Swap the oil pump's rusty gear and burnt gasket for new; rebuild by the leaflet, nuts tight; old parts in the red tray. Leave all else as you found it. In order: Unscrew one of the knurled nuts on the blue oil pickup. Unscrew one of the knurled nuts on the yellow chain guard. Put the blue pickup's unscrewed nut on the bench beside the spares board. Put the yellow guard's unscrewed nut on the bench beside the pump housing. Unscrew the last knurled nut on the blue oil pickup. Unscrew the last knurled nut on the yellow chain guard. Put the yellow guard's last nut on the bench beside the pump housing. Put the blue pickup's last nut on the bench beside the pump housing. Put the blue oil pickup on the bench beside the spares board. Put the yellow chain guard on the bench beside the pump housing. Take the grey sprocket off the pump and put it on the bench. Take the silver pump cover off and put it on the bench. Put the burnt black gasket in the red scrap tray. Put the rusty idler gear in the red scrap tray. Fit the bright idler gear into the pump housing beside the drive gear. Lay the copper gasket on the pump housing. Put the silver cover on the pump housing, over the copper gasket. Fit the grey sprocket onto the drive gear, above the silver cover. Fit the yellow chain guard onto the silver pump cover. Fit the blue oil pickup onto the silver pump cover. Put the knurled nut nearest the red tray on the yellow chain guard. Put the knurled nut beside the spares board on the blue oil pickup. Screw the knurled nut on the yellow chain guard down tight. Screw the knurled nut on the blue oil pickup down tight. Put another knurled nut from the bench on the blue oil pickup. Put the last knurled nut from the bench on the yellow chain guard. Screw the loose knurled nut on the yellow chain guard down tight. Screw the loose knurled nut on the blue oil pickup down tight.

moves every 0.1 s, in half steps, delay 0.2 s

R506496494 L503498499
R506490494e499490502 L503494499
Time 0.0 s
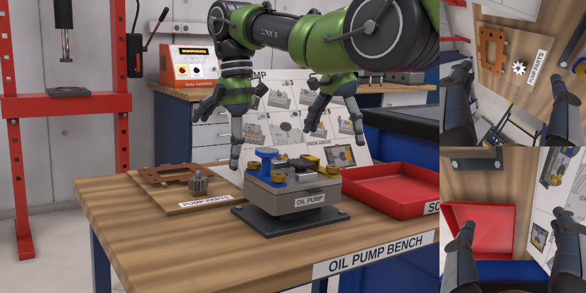C513 R565546482500600500444500583126t500425646i512574647m488574647e617460442 L498545457473588540549548427126t500575645i512426647m488426647e554491376

R506478495e499480502 L503480499e496478505
R508460496e505480497 L503462499e496464505
R508442494e502456501 L503444499e496450505
R509432492e499440504 L503434497e496442505
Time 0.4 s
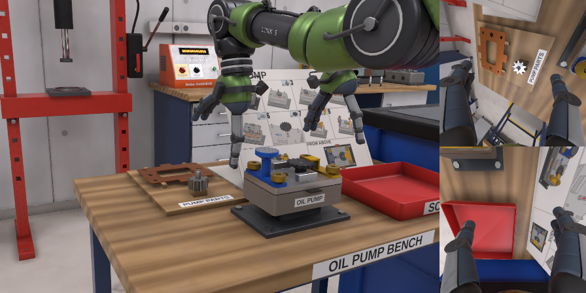C513 R565544483500600500444500583126t500425646i512574647m488574647e616459443 L498543457473588539549548427126t500575645i512426647m488426647e554490376

R509434492e496432505 L503436497e496438505
R509438492e497434503 L503440497e496438505
R508438494e497436503 L503442499e496438505
R508440494e499438502 L503444499e496438505
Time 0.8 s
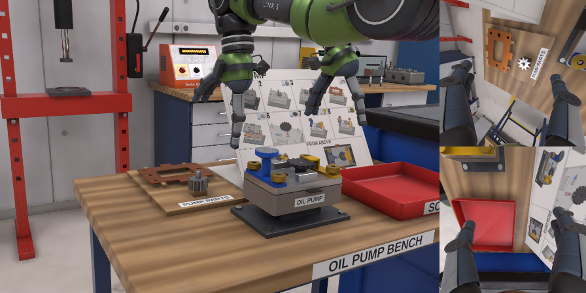C513 R565533483501600499444501583126t500425646i512574647m488574647e617451442 L499533457473588540549548427126t500575645i512426647m488426647e554482376

R508450494e499440502 L503452499e496438505
R508468494e499454502 L503468499e496454505
Re497470501
R506492494
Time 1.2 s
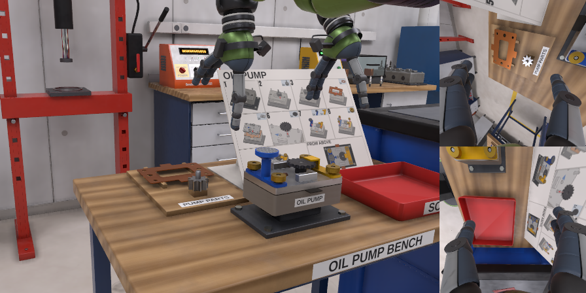C513 R565525483500600500444500583126t500425646i512574647m488574647e617441442 L498524457473588540549548427126t500575645i512426647m488426647e554472376

hold
hold
hold
hold
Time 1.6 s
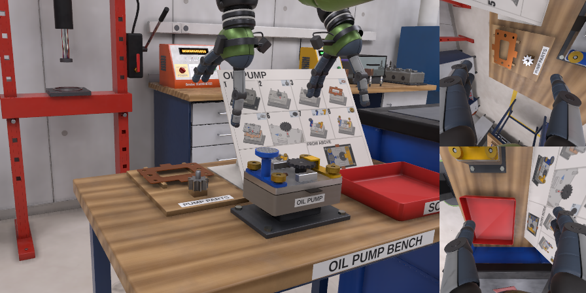C513 R565524482500600500444500583126t500425646i512574647m488574647e616438443 L498523457473588539549548427126t500575645i512426647m488426647e554469376

R499512491513514500500 L500474500512500508500
R490532484526532498500 L501448498524496516500
R485550468537552497500 L505424483536480518500
R485552455544566499500 L515414461541462515500
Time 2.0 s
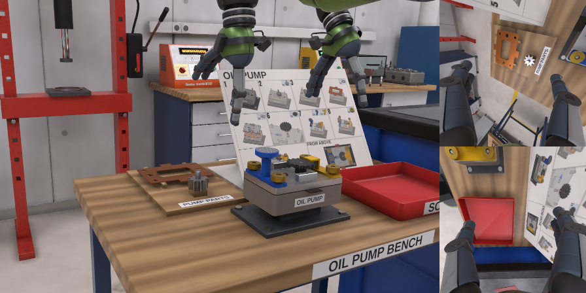C513 R564525483501600503447498585126t500425646i512574647m488574647e617440442 L498521457471586542548551429126t500575645i512426647m488426647e554470375

R496548434544578501500 L524430438539442504500
R508540416540584506500 L531456424533428489500
R524528398530588510500 L537488417524420476500
R535518383523588514500 L543512413517416468500
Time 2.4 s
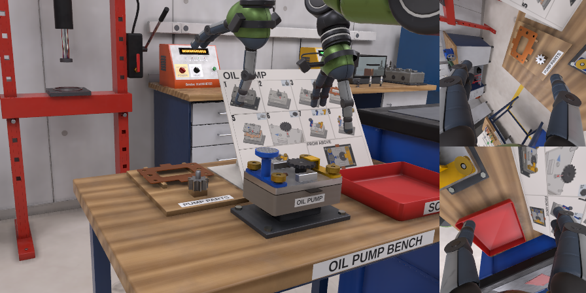C513 R562534475508596526483475595126t500425646i512574647m488574647e623460429 L500509451454573551558568455126t500575645i512426647m488426647e562480364

R546508376512584514500 L551530411510416463500
R551500373506580514500 L559540408505418459500
R555490375499572516500 L568546406499424458500
R557484375493568515500 L572548405495430456500
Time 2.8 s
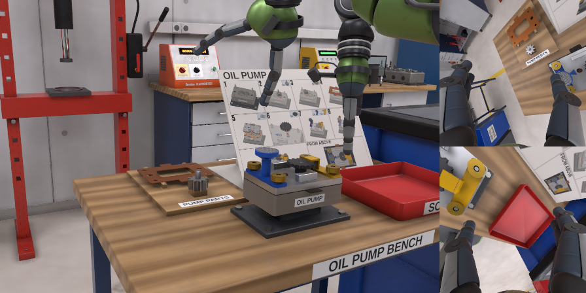C513 R568537456517593532533464587126t500425646i512574647m488574647e638479411 L507511436447578533582557497126t500575645i512426647m488426647e569487353

R558476378489562515500 L575546409492436460500
R556472384485556514500 L579546412489442461500
R550474403486544512500 L582544413486450464500
R538478426489532509500 L584542414486456466500
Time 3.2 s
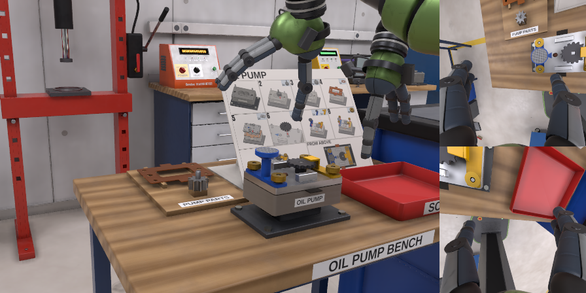C513 R577534434519596522568471568126t500425646i512574647m488574647e654489398 L519519419458590511588536532126t500575645i512426647m488426647e575491343

R524486457492520506500 L582540413486464470500
L578538414486470477500
R504498493 L564532424486482483500
L547524439
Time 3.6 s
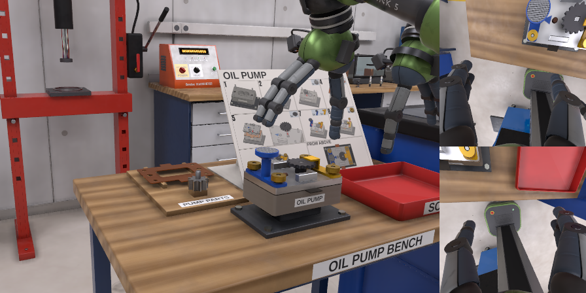C513 R583531422517598512581479555126t500425646i512574647m488574647e665492392 L534527404476597495583523552126t500575645i512426647m488426647e582493333

L529514463494498494500
L514506481
hold
hold
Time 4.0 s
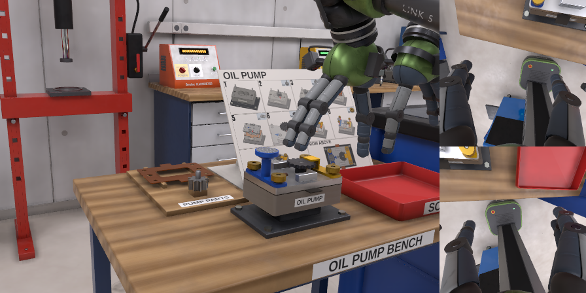C513 R583531422517598512581480555126t500425646i512574647m488574647e666492392 L542531395482598489581521555126t500575645i512426647m488426647e588494325

hold
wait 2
R505498497 L503498497
hold
hold
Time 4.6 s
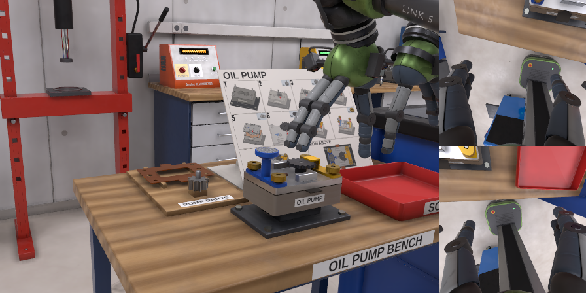C513 R583531422517598512581480555126t500425646i512574647m488574647e666492392 L542531394483598488581521555126t500575645i512426647m488426647e588494325

R503498499 L503498499
hold
hold
B502502498
B509507493
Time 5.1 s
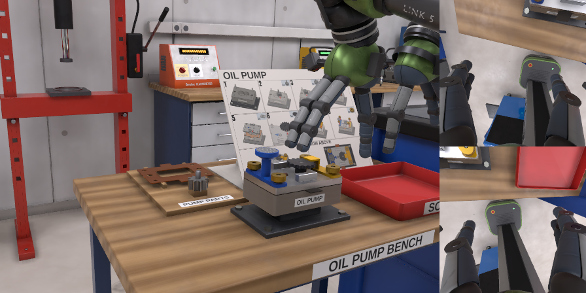C513 R584531422517598512581480555126t500425646i512574647m488574647e666492392 L542531394483598488581521555126t500575645i512426647m488426647e588494325

B520516485
B530524476
B539531469
B545535465
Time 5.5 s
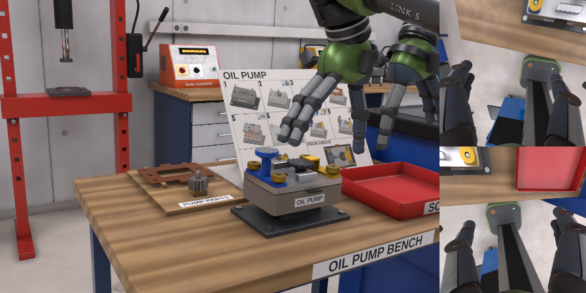C513 R581530425516598511583480552126t500425646i512574647m488574647e662492393 L539530399482598489583521552126t500575645i512426647m488426647e583494328

B548538463
B547537463
B544534465
B538530469
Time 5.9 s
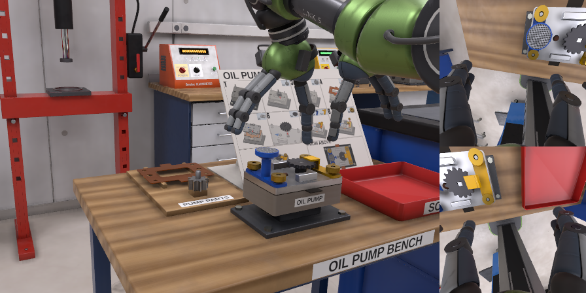C513 R565531441518598509588479543126t500425646i512574647m488574647e645492399 L520531419482598491588521543126t500575645i512426647m488426647e560494342

B530524475
B521516484
B510508493
hold
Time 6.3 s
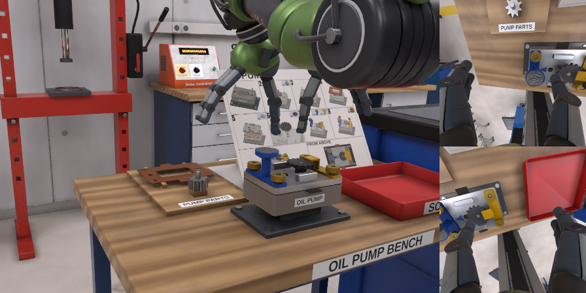C513 R556531454519598508591479536126t500425646i512574647m488574647e631492405 L509531436481598492591521536126t500575645i512426647m488426647e541494356

hold
hold
hold
hold
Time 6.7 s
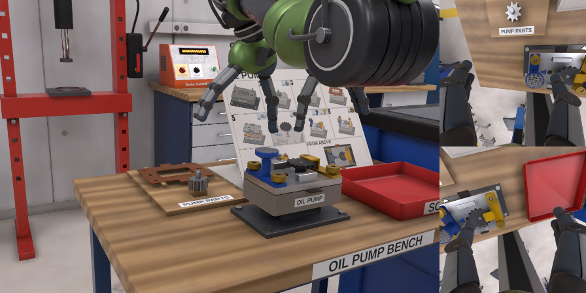C513 R556531454519598508591480535126t500425646i512574647m488574647e629493406 L509531436480598493591521535126t500575645i512426647m488426647e538494358

hold
hold
hold
hold
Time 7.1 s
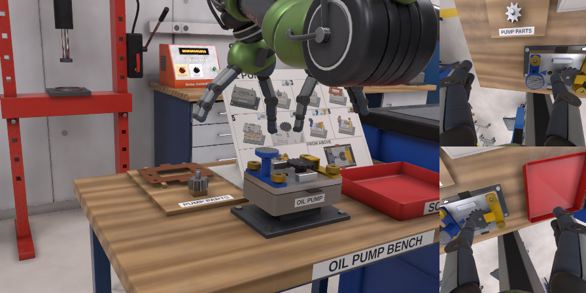C513 R555531455519598507591480535126t500425646i512574647m488574647e628492406 L508531437481598493591521535126t500575645i512426647m488426647e538494359

hold
L503498499
hold
hold
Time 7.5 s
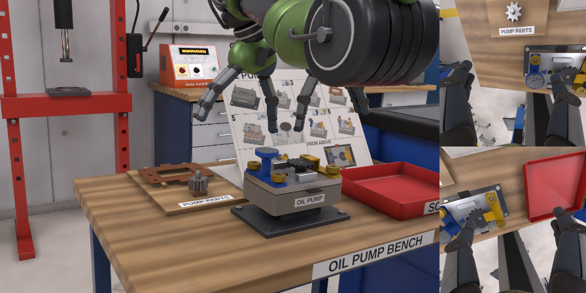C513 R556531454519598508591480535126t500425646i512574647m488574647e629492406 L509531437481598493591521535126t500575645i512426647m488426647e538494358

hold
hold
hold
hold
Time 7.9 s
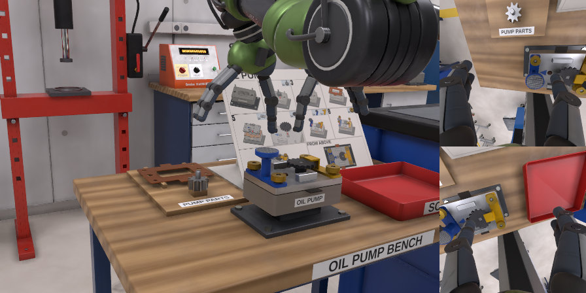C513 R555531454519598508591480535126t500425646i512574647m488574647e629492406 L508531437481598493591521535126t500575645i512426647m488426647e538494359

R507492492500494500500t500506500i500494500m500494500 L506504500500492500500t500494500i500506500m500506500
R512484487500486500500t500512500i500488500m500488500 L510508503500484500500t500488500i500512500m500512500
R519472479500476500500 L517514505500474500500t500488500i500512500m500512500
R525464474500468500500t500511499i500489499m500490499 L520520509500466500500t500489500i500511500m500511500
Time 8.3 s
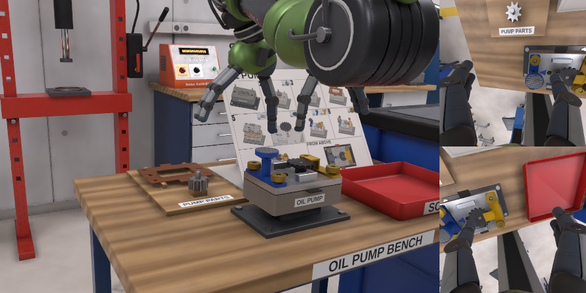C513 R556530454519598508591480537125t500428646i512571647m488570647e629492406 L509531437481598492591521537126t500572646i512429647m488429647e538494358

R531460470500462500500t500511500i500489500m500489500 L524532510500458500500t500489500i500511500m500511500
R534464467500458500500t500511500i500489500m500489500 L524544510502456501500t500489500i500511500m500511500
R534494467500458500500t500512500i500488500m500488500 L520558509502458501500t500489500i500511500m500511500
R531530468501458498500t500511500i500489500m500489500 L517568505502462501500t500489500i500511500m500511500
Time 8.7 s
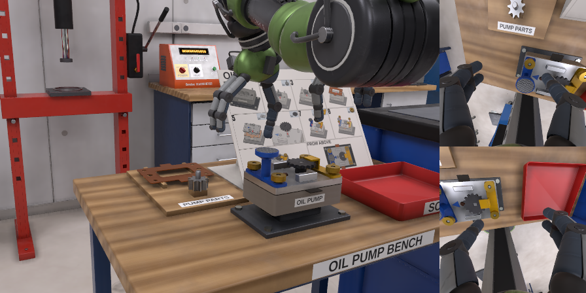C513 R560524450517598512582480553096t500443646i512556647m488556647e631493404 L512536439483598488581521555097t500558646i512444647m488444647e538494357

R524572476501462498500t500505500i500496500m500496500 L512566502502470501500t500496500i500503500m500503500
R516600482499464497500t500520498i500485499m500484499 L511554493502478501500t500481498i500515499m500515499
R510606488498470499500t500503500i500497500m500497500 L515532480t500499500i500501500m500501500
R507598492500476500500t500520497i500484498m500484498 L517514468500494500500t500481497i500515498m500515498
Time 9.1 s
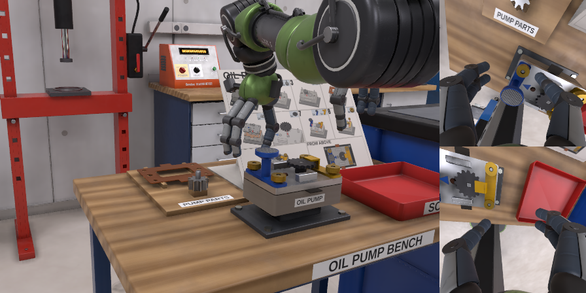C513 R565530445514598516567479571075t500453646i512546647m488546647e636494401 L515547440486598485567521571076t500547646i512454647m488454647e539494355

R504576495499484502500t500493500i500504500m500504500 L513504460t500505500i500497500m500497500
R503556497500490500500 L505500459
R503532499500494500500t500489501 L497500470t500509501
R501516498
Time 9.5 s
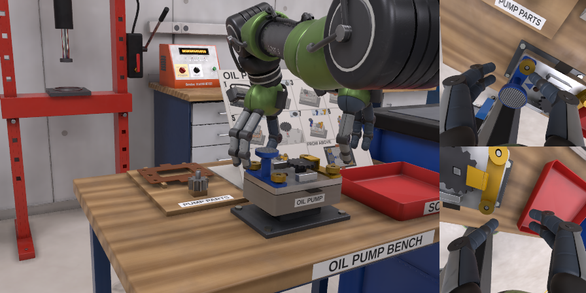C513 R565547444512598517556479580055t500464645i512537646m488537646e639494399 L517550435486598484564521574058t500538645i512462646m488462646e541493350

Lt500502500
hold
L503498499
hold
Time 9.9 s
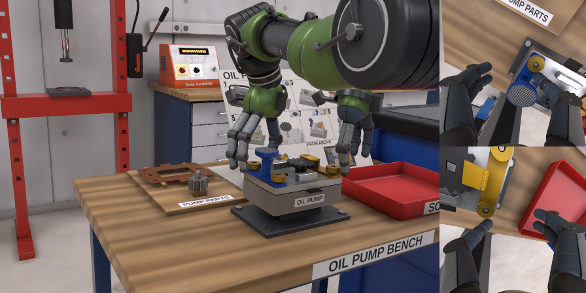C513 R565550444512598517555479581069t500456645i512543646m488542646e639494399 L516550432486598484564521574070t500545646i512457647m488457647e542493347

hold
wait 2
R500498494 L492498506
R498498487 L484498512
R481498479 L483498522
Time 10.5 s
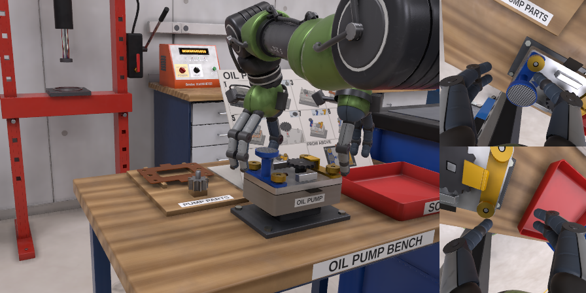C513 R565550444512598517555479581069t500456645i512543646m488542646e639494399 L516550432486598484564521574070t500545645i512457647m488457647e542493347

R461500479 L485500527t500499500
R441500502 L474498528
R434498529 L462500519
R461498544 L458500508t500495500
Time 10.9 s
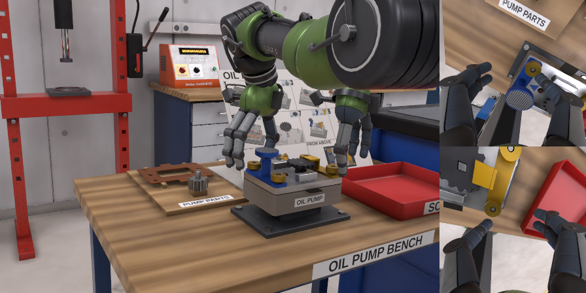C513 R563550441512598517555479581069t500456645i512543646m488543646e638494399 L515550435487598484565521573072t500547645i512457647m488457647e541494350

R495498542 L463500497
R517498520 L476500503t500491500
R520498498501500503500 L493498517
R519498481 L522498524t500494500
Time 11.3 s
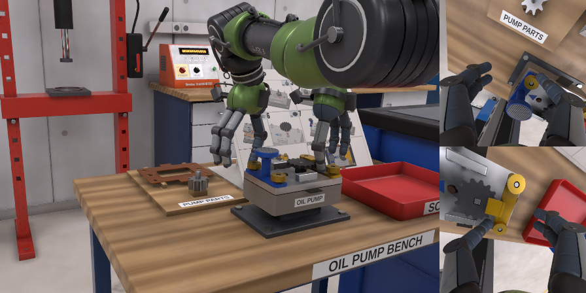C513 R555550448512598517555479581069t500456645i512543646m488543646e630493404 L508550438487598484564521574074t500548645i512457647m488457647e540494354

R521500475 L548498520t500501500
R531500481 L566498485t500503500
R539500489t500504500 L564498451
R540500498 L530498440
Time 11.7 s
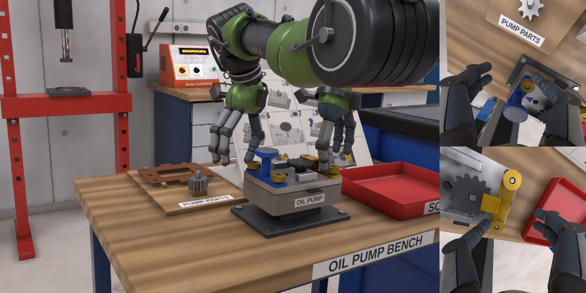C513 R557549446511598517555479581072t500453645i512543646m488543646e633493402 L510550441486598484564521574066t500541645i512457647m488457647e539494357

R535500503t500508500 L494498452
R527502494t500510500 L479498481
R514502483t500510500 L486500506
R490500474t500508500 L493500523
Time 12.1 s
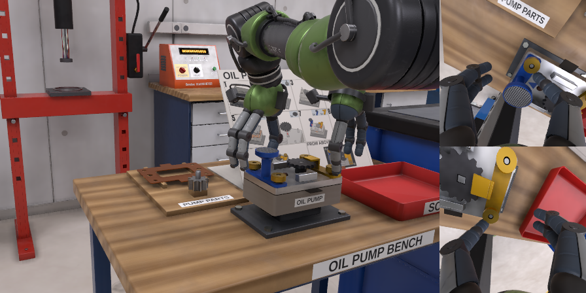C513 R563549445511598517555480581075t500450645i512543646m488543646e637494400 L516550433486598484564521574069t500544645i512457647m488457647e542493348

R464500474t500500501 L490500530
R442500498t500497500 L474500529
R435498527t500496500 L460500521t500497501
R461498544 L458500508
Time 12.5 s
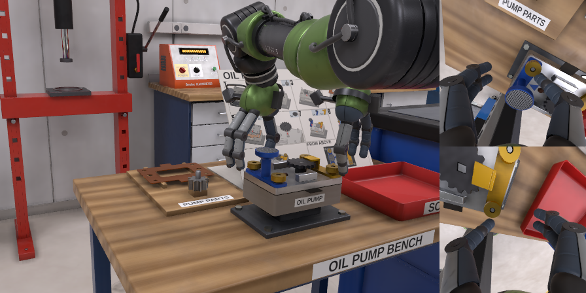C513 R563550442511598517555479581065t500460645i512543646m488543646e638494399 L515550435487598484565521573072t500546645i512457647m488457647e541494350

R495498541 L465500497t500493501
R517498520 L478498503t500491500
R520498498 L495498517t500492500
R518498483 L522498524t500494500
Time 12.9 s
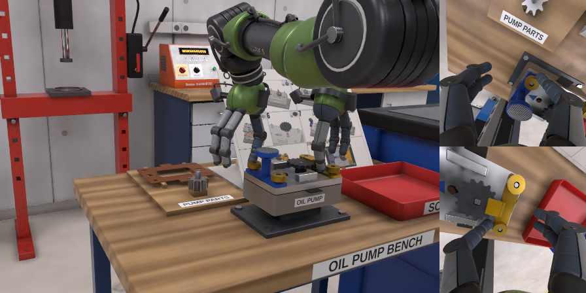C513 R555550448512598517555479581069t500457645i512543646m488543646e630493404 L508550438487598484564521574074t500548646i512457647m488457647e540494354

R521500475 L548498520t500501500
R531500481 L564498485t500503500
R540500487 L562498450
R543500497t500505500 L530498440
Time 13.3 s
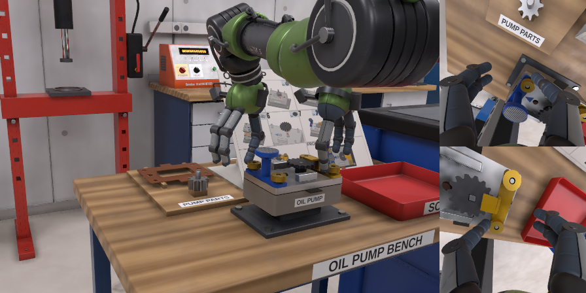C513 R557549446511598517555479581072t500453645i512543646m488543646e633493403 L510550441486598484564521574066t500541646i512457647m488457647e539494356

R537500503 L494498452
R527500496t500510500 L481498481
R512502483t500510500 L486500506
R488500473 L493500523
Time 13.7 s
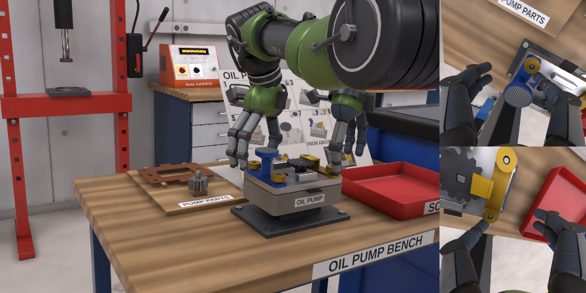C513 R563549445511598517555480581075t500451645i512543646m488543646e637494400 L516550433486598484564521574069t500544646i512457647m488457647e542493348

R464500474t500500501 L490500530
R442500498t500497500 L474500529
R435500527t500496500 L460500521t500497500
R461498542 L458500508
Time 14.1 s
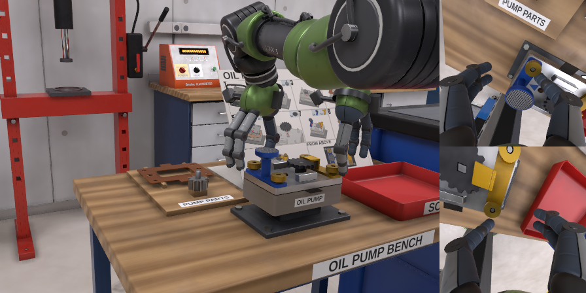C513 R563550442511598517555479581066t500460645i512543646m488543646e638494399 L515550435487598484565521573072t500546646i512457647m488457647e541494350

R497498541 L465500497t500493500
R517498520 L478500503t500491500
R520498498 L495498517
R516498482 L522496524t500494499
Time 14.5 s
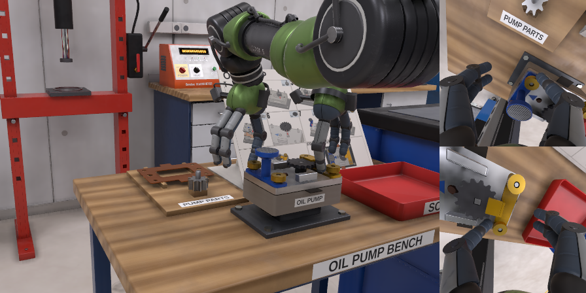C513 R555550448512598517555479581069t500456645i512543646m488543646e631493404 L508550438487598484564521574074t500548646i512457647m488457647e540494354

R520500477 L548496520t500501500
R531500481t500503500 L564498485t500503500
R540500486 L564500451
R545500489t500505500 L538500441
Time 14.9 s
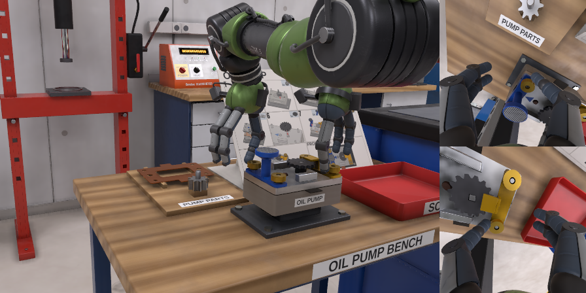C513 R557549446511598517555479581072t500453645i512543646m488543646e633493403 L510550441486598484564521574066t500540645i512457647m488457647e539494356

R542500492t500508501 L511498453
R528500496t500509501 L493498477
L492500491
Rt500500499
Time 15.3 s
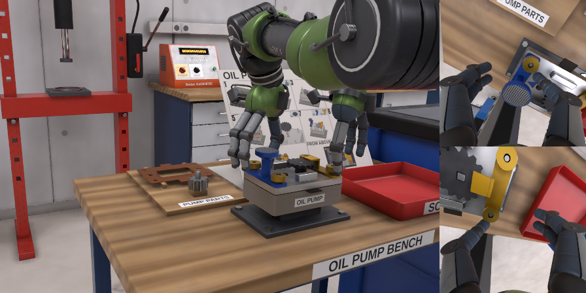C513 R564549444511598517555480581072t500454645i512543646m488543646e638494399 L517550433486598484564521574069t500544645i512457647m488457647e542493347

R501500498t500498499
hold
Rt500498500
hold
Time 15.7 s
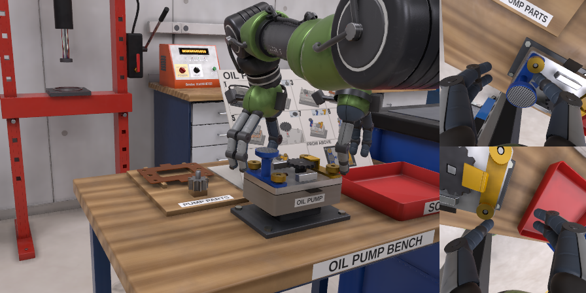C513 R565550445511598517555480581067t500458645i512543646m488543646e639494399 L516550432486598484564521574069t500544645i512457647m488457647e542493347

L500498500
R502500494 L494498506
R498500487 L488498513
R482500477 L485498520
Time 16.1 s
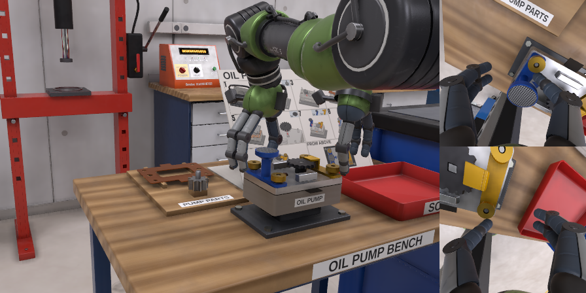C513 R565550444511598517555479581069t500456645i512543646m488543646e639494399 L516550432486598484564521574069t500544645i512457647m488457647e542493347

R461500477 L485498527502500501500
R441498502 L474498528
R434498529 L462500521
R460498546 L458500508t500496500
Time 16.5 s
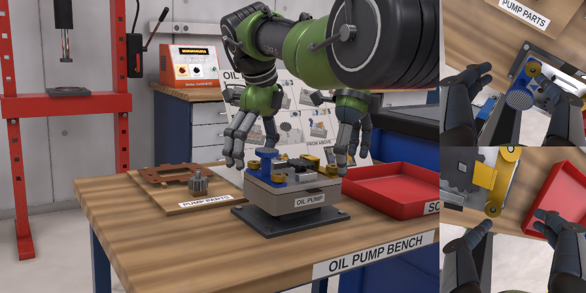C513 R563550441511598517555479581069t500456645i512543646m488543646e638494399 L515550435487598484565521573072t500547645i512457647m488457647e541494350

R495500541 L463500499t500493500
R517498520 L478500503t500492500
R520498498 L495498515t500492500
R518498483 L522496524
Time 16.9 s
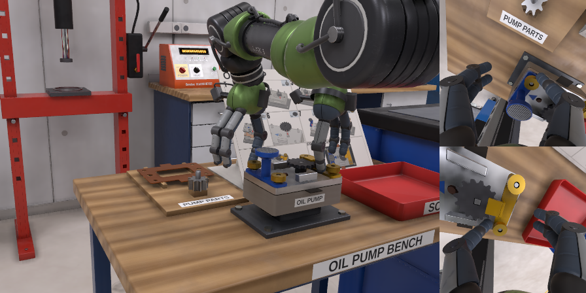C513 R555550448512598517555479581069t500456645i512543646m488543646e630493404 L508550438487598485565520574074t500548645i512457647m488457647e540494354

R521500475 L546496519t500501500
R531500481 L563498487
R540500487t500504500 L564500451t500503500
R540500498 L530500440
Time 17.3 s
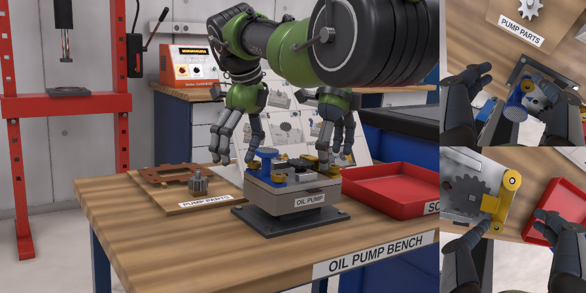C513 R557550446511598517555479581072t500453645i512543646m488543646e633493403 L510550441486598485564521574067t500541645i512457647m488457647e539494356

R535500503t500508501 L494498452
R527500496t500510501 L481498481
R514500483t500510500 L486500506
R490500474t500508500 L493500523
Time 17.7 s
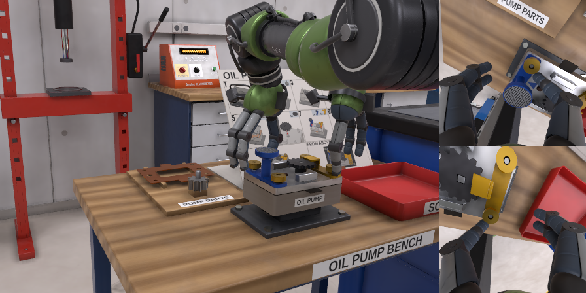C513 R563549445511598517555480581075t500451645i512543646m488543646e637494400 L516550433486598485564520574069t500544645i512457647m488457647e542493347

R464500474t500500499 L488500530
R442500498t500497500 L474500528
R435500527t500496500 L462500519t500497501
R461498544 L458500508t500495501
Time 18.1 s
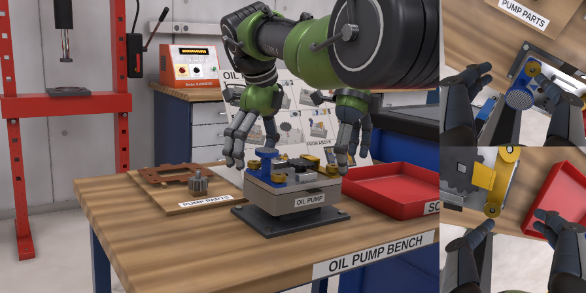C513 R563550442511598517555479581065t500460645i512543646m488543646e638494399 L515550435486598485565520573072t500546645i512457647m488457647e541493350

R495498541 L465500497t500493501
R517498520500500500500t500499500 L478498503t500491500
R520498498 L495498517t500491500
R518498483 L521496526
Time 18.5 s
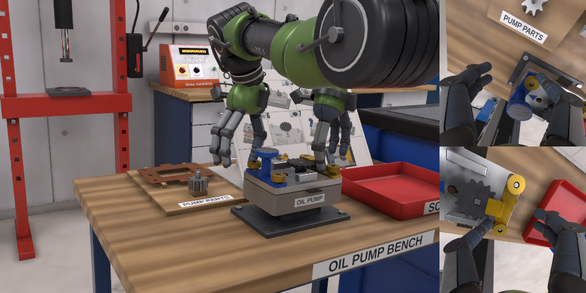C513 R555550448512598517555479581069t500457645i512543646m488543646e630493404 L508550438487598485564520574074t500548646i512457647m488457647e540494354

R521500475 L546498519t500501500
R532500479 L564498485t500503500
R540500487t500504500 L564498451t500504500
R540500498 L531498441
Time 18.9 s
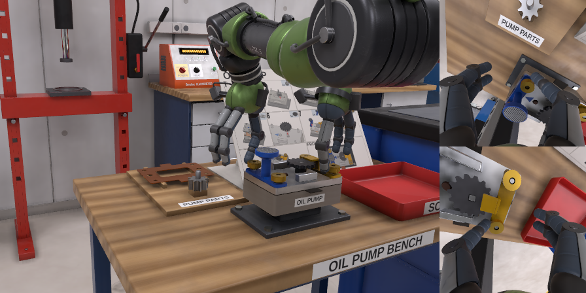C513 R557549446511598517555479581072t500453645i512543646m488543646e633493403 L510550441486598485564521574066t500540646i512457647m488457647e539494356

R535500503t500508500 L494498452
R527500496t500510500 L479500481
R514500483t500510500 L486500506
R490500474t500507500 L493500523
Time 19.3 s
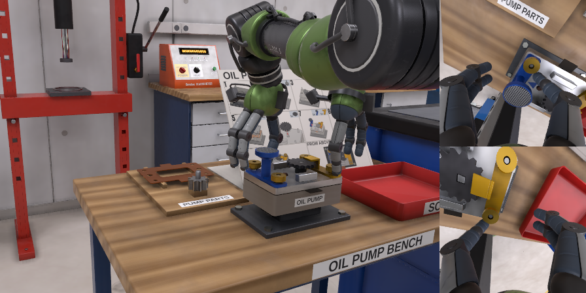C513 R563549445511598517555480581075t500451645i512543646m488543646e637494400 L516549433486598485564520574069t500544646i512457647m488457647e542493347

R464500474t500500501 L490500530
R442500498t500497500 L474498528t500498500
R435498527t500496500 L462498519
R461498542 L458498508t500495500
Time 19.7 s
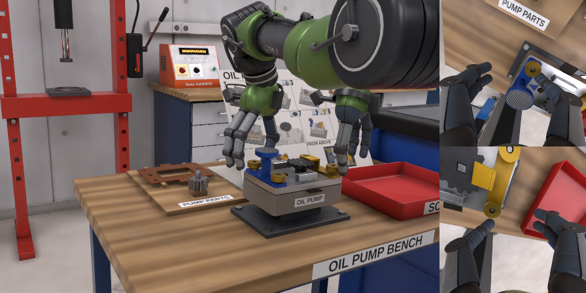C513 R563550442511598517555479581065t500460645i512543646m488543646e638494399 L515550435486598485565521573072t500546646i512457647m488457647e541493350

R495498541 L465500499t500492500
R517500520 L477500505t500491500
R520498498 L495498517t500491499
R518498483 L522498524
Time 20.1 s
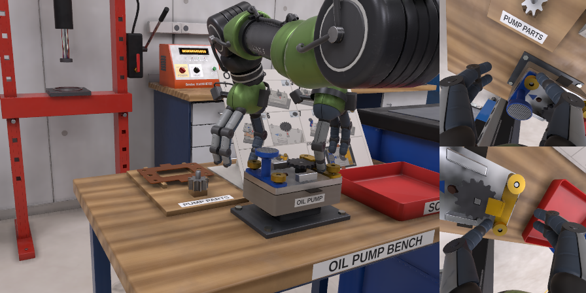C513 R555550447512598517555479581069t500456645i512543646m488543646e630493404 L508550438487598485564520574074t500548646i512457647m488457647e540494354

R521500475 L546498519t500501500
R531500481 L564498485t500504501
R540500487t500504500 L564498451
R545500491 L540498441
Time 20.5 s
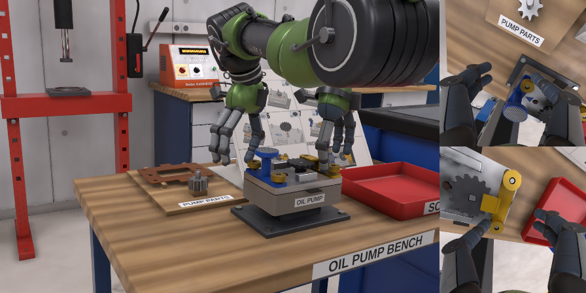C513 R557549446511598517555479581072t500453645i512543646m488543646e633493403 L510550441486598485564521574066t500540645i512457647m488457647e539494356

R543500491t500508500 L511498453t500501500
R529500495t500509500 L493498475
L492500491
Rt500500501
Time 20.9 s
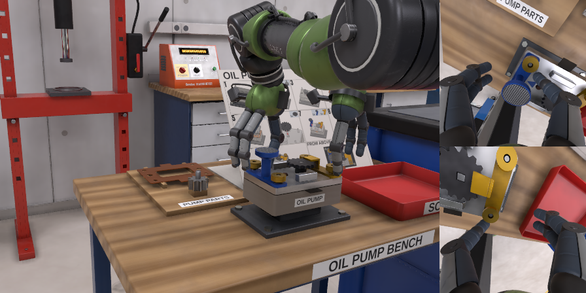C513 R564549444511598517555480581072t500454645i512543646m488543646e638494399 L517549433486598485564521574069t500544646i512457647m488457647e542493347

Rt500498500
hold
hold
Rt500499500
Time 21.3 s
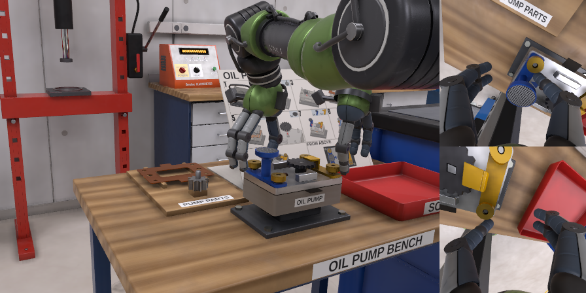C513 R565550444511598517555480581068t500458646i512543646m488543646e639494399 L516550432486598485564521574070t500544646i512457647m488457647e542493347

L501498498
R502500494 L494500505
R498500487 L486498512
R482500477 L485498520
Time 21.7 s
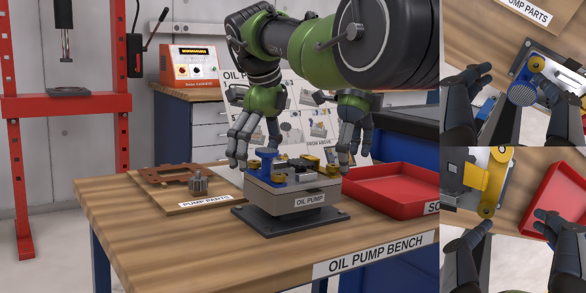C513 R565549444511598517555479581069t500456645i512543646m488543646e639494399 L516549432486598485564521574070t500544646i512457647m488457647e542493347

R463498478 L485498527
R441498502 L474498528
R434498529 L462500521t500497500
R461498544 L458500508t500495500
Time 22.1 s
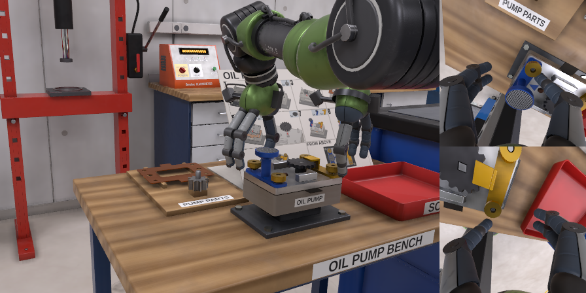C513 R563550441511598517555479581069t500456645i512543646m488543646e638494399 L515549435486598484565521573072t500547646i512457647m488457647e541493350

R495498541 L463500497t500493500
R517498520 L478498503t500491500
R520498498 L495498517
R518498483 L522496524t500494500
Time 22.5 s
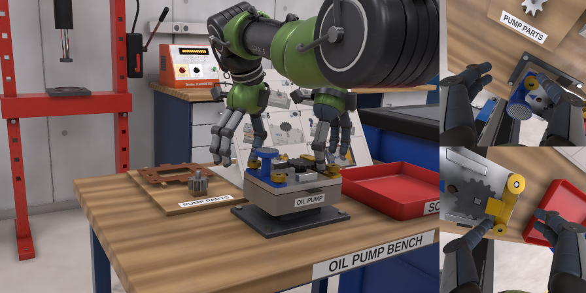C513 R555550448512598517555479581069t500456645i512543646m488543646e630493404 L508550438487598485565520574074t500548645i512457647m488457647e540494354

R520500477 L546498519t500501500
R531500481t500503500 L564498485t500503500
R540500487 L564498451
R541500496t500505500 L531498441
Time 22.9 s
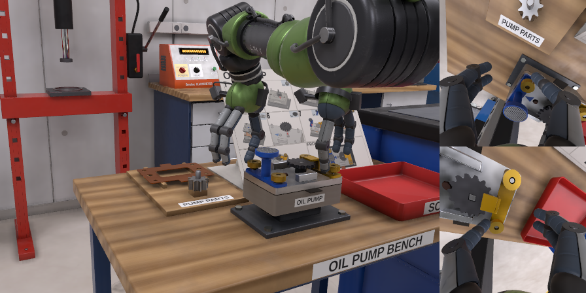C513 R557549446511598517555479581072t500453645i512543646m488543646e633493403 L510549441486598485564521574066t500540645i512457647m488457647e539494356

R535500503t500508500 L494498452
R527500496t500510500 L479500481
R514500483t500510500 L486500506
R490500474t500507500 L493500523
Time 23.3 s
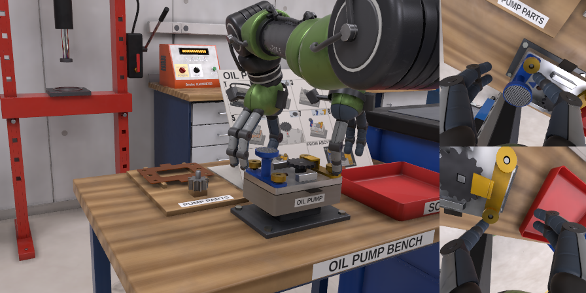C513 R563549445511598517555480581074t500451645i512543646m488543646e637494400 L516549433486598485564520574069t500544645i512457647m488457647e542493347

R464500474t500499500 L490498530
R442500498t500497500 L474500529
R435498527t500496500 L462500521t500497500
R461498544 L458500508
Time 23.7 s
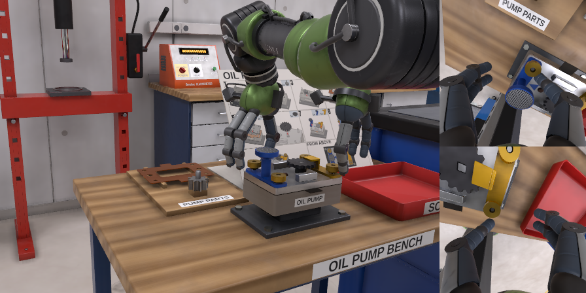C513 R563549442511598517555479581065t500460645i512543646m488543646e638494399 L515549435486598485565521573072t500546645i512457647m488457647e541493350

R495498541 L465500497t500493500
R517500520 L478498503t500492500
R520498498 L495498517t500492500
R518498483 L522498524t500494500
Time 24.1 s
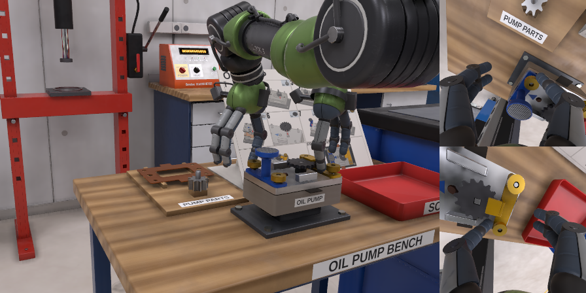C513 R555550448512598517555479581069t500457645i512543646m488543646e630493404 L508550438487598485564520574074t500548645i512457647m488457647e540494354

R521500475 L546498519t500501500
R531500481 L564498485
R540500487t500504500 L564498451t500503500
R542500499 L531498441t500502500
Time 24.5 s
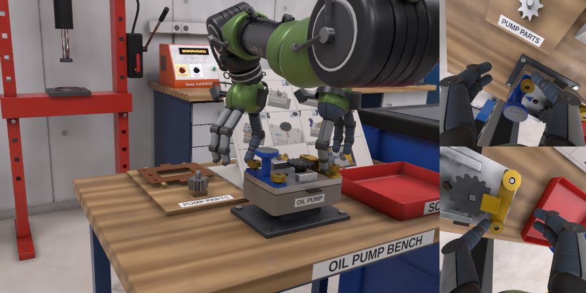C513 R557549446511598517555479581072t500453645i512543646m488543646e633493403 L510550441486598485564521574066t500541645i512457647m488457647e539494356

R537500503t500508501 L494498452
R527500496t500510501 L479498481
R512500483t500510501 L486500506
R488500473t500508500 L493500523
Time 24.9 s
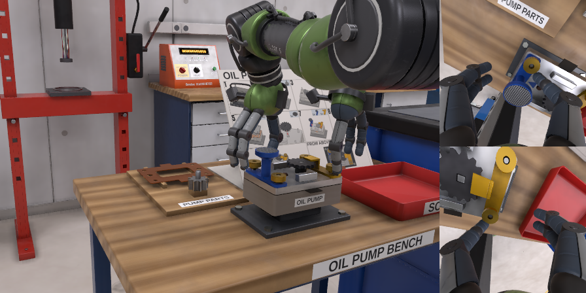C513 R563549445511598517555480581075t500451645i512543646m488543646e637494400 L516549433486598485564520574069t500544645i512457647m488457647e542493347

R464500474t500500499 L490500530
R442500498t500497499 L474498529
R435498527t500496500 L462498521
R461498542t500497500 L458500508t500496500
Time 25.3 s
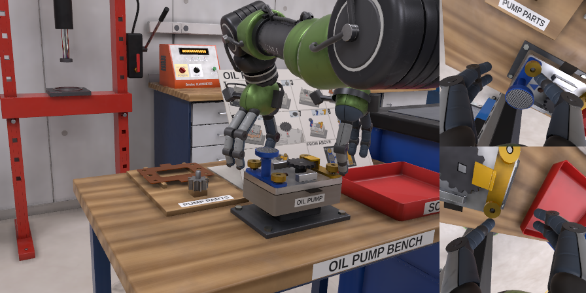C513 R563549442511598517555479581065t500461646i512543646m488543646e638494399 L515549435486598485565521573072t500546645i512457647m488457647e541493350

R497498541 L465500497t500493501
R519500521 L478500503t500492501
R520498498 L495498517t500492501
R516498482 L522498524t500494500
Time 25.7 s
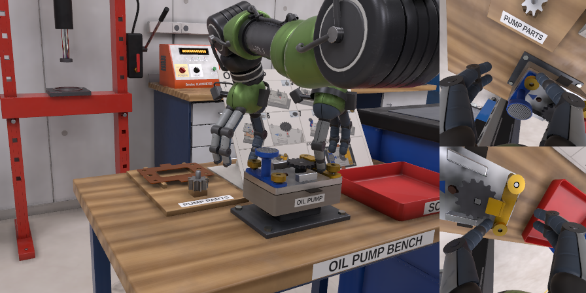C513 R555549448512598517555479581069t500456645i512543646m488543646e630493404 L508549438487598485565520574074t500548645i512457647m488457647e540494354

R521500475 L548498520t500500499
R531500481t500503500 L564498485t500502499
R540500486 L564498451t500503500
R545500489t500505500 L538498441t500502500
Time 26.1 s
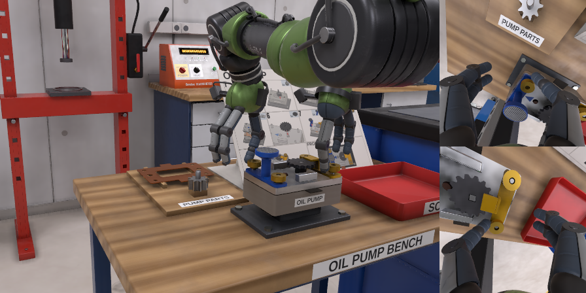C513 R557549446511598517555479581072t500453645i512543646m488543646e633493403 L510549441486598485564521574066t500541646i512457647m488457647e539494356

R542500492t500508500 L511498453
R528500496t500509500 L493498475
hold
Rt500500501 L496500499
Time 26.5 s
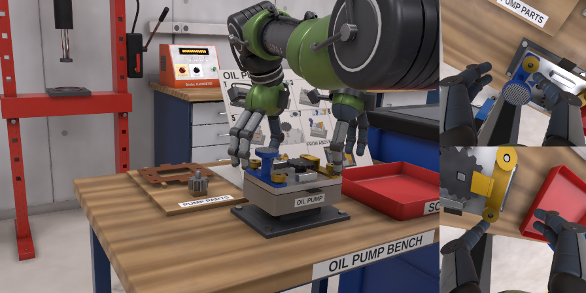C513 R564549444511598517555480581071t500454645i512543646m488543646e638494399 L517549433486598485564521574069t500543645i512457647m488457647e542493347

R501500498t500498500
Rt500497500
hold
hold
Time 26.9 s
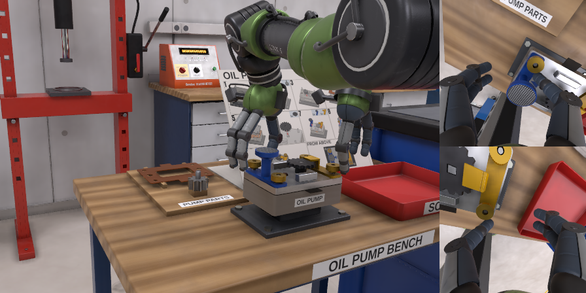C513 R565549445511598517555479581068t500458646i512543646m488543646e638494399 L516549432486598485564521574069t500544645i512457647m488457647e542493347

R502498492 L494498505
R499500485 L486498512
R482500477 L484498522
R461500479 L485498527
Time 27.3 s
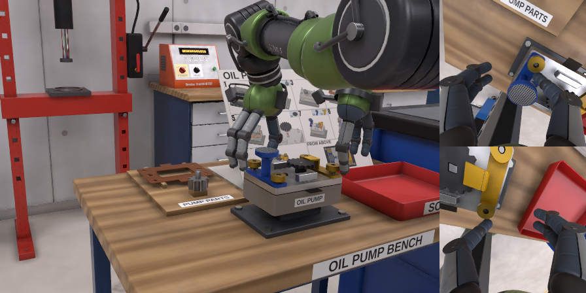C513 R565549444511598517555479581069t500456645i512543646m488543646e639494399 L516549432486598485564521574069t500544645i512457647m488457647e542493347

R441498502 L474498528
R434498529 L462500519
R461498544 L458500508t500496500
R497498543 L463500497t500493500
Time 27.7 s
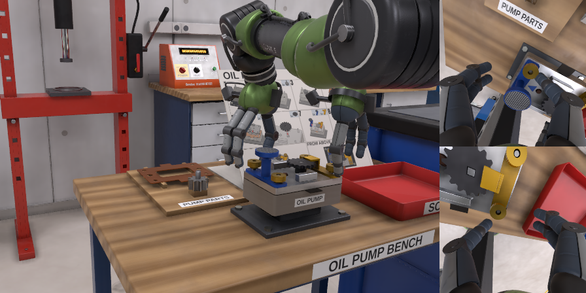C513 R560549441512598517555479581069t500456645i512543646m488543646e636494400 L514549436486598485565521573073t500547645i512457647m488457647e541494351

R517498520 L478500503t500492500
R520496498 L495498517t500491500
R516498482 L522498524
R521500475 L546498519t500499500
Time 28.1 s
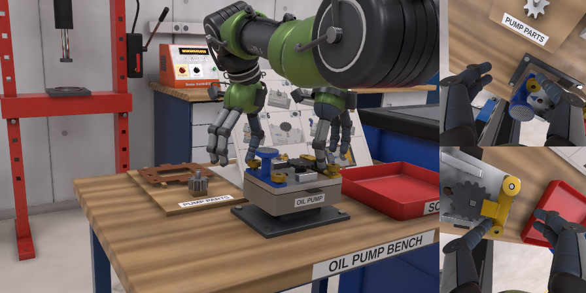C513 R556549449512598517555480581070t500456645i512543646m488543646e631493404 L507549438487598485564520574072t500546645i512457647m488457647e540494354

R531500481t500503500 L564498485t500503500
R540500487 L564498451
R540500498t500505500 L530498440
R535500503t500508501 L494498454
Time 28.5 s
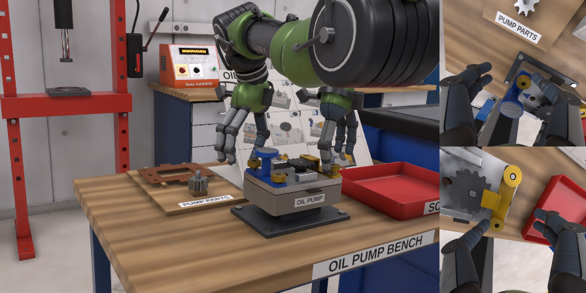C513 R558549446511598517555479581073t500452645i512543646m488543646e634493402 L513549440486598485564521574067t500541645i512457647m488457647e539494355

R527500496t500510501 L479498481
R514500483t500510500 L486500506
R490500474t500508500 L493500523
R464500474t500500499 L490498530
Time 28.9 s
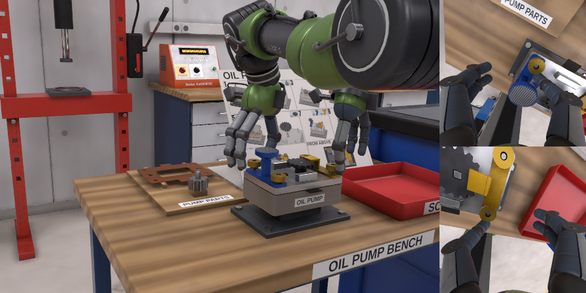C513 R564549445511598517555480581072t500454646i512543646m488543646e637494400 L515549432486598485564520574070t500545645i512457647m488457647e542493347

R442500498t500497500 L474498528t500498501
R435500527t500496500 L462500519
R461498542t500497500 L458500508t500495501
R495498541 L465500497t500493500
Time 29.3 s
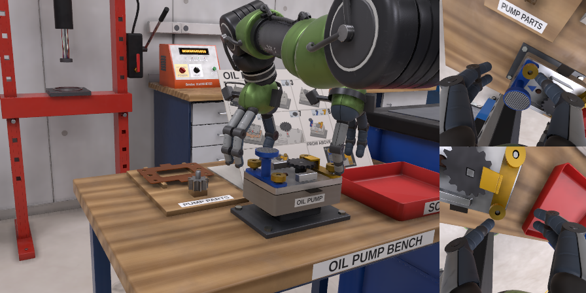C513 R560549442511598517555479581066t500459645i512543646m488543646e636494400 L514549436486598485565521573073t500547645i512457647m488457647e541494351

R517498520 L478498503t500491500
R520498498 L495498517t500491500
R518498483 L522498524
R521500475 L546498519t500500499
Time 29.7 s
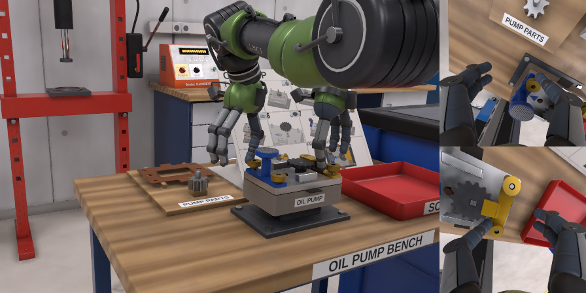C513 R556549448512598517555480581070t500456645i512543646m488543646e631493404 L507549438487598485564520574071t500546646i512457647m488457647e540494354

R531500481 L564498485t500503500
R540500487t500504500 L564498451t500504500
R542500499 L531498441
R537500503t500508501 L494498454
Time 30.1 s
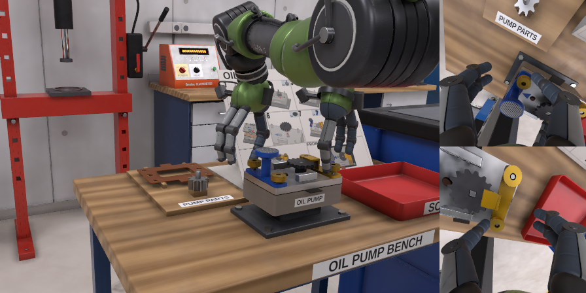C513 R558549446511598517555479581073t500452645i512543646m488543646e634493402 L512549440486598485564521574067t500541645i512457647m488457647e539494355

R527500496t500510501 L479498481
R512500483t500510500 L486500506
R488500473t500507500 L493500523
R464500474t500499500 L490500530
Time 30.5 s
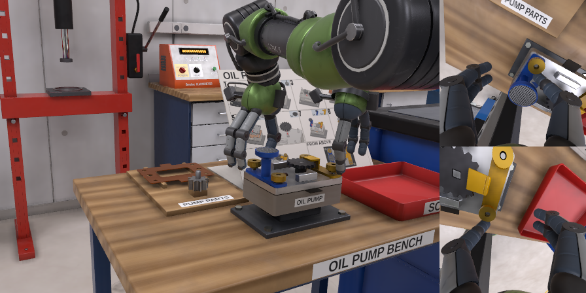C513 R564549445511598517555480581071t500454646i512543646m488543646e638494399 L515549432486598485564520574070t500545646i512457647m488457647e542493347

R442500498t500497500 L474500528t500498500
R435500527t500496500 L462500519
R461498542 L458498508t500495500
R497498541 L465500497t500493500
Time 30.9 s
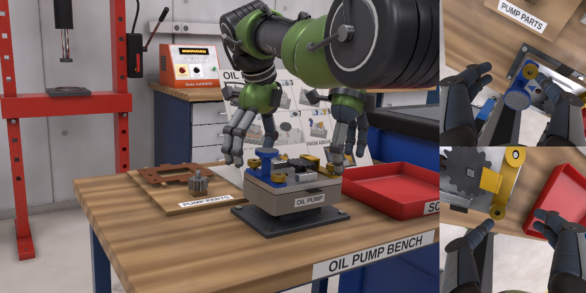C513 R560549442511598517555479581067t500458646i512543646m488543646e636494400 L514549436486598485565521573073t500547646i512457647m488457647e541494351

R517498520 L478498503t500492500
R520498498 L495498517t500492500
R516498482 L521498526t500495500
R521500475 L546498519t500501500
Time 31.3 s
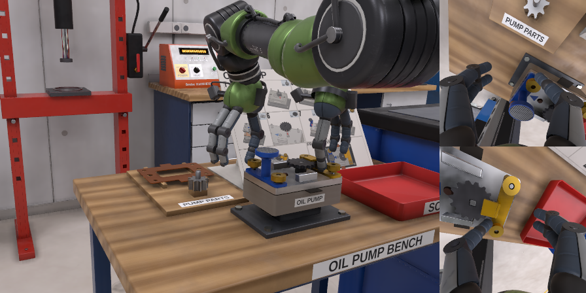C513 R556549449512598517555480581070t500456646i512543646m488543646e631493404 L507549438487598485564520574070t500545645i512457647m488457647e540494354

R531500481 L564498485
R542500486t500504500 L564498451t500503500
R545500489 L540498441
R540500492t500508500 L511498453
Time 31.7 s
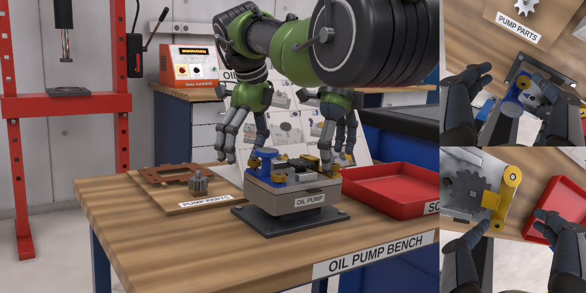C513 R558549446511598517555479581073t500452645i512543646m488543646e634493402 L512549440486598485564521574068t500542645i512457647m488457647e539494355

R527500496t500509500 L493498475
R513500500t500505500 L492500491
Rt500499500
hold
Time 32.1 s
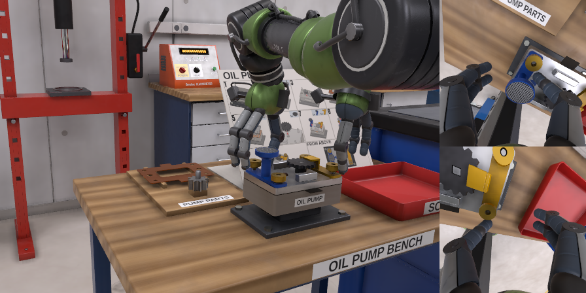C513 R565549444511598517555480581068t500457645i512543646m488543646e638494399 L517549432486598485564520574069t500543645i512457647m488457647e542493347

hold
hold
hold
R503498490
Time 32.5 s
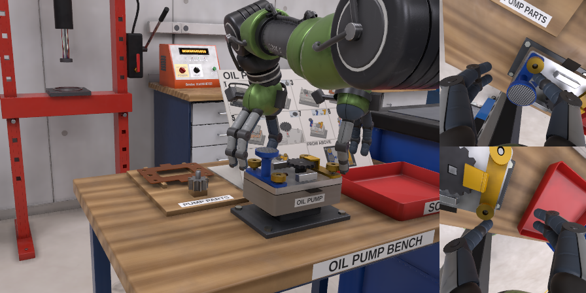C513 R565549445511598517555479581069t500457645i512543646m488543646e639494399 L516549432486598485564521574069t500543645i512457647m488457647e542493347

R499500485
R481500479
R461500479
R441498502
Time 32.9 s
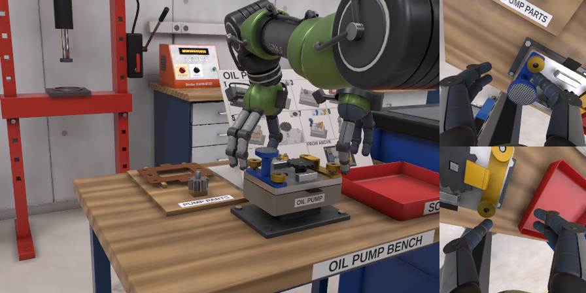C513 R565549443512598517555479581069t500456645i512543646m488543646e639494398 L516549432486598485564521574069t500543645i512457647m488457647e542493347

R436498528
R463498545
R499498542
R519498521
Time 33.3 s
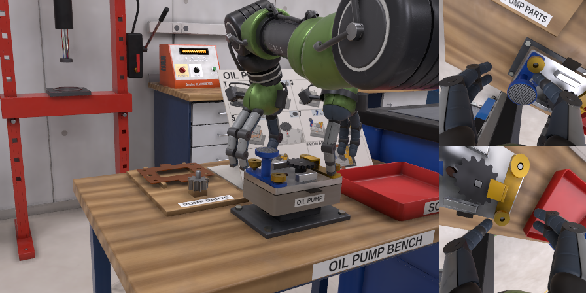C513 R557549443512598517555479581069t500456645i512543646m488543646e633493402 L516549432486598485564521574069t500543645i512457647m488457647e542493347

R519498500
R516498484
R520500477
R532500479t500503500
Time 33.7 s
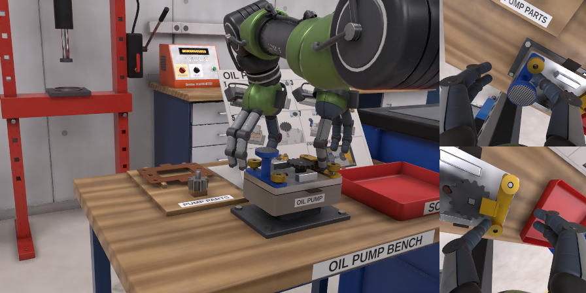C513 R556549448511598517555480581071t500454645i512543646m488543646e631493404 L516549432486598485564521574069t500543645i512457647m488457647e542493347

R540500486t500504500
R541500496t500506500
R536500505t500508500
R527500496t500509500
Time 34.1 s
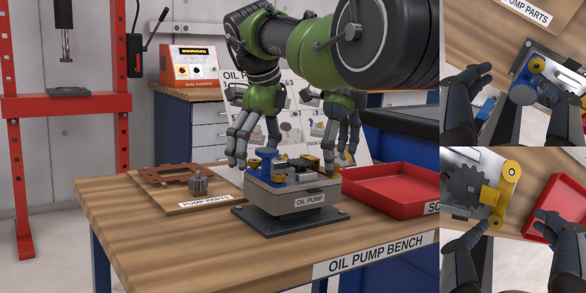C513 R560549445511598517555480581074t500451645i512543646m488543646e635493401 L516549432486598485564520574069t500543645i512457647m488457647e542493347

R514500481t500510500
R490500472t500508500
R465500472t500501500
R444498499t500497500
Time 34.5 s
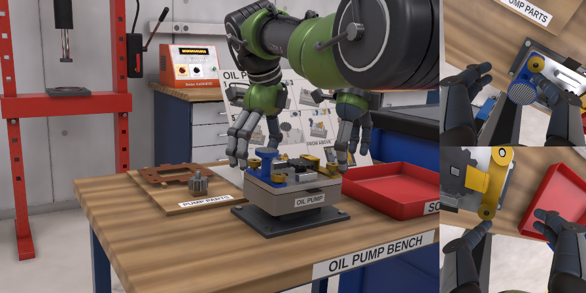C513 R565549444511598517555480581068t500458645i512543646m488543646e638494399 L516549432486598485564521574069t500543645i512457647m488457647e542493347

R437498526t500496500
R463498543
R497500541t500498500
R518498523
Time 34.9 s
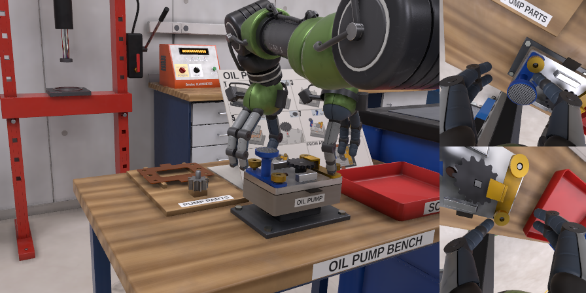C513 R557549443512598517555479581068t500458645i512543646m488543646e633493402 L516549432486598485564521574069t500543645i512457647m488457647e542493347

R519498500
R518498485
R521500475
R532500479t500503500
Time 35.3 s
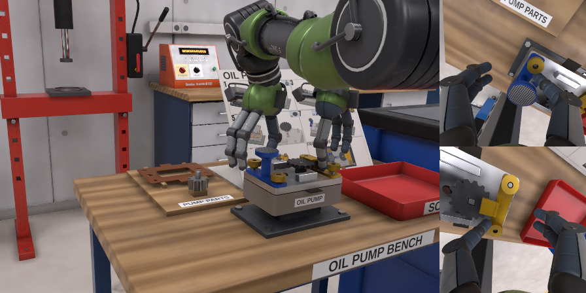C513 R556549448511598517555480581071t500454645i512543646m488543646e631493404 L516549432486598485564521574069t500543645i512457647m488457647e542493347

R540500487t500505500
R540500500
R532500506t500507500
R522500497t500508501
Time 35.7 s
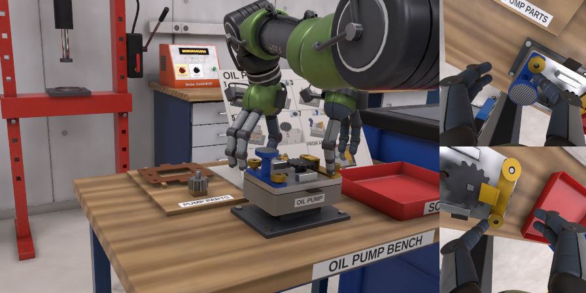C513 R560549445511598517555480581074t500452645i512543646m488543646e635493401 L516549432486598485564520574069t500543645i512457647m488457647e542493347

R512500483t500508501
R488498471t500505500
R465500470t500499500
R442498496t500497500
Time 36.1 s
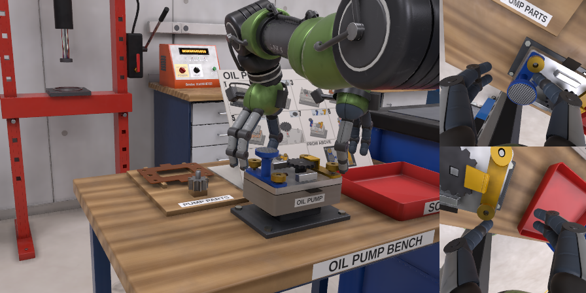C513 R565549444511598517555480581067t500458646i512543646m488543646e638494399 L516549432486598485564521574069t500543645i512457647m488457647e542493347

R437498526t500496500
R463498545
R499500544
R518500523
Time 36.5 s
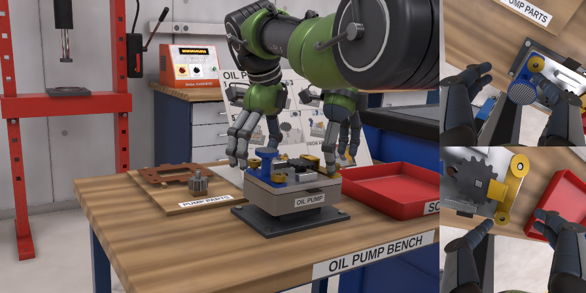C513 R557549443512598517555479581068t500457646i512543646m488543646e633493402 L516549432486598485564521574069t500543645i512457647m488457647e542493347

R519498500
R516498482
R521498475
R530500478t500504500
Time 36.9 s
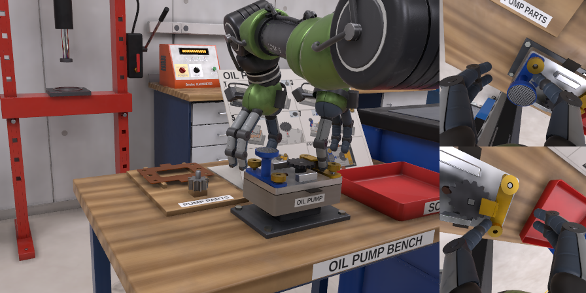C513 R556549448511598517555480581071t500454646i512543646m488543646e631493404 L516549432486598485564521574069t500543645i512457647m488457647e542493347

R540500487
R542502492t500506500
R539500496t500507500
Rt500507500
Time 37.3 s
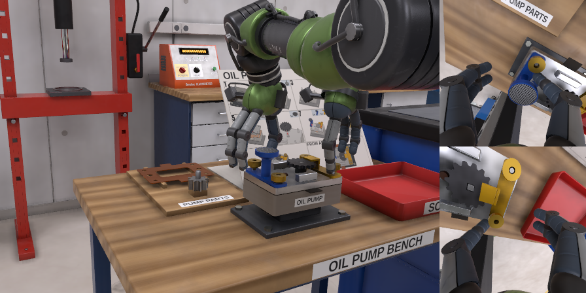C513 R560549445511598517555480581074t500452645i512543646m488543646e635493401 L516549432486598485564520574069t500543645i512457647m488457647e542493347

R513498498t500505500
Rt500499500
hold
Rt500497500
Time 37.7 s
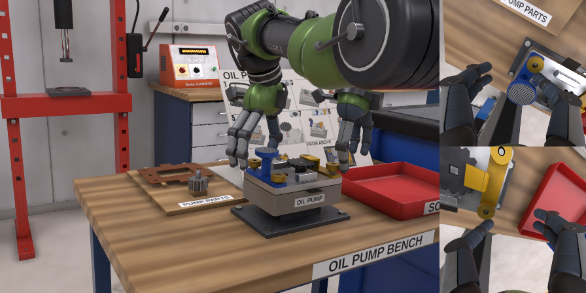C513 R565549444511598517555480581067t500459645i512543646m488543646e638494399 L516549432486598485564521574069t500543645i512457647m488457647e542493347

hold
R498500493499502502500t500505500i500495500m500495500 L504500501501506498500t500495500i500505500m500505500
R493502483497508503500t500505500 L505502510501518496500
R489504475494512505500t500505500i500495500m500495500 L506502514504528495500t500495500i500505500m500505500
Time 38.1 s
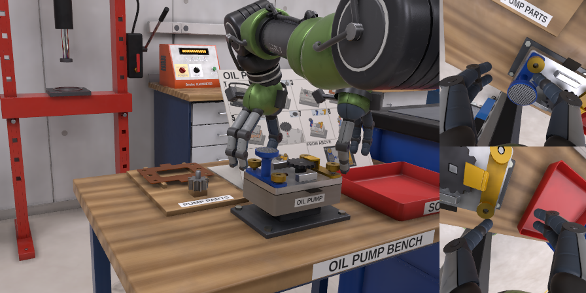C513 R565549444511598517555479581069t500457645i512543646m488543646e639494399 L516549432486598485564521574069t500543645i512457647m488457647e542493347

R485504474492516506500t500505500i500495500m500495500 L505502516504532493500t500495500i500505500m500505500
R484504478491516508500t500505500i500495500m500495500 L504502514505534491500t500495500i500505500m500505500
R481502481493516508500t500505500i500495500m500495500 L504502514503534490500t500495500i500505500m500505500
R480502485493516508500t500505500i500495500m500495500 L504502514503534490500t500495500i500505500m500505500
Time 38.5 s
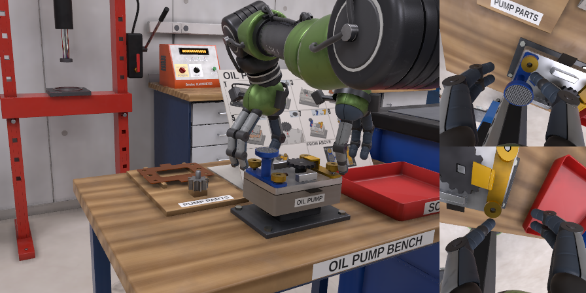C513 R563549441510599514560483578059t500462645i512538646m488538646e639494398 L517549434487598488574518565059t500538646i512462647m488462647e542493349

R480502490493516508500t500505500i500495500m500495500 L504502514505536491500t500495500i500505500m500505500
R479502493491516508500t500505500i500495500m500495500 L504502514505536491500t500495500i500505500m500505500
R480502498491516508500t500505500i500495500m500495500 L504502514505536491500t500495500i500505500m500505500
R480500502491516508500t500505500i500495500m500495500 L504500514505534491500t500495500i500505500m500505500
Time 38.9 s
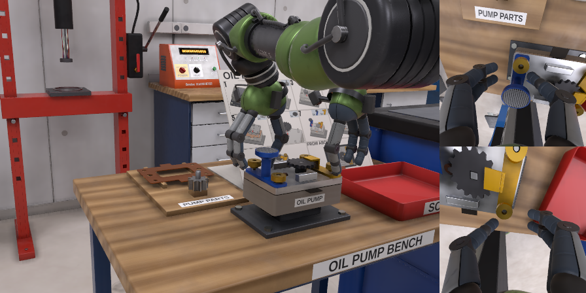C513 R560550438507599508568489572047t500468646i512532646m488532647e639494398 L517550437490599492587512548047t500532646i512468647m488468647e540494353

R484500505493516508500t500505500i500495500m500495500 L503500511503534490500t500495500i500505500m500505500
R487500506493514508500t500505500i500495500m500495500 L503500511503534490500t500495500i500505500m500505500
R491500503496512507500t500505500i500495500m500495500 L503500511504534493500t500495500i500505500m500505500
R495500503496508505500t500505500i500495500m500495500 L501500509504532493500t500495500i500505500m500505500
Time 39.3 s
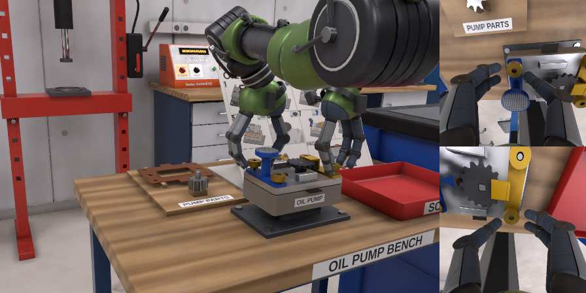C513 R556550439503600503575496566036t500474646i512527646m488526646e638494399 L518551440495600497595506529036t500527646i512473647m488473647e538494357

Rt500505500i500495500m500495500 L500500506504526495500t500495500i500505500m500505500
R500500500t500505500i500495500m500495500 L499498504502518494500t500495500i500505500m500505500
Rt500505500i500495500m500495500 Lt500495500i500505500m500505500
Rt500505500i500495500m500495500 Lt500495500i500505500m500505500
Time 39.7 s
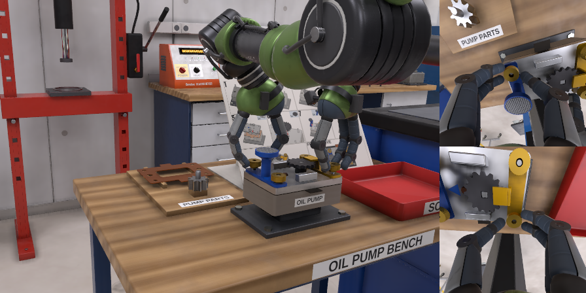C513 R555551439500600500579500562024t500479646i512521646m488521646e638494399 L518551442499600500599501511025t500521646i512479647m488479647e537494361

Rt500501500i500499500m500499500 Lt500499500i500501500m500501500
R501498498500494500500t500504498i500497499m500497499 Lt500495498i500503499m500503499
R501500498500482500500t500508496i500494497m500494497 Lt500491496i500506497m500506497
R501500498500470500500t500511495i500491497m500492497 L501500498499492502500t500488495i500509497m500509497
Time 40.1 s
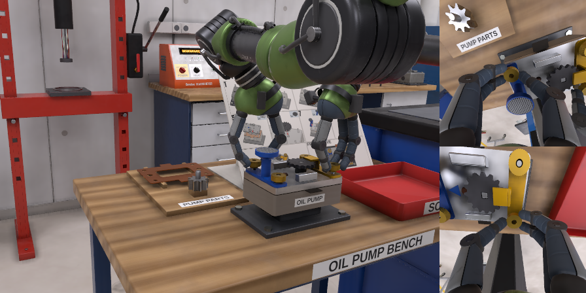C513 R555551439500600500579500562019t500482646i512518647m488518647e638494399 L518551442500600500600500507019t500518646i512482647m488482647e536494362

R503498499500464500500 L501498498500478500500t500490496
R503498499500462500500 L501498498500466500500t500490496m500509497
R503498499500462500500 L501498498500458500500
R501498498500462500500 L503498499500456500500
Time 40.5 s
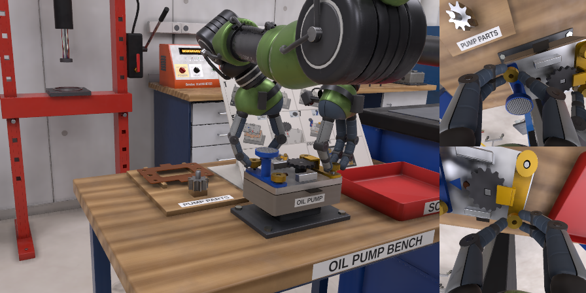C513 R555551439500600500569500572017t500484645i512518646m488517646e636494401 L518551442500600500599500511017t500516645i512483646m488482647e536494361

R501498498500462500500 L503498499502456501500
R501498498500470500500 L501498498502464501500
R503498499500482500500
R503498499500492500500
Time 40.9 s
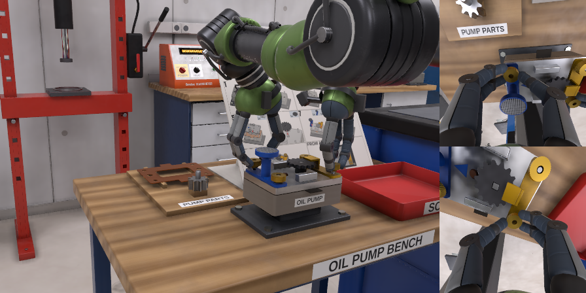C513 R555551439500600500551500586017t500484645i512518646m488517646e633493403 L518551442500600500593500536016t500516645i512483647m488483646e538494358

hold
hold
R501484498500502500500 L501482498
R503468497500504500500 L497462501500498500500
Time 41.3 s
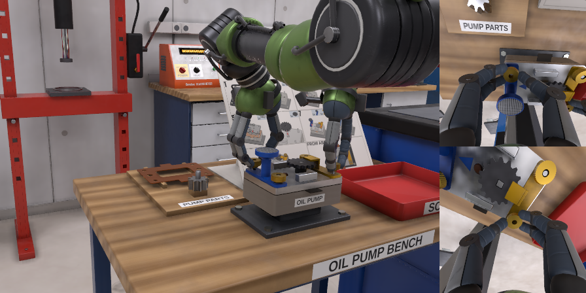C513 R555551439500600500544500590017t500484645i512518646m488517646e632493404 L518551442500600500590500544017t500516645i512483647m488483646e539494356

R513454494500512500500 L479442512500492500500
R526456491500520500500 L457440522500486500500
R538470487500530500500 L426470521500480500500
R547492485500538500500 L408514506500476500500
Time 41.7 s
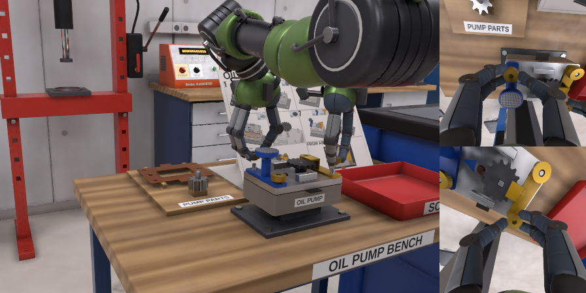C513 R555546439500600500546500589016t500484645i512518647m488517646e633493403 L517546443500600500589500546016t500516645i512483647m488483646e539494357

R552518483500542500500 L408562485500476500500
R552540483500542500500 L426592468499478502500
R547568484500540500500 L451612461499482502500
R540592486500538500500 L469620465499486502500
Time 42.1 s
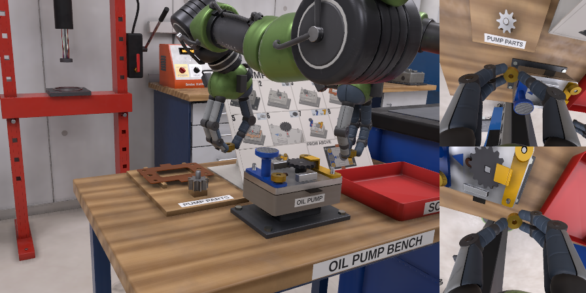C513 R562544437500600500563500578016t500484644i512518647m488517646e641494397 L503546445501600500582499557016t500516645i512483647m488483646e535494362

R531608489502532501500 L485610476499490502500
R521608494502528501500 L492592487
R514594496502522501500 L497568495501496503500
R507576498500516500500 L499548496
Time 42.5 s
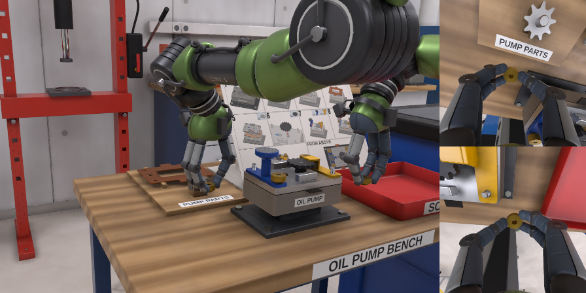C513 R569558435500600500579500561016t500484644i512518647m488517646e649493391 L496565439501600500577500564016t500516645i512483647m488483646e535494362

R505556497502510501500 L501526496
R503538497
R503522497t500508497i500491496m500492497
hold
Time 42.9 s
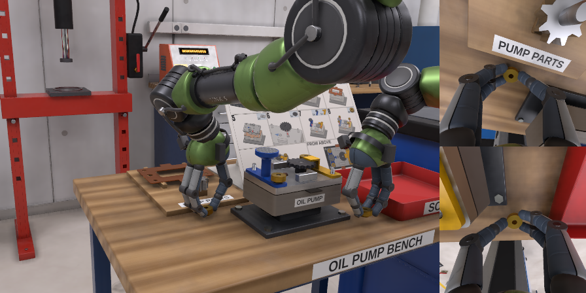C513 R571573435500600500585500552016t500484644i512518647m488517646e649493390 L495575439500600500576500565016t500516645i512483647m488483646e534494363

R500502500
hold
hold
hold
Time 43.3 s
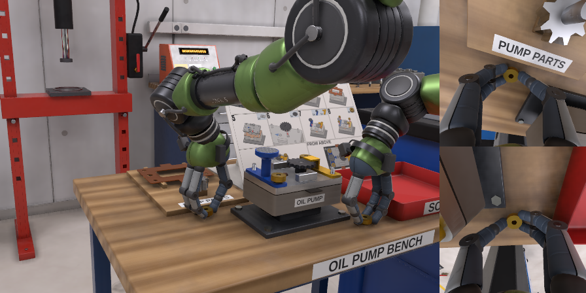C513 R571576434500600500586500552016t500483645i512517646m488517646e649493390 L495575438500600500576500565016t500516645i512483647m488483646e534494363

hold
R501498498t500507498i500494498m500494498 Lt500493498i500507498m500507498
R501496498t500502499i500498499m500498499 L503498499t500498499i500502499m500502499
Rt500499500i500501500m500501500 L503496499t500501500i500499500m500499500
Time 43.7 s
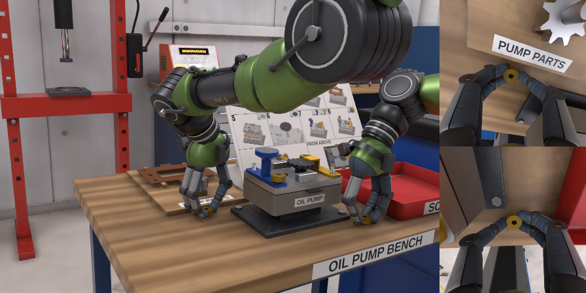C513 R571575434500600501586500552016t500483645i512517646m488517646e649493390 L495575438500600500576500565016t500516645i512483647m488483646e534494363

R503492499t500498500i500502500m500502500 L503492499t500502500i500498500m500498500
R503476499500502500500t500497500i500503500m500503500 L503476499500502500500t500503500i500497500m500497500
R501454498501504498500t500496500i500504500m500504500 L503454499499504502500t500504500i500496500m500496500
R496426499501508498500t500487500i500512500m500512500 L504426499499506502500t500512500i500488500m500488500
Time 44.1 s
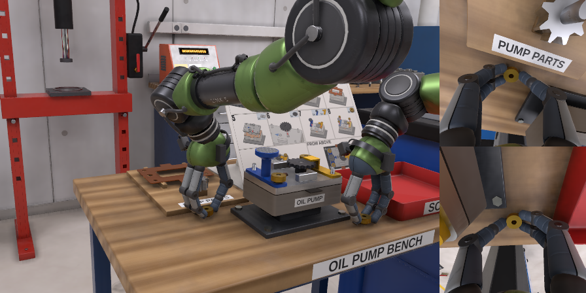C513 R571575434500600501586500552020t500481645i512519646m488518646e649493390 L495575438500600500576500565020t500518645i512481647m488481647e534494363

R492404499499510496500t500480501i500520501m500520501 L509406499499510504500t500520500i500481500m500481500
R485388501499512496500t500479501i500520501m500520501 L516388497497512503500t500521500i500480500m500480500
R475380505502514494500t500486500m500515500 L525380495496514505500
R463380511502516492500 L534378492496516505500
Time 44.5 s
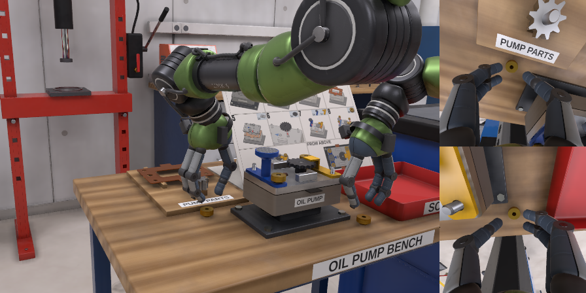C513 R570564435501600501588499548041t500470645i512529646m488528646e651493389 L496564439498600500578501563040t500529645i512472647m488471647e536494361

R452384520503520490500 L543382489496520505500t500503500
R437396534502526488500t500499500 L557390478496524507500
R429410551502532486500 L569398467495530509500
R429430570504536487500 L575408450494534511500
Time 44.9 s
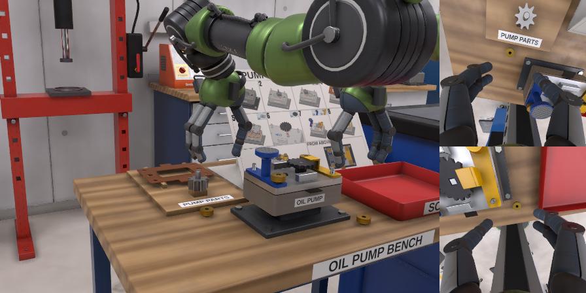C513 R564544437505600502591495540068t500457645i512542647m488542647e647494392 L501544438495600499583505555068t500543645i512458647m488458647e538494358

R439452586505538485500 L571420436492536512500
R457500587504534487500 L560458423492536512500
R473546578504530489500 L548502417492534512500
R489580553502522492500 L533554431493530508500
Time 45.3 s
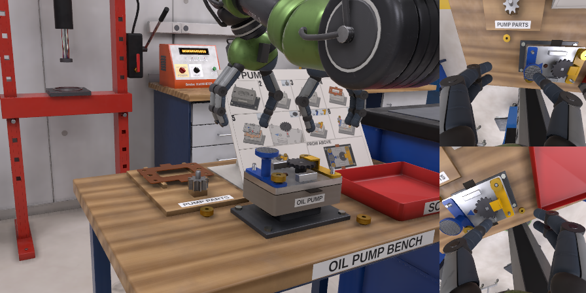C513 R553531448514599502597486521069t500456646i512542647m488543646e632493403 L512528431488599497591512539069t500544645i512458647m488457647e541494352

R497588530504514495500 L520590450496522507500
R501580511503508497500 L509602471496516505500
R501564496503506499500 L505596485499512504500
R504538480 L502578492
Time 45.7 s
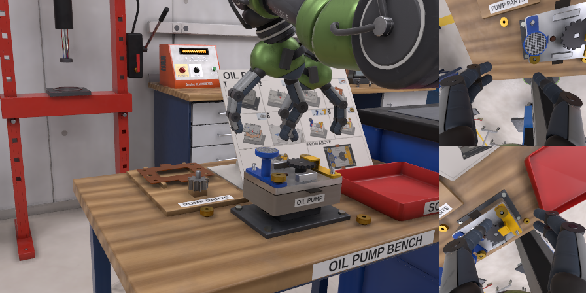C513 R549541458520598500598480506069t500456646i512543647m488543646e624491409 L518533419481598496596519521069t500544645i512458647m488457647e546492340

R510518468 L503558497
R517504466 L503534497500502500500
R522500469
R519498481
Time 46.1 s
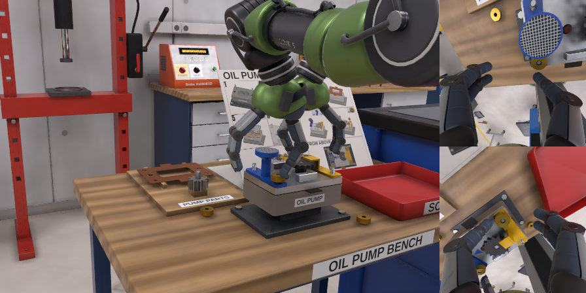C513 R549550456521598500598479503069t500456646i512543647m488543646e626492407 L518548417480598497597521516069t500544645i512458647m488457647e547491337

hold
hold
hold
hold
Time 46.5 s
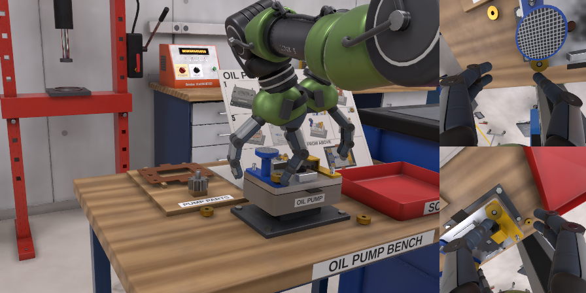C513 R552550453521598501598479503069t500456646i512543647m488543646e629493405 L519550417480598497597521515069t500544645i512458647m488457647e547491337

L501498498
hold
hold
R497500497 L501498509
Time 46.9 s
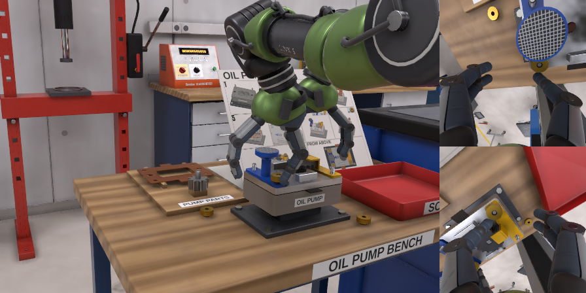C513 R552550453521598500598479503069t500456646i512543647m488543646e629493405 L518550417480598497597521515069t500544645i512458647m488457647e547491337

R489500501500498500500 L502498520
R480500517 L509498526
R478498537 L514498530
R496500560 L506498540
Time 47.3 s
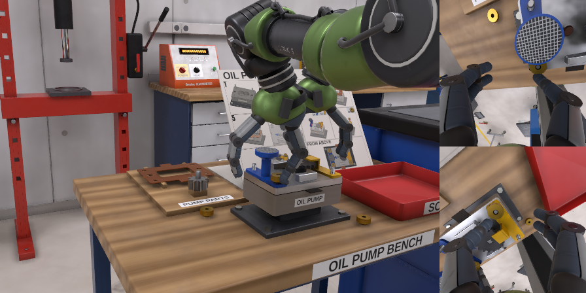C513 R551550453521598501598479504069t500456646i512543647m488543646e629493405 L519550418480598496597521515069t500544645i512458647m488457647e546492338

R522500570 L494500546
R540500544 L481500540t500496500
R543500510 L478500529
R526498485 L491498520t500492501
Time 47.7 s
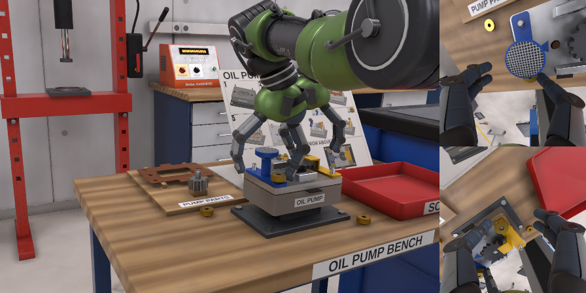C513 R551550462521598500598479504069t500456646i512543647m488543646e624491409 L520550424480598496597520514075t500549645i512458647m488457647e544492342

R504496480 L512498514
R490498480 L535498496t500496500
R483500476 L544498474t500501500
R488500465 L526500439
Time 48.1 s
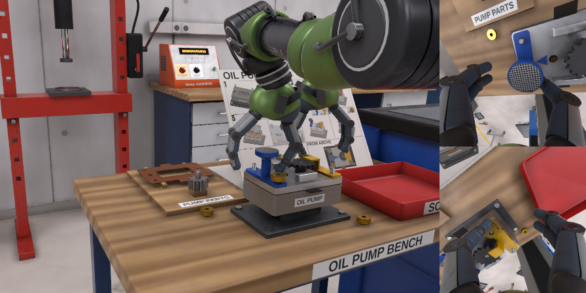C513 R555550462521598501598479503069t500456646i512543647m488543646e628492408 L519550429480598497597521515067t500542646i512458647m488457647e542493346

R498500455 L498498420
R510500457 L471498438
R513500464t500505500 L461498477
R502500475t500506500 L475498507
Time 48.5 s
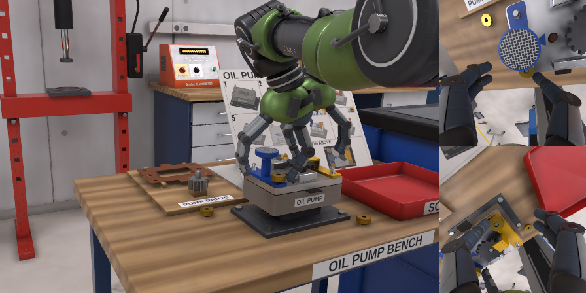C513 R552550457520598501598480503074t500451645i512543647m488543646e628492407 L522550419480598497597521515068t500543646i512458647m488457647e545492338

R483502486t500507500 L495500517
R470500509t500506500 L514500521
R471500533t500501500 L518500529
R493500556t500499500 L508498540t500501500
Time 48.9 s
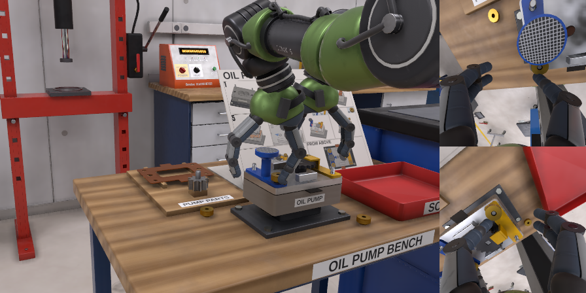C513 R551550453521598501598479504069t500457645i512543647m488543646e629493405 L518550418480598496597520515069t500543646i512458647m488457647e546492339

R520500569t500498500 L494498546
R539500544t500498500 L481498540t500496500
R543500510 L478500529
R528498486 L493500521t500492500
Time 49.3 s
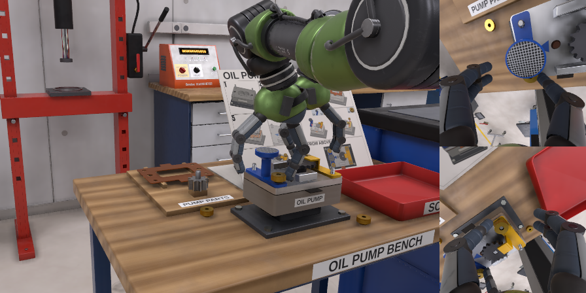C513 R551550462521598501598479504069t500457645i512543647m488543646e625491409 L520550424480598496597520514075t500550646i512458647m488457647e544492342

R506496481 L514498515t500492500
R490498480 L536498499
R483500476 L544498474t500500499
R486500464 L526500439t500502500
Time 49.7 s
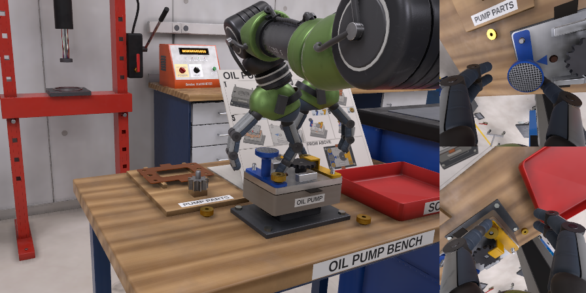C513 R555550462521598501598479503070t500456645i512543647m488543646e628492408 L519550429480598496597521515068t500542646i512458647m488457647e542493346

R498500455 L498498420
R508500456 L471498440
R513500464t500505500 L461498477
R502500475t500507500 L475498507
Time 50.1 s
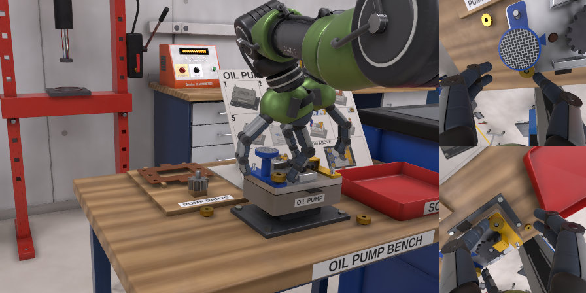C513 R552550457520598501598480503074t500451645i512543647m488543646e628492407 L522550419480598497597521515069t500544645i512458647m488457647e545492338

R485502487t500507500 L496500518
R470500509t500506500 L514500521
R469500532t500501500 L518498529
R492500558t500498500 L506498540
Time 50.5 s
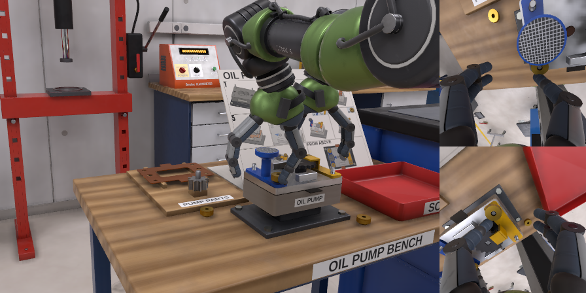C513 R552550453521598501598479504068t500457645i512543647m488543646e629493405 L518550418480598496597520515069t500544646i512458647m488457647e546492339

R520500569 L494498546
R540498544 L483498541t500496500
R544500508 L480500529t500493500
R526498485 L493500521t500491500
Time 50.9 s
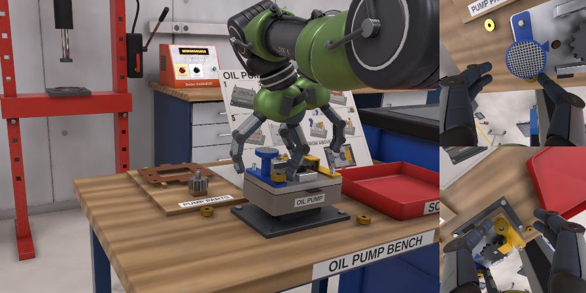C513 R551550462521598501598479504069t500457645i512543647m488543646e624491409 L520550424480598496597520514075t500550645i512458647m488457647e544492342

R504498480 L514498515t500492500
R490498480 L534498498
R483500476 L544498474t500501500
R488500465 L526500439
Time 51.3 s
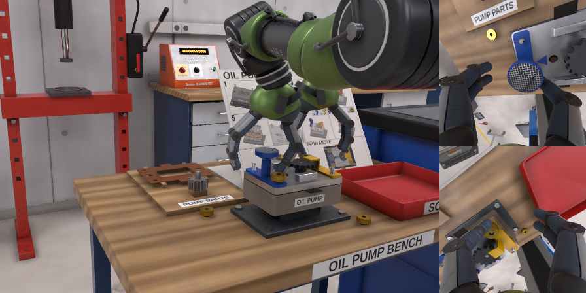C513 R555550462521598501598479503070t500456645i512543647m488543646e628492408 L519550429480598496597521515067t500542645i512458647m488457647e542493346

R496500455 L499498418t500503500
R503500453 L477498434
R503500457t500505500 L471498466
R502500473t500506500 L477498493
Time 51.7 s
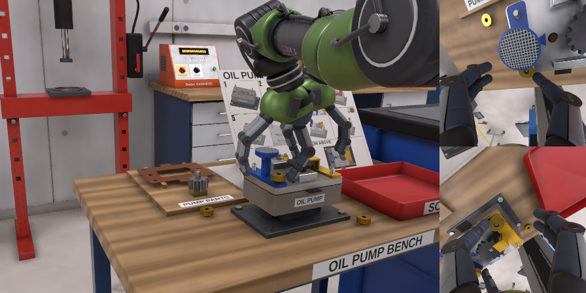C513 R552550457520598501598480503074t500452645i512543647m488543646e628492407 L522550419480598497597521515068t500543645i512458647m488457647e545492338

L489500503
Rt500501500
Rt500499500
hold
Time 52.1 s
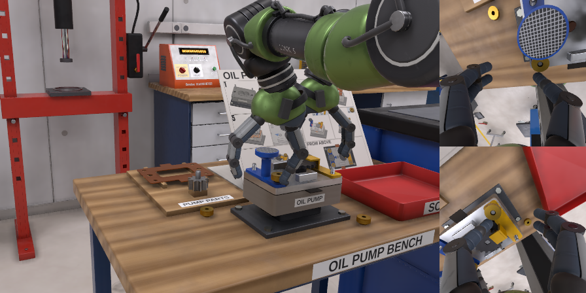C513 R552550453521598501598479504068t500457645i512543647m488543646e629493405 L518550417480598497597520515069t500544645i512458647m488457647e547491337

hold
hold
R497498497 L502498507
R489500501 L505500518
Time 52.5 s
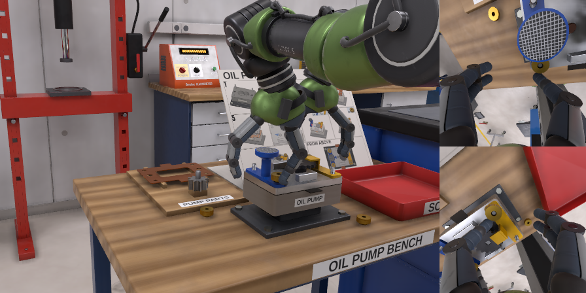C513 R552550453521598501598479504069t500456645i512543647m488543646e629493405 L518550417480598497597521515069t500544645i512458647m488457647e547491337

R478500516 L510500526
R476500534 L514498530
R494498559 L506498540502498501500
R520498569 L494498546
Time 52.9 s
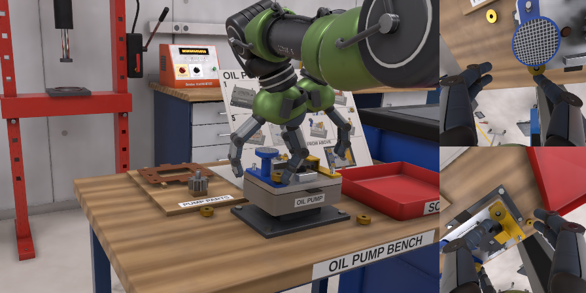C513 R550550454521598501598479504069t500456645i512543647m488543646e628492406 L519550419480598496597520514070t500545645i512458647m488457647e546492339

R540500546 L481500540
R544500508 L478500529t500493501
R528500486 L491500520t500492501
R507496479 L514498515t500493500
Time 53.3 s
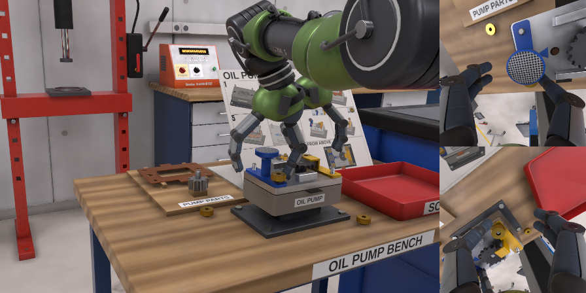C513 R553550464521598500598479504069t500456645i512543647m488543646e625491410 L519550426480598496597520515074t500549645i512458647m488457647e543493344

R490498480 L535498496
R483500476500500500500 L545498472t500501500
R486500464 L526498439
R498500455 L498498420t500503500
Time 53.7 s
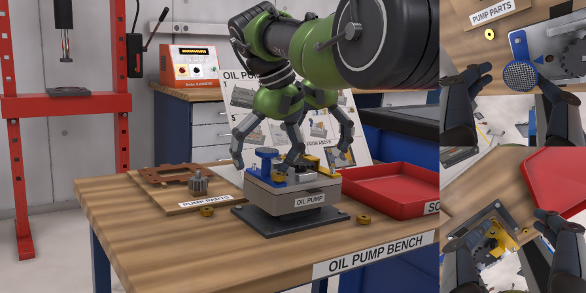C513 R554550462521598501598479503070t500455645i512543647m488543646e628492408 L521550428480598496597521515066t500541646i512458647m488457647e542493346

R508500456 L471498440
R513500466t500505501 L461498477
R502500475t500507501 L475498507
R485502487t500507501 L495500517499500502500
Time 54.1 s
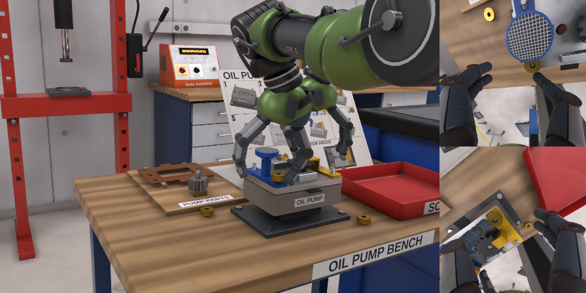C513 R553549455520598501598480503074t500451645i512543647m488543646e629492406 L520550418480598497597520516069t500544646i512458647m488457647e546491336

R470500509t500506500 L512500521
R469500532t500501500 L518500529
R492500558t500498499 L508498540
R520500569 L494500546
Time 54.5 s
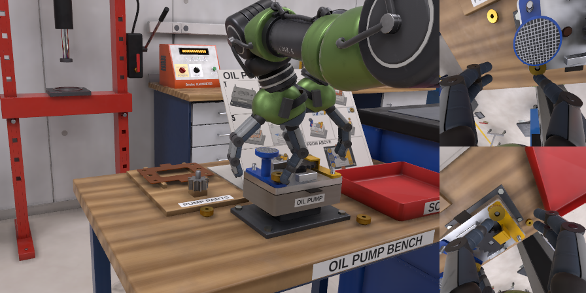C513 R550550454521598501598479504067t500459646i512543647m488543646e628492406 L519550419480598496597521515070t500545645i512458647m488457647e546492339

R540498544t500498500 L481498540t500496500
R544500508 L478500529t500492500
R526500485 L493498521t500491500
R504498480 L514498515t500492500
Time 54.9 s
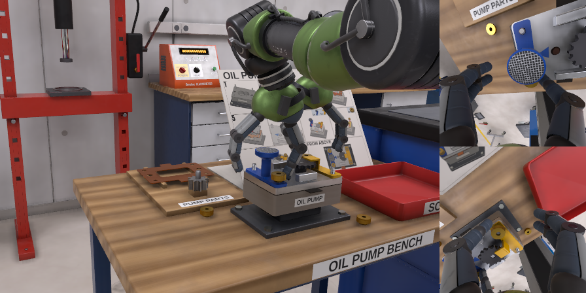C513 R553550464521598500598479504069t500456645i512543647m488543646e625491410 L518550426480598497597521515075t500550645i512458647m488457647e543493344

R490498480 L536498499t500495500
R483498476 L544500474t500501500
R488498465 L528500440
R498500455 L498498420t500503500
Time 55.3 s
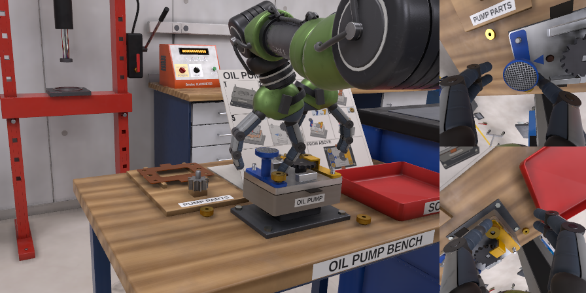C513 R554550462520598501598479503070t500456646i512543647m488543646e628492408 L521550428479598497596521516066t500541645i512458647m488457647e542493346

R510500457 L471498440t500502500
R513500464t500505500 L461498477
R502500475t500507499 L475498507
R483502486t500508499 L496498518
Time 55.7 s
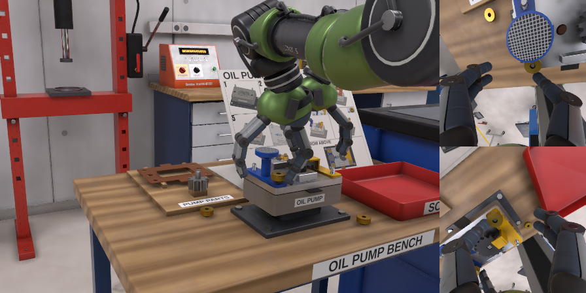C513 R553549455520598501598480503074t500451646i512543647m488543646e629492406 L520550418479598497597521516069t500543645i512458647m488457647e546491336

R470500509 L512498521
R469500532t500501500 L518498529
R492500558t500498501 L507498538
R520500569 L494500546
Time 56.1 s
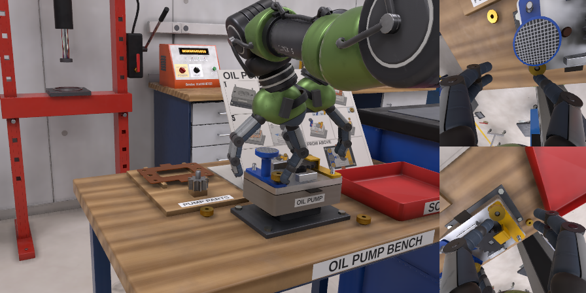C513 R550550454521598501598479504067t500459645i512543647m488543646e628492406 L519550419479598496597521515070t500545645i512458647m488457647e546492339

R540500544 L483500541t500496501
R544500508t500499500 L480500529t500492501
R528498486 L493498523t500491501
R506496481 L514498515t500492500
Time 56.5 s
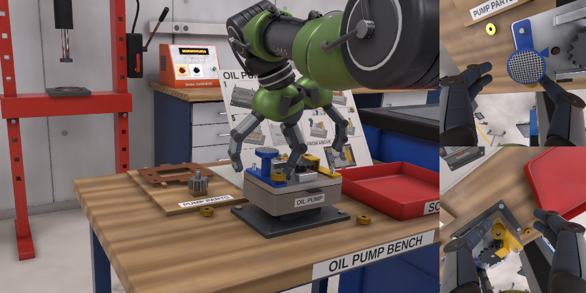C513 R553550464521598500598479504069t500456646i512543647m488543646e625491410 L519550426480598497597521515075t500549645i512458647m488457647e543493344

R490498480 L536498499
R483498476 L544498474t500501500
R486498464 L526498439t500503500
R496498455 L499498418
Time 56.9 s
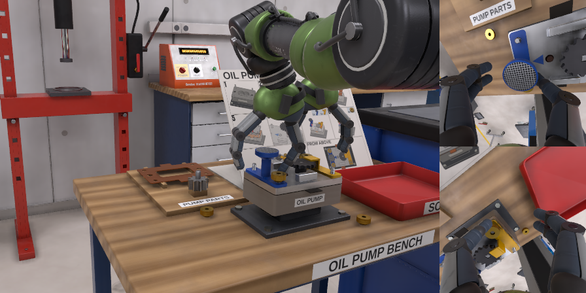C513 R554550462521598501598479503070t500455645i512543647m488543646e628492408 L521550428479598496596521516066t500541646i512458647m488457647e542493346

R501500452t500503500 L477498434
R503500457t500506500 L471498466
L477498493
R501500490t500504500
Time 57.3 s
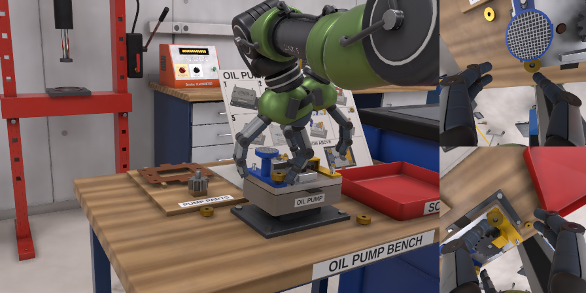C513 R552549455521598501598479503073t500453645i512543647m488543646e629492406 L520549417479598497597521516069t500544646i512458647m488457647e546491336

Rt500500501
Rt500499500
hold
hold
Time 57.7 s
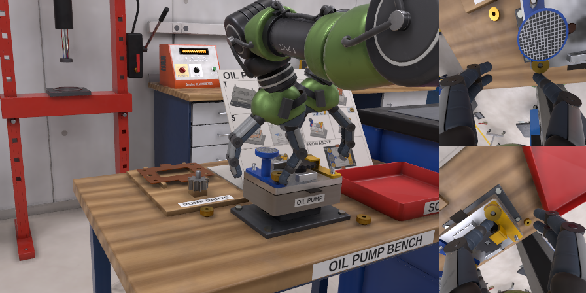C513 R552550453521598501598479504068t500457646i512543647m488543646e630493405 L518550417479598497597521516069t500544646i512458647m488457647e547491337

hold
R494500498 L503500509
R487500500 L504500520
R478500516 L510500526
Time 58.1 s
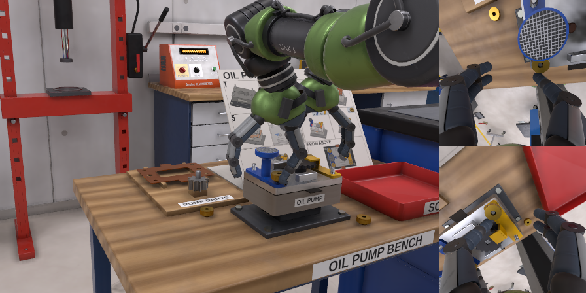C513 R552549453521598501598479504069t500456645i512543647m488543646e630493405 L518549417479598497597521516069t500544646i512458647m488457647e547491337

R476498536 L514498530
R496498560 L506498540
R520500569 L494498546
R540500544 L481498540t500496500
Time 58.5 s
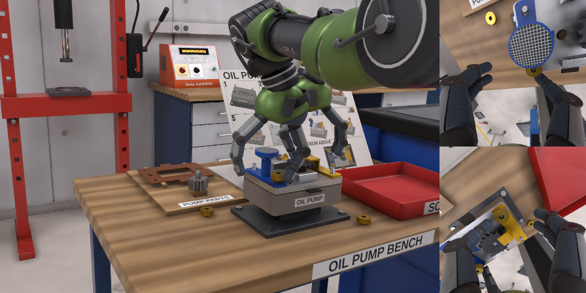C513 R549549456521598501598479504069t500456645i512543647m488543646e626492407 L520550420479598496597521515072t500547646i512458647m488457647e545492339

R544500508 L478500529t500493500
R528498486 L491498520t500492500
R504496480 L514498515t500493500
R490498480 L535498496
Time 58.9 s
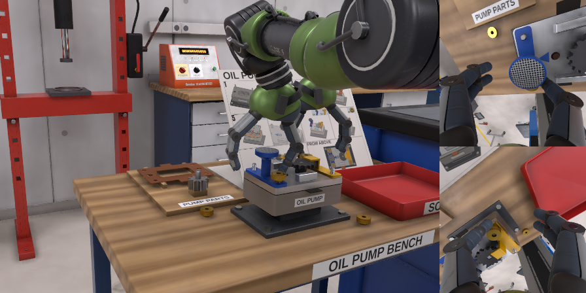C513 R555550463521598500598479504069t500456645i512543647m488543646e627492409 L518550428479598497597521515071t500546646i512458647m488457647e543493345

R483500476 L544498474t500501500
R488500465 L526500439t500503500
R498500455 L498498420
R508500456 L471498438
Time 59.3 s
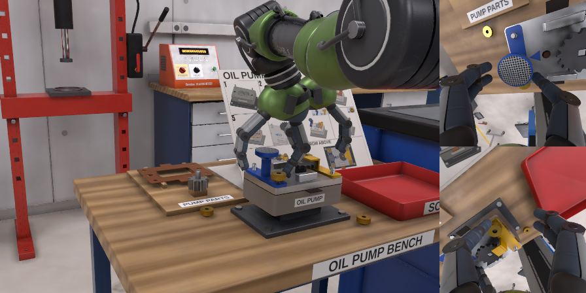C513 R553549461520598501598480503071t500455645i512543647m488543646e627492408 L523550427479598497596521516067t500541646i512458647m488457647e543493344

R513500464t500505500 L461498477
R502500475t500507500 L475498507
R485502487 L495500517
R470500509t500506500 L512500521
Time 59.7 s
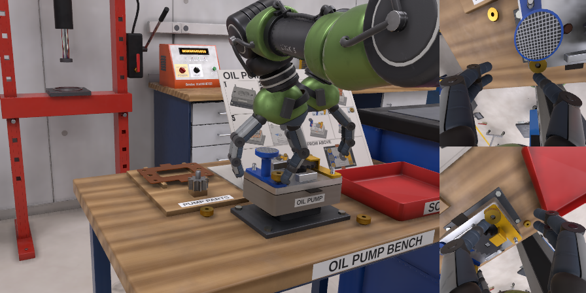C513 R553549454520598501598480503073t500452645i512543647m488543646e629493405 L518549418480598497597521516069t500544646i512458647m488457647e547491337

R469500532t500501500 L518498529
R492498558t500498500 L508498540
R520500569 L494498546
R540500544 L483498541t500496500
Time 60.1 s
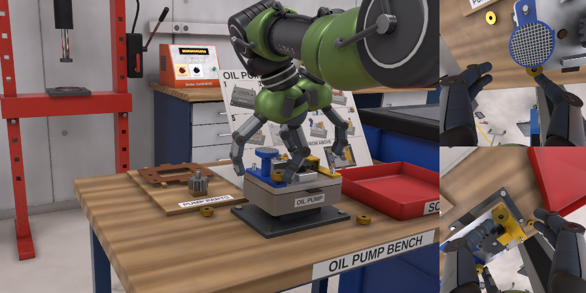C513 R549549456521598501598479504067t500459645i512543647m488543646e626492407 L520549420479598496597521514072t500547646i512458647m488457647e545492339

R544500508 L480500529t500492500
R526498485 L493498521t500491500
R504496480 L514498515t500492500
R490498480 L534498498
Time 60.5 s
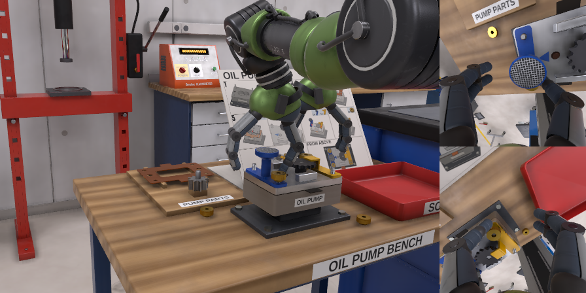C513 R555550463520598500598480504069t500456645i512543647m488543646e627492409 L518549427479598497597521515071t500546645i512458647m488457647e543493345

R483500476 L544500474t500501500
R488500465 L526500439t500503500
R497500457 L498498420
R508498456t500503501 L471498440
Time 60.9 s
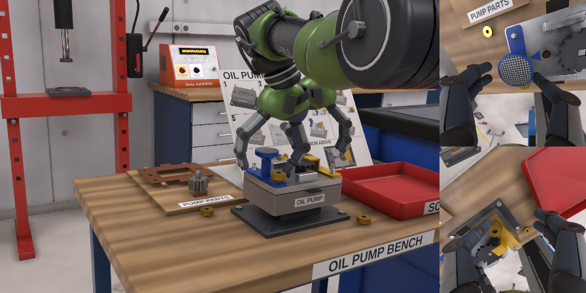C513 R553549461520598501598480503071t500455645i512543647m488543646e627492408 L523550427479598497596521516067t500541645i512458647m488457647e543493344

R513500464 L461498477
R502500475t500507501 L475498507
R485502487t500507500 L496500518
R470500509t500506500 L514498521
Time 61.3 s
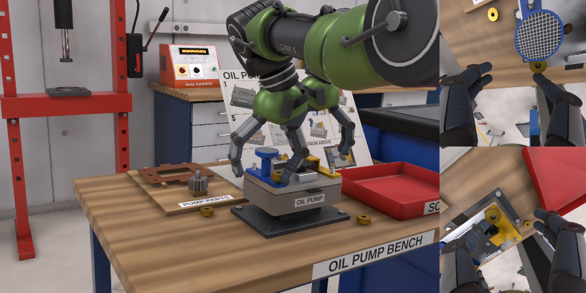C513 R553549454520598501598480503073t500452646i512543647m488543646e629493405 L518549418480598497597521516069t500544645i512458647m488457647e547491337

R469500532t500501500 L518498529
R492500558t500498500 L507498538
R520500569 L494500546
R540500544 L483498541
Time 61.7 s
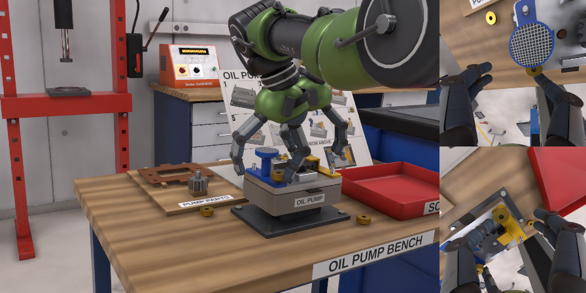C513 R549549456521598501598479504067t500458646i512543647m488543646e626492407 L520549420479598496597521514072t500547645i512458647m488457647e545492339

R544500508 L480500529t500493501
R526498483 L493498523t500491501
R504496480 L514498517t500492500
R490498480 L536498499
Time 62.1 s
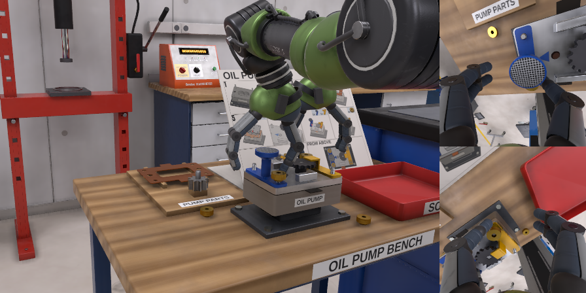C513 R555550463521598500598479504069t500456646i512543647m488543646e627492409 L518549427479598497597521515072t500547646i512458647m488457647e543493345

R483500476 L545498472t500501500
R488498465 L526500439t500503500
R496498455 L499498418
R503500453t500503499 L477498434
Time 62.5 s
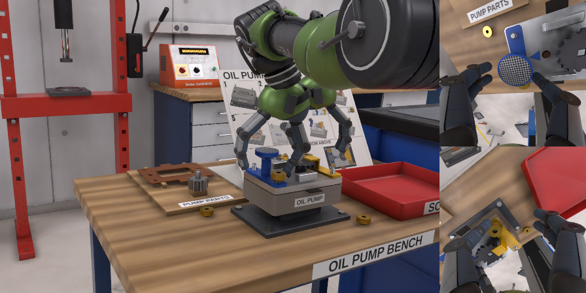C513 R553549461520598501598480503071t500454646i512543647m488543646e627492408 L523549427479598497596521516067t500542646i512458647m488457647e543493344

R503500457 L471498466
Rt500506499 L477498493
R501500490t500504500
Rt500501501
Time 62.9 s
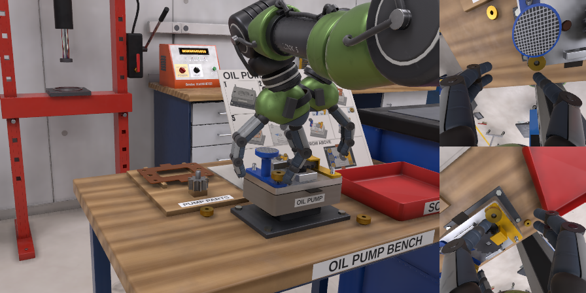C513 R552549453521598501598479503070t500455645i512543647m488543646e629493405 L519549416479598497597521516069t500544646i512458647m488457647e547491336

Rt500499501
hold
hold
hold
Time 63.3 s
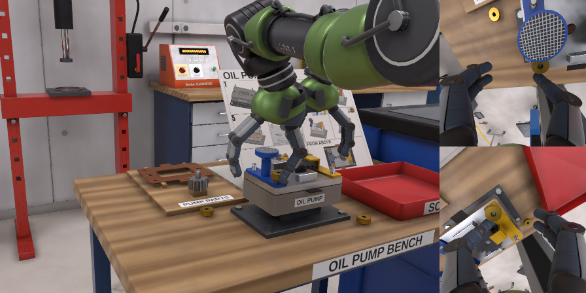C513 R552549453521598501598479504069t500457646i512543647m488543646e630493405 L518549417479598497597521516069t500544646i512458647m488457647e547491337

R495500496 L503500509
R487500500 L504500520
R478500516 L510498526
R476498536 L514498530
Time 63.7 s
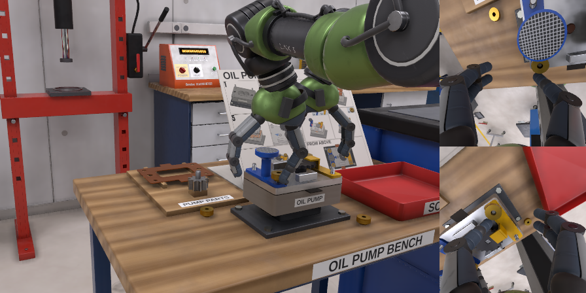C513 R552549453521598501598479504069t500456646i512543647m488543646e629493405 L518549418479598497596521516069t500544646i512458647m488457647e547491337

R496498560 L506498540
R520500569 L494498546
R539500544 L481498540t500496500
R544500508 L478500529t500493500
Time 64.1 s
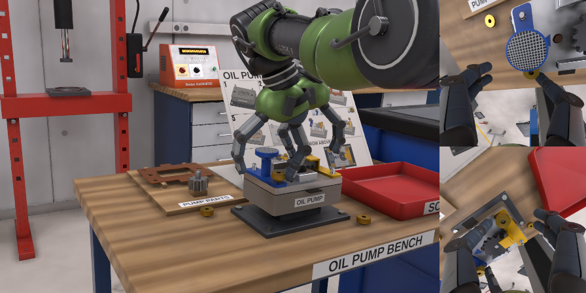C513 R549549459521598501598479504069t500456646i512543647m488543646e625492408 L520549422479598496597521515074t500548645i512458647m488457647e545492340

R528498486 L491500520t500492500
R506496481 L514498515t500493500
R490498480 L535498496t500497500
R483500476 L544498474t500501500
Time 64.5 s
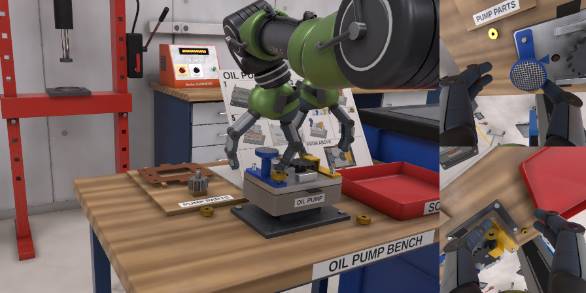C513 R555549462520598501598480504070t500456646i512543647m488543646e628492408 L518549428479598497597521516068t500543645i512458647m488457647e543493346

R486500464 L526498439
R496500455 L498498420t500503500
R508500456 L471498438
R513500464t500505500 L461498477t500501500
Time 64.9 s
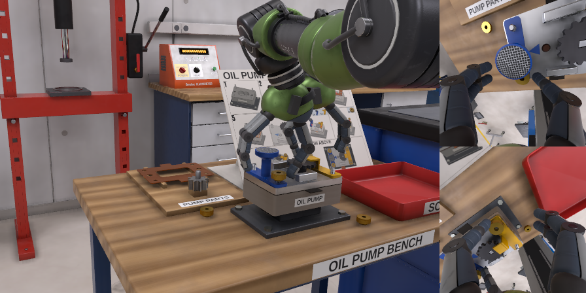C513 R552549459520598501598480503073t500453646i512543647m488543646e627492407 L523549423479598497596521515068t500543645i512458647m488457647e543492341

R502500475t500506499 L475498507
R485502487t500507499 L495500517
R470500509 L512500523
R471500533t500500501 L518498529
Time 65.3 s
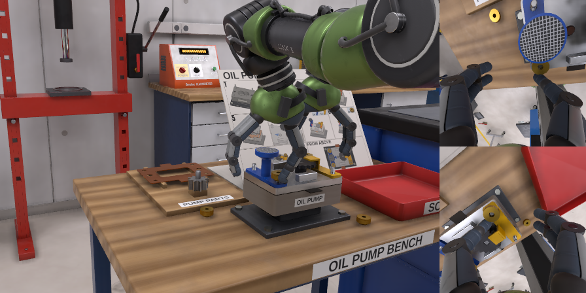C513 R553549453521598501598479504070t500456645i512543647m488543646e630493405 L518549418480598497597521515070t500544645i512458647m488457647e547492338

R492498558t500498501 L508498540
R520500569 L494500546
R538500546 L483500541t500496500
R543500510 L480500529t500493501
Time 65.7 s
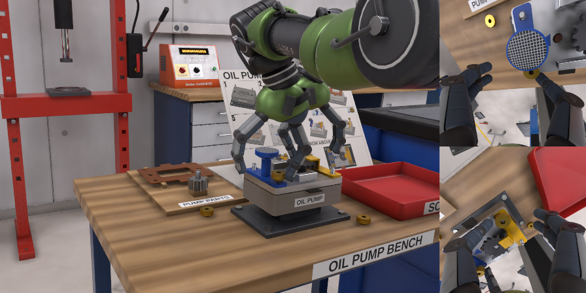C513 R549549459521598501598479504069t500457646i512543647m488543646e625492408 L520549422480598496597521515074t500549645i512458647m488457647e545492340

R528498486 L493498521t500491501
R507496479 L514498515
R490498480 L534498498t500496500
R483500476 L544498474t500501500
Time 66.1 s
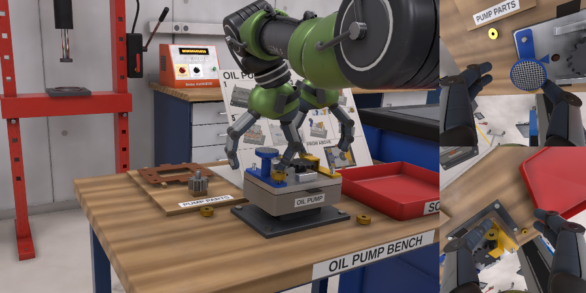C513 R555549463520598501598480504070t500456646i512543647m488543646e628492408 L518549428479598497597521516069t500543646i512458647m488457647e543493346

R486500464 L526498439t500502499
R496500455 L498498420
R508500456 L471498440t500502500
R513500464t500505500 L461498477t500501500
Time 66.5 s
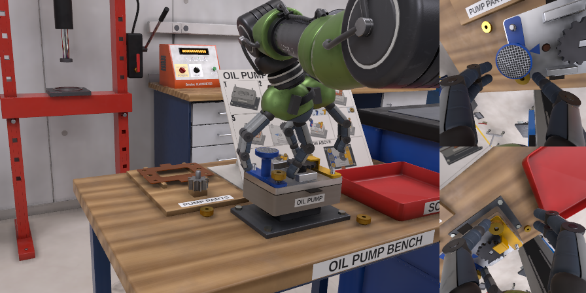C513 R552549459520598501598480503073t500453646i512543647m488543646e627492407 L523549423479598497596521515068t500543646i512458647m488457647e543492341

R502500475t500506500 L475498507
R485502487t500507500 L496500518
R470500509t500505499 L514500521
R471500533t500501500 L518498529
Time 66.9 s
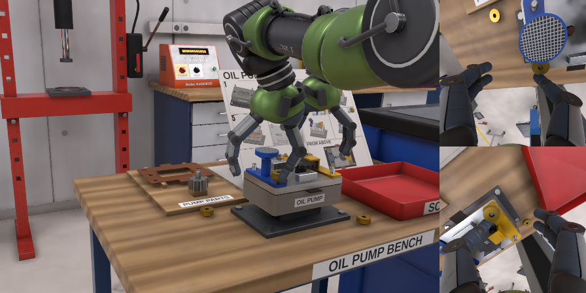C513 R553549453521598501598479504070t500455646i512543647m488543646e630493405 L518549418480598497597521515070t500544646i512458647m488457647e547492338

R492498558t500498500 L506498540
R520500569 L494498546
R539500544 L481498540t500496500
R544500508 L480500529t500492500
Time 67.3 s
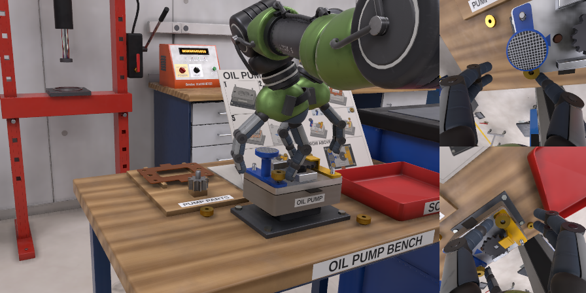C513 R549549459521598501598479504068t500457645i512543647m488543646e625492408 L520549422480598496597521515074t500549645i512458647m488457647e545492340

R526498485 L493500521t500491500
R506496481 L514498515t500492500
R490498480 L537498497t500496500
R483500476 L544498474t500501500
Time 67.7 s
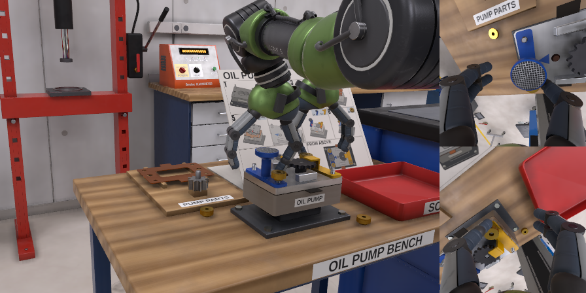C513 R555549463520598501598480504070t500456645i512543647m488543646e628492408 L518549428479598497597521516068t500543645i512458647m488457647e543493346

R486500464 L526500439t500503500
R496498455 L498498420
R503498453t500503500 L477498434
R503500459 L471498466
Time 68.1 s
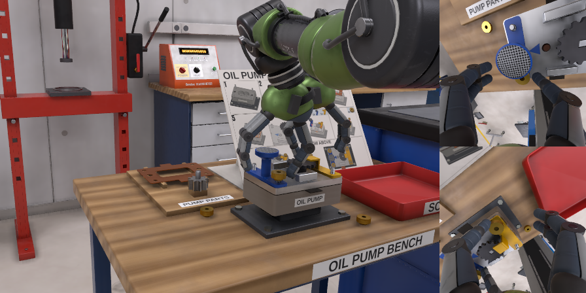C513 R552549459520598501598480503073t500453645i512543647m488543646e627492407 L523549423479598497596521516068t500543645i512458647m488457647e543492341

R502500473t500506500 L477498493
Rt500504500
Rt500501500 L497500503
Rt500499500
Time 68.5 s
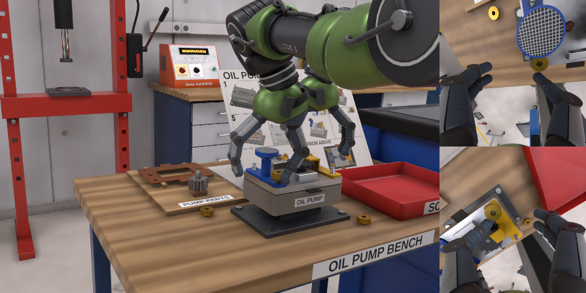C513 R552549453521598501598479504069t500457645i512543647m488543646e629493405 L519549417479598497597521516069t500544645i512458647m488457647e547491336

hold
hold
hold
R497500497 L502498507
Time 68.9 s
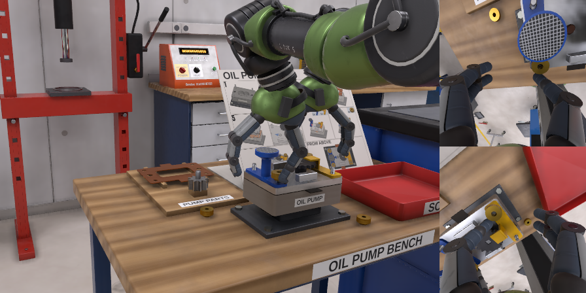C513 R552549453521598501598479504069t500457645i512543647m488543646e630493405 L518549417479598497597521516069t500544645i512458647m488457647e547491337

R489500501 L505498518
R478500516 L510498526
R476498536 L514498530
R494498559 L505498537
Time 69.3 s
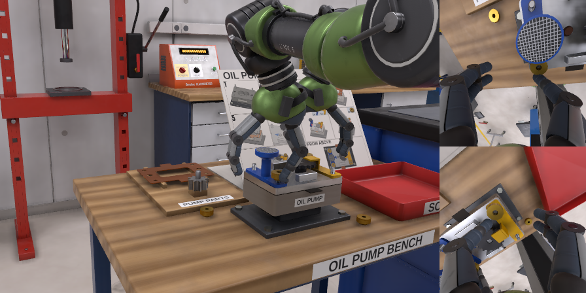C513 R551549453521598501598479504069t500456645i512543647m488543646e629493405 L519549418479598496597521515069t500544645i512458647m488457647e546491338

R520498569 L493500542
R539500544 L482500536t500495501
R544500508 L479500525t500493501
R528500484 L494500519t500492501
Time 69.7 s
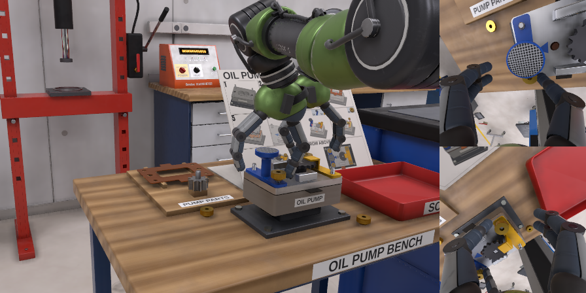C513 R551549463521598501598479504069t500456645i512543647m488543646e625491409 L520549425479598497597521515074t500549645i512458647m488457647e544492342

R507496479 L514498515t500494500
R490498480 L536498499
R482500477 L544498474t500501500
R486500464 L526500439t500503500
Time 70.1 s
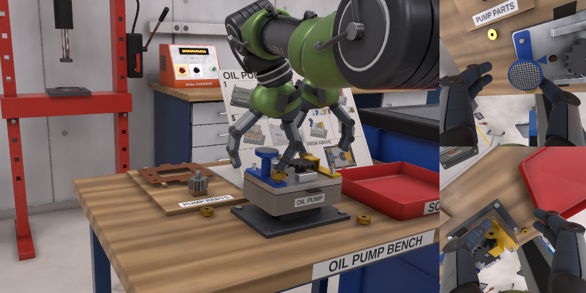C513 R555549462520598501598479503070t500456645i512543647m488543646e628492408 L519549429479598497596521516066t500541646i512458647m488457647e542493346

R498498455 L499498418
R508498456 L475498433
R513500464t500505500 L469498465
R502502475t500506500 L477500493
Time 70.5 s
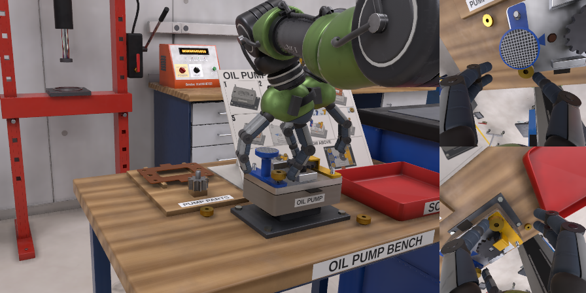C513 R552549457520598501598480503074t500452645i512543647m488543646e628492407 L522549419479598497597521516068t500543646i512458647m488457647e545492338

R485502487t500507500
R470500509t500505500
R469498532t500501500
R493498556t500498500
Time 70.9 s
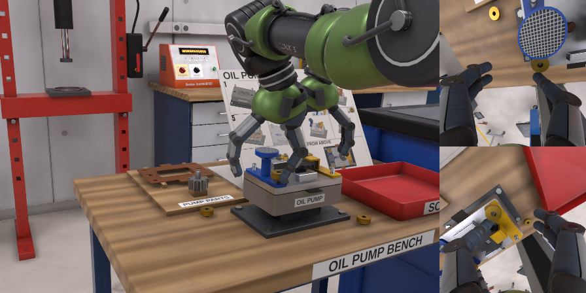C513 R552549453521598501598479504068t500457645i512543647m488543646e629493405 L518549417479598497597521516069t500543646i512458647m488457647e547491337

R521498566
R542498541
R546498506
R530500486
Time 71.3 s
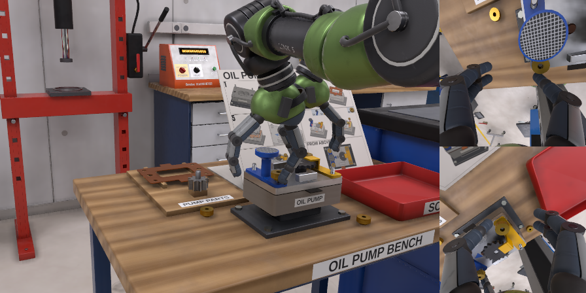C513 R551549463521598501598479504069t500456645i512543647m488543646e625491409 L518549417479598497597521516069t500544646i512458647m488457647e547491337

R507498483
R489500482
R483500476
R486500464t500501500
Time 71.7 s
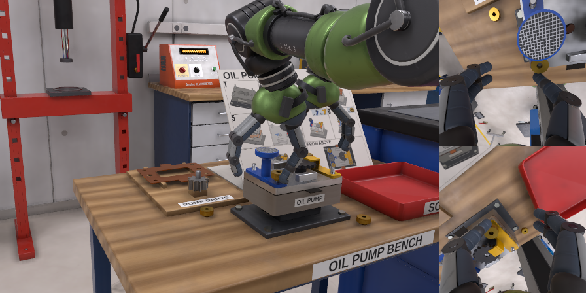C513 R555549462520598501598480503071t500455645i512543647m488543646e628492408 L518549417479598497596521516069t500544646i512458647m488457647e547491337

R496500455t500502500
R508500456
R513500464t500506501
R503500476t500507501
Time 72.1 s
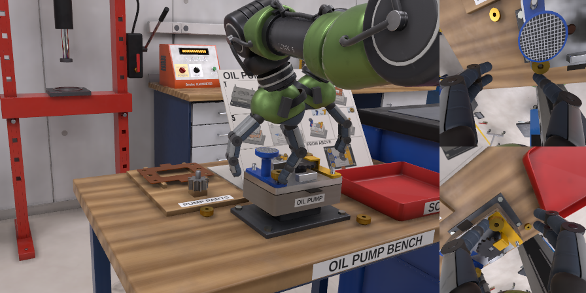C513 R552549457520598501598480503074t500452645i512543647m488543646e628492407 L518549417479598497597521516069t500544646i512458647m488457647e547491337

R486502485
R470500507t500506500
R469500530t500502500
R493498556t500499500
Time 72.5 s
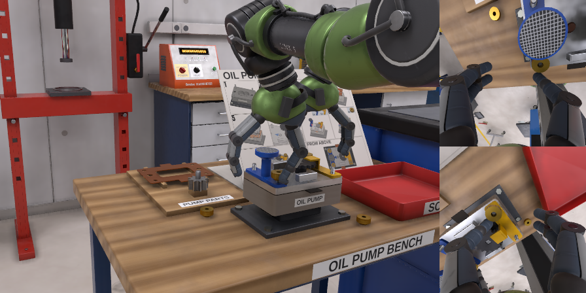C513 R552549453521598501598479504068t500458646i512543647m488543646e629493405 L518549417479598497596521516069t500544646i512458647m488457647e547491337

R521498566t500497500 L501498498
R542498541
R546498506
R530498486
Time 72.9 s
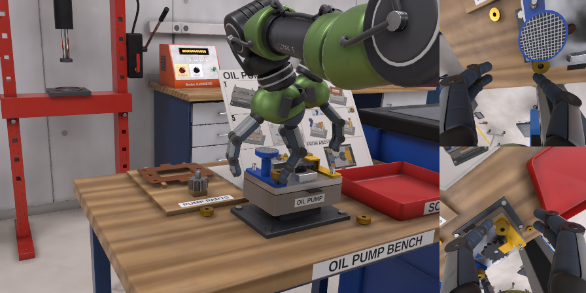C513 R551549463521598501598479504068t500457646i512543647m488543646e625491409 L518549417479598497597521516069t500544646i512458647m488457647e547491337

R505498483
R489500482
R481500475
R486500464
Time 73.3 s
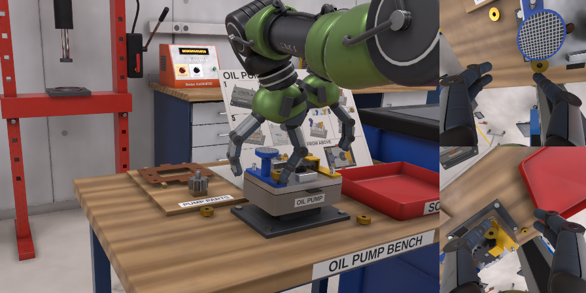C513 R555549462520598501598480503071t500455646i512543647m488543646e628492408 L518549417479598497596521516069t500544646i512458647m488457647e547491337

R496500455t500502499
R503500453
R505500459t500505499
R503500476t500506500
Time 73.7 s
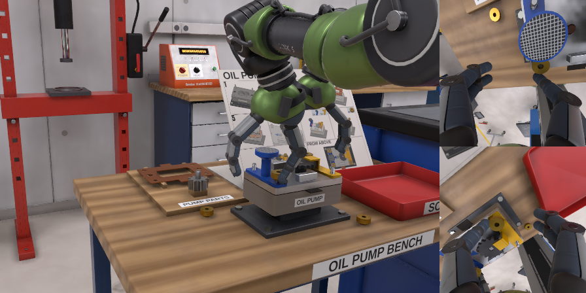C513 R552549457520598501598480503074t500452645i512543647m488543646e628492407 L518549417479598497597521516069t500544646i512458647m488457647e547491337

R502500488
Rt500500501
hold
hold
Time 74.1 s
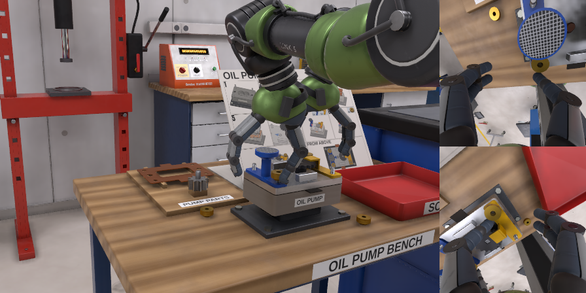C513 R553549453521598501598479504068t500458645i512543647m488543646e630493405 L518549417479598497597521516069t500544646i512458647m488457647e547491337

Rt500499500
R499498497
R492498498
R483498507
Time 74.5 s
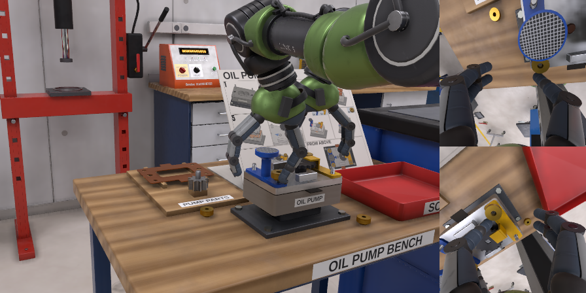C513 R552549453521598501598479504069t500456646i512543647m488543646e630493405 L518549417479598497597521516069t500544646i512458647m488457647e547491337

R473498525
R483498547
R508498566
R534500557
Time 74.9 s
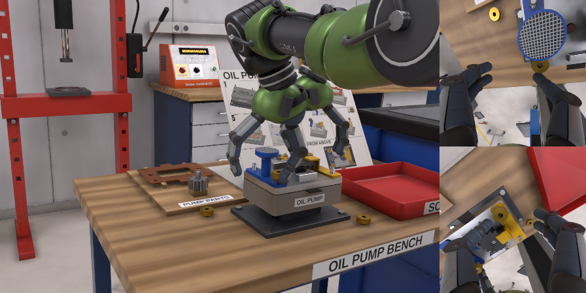C513 R549549455521598501598479504069t500456646i512543647m488543646e627492406 L518549417479598497597521516069t500544646i512458647m488457647e547491337

R547498523
R538498493
R516498482
R497498482
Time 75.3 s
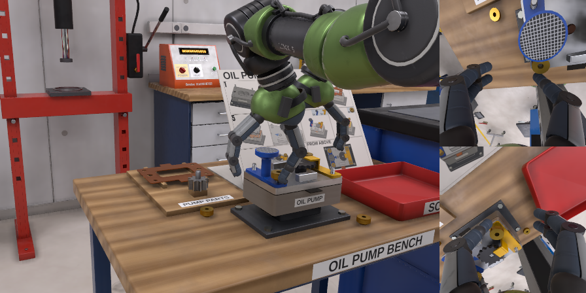C513 R554549463521598500598479504069t500456646i512543647m488543646e626492409 L518549417479598497597521516069t500544646i512458647m488457647e547491337

R485500481
R484502472
R491502462t500502500
R499502456
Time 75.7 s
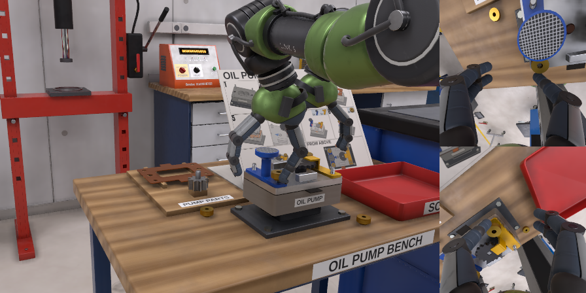C513 R553549461520598501598480503072t500454645i512543647m488543646e627492408 L518549417479598497597521516069t500544646i512458647m488457647e547491337

R503500457t500505500
R504500468
Rt500505500
Rt500501500
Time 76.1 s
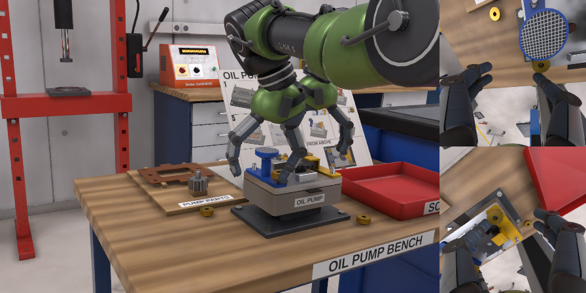C513 R552549454521598501598479504071t500455645i512543647m488543646e629493406 L518549417479598497597521516069t500544646i512458647m488457647e547491337

Rt500499500
hold
R501498496
R501498496t500504500i500496500m500496500 L503498497t500496500i500504500m500504500
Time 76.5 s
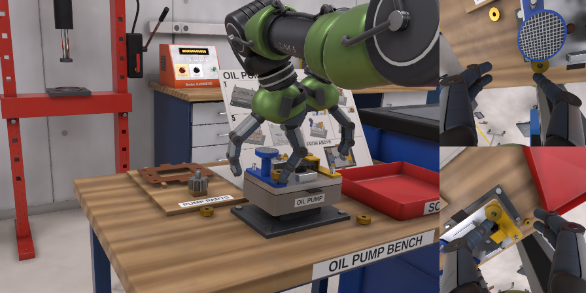C513 R552549453521598501598479504068t500457645i512543647m488543646e629493405 L518549417479598497597521516069t500544646i512458647m488457647e547491337

R494500498501502503500t500505500i500495500m500495500 L513500500501498496500i500505500m500505500
R487502500500502506500t500505500m500495500 L521502500502498494500t500495500
R483504501499502508500t500505500i500495500m500495500 L525504502501496492500t500495500i500505500m500505500
R482504503499502510500t500505500i500495500m500495500 L524504503501496490500t500495500i500505500m500505500
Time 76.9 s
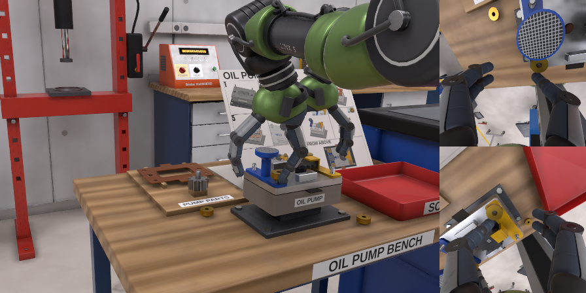C513 R552549453520598501598480503062t500460645i512539647m488540646e629493405 L519549417480598497597520516063t500541646i512461647m488461647e547491337

R484502503501504511500t500505500i500495500m500495500 L523502507501496490500t500495500i500505500m500505500
R486502504501504511500t500505500i500495500m500495500 L521502507503498490500t500495500i500505500m500505500
R488502505501504509500t500505500i500495500m500495500 L520502509503498490500t500495500i500505500m500505500
R490502505501502509500t500505500i500494500m500495500 L518502510503496490500t500494500i500505500m500505500
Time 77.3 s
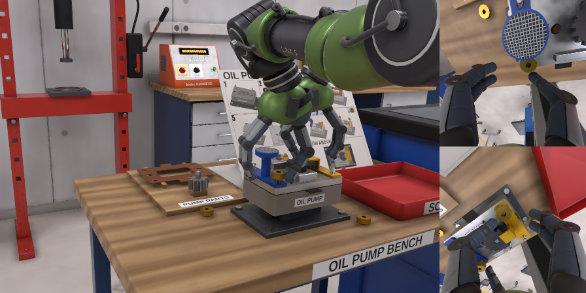C513 R548550454515599500599485502052t500465646i512534647m488535647e629493405 L523550418486599497597515518052t500535646i512466647m488466647e547491337

R492500506501502511500t500505500i500494500m500495500 L517502514503496490500t500494500i500506500m500505500
R491502508499502510500t500505500i500494500m500495500 L514500515502496492500t500494500i500506500m500505500
R493500508499502510500t500505500i500494500m500495500 L512500514501496492500t500494500i500506500m500505500
R495500509499504508500t500505500i500494500m500495500 L508500515501496490500t500494500i500506500m500506500
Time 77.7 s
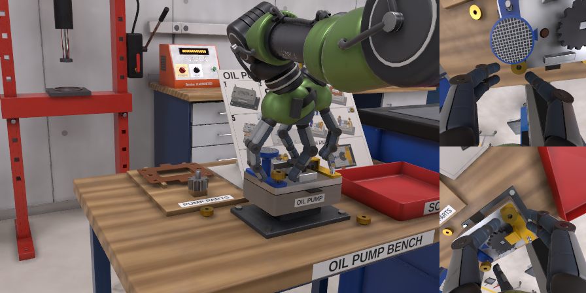C513 R546550455509600500600491500040t500471646i512528647m488529647e629493405 L526550420491600499597509520040t500529646i512472647m488471647e546491337

R496500507501504511500t500505500i500494500m500495500 L506502514503498490500t500494500i500506500m500505500
R498500508501504509500t500505500i500494500m500495500 L505500512503498490500t500494500i500506500m500505500
R500500506501502509500t500505500i500494500m500495500 L503500511502498492500t500494500i500506500m500506500
R503500505t500505500i500494500m500495500 L499498508502498494500t500494500i500506500m500505500
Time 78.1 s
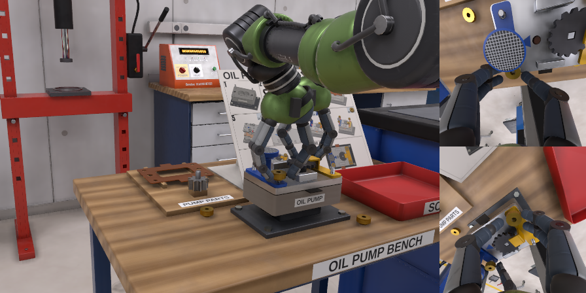C513 R545551456504600500600496498028t500477646i512521647m488524647e630493405 L527551423497600499597503522027t500522646i512479647m488477647e546492340

Rt500505500i500499499m500495500 Lt500494500i500506500m500506500
R502500501499500502500t500505500m500495500 Lt500499500i500501500m500506500
Rt500501500i500498499m500499500 Lt500495498i500503499m500503499
Rt500504498i500493499m500497499 Lt500491496i500506497m500505497
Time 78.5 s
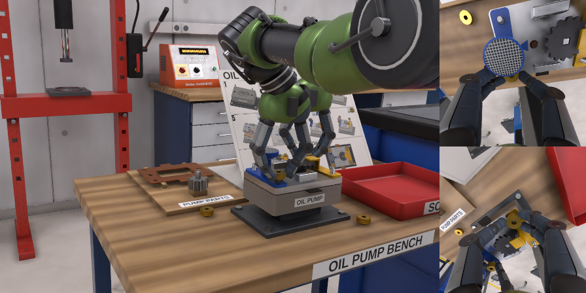C513 R545551457500600500600500497020t500482646i512518647m488519647e631493405 L527551425500600500597500523018t500518647i512483648m488482647e545492342

Rt500507497i500490498m500494498 Lt500487494i500510496m500508496
R503498499500498500500i500492498 L500500500500496500500t500488495i500508497m500507497
R501498498500488500500t500508497m500494498 L500498500500486500500i500509497m500508497
R501498498502476501500i500493498 L500498500500474500500
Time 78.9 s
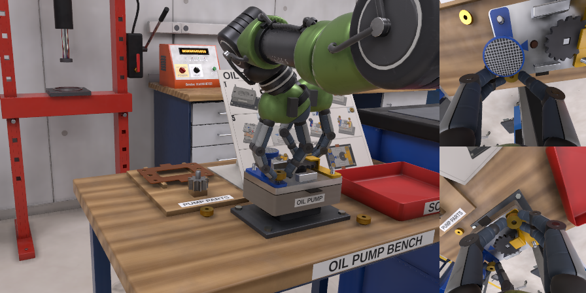C513 R545551457500600500600500497017t500483645i512516647m488518647e631493405 L527551425500600500597500523016t500516645i512483647m488482646e545492342

R501498498500466500500 L500498500500466500500
R501498498500464500500t500508497m500494498 L500498500500462500500
R501498498500462500500i500492497 L500498500502460501500
R501498496500462500500 L501498498502460501500
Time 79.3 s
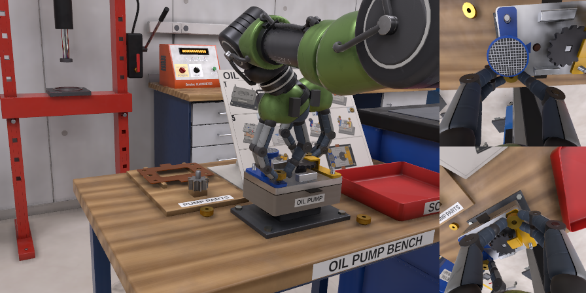C513 R545551457500600500599500512017t500483645i512517647m488518647e630493405 L527551425500600500593500537016t500516645i512484647m488482646e546492340

R503498497500462500500t500508497i500491497m500493498 L501498498500460500500
R501498498500464500500 L501498496500462500500i500506498m500511497
R501498498499476502500t500509497 L501498496500472500500
hold
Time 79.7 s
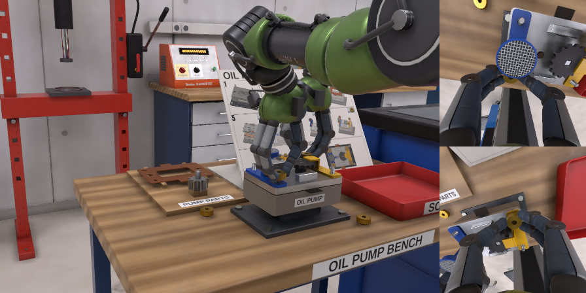C513 R545551457500600500594500533017t500483645i512516647m488518647e628492408 L527551425500600500582500558016t500516645i512486646m488480647e548491336

R503498499500496500500t500510497i500490497m500492497
hold
hold
Rt500510496i500491497
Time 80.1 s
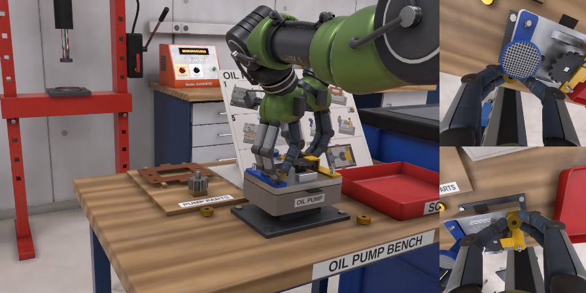C513 R545551457500600500591500541017t500483645i512516647m488518646e627492409 L527551425500600500576500565015t500516645i512486646m488481647e548491335

R501490498 L504488495
R501476498 L504470495
R500458506500502500500 L516452488500498500500
R497444516500504500500 L534436477500496500500
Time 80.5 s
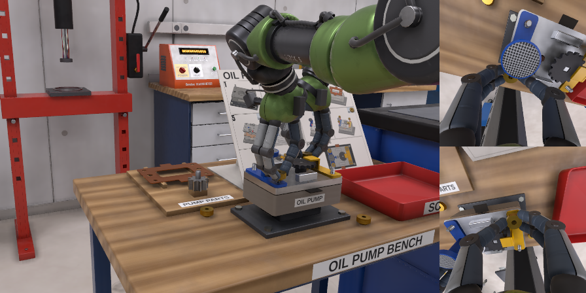C513 R545550457500600500591500541016t500483645i512516647m488517646e627492409 L527550425500600500576500565015t500516645i512486646m488481647e548491335

R493464536500508500500 L562454463500494500500t500496499i500505498
R488510557500512500500 L585490450500490500500t500497500i500504499m500502500
R488542557500512500500 L581522450500490500500t500504504i500500502m500499503
R492538539 L553526466t500503504i500499503m500499503
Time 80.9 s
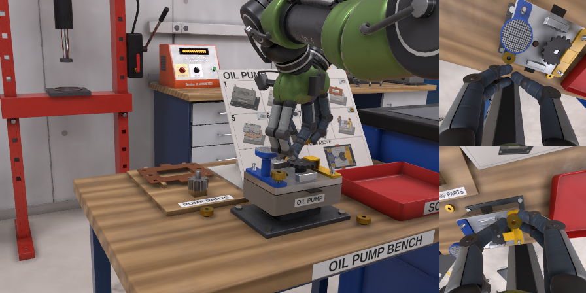C513 R544543461500600500592500538016t500483645i512516647m488517646e626491410 L534541421500600500574500567000t500505641i512492644m488491644e549489329

Lt500502503i500500502m500500502
Lt500498502i500503501m500504501
Lt500497500i500505500m500505500
Lt500498500m500505500
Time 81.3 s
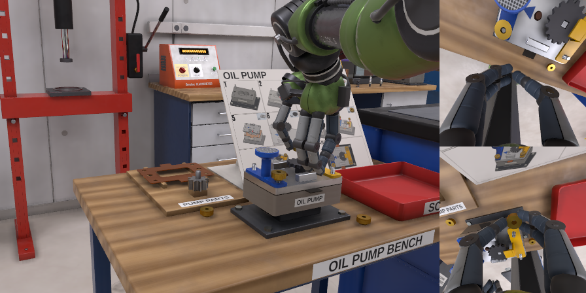C513 R542549468500600500594500534016t500483645i512516647m488517646e622490415 L542545416500600500571500570000t500508645i512492647m488490647e546486319

R502504501 L501498496500502500500t500501500i500499500m500499500
R501526504500502500500 L494498492499508502500t500512501i500487501m500487501
R498552512500504500500 L484498484498514506500t500529501i500471501m500471501
R496584518500506500500 L474500477496522507500t500535500i500467500m500467500
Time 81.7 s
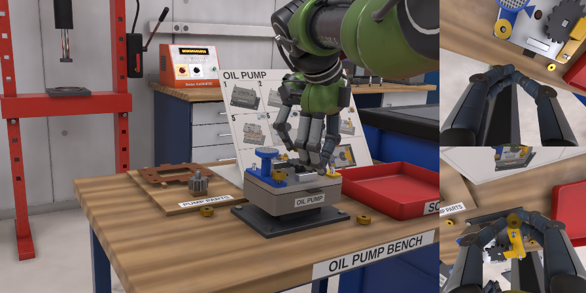C513 R542549468500600500594500534016t500483645i512516647m488517646e622490415 L542545416500600500572500570000t500507646i512494647m488494647e546485319

R498600520500506500500 L462498473495530509500t500528499i500472499m500473499
R498602518502506501500 L454498475494536511500
R500588515501506503500 L447498481494538513500
R500564506 L444498491494538513500
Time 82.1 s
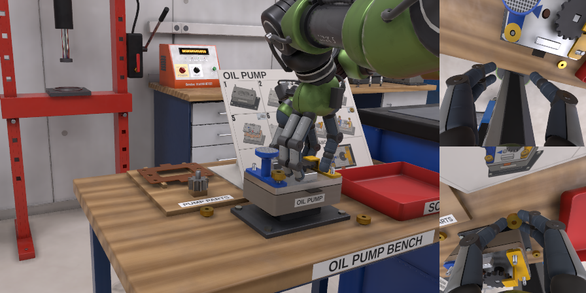C513 R541564471501600499595500531016t500483645i512516647m488517646e619489418 L537545412496600498581504559062t500541646i512462647m488461647e548485320

R501540503 L445498501494538513500
R503520499 L446500512492540512500
R503508499 L449504522492538512500
L457508528494536513500
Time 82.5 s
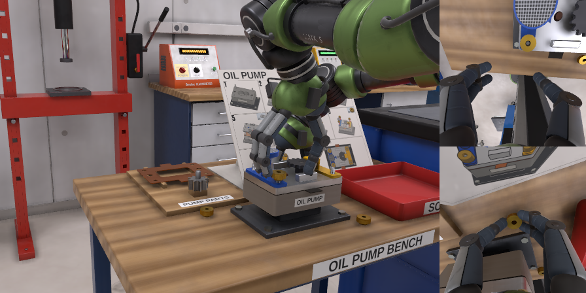C513 R541575472500600500596500529016t500483645i512516647m488517646e616487422 L527545411488599497591512539070t500544646i512457647m488457647e552487325

L466512527494530511500
L479518521496520507500
L490520512499512504500
L497516503
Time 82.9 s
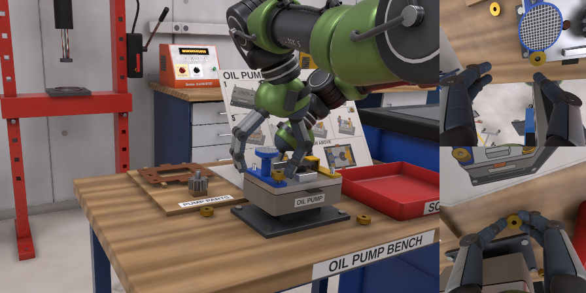C513 R541575473499600500596500529016t500483645i512516647m488517646e616487422 L519547416481598497596520519070t500544646i512457647m488457647e548490334

L500508500499502502500
hold
hold
L503498499
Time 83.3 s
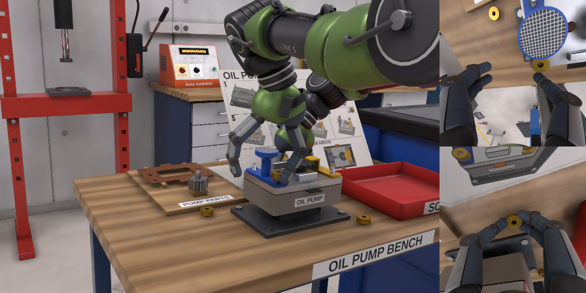C513 R541575472499600500596500529016t500483645i512516647m488517646e616487422 L518549417479598497597521515070t500544646i512457647m488457647e547491337

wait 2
R501498498t500509497
Rt500504499i500496499m500497499
R501496498t500499500i500501500m500501500
R500490500t500498500i500502500m500502500
R496468501500496500500t500497500i500503500m500503500
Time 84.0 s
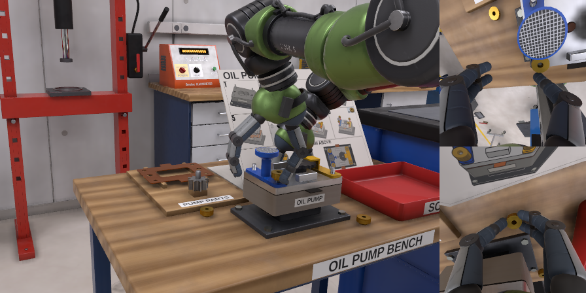C513 R541575472500600500596500529017t500483645i512516647m488517646e616487422 L518549417479598497597521515070t500544646i512457647m488457647e547491337

R492440504503486499500t500497500i500504500m500504500
R498410506511464497500t500494500i500507500m500506500
R508396507521442494500m500504500
R516400509530424493500t500496500i500504499
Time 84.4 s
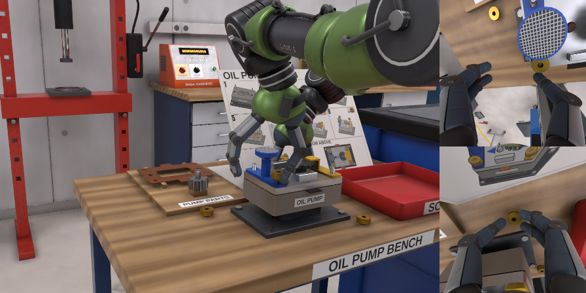C513 R540571473500600500595500532023t500480645i512519647m488520646e616487421 L518549417479598497597521515070t500544646i512457647m488457647e547491337

R518414510535414490500m500501500
R517432507536410493500
R513444506535408494500
R506452502533406496500
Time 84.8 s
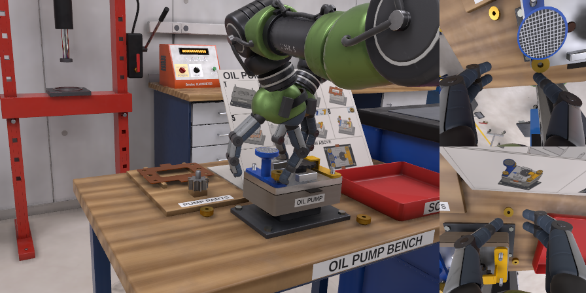C513 R542554475500599516575490565033t500475645i512525647m488524646e618488419 L518549417479598497597521515070t500544646i512457647m488457647e547491337

R499456497532406498500
R492462491530406499500
R488466486527406500500
R483468480526404504500
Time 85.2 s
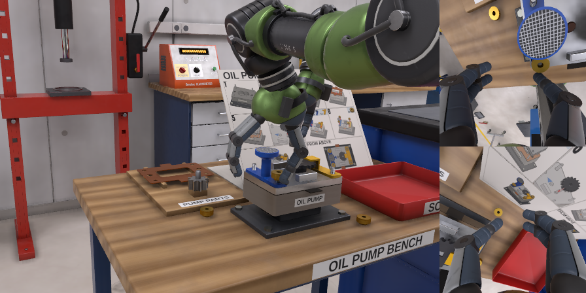C513 R543545476488593533530472591033t500474645i512525646m488525646e620489416 L518549417479598497597521515070t500544646i512457647m488457647e547491337

R479468474525404506500
R473470473526404510500
R468470469525406512500
R469474465525406512500
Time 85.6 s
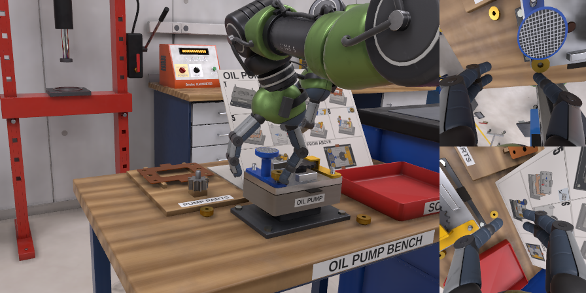C513 R539539474466587535479457588033t500474645i512525646m488525646e621490414 L518549417479598497597521515070t500544646i512457647m488457647e547491337

R473476460526404510500
R482482452525404508500
R490484446523404507500
R502490442520402504500
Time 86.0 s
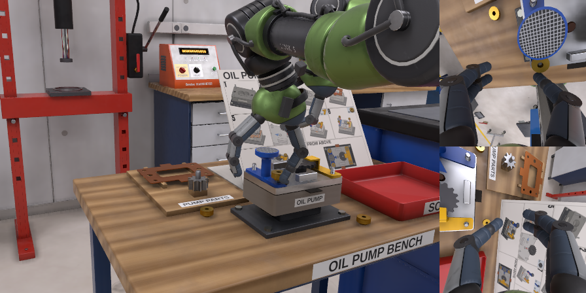C513 R533535468443579522441442556033t500474645i512525646m488525646e622490412 L518549417479598497597521515070t500544646i512457647m488457647e547491337

R511494439519402500500
R522500438518402497500
R530502438514402494500
R541506444513402492500
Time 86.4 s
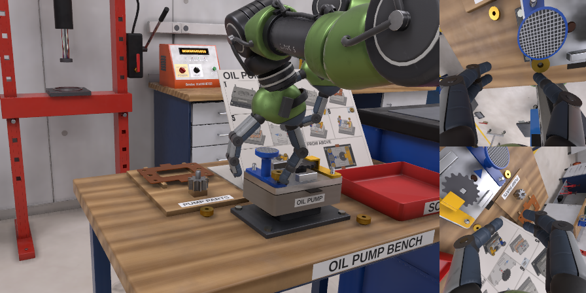C513 R532533458436576495424436508033t500474645i512525646m488525646e623491410 L518549417479598497597521515070t500544646i512457647m488457647e547491337

R547508450514402490500
R550510461516402490500
R546512473519402493500
R546514487523402495500
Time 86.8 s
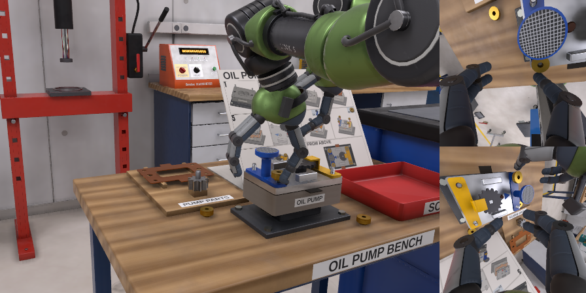C513 R539534448450580468431440459033t500474645i512525646m488525646e624491409 L518549417479598497597521515070t500544646i512457647m488457647e547491337

R544516499525404493500
R544518512528406492500
R543518524530406491500
R538520537535408488500
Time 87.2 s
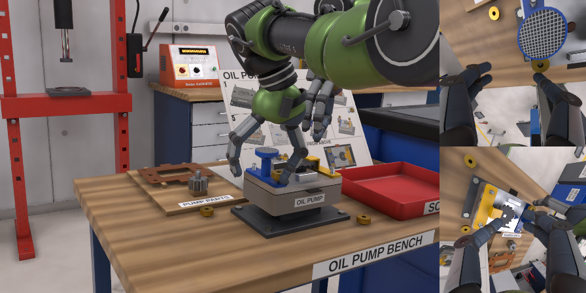C513 R547536444476587456465450421033t500474645i512525646m488525646e625492407 L518549417479598497597521515070t500544646i512457647m488457647e547491337

R533520548538408487500
R527520559541412484500
R520522563541416484500
R512528554536432486500
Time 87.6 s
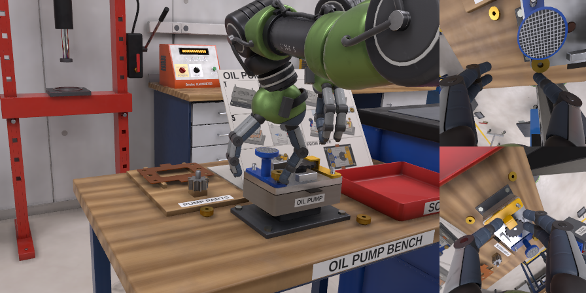C513 R554540450503595468512468406033t500474645i512525646m488525646e627492406 L518549417479598497597521515070t500544646i512457647m488457647e547491337

R506532540528452492500
R503524522518474497500
hold
hold
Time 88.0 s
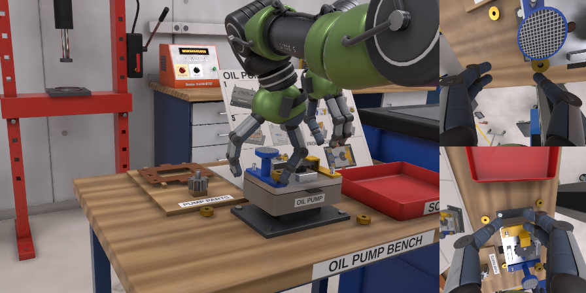C513 R557545461520598494549485414033t500474645i512525646m488525646e628493405 L518549417479598497597521515070t500544646i512457647m488457647e547491337

hold
R501498498500500500500
hold
L501498504
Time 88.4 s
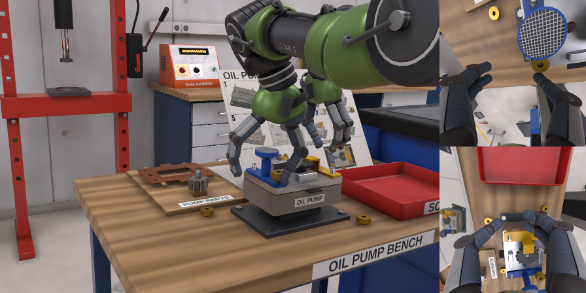C513 R557546462520598499553488416033t500474645i512525646m488525646e629493404 L518549417479598497597521515070t500544646i512457647m488457647e547491337

R503500499 L501498515
L507498523
L514498528
L512498535
L502496547
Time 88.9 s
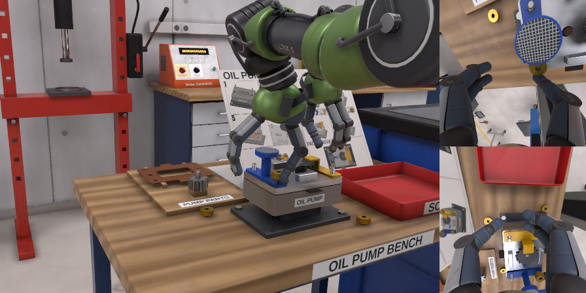C513 R557546462521598499553488416033t500474645i512525646m488525646e629493404 L519549418479598496597521515069t500543646i512457647m488457647e546492338

L489498549
L477498539
R499500502 L483500526t500494500
L500500519t500493500
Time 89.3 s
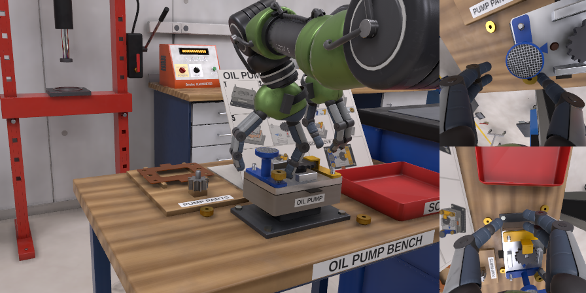C513 R557546462520598499553488416033t500474645i512525646m488525646e629493404 L520549425479598496597521514075t500549645i512457647m488457647e544493343

L525498508
L544498487t500499500
L539498456t500501500
L513500426
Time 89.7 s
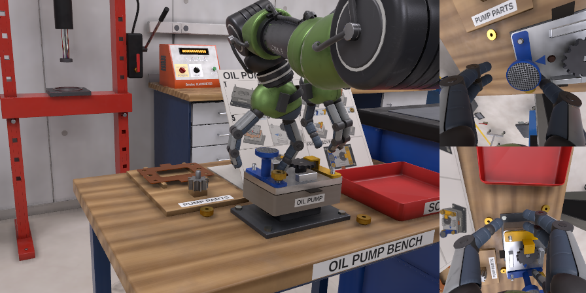C513 R557547462521598499553488416033t500474645i512525646m488525646e629493404 L520549429479598496597521515068t500542646i512457647m488457647e542493346

L483500429
L462500461
L464498495
L484498512
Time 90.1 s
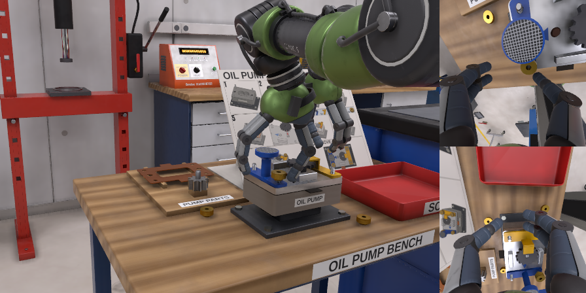C513 R557546462520598499553488416033t500474645i512525646m488525646e629493404 L521549418479598497597521515069t500543646i512457647m488457647e545491337

L505498516
L518498523
L514498534
L502498547
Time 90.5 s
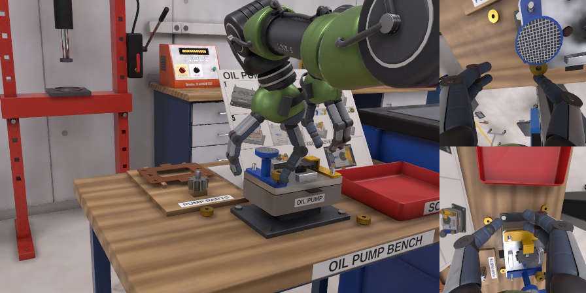C513 R557546462521598499553488416033t500474645i512525646m488525646e629493404 L519549418480598496597521514069t500543646i512457647m488457647e546492339

L489498549
L479498539
L483500528t500493500
L502500521t500492500
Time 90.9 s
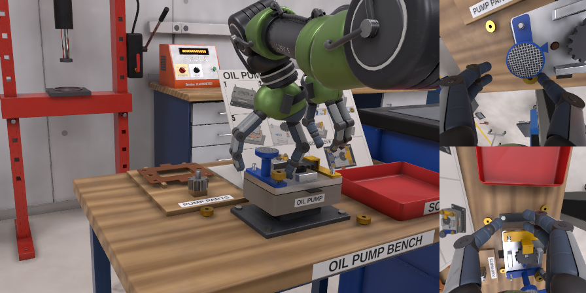C513 R557546462520598499553488416033t500474645i512525646m488525646e629493404 L519549425480598496597521514076t500550645i512457647m488457647e544493343

L524498510t500493500
L544498487t500499500
L539498456
L514500425t500502500
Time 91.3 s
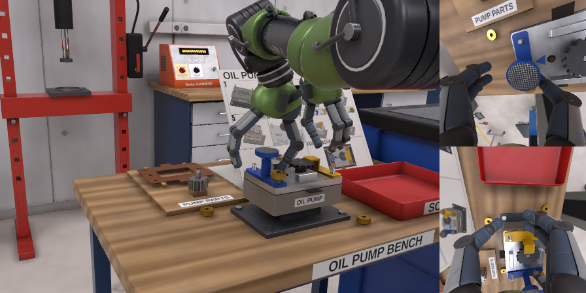C513 R557547462521598499553488416033t500474645i512525646m488525646e629493404 L520549429479598496597521515068t500542645i512457647m488457647e542493346

L486500426t500502500
L471500453
L472498483
L482498496
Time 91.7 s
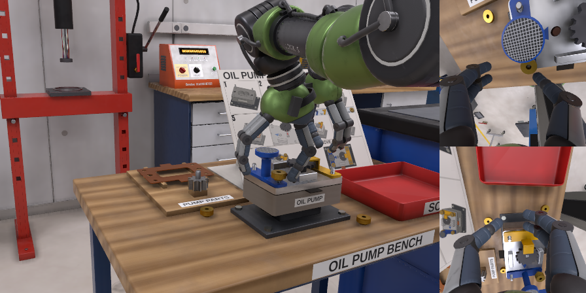C513 R557546462520598499553488416033t500474645i512525646m488525646e629493404 L522549418479598497597521515069t500543645i512457647m488457647e546491337

hold
hold
hold
hold
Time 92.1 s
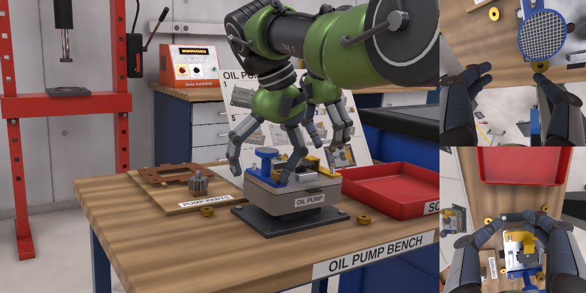C513 R557547462521598498553488416033t500474645i512525646m488525646e629493404 L518549417479598497597521515070t500544645i512457647m488457647e547491337

hold
L510502501501498496500t500496500i500504500m500504500
L520504502502498494500t500495500i500505500m500505500
L526504504502496492500t500495500
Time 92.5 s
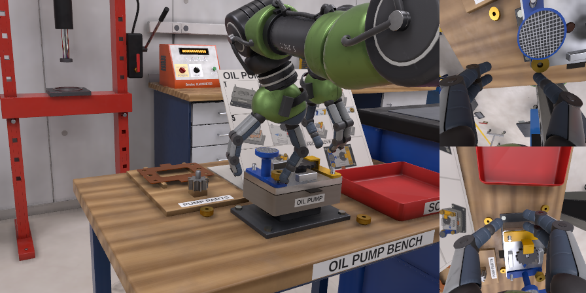C513 R557546462520598499553488416033t500474645i512525646m488525646e629493404 L518549417479598497597521515070t500544645i512457647m488457647e547491337

L526502504503496490500t500495500i500505500m500505500
L523502505503496490500t500495500i500505500m500505500
L521502507503496490500t500495500i500505500m500505500
L520502509501496490500t500495500i500505500m500505500
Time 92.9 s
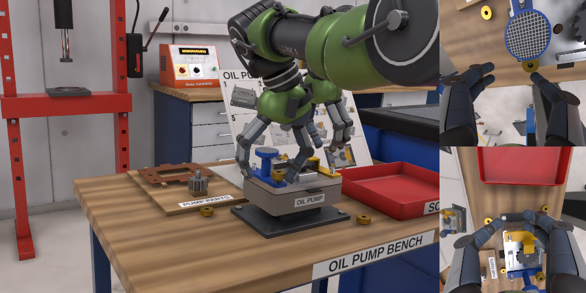C513 R557547462521598499553488416033t500474645i512525646m488525646e629493404 L522550418484599497597516518059t500538645i512462647m488462647e547491336

L517502512501496490500t500495500i500505500m500505500
L515502513501498490500t500495500i500505500m500505500
L512502514502498492500t500495500i500505500m500505500
L510500514503496490500t500495500i500506500m500506500
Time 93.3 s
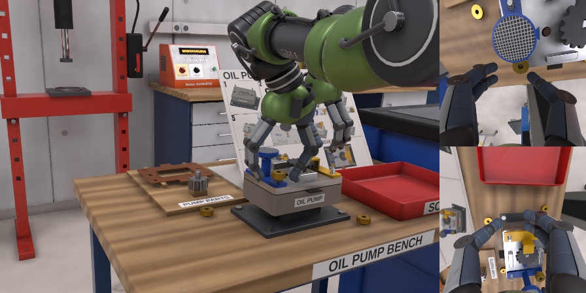C513 R557547462521598499553488416033t500474645i512525646m488525646e629493404 L526550420490599498597510520048t500532645i512468647m488468647e546491337

L510500514503496490500t500495500i500506500m500506500
L508500513503496490500t500495500i500506500m500506500
L505500512502498492500t500495500i500506500m500506500
L501500511502498492500t500495500i500506500m500506500
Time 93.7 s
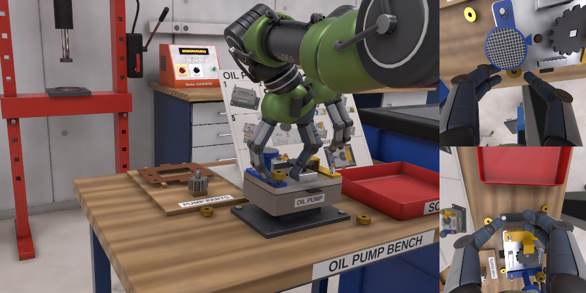C513 R557547462521598499553488416033t500474645i512525646m488525646e629493404 L527550423495600499597505522035t500527645i512474647m488474647e546492339

L499500508502498494500t500495500i500506500m500506500
Lt500495500i500506500m500506500
Lt500495500i500506500m500506500
Lt500495500i500506500m500501500
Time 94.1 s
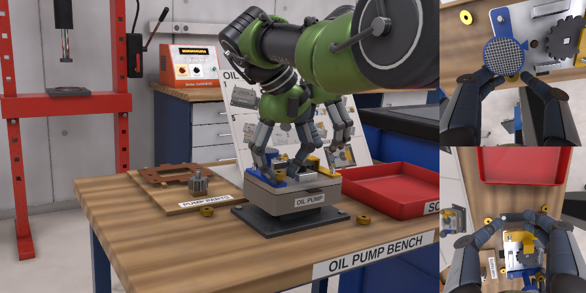C513 R557547462521598499553488416033t500474645i512525646m488525646e629493404 L527551425500600500597500523023t500521645i512481647m488481647e545492341

Lt500499500i500501499m500502499
Lt500496498i500504498m500505498
L503500499500498500500t500493497i500506497m500508497
L503498499500486500500
L503498499500474500500
L500498500500464500500i500506498m500508498
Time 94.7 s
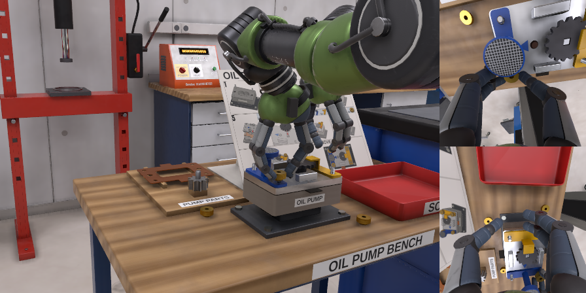C513 R557547462521598499553488416033t500474645i512525646m488525646e629493404 L527551425500600500597500524018t500518645i512483647m488482647e545492341

L500498500500462500500
L502498501500460500500t500492497i500506498m500509497
L503498499500460500500t500491497i500506498m500510497
L503498499500460500500t500490496i500506498m500512496
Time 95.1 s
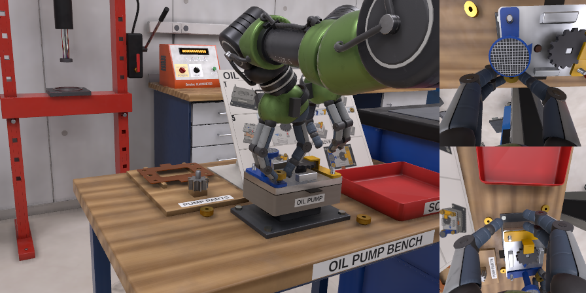C513 R557546462521598499553488416033t500474645i512525646m488525646e629493404 L527551425500600500591500540017t500518645i512485646m488482647e547492339

L503498497502462501500
L503498497502474501500
hold
hold
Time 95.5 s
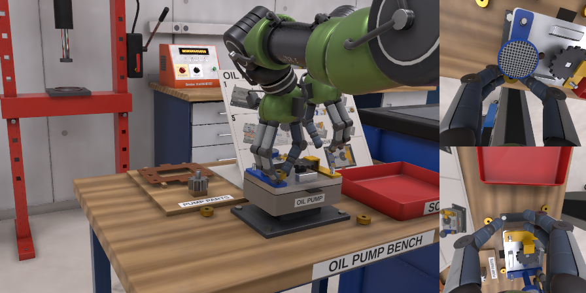C513 R557547462521598498553488416033t500474645i512525646m488525646e629493404 L527551425500600500580500560016t500517645i512486646m488481647e548491336

L503498497500498500500
hold
hold
L503480497
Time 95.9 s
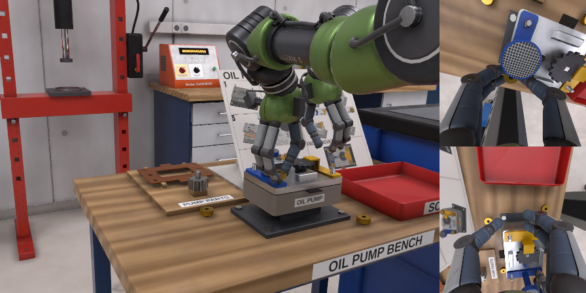C513 R557547462521598499553488416033t500474645i512525646m488525646e629493404 L527551425500600500576500565015t500516644i512487646m488481647e548491334

L506460495
L516438488500498500500
L531436483500496500500i500505498m500508497
L549484472500494500500t500497500i500504499m500504499
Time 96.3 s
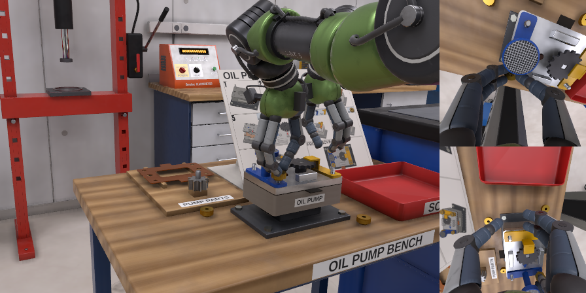C513 R557547462521598499553488416033t500474645i512525646m488525646e629493404 L527547425500600500576500565006t500511642i512488645m488487646e548490334

L559538466500492500500t500508504i500496502m500495503
L547552471t500504504i500500502m500499503
L524534483t500502503i500500502
L508510494m500503501
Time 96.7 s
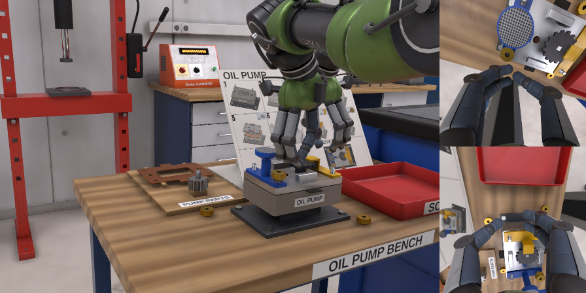C513 R557546462520598499553488416033t500474645i512525646m488525646e629493404 L535546421500600500573500568003t500510643i512490645m488491645e548488327

Lt500496500i500504500m500505500
Lt500496500i500504500m500505500
L499498496499502502500t500507500i500493500m500492500
L495496488499508504500t500516500i500483500m500482500
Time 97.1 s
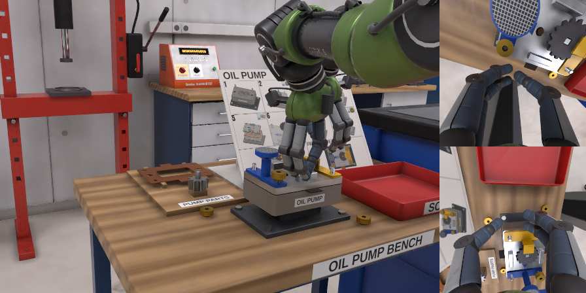C513 R557547462521598499553488416033t500474645i512525646m488525646e629493404 L537549419500600500573500569000t500510645i512492646m488493647e548487324

L488496479498518506500t500524500i500475500m500474500
L478494470495528509500t500527500i500471500m500471500
L469492465494536511500t500522500i500477500m500477500
L460488468494540513500
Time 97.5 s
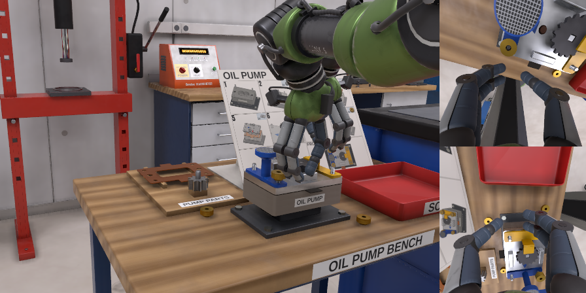C513 R557547462521598499553488416033t500474645i512525646m488525646e629493404 L535548417498600500577502564033t500526645i512476646m488476647e548487324

L452488478493544515500
L447488494491544516500
L447492508491544516500
L452498520491542514500
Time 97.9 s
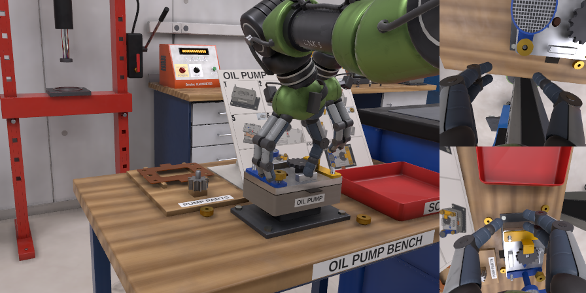C513 R557546462520598499553488416033t500474645i512525646m488525646e629493404 L528547413490599498590510543069t500544645i512458646m488458647e551488326

L461504523492536512500
L475514519495526509500
L486518512498516506500
L496516505
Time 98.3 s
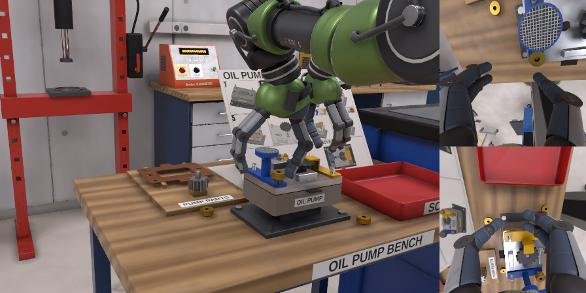C513 R557547462521598499553488416033t500474645i512525646m488525646e629493404 L520547416481598497596519521069t500544645i512457646m488457647e549490334

hold
hold
hold
L501498498
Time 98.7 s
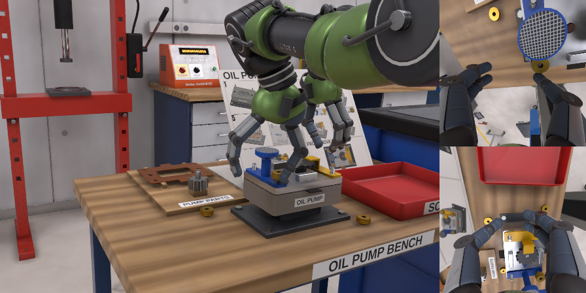C513 R557546462521598499553488416033t500474645i512525646m488525646e629493404 L518549417479598497597521516069t500544645i512457646m488457647e547491337

hold
hold
hold
L501498509
L504498520
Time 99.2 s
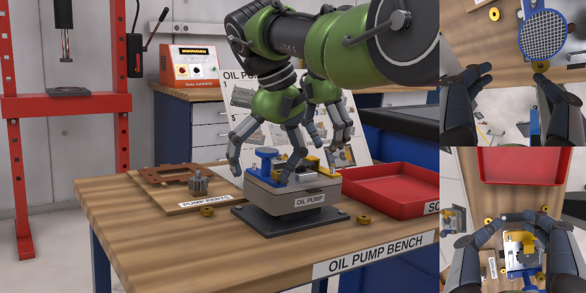C513 R557547462521598499553488416033t500474645i512525646m488525646e629493404 L518549417479598497597521516069t500544645i512457646m488457647e547491337

L510498526
L514498530500500500500
L506498542
L496496553t500504500
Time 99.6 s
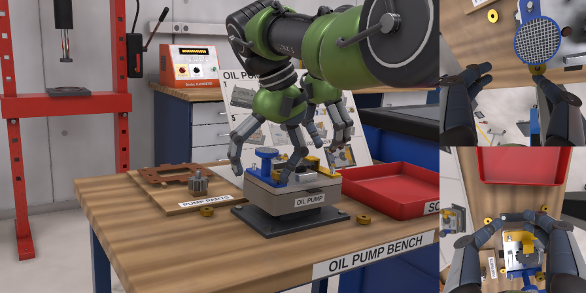C513 R557546462521598499553488416033t500474645i512525646m488525646e629493404 L519549419480598496597521515067t500542645i512457646m488457647e546492338

L482498551
L478500537
L490500526t500493501
L512498516t500493501
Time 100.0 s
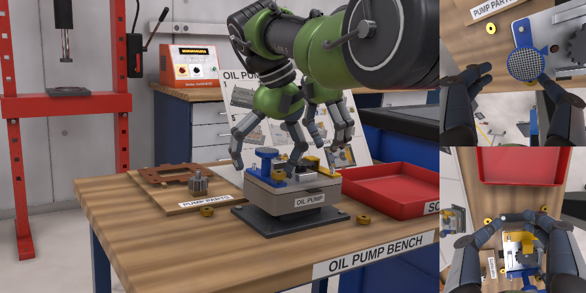C513 R557546462520598499553488416033t500474645i512525646m488525646e629493404 L519549426480598497597521515075t500550645i512457646m488457647e543493344

L535498496t500497500
L547498471
L528498440t500501500
L500498422t500501500
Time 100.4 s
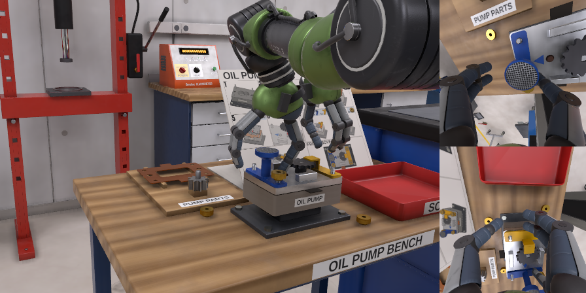C513 R557547462521598499553488416033t500474645i512525646m488525646e629493404 L520549428479598497597521516068t500543646i512457646m488457647e542493346

L470500444
L458500480
L472500508
L493500515
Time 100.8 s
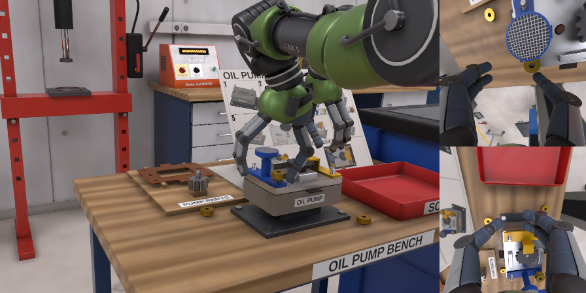C513 R557546462520598499553488416033t500474645i512525646m488525646e629493404 L520549418480598497597521516069t500544646i512457646m488457647e546491337

L512498521
L518498529
L510498541
L496498551
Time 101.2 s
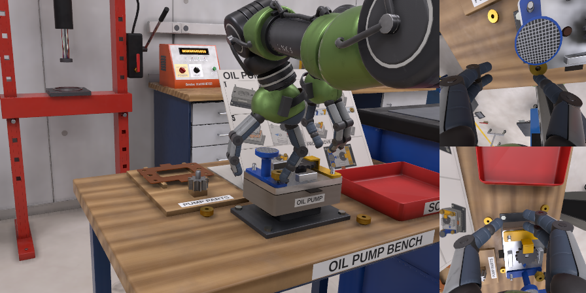C513 R557546462520598499553488416033t500474645i512525646m488525646e629493404 L519549419480598496597520514068t500543646i512457646m488457647e546492339

L483498547
L476498534t500493500
L490498524t500492500
L512498516t500492500
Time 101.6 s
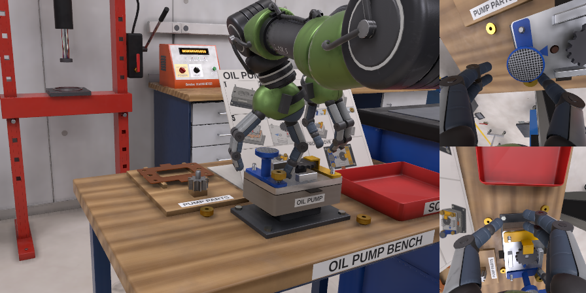C513 R557547462520598499553488416033t500474645i512525646m488525646e629493404 L519549426480598497597521515075t500549645i512457646m488457647e543493344

L537498497t500496500
L546498473t500501500
L528500440
L500500422
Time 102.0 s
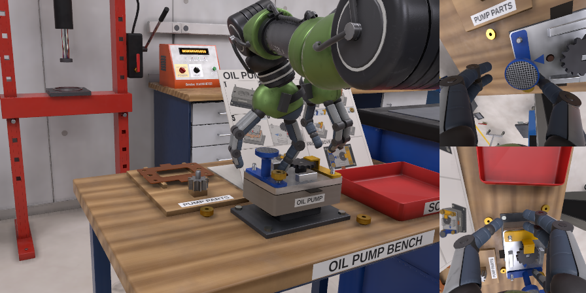C513 R557547462521598499553488416033t500474645i512525646m488525646e629493404 L521549428480598497597521516067t500541645i512457646m488457647e542493346

L476500438
L468498469
L475498492
hold
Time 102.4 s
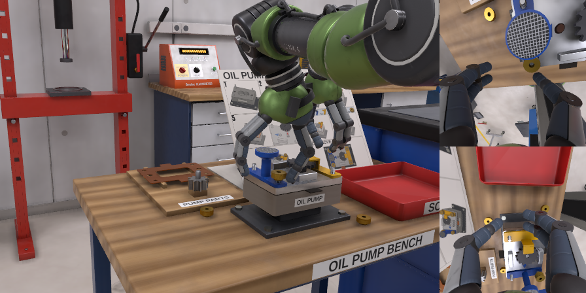C513 R557546462520598499553488416033t500474645i512525646m488525646e629493404 L521549417480598497597521516069t500544645i512457646m488457647e546491336

hold
hold
L503498499
hold
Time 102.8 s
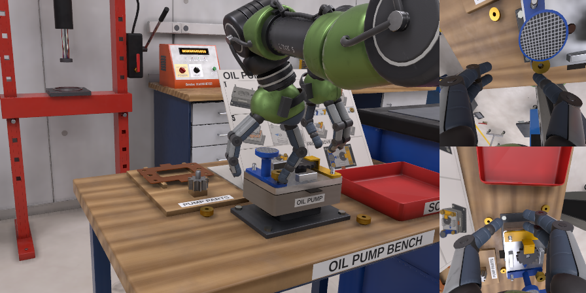C513 R557547462521598498553488416033t500474645i512525646m488525646e629493404 L518549417480598497597521516069t500544645i512457646m488457647e547491337

L506500500t500495500i500505500m500505500
L516502501501498496500
L525504502501498492500t500495500i500505500
L527504502501496490500t500495500i500505500m500505500
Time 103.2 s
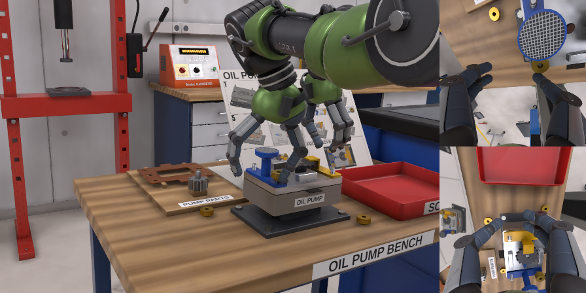C513 R557546462521598499553488416033t500474645i512525646m488525646e629493404 L519549417480598497597521516066t500542645i512459646m488459647e547491337

L524502503501496490500t500495500i500505500m500505500
L521502507502496492500t500495500i500505500m500505500
L520502509503496490500t500495500i500505500m500505500
L520502510503498490500t500495500i500505500m500505500
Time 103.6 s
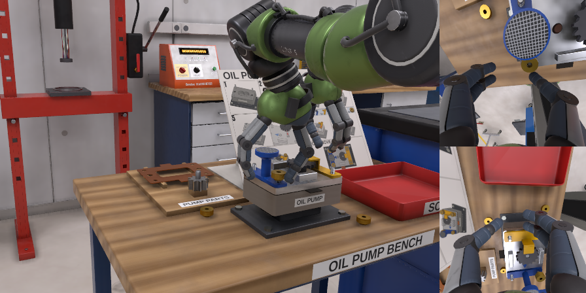C513 R557547462521598499553488416033t500474645i512525646m488525646e629493404 L523550418485599497597515518054t500536645i512465646m488465647e547491337

L517502512503498490500t500495500i500505500m500505500
L515500513503496490500t500495500i500505500m500506500
L512500514501496492500t500495500i500505500m500506500
L510500516501496492500t500495500i500505500m500506500
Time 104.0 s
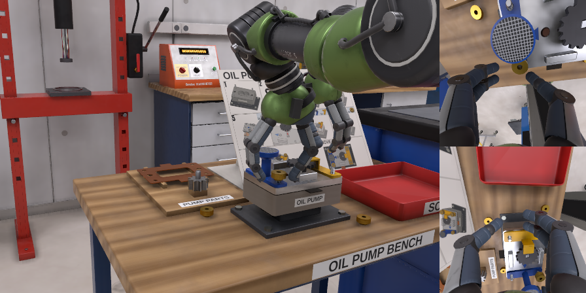C513 R557547462521598499553488416033t500474645i512525646m488525646e629493404 L526550420490600498598510520043t500530646i512470646m488470647e546491337

L508500515503498490500t500495500i500505500m500506500
L506502514503496490500t500495500i500505500m500506500
L503500511502496492500t500495500i500505500m500506500
L501500509502498494500t500495500i500505500m500506500
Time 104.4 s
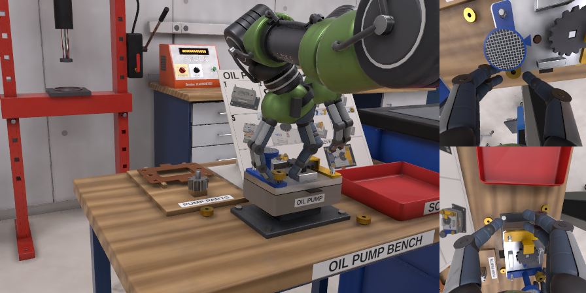C513 R557547462521598499553488416033t500474645i512525646m488525646e629493404 L527551423496600499597504522031t500525645i512476646m488477647e546492340

L499500504501498496500t500495500i500505500m500506500
L499500502t500495500i500505500m500506500
L500498500501500498500t500495500i500505500m500501499
Lt500500499i500505500m500500499
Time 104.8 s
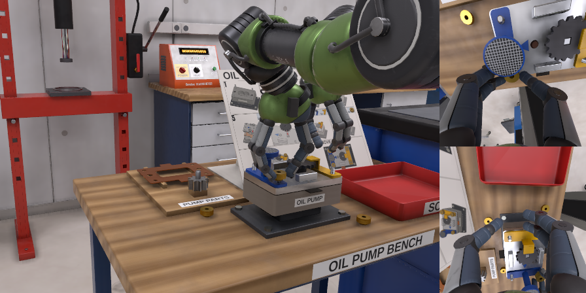C513 R557547462521598499553488416033t500474645i512525646m488525646e629493404 L527551425499600500597501524020t500519646i512481646m488482647e545492341

Lt500498499i500501500m500503499
Lt500494498i500502499m500507499
L503500499500492500500t500490497i500505498m500509498
L503498499500480500500
L503498499500470500500
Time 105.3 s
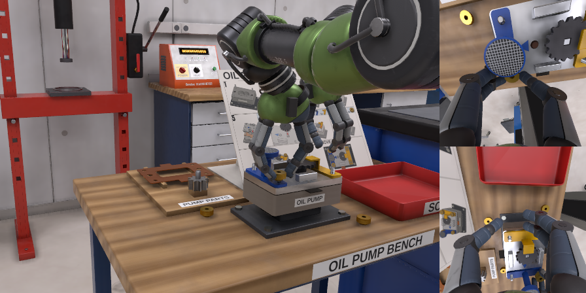C513 R557547462521598499553488416033t500474645i512525646m488525646e629493404 L527551425500600500597500523018t500519646i512483647m488483647e545492342

L500498500500464500500i500505498m500509497
L500498500500460500500t500490497i500506498m500510497
L500498500502460501500t500489496m500511496
L503498499502460501500i500506498m500512496
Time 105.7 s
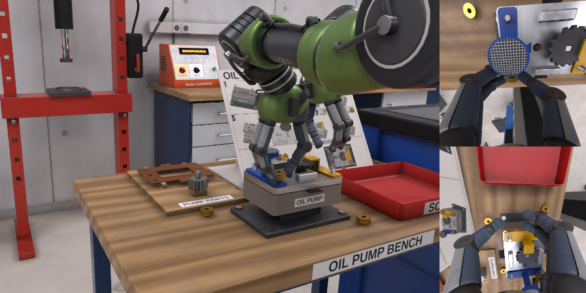C513 R557547462521598499553488416033t500474645i512525646m488525646e629493404 L527551425500600500593500537017t500518645i512484646m488483647e546492340

L503498499500460500500i500505498
L503498499500466500500m500514495
hold
L503498497
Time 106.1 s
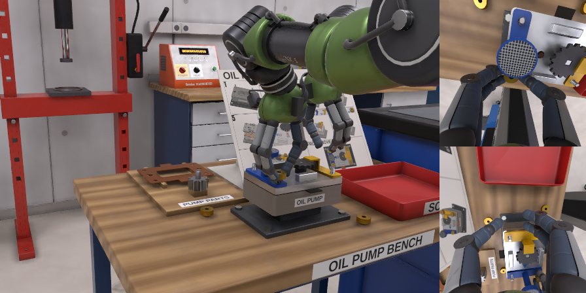C513 R557547462521598499553488416033t500474645i512525646m488525646e629493404 L527551425500600500582500558016t500517645i512486646m488482648e548491336

hold
hold
L503480497
L506462495500498500500
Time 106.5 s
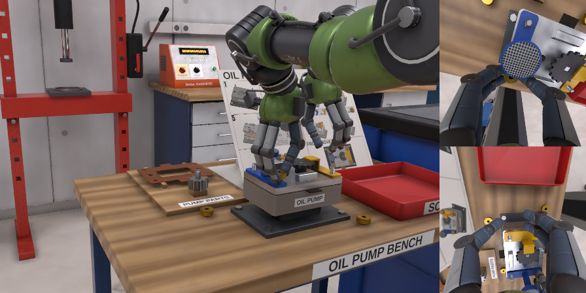C513 R557547462521598499553488416033t500474645i512525646m488525646e629493404 L527551425500600500576500565015t500517645i512487646m488482648e548491335

L516438488
L531436481500496500500i500504499m500509497
L554480469500494500500t500497499i500504499m500504499
L567532462500490500500t500507504i500496502m500494503
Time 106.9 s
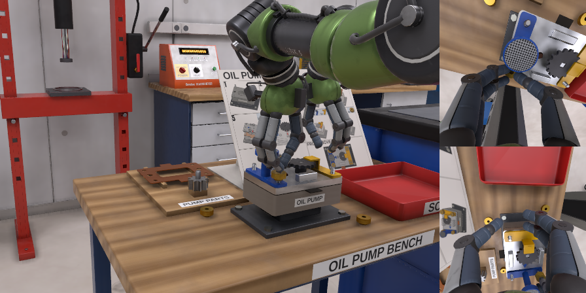C513 R557546462521598499553488416033t500474645i512525646m488525646e629493404 L527546425500600500576500565001t500509642i512489645m488491644e548490334

L552548468t500503504i500500502m500499503
hold
L509510492t500497501i500502501
Lt500495500i500504500m500504500
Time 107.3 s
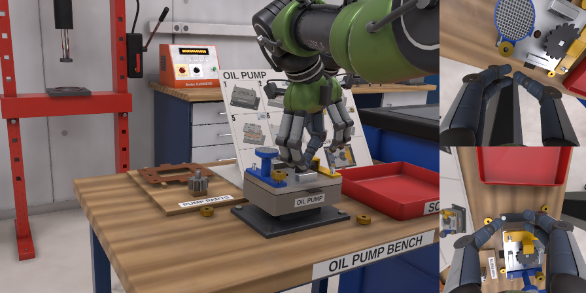C513 R557546462520598499553488416033t500474645i512525646m488525646e629493404 L537546419500600500573500569004t500511644i512489645m488491646e548488325

L503500499t500495500i500504500
Lt500501500i500499500m500498500
L498498493499506502500t500513500i500490500m500488500
L491496482499512504500t500521500i500481500m500479500
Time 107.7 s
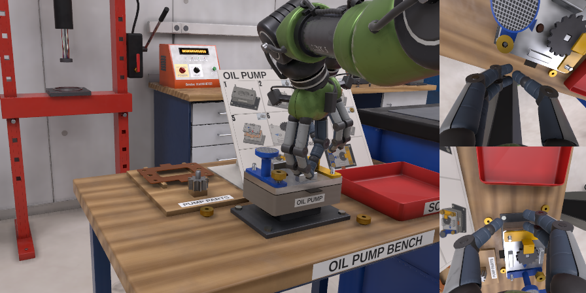C513 R557547462521598499553488416033t500474645i512525646m488525646e629493404 L538548419500600500572500569000t500507645i512492646m488494646e547487323

L481494473498524508500t500527500i500475500m500473500
L471494466494532511500t500528500i500472500m500471500
L460492468494540513500
L452492474493542515500m500488500
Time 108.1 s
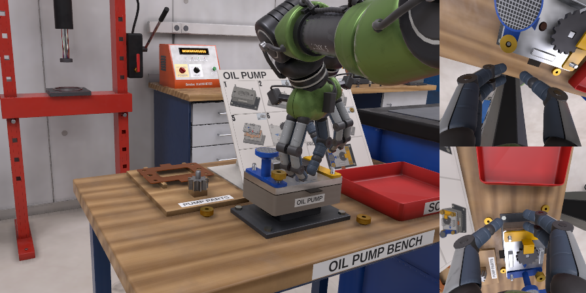C513 R557547462521598499553488416033t500474645i512525646m488525646e629493404 L536547417498600499577502564030t500524646i512478646m488478647e549487323

L445490489493544515500i500495500
L444492503491544514500t500501500
L448496517491544514500
L456502526491540514500
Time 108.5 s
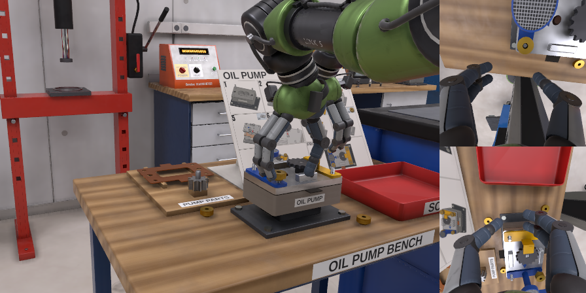C513 R557546462520598499553488416033t500474645i512525646m488525646e629493404 L528546412490599498589510544069t500544646i512458646m488458647e551488326

L467510523494532511500
L480520517496522507500
L491518508
hold
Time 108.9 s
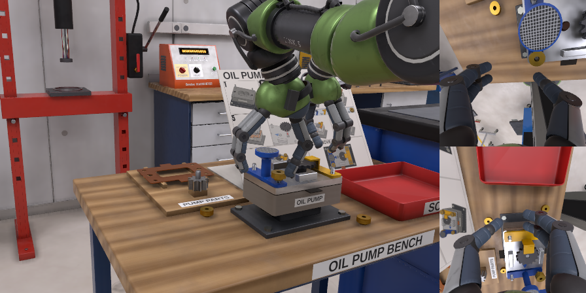C513 R557547462521598499553488416033t500474645i512525646m488525646e629493404 L520546416481598497596519521069t500544646i512457647m488457647e548491335

L501504498
hold
hold
hold
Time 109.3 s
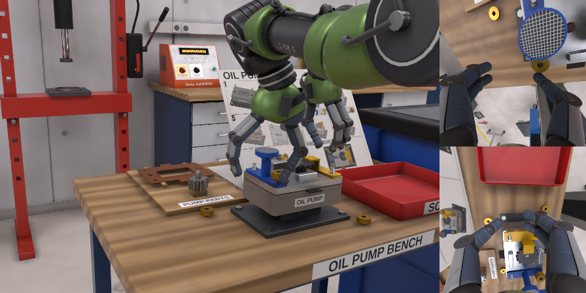C513 R557546462521598499553488416033t500474645i512525646m488525646e629493404 L518549417480598497597520516069t500544646i512457647m488457647e547491337

L501498511
L504498520
L510498526
L516498530
L508496542
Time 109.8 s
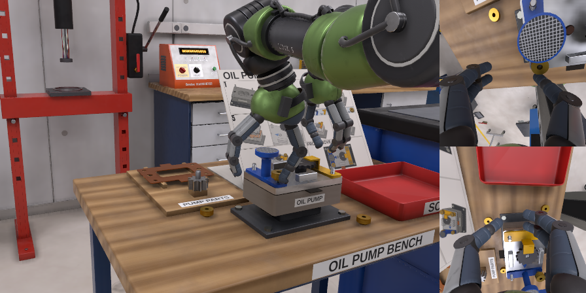C513 R557546462521598499553488416033t500474645i512525646m488525646e629493404 L518549418480598496597520516069t500544646i512457647m488457647e547492338

L496496553504498501500t500504500
L482498549
L476500536
L490500524t500493500
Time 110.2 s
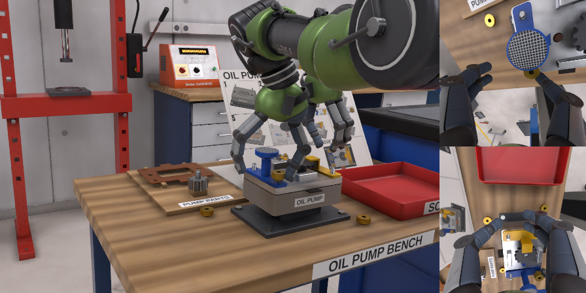C513 R557546461520598499553488416033t500474645i512525646m488525646e629493404 L520549422480598496597520514075t500550646i512457647m488457647e544492342

L512498516t500494500
L537498497t500497500
L546498473t500499500
L528500440t500501500
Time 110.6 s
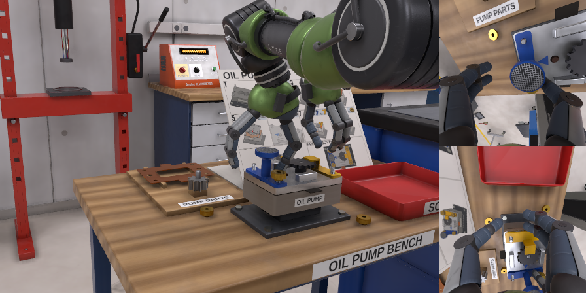C513 R557547463521598498553487416033t500474645i512525646m488525646e629493404 L518549429480598496597521515070t500544646i512457647m488457647e542493347

L498498422
L470500444
L458498480
L472498508
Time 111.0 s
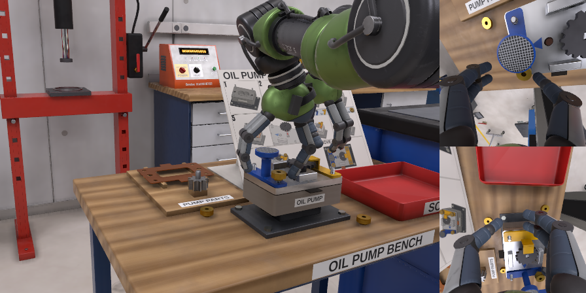C513 R557546462520598499553488416033t500474645i512525646m488525646e629493404 L523549421479598497597521516069t500544646i512457647m488457647e545492338

L495500515
L512498521t500498500
L518498529t500497500
L508498540
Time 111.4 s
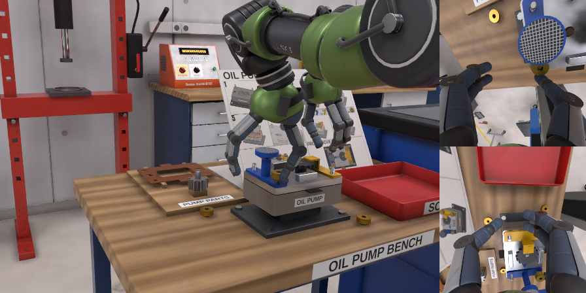C513 R557546462520598499553488416033t500474645i512525646m488525646e629493404 L518549418480598496597520515072t500546645i512457647m488457647e546492339

L495498549
L481498546
L477500533t500492500
L490500524t500491500
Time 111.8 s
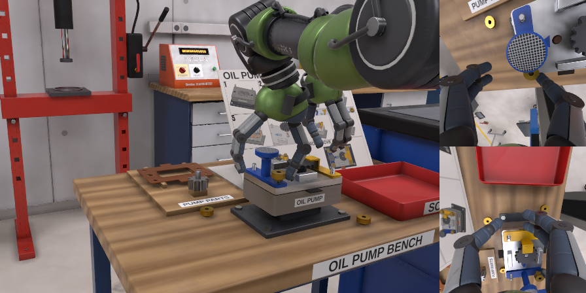C513 R557546462520598499553488416033t500474645i512525646m488525646e629493404 L520549423480598496597520514075t500550645i512457647m488457647e544492342

L512498516t500492500
L536498499
L546498473t500501500
L530500440t500503500
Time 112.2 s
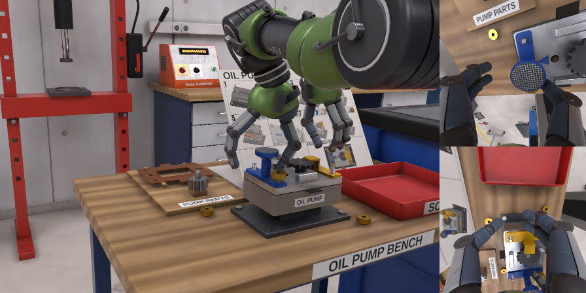C513 R557547463521598498553488416033t500474645i512525646m488525646e629493404 L518549429480598496597521515068t500542645i512457647m488457647e542493347

L500498420
L476500438
L468498469
L475500492
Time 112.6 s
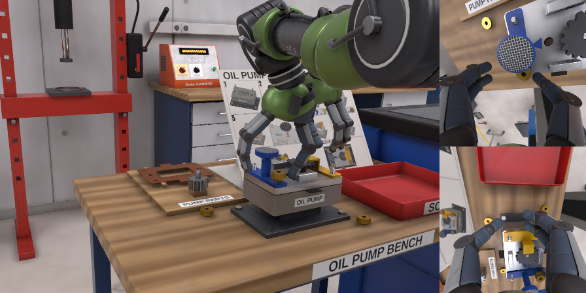C513 R557546462520598499553488416033t500474645i512525646m488525646e629493404 L523549421479598497597521516069t500543645i512457647m488457647e545492338

L487500500
hold
hold
hold
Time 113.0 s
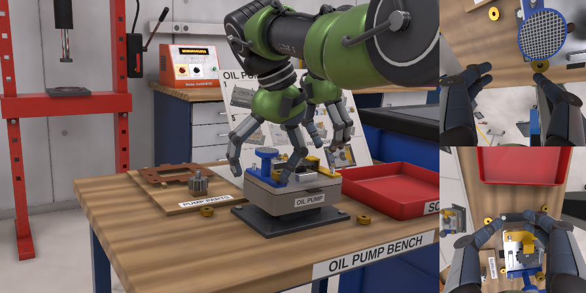C513 R557547462521598499553488416033t500474645i512525646m488525646e629493404 L518549417480598497597520516069t500544645i512457647m488457647e547491337

L513500498501498498500t500496500i500504500m500504500
L521502500502498494500t500495500i500505500m500505500
L525504502502498492500t500495500i500505500
L524502503503498490500t500495500i500505500m500505500
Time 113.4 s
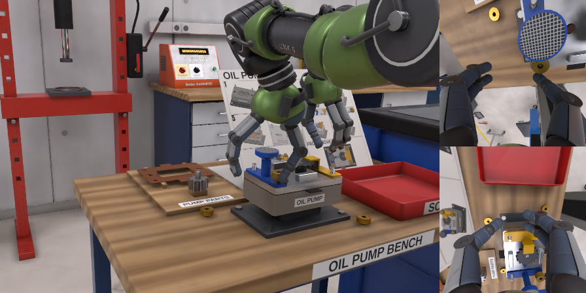C513 R557546462520598499553488416033t500474645i512525646m488525646e629493404 L519549417480598497597520516068t500543645i512458647m488458647e547491337

L523502505503496490500t500495500i500505500m500505500
L523502507501496490500t500495500i500505500m500505500
L520502509501496490500t500495500i500505500m500505500
L517502512502496492500t500495500i500505500m500505500
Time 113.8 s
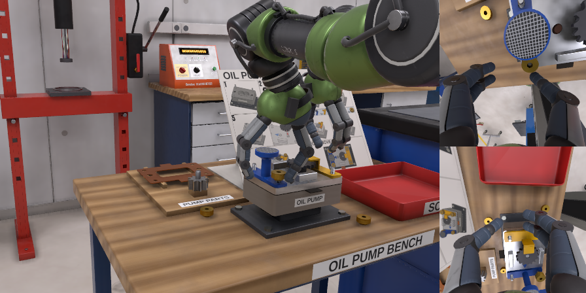C513 R557547462521598499553488416033t500474645i512525646m488525646e629493404 L523550418485599498597515518056t500537645i512464647m488464647e547491336

L515502513502496492500t500495500i500505500m500505500
L515502513503496490500t500495500i500505500m500505500
L512500514501498490500t500495500i500505500m500506500
L510500514501498490500t500495500i500505500m500506500
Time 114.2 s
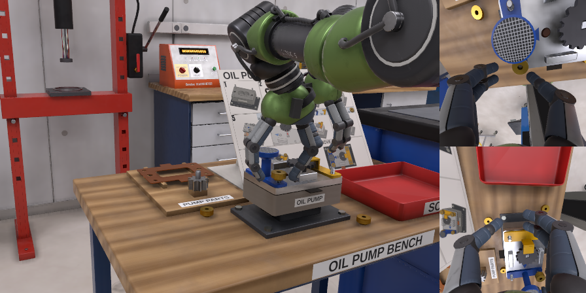C513 R557546462521598499553488416033t500474645i512525646m488525646e629493404 L526550420490599498597510520045t500531645i512469647m488469647e546491337

L506500514503496490500t500495500i500505500m500506500
L504500514503496490500t500495500i500505500m500506500
L501500511t500495500i500505500m500506500
L499500508502498494500t500495500i500505500m500506500
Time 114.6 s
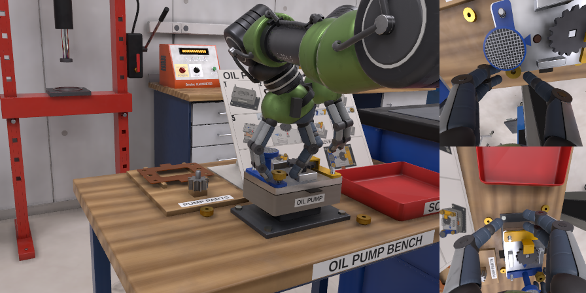C513 R557547462521598499553488416033t500474645i512525646m488525646e629493404 L527551423496600499597504522034t500526645i512475647m488475647e546492340

Lt500495500i500505500m500506500
Lt500495500i500505500m500506500
Lt500495500i500505500m500501500
Lt500501500i500505500
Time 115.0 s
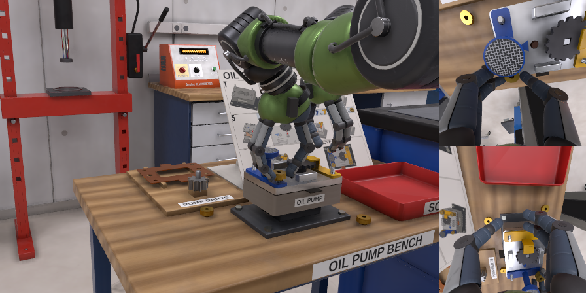C513 R557547462521598499553488416033t500474645i512525646m488525646e629493404 L527551425500600500597500524022t500520645i512480647m488482647e545492341

Lt500501500i500505500m500500499
L501498498500498500500t500496498i500502499m500506498
L503498499500486500500t500491497i500504498m500509498
L503498499500474500500t500490497i500505498m500509498
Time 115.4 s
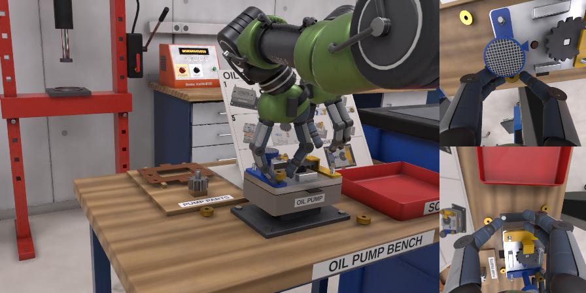C513 R557547462521598499553488416033t500474645i512525646m488525646e629493404 L527551425500600500597500524020t500520646i512484647m488482647e545492342

L503498499500466500500i500506498
L501498498500462500500
L501498498500460500500t500491497i500506498m500510497
L501498498500460500500t500490496m500511496
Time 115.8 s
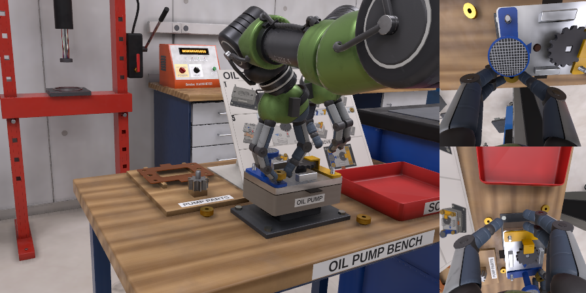C513 R557547462521598499553488416033t500474645i512525646m488525646e629493404 L527551425500600500593500537017t500518645i512485647m488482647e546492340

L503498499502460501500t500489496i500506498m500512496
L503498499502462501500
L503498497502472501500m500513495
hold
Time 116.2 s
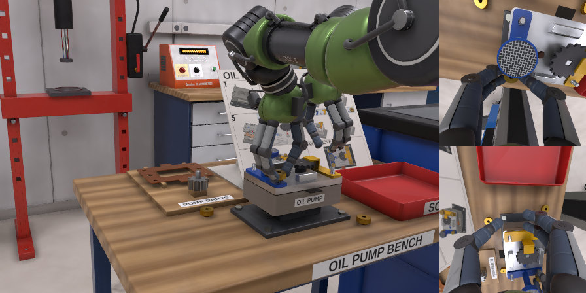C513 R557547462521598498553488416033t500474645i512525646m488525646e629493404 L527551425500600500582500558016t500517645i512486646m488482648e548491336

hold
hold
hold
L503480497
L506462495
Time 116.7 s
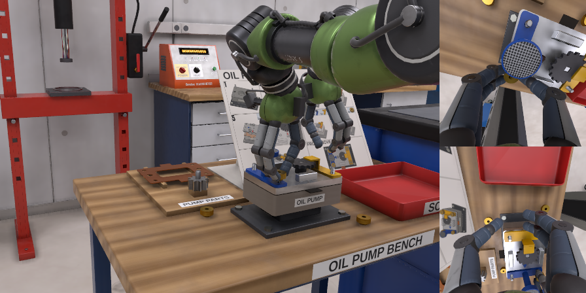C513 R557547462521598499553488416033t500474645i512525646m488525646e629493404 L527551425500600501576500565015t500517645i512487646m488482647e548490334

L516440490500498500500
L531438483500496500500i500504498m500508497
L549484472498494499500t500497500i500503499m500503500
L560538464498492499500t500507504i500497502m500494503
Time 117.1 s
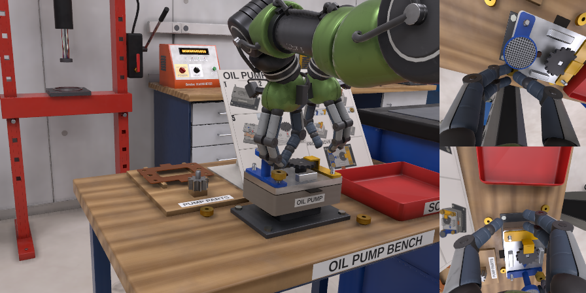C513 R557546462521598499553488416033t500474645i512525646m488525646e629493404 L528544424500600501575500566000t500508642i512490645m488492644e549490333

L547552471t500503504i500500502m500498503
Lt500501503m500500502
Lt500497501i500503501
Lt500495500i500504500m500504500
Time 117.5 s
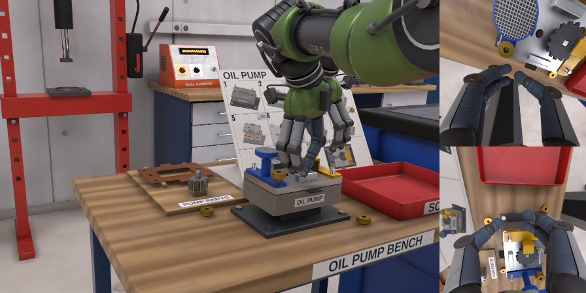C513 R557546462520598499553488416033t500474645i512525646m488525646e629493404 L536548420500600500573500569004t500511645i512490646m488490646e548488325

Lt500496500i500505500m500504500
L503494499t500507500i500494500m500494500
L503476499t500517500i500484500m500484500
L501458498t500517500
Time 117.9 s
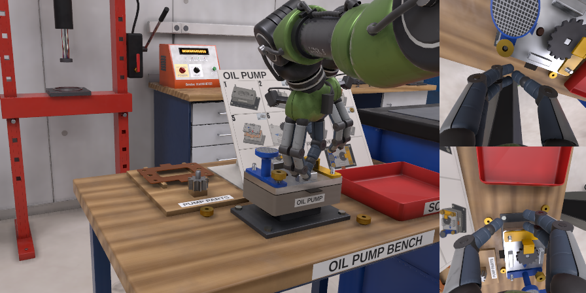C513 R557547462521598499553488416033t500474645i512525646m488525646e629493404 L537548419500600500573500569000t500506646i512494647m488494646e548488325

L501446498
L501442498
L501440498500504500500
L497442501500510500500
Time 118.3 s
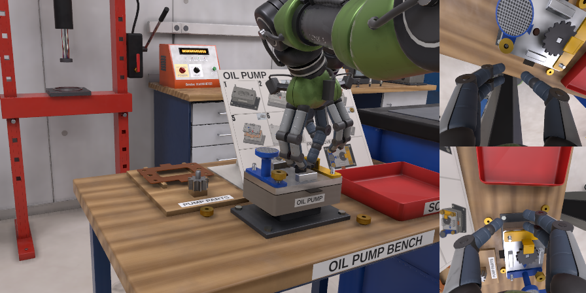C513 R557547462521598499553488416033t500474645i512525646m488525646e629493404 L537542419500600500573500569028t500523646i512478647m488479646e548487324

L490458505500520500500
L482480509500530500500
L475510513500538500500
L472534514500542500500
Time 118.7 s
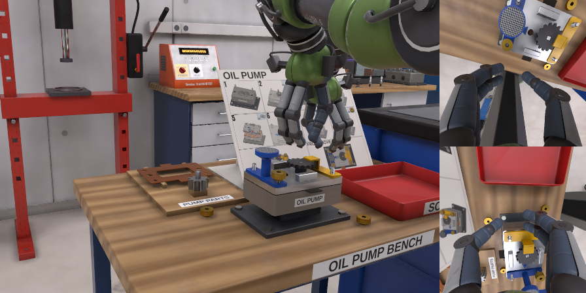C513 R557546462521598499553488416033t500474645i512525646m488525646e629493404 L536533420500600500578500563030t500524646i512477647m488477646e548488326

L472548516500544500500
L472554516500544500500
L475558513500542500500
L480556510500534500500
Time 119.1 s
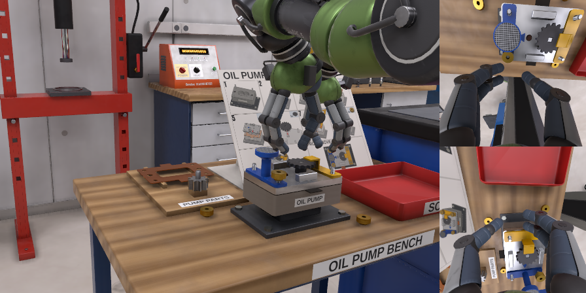C513 R557547462520598499553488416033t500474645i512525646m488525646e629493404 L531539423500600500591500542030t500524646i512477647m488477646e547491334

L487552506499522502500
L495540503
L500524500
hold
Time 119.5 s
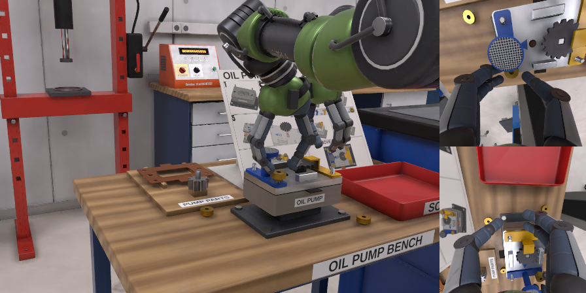C513 R557547462521598499553488416033t500474645i512525646m488525646e629493404 L527548425500600500597500524030t500524646i512477647m488477646e546492341

hold
hold
L501500498t500498500i500502500m500501500
L501500498501502498500t500495500i500505500m500505500
Lt500495500
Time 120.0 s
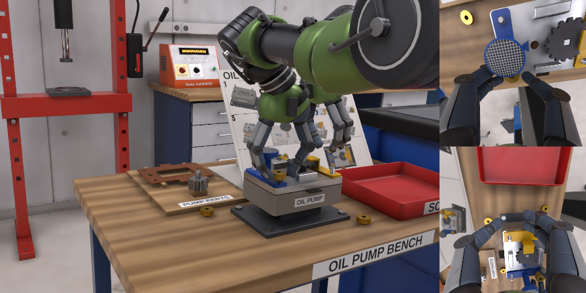C513 R557547462521598499553488416033t500474645i512525646m488525646e629493404 L527551425500600500597500524030t500524646i512477647m488477646e545492342

Lt500495500i500505500m500505500
Lt500495500i500505500m500505500
Lt500499500i500505500m500505500
Li500505500m500499500
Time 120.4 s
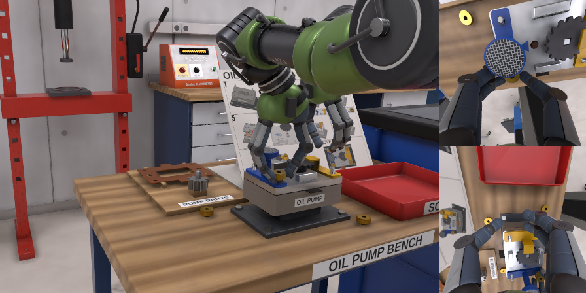C513 R557547462521598499553488416033t500474645i512525646m488525646e629493404 L527551425501600500597499523020t500519646i512482647m488482647e545492342

Lt500495498i500503499m500503499
L503500499t500487495i500507497m500509497
L503500499500496500500t500481492i500511495m500514495
L503500499500484500500t500485494i500509496m500511496
L501498498500470500500
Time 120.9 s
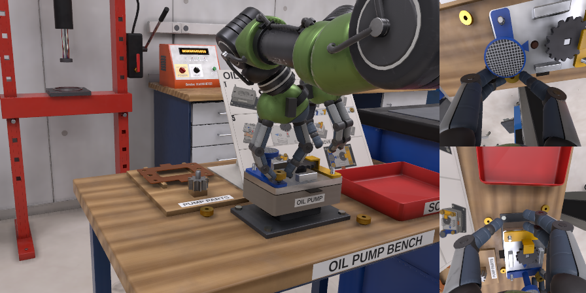C513 R557547462521598499553488416033t500474645i512525646m488525646e629493404 L527551425501600500597499523017t500518645i512485647m488483647e545492342

L501498498500458500500m500511496
L501498498500454500500t500485494i500510496m500513495
L501496498500452500500t500483493i500512495m500515494
L501496498500452500500t500481492i500512495m500517493
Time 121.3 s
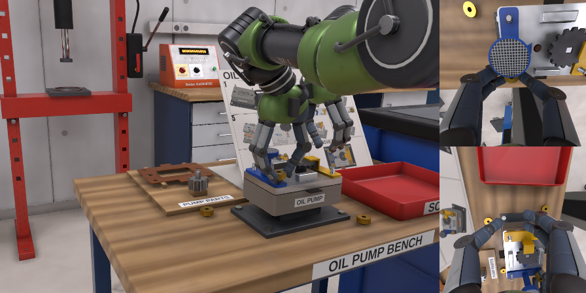C513 R557547462520598499553488416033t500474645i512525646m488525646e629493404 L527551425501600500592500540016t500517645i512486646m488482647e546492340

L501496496500452500500i500511496
L503496497502452501500i500509496m500518493
L503496497502452501500m500519493
L503496497500454500500
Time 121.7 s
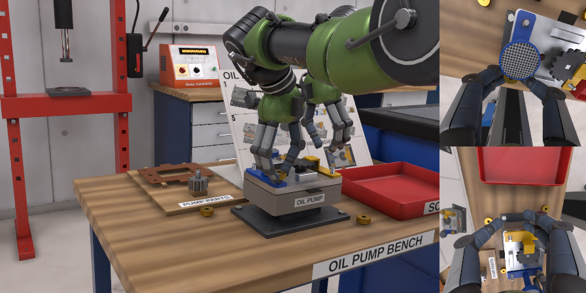C513 R557547462521598498553488416033t500474645i512525646m488525646e629493404 L527551425501600500577500564014t500516645i512488645m488482647e548491336

L503498497500468500500
hold
hold
L503500497500498500500
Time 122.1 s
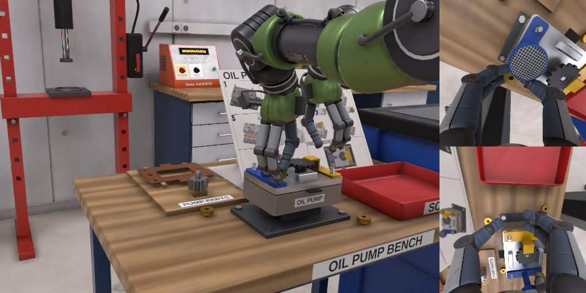C513 R557547462521598499553488416033t500474645i512525646m488525646e629493404 L527550425501600500560500580014t500516645i512488645m488481647e549490332

hold
hold
L503498497t500483493i500509497m500520492
L503496497
L503494497
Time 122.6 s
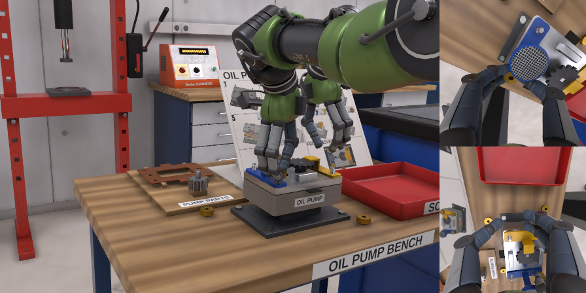C513 R557547462521598499553488416033t500474645i512525646m488525646e629493404 L527550425501600500559499581014t500516645i512488645m488481647e549490331

L503490497
L503488497t500488496i500505499m500516494
L503486499t500489496i500504499
L503488499
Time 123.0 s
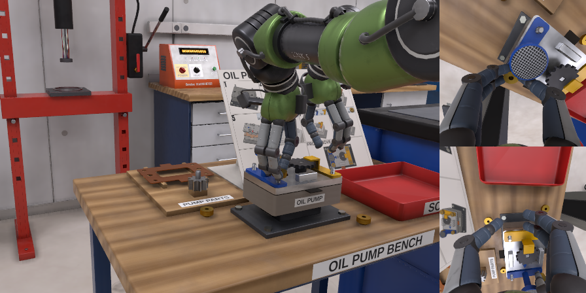C513 R557547462521598499553488416033t500474645i512525646m488525646e629493404 L527550425501600500559499581014t500516645i512488645m488481647e549489331

Li500505498
hold
hold
L504482487500502500500
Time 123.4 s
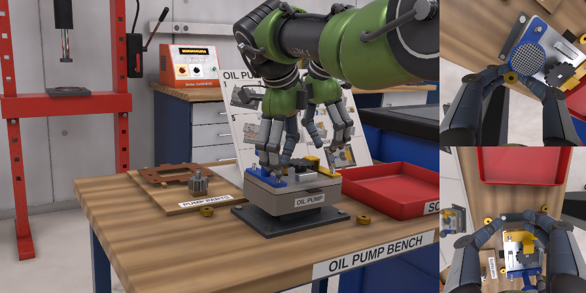C513 R557546462521598499553488416033t500474645i512525646m488525646e629493404 L527548425501600500559500581015t500516645i512487646m488481647e549489331

L514468471500504500500
L532464445499506502500
L555474427499510502500
L579498429500512500500
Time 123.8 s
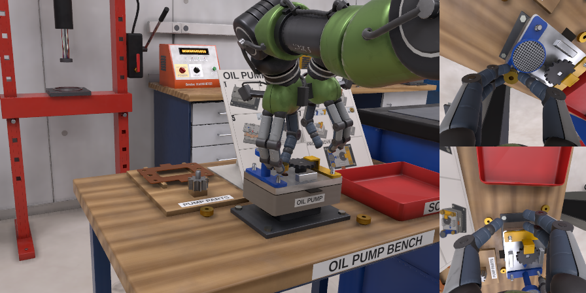C513 R557547462521598498553488416033t500474645i512525646m488525646e629493404 L527546423501600500560500580015t500516645i512487646m488481647e550489329

L593526446500512500500
L588562469500510500500
L571592487500508500500t500487495i500506497m500518492
L551610499501506498500t500485494i500507497m500519492
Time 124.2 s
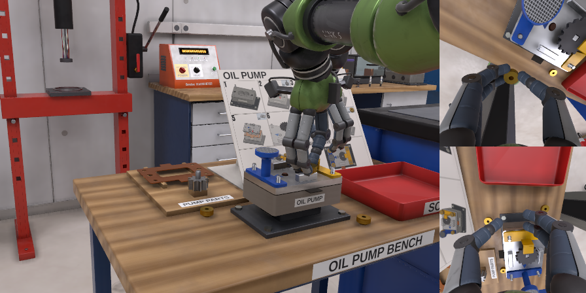C513 R557546462520598499553488416033t500474645i512525646m488525646e629493404 L539544412500600500564500577015t500516645i512487646m488481647e549484316

L532616504501504498500t500483493i500509496m500521491
L518602504i500508497
L511584499502502501500
L507562498502502501500
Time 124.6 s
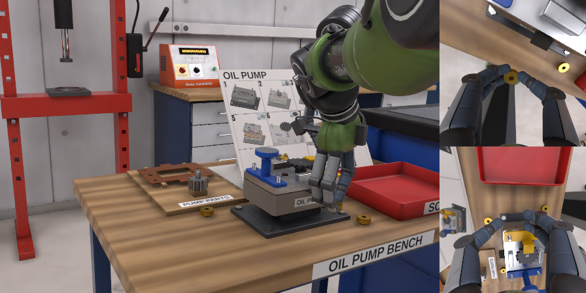C513 R557547462521598499553488416033t500474645i512525646m488525646e629493404 L549562411500600500567500574014t500516645i512488645m488482647e540484315

L503544497
L503524499
L500510500t500489496i500503499m500517493
hold
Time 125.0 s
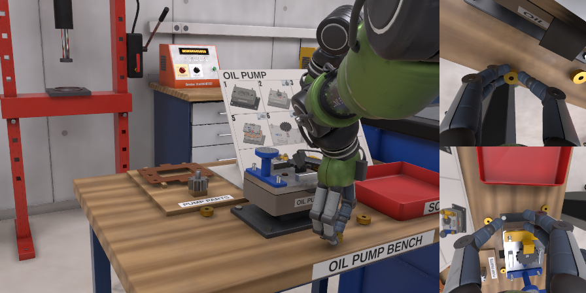C513 R557546462520598499553488416033t500474645i512525646m488525646e629493404 L550574411500600500568500573014t500516645i512488645m488482647e539486319

hold
hold
Lt500494498i500502499m500509497
L503498499t500499500i500501500m500501500
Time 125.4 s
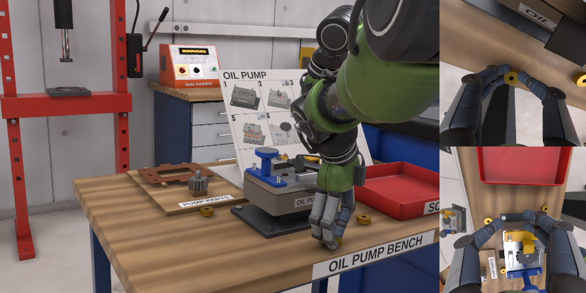C513 R557547462521598499553488416033t500474645i512525646m488525646e629493404 L550575411500600500568500573015t500516645i512487646m488482647e539486319

L503496499t500502500i500499500m500499500
L500492500t500503500i500497500m500497500
L489480501500504500500t500504500i500496500m500497500
L475460500500506500500t500508500i500489500m500492500
L459436504500510500500t500516500i500481501m500485500
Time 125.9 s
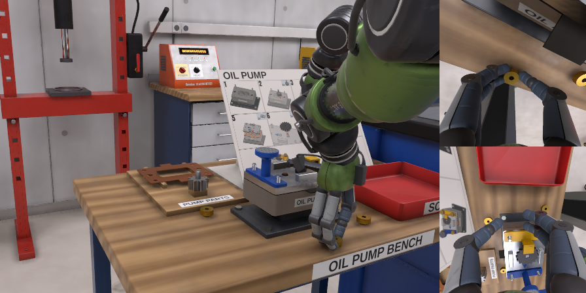C513 R557547462521598499553488416033t500474645i512525646m488525646e629493404 L550575411500600500568500573019t500519645i512486646m488479647e539486319

L446414510500512500500m500488499
L440398517499514502500
L436390522499514502500
L438386529499516502500
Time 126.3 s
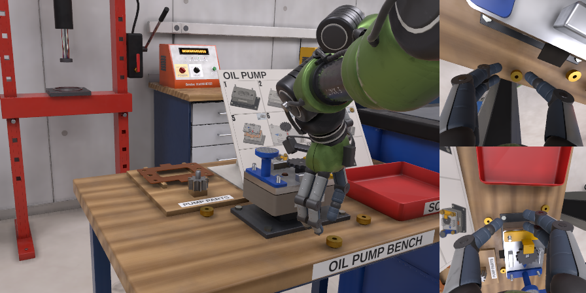C513 R557546462521598499553488416033t500474645i512525646m488525646e629493404 L544566412500600500572500570045t500532645i512471647m488468647e545485318

L442384536498516499500
L449382542498516499500i500499500
L453384550497516501500
L456392559499516502500
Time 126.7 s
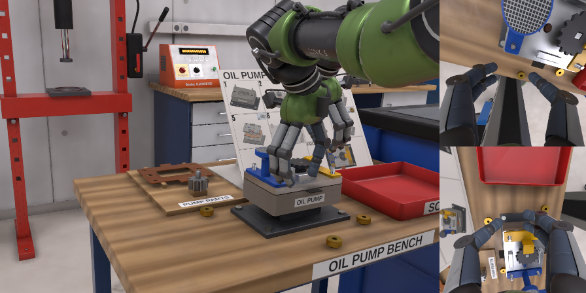C513 R557546462520598499553488416033t500474645i512525646m488525646e629493404 L533547417500600501578499563053t500536645i512466647m488465646e551487325

L460412565499518502500
L469476559498516499500
L479542546498514499500
L490580526
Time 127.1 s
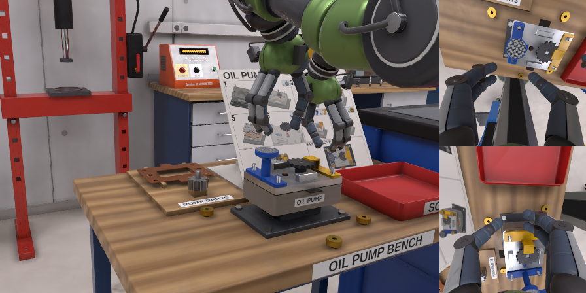C513 R557547462521598499553488416033t500474645i512525646m488525646e629493404 L525528427500600501584500555053t500536645i512466647m488465646e546492341

L498580512500506500500
L502562501
L503546499
hold
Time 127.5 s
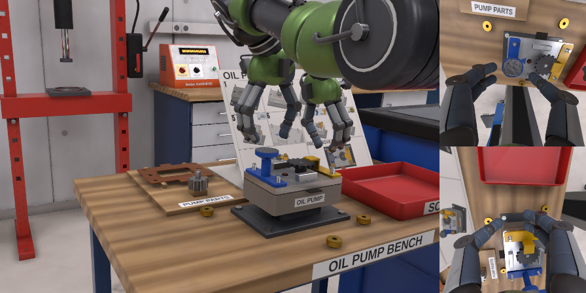C513 R557547462521598499553488416033t500474645i512525646m488525646e629493404 L522537433500600499587500549053t500536645i512466647m488465646e543493347

L501512498
hold
hold
L503498499
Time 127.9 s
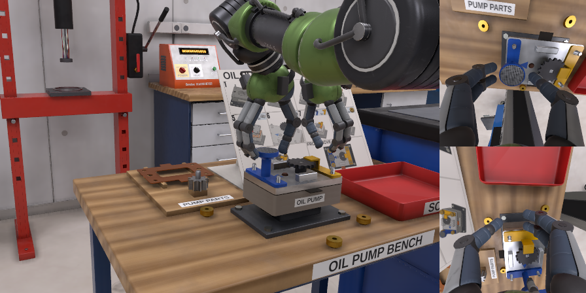C513 R557546462521598499553488416033t500474645i512525646m488525646e629493404 L522543433500600500587500549053t500536645i512466647m488465646e543493347

hold
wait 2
L503500499501500503500t500495500i500505500m500504500
hold
L503498499i500505500m500504500
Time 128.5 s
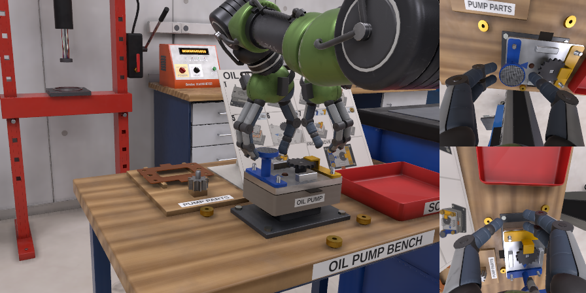C513 R557546462521598499553488416033t500474645i512525646m488525646e629493404 L522543433500600500587500549053t500536645i512466647m488465646e543493347

Lt500495500i500505500m500504500
Lt500495500i500505500m500504500
Li500505500m500504500
Lt500501500i500501500m500504500
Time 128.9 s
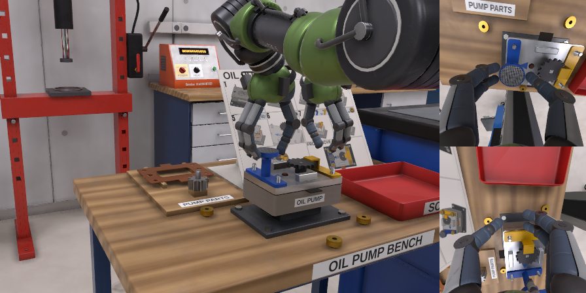C513 R557547462521598499553488416033t500474645i512525646m488525646e629493404 L522543433499600500587501549042t500530645i512472647m488470646e543493346

Lt500501500m500504500
Lt500496499i500504499m500502500
Lt500488497i500509498m500505499
Lt500485496i500510497m500507498
Li500510497
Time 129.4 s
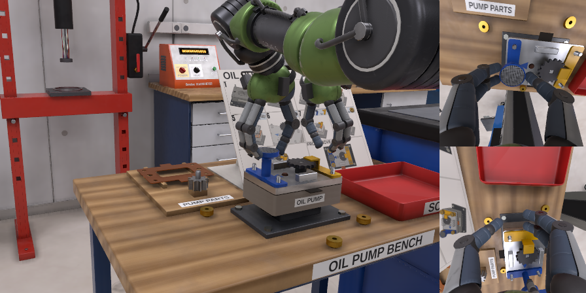C513 R557547462521598499553488416033t500474645i512525646m488525646e629493404 L522543433499600500587501549039t500529645i512473647m488473646e543493346

Li500511497m500509498
hold
R501490498 L503490499i500512497m500510498
R501472496500498500500 L503476499t500487497
R495450490500494500500 L501458498
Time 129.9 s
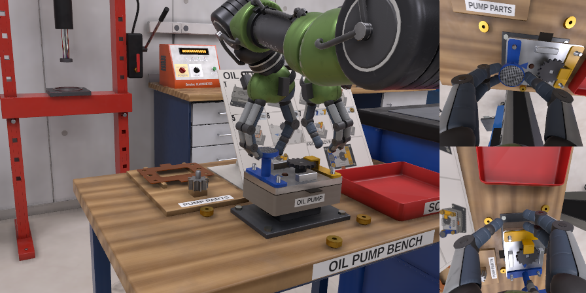C513 R557546462521598499553488416033t500474645i512525646m488525646e629493404 L522543433499600500587501549036t500527645i512474647m488473646e543493346

R488430477500488500500 L498444499t500486496m500510497
R473434460500480500500 L480442502i500513497m500511497
R457458438500472500500 L451448509t500484495i500515496m500513497
R452500432500472500500 L420474514
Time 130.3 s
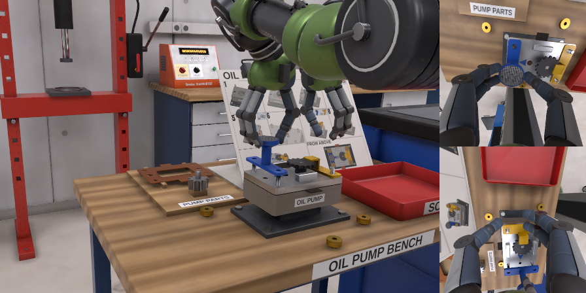C513 R555538460520598500557488419033t500474645i512525646m488525646e629493404 L522537433499600500587501549036t500526645i512474647m488473646e543493347

R461544444500476500500 L395508519
R476568463500482500500 L386538520
R490570480 L384552522
R497556491499494502500 L384558522
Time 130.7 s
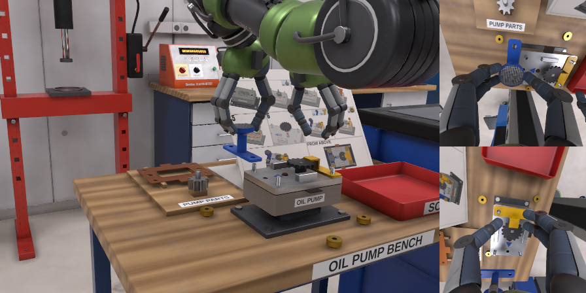C513 R548539450521598503569488428033t500474645i512525646m488525646e628493403 L508534436500600500587500549036t500526645i512474647m488473646e540494355

R501542496 L384558522
R503526497 L385558520
L385558520
R503504499500500500500 L386560520
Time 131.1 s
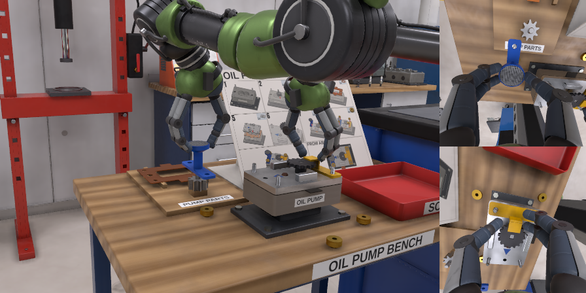C513 R547549449520598504571488431033t500474645i512525646m488525646e628493402 L488544440500600500587500549036t500526645i512474647m488473646e531493365

L391562520
L407562516502502501500
L429560513
L456552507
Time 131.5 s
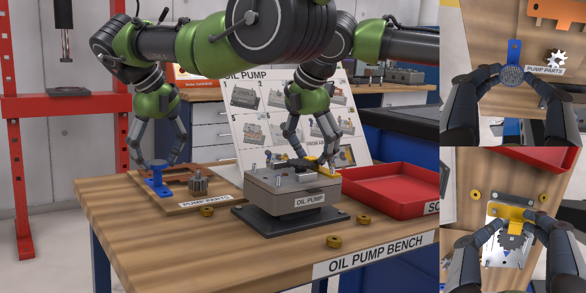C513 R547550449520598504571488431033t500474645i512525646m488525646e629493402 L468555444500600500587500549036t500526645i512474647m488473646e518490376

L480540504499500502500
L494524500
hold
L503502499
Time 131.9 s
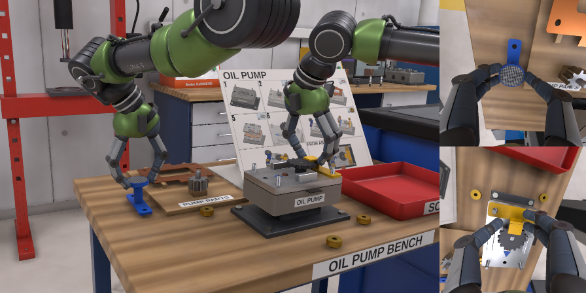C513 R547550449520598504571488431033t500474645i512525646m488525646e629493402 L460565445500600500588500548036t500526645i512474647m488473646e508485382

hold
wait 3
Rt500504500i500496500m500496500
Rt500505500m500495500
Ri500496500
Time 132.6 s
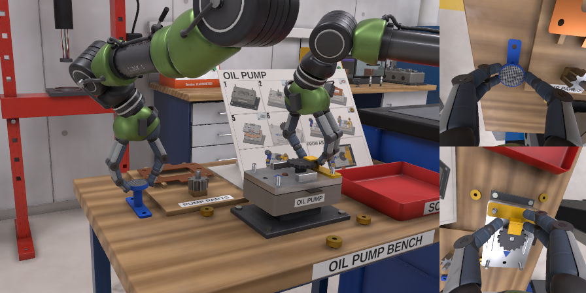C513 R547550449520598504571488431033t500474645i512525646m488525646e629493402 L460566445500600500588500548036t500526645i512474647m488473646e508485383

Rt500505500i500496500m500501500
Rt500505500i500496500
Rt500505500i500496500
Rt500505500i500496500
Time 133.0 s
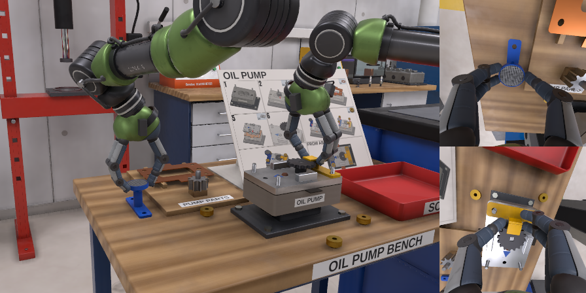C513 R547550449520598504571488431024t500480645i512520646m488522647e629493402 L460566445500600500588500548036t500526645i512474647m488473646e508485383

Rt500505500i500496500
Rt500505500i500496500
Rt500499500i500496500
Ri500496500
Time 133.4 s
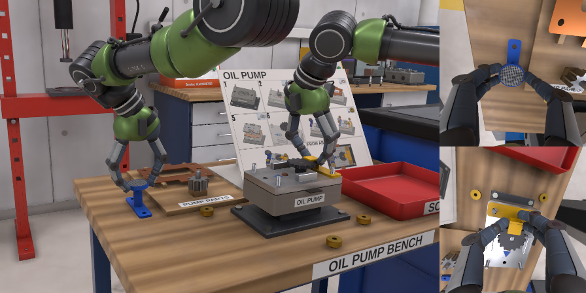C513 R547550449520598504571488431017t500486646i512516646m488524647e628493402 L460566445500600500588500548036t500526645i512474647m488473646e508485383

R503498499500498500500i500496500
Ri500496500
Ri500495500
Ri500495500
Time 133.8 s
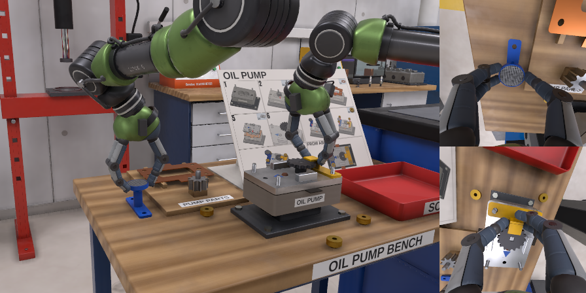C513 R547550449520598504572488431016t500484646i512511646m488524647e629493402 L460566445500600500588500548036t500526645i512474647m488473646e508485383

Ri500495500
Rt500501500i500500499m500499500 Lm500513496
Rt500508497i500496498m500493499
Rt500515493i500491495m500488496
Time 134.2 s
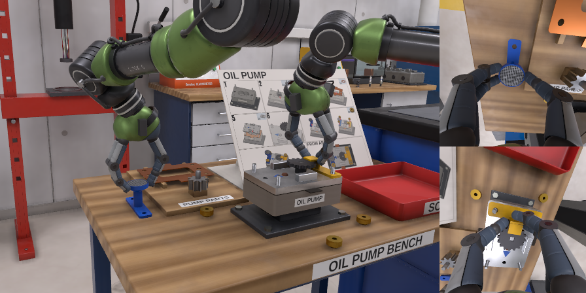C513 R547550449520598504572488432014t500484646i512506647m488524647e629493402 L460566445500600500588500548036t500526645i512474647m488473646e508485383

Rt500518491i500488494m500485495
Rt500515493m500485495
Rm500483494
Ri500497499
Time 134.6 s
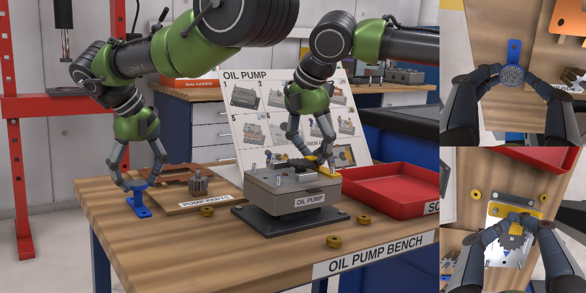C513 R547550449520598504572488432004t500490643i512498642m488523646e628493402 L460566445500600500588500548035t500526645i512474647m488473646e508485383

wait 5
R505484497
R505468497
R503454499
R503450503500502500500
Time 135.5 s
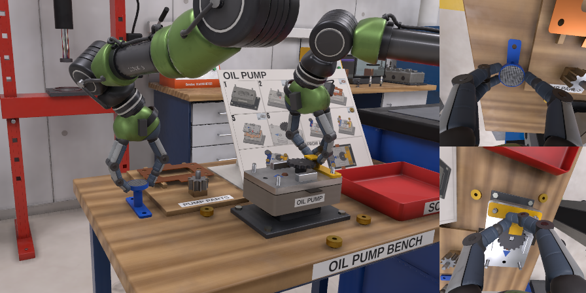C513 R547549449520598504572488432003t500490643i512497642m488523646e629493402 L460566445500600500588500548035t500526645i512474647m488473646e508485383

R508450521499506502500
R518460543500510500500
R526500565500512500500
R529542581500514500500
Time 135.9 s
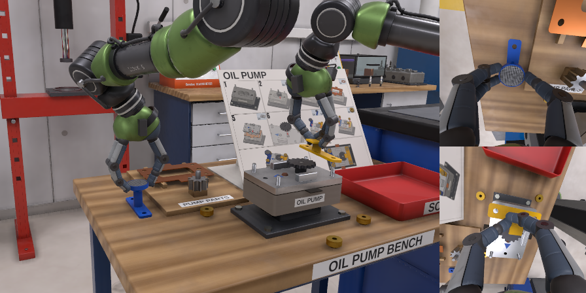C513 R548541451520598503571488430003t500490643i512497642m488523646e628493402 L460566445500600500588500548035t500526645i512474647m488473646e508485383

R532576584500516500500t500512495m500482494
R529590581500516500500
R525598567500512500500
R521602553502510501500
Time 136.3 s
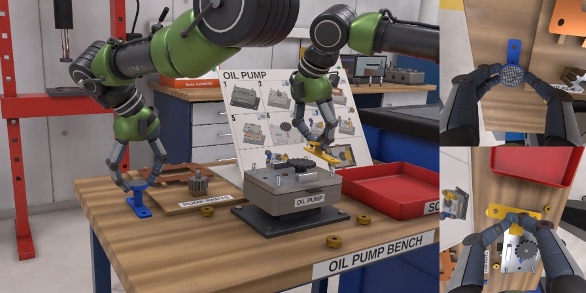C513 R552548464520598501564487425003t500490643i512497642m488523646e627492405 L460566445500600500588500548035t500526645i512474647m488473646e508485383

R514594534502508501500
R510578520
R506558508
R503538503
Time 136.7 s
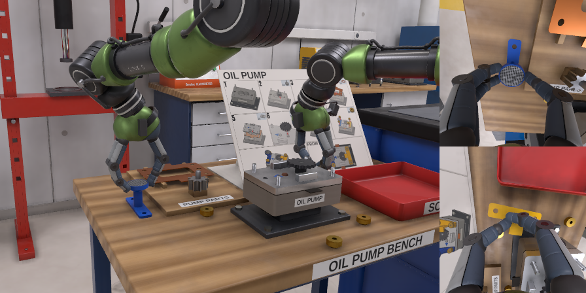C513 R555565473521598499559487421003t500490643i512497642m488523646e623491409 L460566445500600500588500548035t500526645i512474647m488473646e508485383

R503522499
hold
hold
R503498499
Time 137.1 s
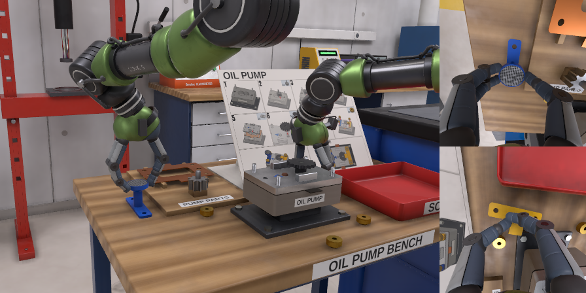C513 R555572474521598500559487420003t500490643i512497642m488523646e622491411 L460566445500600500588500548035t500526645i512474647m488473646e508485383

hold
hold
Rt500506498i500498499m500490497 Lt500492498i500507498m500507498
R503496499t500499500i500499500m500499500 L503496499t500501500i500501500m500501500
Rt500499500i500502500m500502500 Lt500502500i500499500m500499500
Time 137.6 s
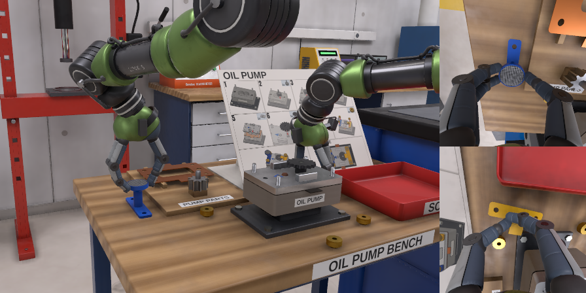C513 R555572474521598500559487420003t500490643i512497642m488523646e622491411 L460566445500600500588500548035t500526645i512474647m488473646e508485383

R505492497499502502500t500498500i500503500m500503500 L504490499t500502500i500497500m500497500
R513482494500504506500t500497500i500505501m500504500 L513476498t500503500i500496500m500496500
R525470487501506511500t500490500i500515502m500508500 L526456498500498500500t500507500i500491500m500491500
R540452479503510518500t500486501i500522504m500506500 L556442497500496500500t500511500i500488500m500489500
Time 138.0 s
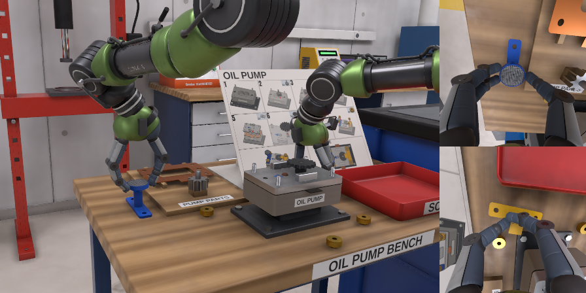C513 R555571474520598500559488420007t500488644i512498642m488526647e622491411 L460565445500600500588500548040t500529645i512473647m488472646e508485383

R553438473503514522500t500489501i500521503m500503500 L585436496500494500500i500490500m500491500
R555434471503516524500t500494501i500515503m500498500 L611436495500492500500t500506500
R553436473503514522500m500495500 L623436495500492500500
R543450478503512518500i500504501m500494500 L628440495500492500500
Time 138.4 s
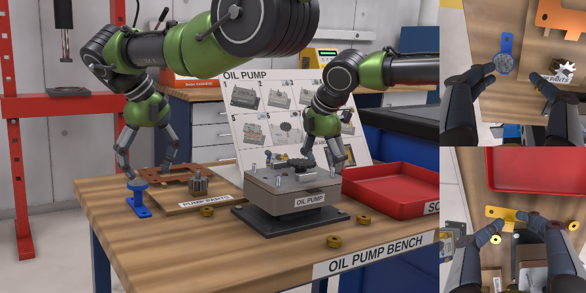C513 R560564471512599500556493417031t500476645i512517645m488532647e632493404 L467557445500600500587500550059t500538645i512462647m488462646e516489378

R530462484501508511500 L629442497501492498500
R518478491500506506500 L627444496501490498500
R508490496 L627442496501490498500
L628442495501492498500
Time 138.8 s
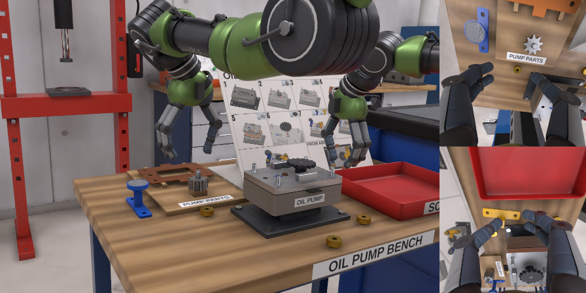C513 R568555467500600501550501413034t500474645i512524647m488526647e642494396 L488546445499600500584501554063t500541645i512460647m488460646e529493368

L630442495501492498500
L630442493501492498500
L628446495501490498500
L626468494501492498500
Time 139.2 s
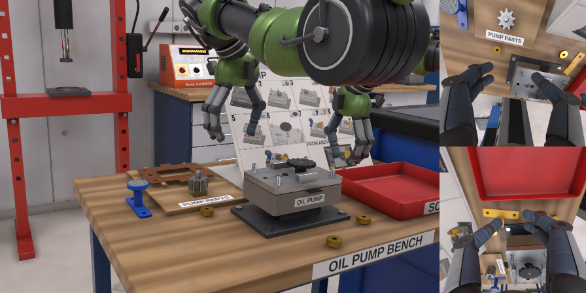C513 R568554467499600501548501412034t500474645i512525647m488525647e643494395 L510537444499600500581501558063t500541645i512460647m488460646e537494359

L621496495501492498500
L596544495501494498500
L566582496501494498500
L537598497
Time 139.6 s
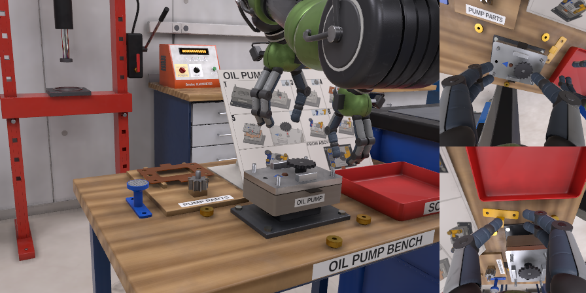C513 R569554467499600501548501413034t500474645i512525647m488525647e643494395 L532530444499600500578501563063t500541645i512460647m488460646e540494351

L518590497
L507568498
L501548498
L501528498
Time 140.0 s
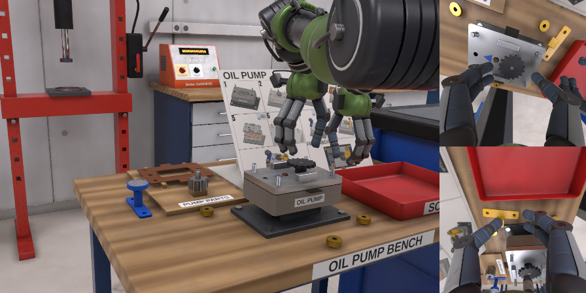C513 R569554467499600501548501413034t500474645i512525647m488525647e643494395 L540545444500600500576500565063t500541645i512460647m488460646e540493347

hold
hold
hold
hold
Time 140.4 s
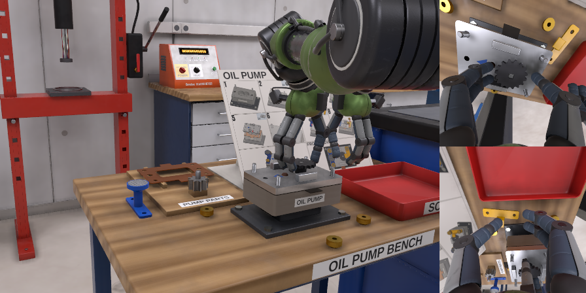C513 R569554467499600501548501413034t500474645i512525647m488525647e643494395 L541551444500600500576500565063t500541645i512460647m488460646e540493347

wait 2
Rt500496501i500505501m500504501
Rt500476503i500524503m500523503
Rt500452498i500552497m500552497
Rt500435485i500562487m500562487
Rt500444479i500556480m500556480
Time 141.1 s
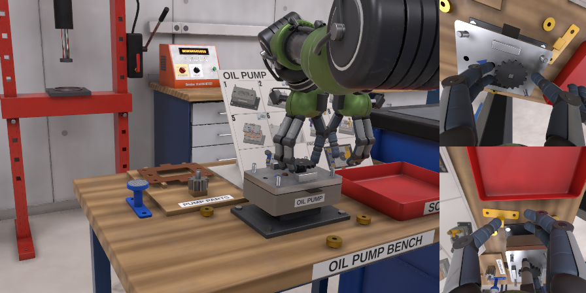C513 R569554467499600501548501413044t500469647i512530648m488530648e643494395 L541551444500600500576500565063t500541645i512460647m488460646e540493347

Rt500465481i500535481m500535481
hold
hold
Rm500502498
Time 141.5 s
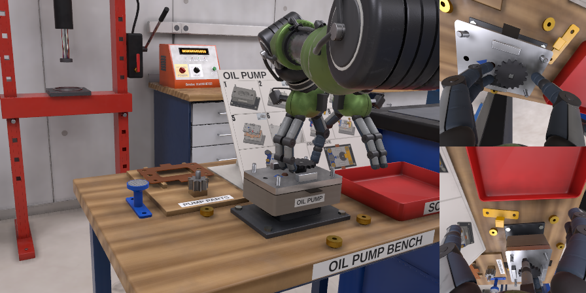C513 R569554467499600501548501413126t500402631i512596634m488596634e643494395 L541551444500600500576500565063t500541645i512460647m488460646e540493347

Lt500495500i500505500m500505500
L499500497
L499500496500498500500t500495500i500505500
L499500496t500495500i500505500m500505500
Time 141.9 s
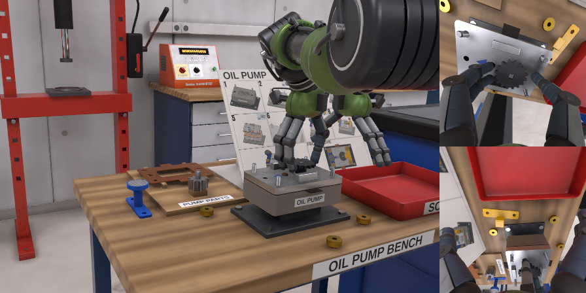C513 R569554467499600501548501413126t500399628i512600630m488602629e643494395 L541551444500600500576500565060t500539645i512461647m488462646e540493347

Lt500495500i500505500m500505500
Lt500495500i500505500m500505500
Lt500501500i500505500m500505500
Lt500496499i500503499m500503499
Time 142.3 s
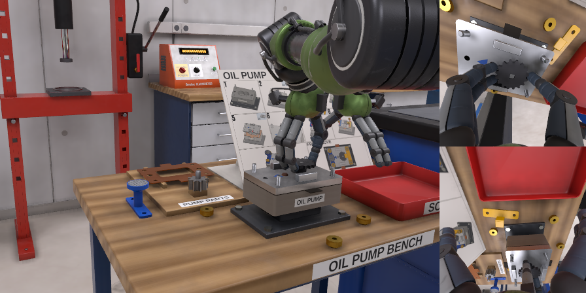C513 R569554467499600501548501413126t500399628i512600630m488602629e643494395 L540551443500600500576500565049t500533645i512467647m488467647e540493346

Lt500487497i500510498m500509498
Lt500477494i500515496m500515497
Lt500475492i500518495m500518496
Lt500476492i500519495m500519495
hold
Lt500477493i500520495m500520495
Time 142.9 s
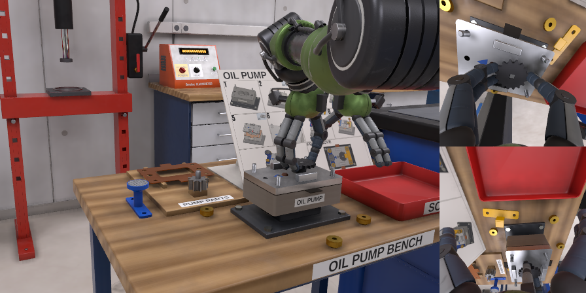C513 R569554467499600501548501413126t500399628i512600630m488602629e643494395 L540551443500600500576500565046t500531645i512469647m488468646e540493346

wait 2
L501484498
L501468498
L501454498
L500448494
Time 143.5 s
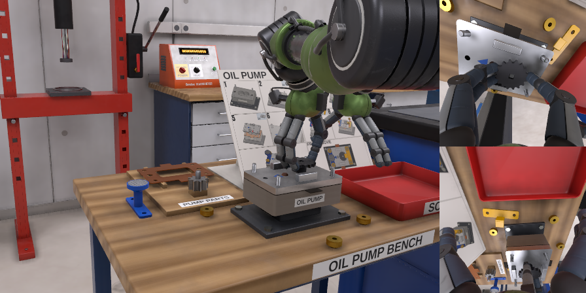C513 R569554467499600501548501413126t500399628i512600630m488602629e643494395 L540550443500600500576500565045t500531644i512469647m488468646e540493346

L498442479500498500500
L495444456500496500500
L492474426500492500500
L487512403500490500500
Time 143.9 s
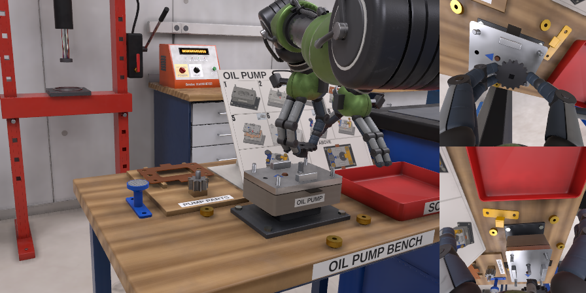C513 R569554467499600501548501413126t500399628i512600630m488602629e643494395 L540541442500600500575500566045t500531644i512469647m488468646e540493345

L485546390498488499500
L485562390500488500500
L487572395499488502500
L489582404499490502500
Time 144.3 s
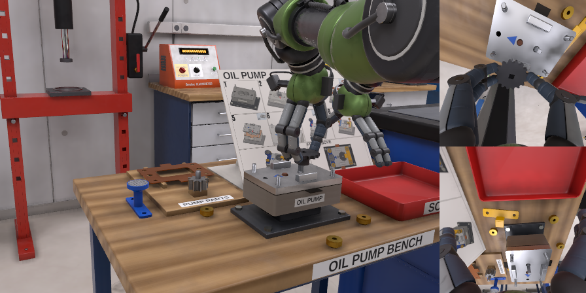C513 R569554467499600501548501413126t500399628i512600630m488602629e643494395 L538544426500600500571500570045t500531644i512469647m488468646e544490332

L491594422499492502500
L494600439500494500500
L496592461500496500500
L497578478500496500500
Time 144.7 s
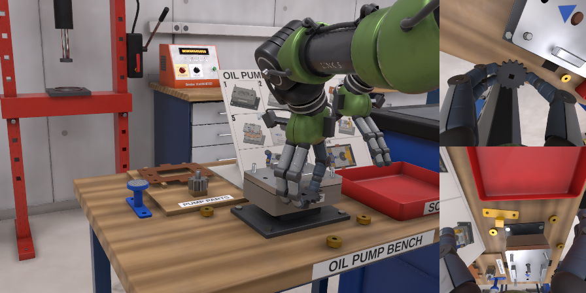C513 R569554467499600501548501413126t500399628i512600630m488602629e643494395 L536559410500600500567500574045t500531644i512469647m488468646e552485319

L499556489
L499540496
L501522498
hold
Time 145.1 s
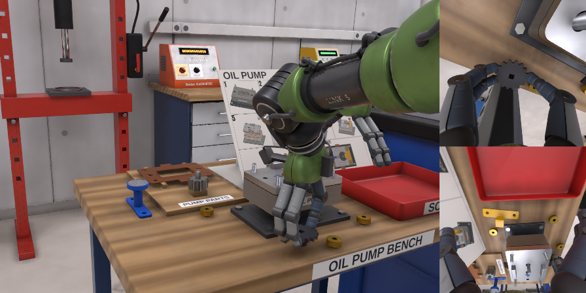C513 R569554467499600501548501413126t500399628i512600630m488602629e643494395 L535572407500600500566500575045t500531644i512469647m488468646e554484319

hold
hold
Lt500488497i500510498m500510498
Lt500499500i500501500m500501500
L501496498t500502500i500499500m500499500
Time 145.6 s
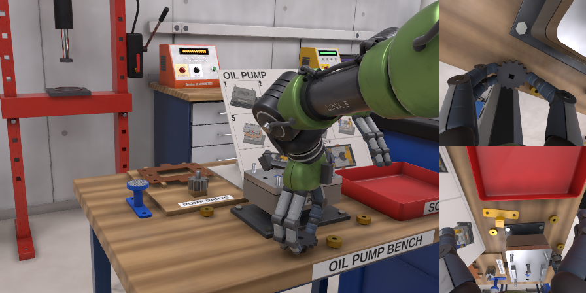C513 R569554467499600501548501413126t500399628i512600630m488602629e643494395 L535574406500600500566500575045t500531644i512469647m488468646e554485319

L500490500t500503500i500497500m500497500
L501468504499504502500t500503500i500496500m500496500
L499440508501514504500t500508500i500492500m500492500
L491414508503536511500t500516501i500485500m500485500
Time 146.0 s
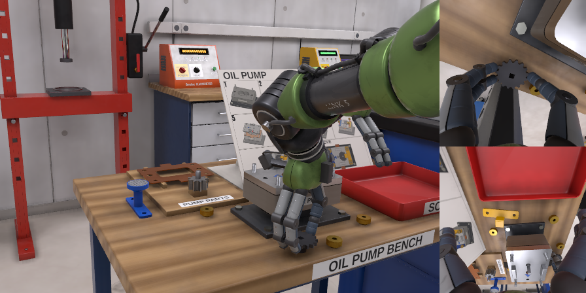C513 R569554467499600501548501413126t500399628i512600630m488602629e643494395 L535573407500600500566500575051t500534645i512466647m488466646e554485319

L486400504504560520500t500523501i500478500m500478500
L478406503504578528500t500521501i500480500m500481500
L477420505504588533500
L475438511506592533500
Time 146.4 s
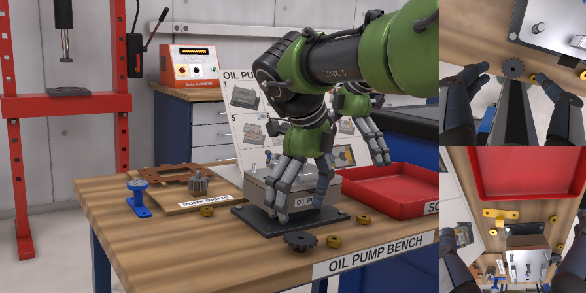C513 R569554467499600501548501413126t500399628i512600630m488602629e643494395 L533558408492600503581505558085t500552646i512449647m488449647e554484318

L480450517509594532500
L486458523511594531500m500499500
L491460527512594527500
L500464532513594525500
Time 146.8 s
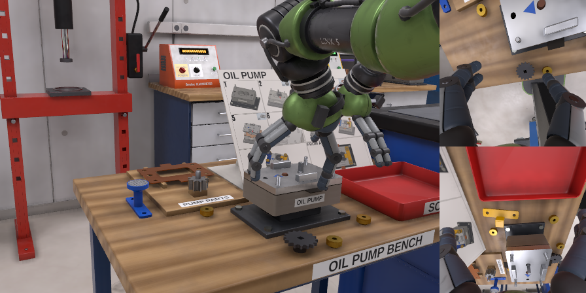C513 R569554467499600501548501413126t500399628i512600630m488602629e643494395 L529548410477596516597522508103t500561646i512440647m488441647e551484318

L506468533514594523500
L516472536514596521500
L522474536515596519500
L527474540515596518500
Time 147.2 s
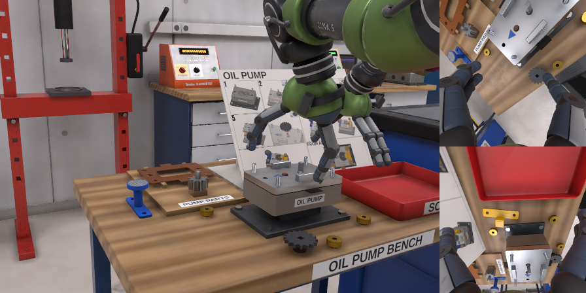C513 R569554467499600501548501413126t500399628i512600630m488602629e643494395 L529542416478590537583537458104t500561646i512440647m488440647e548485320

L531476541518596516500
L537476541520596515500
L541478536520596515500
L543480529520596515500
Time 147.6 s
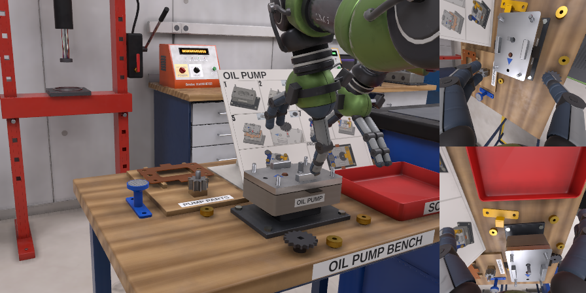C513 R569554467499600501548501413126t500399628i512600630m488602629e643494395 L534537424495584554544550425104t500561646i512440647m488440647e545487323

L545484518516596516500
L545488510514598515500
L546492502510598516500
L542496492508598515500
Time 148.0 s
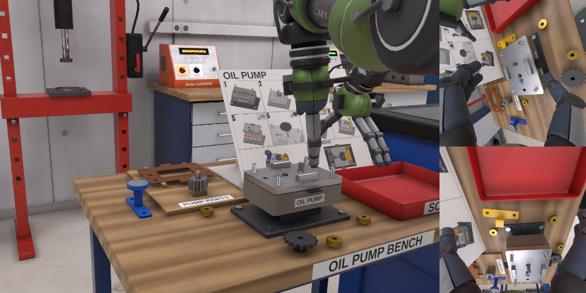C513 R569554467499600501548501413126t500399628i512600630m488602629e643494395 L541534429521579558493561421104t500561646i512440647m488440647e543488325

L537498489507598517500
L528500490509596518500
L521502492510596520500
L514504496512596521500
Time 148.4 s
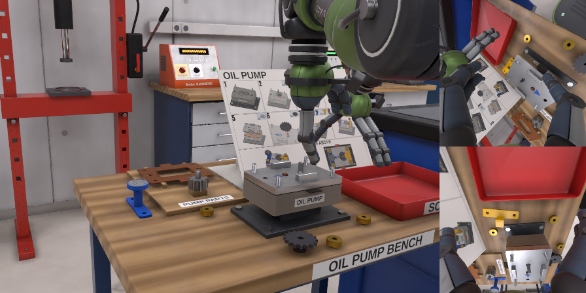C513 R569554467499600501548501413126t500399628i512600630m488602629e643494395 L549533428544579543446561442104t500561646i512440647m488440647e541490329

L507506498514596523500
L498508499512596527500
L491508503513594531500
L482508511514592536500
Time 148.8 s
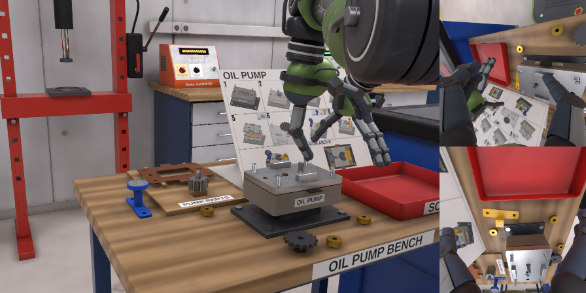C513 R569554467499600501548501413126t500399628i512600630m488602629e643494395 L551534427552583520417555487104t500561646i512440647m488440647e539491333

L474508517513590538500
L467508525514590540500
L462506532515588545500
L458504541516584547500
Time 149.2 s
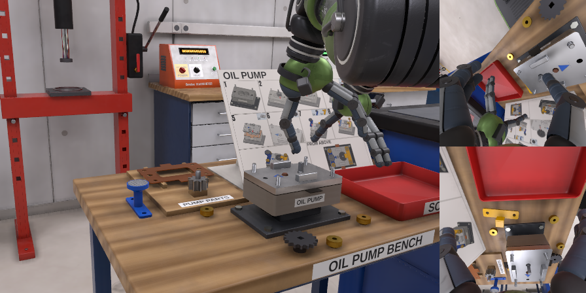C513 R569554467499600501548501413126t500399628i512600630m488602629e643494395 L547536429539592501415536538104t500561646i512440647m488440647e538491336

L458502547516578549500
L465504545516564543500
L473508538512548533500
L484506522508528519500
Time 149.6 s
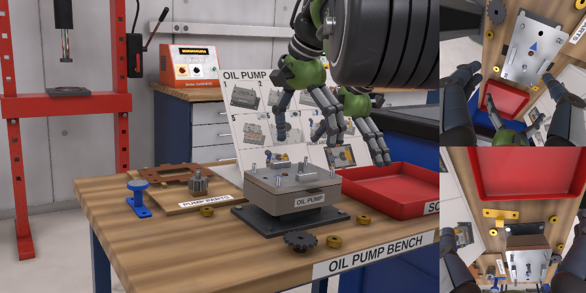C513 R569554467499600501548501413126t500399628i512600630m488602629e643494395 L539537437512599496438510578104t500561646i512440647m488440647e537492339

hold
hold
L501500498
hold
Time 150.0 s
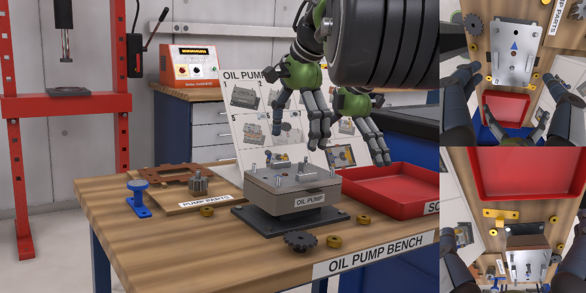C513 R569554467499600501548501413126t500399628i512600630m488602629e643494395 L536538441500600499451500587104t500561646i512440647m488440647e537492340

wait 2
L503522499
L501544498
L501564496
L501568496
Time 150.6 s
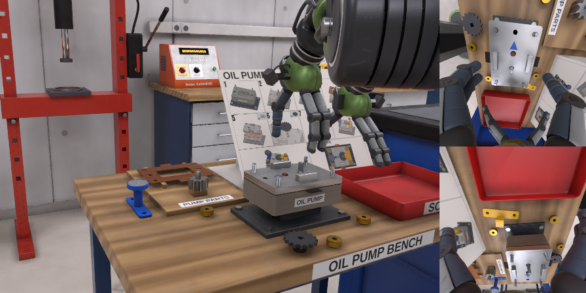C513 R569554467499600501548501413126t500399628i512600630m488602629e643494395 L536540441500600500451500587104t500561646i512440647m488440647e537492340

L501558496
L501544498
L501524498
hold
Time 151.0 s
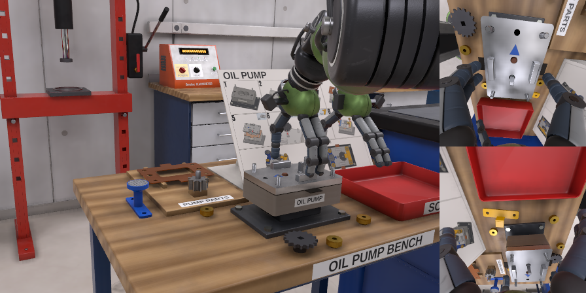C513 R569554467499600501548501413126t500399628i512600630m488602629e643494395 L536551441500600500451500587104t500561646i512440647m488440647e537492340

hold
hold
hold
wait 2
Lt500497500i500504500m500505500
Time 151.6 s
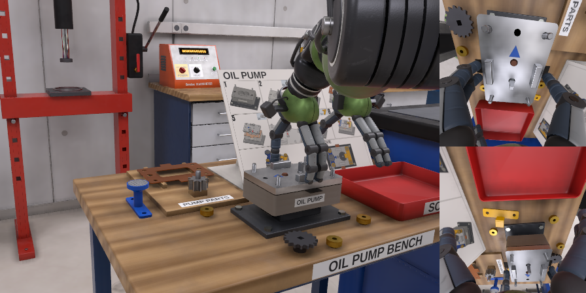C513 R569554467499600501548501413126t500399628i512600630m488602629e643494395 L536553441500600500451500587104t500561646i512440647m488440647e537492340

L501498498503500499500
hold
L501500496t500497500i500504500m500505500
Lt500497500i500504500m500505500
Lt500497500m500505500
Lt500497500i500504500m500505500
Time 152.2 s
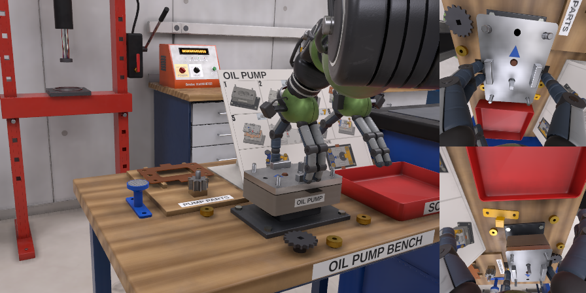C513 R569554467499600501548501413126t500399628i512600630m488602629e643494395 L536553441500600501451500587096t500558646i512444647m488445647e537492339

Lt500497500i500504500m500499500
Lt500496500i500504500m500499500
Li500503500m500504500
Lt500485500i500511500m500514500
Lt500474498i500520499m500522499
Lt500471498i500523499m500524499
Lt500470497i500525498m500526498
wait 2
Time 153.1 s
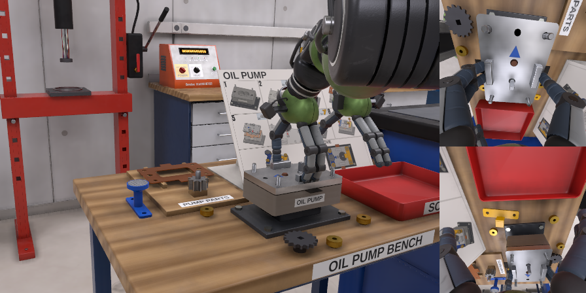C513 R568554467499600501548501413126t500399628i512600630m488602629e643494395 L536554441500600501451500587086t500552646i512449647m488449646e537492339

Rt500509507i500490506m500490506 L503482499
Rt500502501i500499501m500499501 L501468498
Rt500507505i500495504m500496504 L503452499
Ri500495503m500495503 L501446498
Rt500505503i500496502m500494503 L501436498499498502500
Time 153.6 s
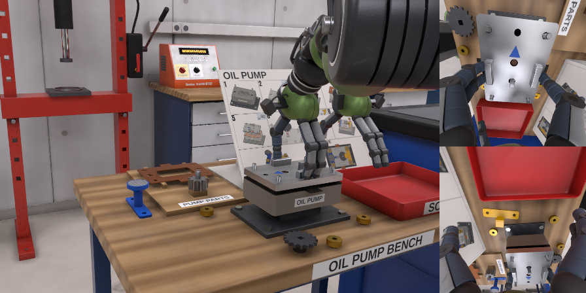C513 R568554467499600501548501413126t500403631i512596633m488598632e643494395 L536551440500600501451500587086t500552646i512449647m488449646e537492339

Rt500504502i500497501m500492504 L497426495500494500500
Rt500504503i500497502m500498501 L488410490500486500500
Rt500501501i500501499m500501499 L474402481500478500500
Rt500508505i500495503m500496502 L457418470500468500500
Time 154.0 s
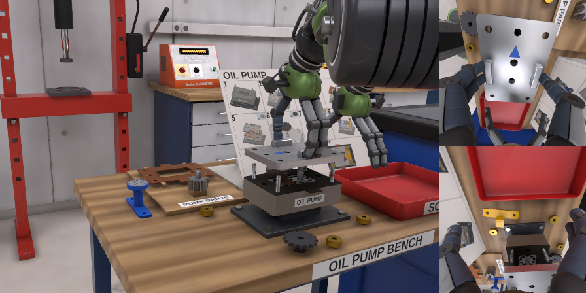C513 R569554467499600501548501413126t500408634i512592635m488591636e643494395 L536540440500600501449499586086t500552646i512449647m488449646e537492339

R499496496t500501500i500498501m500498501 L442448458500462500500
R489488488500502500500 L432484451500458500500
R477476480500506500500 L428508450499456502500
R455468465500510500500 L428524450499454502500
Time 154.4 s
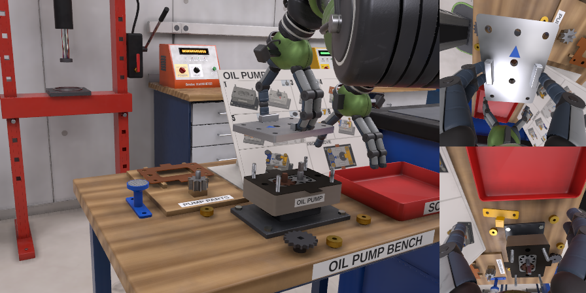C513 R568554467499600501548501412126t500412637i512589637m488589637e643494395 L528528435501600501434500575086t500552646i512449647m488449646e538492338

R437466448500514500500t500499500 L428528450499454502500
R420468435500518500500 L428530450500454500500
R412472428500520500500 L428528450500454500500
R407480424500522500500 L428528450500454500500
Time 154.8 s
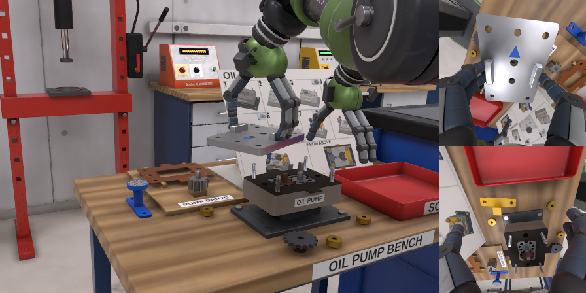C513 R560549460499600501543501410126t500410635i512589637m488589637e642494397 L515533427500600501416500555086t500552646i512449647m488449646e541491333

R408492427500522500500 L430530450499456502500
R420522435500520500500 L430534450499456502500
R439550449499516502500 L430542450499456502500
R462566467499510502500 L435564454499456502500
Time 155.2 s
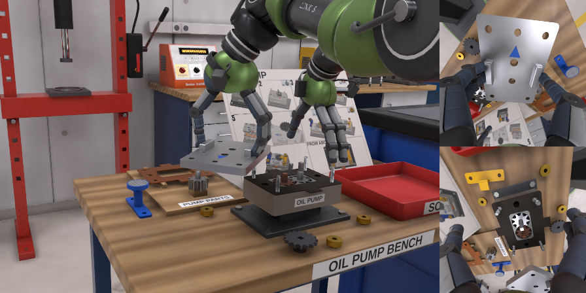C513 R544546448500600502531502405126t500409636i512589637m488589637e633493400 L503539418501600501405500531086t500552646i512449647m488449646e547490331

R481564481499506502500 L443586461499460502500
R494550492 L457604470499468502500
R501536496 L471610480499474502500
R503520499 L485600487499482502500
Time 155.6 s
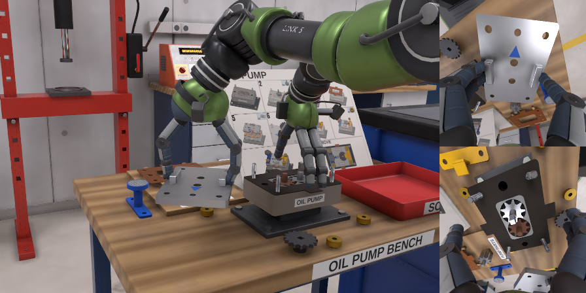C513 R537557442499600501525502403126t500409636i512589637m488589637e625492401 L491551411500600501400500506086t500552646i512449647m488449646e551490334

L496582492500488500500
L499558496500492500500
L503540499
L503520499
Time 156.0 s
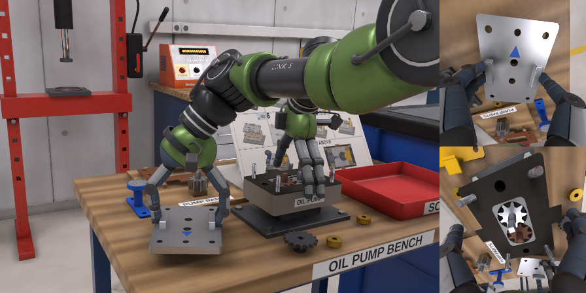C513 R537561442499600501525501403126t500409636i512589637m488589637e624492401 L488568409500600500400500495086t500552646i512449647m488449646e550491338

hold
L503498499
hold
hold
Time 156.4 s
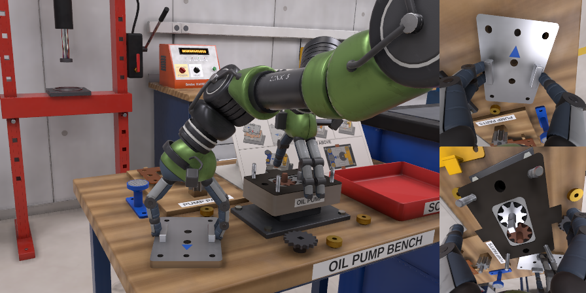C513 R537561442499600501525501403126t500409636i512589637m488589637e624492401 L488573409500600500400500494086t500552645i512449647m488449646e549492340

hold
R505500497t500504503i500496503m500497503
Rt500512508i500489508m500489508
R505500497501500498500t500512508i500489508m500488508
Rt500512507i500488507m500486507
Rt500512504i500486504m500486504
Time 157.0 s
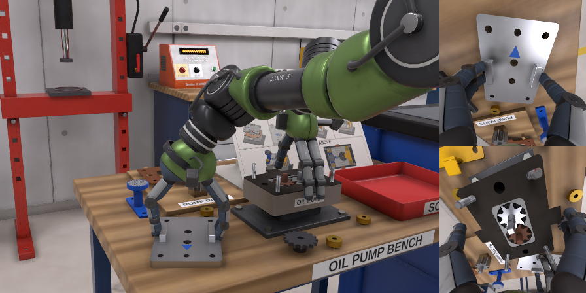C513 R538561442499600501525501403126t500416640i512584641m488585641e625492401 L488573409500600500400500494086t500552645i512449647m488449646e549492339

R503498499t500512502i500499500m500488502
Rt500511501m500489501
Rt500512500i500504499m500486501
Rt500512500i500502499m500498501
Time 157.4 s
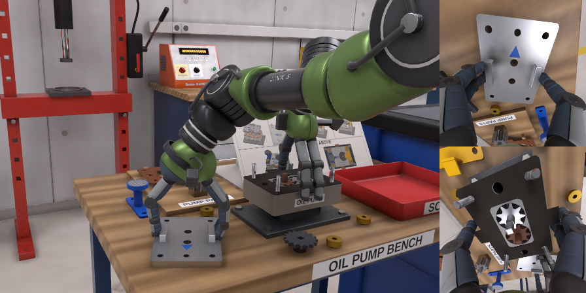C513 R538561442500600501525501403126t500431646i512578644m488569646e624492401 L488573409500600500400500494086t500552645i512449647m488449646e549492340

Rt500502500i500499500m500496501
Rt500509502i500489504m500487503
Rt500520503i500479507m500475504
Rt500530502i500474508m500469504
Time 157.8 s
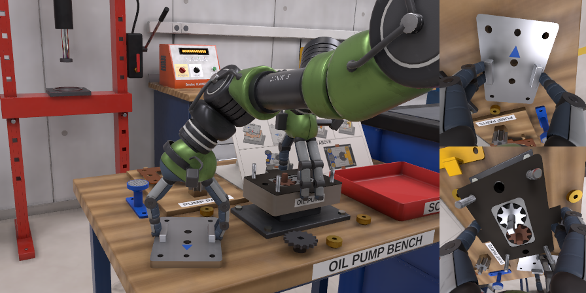C513 R538561442500600501525501403120t500437645i512581643m488569645e624492401 L488573409500600500400500494086t500552645i512449647m488449646e549492339

hold
Rt500531501i500475508m500470503
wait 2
R502484501
R502470501
R502454501
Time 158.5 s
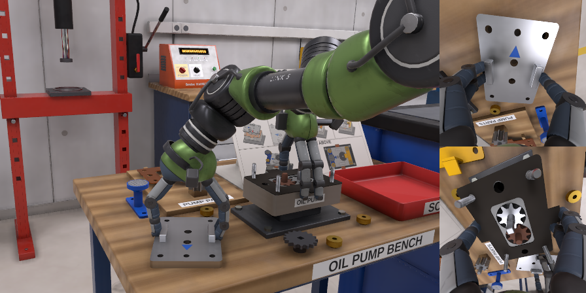C513 R538561442500600501525501403116t500439646i512578644m488566646e624492401 L488573409500600500400500494086t500552645i512449647m488449646e549492340

R503442499
R504442499
R504444499
R510434503
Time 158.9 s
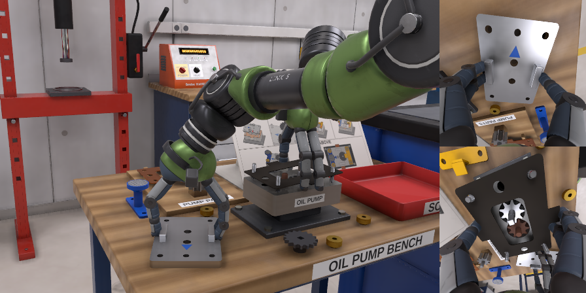C513 R538555442500600502525501403115t500439646i512578644m488565646e625492401 L488573409500600500400500494086t500552645i512449647m488449646e549492339

R518426508
R546430521499502502500
R577450535
R603486545500504500500
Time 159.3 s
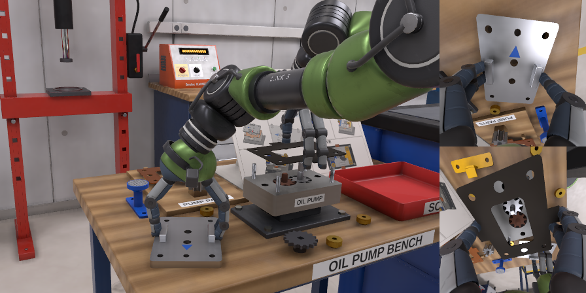C513 R539545443500600502525502403115t500439646i512578644m488565646e626492401 L488573409500600500400500494086t500552645i512449647m488449646e549492339

R612518550
R615538554500504500500
R615546554
R615548554500504500500
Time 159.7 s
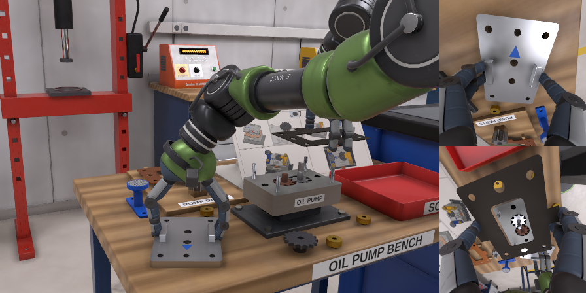C513 R553540450499600501523501403115t500439646i512578644m488565646e637494399 L488573409500600500400500494086t500552645i512449647m488449646e549492339

R613550553i500476507m500471502
R613550553503504499500
R613550553
R614548551
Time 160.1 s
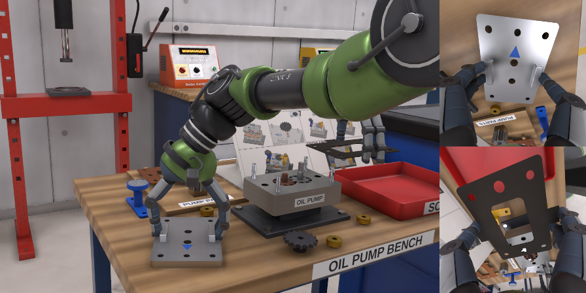C513 R573549460499600500521501402115t500439646i512578644m488565646e647494392 L488573409500600500400500494086t500552645i512449647m488449646e549492339

R614550551502504501500
R608556549
R599564546
R575568534
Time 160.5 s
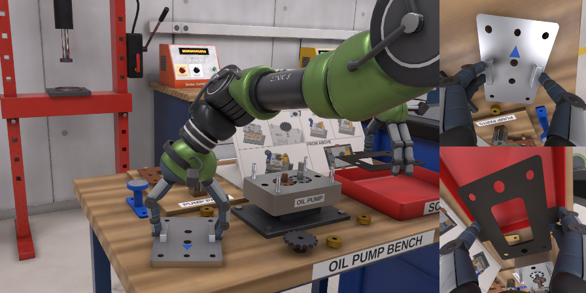C513 R592558469499600501520501402115t500439646i512578644m488565646e651493386 L488573409500600500400500494086t500552645i512449647m488449646e549492340

R550566522501502498500
R526554510
R511540504
R504522499t500531501i500477507
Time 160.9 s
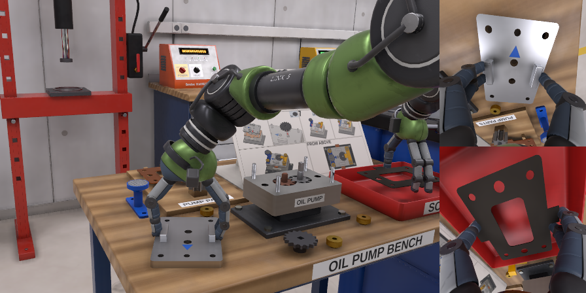C513 R606569476499600501519501402115t500439646i512578644m488565646e648493384 L488573409500600500400500494086t500552645i512449647m488449646e549492340

R501508498502500501500
hold
hold
hold
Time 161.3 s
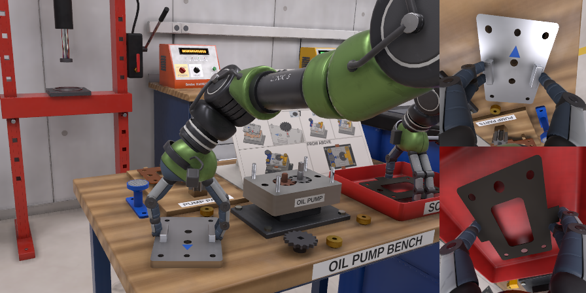C513 R607575477500600501518501402115t500439646i512578644m488565646e647493385 L488573409500600500400500494086t500552645i512449647m488449646e549492340

Rt500516502i500489504m500485503
R501496498t500501500i500500501m500500501
Rt500498500i500502499m500501500
R499494497t500497500i500502498m500502500
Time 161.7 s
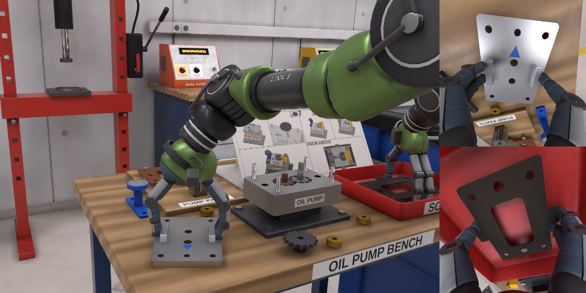C513 R607575477500600501518501402116t500438646i512578644m488566646e647493385 L488573409500600500400500494086t500552645i512449647m488449646e549492340

R482488490500498500500t500497500i500503497m500502500
R462478480500496500500t500490500i500507494m500509499
R436468465500492500500t500480494i500516489m500516494
R413460456500490500500t500481493i500513491m500514494
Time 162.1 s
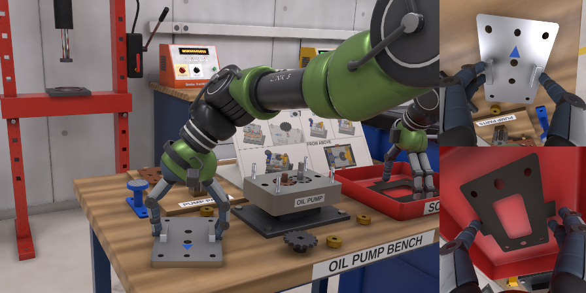C513 R605573476500600501519501402123t500435646i512581642m488569646e648493385 L488573409500600500400500494086t500552645i512449647m488449646e549492340

R397454446498490499500i500507495
R388450443498490499500i500499500
R384448442497488501500i500496503
R384448442497488501500i500495504
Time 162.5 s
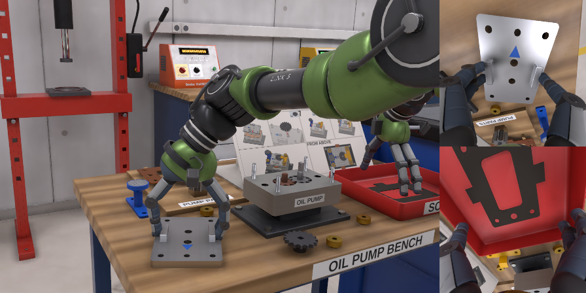C513 R590567468500600501524501403126t500415639i512593634m488584641e650493386 L488573409500600500400500494086t500552645i512449647m488449646e549492340

R385448440497488501500i500494505
R385448440497488501500
R385448440496488501500
R385448440496488499500
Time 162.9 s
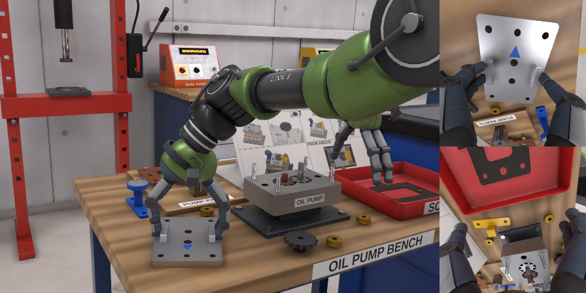C513 R570558459500600501531501405126t500414639i512587638m488585640e647494392 L488573409500600500400500494086t500552645i512449647m488449646e549492340

R384448442498488499500
R387450441497488501500
R394452445497488501500
R404456451497490501500
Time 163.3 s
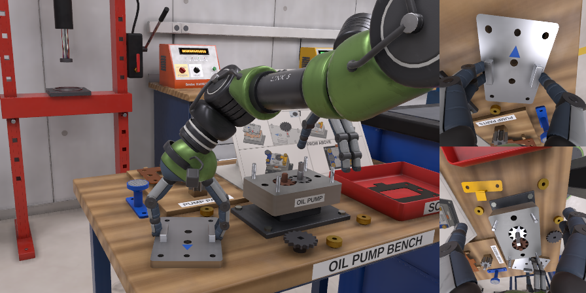C513 R550549449501600500537499407126t500414639i512585640m488585640e638494398 L488573409500600500400500494086t500552645i512449647m488449646e549492340

R426464462498492499500
R448474471498494499500
R472484483
hold
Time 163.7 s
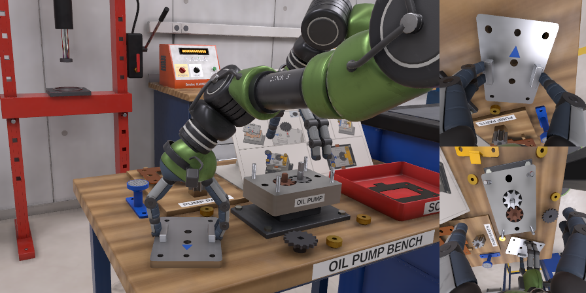C513 R534543441501600499543499410126t500414639i512585640m488585640e625492401 L488573409500600500400500494086t500552645i512449647m488449646e549492339

hold
hold
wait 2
R503506499t500502502i500496503m500496503
R503512499t500510507i500488507m500489507
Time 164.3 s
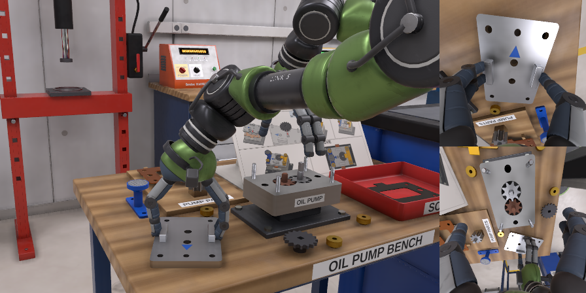C513 R532541439501600498544498410126t500414639i512585640m488585640e622492402 L488573409500600500400500494086t500552645i512449647m488449646e549492339

R503518499i500487506m500488506
R503520499t500513505i500487504m500487504
R503520499t500515502i500489502m500487502
R503520499t500513500i500487500m500487500
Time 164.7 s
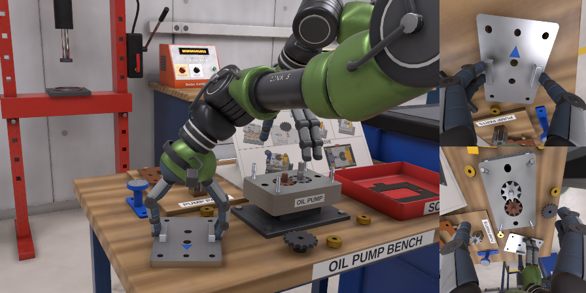C513 R532543439501600498544498410126t500421644i512577645m488577645e622492402 L488573409500600500400500494086t500552645i512449647m488449646e549492339

R503520499t500511499i500487500m500488500
R503520499t500511500i500488500m500489500
R503520499t500512500i500488500m500488500
R503518499t500512500i500487500m500488500
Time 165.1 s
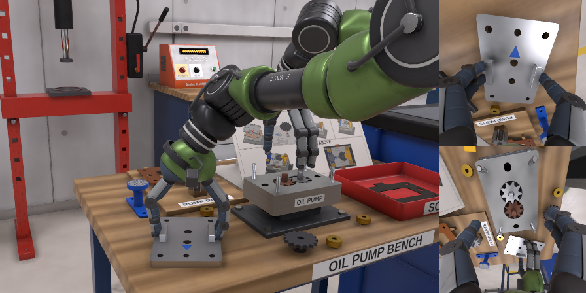C513 R532547439501600498544498410107t500437646i512561647m488561647e622492402 L488573409500600500400500494086t500552645i512449647m488449646e549492339

R503520499t500511500i500488500m500488500
R503520499t500512500i500488500m500488500
R503520499t500512500i500488500m500488500
R503520499t500512500i500488500m500488500
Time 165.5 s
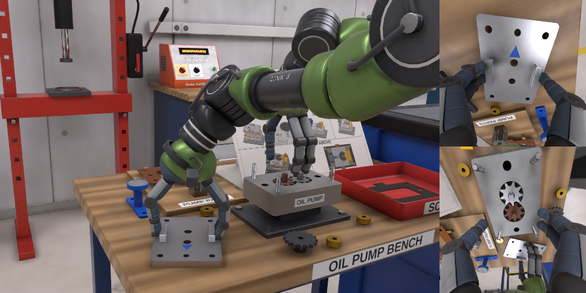C513 R532550439501600498544498410080t500450646i512547646m488548647e622492402 L488573409500600500400500494086t500552645i512449647m488449646e549492339

R503520499t500512500i500488500m500488500
R503520499t500512500i500488500m500488500
R503516497t500512500i500488500m500488500
Rt500512500i500488500m500488500
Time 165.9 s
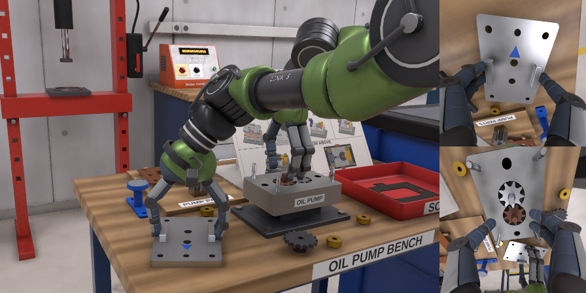C513 R532554439501600498544498410053t500464646i512534647m488534647e622492402 L488573409500600500400500494086t500552645i512449647m488449646e549492339

R503502499t500504499i500498499m500497499
Rt500512496i500491497m500491497
Rt500502500i500499500m500498500
Rt500512497i500491498m500491498
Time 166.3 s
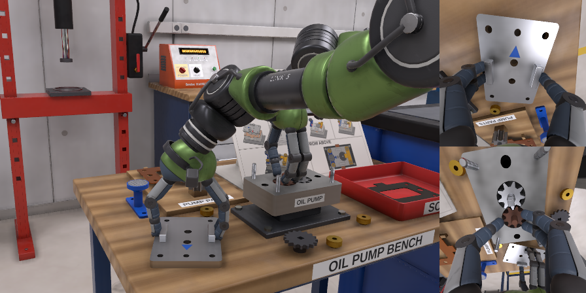C513 R532556439501600498544498410027t500477646i512521647m488522647e622492402 L488573409500600500400500494086t500552645i512449647m488449646e549492339

Rt500498502i500501502m500500502
Rt500504499i500497500m500497500
Rt500512495i500490497m500490497
Rt500498501i500500501m500501500
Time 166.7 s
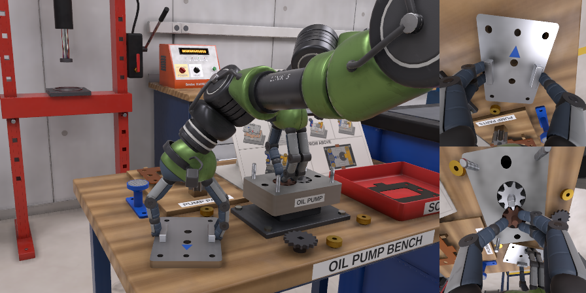C513 R532556439501600498544498410014t500485644i512516645m488516645e622492402 L488573409500600500400500494086t500552645i512449647m488449646e549492339

Rm500503501
Rt500490504
Rt500496502i500497501m500498501
R504498499501500503500
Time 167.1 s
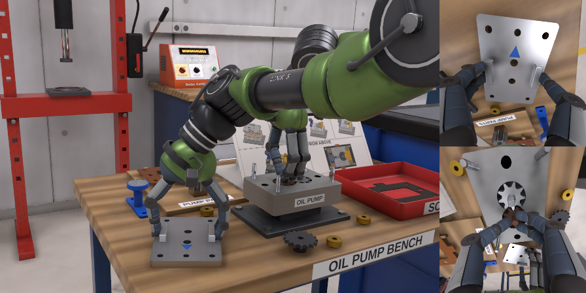C513 R532556439501600498544498410012t500486644i512514646m488514645e622492402 L488573409500600500400500494086t500552645i512449647m488449646e549492339

Ri500494500
Ri500494500m500495500
Ri500494500m500496501
Ri500494500m500495500
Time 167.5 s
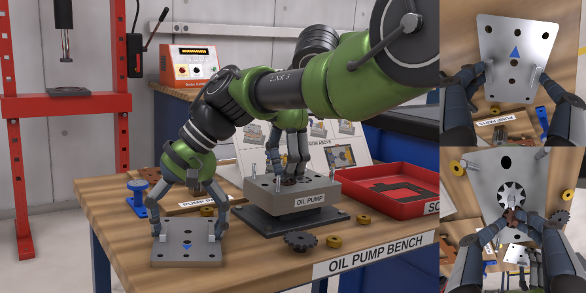C513 R532556439500600499544499410014t500481646i512512647m488513646e622492402 L488573409500600500400500494086t500552645i512449647m488449646e549492339

Rt500502499i500499499m500499499
R503498499t500506498i500498498m500498498
Rt500508497i500497497m500497497
Rt500506498m500496498
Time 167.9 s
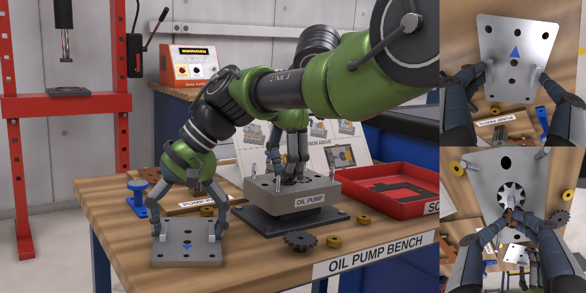C513 R532556439500600499544499410010t500482646i512507647m488510647e623492402 L488573409500600500400500494086t500552645i512449647m488449646e549492339

Ri500497499
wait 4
Rt500502500
hold
hold
Ri500497499m500497499
Rt500502499
hold
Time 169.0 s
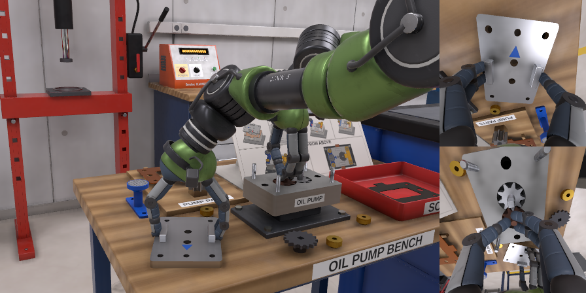C513 R532556439500600499544499410001t500488644i512505645m488509645e623492402 L488573409500600500400500494086t500552645i512449647m488449646e549492339

Rm500496499
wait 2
R503482499t500502499i500499500
R503468499
R503454499i500498499m500497499
R503446499i500498499
R503438499
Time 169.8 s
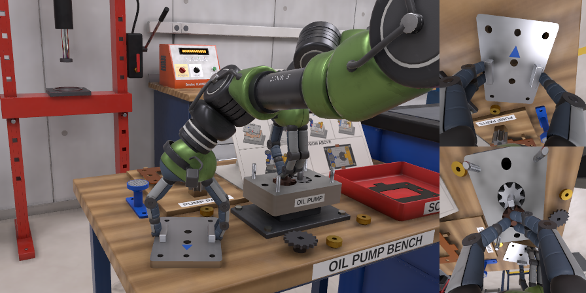C513 R532554439500600499544499410001t500488644i512504645m488508646e623492402 L488573409500600500400500494086t500552645i512449647m488449646e549492339

R504428499
R512408502500502500500
R525394508500504500500
R552406523500506500500
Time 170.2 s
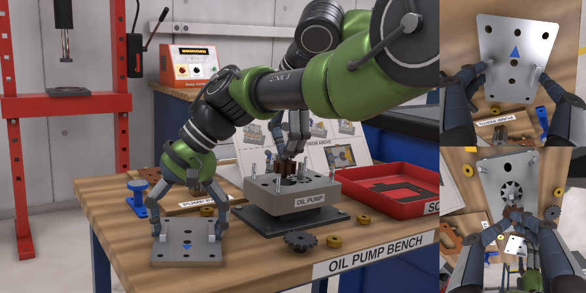C513 R532544439500600499544499410000t500488644i512504645m488508646e623492402 L488573409500600500400500494086t500552645i512449647m488449646e549492339

R581436536498508499500
R602484547498510499500
R611522552500512500500
R613548555501512498500
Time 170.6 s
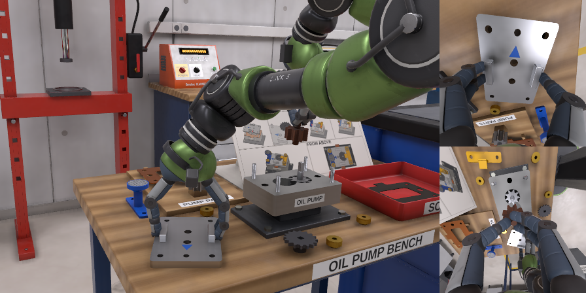C513 R539529443500600499541499409000t500488644i512504645m488508646e627492401 L488573409500600500400500494086t500552645i512449647m488449646e549492339

R615558555501512498500
R613560553501512498500
R613560553500512500500
R613560553502512501500
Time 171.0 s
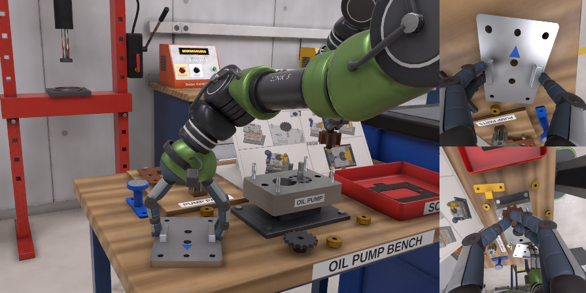C513 R558535453500600498534498406000t500488644i512504645m488508646e639494398 L488573409500600500400500494086t500552645i512449647m488449646e549492339

R613558553502512501500
R613558553503512499500
R613558553503512499500
R611560552501512498500
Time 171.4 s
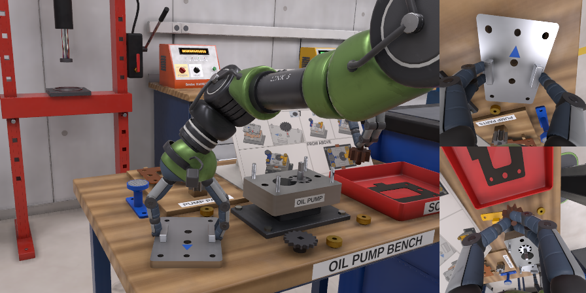C513 R577546462499600498528498404000t500488644i512504645m488508646e648493391 L488573409500600500400500494086t500552645i512449647m488449646e549492339

R608560549500510500500
R591556544502508501500
R571552533503508499500
R544544520
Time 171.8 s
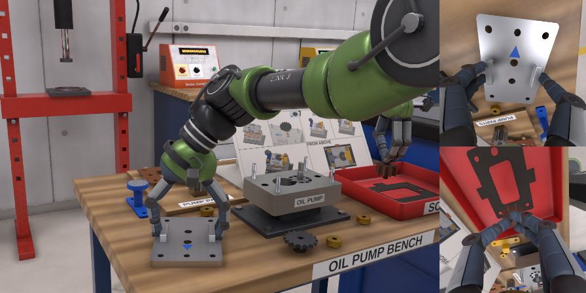C513 R596556472500600497521497402000t500489644i512504645m488508646e649493386 L488573409500600500400500494086t500552645i512449647m488449646e549492340

R522532509
R510518503
hold
R501500498
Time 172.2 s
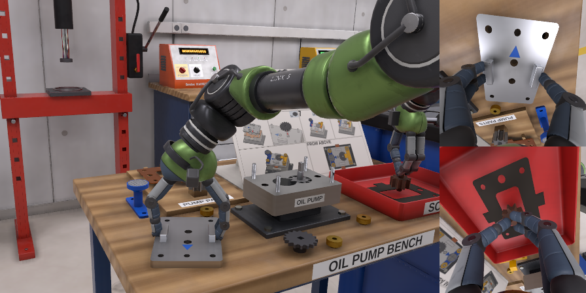C513 R605565476500600498518498402000t500489644i512504645m488508646e648493385 L488573409500600500400500494086t500552645i512449647m488449646e549492340

hold
hold
hold
Rt500501500i500499500m500498500 L501498498t500485500i500513500m500513500
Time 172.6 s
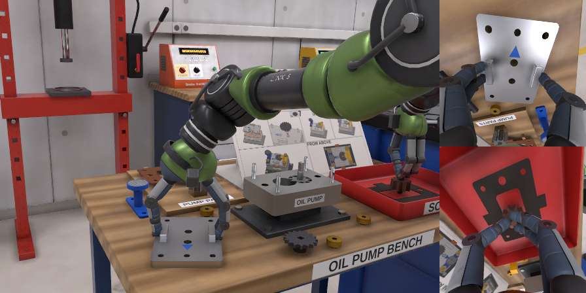C513 R605566476500600498518498402000t500489644i512504645m488508646e648493385 L488573409500600500400500494086t500552645i512449647m488449646e549492340

Rt500499500i500500501m500499500 Lt500501500i500500501m500500501
R503498499t500498500i500502500m500502500 L501496498t500502500i500498500m500499500
R501492498499502502500t500497500i500503500m500503500 L502494501t500503500i500497500m500497500
R497472491494508505500t500496500i500505500m500505500 L501484511500506500500t500503500i500497500m500497500
R489450482484520510500t500491501i500515501m500511500 L502474526500514500500t500506500i500494500m500494500
R479442462471538518500t500488501i500518501m500514500 L501470549500524500500i500495500
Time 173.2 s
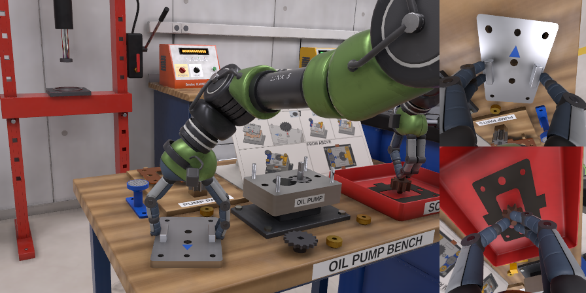C513 R605565476500600498517498402003t500487644i512504645m488509646e648493385 L488572409500600500400500494091t500555645i512447647m488447647e549492340

R467442445459556525500t500491501i500516501 L500470565500532500500t500503500
R459448439451568528500t500495501 L499472582500538500500
R452454441449574528500m500503501 L499474588500542500500
R449458450452578527500 L502476593500542500500
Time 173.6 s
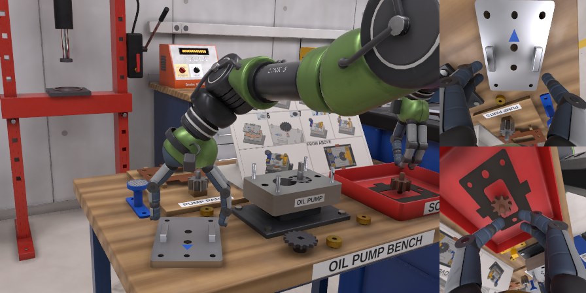C513 R602557471489598485499485401028t500476645i512520646m488522646e648493385 L488568416500600500400500505101t500560645i512442647m488442647e547492342

R448460458452580525500t500499500i500501500 L502476593501544498500
R449460469453584521500 L502476593501544498500
R452462480454584519500 L500476592501544498500
R454466492458586514500 L501476590500544500500
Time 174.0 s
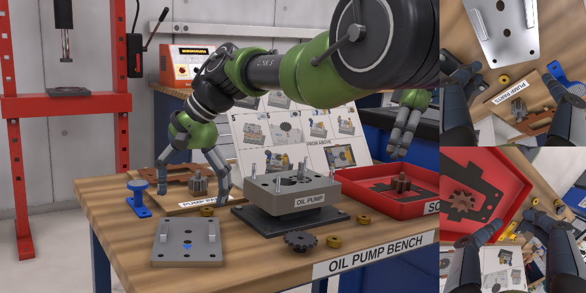C513 R593549461463588470462456419033t500474645i512524646m488525647e646493387 L488564432500600499405500530101t500560645i512442647m488441647e542493350

R458468499459586510500 L501476590500542500500
R463474509460588506500 L500478584503540499500
R469476517461588504500 L499480575503536499500
R477482526464588501500 L501484557503528499500
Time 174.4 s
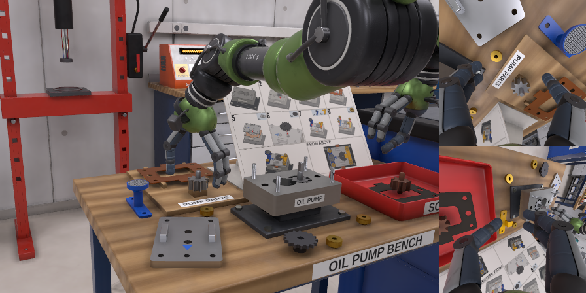C513 R584543459440576474436435460034t500474645i512525646m488525647e645493390 L488560448501600499416501554101t500560645i512442647m488441647e537494360

R481486532466588500500 L502488540500520500500
R484492543471590499500 L502492521
R487494555475592500500
R491496560475594498500
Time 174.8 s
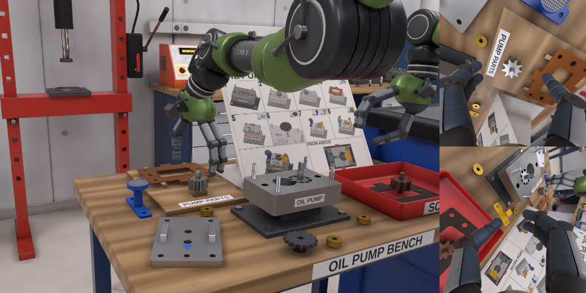C513 R579539464430571493429431512034t500474645i512525646m488525647e644494392 L488558459501600499427501568101t500560645i512442647m488441647e534493368

R498498558475594498500
R507504551472592495500
R515508545470592495500
R520512536469590492500
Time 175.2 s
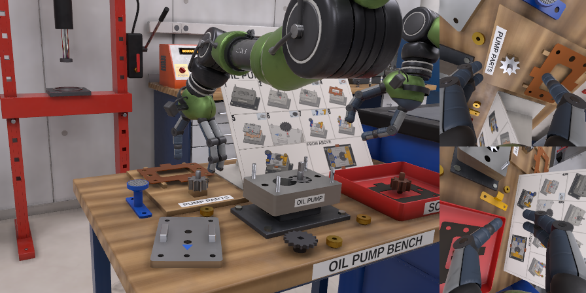C513 R577539474434573520448437557034t500474645i512525646m488525647e642494396 L488557460501600499428501569101t500560645i512442647m488441647e533493369

R525516527467590492500
R529520515463588490500
R530522505460586487500
R531522495456586486500
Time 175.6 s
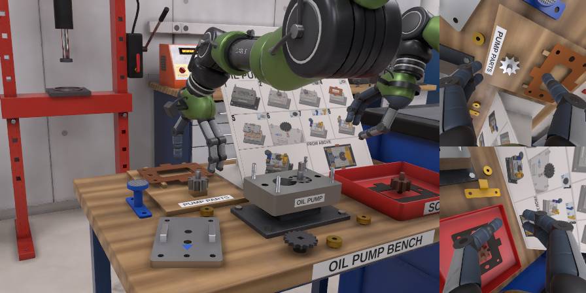C513 R580541482454580537485452586034t500474645i512525646m488525647e641494398 L488557460501600499428501569101t500560645i512442647m488441647e533493369

R530524486457584484500
R524524485458584487500
R517524486459586489500
R505526491462588494500
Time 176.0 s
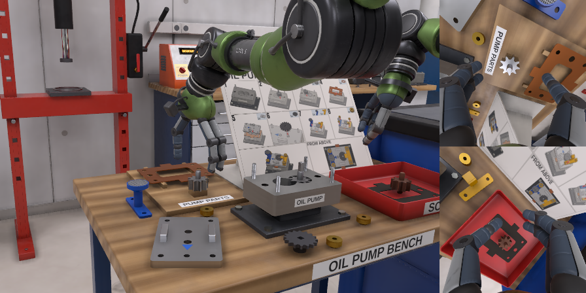C513 R585545482479592533529473592034t500474645i512525646m488525647e639494402 L488557460501600499428501569101t500560645i512442647m488441647e533493369

R496530492463590497500
R487538496466588500500
R480548496468584502500
R482554496476566503500
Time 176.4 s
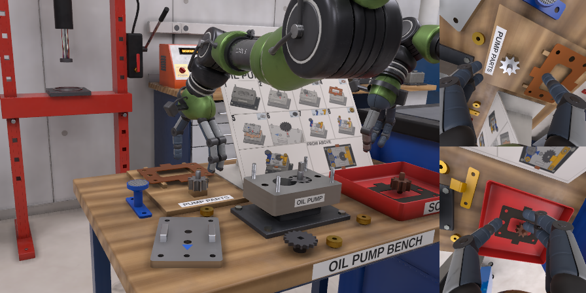C513 R587550480497599516571490570034t500474645i512525646m488525647e638493405 L488557460501600499428501569101t500560645i512442647m488441647e533493369

R489552496486542504500
R495536496495522503500
R499518496
hold
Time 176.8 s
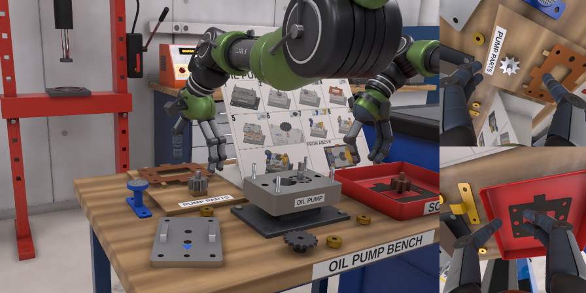C513 R584559479500600501593499536034t500474645i512525646m488525647e637493407 L488557460501600499428501569101t500560645i512442647m488441647e533493369

hold
hold
L501502498t500496500i500503500m500504500
L503504499t500488500i500511500m500512500
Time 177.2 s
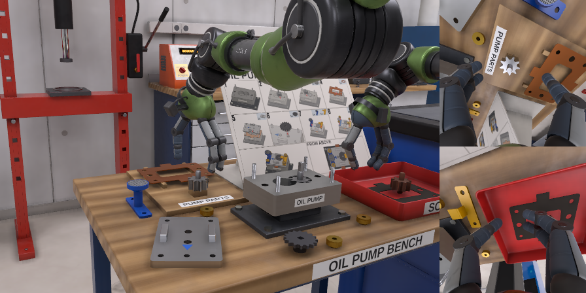C513 R584562479500600500595500532034t500474645i512525646m488525647e637493407 L488557460501600499428501569101t500560645i512442647m488441647e533493369

L503506497t500488500i500511500
L503506497t500488500i500511500m500512500
L502506494t500488500i500511500m500512500
L501506496t500488500i500511500m500512500
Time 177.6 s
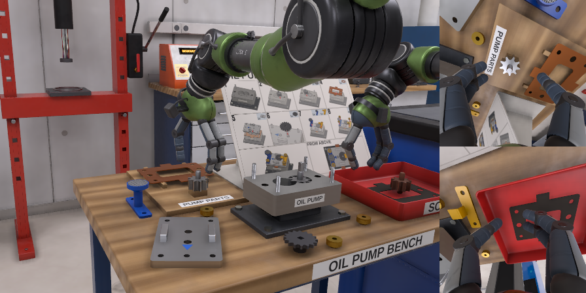C513 R584562479500600500595500532034t500474645i512525646m488525647e637493407 L488558460501600499428501569081t500550646i512451647m488451647e533493369

L501508496t500488500i500512500m500512500
L503508497t500488500i500512500m500512500
L503506497t500488500i500512500m500512500
L503506497t500488500i500512500m500512500
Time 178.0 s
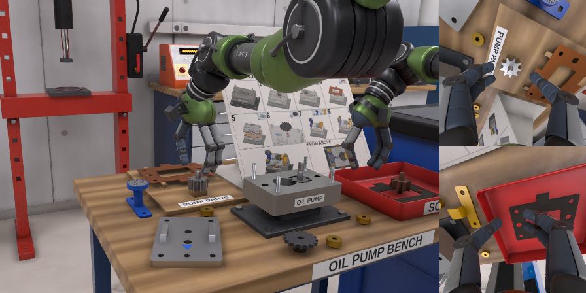C513 R584562479500600500595500532034t500474645i512525646m488525647e637493407 L488559460501600499428501569055t500536646i512463647m488464647e533493369

L501506496t500488500i500513500m500512500
L501508496t500497499i500503499m500503499
L501512498t500488496i500509497m500509497
L503514499t500498499i500502499m500502499
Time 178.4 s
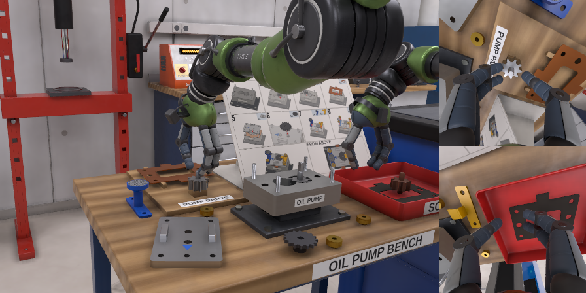C513 R584562479500600500595500532034t500474645i512525646m488525647e637493407 L488561460501600499428501569028t500522646i512477647m488478647e534493369

L503512499t500488497i500510498m500509498
Lt500502502i500500501m500500501
Lt500497500i500502500m500502500
Lt500506503i500498502m500498502
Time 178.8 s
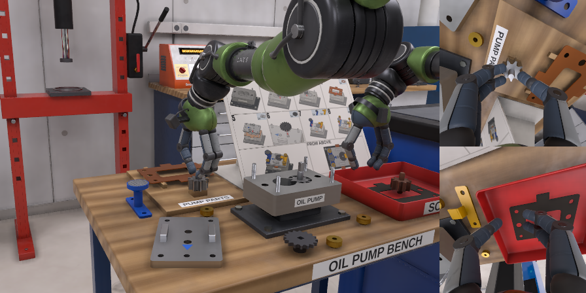C513 R584562479500600500595500532034t500474645i512525646m488525647e637493407 L489563460501600499428502569014t500515643i512483645m488483645e533493369

Lt500504501i500499501
hold
Lt500495500i500505500m500504500
Lt500495500m500505500
Lm500505500
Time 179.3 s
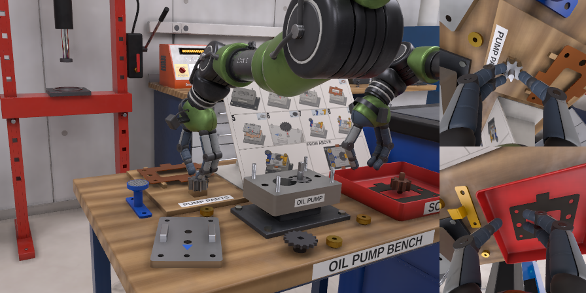C513 R584562479500600500595500532034t500474645i512525646m488525647e637493407 L489563460501600499428501569020t500519645i512482646m488482647e533493369

Lt500495500i500505500m500505500
Lt500495500i500505500m500505500
Li500505500m500505500
Lt500501500i500505500m500505500
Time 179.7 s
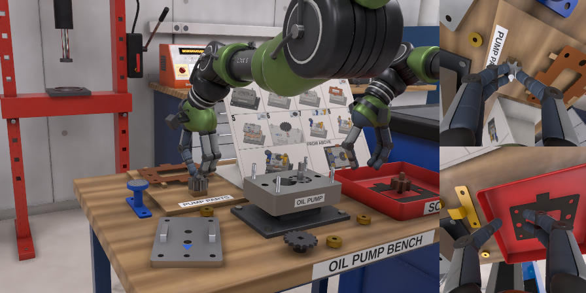C513 R584562479500600500595500532034t500474645i512525646m488525647e637493407 L489563460501600499428501569009t500514645i512487646m488487647e533493369

Lt500501500i500505500m500503500
Li500505500m500500499
Lt500495499i500502499m500503499
Lt500492498i500503498m500505498
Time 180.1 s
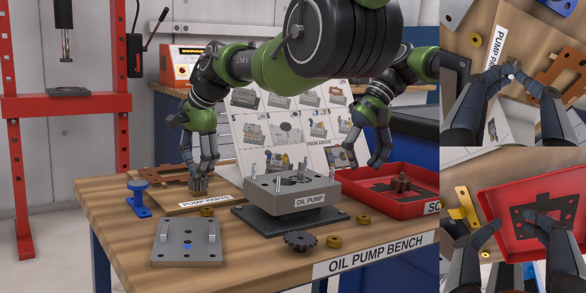C513 R584562479500600500595500532034t500474645i512525646m488525647e637493407 L489563459501600499428501569003t500512646i512493647m488492647e534493369

Lt500494498i500502498m500504499
Lt500494498m500504499
L501498498
hold
Lm500504498
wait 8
L501482498
L504468499
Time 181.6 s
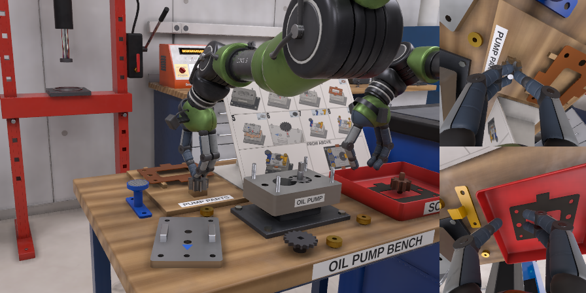C513 R584562479500600500595500532034t500474645i512525646m488525647e637493407 L489563460501600499428501569000t500510645i512493646m488492647e533493369

L522452505
L545446510
L575446515t500495498i500503499
L598450515i500504498m500505498
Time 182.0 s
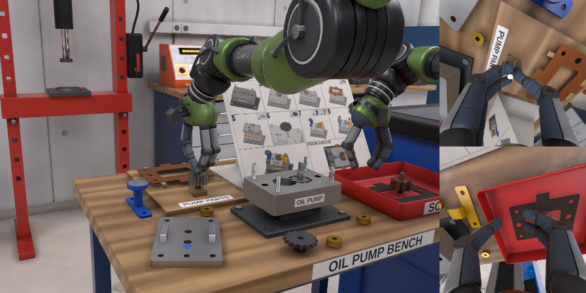C513 R584562479500600500595500532034t500474645i512525646m488525647e637493407 L489559460501600499428501569000t500509645i512492646m488492647e534493368

L615456503t500494497m500506498
L620460486
L615462461
L605464441501502498500
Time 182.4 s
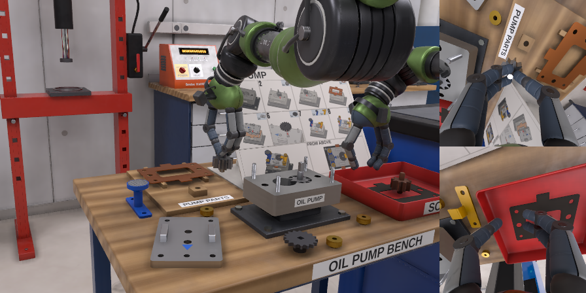C513 R584562479500600500595500532034t500474645i512525646m488525647e637493407 L504551462500600499428501569000t500509645i512493646m488492647e536493366

L589468417
L575476404
L555490406
L541506419
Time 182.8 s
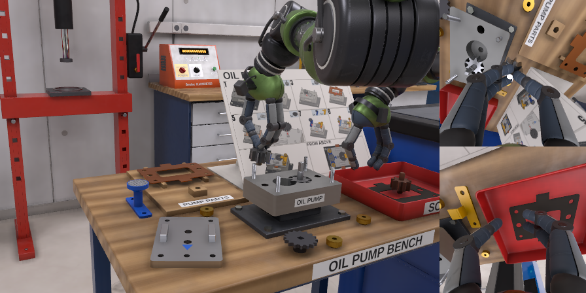C513 R584562479500600500595500532034t500474645i512525646m488525647e637493407 L523545454500600500428501570000t500509645i512493646m488492647e539494356

L524518445
L512522470
L504516489
L502508494
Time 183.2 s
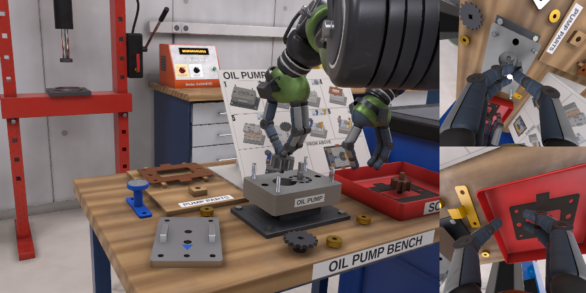C513 R584562479500600500595500532034t500474645i512525646m488525647e637493407 L531545440501600500429501570000t500509645i512493646m488492647e537493342

L501502496
hold
hold
hold
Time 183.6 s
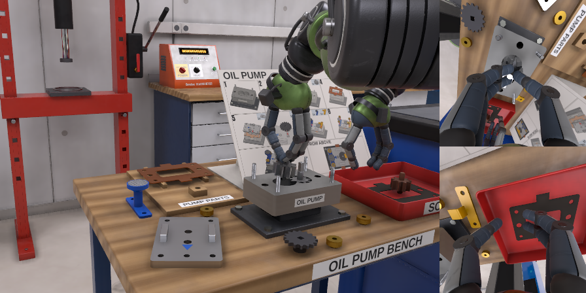C513 R584562479500600500595500532034t500474645i512525646m488525647e637493407 L531547439501600499429501570000t500509645i512493646m488492647e537492341

hold
L500498500499500497500
L499498502494506492500
L499498504492512487500
L497496501493512489500
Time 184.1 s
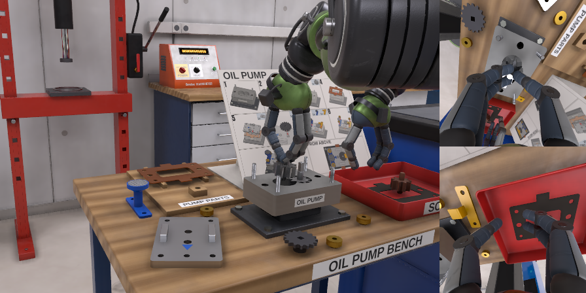C513 R584562479500600500595500532034t500474645i512525646m488525647e637493407 L531547439501600499429502570000t500509645i512493646m488492647e537492341

L499498502
L501502498499502497500
L501508498
L501508496
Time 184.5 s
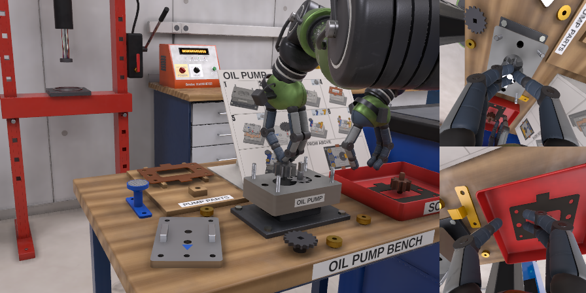C513 R584562479500600500595500532034t500474645i512525646m488525647e637493407 L531547439507600495433509574000t500509645i512493646m488492647e538493343

L501508498
L501508498
L501510498
L501510498
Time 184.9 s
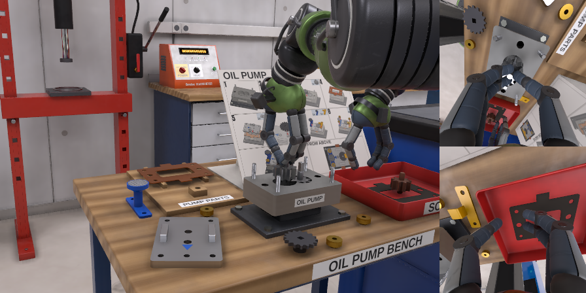C513 R584562479500600500595500532034t500474645i512525646m488525647e637493407 L531549439508600494433509574000t500509645i512493646m488492647e538493343

L501508498
L501506498
L501504498
L501506498
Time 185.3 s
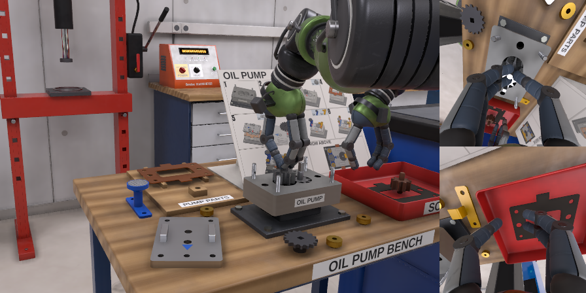C513 R584562479500600500595500532034t500474645i512525646m488525647e637493407 L531551439508600494433509574000t500509645i512493646m488492647e538493343

L501510498
L501512498
L501512498
L501510498
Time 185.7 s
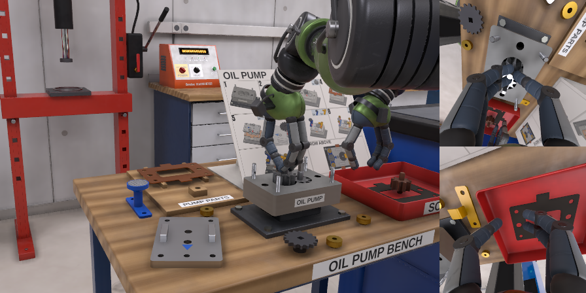C513 R584562479500600500595500532034t500474645i512525646m488525647e637493407 L531552439508600494433509574000t500509645i512493646m488492647e538493343

L501508498
L501508498
L501510498
L501508498
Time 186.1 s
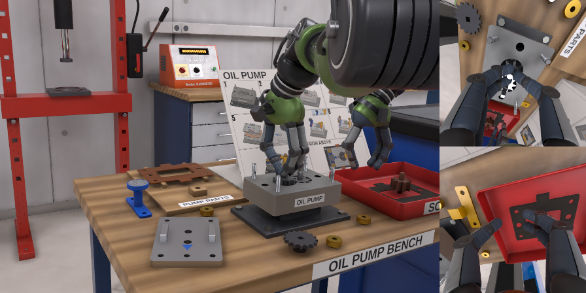C513 R584562479500600500595500532034t500474645i512525646m488525647e637493407 L531555439508600494433509574000t500509645i512493646m488492647e538493343

L501506498
hold
hold
hold
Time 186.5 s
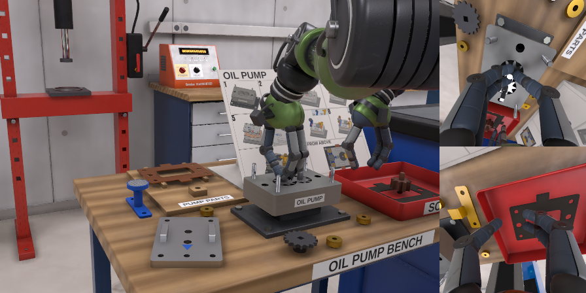C513 R584562479500600500595500532034t500474645i512525646m488525647e637493407 L531556439508600494433509574000t500509645i512493646m488492647e538493343

Lt500496498i500503499m500504498
Lt500501499i500498500m500499499
L501496498t500507501i500492501m500494500
L501492498t500508501i500490501m500492500
L498474499t500508501i500490501m500492500
L492456506t500504500i500494500m500494500
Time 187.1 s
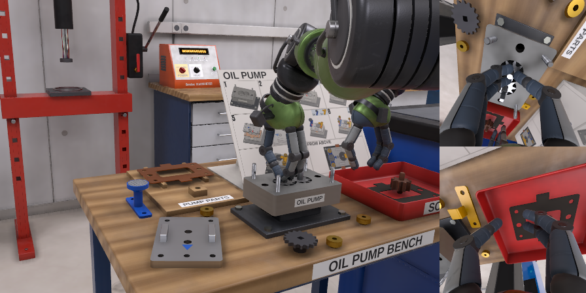C513 R584562479500600500595500532034t500474645i512525646m488525647e637493407 L531557439508600494433509574002t500510645i512492646m488490647e538493343

L469446526501500503500i500498500m500498500
L443450547
L418476566503498505500i500501500
L404502577503498505500
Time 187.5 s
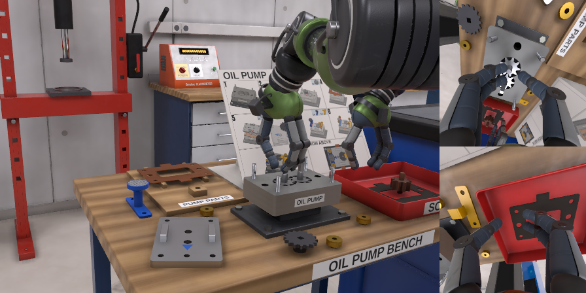C513 R584562479500600500595500532034t500474645i512525646m488525647e637493407 L529551441507600495433509574018t500518645i512482647m488483647e539493344

L399520581503498505500
L396526582505498506500
L396528582505498506500
L396530582505498506500
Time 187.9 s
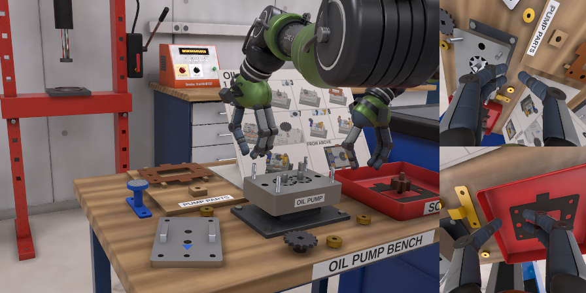C513 R584562479500600500595500532034t500474645i512525646m488525647e637493407 L514549453505600496432507573017t500518645i512483647m488483647e538494357

L398530583505500506500
L398530583506500506500
L398530583506500506500
L399532581505498506500
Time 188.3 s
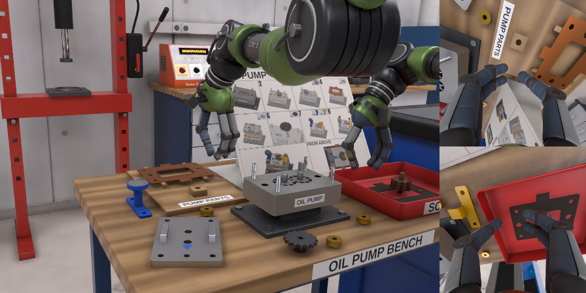C513 R584562479500600500595500532034t500474645i512525646m488525647e637493407 L496555468503600497432504573017t500518645i512483647m488483647e533492374

L407536575505498506500
L421542565
L446542546
L469538526503500503500
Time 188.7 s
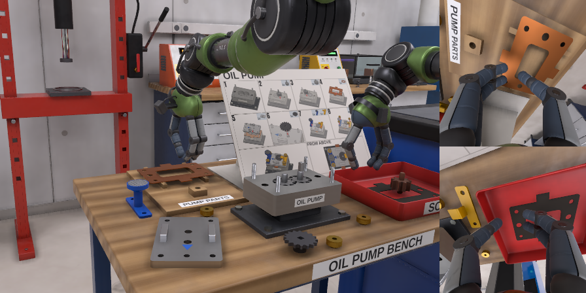C513 R584562479500600500595500532034t500474645i512525646m488525647e637493407 L478560482501600500431501572017t500518645i512483647m488483647e524486391

L489524509
hold
L503502499
hold
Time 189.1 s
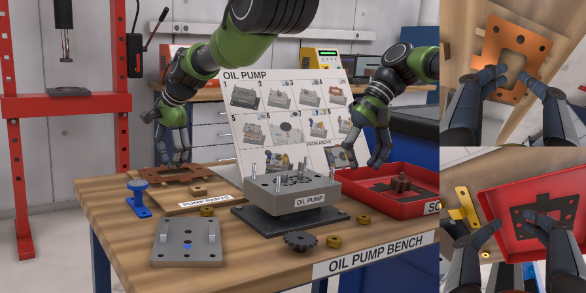C513 R584562479500600500595500532034t500474645i512525646m488525647e637493407 L471567488499600501431499572017t500518645i512483647m488483647e518480402

hold
hold
Lt500505501i500496501m500496501
Lt500526504i500474504m500474504
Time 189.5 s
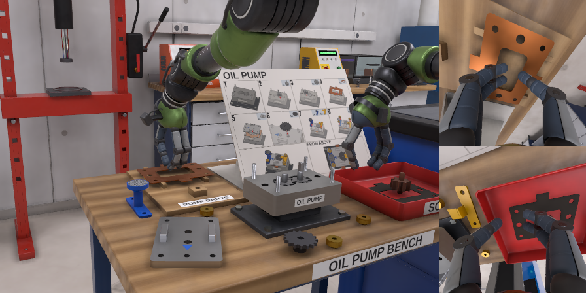C513 R584562479500600500595500532034t500474645i512525646m488525647e637493407 L471568488499600501431498572017t500518645i512483647m488483647e518480402

Lt500554499i500445499m500445499
Lt500574485i500431490m500432490
Lt500560479i500439480m500439480
Lt500539479i500460479m500459479
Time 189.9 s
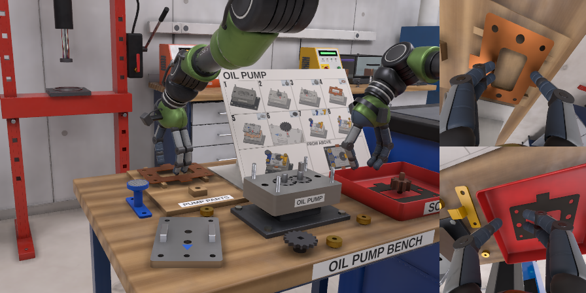C513 R584562479500600500595500532034t500474645i512525646m488525647e637493407 L471568488499600501431498572084t500551649i512450651m488450651e518480402

L501498498t500516488m500479486
hold
Li500496497
L501500496t500490507i500506503m500509505
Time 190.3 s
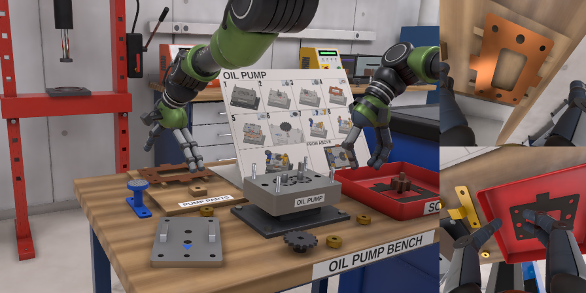C513 R584562479500600500595500532034t500474645i512525646m488525647e637493407 L471568488499600501431498572126t500601628i512400630m488399630e518480402

L504506493t500489508i500506503m500513508
L507512492t500499500i500501500m500499499
L507518492502500501500t500496502i500504502m500501501
L506520495t500497502i500504503m500502501
L503522497i500505504m500504502
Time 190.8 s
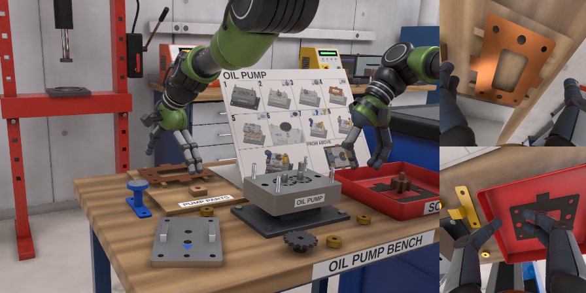C513 R584562479500600500595500532034t500474645i512525646m488525647e637493407 L471569488499600501431498572126t500593634i512406634m488407635e518480402

L501516498i500504503m500503501
L501510498m500503502
Lt500497502i500504502m500501500
Lt500499500i500501500m500503502
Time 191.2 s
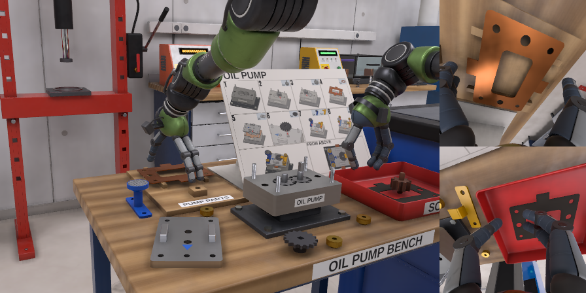C513 R584562479500600500595500532034t500474645i512525646m488525647e637493407 L471573487498600502431498572126t500590636i512410636m488408635e517479403

Lt500500499
Lt500501499
Lt500497503i500503503m500504503
Lt500491507i500510508m500512508
Lt500490507i500511507m500512508
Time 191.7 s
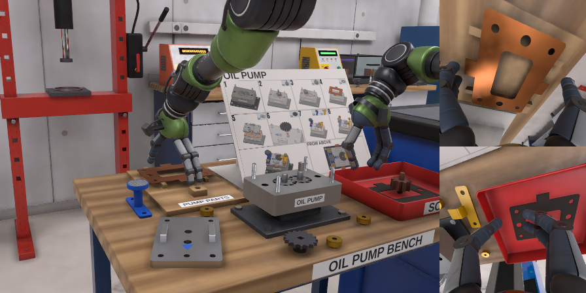C513 R584562479500600500595500532034t500474645i512525646m488525647e637493407 L471573487498600502431497572126t500589636i512412637m488411637e517479403

Lt500488507i500514507m500512507
Lt500487504i500515504m500512504
Lt500488503i500501500m500512503
Lt500489501i500497499
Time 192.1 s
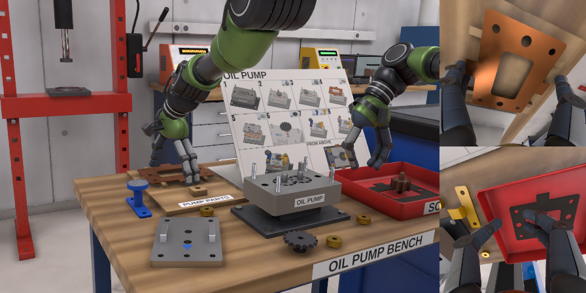C513 R584562479500600500595500532034t500474645i512525646m488525647e637493407 L471573487498600502431498572126t500580643i512421644m488421644e517479403

Lt500492500m500513501
Lt500502500m500514501
Li500498499m500515501
Lm500515501
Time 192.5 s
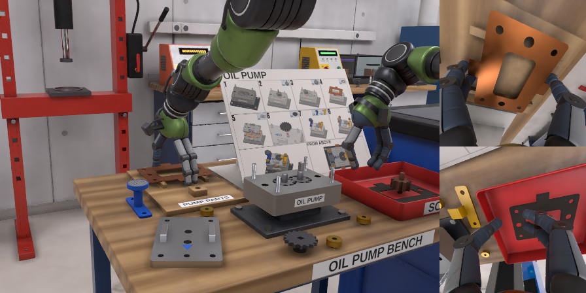C513 R584562479500600500595500532034t500474645i512525646m488525647e637493407 L472573487499600502431498572124t500567645i512422644m488429646e517479403

Lt500491502i500504502m500507503
Lt500477503i500513505m500514504
Lt500466502i500522507m500523504
Lt500468501i500523506m500529502
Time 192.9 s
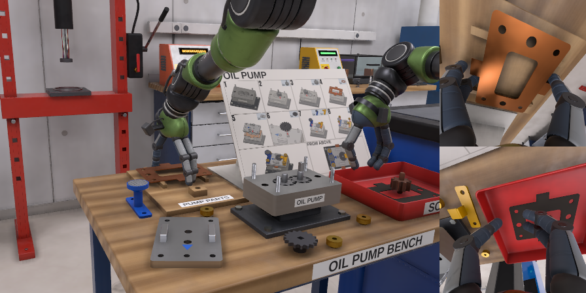C513 R584562479500600500595500532034t500474645i512525646m488525647e637493407 L472573487499600501431498572124t500570646i512421643m488437645e517479403

Lt500470501i500524507m500532502
Li500525507
hold
hold
hold
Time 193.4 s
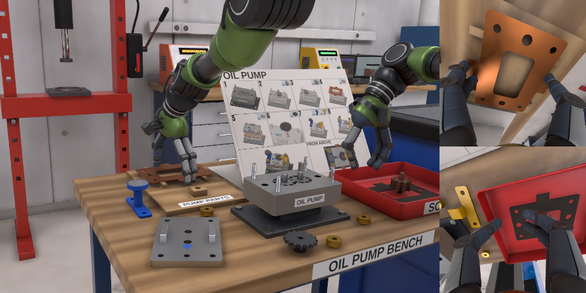C513 R584562479500600500595500532034t500474645i512525646m488525647e637493407 L471573487499600501431498572116t500563646i512424645m488436646e517479404

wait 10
L501482496
L502460494
L504428489
L509406478
L520398456
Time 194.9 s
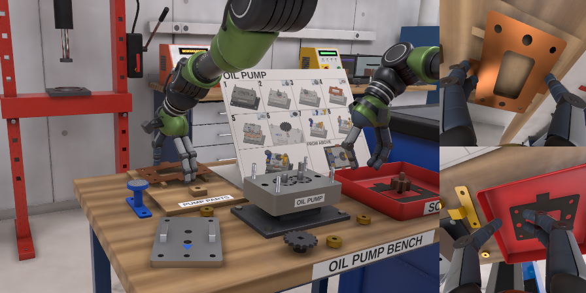C513 R584562479500600500595500532034t500474645i512525646m488525647e637493407 L471571487499600501431498572115t500563646i512425646m488437646e518480402

L531404434
L544426413
L558452399t500469501i500523506m500529502
L569472394
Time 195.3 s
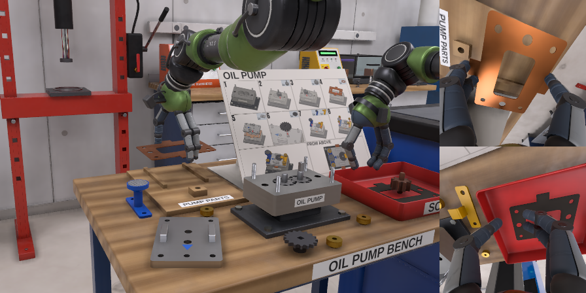C513 R584562479500600500595500532034t500474645i512525646m488525647e637493407 L474555481498600502431497572115t500564646i512425646m488437647e523487389

L578482395
L586486401
L594490408
L601490419
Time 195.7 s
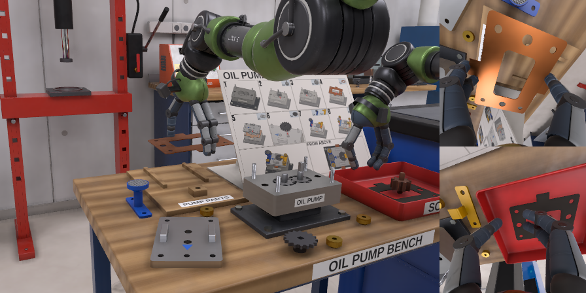C513 R584562479500600500595500532034t500474645i512525646m488525647e637493407 L485548464498600503431497572115t500563646i512425646m488437646e533493371

L607490427
L612488437
L618490445
L621492457
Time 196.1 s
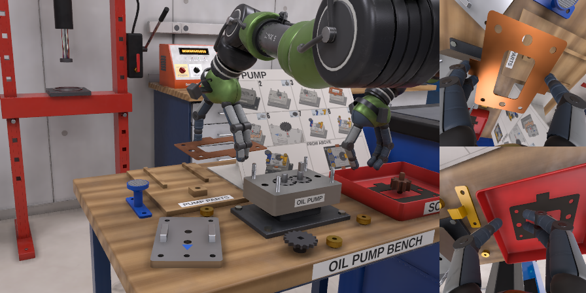C513 R584562479500600500595500532034t500474645i512525646m488525647e637493407 L502547450498600502431497572115t500563646i512425646m488437646e540494353

L620496465
L608508476
L589520484
L557526491
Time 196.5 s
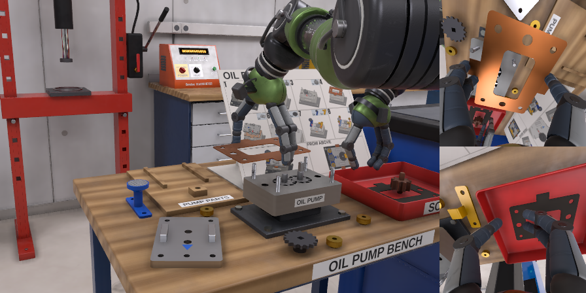C513 R584562479500600500595500532034t500474645i512525646m488525647e637493407 L522545442498600502431497572115t500563646i512425646m488437646e539493342

L531528495
L511518497
hold
hold
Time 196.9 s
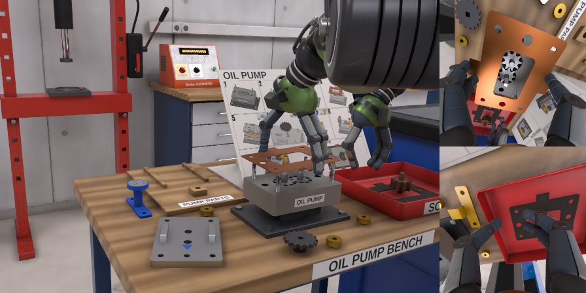C513 R584562479500600500595500532034t500474645i512525646m488525647e637493407 L534549440498600502431497572115t500563646i512425646m488437646e536492340

hold
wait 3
L503498499497502501500
L507494498492504504500
L509494499492504504500
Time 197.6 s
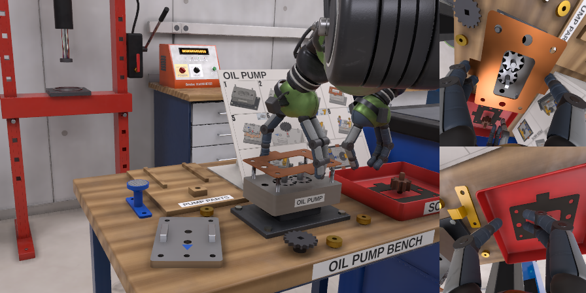C513 R584562479500600500595500532034t500474645i512525646m488525647e637493407 L534551440498600502431498572115t500563646i512425646m488437646e536492341

L507494498495504503500
L503498499
L501504498
L501508498
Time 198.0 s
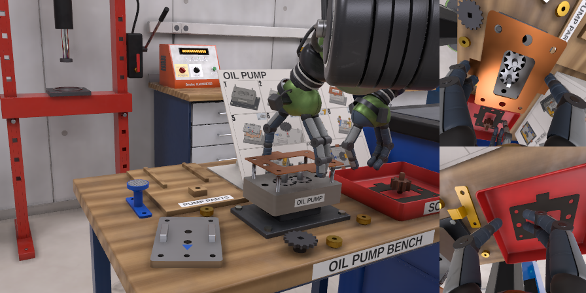C513 R584562479500600500595500532034t500474645i512525646m488525647e637493407 L535550440496600498433499574115t500563646i512425646m488437646e536493342

L501510498
L501508498
L501506498
L501506498
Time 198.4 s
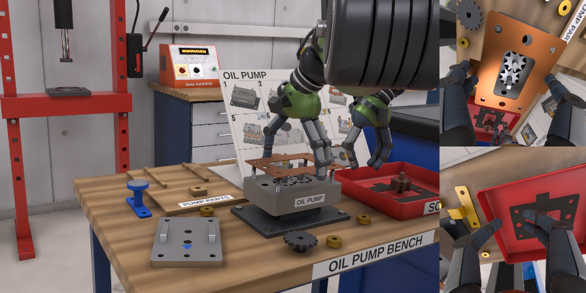C513 R584562479500600500595500532034t500474645i512525646m488525647e637493407 L535552440496600498433499574115t500563646i512425646m488437646e536493343

L501508498
L501510498
L501512498t500468502i500522506m500528502
L501512498
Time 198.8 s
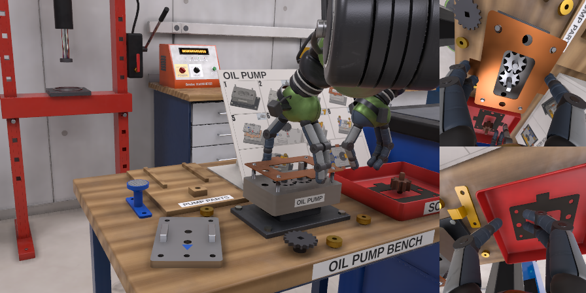C513 R584562479500600500595500532034t500474645i512525646m488525647e637493407 L535553440496600498433499574115t500563646i512425646m488437646e536493343

L501512498
L501512498
L501512498
L501512498
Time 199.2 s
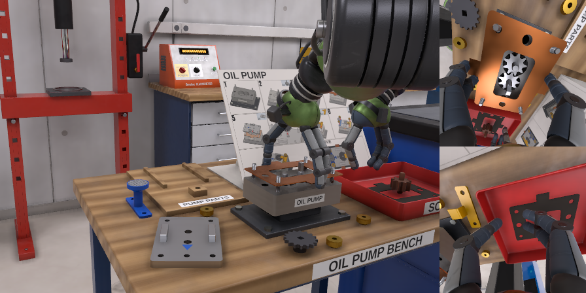C513 R584562479500600500595500532034t500474645i512525646m488525647e637493407 L535556440496600498433499574115t500563646i512425646m488437646e536493343

L501512498
L501510498
hold
hold
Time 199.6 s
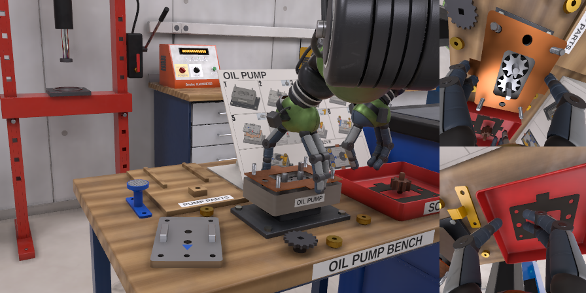C513 R584562479500600500595500532034t500474645i512525646m488525647e637493407 L535558440496600498433499574115t500563646i512425646m488437646e536493343

L501500498
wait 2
Lt500484502i500511504m500514502
L501498498t500501500i500500501m500500501
L501496498t500502500i500499500m500499500
L499494497500498500500t500503500i500498499m500498500
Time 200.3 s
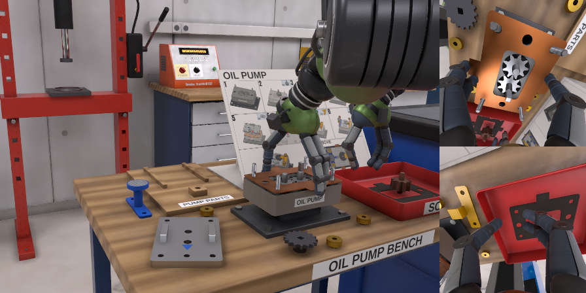C513 R584562479500600500595500532034t500474645i512525646m488525647e637493407 L535559440497600498433499574116t500563646i512425645m488436646e536493343

L490482491500492500500t500503500i500497498m500497500
L476470482502486501500t500509500i500493496m500490500
L454472466502474501500t500517495i500486491m500483495
L434480456502466501500t500517494i500488492m500484494
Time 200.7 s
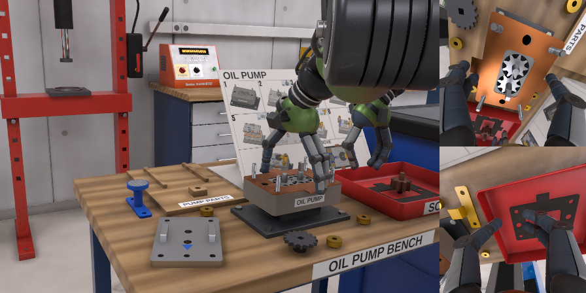C513 R584562479500600500595500532034t500474645i512525646m488525647e637493407 L535558440497600498432499573122t500567645i512422645m488433646e536493343

L421492445500458500500i500494495m500490494
L415500444503454499500i500501501
L414506441503452499500i500505503
L414508441502452501500
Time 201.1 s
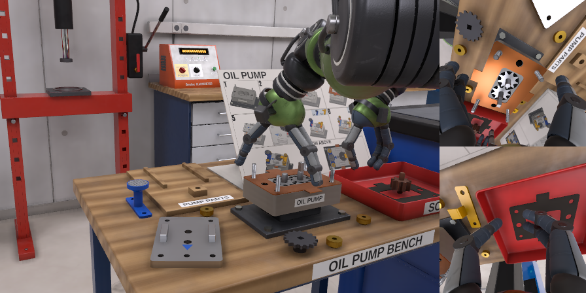C513 R584562479500600500595500532034t500474645i512525646m488525647e637493407 L525554433497600498420499560126t500584640i512410637m488417642e538492337

L414508441500452500500t500500499
L413508439500452500500
L412510440502452501500
L414516441502452501500
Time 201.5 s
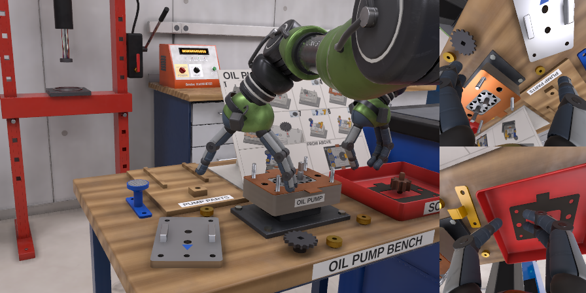C513 R584562479500600500595500532034t500474645i512525646m488525647e637493407 L510555423499600499406499535126t500586639i512415640m488415640e543491333

L419528445502456501500
L428542450500460500500
L450548465499472502500
L471544480499482502500
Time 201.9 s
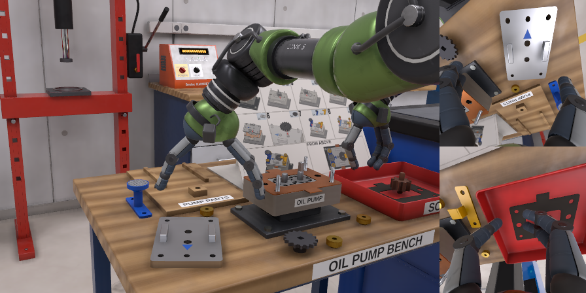C513 R584562479500600500595500532034t500474645i512525646m488525647e637493407 L495558413500600500400500507126t500586639i512415640m488415640e549490335

L488530492
hold
hold
hold
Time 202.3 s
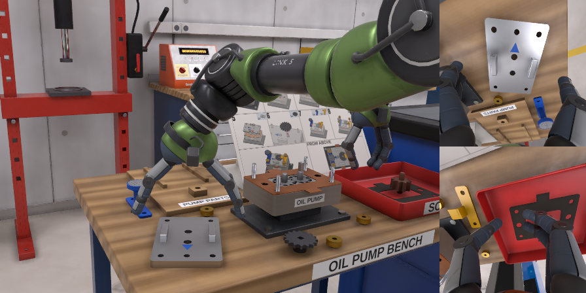C513 R584562479500600500595500532034t500474645i512525646m488525647e637493407 L488565409500600500400500494126t500586639i512415640m488415640e550491338

hold
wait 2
L501504498t500494504i500508505m500508505
L501510498t500490507i500512507m500512507
L501514498t500490506m500512506
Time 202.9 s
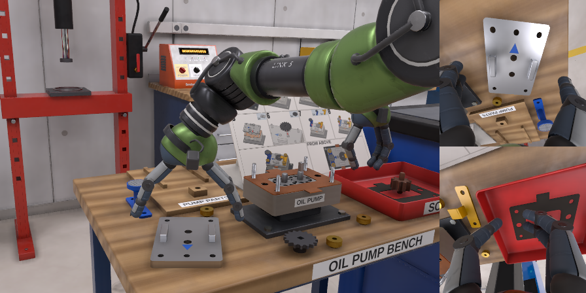C513 R584562479500600500595500532034t500474645i512525646m488525647e637493407 L488566409500600500400500494126t500586639i512415640m488415640e550491338

L501516498t500489504i500511504m500512504
L501514498t500487501i500511501m500511501
L503514499t500487500i500513500m500513500
L503518499t500496501i500501500m500502500
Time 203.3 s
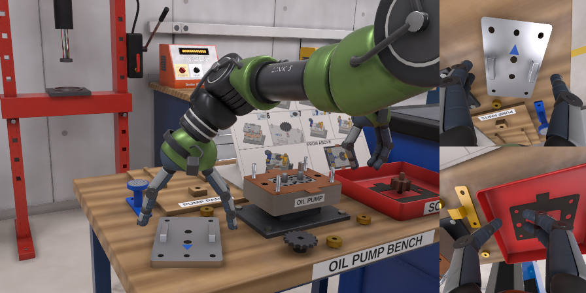C513 R584562479500600500595500532034t500474645i512525646m488525647e637493407 L488569409500600500400500494126t500573645i512428647m488429647e550491339

L503520499t500488503i500509502m500510502
L501516498t500498500i500501500m500502500
Lt500485501i500512501m500512501
Lt500478500i500518501m500518501
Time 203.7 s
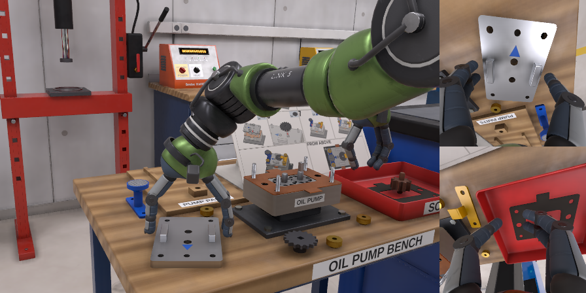C513 R584562479500600500595500532034t500474645i512525646m488525647e637493407 L488572409500600500400500494107t500562647i512437648m488438648e549491339

Lt500502499i500499499m500499499
Lt500509498m500493499
Lt500512497i500492498m500491498
Lt500492500i500506500m500506500
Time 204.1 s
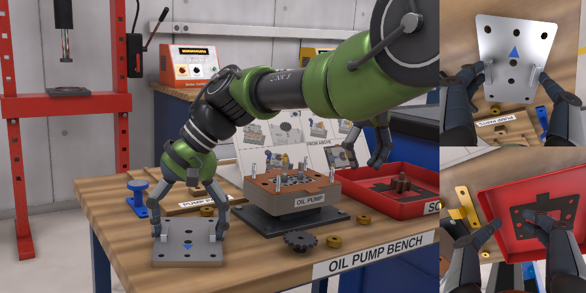C513 R584562479500600500595500532034t500474645i512525646m488525647e637493407 L488573409500600500400500494091t500554647i512445648m488446648e549492340

Lt500476500i500517501m500518501
Lt500495500i500504500m500505500
Lm500498499
Lt500491500i500506500m500507500
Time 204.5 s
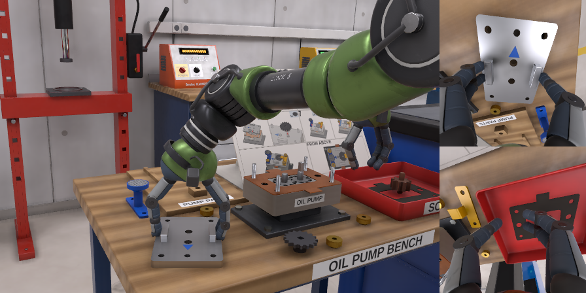C513 R584562479500600500595500532034t500474645i512525646m488525647e637493407 L488573409500600500400500494087t500552646i512447647m488447647e549492339

Lt500478499i500516500m500517500
Lt500469496i500523499m500524499
Lt500471497
Lt500470496i500524498m500525498
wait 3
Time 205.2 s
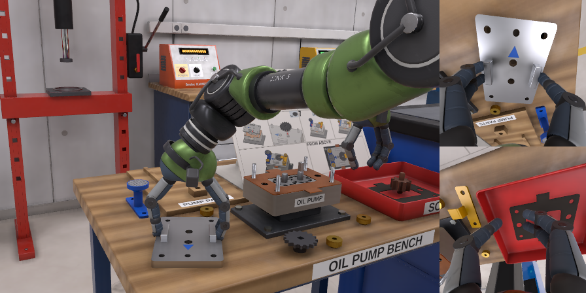C513 R584562479500600500595500532034t500474645i512525646m488525647e637493407 L488573409500600500400500494086t500551645i512448647m488448647e549492340

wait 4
L503476499500502500500
L503452499500504500500
L506418502502510501500
L513392506502516501500
L529380515500524500500
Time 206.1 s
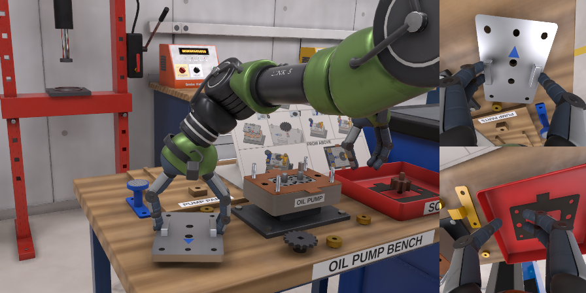C513 R584562479500600500595500532034t500474645i512525646m488525647e637493407 L488569409500600500400500495086t500551645i512448647m488448647e550491339

L542382526500532500500
L558406535500538500500
L567434540500542500500
L572460544500544500500
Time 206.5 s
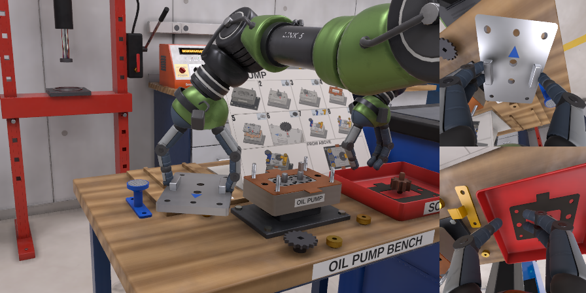C513 R584562479500600500595500532034t500474645i512525646m488525647e637493407 L493550412500600500400500510086t500551645i512448647m488448647e551490334

L571478546500546500500
L574486545500546500500
L573490546501546498500
L573488546501546498500
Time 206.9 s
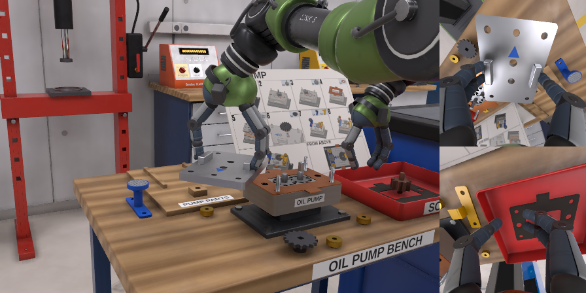C513 R584562479500600500595500532034t500474645i512525646m488525647e637493407 L505543420499600500407499536086t500551645i512448647m488448647e547490331

L573488546501546498500
L574488545500546500500
L574490545501546498500
L574492545501546498500
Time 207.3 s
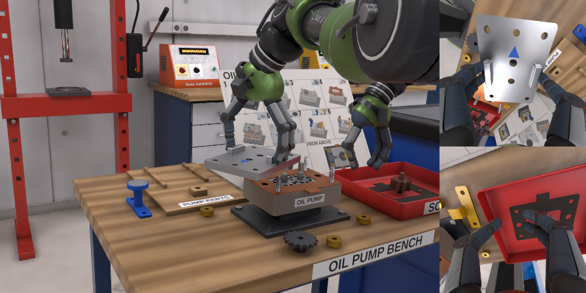C513 R584562479500600500595500532034t500474645i512525646m488525647e637493407 L517542428499600500420499560086t500551645i512448647m488448647e542490331

L570492543501544498500
L565496540500540500500
L554500534500536500500
L539508523501526498500
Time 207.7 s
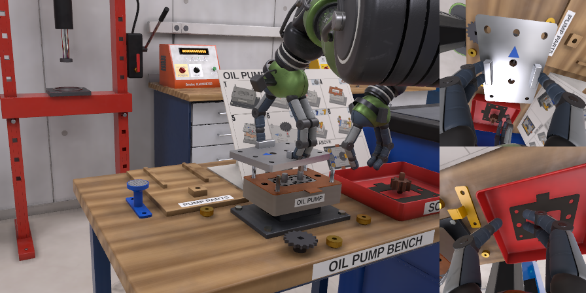C513 R584562479500600500595500532034t500474645i512525646m488525647e637493407 L530541436499600500439500579086t500551645i512448647m488448647e538491335

L524514512501516498500
L511512506
hold
L503498499
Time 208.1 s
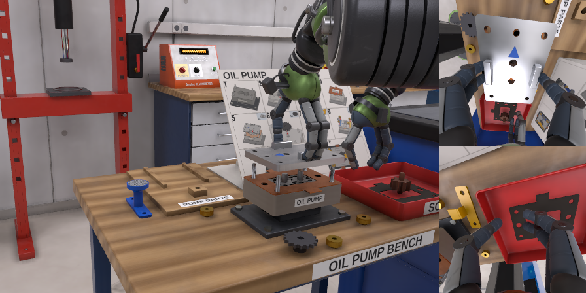C513 R584562479500600500595500532034t500474645i512525646m488525647e637493407 L536543440499600500451500587086t500551645i512448647m488448647e537492339

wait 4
L500496500
L497496501503500499500
hold
L498496499
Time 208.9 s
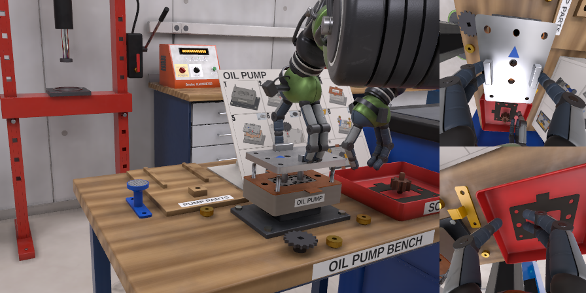C513 R584562479500600500595500532034t500474645i512525646m488525647e637493407 L536544440500600500451500587086t500551645i512448647m488448647e537492339

L501498498
L501502498
L501506498
L501506498
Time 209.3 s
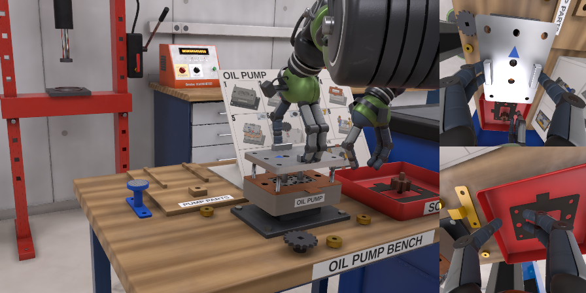C513 R584562479500600500595500532034t500474645i512525646m488525647e637493407 L536544441500600501451499587086t500551645i512448647m488448647e537492339

L501504498
L501502498
L501504498
L501506498
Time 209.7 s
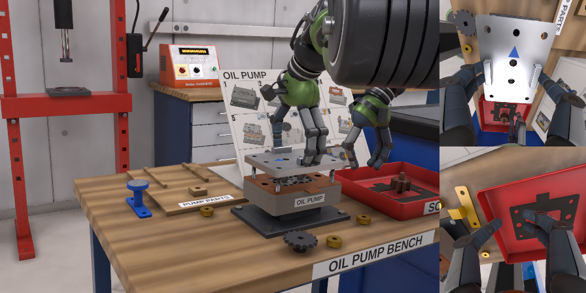C513 R584562479500600500595500532034t500474645i512525646m488525647e637493407 L536546441500600501451499587086t500551645i512448647m488448647e537492339

L501508498
L501508498
L501508498
L501506498
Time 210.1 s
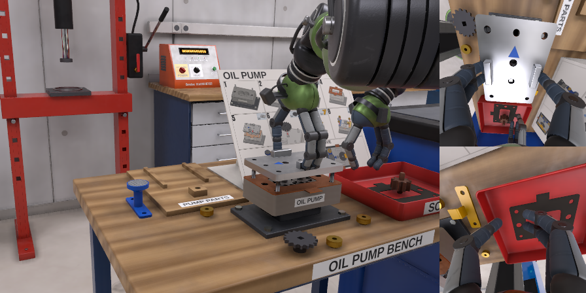C513 R584562479500600500595500532034t500474645i512525646m488525647e637493407 L536548441500600501451500587086t500551645i512448647m488448647e537492339

L501504498
L501504498
L501504498
L501506498
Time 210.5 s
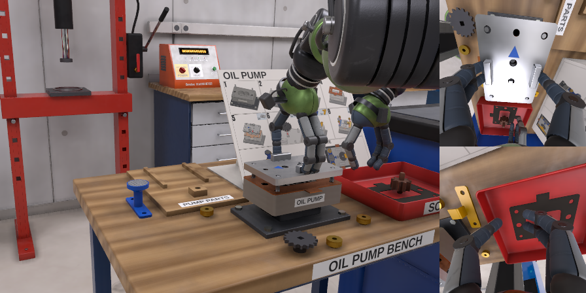C513 R584562479500600500595500532034t500474645i512525646m488525647e637493407 L536550441500600501451500587086t500551645i512448647m488448647e537492339

L501508498
L501510498
L503508499
L503506499
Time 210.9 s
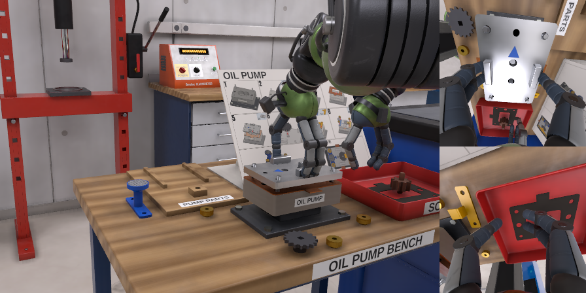C513 R584562479500600500595500532034t500474645i512525646m488525647e637493407 L536551441500600501451500587086t500551645i512448647m488448647e537492339

L503504499
L501500498
hold
hold
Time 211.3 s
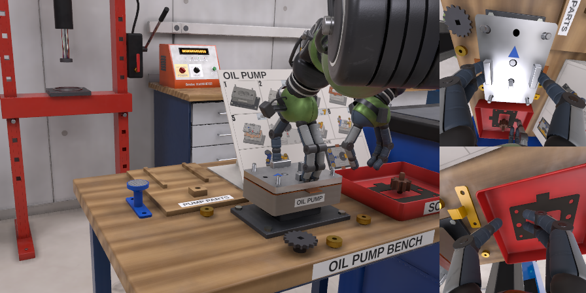C513 R584562479500600500595500532034t500474645i512525646m488525647e637493407 L536553441500600501451499587086t500551645i512448647m488448647e537492339

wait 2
R483500495t500494500i500506500m500507500 L501498498t500485499i500512500m500513500
R470500490 Lt500499500i500500501m500500501
R471500491i500506500 Lt500501500i500498500m500498500
Lt500502500i500497500m500497500
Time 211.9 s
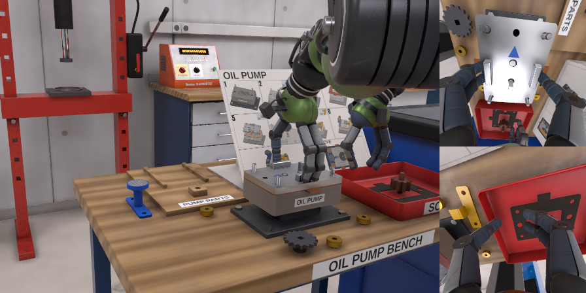C513 R583562479500600500595500532039t500471645i512527646m488527647e637493407 L536554441500600501451500587086t500551645i512448647m488447646e537492339

R495500496 Lt500504500i500497500m500497500
Lt500508500i500494500m500495500
Li500496500
Lt500504500i500499500m500499500
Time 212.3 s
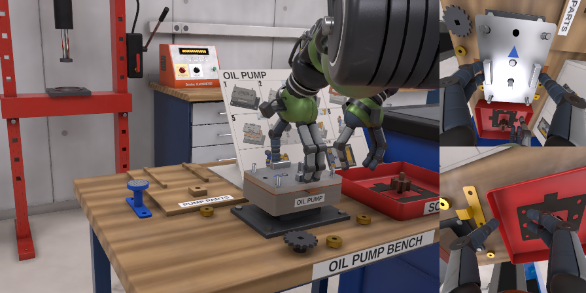C513 R580562478500600500595500532046t500468645i512531646m488531647e636493408 L536553441500600501451499587093t500554645i512444647m488444647e537492339

R485500495 L501498498
R454502487 Lm500501500
R423504479 L501482496499496497500
R401504475 L505458491498488493500
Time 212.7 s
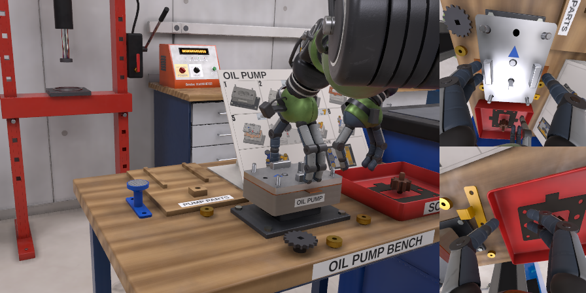C513 R578562478500600500595500532047t500468645i512531646m488532647e636493408 L536553441500600501451499587101t500560645i512441647m488442647e537492339

R399506474 L514438481493472481500
R407510475 L528434465489450467500
R427514479 L539438456487432456500
R450516484 L544448453486422451500
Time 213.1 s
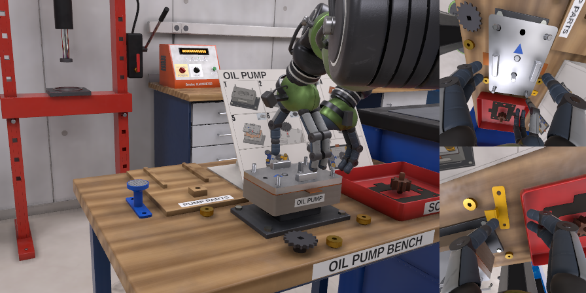C513 R562563474500600500595500532047t500468645i512531646m488532647e631492411 L537546439507600499443505582101t500560645i512442647m488442647e537492339

R471514491 L544456460486418451500
L542462467487416454500
R496502499 L538466474486416458500
L529468480487414460500
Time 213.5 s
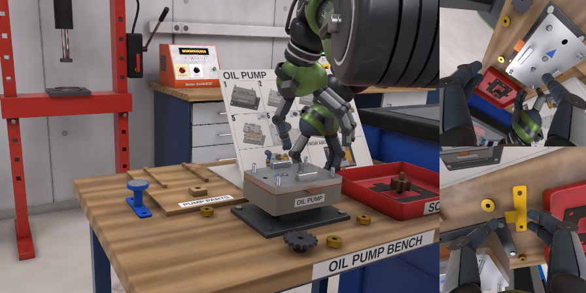C513 R554566472500600500595500532047t500468645i512531646m488532647e626491414 L545538432535594502417529548101t500560645i512442647m488442647e538492337

R503500499 L521472488489412463500
L513474492488410467500
L506478495487410469500
L499480497488410473500
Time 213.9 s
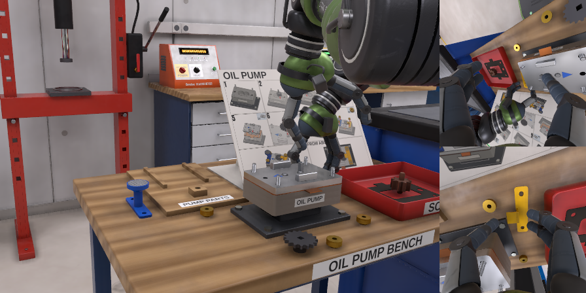C513 R553566472500600500595500532047t500468645i512531646m488532647e626491414 L550532430551584519414551501101t500560645i512442647m488442647e539491334

L491482503490410474500
L480484510493408477500
L472486514497406478500
L466490514496406480500
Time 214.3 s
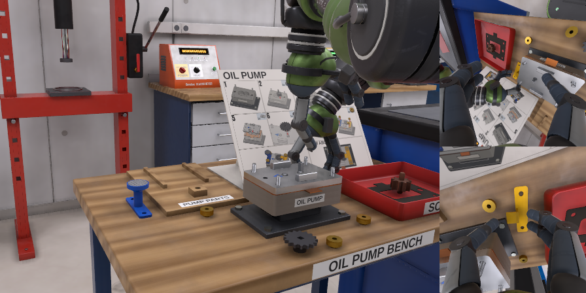C513 R554567472500600500595500532047t500468645i512531646m488532647e626491414 L549529430548578541436563455101t500560645i512442647m488442647e540490331

L463492509496406480500
L460496502494406479500
L457502490492406481500
L455506482488408479500
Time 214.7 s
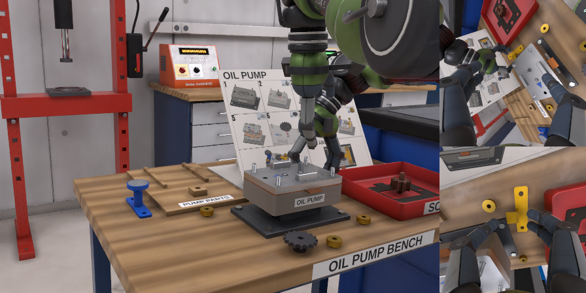C513 R554567472500600500595500532047t500468645i512531646m488532647e626491414 L543527433528574561478567429101t500560645i512442647m488442647e542489328

L459512472483408480500
L461516464481408479500
L464520455479408479500
L469524446477410480500
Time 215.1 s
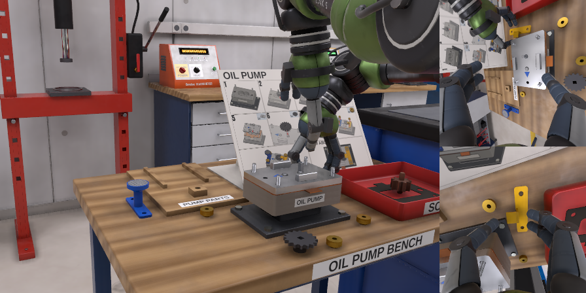C513 R554566472500600500595500532047t500468645i512531646m488532647e626491414 L535528430502577563528561425101t500560645i512442647m488442647e544488325

L473526445475410479500
L478526449478410478500
L485528453482408477500
L491530457485408476500
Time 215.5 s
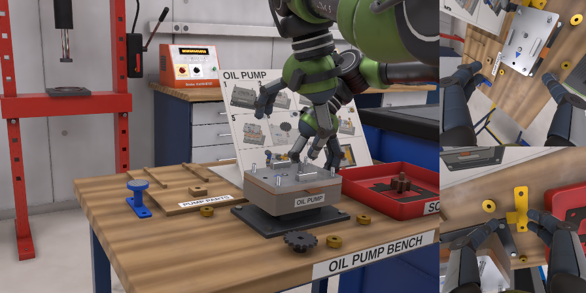C513 R553566472500600500595500532047t500468645i512531646m488532647e626491414 L529533422481586548570545445101t500560645i512442647m488442647e547486322

L498532460485408474500
L505534464486408472500
L513538466486410470500
L519544473489410469500
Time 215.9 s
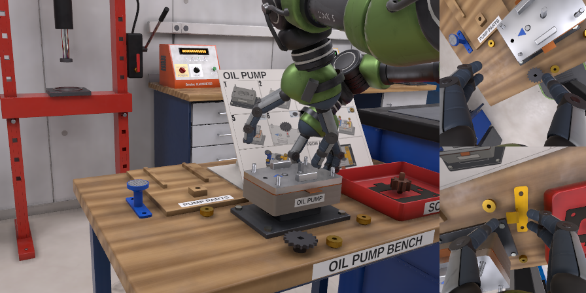C513 R553566472500600500595500532047t500468645i512531646m488532647e626491414 L527538414474593526595530488101t500560645i512442647m488442647e550485319

L526552479489412467500
L530562484493412464500
L530578486494416467500
L527598488495426469500
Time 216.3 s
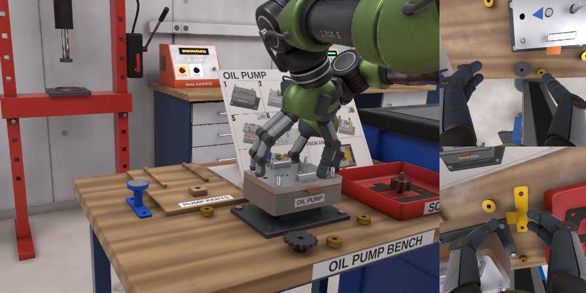C513 R553567472500600500595500532047t500468645i512531646m488532647e626491414 L530546410483598507592513538101t500560645i512442647m488442647e552484318

L519602487497442478500
L512588487500464487500
L506560487
hold
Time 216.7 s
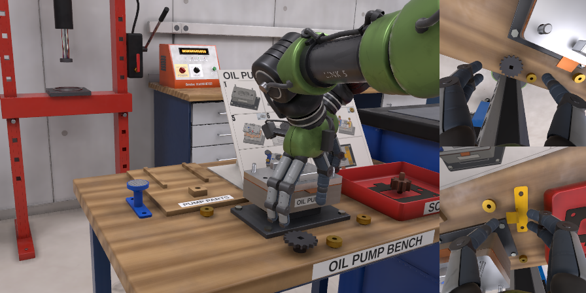C513 R553566472500600500595500532047t500468645i512531646m488532647e626491414 L535563408499600500569501572101t500560645i512442647m488442647e554484318

L502510494
hold
hold
hold
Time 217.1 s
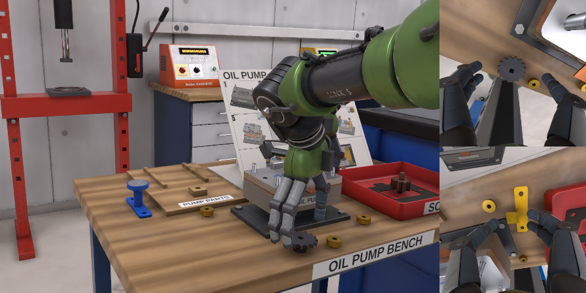C513 R553567472500600500595500532047t500468645i512531646m488532647e626491414 L535568407500600501566499575101t500560645i512442647m488442647e555484318

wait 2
R501510496t500505500i500495500m500494500 L501506498500498500500t500491500i500508500m500508500
R500522494 L501512498t500487500i500511500m500512500
R500528494 L501516498499498502500t500487500i500511500m500512500
R499524496t500503499m500497499 L501516498499498502500t500488500i500511500m500512500
R501514498t500510498i500493499m500492498 L501518498t500494500i500504500m500505500
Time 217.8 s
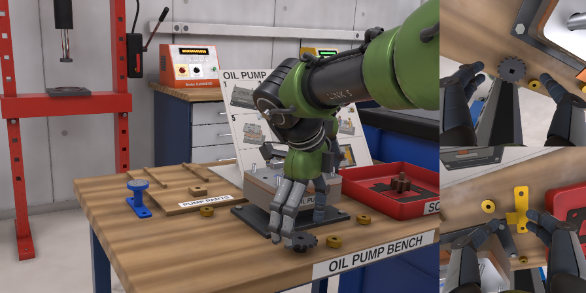C513 R553568471500600500595500532040t500471645i512529646m488528647e626491414 L535569406500600501565499576089t500553645i512447647m488447647e555484318

Rt500501500i500499500m500500499 L503520499t500495500i500505500m500505500
R503500499500500500500m500501500 L503514499t500499500i500501500m500501500
Lt500494500i500505500m500505500
Rm500502501 L501502498500500500500t500499500i500503500m500502500
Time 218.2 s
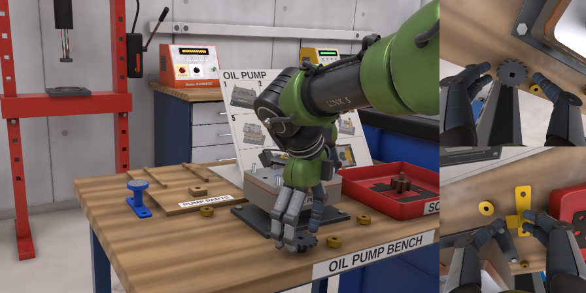C513 R553571471500600500595500532028t500478644i512524646m488522646e625491415 L535573406499600500565500576069t500543645i512456647m488457647e554484319

Lt500493500i500505500m500505500
Lt500502500i500501500m500501500
Lm500499500
Rt500504500i500496500m500495500 Lt500495500i500505500m500505500
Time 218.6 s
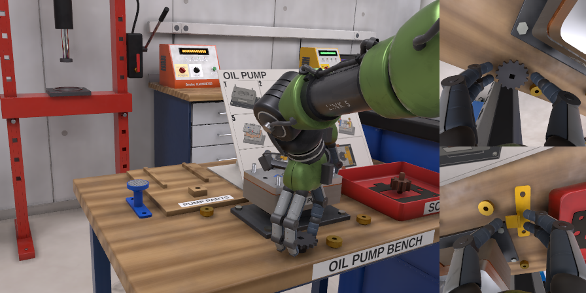C513 R553571471500600500595500532035t500474645i512525646m488526647e625491415 L535574406500600500565500576061t500538645i512460647m488461647e554484319

R501500498 Lt500495500
Rt500504500i500496500m500495500 Lm500505500
Rt500504500i500496500m500495500 Lt500495500i500505500m500505500
Rt500504500i500496500m500495500 Lt500495500i500505500m500505500
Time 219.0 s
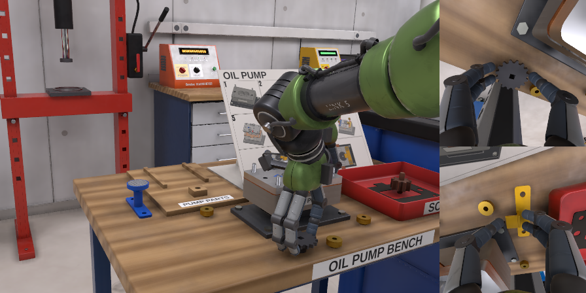C513 R553572471500600500595500532028t500477645i512523646m488522647e625491415 L535574406500600500565500576054t500535645i512464647m488464647e554484319

Rt500504500i500496500m500495500 Lt500495500i500505500m500505500
Rt500504500i500496500m500500499 Lt500501500i500506500m500501500
Rt500501500i500499500m500498499 Lt500495499i500504499m500504499
Rt500509497i500494498m500492497 Lt500485496i500511497m500511497
Rt500517493i500487495m500485495 Lt500476492i500516495m500518495
Rt500522489i500482493m500481493 Lt500475492i500518495m500519495
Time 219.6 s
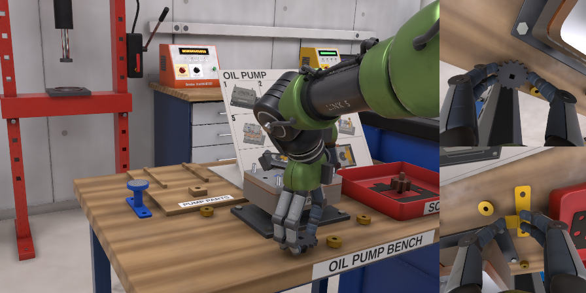C513 R553572471500600500595500532021t500480646i512519647m488519647e625491415 L535574406500600500565500576048t500533645i512469647m488468647e554484319

Li500519495
Ri500482493m500481493 Lm500520495
Rt500520491
hold
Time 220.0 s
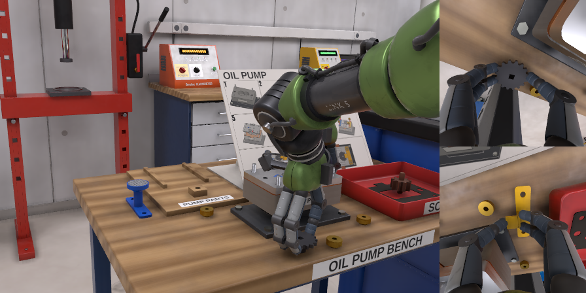C513 R553572471500600500595500532018t500483644i512518646m488518646e625491415 L535574406500600500565500576045t500531644i512469646m488468646e554484319

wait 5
R500478500500502500500 L503480499
R499454502500504500500 L502458501
R498428508500508500500 L503430505500502500500
R499416510500510500500 L503410509
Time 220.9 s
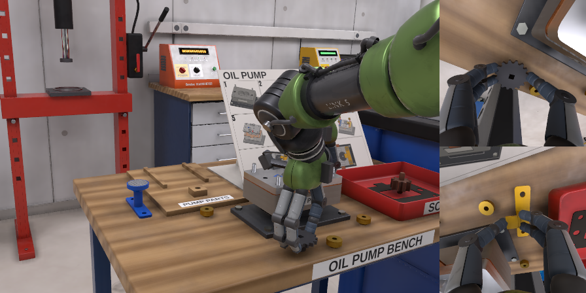C513 R553570471500600500595500532018t500483644i512518646m488518646e625491415 L535572407500600500565500576045t500531644i512469646m488468646e554484319

R498422512500510500500 L507396525500504500500
R498440512500508500500 L508390542500506500500
R498464508 L511398564500508500500
L512410581498510499500
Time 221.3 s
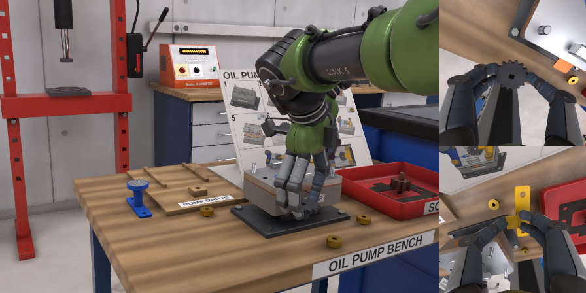C513 R553557473500600500596500526018t500483644i512518646m488518647e627491413 L536557409500600500566500575045t500531644i512469646m488468646e554483316

L515424597498510499500
L517436604500510500500
L520450609500512500500
L518470607500512500500
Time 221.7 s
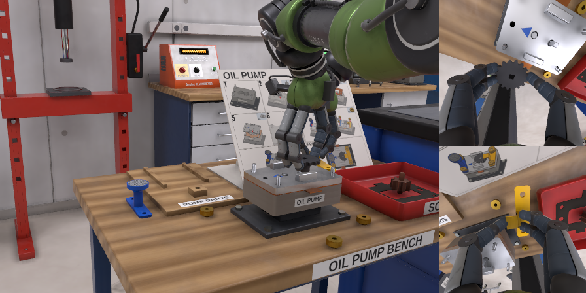C513 R552554474500600500597500525018t500483644i512518646m488518647e626491414 L537542424500600500570501571045t500531644i512469646m488468646e546488325

L515502585500510500500
L509532557
L505542529
L503536509503502499500
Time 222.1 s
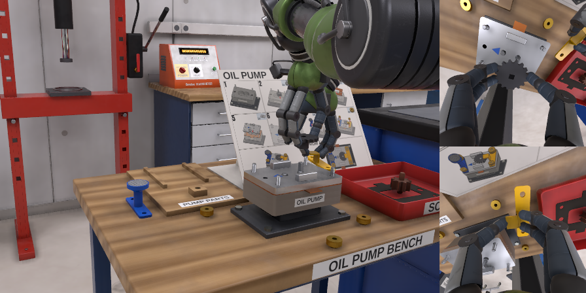C513 R552554474500600500597500525018t500483644i512518646m488518647e626491414 L540539441499600499574501567045t500531644i512469646m488468646e541493343

L502522501
hold
hold
hold
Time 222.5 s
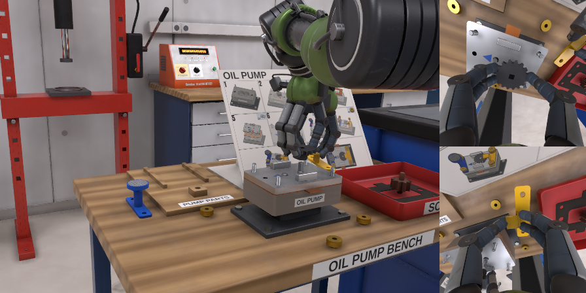C513 R552554474500600500597500525018t500483644i512518646m488518647e627491414 L540545443500600500575500566045t500531644i512469646m488468646e540493346

hold
Rt500519492i500481492m500480492
hold
hold
L503498497499500502500
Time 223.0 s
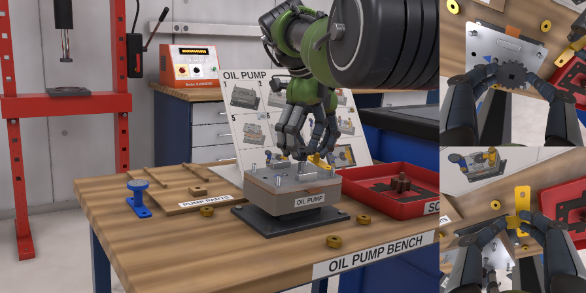C513 R552554474500600500597500525018t500483644i512518646m488518646e626491414 L540545444500600500575500566045t500531644i512469646m488468646e540493346

L503498499497502501500
L503500499497502501500
L503506499497502501500
L501508498
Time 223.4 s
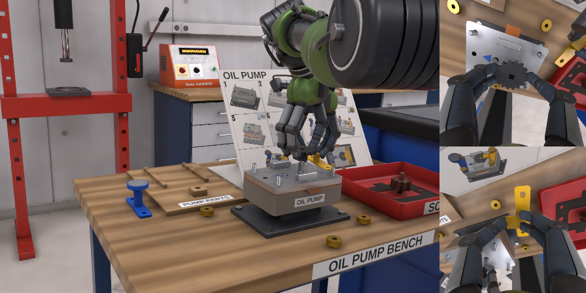C513 R552554474500600500597500525018t500483644i512518646m488518646e627491414 L540545443499600499576501565045t500531644i512469646m488468646e540493346

L501508498
L501506498
L503504499
L503504499
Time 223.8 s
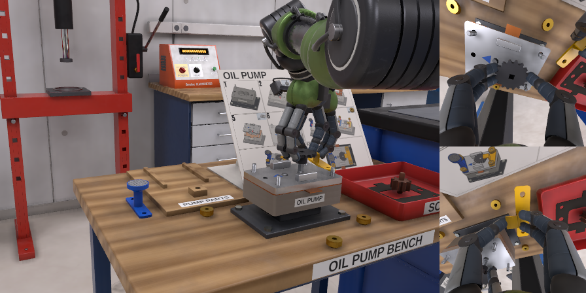C513 R552554474500600500597500525018t500483644i512518646m488518646e627491414 L540547443499600498576502565045t500531644i512469646m488468646e540493347

L503504499
L501504498
L501504498
L501506498
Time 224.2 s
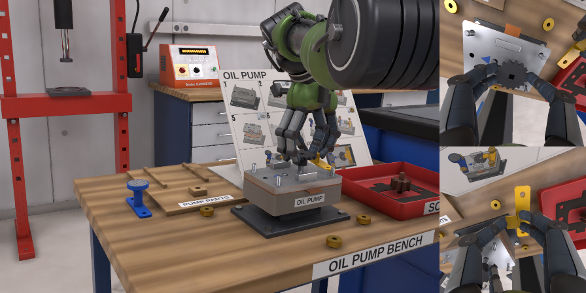C513 R552554474500600500597500525018t500483644i512518646m488518646e627491414 L541548443499600498576502565045t500531644i512469646m488468646e540493347

L501510498
L501512498
L501512498
L501510498
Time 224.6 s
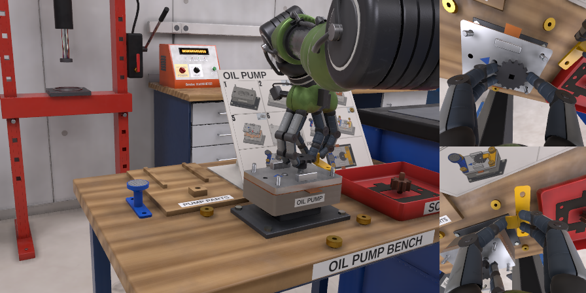C513 R552554474500600500597500525018t500483644i512518646m488518646e627491414 L540549443499600498576502565045t500531644i512469646m488468646e540493347

L501508498
hold
L503502499
hold
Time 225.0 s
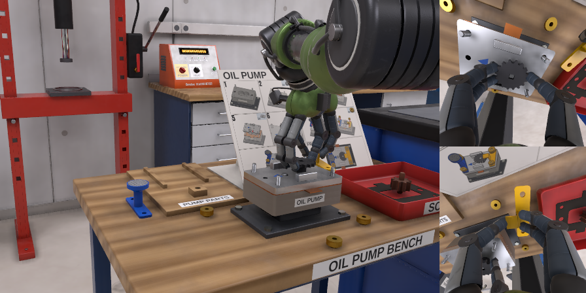C513 R552554474500600500597500525018t500483644i512518646m488518646e627491414 L540551443499600498576502565045t500531644i512469646m488468646e540493347

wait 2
Lt500483496i500515497m500515497
L501496498t500494499i500505499m500505499
L501494498t500501500i500499500m500499500
L499492497t500502500i500498500m500498500
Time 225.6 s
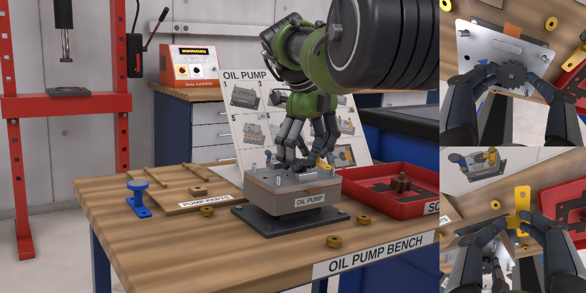C513 R552554474500600500597500525018t500483644i512518646m488518646e627491414 L541552443499600498576502565046t500531645i512469647m488468646e540493347

L492476498t500503500i500497500m500497500
R501496496 L480462498500502500500t500504500i500496500m500496500
R498486480500496500500 L450460499500504500500t500508500i500493500m500493500
R493472462500492500500 L416472500500506500500
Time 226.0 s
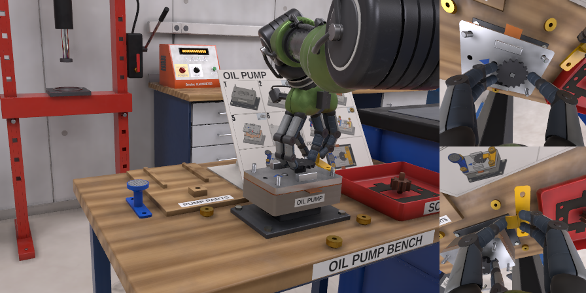C513 R552554474500600500597500525018t500483644i512518646m488518646e627491414 L540549443499600499576502565051t500534645i512466647m488466647e540493347

R486454439500484500500 L389490500500508500500m500496500
R479442420500480500500 L374506500500508500500t500502501
R476434404500476500500 L370518500500510500500
R476436398500474500500 L367522502500510500500
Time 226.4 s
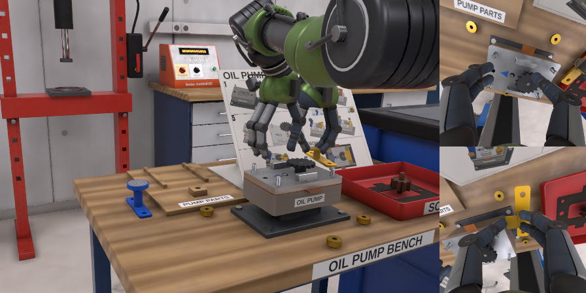C513 R551549467500600500595500531018t500483644i512518646m488518646e628492411 L525545444499600499578501562064t500541645i512460647m488460647e540494351

R478460405498476499500 L369522502500510500500
R481490421498480499500 L369522502499510502500
R489516448 L370522500499510502500
R495524475500494500500 L370522500499510502500
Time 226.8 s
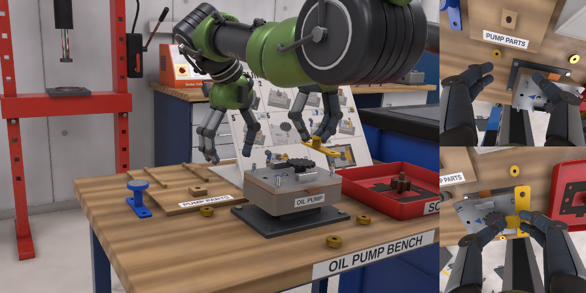C513 R547540451500600500590500544018t500483644i512518646m488518646e630493406 L502549444500600499582500557065t500542646i512460647m488460647e536494361

R501518492 L370522500500510500500
Rt500518493i500481492 L372522501502508501500
L380522502502508501500
L395524500499508502500
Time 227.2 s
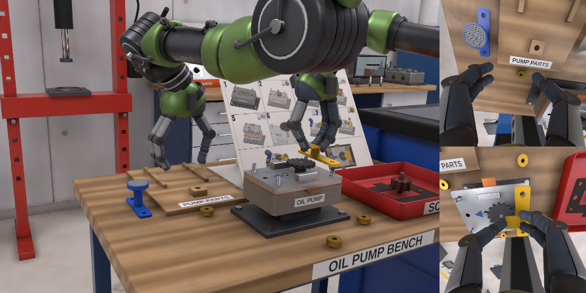C513 R545544446500600500588500548018t500483644i512518646m488518646e631493404 L480554444500600499585500552065t500542646i512460647m488460647e525492371

L422524500499506502500
L450524499499504502500
R503498499 L475516498
hold
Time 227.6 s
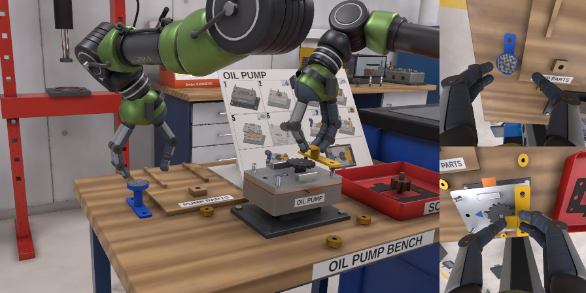C513 R545544446500600500588500548018t500482645i512518646m488517646e631493404 L462558445500600500587500549065t500542646i512460647m488460647e512487380

hold
hold
hold
hold
hold
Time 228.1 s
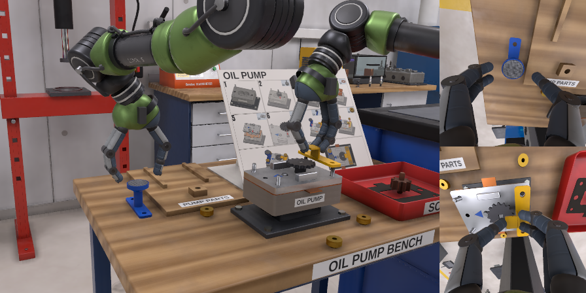C513 R545544446500600500588500548018t500482645i512518646m488517646e631493404 L460560445500600500588500548065t500542646i512460647m488460647e509486382

R503500499501498498500
R504500499499496496500
R504500499500496494500
hold
R503500499
R503506499
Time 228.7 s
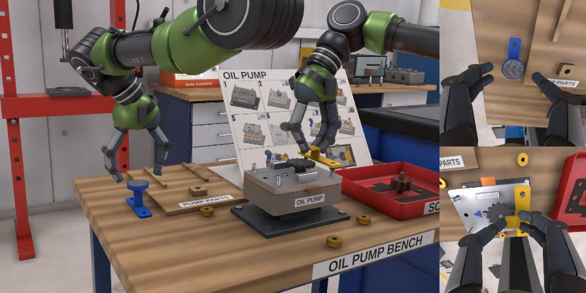C513 R546544446502600500587498549018t500482645i512518646m488517646e630493405 L460560445500600500588500548065t500542646i512460647m488460647e509486382

R503508497
R503508497
R503508499
R503510499
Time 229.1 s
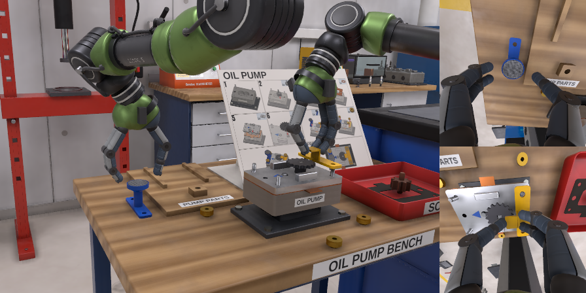C513 R546545446503600500587497549018t500482645i512518646m488517646e630493405 L460560445500600500588500548065t500542646i512460647m488460647e509486382

R503510499
R503508499
R503506499
hold
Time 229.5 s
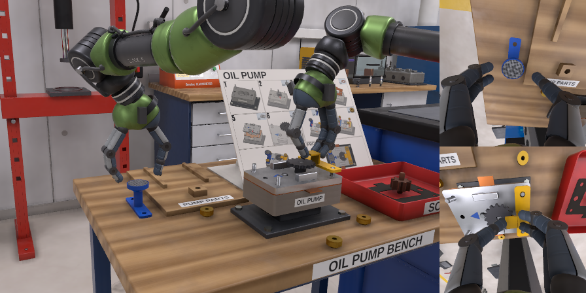C513 R546547446503600500587497549018t500482645i512518646m488517646e630493405 L460560445500600500588500548065t500542646i512460647m488460647e509486382

hold
hold
Rt500515494i500486494m500485494 L504512501t500496500i500504500m500504500
R503496499t500505498i500495498m500495498 L504526501t500495500i500505500m500505500
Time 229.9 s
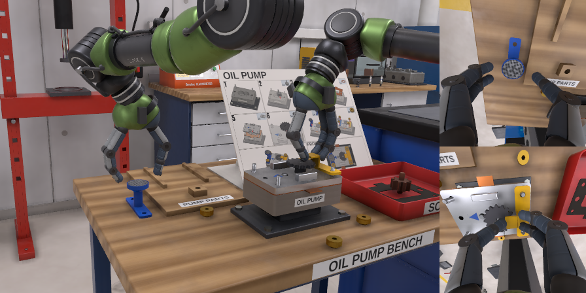C513 R546548446503600500587497549018t500482645i512518646m488517646e630493405 L460560445500600500588500548065t500542646i512460647m488460647e509486382

Rt500499500i500501500m500501500 L504532501500502500500m500505500
R504492499t500498500i500502500m500502500 L504526501t500497499m500502500
R514482494500498500500t500497500i500503500m500503500 L502514501t500489498i500508499m500508499
R527474488t500496500i500504500m500504500 L503506499t500495499i500504499m500504499
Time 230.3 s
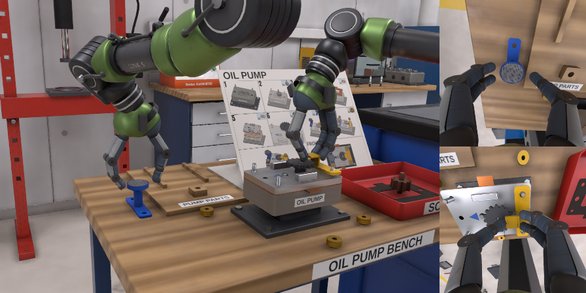C513 R546548446503600500587497549021t500481645i512519646m488519647e630493405 L460564445500600500588500548056t500537646i512464647m488464647e508485382

R555482473499498502500t500490500i500509500m500510500 Lt500501500i500500501m500501500
R577496464t500491501 Li500497501
R594520456499498504500i500507501m500507500 Lt500504501
R596540455
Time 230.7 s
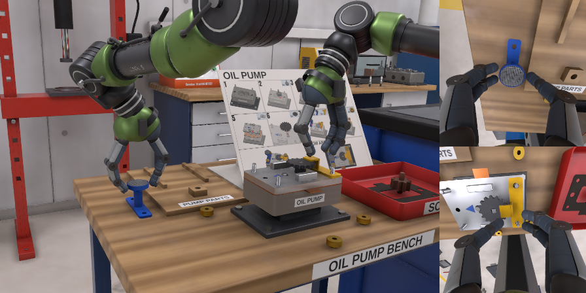C513 R551545444503600500586498550033t500474645i512525646m488525647e633493403 L460566445500600500588500548049t500533645i512467647m488468646e508485383

R584568460501498504500i500502500 Lm500499500
R567588469501498503500t500499500i500501500
R545596479
R527590488
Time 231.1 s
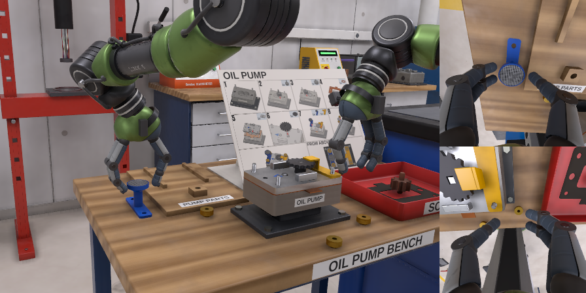C513 R566553437500600500586500551042t500470646i512529647m488529647e647494392 L460566445500600500588500548053t500536646i512466647m488466646e508485383

R513572494
R508554496
R503530497
hold
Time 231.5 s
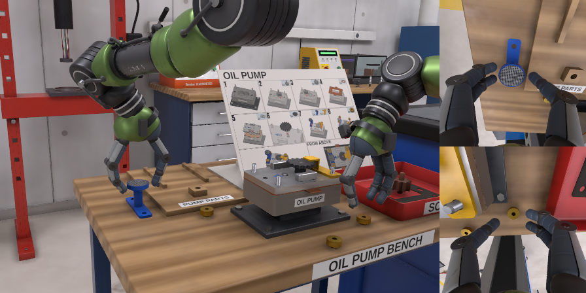C513 R570567435500600500586500552043t500469646i512530647m488529647e650493389 L460566445500600500588500548053t500536646i512466647m488466646e508485383

hold
hold
hold
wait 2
R503510499499500502500t500505500i500495500m500495500 Lt500495500i500506500m500505500
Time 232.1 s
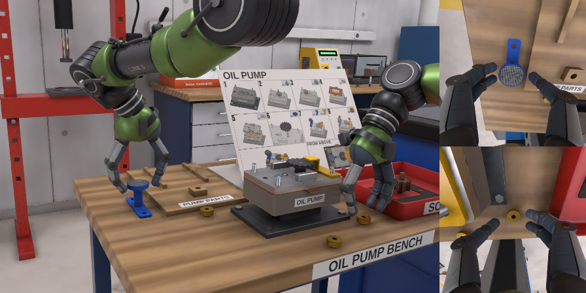C513 R570570435500600500586500552043t500469646i512530647m488529647e650493390 L460566445500600500588500548053t500536646i512466647m488466646e508485383

R503522499
R501528498t500505500i500495500m500495500 Lt500495500
R500526500t500505500i500495500m500495500 Lt500495500i500506500m500505500
R500516500t500505500i500495500m500495500 Lt500495500i500506500m500505500
Rt500505500i500495500m500495500 Lt500495500i500506500
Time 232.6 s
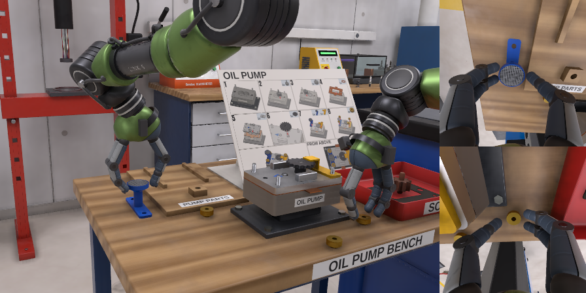C513 R570573435500600500586501552035t500474646i512526647m488525647e649493390 L460566445500600500588500548044t500532646i512471647m488470646e508485383

R503502499t500505500i500495500m500495500 Lt500499500i500500499m500501500
Rt500505500i500495500m500495500 Lt500493498i500506498m500504499
Rt500505500i500495500m500495500 Lt500487496i500511497m500509498
Rt500505500i500495500m500495500 Lt500482494i500516496m500513497
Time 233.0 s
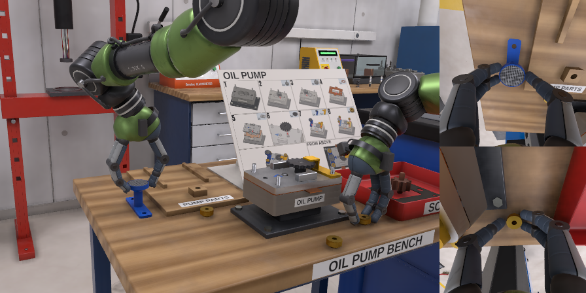C513 R570575435500600500586501552024t500479646i512520647m488520647e649493391 L460566445500600500588500548039t500529646i512473647m488472647e508485383

Rt500501500i500499500m500499500
Rt500507497i500495498m500494498 Lm500514497
Rt500513494i500490496m500489496 Lm500514496
Rt500518491i500487494m500486494
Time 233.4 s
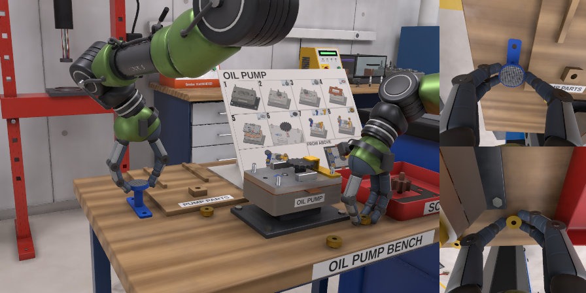C513 R570575435500600500586501552018t500482646i512517647m488518647e649493391 L460566445500600500588500548036t500527645i512474647m488473646e508485383

Rt500517493i500487495
Ri500486495m500485494
Rt500515494
Rt500510497i500490497m500489496
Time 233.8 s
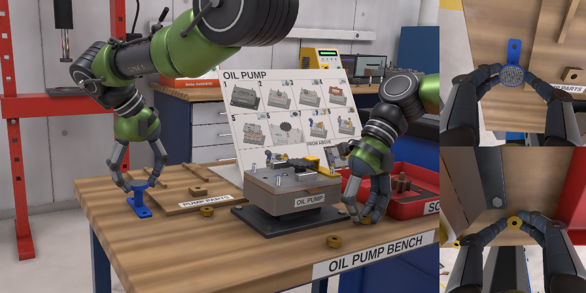C513 R570575435500600500586501552015t500484644i512516646m488517647e649493391 L460566445500600500588500548036t500527645i512474647m488474646e508485383

R503488499500496500500 L503486499
R503470499500492500500 L504468499
R501444498500482500500t500511496i500491497 L514446496
R499422497500472500500 L530424493
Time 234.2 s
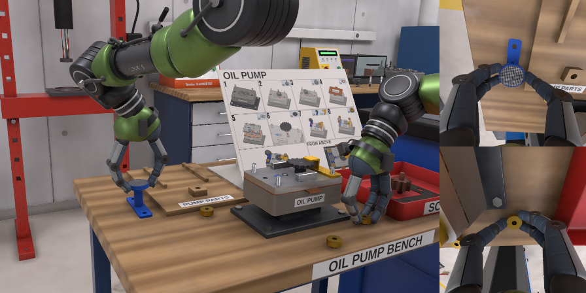C513 R570575435500600500585501552016t500483645i512516647m488517647e649493391 L460565445500600500588500548036t500527645i512474647m488474646e508485383

R495412494500464500500 L554416488
R494418492500460500500t500512495i500490496m500489496 L581420484
R492436491500464500500t500514495i500489496m500488496 L603434478
R492456493500472500500t500516493i500488495m500486495 L617446476500498500500
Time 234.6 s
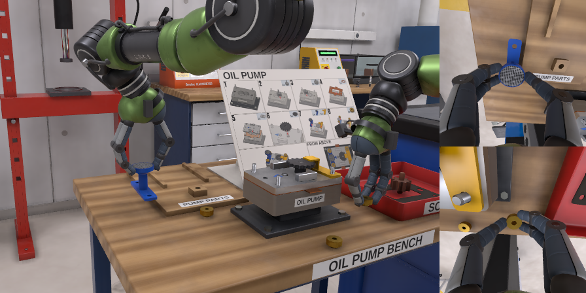C513 R570564434499600500577501564016t500483645i512516646m488517647e649493390 L464555444500600500588500548036t500527645i512474647m488474646e513488379

R495474494500482500500i500487495 L621456476
R499486497t500511496i500491497m500489496 L623460476
L622460474
L622460474
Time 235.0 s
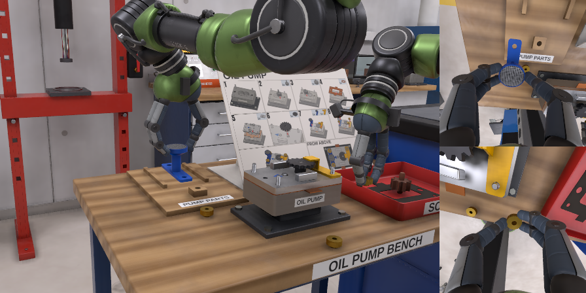C513 R568555433499600500564500576015t500484645i512516646m488517647e647494392 L482545441499600500588501548036t500527645i512474647m488474646e527492370

L622460474
L621464476
L612474477
L597490479
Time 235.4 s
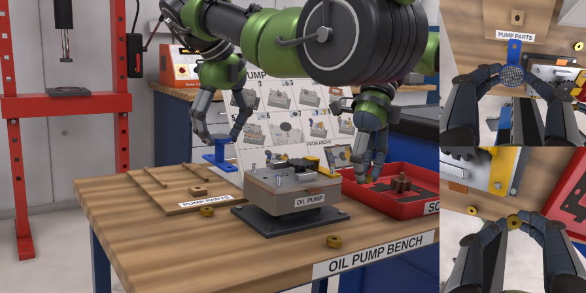C513 R568554433499600500563500577016t500483645i512516646m488517647e647494392 L503538437499600500587501548036t500527645i512474647m488474646e537494358

L572506485
L543518491
L518520495
hold
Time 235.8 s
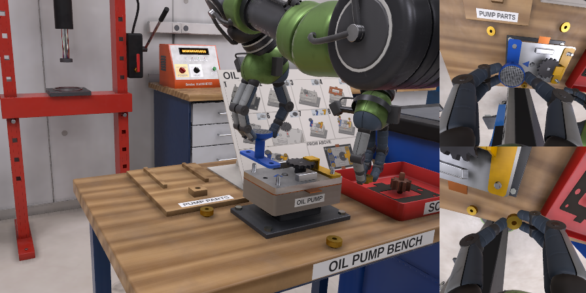C513 R568554433499600500563500577016t500483645i512516646m488517647e647494393 L520536434499600500588501548036t500527645i512474647m488474646e542493349

hold
hold
hold
hold
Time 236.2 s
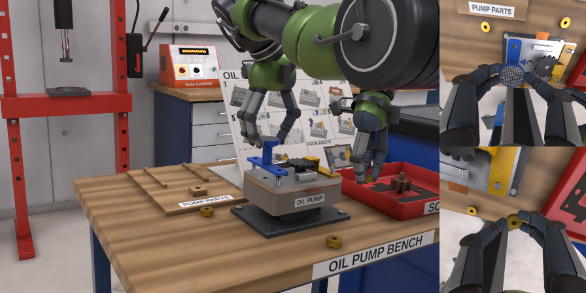C513 R568554433499600500563501577016t500483645i512516646m488517647e646494393 L523538433500600500588501548036t500527645i512474647m488474646e543493347

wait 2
L503498499500498500500
hold
L501498496497496501500
hold
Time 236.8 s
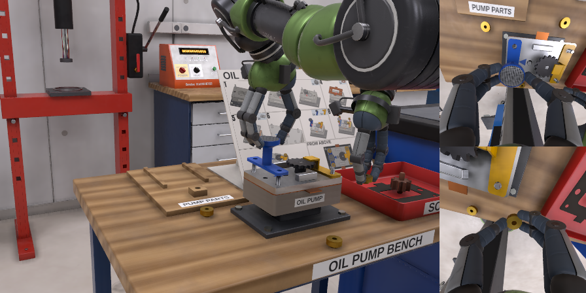C513 R568554433499600500563501577016t500483645i512516646m488517647e647494393 L523538433500600500587500549036t500527645i512474647m488474646e543493347

L501500498
L501506498
L501508498
L501508498
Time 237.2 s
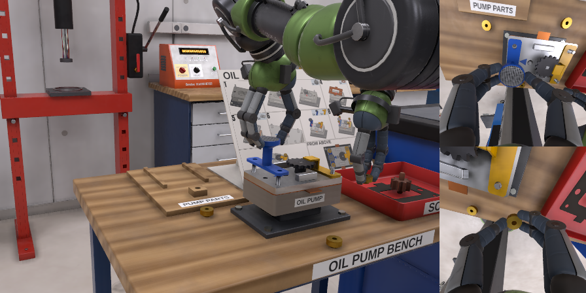C513 R568554433499600500563500577016t500483645i512516646m488517647e647494393 L523538433499600499586501550036t500527645i512474647m488474646e543493347

L503508499
L503510499
L503512497
L501512498
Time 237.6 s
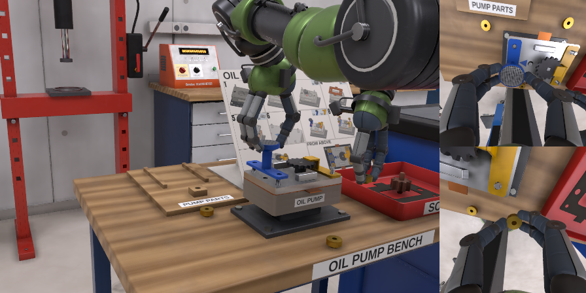C513 R568554433499600500563500577016t500483645i512516646m488517647e647494393 L523540433499600499586501550036t500527645i512474647m488474646e543493347

L501512498
L501512498
L501508498
hold
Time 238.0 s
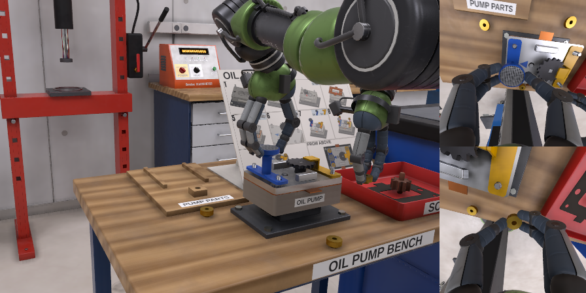C513 R568554433499600500563500577016t500483645i512516646m488517647e647494393 L523543433499600499587501550036t500527645i512474647m488474646e543493347

hold
hold
R496484501 Lt500488497i500511497m500511497
R486466504 Lt500496499i500504499m500504499
R474446510 L503496499t500501500i500499500m500499500
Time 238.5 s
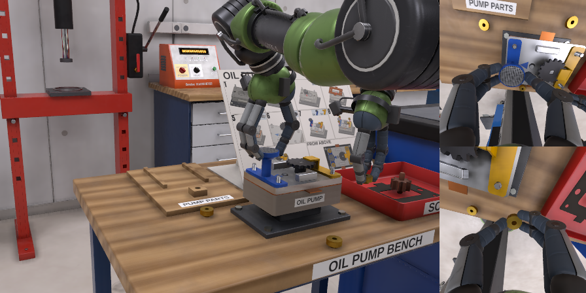C513 R568554433499600500563500577016t500483645i512516646m488517647e647494393 L523544433499600499586501550036t500527645i512474647m488474646e543493347

R461436517 L500492500t500502500i500498500m500498500
R446438525500498500500 L494478506500498500500t500503500i500497500m500497500
R439452527 L484468516502496501500t500504500i500496500m500496500
R449488522 L460482533502490501500t500507500i500493500m500493500
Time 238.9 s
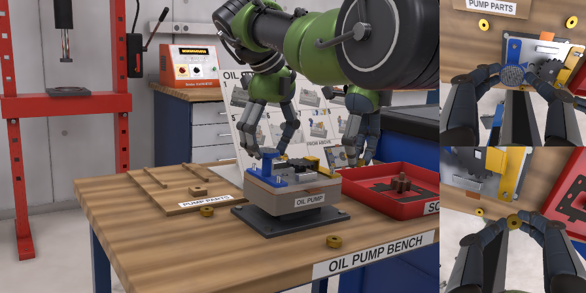C513 R563545436499600500563500577016t500483645i512516646m488517647e643494395 L523543433499600499586501550040t500529645i512472647m488472647e543493347

R469522513 L436508549503486499500t500505500m500495500
R486538506 L415540544501484498500i500496500m500497500
R496534501 L405562528500482500500
L409582502502484501500
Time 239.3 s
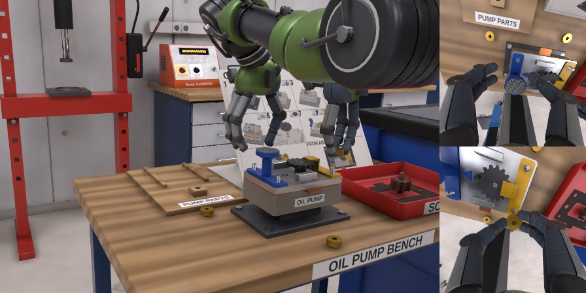C513 R555544439500600500563500578016t500483645i512516646m488517647e635493401 L515542440500600499583501555051t500535645i512466647m488466647e541494352

R503508497 L420594487502486501500
L440598479502488501500
L460594481
L479578487501494503500
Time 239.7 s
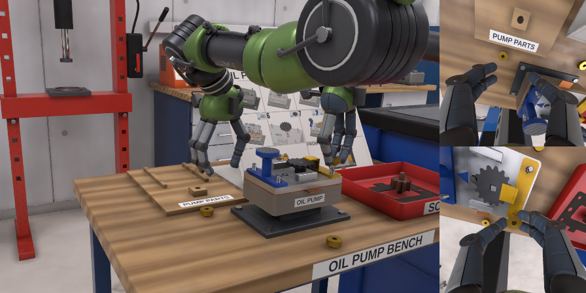C513 R555548439499600500563500578016t500483645i512516646m488517647e635493401 L499556441501600500578500563052t500535645i512466647m488466647e537494360

L492558493
L497532497
L501514498
hold
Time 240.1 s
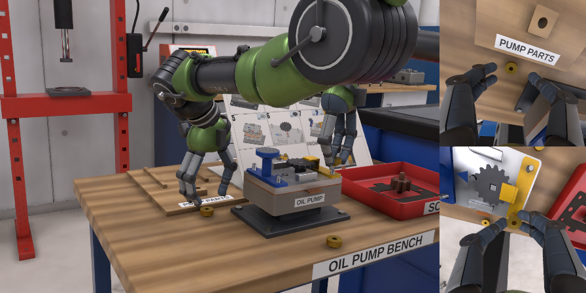C513 R555548439499600500563500578016t500483645i512516646m488517647e635493401 L495569439500600500576500565052t500535645i512466647m488466647e535494362

hold
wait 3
Rt500510497i500490496 L501504498t500492500i500505500m500505500
L501512498t500490500
L501516498t500496500i500505500m500505500
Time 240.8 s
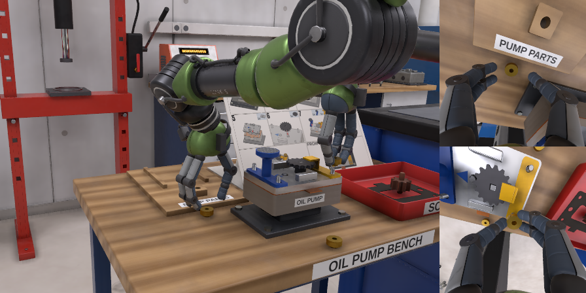C513 R555548439499600500563500578016t500483645i512516646m488517647e635493401 L495570439500600500576500565052t500535645i512466647m488466647e535494362

L503518499t500496500i500506500m500505500
L503518499t500497500i500506500m500505500
L503518499t500499500i500502500m500501500
L501512498t500495499i500504499m500504499
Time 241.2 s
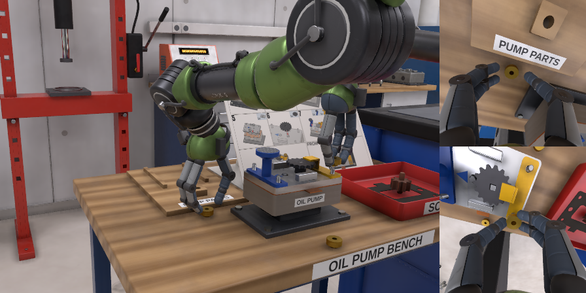C513 R555548439499600500563500578016t500483646i512515646m488516646e635493401 L495573439500600500576500565040t500528645i512471647m488471647e534494362

L501506498t500499500i500502500m500502500
Lt500494499i500506499m500505499
Lt500489497i500510498m500509498
Lt500501501i500499500m500500501
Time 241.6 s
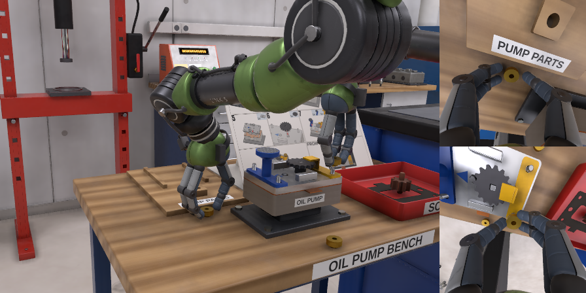C513 R555548439499600500563500578016t500483646i512515646m488516646e635493401 L495575439500600500576500565032t500524645i512475646m488475646e534493363

Lm500498501
Lt500505502i500503501m500502501
Li500504500
Lm500505500
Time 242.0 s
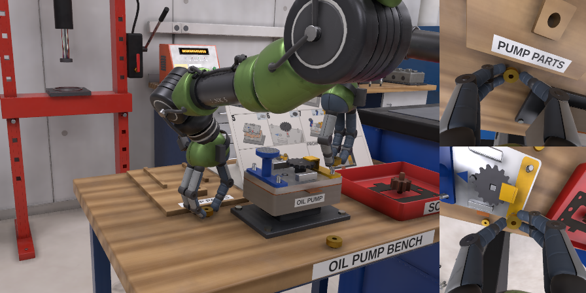C513 R555548439499600500563500578016t500483646i512515646m488516646e635493401 L495575439500600500576500565026t500522645i512478646m488478646e534493363

Li500505500m500505500
Lm500505500
Li500504500m500505500
Li500505500m500505500
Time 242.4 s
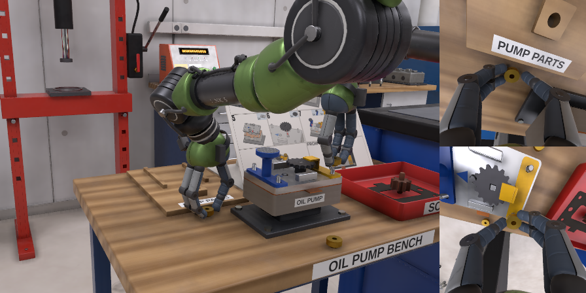C513 R555548439499600500563500578016t500483646i512515646m488516646e635493401 L495575439500600500576500565024t500523645i512482646m488482647e534494363

Li500505500m500505500
Li500505500m500501500
Lt500496499i500501499m500502499
Lt500490497i500504498m500506498
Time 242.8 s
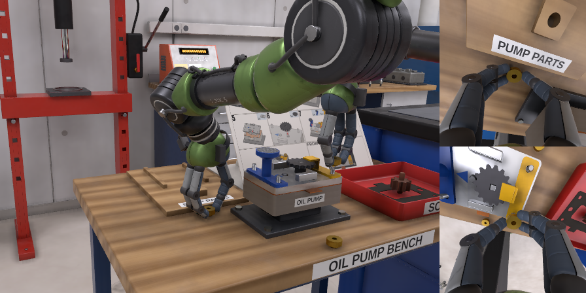C513 R555548439499600500563500578016t500483646i512515646m488516646e635493401 L495575439500600500576500565020t500524646i512487647m488486647e534493363

Lt500485495i500508496m500510496
Lt500489497i500507497m500508497
Lt500490497i500508497m500509497
Li500509497m500510496
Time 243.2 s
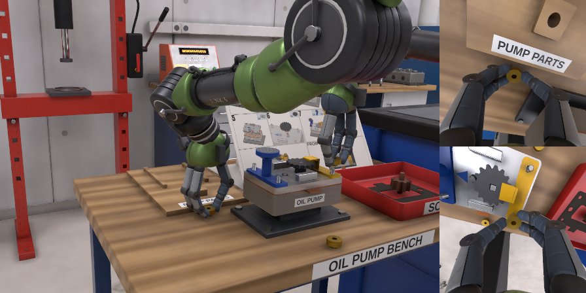C513 R555548439499600500563501578016t500483646i512515646m488516646e635493401 L495575439500600500576500565017t500521645i512488646m488487647e534494363

hold
Lt500490497
Lt500489496
Li500509496m500510496
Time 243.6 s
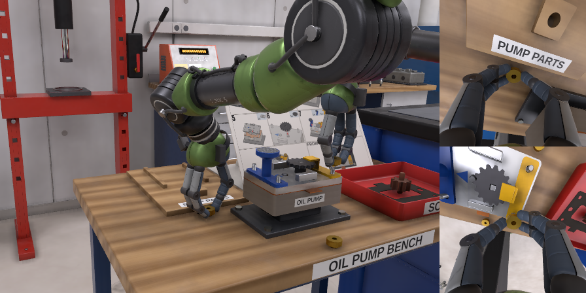C513 R555548439499600500563500578016t500483646i512515646m488516646e635493401 L495575439500600500576500565016t500521645i512488646m488487647e534494363

hold
Rt500512495i500492497 Li500510496m500511496
Lt500488496
hold
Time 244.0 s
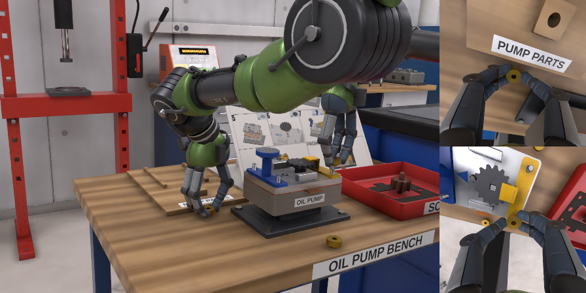C513 R555548439499600500563500578016t500483646i512515646m488516646e635493401 L495575439500600500576500565016t500521645i512488646m488487647e534494363

hold
L503472499
L503444499i500510496m500512495
L503418499t500487496
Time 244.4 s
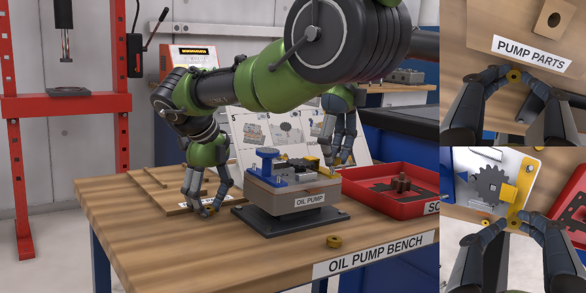C513 R555548439499600500563500578016t500483645i512516646m488517646e635493401 L495575439500600500576500565016t500521645i512488646m488487647e534494363

L506406500498504499500i500511496
L522402503498516499500
L542404505500528500500
L561422507500538500500
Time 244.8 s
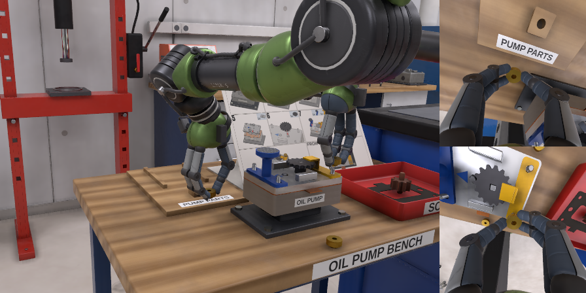C513 R555548439499600500563500578016t500483645i512516646m488517646e635493401 L495564439500600500576500565016t500521645i512488646m488487647e536494361

L571440508500544500500
L575458509498548499500
L573468509499546497500
L567476509501542498500
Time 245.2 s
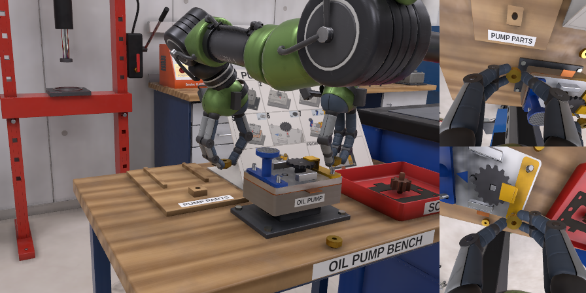C513 R555548439499600500563500578016t500483645i512516646m488517646e635493401 L504550440499600500587500549016t500521645i512488646m488487647e537494359

L556484507501536498500
R501498498 L539502504500524500500
L521516500
L509518499
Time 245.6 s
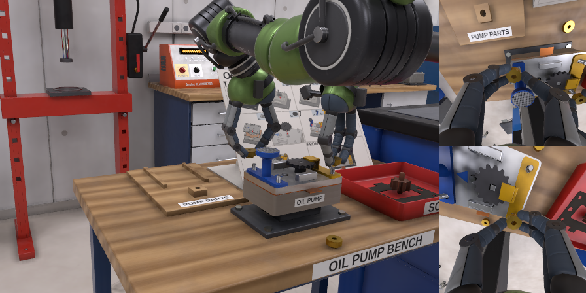C513 R555548439499600500563500578016t500483645i512516646m488517646e635493401 L515545442500600500597500525016t500521645i512488646m488487646e537494360

hold
L501502498501500498500
L501498498
hold
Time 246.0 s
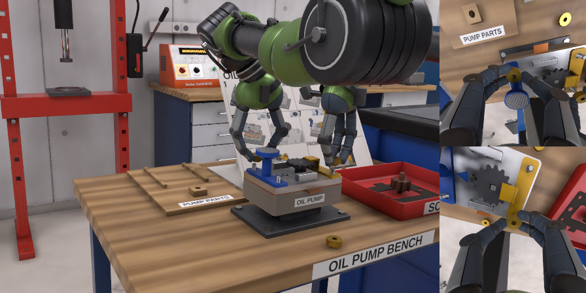C513 R555548439499600500563501578016t500483645i512516646m488517646e635493401 L518548442500600500598500520016t500521645i512488646m488487646e537494360

hold
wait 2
R500498500501498498500 L503498499499500502500
R500502500 L504502499
R500506500 L504506499
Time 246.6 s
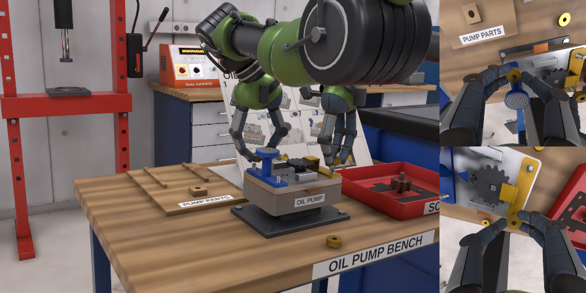C513 R555548439499600500563500578016t500483645i512516646m488517646e635493401 L518548442500600500598500520016t500521645i512488646m488487646e537494360

R503510499 L503508499
R503508499 L501508498
R503508499 L501508498
R501510498 L501510498
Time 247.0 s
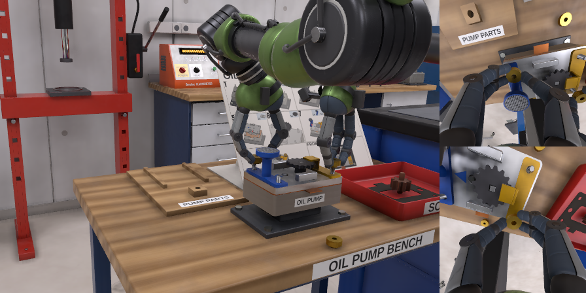C513 R555549440500600500562500578016t500483645i512516646m488517646e635493402 L518549442500600500598500520016t500521645i512488646m488487646e537494360

R501498498 L501498498
hold
hold
hold
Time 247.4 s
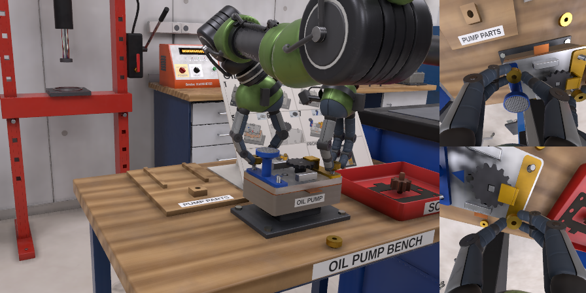C513 R555550440500600500562500578016t500483645i512516646m488517646e635493402 L518549442500600500598500520016t500521645i512489646m488488646e537494360

hold
hold
hold
R501502498
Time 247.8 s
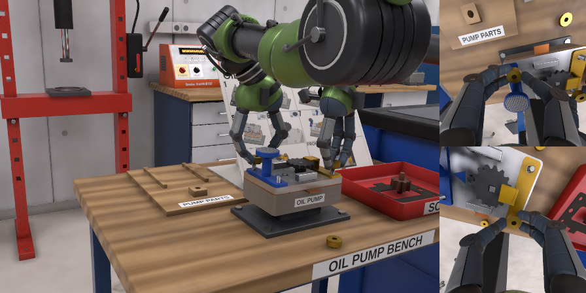C513 R555549440500600500562500578016t500483645i512516646m488517646e635493402 L518549442500600500598500520016t500521645i512489646m488488646e537494360

R501508498499502502500
R501508498
R503506499
hold
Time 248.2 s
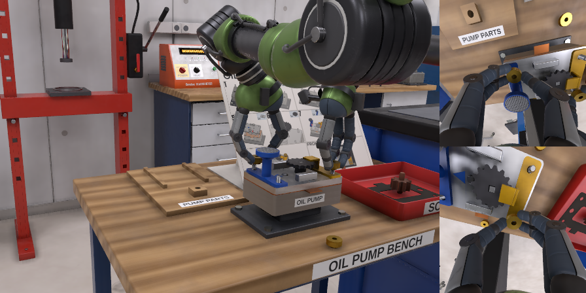C513 R554550440500600500563500578016t500483645i512516646m488517646e635493402 L518549442500600500598500520016t500521645i512489646m488488646e537494360

hold
Rt500512496i500491497m500489496
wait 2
L503496499
L503492499
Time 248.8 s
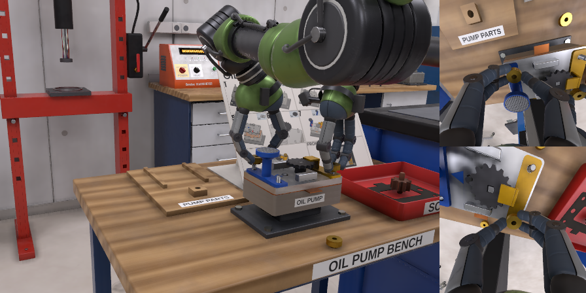C513 R555551440500600500563500578016t500483645i512516646m488516646e635493402 L518549442500600500598500520016t500521645i512489646m488488646e537494360

hold
L503494499
hold
hold
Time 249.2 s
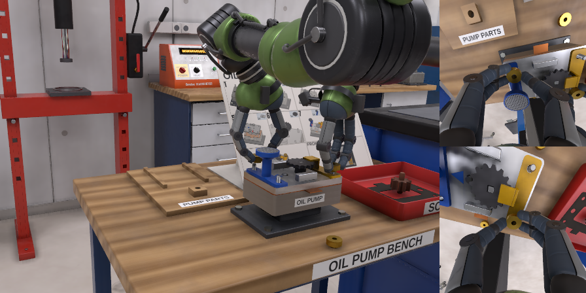C513 R555551440500600500563501578016t500483645i512516646m488517646e635493402 L518548442500600500598500520016t500521645i512489646m488488646e537494360

L501498498
hold
hold
L501498498
L499496497502502501500i500511495
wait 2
L501500496
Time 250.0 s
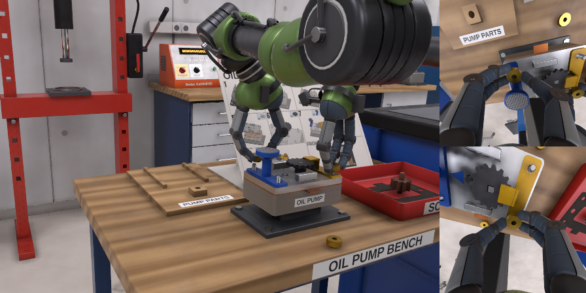C513 R555551440500600500563501578016t500483645i512516646m488517646e635493402 L518548442500600500598500519016t500521645i512489646m488488646e537494360

L501506496
L503508499
L503508499
L502508501
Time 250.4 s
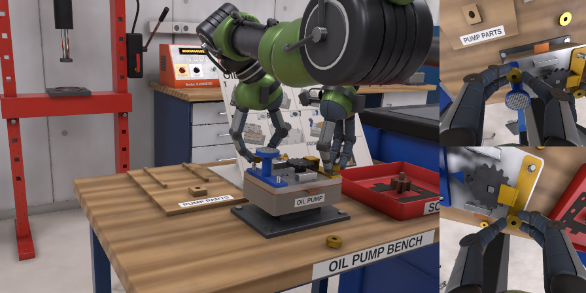C513 R555551440500600500563501578016t500483645i512516646m488517646e635493402 L518548442500600500598500519016t500521645i512489646m488488646e537494360

L501510498
L501498498
hold
hold
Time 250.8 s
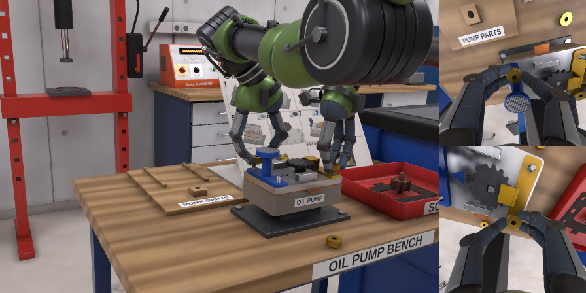C513 R555551440500600500563500578016t500483645i512516646m488516646e635493402 L518549442499600501598500519015t500521645i512489646m488488646e537494360

hold
hold
hold
L503494499
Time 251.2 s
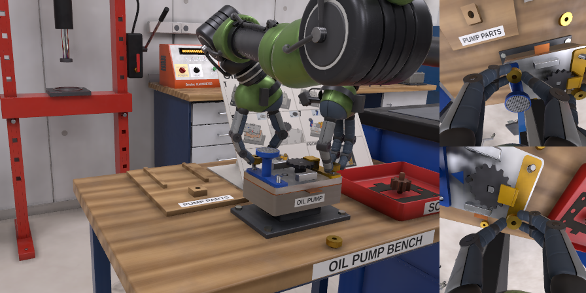C513 R555551440500600500563501578016t500483645i512516646m488517646e635493402 L518549442500600500598500519016t500521645i512489646m488488646e537494360

L503490499
hold
hold
hold
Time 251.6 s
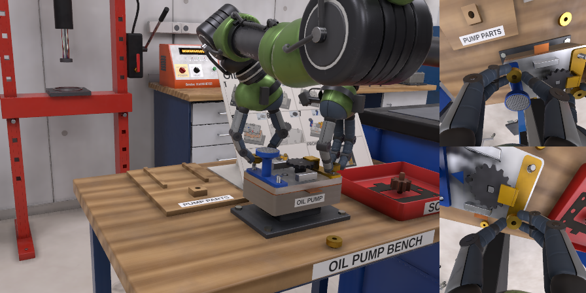C513 R555551440500600500563501578016t500483645i512516646m488517646e635493402 L518548442500600500598500519016t500521645i512489646m488488646e537494360

hold
L501498498
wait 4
L501500498499498497500
L501504496
L501506498
L503508499
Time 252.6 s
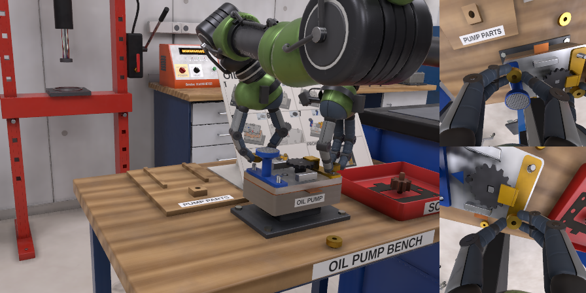C513 R555551440500600500563501578016t500483645i512516646m488516646e635493402 L518548442500600500598500520016t500521645i512489646m488488646e537494360

L503508499
L503510499
L501510496
L501498498
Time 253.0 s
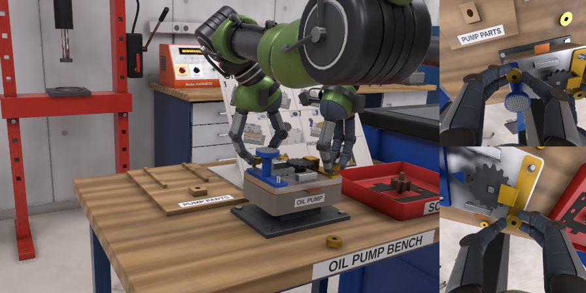C513 R555551440500600500563500578016t500483645i512516646m488517646e635493402 L518549442501600500598499520016t500521645i512489646m488488646e537494360

hold
hold
hold
hold
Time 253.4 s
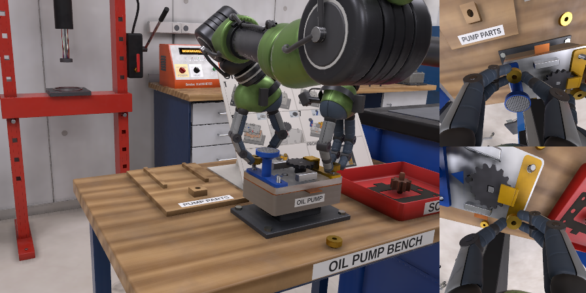C513 R555551440500600500563501578016t500483645i512516646m488517646e635493402 L518549442501600500598499520016t500521645i512489646m488488646e537494360

hold
L503494497
L503490497
hold
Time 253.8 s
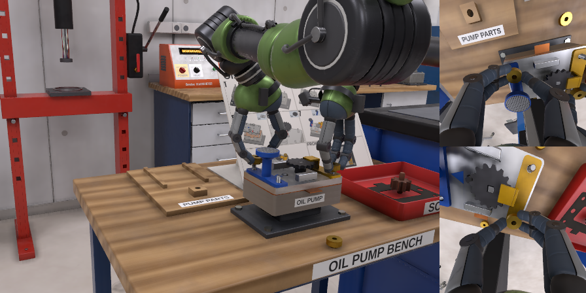C513 R555551440500600500563501578016t500483645i512516646m488516646e635493402 L518549442501600500598499520016t500521645i512489646m488488646e537494360

L501494498
hold
hold
hold
hold
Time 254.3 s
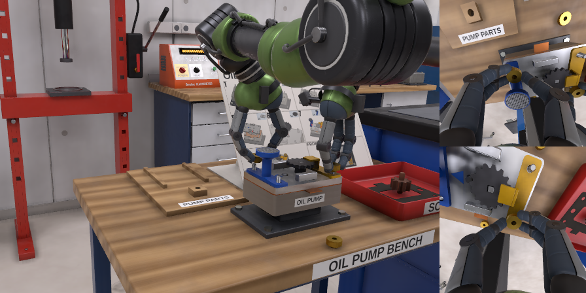C513 R555551440500600500563501578016t500483645i512516646m488517646e635493402 L518548442501600500598499520016t500521645i512489646m488488646e537494360

hold
L502498501501500503500t500486495i500509496
L501496503
L501496503501502503500
hold
L502500501
L503506499
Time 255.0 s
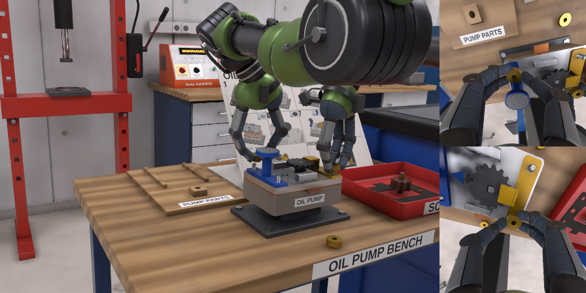C513 R555551440500600500563501578016t500483645i512516646m488517646e635493402 L518548442500600500598500520016t500521645i512489646m488488646e537494360

L503510499
L503510499
L501508498
L501510498
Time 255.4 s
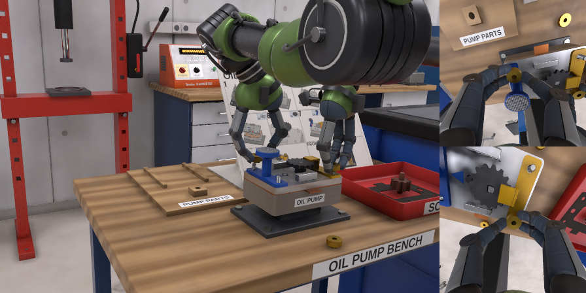C513 R555551440500600500563501578016t500483645i512516646m488517646e635493402 L518549442499600500598501519016t500521645i512489646m488488646e537494360

L501510498
L501498498
hold
hold
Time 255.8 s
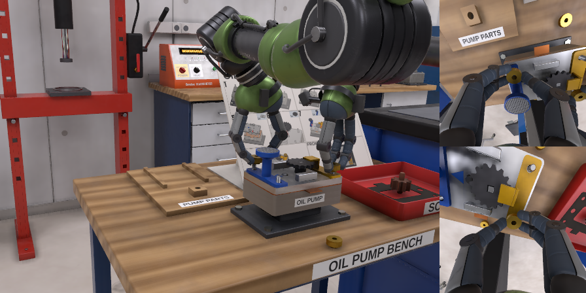C513 R555551440499600500563501578016t500483645i512516646m488516646e635493402 L518550443499600501598501519015t500521645i512489645m488488646e537494361

hold
hold
hold
L503494497
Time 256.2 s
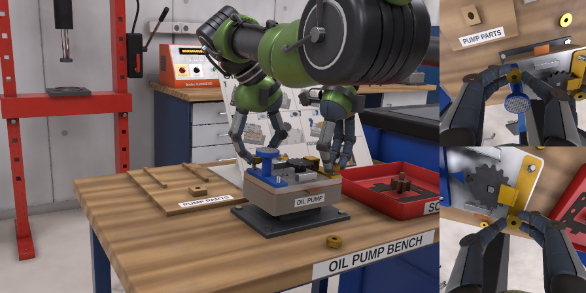C513 R555551440500600500563501578016t500483645i512516646m488517646e635493402 L518549443499600500598501519016t500521645i512489645m488488646e537494361

L503490497
L503490499
L501492498
hold
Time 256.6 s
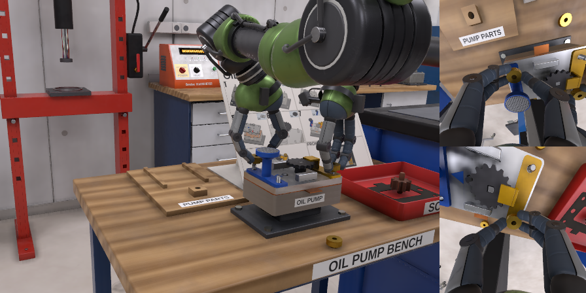C513 R555551440500600500563501578016t500483645i512516646m488517646e635493402 L518549442499600500598501519016t500521645i512489645m488488646e537494360

hold
hold
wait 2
L499490497
L495482496500498500500
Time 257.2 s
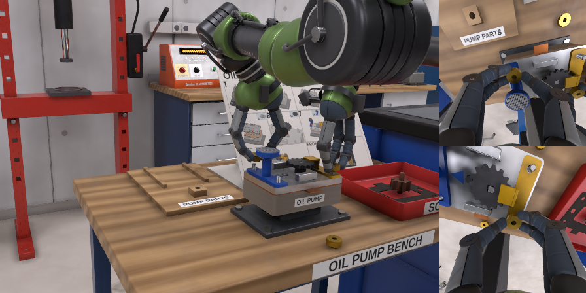C513 R555551440500600500563501578016t500483645i512516646m488517646e635493402 L518548442499600500598500519016t500521645i512489645m488488646e537494360

L495492496
L497506495
L499512496
hold
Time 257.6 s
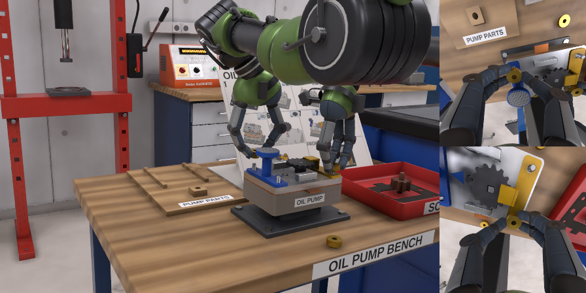C513 R555551440500600500563501578016t500483645i512516646m488517646e635493402 L517546442499600500598500520016t500521645i512489645m488488646e537494360

hold
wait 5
L502498501499502497500
L502502501
L502506501
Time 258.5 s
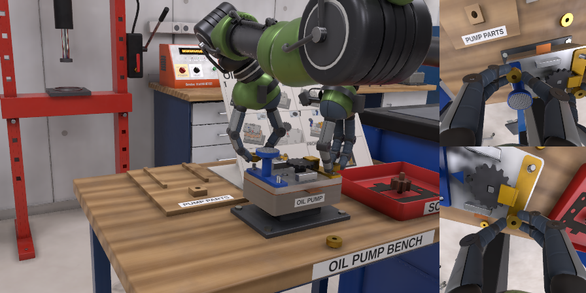C513 R555551440500600500563501578016t500483645i512516646m488517646e635493402 L517548442499600500598500520016t500521645i512489645m488488646e537494360

L503510499500500500500
L501508498
L501508498
L501508498
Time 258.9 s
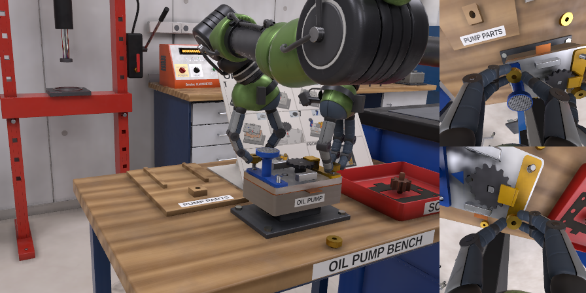C513 R555551440500600500563501578016t500483645i512516646m488517646e635493402 L517549442501600500598499519016t500521645i512489645m488488646e537494361

L503508499
hold
L503502499
Li500509497m500512495
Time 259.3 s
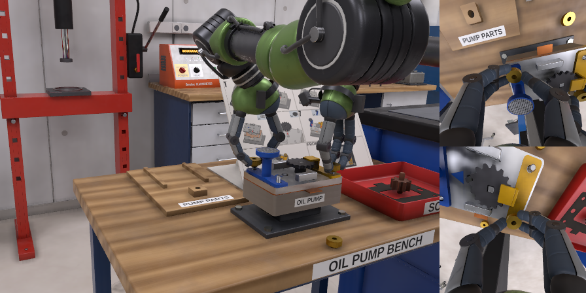C513 R555551440500600500563501578016t500483645i512516646m488517646e635493402 L517551442500600500598500519016t500521645i512489645m488488646e537494361

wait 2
Rt500506498i500496499m500494498 Lt500493498i500505499m500506498
R501496498t500501500i500499500m500499500 L502496501t500501500i500500499m500501500
Rt500498500i500501500m500502500 Lt500502500i500499500m500499500
R503492499t500497500i500503500m500503500 L500494500t500503500i500498500m500498500
R503478499t500496500i500504500m500504500 L503488499499494502500t500503500i500497500m500496500
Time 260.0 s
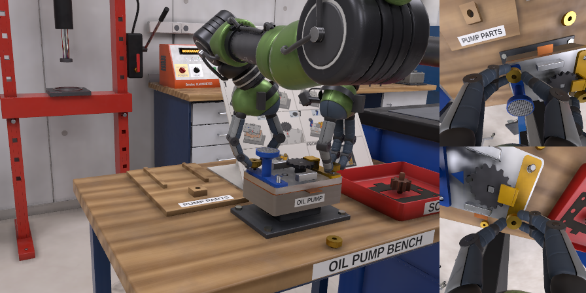C513 R555551440500600500563500578017t500482645i512516647m488517647e635493402 L517551442500600500598500519017t500522645i512488646m488487647e537494361

R504458499503498499500t500492500i500508500m500508500 L503482499499486504500t500508500i500487500m500488499
R508434501506498495500t500485500i500516500m500515500 L503474497496476507500t500516500i500479500m500478499
R514416502508496494500t500478500i500522500m500522500 L501468496495470509500t500522500i500473500m500474499
R530408510514494490500m500517500 L499468496494464511500t500515500i500480500m500481500
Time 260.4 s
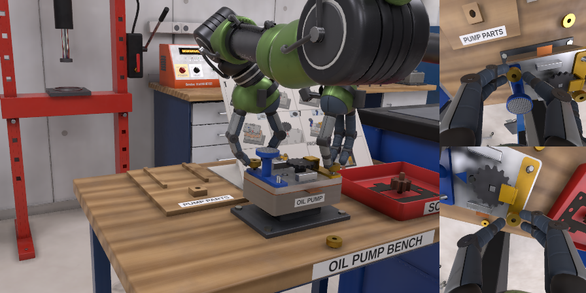C513 R555548440500600500563500578026t500478646i512521647m488522647e635493401 L517549442500600499597501522026t500526645i512484646m488482647e537494361

R547420517517492486500 L497472495494462511500t500507500
R553478519518490485500 L495484494494460511500
R547538517517492486500 L495496494494458511500i500498500
R532578510512494489500i500501500 L496506492494458513500
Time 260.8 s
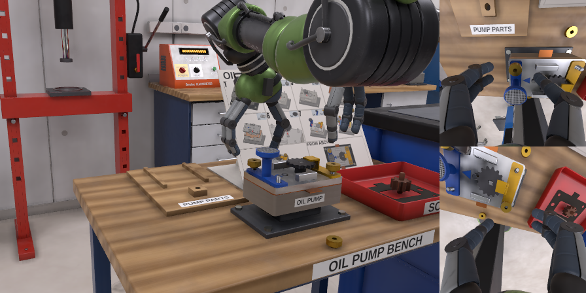C513 R559533441504600507560492580066t500457646i512541647m488541647e635493401 L516544442494600495591507541069t500545645i512459646m488459646e538494358

R518582504509496492500 L496512492494460513500
R506568500506496495500m500501500 L495516494494464511500
R503550499 L497520495495468509500
R501530498 L502520494496474507500
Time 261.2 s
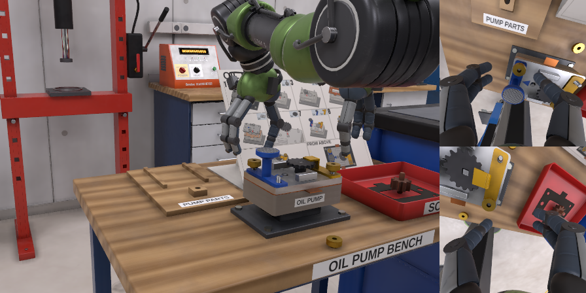C513 R565542444511598515556481581069t500456646i512542647m488542647e638494399 L515545441489599489578515561070t500545645i512458646m488458646e539494356

R503514499502500501500 L507518490498482506500
L513512479499490504500
L517506466
L511500459
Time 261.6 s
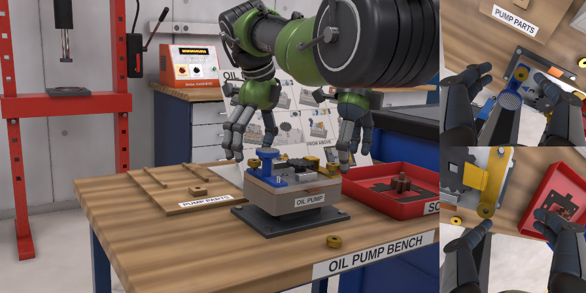C513 R565549444511598517554480581069t500456646i512542647m488543647e639494399 L515548440487598484566520573070t500545645i512458646m488458646e539494354

L505500459
L498498472
hold
hold
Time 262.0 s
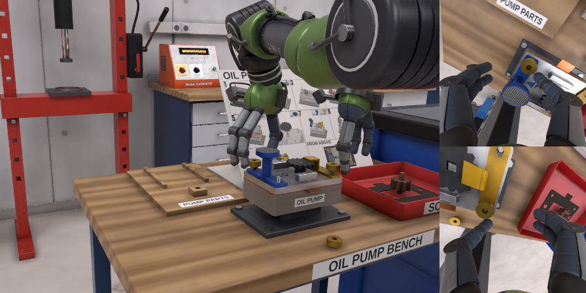C513 R565549444511598517555479581069t500456646i512542647m488543647e639494399 L517549434487598484564521574070t500545645i512458646m488458646e542493348

hold
hold
hold
R491498501 L506498500
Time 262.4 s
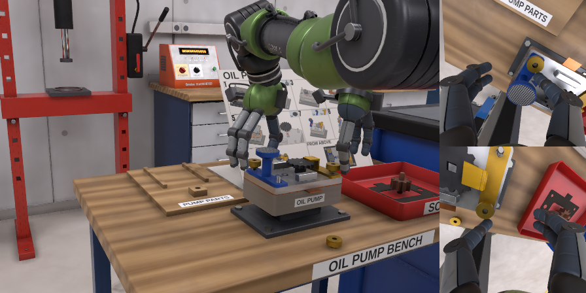C513 R565549444511598517555479581069t500456646i512542647m488543647e639494399 L516549432487598484564521574070t500545645i512458646m488458646e542493347

R481498507 L510498509
R473498504 L507500530
R470498501 L495500549
R464498507 L460500552
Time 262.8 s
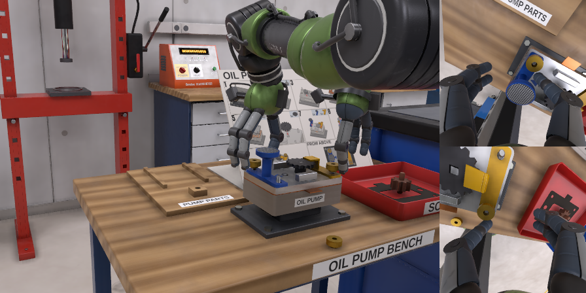C513 R564549445511598517555479581069t500456646i512542647m488543647e638494399 L517549433487598484564521574070t500545645i512458646m488458646e542493347

R462498519 L431500539
R468498528t500504500 L434500504
R479500527t500506500 L460500475
R482498511t500508500 L493498470
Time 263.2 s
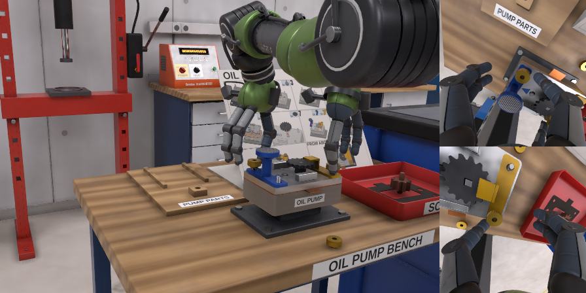C513 R559549445511598517554480582074t500451646i512542647m488543647e634493402 L512549440487598484564521574070t500545645i512458646m488458646e539494356

R482498490 L514496483
R494496467t500505500 L527496496
R512498456t500499500 L534498500
R546500460 L538500487t500499500
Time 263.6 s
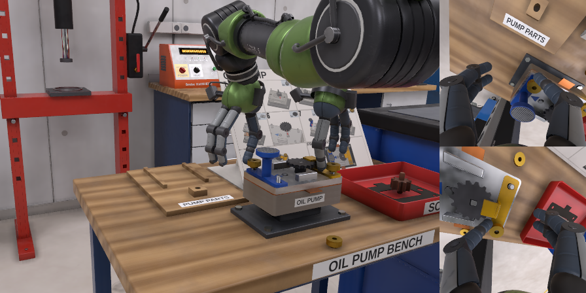C513 R555549448512598517554479581068t500457645i512542647m488543647e630493404 L507549438487598484564521574070t500544645i512458646m488458646e539494355

R572500479t500497500 L537500470
R561498507 L527500462
R533498527 L517500461t500494500
R504500527 L517500478t500492500
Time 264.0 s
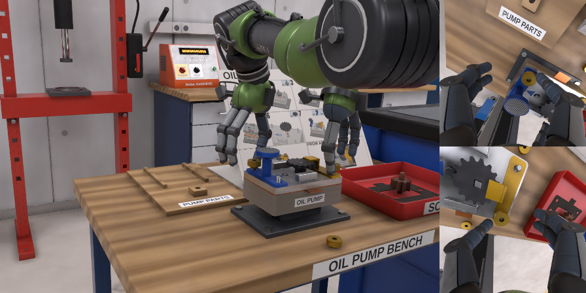C513 R560549442511598517555479581068t500457646i512542647m488543647e636494400 L512549437487598485564520574074t500548645i512458646m488458646e540494352

R488500511 L521502498t500492500
R477500499 L516502528t500494500
R470498497t500501500 L501500549t500500501
R464498507 L465500552t500502500
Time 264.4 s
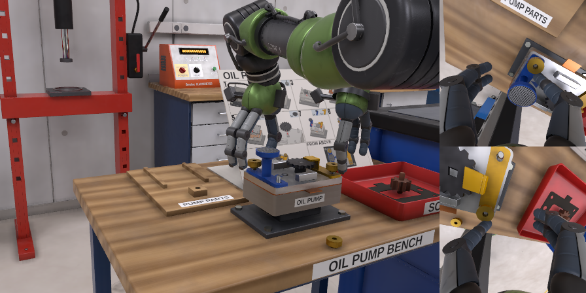C513 R564549445511598517554480581070t500455645i512542647m488543647e637494400 L516549433487598484564521574068t500543645i512458646m488458646e542493348

R462498519t500502500 L433500539
R470498528t500504500 L436500505
R479500525t500507500 L462500475t500501500
R480498510t500508500 L493498468
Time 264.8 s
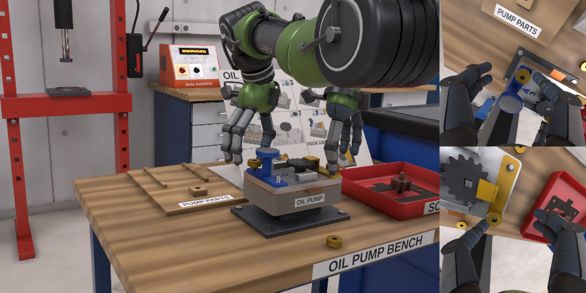C513 R559549445511598517554480582075t500451645i512542647m488543647e633493402 L512549440487598484564521574068t500543645i512458646m488458646e539494356

R481498488t500508500 L514496483
R494498467t500505500 L526496498
R514498456t500499500 L534498500
R546500462 L538500487
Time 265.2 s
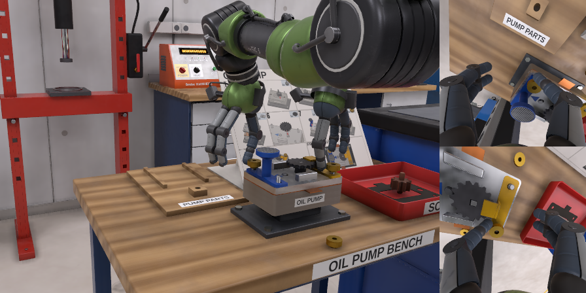C513 R555549448511598517554479581068t500457645i512542647m488543647e630493404 L507549438487598484564520574069t500544645i512458646m488458646e540494355

R570500478t500497500 L537500470
R561500507 L527500460
R533498527 L517500461t500495500
R505498525 L517500478t500492500
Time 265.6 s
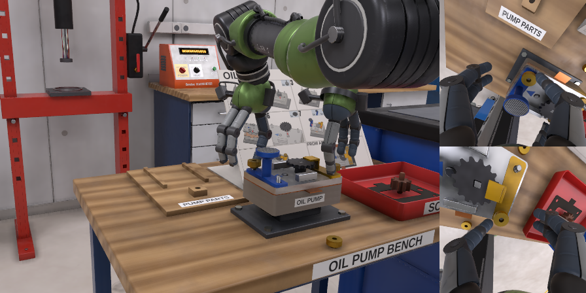C513 R560549442511598517555479581068t500457645i512542647m488543647e636494400 L512549437487598485564520574074t500548645i512458646m488458646e540494352

R488500511 L521502498t500492500
R477500499 L518500529t500494500
R470498497 L501500549t500500501
R464498507 L465500552t500502500
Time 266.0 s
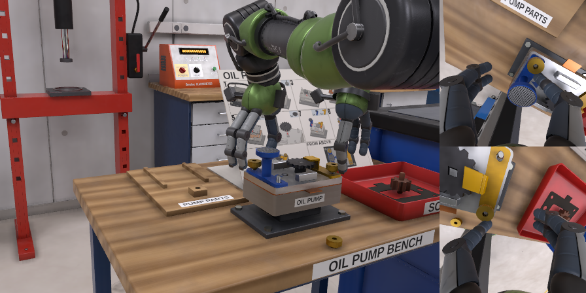C513 R564549445511598517554480581070t500456645i512542647m488543647e637494400 L516549433487598484564521574069t500543645i512458646m488458646e542493348

R462498519 L433500539
R468498528t500504501 L436500505
R479500525t500507501 L462500475
R482498509t500508501 L493500470
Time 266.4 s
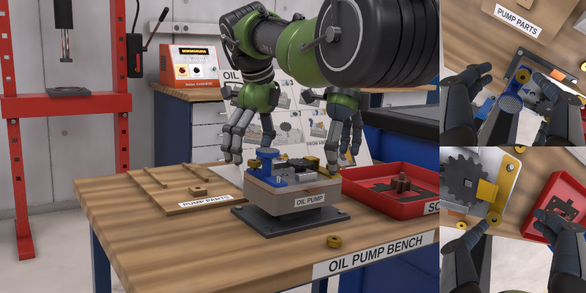C513 R559549445511598517554480582075t500451645i512542647m488543647e634493402 L512549440487598484564521574069t500543646i512458646m488458646e539494356

R483498488t500508500 L514496483
R492498466 L526496498
R512498456t500500499 L534498500
R546500462t500497500 L538500485
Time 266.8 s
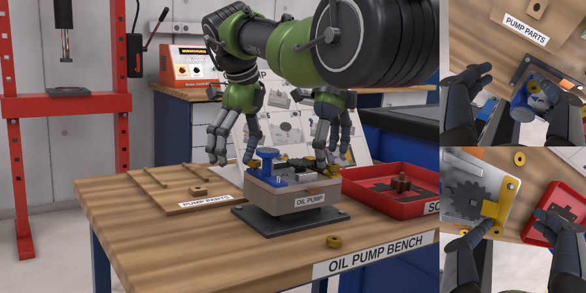C513 R555549448511598517555479581068t500457646i512542647m488543647e630493404 L507549438487598484564520574069t500544645i512458646m488458646e539494355

R572500477 L537500470
R565500500t500498500 L533498462
R542498513 L529500463t500495500
R514498515 L516500476t500493500
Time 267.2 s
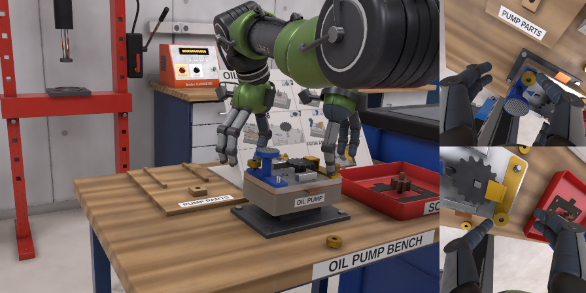C513 R560549442511598517555479581069t500457646i512542647m488543647e636494400 L512549437487598484564520574074t500548645i512458646m488458646e540494352

L506502489500500500500
L501500498t500499500
R499500502 Lt500501500
hold
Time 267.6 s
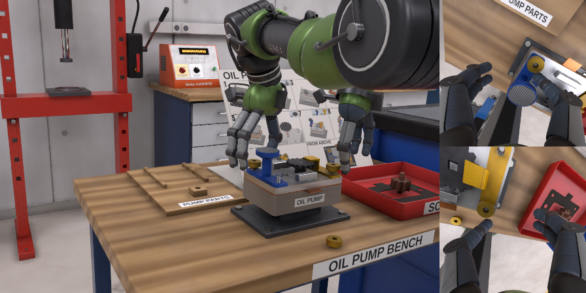C513 R565549444511598517555480581069t500456645i512542647m488543647e639494399 L516549432487598484564521574068t500543645i512458646m488458646e542493347

hold
hold
R493500502 L508498501
R484500505 L512500508
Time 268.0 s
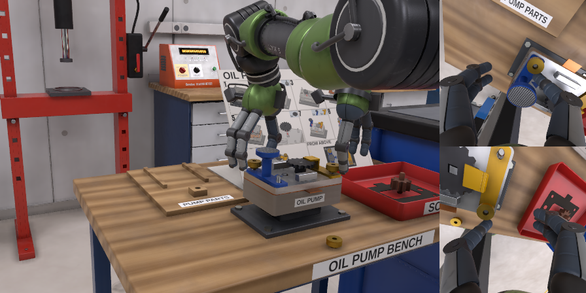C513 R565549445511598517555479581069t500456645i512542647m488543647e638494399 L516549432487598484564521574069t500544645i512458646m488458646e542493347

R476500503 L507500530
R470498501 L495500549
R463498509 L461500550
R462498519 L432500537
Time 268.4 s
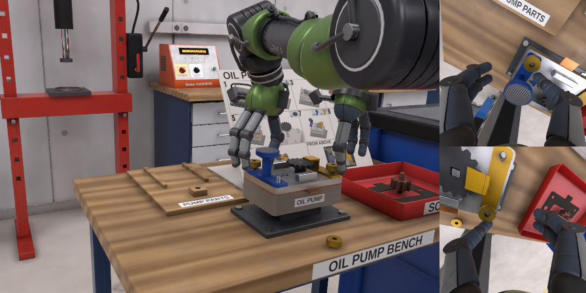C513 R564549445512598517554479582069t500456645i512542647m488543647e637494400 L517549434486598484564521574069t500544645i512458646m488458646e541493348

R468498528 L436500505
R479498527t500506501 L462500475
R482498511t500508501 L493498470
R482498490t500507500 L514496483
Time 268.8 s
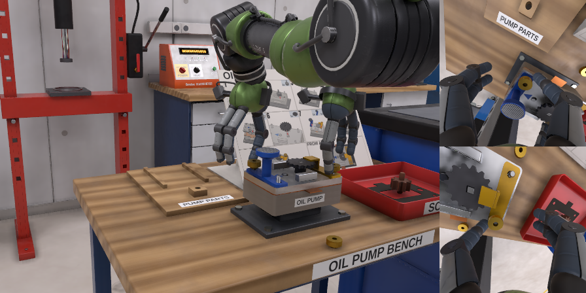C513 R558549446511598517554480582075t500451645i512542647m488543647e632493403 L509549440487598484564521574069t500544645i512458646m488458646e539494357

R494498467t500505500 L526496498
R512498456t500500499 L534500500
R546498460t500498500 L538500485
R570498478 L537500470
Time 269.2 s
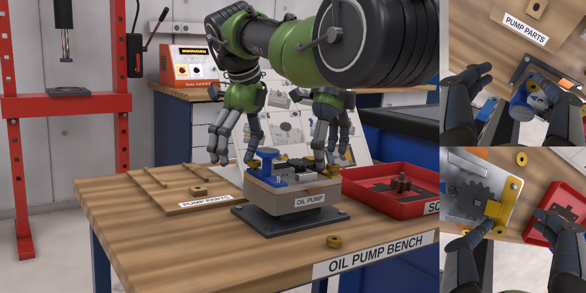C513 R554549447511598517555479581067t500458646i512542647m488543647e630493404 L508549438486598485563521574069t500544645i512458646m488458646e540494354

R561498507t500498500 L527500460t500498501
R535500528 L517500461t500495501
R504500527 L517500478t500492501
R488500511 L521502498t500492500
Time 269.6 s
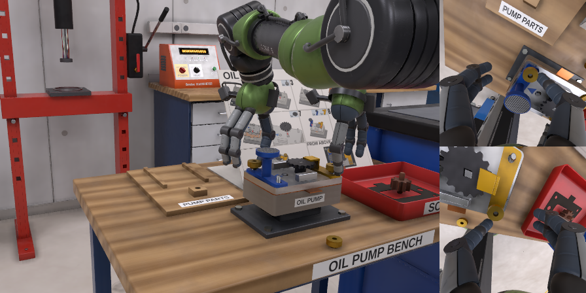C513 R563549443511598517555480581069t500457646i512542647m488543647e638494399 L514549435487598485564520574075t500550645i512458646m488458646e541493350

R477500499 L518502529t500494500
R470498497 L501500549t500499500
R464498507 L465498552t500502500
R462498519t500502500 L433500539
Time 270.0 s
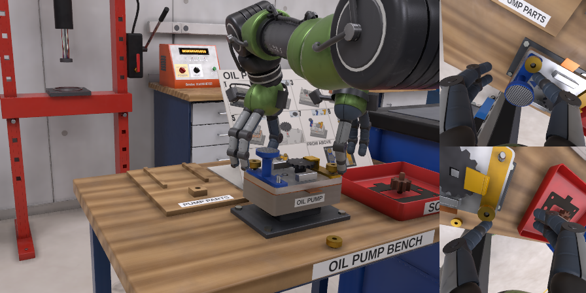C513 R564549445512598517554480582069t500456645i512542647m488543647e637494400 L517549434486598484564521574067t500542646i512458646m488458646e542493348

R469498526 L436500505
R478500524t500507500 L462500475
R480498510t500508501 L493498470
R482498490t500508500 L514498483
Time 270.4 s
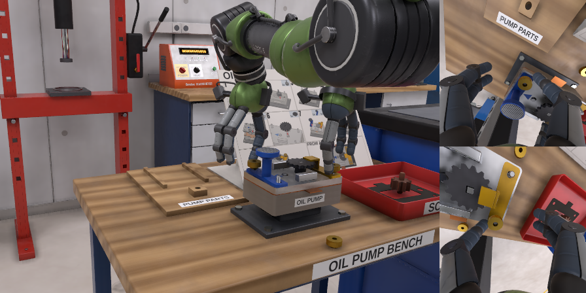C513 R558549446511598517554480582075t500450645i512542647m488543647e632493403 L509549441487598484564521574069t500544646i512458646m488458646e538494357

R494498467 L526498498
R514498456t500499500 L534498500
R546500460 L536498484
R570498478t500497500 L537500470
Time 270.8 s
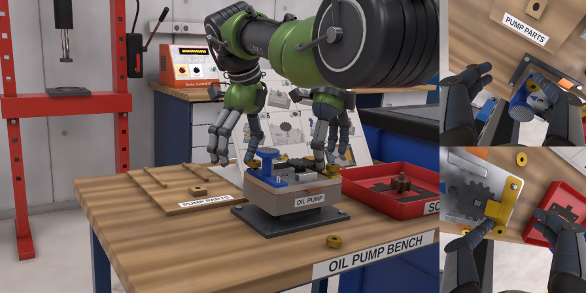C513 R554549447511598517555479581067t500459645i512542647m488543647e630493404 L508549438486598485564520574069t500544646i512458646m488458646e540494354

R561498507 L527500462
R533498527 L516500463t500494500
R504500527 L517500478t500492500
R488500511 L522502497t500492500
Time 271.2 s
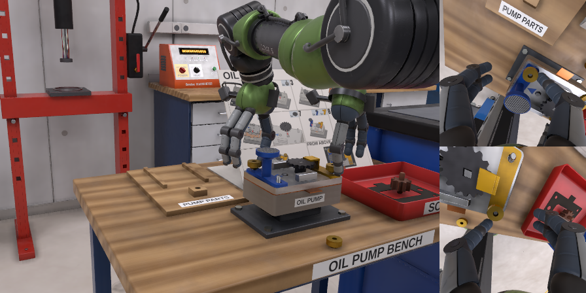C513 R563549443511598517555480581069t500456646i512542647m488543647e638494399 L514549435487598485564520574075t500550645i512458646m488458646e541493350

R477500499 L519502527t500494499
R470498497 L501500549t500499500
R464498507 L464500554t500502500
R462498519 L433500539
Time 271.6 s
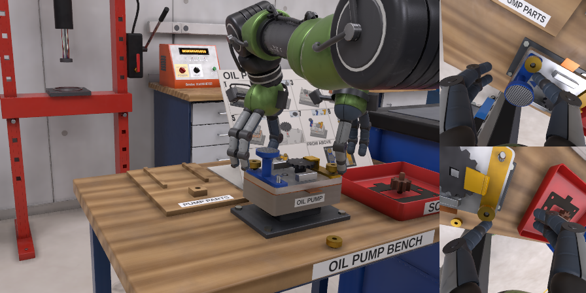C513 R564549445512598517554480582070t500456645i512542647m488543647e637494400 L517549434486598484564521574067t500542645i512458646m488458646e542493348

R468498528t500504500 L436500505
R478500524t500507501 L460500475
R480498510t500508501 L493498470
R483498488t500508500 L514496483
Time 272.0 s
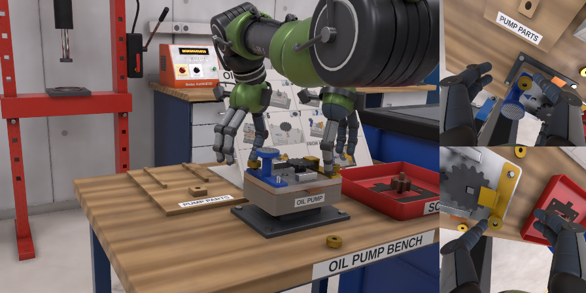C513 R558549447511598517554480582075t500450645i512542647m488543647e632493403 L509550441487598484564521574069t500543645i512458646m488458646e538494357

R494498467 L527496496
R512498456t500500499 L534498500
R546500462t500497500 L538500485
R571498476 L539500470
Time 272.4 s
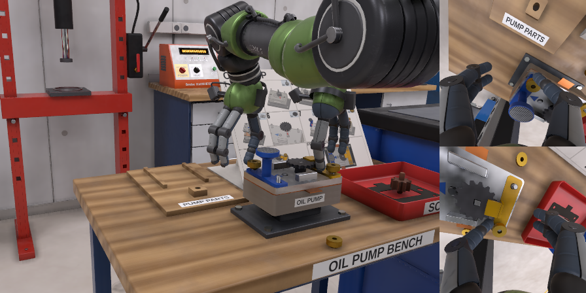C513 R554549446511598517555479581067t500459646i512542647m488543647e630493404 L508549438486598485564521574069t500544645i512458646m488458646e540494354

R566498498 L534500460
R542498513 L529500463t500495500
R516500516 L516500476t500493500
hold
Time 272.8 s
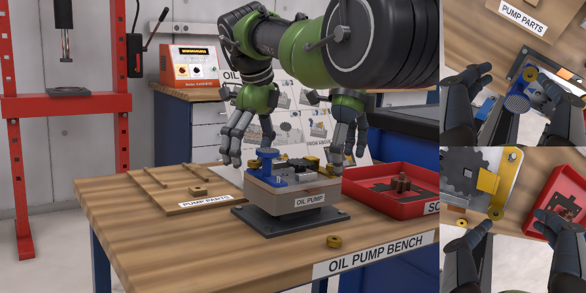C513 R563549442511598517555480581069t500456646i512542647m488543647e639494399 L514549435487598485564520574074t500549645i512458646m488458646e541493350

Lt500499500
R499500502 Lt500501500
hold
hold
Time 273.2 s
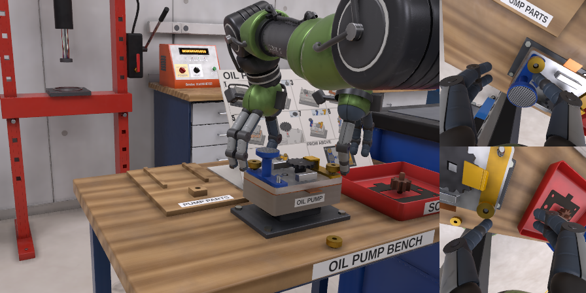C513 R565549444511598517555479581069t500456646i512542647m488543647e639494399 L516550432487598484564521574068t500543645i512458646m488458646e542493347

hold
R493498502 L508498501
R482500505 L512500508
R474500502 L510500528
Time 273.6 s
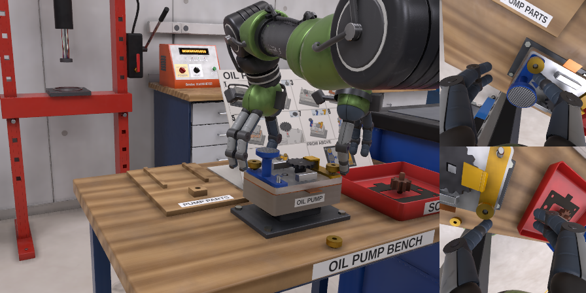C513 R565549444511598517555479581069t500456646i512542647m488543647e639494399 L516549432487598484564521574069t500544645i512458646m488458646e542493347

R470498501 L496500547
R464496507 L461498550
R462498519 L431500539
R468498528t500504500 L436500505
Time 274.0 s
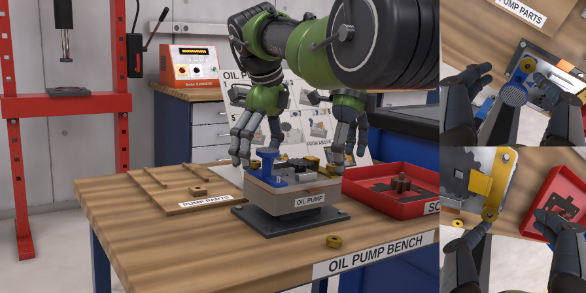C513 R562550444512598517554479582071t500454646i512542647m488543647e636494400 L517549436486598484564521574069t500544645i512458646m488458646e541494350

R479498527t500506500 L462500475
R482498511t500507500 L493498470
R483498488t500507500 L514496483
R494498467 L526496498
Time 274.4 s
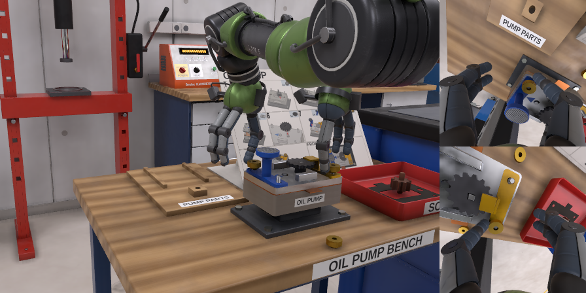C513 R556549448511598517554480582073t500452645i512542647m488543647e631493404 L507550439487598484564520574069t500544645i512458646m488458646e539494356

R512498456t500499500 L534500498
R546500462 L538500485
R572500479 L537500470
R563498507 L527500460
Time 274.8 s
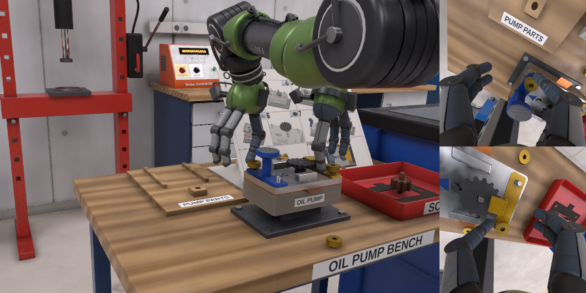C513 R555549444511598517554479581067t500458645i512542647m488543647e631493403 L509549438486598485563521575070t500545645i512458646m488458646e540494354

R535498528 L517500461t500494501
R504498527 L517500478t500492501
R486500510 L521502498t500492501
R475500498 L518502529t500494500
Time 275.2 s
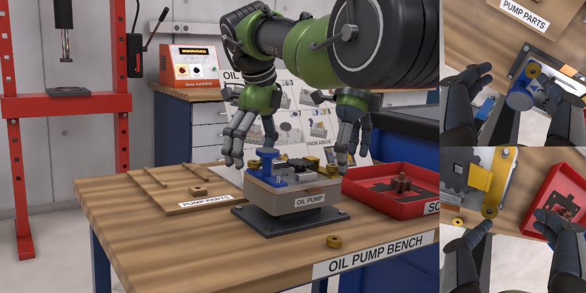C513 R565549444511598517555480581069t500456645i512542647m488543647e638494399 L515549433486598485564520574074t500549645i512458646m488458646e542493348

R470498497 L501500549t500499500
R464498507 L465500552t500502499
R462498519 L433500539t500503500
R468498528 L436500505
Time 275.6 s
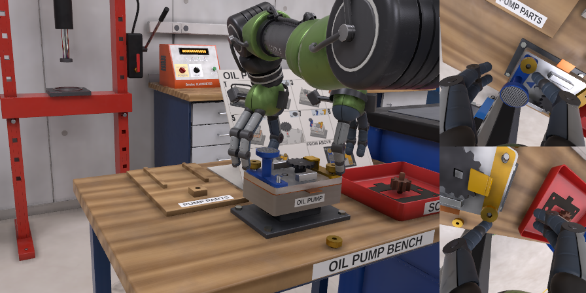C513 R563550444512598517554480582071t500455645i512542647m488543647e636494400 L517550436486598484564521574066t500541646i512458646m488458646e541494350

R478498524t500507501 L460498475t500501500
R480498510 L493498470
R483498488t500508500 L514498483
R494498467 L527498496
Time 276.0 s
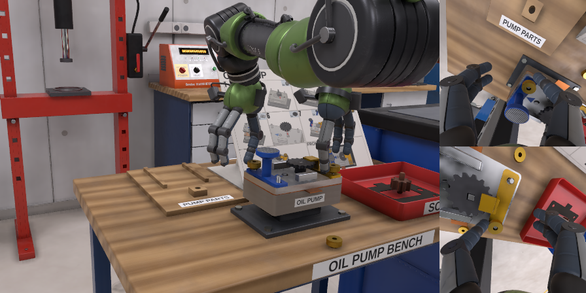C513 R556549448511598517554480582074t500452645i512542647m488543647e631493404 L507550439487598484564520574069t500544646i512458646m488458646e539494356

R514500456t500500499 L534498500
R546500460t500498500 L538500485
R570500478t500497500 L537500470
R561498507 L527500460
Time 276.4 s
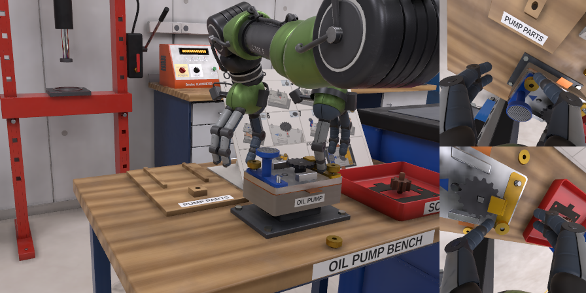C513 R555549445511598517554479581066t500459645i512542647m488543647e631493403 L509550438486598485563521575070t500545645i512458646m488458646e540494354

R533498527 L517500461t500494500
R505498525 L517500478t500492500
R488500511 L521502498t500491500
R477500499 L518502529t500494500
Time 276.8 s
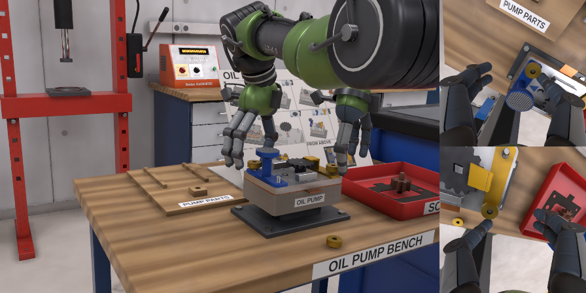C513 R565549444511598517555480581069t500456645i512542647m488543647e638494399 L515549433486598485564520574075t500549645i512458646m488458646e542493348

R470498497 L501500549t500499500
R464498507 L465498552t500502500
R462498519 L433500539t500503500
R468498528t500504500 L436500505
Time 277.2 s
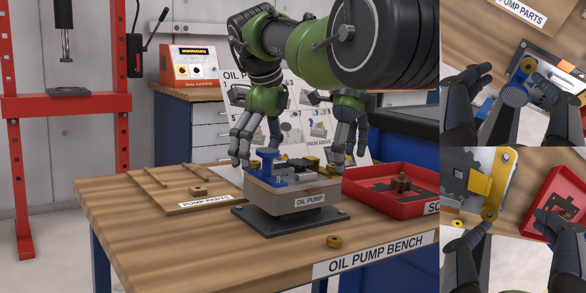C513 R563550444512598517554480582071t500455645i512542647m488543647e636494400 L517550436486598484564521574066t500541645i512458646m488458646e541494350

R478498524t500507500 L462500475
R480498510t500508500 L493498470
R483498488t500508500 L514496483
R494498467t500504500 L527496496
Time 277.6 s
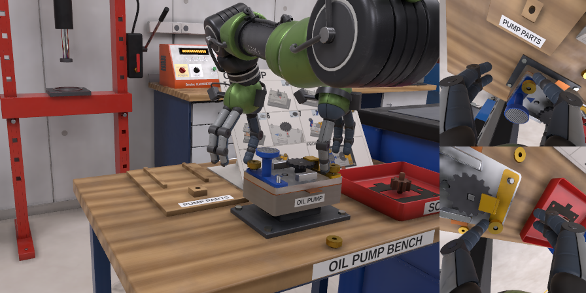C513 R556550448511598517554480582073t500452645i512542647m488543647e631493404 L507550439487598484564520574069t500544645i512458646m488458646e539494356

R514500456t500499500 L534498498
R546500462 L538500485
R571500476t500497500 L539500470
R564498497 L533500462
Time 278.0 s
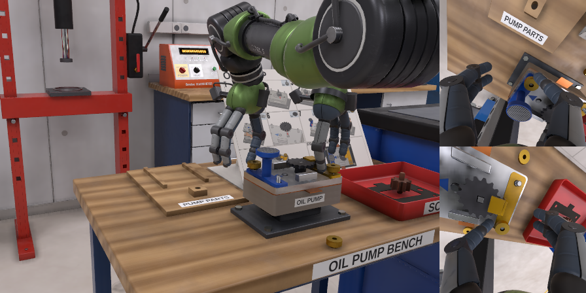C513 R555550445511598517554479581067t500459645i512542647m488543647e631493403 L509550438486598485563521575071t500545645i512458646m488458646e540494354

R542498513 L529500463t500494500
R516498516 L516500476
R503500511 L506500489t500496500
Lt500499500
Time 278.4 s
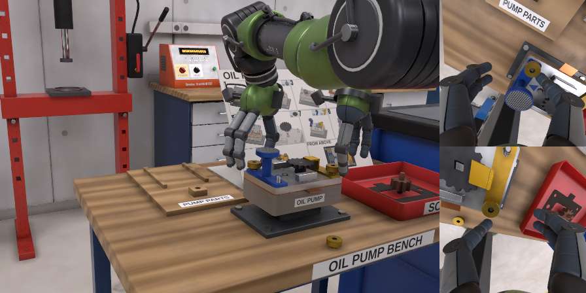C513 R565549443511598517555480581069t500456645i512542647m488543647e639494398 L515550433486598484564521574072t500546645i512458646m488458646e542493348

Lt500501500
hold
hold
hold
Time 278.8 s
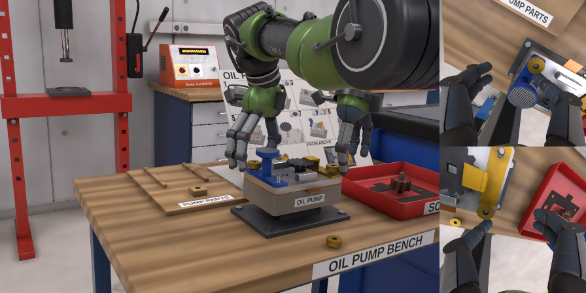C513 R565550445511598517555479581069t500456645i512542647m488543647e638494399 L516550432487598484564521574068t500543645i512458646m488458646e542493347

R493500502 L508500501
R484500505 L512500508
R475500505 L509500530
R471498499 L497498549
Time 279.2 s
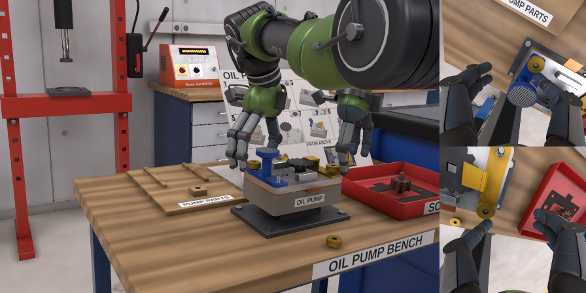C513 R565550444511598517555479581069t500456645i512542647m488543647e638494399 L516550432487598484564521574069t500544645i512458646m488458646e542493347

R464498507 L460498552
R460498519 L431500539
R468498528 L434500504
R479498527t500506501 L462500475
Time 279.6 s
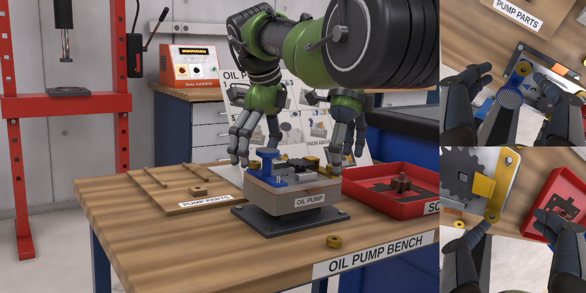C513 R561550444512598517554479582072t500453645i512542647m488543647e635493401 L516550439486598484564521574069t500544645i512458646m488458646e540494353

R482498511t500507501 L493498470
R483498488t500507501 L514498481
R494498467t500504500 L527496496
R514498456t500500499 L534498498
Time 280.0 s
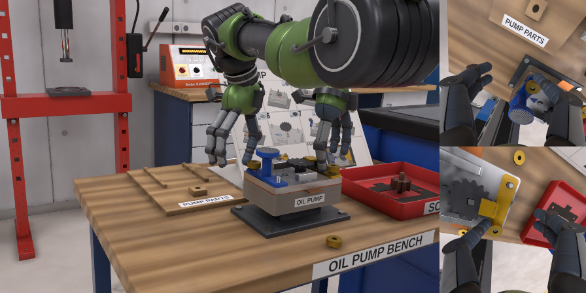C513 R556550449511598517554479581071t500455646i512542647m488543647e631493404 L507550438487598484564520574069t500544645i512458646m488458646e539494355

R546498462t500498500 L538500485
R572498479t500498500 L537500470
R561498507 L527500462
R533498527t500499500 L516500463t500494501
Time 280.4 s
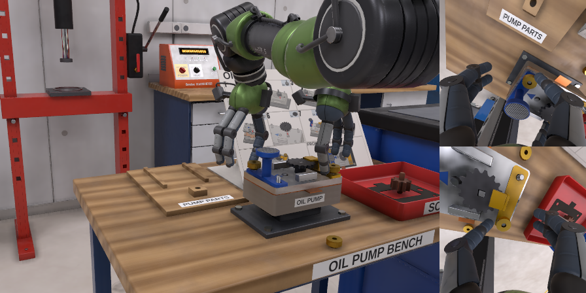C513 R557550443512598517555479581068t500458646i512542647m488543647e634493401 L511550438487598485563520575072t500547645i512458646m488458646e540494353

R502498526 L517500478t500492501
R488500511 L521502498t500491501
R477500499 L519502527t500493500
R470500497 L501500549t500499500
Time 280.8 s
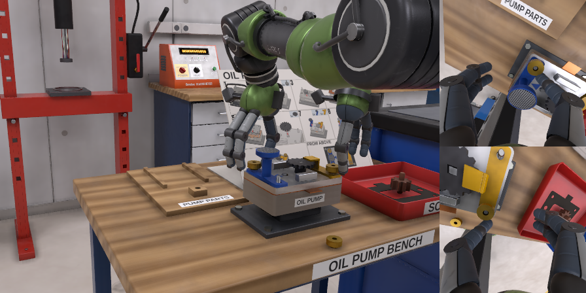C513 R565550445511598517555480581070t500456646i512542647m488543647e638494400 L515549432486598485564521574072t500547646i512458646m488458646e542493348

R464498507 L465498552t500502499
R462498519 L433498539t500503500
R469498526502502501500t500504500 L436500505
R478498524t500507500 L460500475
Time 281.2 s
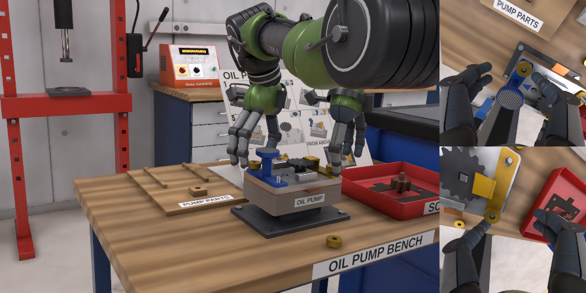C513 R561550444512598517554480582073t500453646i512542647m488543647e635493401 L516550438486598484564521574067t500542646i512458646m488458646e540494353

R480498510t500508500 L493500470t500501500
R482498490t500508500 L514498481
R494498467 L527496496
R515498454t500499500 L534498498
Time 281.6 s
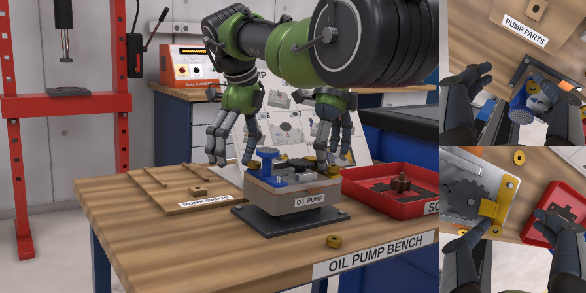C513 R556550449512598517554479581070t500455646i512542647m488543647e630493404 L507550438487598484564520574069t500544646i512458646m488458646e539494355

R546500460 L538500485
R570500478 L539500470
R561498507 L527500462t500496500
R533498527t500499500 L516500463
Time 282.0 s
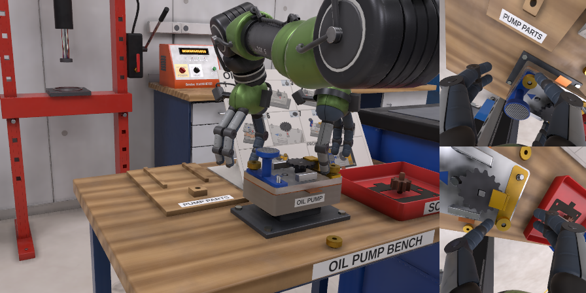C513 R557550443512598518554479581068t500458646i512542647m488543647e634493401 L511550438486598485563520575072t500547646i512458646m488458646e540494353

R504498527 L516500478t500492500
R488500513 L521500498t500491500
R477500499 L519500527
R470498497 L503500549t500499500
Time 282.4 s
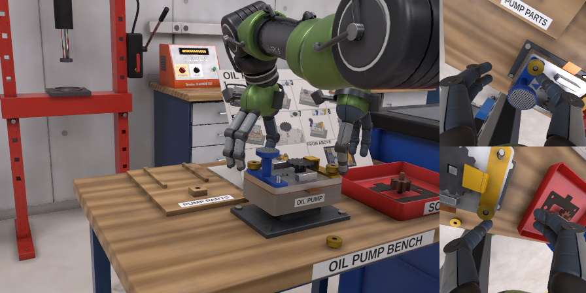C513 R565550445511598517554479581070t500456646i512542647m488543647e637494400 L515550432486598485564521574072t500547645i512458646m488458646e542493348

R465498506 L465500552t500502500
R462498519 L433500539t500503500
R468498528t500504500 L436500505
R477498526t500507500 L460500475
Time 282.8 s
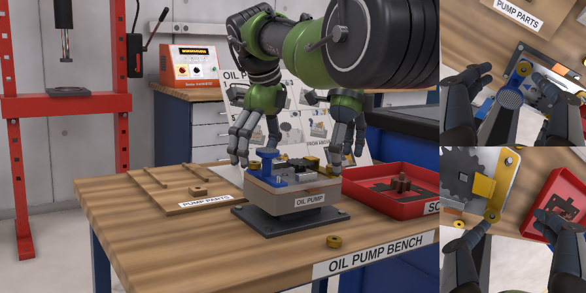C513 R561550444512598517553479582073t500453646i512542647m488543647e635493401 L516550438486598484564521574067t500542645i512458646m488458646e540494353

R480498510t500508500 L493498470
R483498488t500508500 L514496483
R494498467 L527496496
R515500454t500499500 L534498498
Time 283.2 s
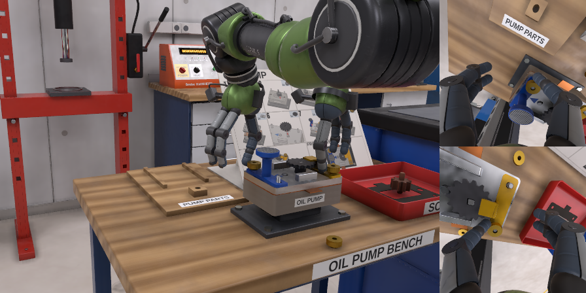C513 R556550449512598517554479581070t500455645i512542647m488543647e630493404 L507550438487598484564520574069t500544645i512458646m488458646e539494355

R546500460 L538500485
R572498477t500497500 L539500470
R563498499 L536500461
R541498515 L529500463t500494500
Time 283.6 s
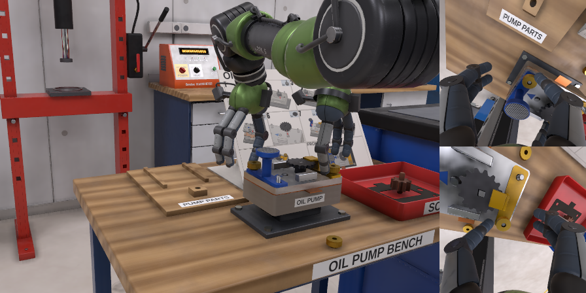C513 R557550443512598518554479581068t500458645i512542647m488543647e634493401 L511550438486598485563520575072t500547645i512458646m488458646e540494353

L516500476t500493500
R503500511
Lt500499500
R499500502 L501500498t500501500
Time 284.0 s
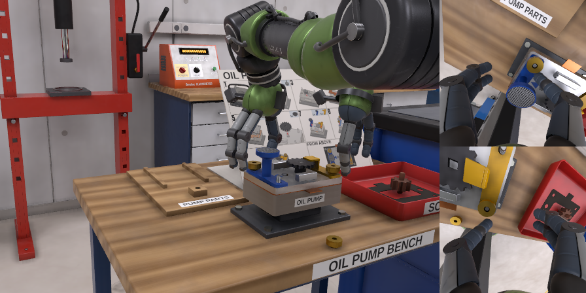C513 R566549444511598518554479581069t500456645i512542647m488543647e639494399 L516549432486598485564521574069t500544645i512458646m488458646e542493347

hold
hold
hold
hold
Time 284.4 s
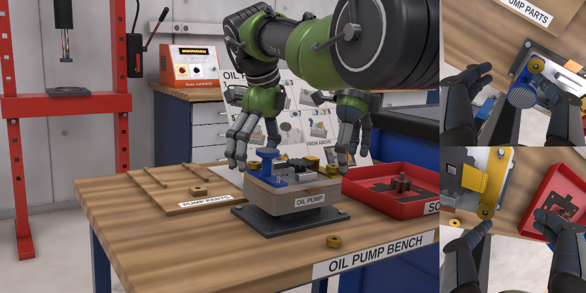C513 R565550445512598517554479581069t500456645i512542647m488543647e638494399 L516550432487598484564521574069t500543645i512458646m488458646e542493347

hold
hold
R492500504 L508500502
R484498505 L514500509
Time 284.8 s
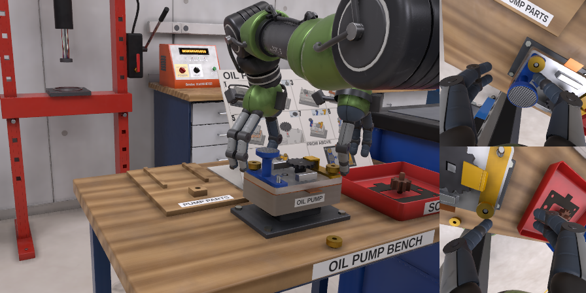C513 R565550444511598518554479581069t500456645i512542647m488543647e638494399 L516550432487598484564521574069t500544645i512458646m488458646e542493347

R476498503 L512498529
R471498499 L497498547
R462498507 L460498552
R460498519 L429500538
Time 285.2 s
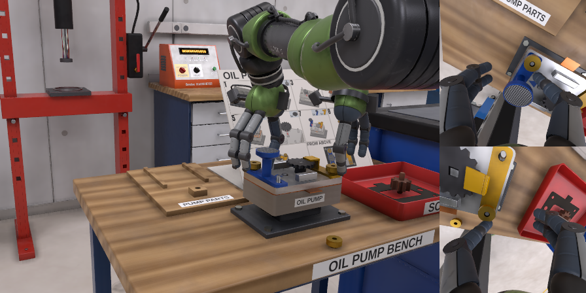C513 R564550445512598517554479582069t500456645i512542647m488543647e637494400 L518550434486598484564521574069t500544645i512458646m488458646e542493348

R467498530t500503500 L433500506
R479498527t500506500 L459500476
R482498511t500507501 L491498474
R483498488t500507501 L512498487
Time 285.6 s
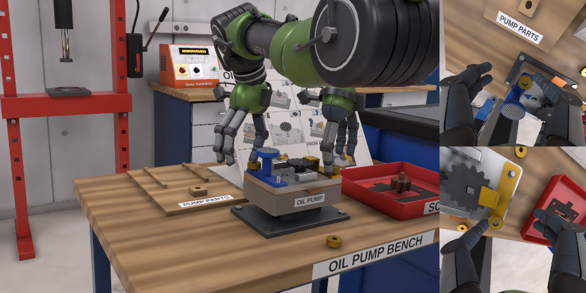C513 R558550446512598517554479582074t500451645i512542647m488543647e632493403 L509550440487598484564521574069t500544645i512458646m488458646e539494357

R494498467t500504500 L527498500
R512498456t500499500 L535498503
R546500462 L542500486
R570500478 L542500467
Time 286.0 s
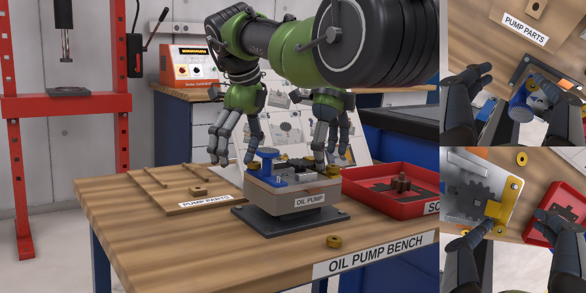C513 R554550446512598518554479581067t500458646i512542647m488543647e630493404 L508550438486598485564521574069t500543645i512458646m488458646e539494355

R561498507 L529500457
R533498527 L515500459
R504498527 L514500477
R488500513 L519500500t500496500
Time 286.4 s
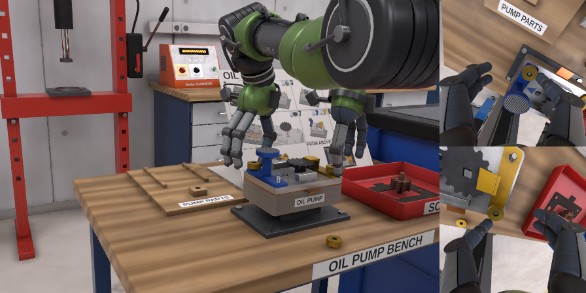C513 R563550443511598517554479581069t500456646i512542647m488543647e638494399 L514550435487598485564520574073t500548645i512458646m488458646e541493350

R477500499 L516500528
R472498497 L501500549t500499500
R464498507 L464500554
R462498519 L433500539t500501500
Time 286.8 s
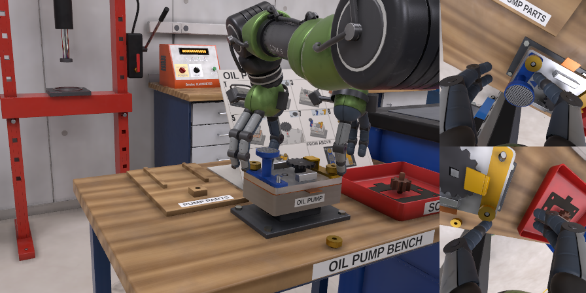C513 R564550445512598517554479582070t500455646i512542647m488543647e637494400 L517550433486598484564521574069t500544645i512458646m488458646e542493348

R468498528t500504500 L434500504
R477498526t500507500 L457498476
R480498510t500508499 L490498474
R483498488t500508499 L512496487
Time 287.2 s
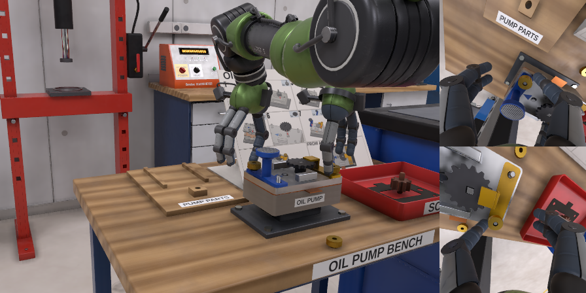C513 R558550447512598517554479582075t500450646i512542647m488543647e632493403 L509550440487598484564521574069t500544645i512458646m488458646e539494357

R494498467 L529498501
R515498454t500499501 L537498503
R546500462t500497501 L542500486
R570500478 L542500467
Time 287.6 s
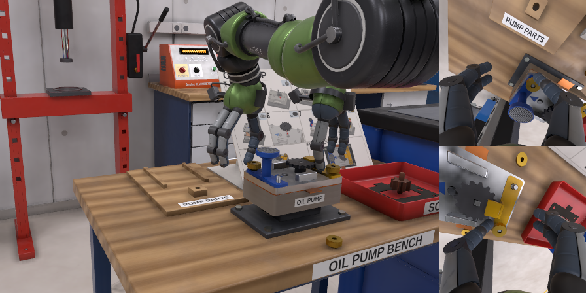C513 R554550446512598517554479581067t500459645i512542647m488543647e630493404 L508550438486598485564521574069t500544645i512458646m488458646e540494354

R560498509 L529500457
R533498527 L515500459t500496500
R505498523 L514500477t500495501
R491500508 L518500502t500495501
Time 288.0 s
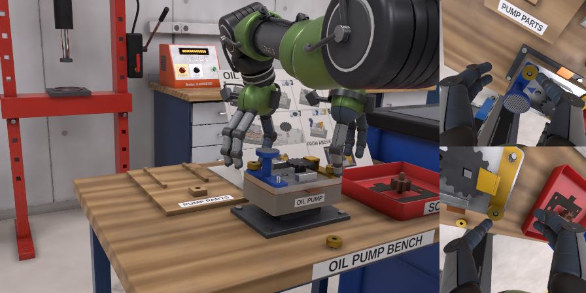C513 R563550443511598517554479581069t500456646i512542647m488543647e638494399 L515550435487598484564520574073t500548645i512458646m488458646e541493350

R479500493 L516500530t500498500
R471500493 L501500551t500501500
R461498504 L465500552
R458498520 L433500538t500501500
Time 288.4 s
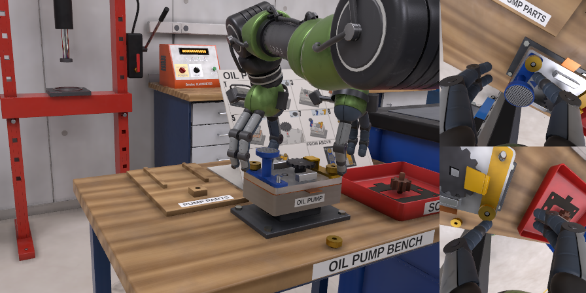C513 R564550445512598517554479582070t500456646i512542647m488543647e637494400 L517550434486598484564521574068t500543646i512458646m488458646e542493348

R466498529 L436498503
R479498527t500505500 L459498476
R484498512t500506500 L490498474
R485498489 L511498487
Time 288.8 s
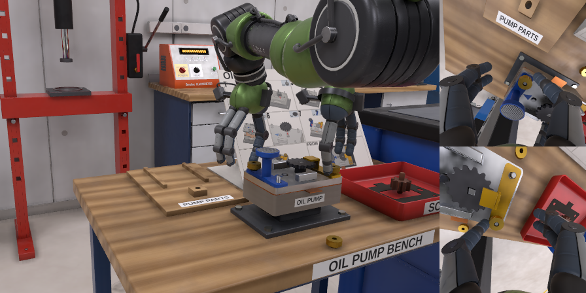C513 R557550446512598517554479582074t500452646i512542647m488543647e632493403 L509550440487598484564521574069t500544646i512458646m488458646e539494357

R496498467 L527498500
R515500454t500499500 L537498503
R548500463 L544500487
R572498477 L546500467t500502500
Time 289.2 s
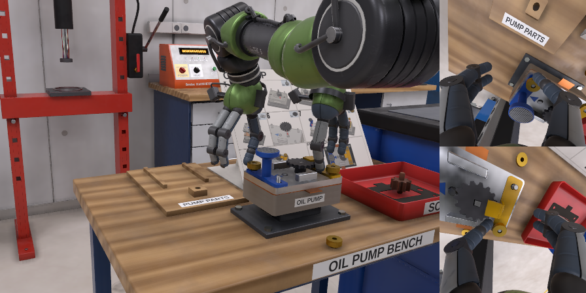C513 R554550446512598518554479581068t500457646i512542647m488543647e630493404 L508550438486598485564521574068t500543646i512458646m488458646e540494354

R565498500 L537498457
R542498513 L525498460t500497500
R514500515 Lt500496500
R503500511 L503502490t500498500
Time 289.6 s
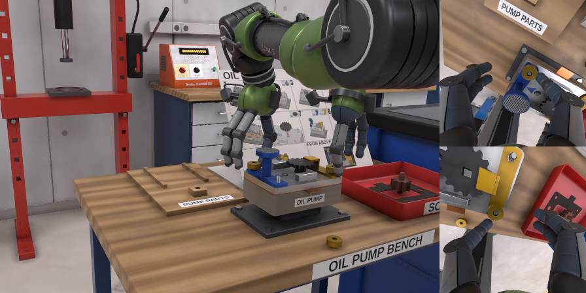C513 R563550442511598517554479581069t500456646i512542647m488543647e639494399 L515550435487598484564521574073t500547646i512458646m488458646e541493349

hold
R499500502
hold
hold
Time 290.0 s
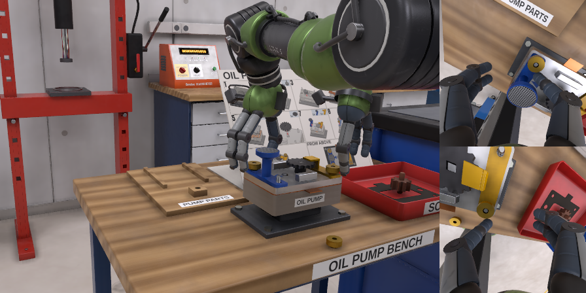C513 R565550444511598517554479581069t500456646i512542647m488543647e638494399 L516550432487598484564521574069t500544646i512458646m488458646e542493347

R496498499
R487498500 L501498498
R475498498
R470498497
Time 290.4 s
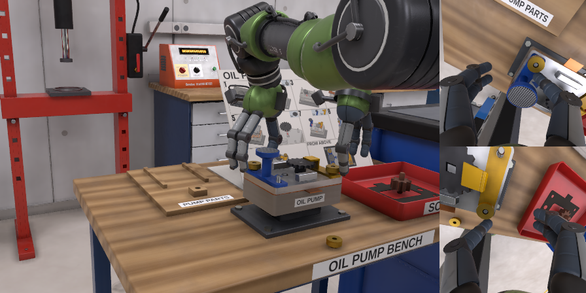C513 R565550445511598518554479581069t500456646i512542647m488543647e638494399 L516550432487598484564521574069t500544646i512458646m488458646e542493347

R461498504
R458498520
R467498530
R480498529t500504500
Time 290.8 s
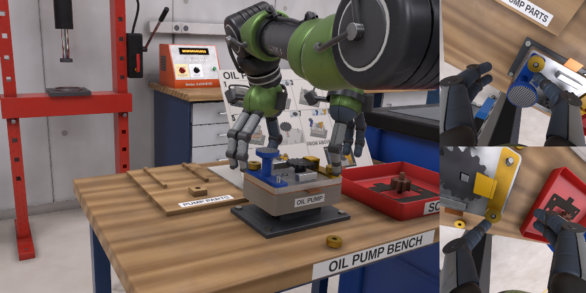C513 R561550444512598517554479582071t500454646i512542647m488543647e635493401 L516550432487598484564521574069t500544646i512458646m488458646e542493347

R486500512t500505500
R484500491t500505500
R494498467
R513498454t500499500
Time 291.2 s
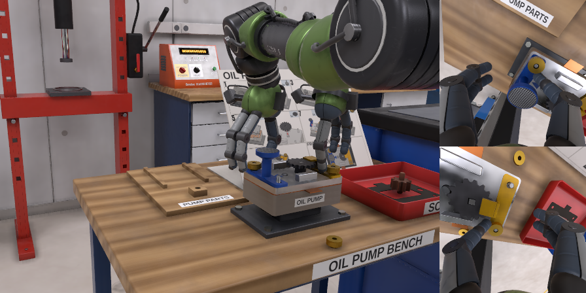C513 R556550448512598517554479581070t500455646i512542647m488543647e630493404 L516550432487598484564521574069t500544646i512458646m488458646e542493347

R546498460
R570500478
R560500509
R535500528
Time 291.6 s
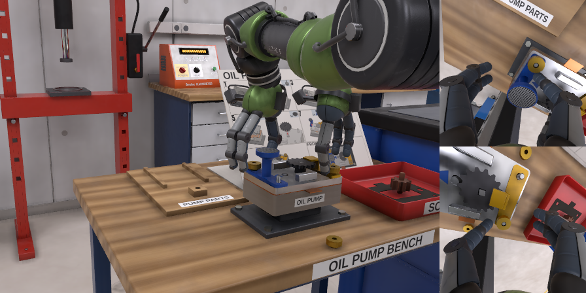C513 R557550443512598518554479581069t500457646i512542647m488543647e634493402 L516550432487598484564521574069t500544646i512458646m488458646e542493347

R507498525
R491500508
R479498493t500501500
R469498492
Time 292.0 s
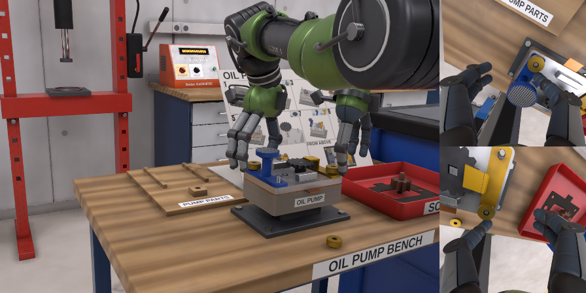C513 R565550445511598517554479581070t500455646i512542647m488543647e638494399 L516550432487598484564521574069t500544646i512458646m488458646e542493347

R461498504
R456498520t500501500
R466498529
R478498529t500505500
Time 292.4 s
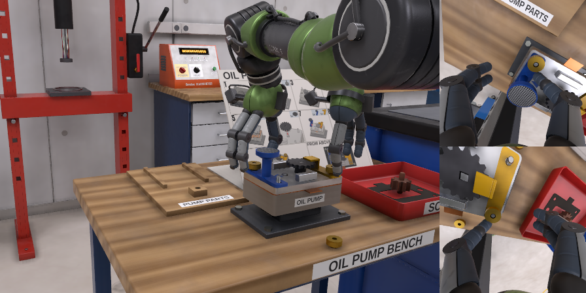C513 R561550444512598517553479582071t500454645i512542647m488543647e635493401 L516550432487598484564521574069t500544646i512458646m488458646e542493347

R484500512
R484498491t500505500
R496498467
R515498454t500499500
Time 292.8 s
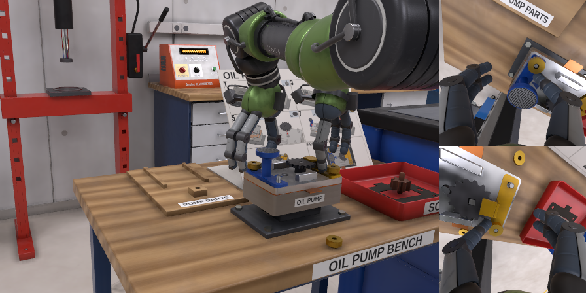C513 R555550448512598517554479581070t500456645i512542647m488543647e630493404 L516550432487598484564521574069t500544646i512458646m488458646e542493347

R546500460
R570500478
R563500501
R539498517
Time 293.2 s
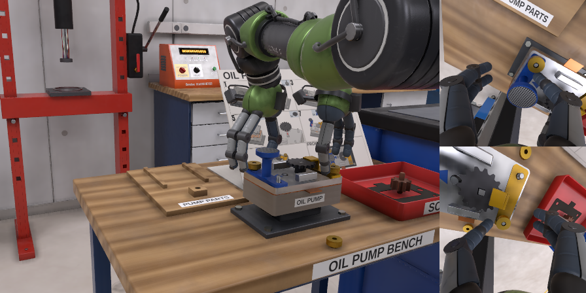C513 R557550443512598518554479581068t500457645i512542647m488543647e634493402 L516550432487598484564521574069t500544646i512458646m488458646e542493347

R515498518
hold
hold
hold
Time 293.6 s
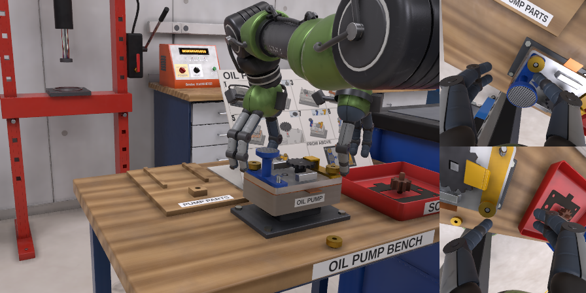C513 R565550444511598517554479581069t500456645i512542647m488543647e639494399 L516550432487598484564521574069t500544646i512458646m488458646e542493347

hold
hold
R497502491497498501500t500505500i500495500m500495500 L509500505503500499500t500495500i500505500m500505500
R490504484495496503500 L513502512505500497500
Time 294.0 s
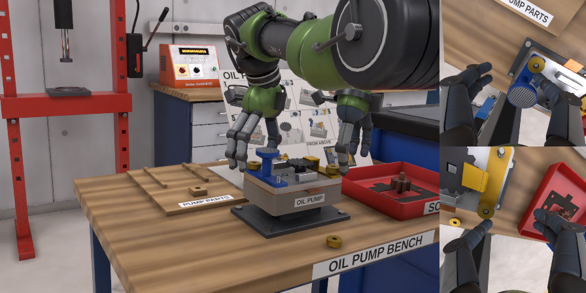C513 R565550444511598518554479581069t500456645i512542647m488543647e638494399 L516550432487598484564521574069t500544646i512458646m488458646e542493347

R487504481492494504500t500505500 L514504517506500495500t500495500i500505500m500505500
R485504482492494506500t500505500i500495500m500495500 L512504516508500494500t500495500i500505500m500505500
R486502485492494506500t500505500i500495500m500495500 L510504516508500494500t500495500i500505500m500505500
R485502487492494506500t500505500i500495500m500495500 L508502515508500494500t500495500i500505500m500505500
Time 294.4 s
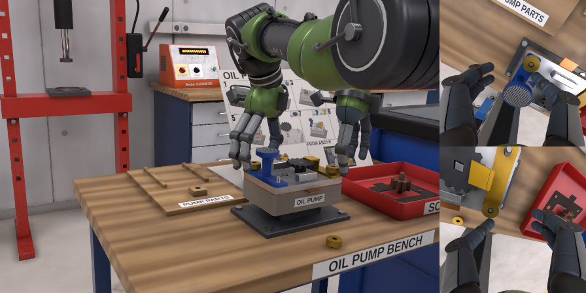C513 R564550443510598515553482583061t500460645i512538647m488539647e638494399 L517550434488598486564518574061t500540646i512462646m488462646e542493347

R485502489492494506500t500505500i500495500m500495500 L505502516508500494500t500495500i500505500m500505500
R485502489492494506500t500505500i500495500m500495500 L503502516506500494500t500495500i500505500m500505500
R484502491492494506500t500505500i500495500m500494500 L501502515506500494500t500495500i500505500m500505500
R483502493492494504500t500505500i500495500m500494500 L501502515508500494500t500495500i500505500m500505500
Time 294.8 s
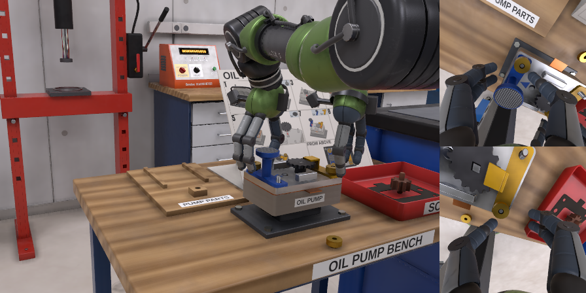C513 R561551440507599511550487585051t500466646i512533647m488534647e637494400 L519551437491599491565513575050t500534646i512467647m488467646e542493348

R483502495492494504500t500505500i500495500m500494500 L500500515508500494500t500495500i500505500m500505500
R484502497492492504500t500505500i500494500m500494500 L498500514508500494500t500495500i500505500m500505500
R486500498490492505500t500505500i500494500m500494500 L496500511506500494500t500494500i500505500m500505500
R487500500492494506500t500505500i500494500m500494500 L497502510506500494500t500494500i500505500m500505500
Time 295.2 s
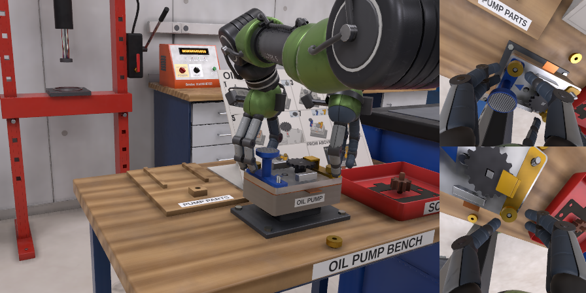C513 R558551439504600506548493588039t500472646i512528647m488527647e635493401 L519552440495600495565507576039t500529646i512472647m488472646e542493349

R489500501492496504500t500505500i500494500m500494500 L496500505506500494500t500494500i500505500m500505500
R493500502495496503500t500505500i500494500m500494500 L495500503506500495500t500494500i500505500m500505500
R497500503t500505500i500494500m500494500 Lt500494500i500505500m500505500
Rt500505500i500494500m500497500 Lt500494500i500505500m500505500
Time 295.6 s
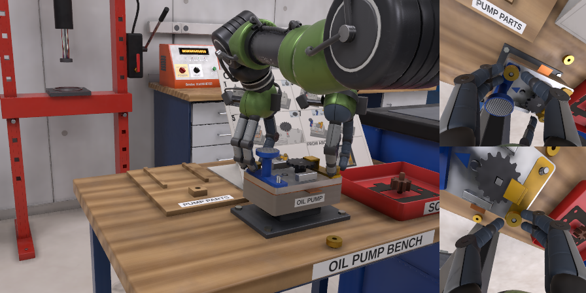C513 R555552439501600501544498590026t500477646i512521647m488521647e632493403 L518552442499600498565502576027t500522646i512478647m488478646e541494350

Rt500505500i500494500m500499499 Lt500499500i500505500m500505500
Rt500507498i500494498m500493498 Lt500498499i500501500m500501500
Rt500522489i500483492m500481492 Lt500483492i500512495m500512495
R501500498500502500500t500529484i500477489m500475489 L501500498500502500500t500469483i500523490m500523490
R501498498500514500500 L503500499500514500500t500461474i500530484m500530484
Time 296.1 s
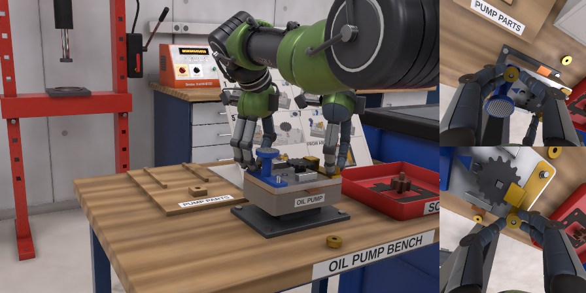C513 R555552439500600500543500590018t500482646i512516648m488518647e632493404 L518552442500600500565500576019t500518646i512482647m488482647e542493350

R501498498499528502500m500475489 L501498498500528500500t500463475i500529485
R503498499499538502500t500530483i500475488m500472487 L501498496500538500500t500464476
R503498499499542502500t500533480i500472486m500469485 L501496496500544500500m500530485
R501498498500542500500t500536476i500469483m500467483 L501496496500546500500i500527486
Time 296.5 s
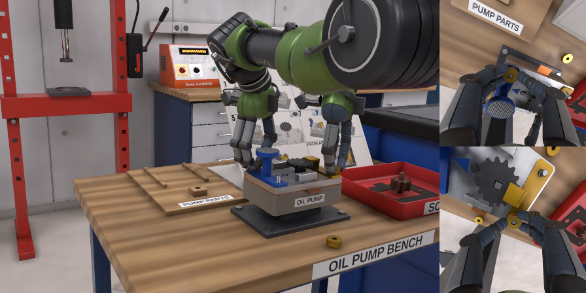C513 R555552439500600500549500587015t500484645i512515646m488516647e633493403 L518552443500600500570500571014t500515644i512485646m488483646e541494351

R500498500500542500500 L501496496500546500500
R500498500500542500500 L501496496500546500500
R501498498502542501500 L499496496500544500500
R501498498502542501500 L499496496500544500500
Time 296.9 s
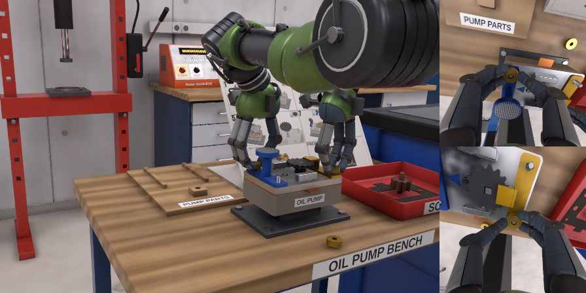C513 R554552439500600500569500573014t500484644i512515646m488516646e636494401 L518552442500600500586500551014t500515644i512485645m488483646e539494355

R500498500499542502500 L499496496500546500500
R500498500499542502500 L499496496500546500500
R500498500499540502500 L499496496501544498500
R501498498502530501500 L499496496501532498500
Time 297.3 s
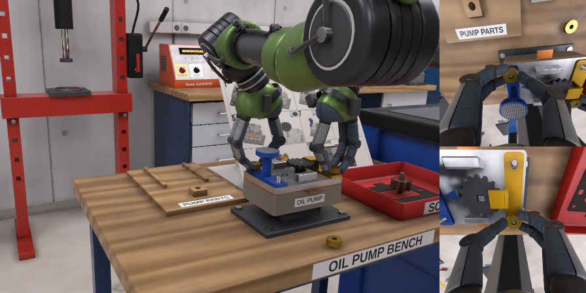C513 R554552440500600500584500554014t500484644i512515646m488516646e639494398 L518552442499600500596501528014t500515644i512485645m488483646e538494359

hold
hold
R501496498499502502500
hold
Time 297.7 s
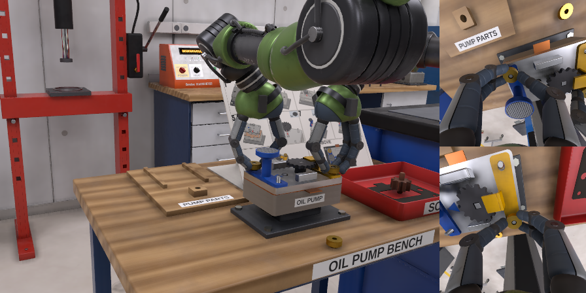C513 R554552440500600500593500537014t500484644i512515646m488516646e642494397 L518552442500600500600500509014t500515644i512485645m488483646e536494362

hold
hold
L501498498500500500500
Lt500465478m500531484
hold
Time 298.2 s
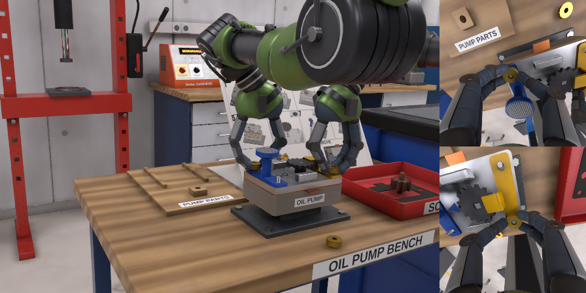C513 R554552440500600500593500537014t500484644i512515646m488516646e642494396 L518552442500600500600500508014t500515644i512485645m488483646e536494362

hold
L501498498500500500500
hold
hold
hold
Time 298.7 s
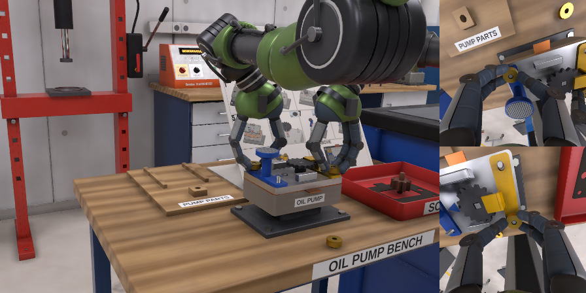C513 R554552440500600500593500537014t500484644i512515646m488516646e642494397 L518552442500600500600500509014t500515644i512485645m488483646e536494362

Rt500526486i500477489m500476489 Lt500474486i500520491m500523490
Rt500508497i500493498m500493498 Lt500492497i500506498m500507498
R501494498t500499500i500501500m500501500 Lt500501500i500499500m500499500
R501490498t500498500i500502500m500502500 Lt500502500i500498500m500498500
R501476498t500497500i500503500m500502500 Lt500503500i500497500m500497500
R499460502t500496499i500504499m500504499 Lt500504500i500496500m500496500
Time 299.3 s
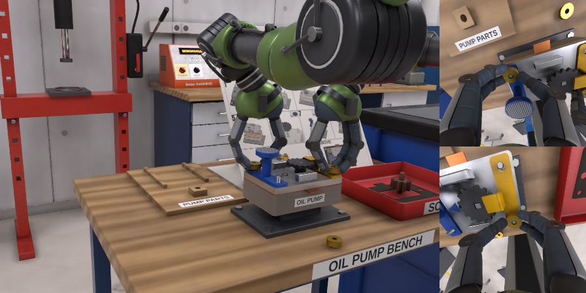C513 R554552440500600500593500537018t500482645i512516647m488518647e642494397 L518552442500600500600500510017t500517645i512483646m488482646e536494362

R494458519500502500500t500488500i500513499m500512499 Lt500513500i500487500m500488500
R485466541500504500500t500490501i500512500m500510500 Lt500512501i500487501
R479482560t500492501 L501498498500502500500i500491501m500493500
R473496571501504498500 L499496497500504500500i500497500
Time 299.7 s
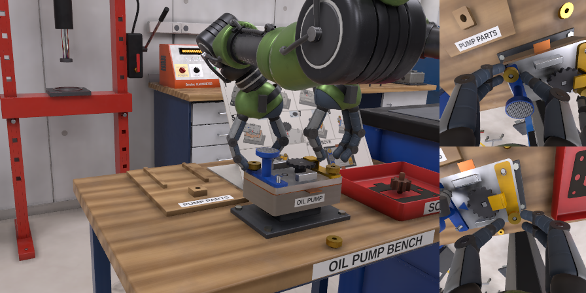C513 R554546441499600500593501536032t500475644i512524646m488525647e641494397 L518552442500600500600500509032t500525645i512476646m488475646e536494362

R470506574501506498500i500501500m500501500 L498494499
R470510574t500499500 L501490498
R472512575500506500500 L501474496500498500500
R472516573 L504452495500494500500
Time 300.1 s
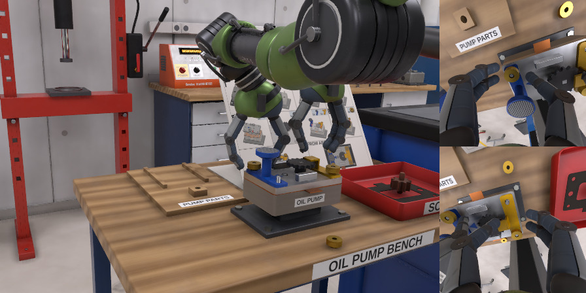C513 R549545454500600500594500533043t500470645i512530647m488530647e633493404 L518552442500600500600500508044t500531645i512470646m488470646e536494362

R474524569502504501500 L509422492500490500500
R476536564502504501500 L518402485500486500500
R482548551502504501500 L536408467500478500500
R487558536 L554432448500468500500
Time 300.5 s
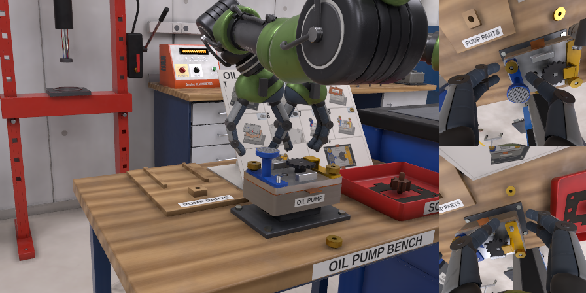C513 R543549466500600500595500531043t500469645i512530647m488530647e625491412 L518543441500600500599500511044t500531645i512470646m488470646e536494361

R494558519 L570476432500460500500
R498552506 L579514424500456500500
R502548501 L579542422500454500500
R503546499 L579554422500454500500
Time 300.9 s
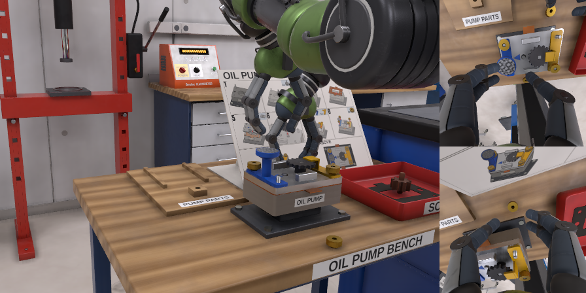C513 R541559472500600500596500529043t500469645i512530647m488530647e619489418 L527533433500600500595500530044t500531645i512470646m488470646e541494351

R503546499 L576562426500454500500
R501544498 L574572427501456498500
R501530498 L566586437503460499500
L554602448503466499500
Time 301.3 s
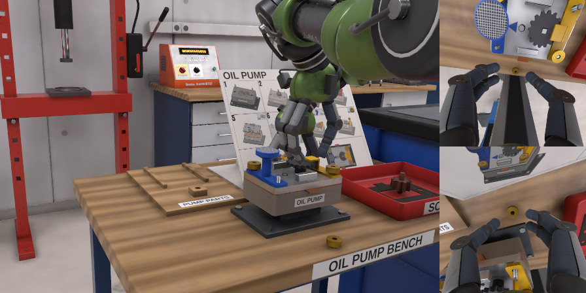C513 R541567472500600500596500529043t500469645i512530647m488530647e618488420 L541542420499600499584501555044t500531645i512470646m488470646e545489330

L537608462502476501500
L522606476502482501500
L512586487502488501500
L506562494
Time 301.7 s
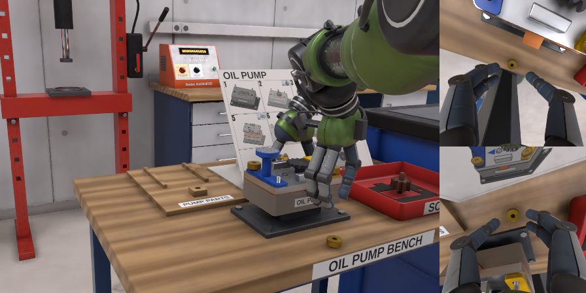C513 R541570472500600500596500529043t500469645i512530647m488530647e617487420 L549559412500600499572501570044t500531645i512470646m488470646e540485316

L503534497
L503514499500498500500
hold
hold
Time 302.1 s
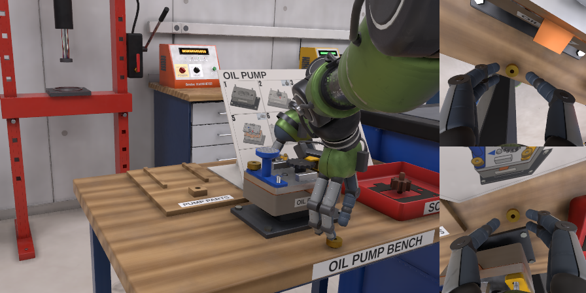C513 R541570473500600500596500529043t500469645i512530647m488530647e617487420 L550570411499600500569500573044t500531645i512470646m488470646e538485317

hold
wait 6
R500512500t500504500i500495500m500495500 L503512499t500495500i500504500m500505500
R497522501499502502500 L503524497
R497528501t500504500i500495500m500495500 L505530497503500499500t500495500i500504500
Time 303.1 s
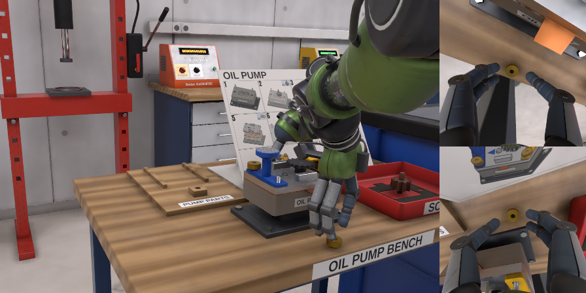C513 R541570472500600500596500529043t500469645i512530647m488530647e617487420 L550570411500600500568500573044t500531645i512470646m488470646e538485317

R499526502t500504500i500495500m500495500 L503526499t500495500i500504500m500505500
R502518501t500504500i500495500m500495500 L503516499t500495500i500504500m500505500
Rt500504500i500495500m500495500 L501508498500500500500t500495500i500504500
Rt500504500i500495500m500495500 Lt500495500i500504500m500505500
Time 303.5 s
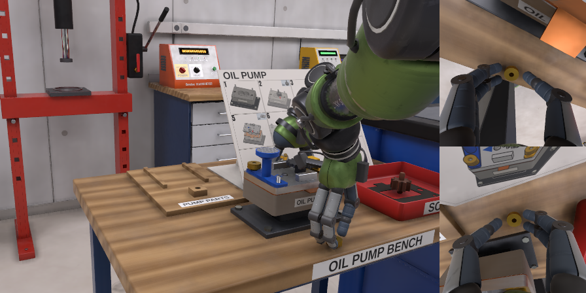C513 R540574473500600500596500529034t500474645i512524646m488525647e615486422 L551574411500600500568500573034t500525645i512475646m488475646e538485318

Rt500504500i500495500m500495500 Lt500495500i500504500m500505500
Rt500504500i500495500m500495500 Lt500495500i500504500
Rt500504500i500495500m500494500 Lt500498500i500504500m500505500
Rt500504500i500495500m500499499 Lt500501500i500504501m500499500
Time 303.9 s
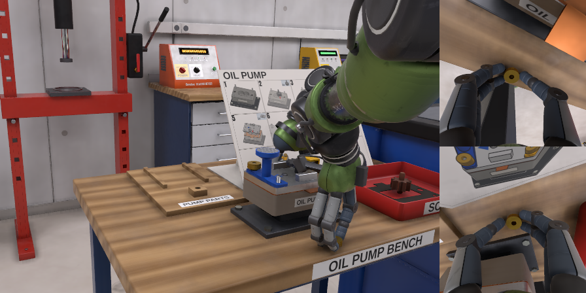C513 R541575473499600500596501529023t500479645i512519647m488519647e615486423 L550575411500600500568500573023t500520645i512479646m488480647e538486319

Rt500499500i500498500m500500499 Lt500501500i500504501
Rt500505498i500496498m500494498 Li500504500m500500499
Rt500510496i500493497m500490497 Li500506500
Rt500511496 Lt500496498i500503498m500503499
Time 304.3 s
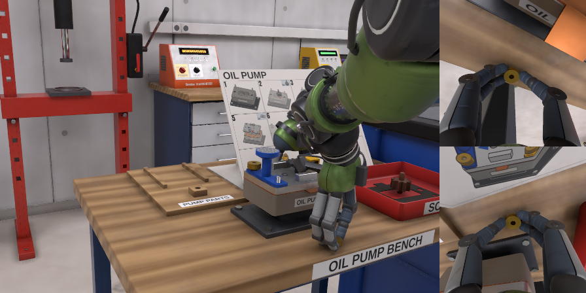C513 R541575473499600500596501529019t500480646i512516647m488518647e615486422 L550575411500600500568500573021t500520646i512483647m488480647e538486319

Lt500491497i500505498m500506499
hold
Li500505498
R501488498i500493497 Lt500491497i500507497m500508497
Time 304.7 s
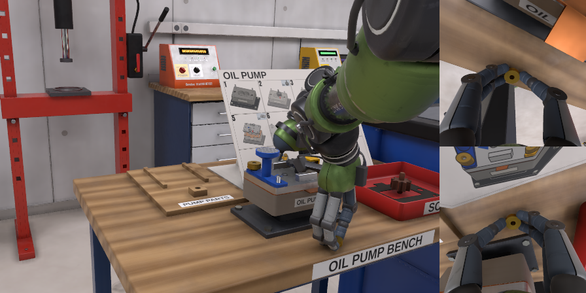C513 R541575473499600500596501529017t500481645i512515646m488516646e615486423 L550575411500600500568500573018t500518645i512485647m488481646e538486319

R501468498 Lm500509497
R501444496500502500500 Lt500490497
R503420497500504500500 Li500507498
R504400493500506500500 L503498499
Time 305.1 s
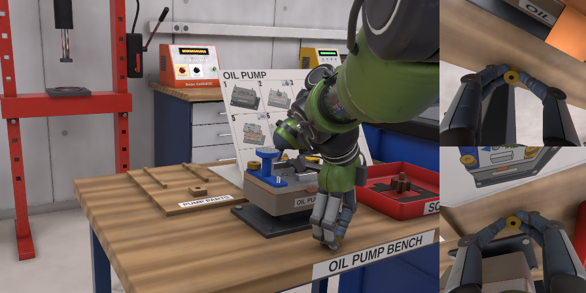C513 R540574473499600500596501529017t500481645i512515646m488516647e616487422 L550575411500600500568500573016t500517645i512486646m488482646e538486319

R506386489500506500500m500491497
R506380481500508500500t500511496i500492497m500490497
R509378471501508498500t500513495i500491497m500489496
R515398452501512498500t500514495i500490497m500488496
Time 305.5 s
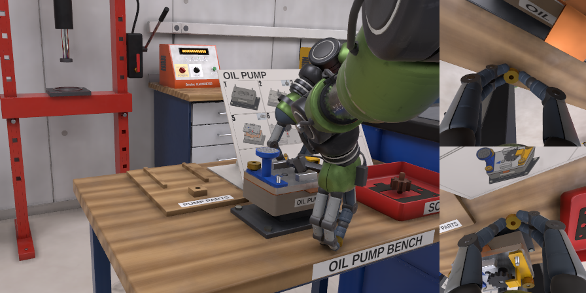C513 R541558472499600500597501526016t500481645i512514646m488516647e620489417 L550575411500600500568500573016t500517645i512486646m488482646e538486319

R522432430498516499500i500490496
R522478423498518499500t500513495
R517522440498514499500
R511546466500510500500t500510496i500491497m500489496
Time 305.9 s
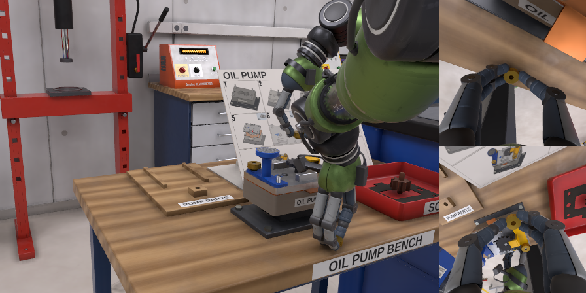C513 R543540465499600500598501519016t500482644i512515646m488516647e625491411 L550575411500600500568500573016t500517645i512486646m488482646e538486319

R506548487t500508498i500493498m500491497
R502534494
R501516498
Rt500509497
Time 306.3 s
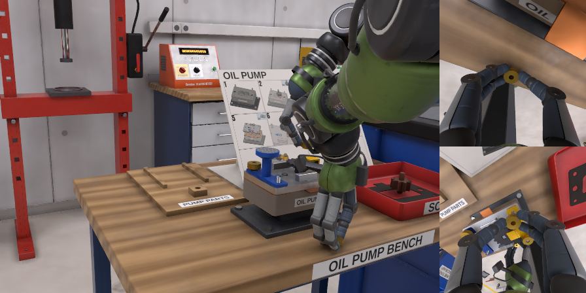C513 R545545457500600500599500512016t500482644i512515646m488516647e630493406 L551575411500600500568500573016t500517645i512486646m488482646e538486319

hold
hold
hold
hold
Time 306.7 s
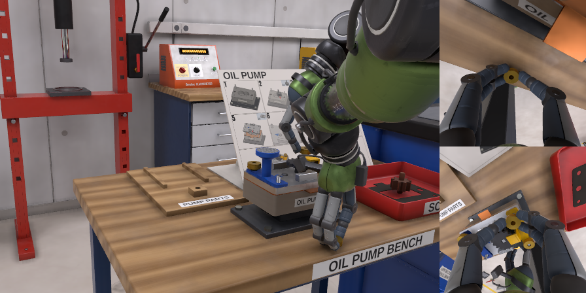C513 R545548457499600500599501512016t500481645i512514646m488516647e630493406 L550575411500600500568500573016t500517645i512486646m488482646e538486319

hold
L500480500t500491497m500510497
L497458501
L487430506
L475412513
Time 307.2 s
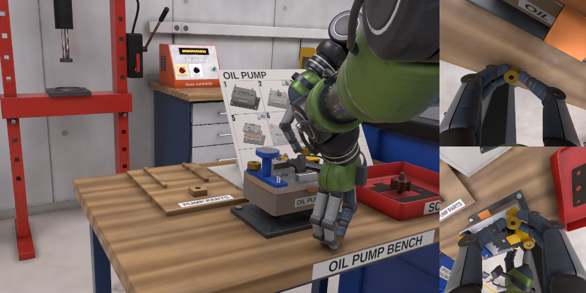C513 R545548457499600500599501512016t500481645i512514646m488516647e630493406 L550575411500600500568500573016t500517645i512486646m488482646e538486319

L459400523
L449394530t500490496m500510496
L440394536t500489496i500508497m500511496
L435398538t500487495i500509497m500512495
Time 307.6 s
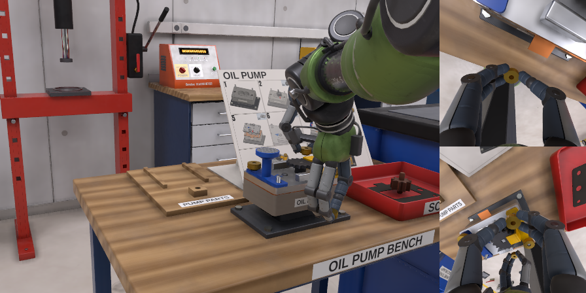C513 R545548457499600500599501512016t500481645i512514646m488516647e630493406 L547561413500600501568499573016t500517645i512486646m488482646e542485317

L428412542i500510496m500513495
L425432543
L441482534
L462526519
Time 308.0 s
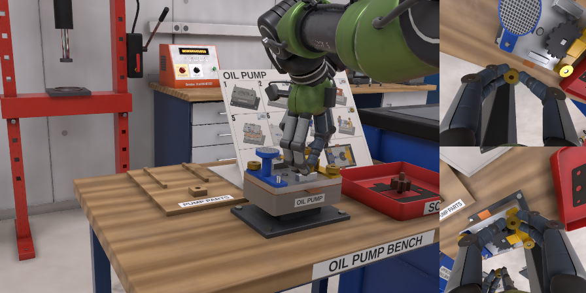C513 R545548457499600500599501512016t500481645i512514646m488516647e630493406 L536544420501600501568499573016t500517645i512486646m488482646e548487324

L483548507t500491497i500506498m500509497
L496542501499498502500
L500524500t500490496i500507498m500510496
L503510499t500491497i500506498m500509497
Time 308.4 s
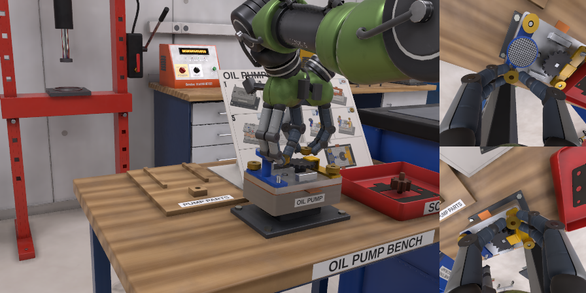C513 R545548458499600500599501512016t500481645i512514646m488516647e630493406 L527545425501600500568499573016t500517645i512486646m488482646e549490332

hold
hold
hold
hold
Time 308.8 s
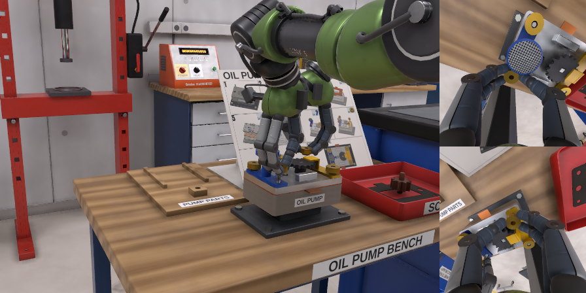C513 R545548457499600500599501512016t500481645i512514646m488516647e630493406 L527548425500600500568500574016t500517645i512486646m488482646e549490332

hold
R503500499 L500500500
R502500501 L498500499
R504500501501498498500 L497500501
hold
R503502499 L500502500
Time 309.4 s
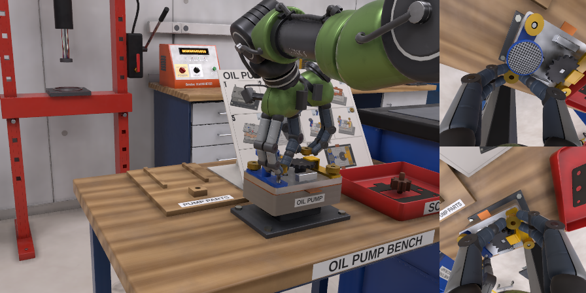C513 R545548458499600500599501512016t500481645i512514646m488516647e630493406 L527548425500600500568500574016t500517645i512486646m488482646e549490332

R501506498500500500500 L501506498
R501508498 L501508498
R501508498 L503508499
R503508499 L503508499
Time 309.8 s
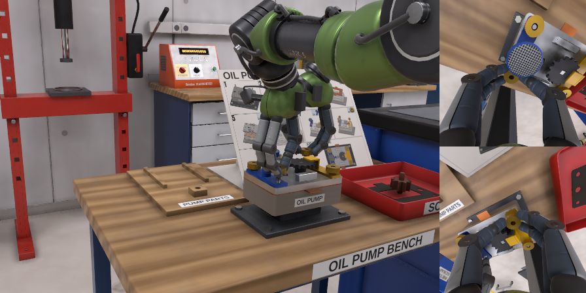C513 R545549458500600500599500513016t500481645i512514646m488516647e630493406 L527549425500600500568500573016t500517645i512486646m488482646e549490333

R503510499 L503510499
R503510499 L501510498
hold
hold
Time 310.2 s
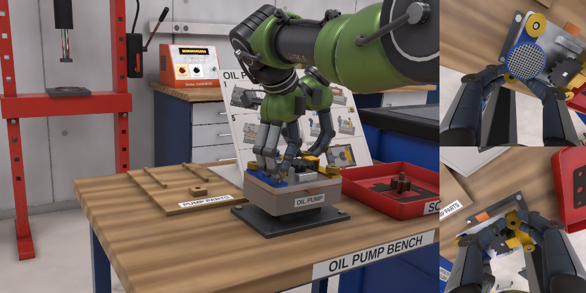C513 R545550458500600500599500513016t500481645i512515646m488516647e630493406 L527551425500600500568500573016t500517645i512486646m488482646e549490333

Rt500511496i500492497 Lt500490496m500511496
Lt500491496m500510496
hold
Rt500508497i500494498m500493498 Lt500493497i500505498m500508497
Rt500503499i500498499m500498499 L502498501t500497500i500501500m500503500
Rt500499500i500501500m500501500 Lt500501500i500499500m500499500
R500496500t500498500i500502500m500502500 L502496501t500502500i500497500m500498500
R502494501t500497500i500503500m500503500 L503492499t500503500i500497500m500497500
R502480501501502496500t500496500i500504500m500504500 L501474498500506500500t500504500i500496500m500496500
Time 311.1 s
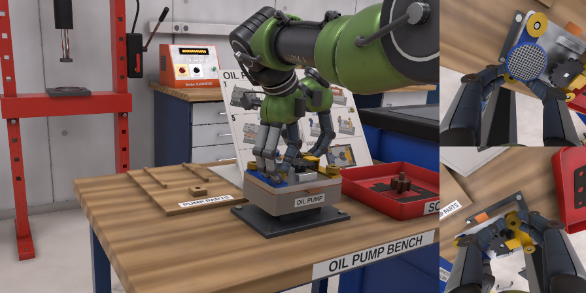C513 R545551458500600500599500513018t500481645i512515646m488517647e630493406 L527551425500600500568500573018t500518645i512485647m488481646e549490333

R504468499501506492500t500488500i500514500m500514499 L501452496499510502500t500512500i500486500m500487500
R508462501501508484500t500480500i500521500m500521499 L499422496499518504500t500519500i500479500m500480500
R514468502501510477500t500480500i500523500m500522500 L498400493498524508500t500521500i500477500m500480500
R517484507502512475500t500487500m500515500 L493384489495530509500m500487500
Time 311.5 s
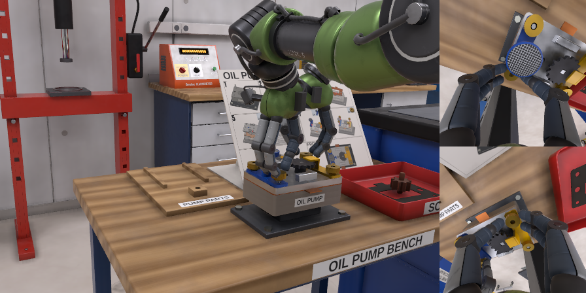C513 R545548458502600500599498512028t500476645i512520647m488522647e629493406 L527547425500600500570500572028t500523645i512480647m488476646e549490333

R517504507503510478500 L486382483493534510500
R512522502502508482500 L478398478493538510500
R506528494502506488500m500501500 L473428473492540512500
R507520479 L472480470492542512500
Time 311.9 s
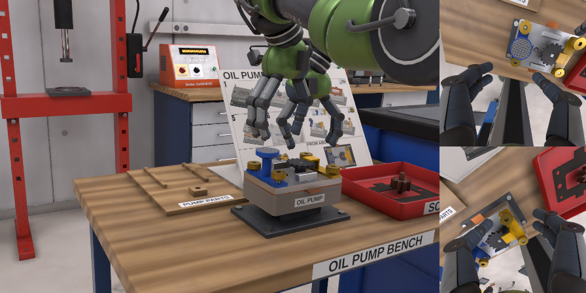C513 R548545459515599501599485505068t500457645i512542647m488542647e626492408 L525529424495600499580505559068t500543645i512459647m488458646e547491336

R510510468t500499500 L474530471492542512500
R518502464 L481576475493540510500
R522500469500500500500 L489604482494536511500
R519500481 L495612490495530509500
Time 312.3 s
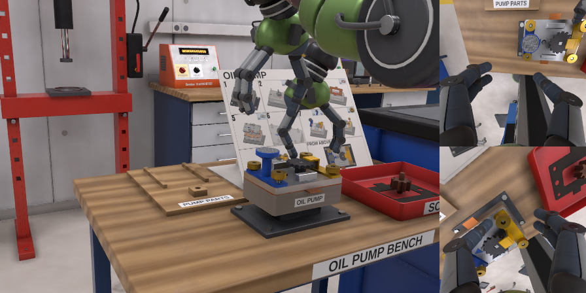C513 R549549457521598501598479503069t500457645i512543647m488543647e626492407 L520523419487599497592513538069t500544645i512458647m488457646e547492340

L497604495498524508500
L501584498498518506500
L501562498499512504500
L503536499
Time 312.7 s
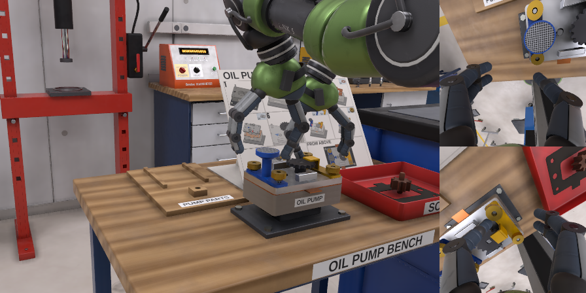C513 R552549453520598501598480503070t500456645i512543647m488543647e629493405 L518541417481598497596519520069t500544645i512458647m488457646e547491337

hold
hold
hold
L501498498
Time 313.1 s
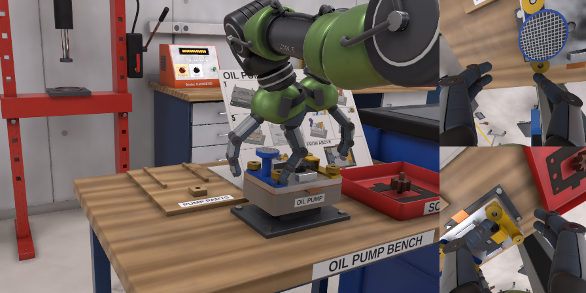C513 R552549453521598501598479503070t500456645i512543647m488543647e629493405 L518549417480598497597521514069t500544645i512458647m488457646e547491337

L501498498
hold
hold
R506498508 L508498496
R509498518 L516498497
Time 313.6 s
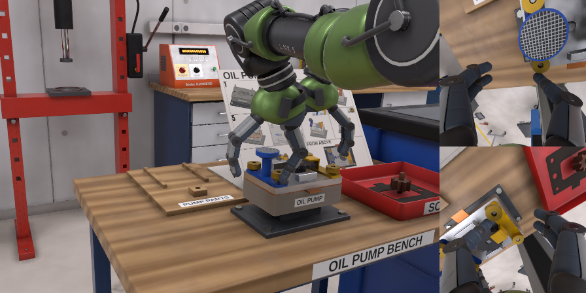C513 R552549453521598501598479503070t500456645i512543647m488543647e629493405 L518549417480598497597521514069t500544645i512458647m488457646e547491337

R505498525 L532498510
R500498527 L540500532
R504500535t500503500 L522500562
R513500538t500505500 L494500578
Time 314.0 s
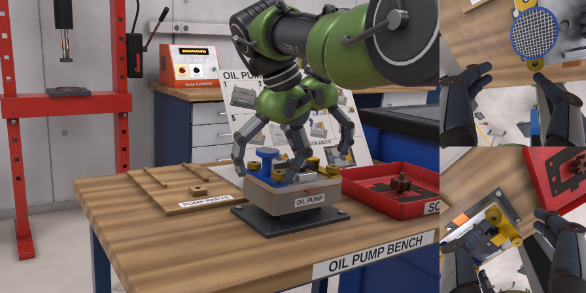C513 R552549455520598500598480503073t500453645i512543647m488543647e629493406 L521549418479598497597521514069t500544645i512458647m488457646e547491336

R523500533t500506501 L468498555
R524500522t500507501 L459498516
R513500519t500508501 L476498490
R493498515t500506500 L498498480
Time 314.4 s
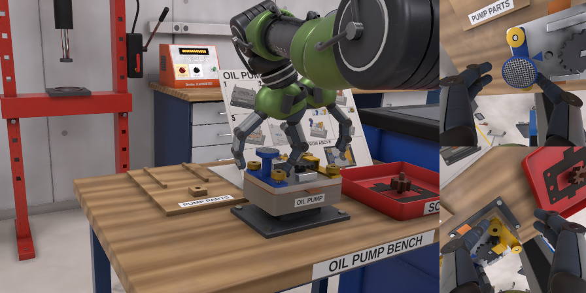C513 R554549462520598500598480503073t500453645i512543647m488543647e627492408 L520549428480598497597521514069t500544645i512458647m488457646e542493345

R472498502 L516498478
R459498483t500498499 L519500473
R468498450t500497500 L512500462
R490498427 L499500456t500497500
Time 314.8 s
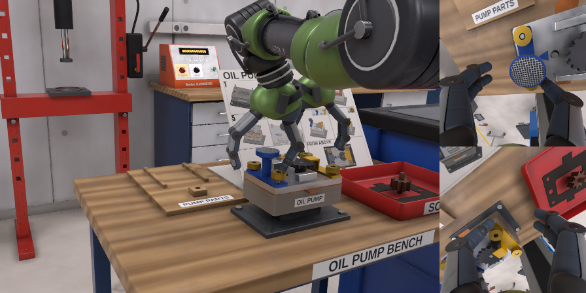C513 R552549464521598500598479503066t500460646i512543647m488543647e626492409 L519549426480598498597521515072t500546645i512458647m488457646e543493345

R519500439t500498500 L486500458t500495500
R537498470 L482500465t500492501
R528500498 L493500475t500489501
R508500513 L510500480t500489500
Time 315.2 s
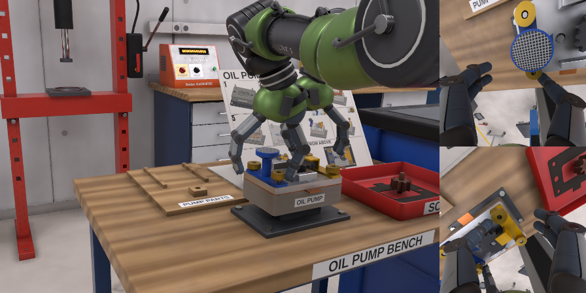C513 R551549454521598501598479503069t500456646i512543647m488543647e627492406 L519549420480598497597520515076t500551645i512458647m488457646e546492339

R495502522 L531500501t500491500
R493500527t500503500 L542500526t500499500
R504500535 L525500560t500503500
R515500538t500504500 L497498577t500505500
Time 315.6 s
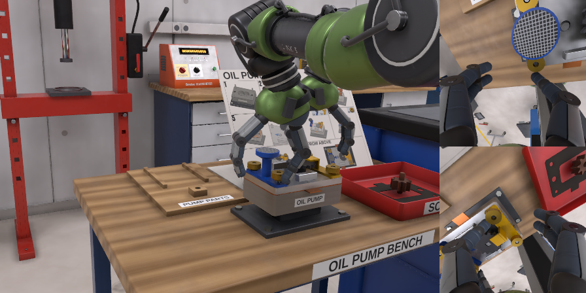C513 R552549455520598501598480503072t500453645i512543647m488543647e629493405 L521549418480598497597521515065t500540645i512458647m488457646e547491336

R523500533t500506500 L470498554
R524500522 L461498517
R511500518t500508500 L474498490
R493498517t500507500 L496498480
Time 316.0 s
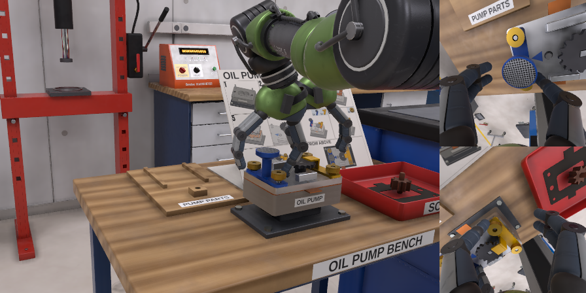C513 R554549462520598500598480503073t500452645i512543647m488543647e627492408 L520549428480598497597521514069t500544646i512458647m488457646e542493345

R472498504 L516498478
R459498483t500499500 L521500473t500499500
R468498450t500497500 L512500462
R490498427t500496500 L498500453t500497500
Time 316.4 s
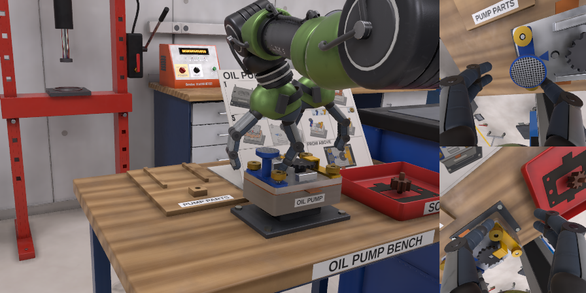C513 R552549464521598500598479502066t500460645i512543647m488543647e626492409 L519549427479598498597521515071t500546646i512458647m488457646e543493345

R519498439 L486500458t500495500
R537498470 L482500465t500491500
R528500498 L493500475t500489500
R510500514 L510500480t500489500
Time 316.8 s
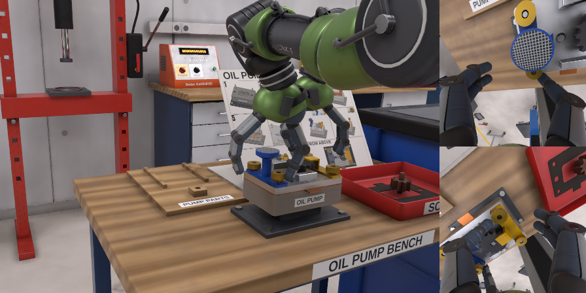C513 R551549454521598501598479503069t500456645i512543647m488543647e627492406 L519549420480598497597520515077t500551645i512458647m488457646e546492339

R495502522 L533500502t500491500
R493500527t500503500 L541500528t500499500
R502500534t500504500 L525500560t500503500
R514500536 L497500577t500505500
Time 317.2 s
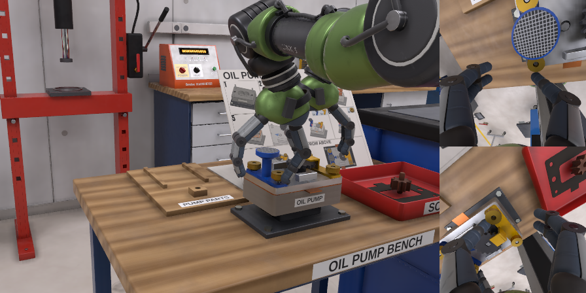C513 R552549455520598501598480503073t500453645i512543647m488543647e629493405 L521549418480598497597521514065t500539645i512458647m488457646e547491336

R523500533t500506501 L470498554
R524500522t500507501 L461498517
R513500519t500508501 L475498488
R495500517t500507500 L496498480
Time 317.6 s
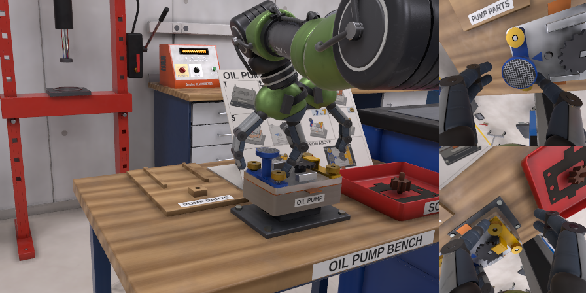C513 R554549461520598500598480503073t500452645i512543647m488543647e627492408 L520550428480598497597521514069t500544645i512458647m488457646e542493345

R472498504 L516498478
R459498483t500499499 L521500473
R468498450t500497500 L512500462
R488498427t500496500 L500500454t500497500
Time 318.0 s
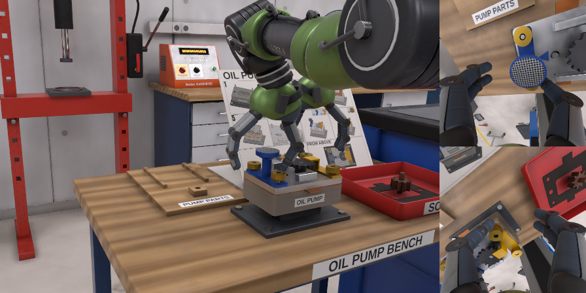C513 R552549464521598500598479502066t500460646i512543647m488543647e626492409 L519549427479598498597521515071t500546645i512458647m488457646e543493345

R512498435 L492500451
R523498461 L489500455t500492501
R521500486 Lt500490501
L495500488t500492500
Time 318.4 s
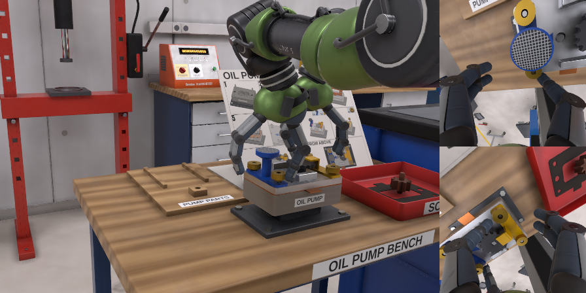C513 R550549454521598501598479503069t500456646i512543647m488543647e627492406 L519549420480598497597520515075t500550645i512458647m488457646e546492339

Lt500499500
Lt500502500
hold
Lt500502500
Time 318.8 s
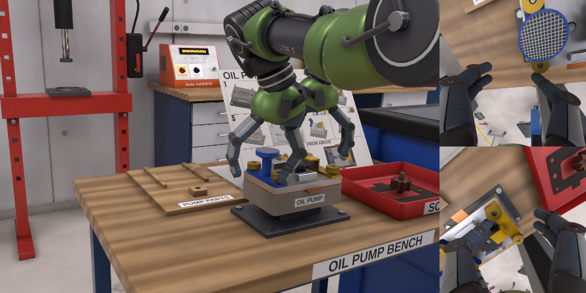C513 R552549453521598501598479503069t500456646i512543647m488543647e629493405 L518549417480598497597520514067t500541646i512458647m488457646e547491337

hold
hold
L501500498
hold
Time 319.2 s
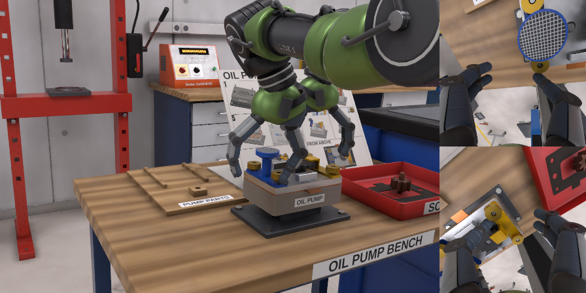C513 R552549453521598501598479503069t500456646i512543647m488543647e630493405 L518549417480598497597521514069t500544646i512458647m488457646e547491337

hold
hold
hold
R505498506 L508498494
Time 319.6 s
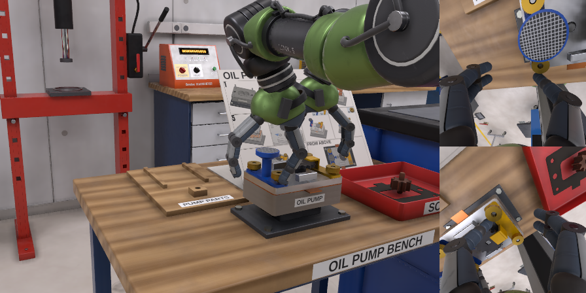C513 R552549453521598501598479503069t500456646i512543647m488543647e629493405 L518550417480598497597521514069t500544646i512458647m488457646e547491337

R507498517 L516498495
R503498524 L531498508
R499498529 L539500529
R504500535 L520500561
R515500538t500504500 L494500578
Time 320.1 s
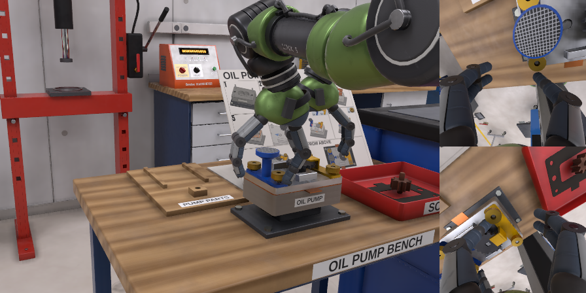C513 R552549455520598500598480503072t500454646i512543647m488543647e629493406 L520549417479598497597521514069t500544646i512458647m488457646e547491336

R523500533t500506500 L470498555
R524500522t500507500 L461498517
R511500518t500508500 L476498488
R493498515t500506500 L498496480
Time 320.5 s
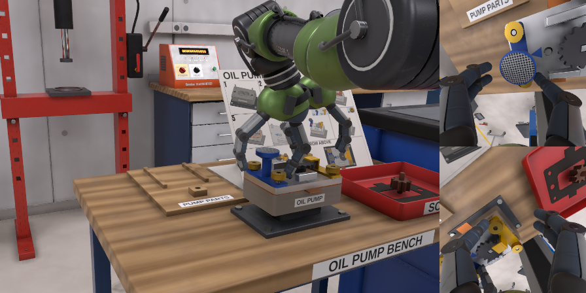C513 R553549461520598500598480503074t500452645i512543647m488543647e627492408 L521550428480598497597521514069t500544646i512458647m488457646e542493345

R472498502t500503500 L514498477
R459498483t500499500 L519500473
R468498450t500497500 L512502462
R490498427 L500500454t500496500
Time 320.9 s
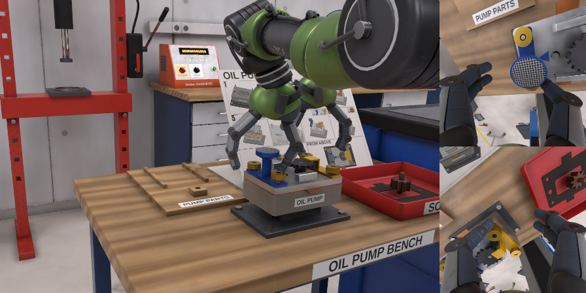C513 R553549464521598500598479503066t500459645i512543647m488543647e626492409 L518549427479598498597521515071t500546646i512458647m488457646e543493344

R519498439 L486500458
R537498470t500499500 L482500465t500492500
R528500498 L493500475t500490500
R510502514 L510500480t500489500
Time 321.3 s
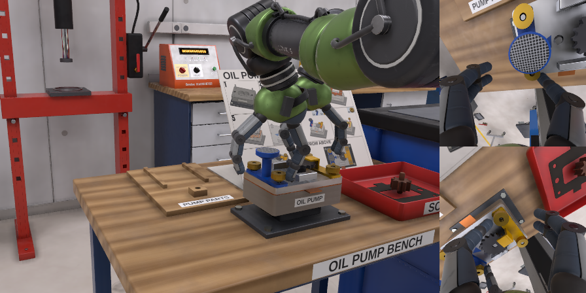C513 R550549455521598501598479503069t500457645i512543647m488543647e627492406 L519549421480598497597520515076t500551645i512458647m488457646e546492339

R495502522 L531500501
R493500527 L542500526t500501500
R502500534t500503500 L525500560
R515500538t500504500 L497498577t500504500
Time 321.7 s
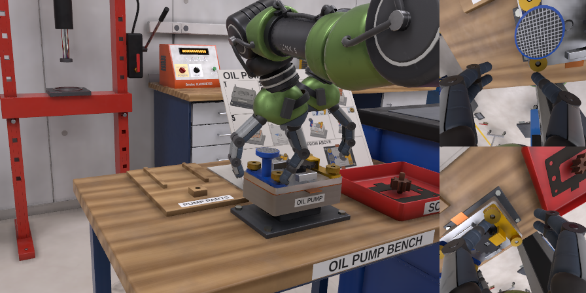C513 R553549455520598501598480503072t500454645i512543647m488543647e629493405 L520549417480598497597521514066t500540645i512458647m488457646e547491336

R523500533t500505500 L470498554
R524500522t500507500 L461498517
R513500519t500508500 L476498488t500501500
R493498515t500507500 L498498480
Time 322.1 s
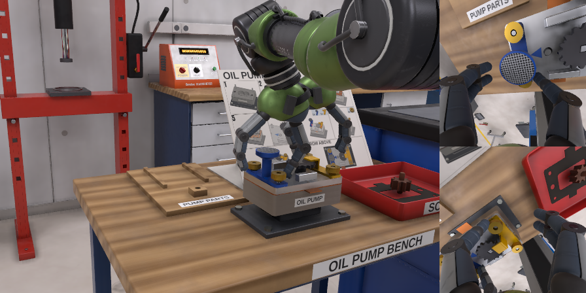C513 R553549461520598501598480503074t500452645i512543647m488543647e627492408 L521550428479598497597521514069t500543645i512458647m488457646e542493345

R472498504 L514498477
R459498483t500499500 L519500473
R468498450t500497500 L512500462
R490498427 L500500454t500496500
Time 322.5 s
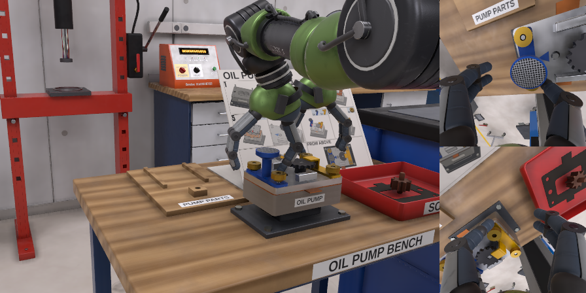C513 R553549464521598500598479503066t500460645i512543647m488543647e626492409 L518549427479598498597521515071t500546645i512458647m488457646e543493344

R519498441 L486500458
R536498472t500499500 L482500465t500492500
R528500498t500499500 L493500475t500490500
R511502512 L512502481t500490500
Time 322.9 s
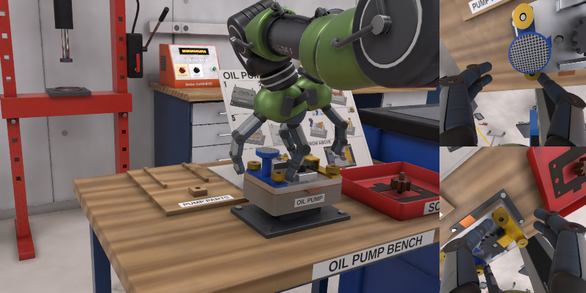C513 R550549455521598501598479503069t500457645i512543647m488543647e627492406 L519549421480598497597520515076t500550645i512458647m488457646e546492339

R496502520 L533502502t500493500
R493500527 L542500526t500501500
R502500534t500503500 L523498560t500503500
R515500538t500504500 L495498576t500504500
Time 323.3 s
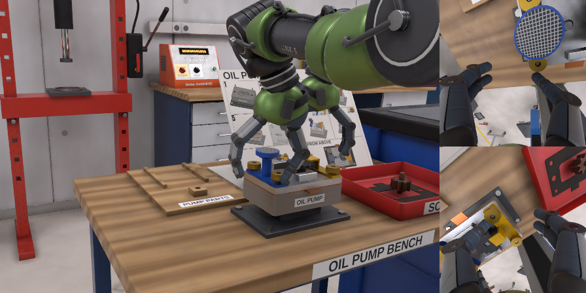C513 R553549455520598501598480503072t500453645i512543647m488543647e629493405 L520550417480598497597521514066t500540645i512458647m488457646e547491336

R523500533t500506501 L470498554
R524500522 L461498517
R513500519t500508501 L476498488
R495498515t500507500 L498498480
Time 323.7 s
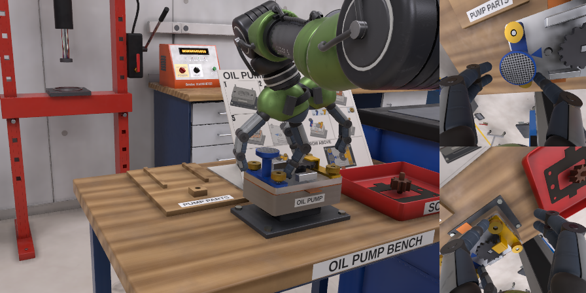C513 R553549461520598501598480503074t500452645i512543647m488543647e627492408 L521550428479598497597521514069t500543645i512458647m488457646e542493345

R472498504 L516498478
R459498483t500499499 L519500473
R468498450t500497500 L510500461
R488498427t500496500 L498500453
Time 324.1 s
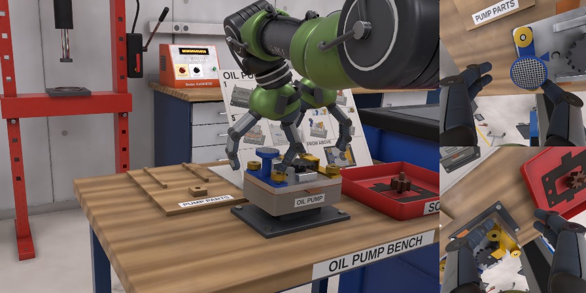C513 R553549464521598500598479503066t500460646i512543647m488543647e626492409 L518549427479598498597521515071t500546645i512458647m488457646e543493344

R510500436 L492500451t500494501
R523498461 L491500457t500491501
R521500486 L492500472t500490501
R511500497
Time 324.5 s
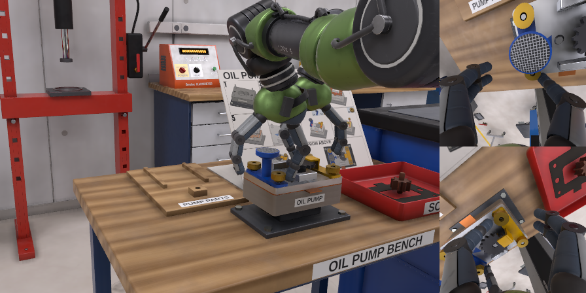C513 R550549455521598501598479503069t500457646i512543647m488543647e627492406 L519549420480598497597520515076t500550645i512458647m488457646e546492339

Lt500500499
Lt500502499
Lt500503500
Lt500502500
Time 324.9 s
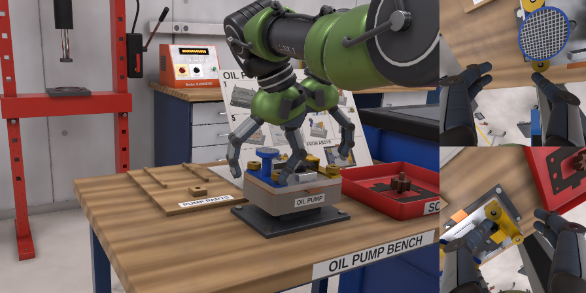C513 R552549453521598501598479503070t500456646i512543647m488543647e630493405 L518550417480598497597520514067t500541646i512458647m488457646e547491337

R504498501 L506498495
R506498513 L511500493
R505498523 L523500501
R500500527 L538500518
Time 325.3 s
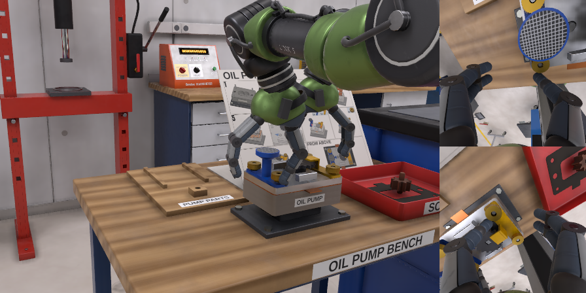C513 R552549453521598501598479503070t500456646i512543647m488543647e630493405 L518550417480598497597521514069t500544645i512458647m488457646e547491337

R500500532 L533500546
R509500537t500504500 L508498574
R520500536t500505500 L479498571
R525500527t500506500 L461498536
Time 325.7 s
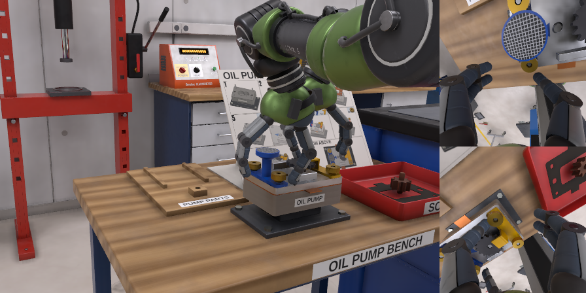C513 R552549457520598500598480503073t500452646i512543647m488543647e628492407 L523550419479598497597521514070t500544645i512458647m488457646e545491337

R519500519t500507500 L466498500
R503498516t500507500 L486498483
R482498509t500505500 L507498479
R464498495t500501500 L518500476
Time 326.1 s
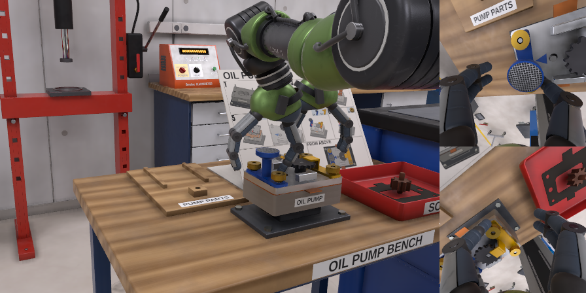C513 R555550463520598500598480503071t500455645i512543647m488543647e628492408 L518550428480598497597520514070t500544645i512458647m488457646e543493346

R462500467t500498500 L517500468t500498500
R477498434t500497500 L506500456
R504498430 L494500454t500495500
R531498455 L483500461t500493500
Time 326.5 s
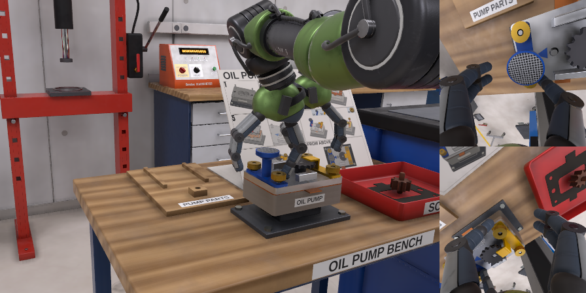C513 R550549462521598500598479503067t500459645i512543647m488543647e625491410 L520550425480598498597521515073t500548645i512458647m488457646e544493343

R534498486500500500500 L486500470t500490501
R521500507 L502500475t500489500
R501500517 L522500490t500491500
R492502525 L542500513t500498500
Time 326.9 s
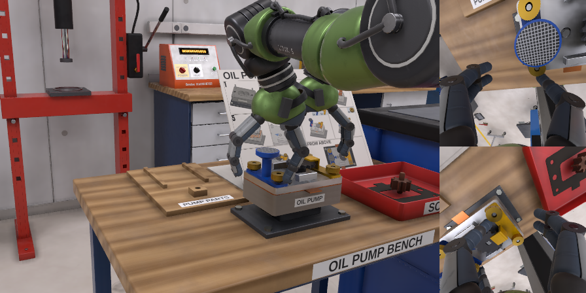C513 R553549454520598501598480503070t500456645i512543647m488543647e630493405 L518550418480598497597520514073t500548645i512458647m488457646e547492338

R496500532t500503500 L536500545t500503500
R509500537t500504500 L510500573t500504500
R520500536 L480498569
R527500527t500506500 L462498534
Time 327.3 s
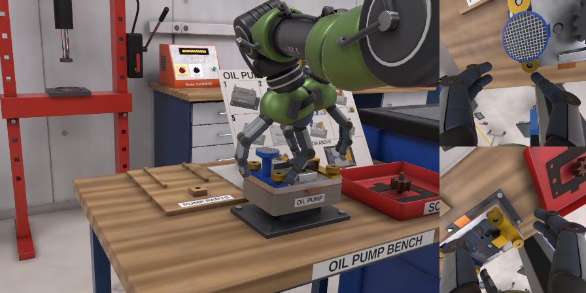C513 R552549457521598500598479503073t500453645i512543647m488543647e628492406 L523550420479598497597521514066t500541645i512458647m488457646e545491337

R519500519t500508500 L466498500
R505500518t500508500 L486498483
R482498511 L507498479
R464498495t500501500 L518498476
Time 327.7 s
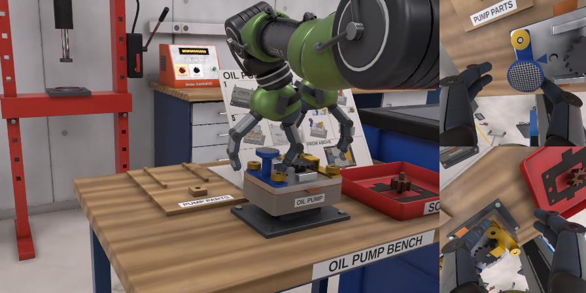C513 R555550462521598500598479503071t500455645i512543647m488543647e628492408 L518550428480598497597520514069t500543645i512458647m488457646e543493346

R462498467t500498500 L517500468
R477498434t500497500 L506500456
R504498430t500497500 L494500454t500496500
R529498455 L483500461t500493500
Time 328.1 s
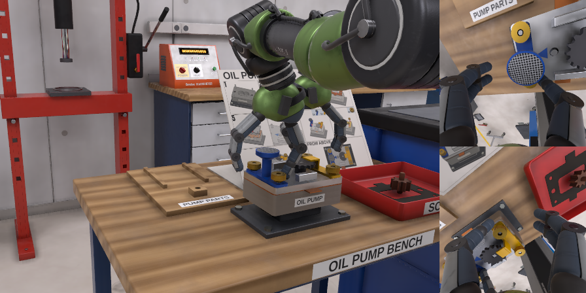C513 R550550462521598500598479503067t500459645i512543647m488543647e625491410 L520550425480598498597521515073t500547645i512458647m488457646e544493343

R534498486 L486500470t500490501
R518500508 L502500475t500489501
R503502518 L522502490t500491500
R493502523 L542500513t500498500
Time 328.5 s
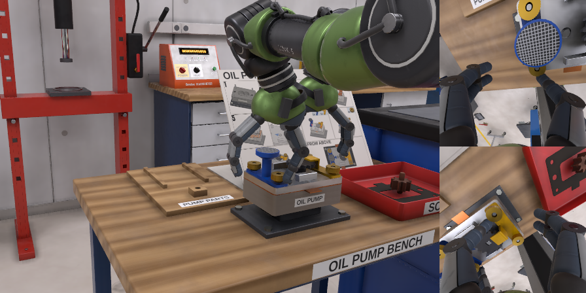C513 R553549454521598501598479503070t500456645i512543647m488543647e629493405 L518550418480598497597520515074t500548645i512458647m488457646e547492338

R497500530t500503500 L536500545t500503500
R509500537 L510498573t500504500
R520500536t500505500 L480498569
R527500527 L462498534
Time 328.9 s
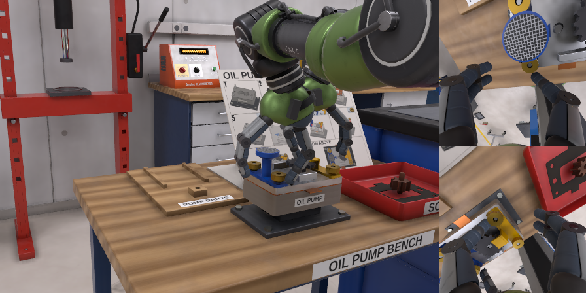C513 R552549456521598500598479503073t500453645i512543647m488543647e628492406 L523550420479598497597521514066t500541646i512458647m488457646e545491337

R519500521t500508501 L466498500
R505500518t500508501 L486498483
R482498509t500506500 L509496480
R464498495t500501500 L520498477
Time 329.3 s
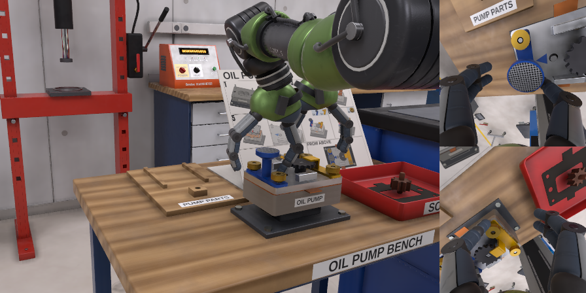C513 R555550462521598500598479503071t500454645i512543647m488543647e628492408 L518550428480598497597520514069t500544646i512458647m488457646e543493346

R462498467t500497500 L517500466
R477498434 L506500456
R500498429t500497500 L494500452t500496500
R519498447 L490500453t500493500
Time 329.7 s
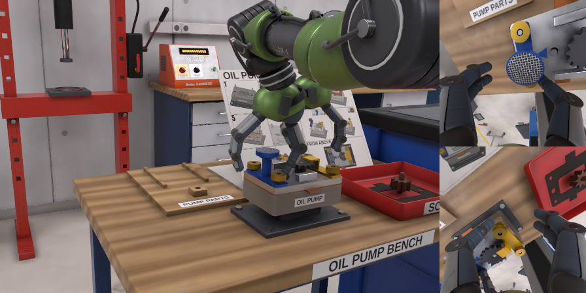C513 R550550462521598500598479503067t500459646i512543647m488543647e625491410 L520550425480598497597521515073t500547645i512458647m488457646e544492342

R522498476 L490500465t500491500
Lt500491500
Lt500498500
Lt500501500
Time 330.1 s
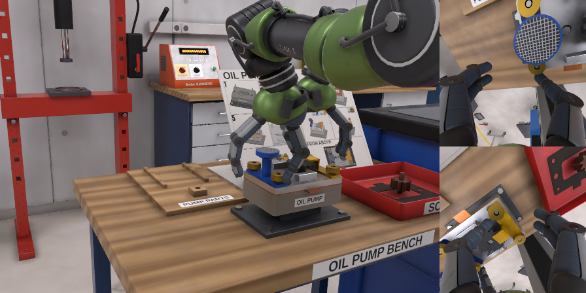C513 R552549453521598501598479503070t500456646i512543647m488543647e629493405 L519550417480598497597520515070t500544645i512458647m488457646e547491337

Lt500503500
L503498497
R504498499 L504498495
R506498506 L509498492
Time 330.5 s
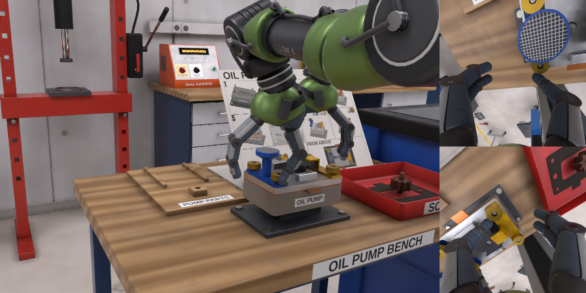C513 R552550453521598500598479503070t500456646i512543647m488543647e629493405 L518550417480598497597521514068t500543645i512458647m488457646e547491337

R507500517 L514498494
R503500524 L530500510
R499500529 L538500531
R506500535 L522500562
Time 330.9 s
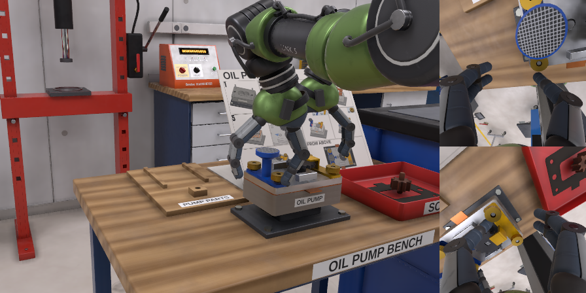C513 R553549454521598500598479503070t500455646i512543647m488543647e629493405 L519550416480598497597521514069t500544645i512458647m488457646e547491336

R516500536t500504500 L494498578
R524500531t500506500 L470498555
R524500522t500508500 L461498517
R513500519t500508500 L476498488
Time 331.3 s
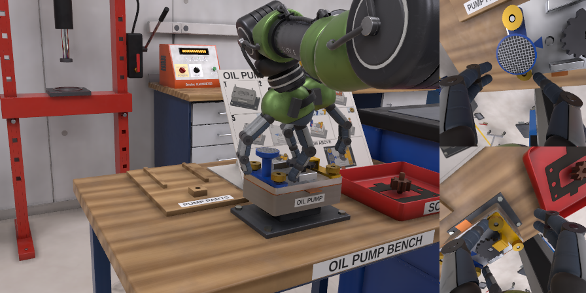C513 R552549459520598501598479503075t500451646i512543647m488543647e627492407 L522550425479598497597521514069t500544645i512458647m488457646e543492342

R495498515t500507500 L496496480
R472498502 L514498477
R459498483t500499500 L519500473
R468498450t500497500 L512502462t500497500
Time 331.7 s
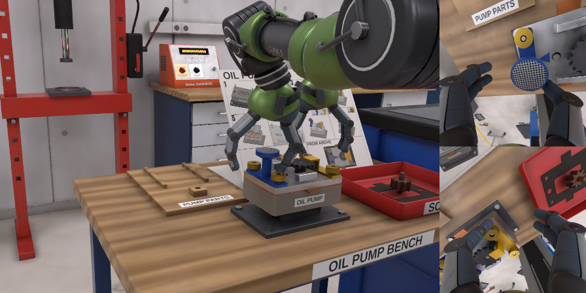C513 R555550464521598500598479503067t500458646i512543647m488543647e627492409 L518550427480598498597520515071t500546645i512458647m488457646e543493345

R490498427 L498500455
R518500438 L486500458t500494500
R534498471 L481500467t500491500
R528500498 L493500475499500502500t500490500
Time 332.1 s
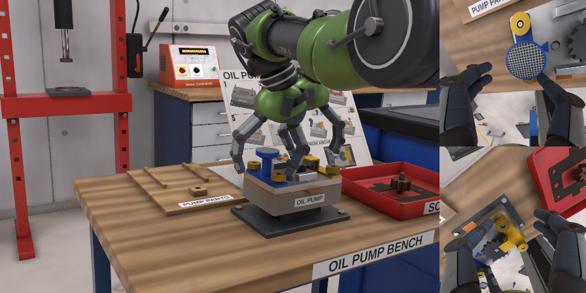C513 R549550458521598500598479503069t500457646i512543647m488543647e626492408 L520550423480598497597520515075t500550645i512458647m488457646e545492340

R510500514 L512500481t500490500
R495502522 L533500502t500493500
R493500527 L542500526t500500501
R504500535t500504500 L523500560t500503500
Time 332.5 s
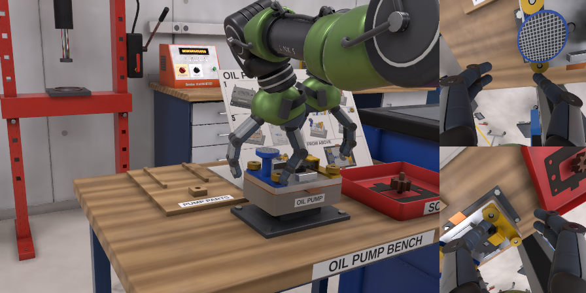C513 R553549454520598500598480503072t500454645i512543647m488543647e630493405 L519550417480598497597521515067t500542645i512458647m488457646e547491337

R516500536 L497498577t500504500
R523500533t500506500 L470498554t500503500
R524500522t500508500 L462498515
R513500519 L476498488
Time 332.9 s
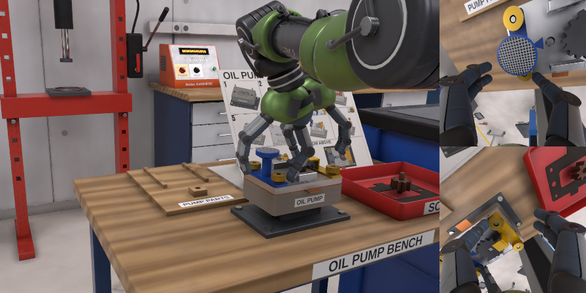C513 R552549459520598501598480503074t500451645i512543647m488543647e627492407 L522550425479598497597521515068t500542645i512458647m488457646e543492342

R495498515t500507500 L498496480
R472498504t500504500 L515498480
R459498483t500499500 L519500473
R468498450t500497500 L510500461
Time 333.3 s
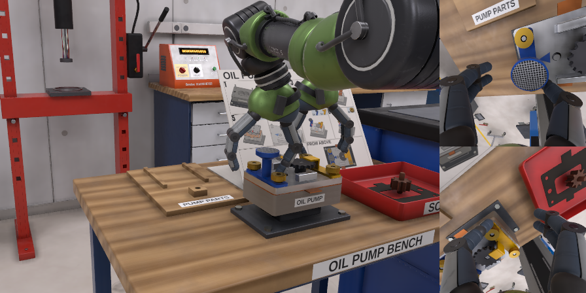C513 R555550463521598500598479503067t500458645i512543647m488543647e627492409 L518550427479598497597521515071t500545646i512458647m488457646e543493345

R490498427 L498500453t500497500
R519498441 L486500458t500494500
R536498472 L483500467t500491500
R530500499t500499500 L493500475t500490500
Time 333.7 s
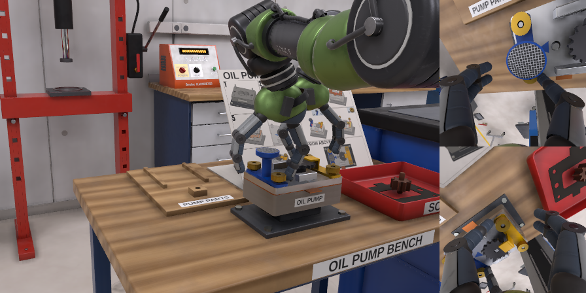C513 R549550458521598500598479503068t500457645i512543647m488543647e626492408 L520550423480598497597520515076t500550645i512458647m488457646e545492340

R510500514 L512500481t500490500
R495502522 L533500502t500492500
R493500527t500503500 L542500526t500501500
R502500534t500504500 L523500560
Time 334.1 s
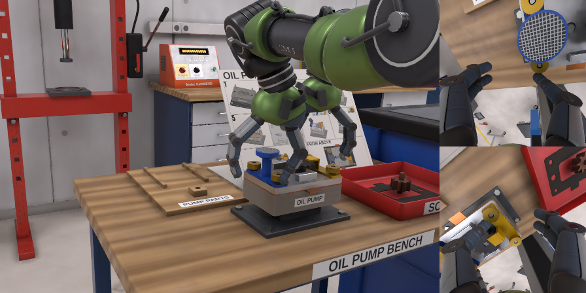C513 R553549454520598501598480503073t500453645i512543647m488543647e630493405 L519550417480598497597521515068t500542645i512458647m488457646e547491337

R516500536t500505500 L497498577t500504500
R523500533 L470498554
R526500523t500508501 L462498515
R513500519t500509501 L475498488t500501500
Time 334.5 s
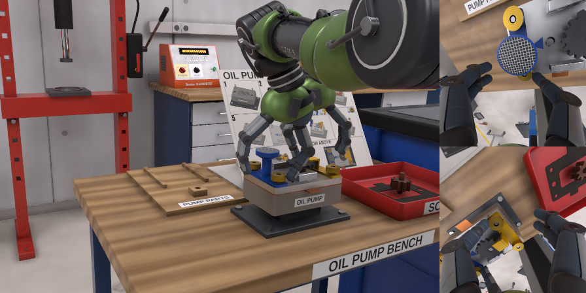C513 R552549459520598501598480503074t500451645i512543647m488543647e627492407 L522550425479598497597521515068t500543645i512458647m488457646e543492342

R493498515 L498496480
R472498504t500504500 L515498480
R459498483t500499499 L519500473
R468498450t500497499 L512500462
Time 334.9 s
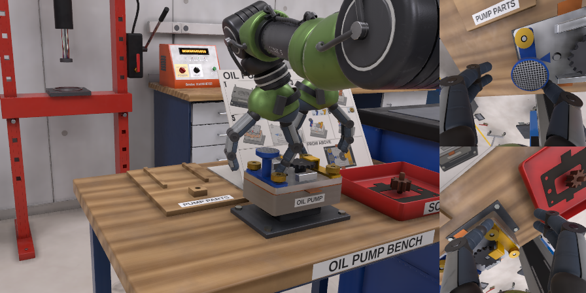C513 R555550463521598500598479503067t500459646i512543647m488543647e627492409 L518550427479598498597521515071t500545645i512458647m488457646e543493345

R488498427t500496500 L501500452t500497500
R512498437 L492500451t500495500
R523498461 L489500457t500492500
R521500486 L492500472t500491500
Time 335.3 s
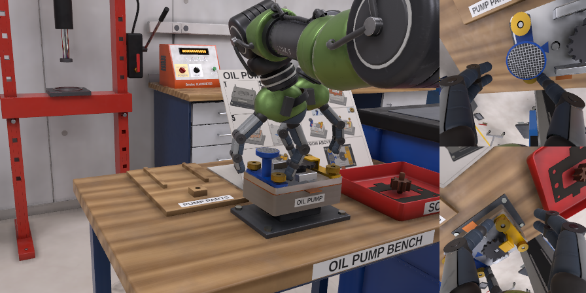C513 R549550458521598500598479503068t500458645i512543647m488543647e626492408 L520550423480598497597521515075t500550645i512458647m488457646e545492340

Lt500494500
Lt500500501
Lt500502500
hold
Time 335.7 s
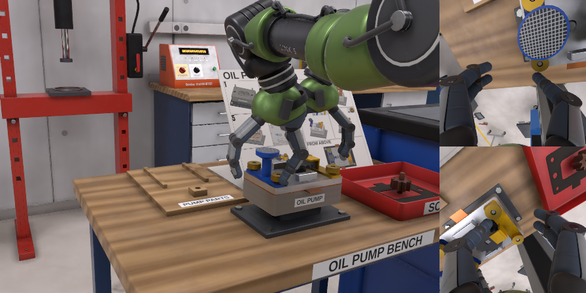C513 R552550453521598501598479503070t500456646i512543647m488543647e629493405 L518550417480598497597521515067t500542645i512458647m488457646e547491337

hold
R505498506 L508498494
R507498517 L516498495
R503498524 L530500510
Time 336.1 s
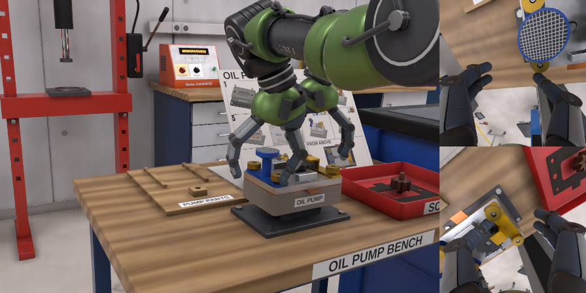C513 R552550453521598501598479503070t500456646i512543647m488543647e630493405 L518550417479598497597521515069t500544645i512458647m488457646e547491337

R499498529 L538500531
R504500535 L520500561
R515500538t500504500 L493498580
R523500533t500506499 L469498557
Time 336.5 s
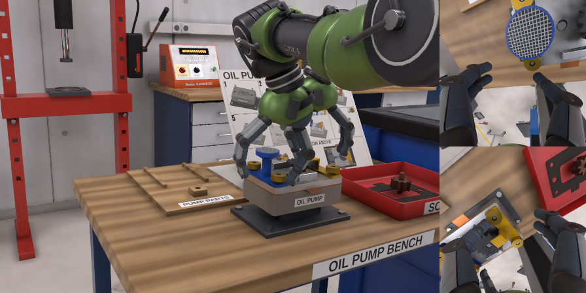C513 R552549456521598500598479503073t500452646i512543647m488543647e628492406 L522550418479598497597521515069t500544645i512458647m488457646e546491336

R524500522t500508499 L462498519
R513500519 L478498491
R495498515t500506500 L499496483
R472498502 L517498480
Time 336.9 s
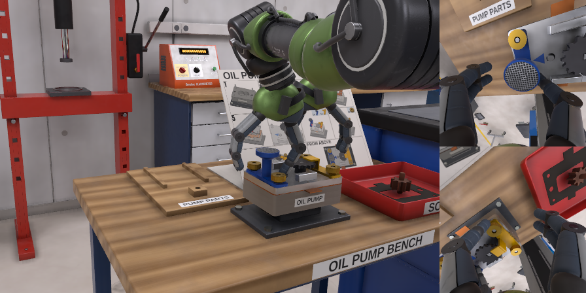C513 R554550462521598500598479503072t500454645i512543647m488543647e628492408 L519550428480598497597521515069t500544645i512458647m488457646e542493346

R459498483t500499501 L523500474
R468498450t500497501 L513502458
R490500427 L500500448
R519500439t500498500 L485500453t500497501
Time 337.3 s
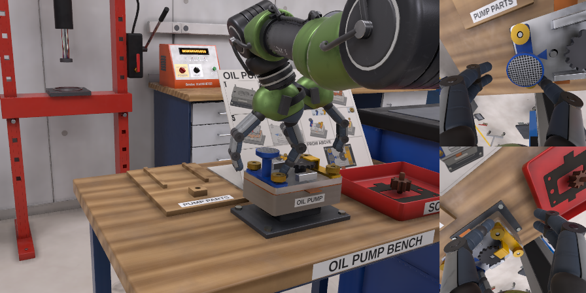C513 R551550463521598500598479503066t500459645i512543647m488543647e625491410 L520550426479598497597521515071t500545645i512458647m488457646e543493343

R537498470 L479498466
R530498499 L491500476t500493501
R510500514 L511500485t500493500
R495500522 L532500504t500497500
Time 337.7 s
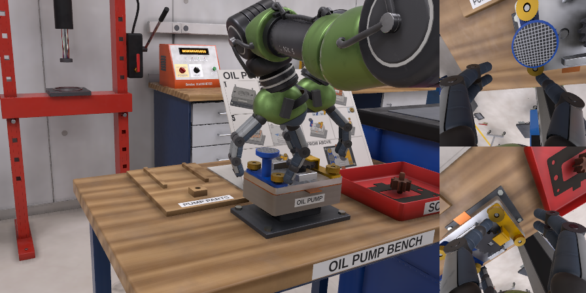C513 R552550454521598501598479503069t500456646i512543647m488543647e629493405 L519550419480598497597520515073t500548646i512458647m488457646e546492338

R493500527t500503500 L543500529t500501499
R504500535t500504500 L523500560t500502500
R515500538t500505500 L497498577
R523500533t500506500 L470498555t500501500
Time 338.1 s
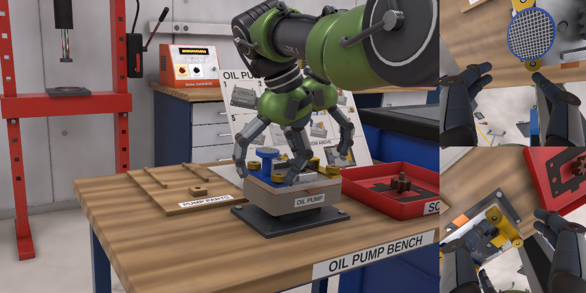C513 R552549456521598500598479503073t500453645i512543647m488543647e628492406 L522550418479598497597521515068t500542646i512458647m488457646e546491337

R524500522t500508500 L460498519
R513500519t500509500 L477498493
R495498515t500508500 L499496483
R472498504 L519498479
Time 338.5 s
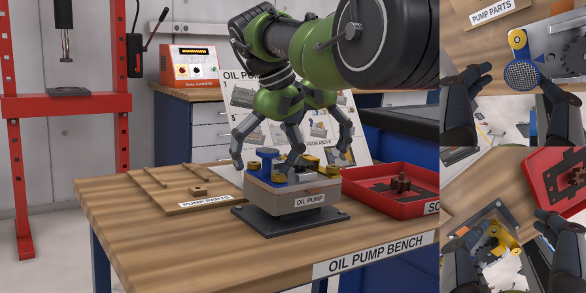C513 R554550462520598500598480503073t500453645i512543647m488543647e628492408 L519550428480598497597521515069t500544646i512458647m488457646e542493346

R459498483t500498500 L524500472
R468498450t500496500 L515500459
R490498427 L500500448
R519500441 L489500448t500497500
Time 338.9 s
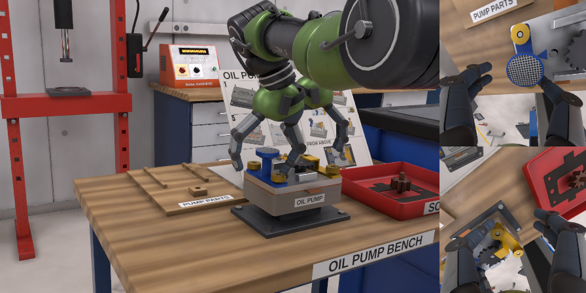C513 R551550463521598500598479503066t500460645i512543647m488543647e625491410 L520550426479598497597521515071t500546645i512458647m488457646e543493343

R536498472 L486500458t500494500
R530500499 Lt500493500
R511500512 L494500492t500497500
R498500520 Lt500500501
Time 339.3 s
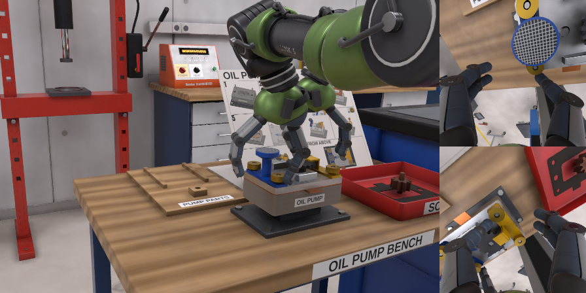C513 R552550454521598501598479503069t500456645i512543647m488543647e629493405 L519550418480598497597521515071t500546645i512458647m488457646e547491337

R493500527 Lt500501500
R502500534t500504500 Lt500501500
R514500536 L504498499
R524500531t500506500 Lt500501500
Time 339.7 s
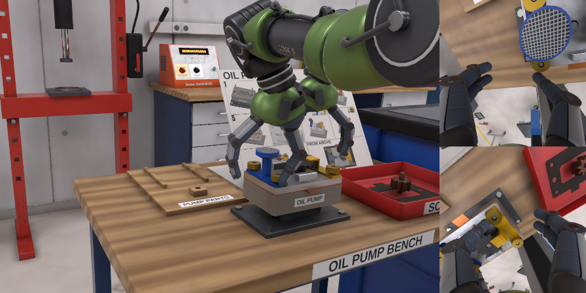C513 R552550456521598500598479503073t500453645i512543647m488543647e628492406 L518550417480598497597521515069t500543646i512458647m488457646e547491337

R527500521t500508501
R515500519
R494500519t500509501
R473498506t500507500
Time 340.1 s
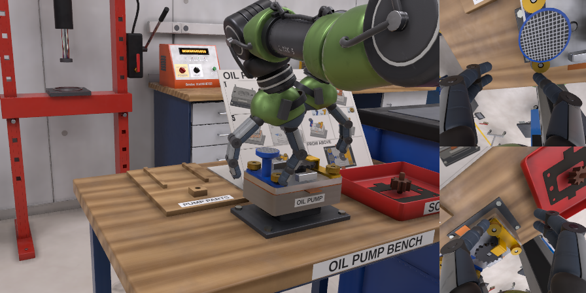C513 R554550462520598501598480503074t500452645i512543647m488543647e628492408 L518550417479598497597521515069t500544646i512458647m488457646e547491337

R459498485t500501500
R468498450t500497499
R488500427t500496500
R512498437t500496500
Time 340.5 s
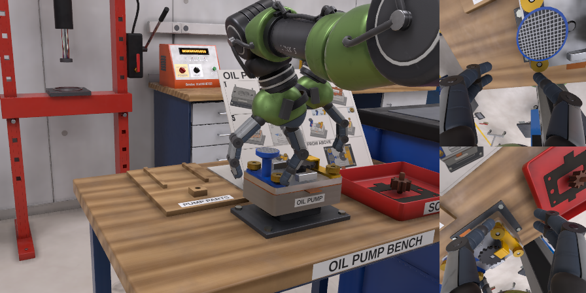C513 R551550463521598500598479502065t500461646i512543647m488543647e625491410 L519550417479598497597521515070t500544646i512458647m488457646e547491337

R526498464t500498500
R523498486
hold
R504500499
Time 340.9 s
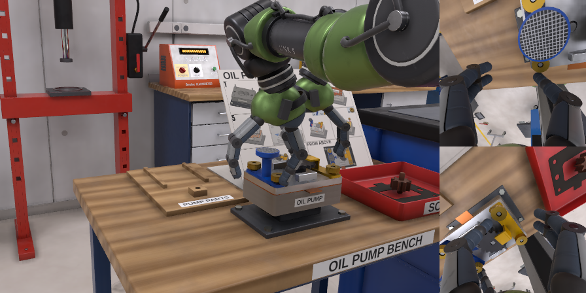C513 R551550453521598501598479503069t500456646i512543647m488543647e628492405 L518550417479598497597521515070t500544646i512458647m488457646e547491337

hold
hold
hold
R505498506
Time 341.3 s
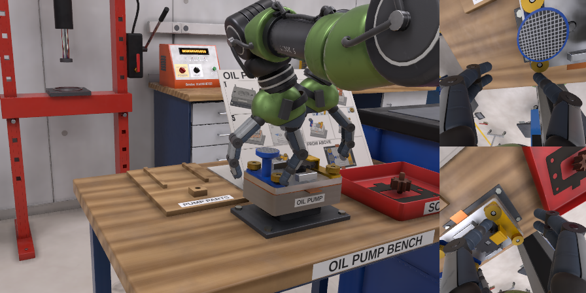C513 R552550453521598501598479503070t500456646i512543647m488543647e629493405 L518550417479598497597521515070t500544646i512458647m488457646e547491337

R504498514
R499498523
R493500529
R502500539
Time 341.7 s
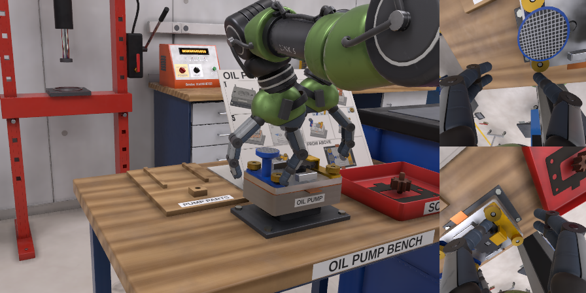C513 R552550454521598500598479503070t500456646i512543647m488543647e629493405 L518550417479598497597521515070t500544646i512458647m488457646e547491337

R516500543
R527500534t500503500
R529500520t500505500
R514498515
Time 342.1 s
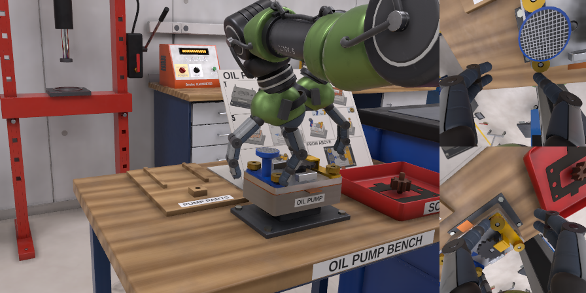C513 R552550460521598500598479503073t500453645i512543647m488543647e627492408 L518550417479598497597521515070t500544646i512458647m488457646e547491337

R493498515
R470498503t500503500
R459500483t500501500
R468498450t500499500
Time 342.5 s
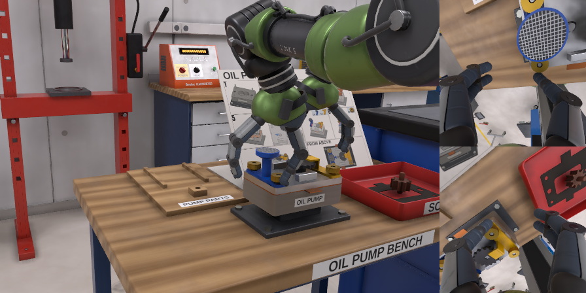C513 R555550463521598500598479503069t500457645i512543647m488543647e627492409 L519550417479598497597521515070t500544646i512458647m488457646e547491337

R490500427t500498500
R519498441
R537498470
R528498496
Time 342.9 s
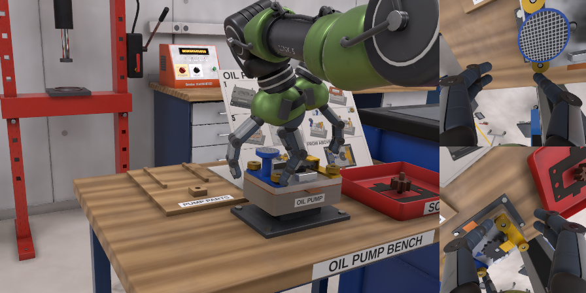C513 R549550457521598501598479503069t500457645i512543647m488543647e626492408 L518550417479598497597521515070t500544646i512458647m488457646e547491337

R510500509
R492500518
R489500528t500502500
R500500540t500503500
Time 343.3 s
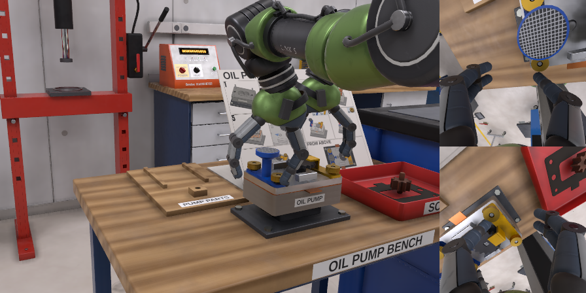C513 R553550454521598500598479503072t500454645i512543647m488543647e630493405 L519550417479598497597521515070t500544646i512458647m488457646e547491337

R516498543
R527498534t500504500
R529500520t500505500
R514500517
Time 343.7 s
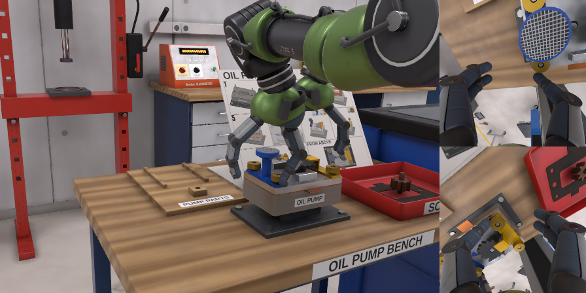C513 R552550460521598501598479503072t500453645i512543647m488543647e627492408 L518550417479598497597521515070t500544646i512458647m488457646e547491337

R493500515t500505500
R470498503t500503500
R459498483t500499500
R470498450t500498500
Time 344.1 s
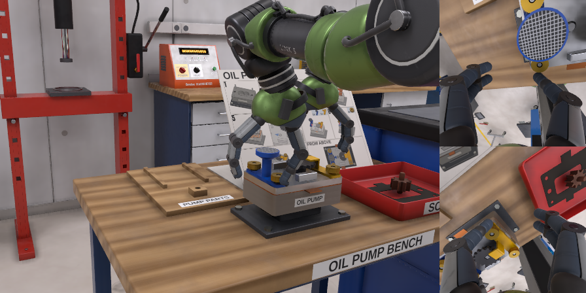C513 R554550463521598500598479503068t500458645i512543647m488543647e627492409 L519550417479598497597521515070t500544646i512458647m488457646e547491337

R491500428
R519498441
R535498469
R529498495
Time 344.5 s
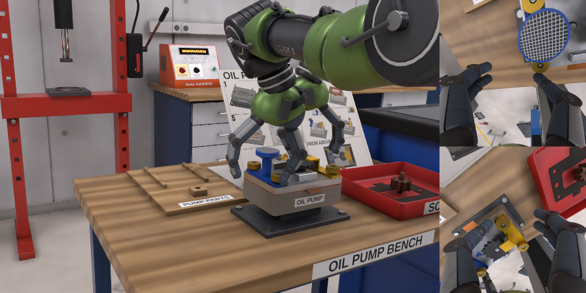C513 R549550457521598501598479503069t500457645i512543647m488543647e626492408 L518550417479598497597521515070t500544646i512458647m488457646e547491337

R510500509
R494500519
R489500528
R500500538t500503500
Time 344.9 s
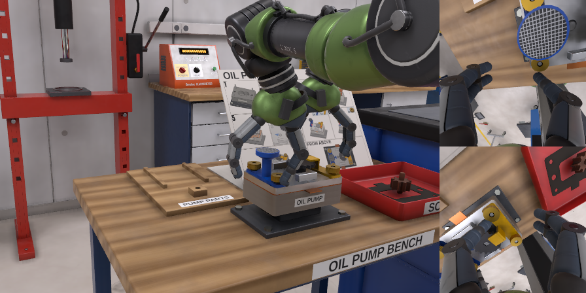C513 R553549454520598501598480503072t500454645i512543647m488543647e630493405 L518550417479598497597521515070t500544646i512458647m488457646e547491337

R516500543
R526498536t500504500
R529500522
R514500517t500505500
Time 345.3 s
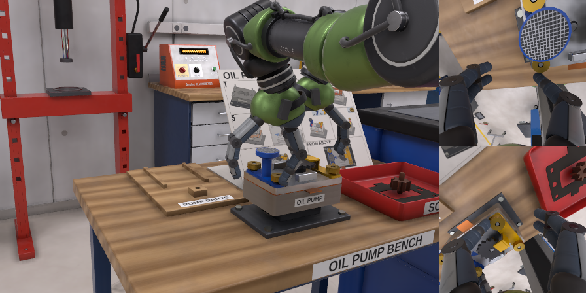C513 R552550459521598500598479503073t500453645i512543647m488543647e627492408 L518550417479598497597521515070t500544646i512458647m488457646e547491337

R493500515t500505500
R470498503
R459498483t500499500
R470498450
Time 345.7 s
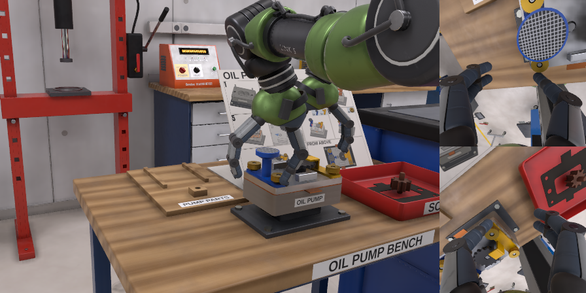C513 R555550463521598500598479503068t500457645i512543647m488543647e627492409 L519550417479598497597521515070t500544646i512458647m488457646e547491337

R490500427
R512498437
R525498462t500499500
R523498486
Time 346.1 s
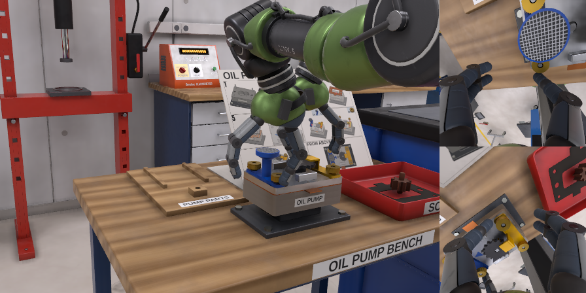C513 R549550457521598501598479503069t500457645i512543647m488543647e626492408 L518550417479598497597521515070t500544646i512458647m488457646e547491337

hold
hold
hold
hold
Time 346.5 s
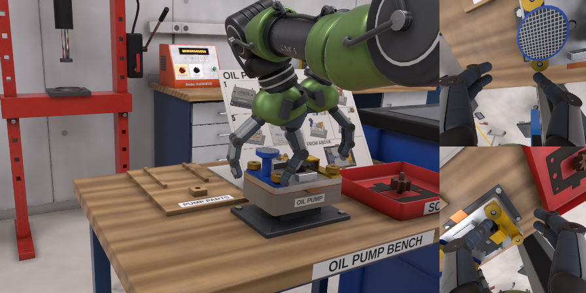C513 R552550453521598501598479503069t500456645i512543647m488543647e629493405 L519550417479598497597521515070t500544646i512458647m488457646e547491337

hold
R496500499499490504500t500505500i500495500m500495500 L514500496501488498500t500495500i500505500m500505500
R491502503498482506500 L527502496504476495500
R486504506498476508500t500505500i500495500m500495500 L532504498504468493500i500505500m500505500
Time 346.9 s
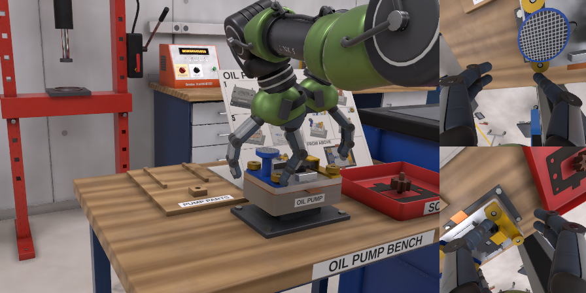C513 R552550453521598501598479503069t500456645i512543647m488543647e629493405 L518550417479598497597521515070t500544646i512458647m488457646e547491337

R486504506497474510500t500505500i500495500m500495500 L531504501505466491500t500495500i500505500m500505500
R488504505497472510500t500505500i500495500m500495500 L528504505505466491500t500495500i500505500m500505500
R490502505497472510500t500505500i500495500m500495500 L527504509505466491500t500495500i500505500m500505500
R490502505497472510500t500505500i500495500m500495500 L524502510507466492500t500495500i500505500m500505500
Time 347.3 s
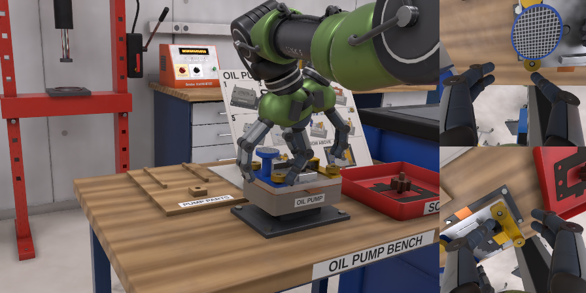C513 R550550454517599501597483515059t500461645i512538647m488538647e628492406 L523551417483599496594517530060t500539646i512462647m488462646e548490334

R490502505497474510500t500505500i500495500m500495500 L520502515507464492500t500495500i500505500m500505500
R492502506497474510500t500505500i500495500m500495500 L516502516507464492500t500495500i500505500m500505500
R492502506497474510500t500505500i500495500m500495500 L511502518505464491500t500495500i500505500m500505500
R492502506497472510500t500505500i500495500m500495500 L507502517505466491500t500495500i500505500m500505500
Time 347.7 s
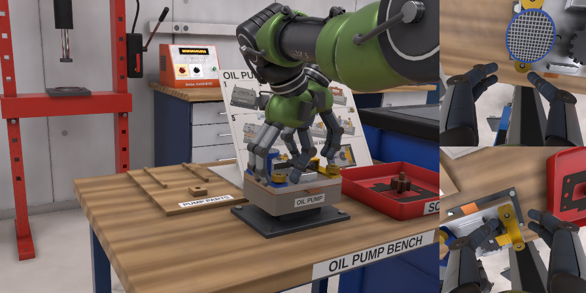C513 R548551455511599502594489531048t500467645i512532647m488532647e627492407 L527551419489599496586511549048t500533646i512468647m488468646e548490332

R492502504497472510500t500505500i500495500m500495500 L503500518507466492500t500494500i500505500m500505500
R492500504497472510500t500505500i500495500m500495500 L501500517506466494500t500494500i500505500m500505500
R494500505497474510500t500505500i500495500m500495500 L498500514506466494500t500494500i500505500m500505500
R497500503498478508500t500505500i500495500m500495500 L495500509504472493500t500494500i500505500m500505500
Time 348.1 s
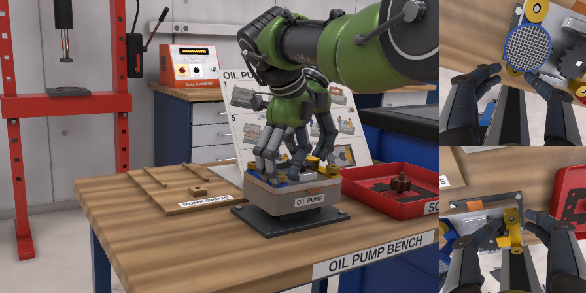C513 R546552456505600502589494546036t500473645i512527647m488527647e626492409 L528552422495600497574505567037t500527646i512474647m488473646e548490331

R501500504498484506500t500505500i500495500m500495500 L494500505504478495500t500494500i500505500m500505500
R501500503499490504500t500505500i500495500m500495500 L497500501503486497500t500494500i500505500m500505500
Rt500505500i500495500m500495500 Lt500494500i500505500m500505500
R503498499500498500500t500500501i500495500m500495500 Lt500499500i500505500m500505500
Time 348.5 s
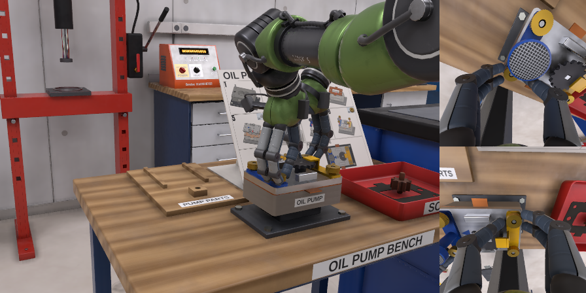C513 R545552457501600500582499558025t500479645i512521647m488521647e625491411 L527552425500600499562501579024t500520646i512479647m488479646e549490331

Rt500499500i500495500m500499500 Lt500498499i500501500m500501500
Ri500495500 Lt500483493i500512496m500511496
R501500498500502500500t500510497i500495498m500493498 L501500498500502500500t500469483i500523489m500522490
R501500498500514500500t500525489i500484493m500482493 L501500498500514500500t500461473i500531483m500530484
R501498498500528500500t500528486i500482491m500479491 L501498498500528500500t500463475
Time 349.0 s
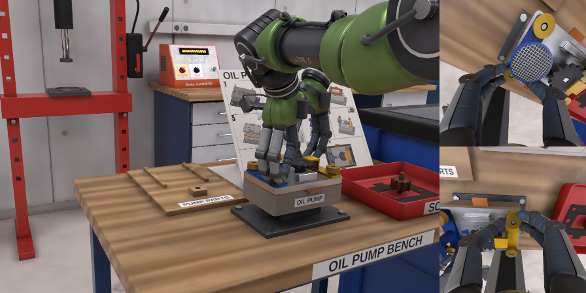C513 R545552457500600500580500560020t500480646i512516647m488518647e624491411 L527552425500600500559500581018t500517646i512483647m488482647e549489331

R501498498500538500500t500527486i500481491m500479491 L501498498500540500500
R503498499500540500500t500530484i500479490m500476489 L499498497500544500500m500529485
R503498499500542500500t500532481i500477488m500473486 L499498497500546500500i500531484
R503498499500542500500t500535478i500474486m500470484 L501496498500546500500
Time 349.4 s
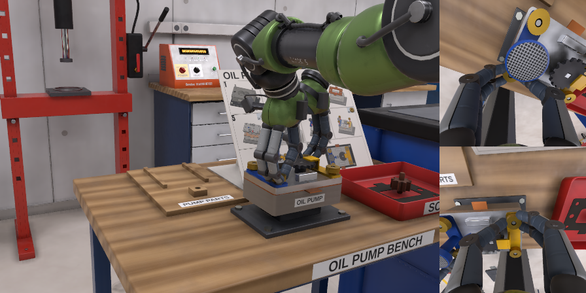C513 R545552457500600500587500549014t500483645i512514646m488517646e626492410 L528552425500600500569500572014t500515644i512484646m488484646e549490332

R503498499502542501500t500536477i500473486m500469484 L501496498500546500500
R503496499502542501500 L499498497500544500500
R503496499501544503500 L499498497500544500500
R503496499499544502500 L499496497500546500500
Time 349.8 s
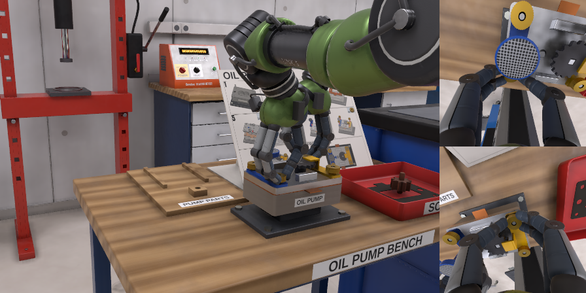C513 R545552458501600500596500527013t500484644i512513645m488516646e628492408 L528552425500600500585500552014t500515644i512484646m488484646e547491337

R503496499499544502500 L499496497500546500500
R501496498500540500500 L499498497500544500500
R501496496502528501500 L499498497500532500500
R501496496502516501500
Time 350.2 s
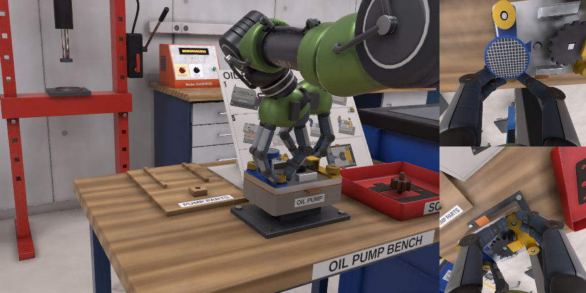C513 R545552458500600500600500502013t500484644i512512645m488516646e631493405 L528552424500600500596500529014t500515644i512484646m488484646e546492341

hold
hold
hold
Rt500528485i500480491m500475489 L499496497t500471484i500523490m500523490
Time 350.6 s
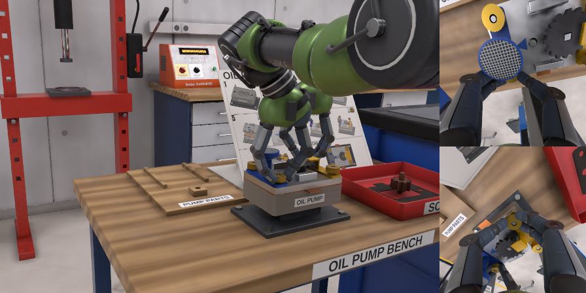C513 R545552458500600500599500490013t500484644i512512645m488517646e632493404 L528552425500600500599500516013t500515644i512485646m488484646e545492343

R501494496t500510496i500493497m500491497 L499494497t500490496i500508497m500508497
Rt500499500i500501500m500501500 Lt500501500i500499500m500499500
R503490497t500498500i500502500m500502500 L499492496t500502500i500498500m500498500
R512478502t500497500i500503500m500502500 L494482494502496501500t500502500i500497500m500497500
R526462510t500497500i500503500m500503500 L487470489502490501500t500503500i500496500m500496500
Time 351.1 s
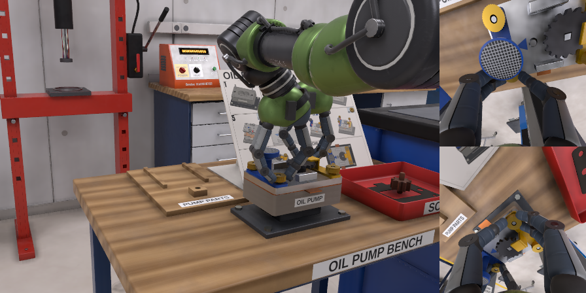C513 R545552458500600500599500489017t500482644i512514646m488519647e632493404 L527552425500600500599500516018t500518645i512483646m488483646e545492343

R549446524t500487500i500514500m500511499 L474462483500480500500t500512500i500487500m500488500
R569438535t500480501i500521501m500518500 L463458478500472500500t500521499i500481500m500481500
R579438542t500483501 L456458473500464500500t500517500m500484500
R580442540i500512500 L450458472500460500500
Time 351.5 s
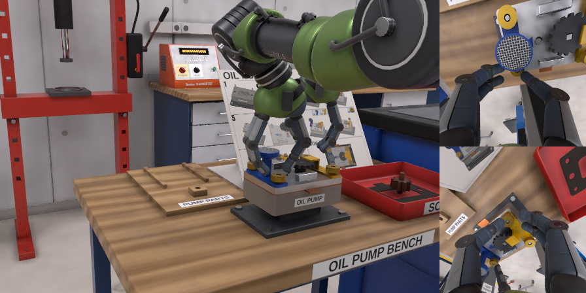C513 R550545460500600500599500489031t500475645i512521646m488524647e633493403 L524547423500600500597500523032t500525645i512476646m488476646e546492342

R567454534i500506500 L448460471500460500500
R549466524 L449462469500460500500
R527482513 L452466472499464502500
L457470476499468502500
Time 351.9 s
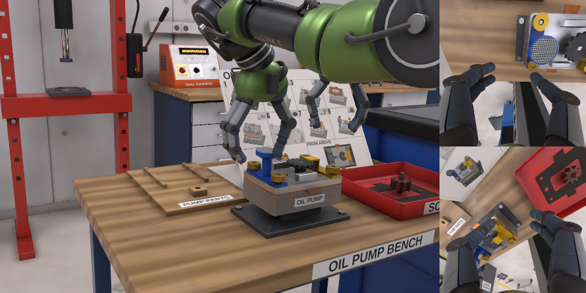C513 R562536467499600500599501489059t500461646i512537647m488537647e637494402 L516540418500600500589499545059t500539645i512463646m488463646e550492341

L468476481499476502500
L478482484500482500500
hold
hold
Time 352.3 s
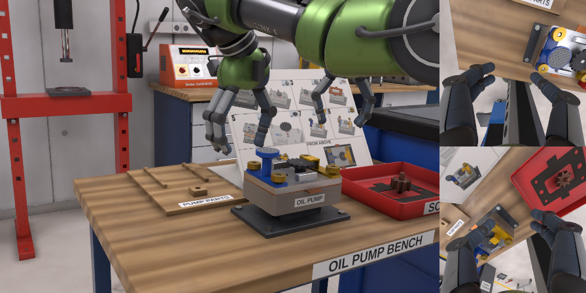C513 R565534468500600500599500489059t500461646i512538647m488537647e637494402 L509535414500600500580500560059t500539645i512463646m488462646e553491341

R503498497
hold
hold
hold
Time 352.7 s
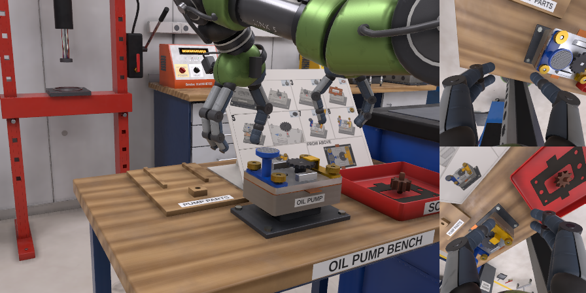C513 R565534468500600500599500489059t500461646i512538647m488537647e637494402 L508535414500600500578500562059t500539645i512463646m488462646e554491341

hold
hold
hold
hold
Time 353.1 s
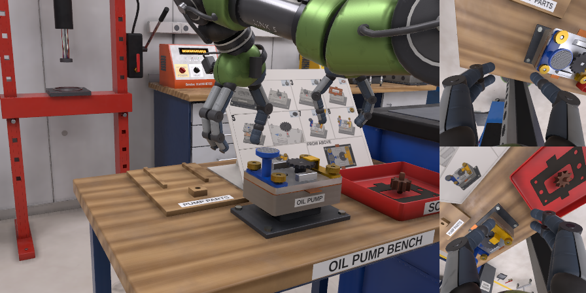C513 R565534468500600500599500489059t500461646i512538647m488537647e637494401 L508535414500600500578500562059t500539645i512463646m488462646e554491341

hold
hold
hold
hold
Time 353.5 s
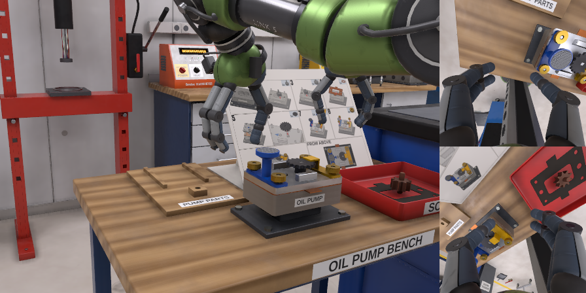C513 R565534468500600500599500489059t500461646i512538647m488537647e637494401 L508535414500600500578500562059t500539645i512463646m488462646e554491341

done
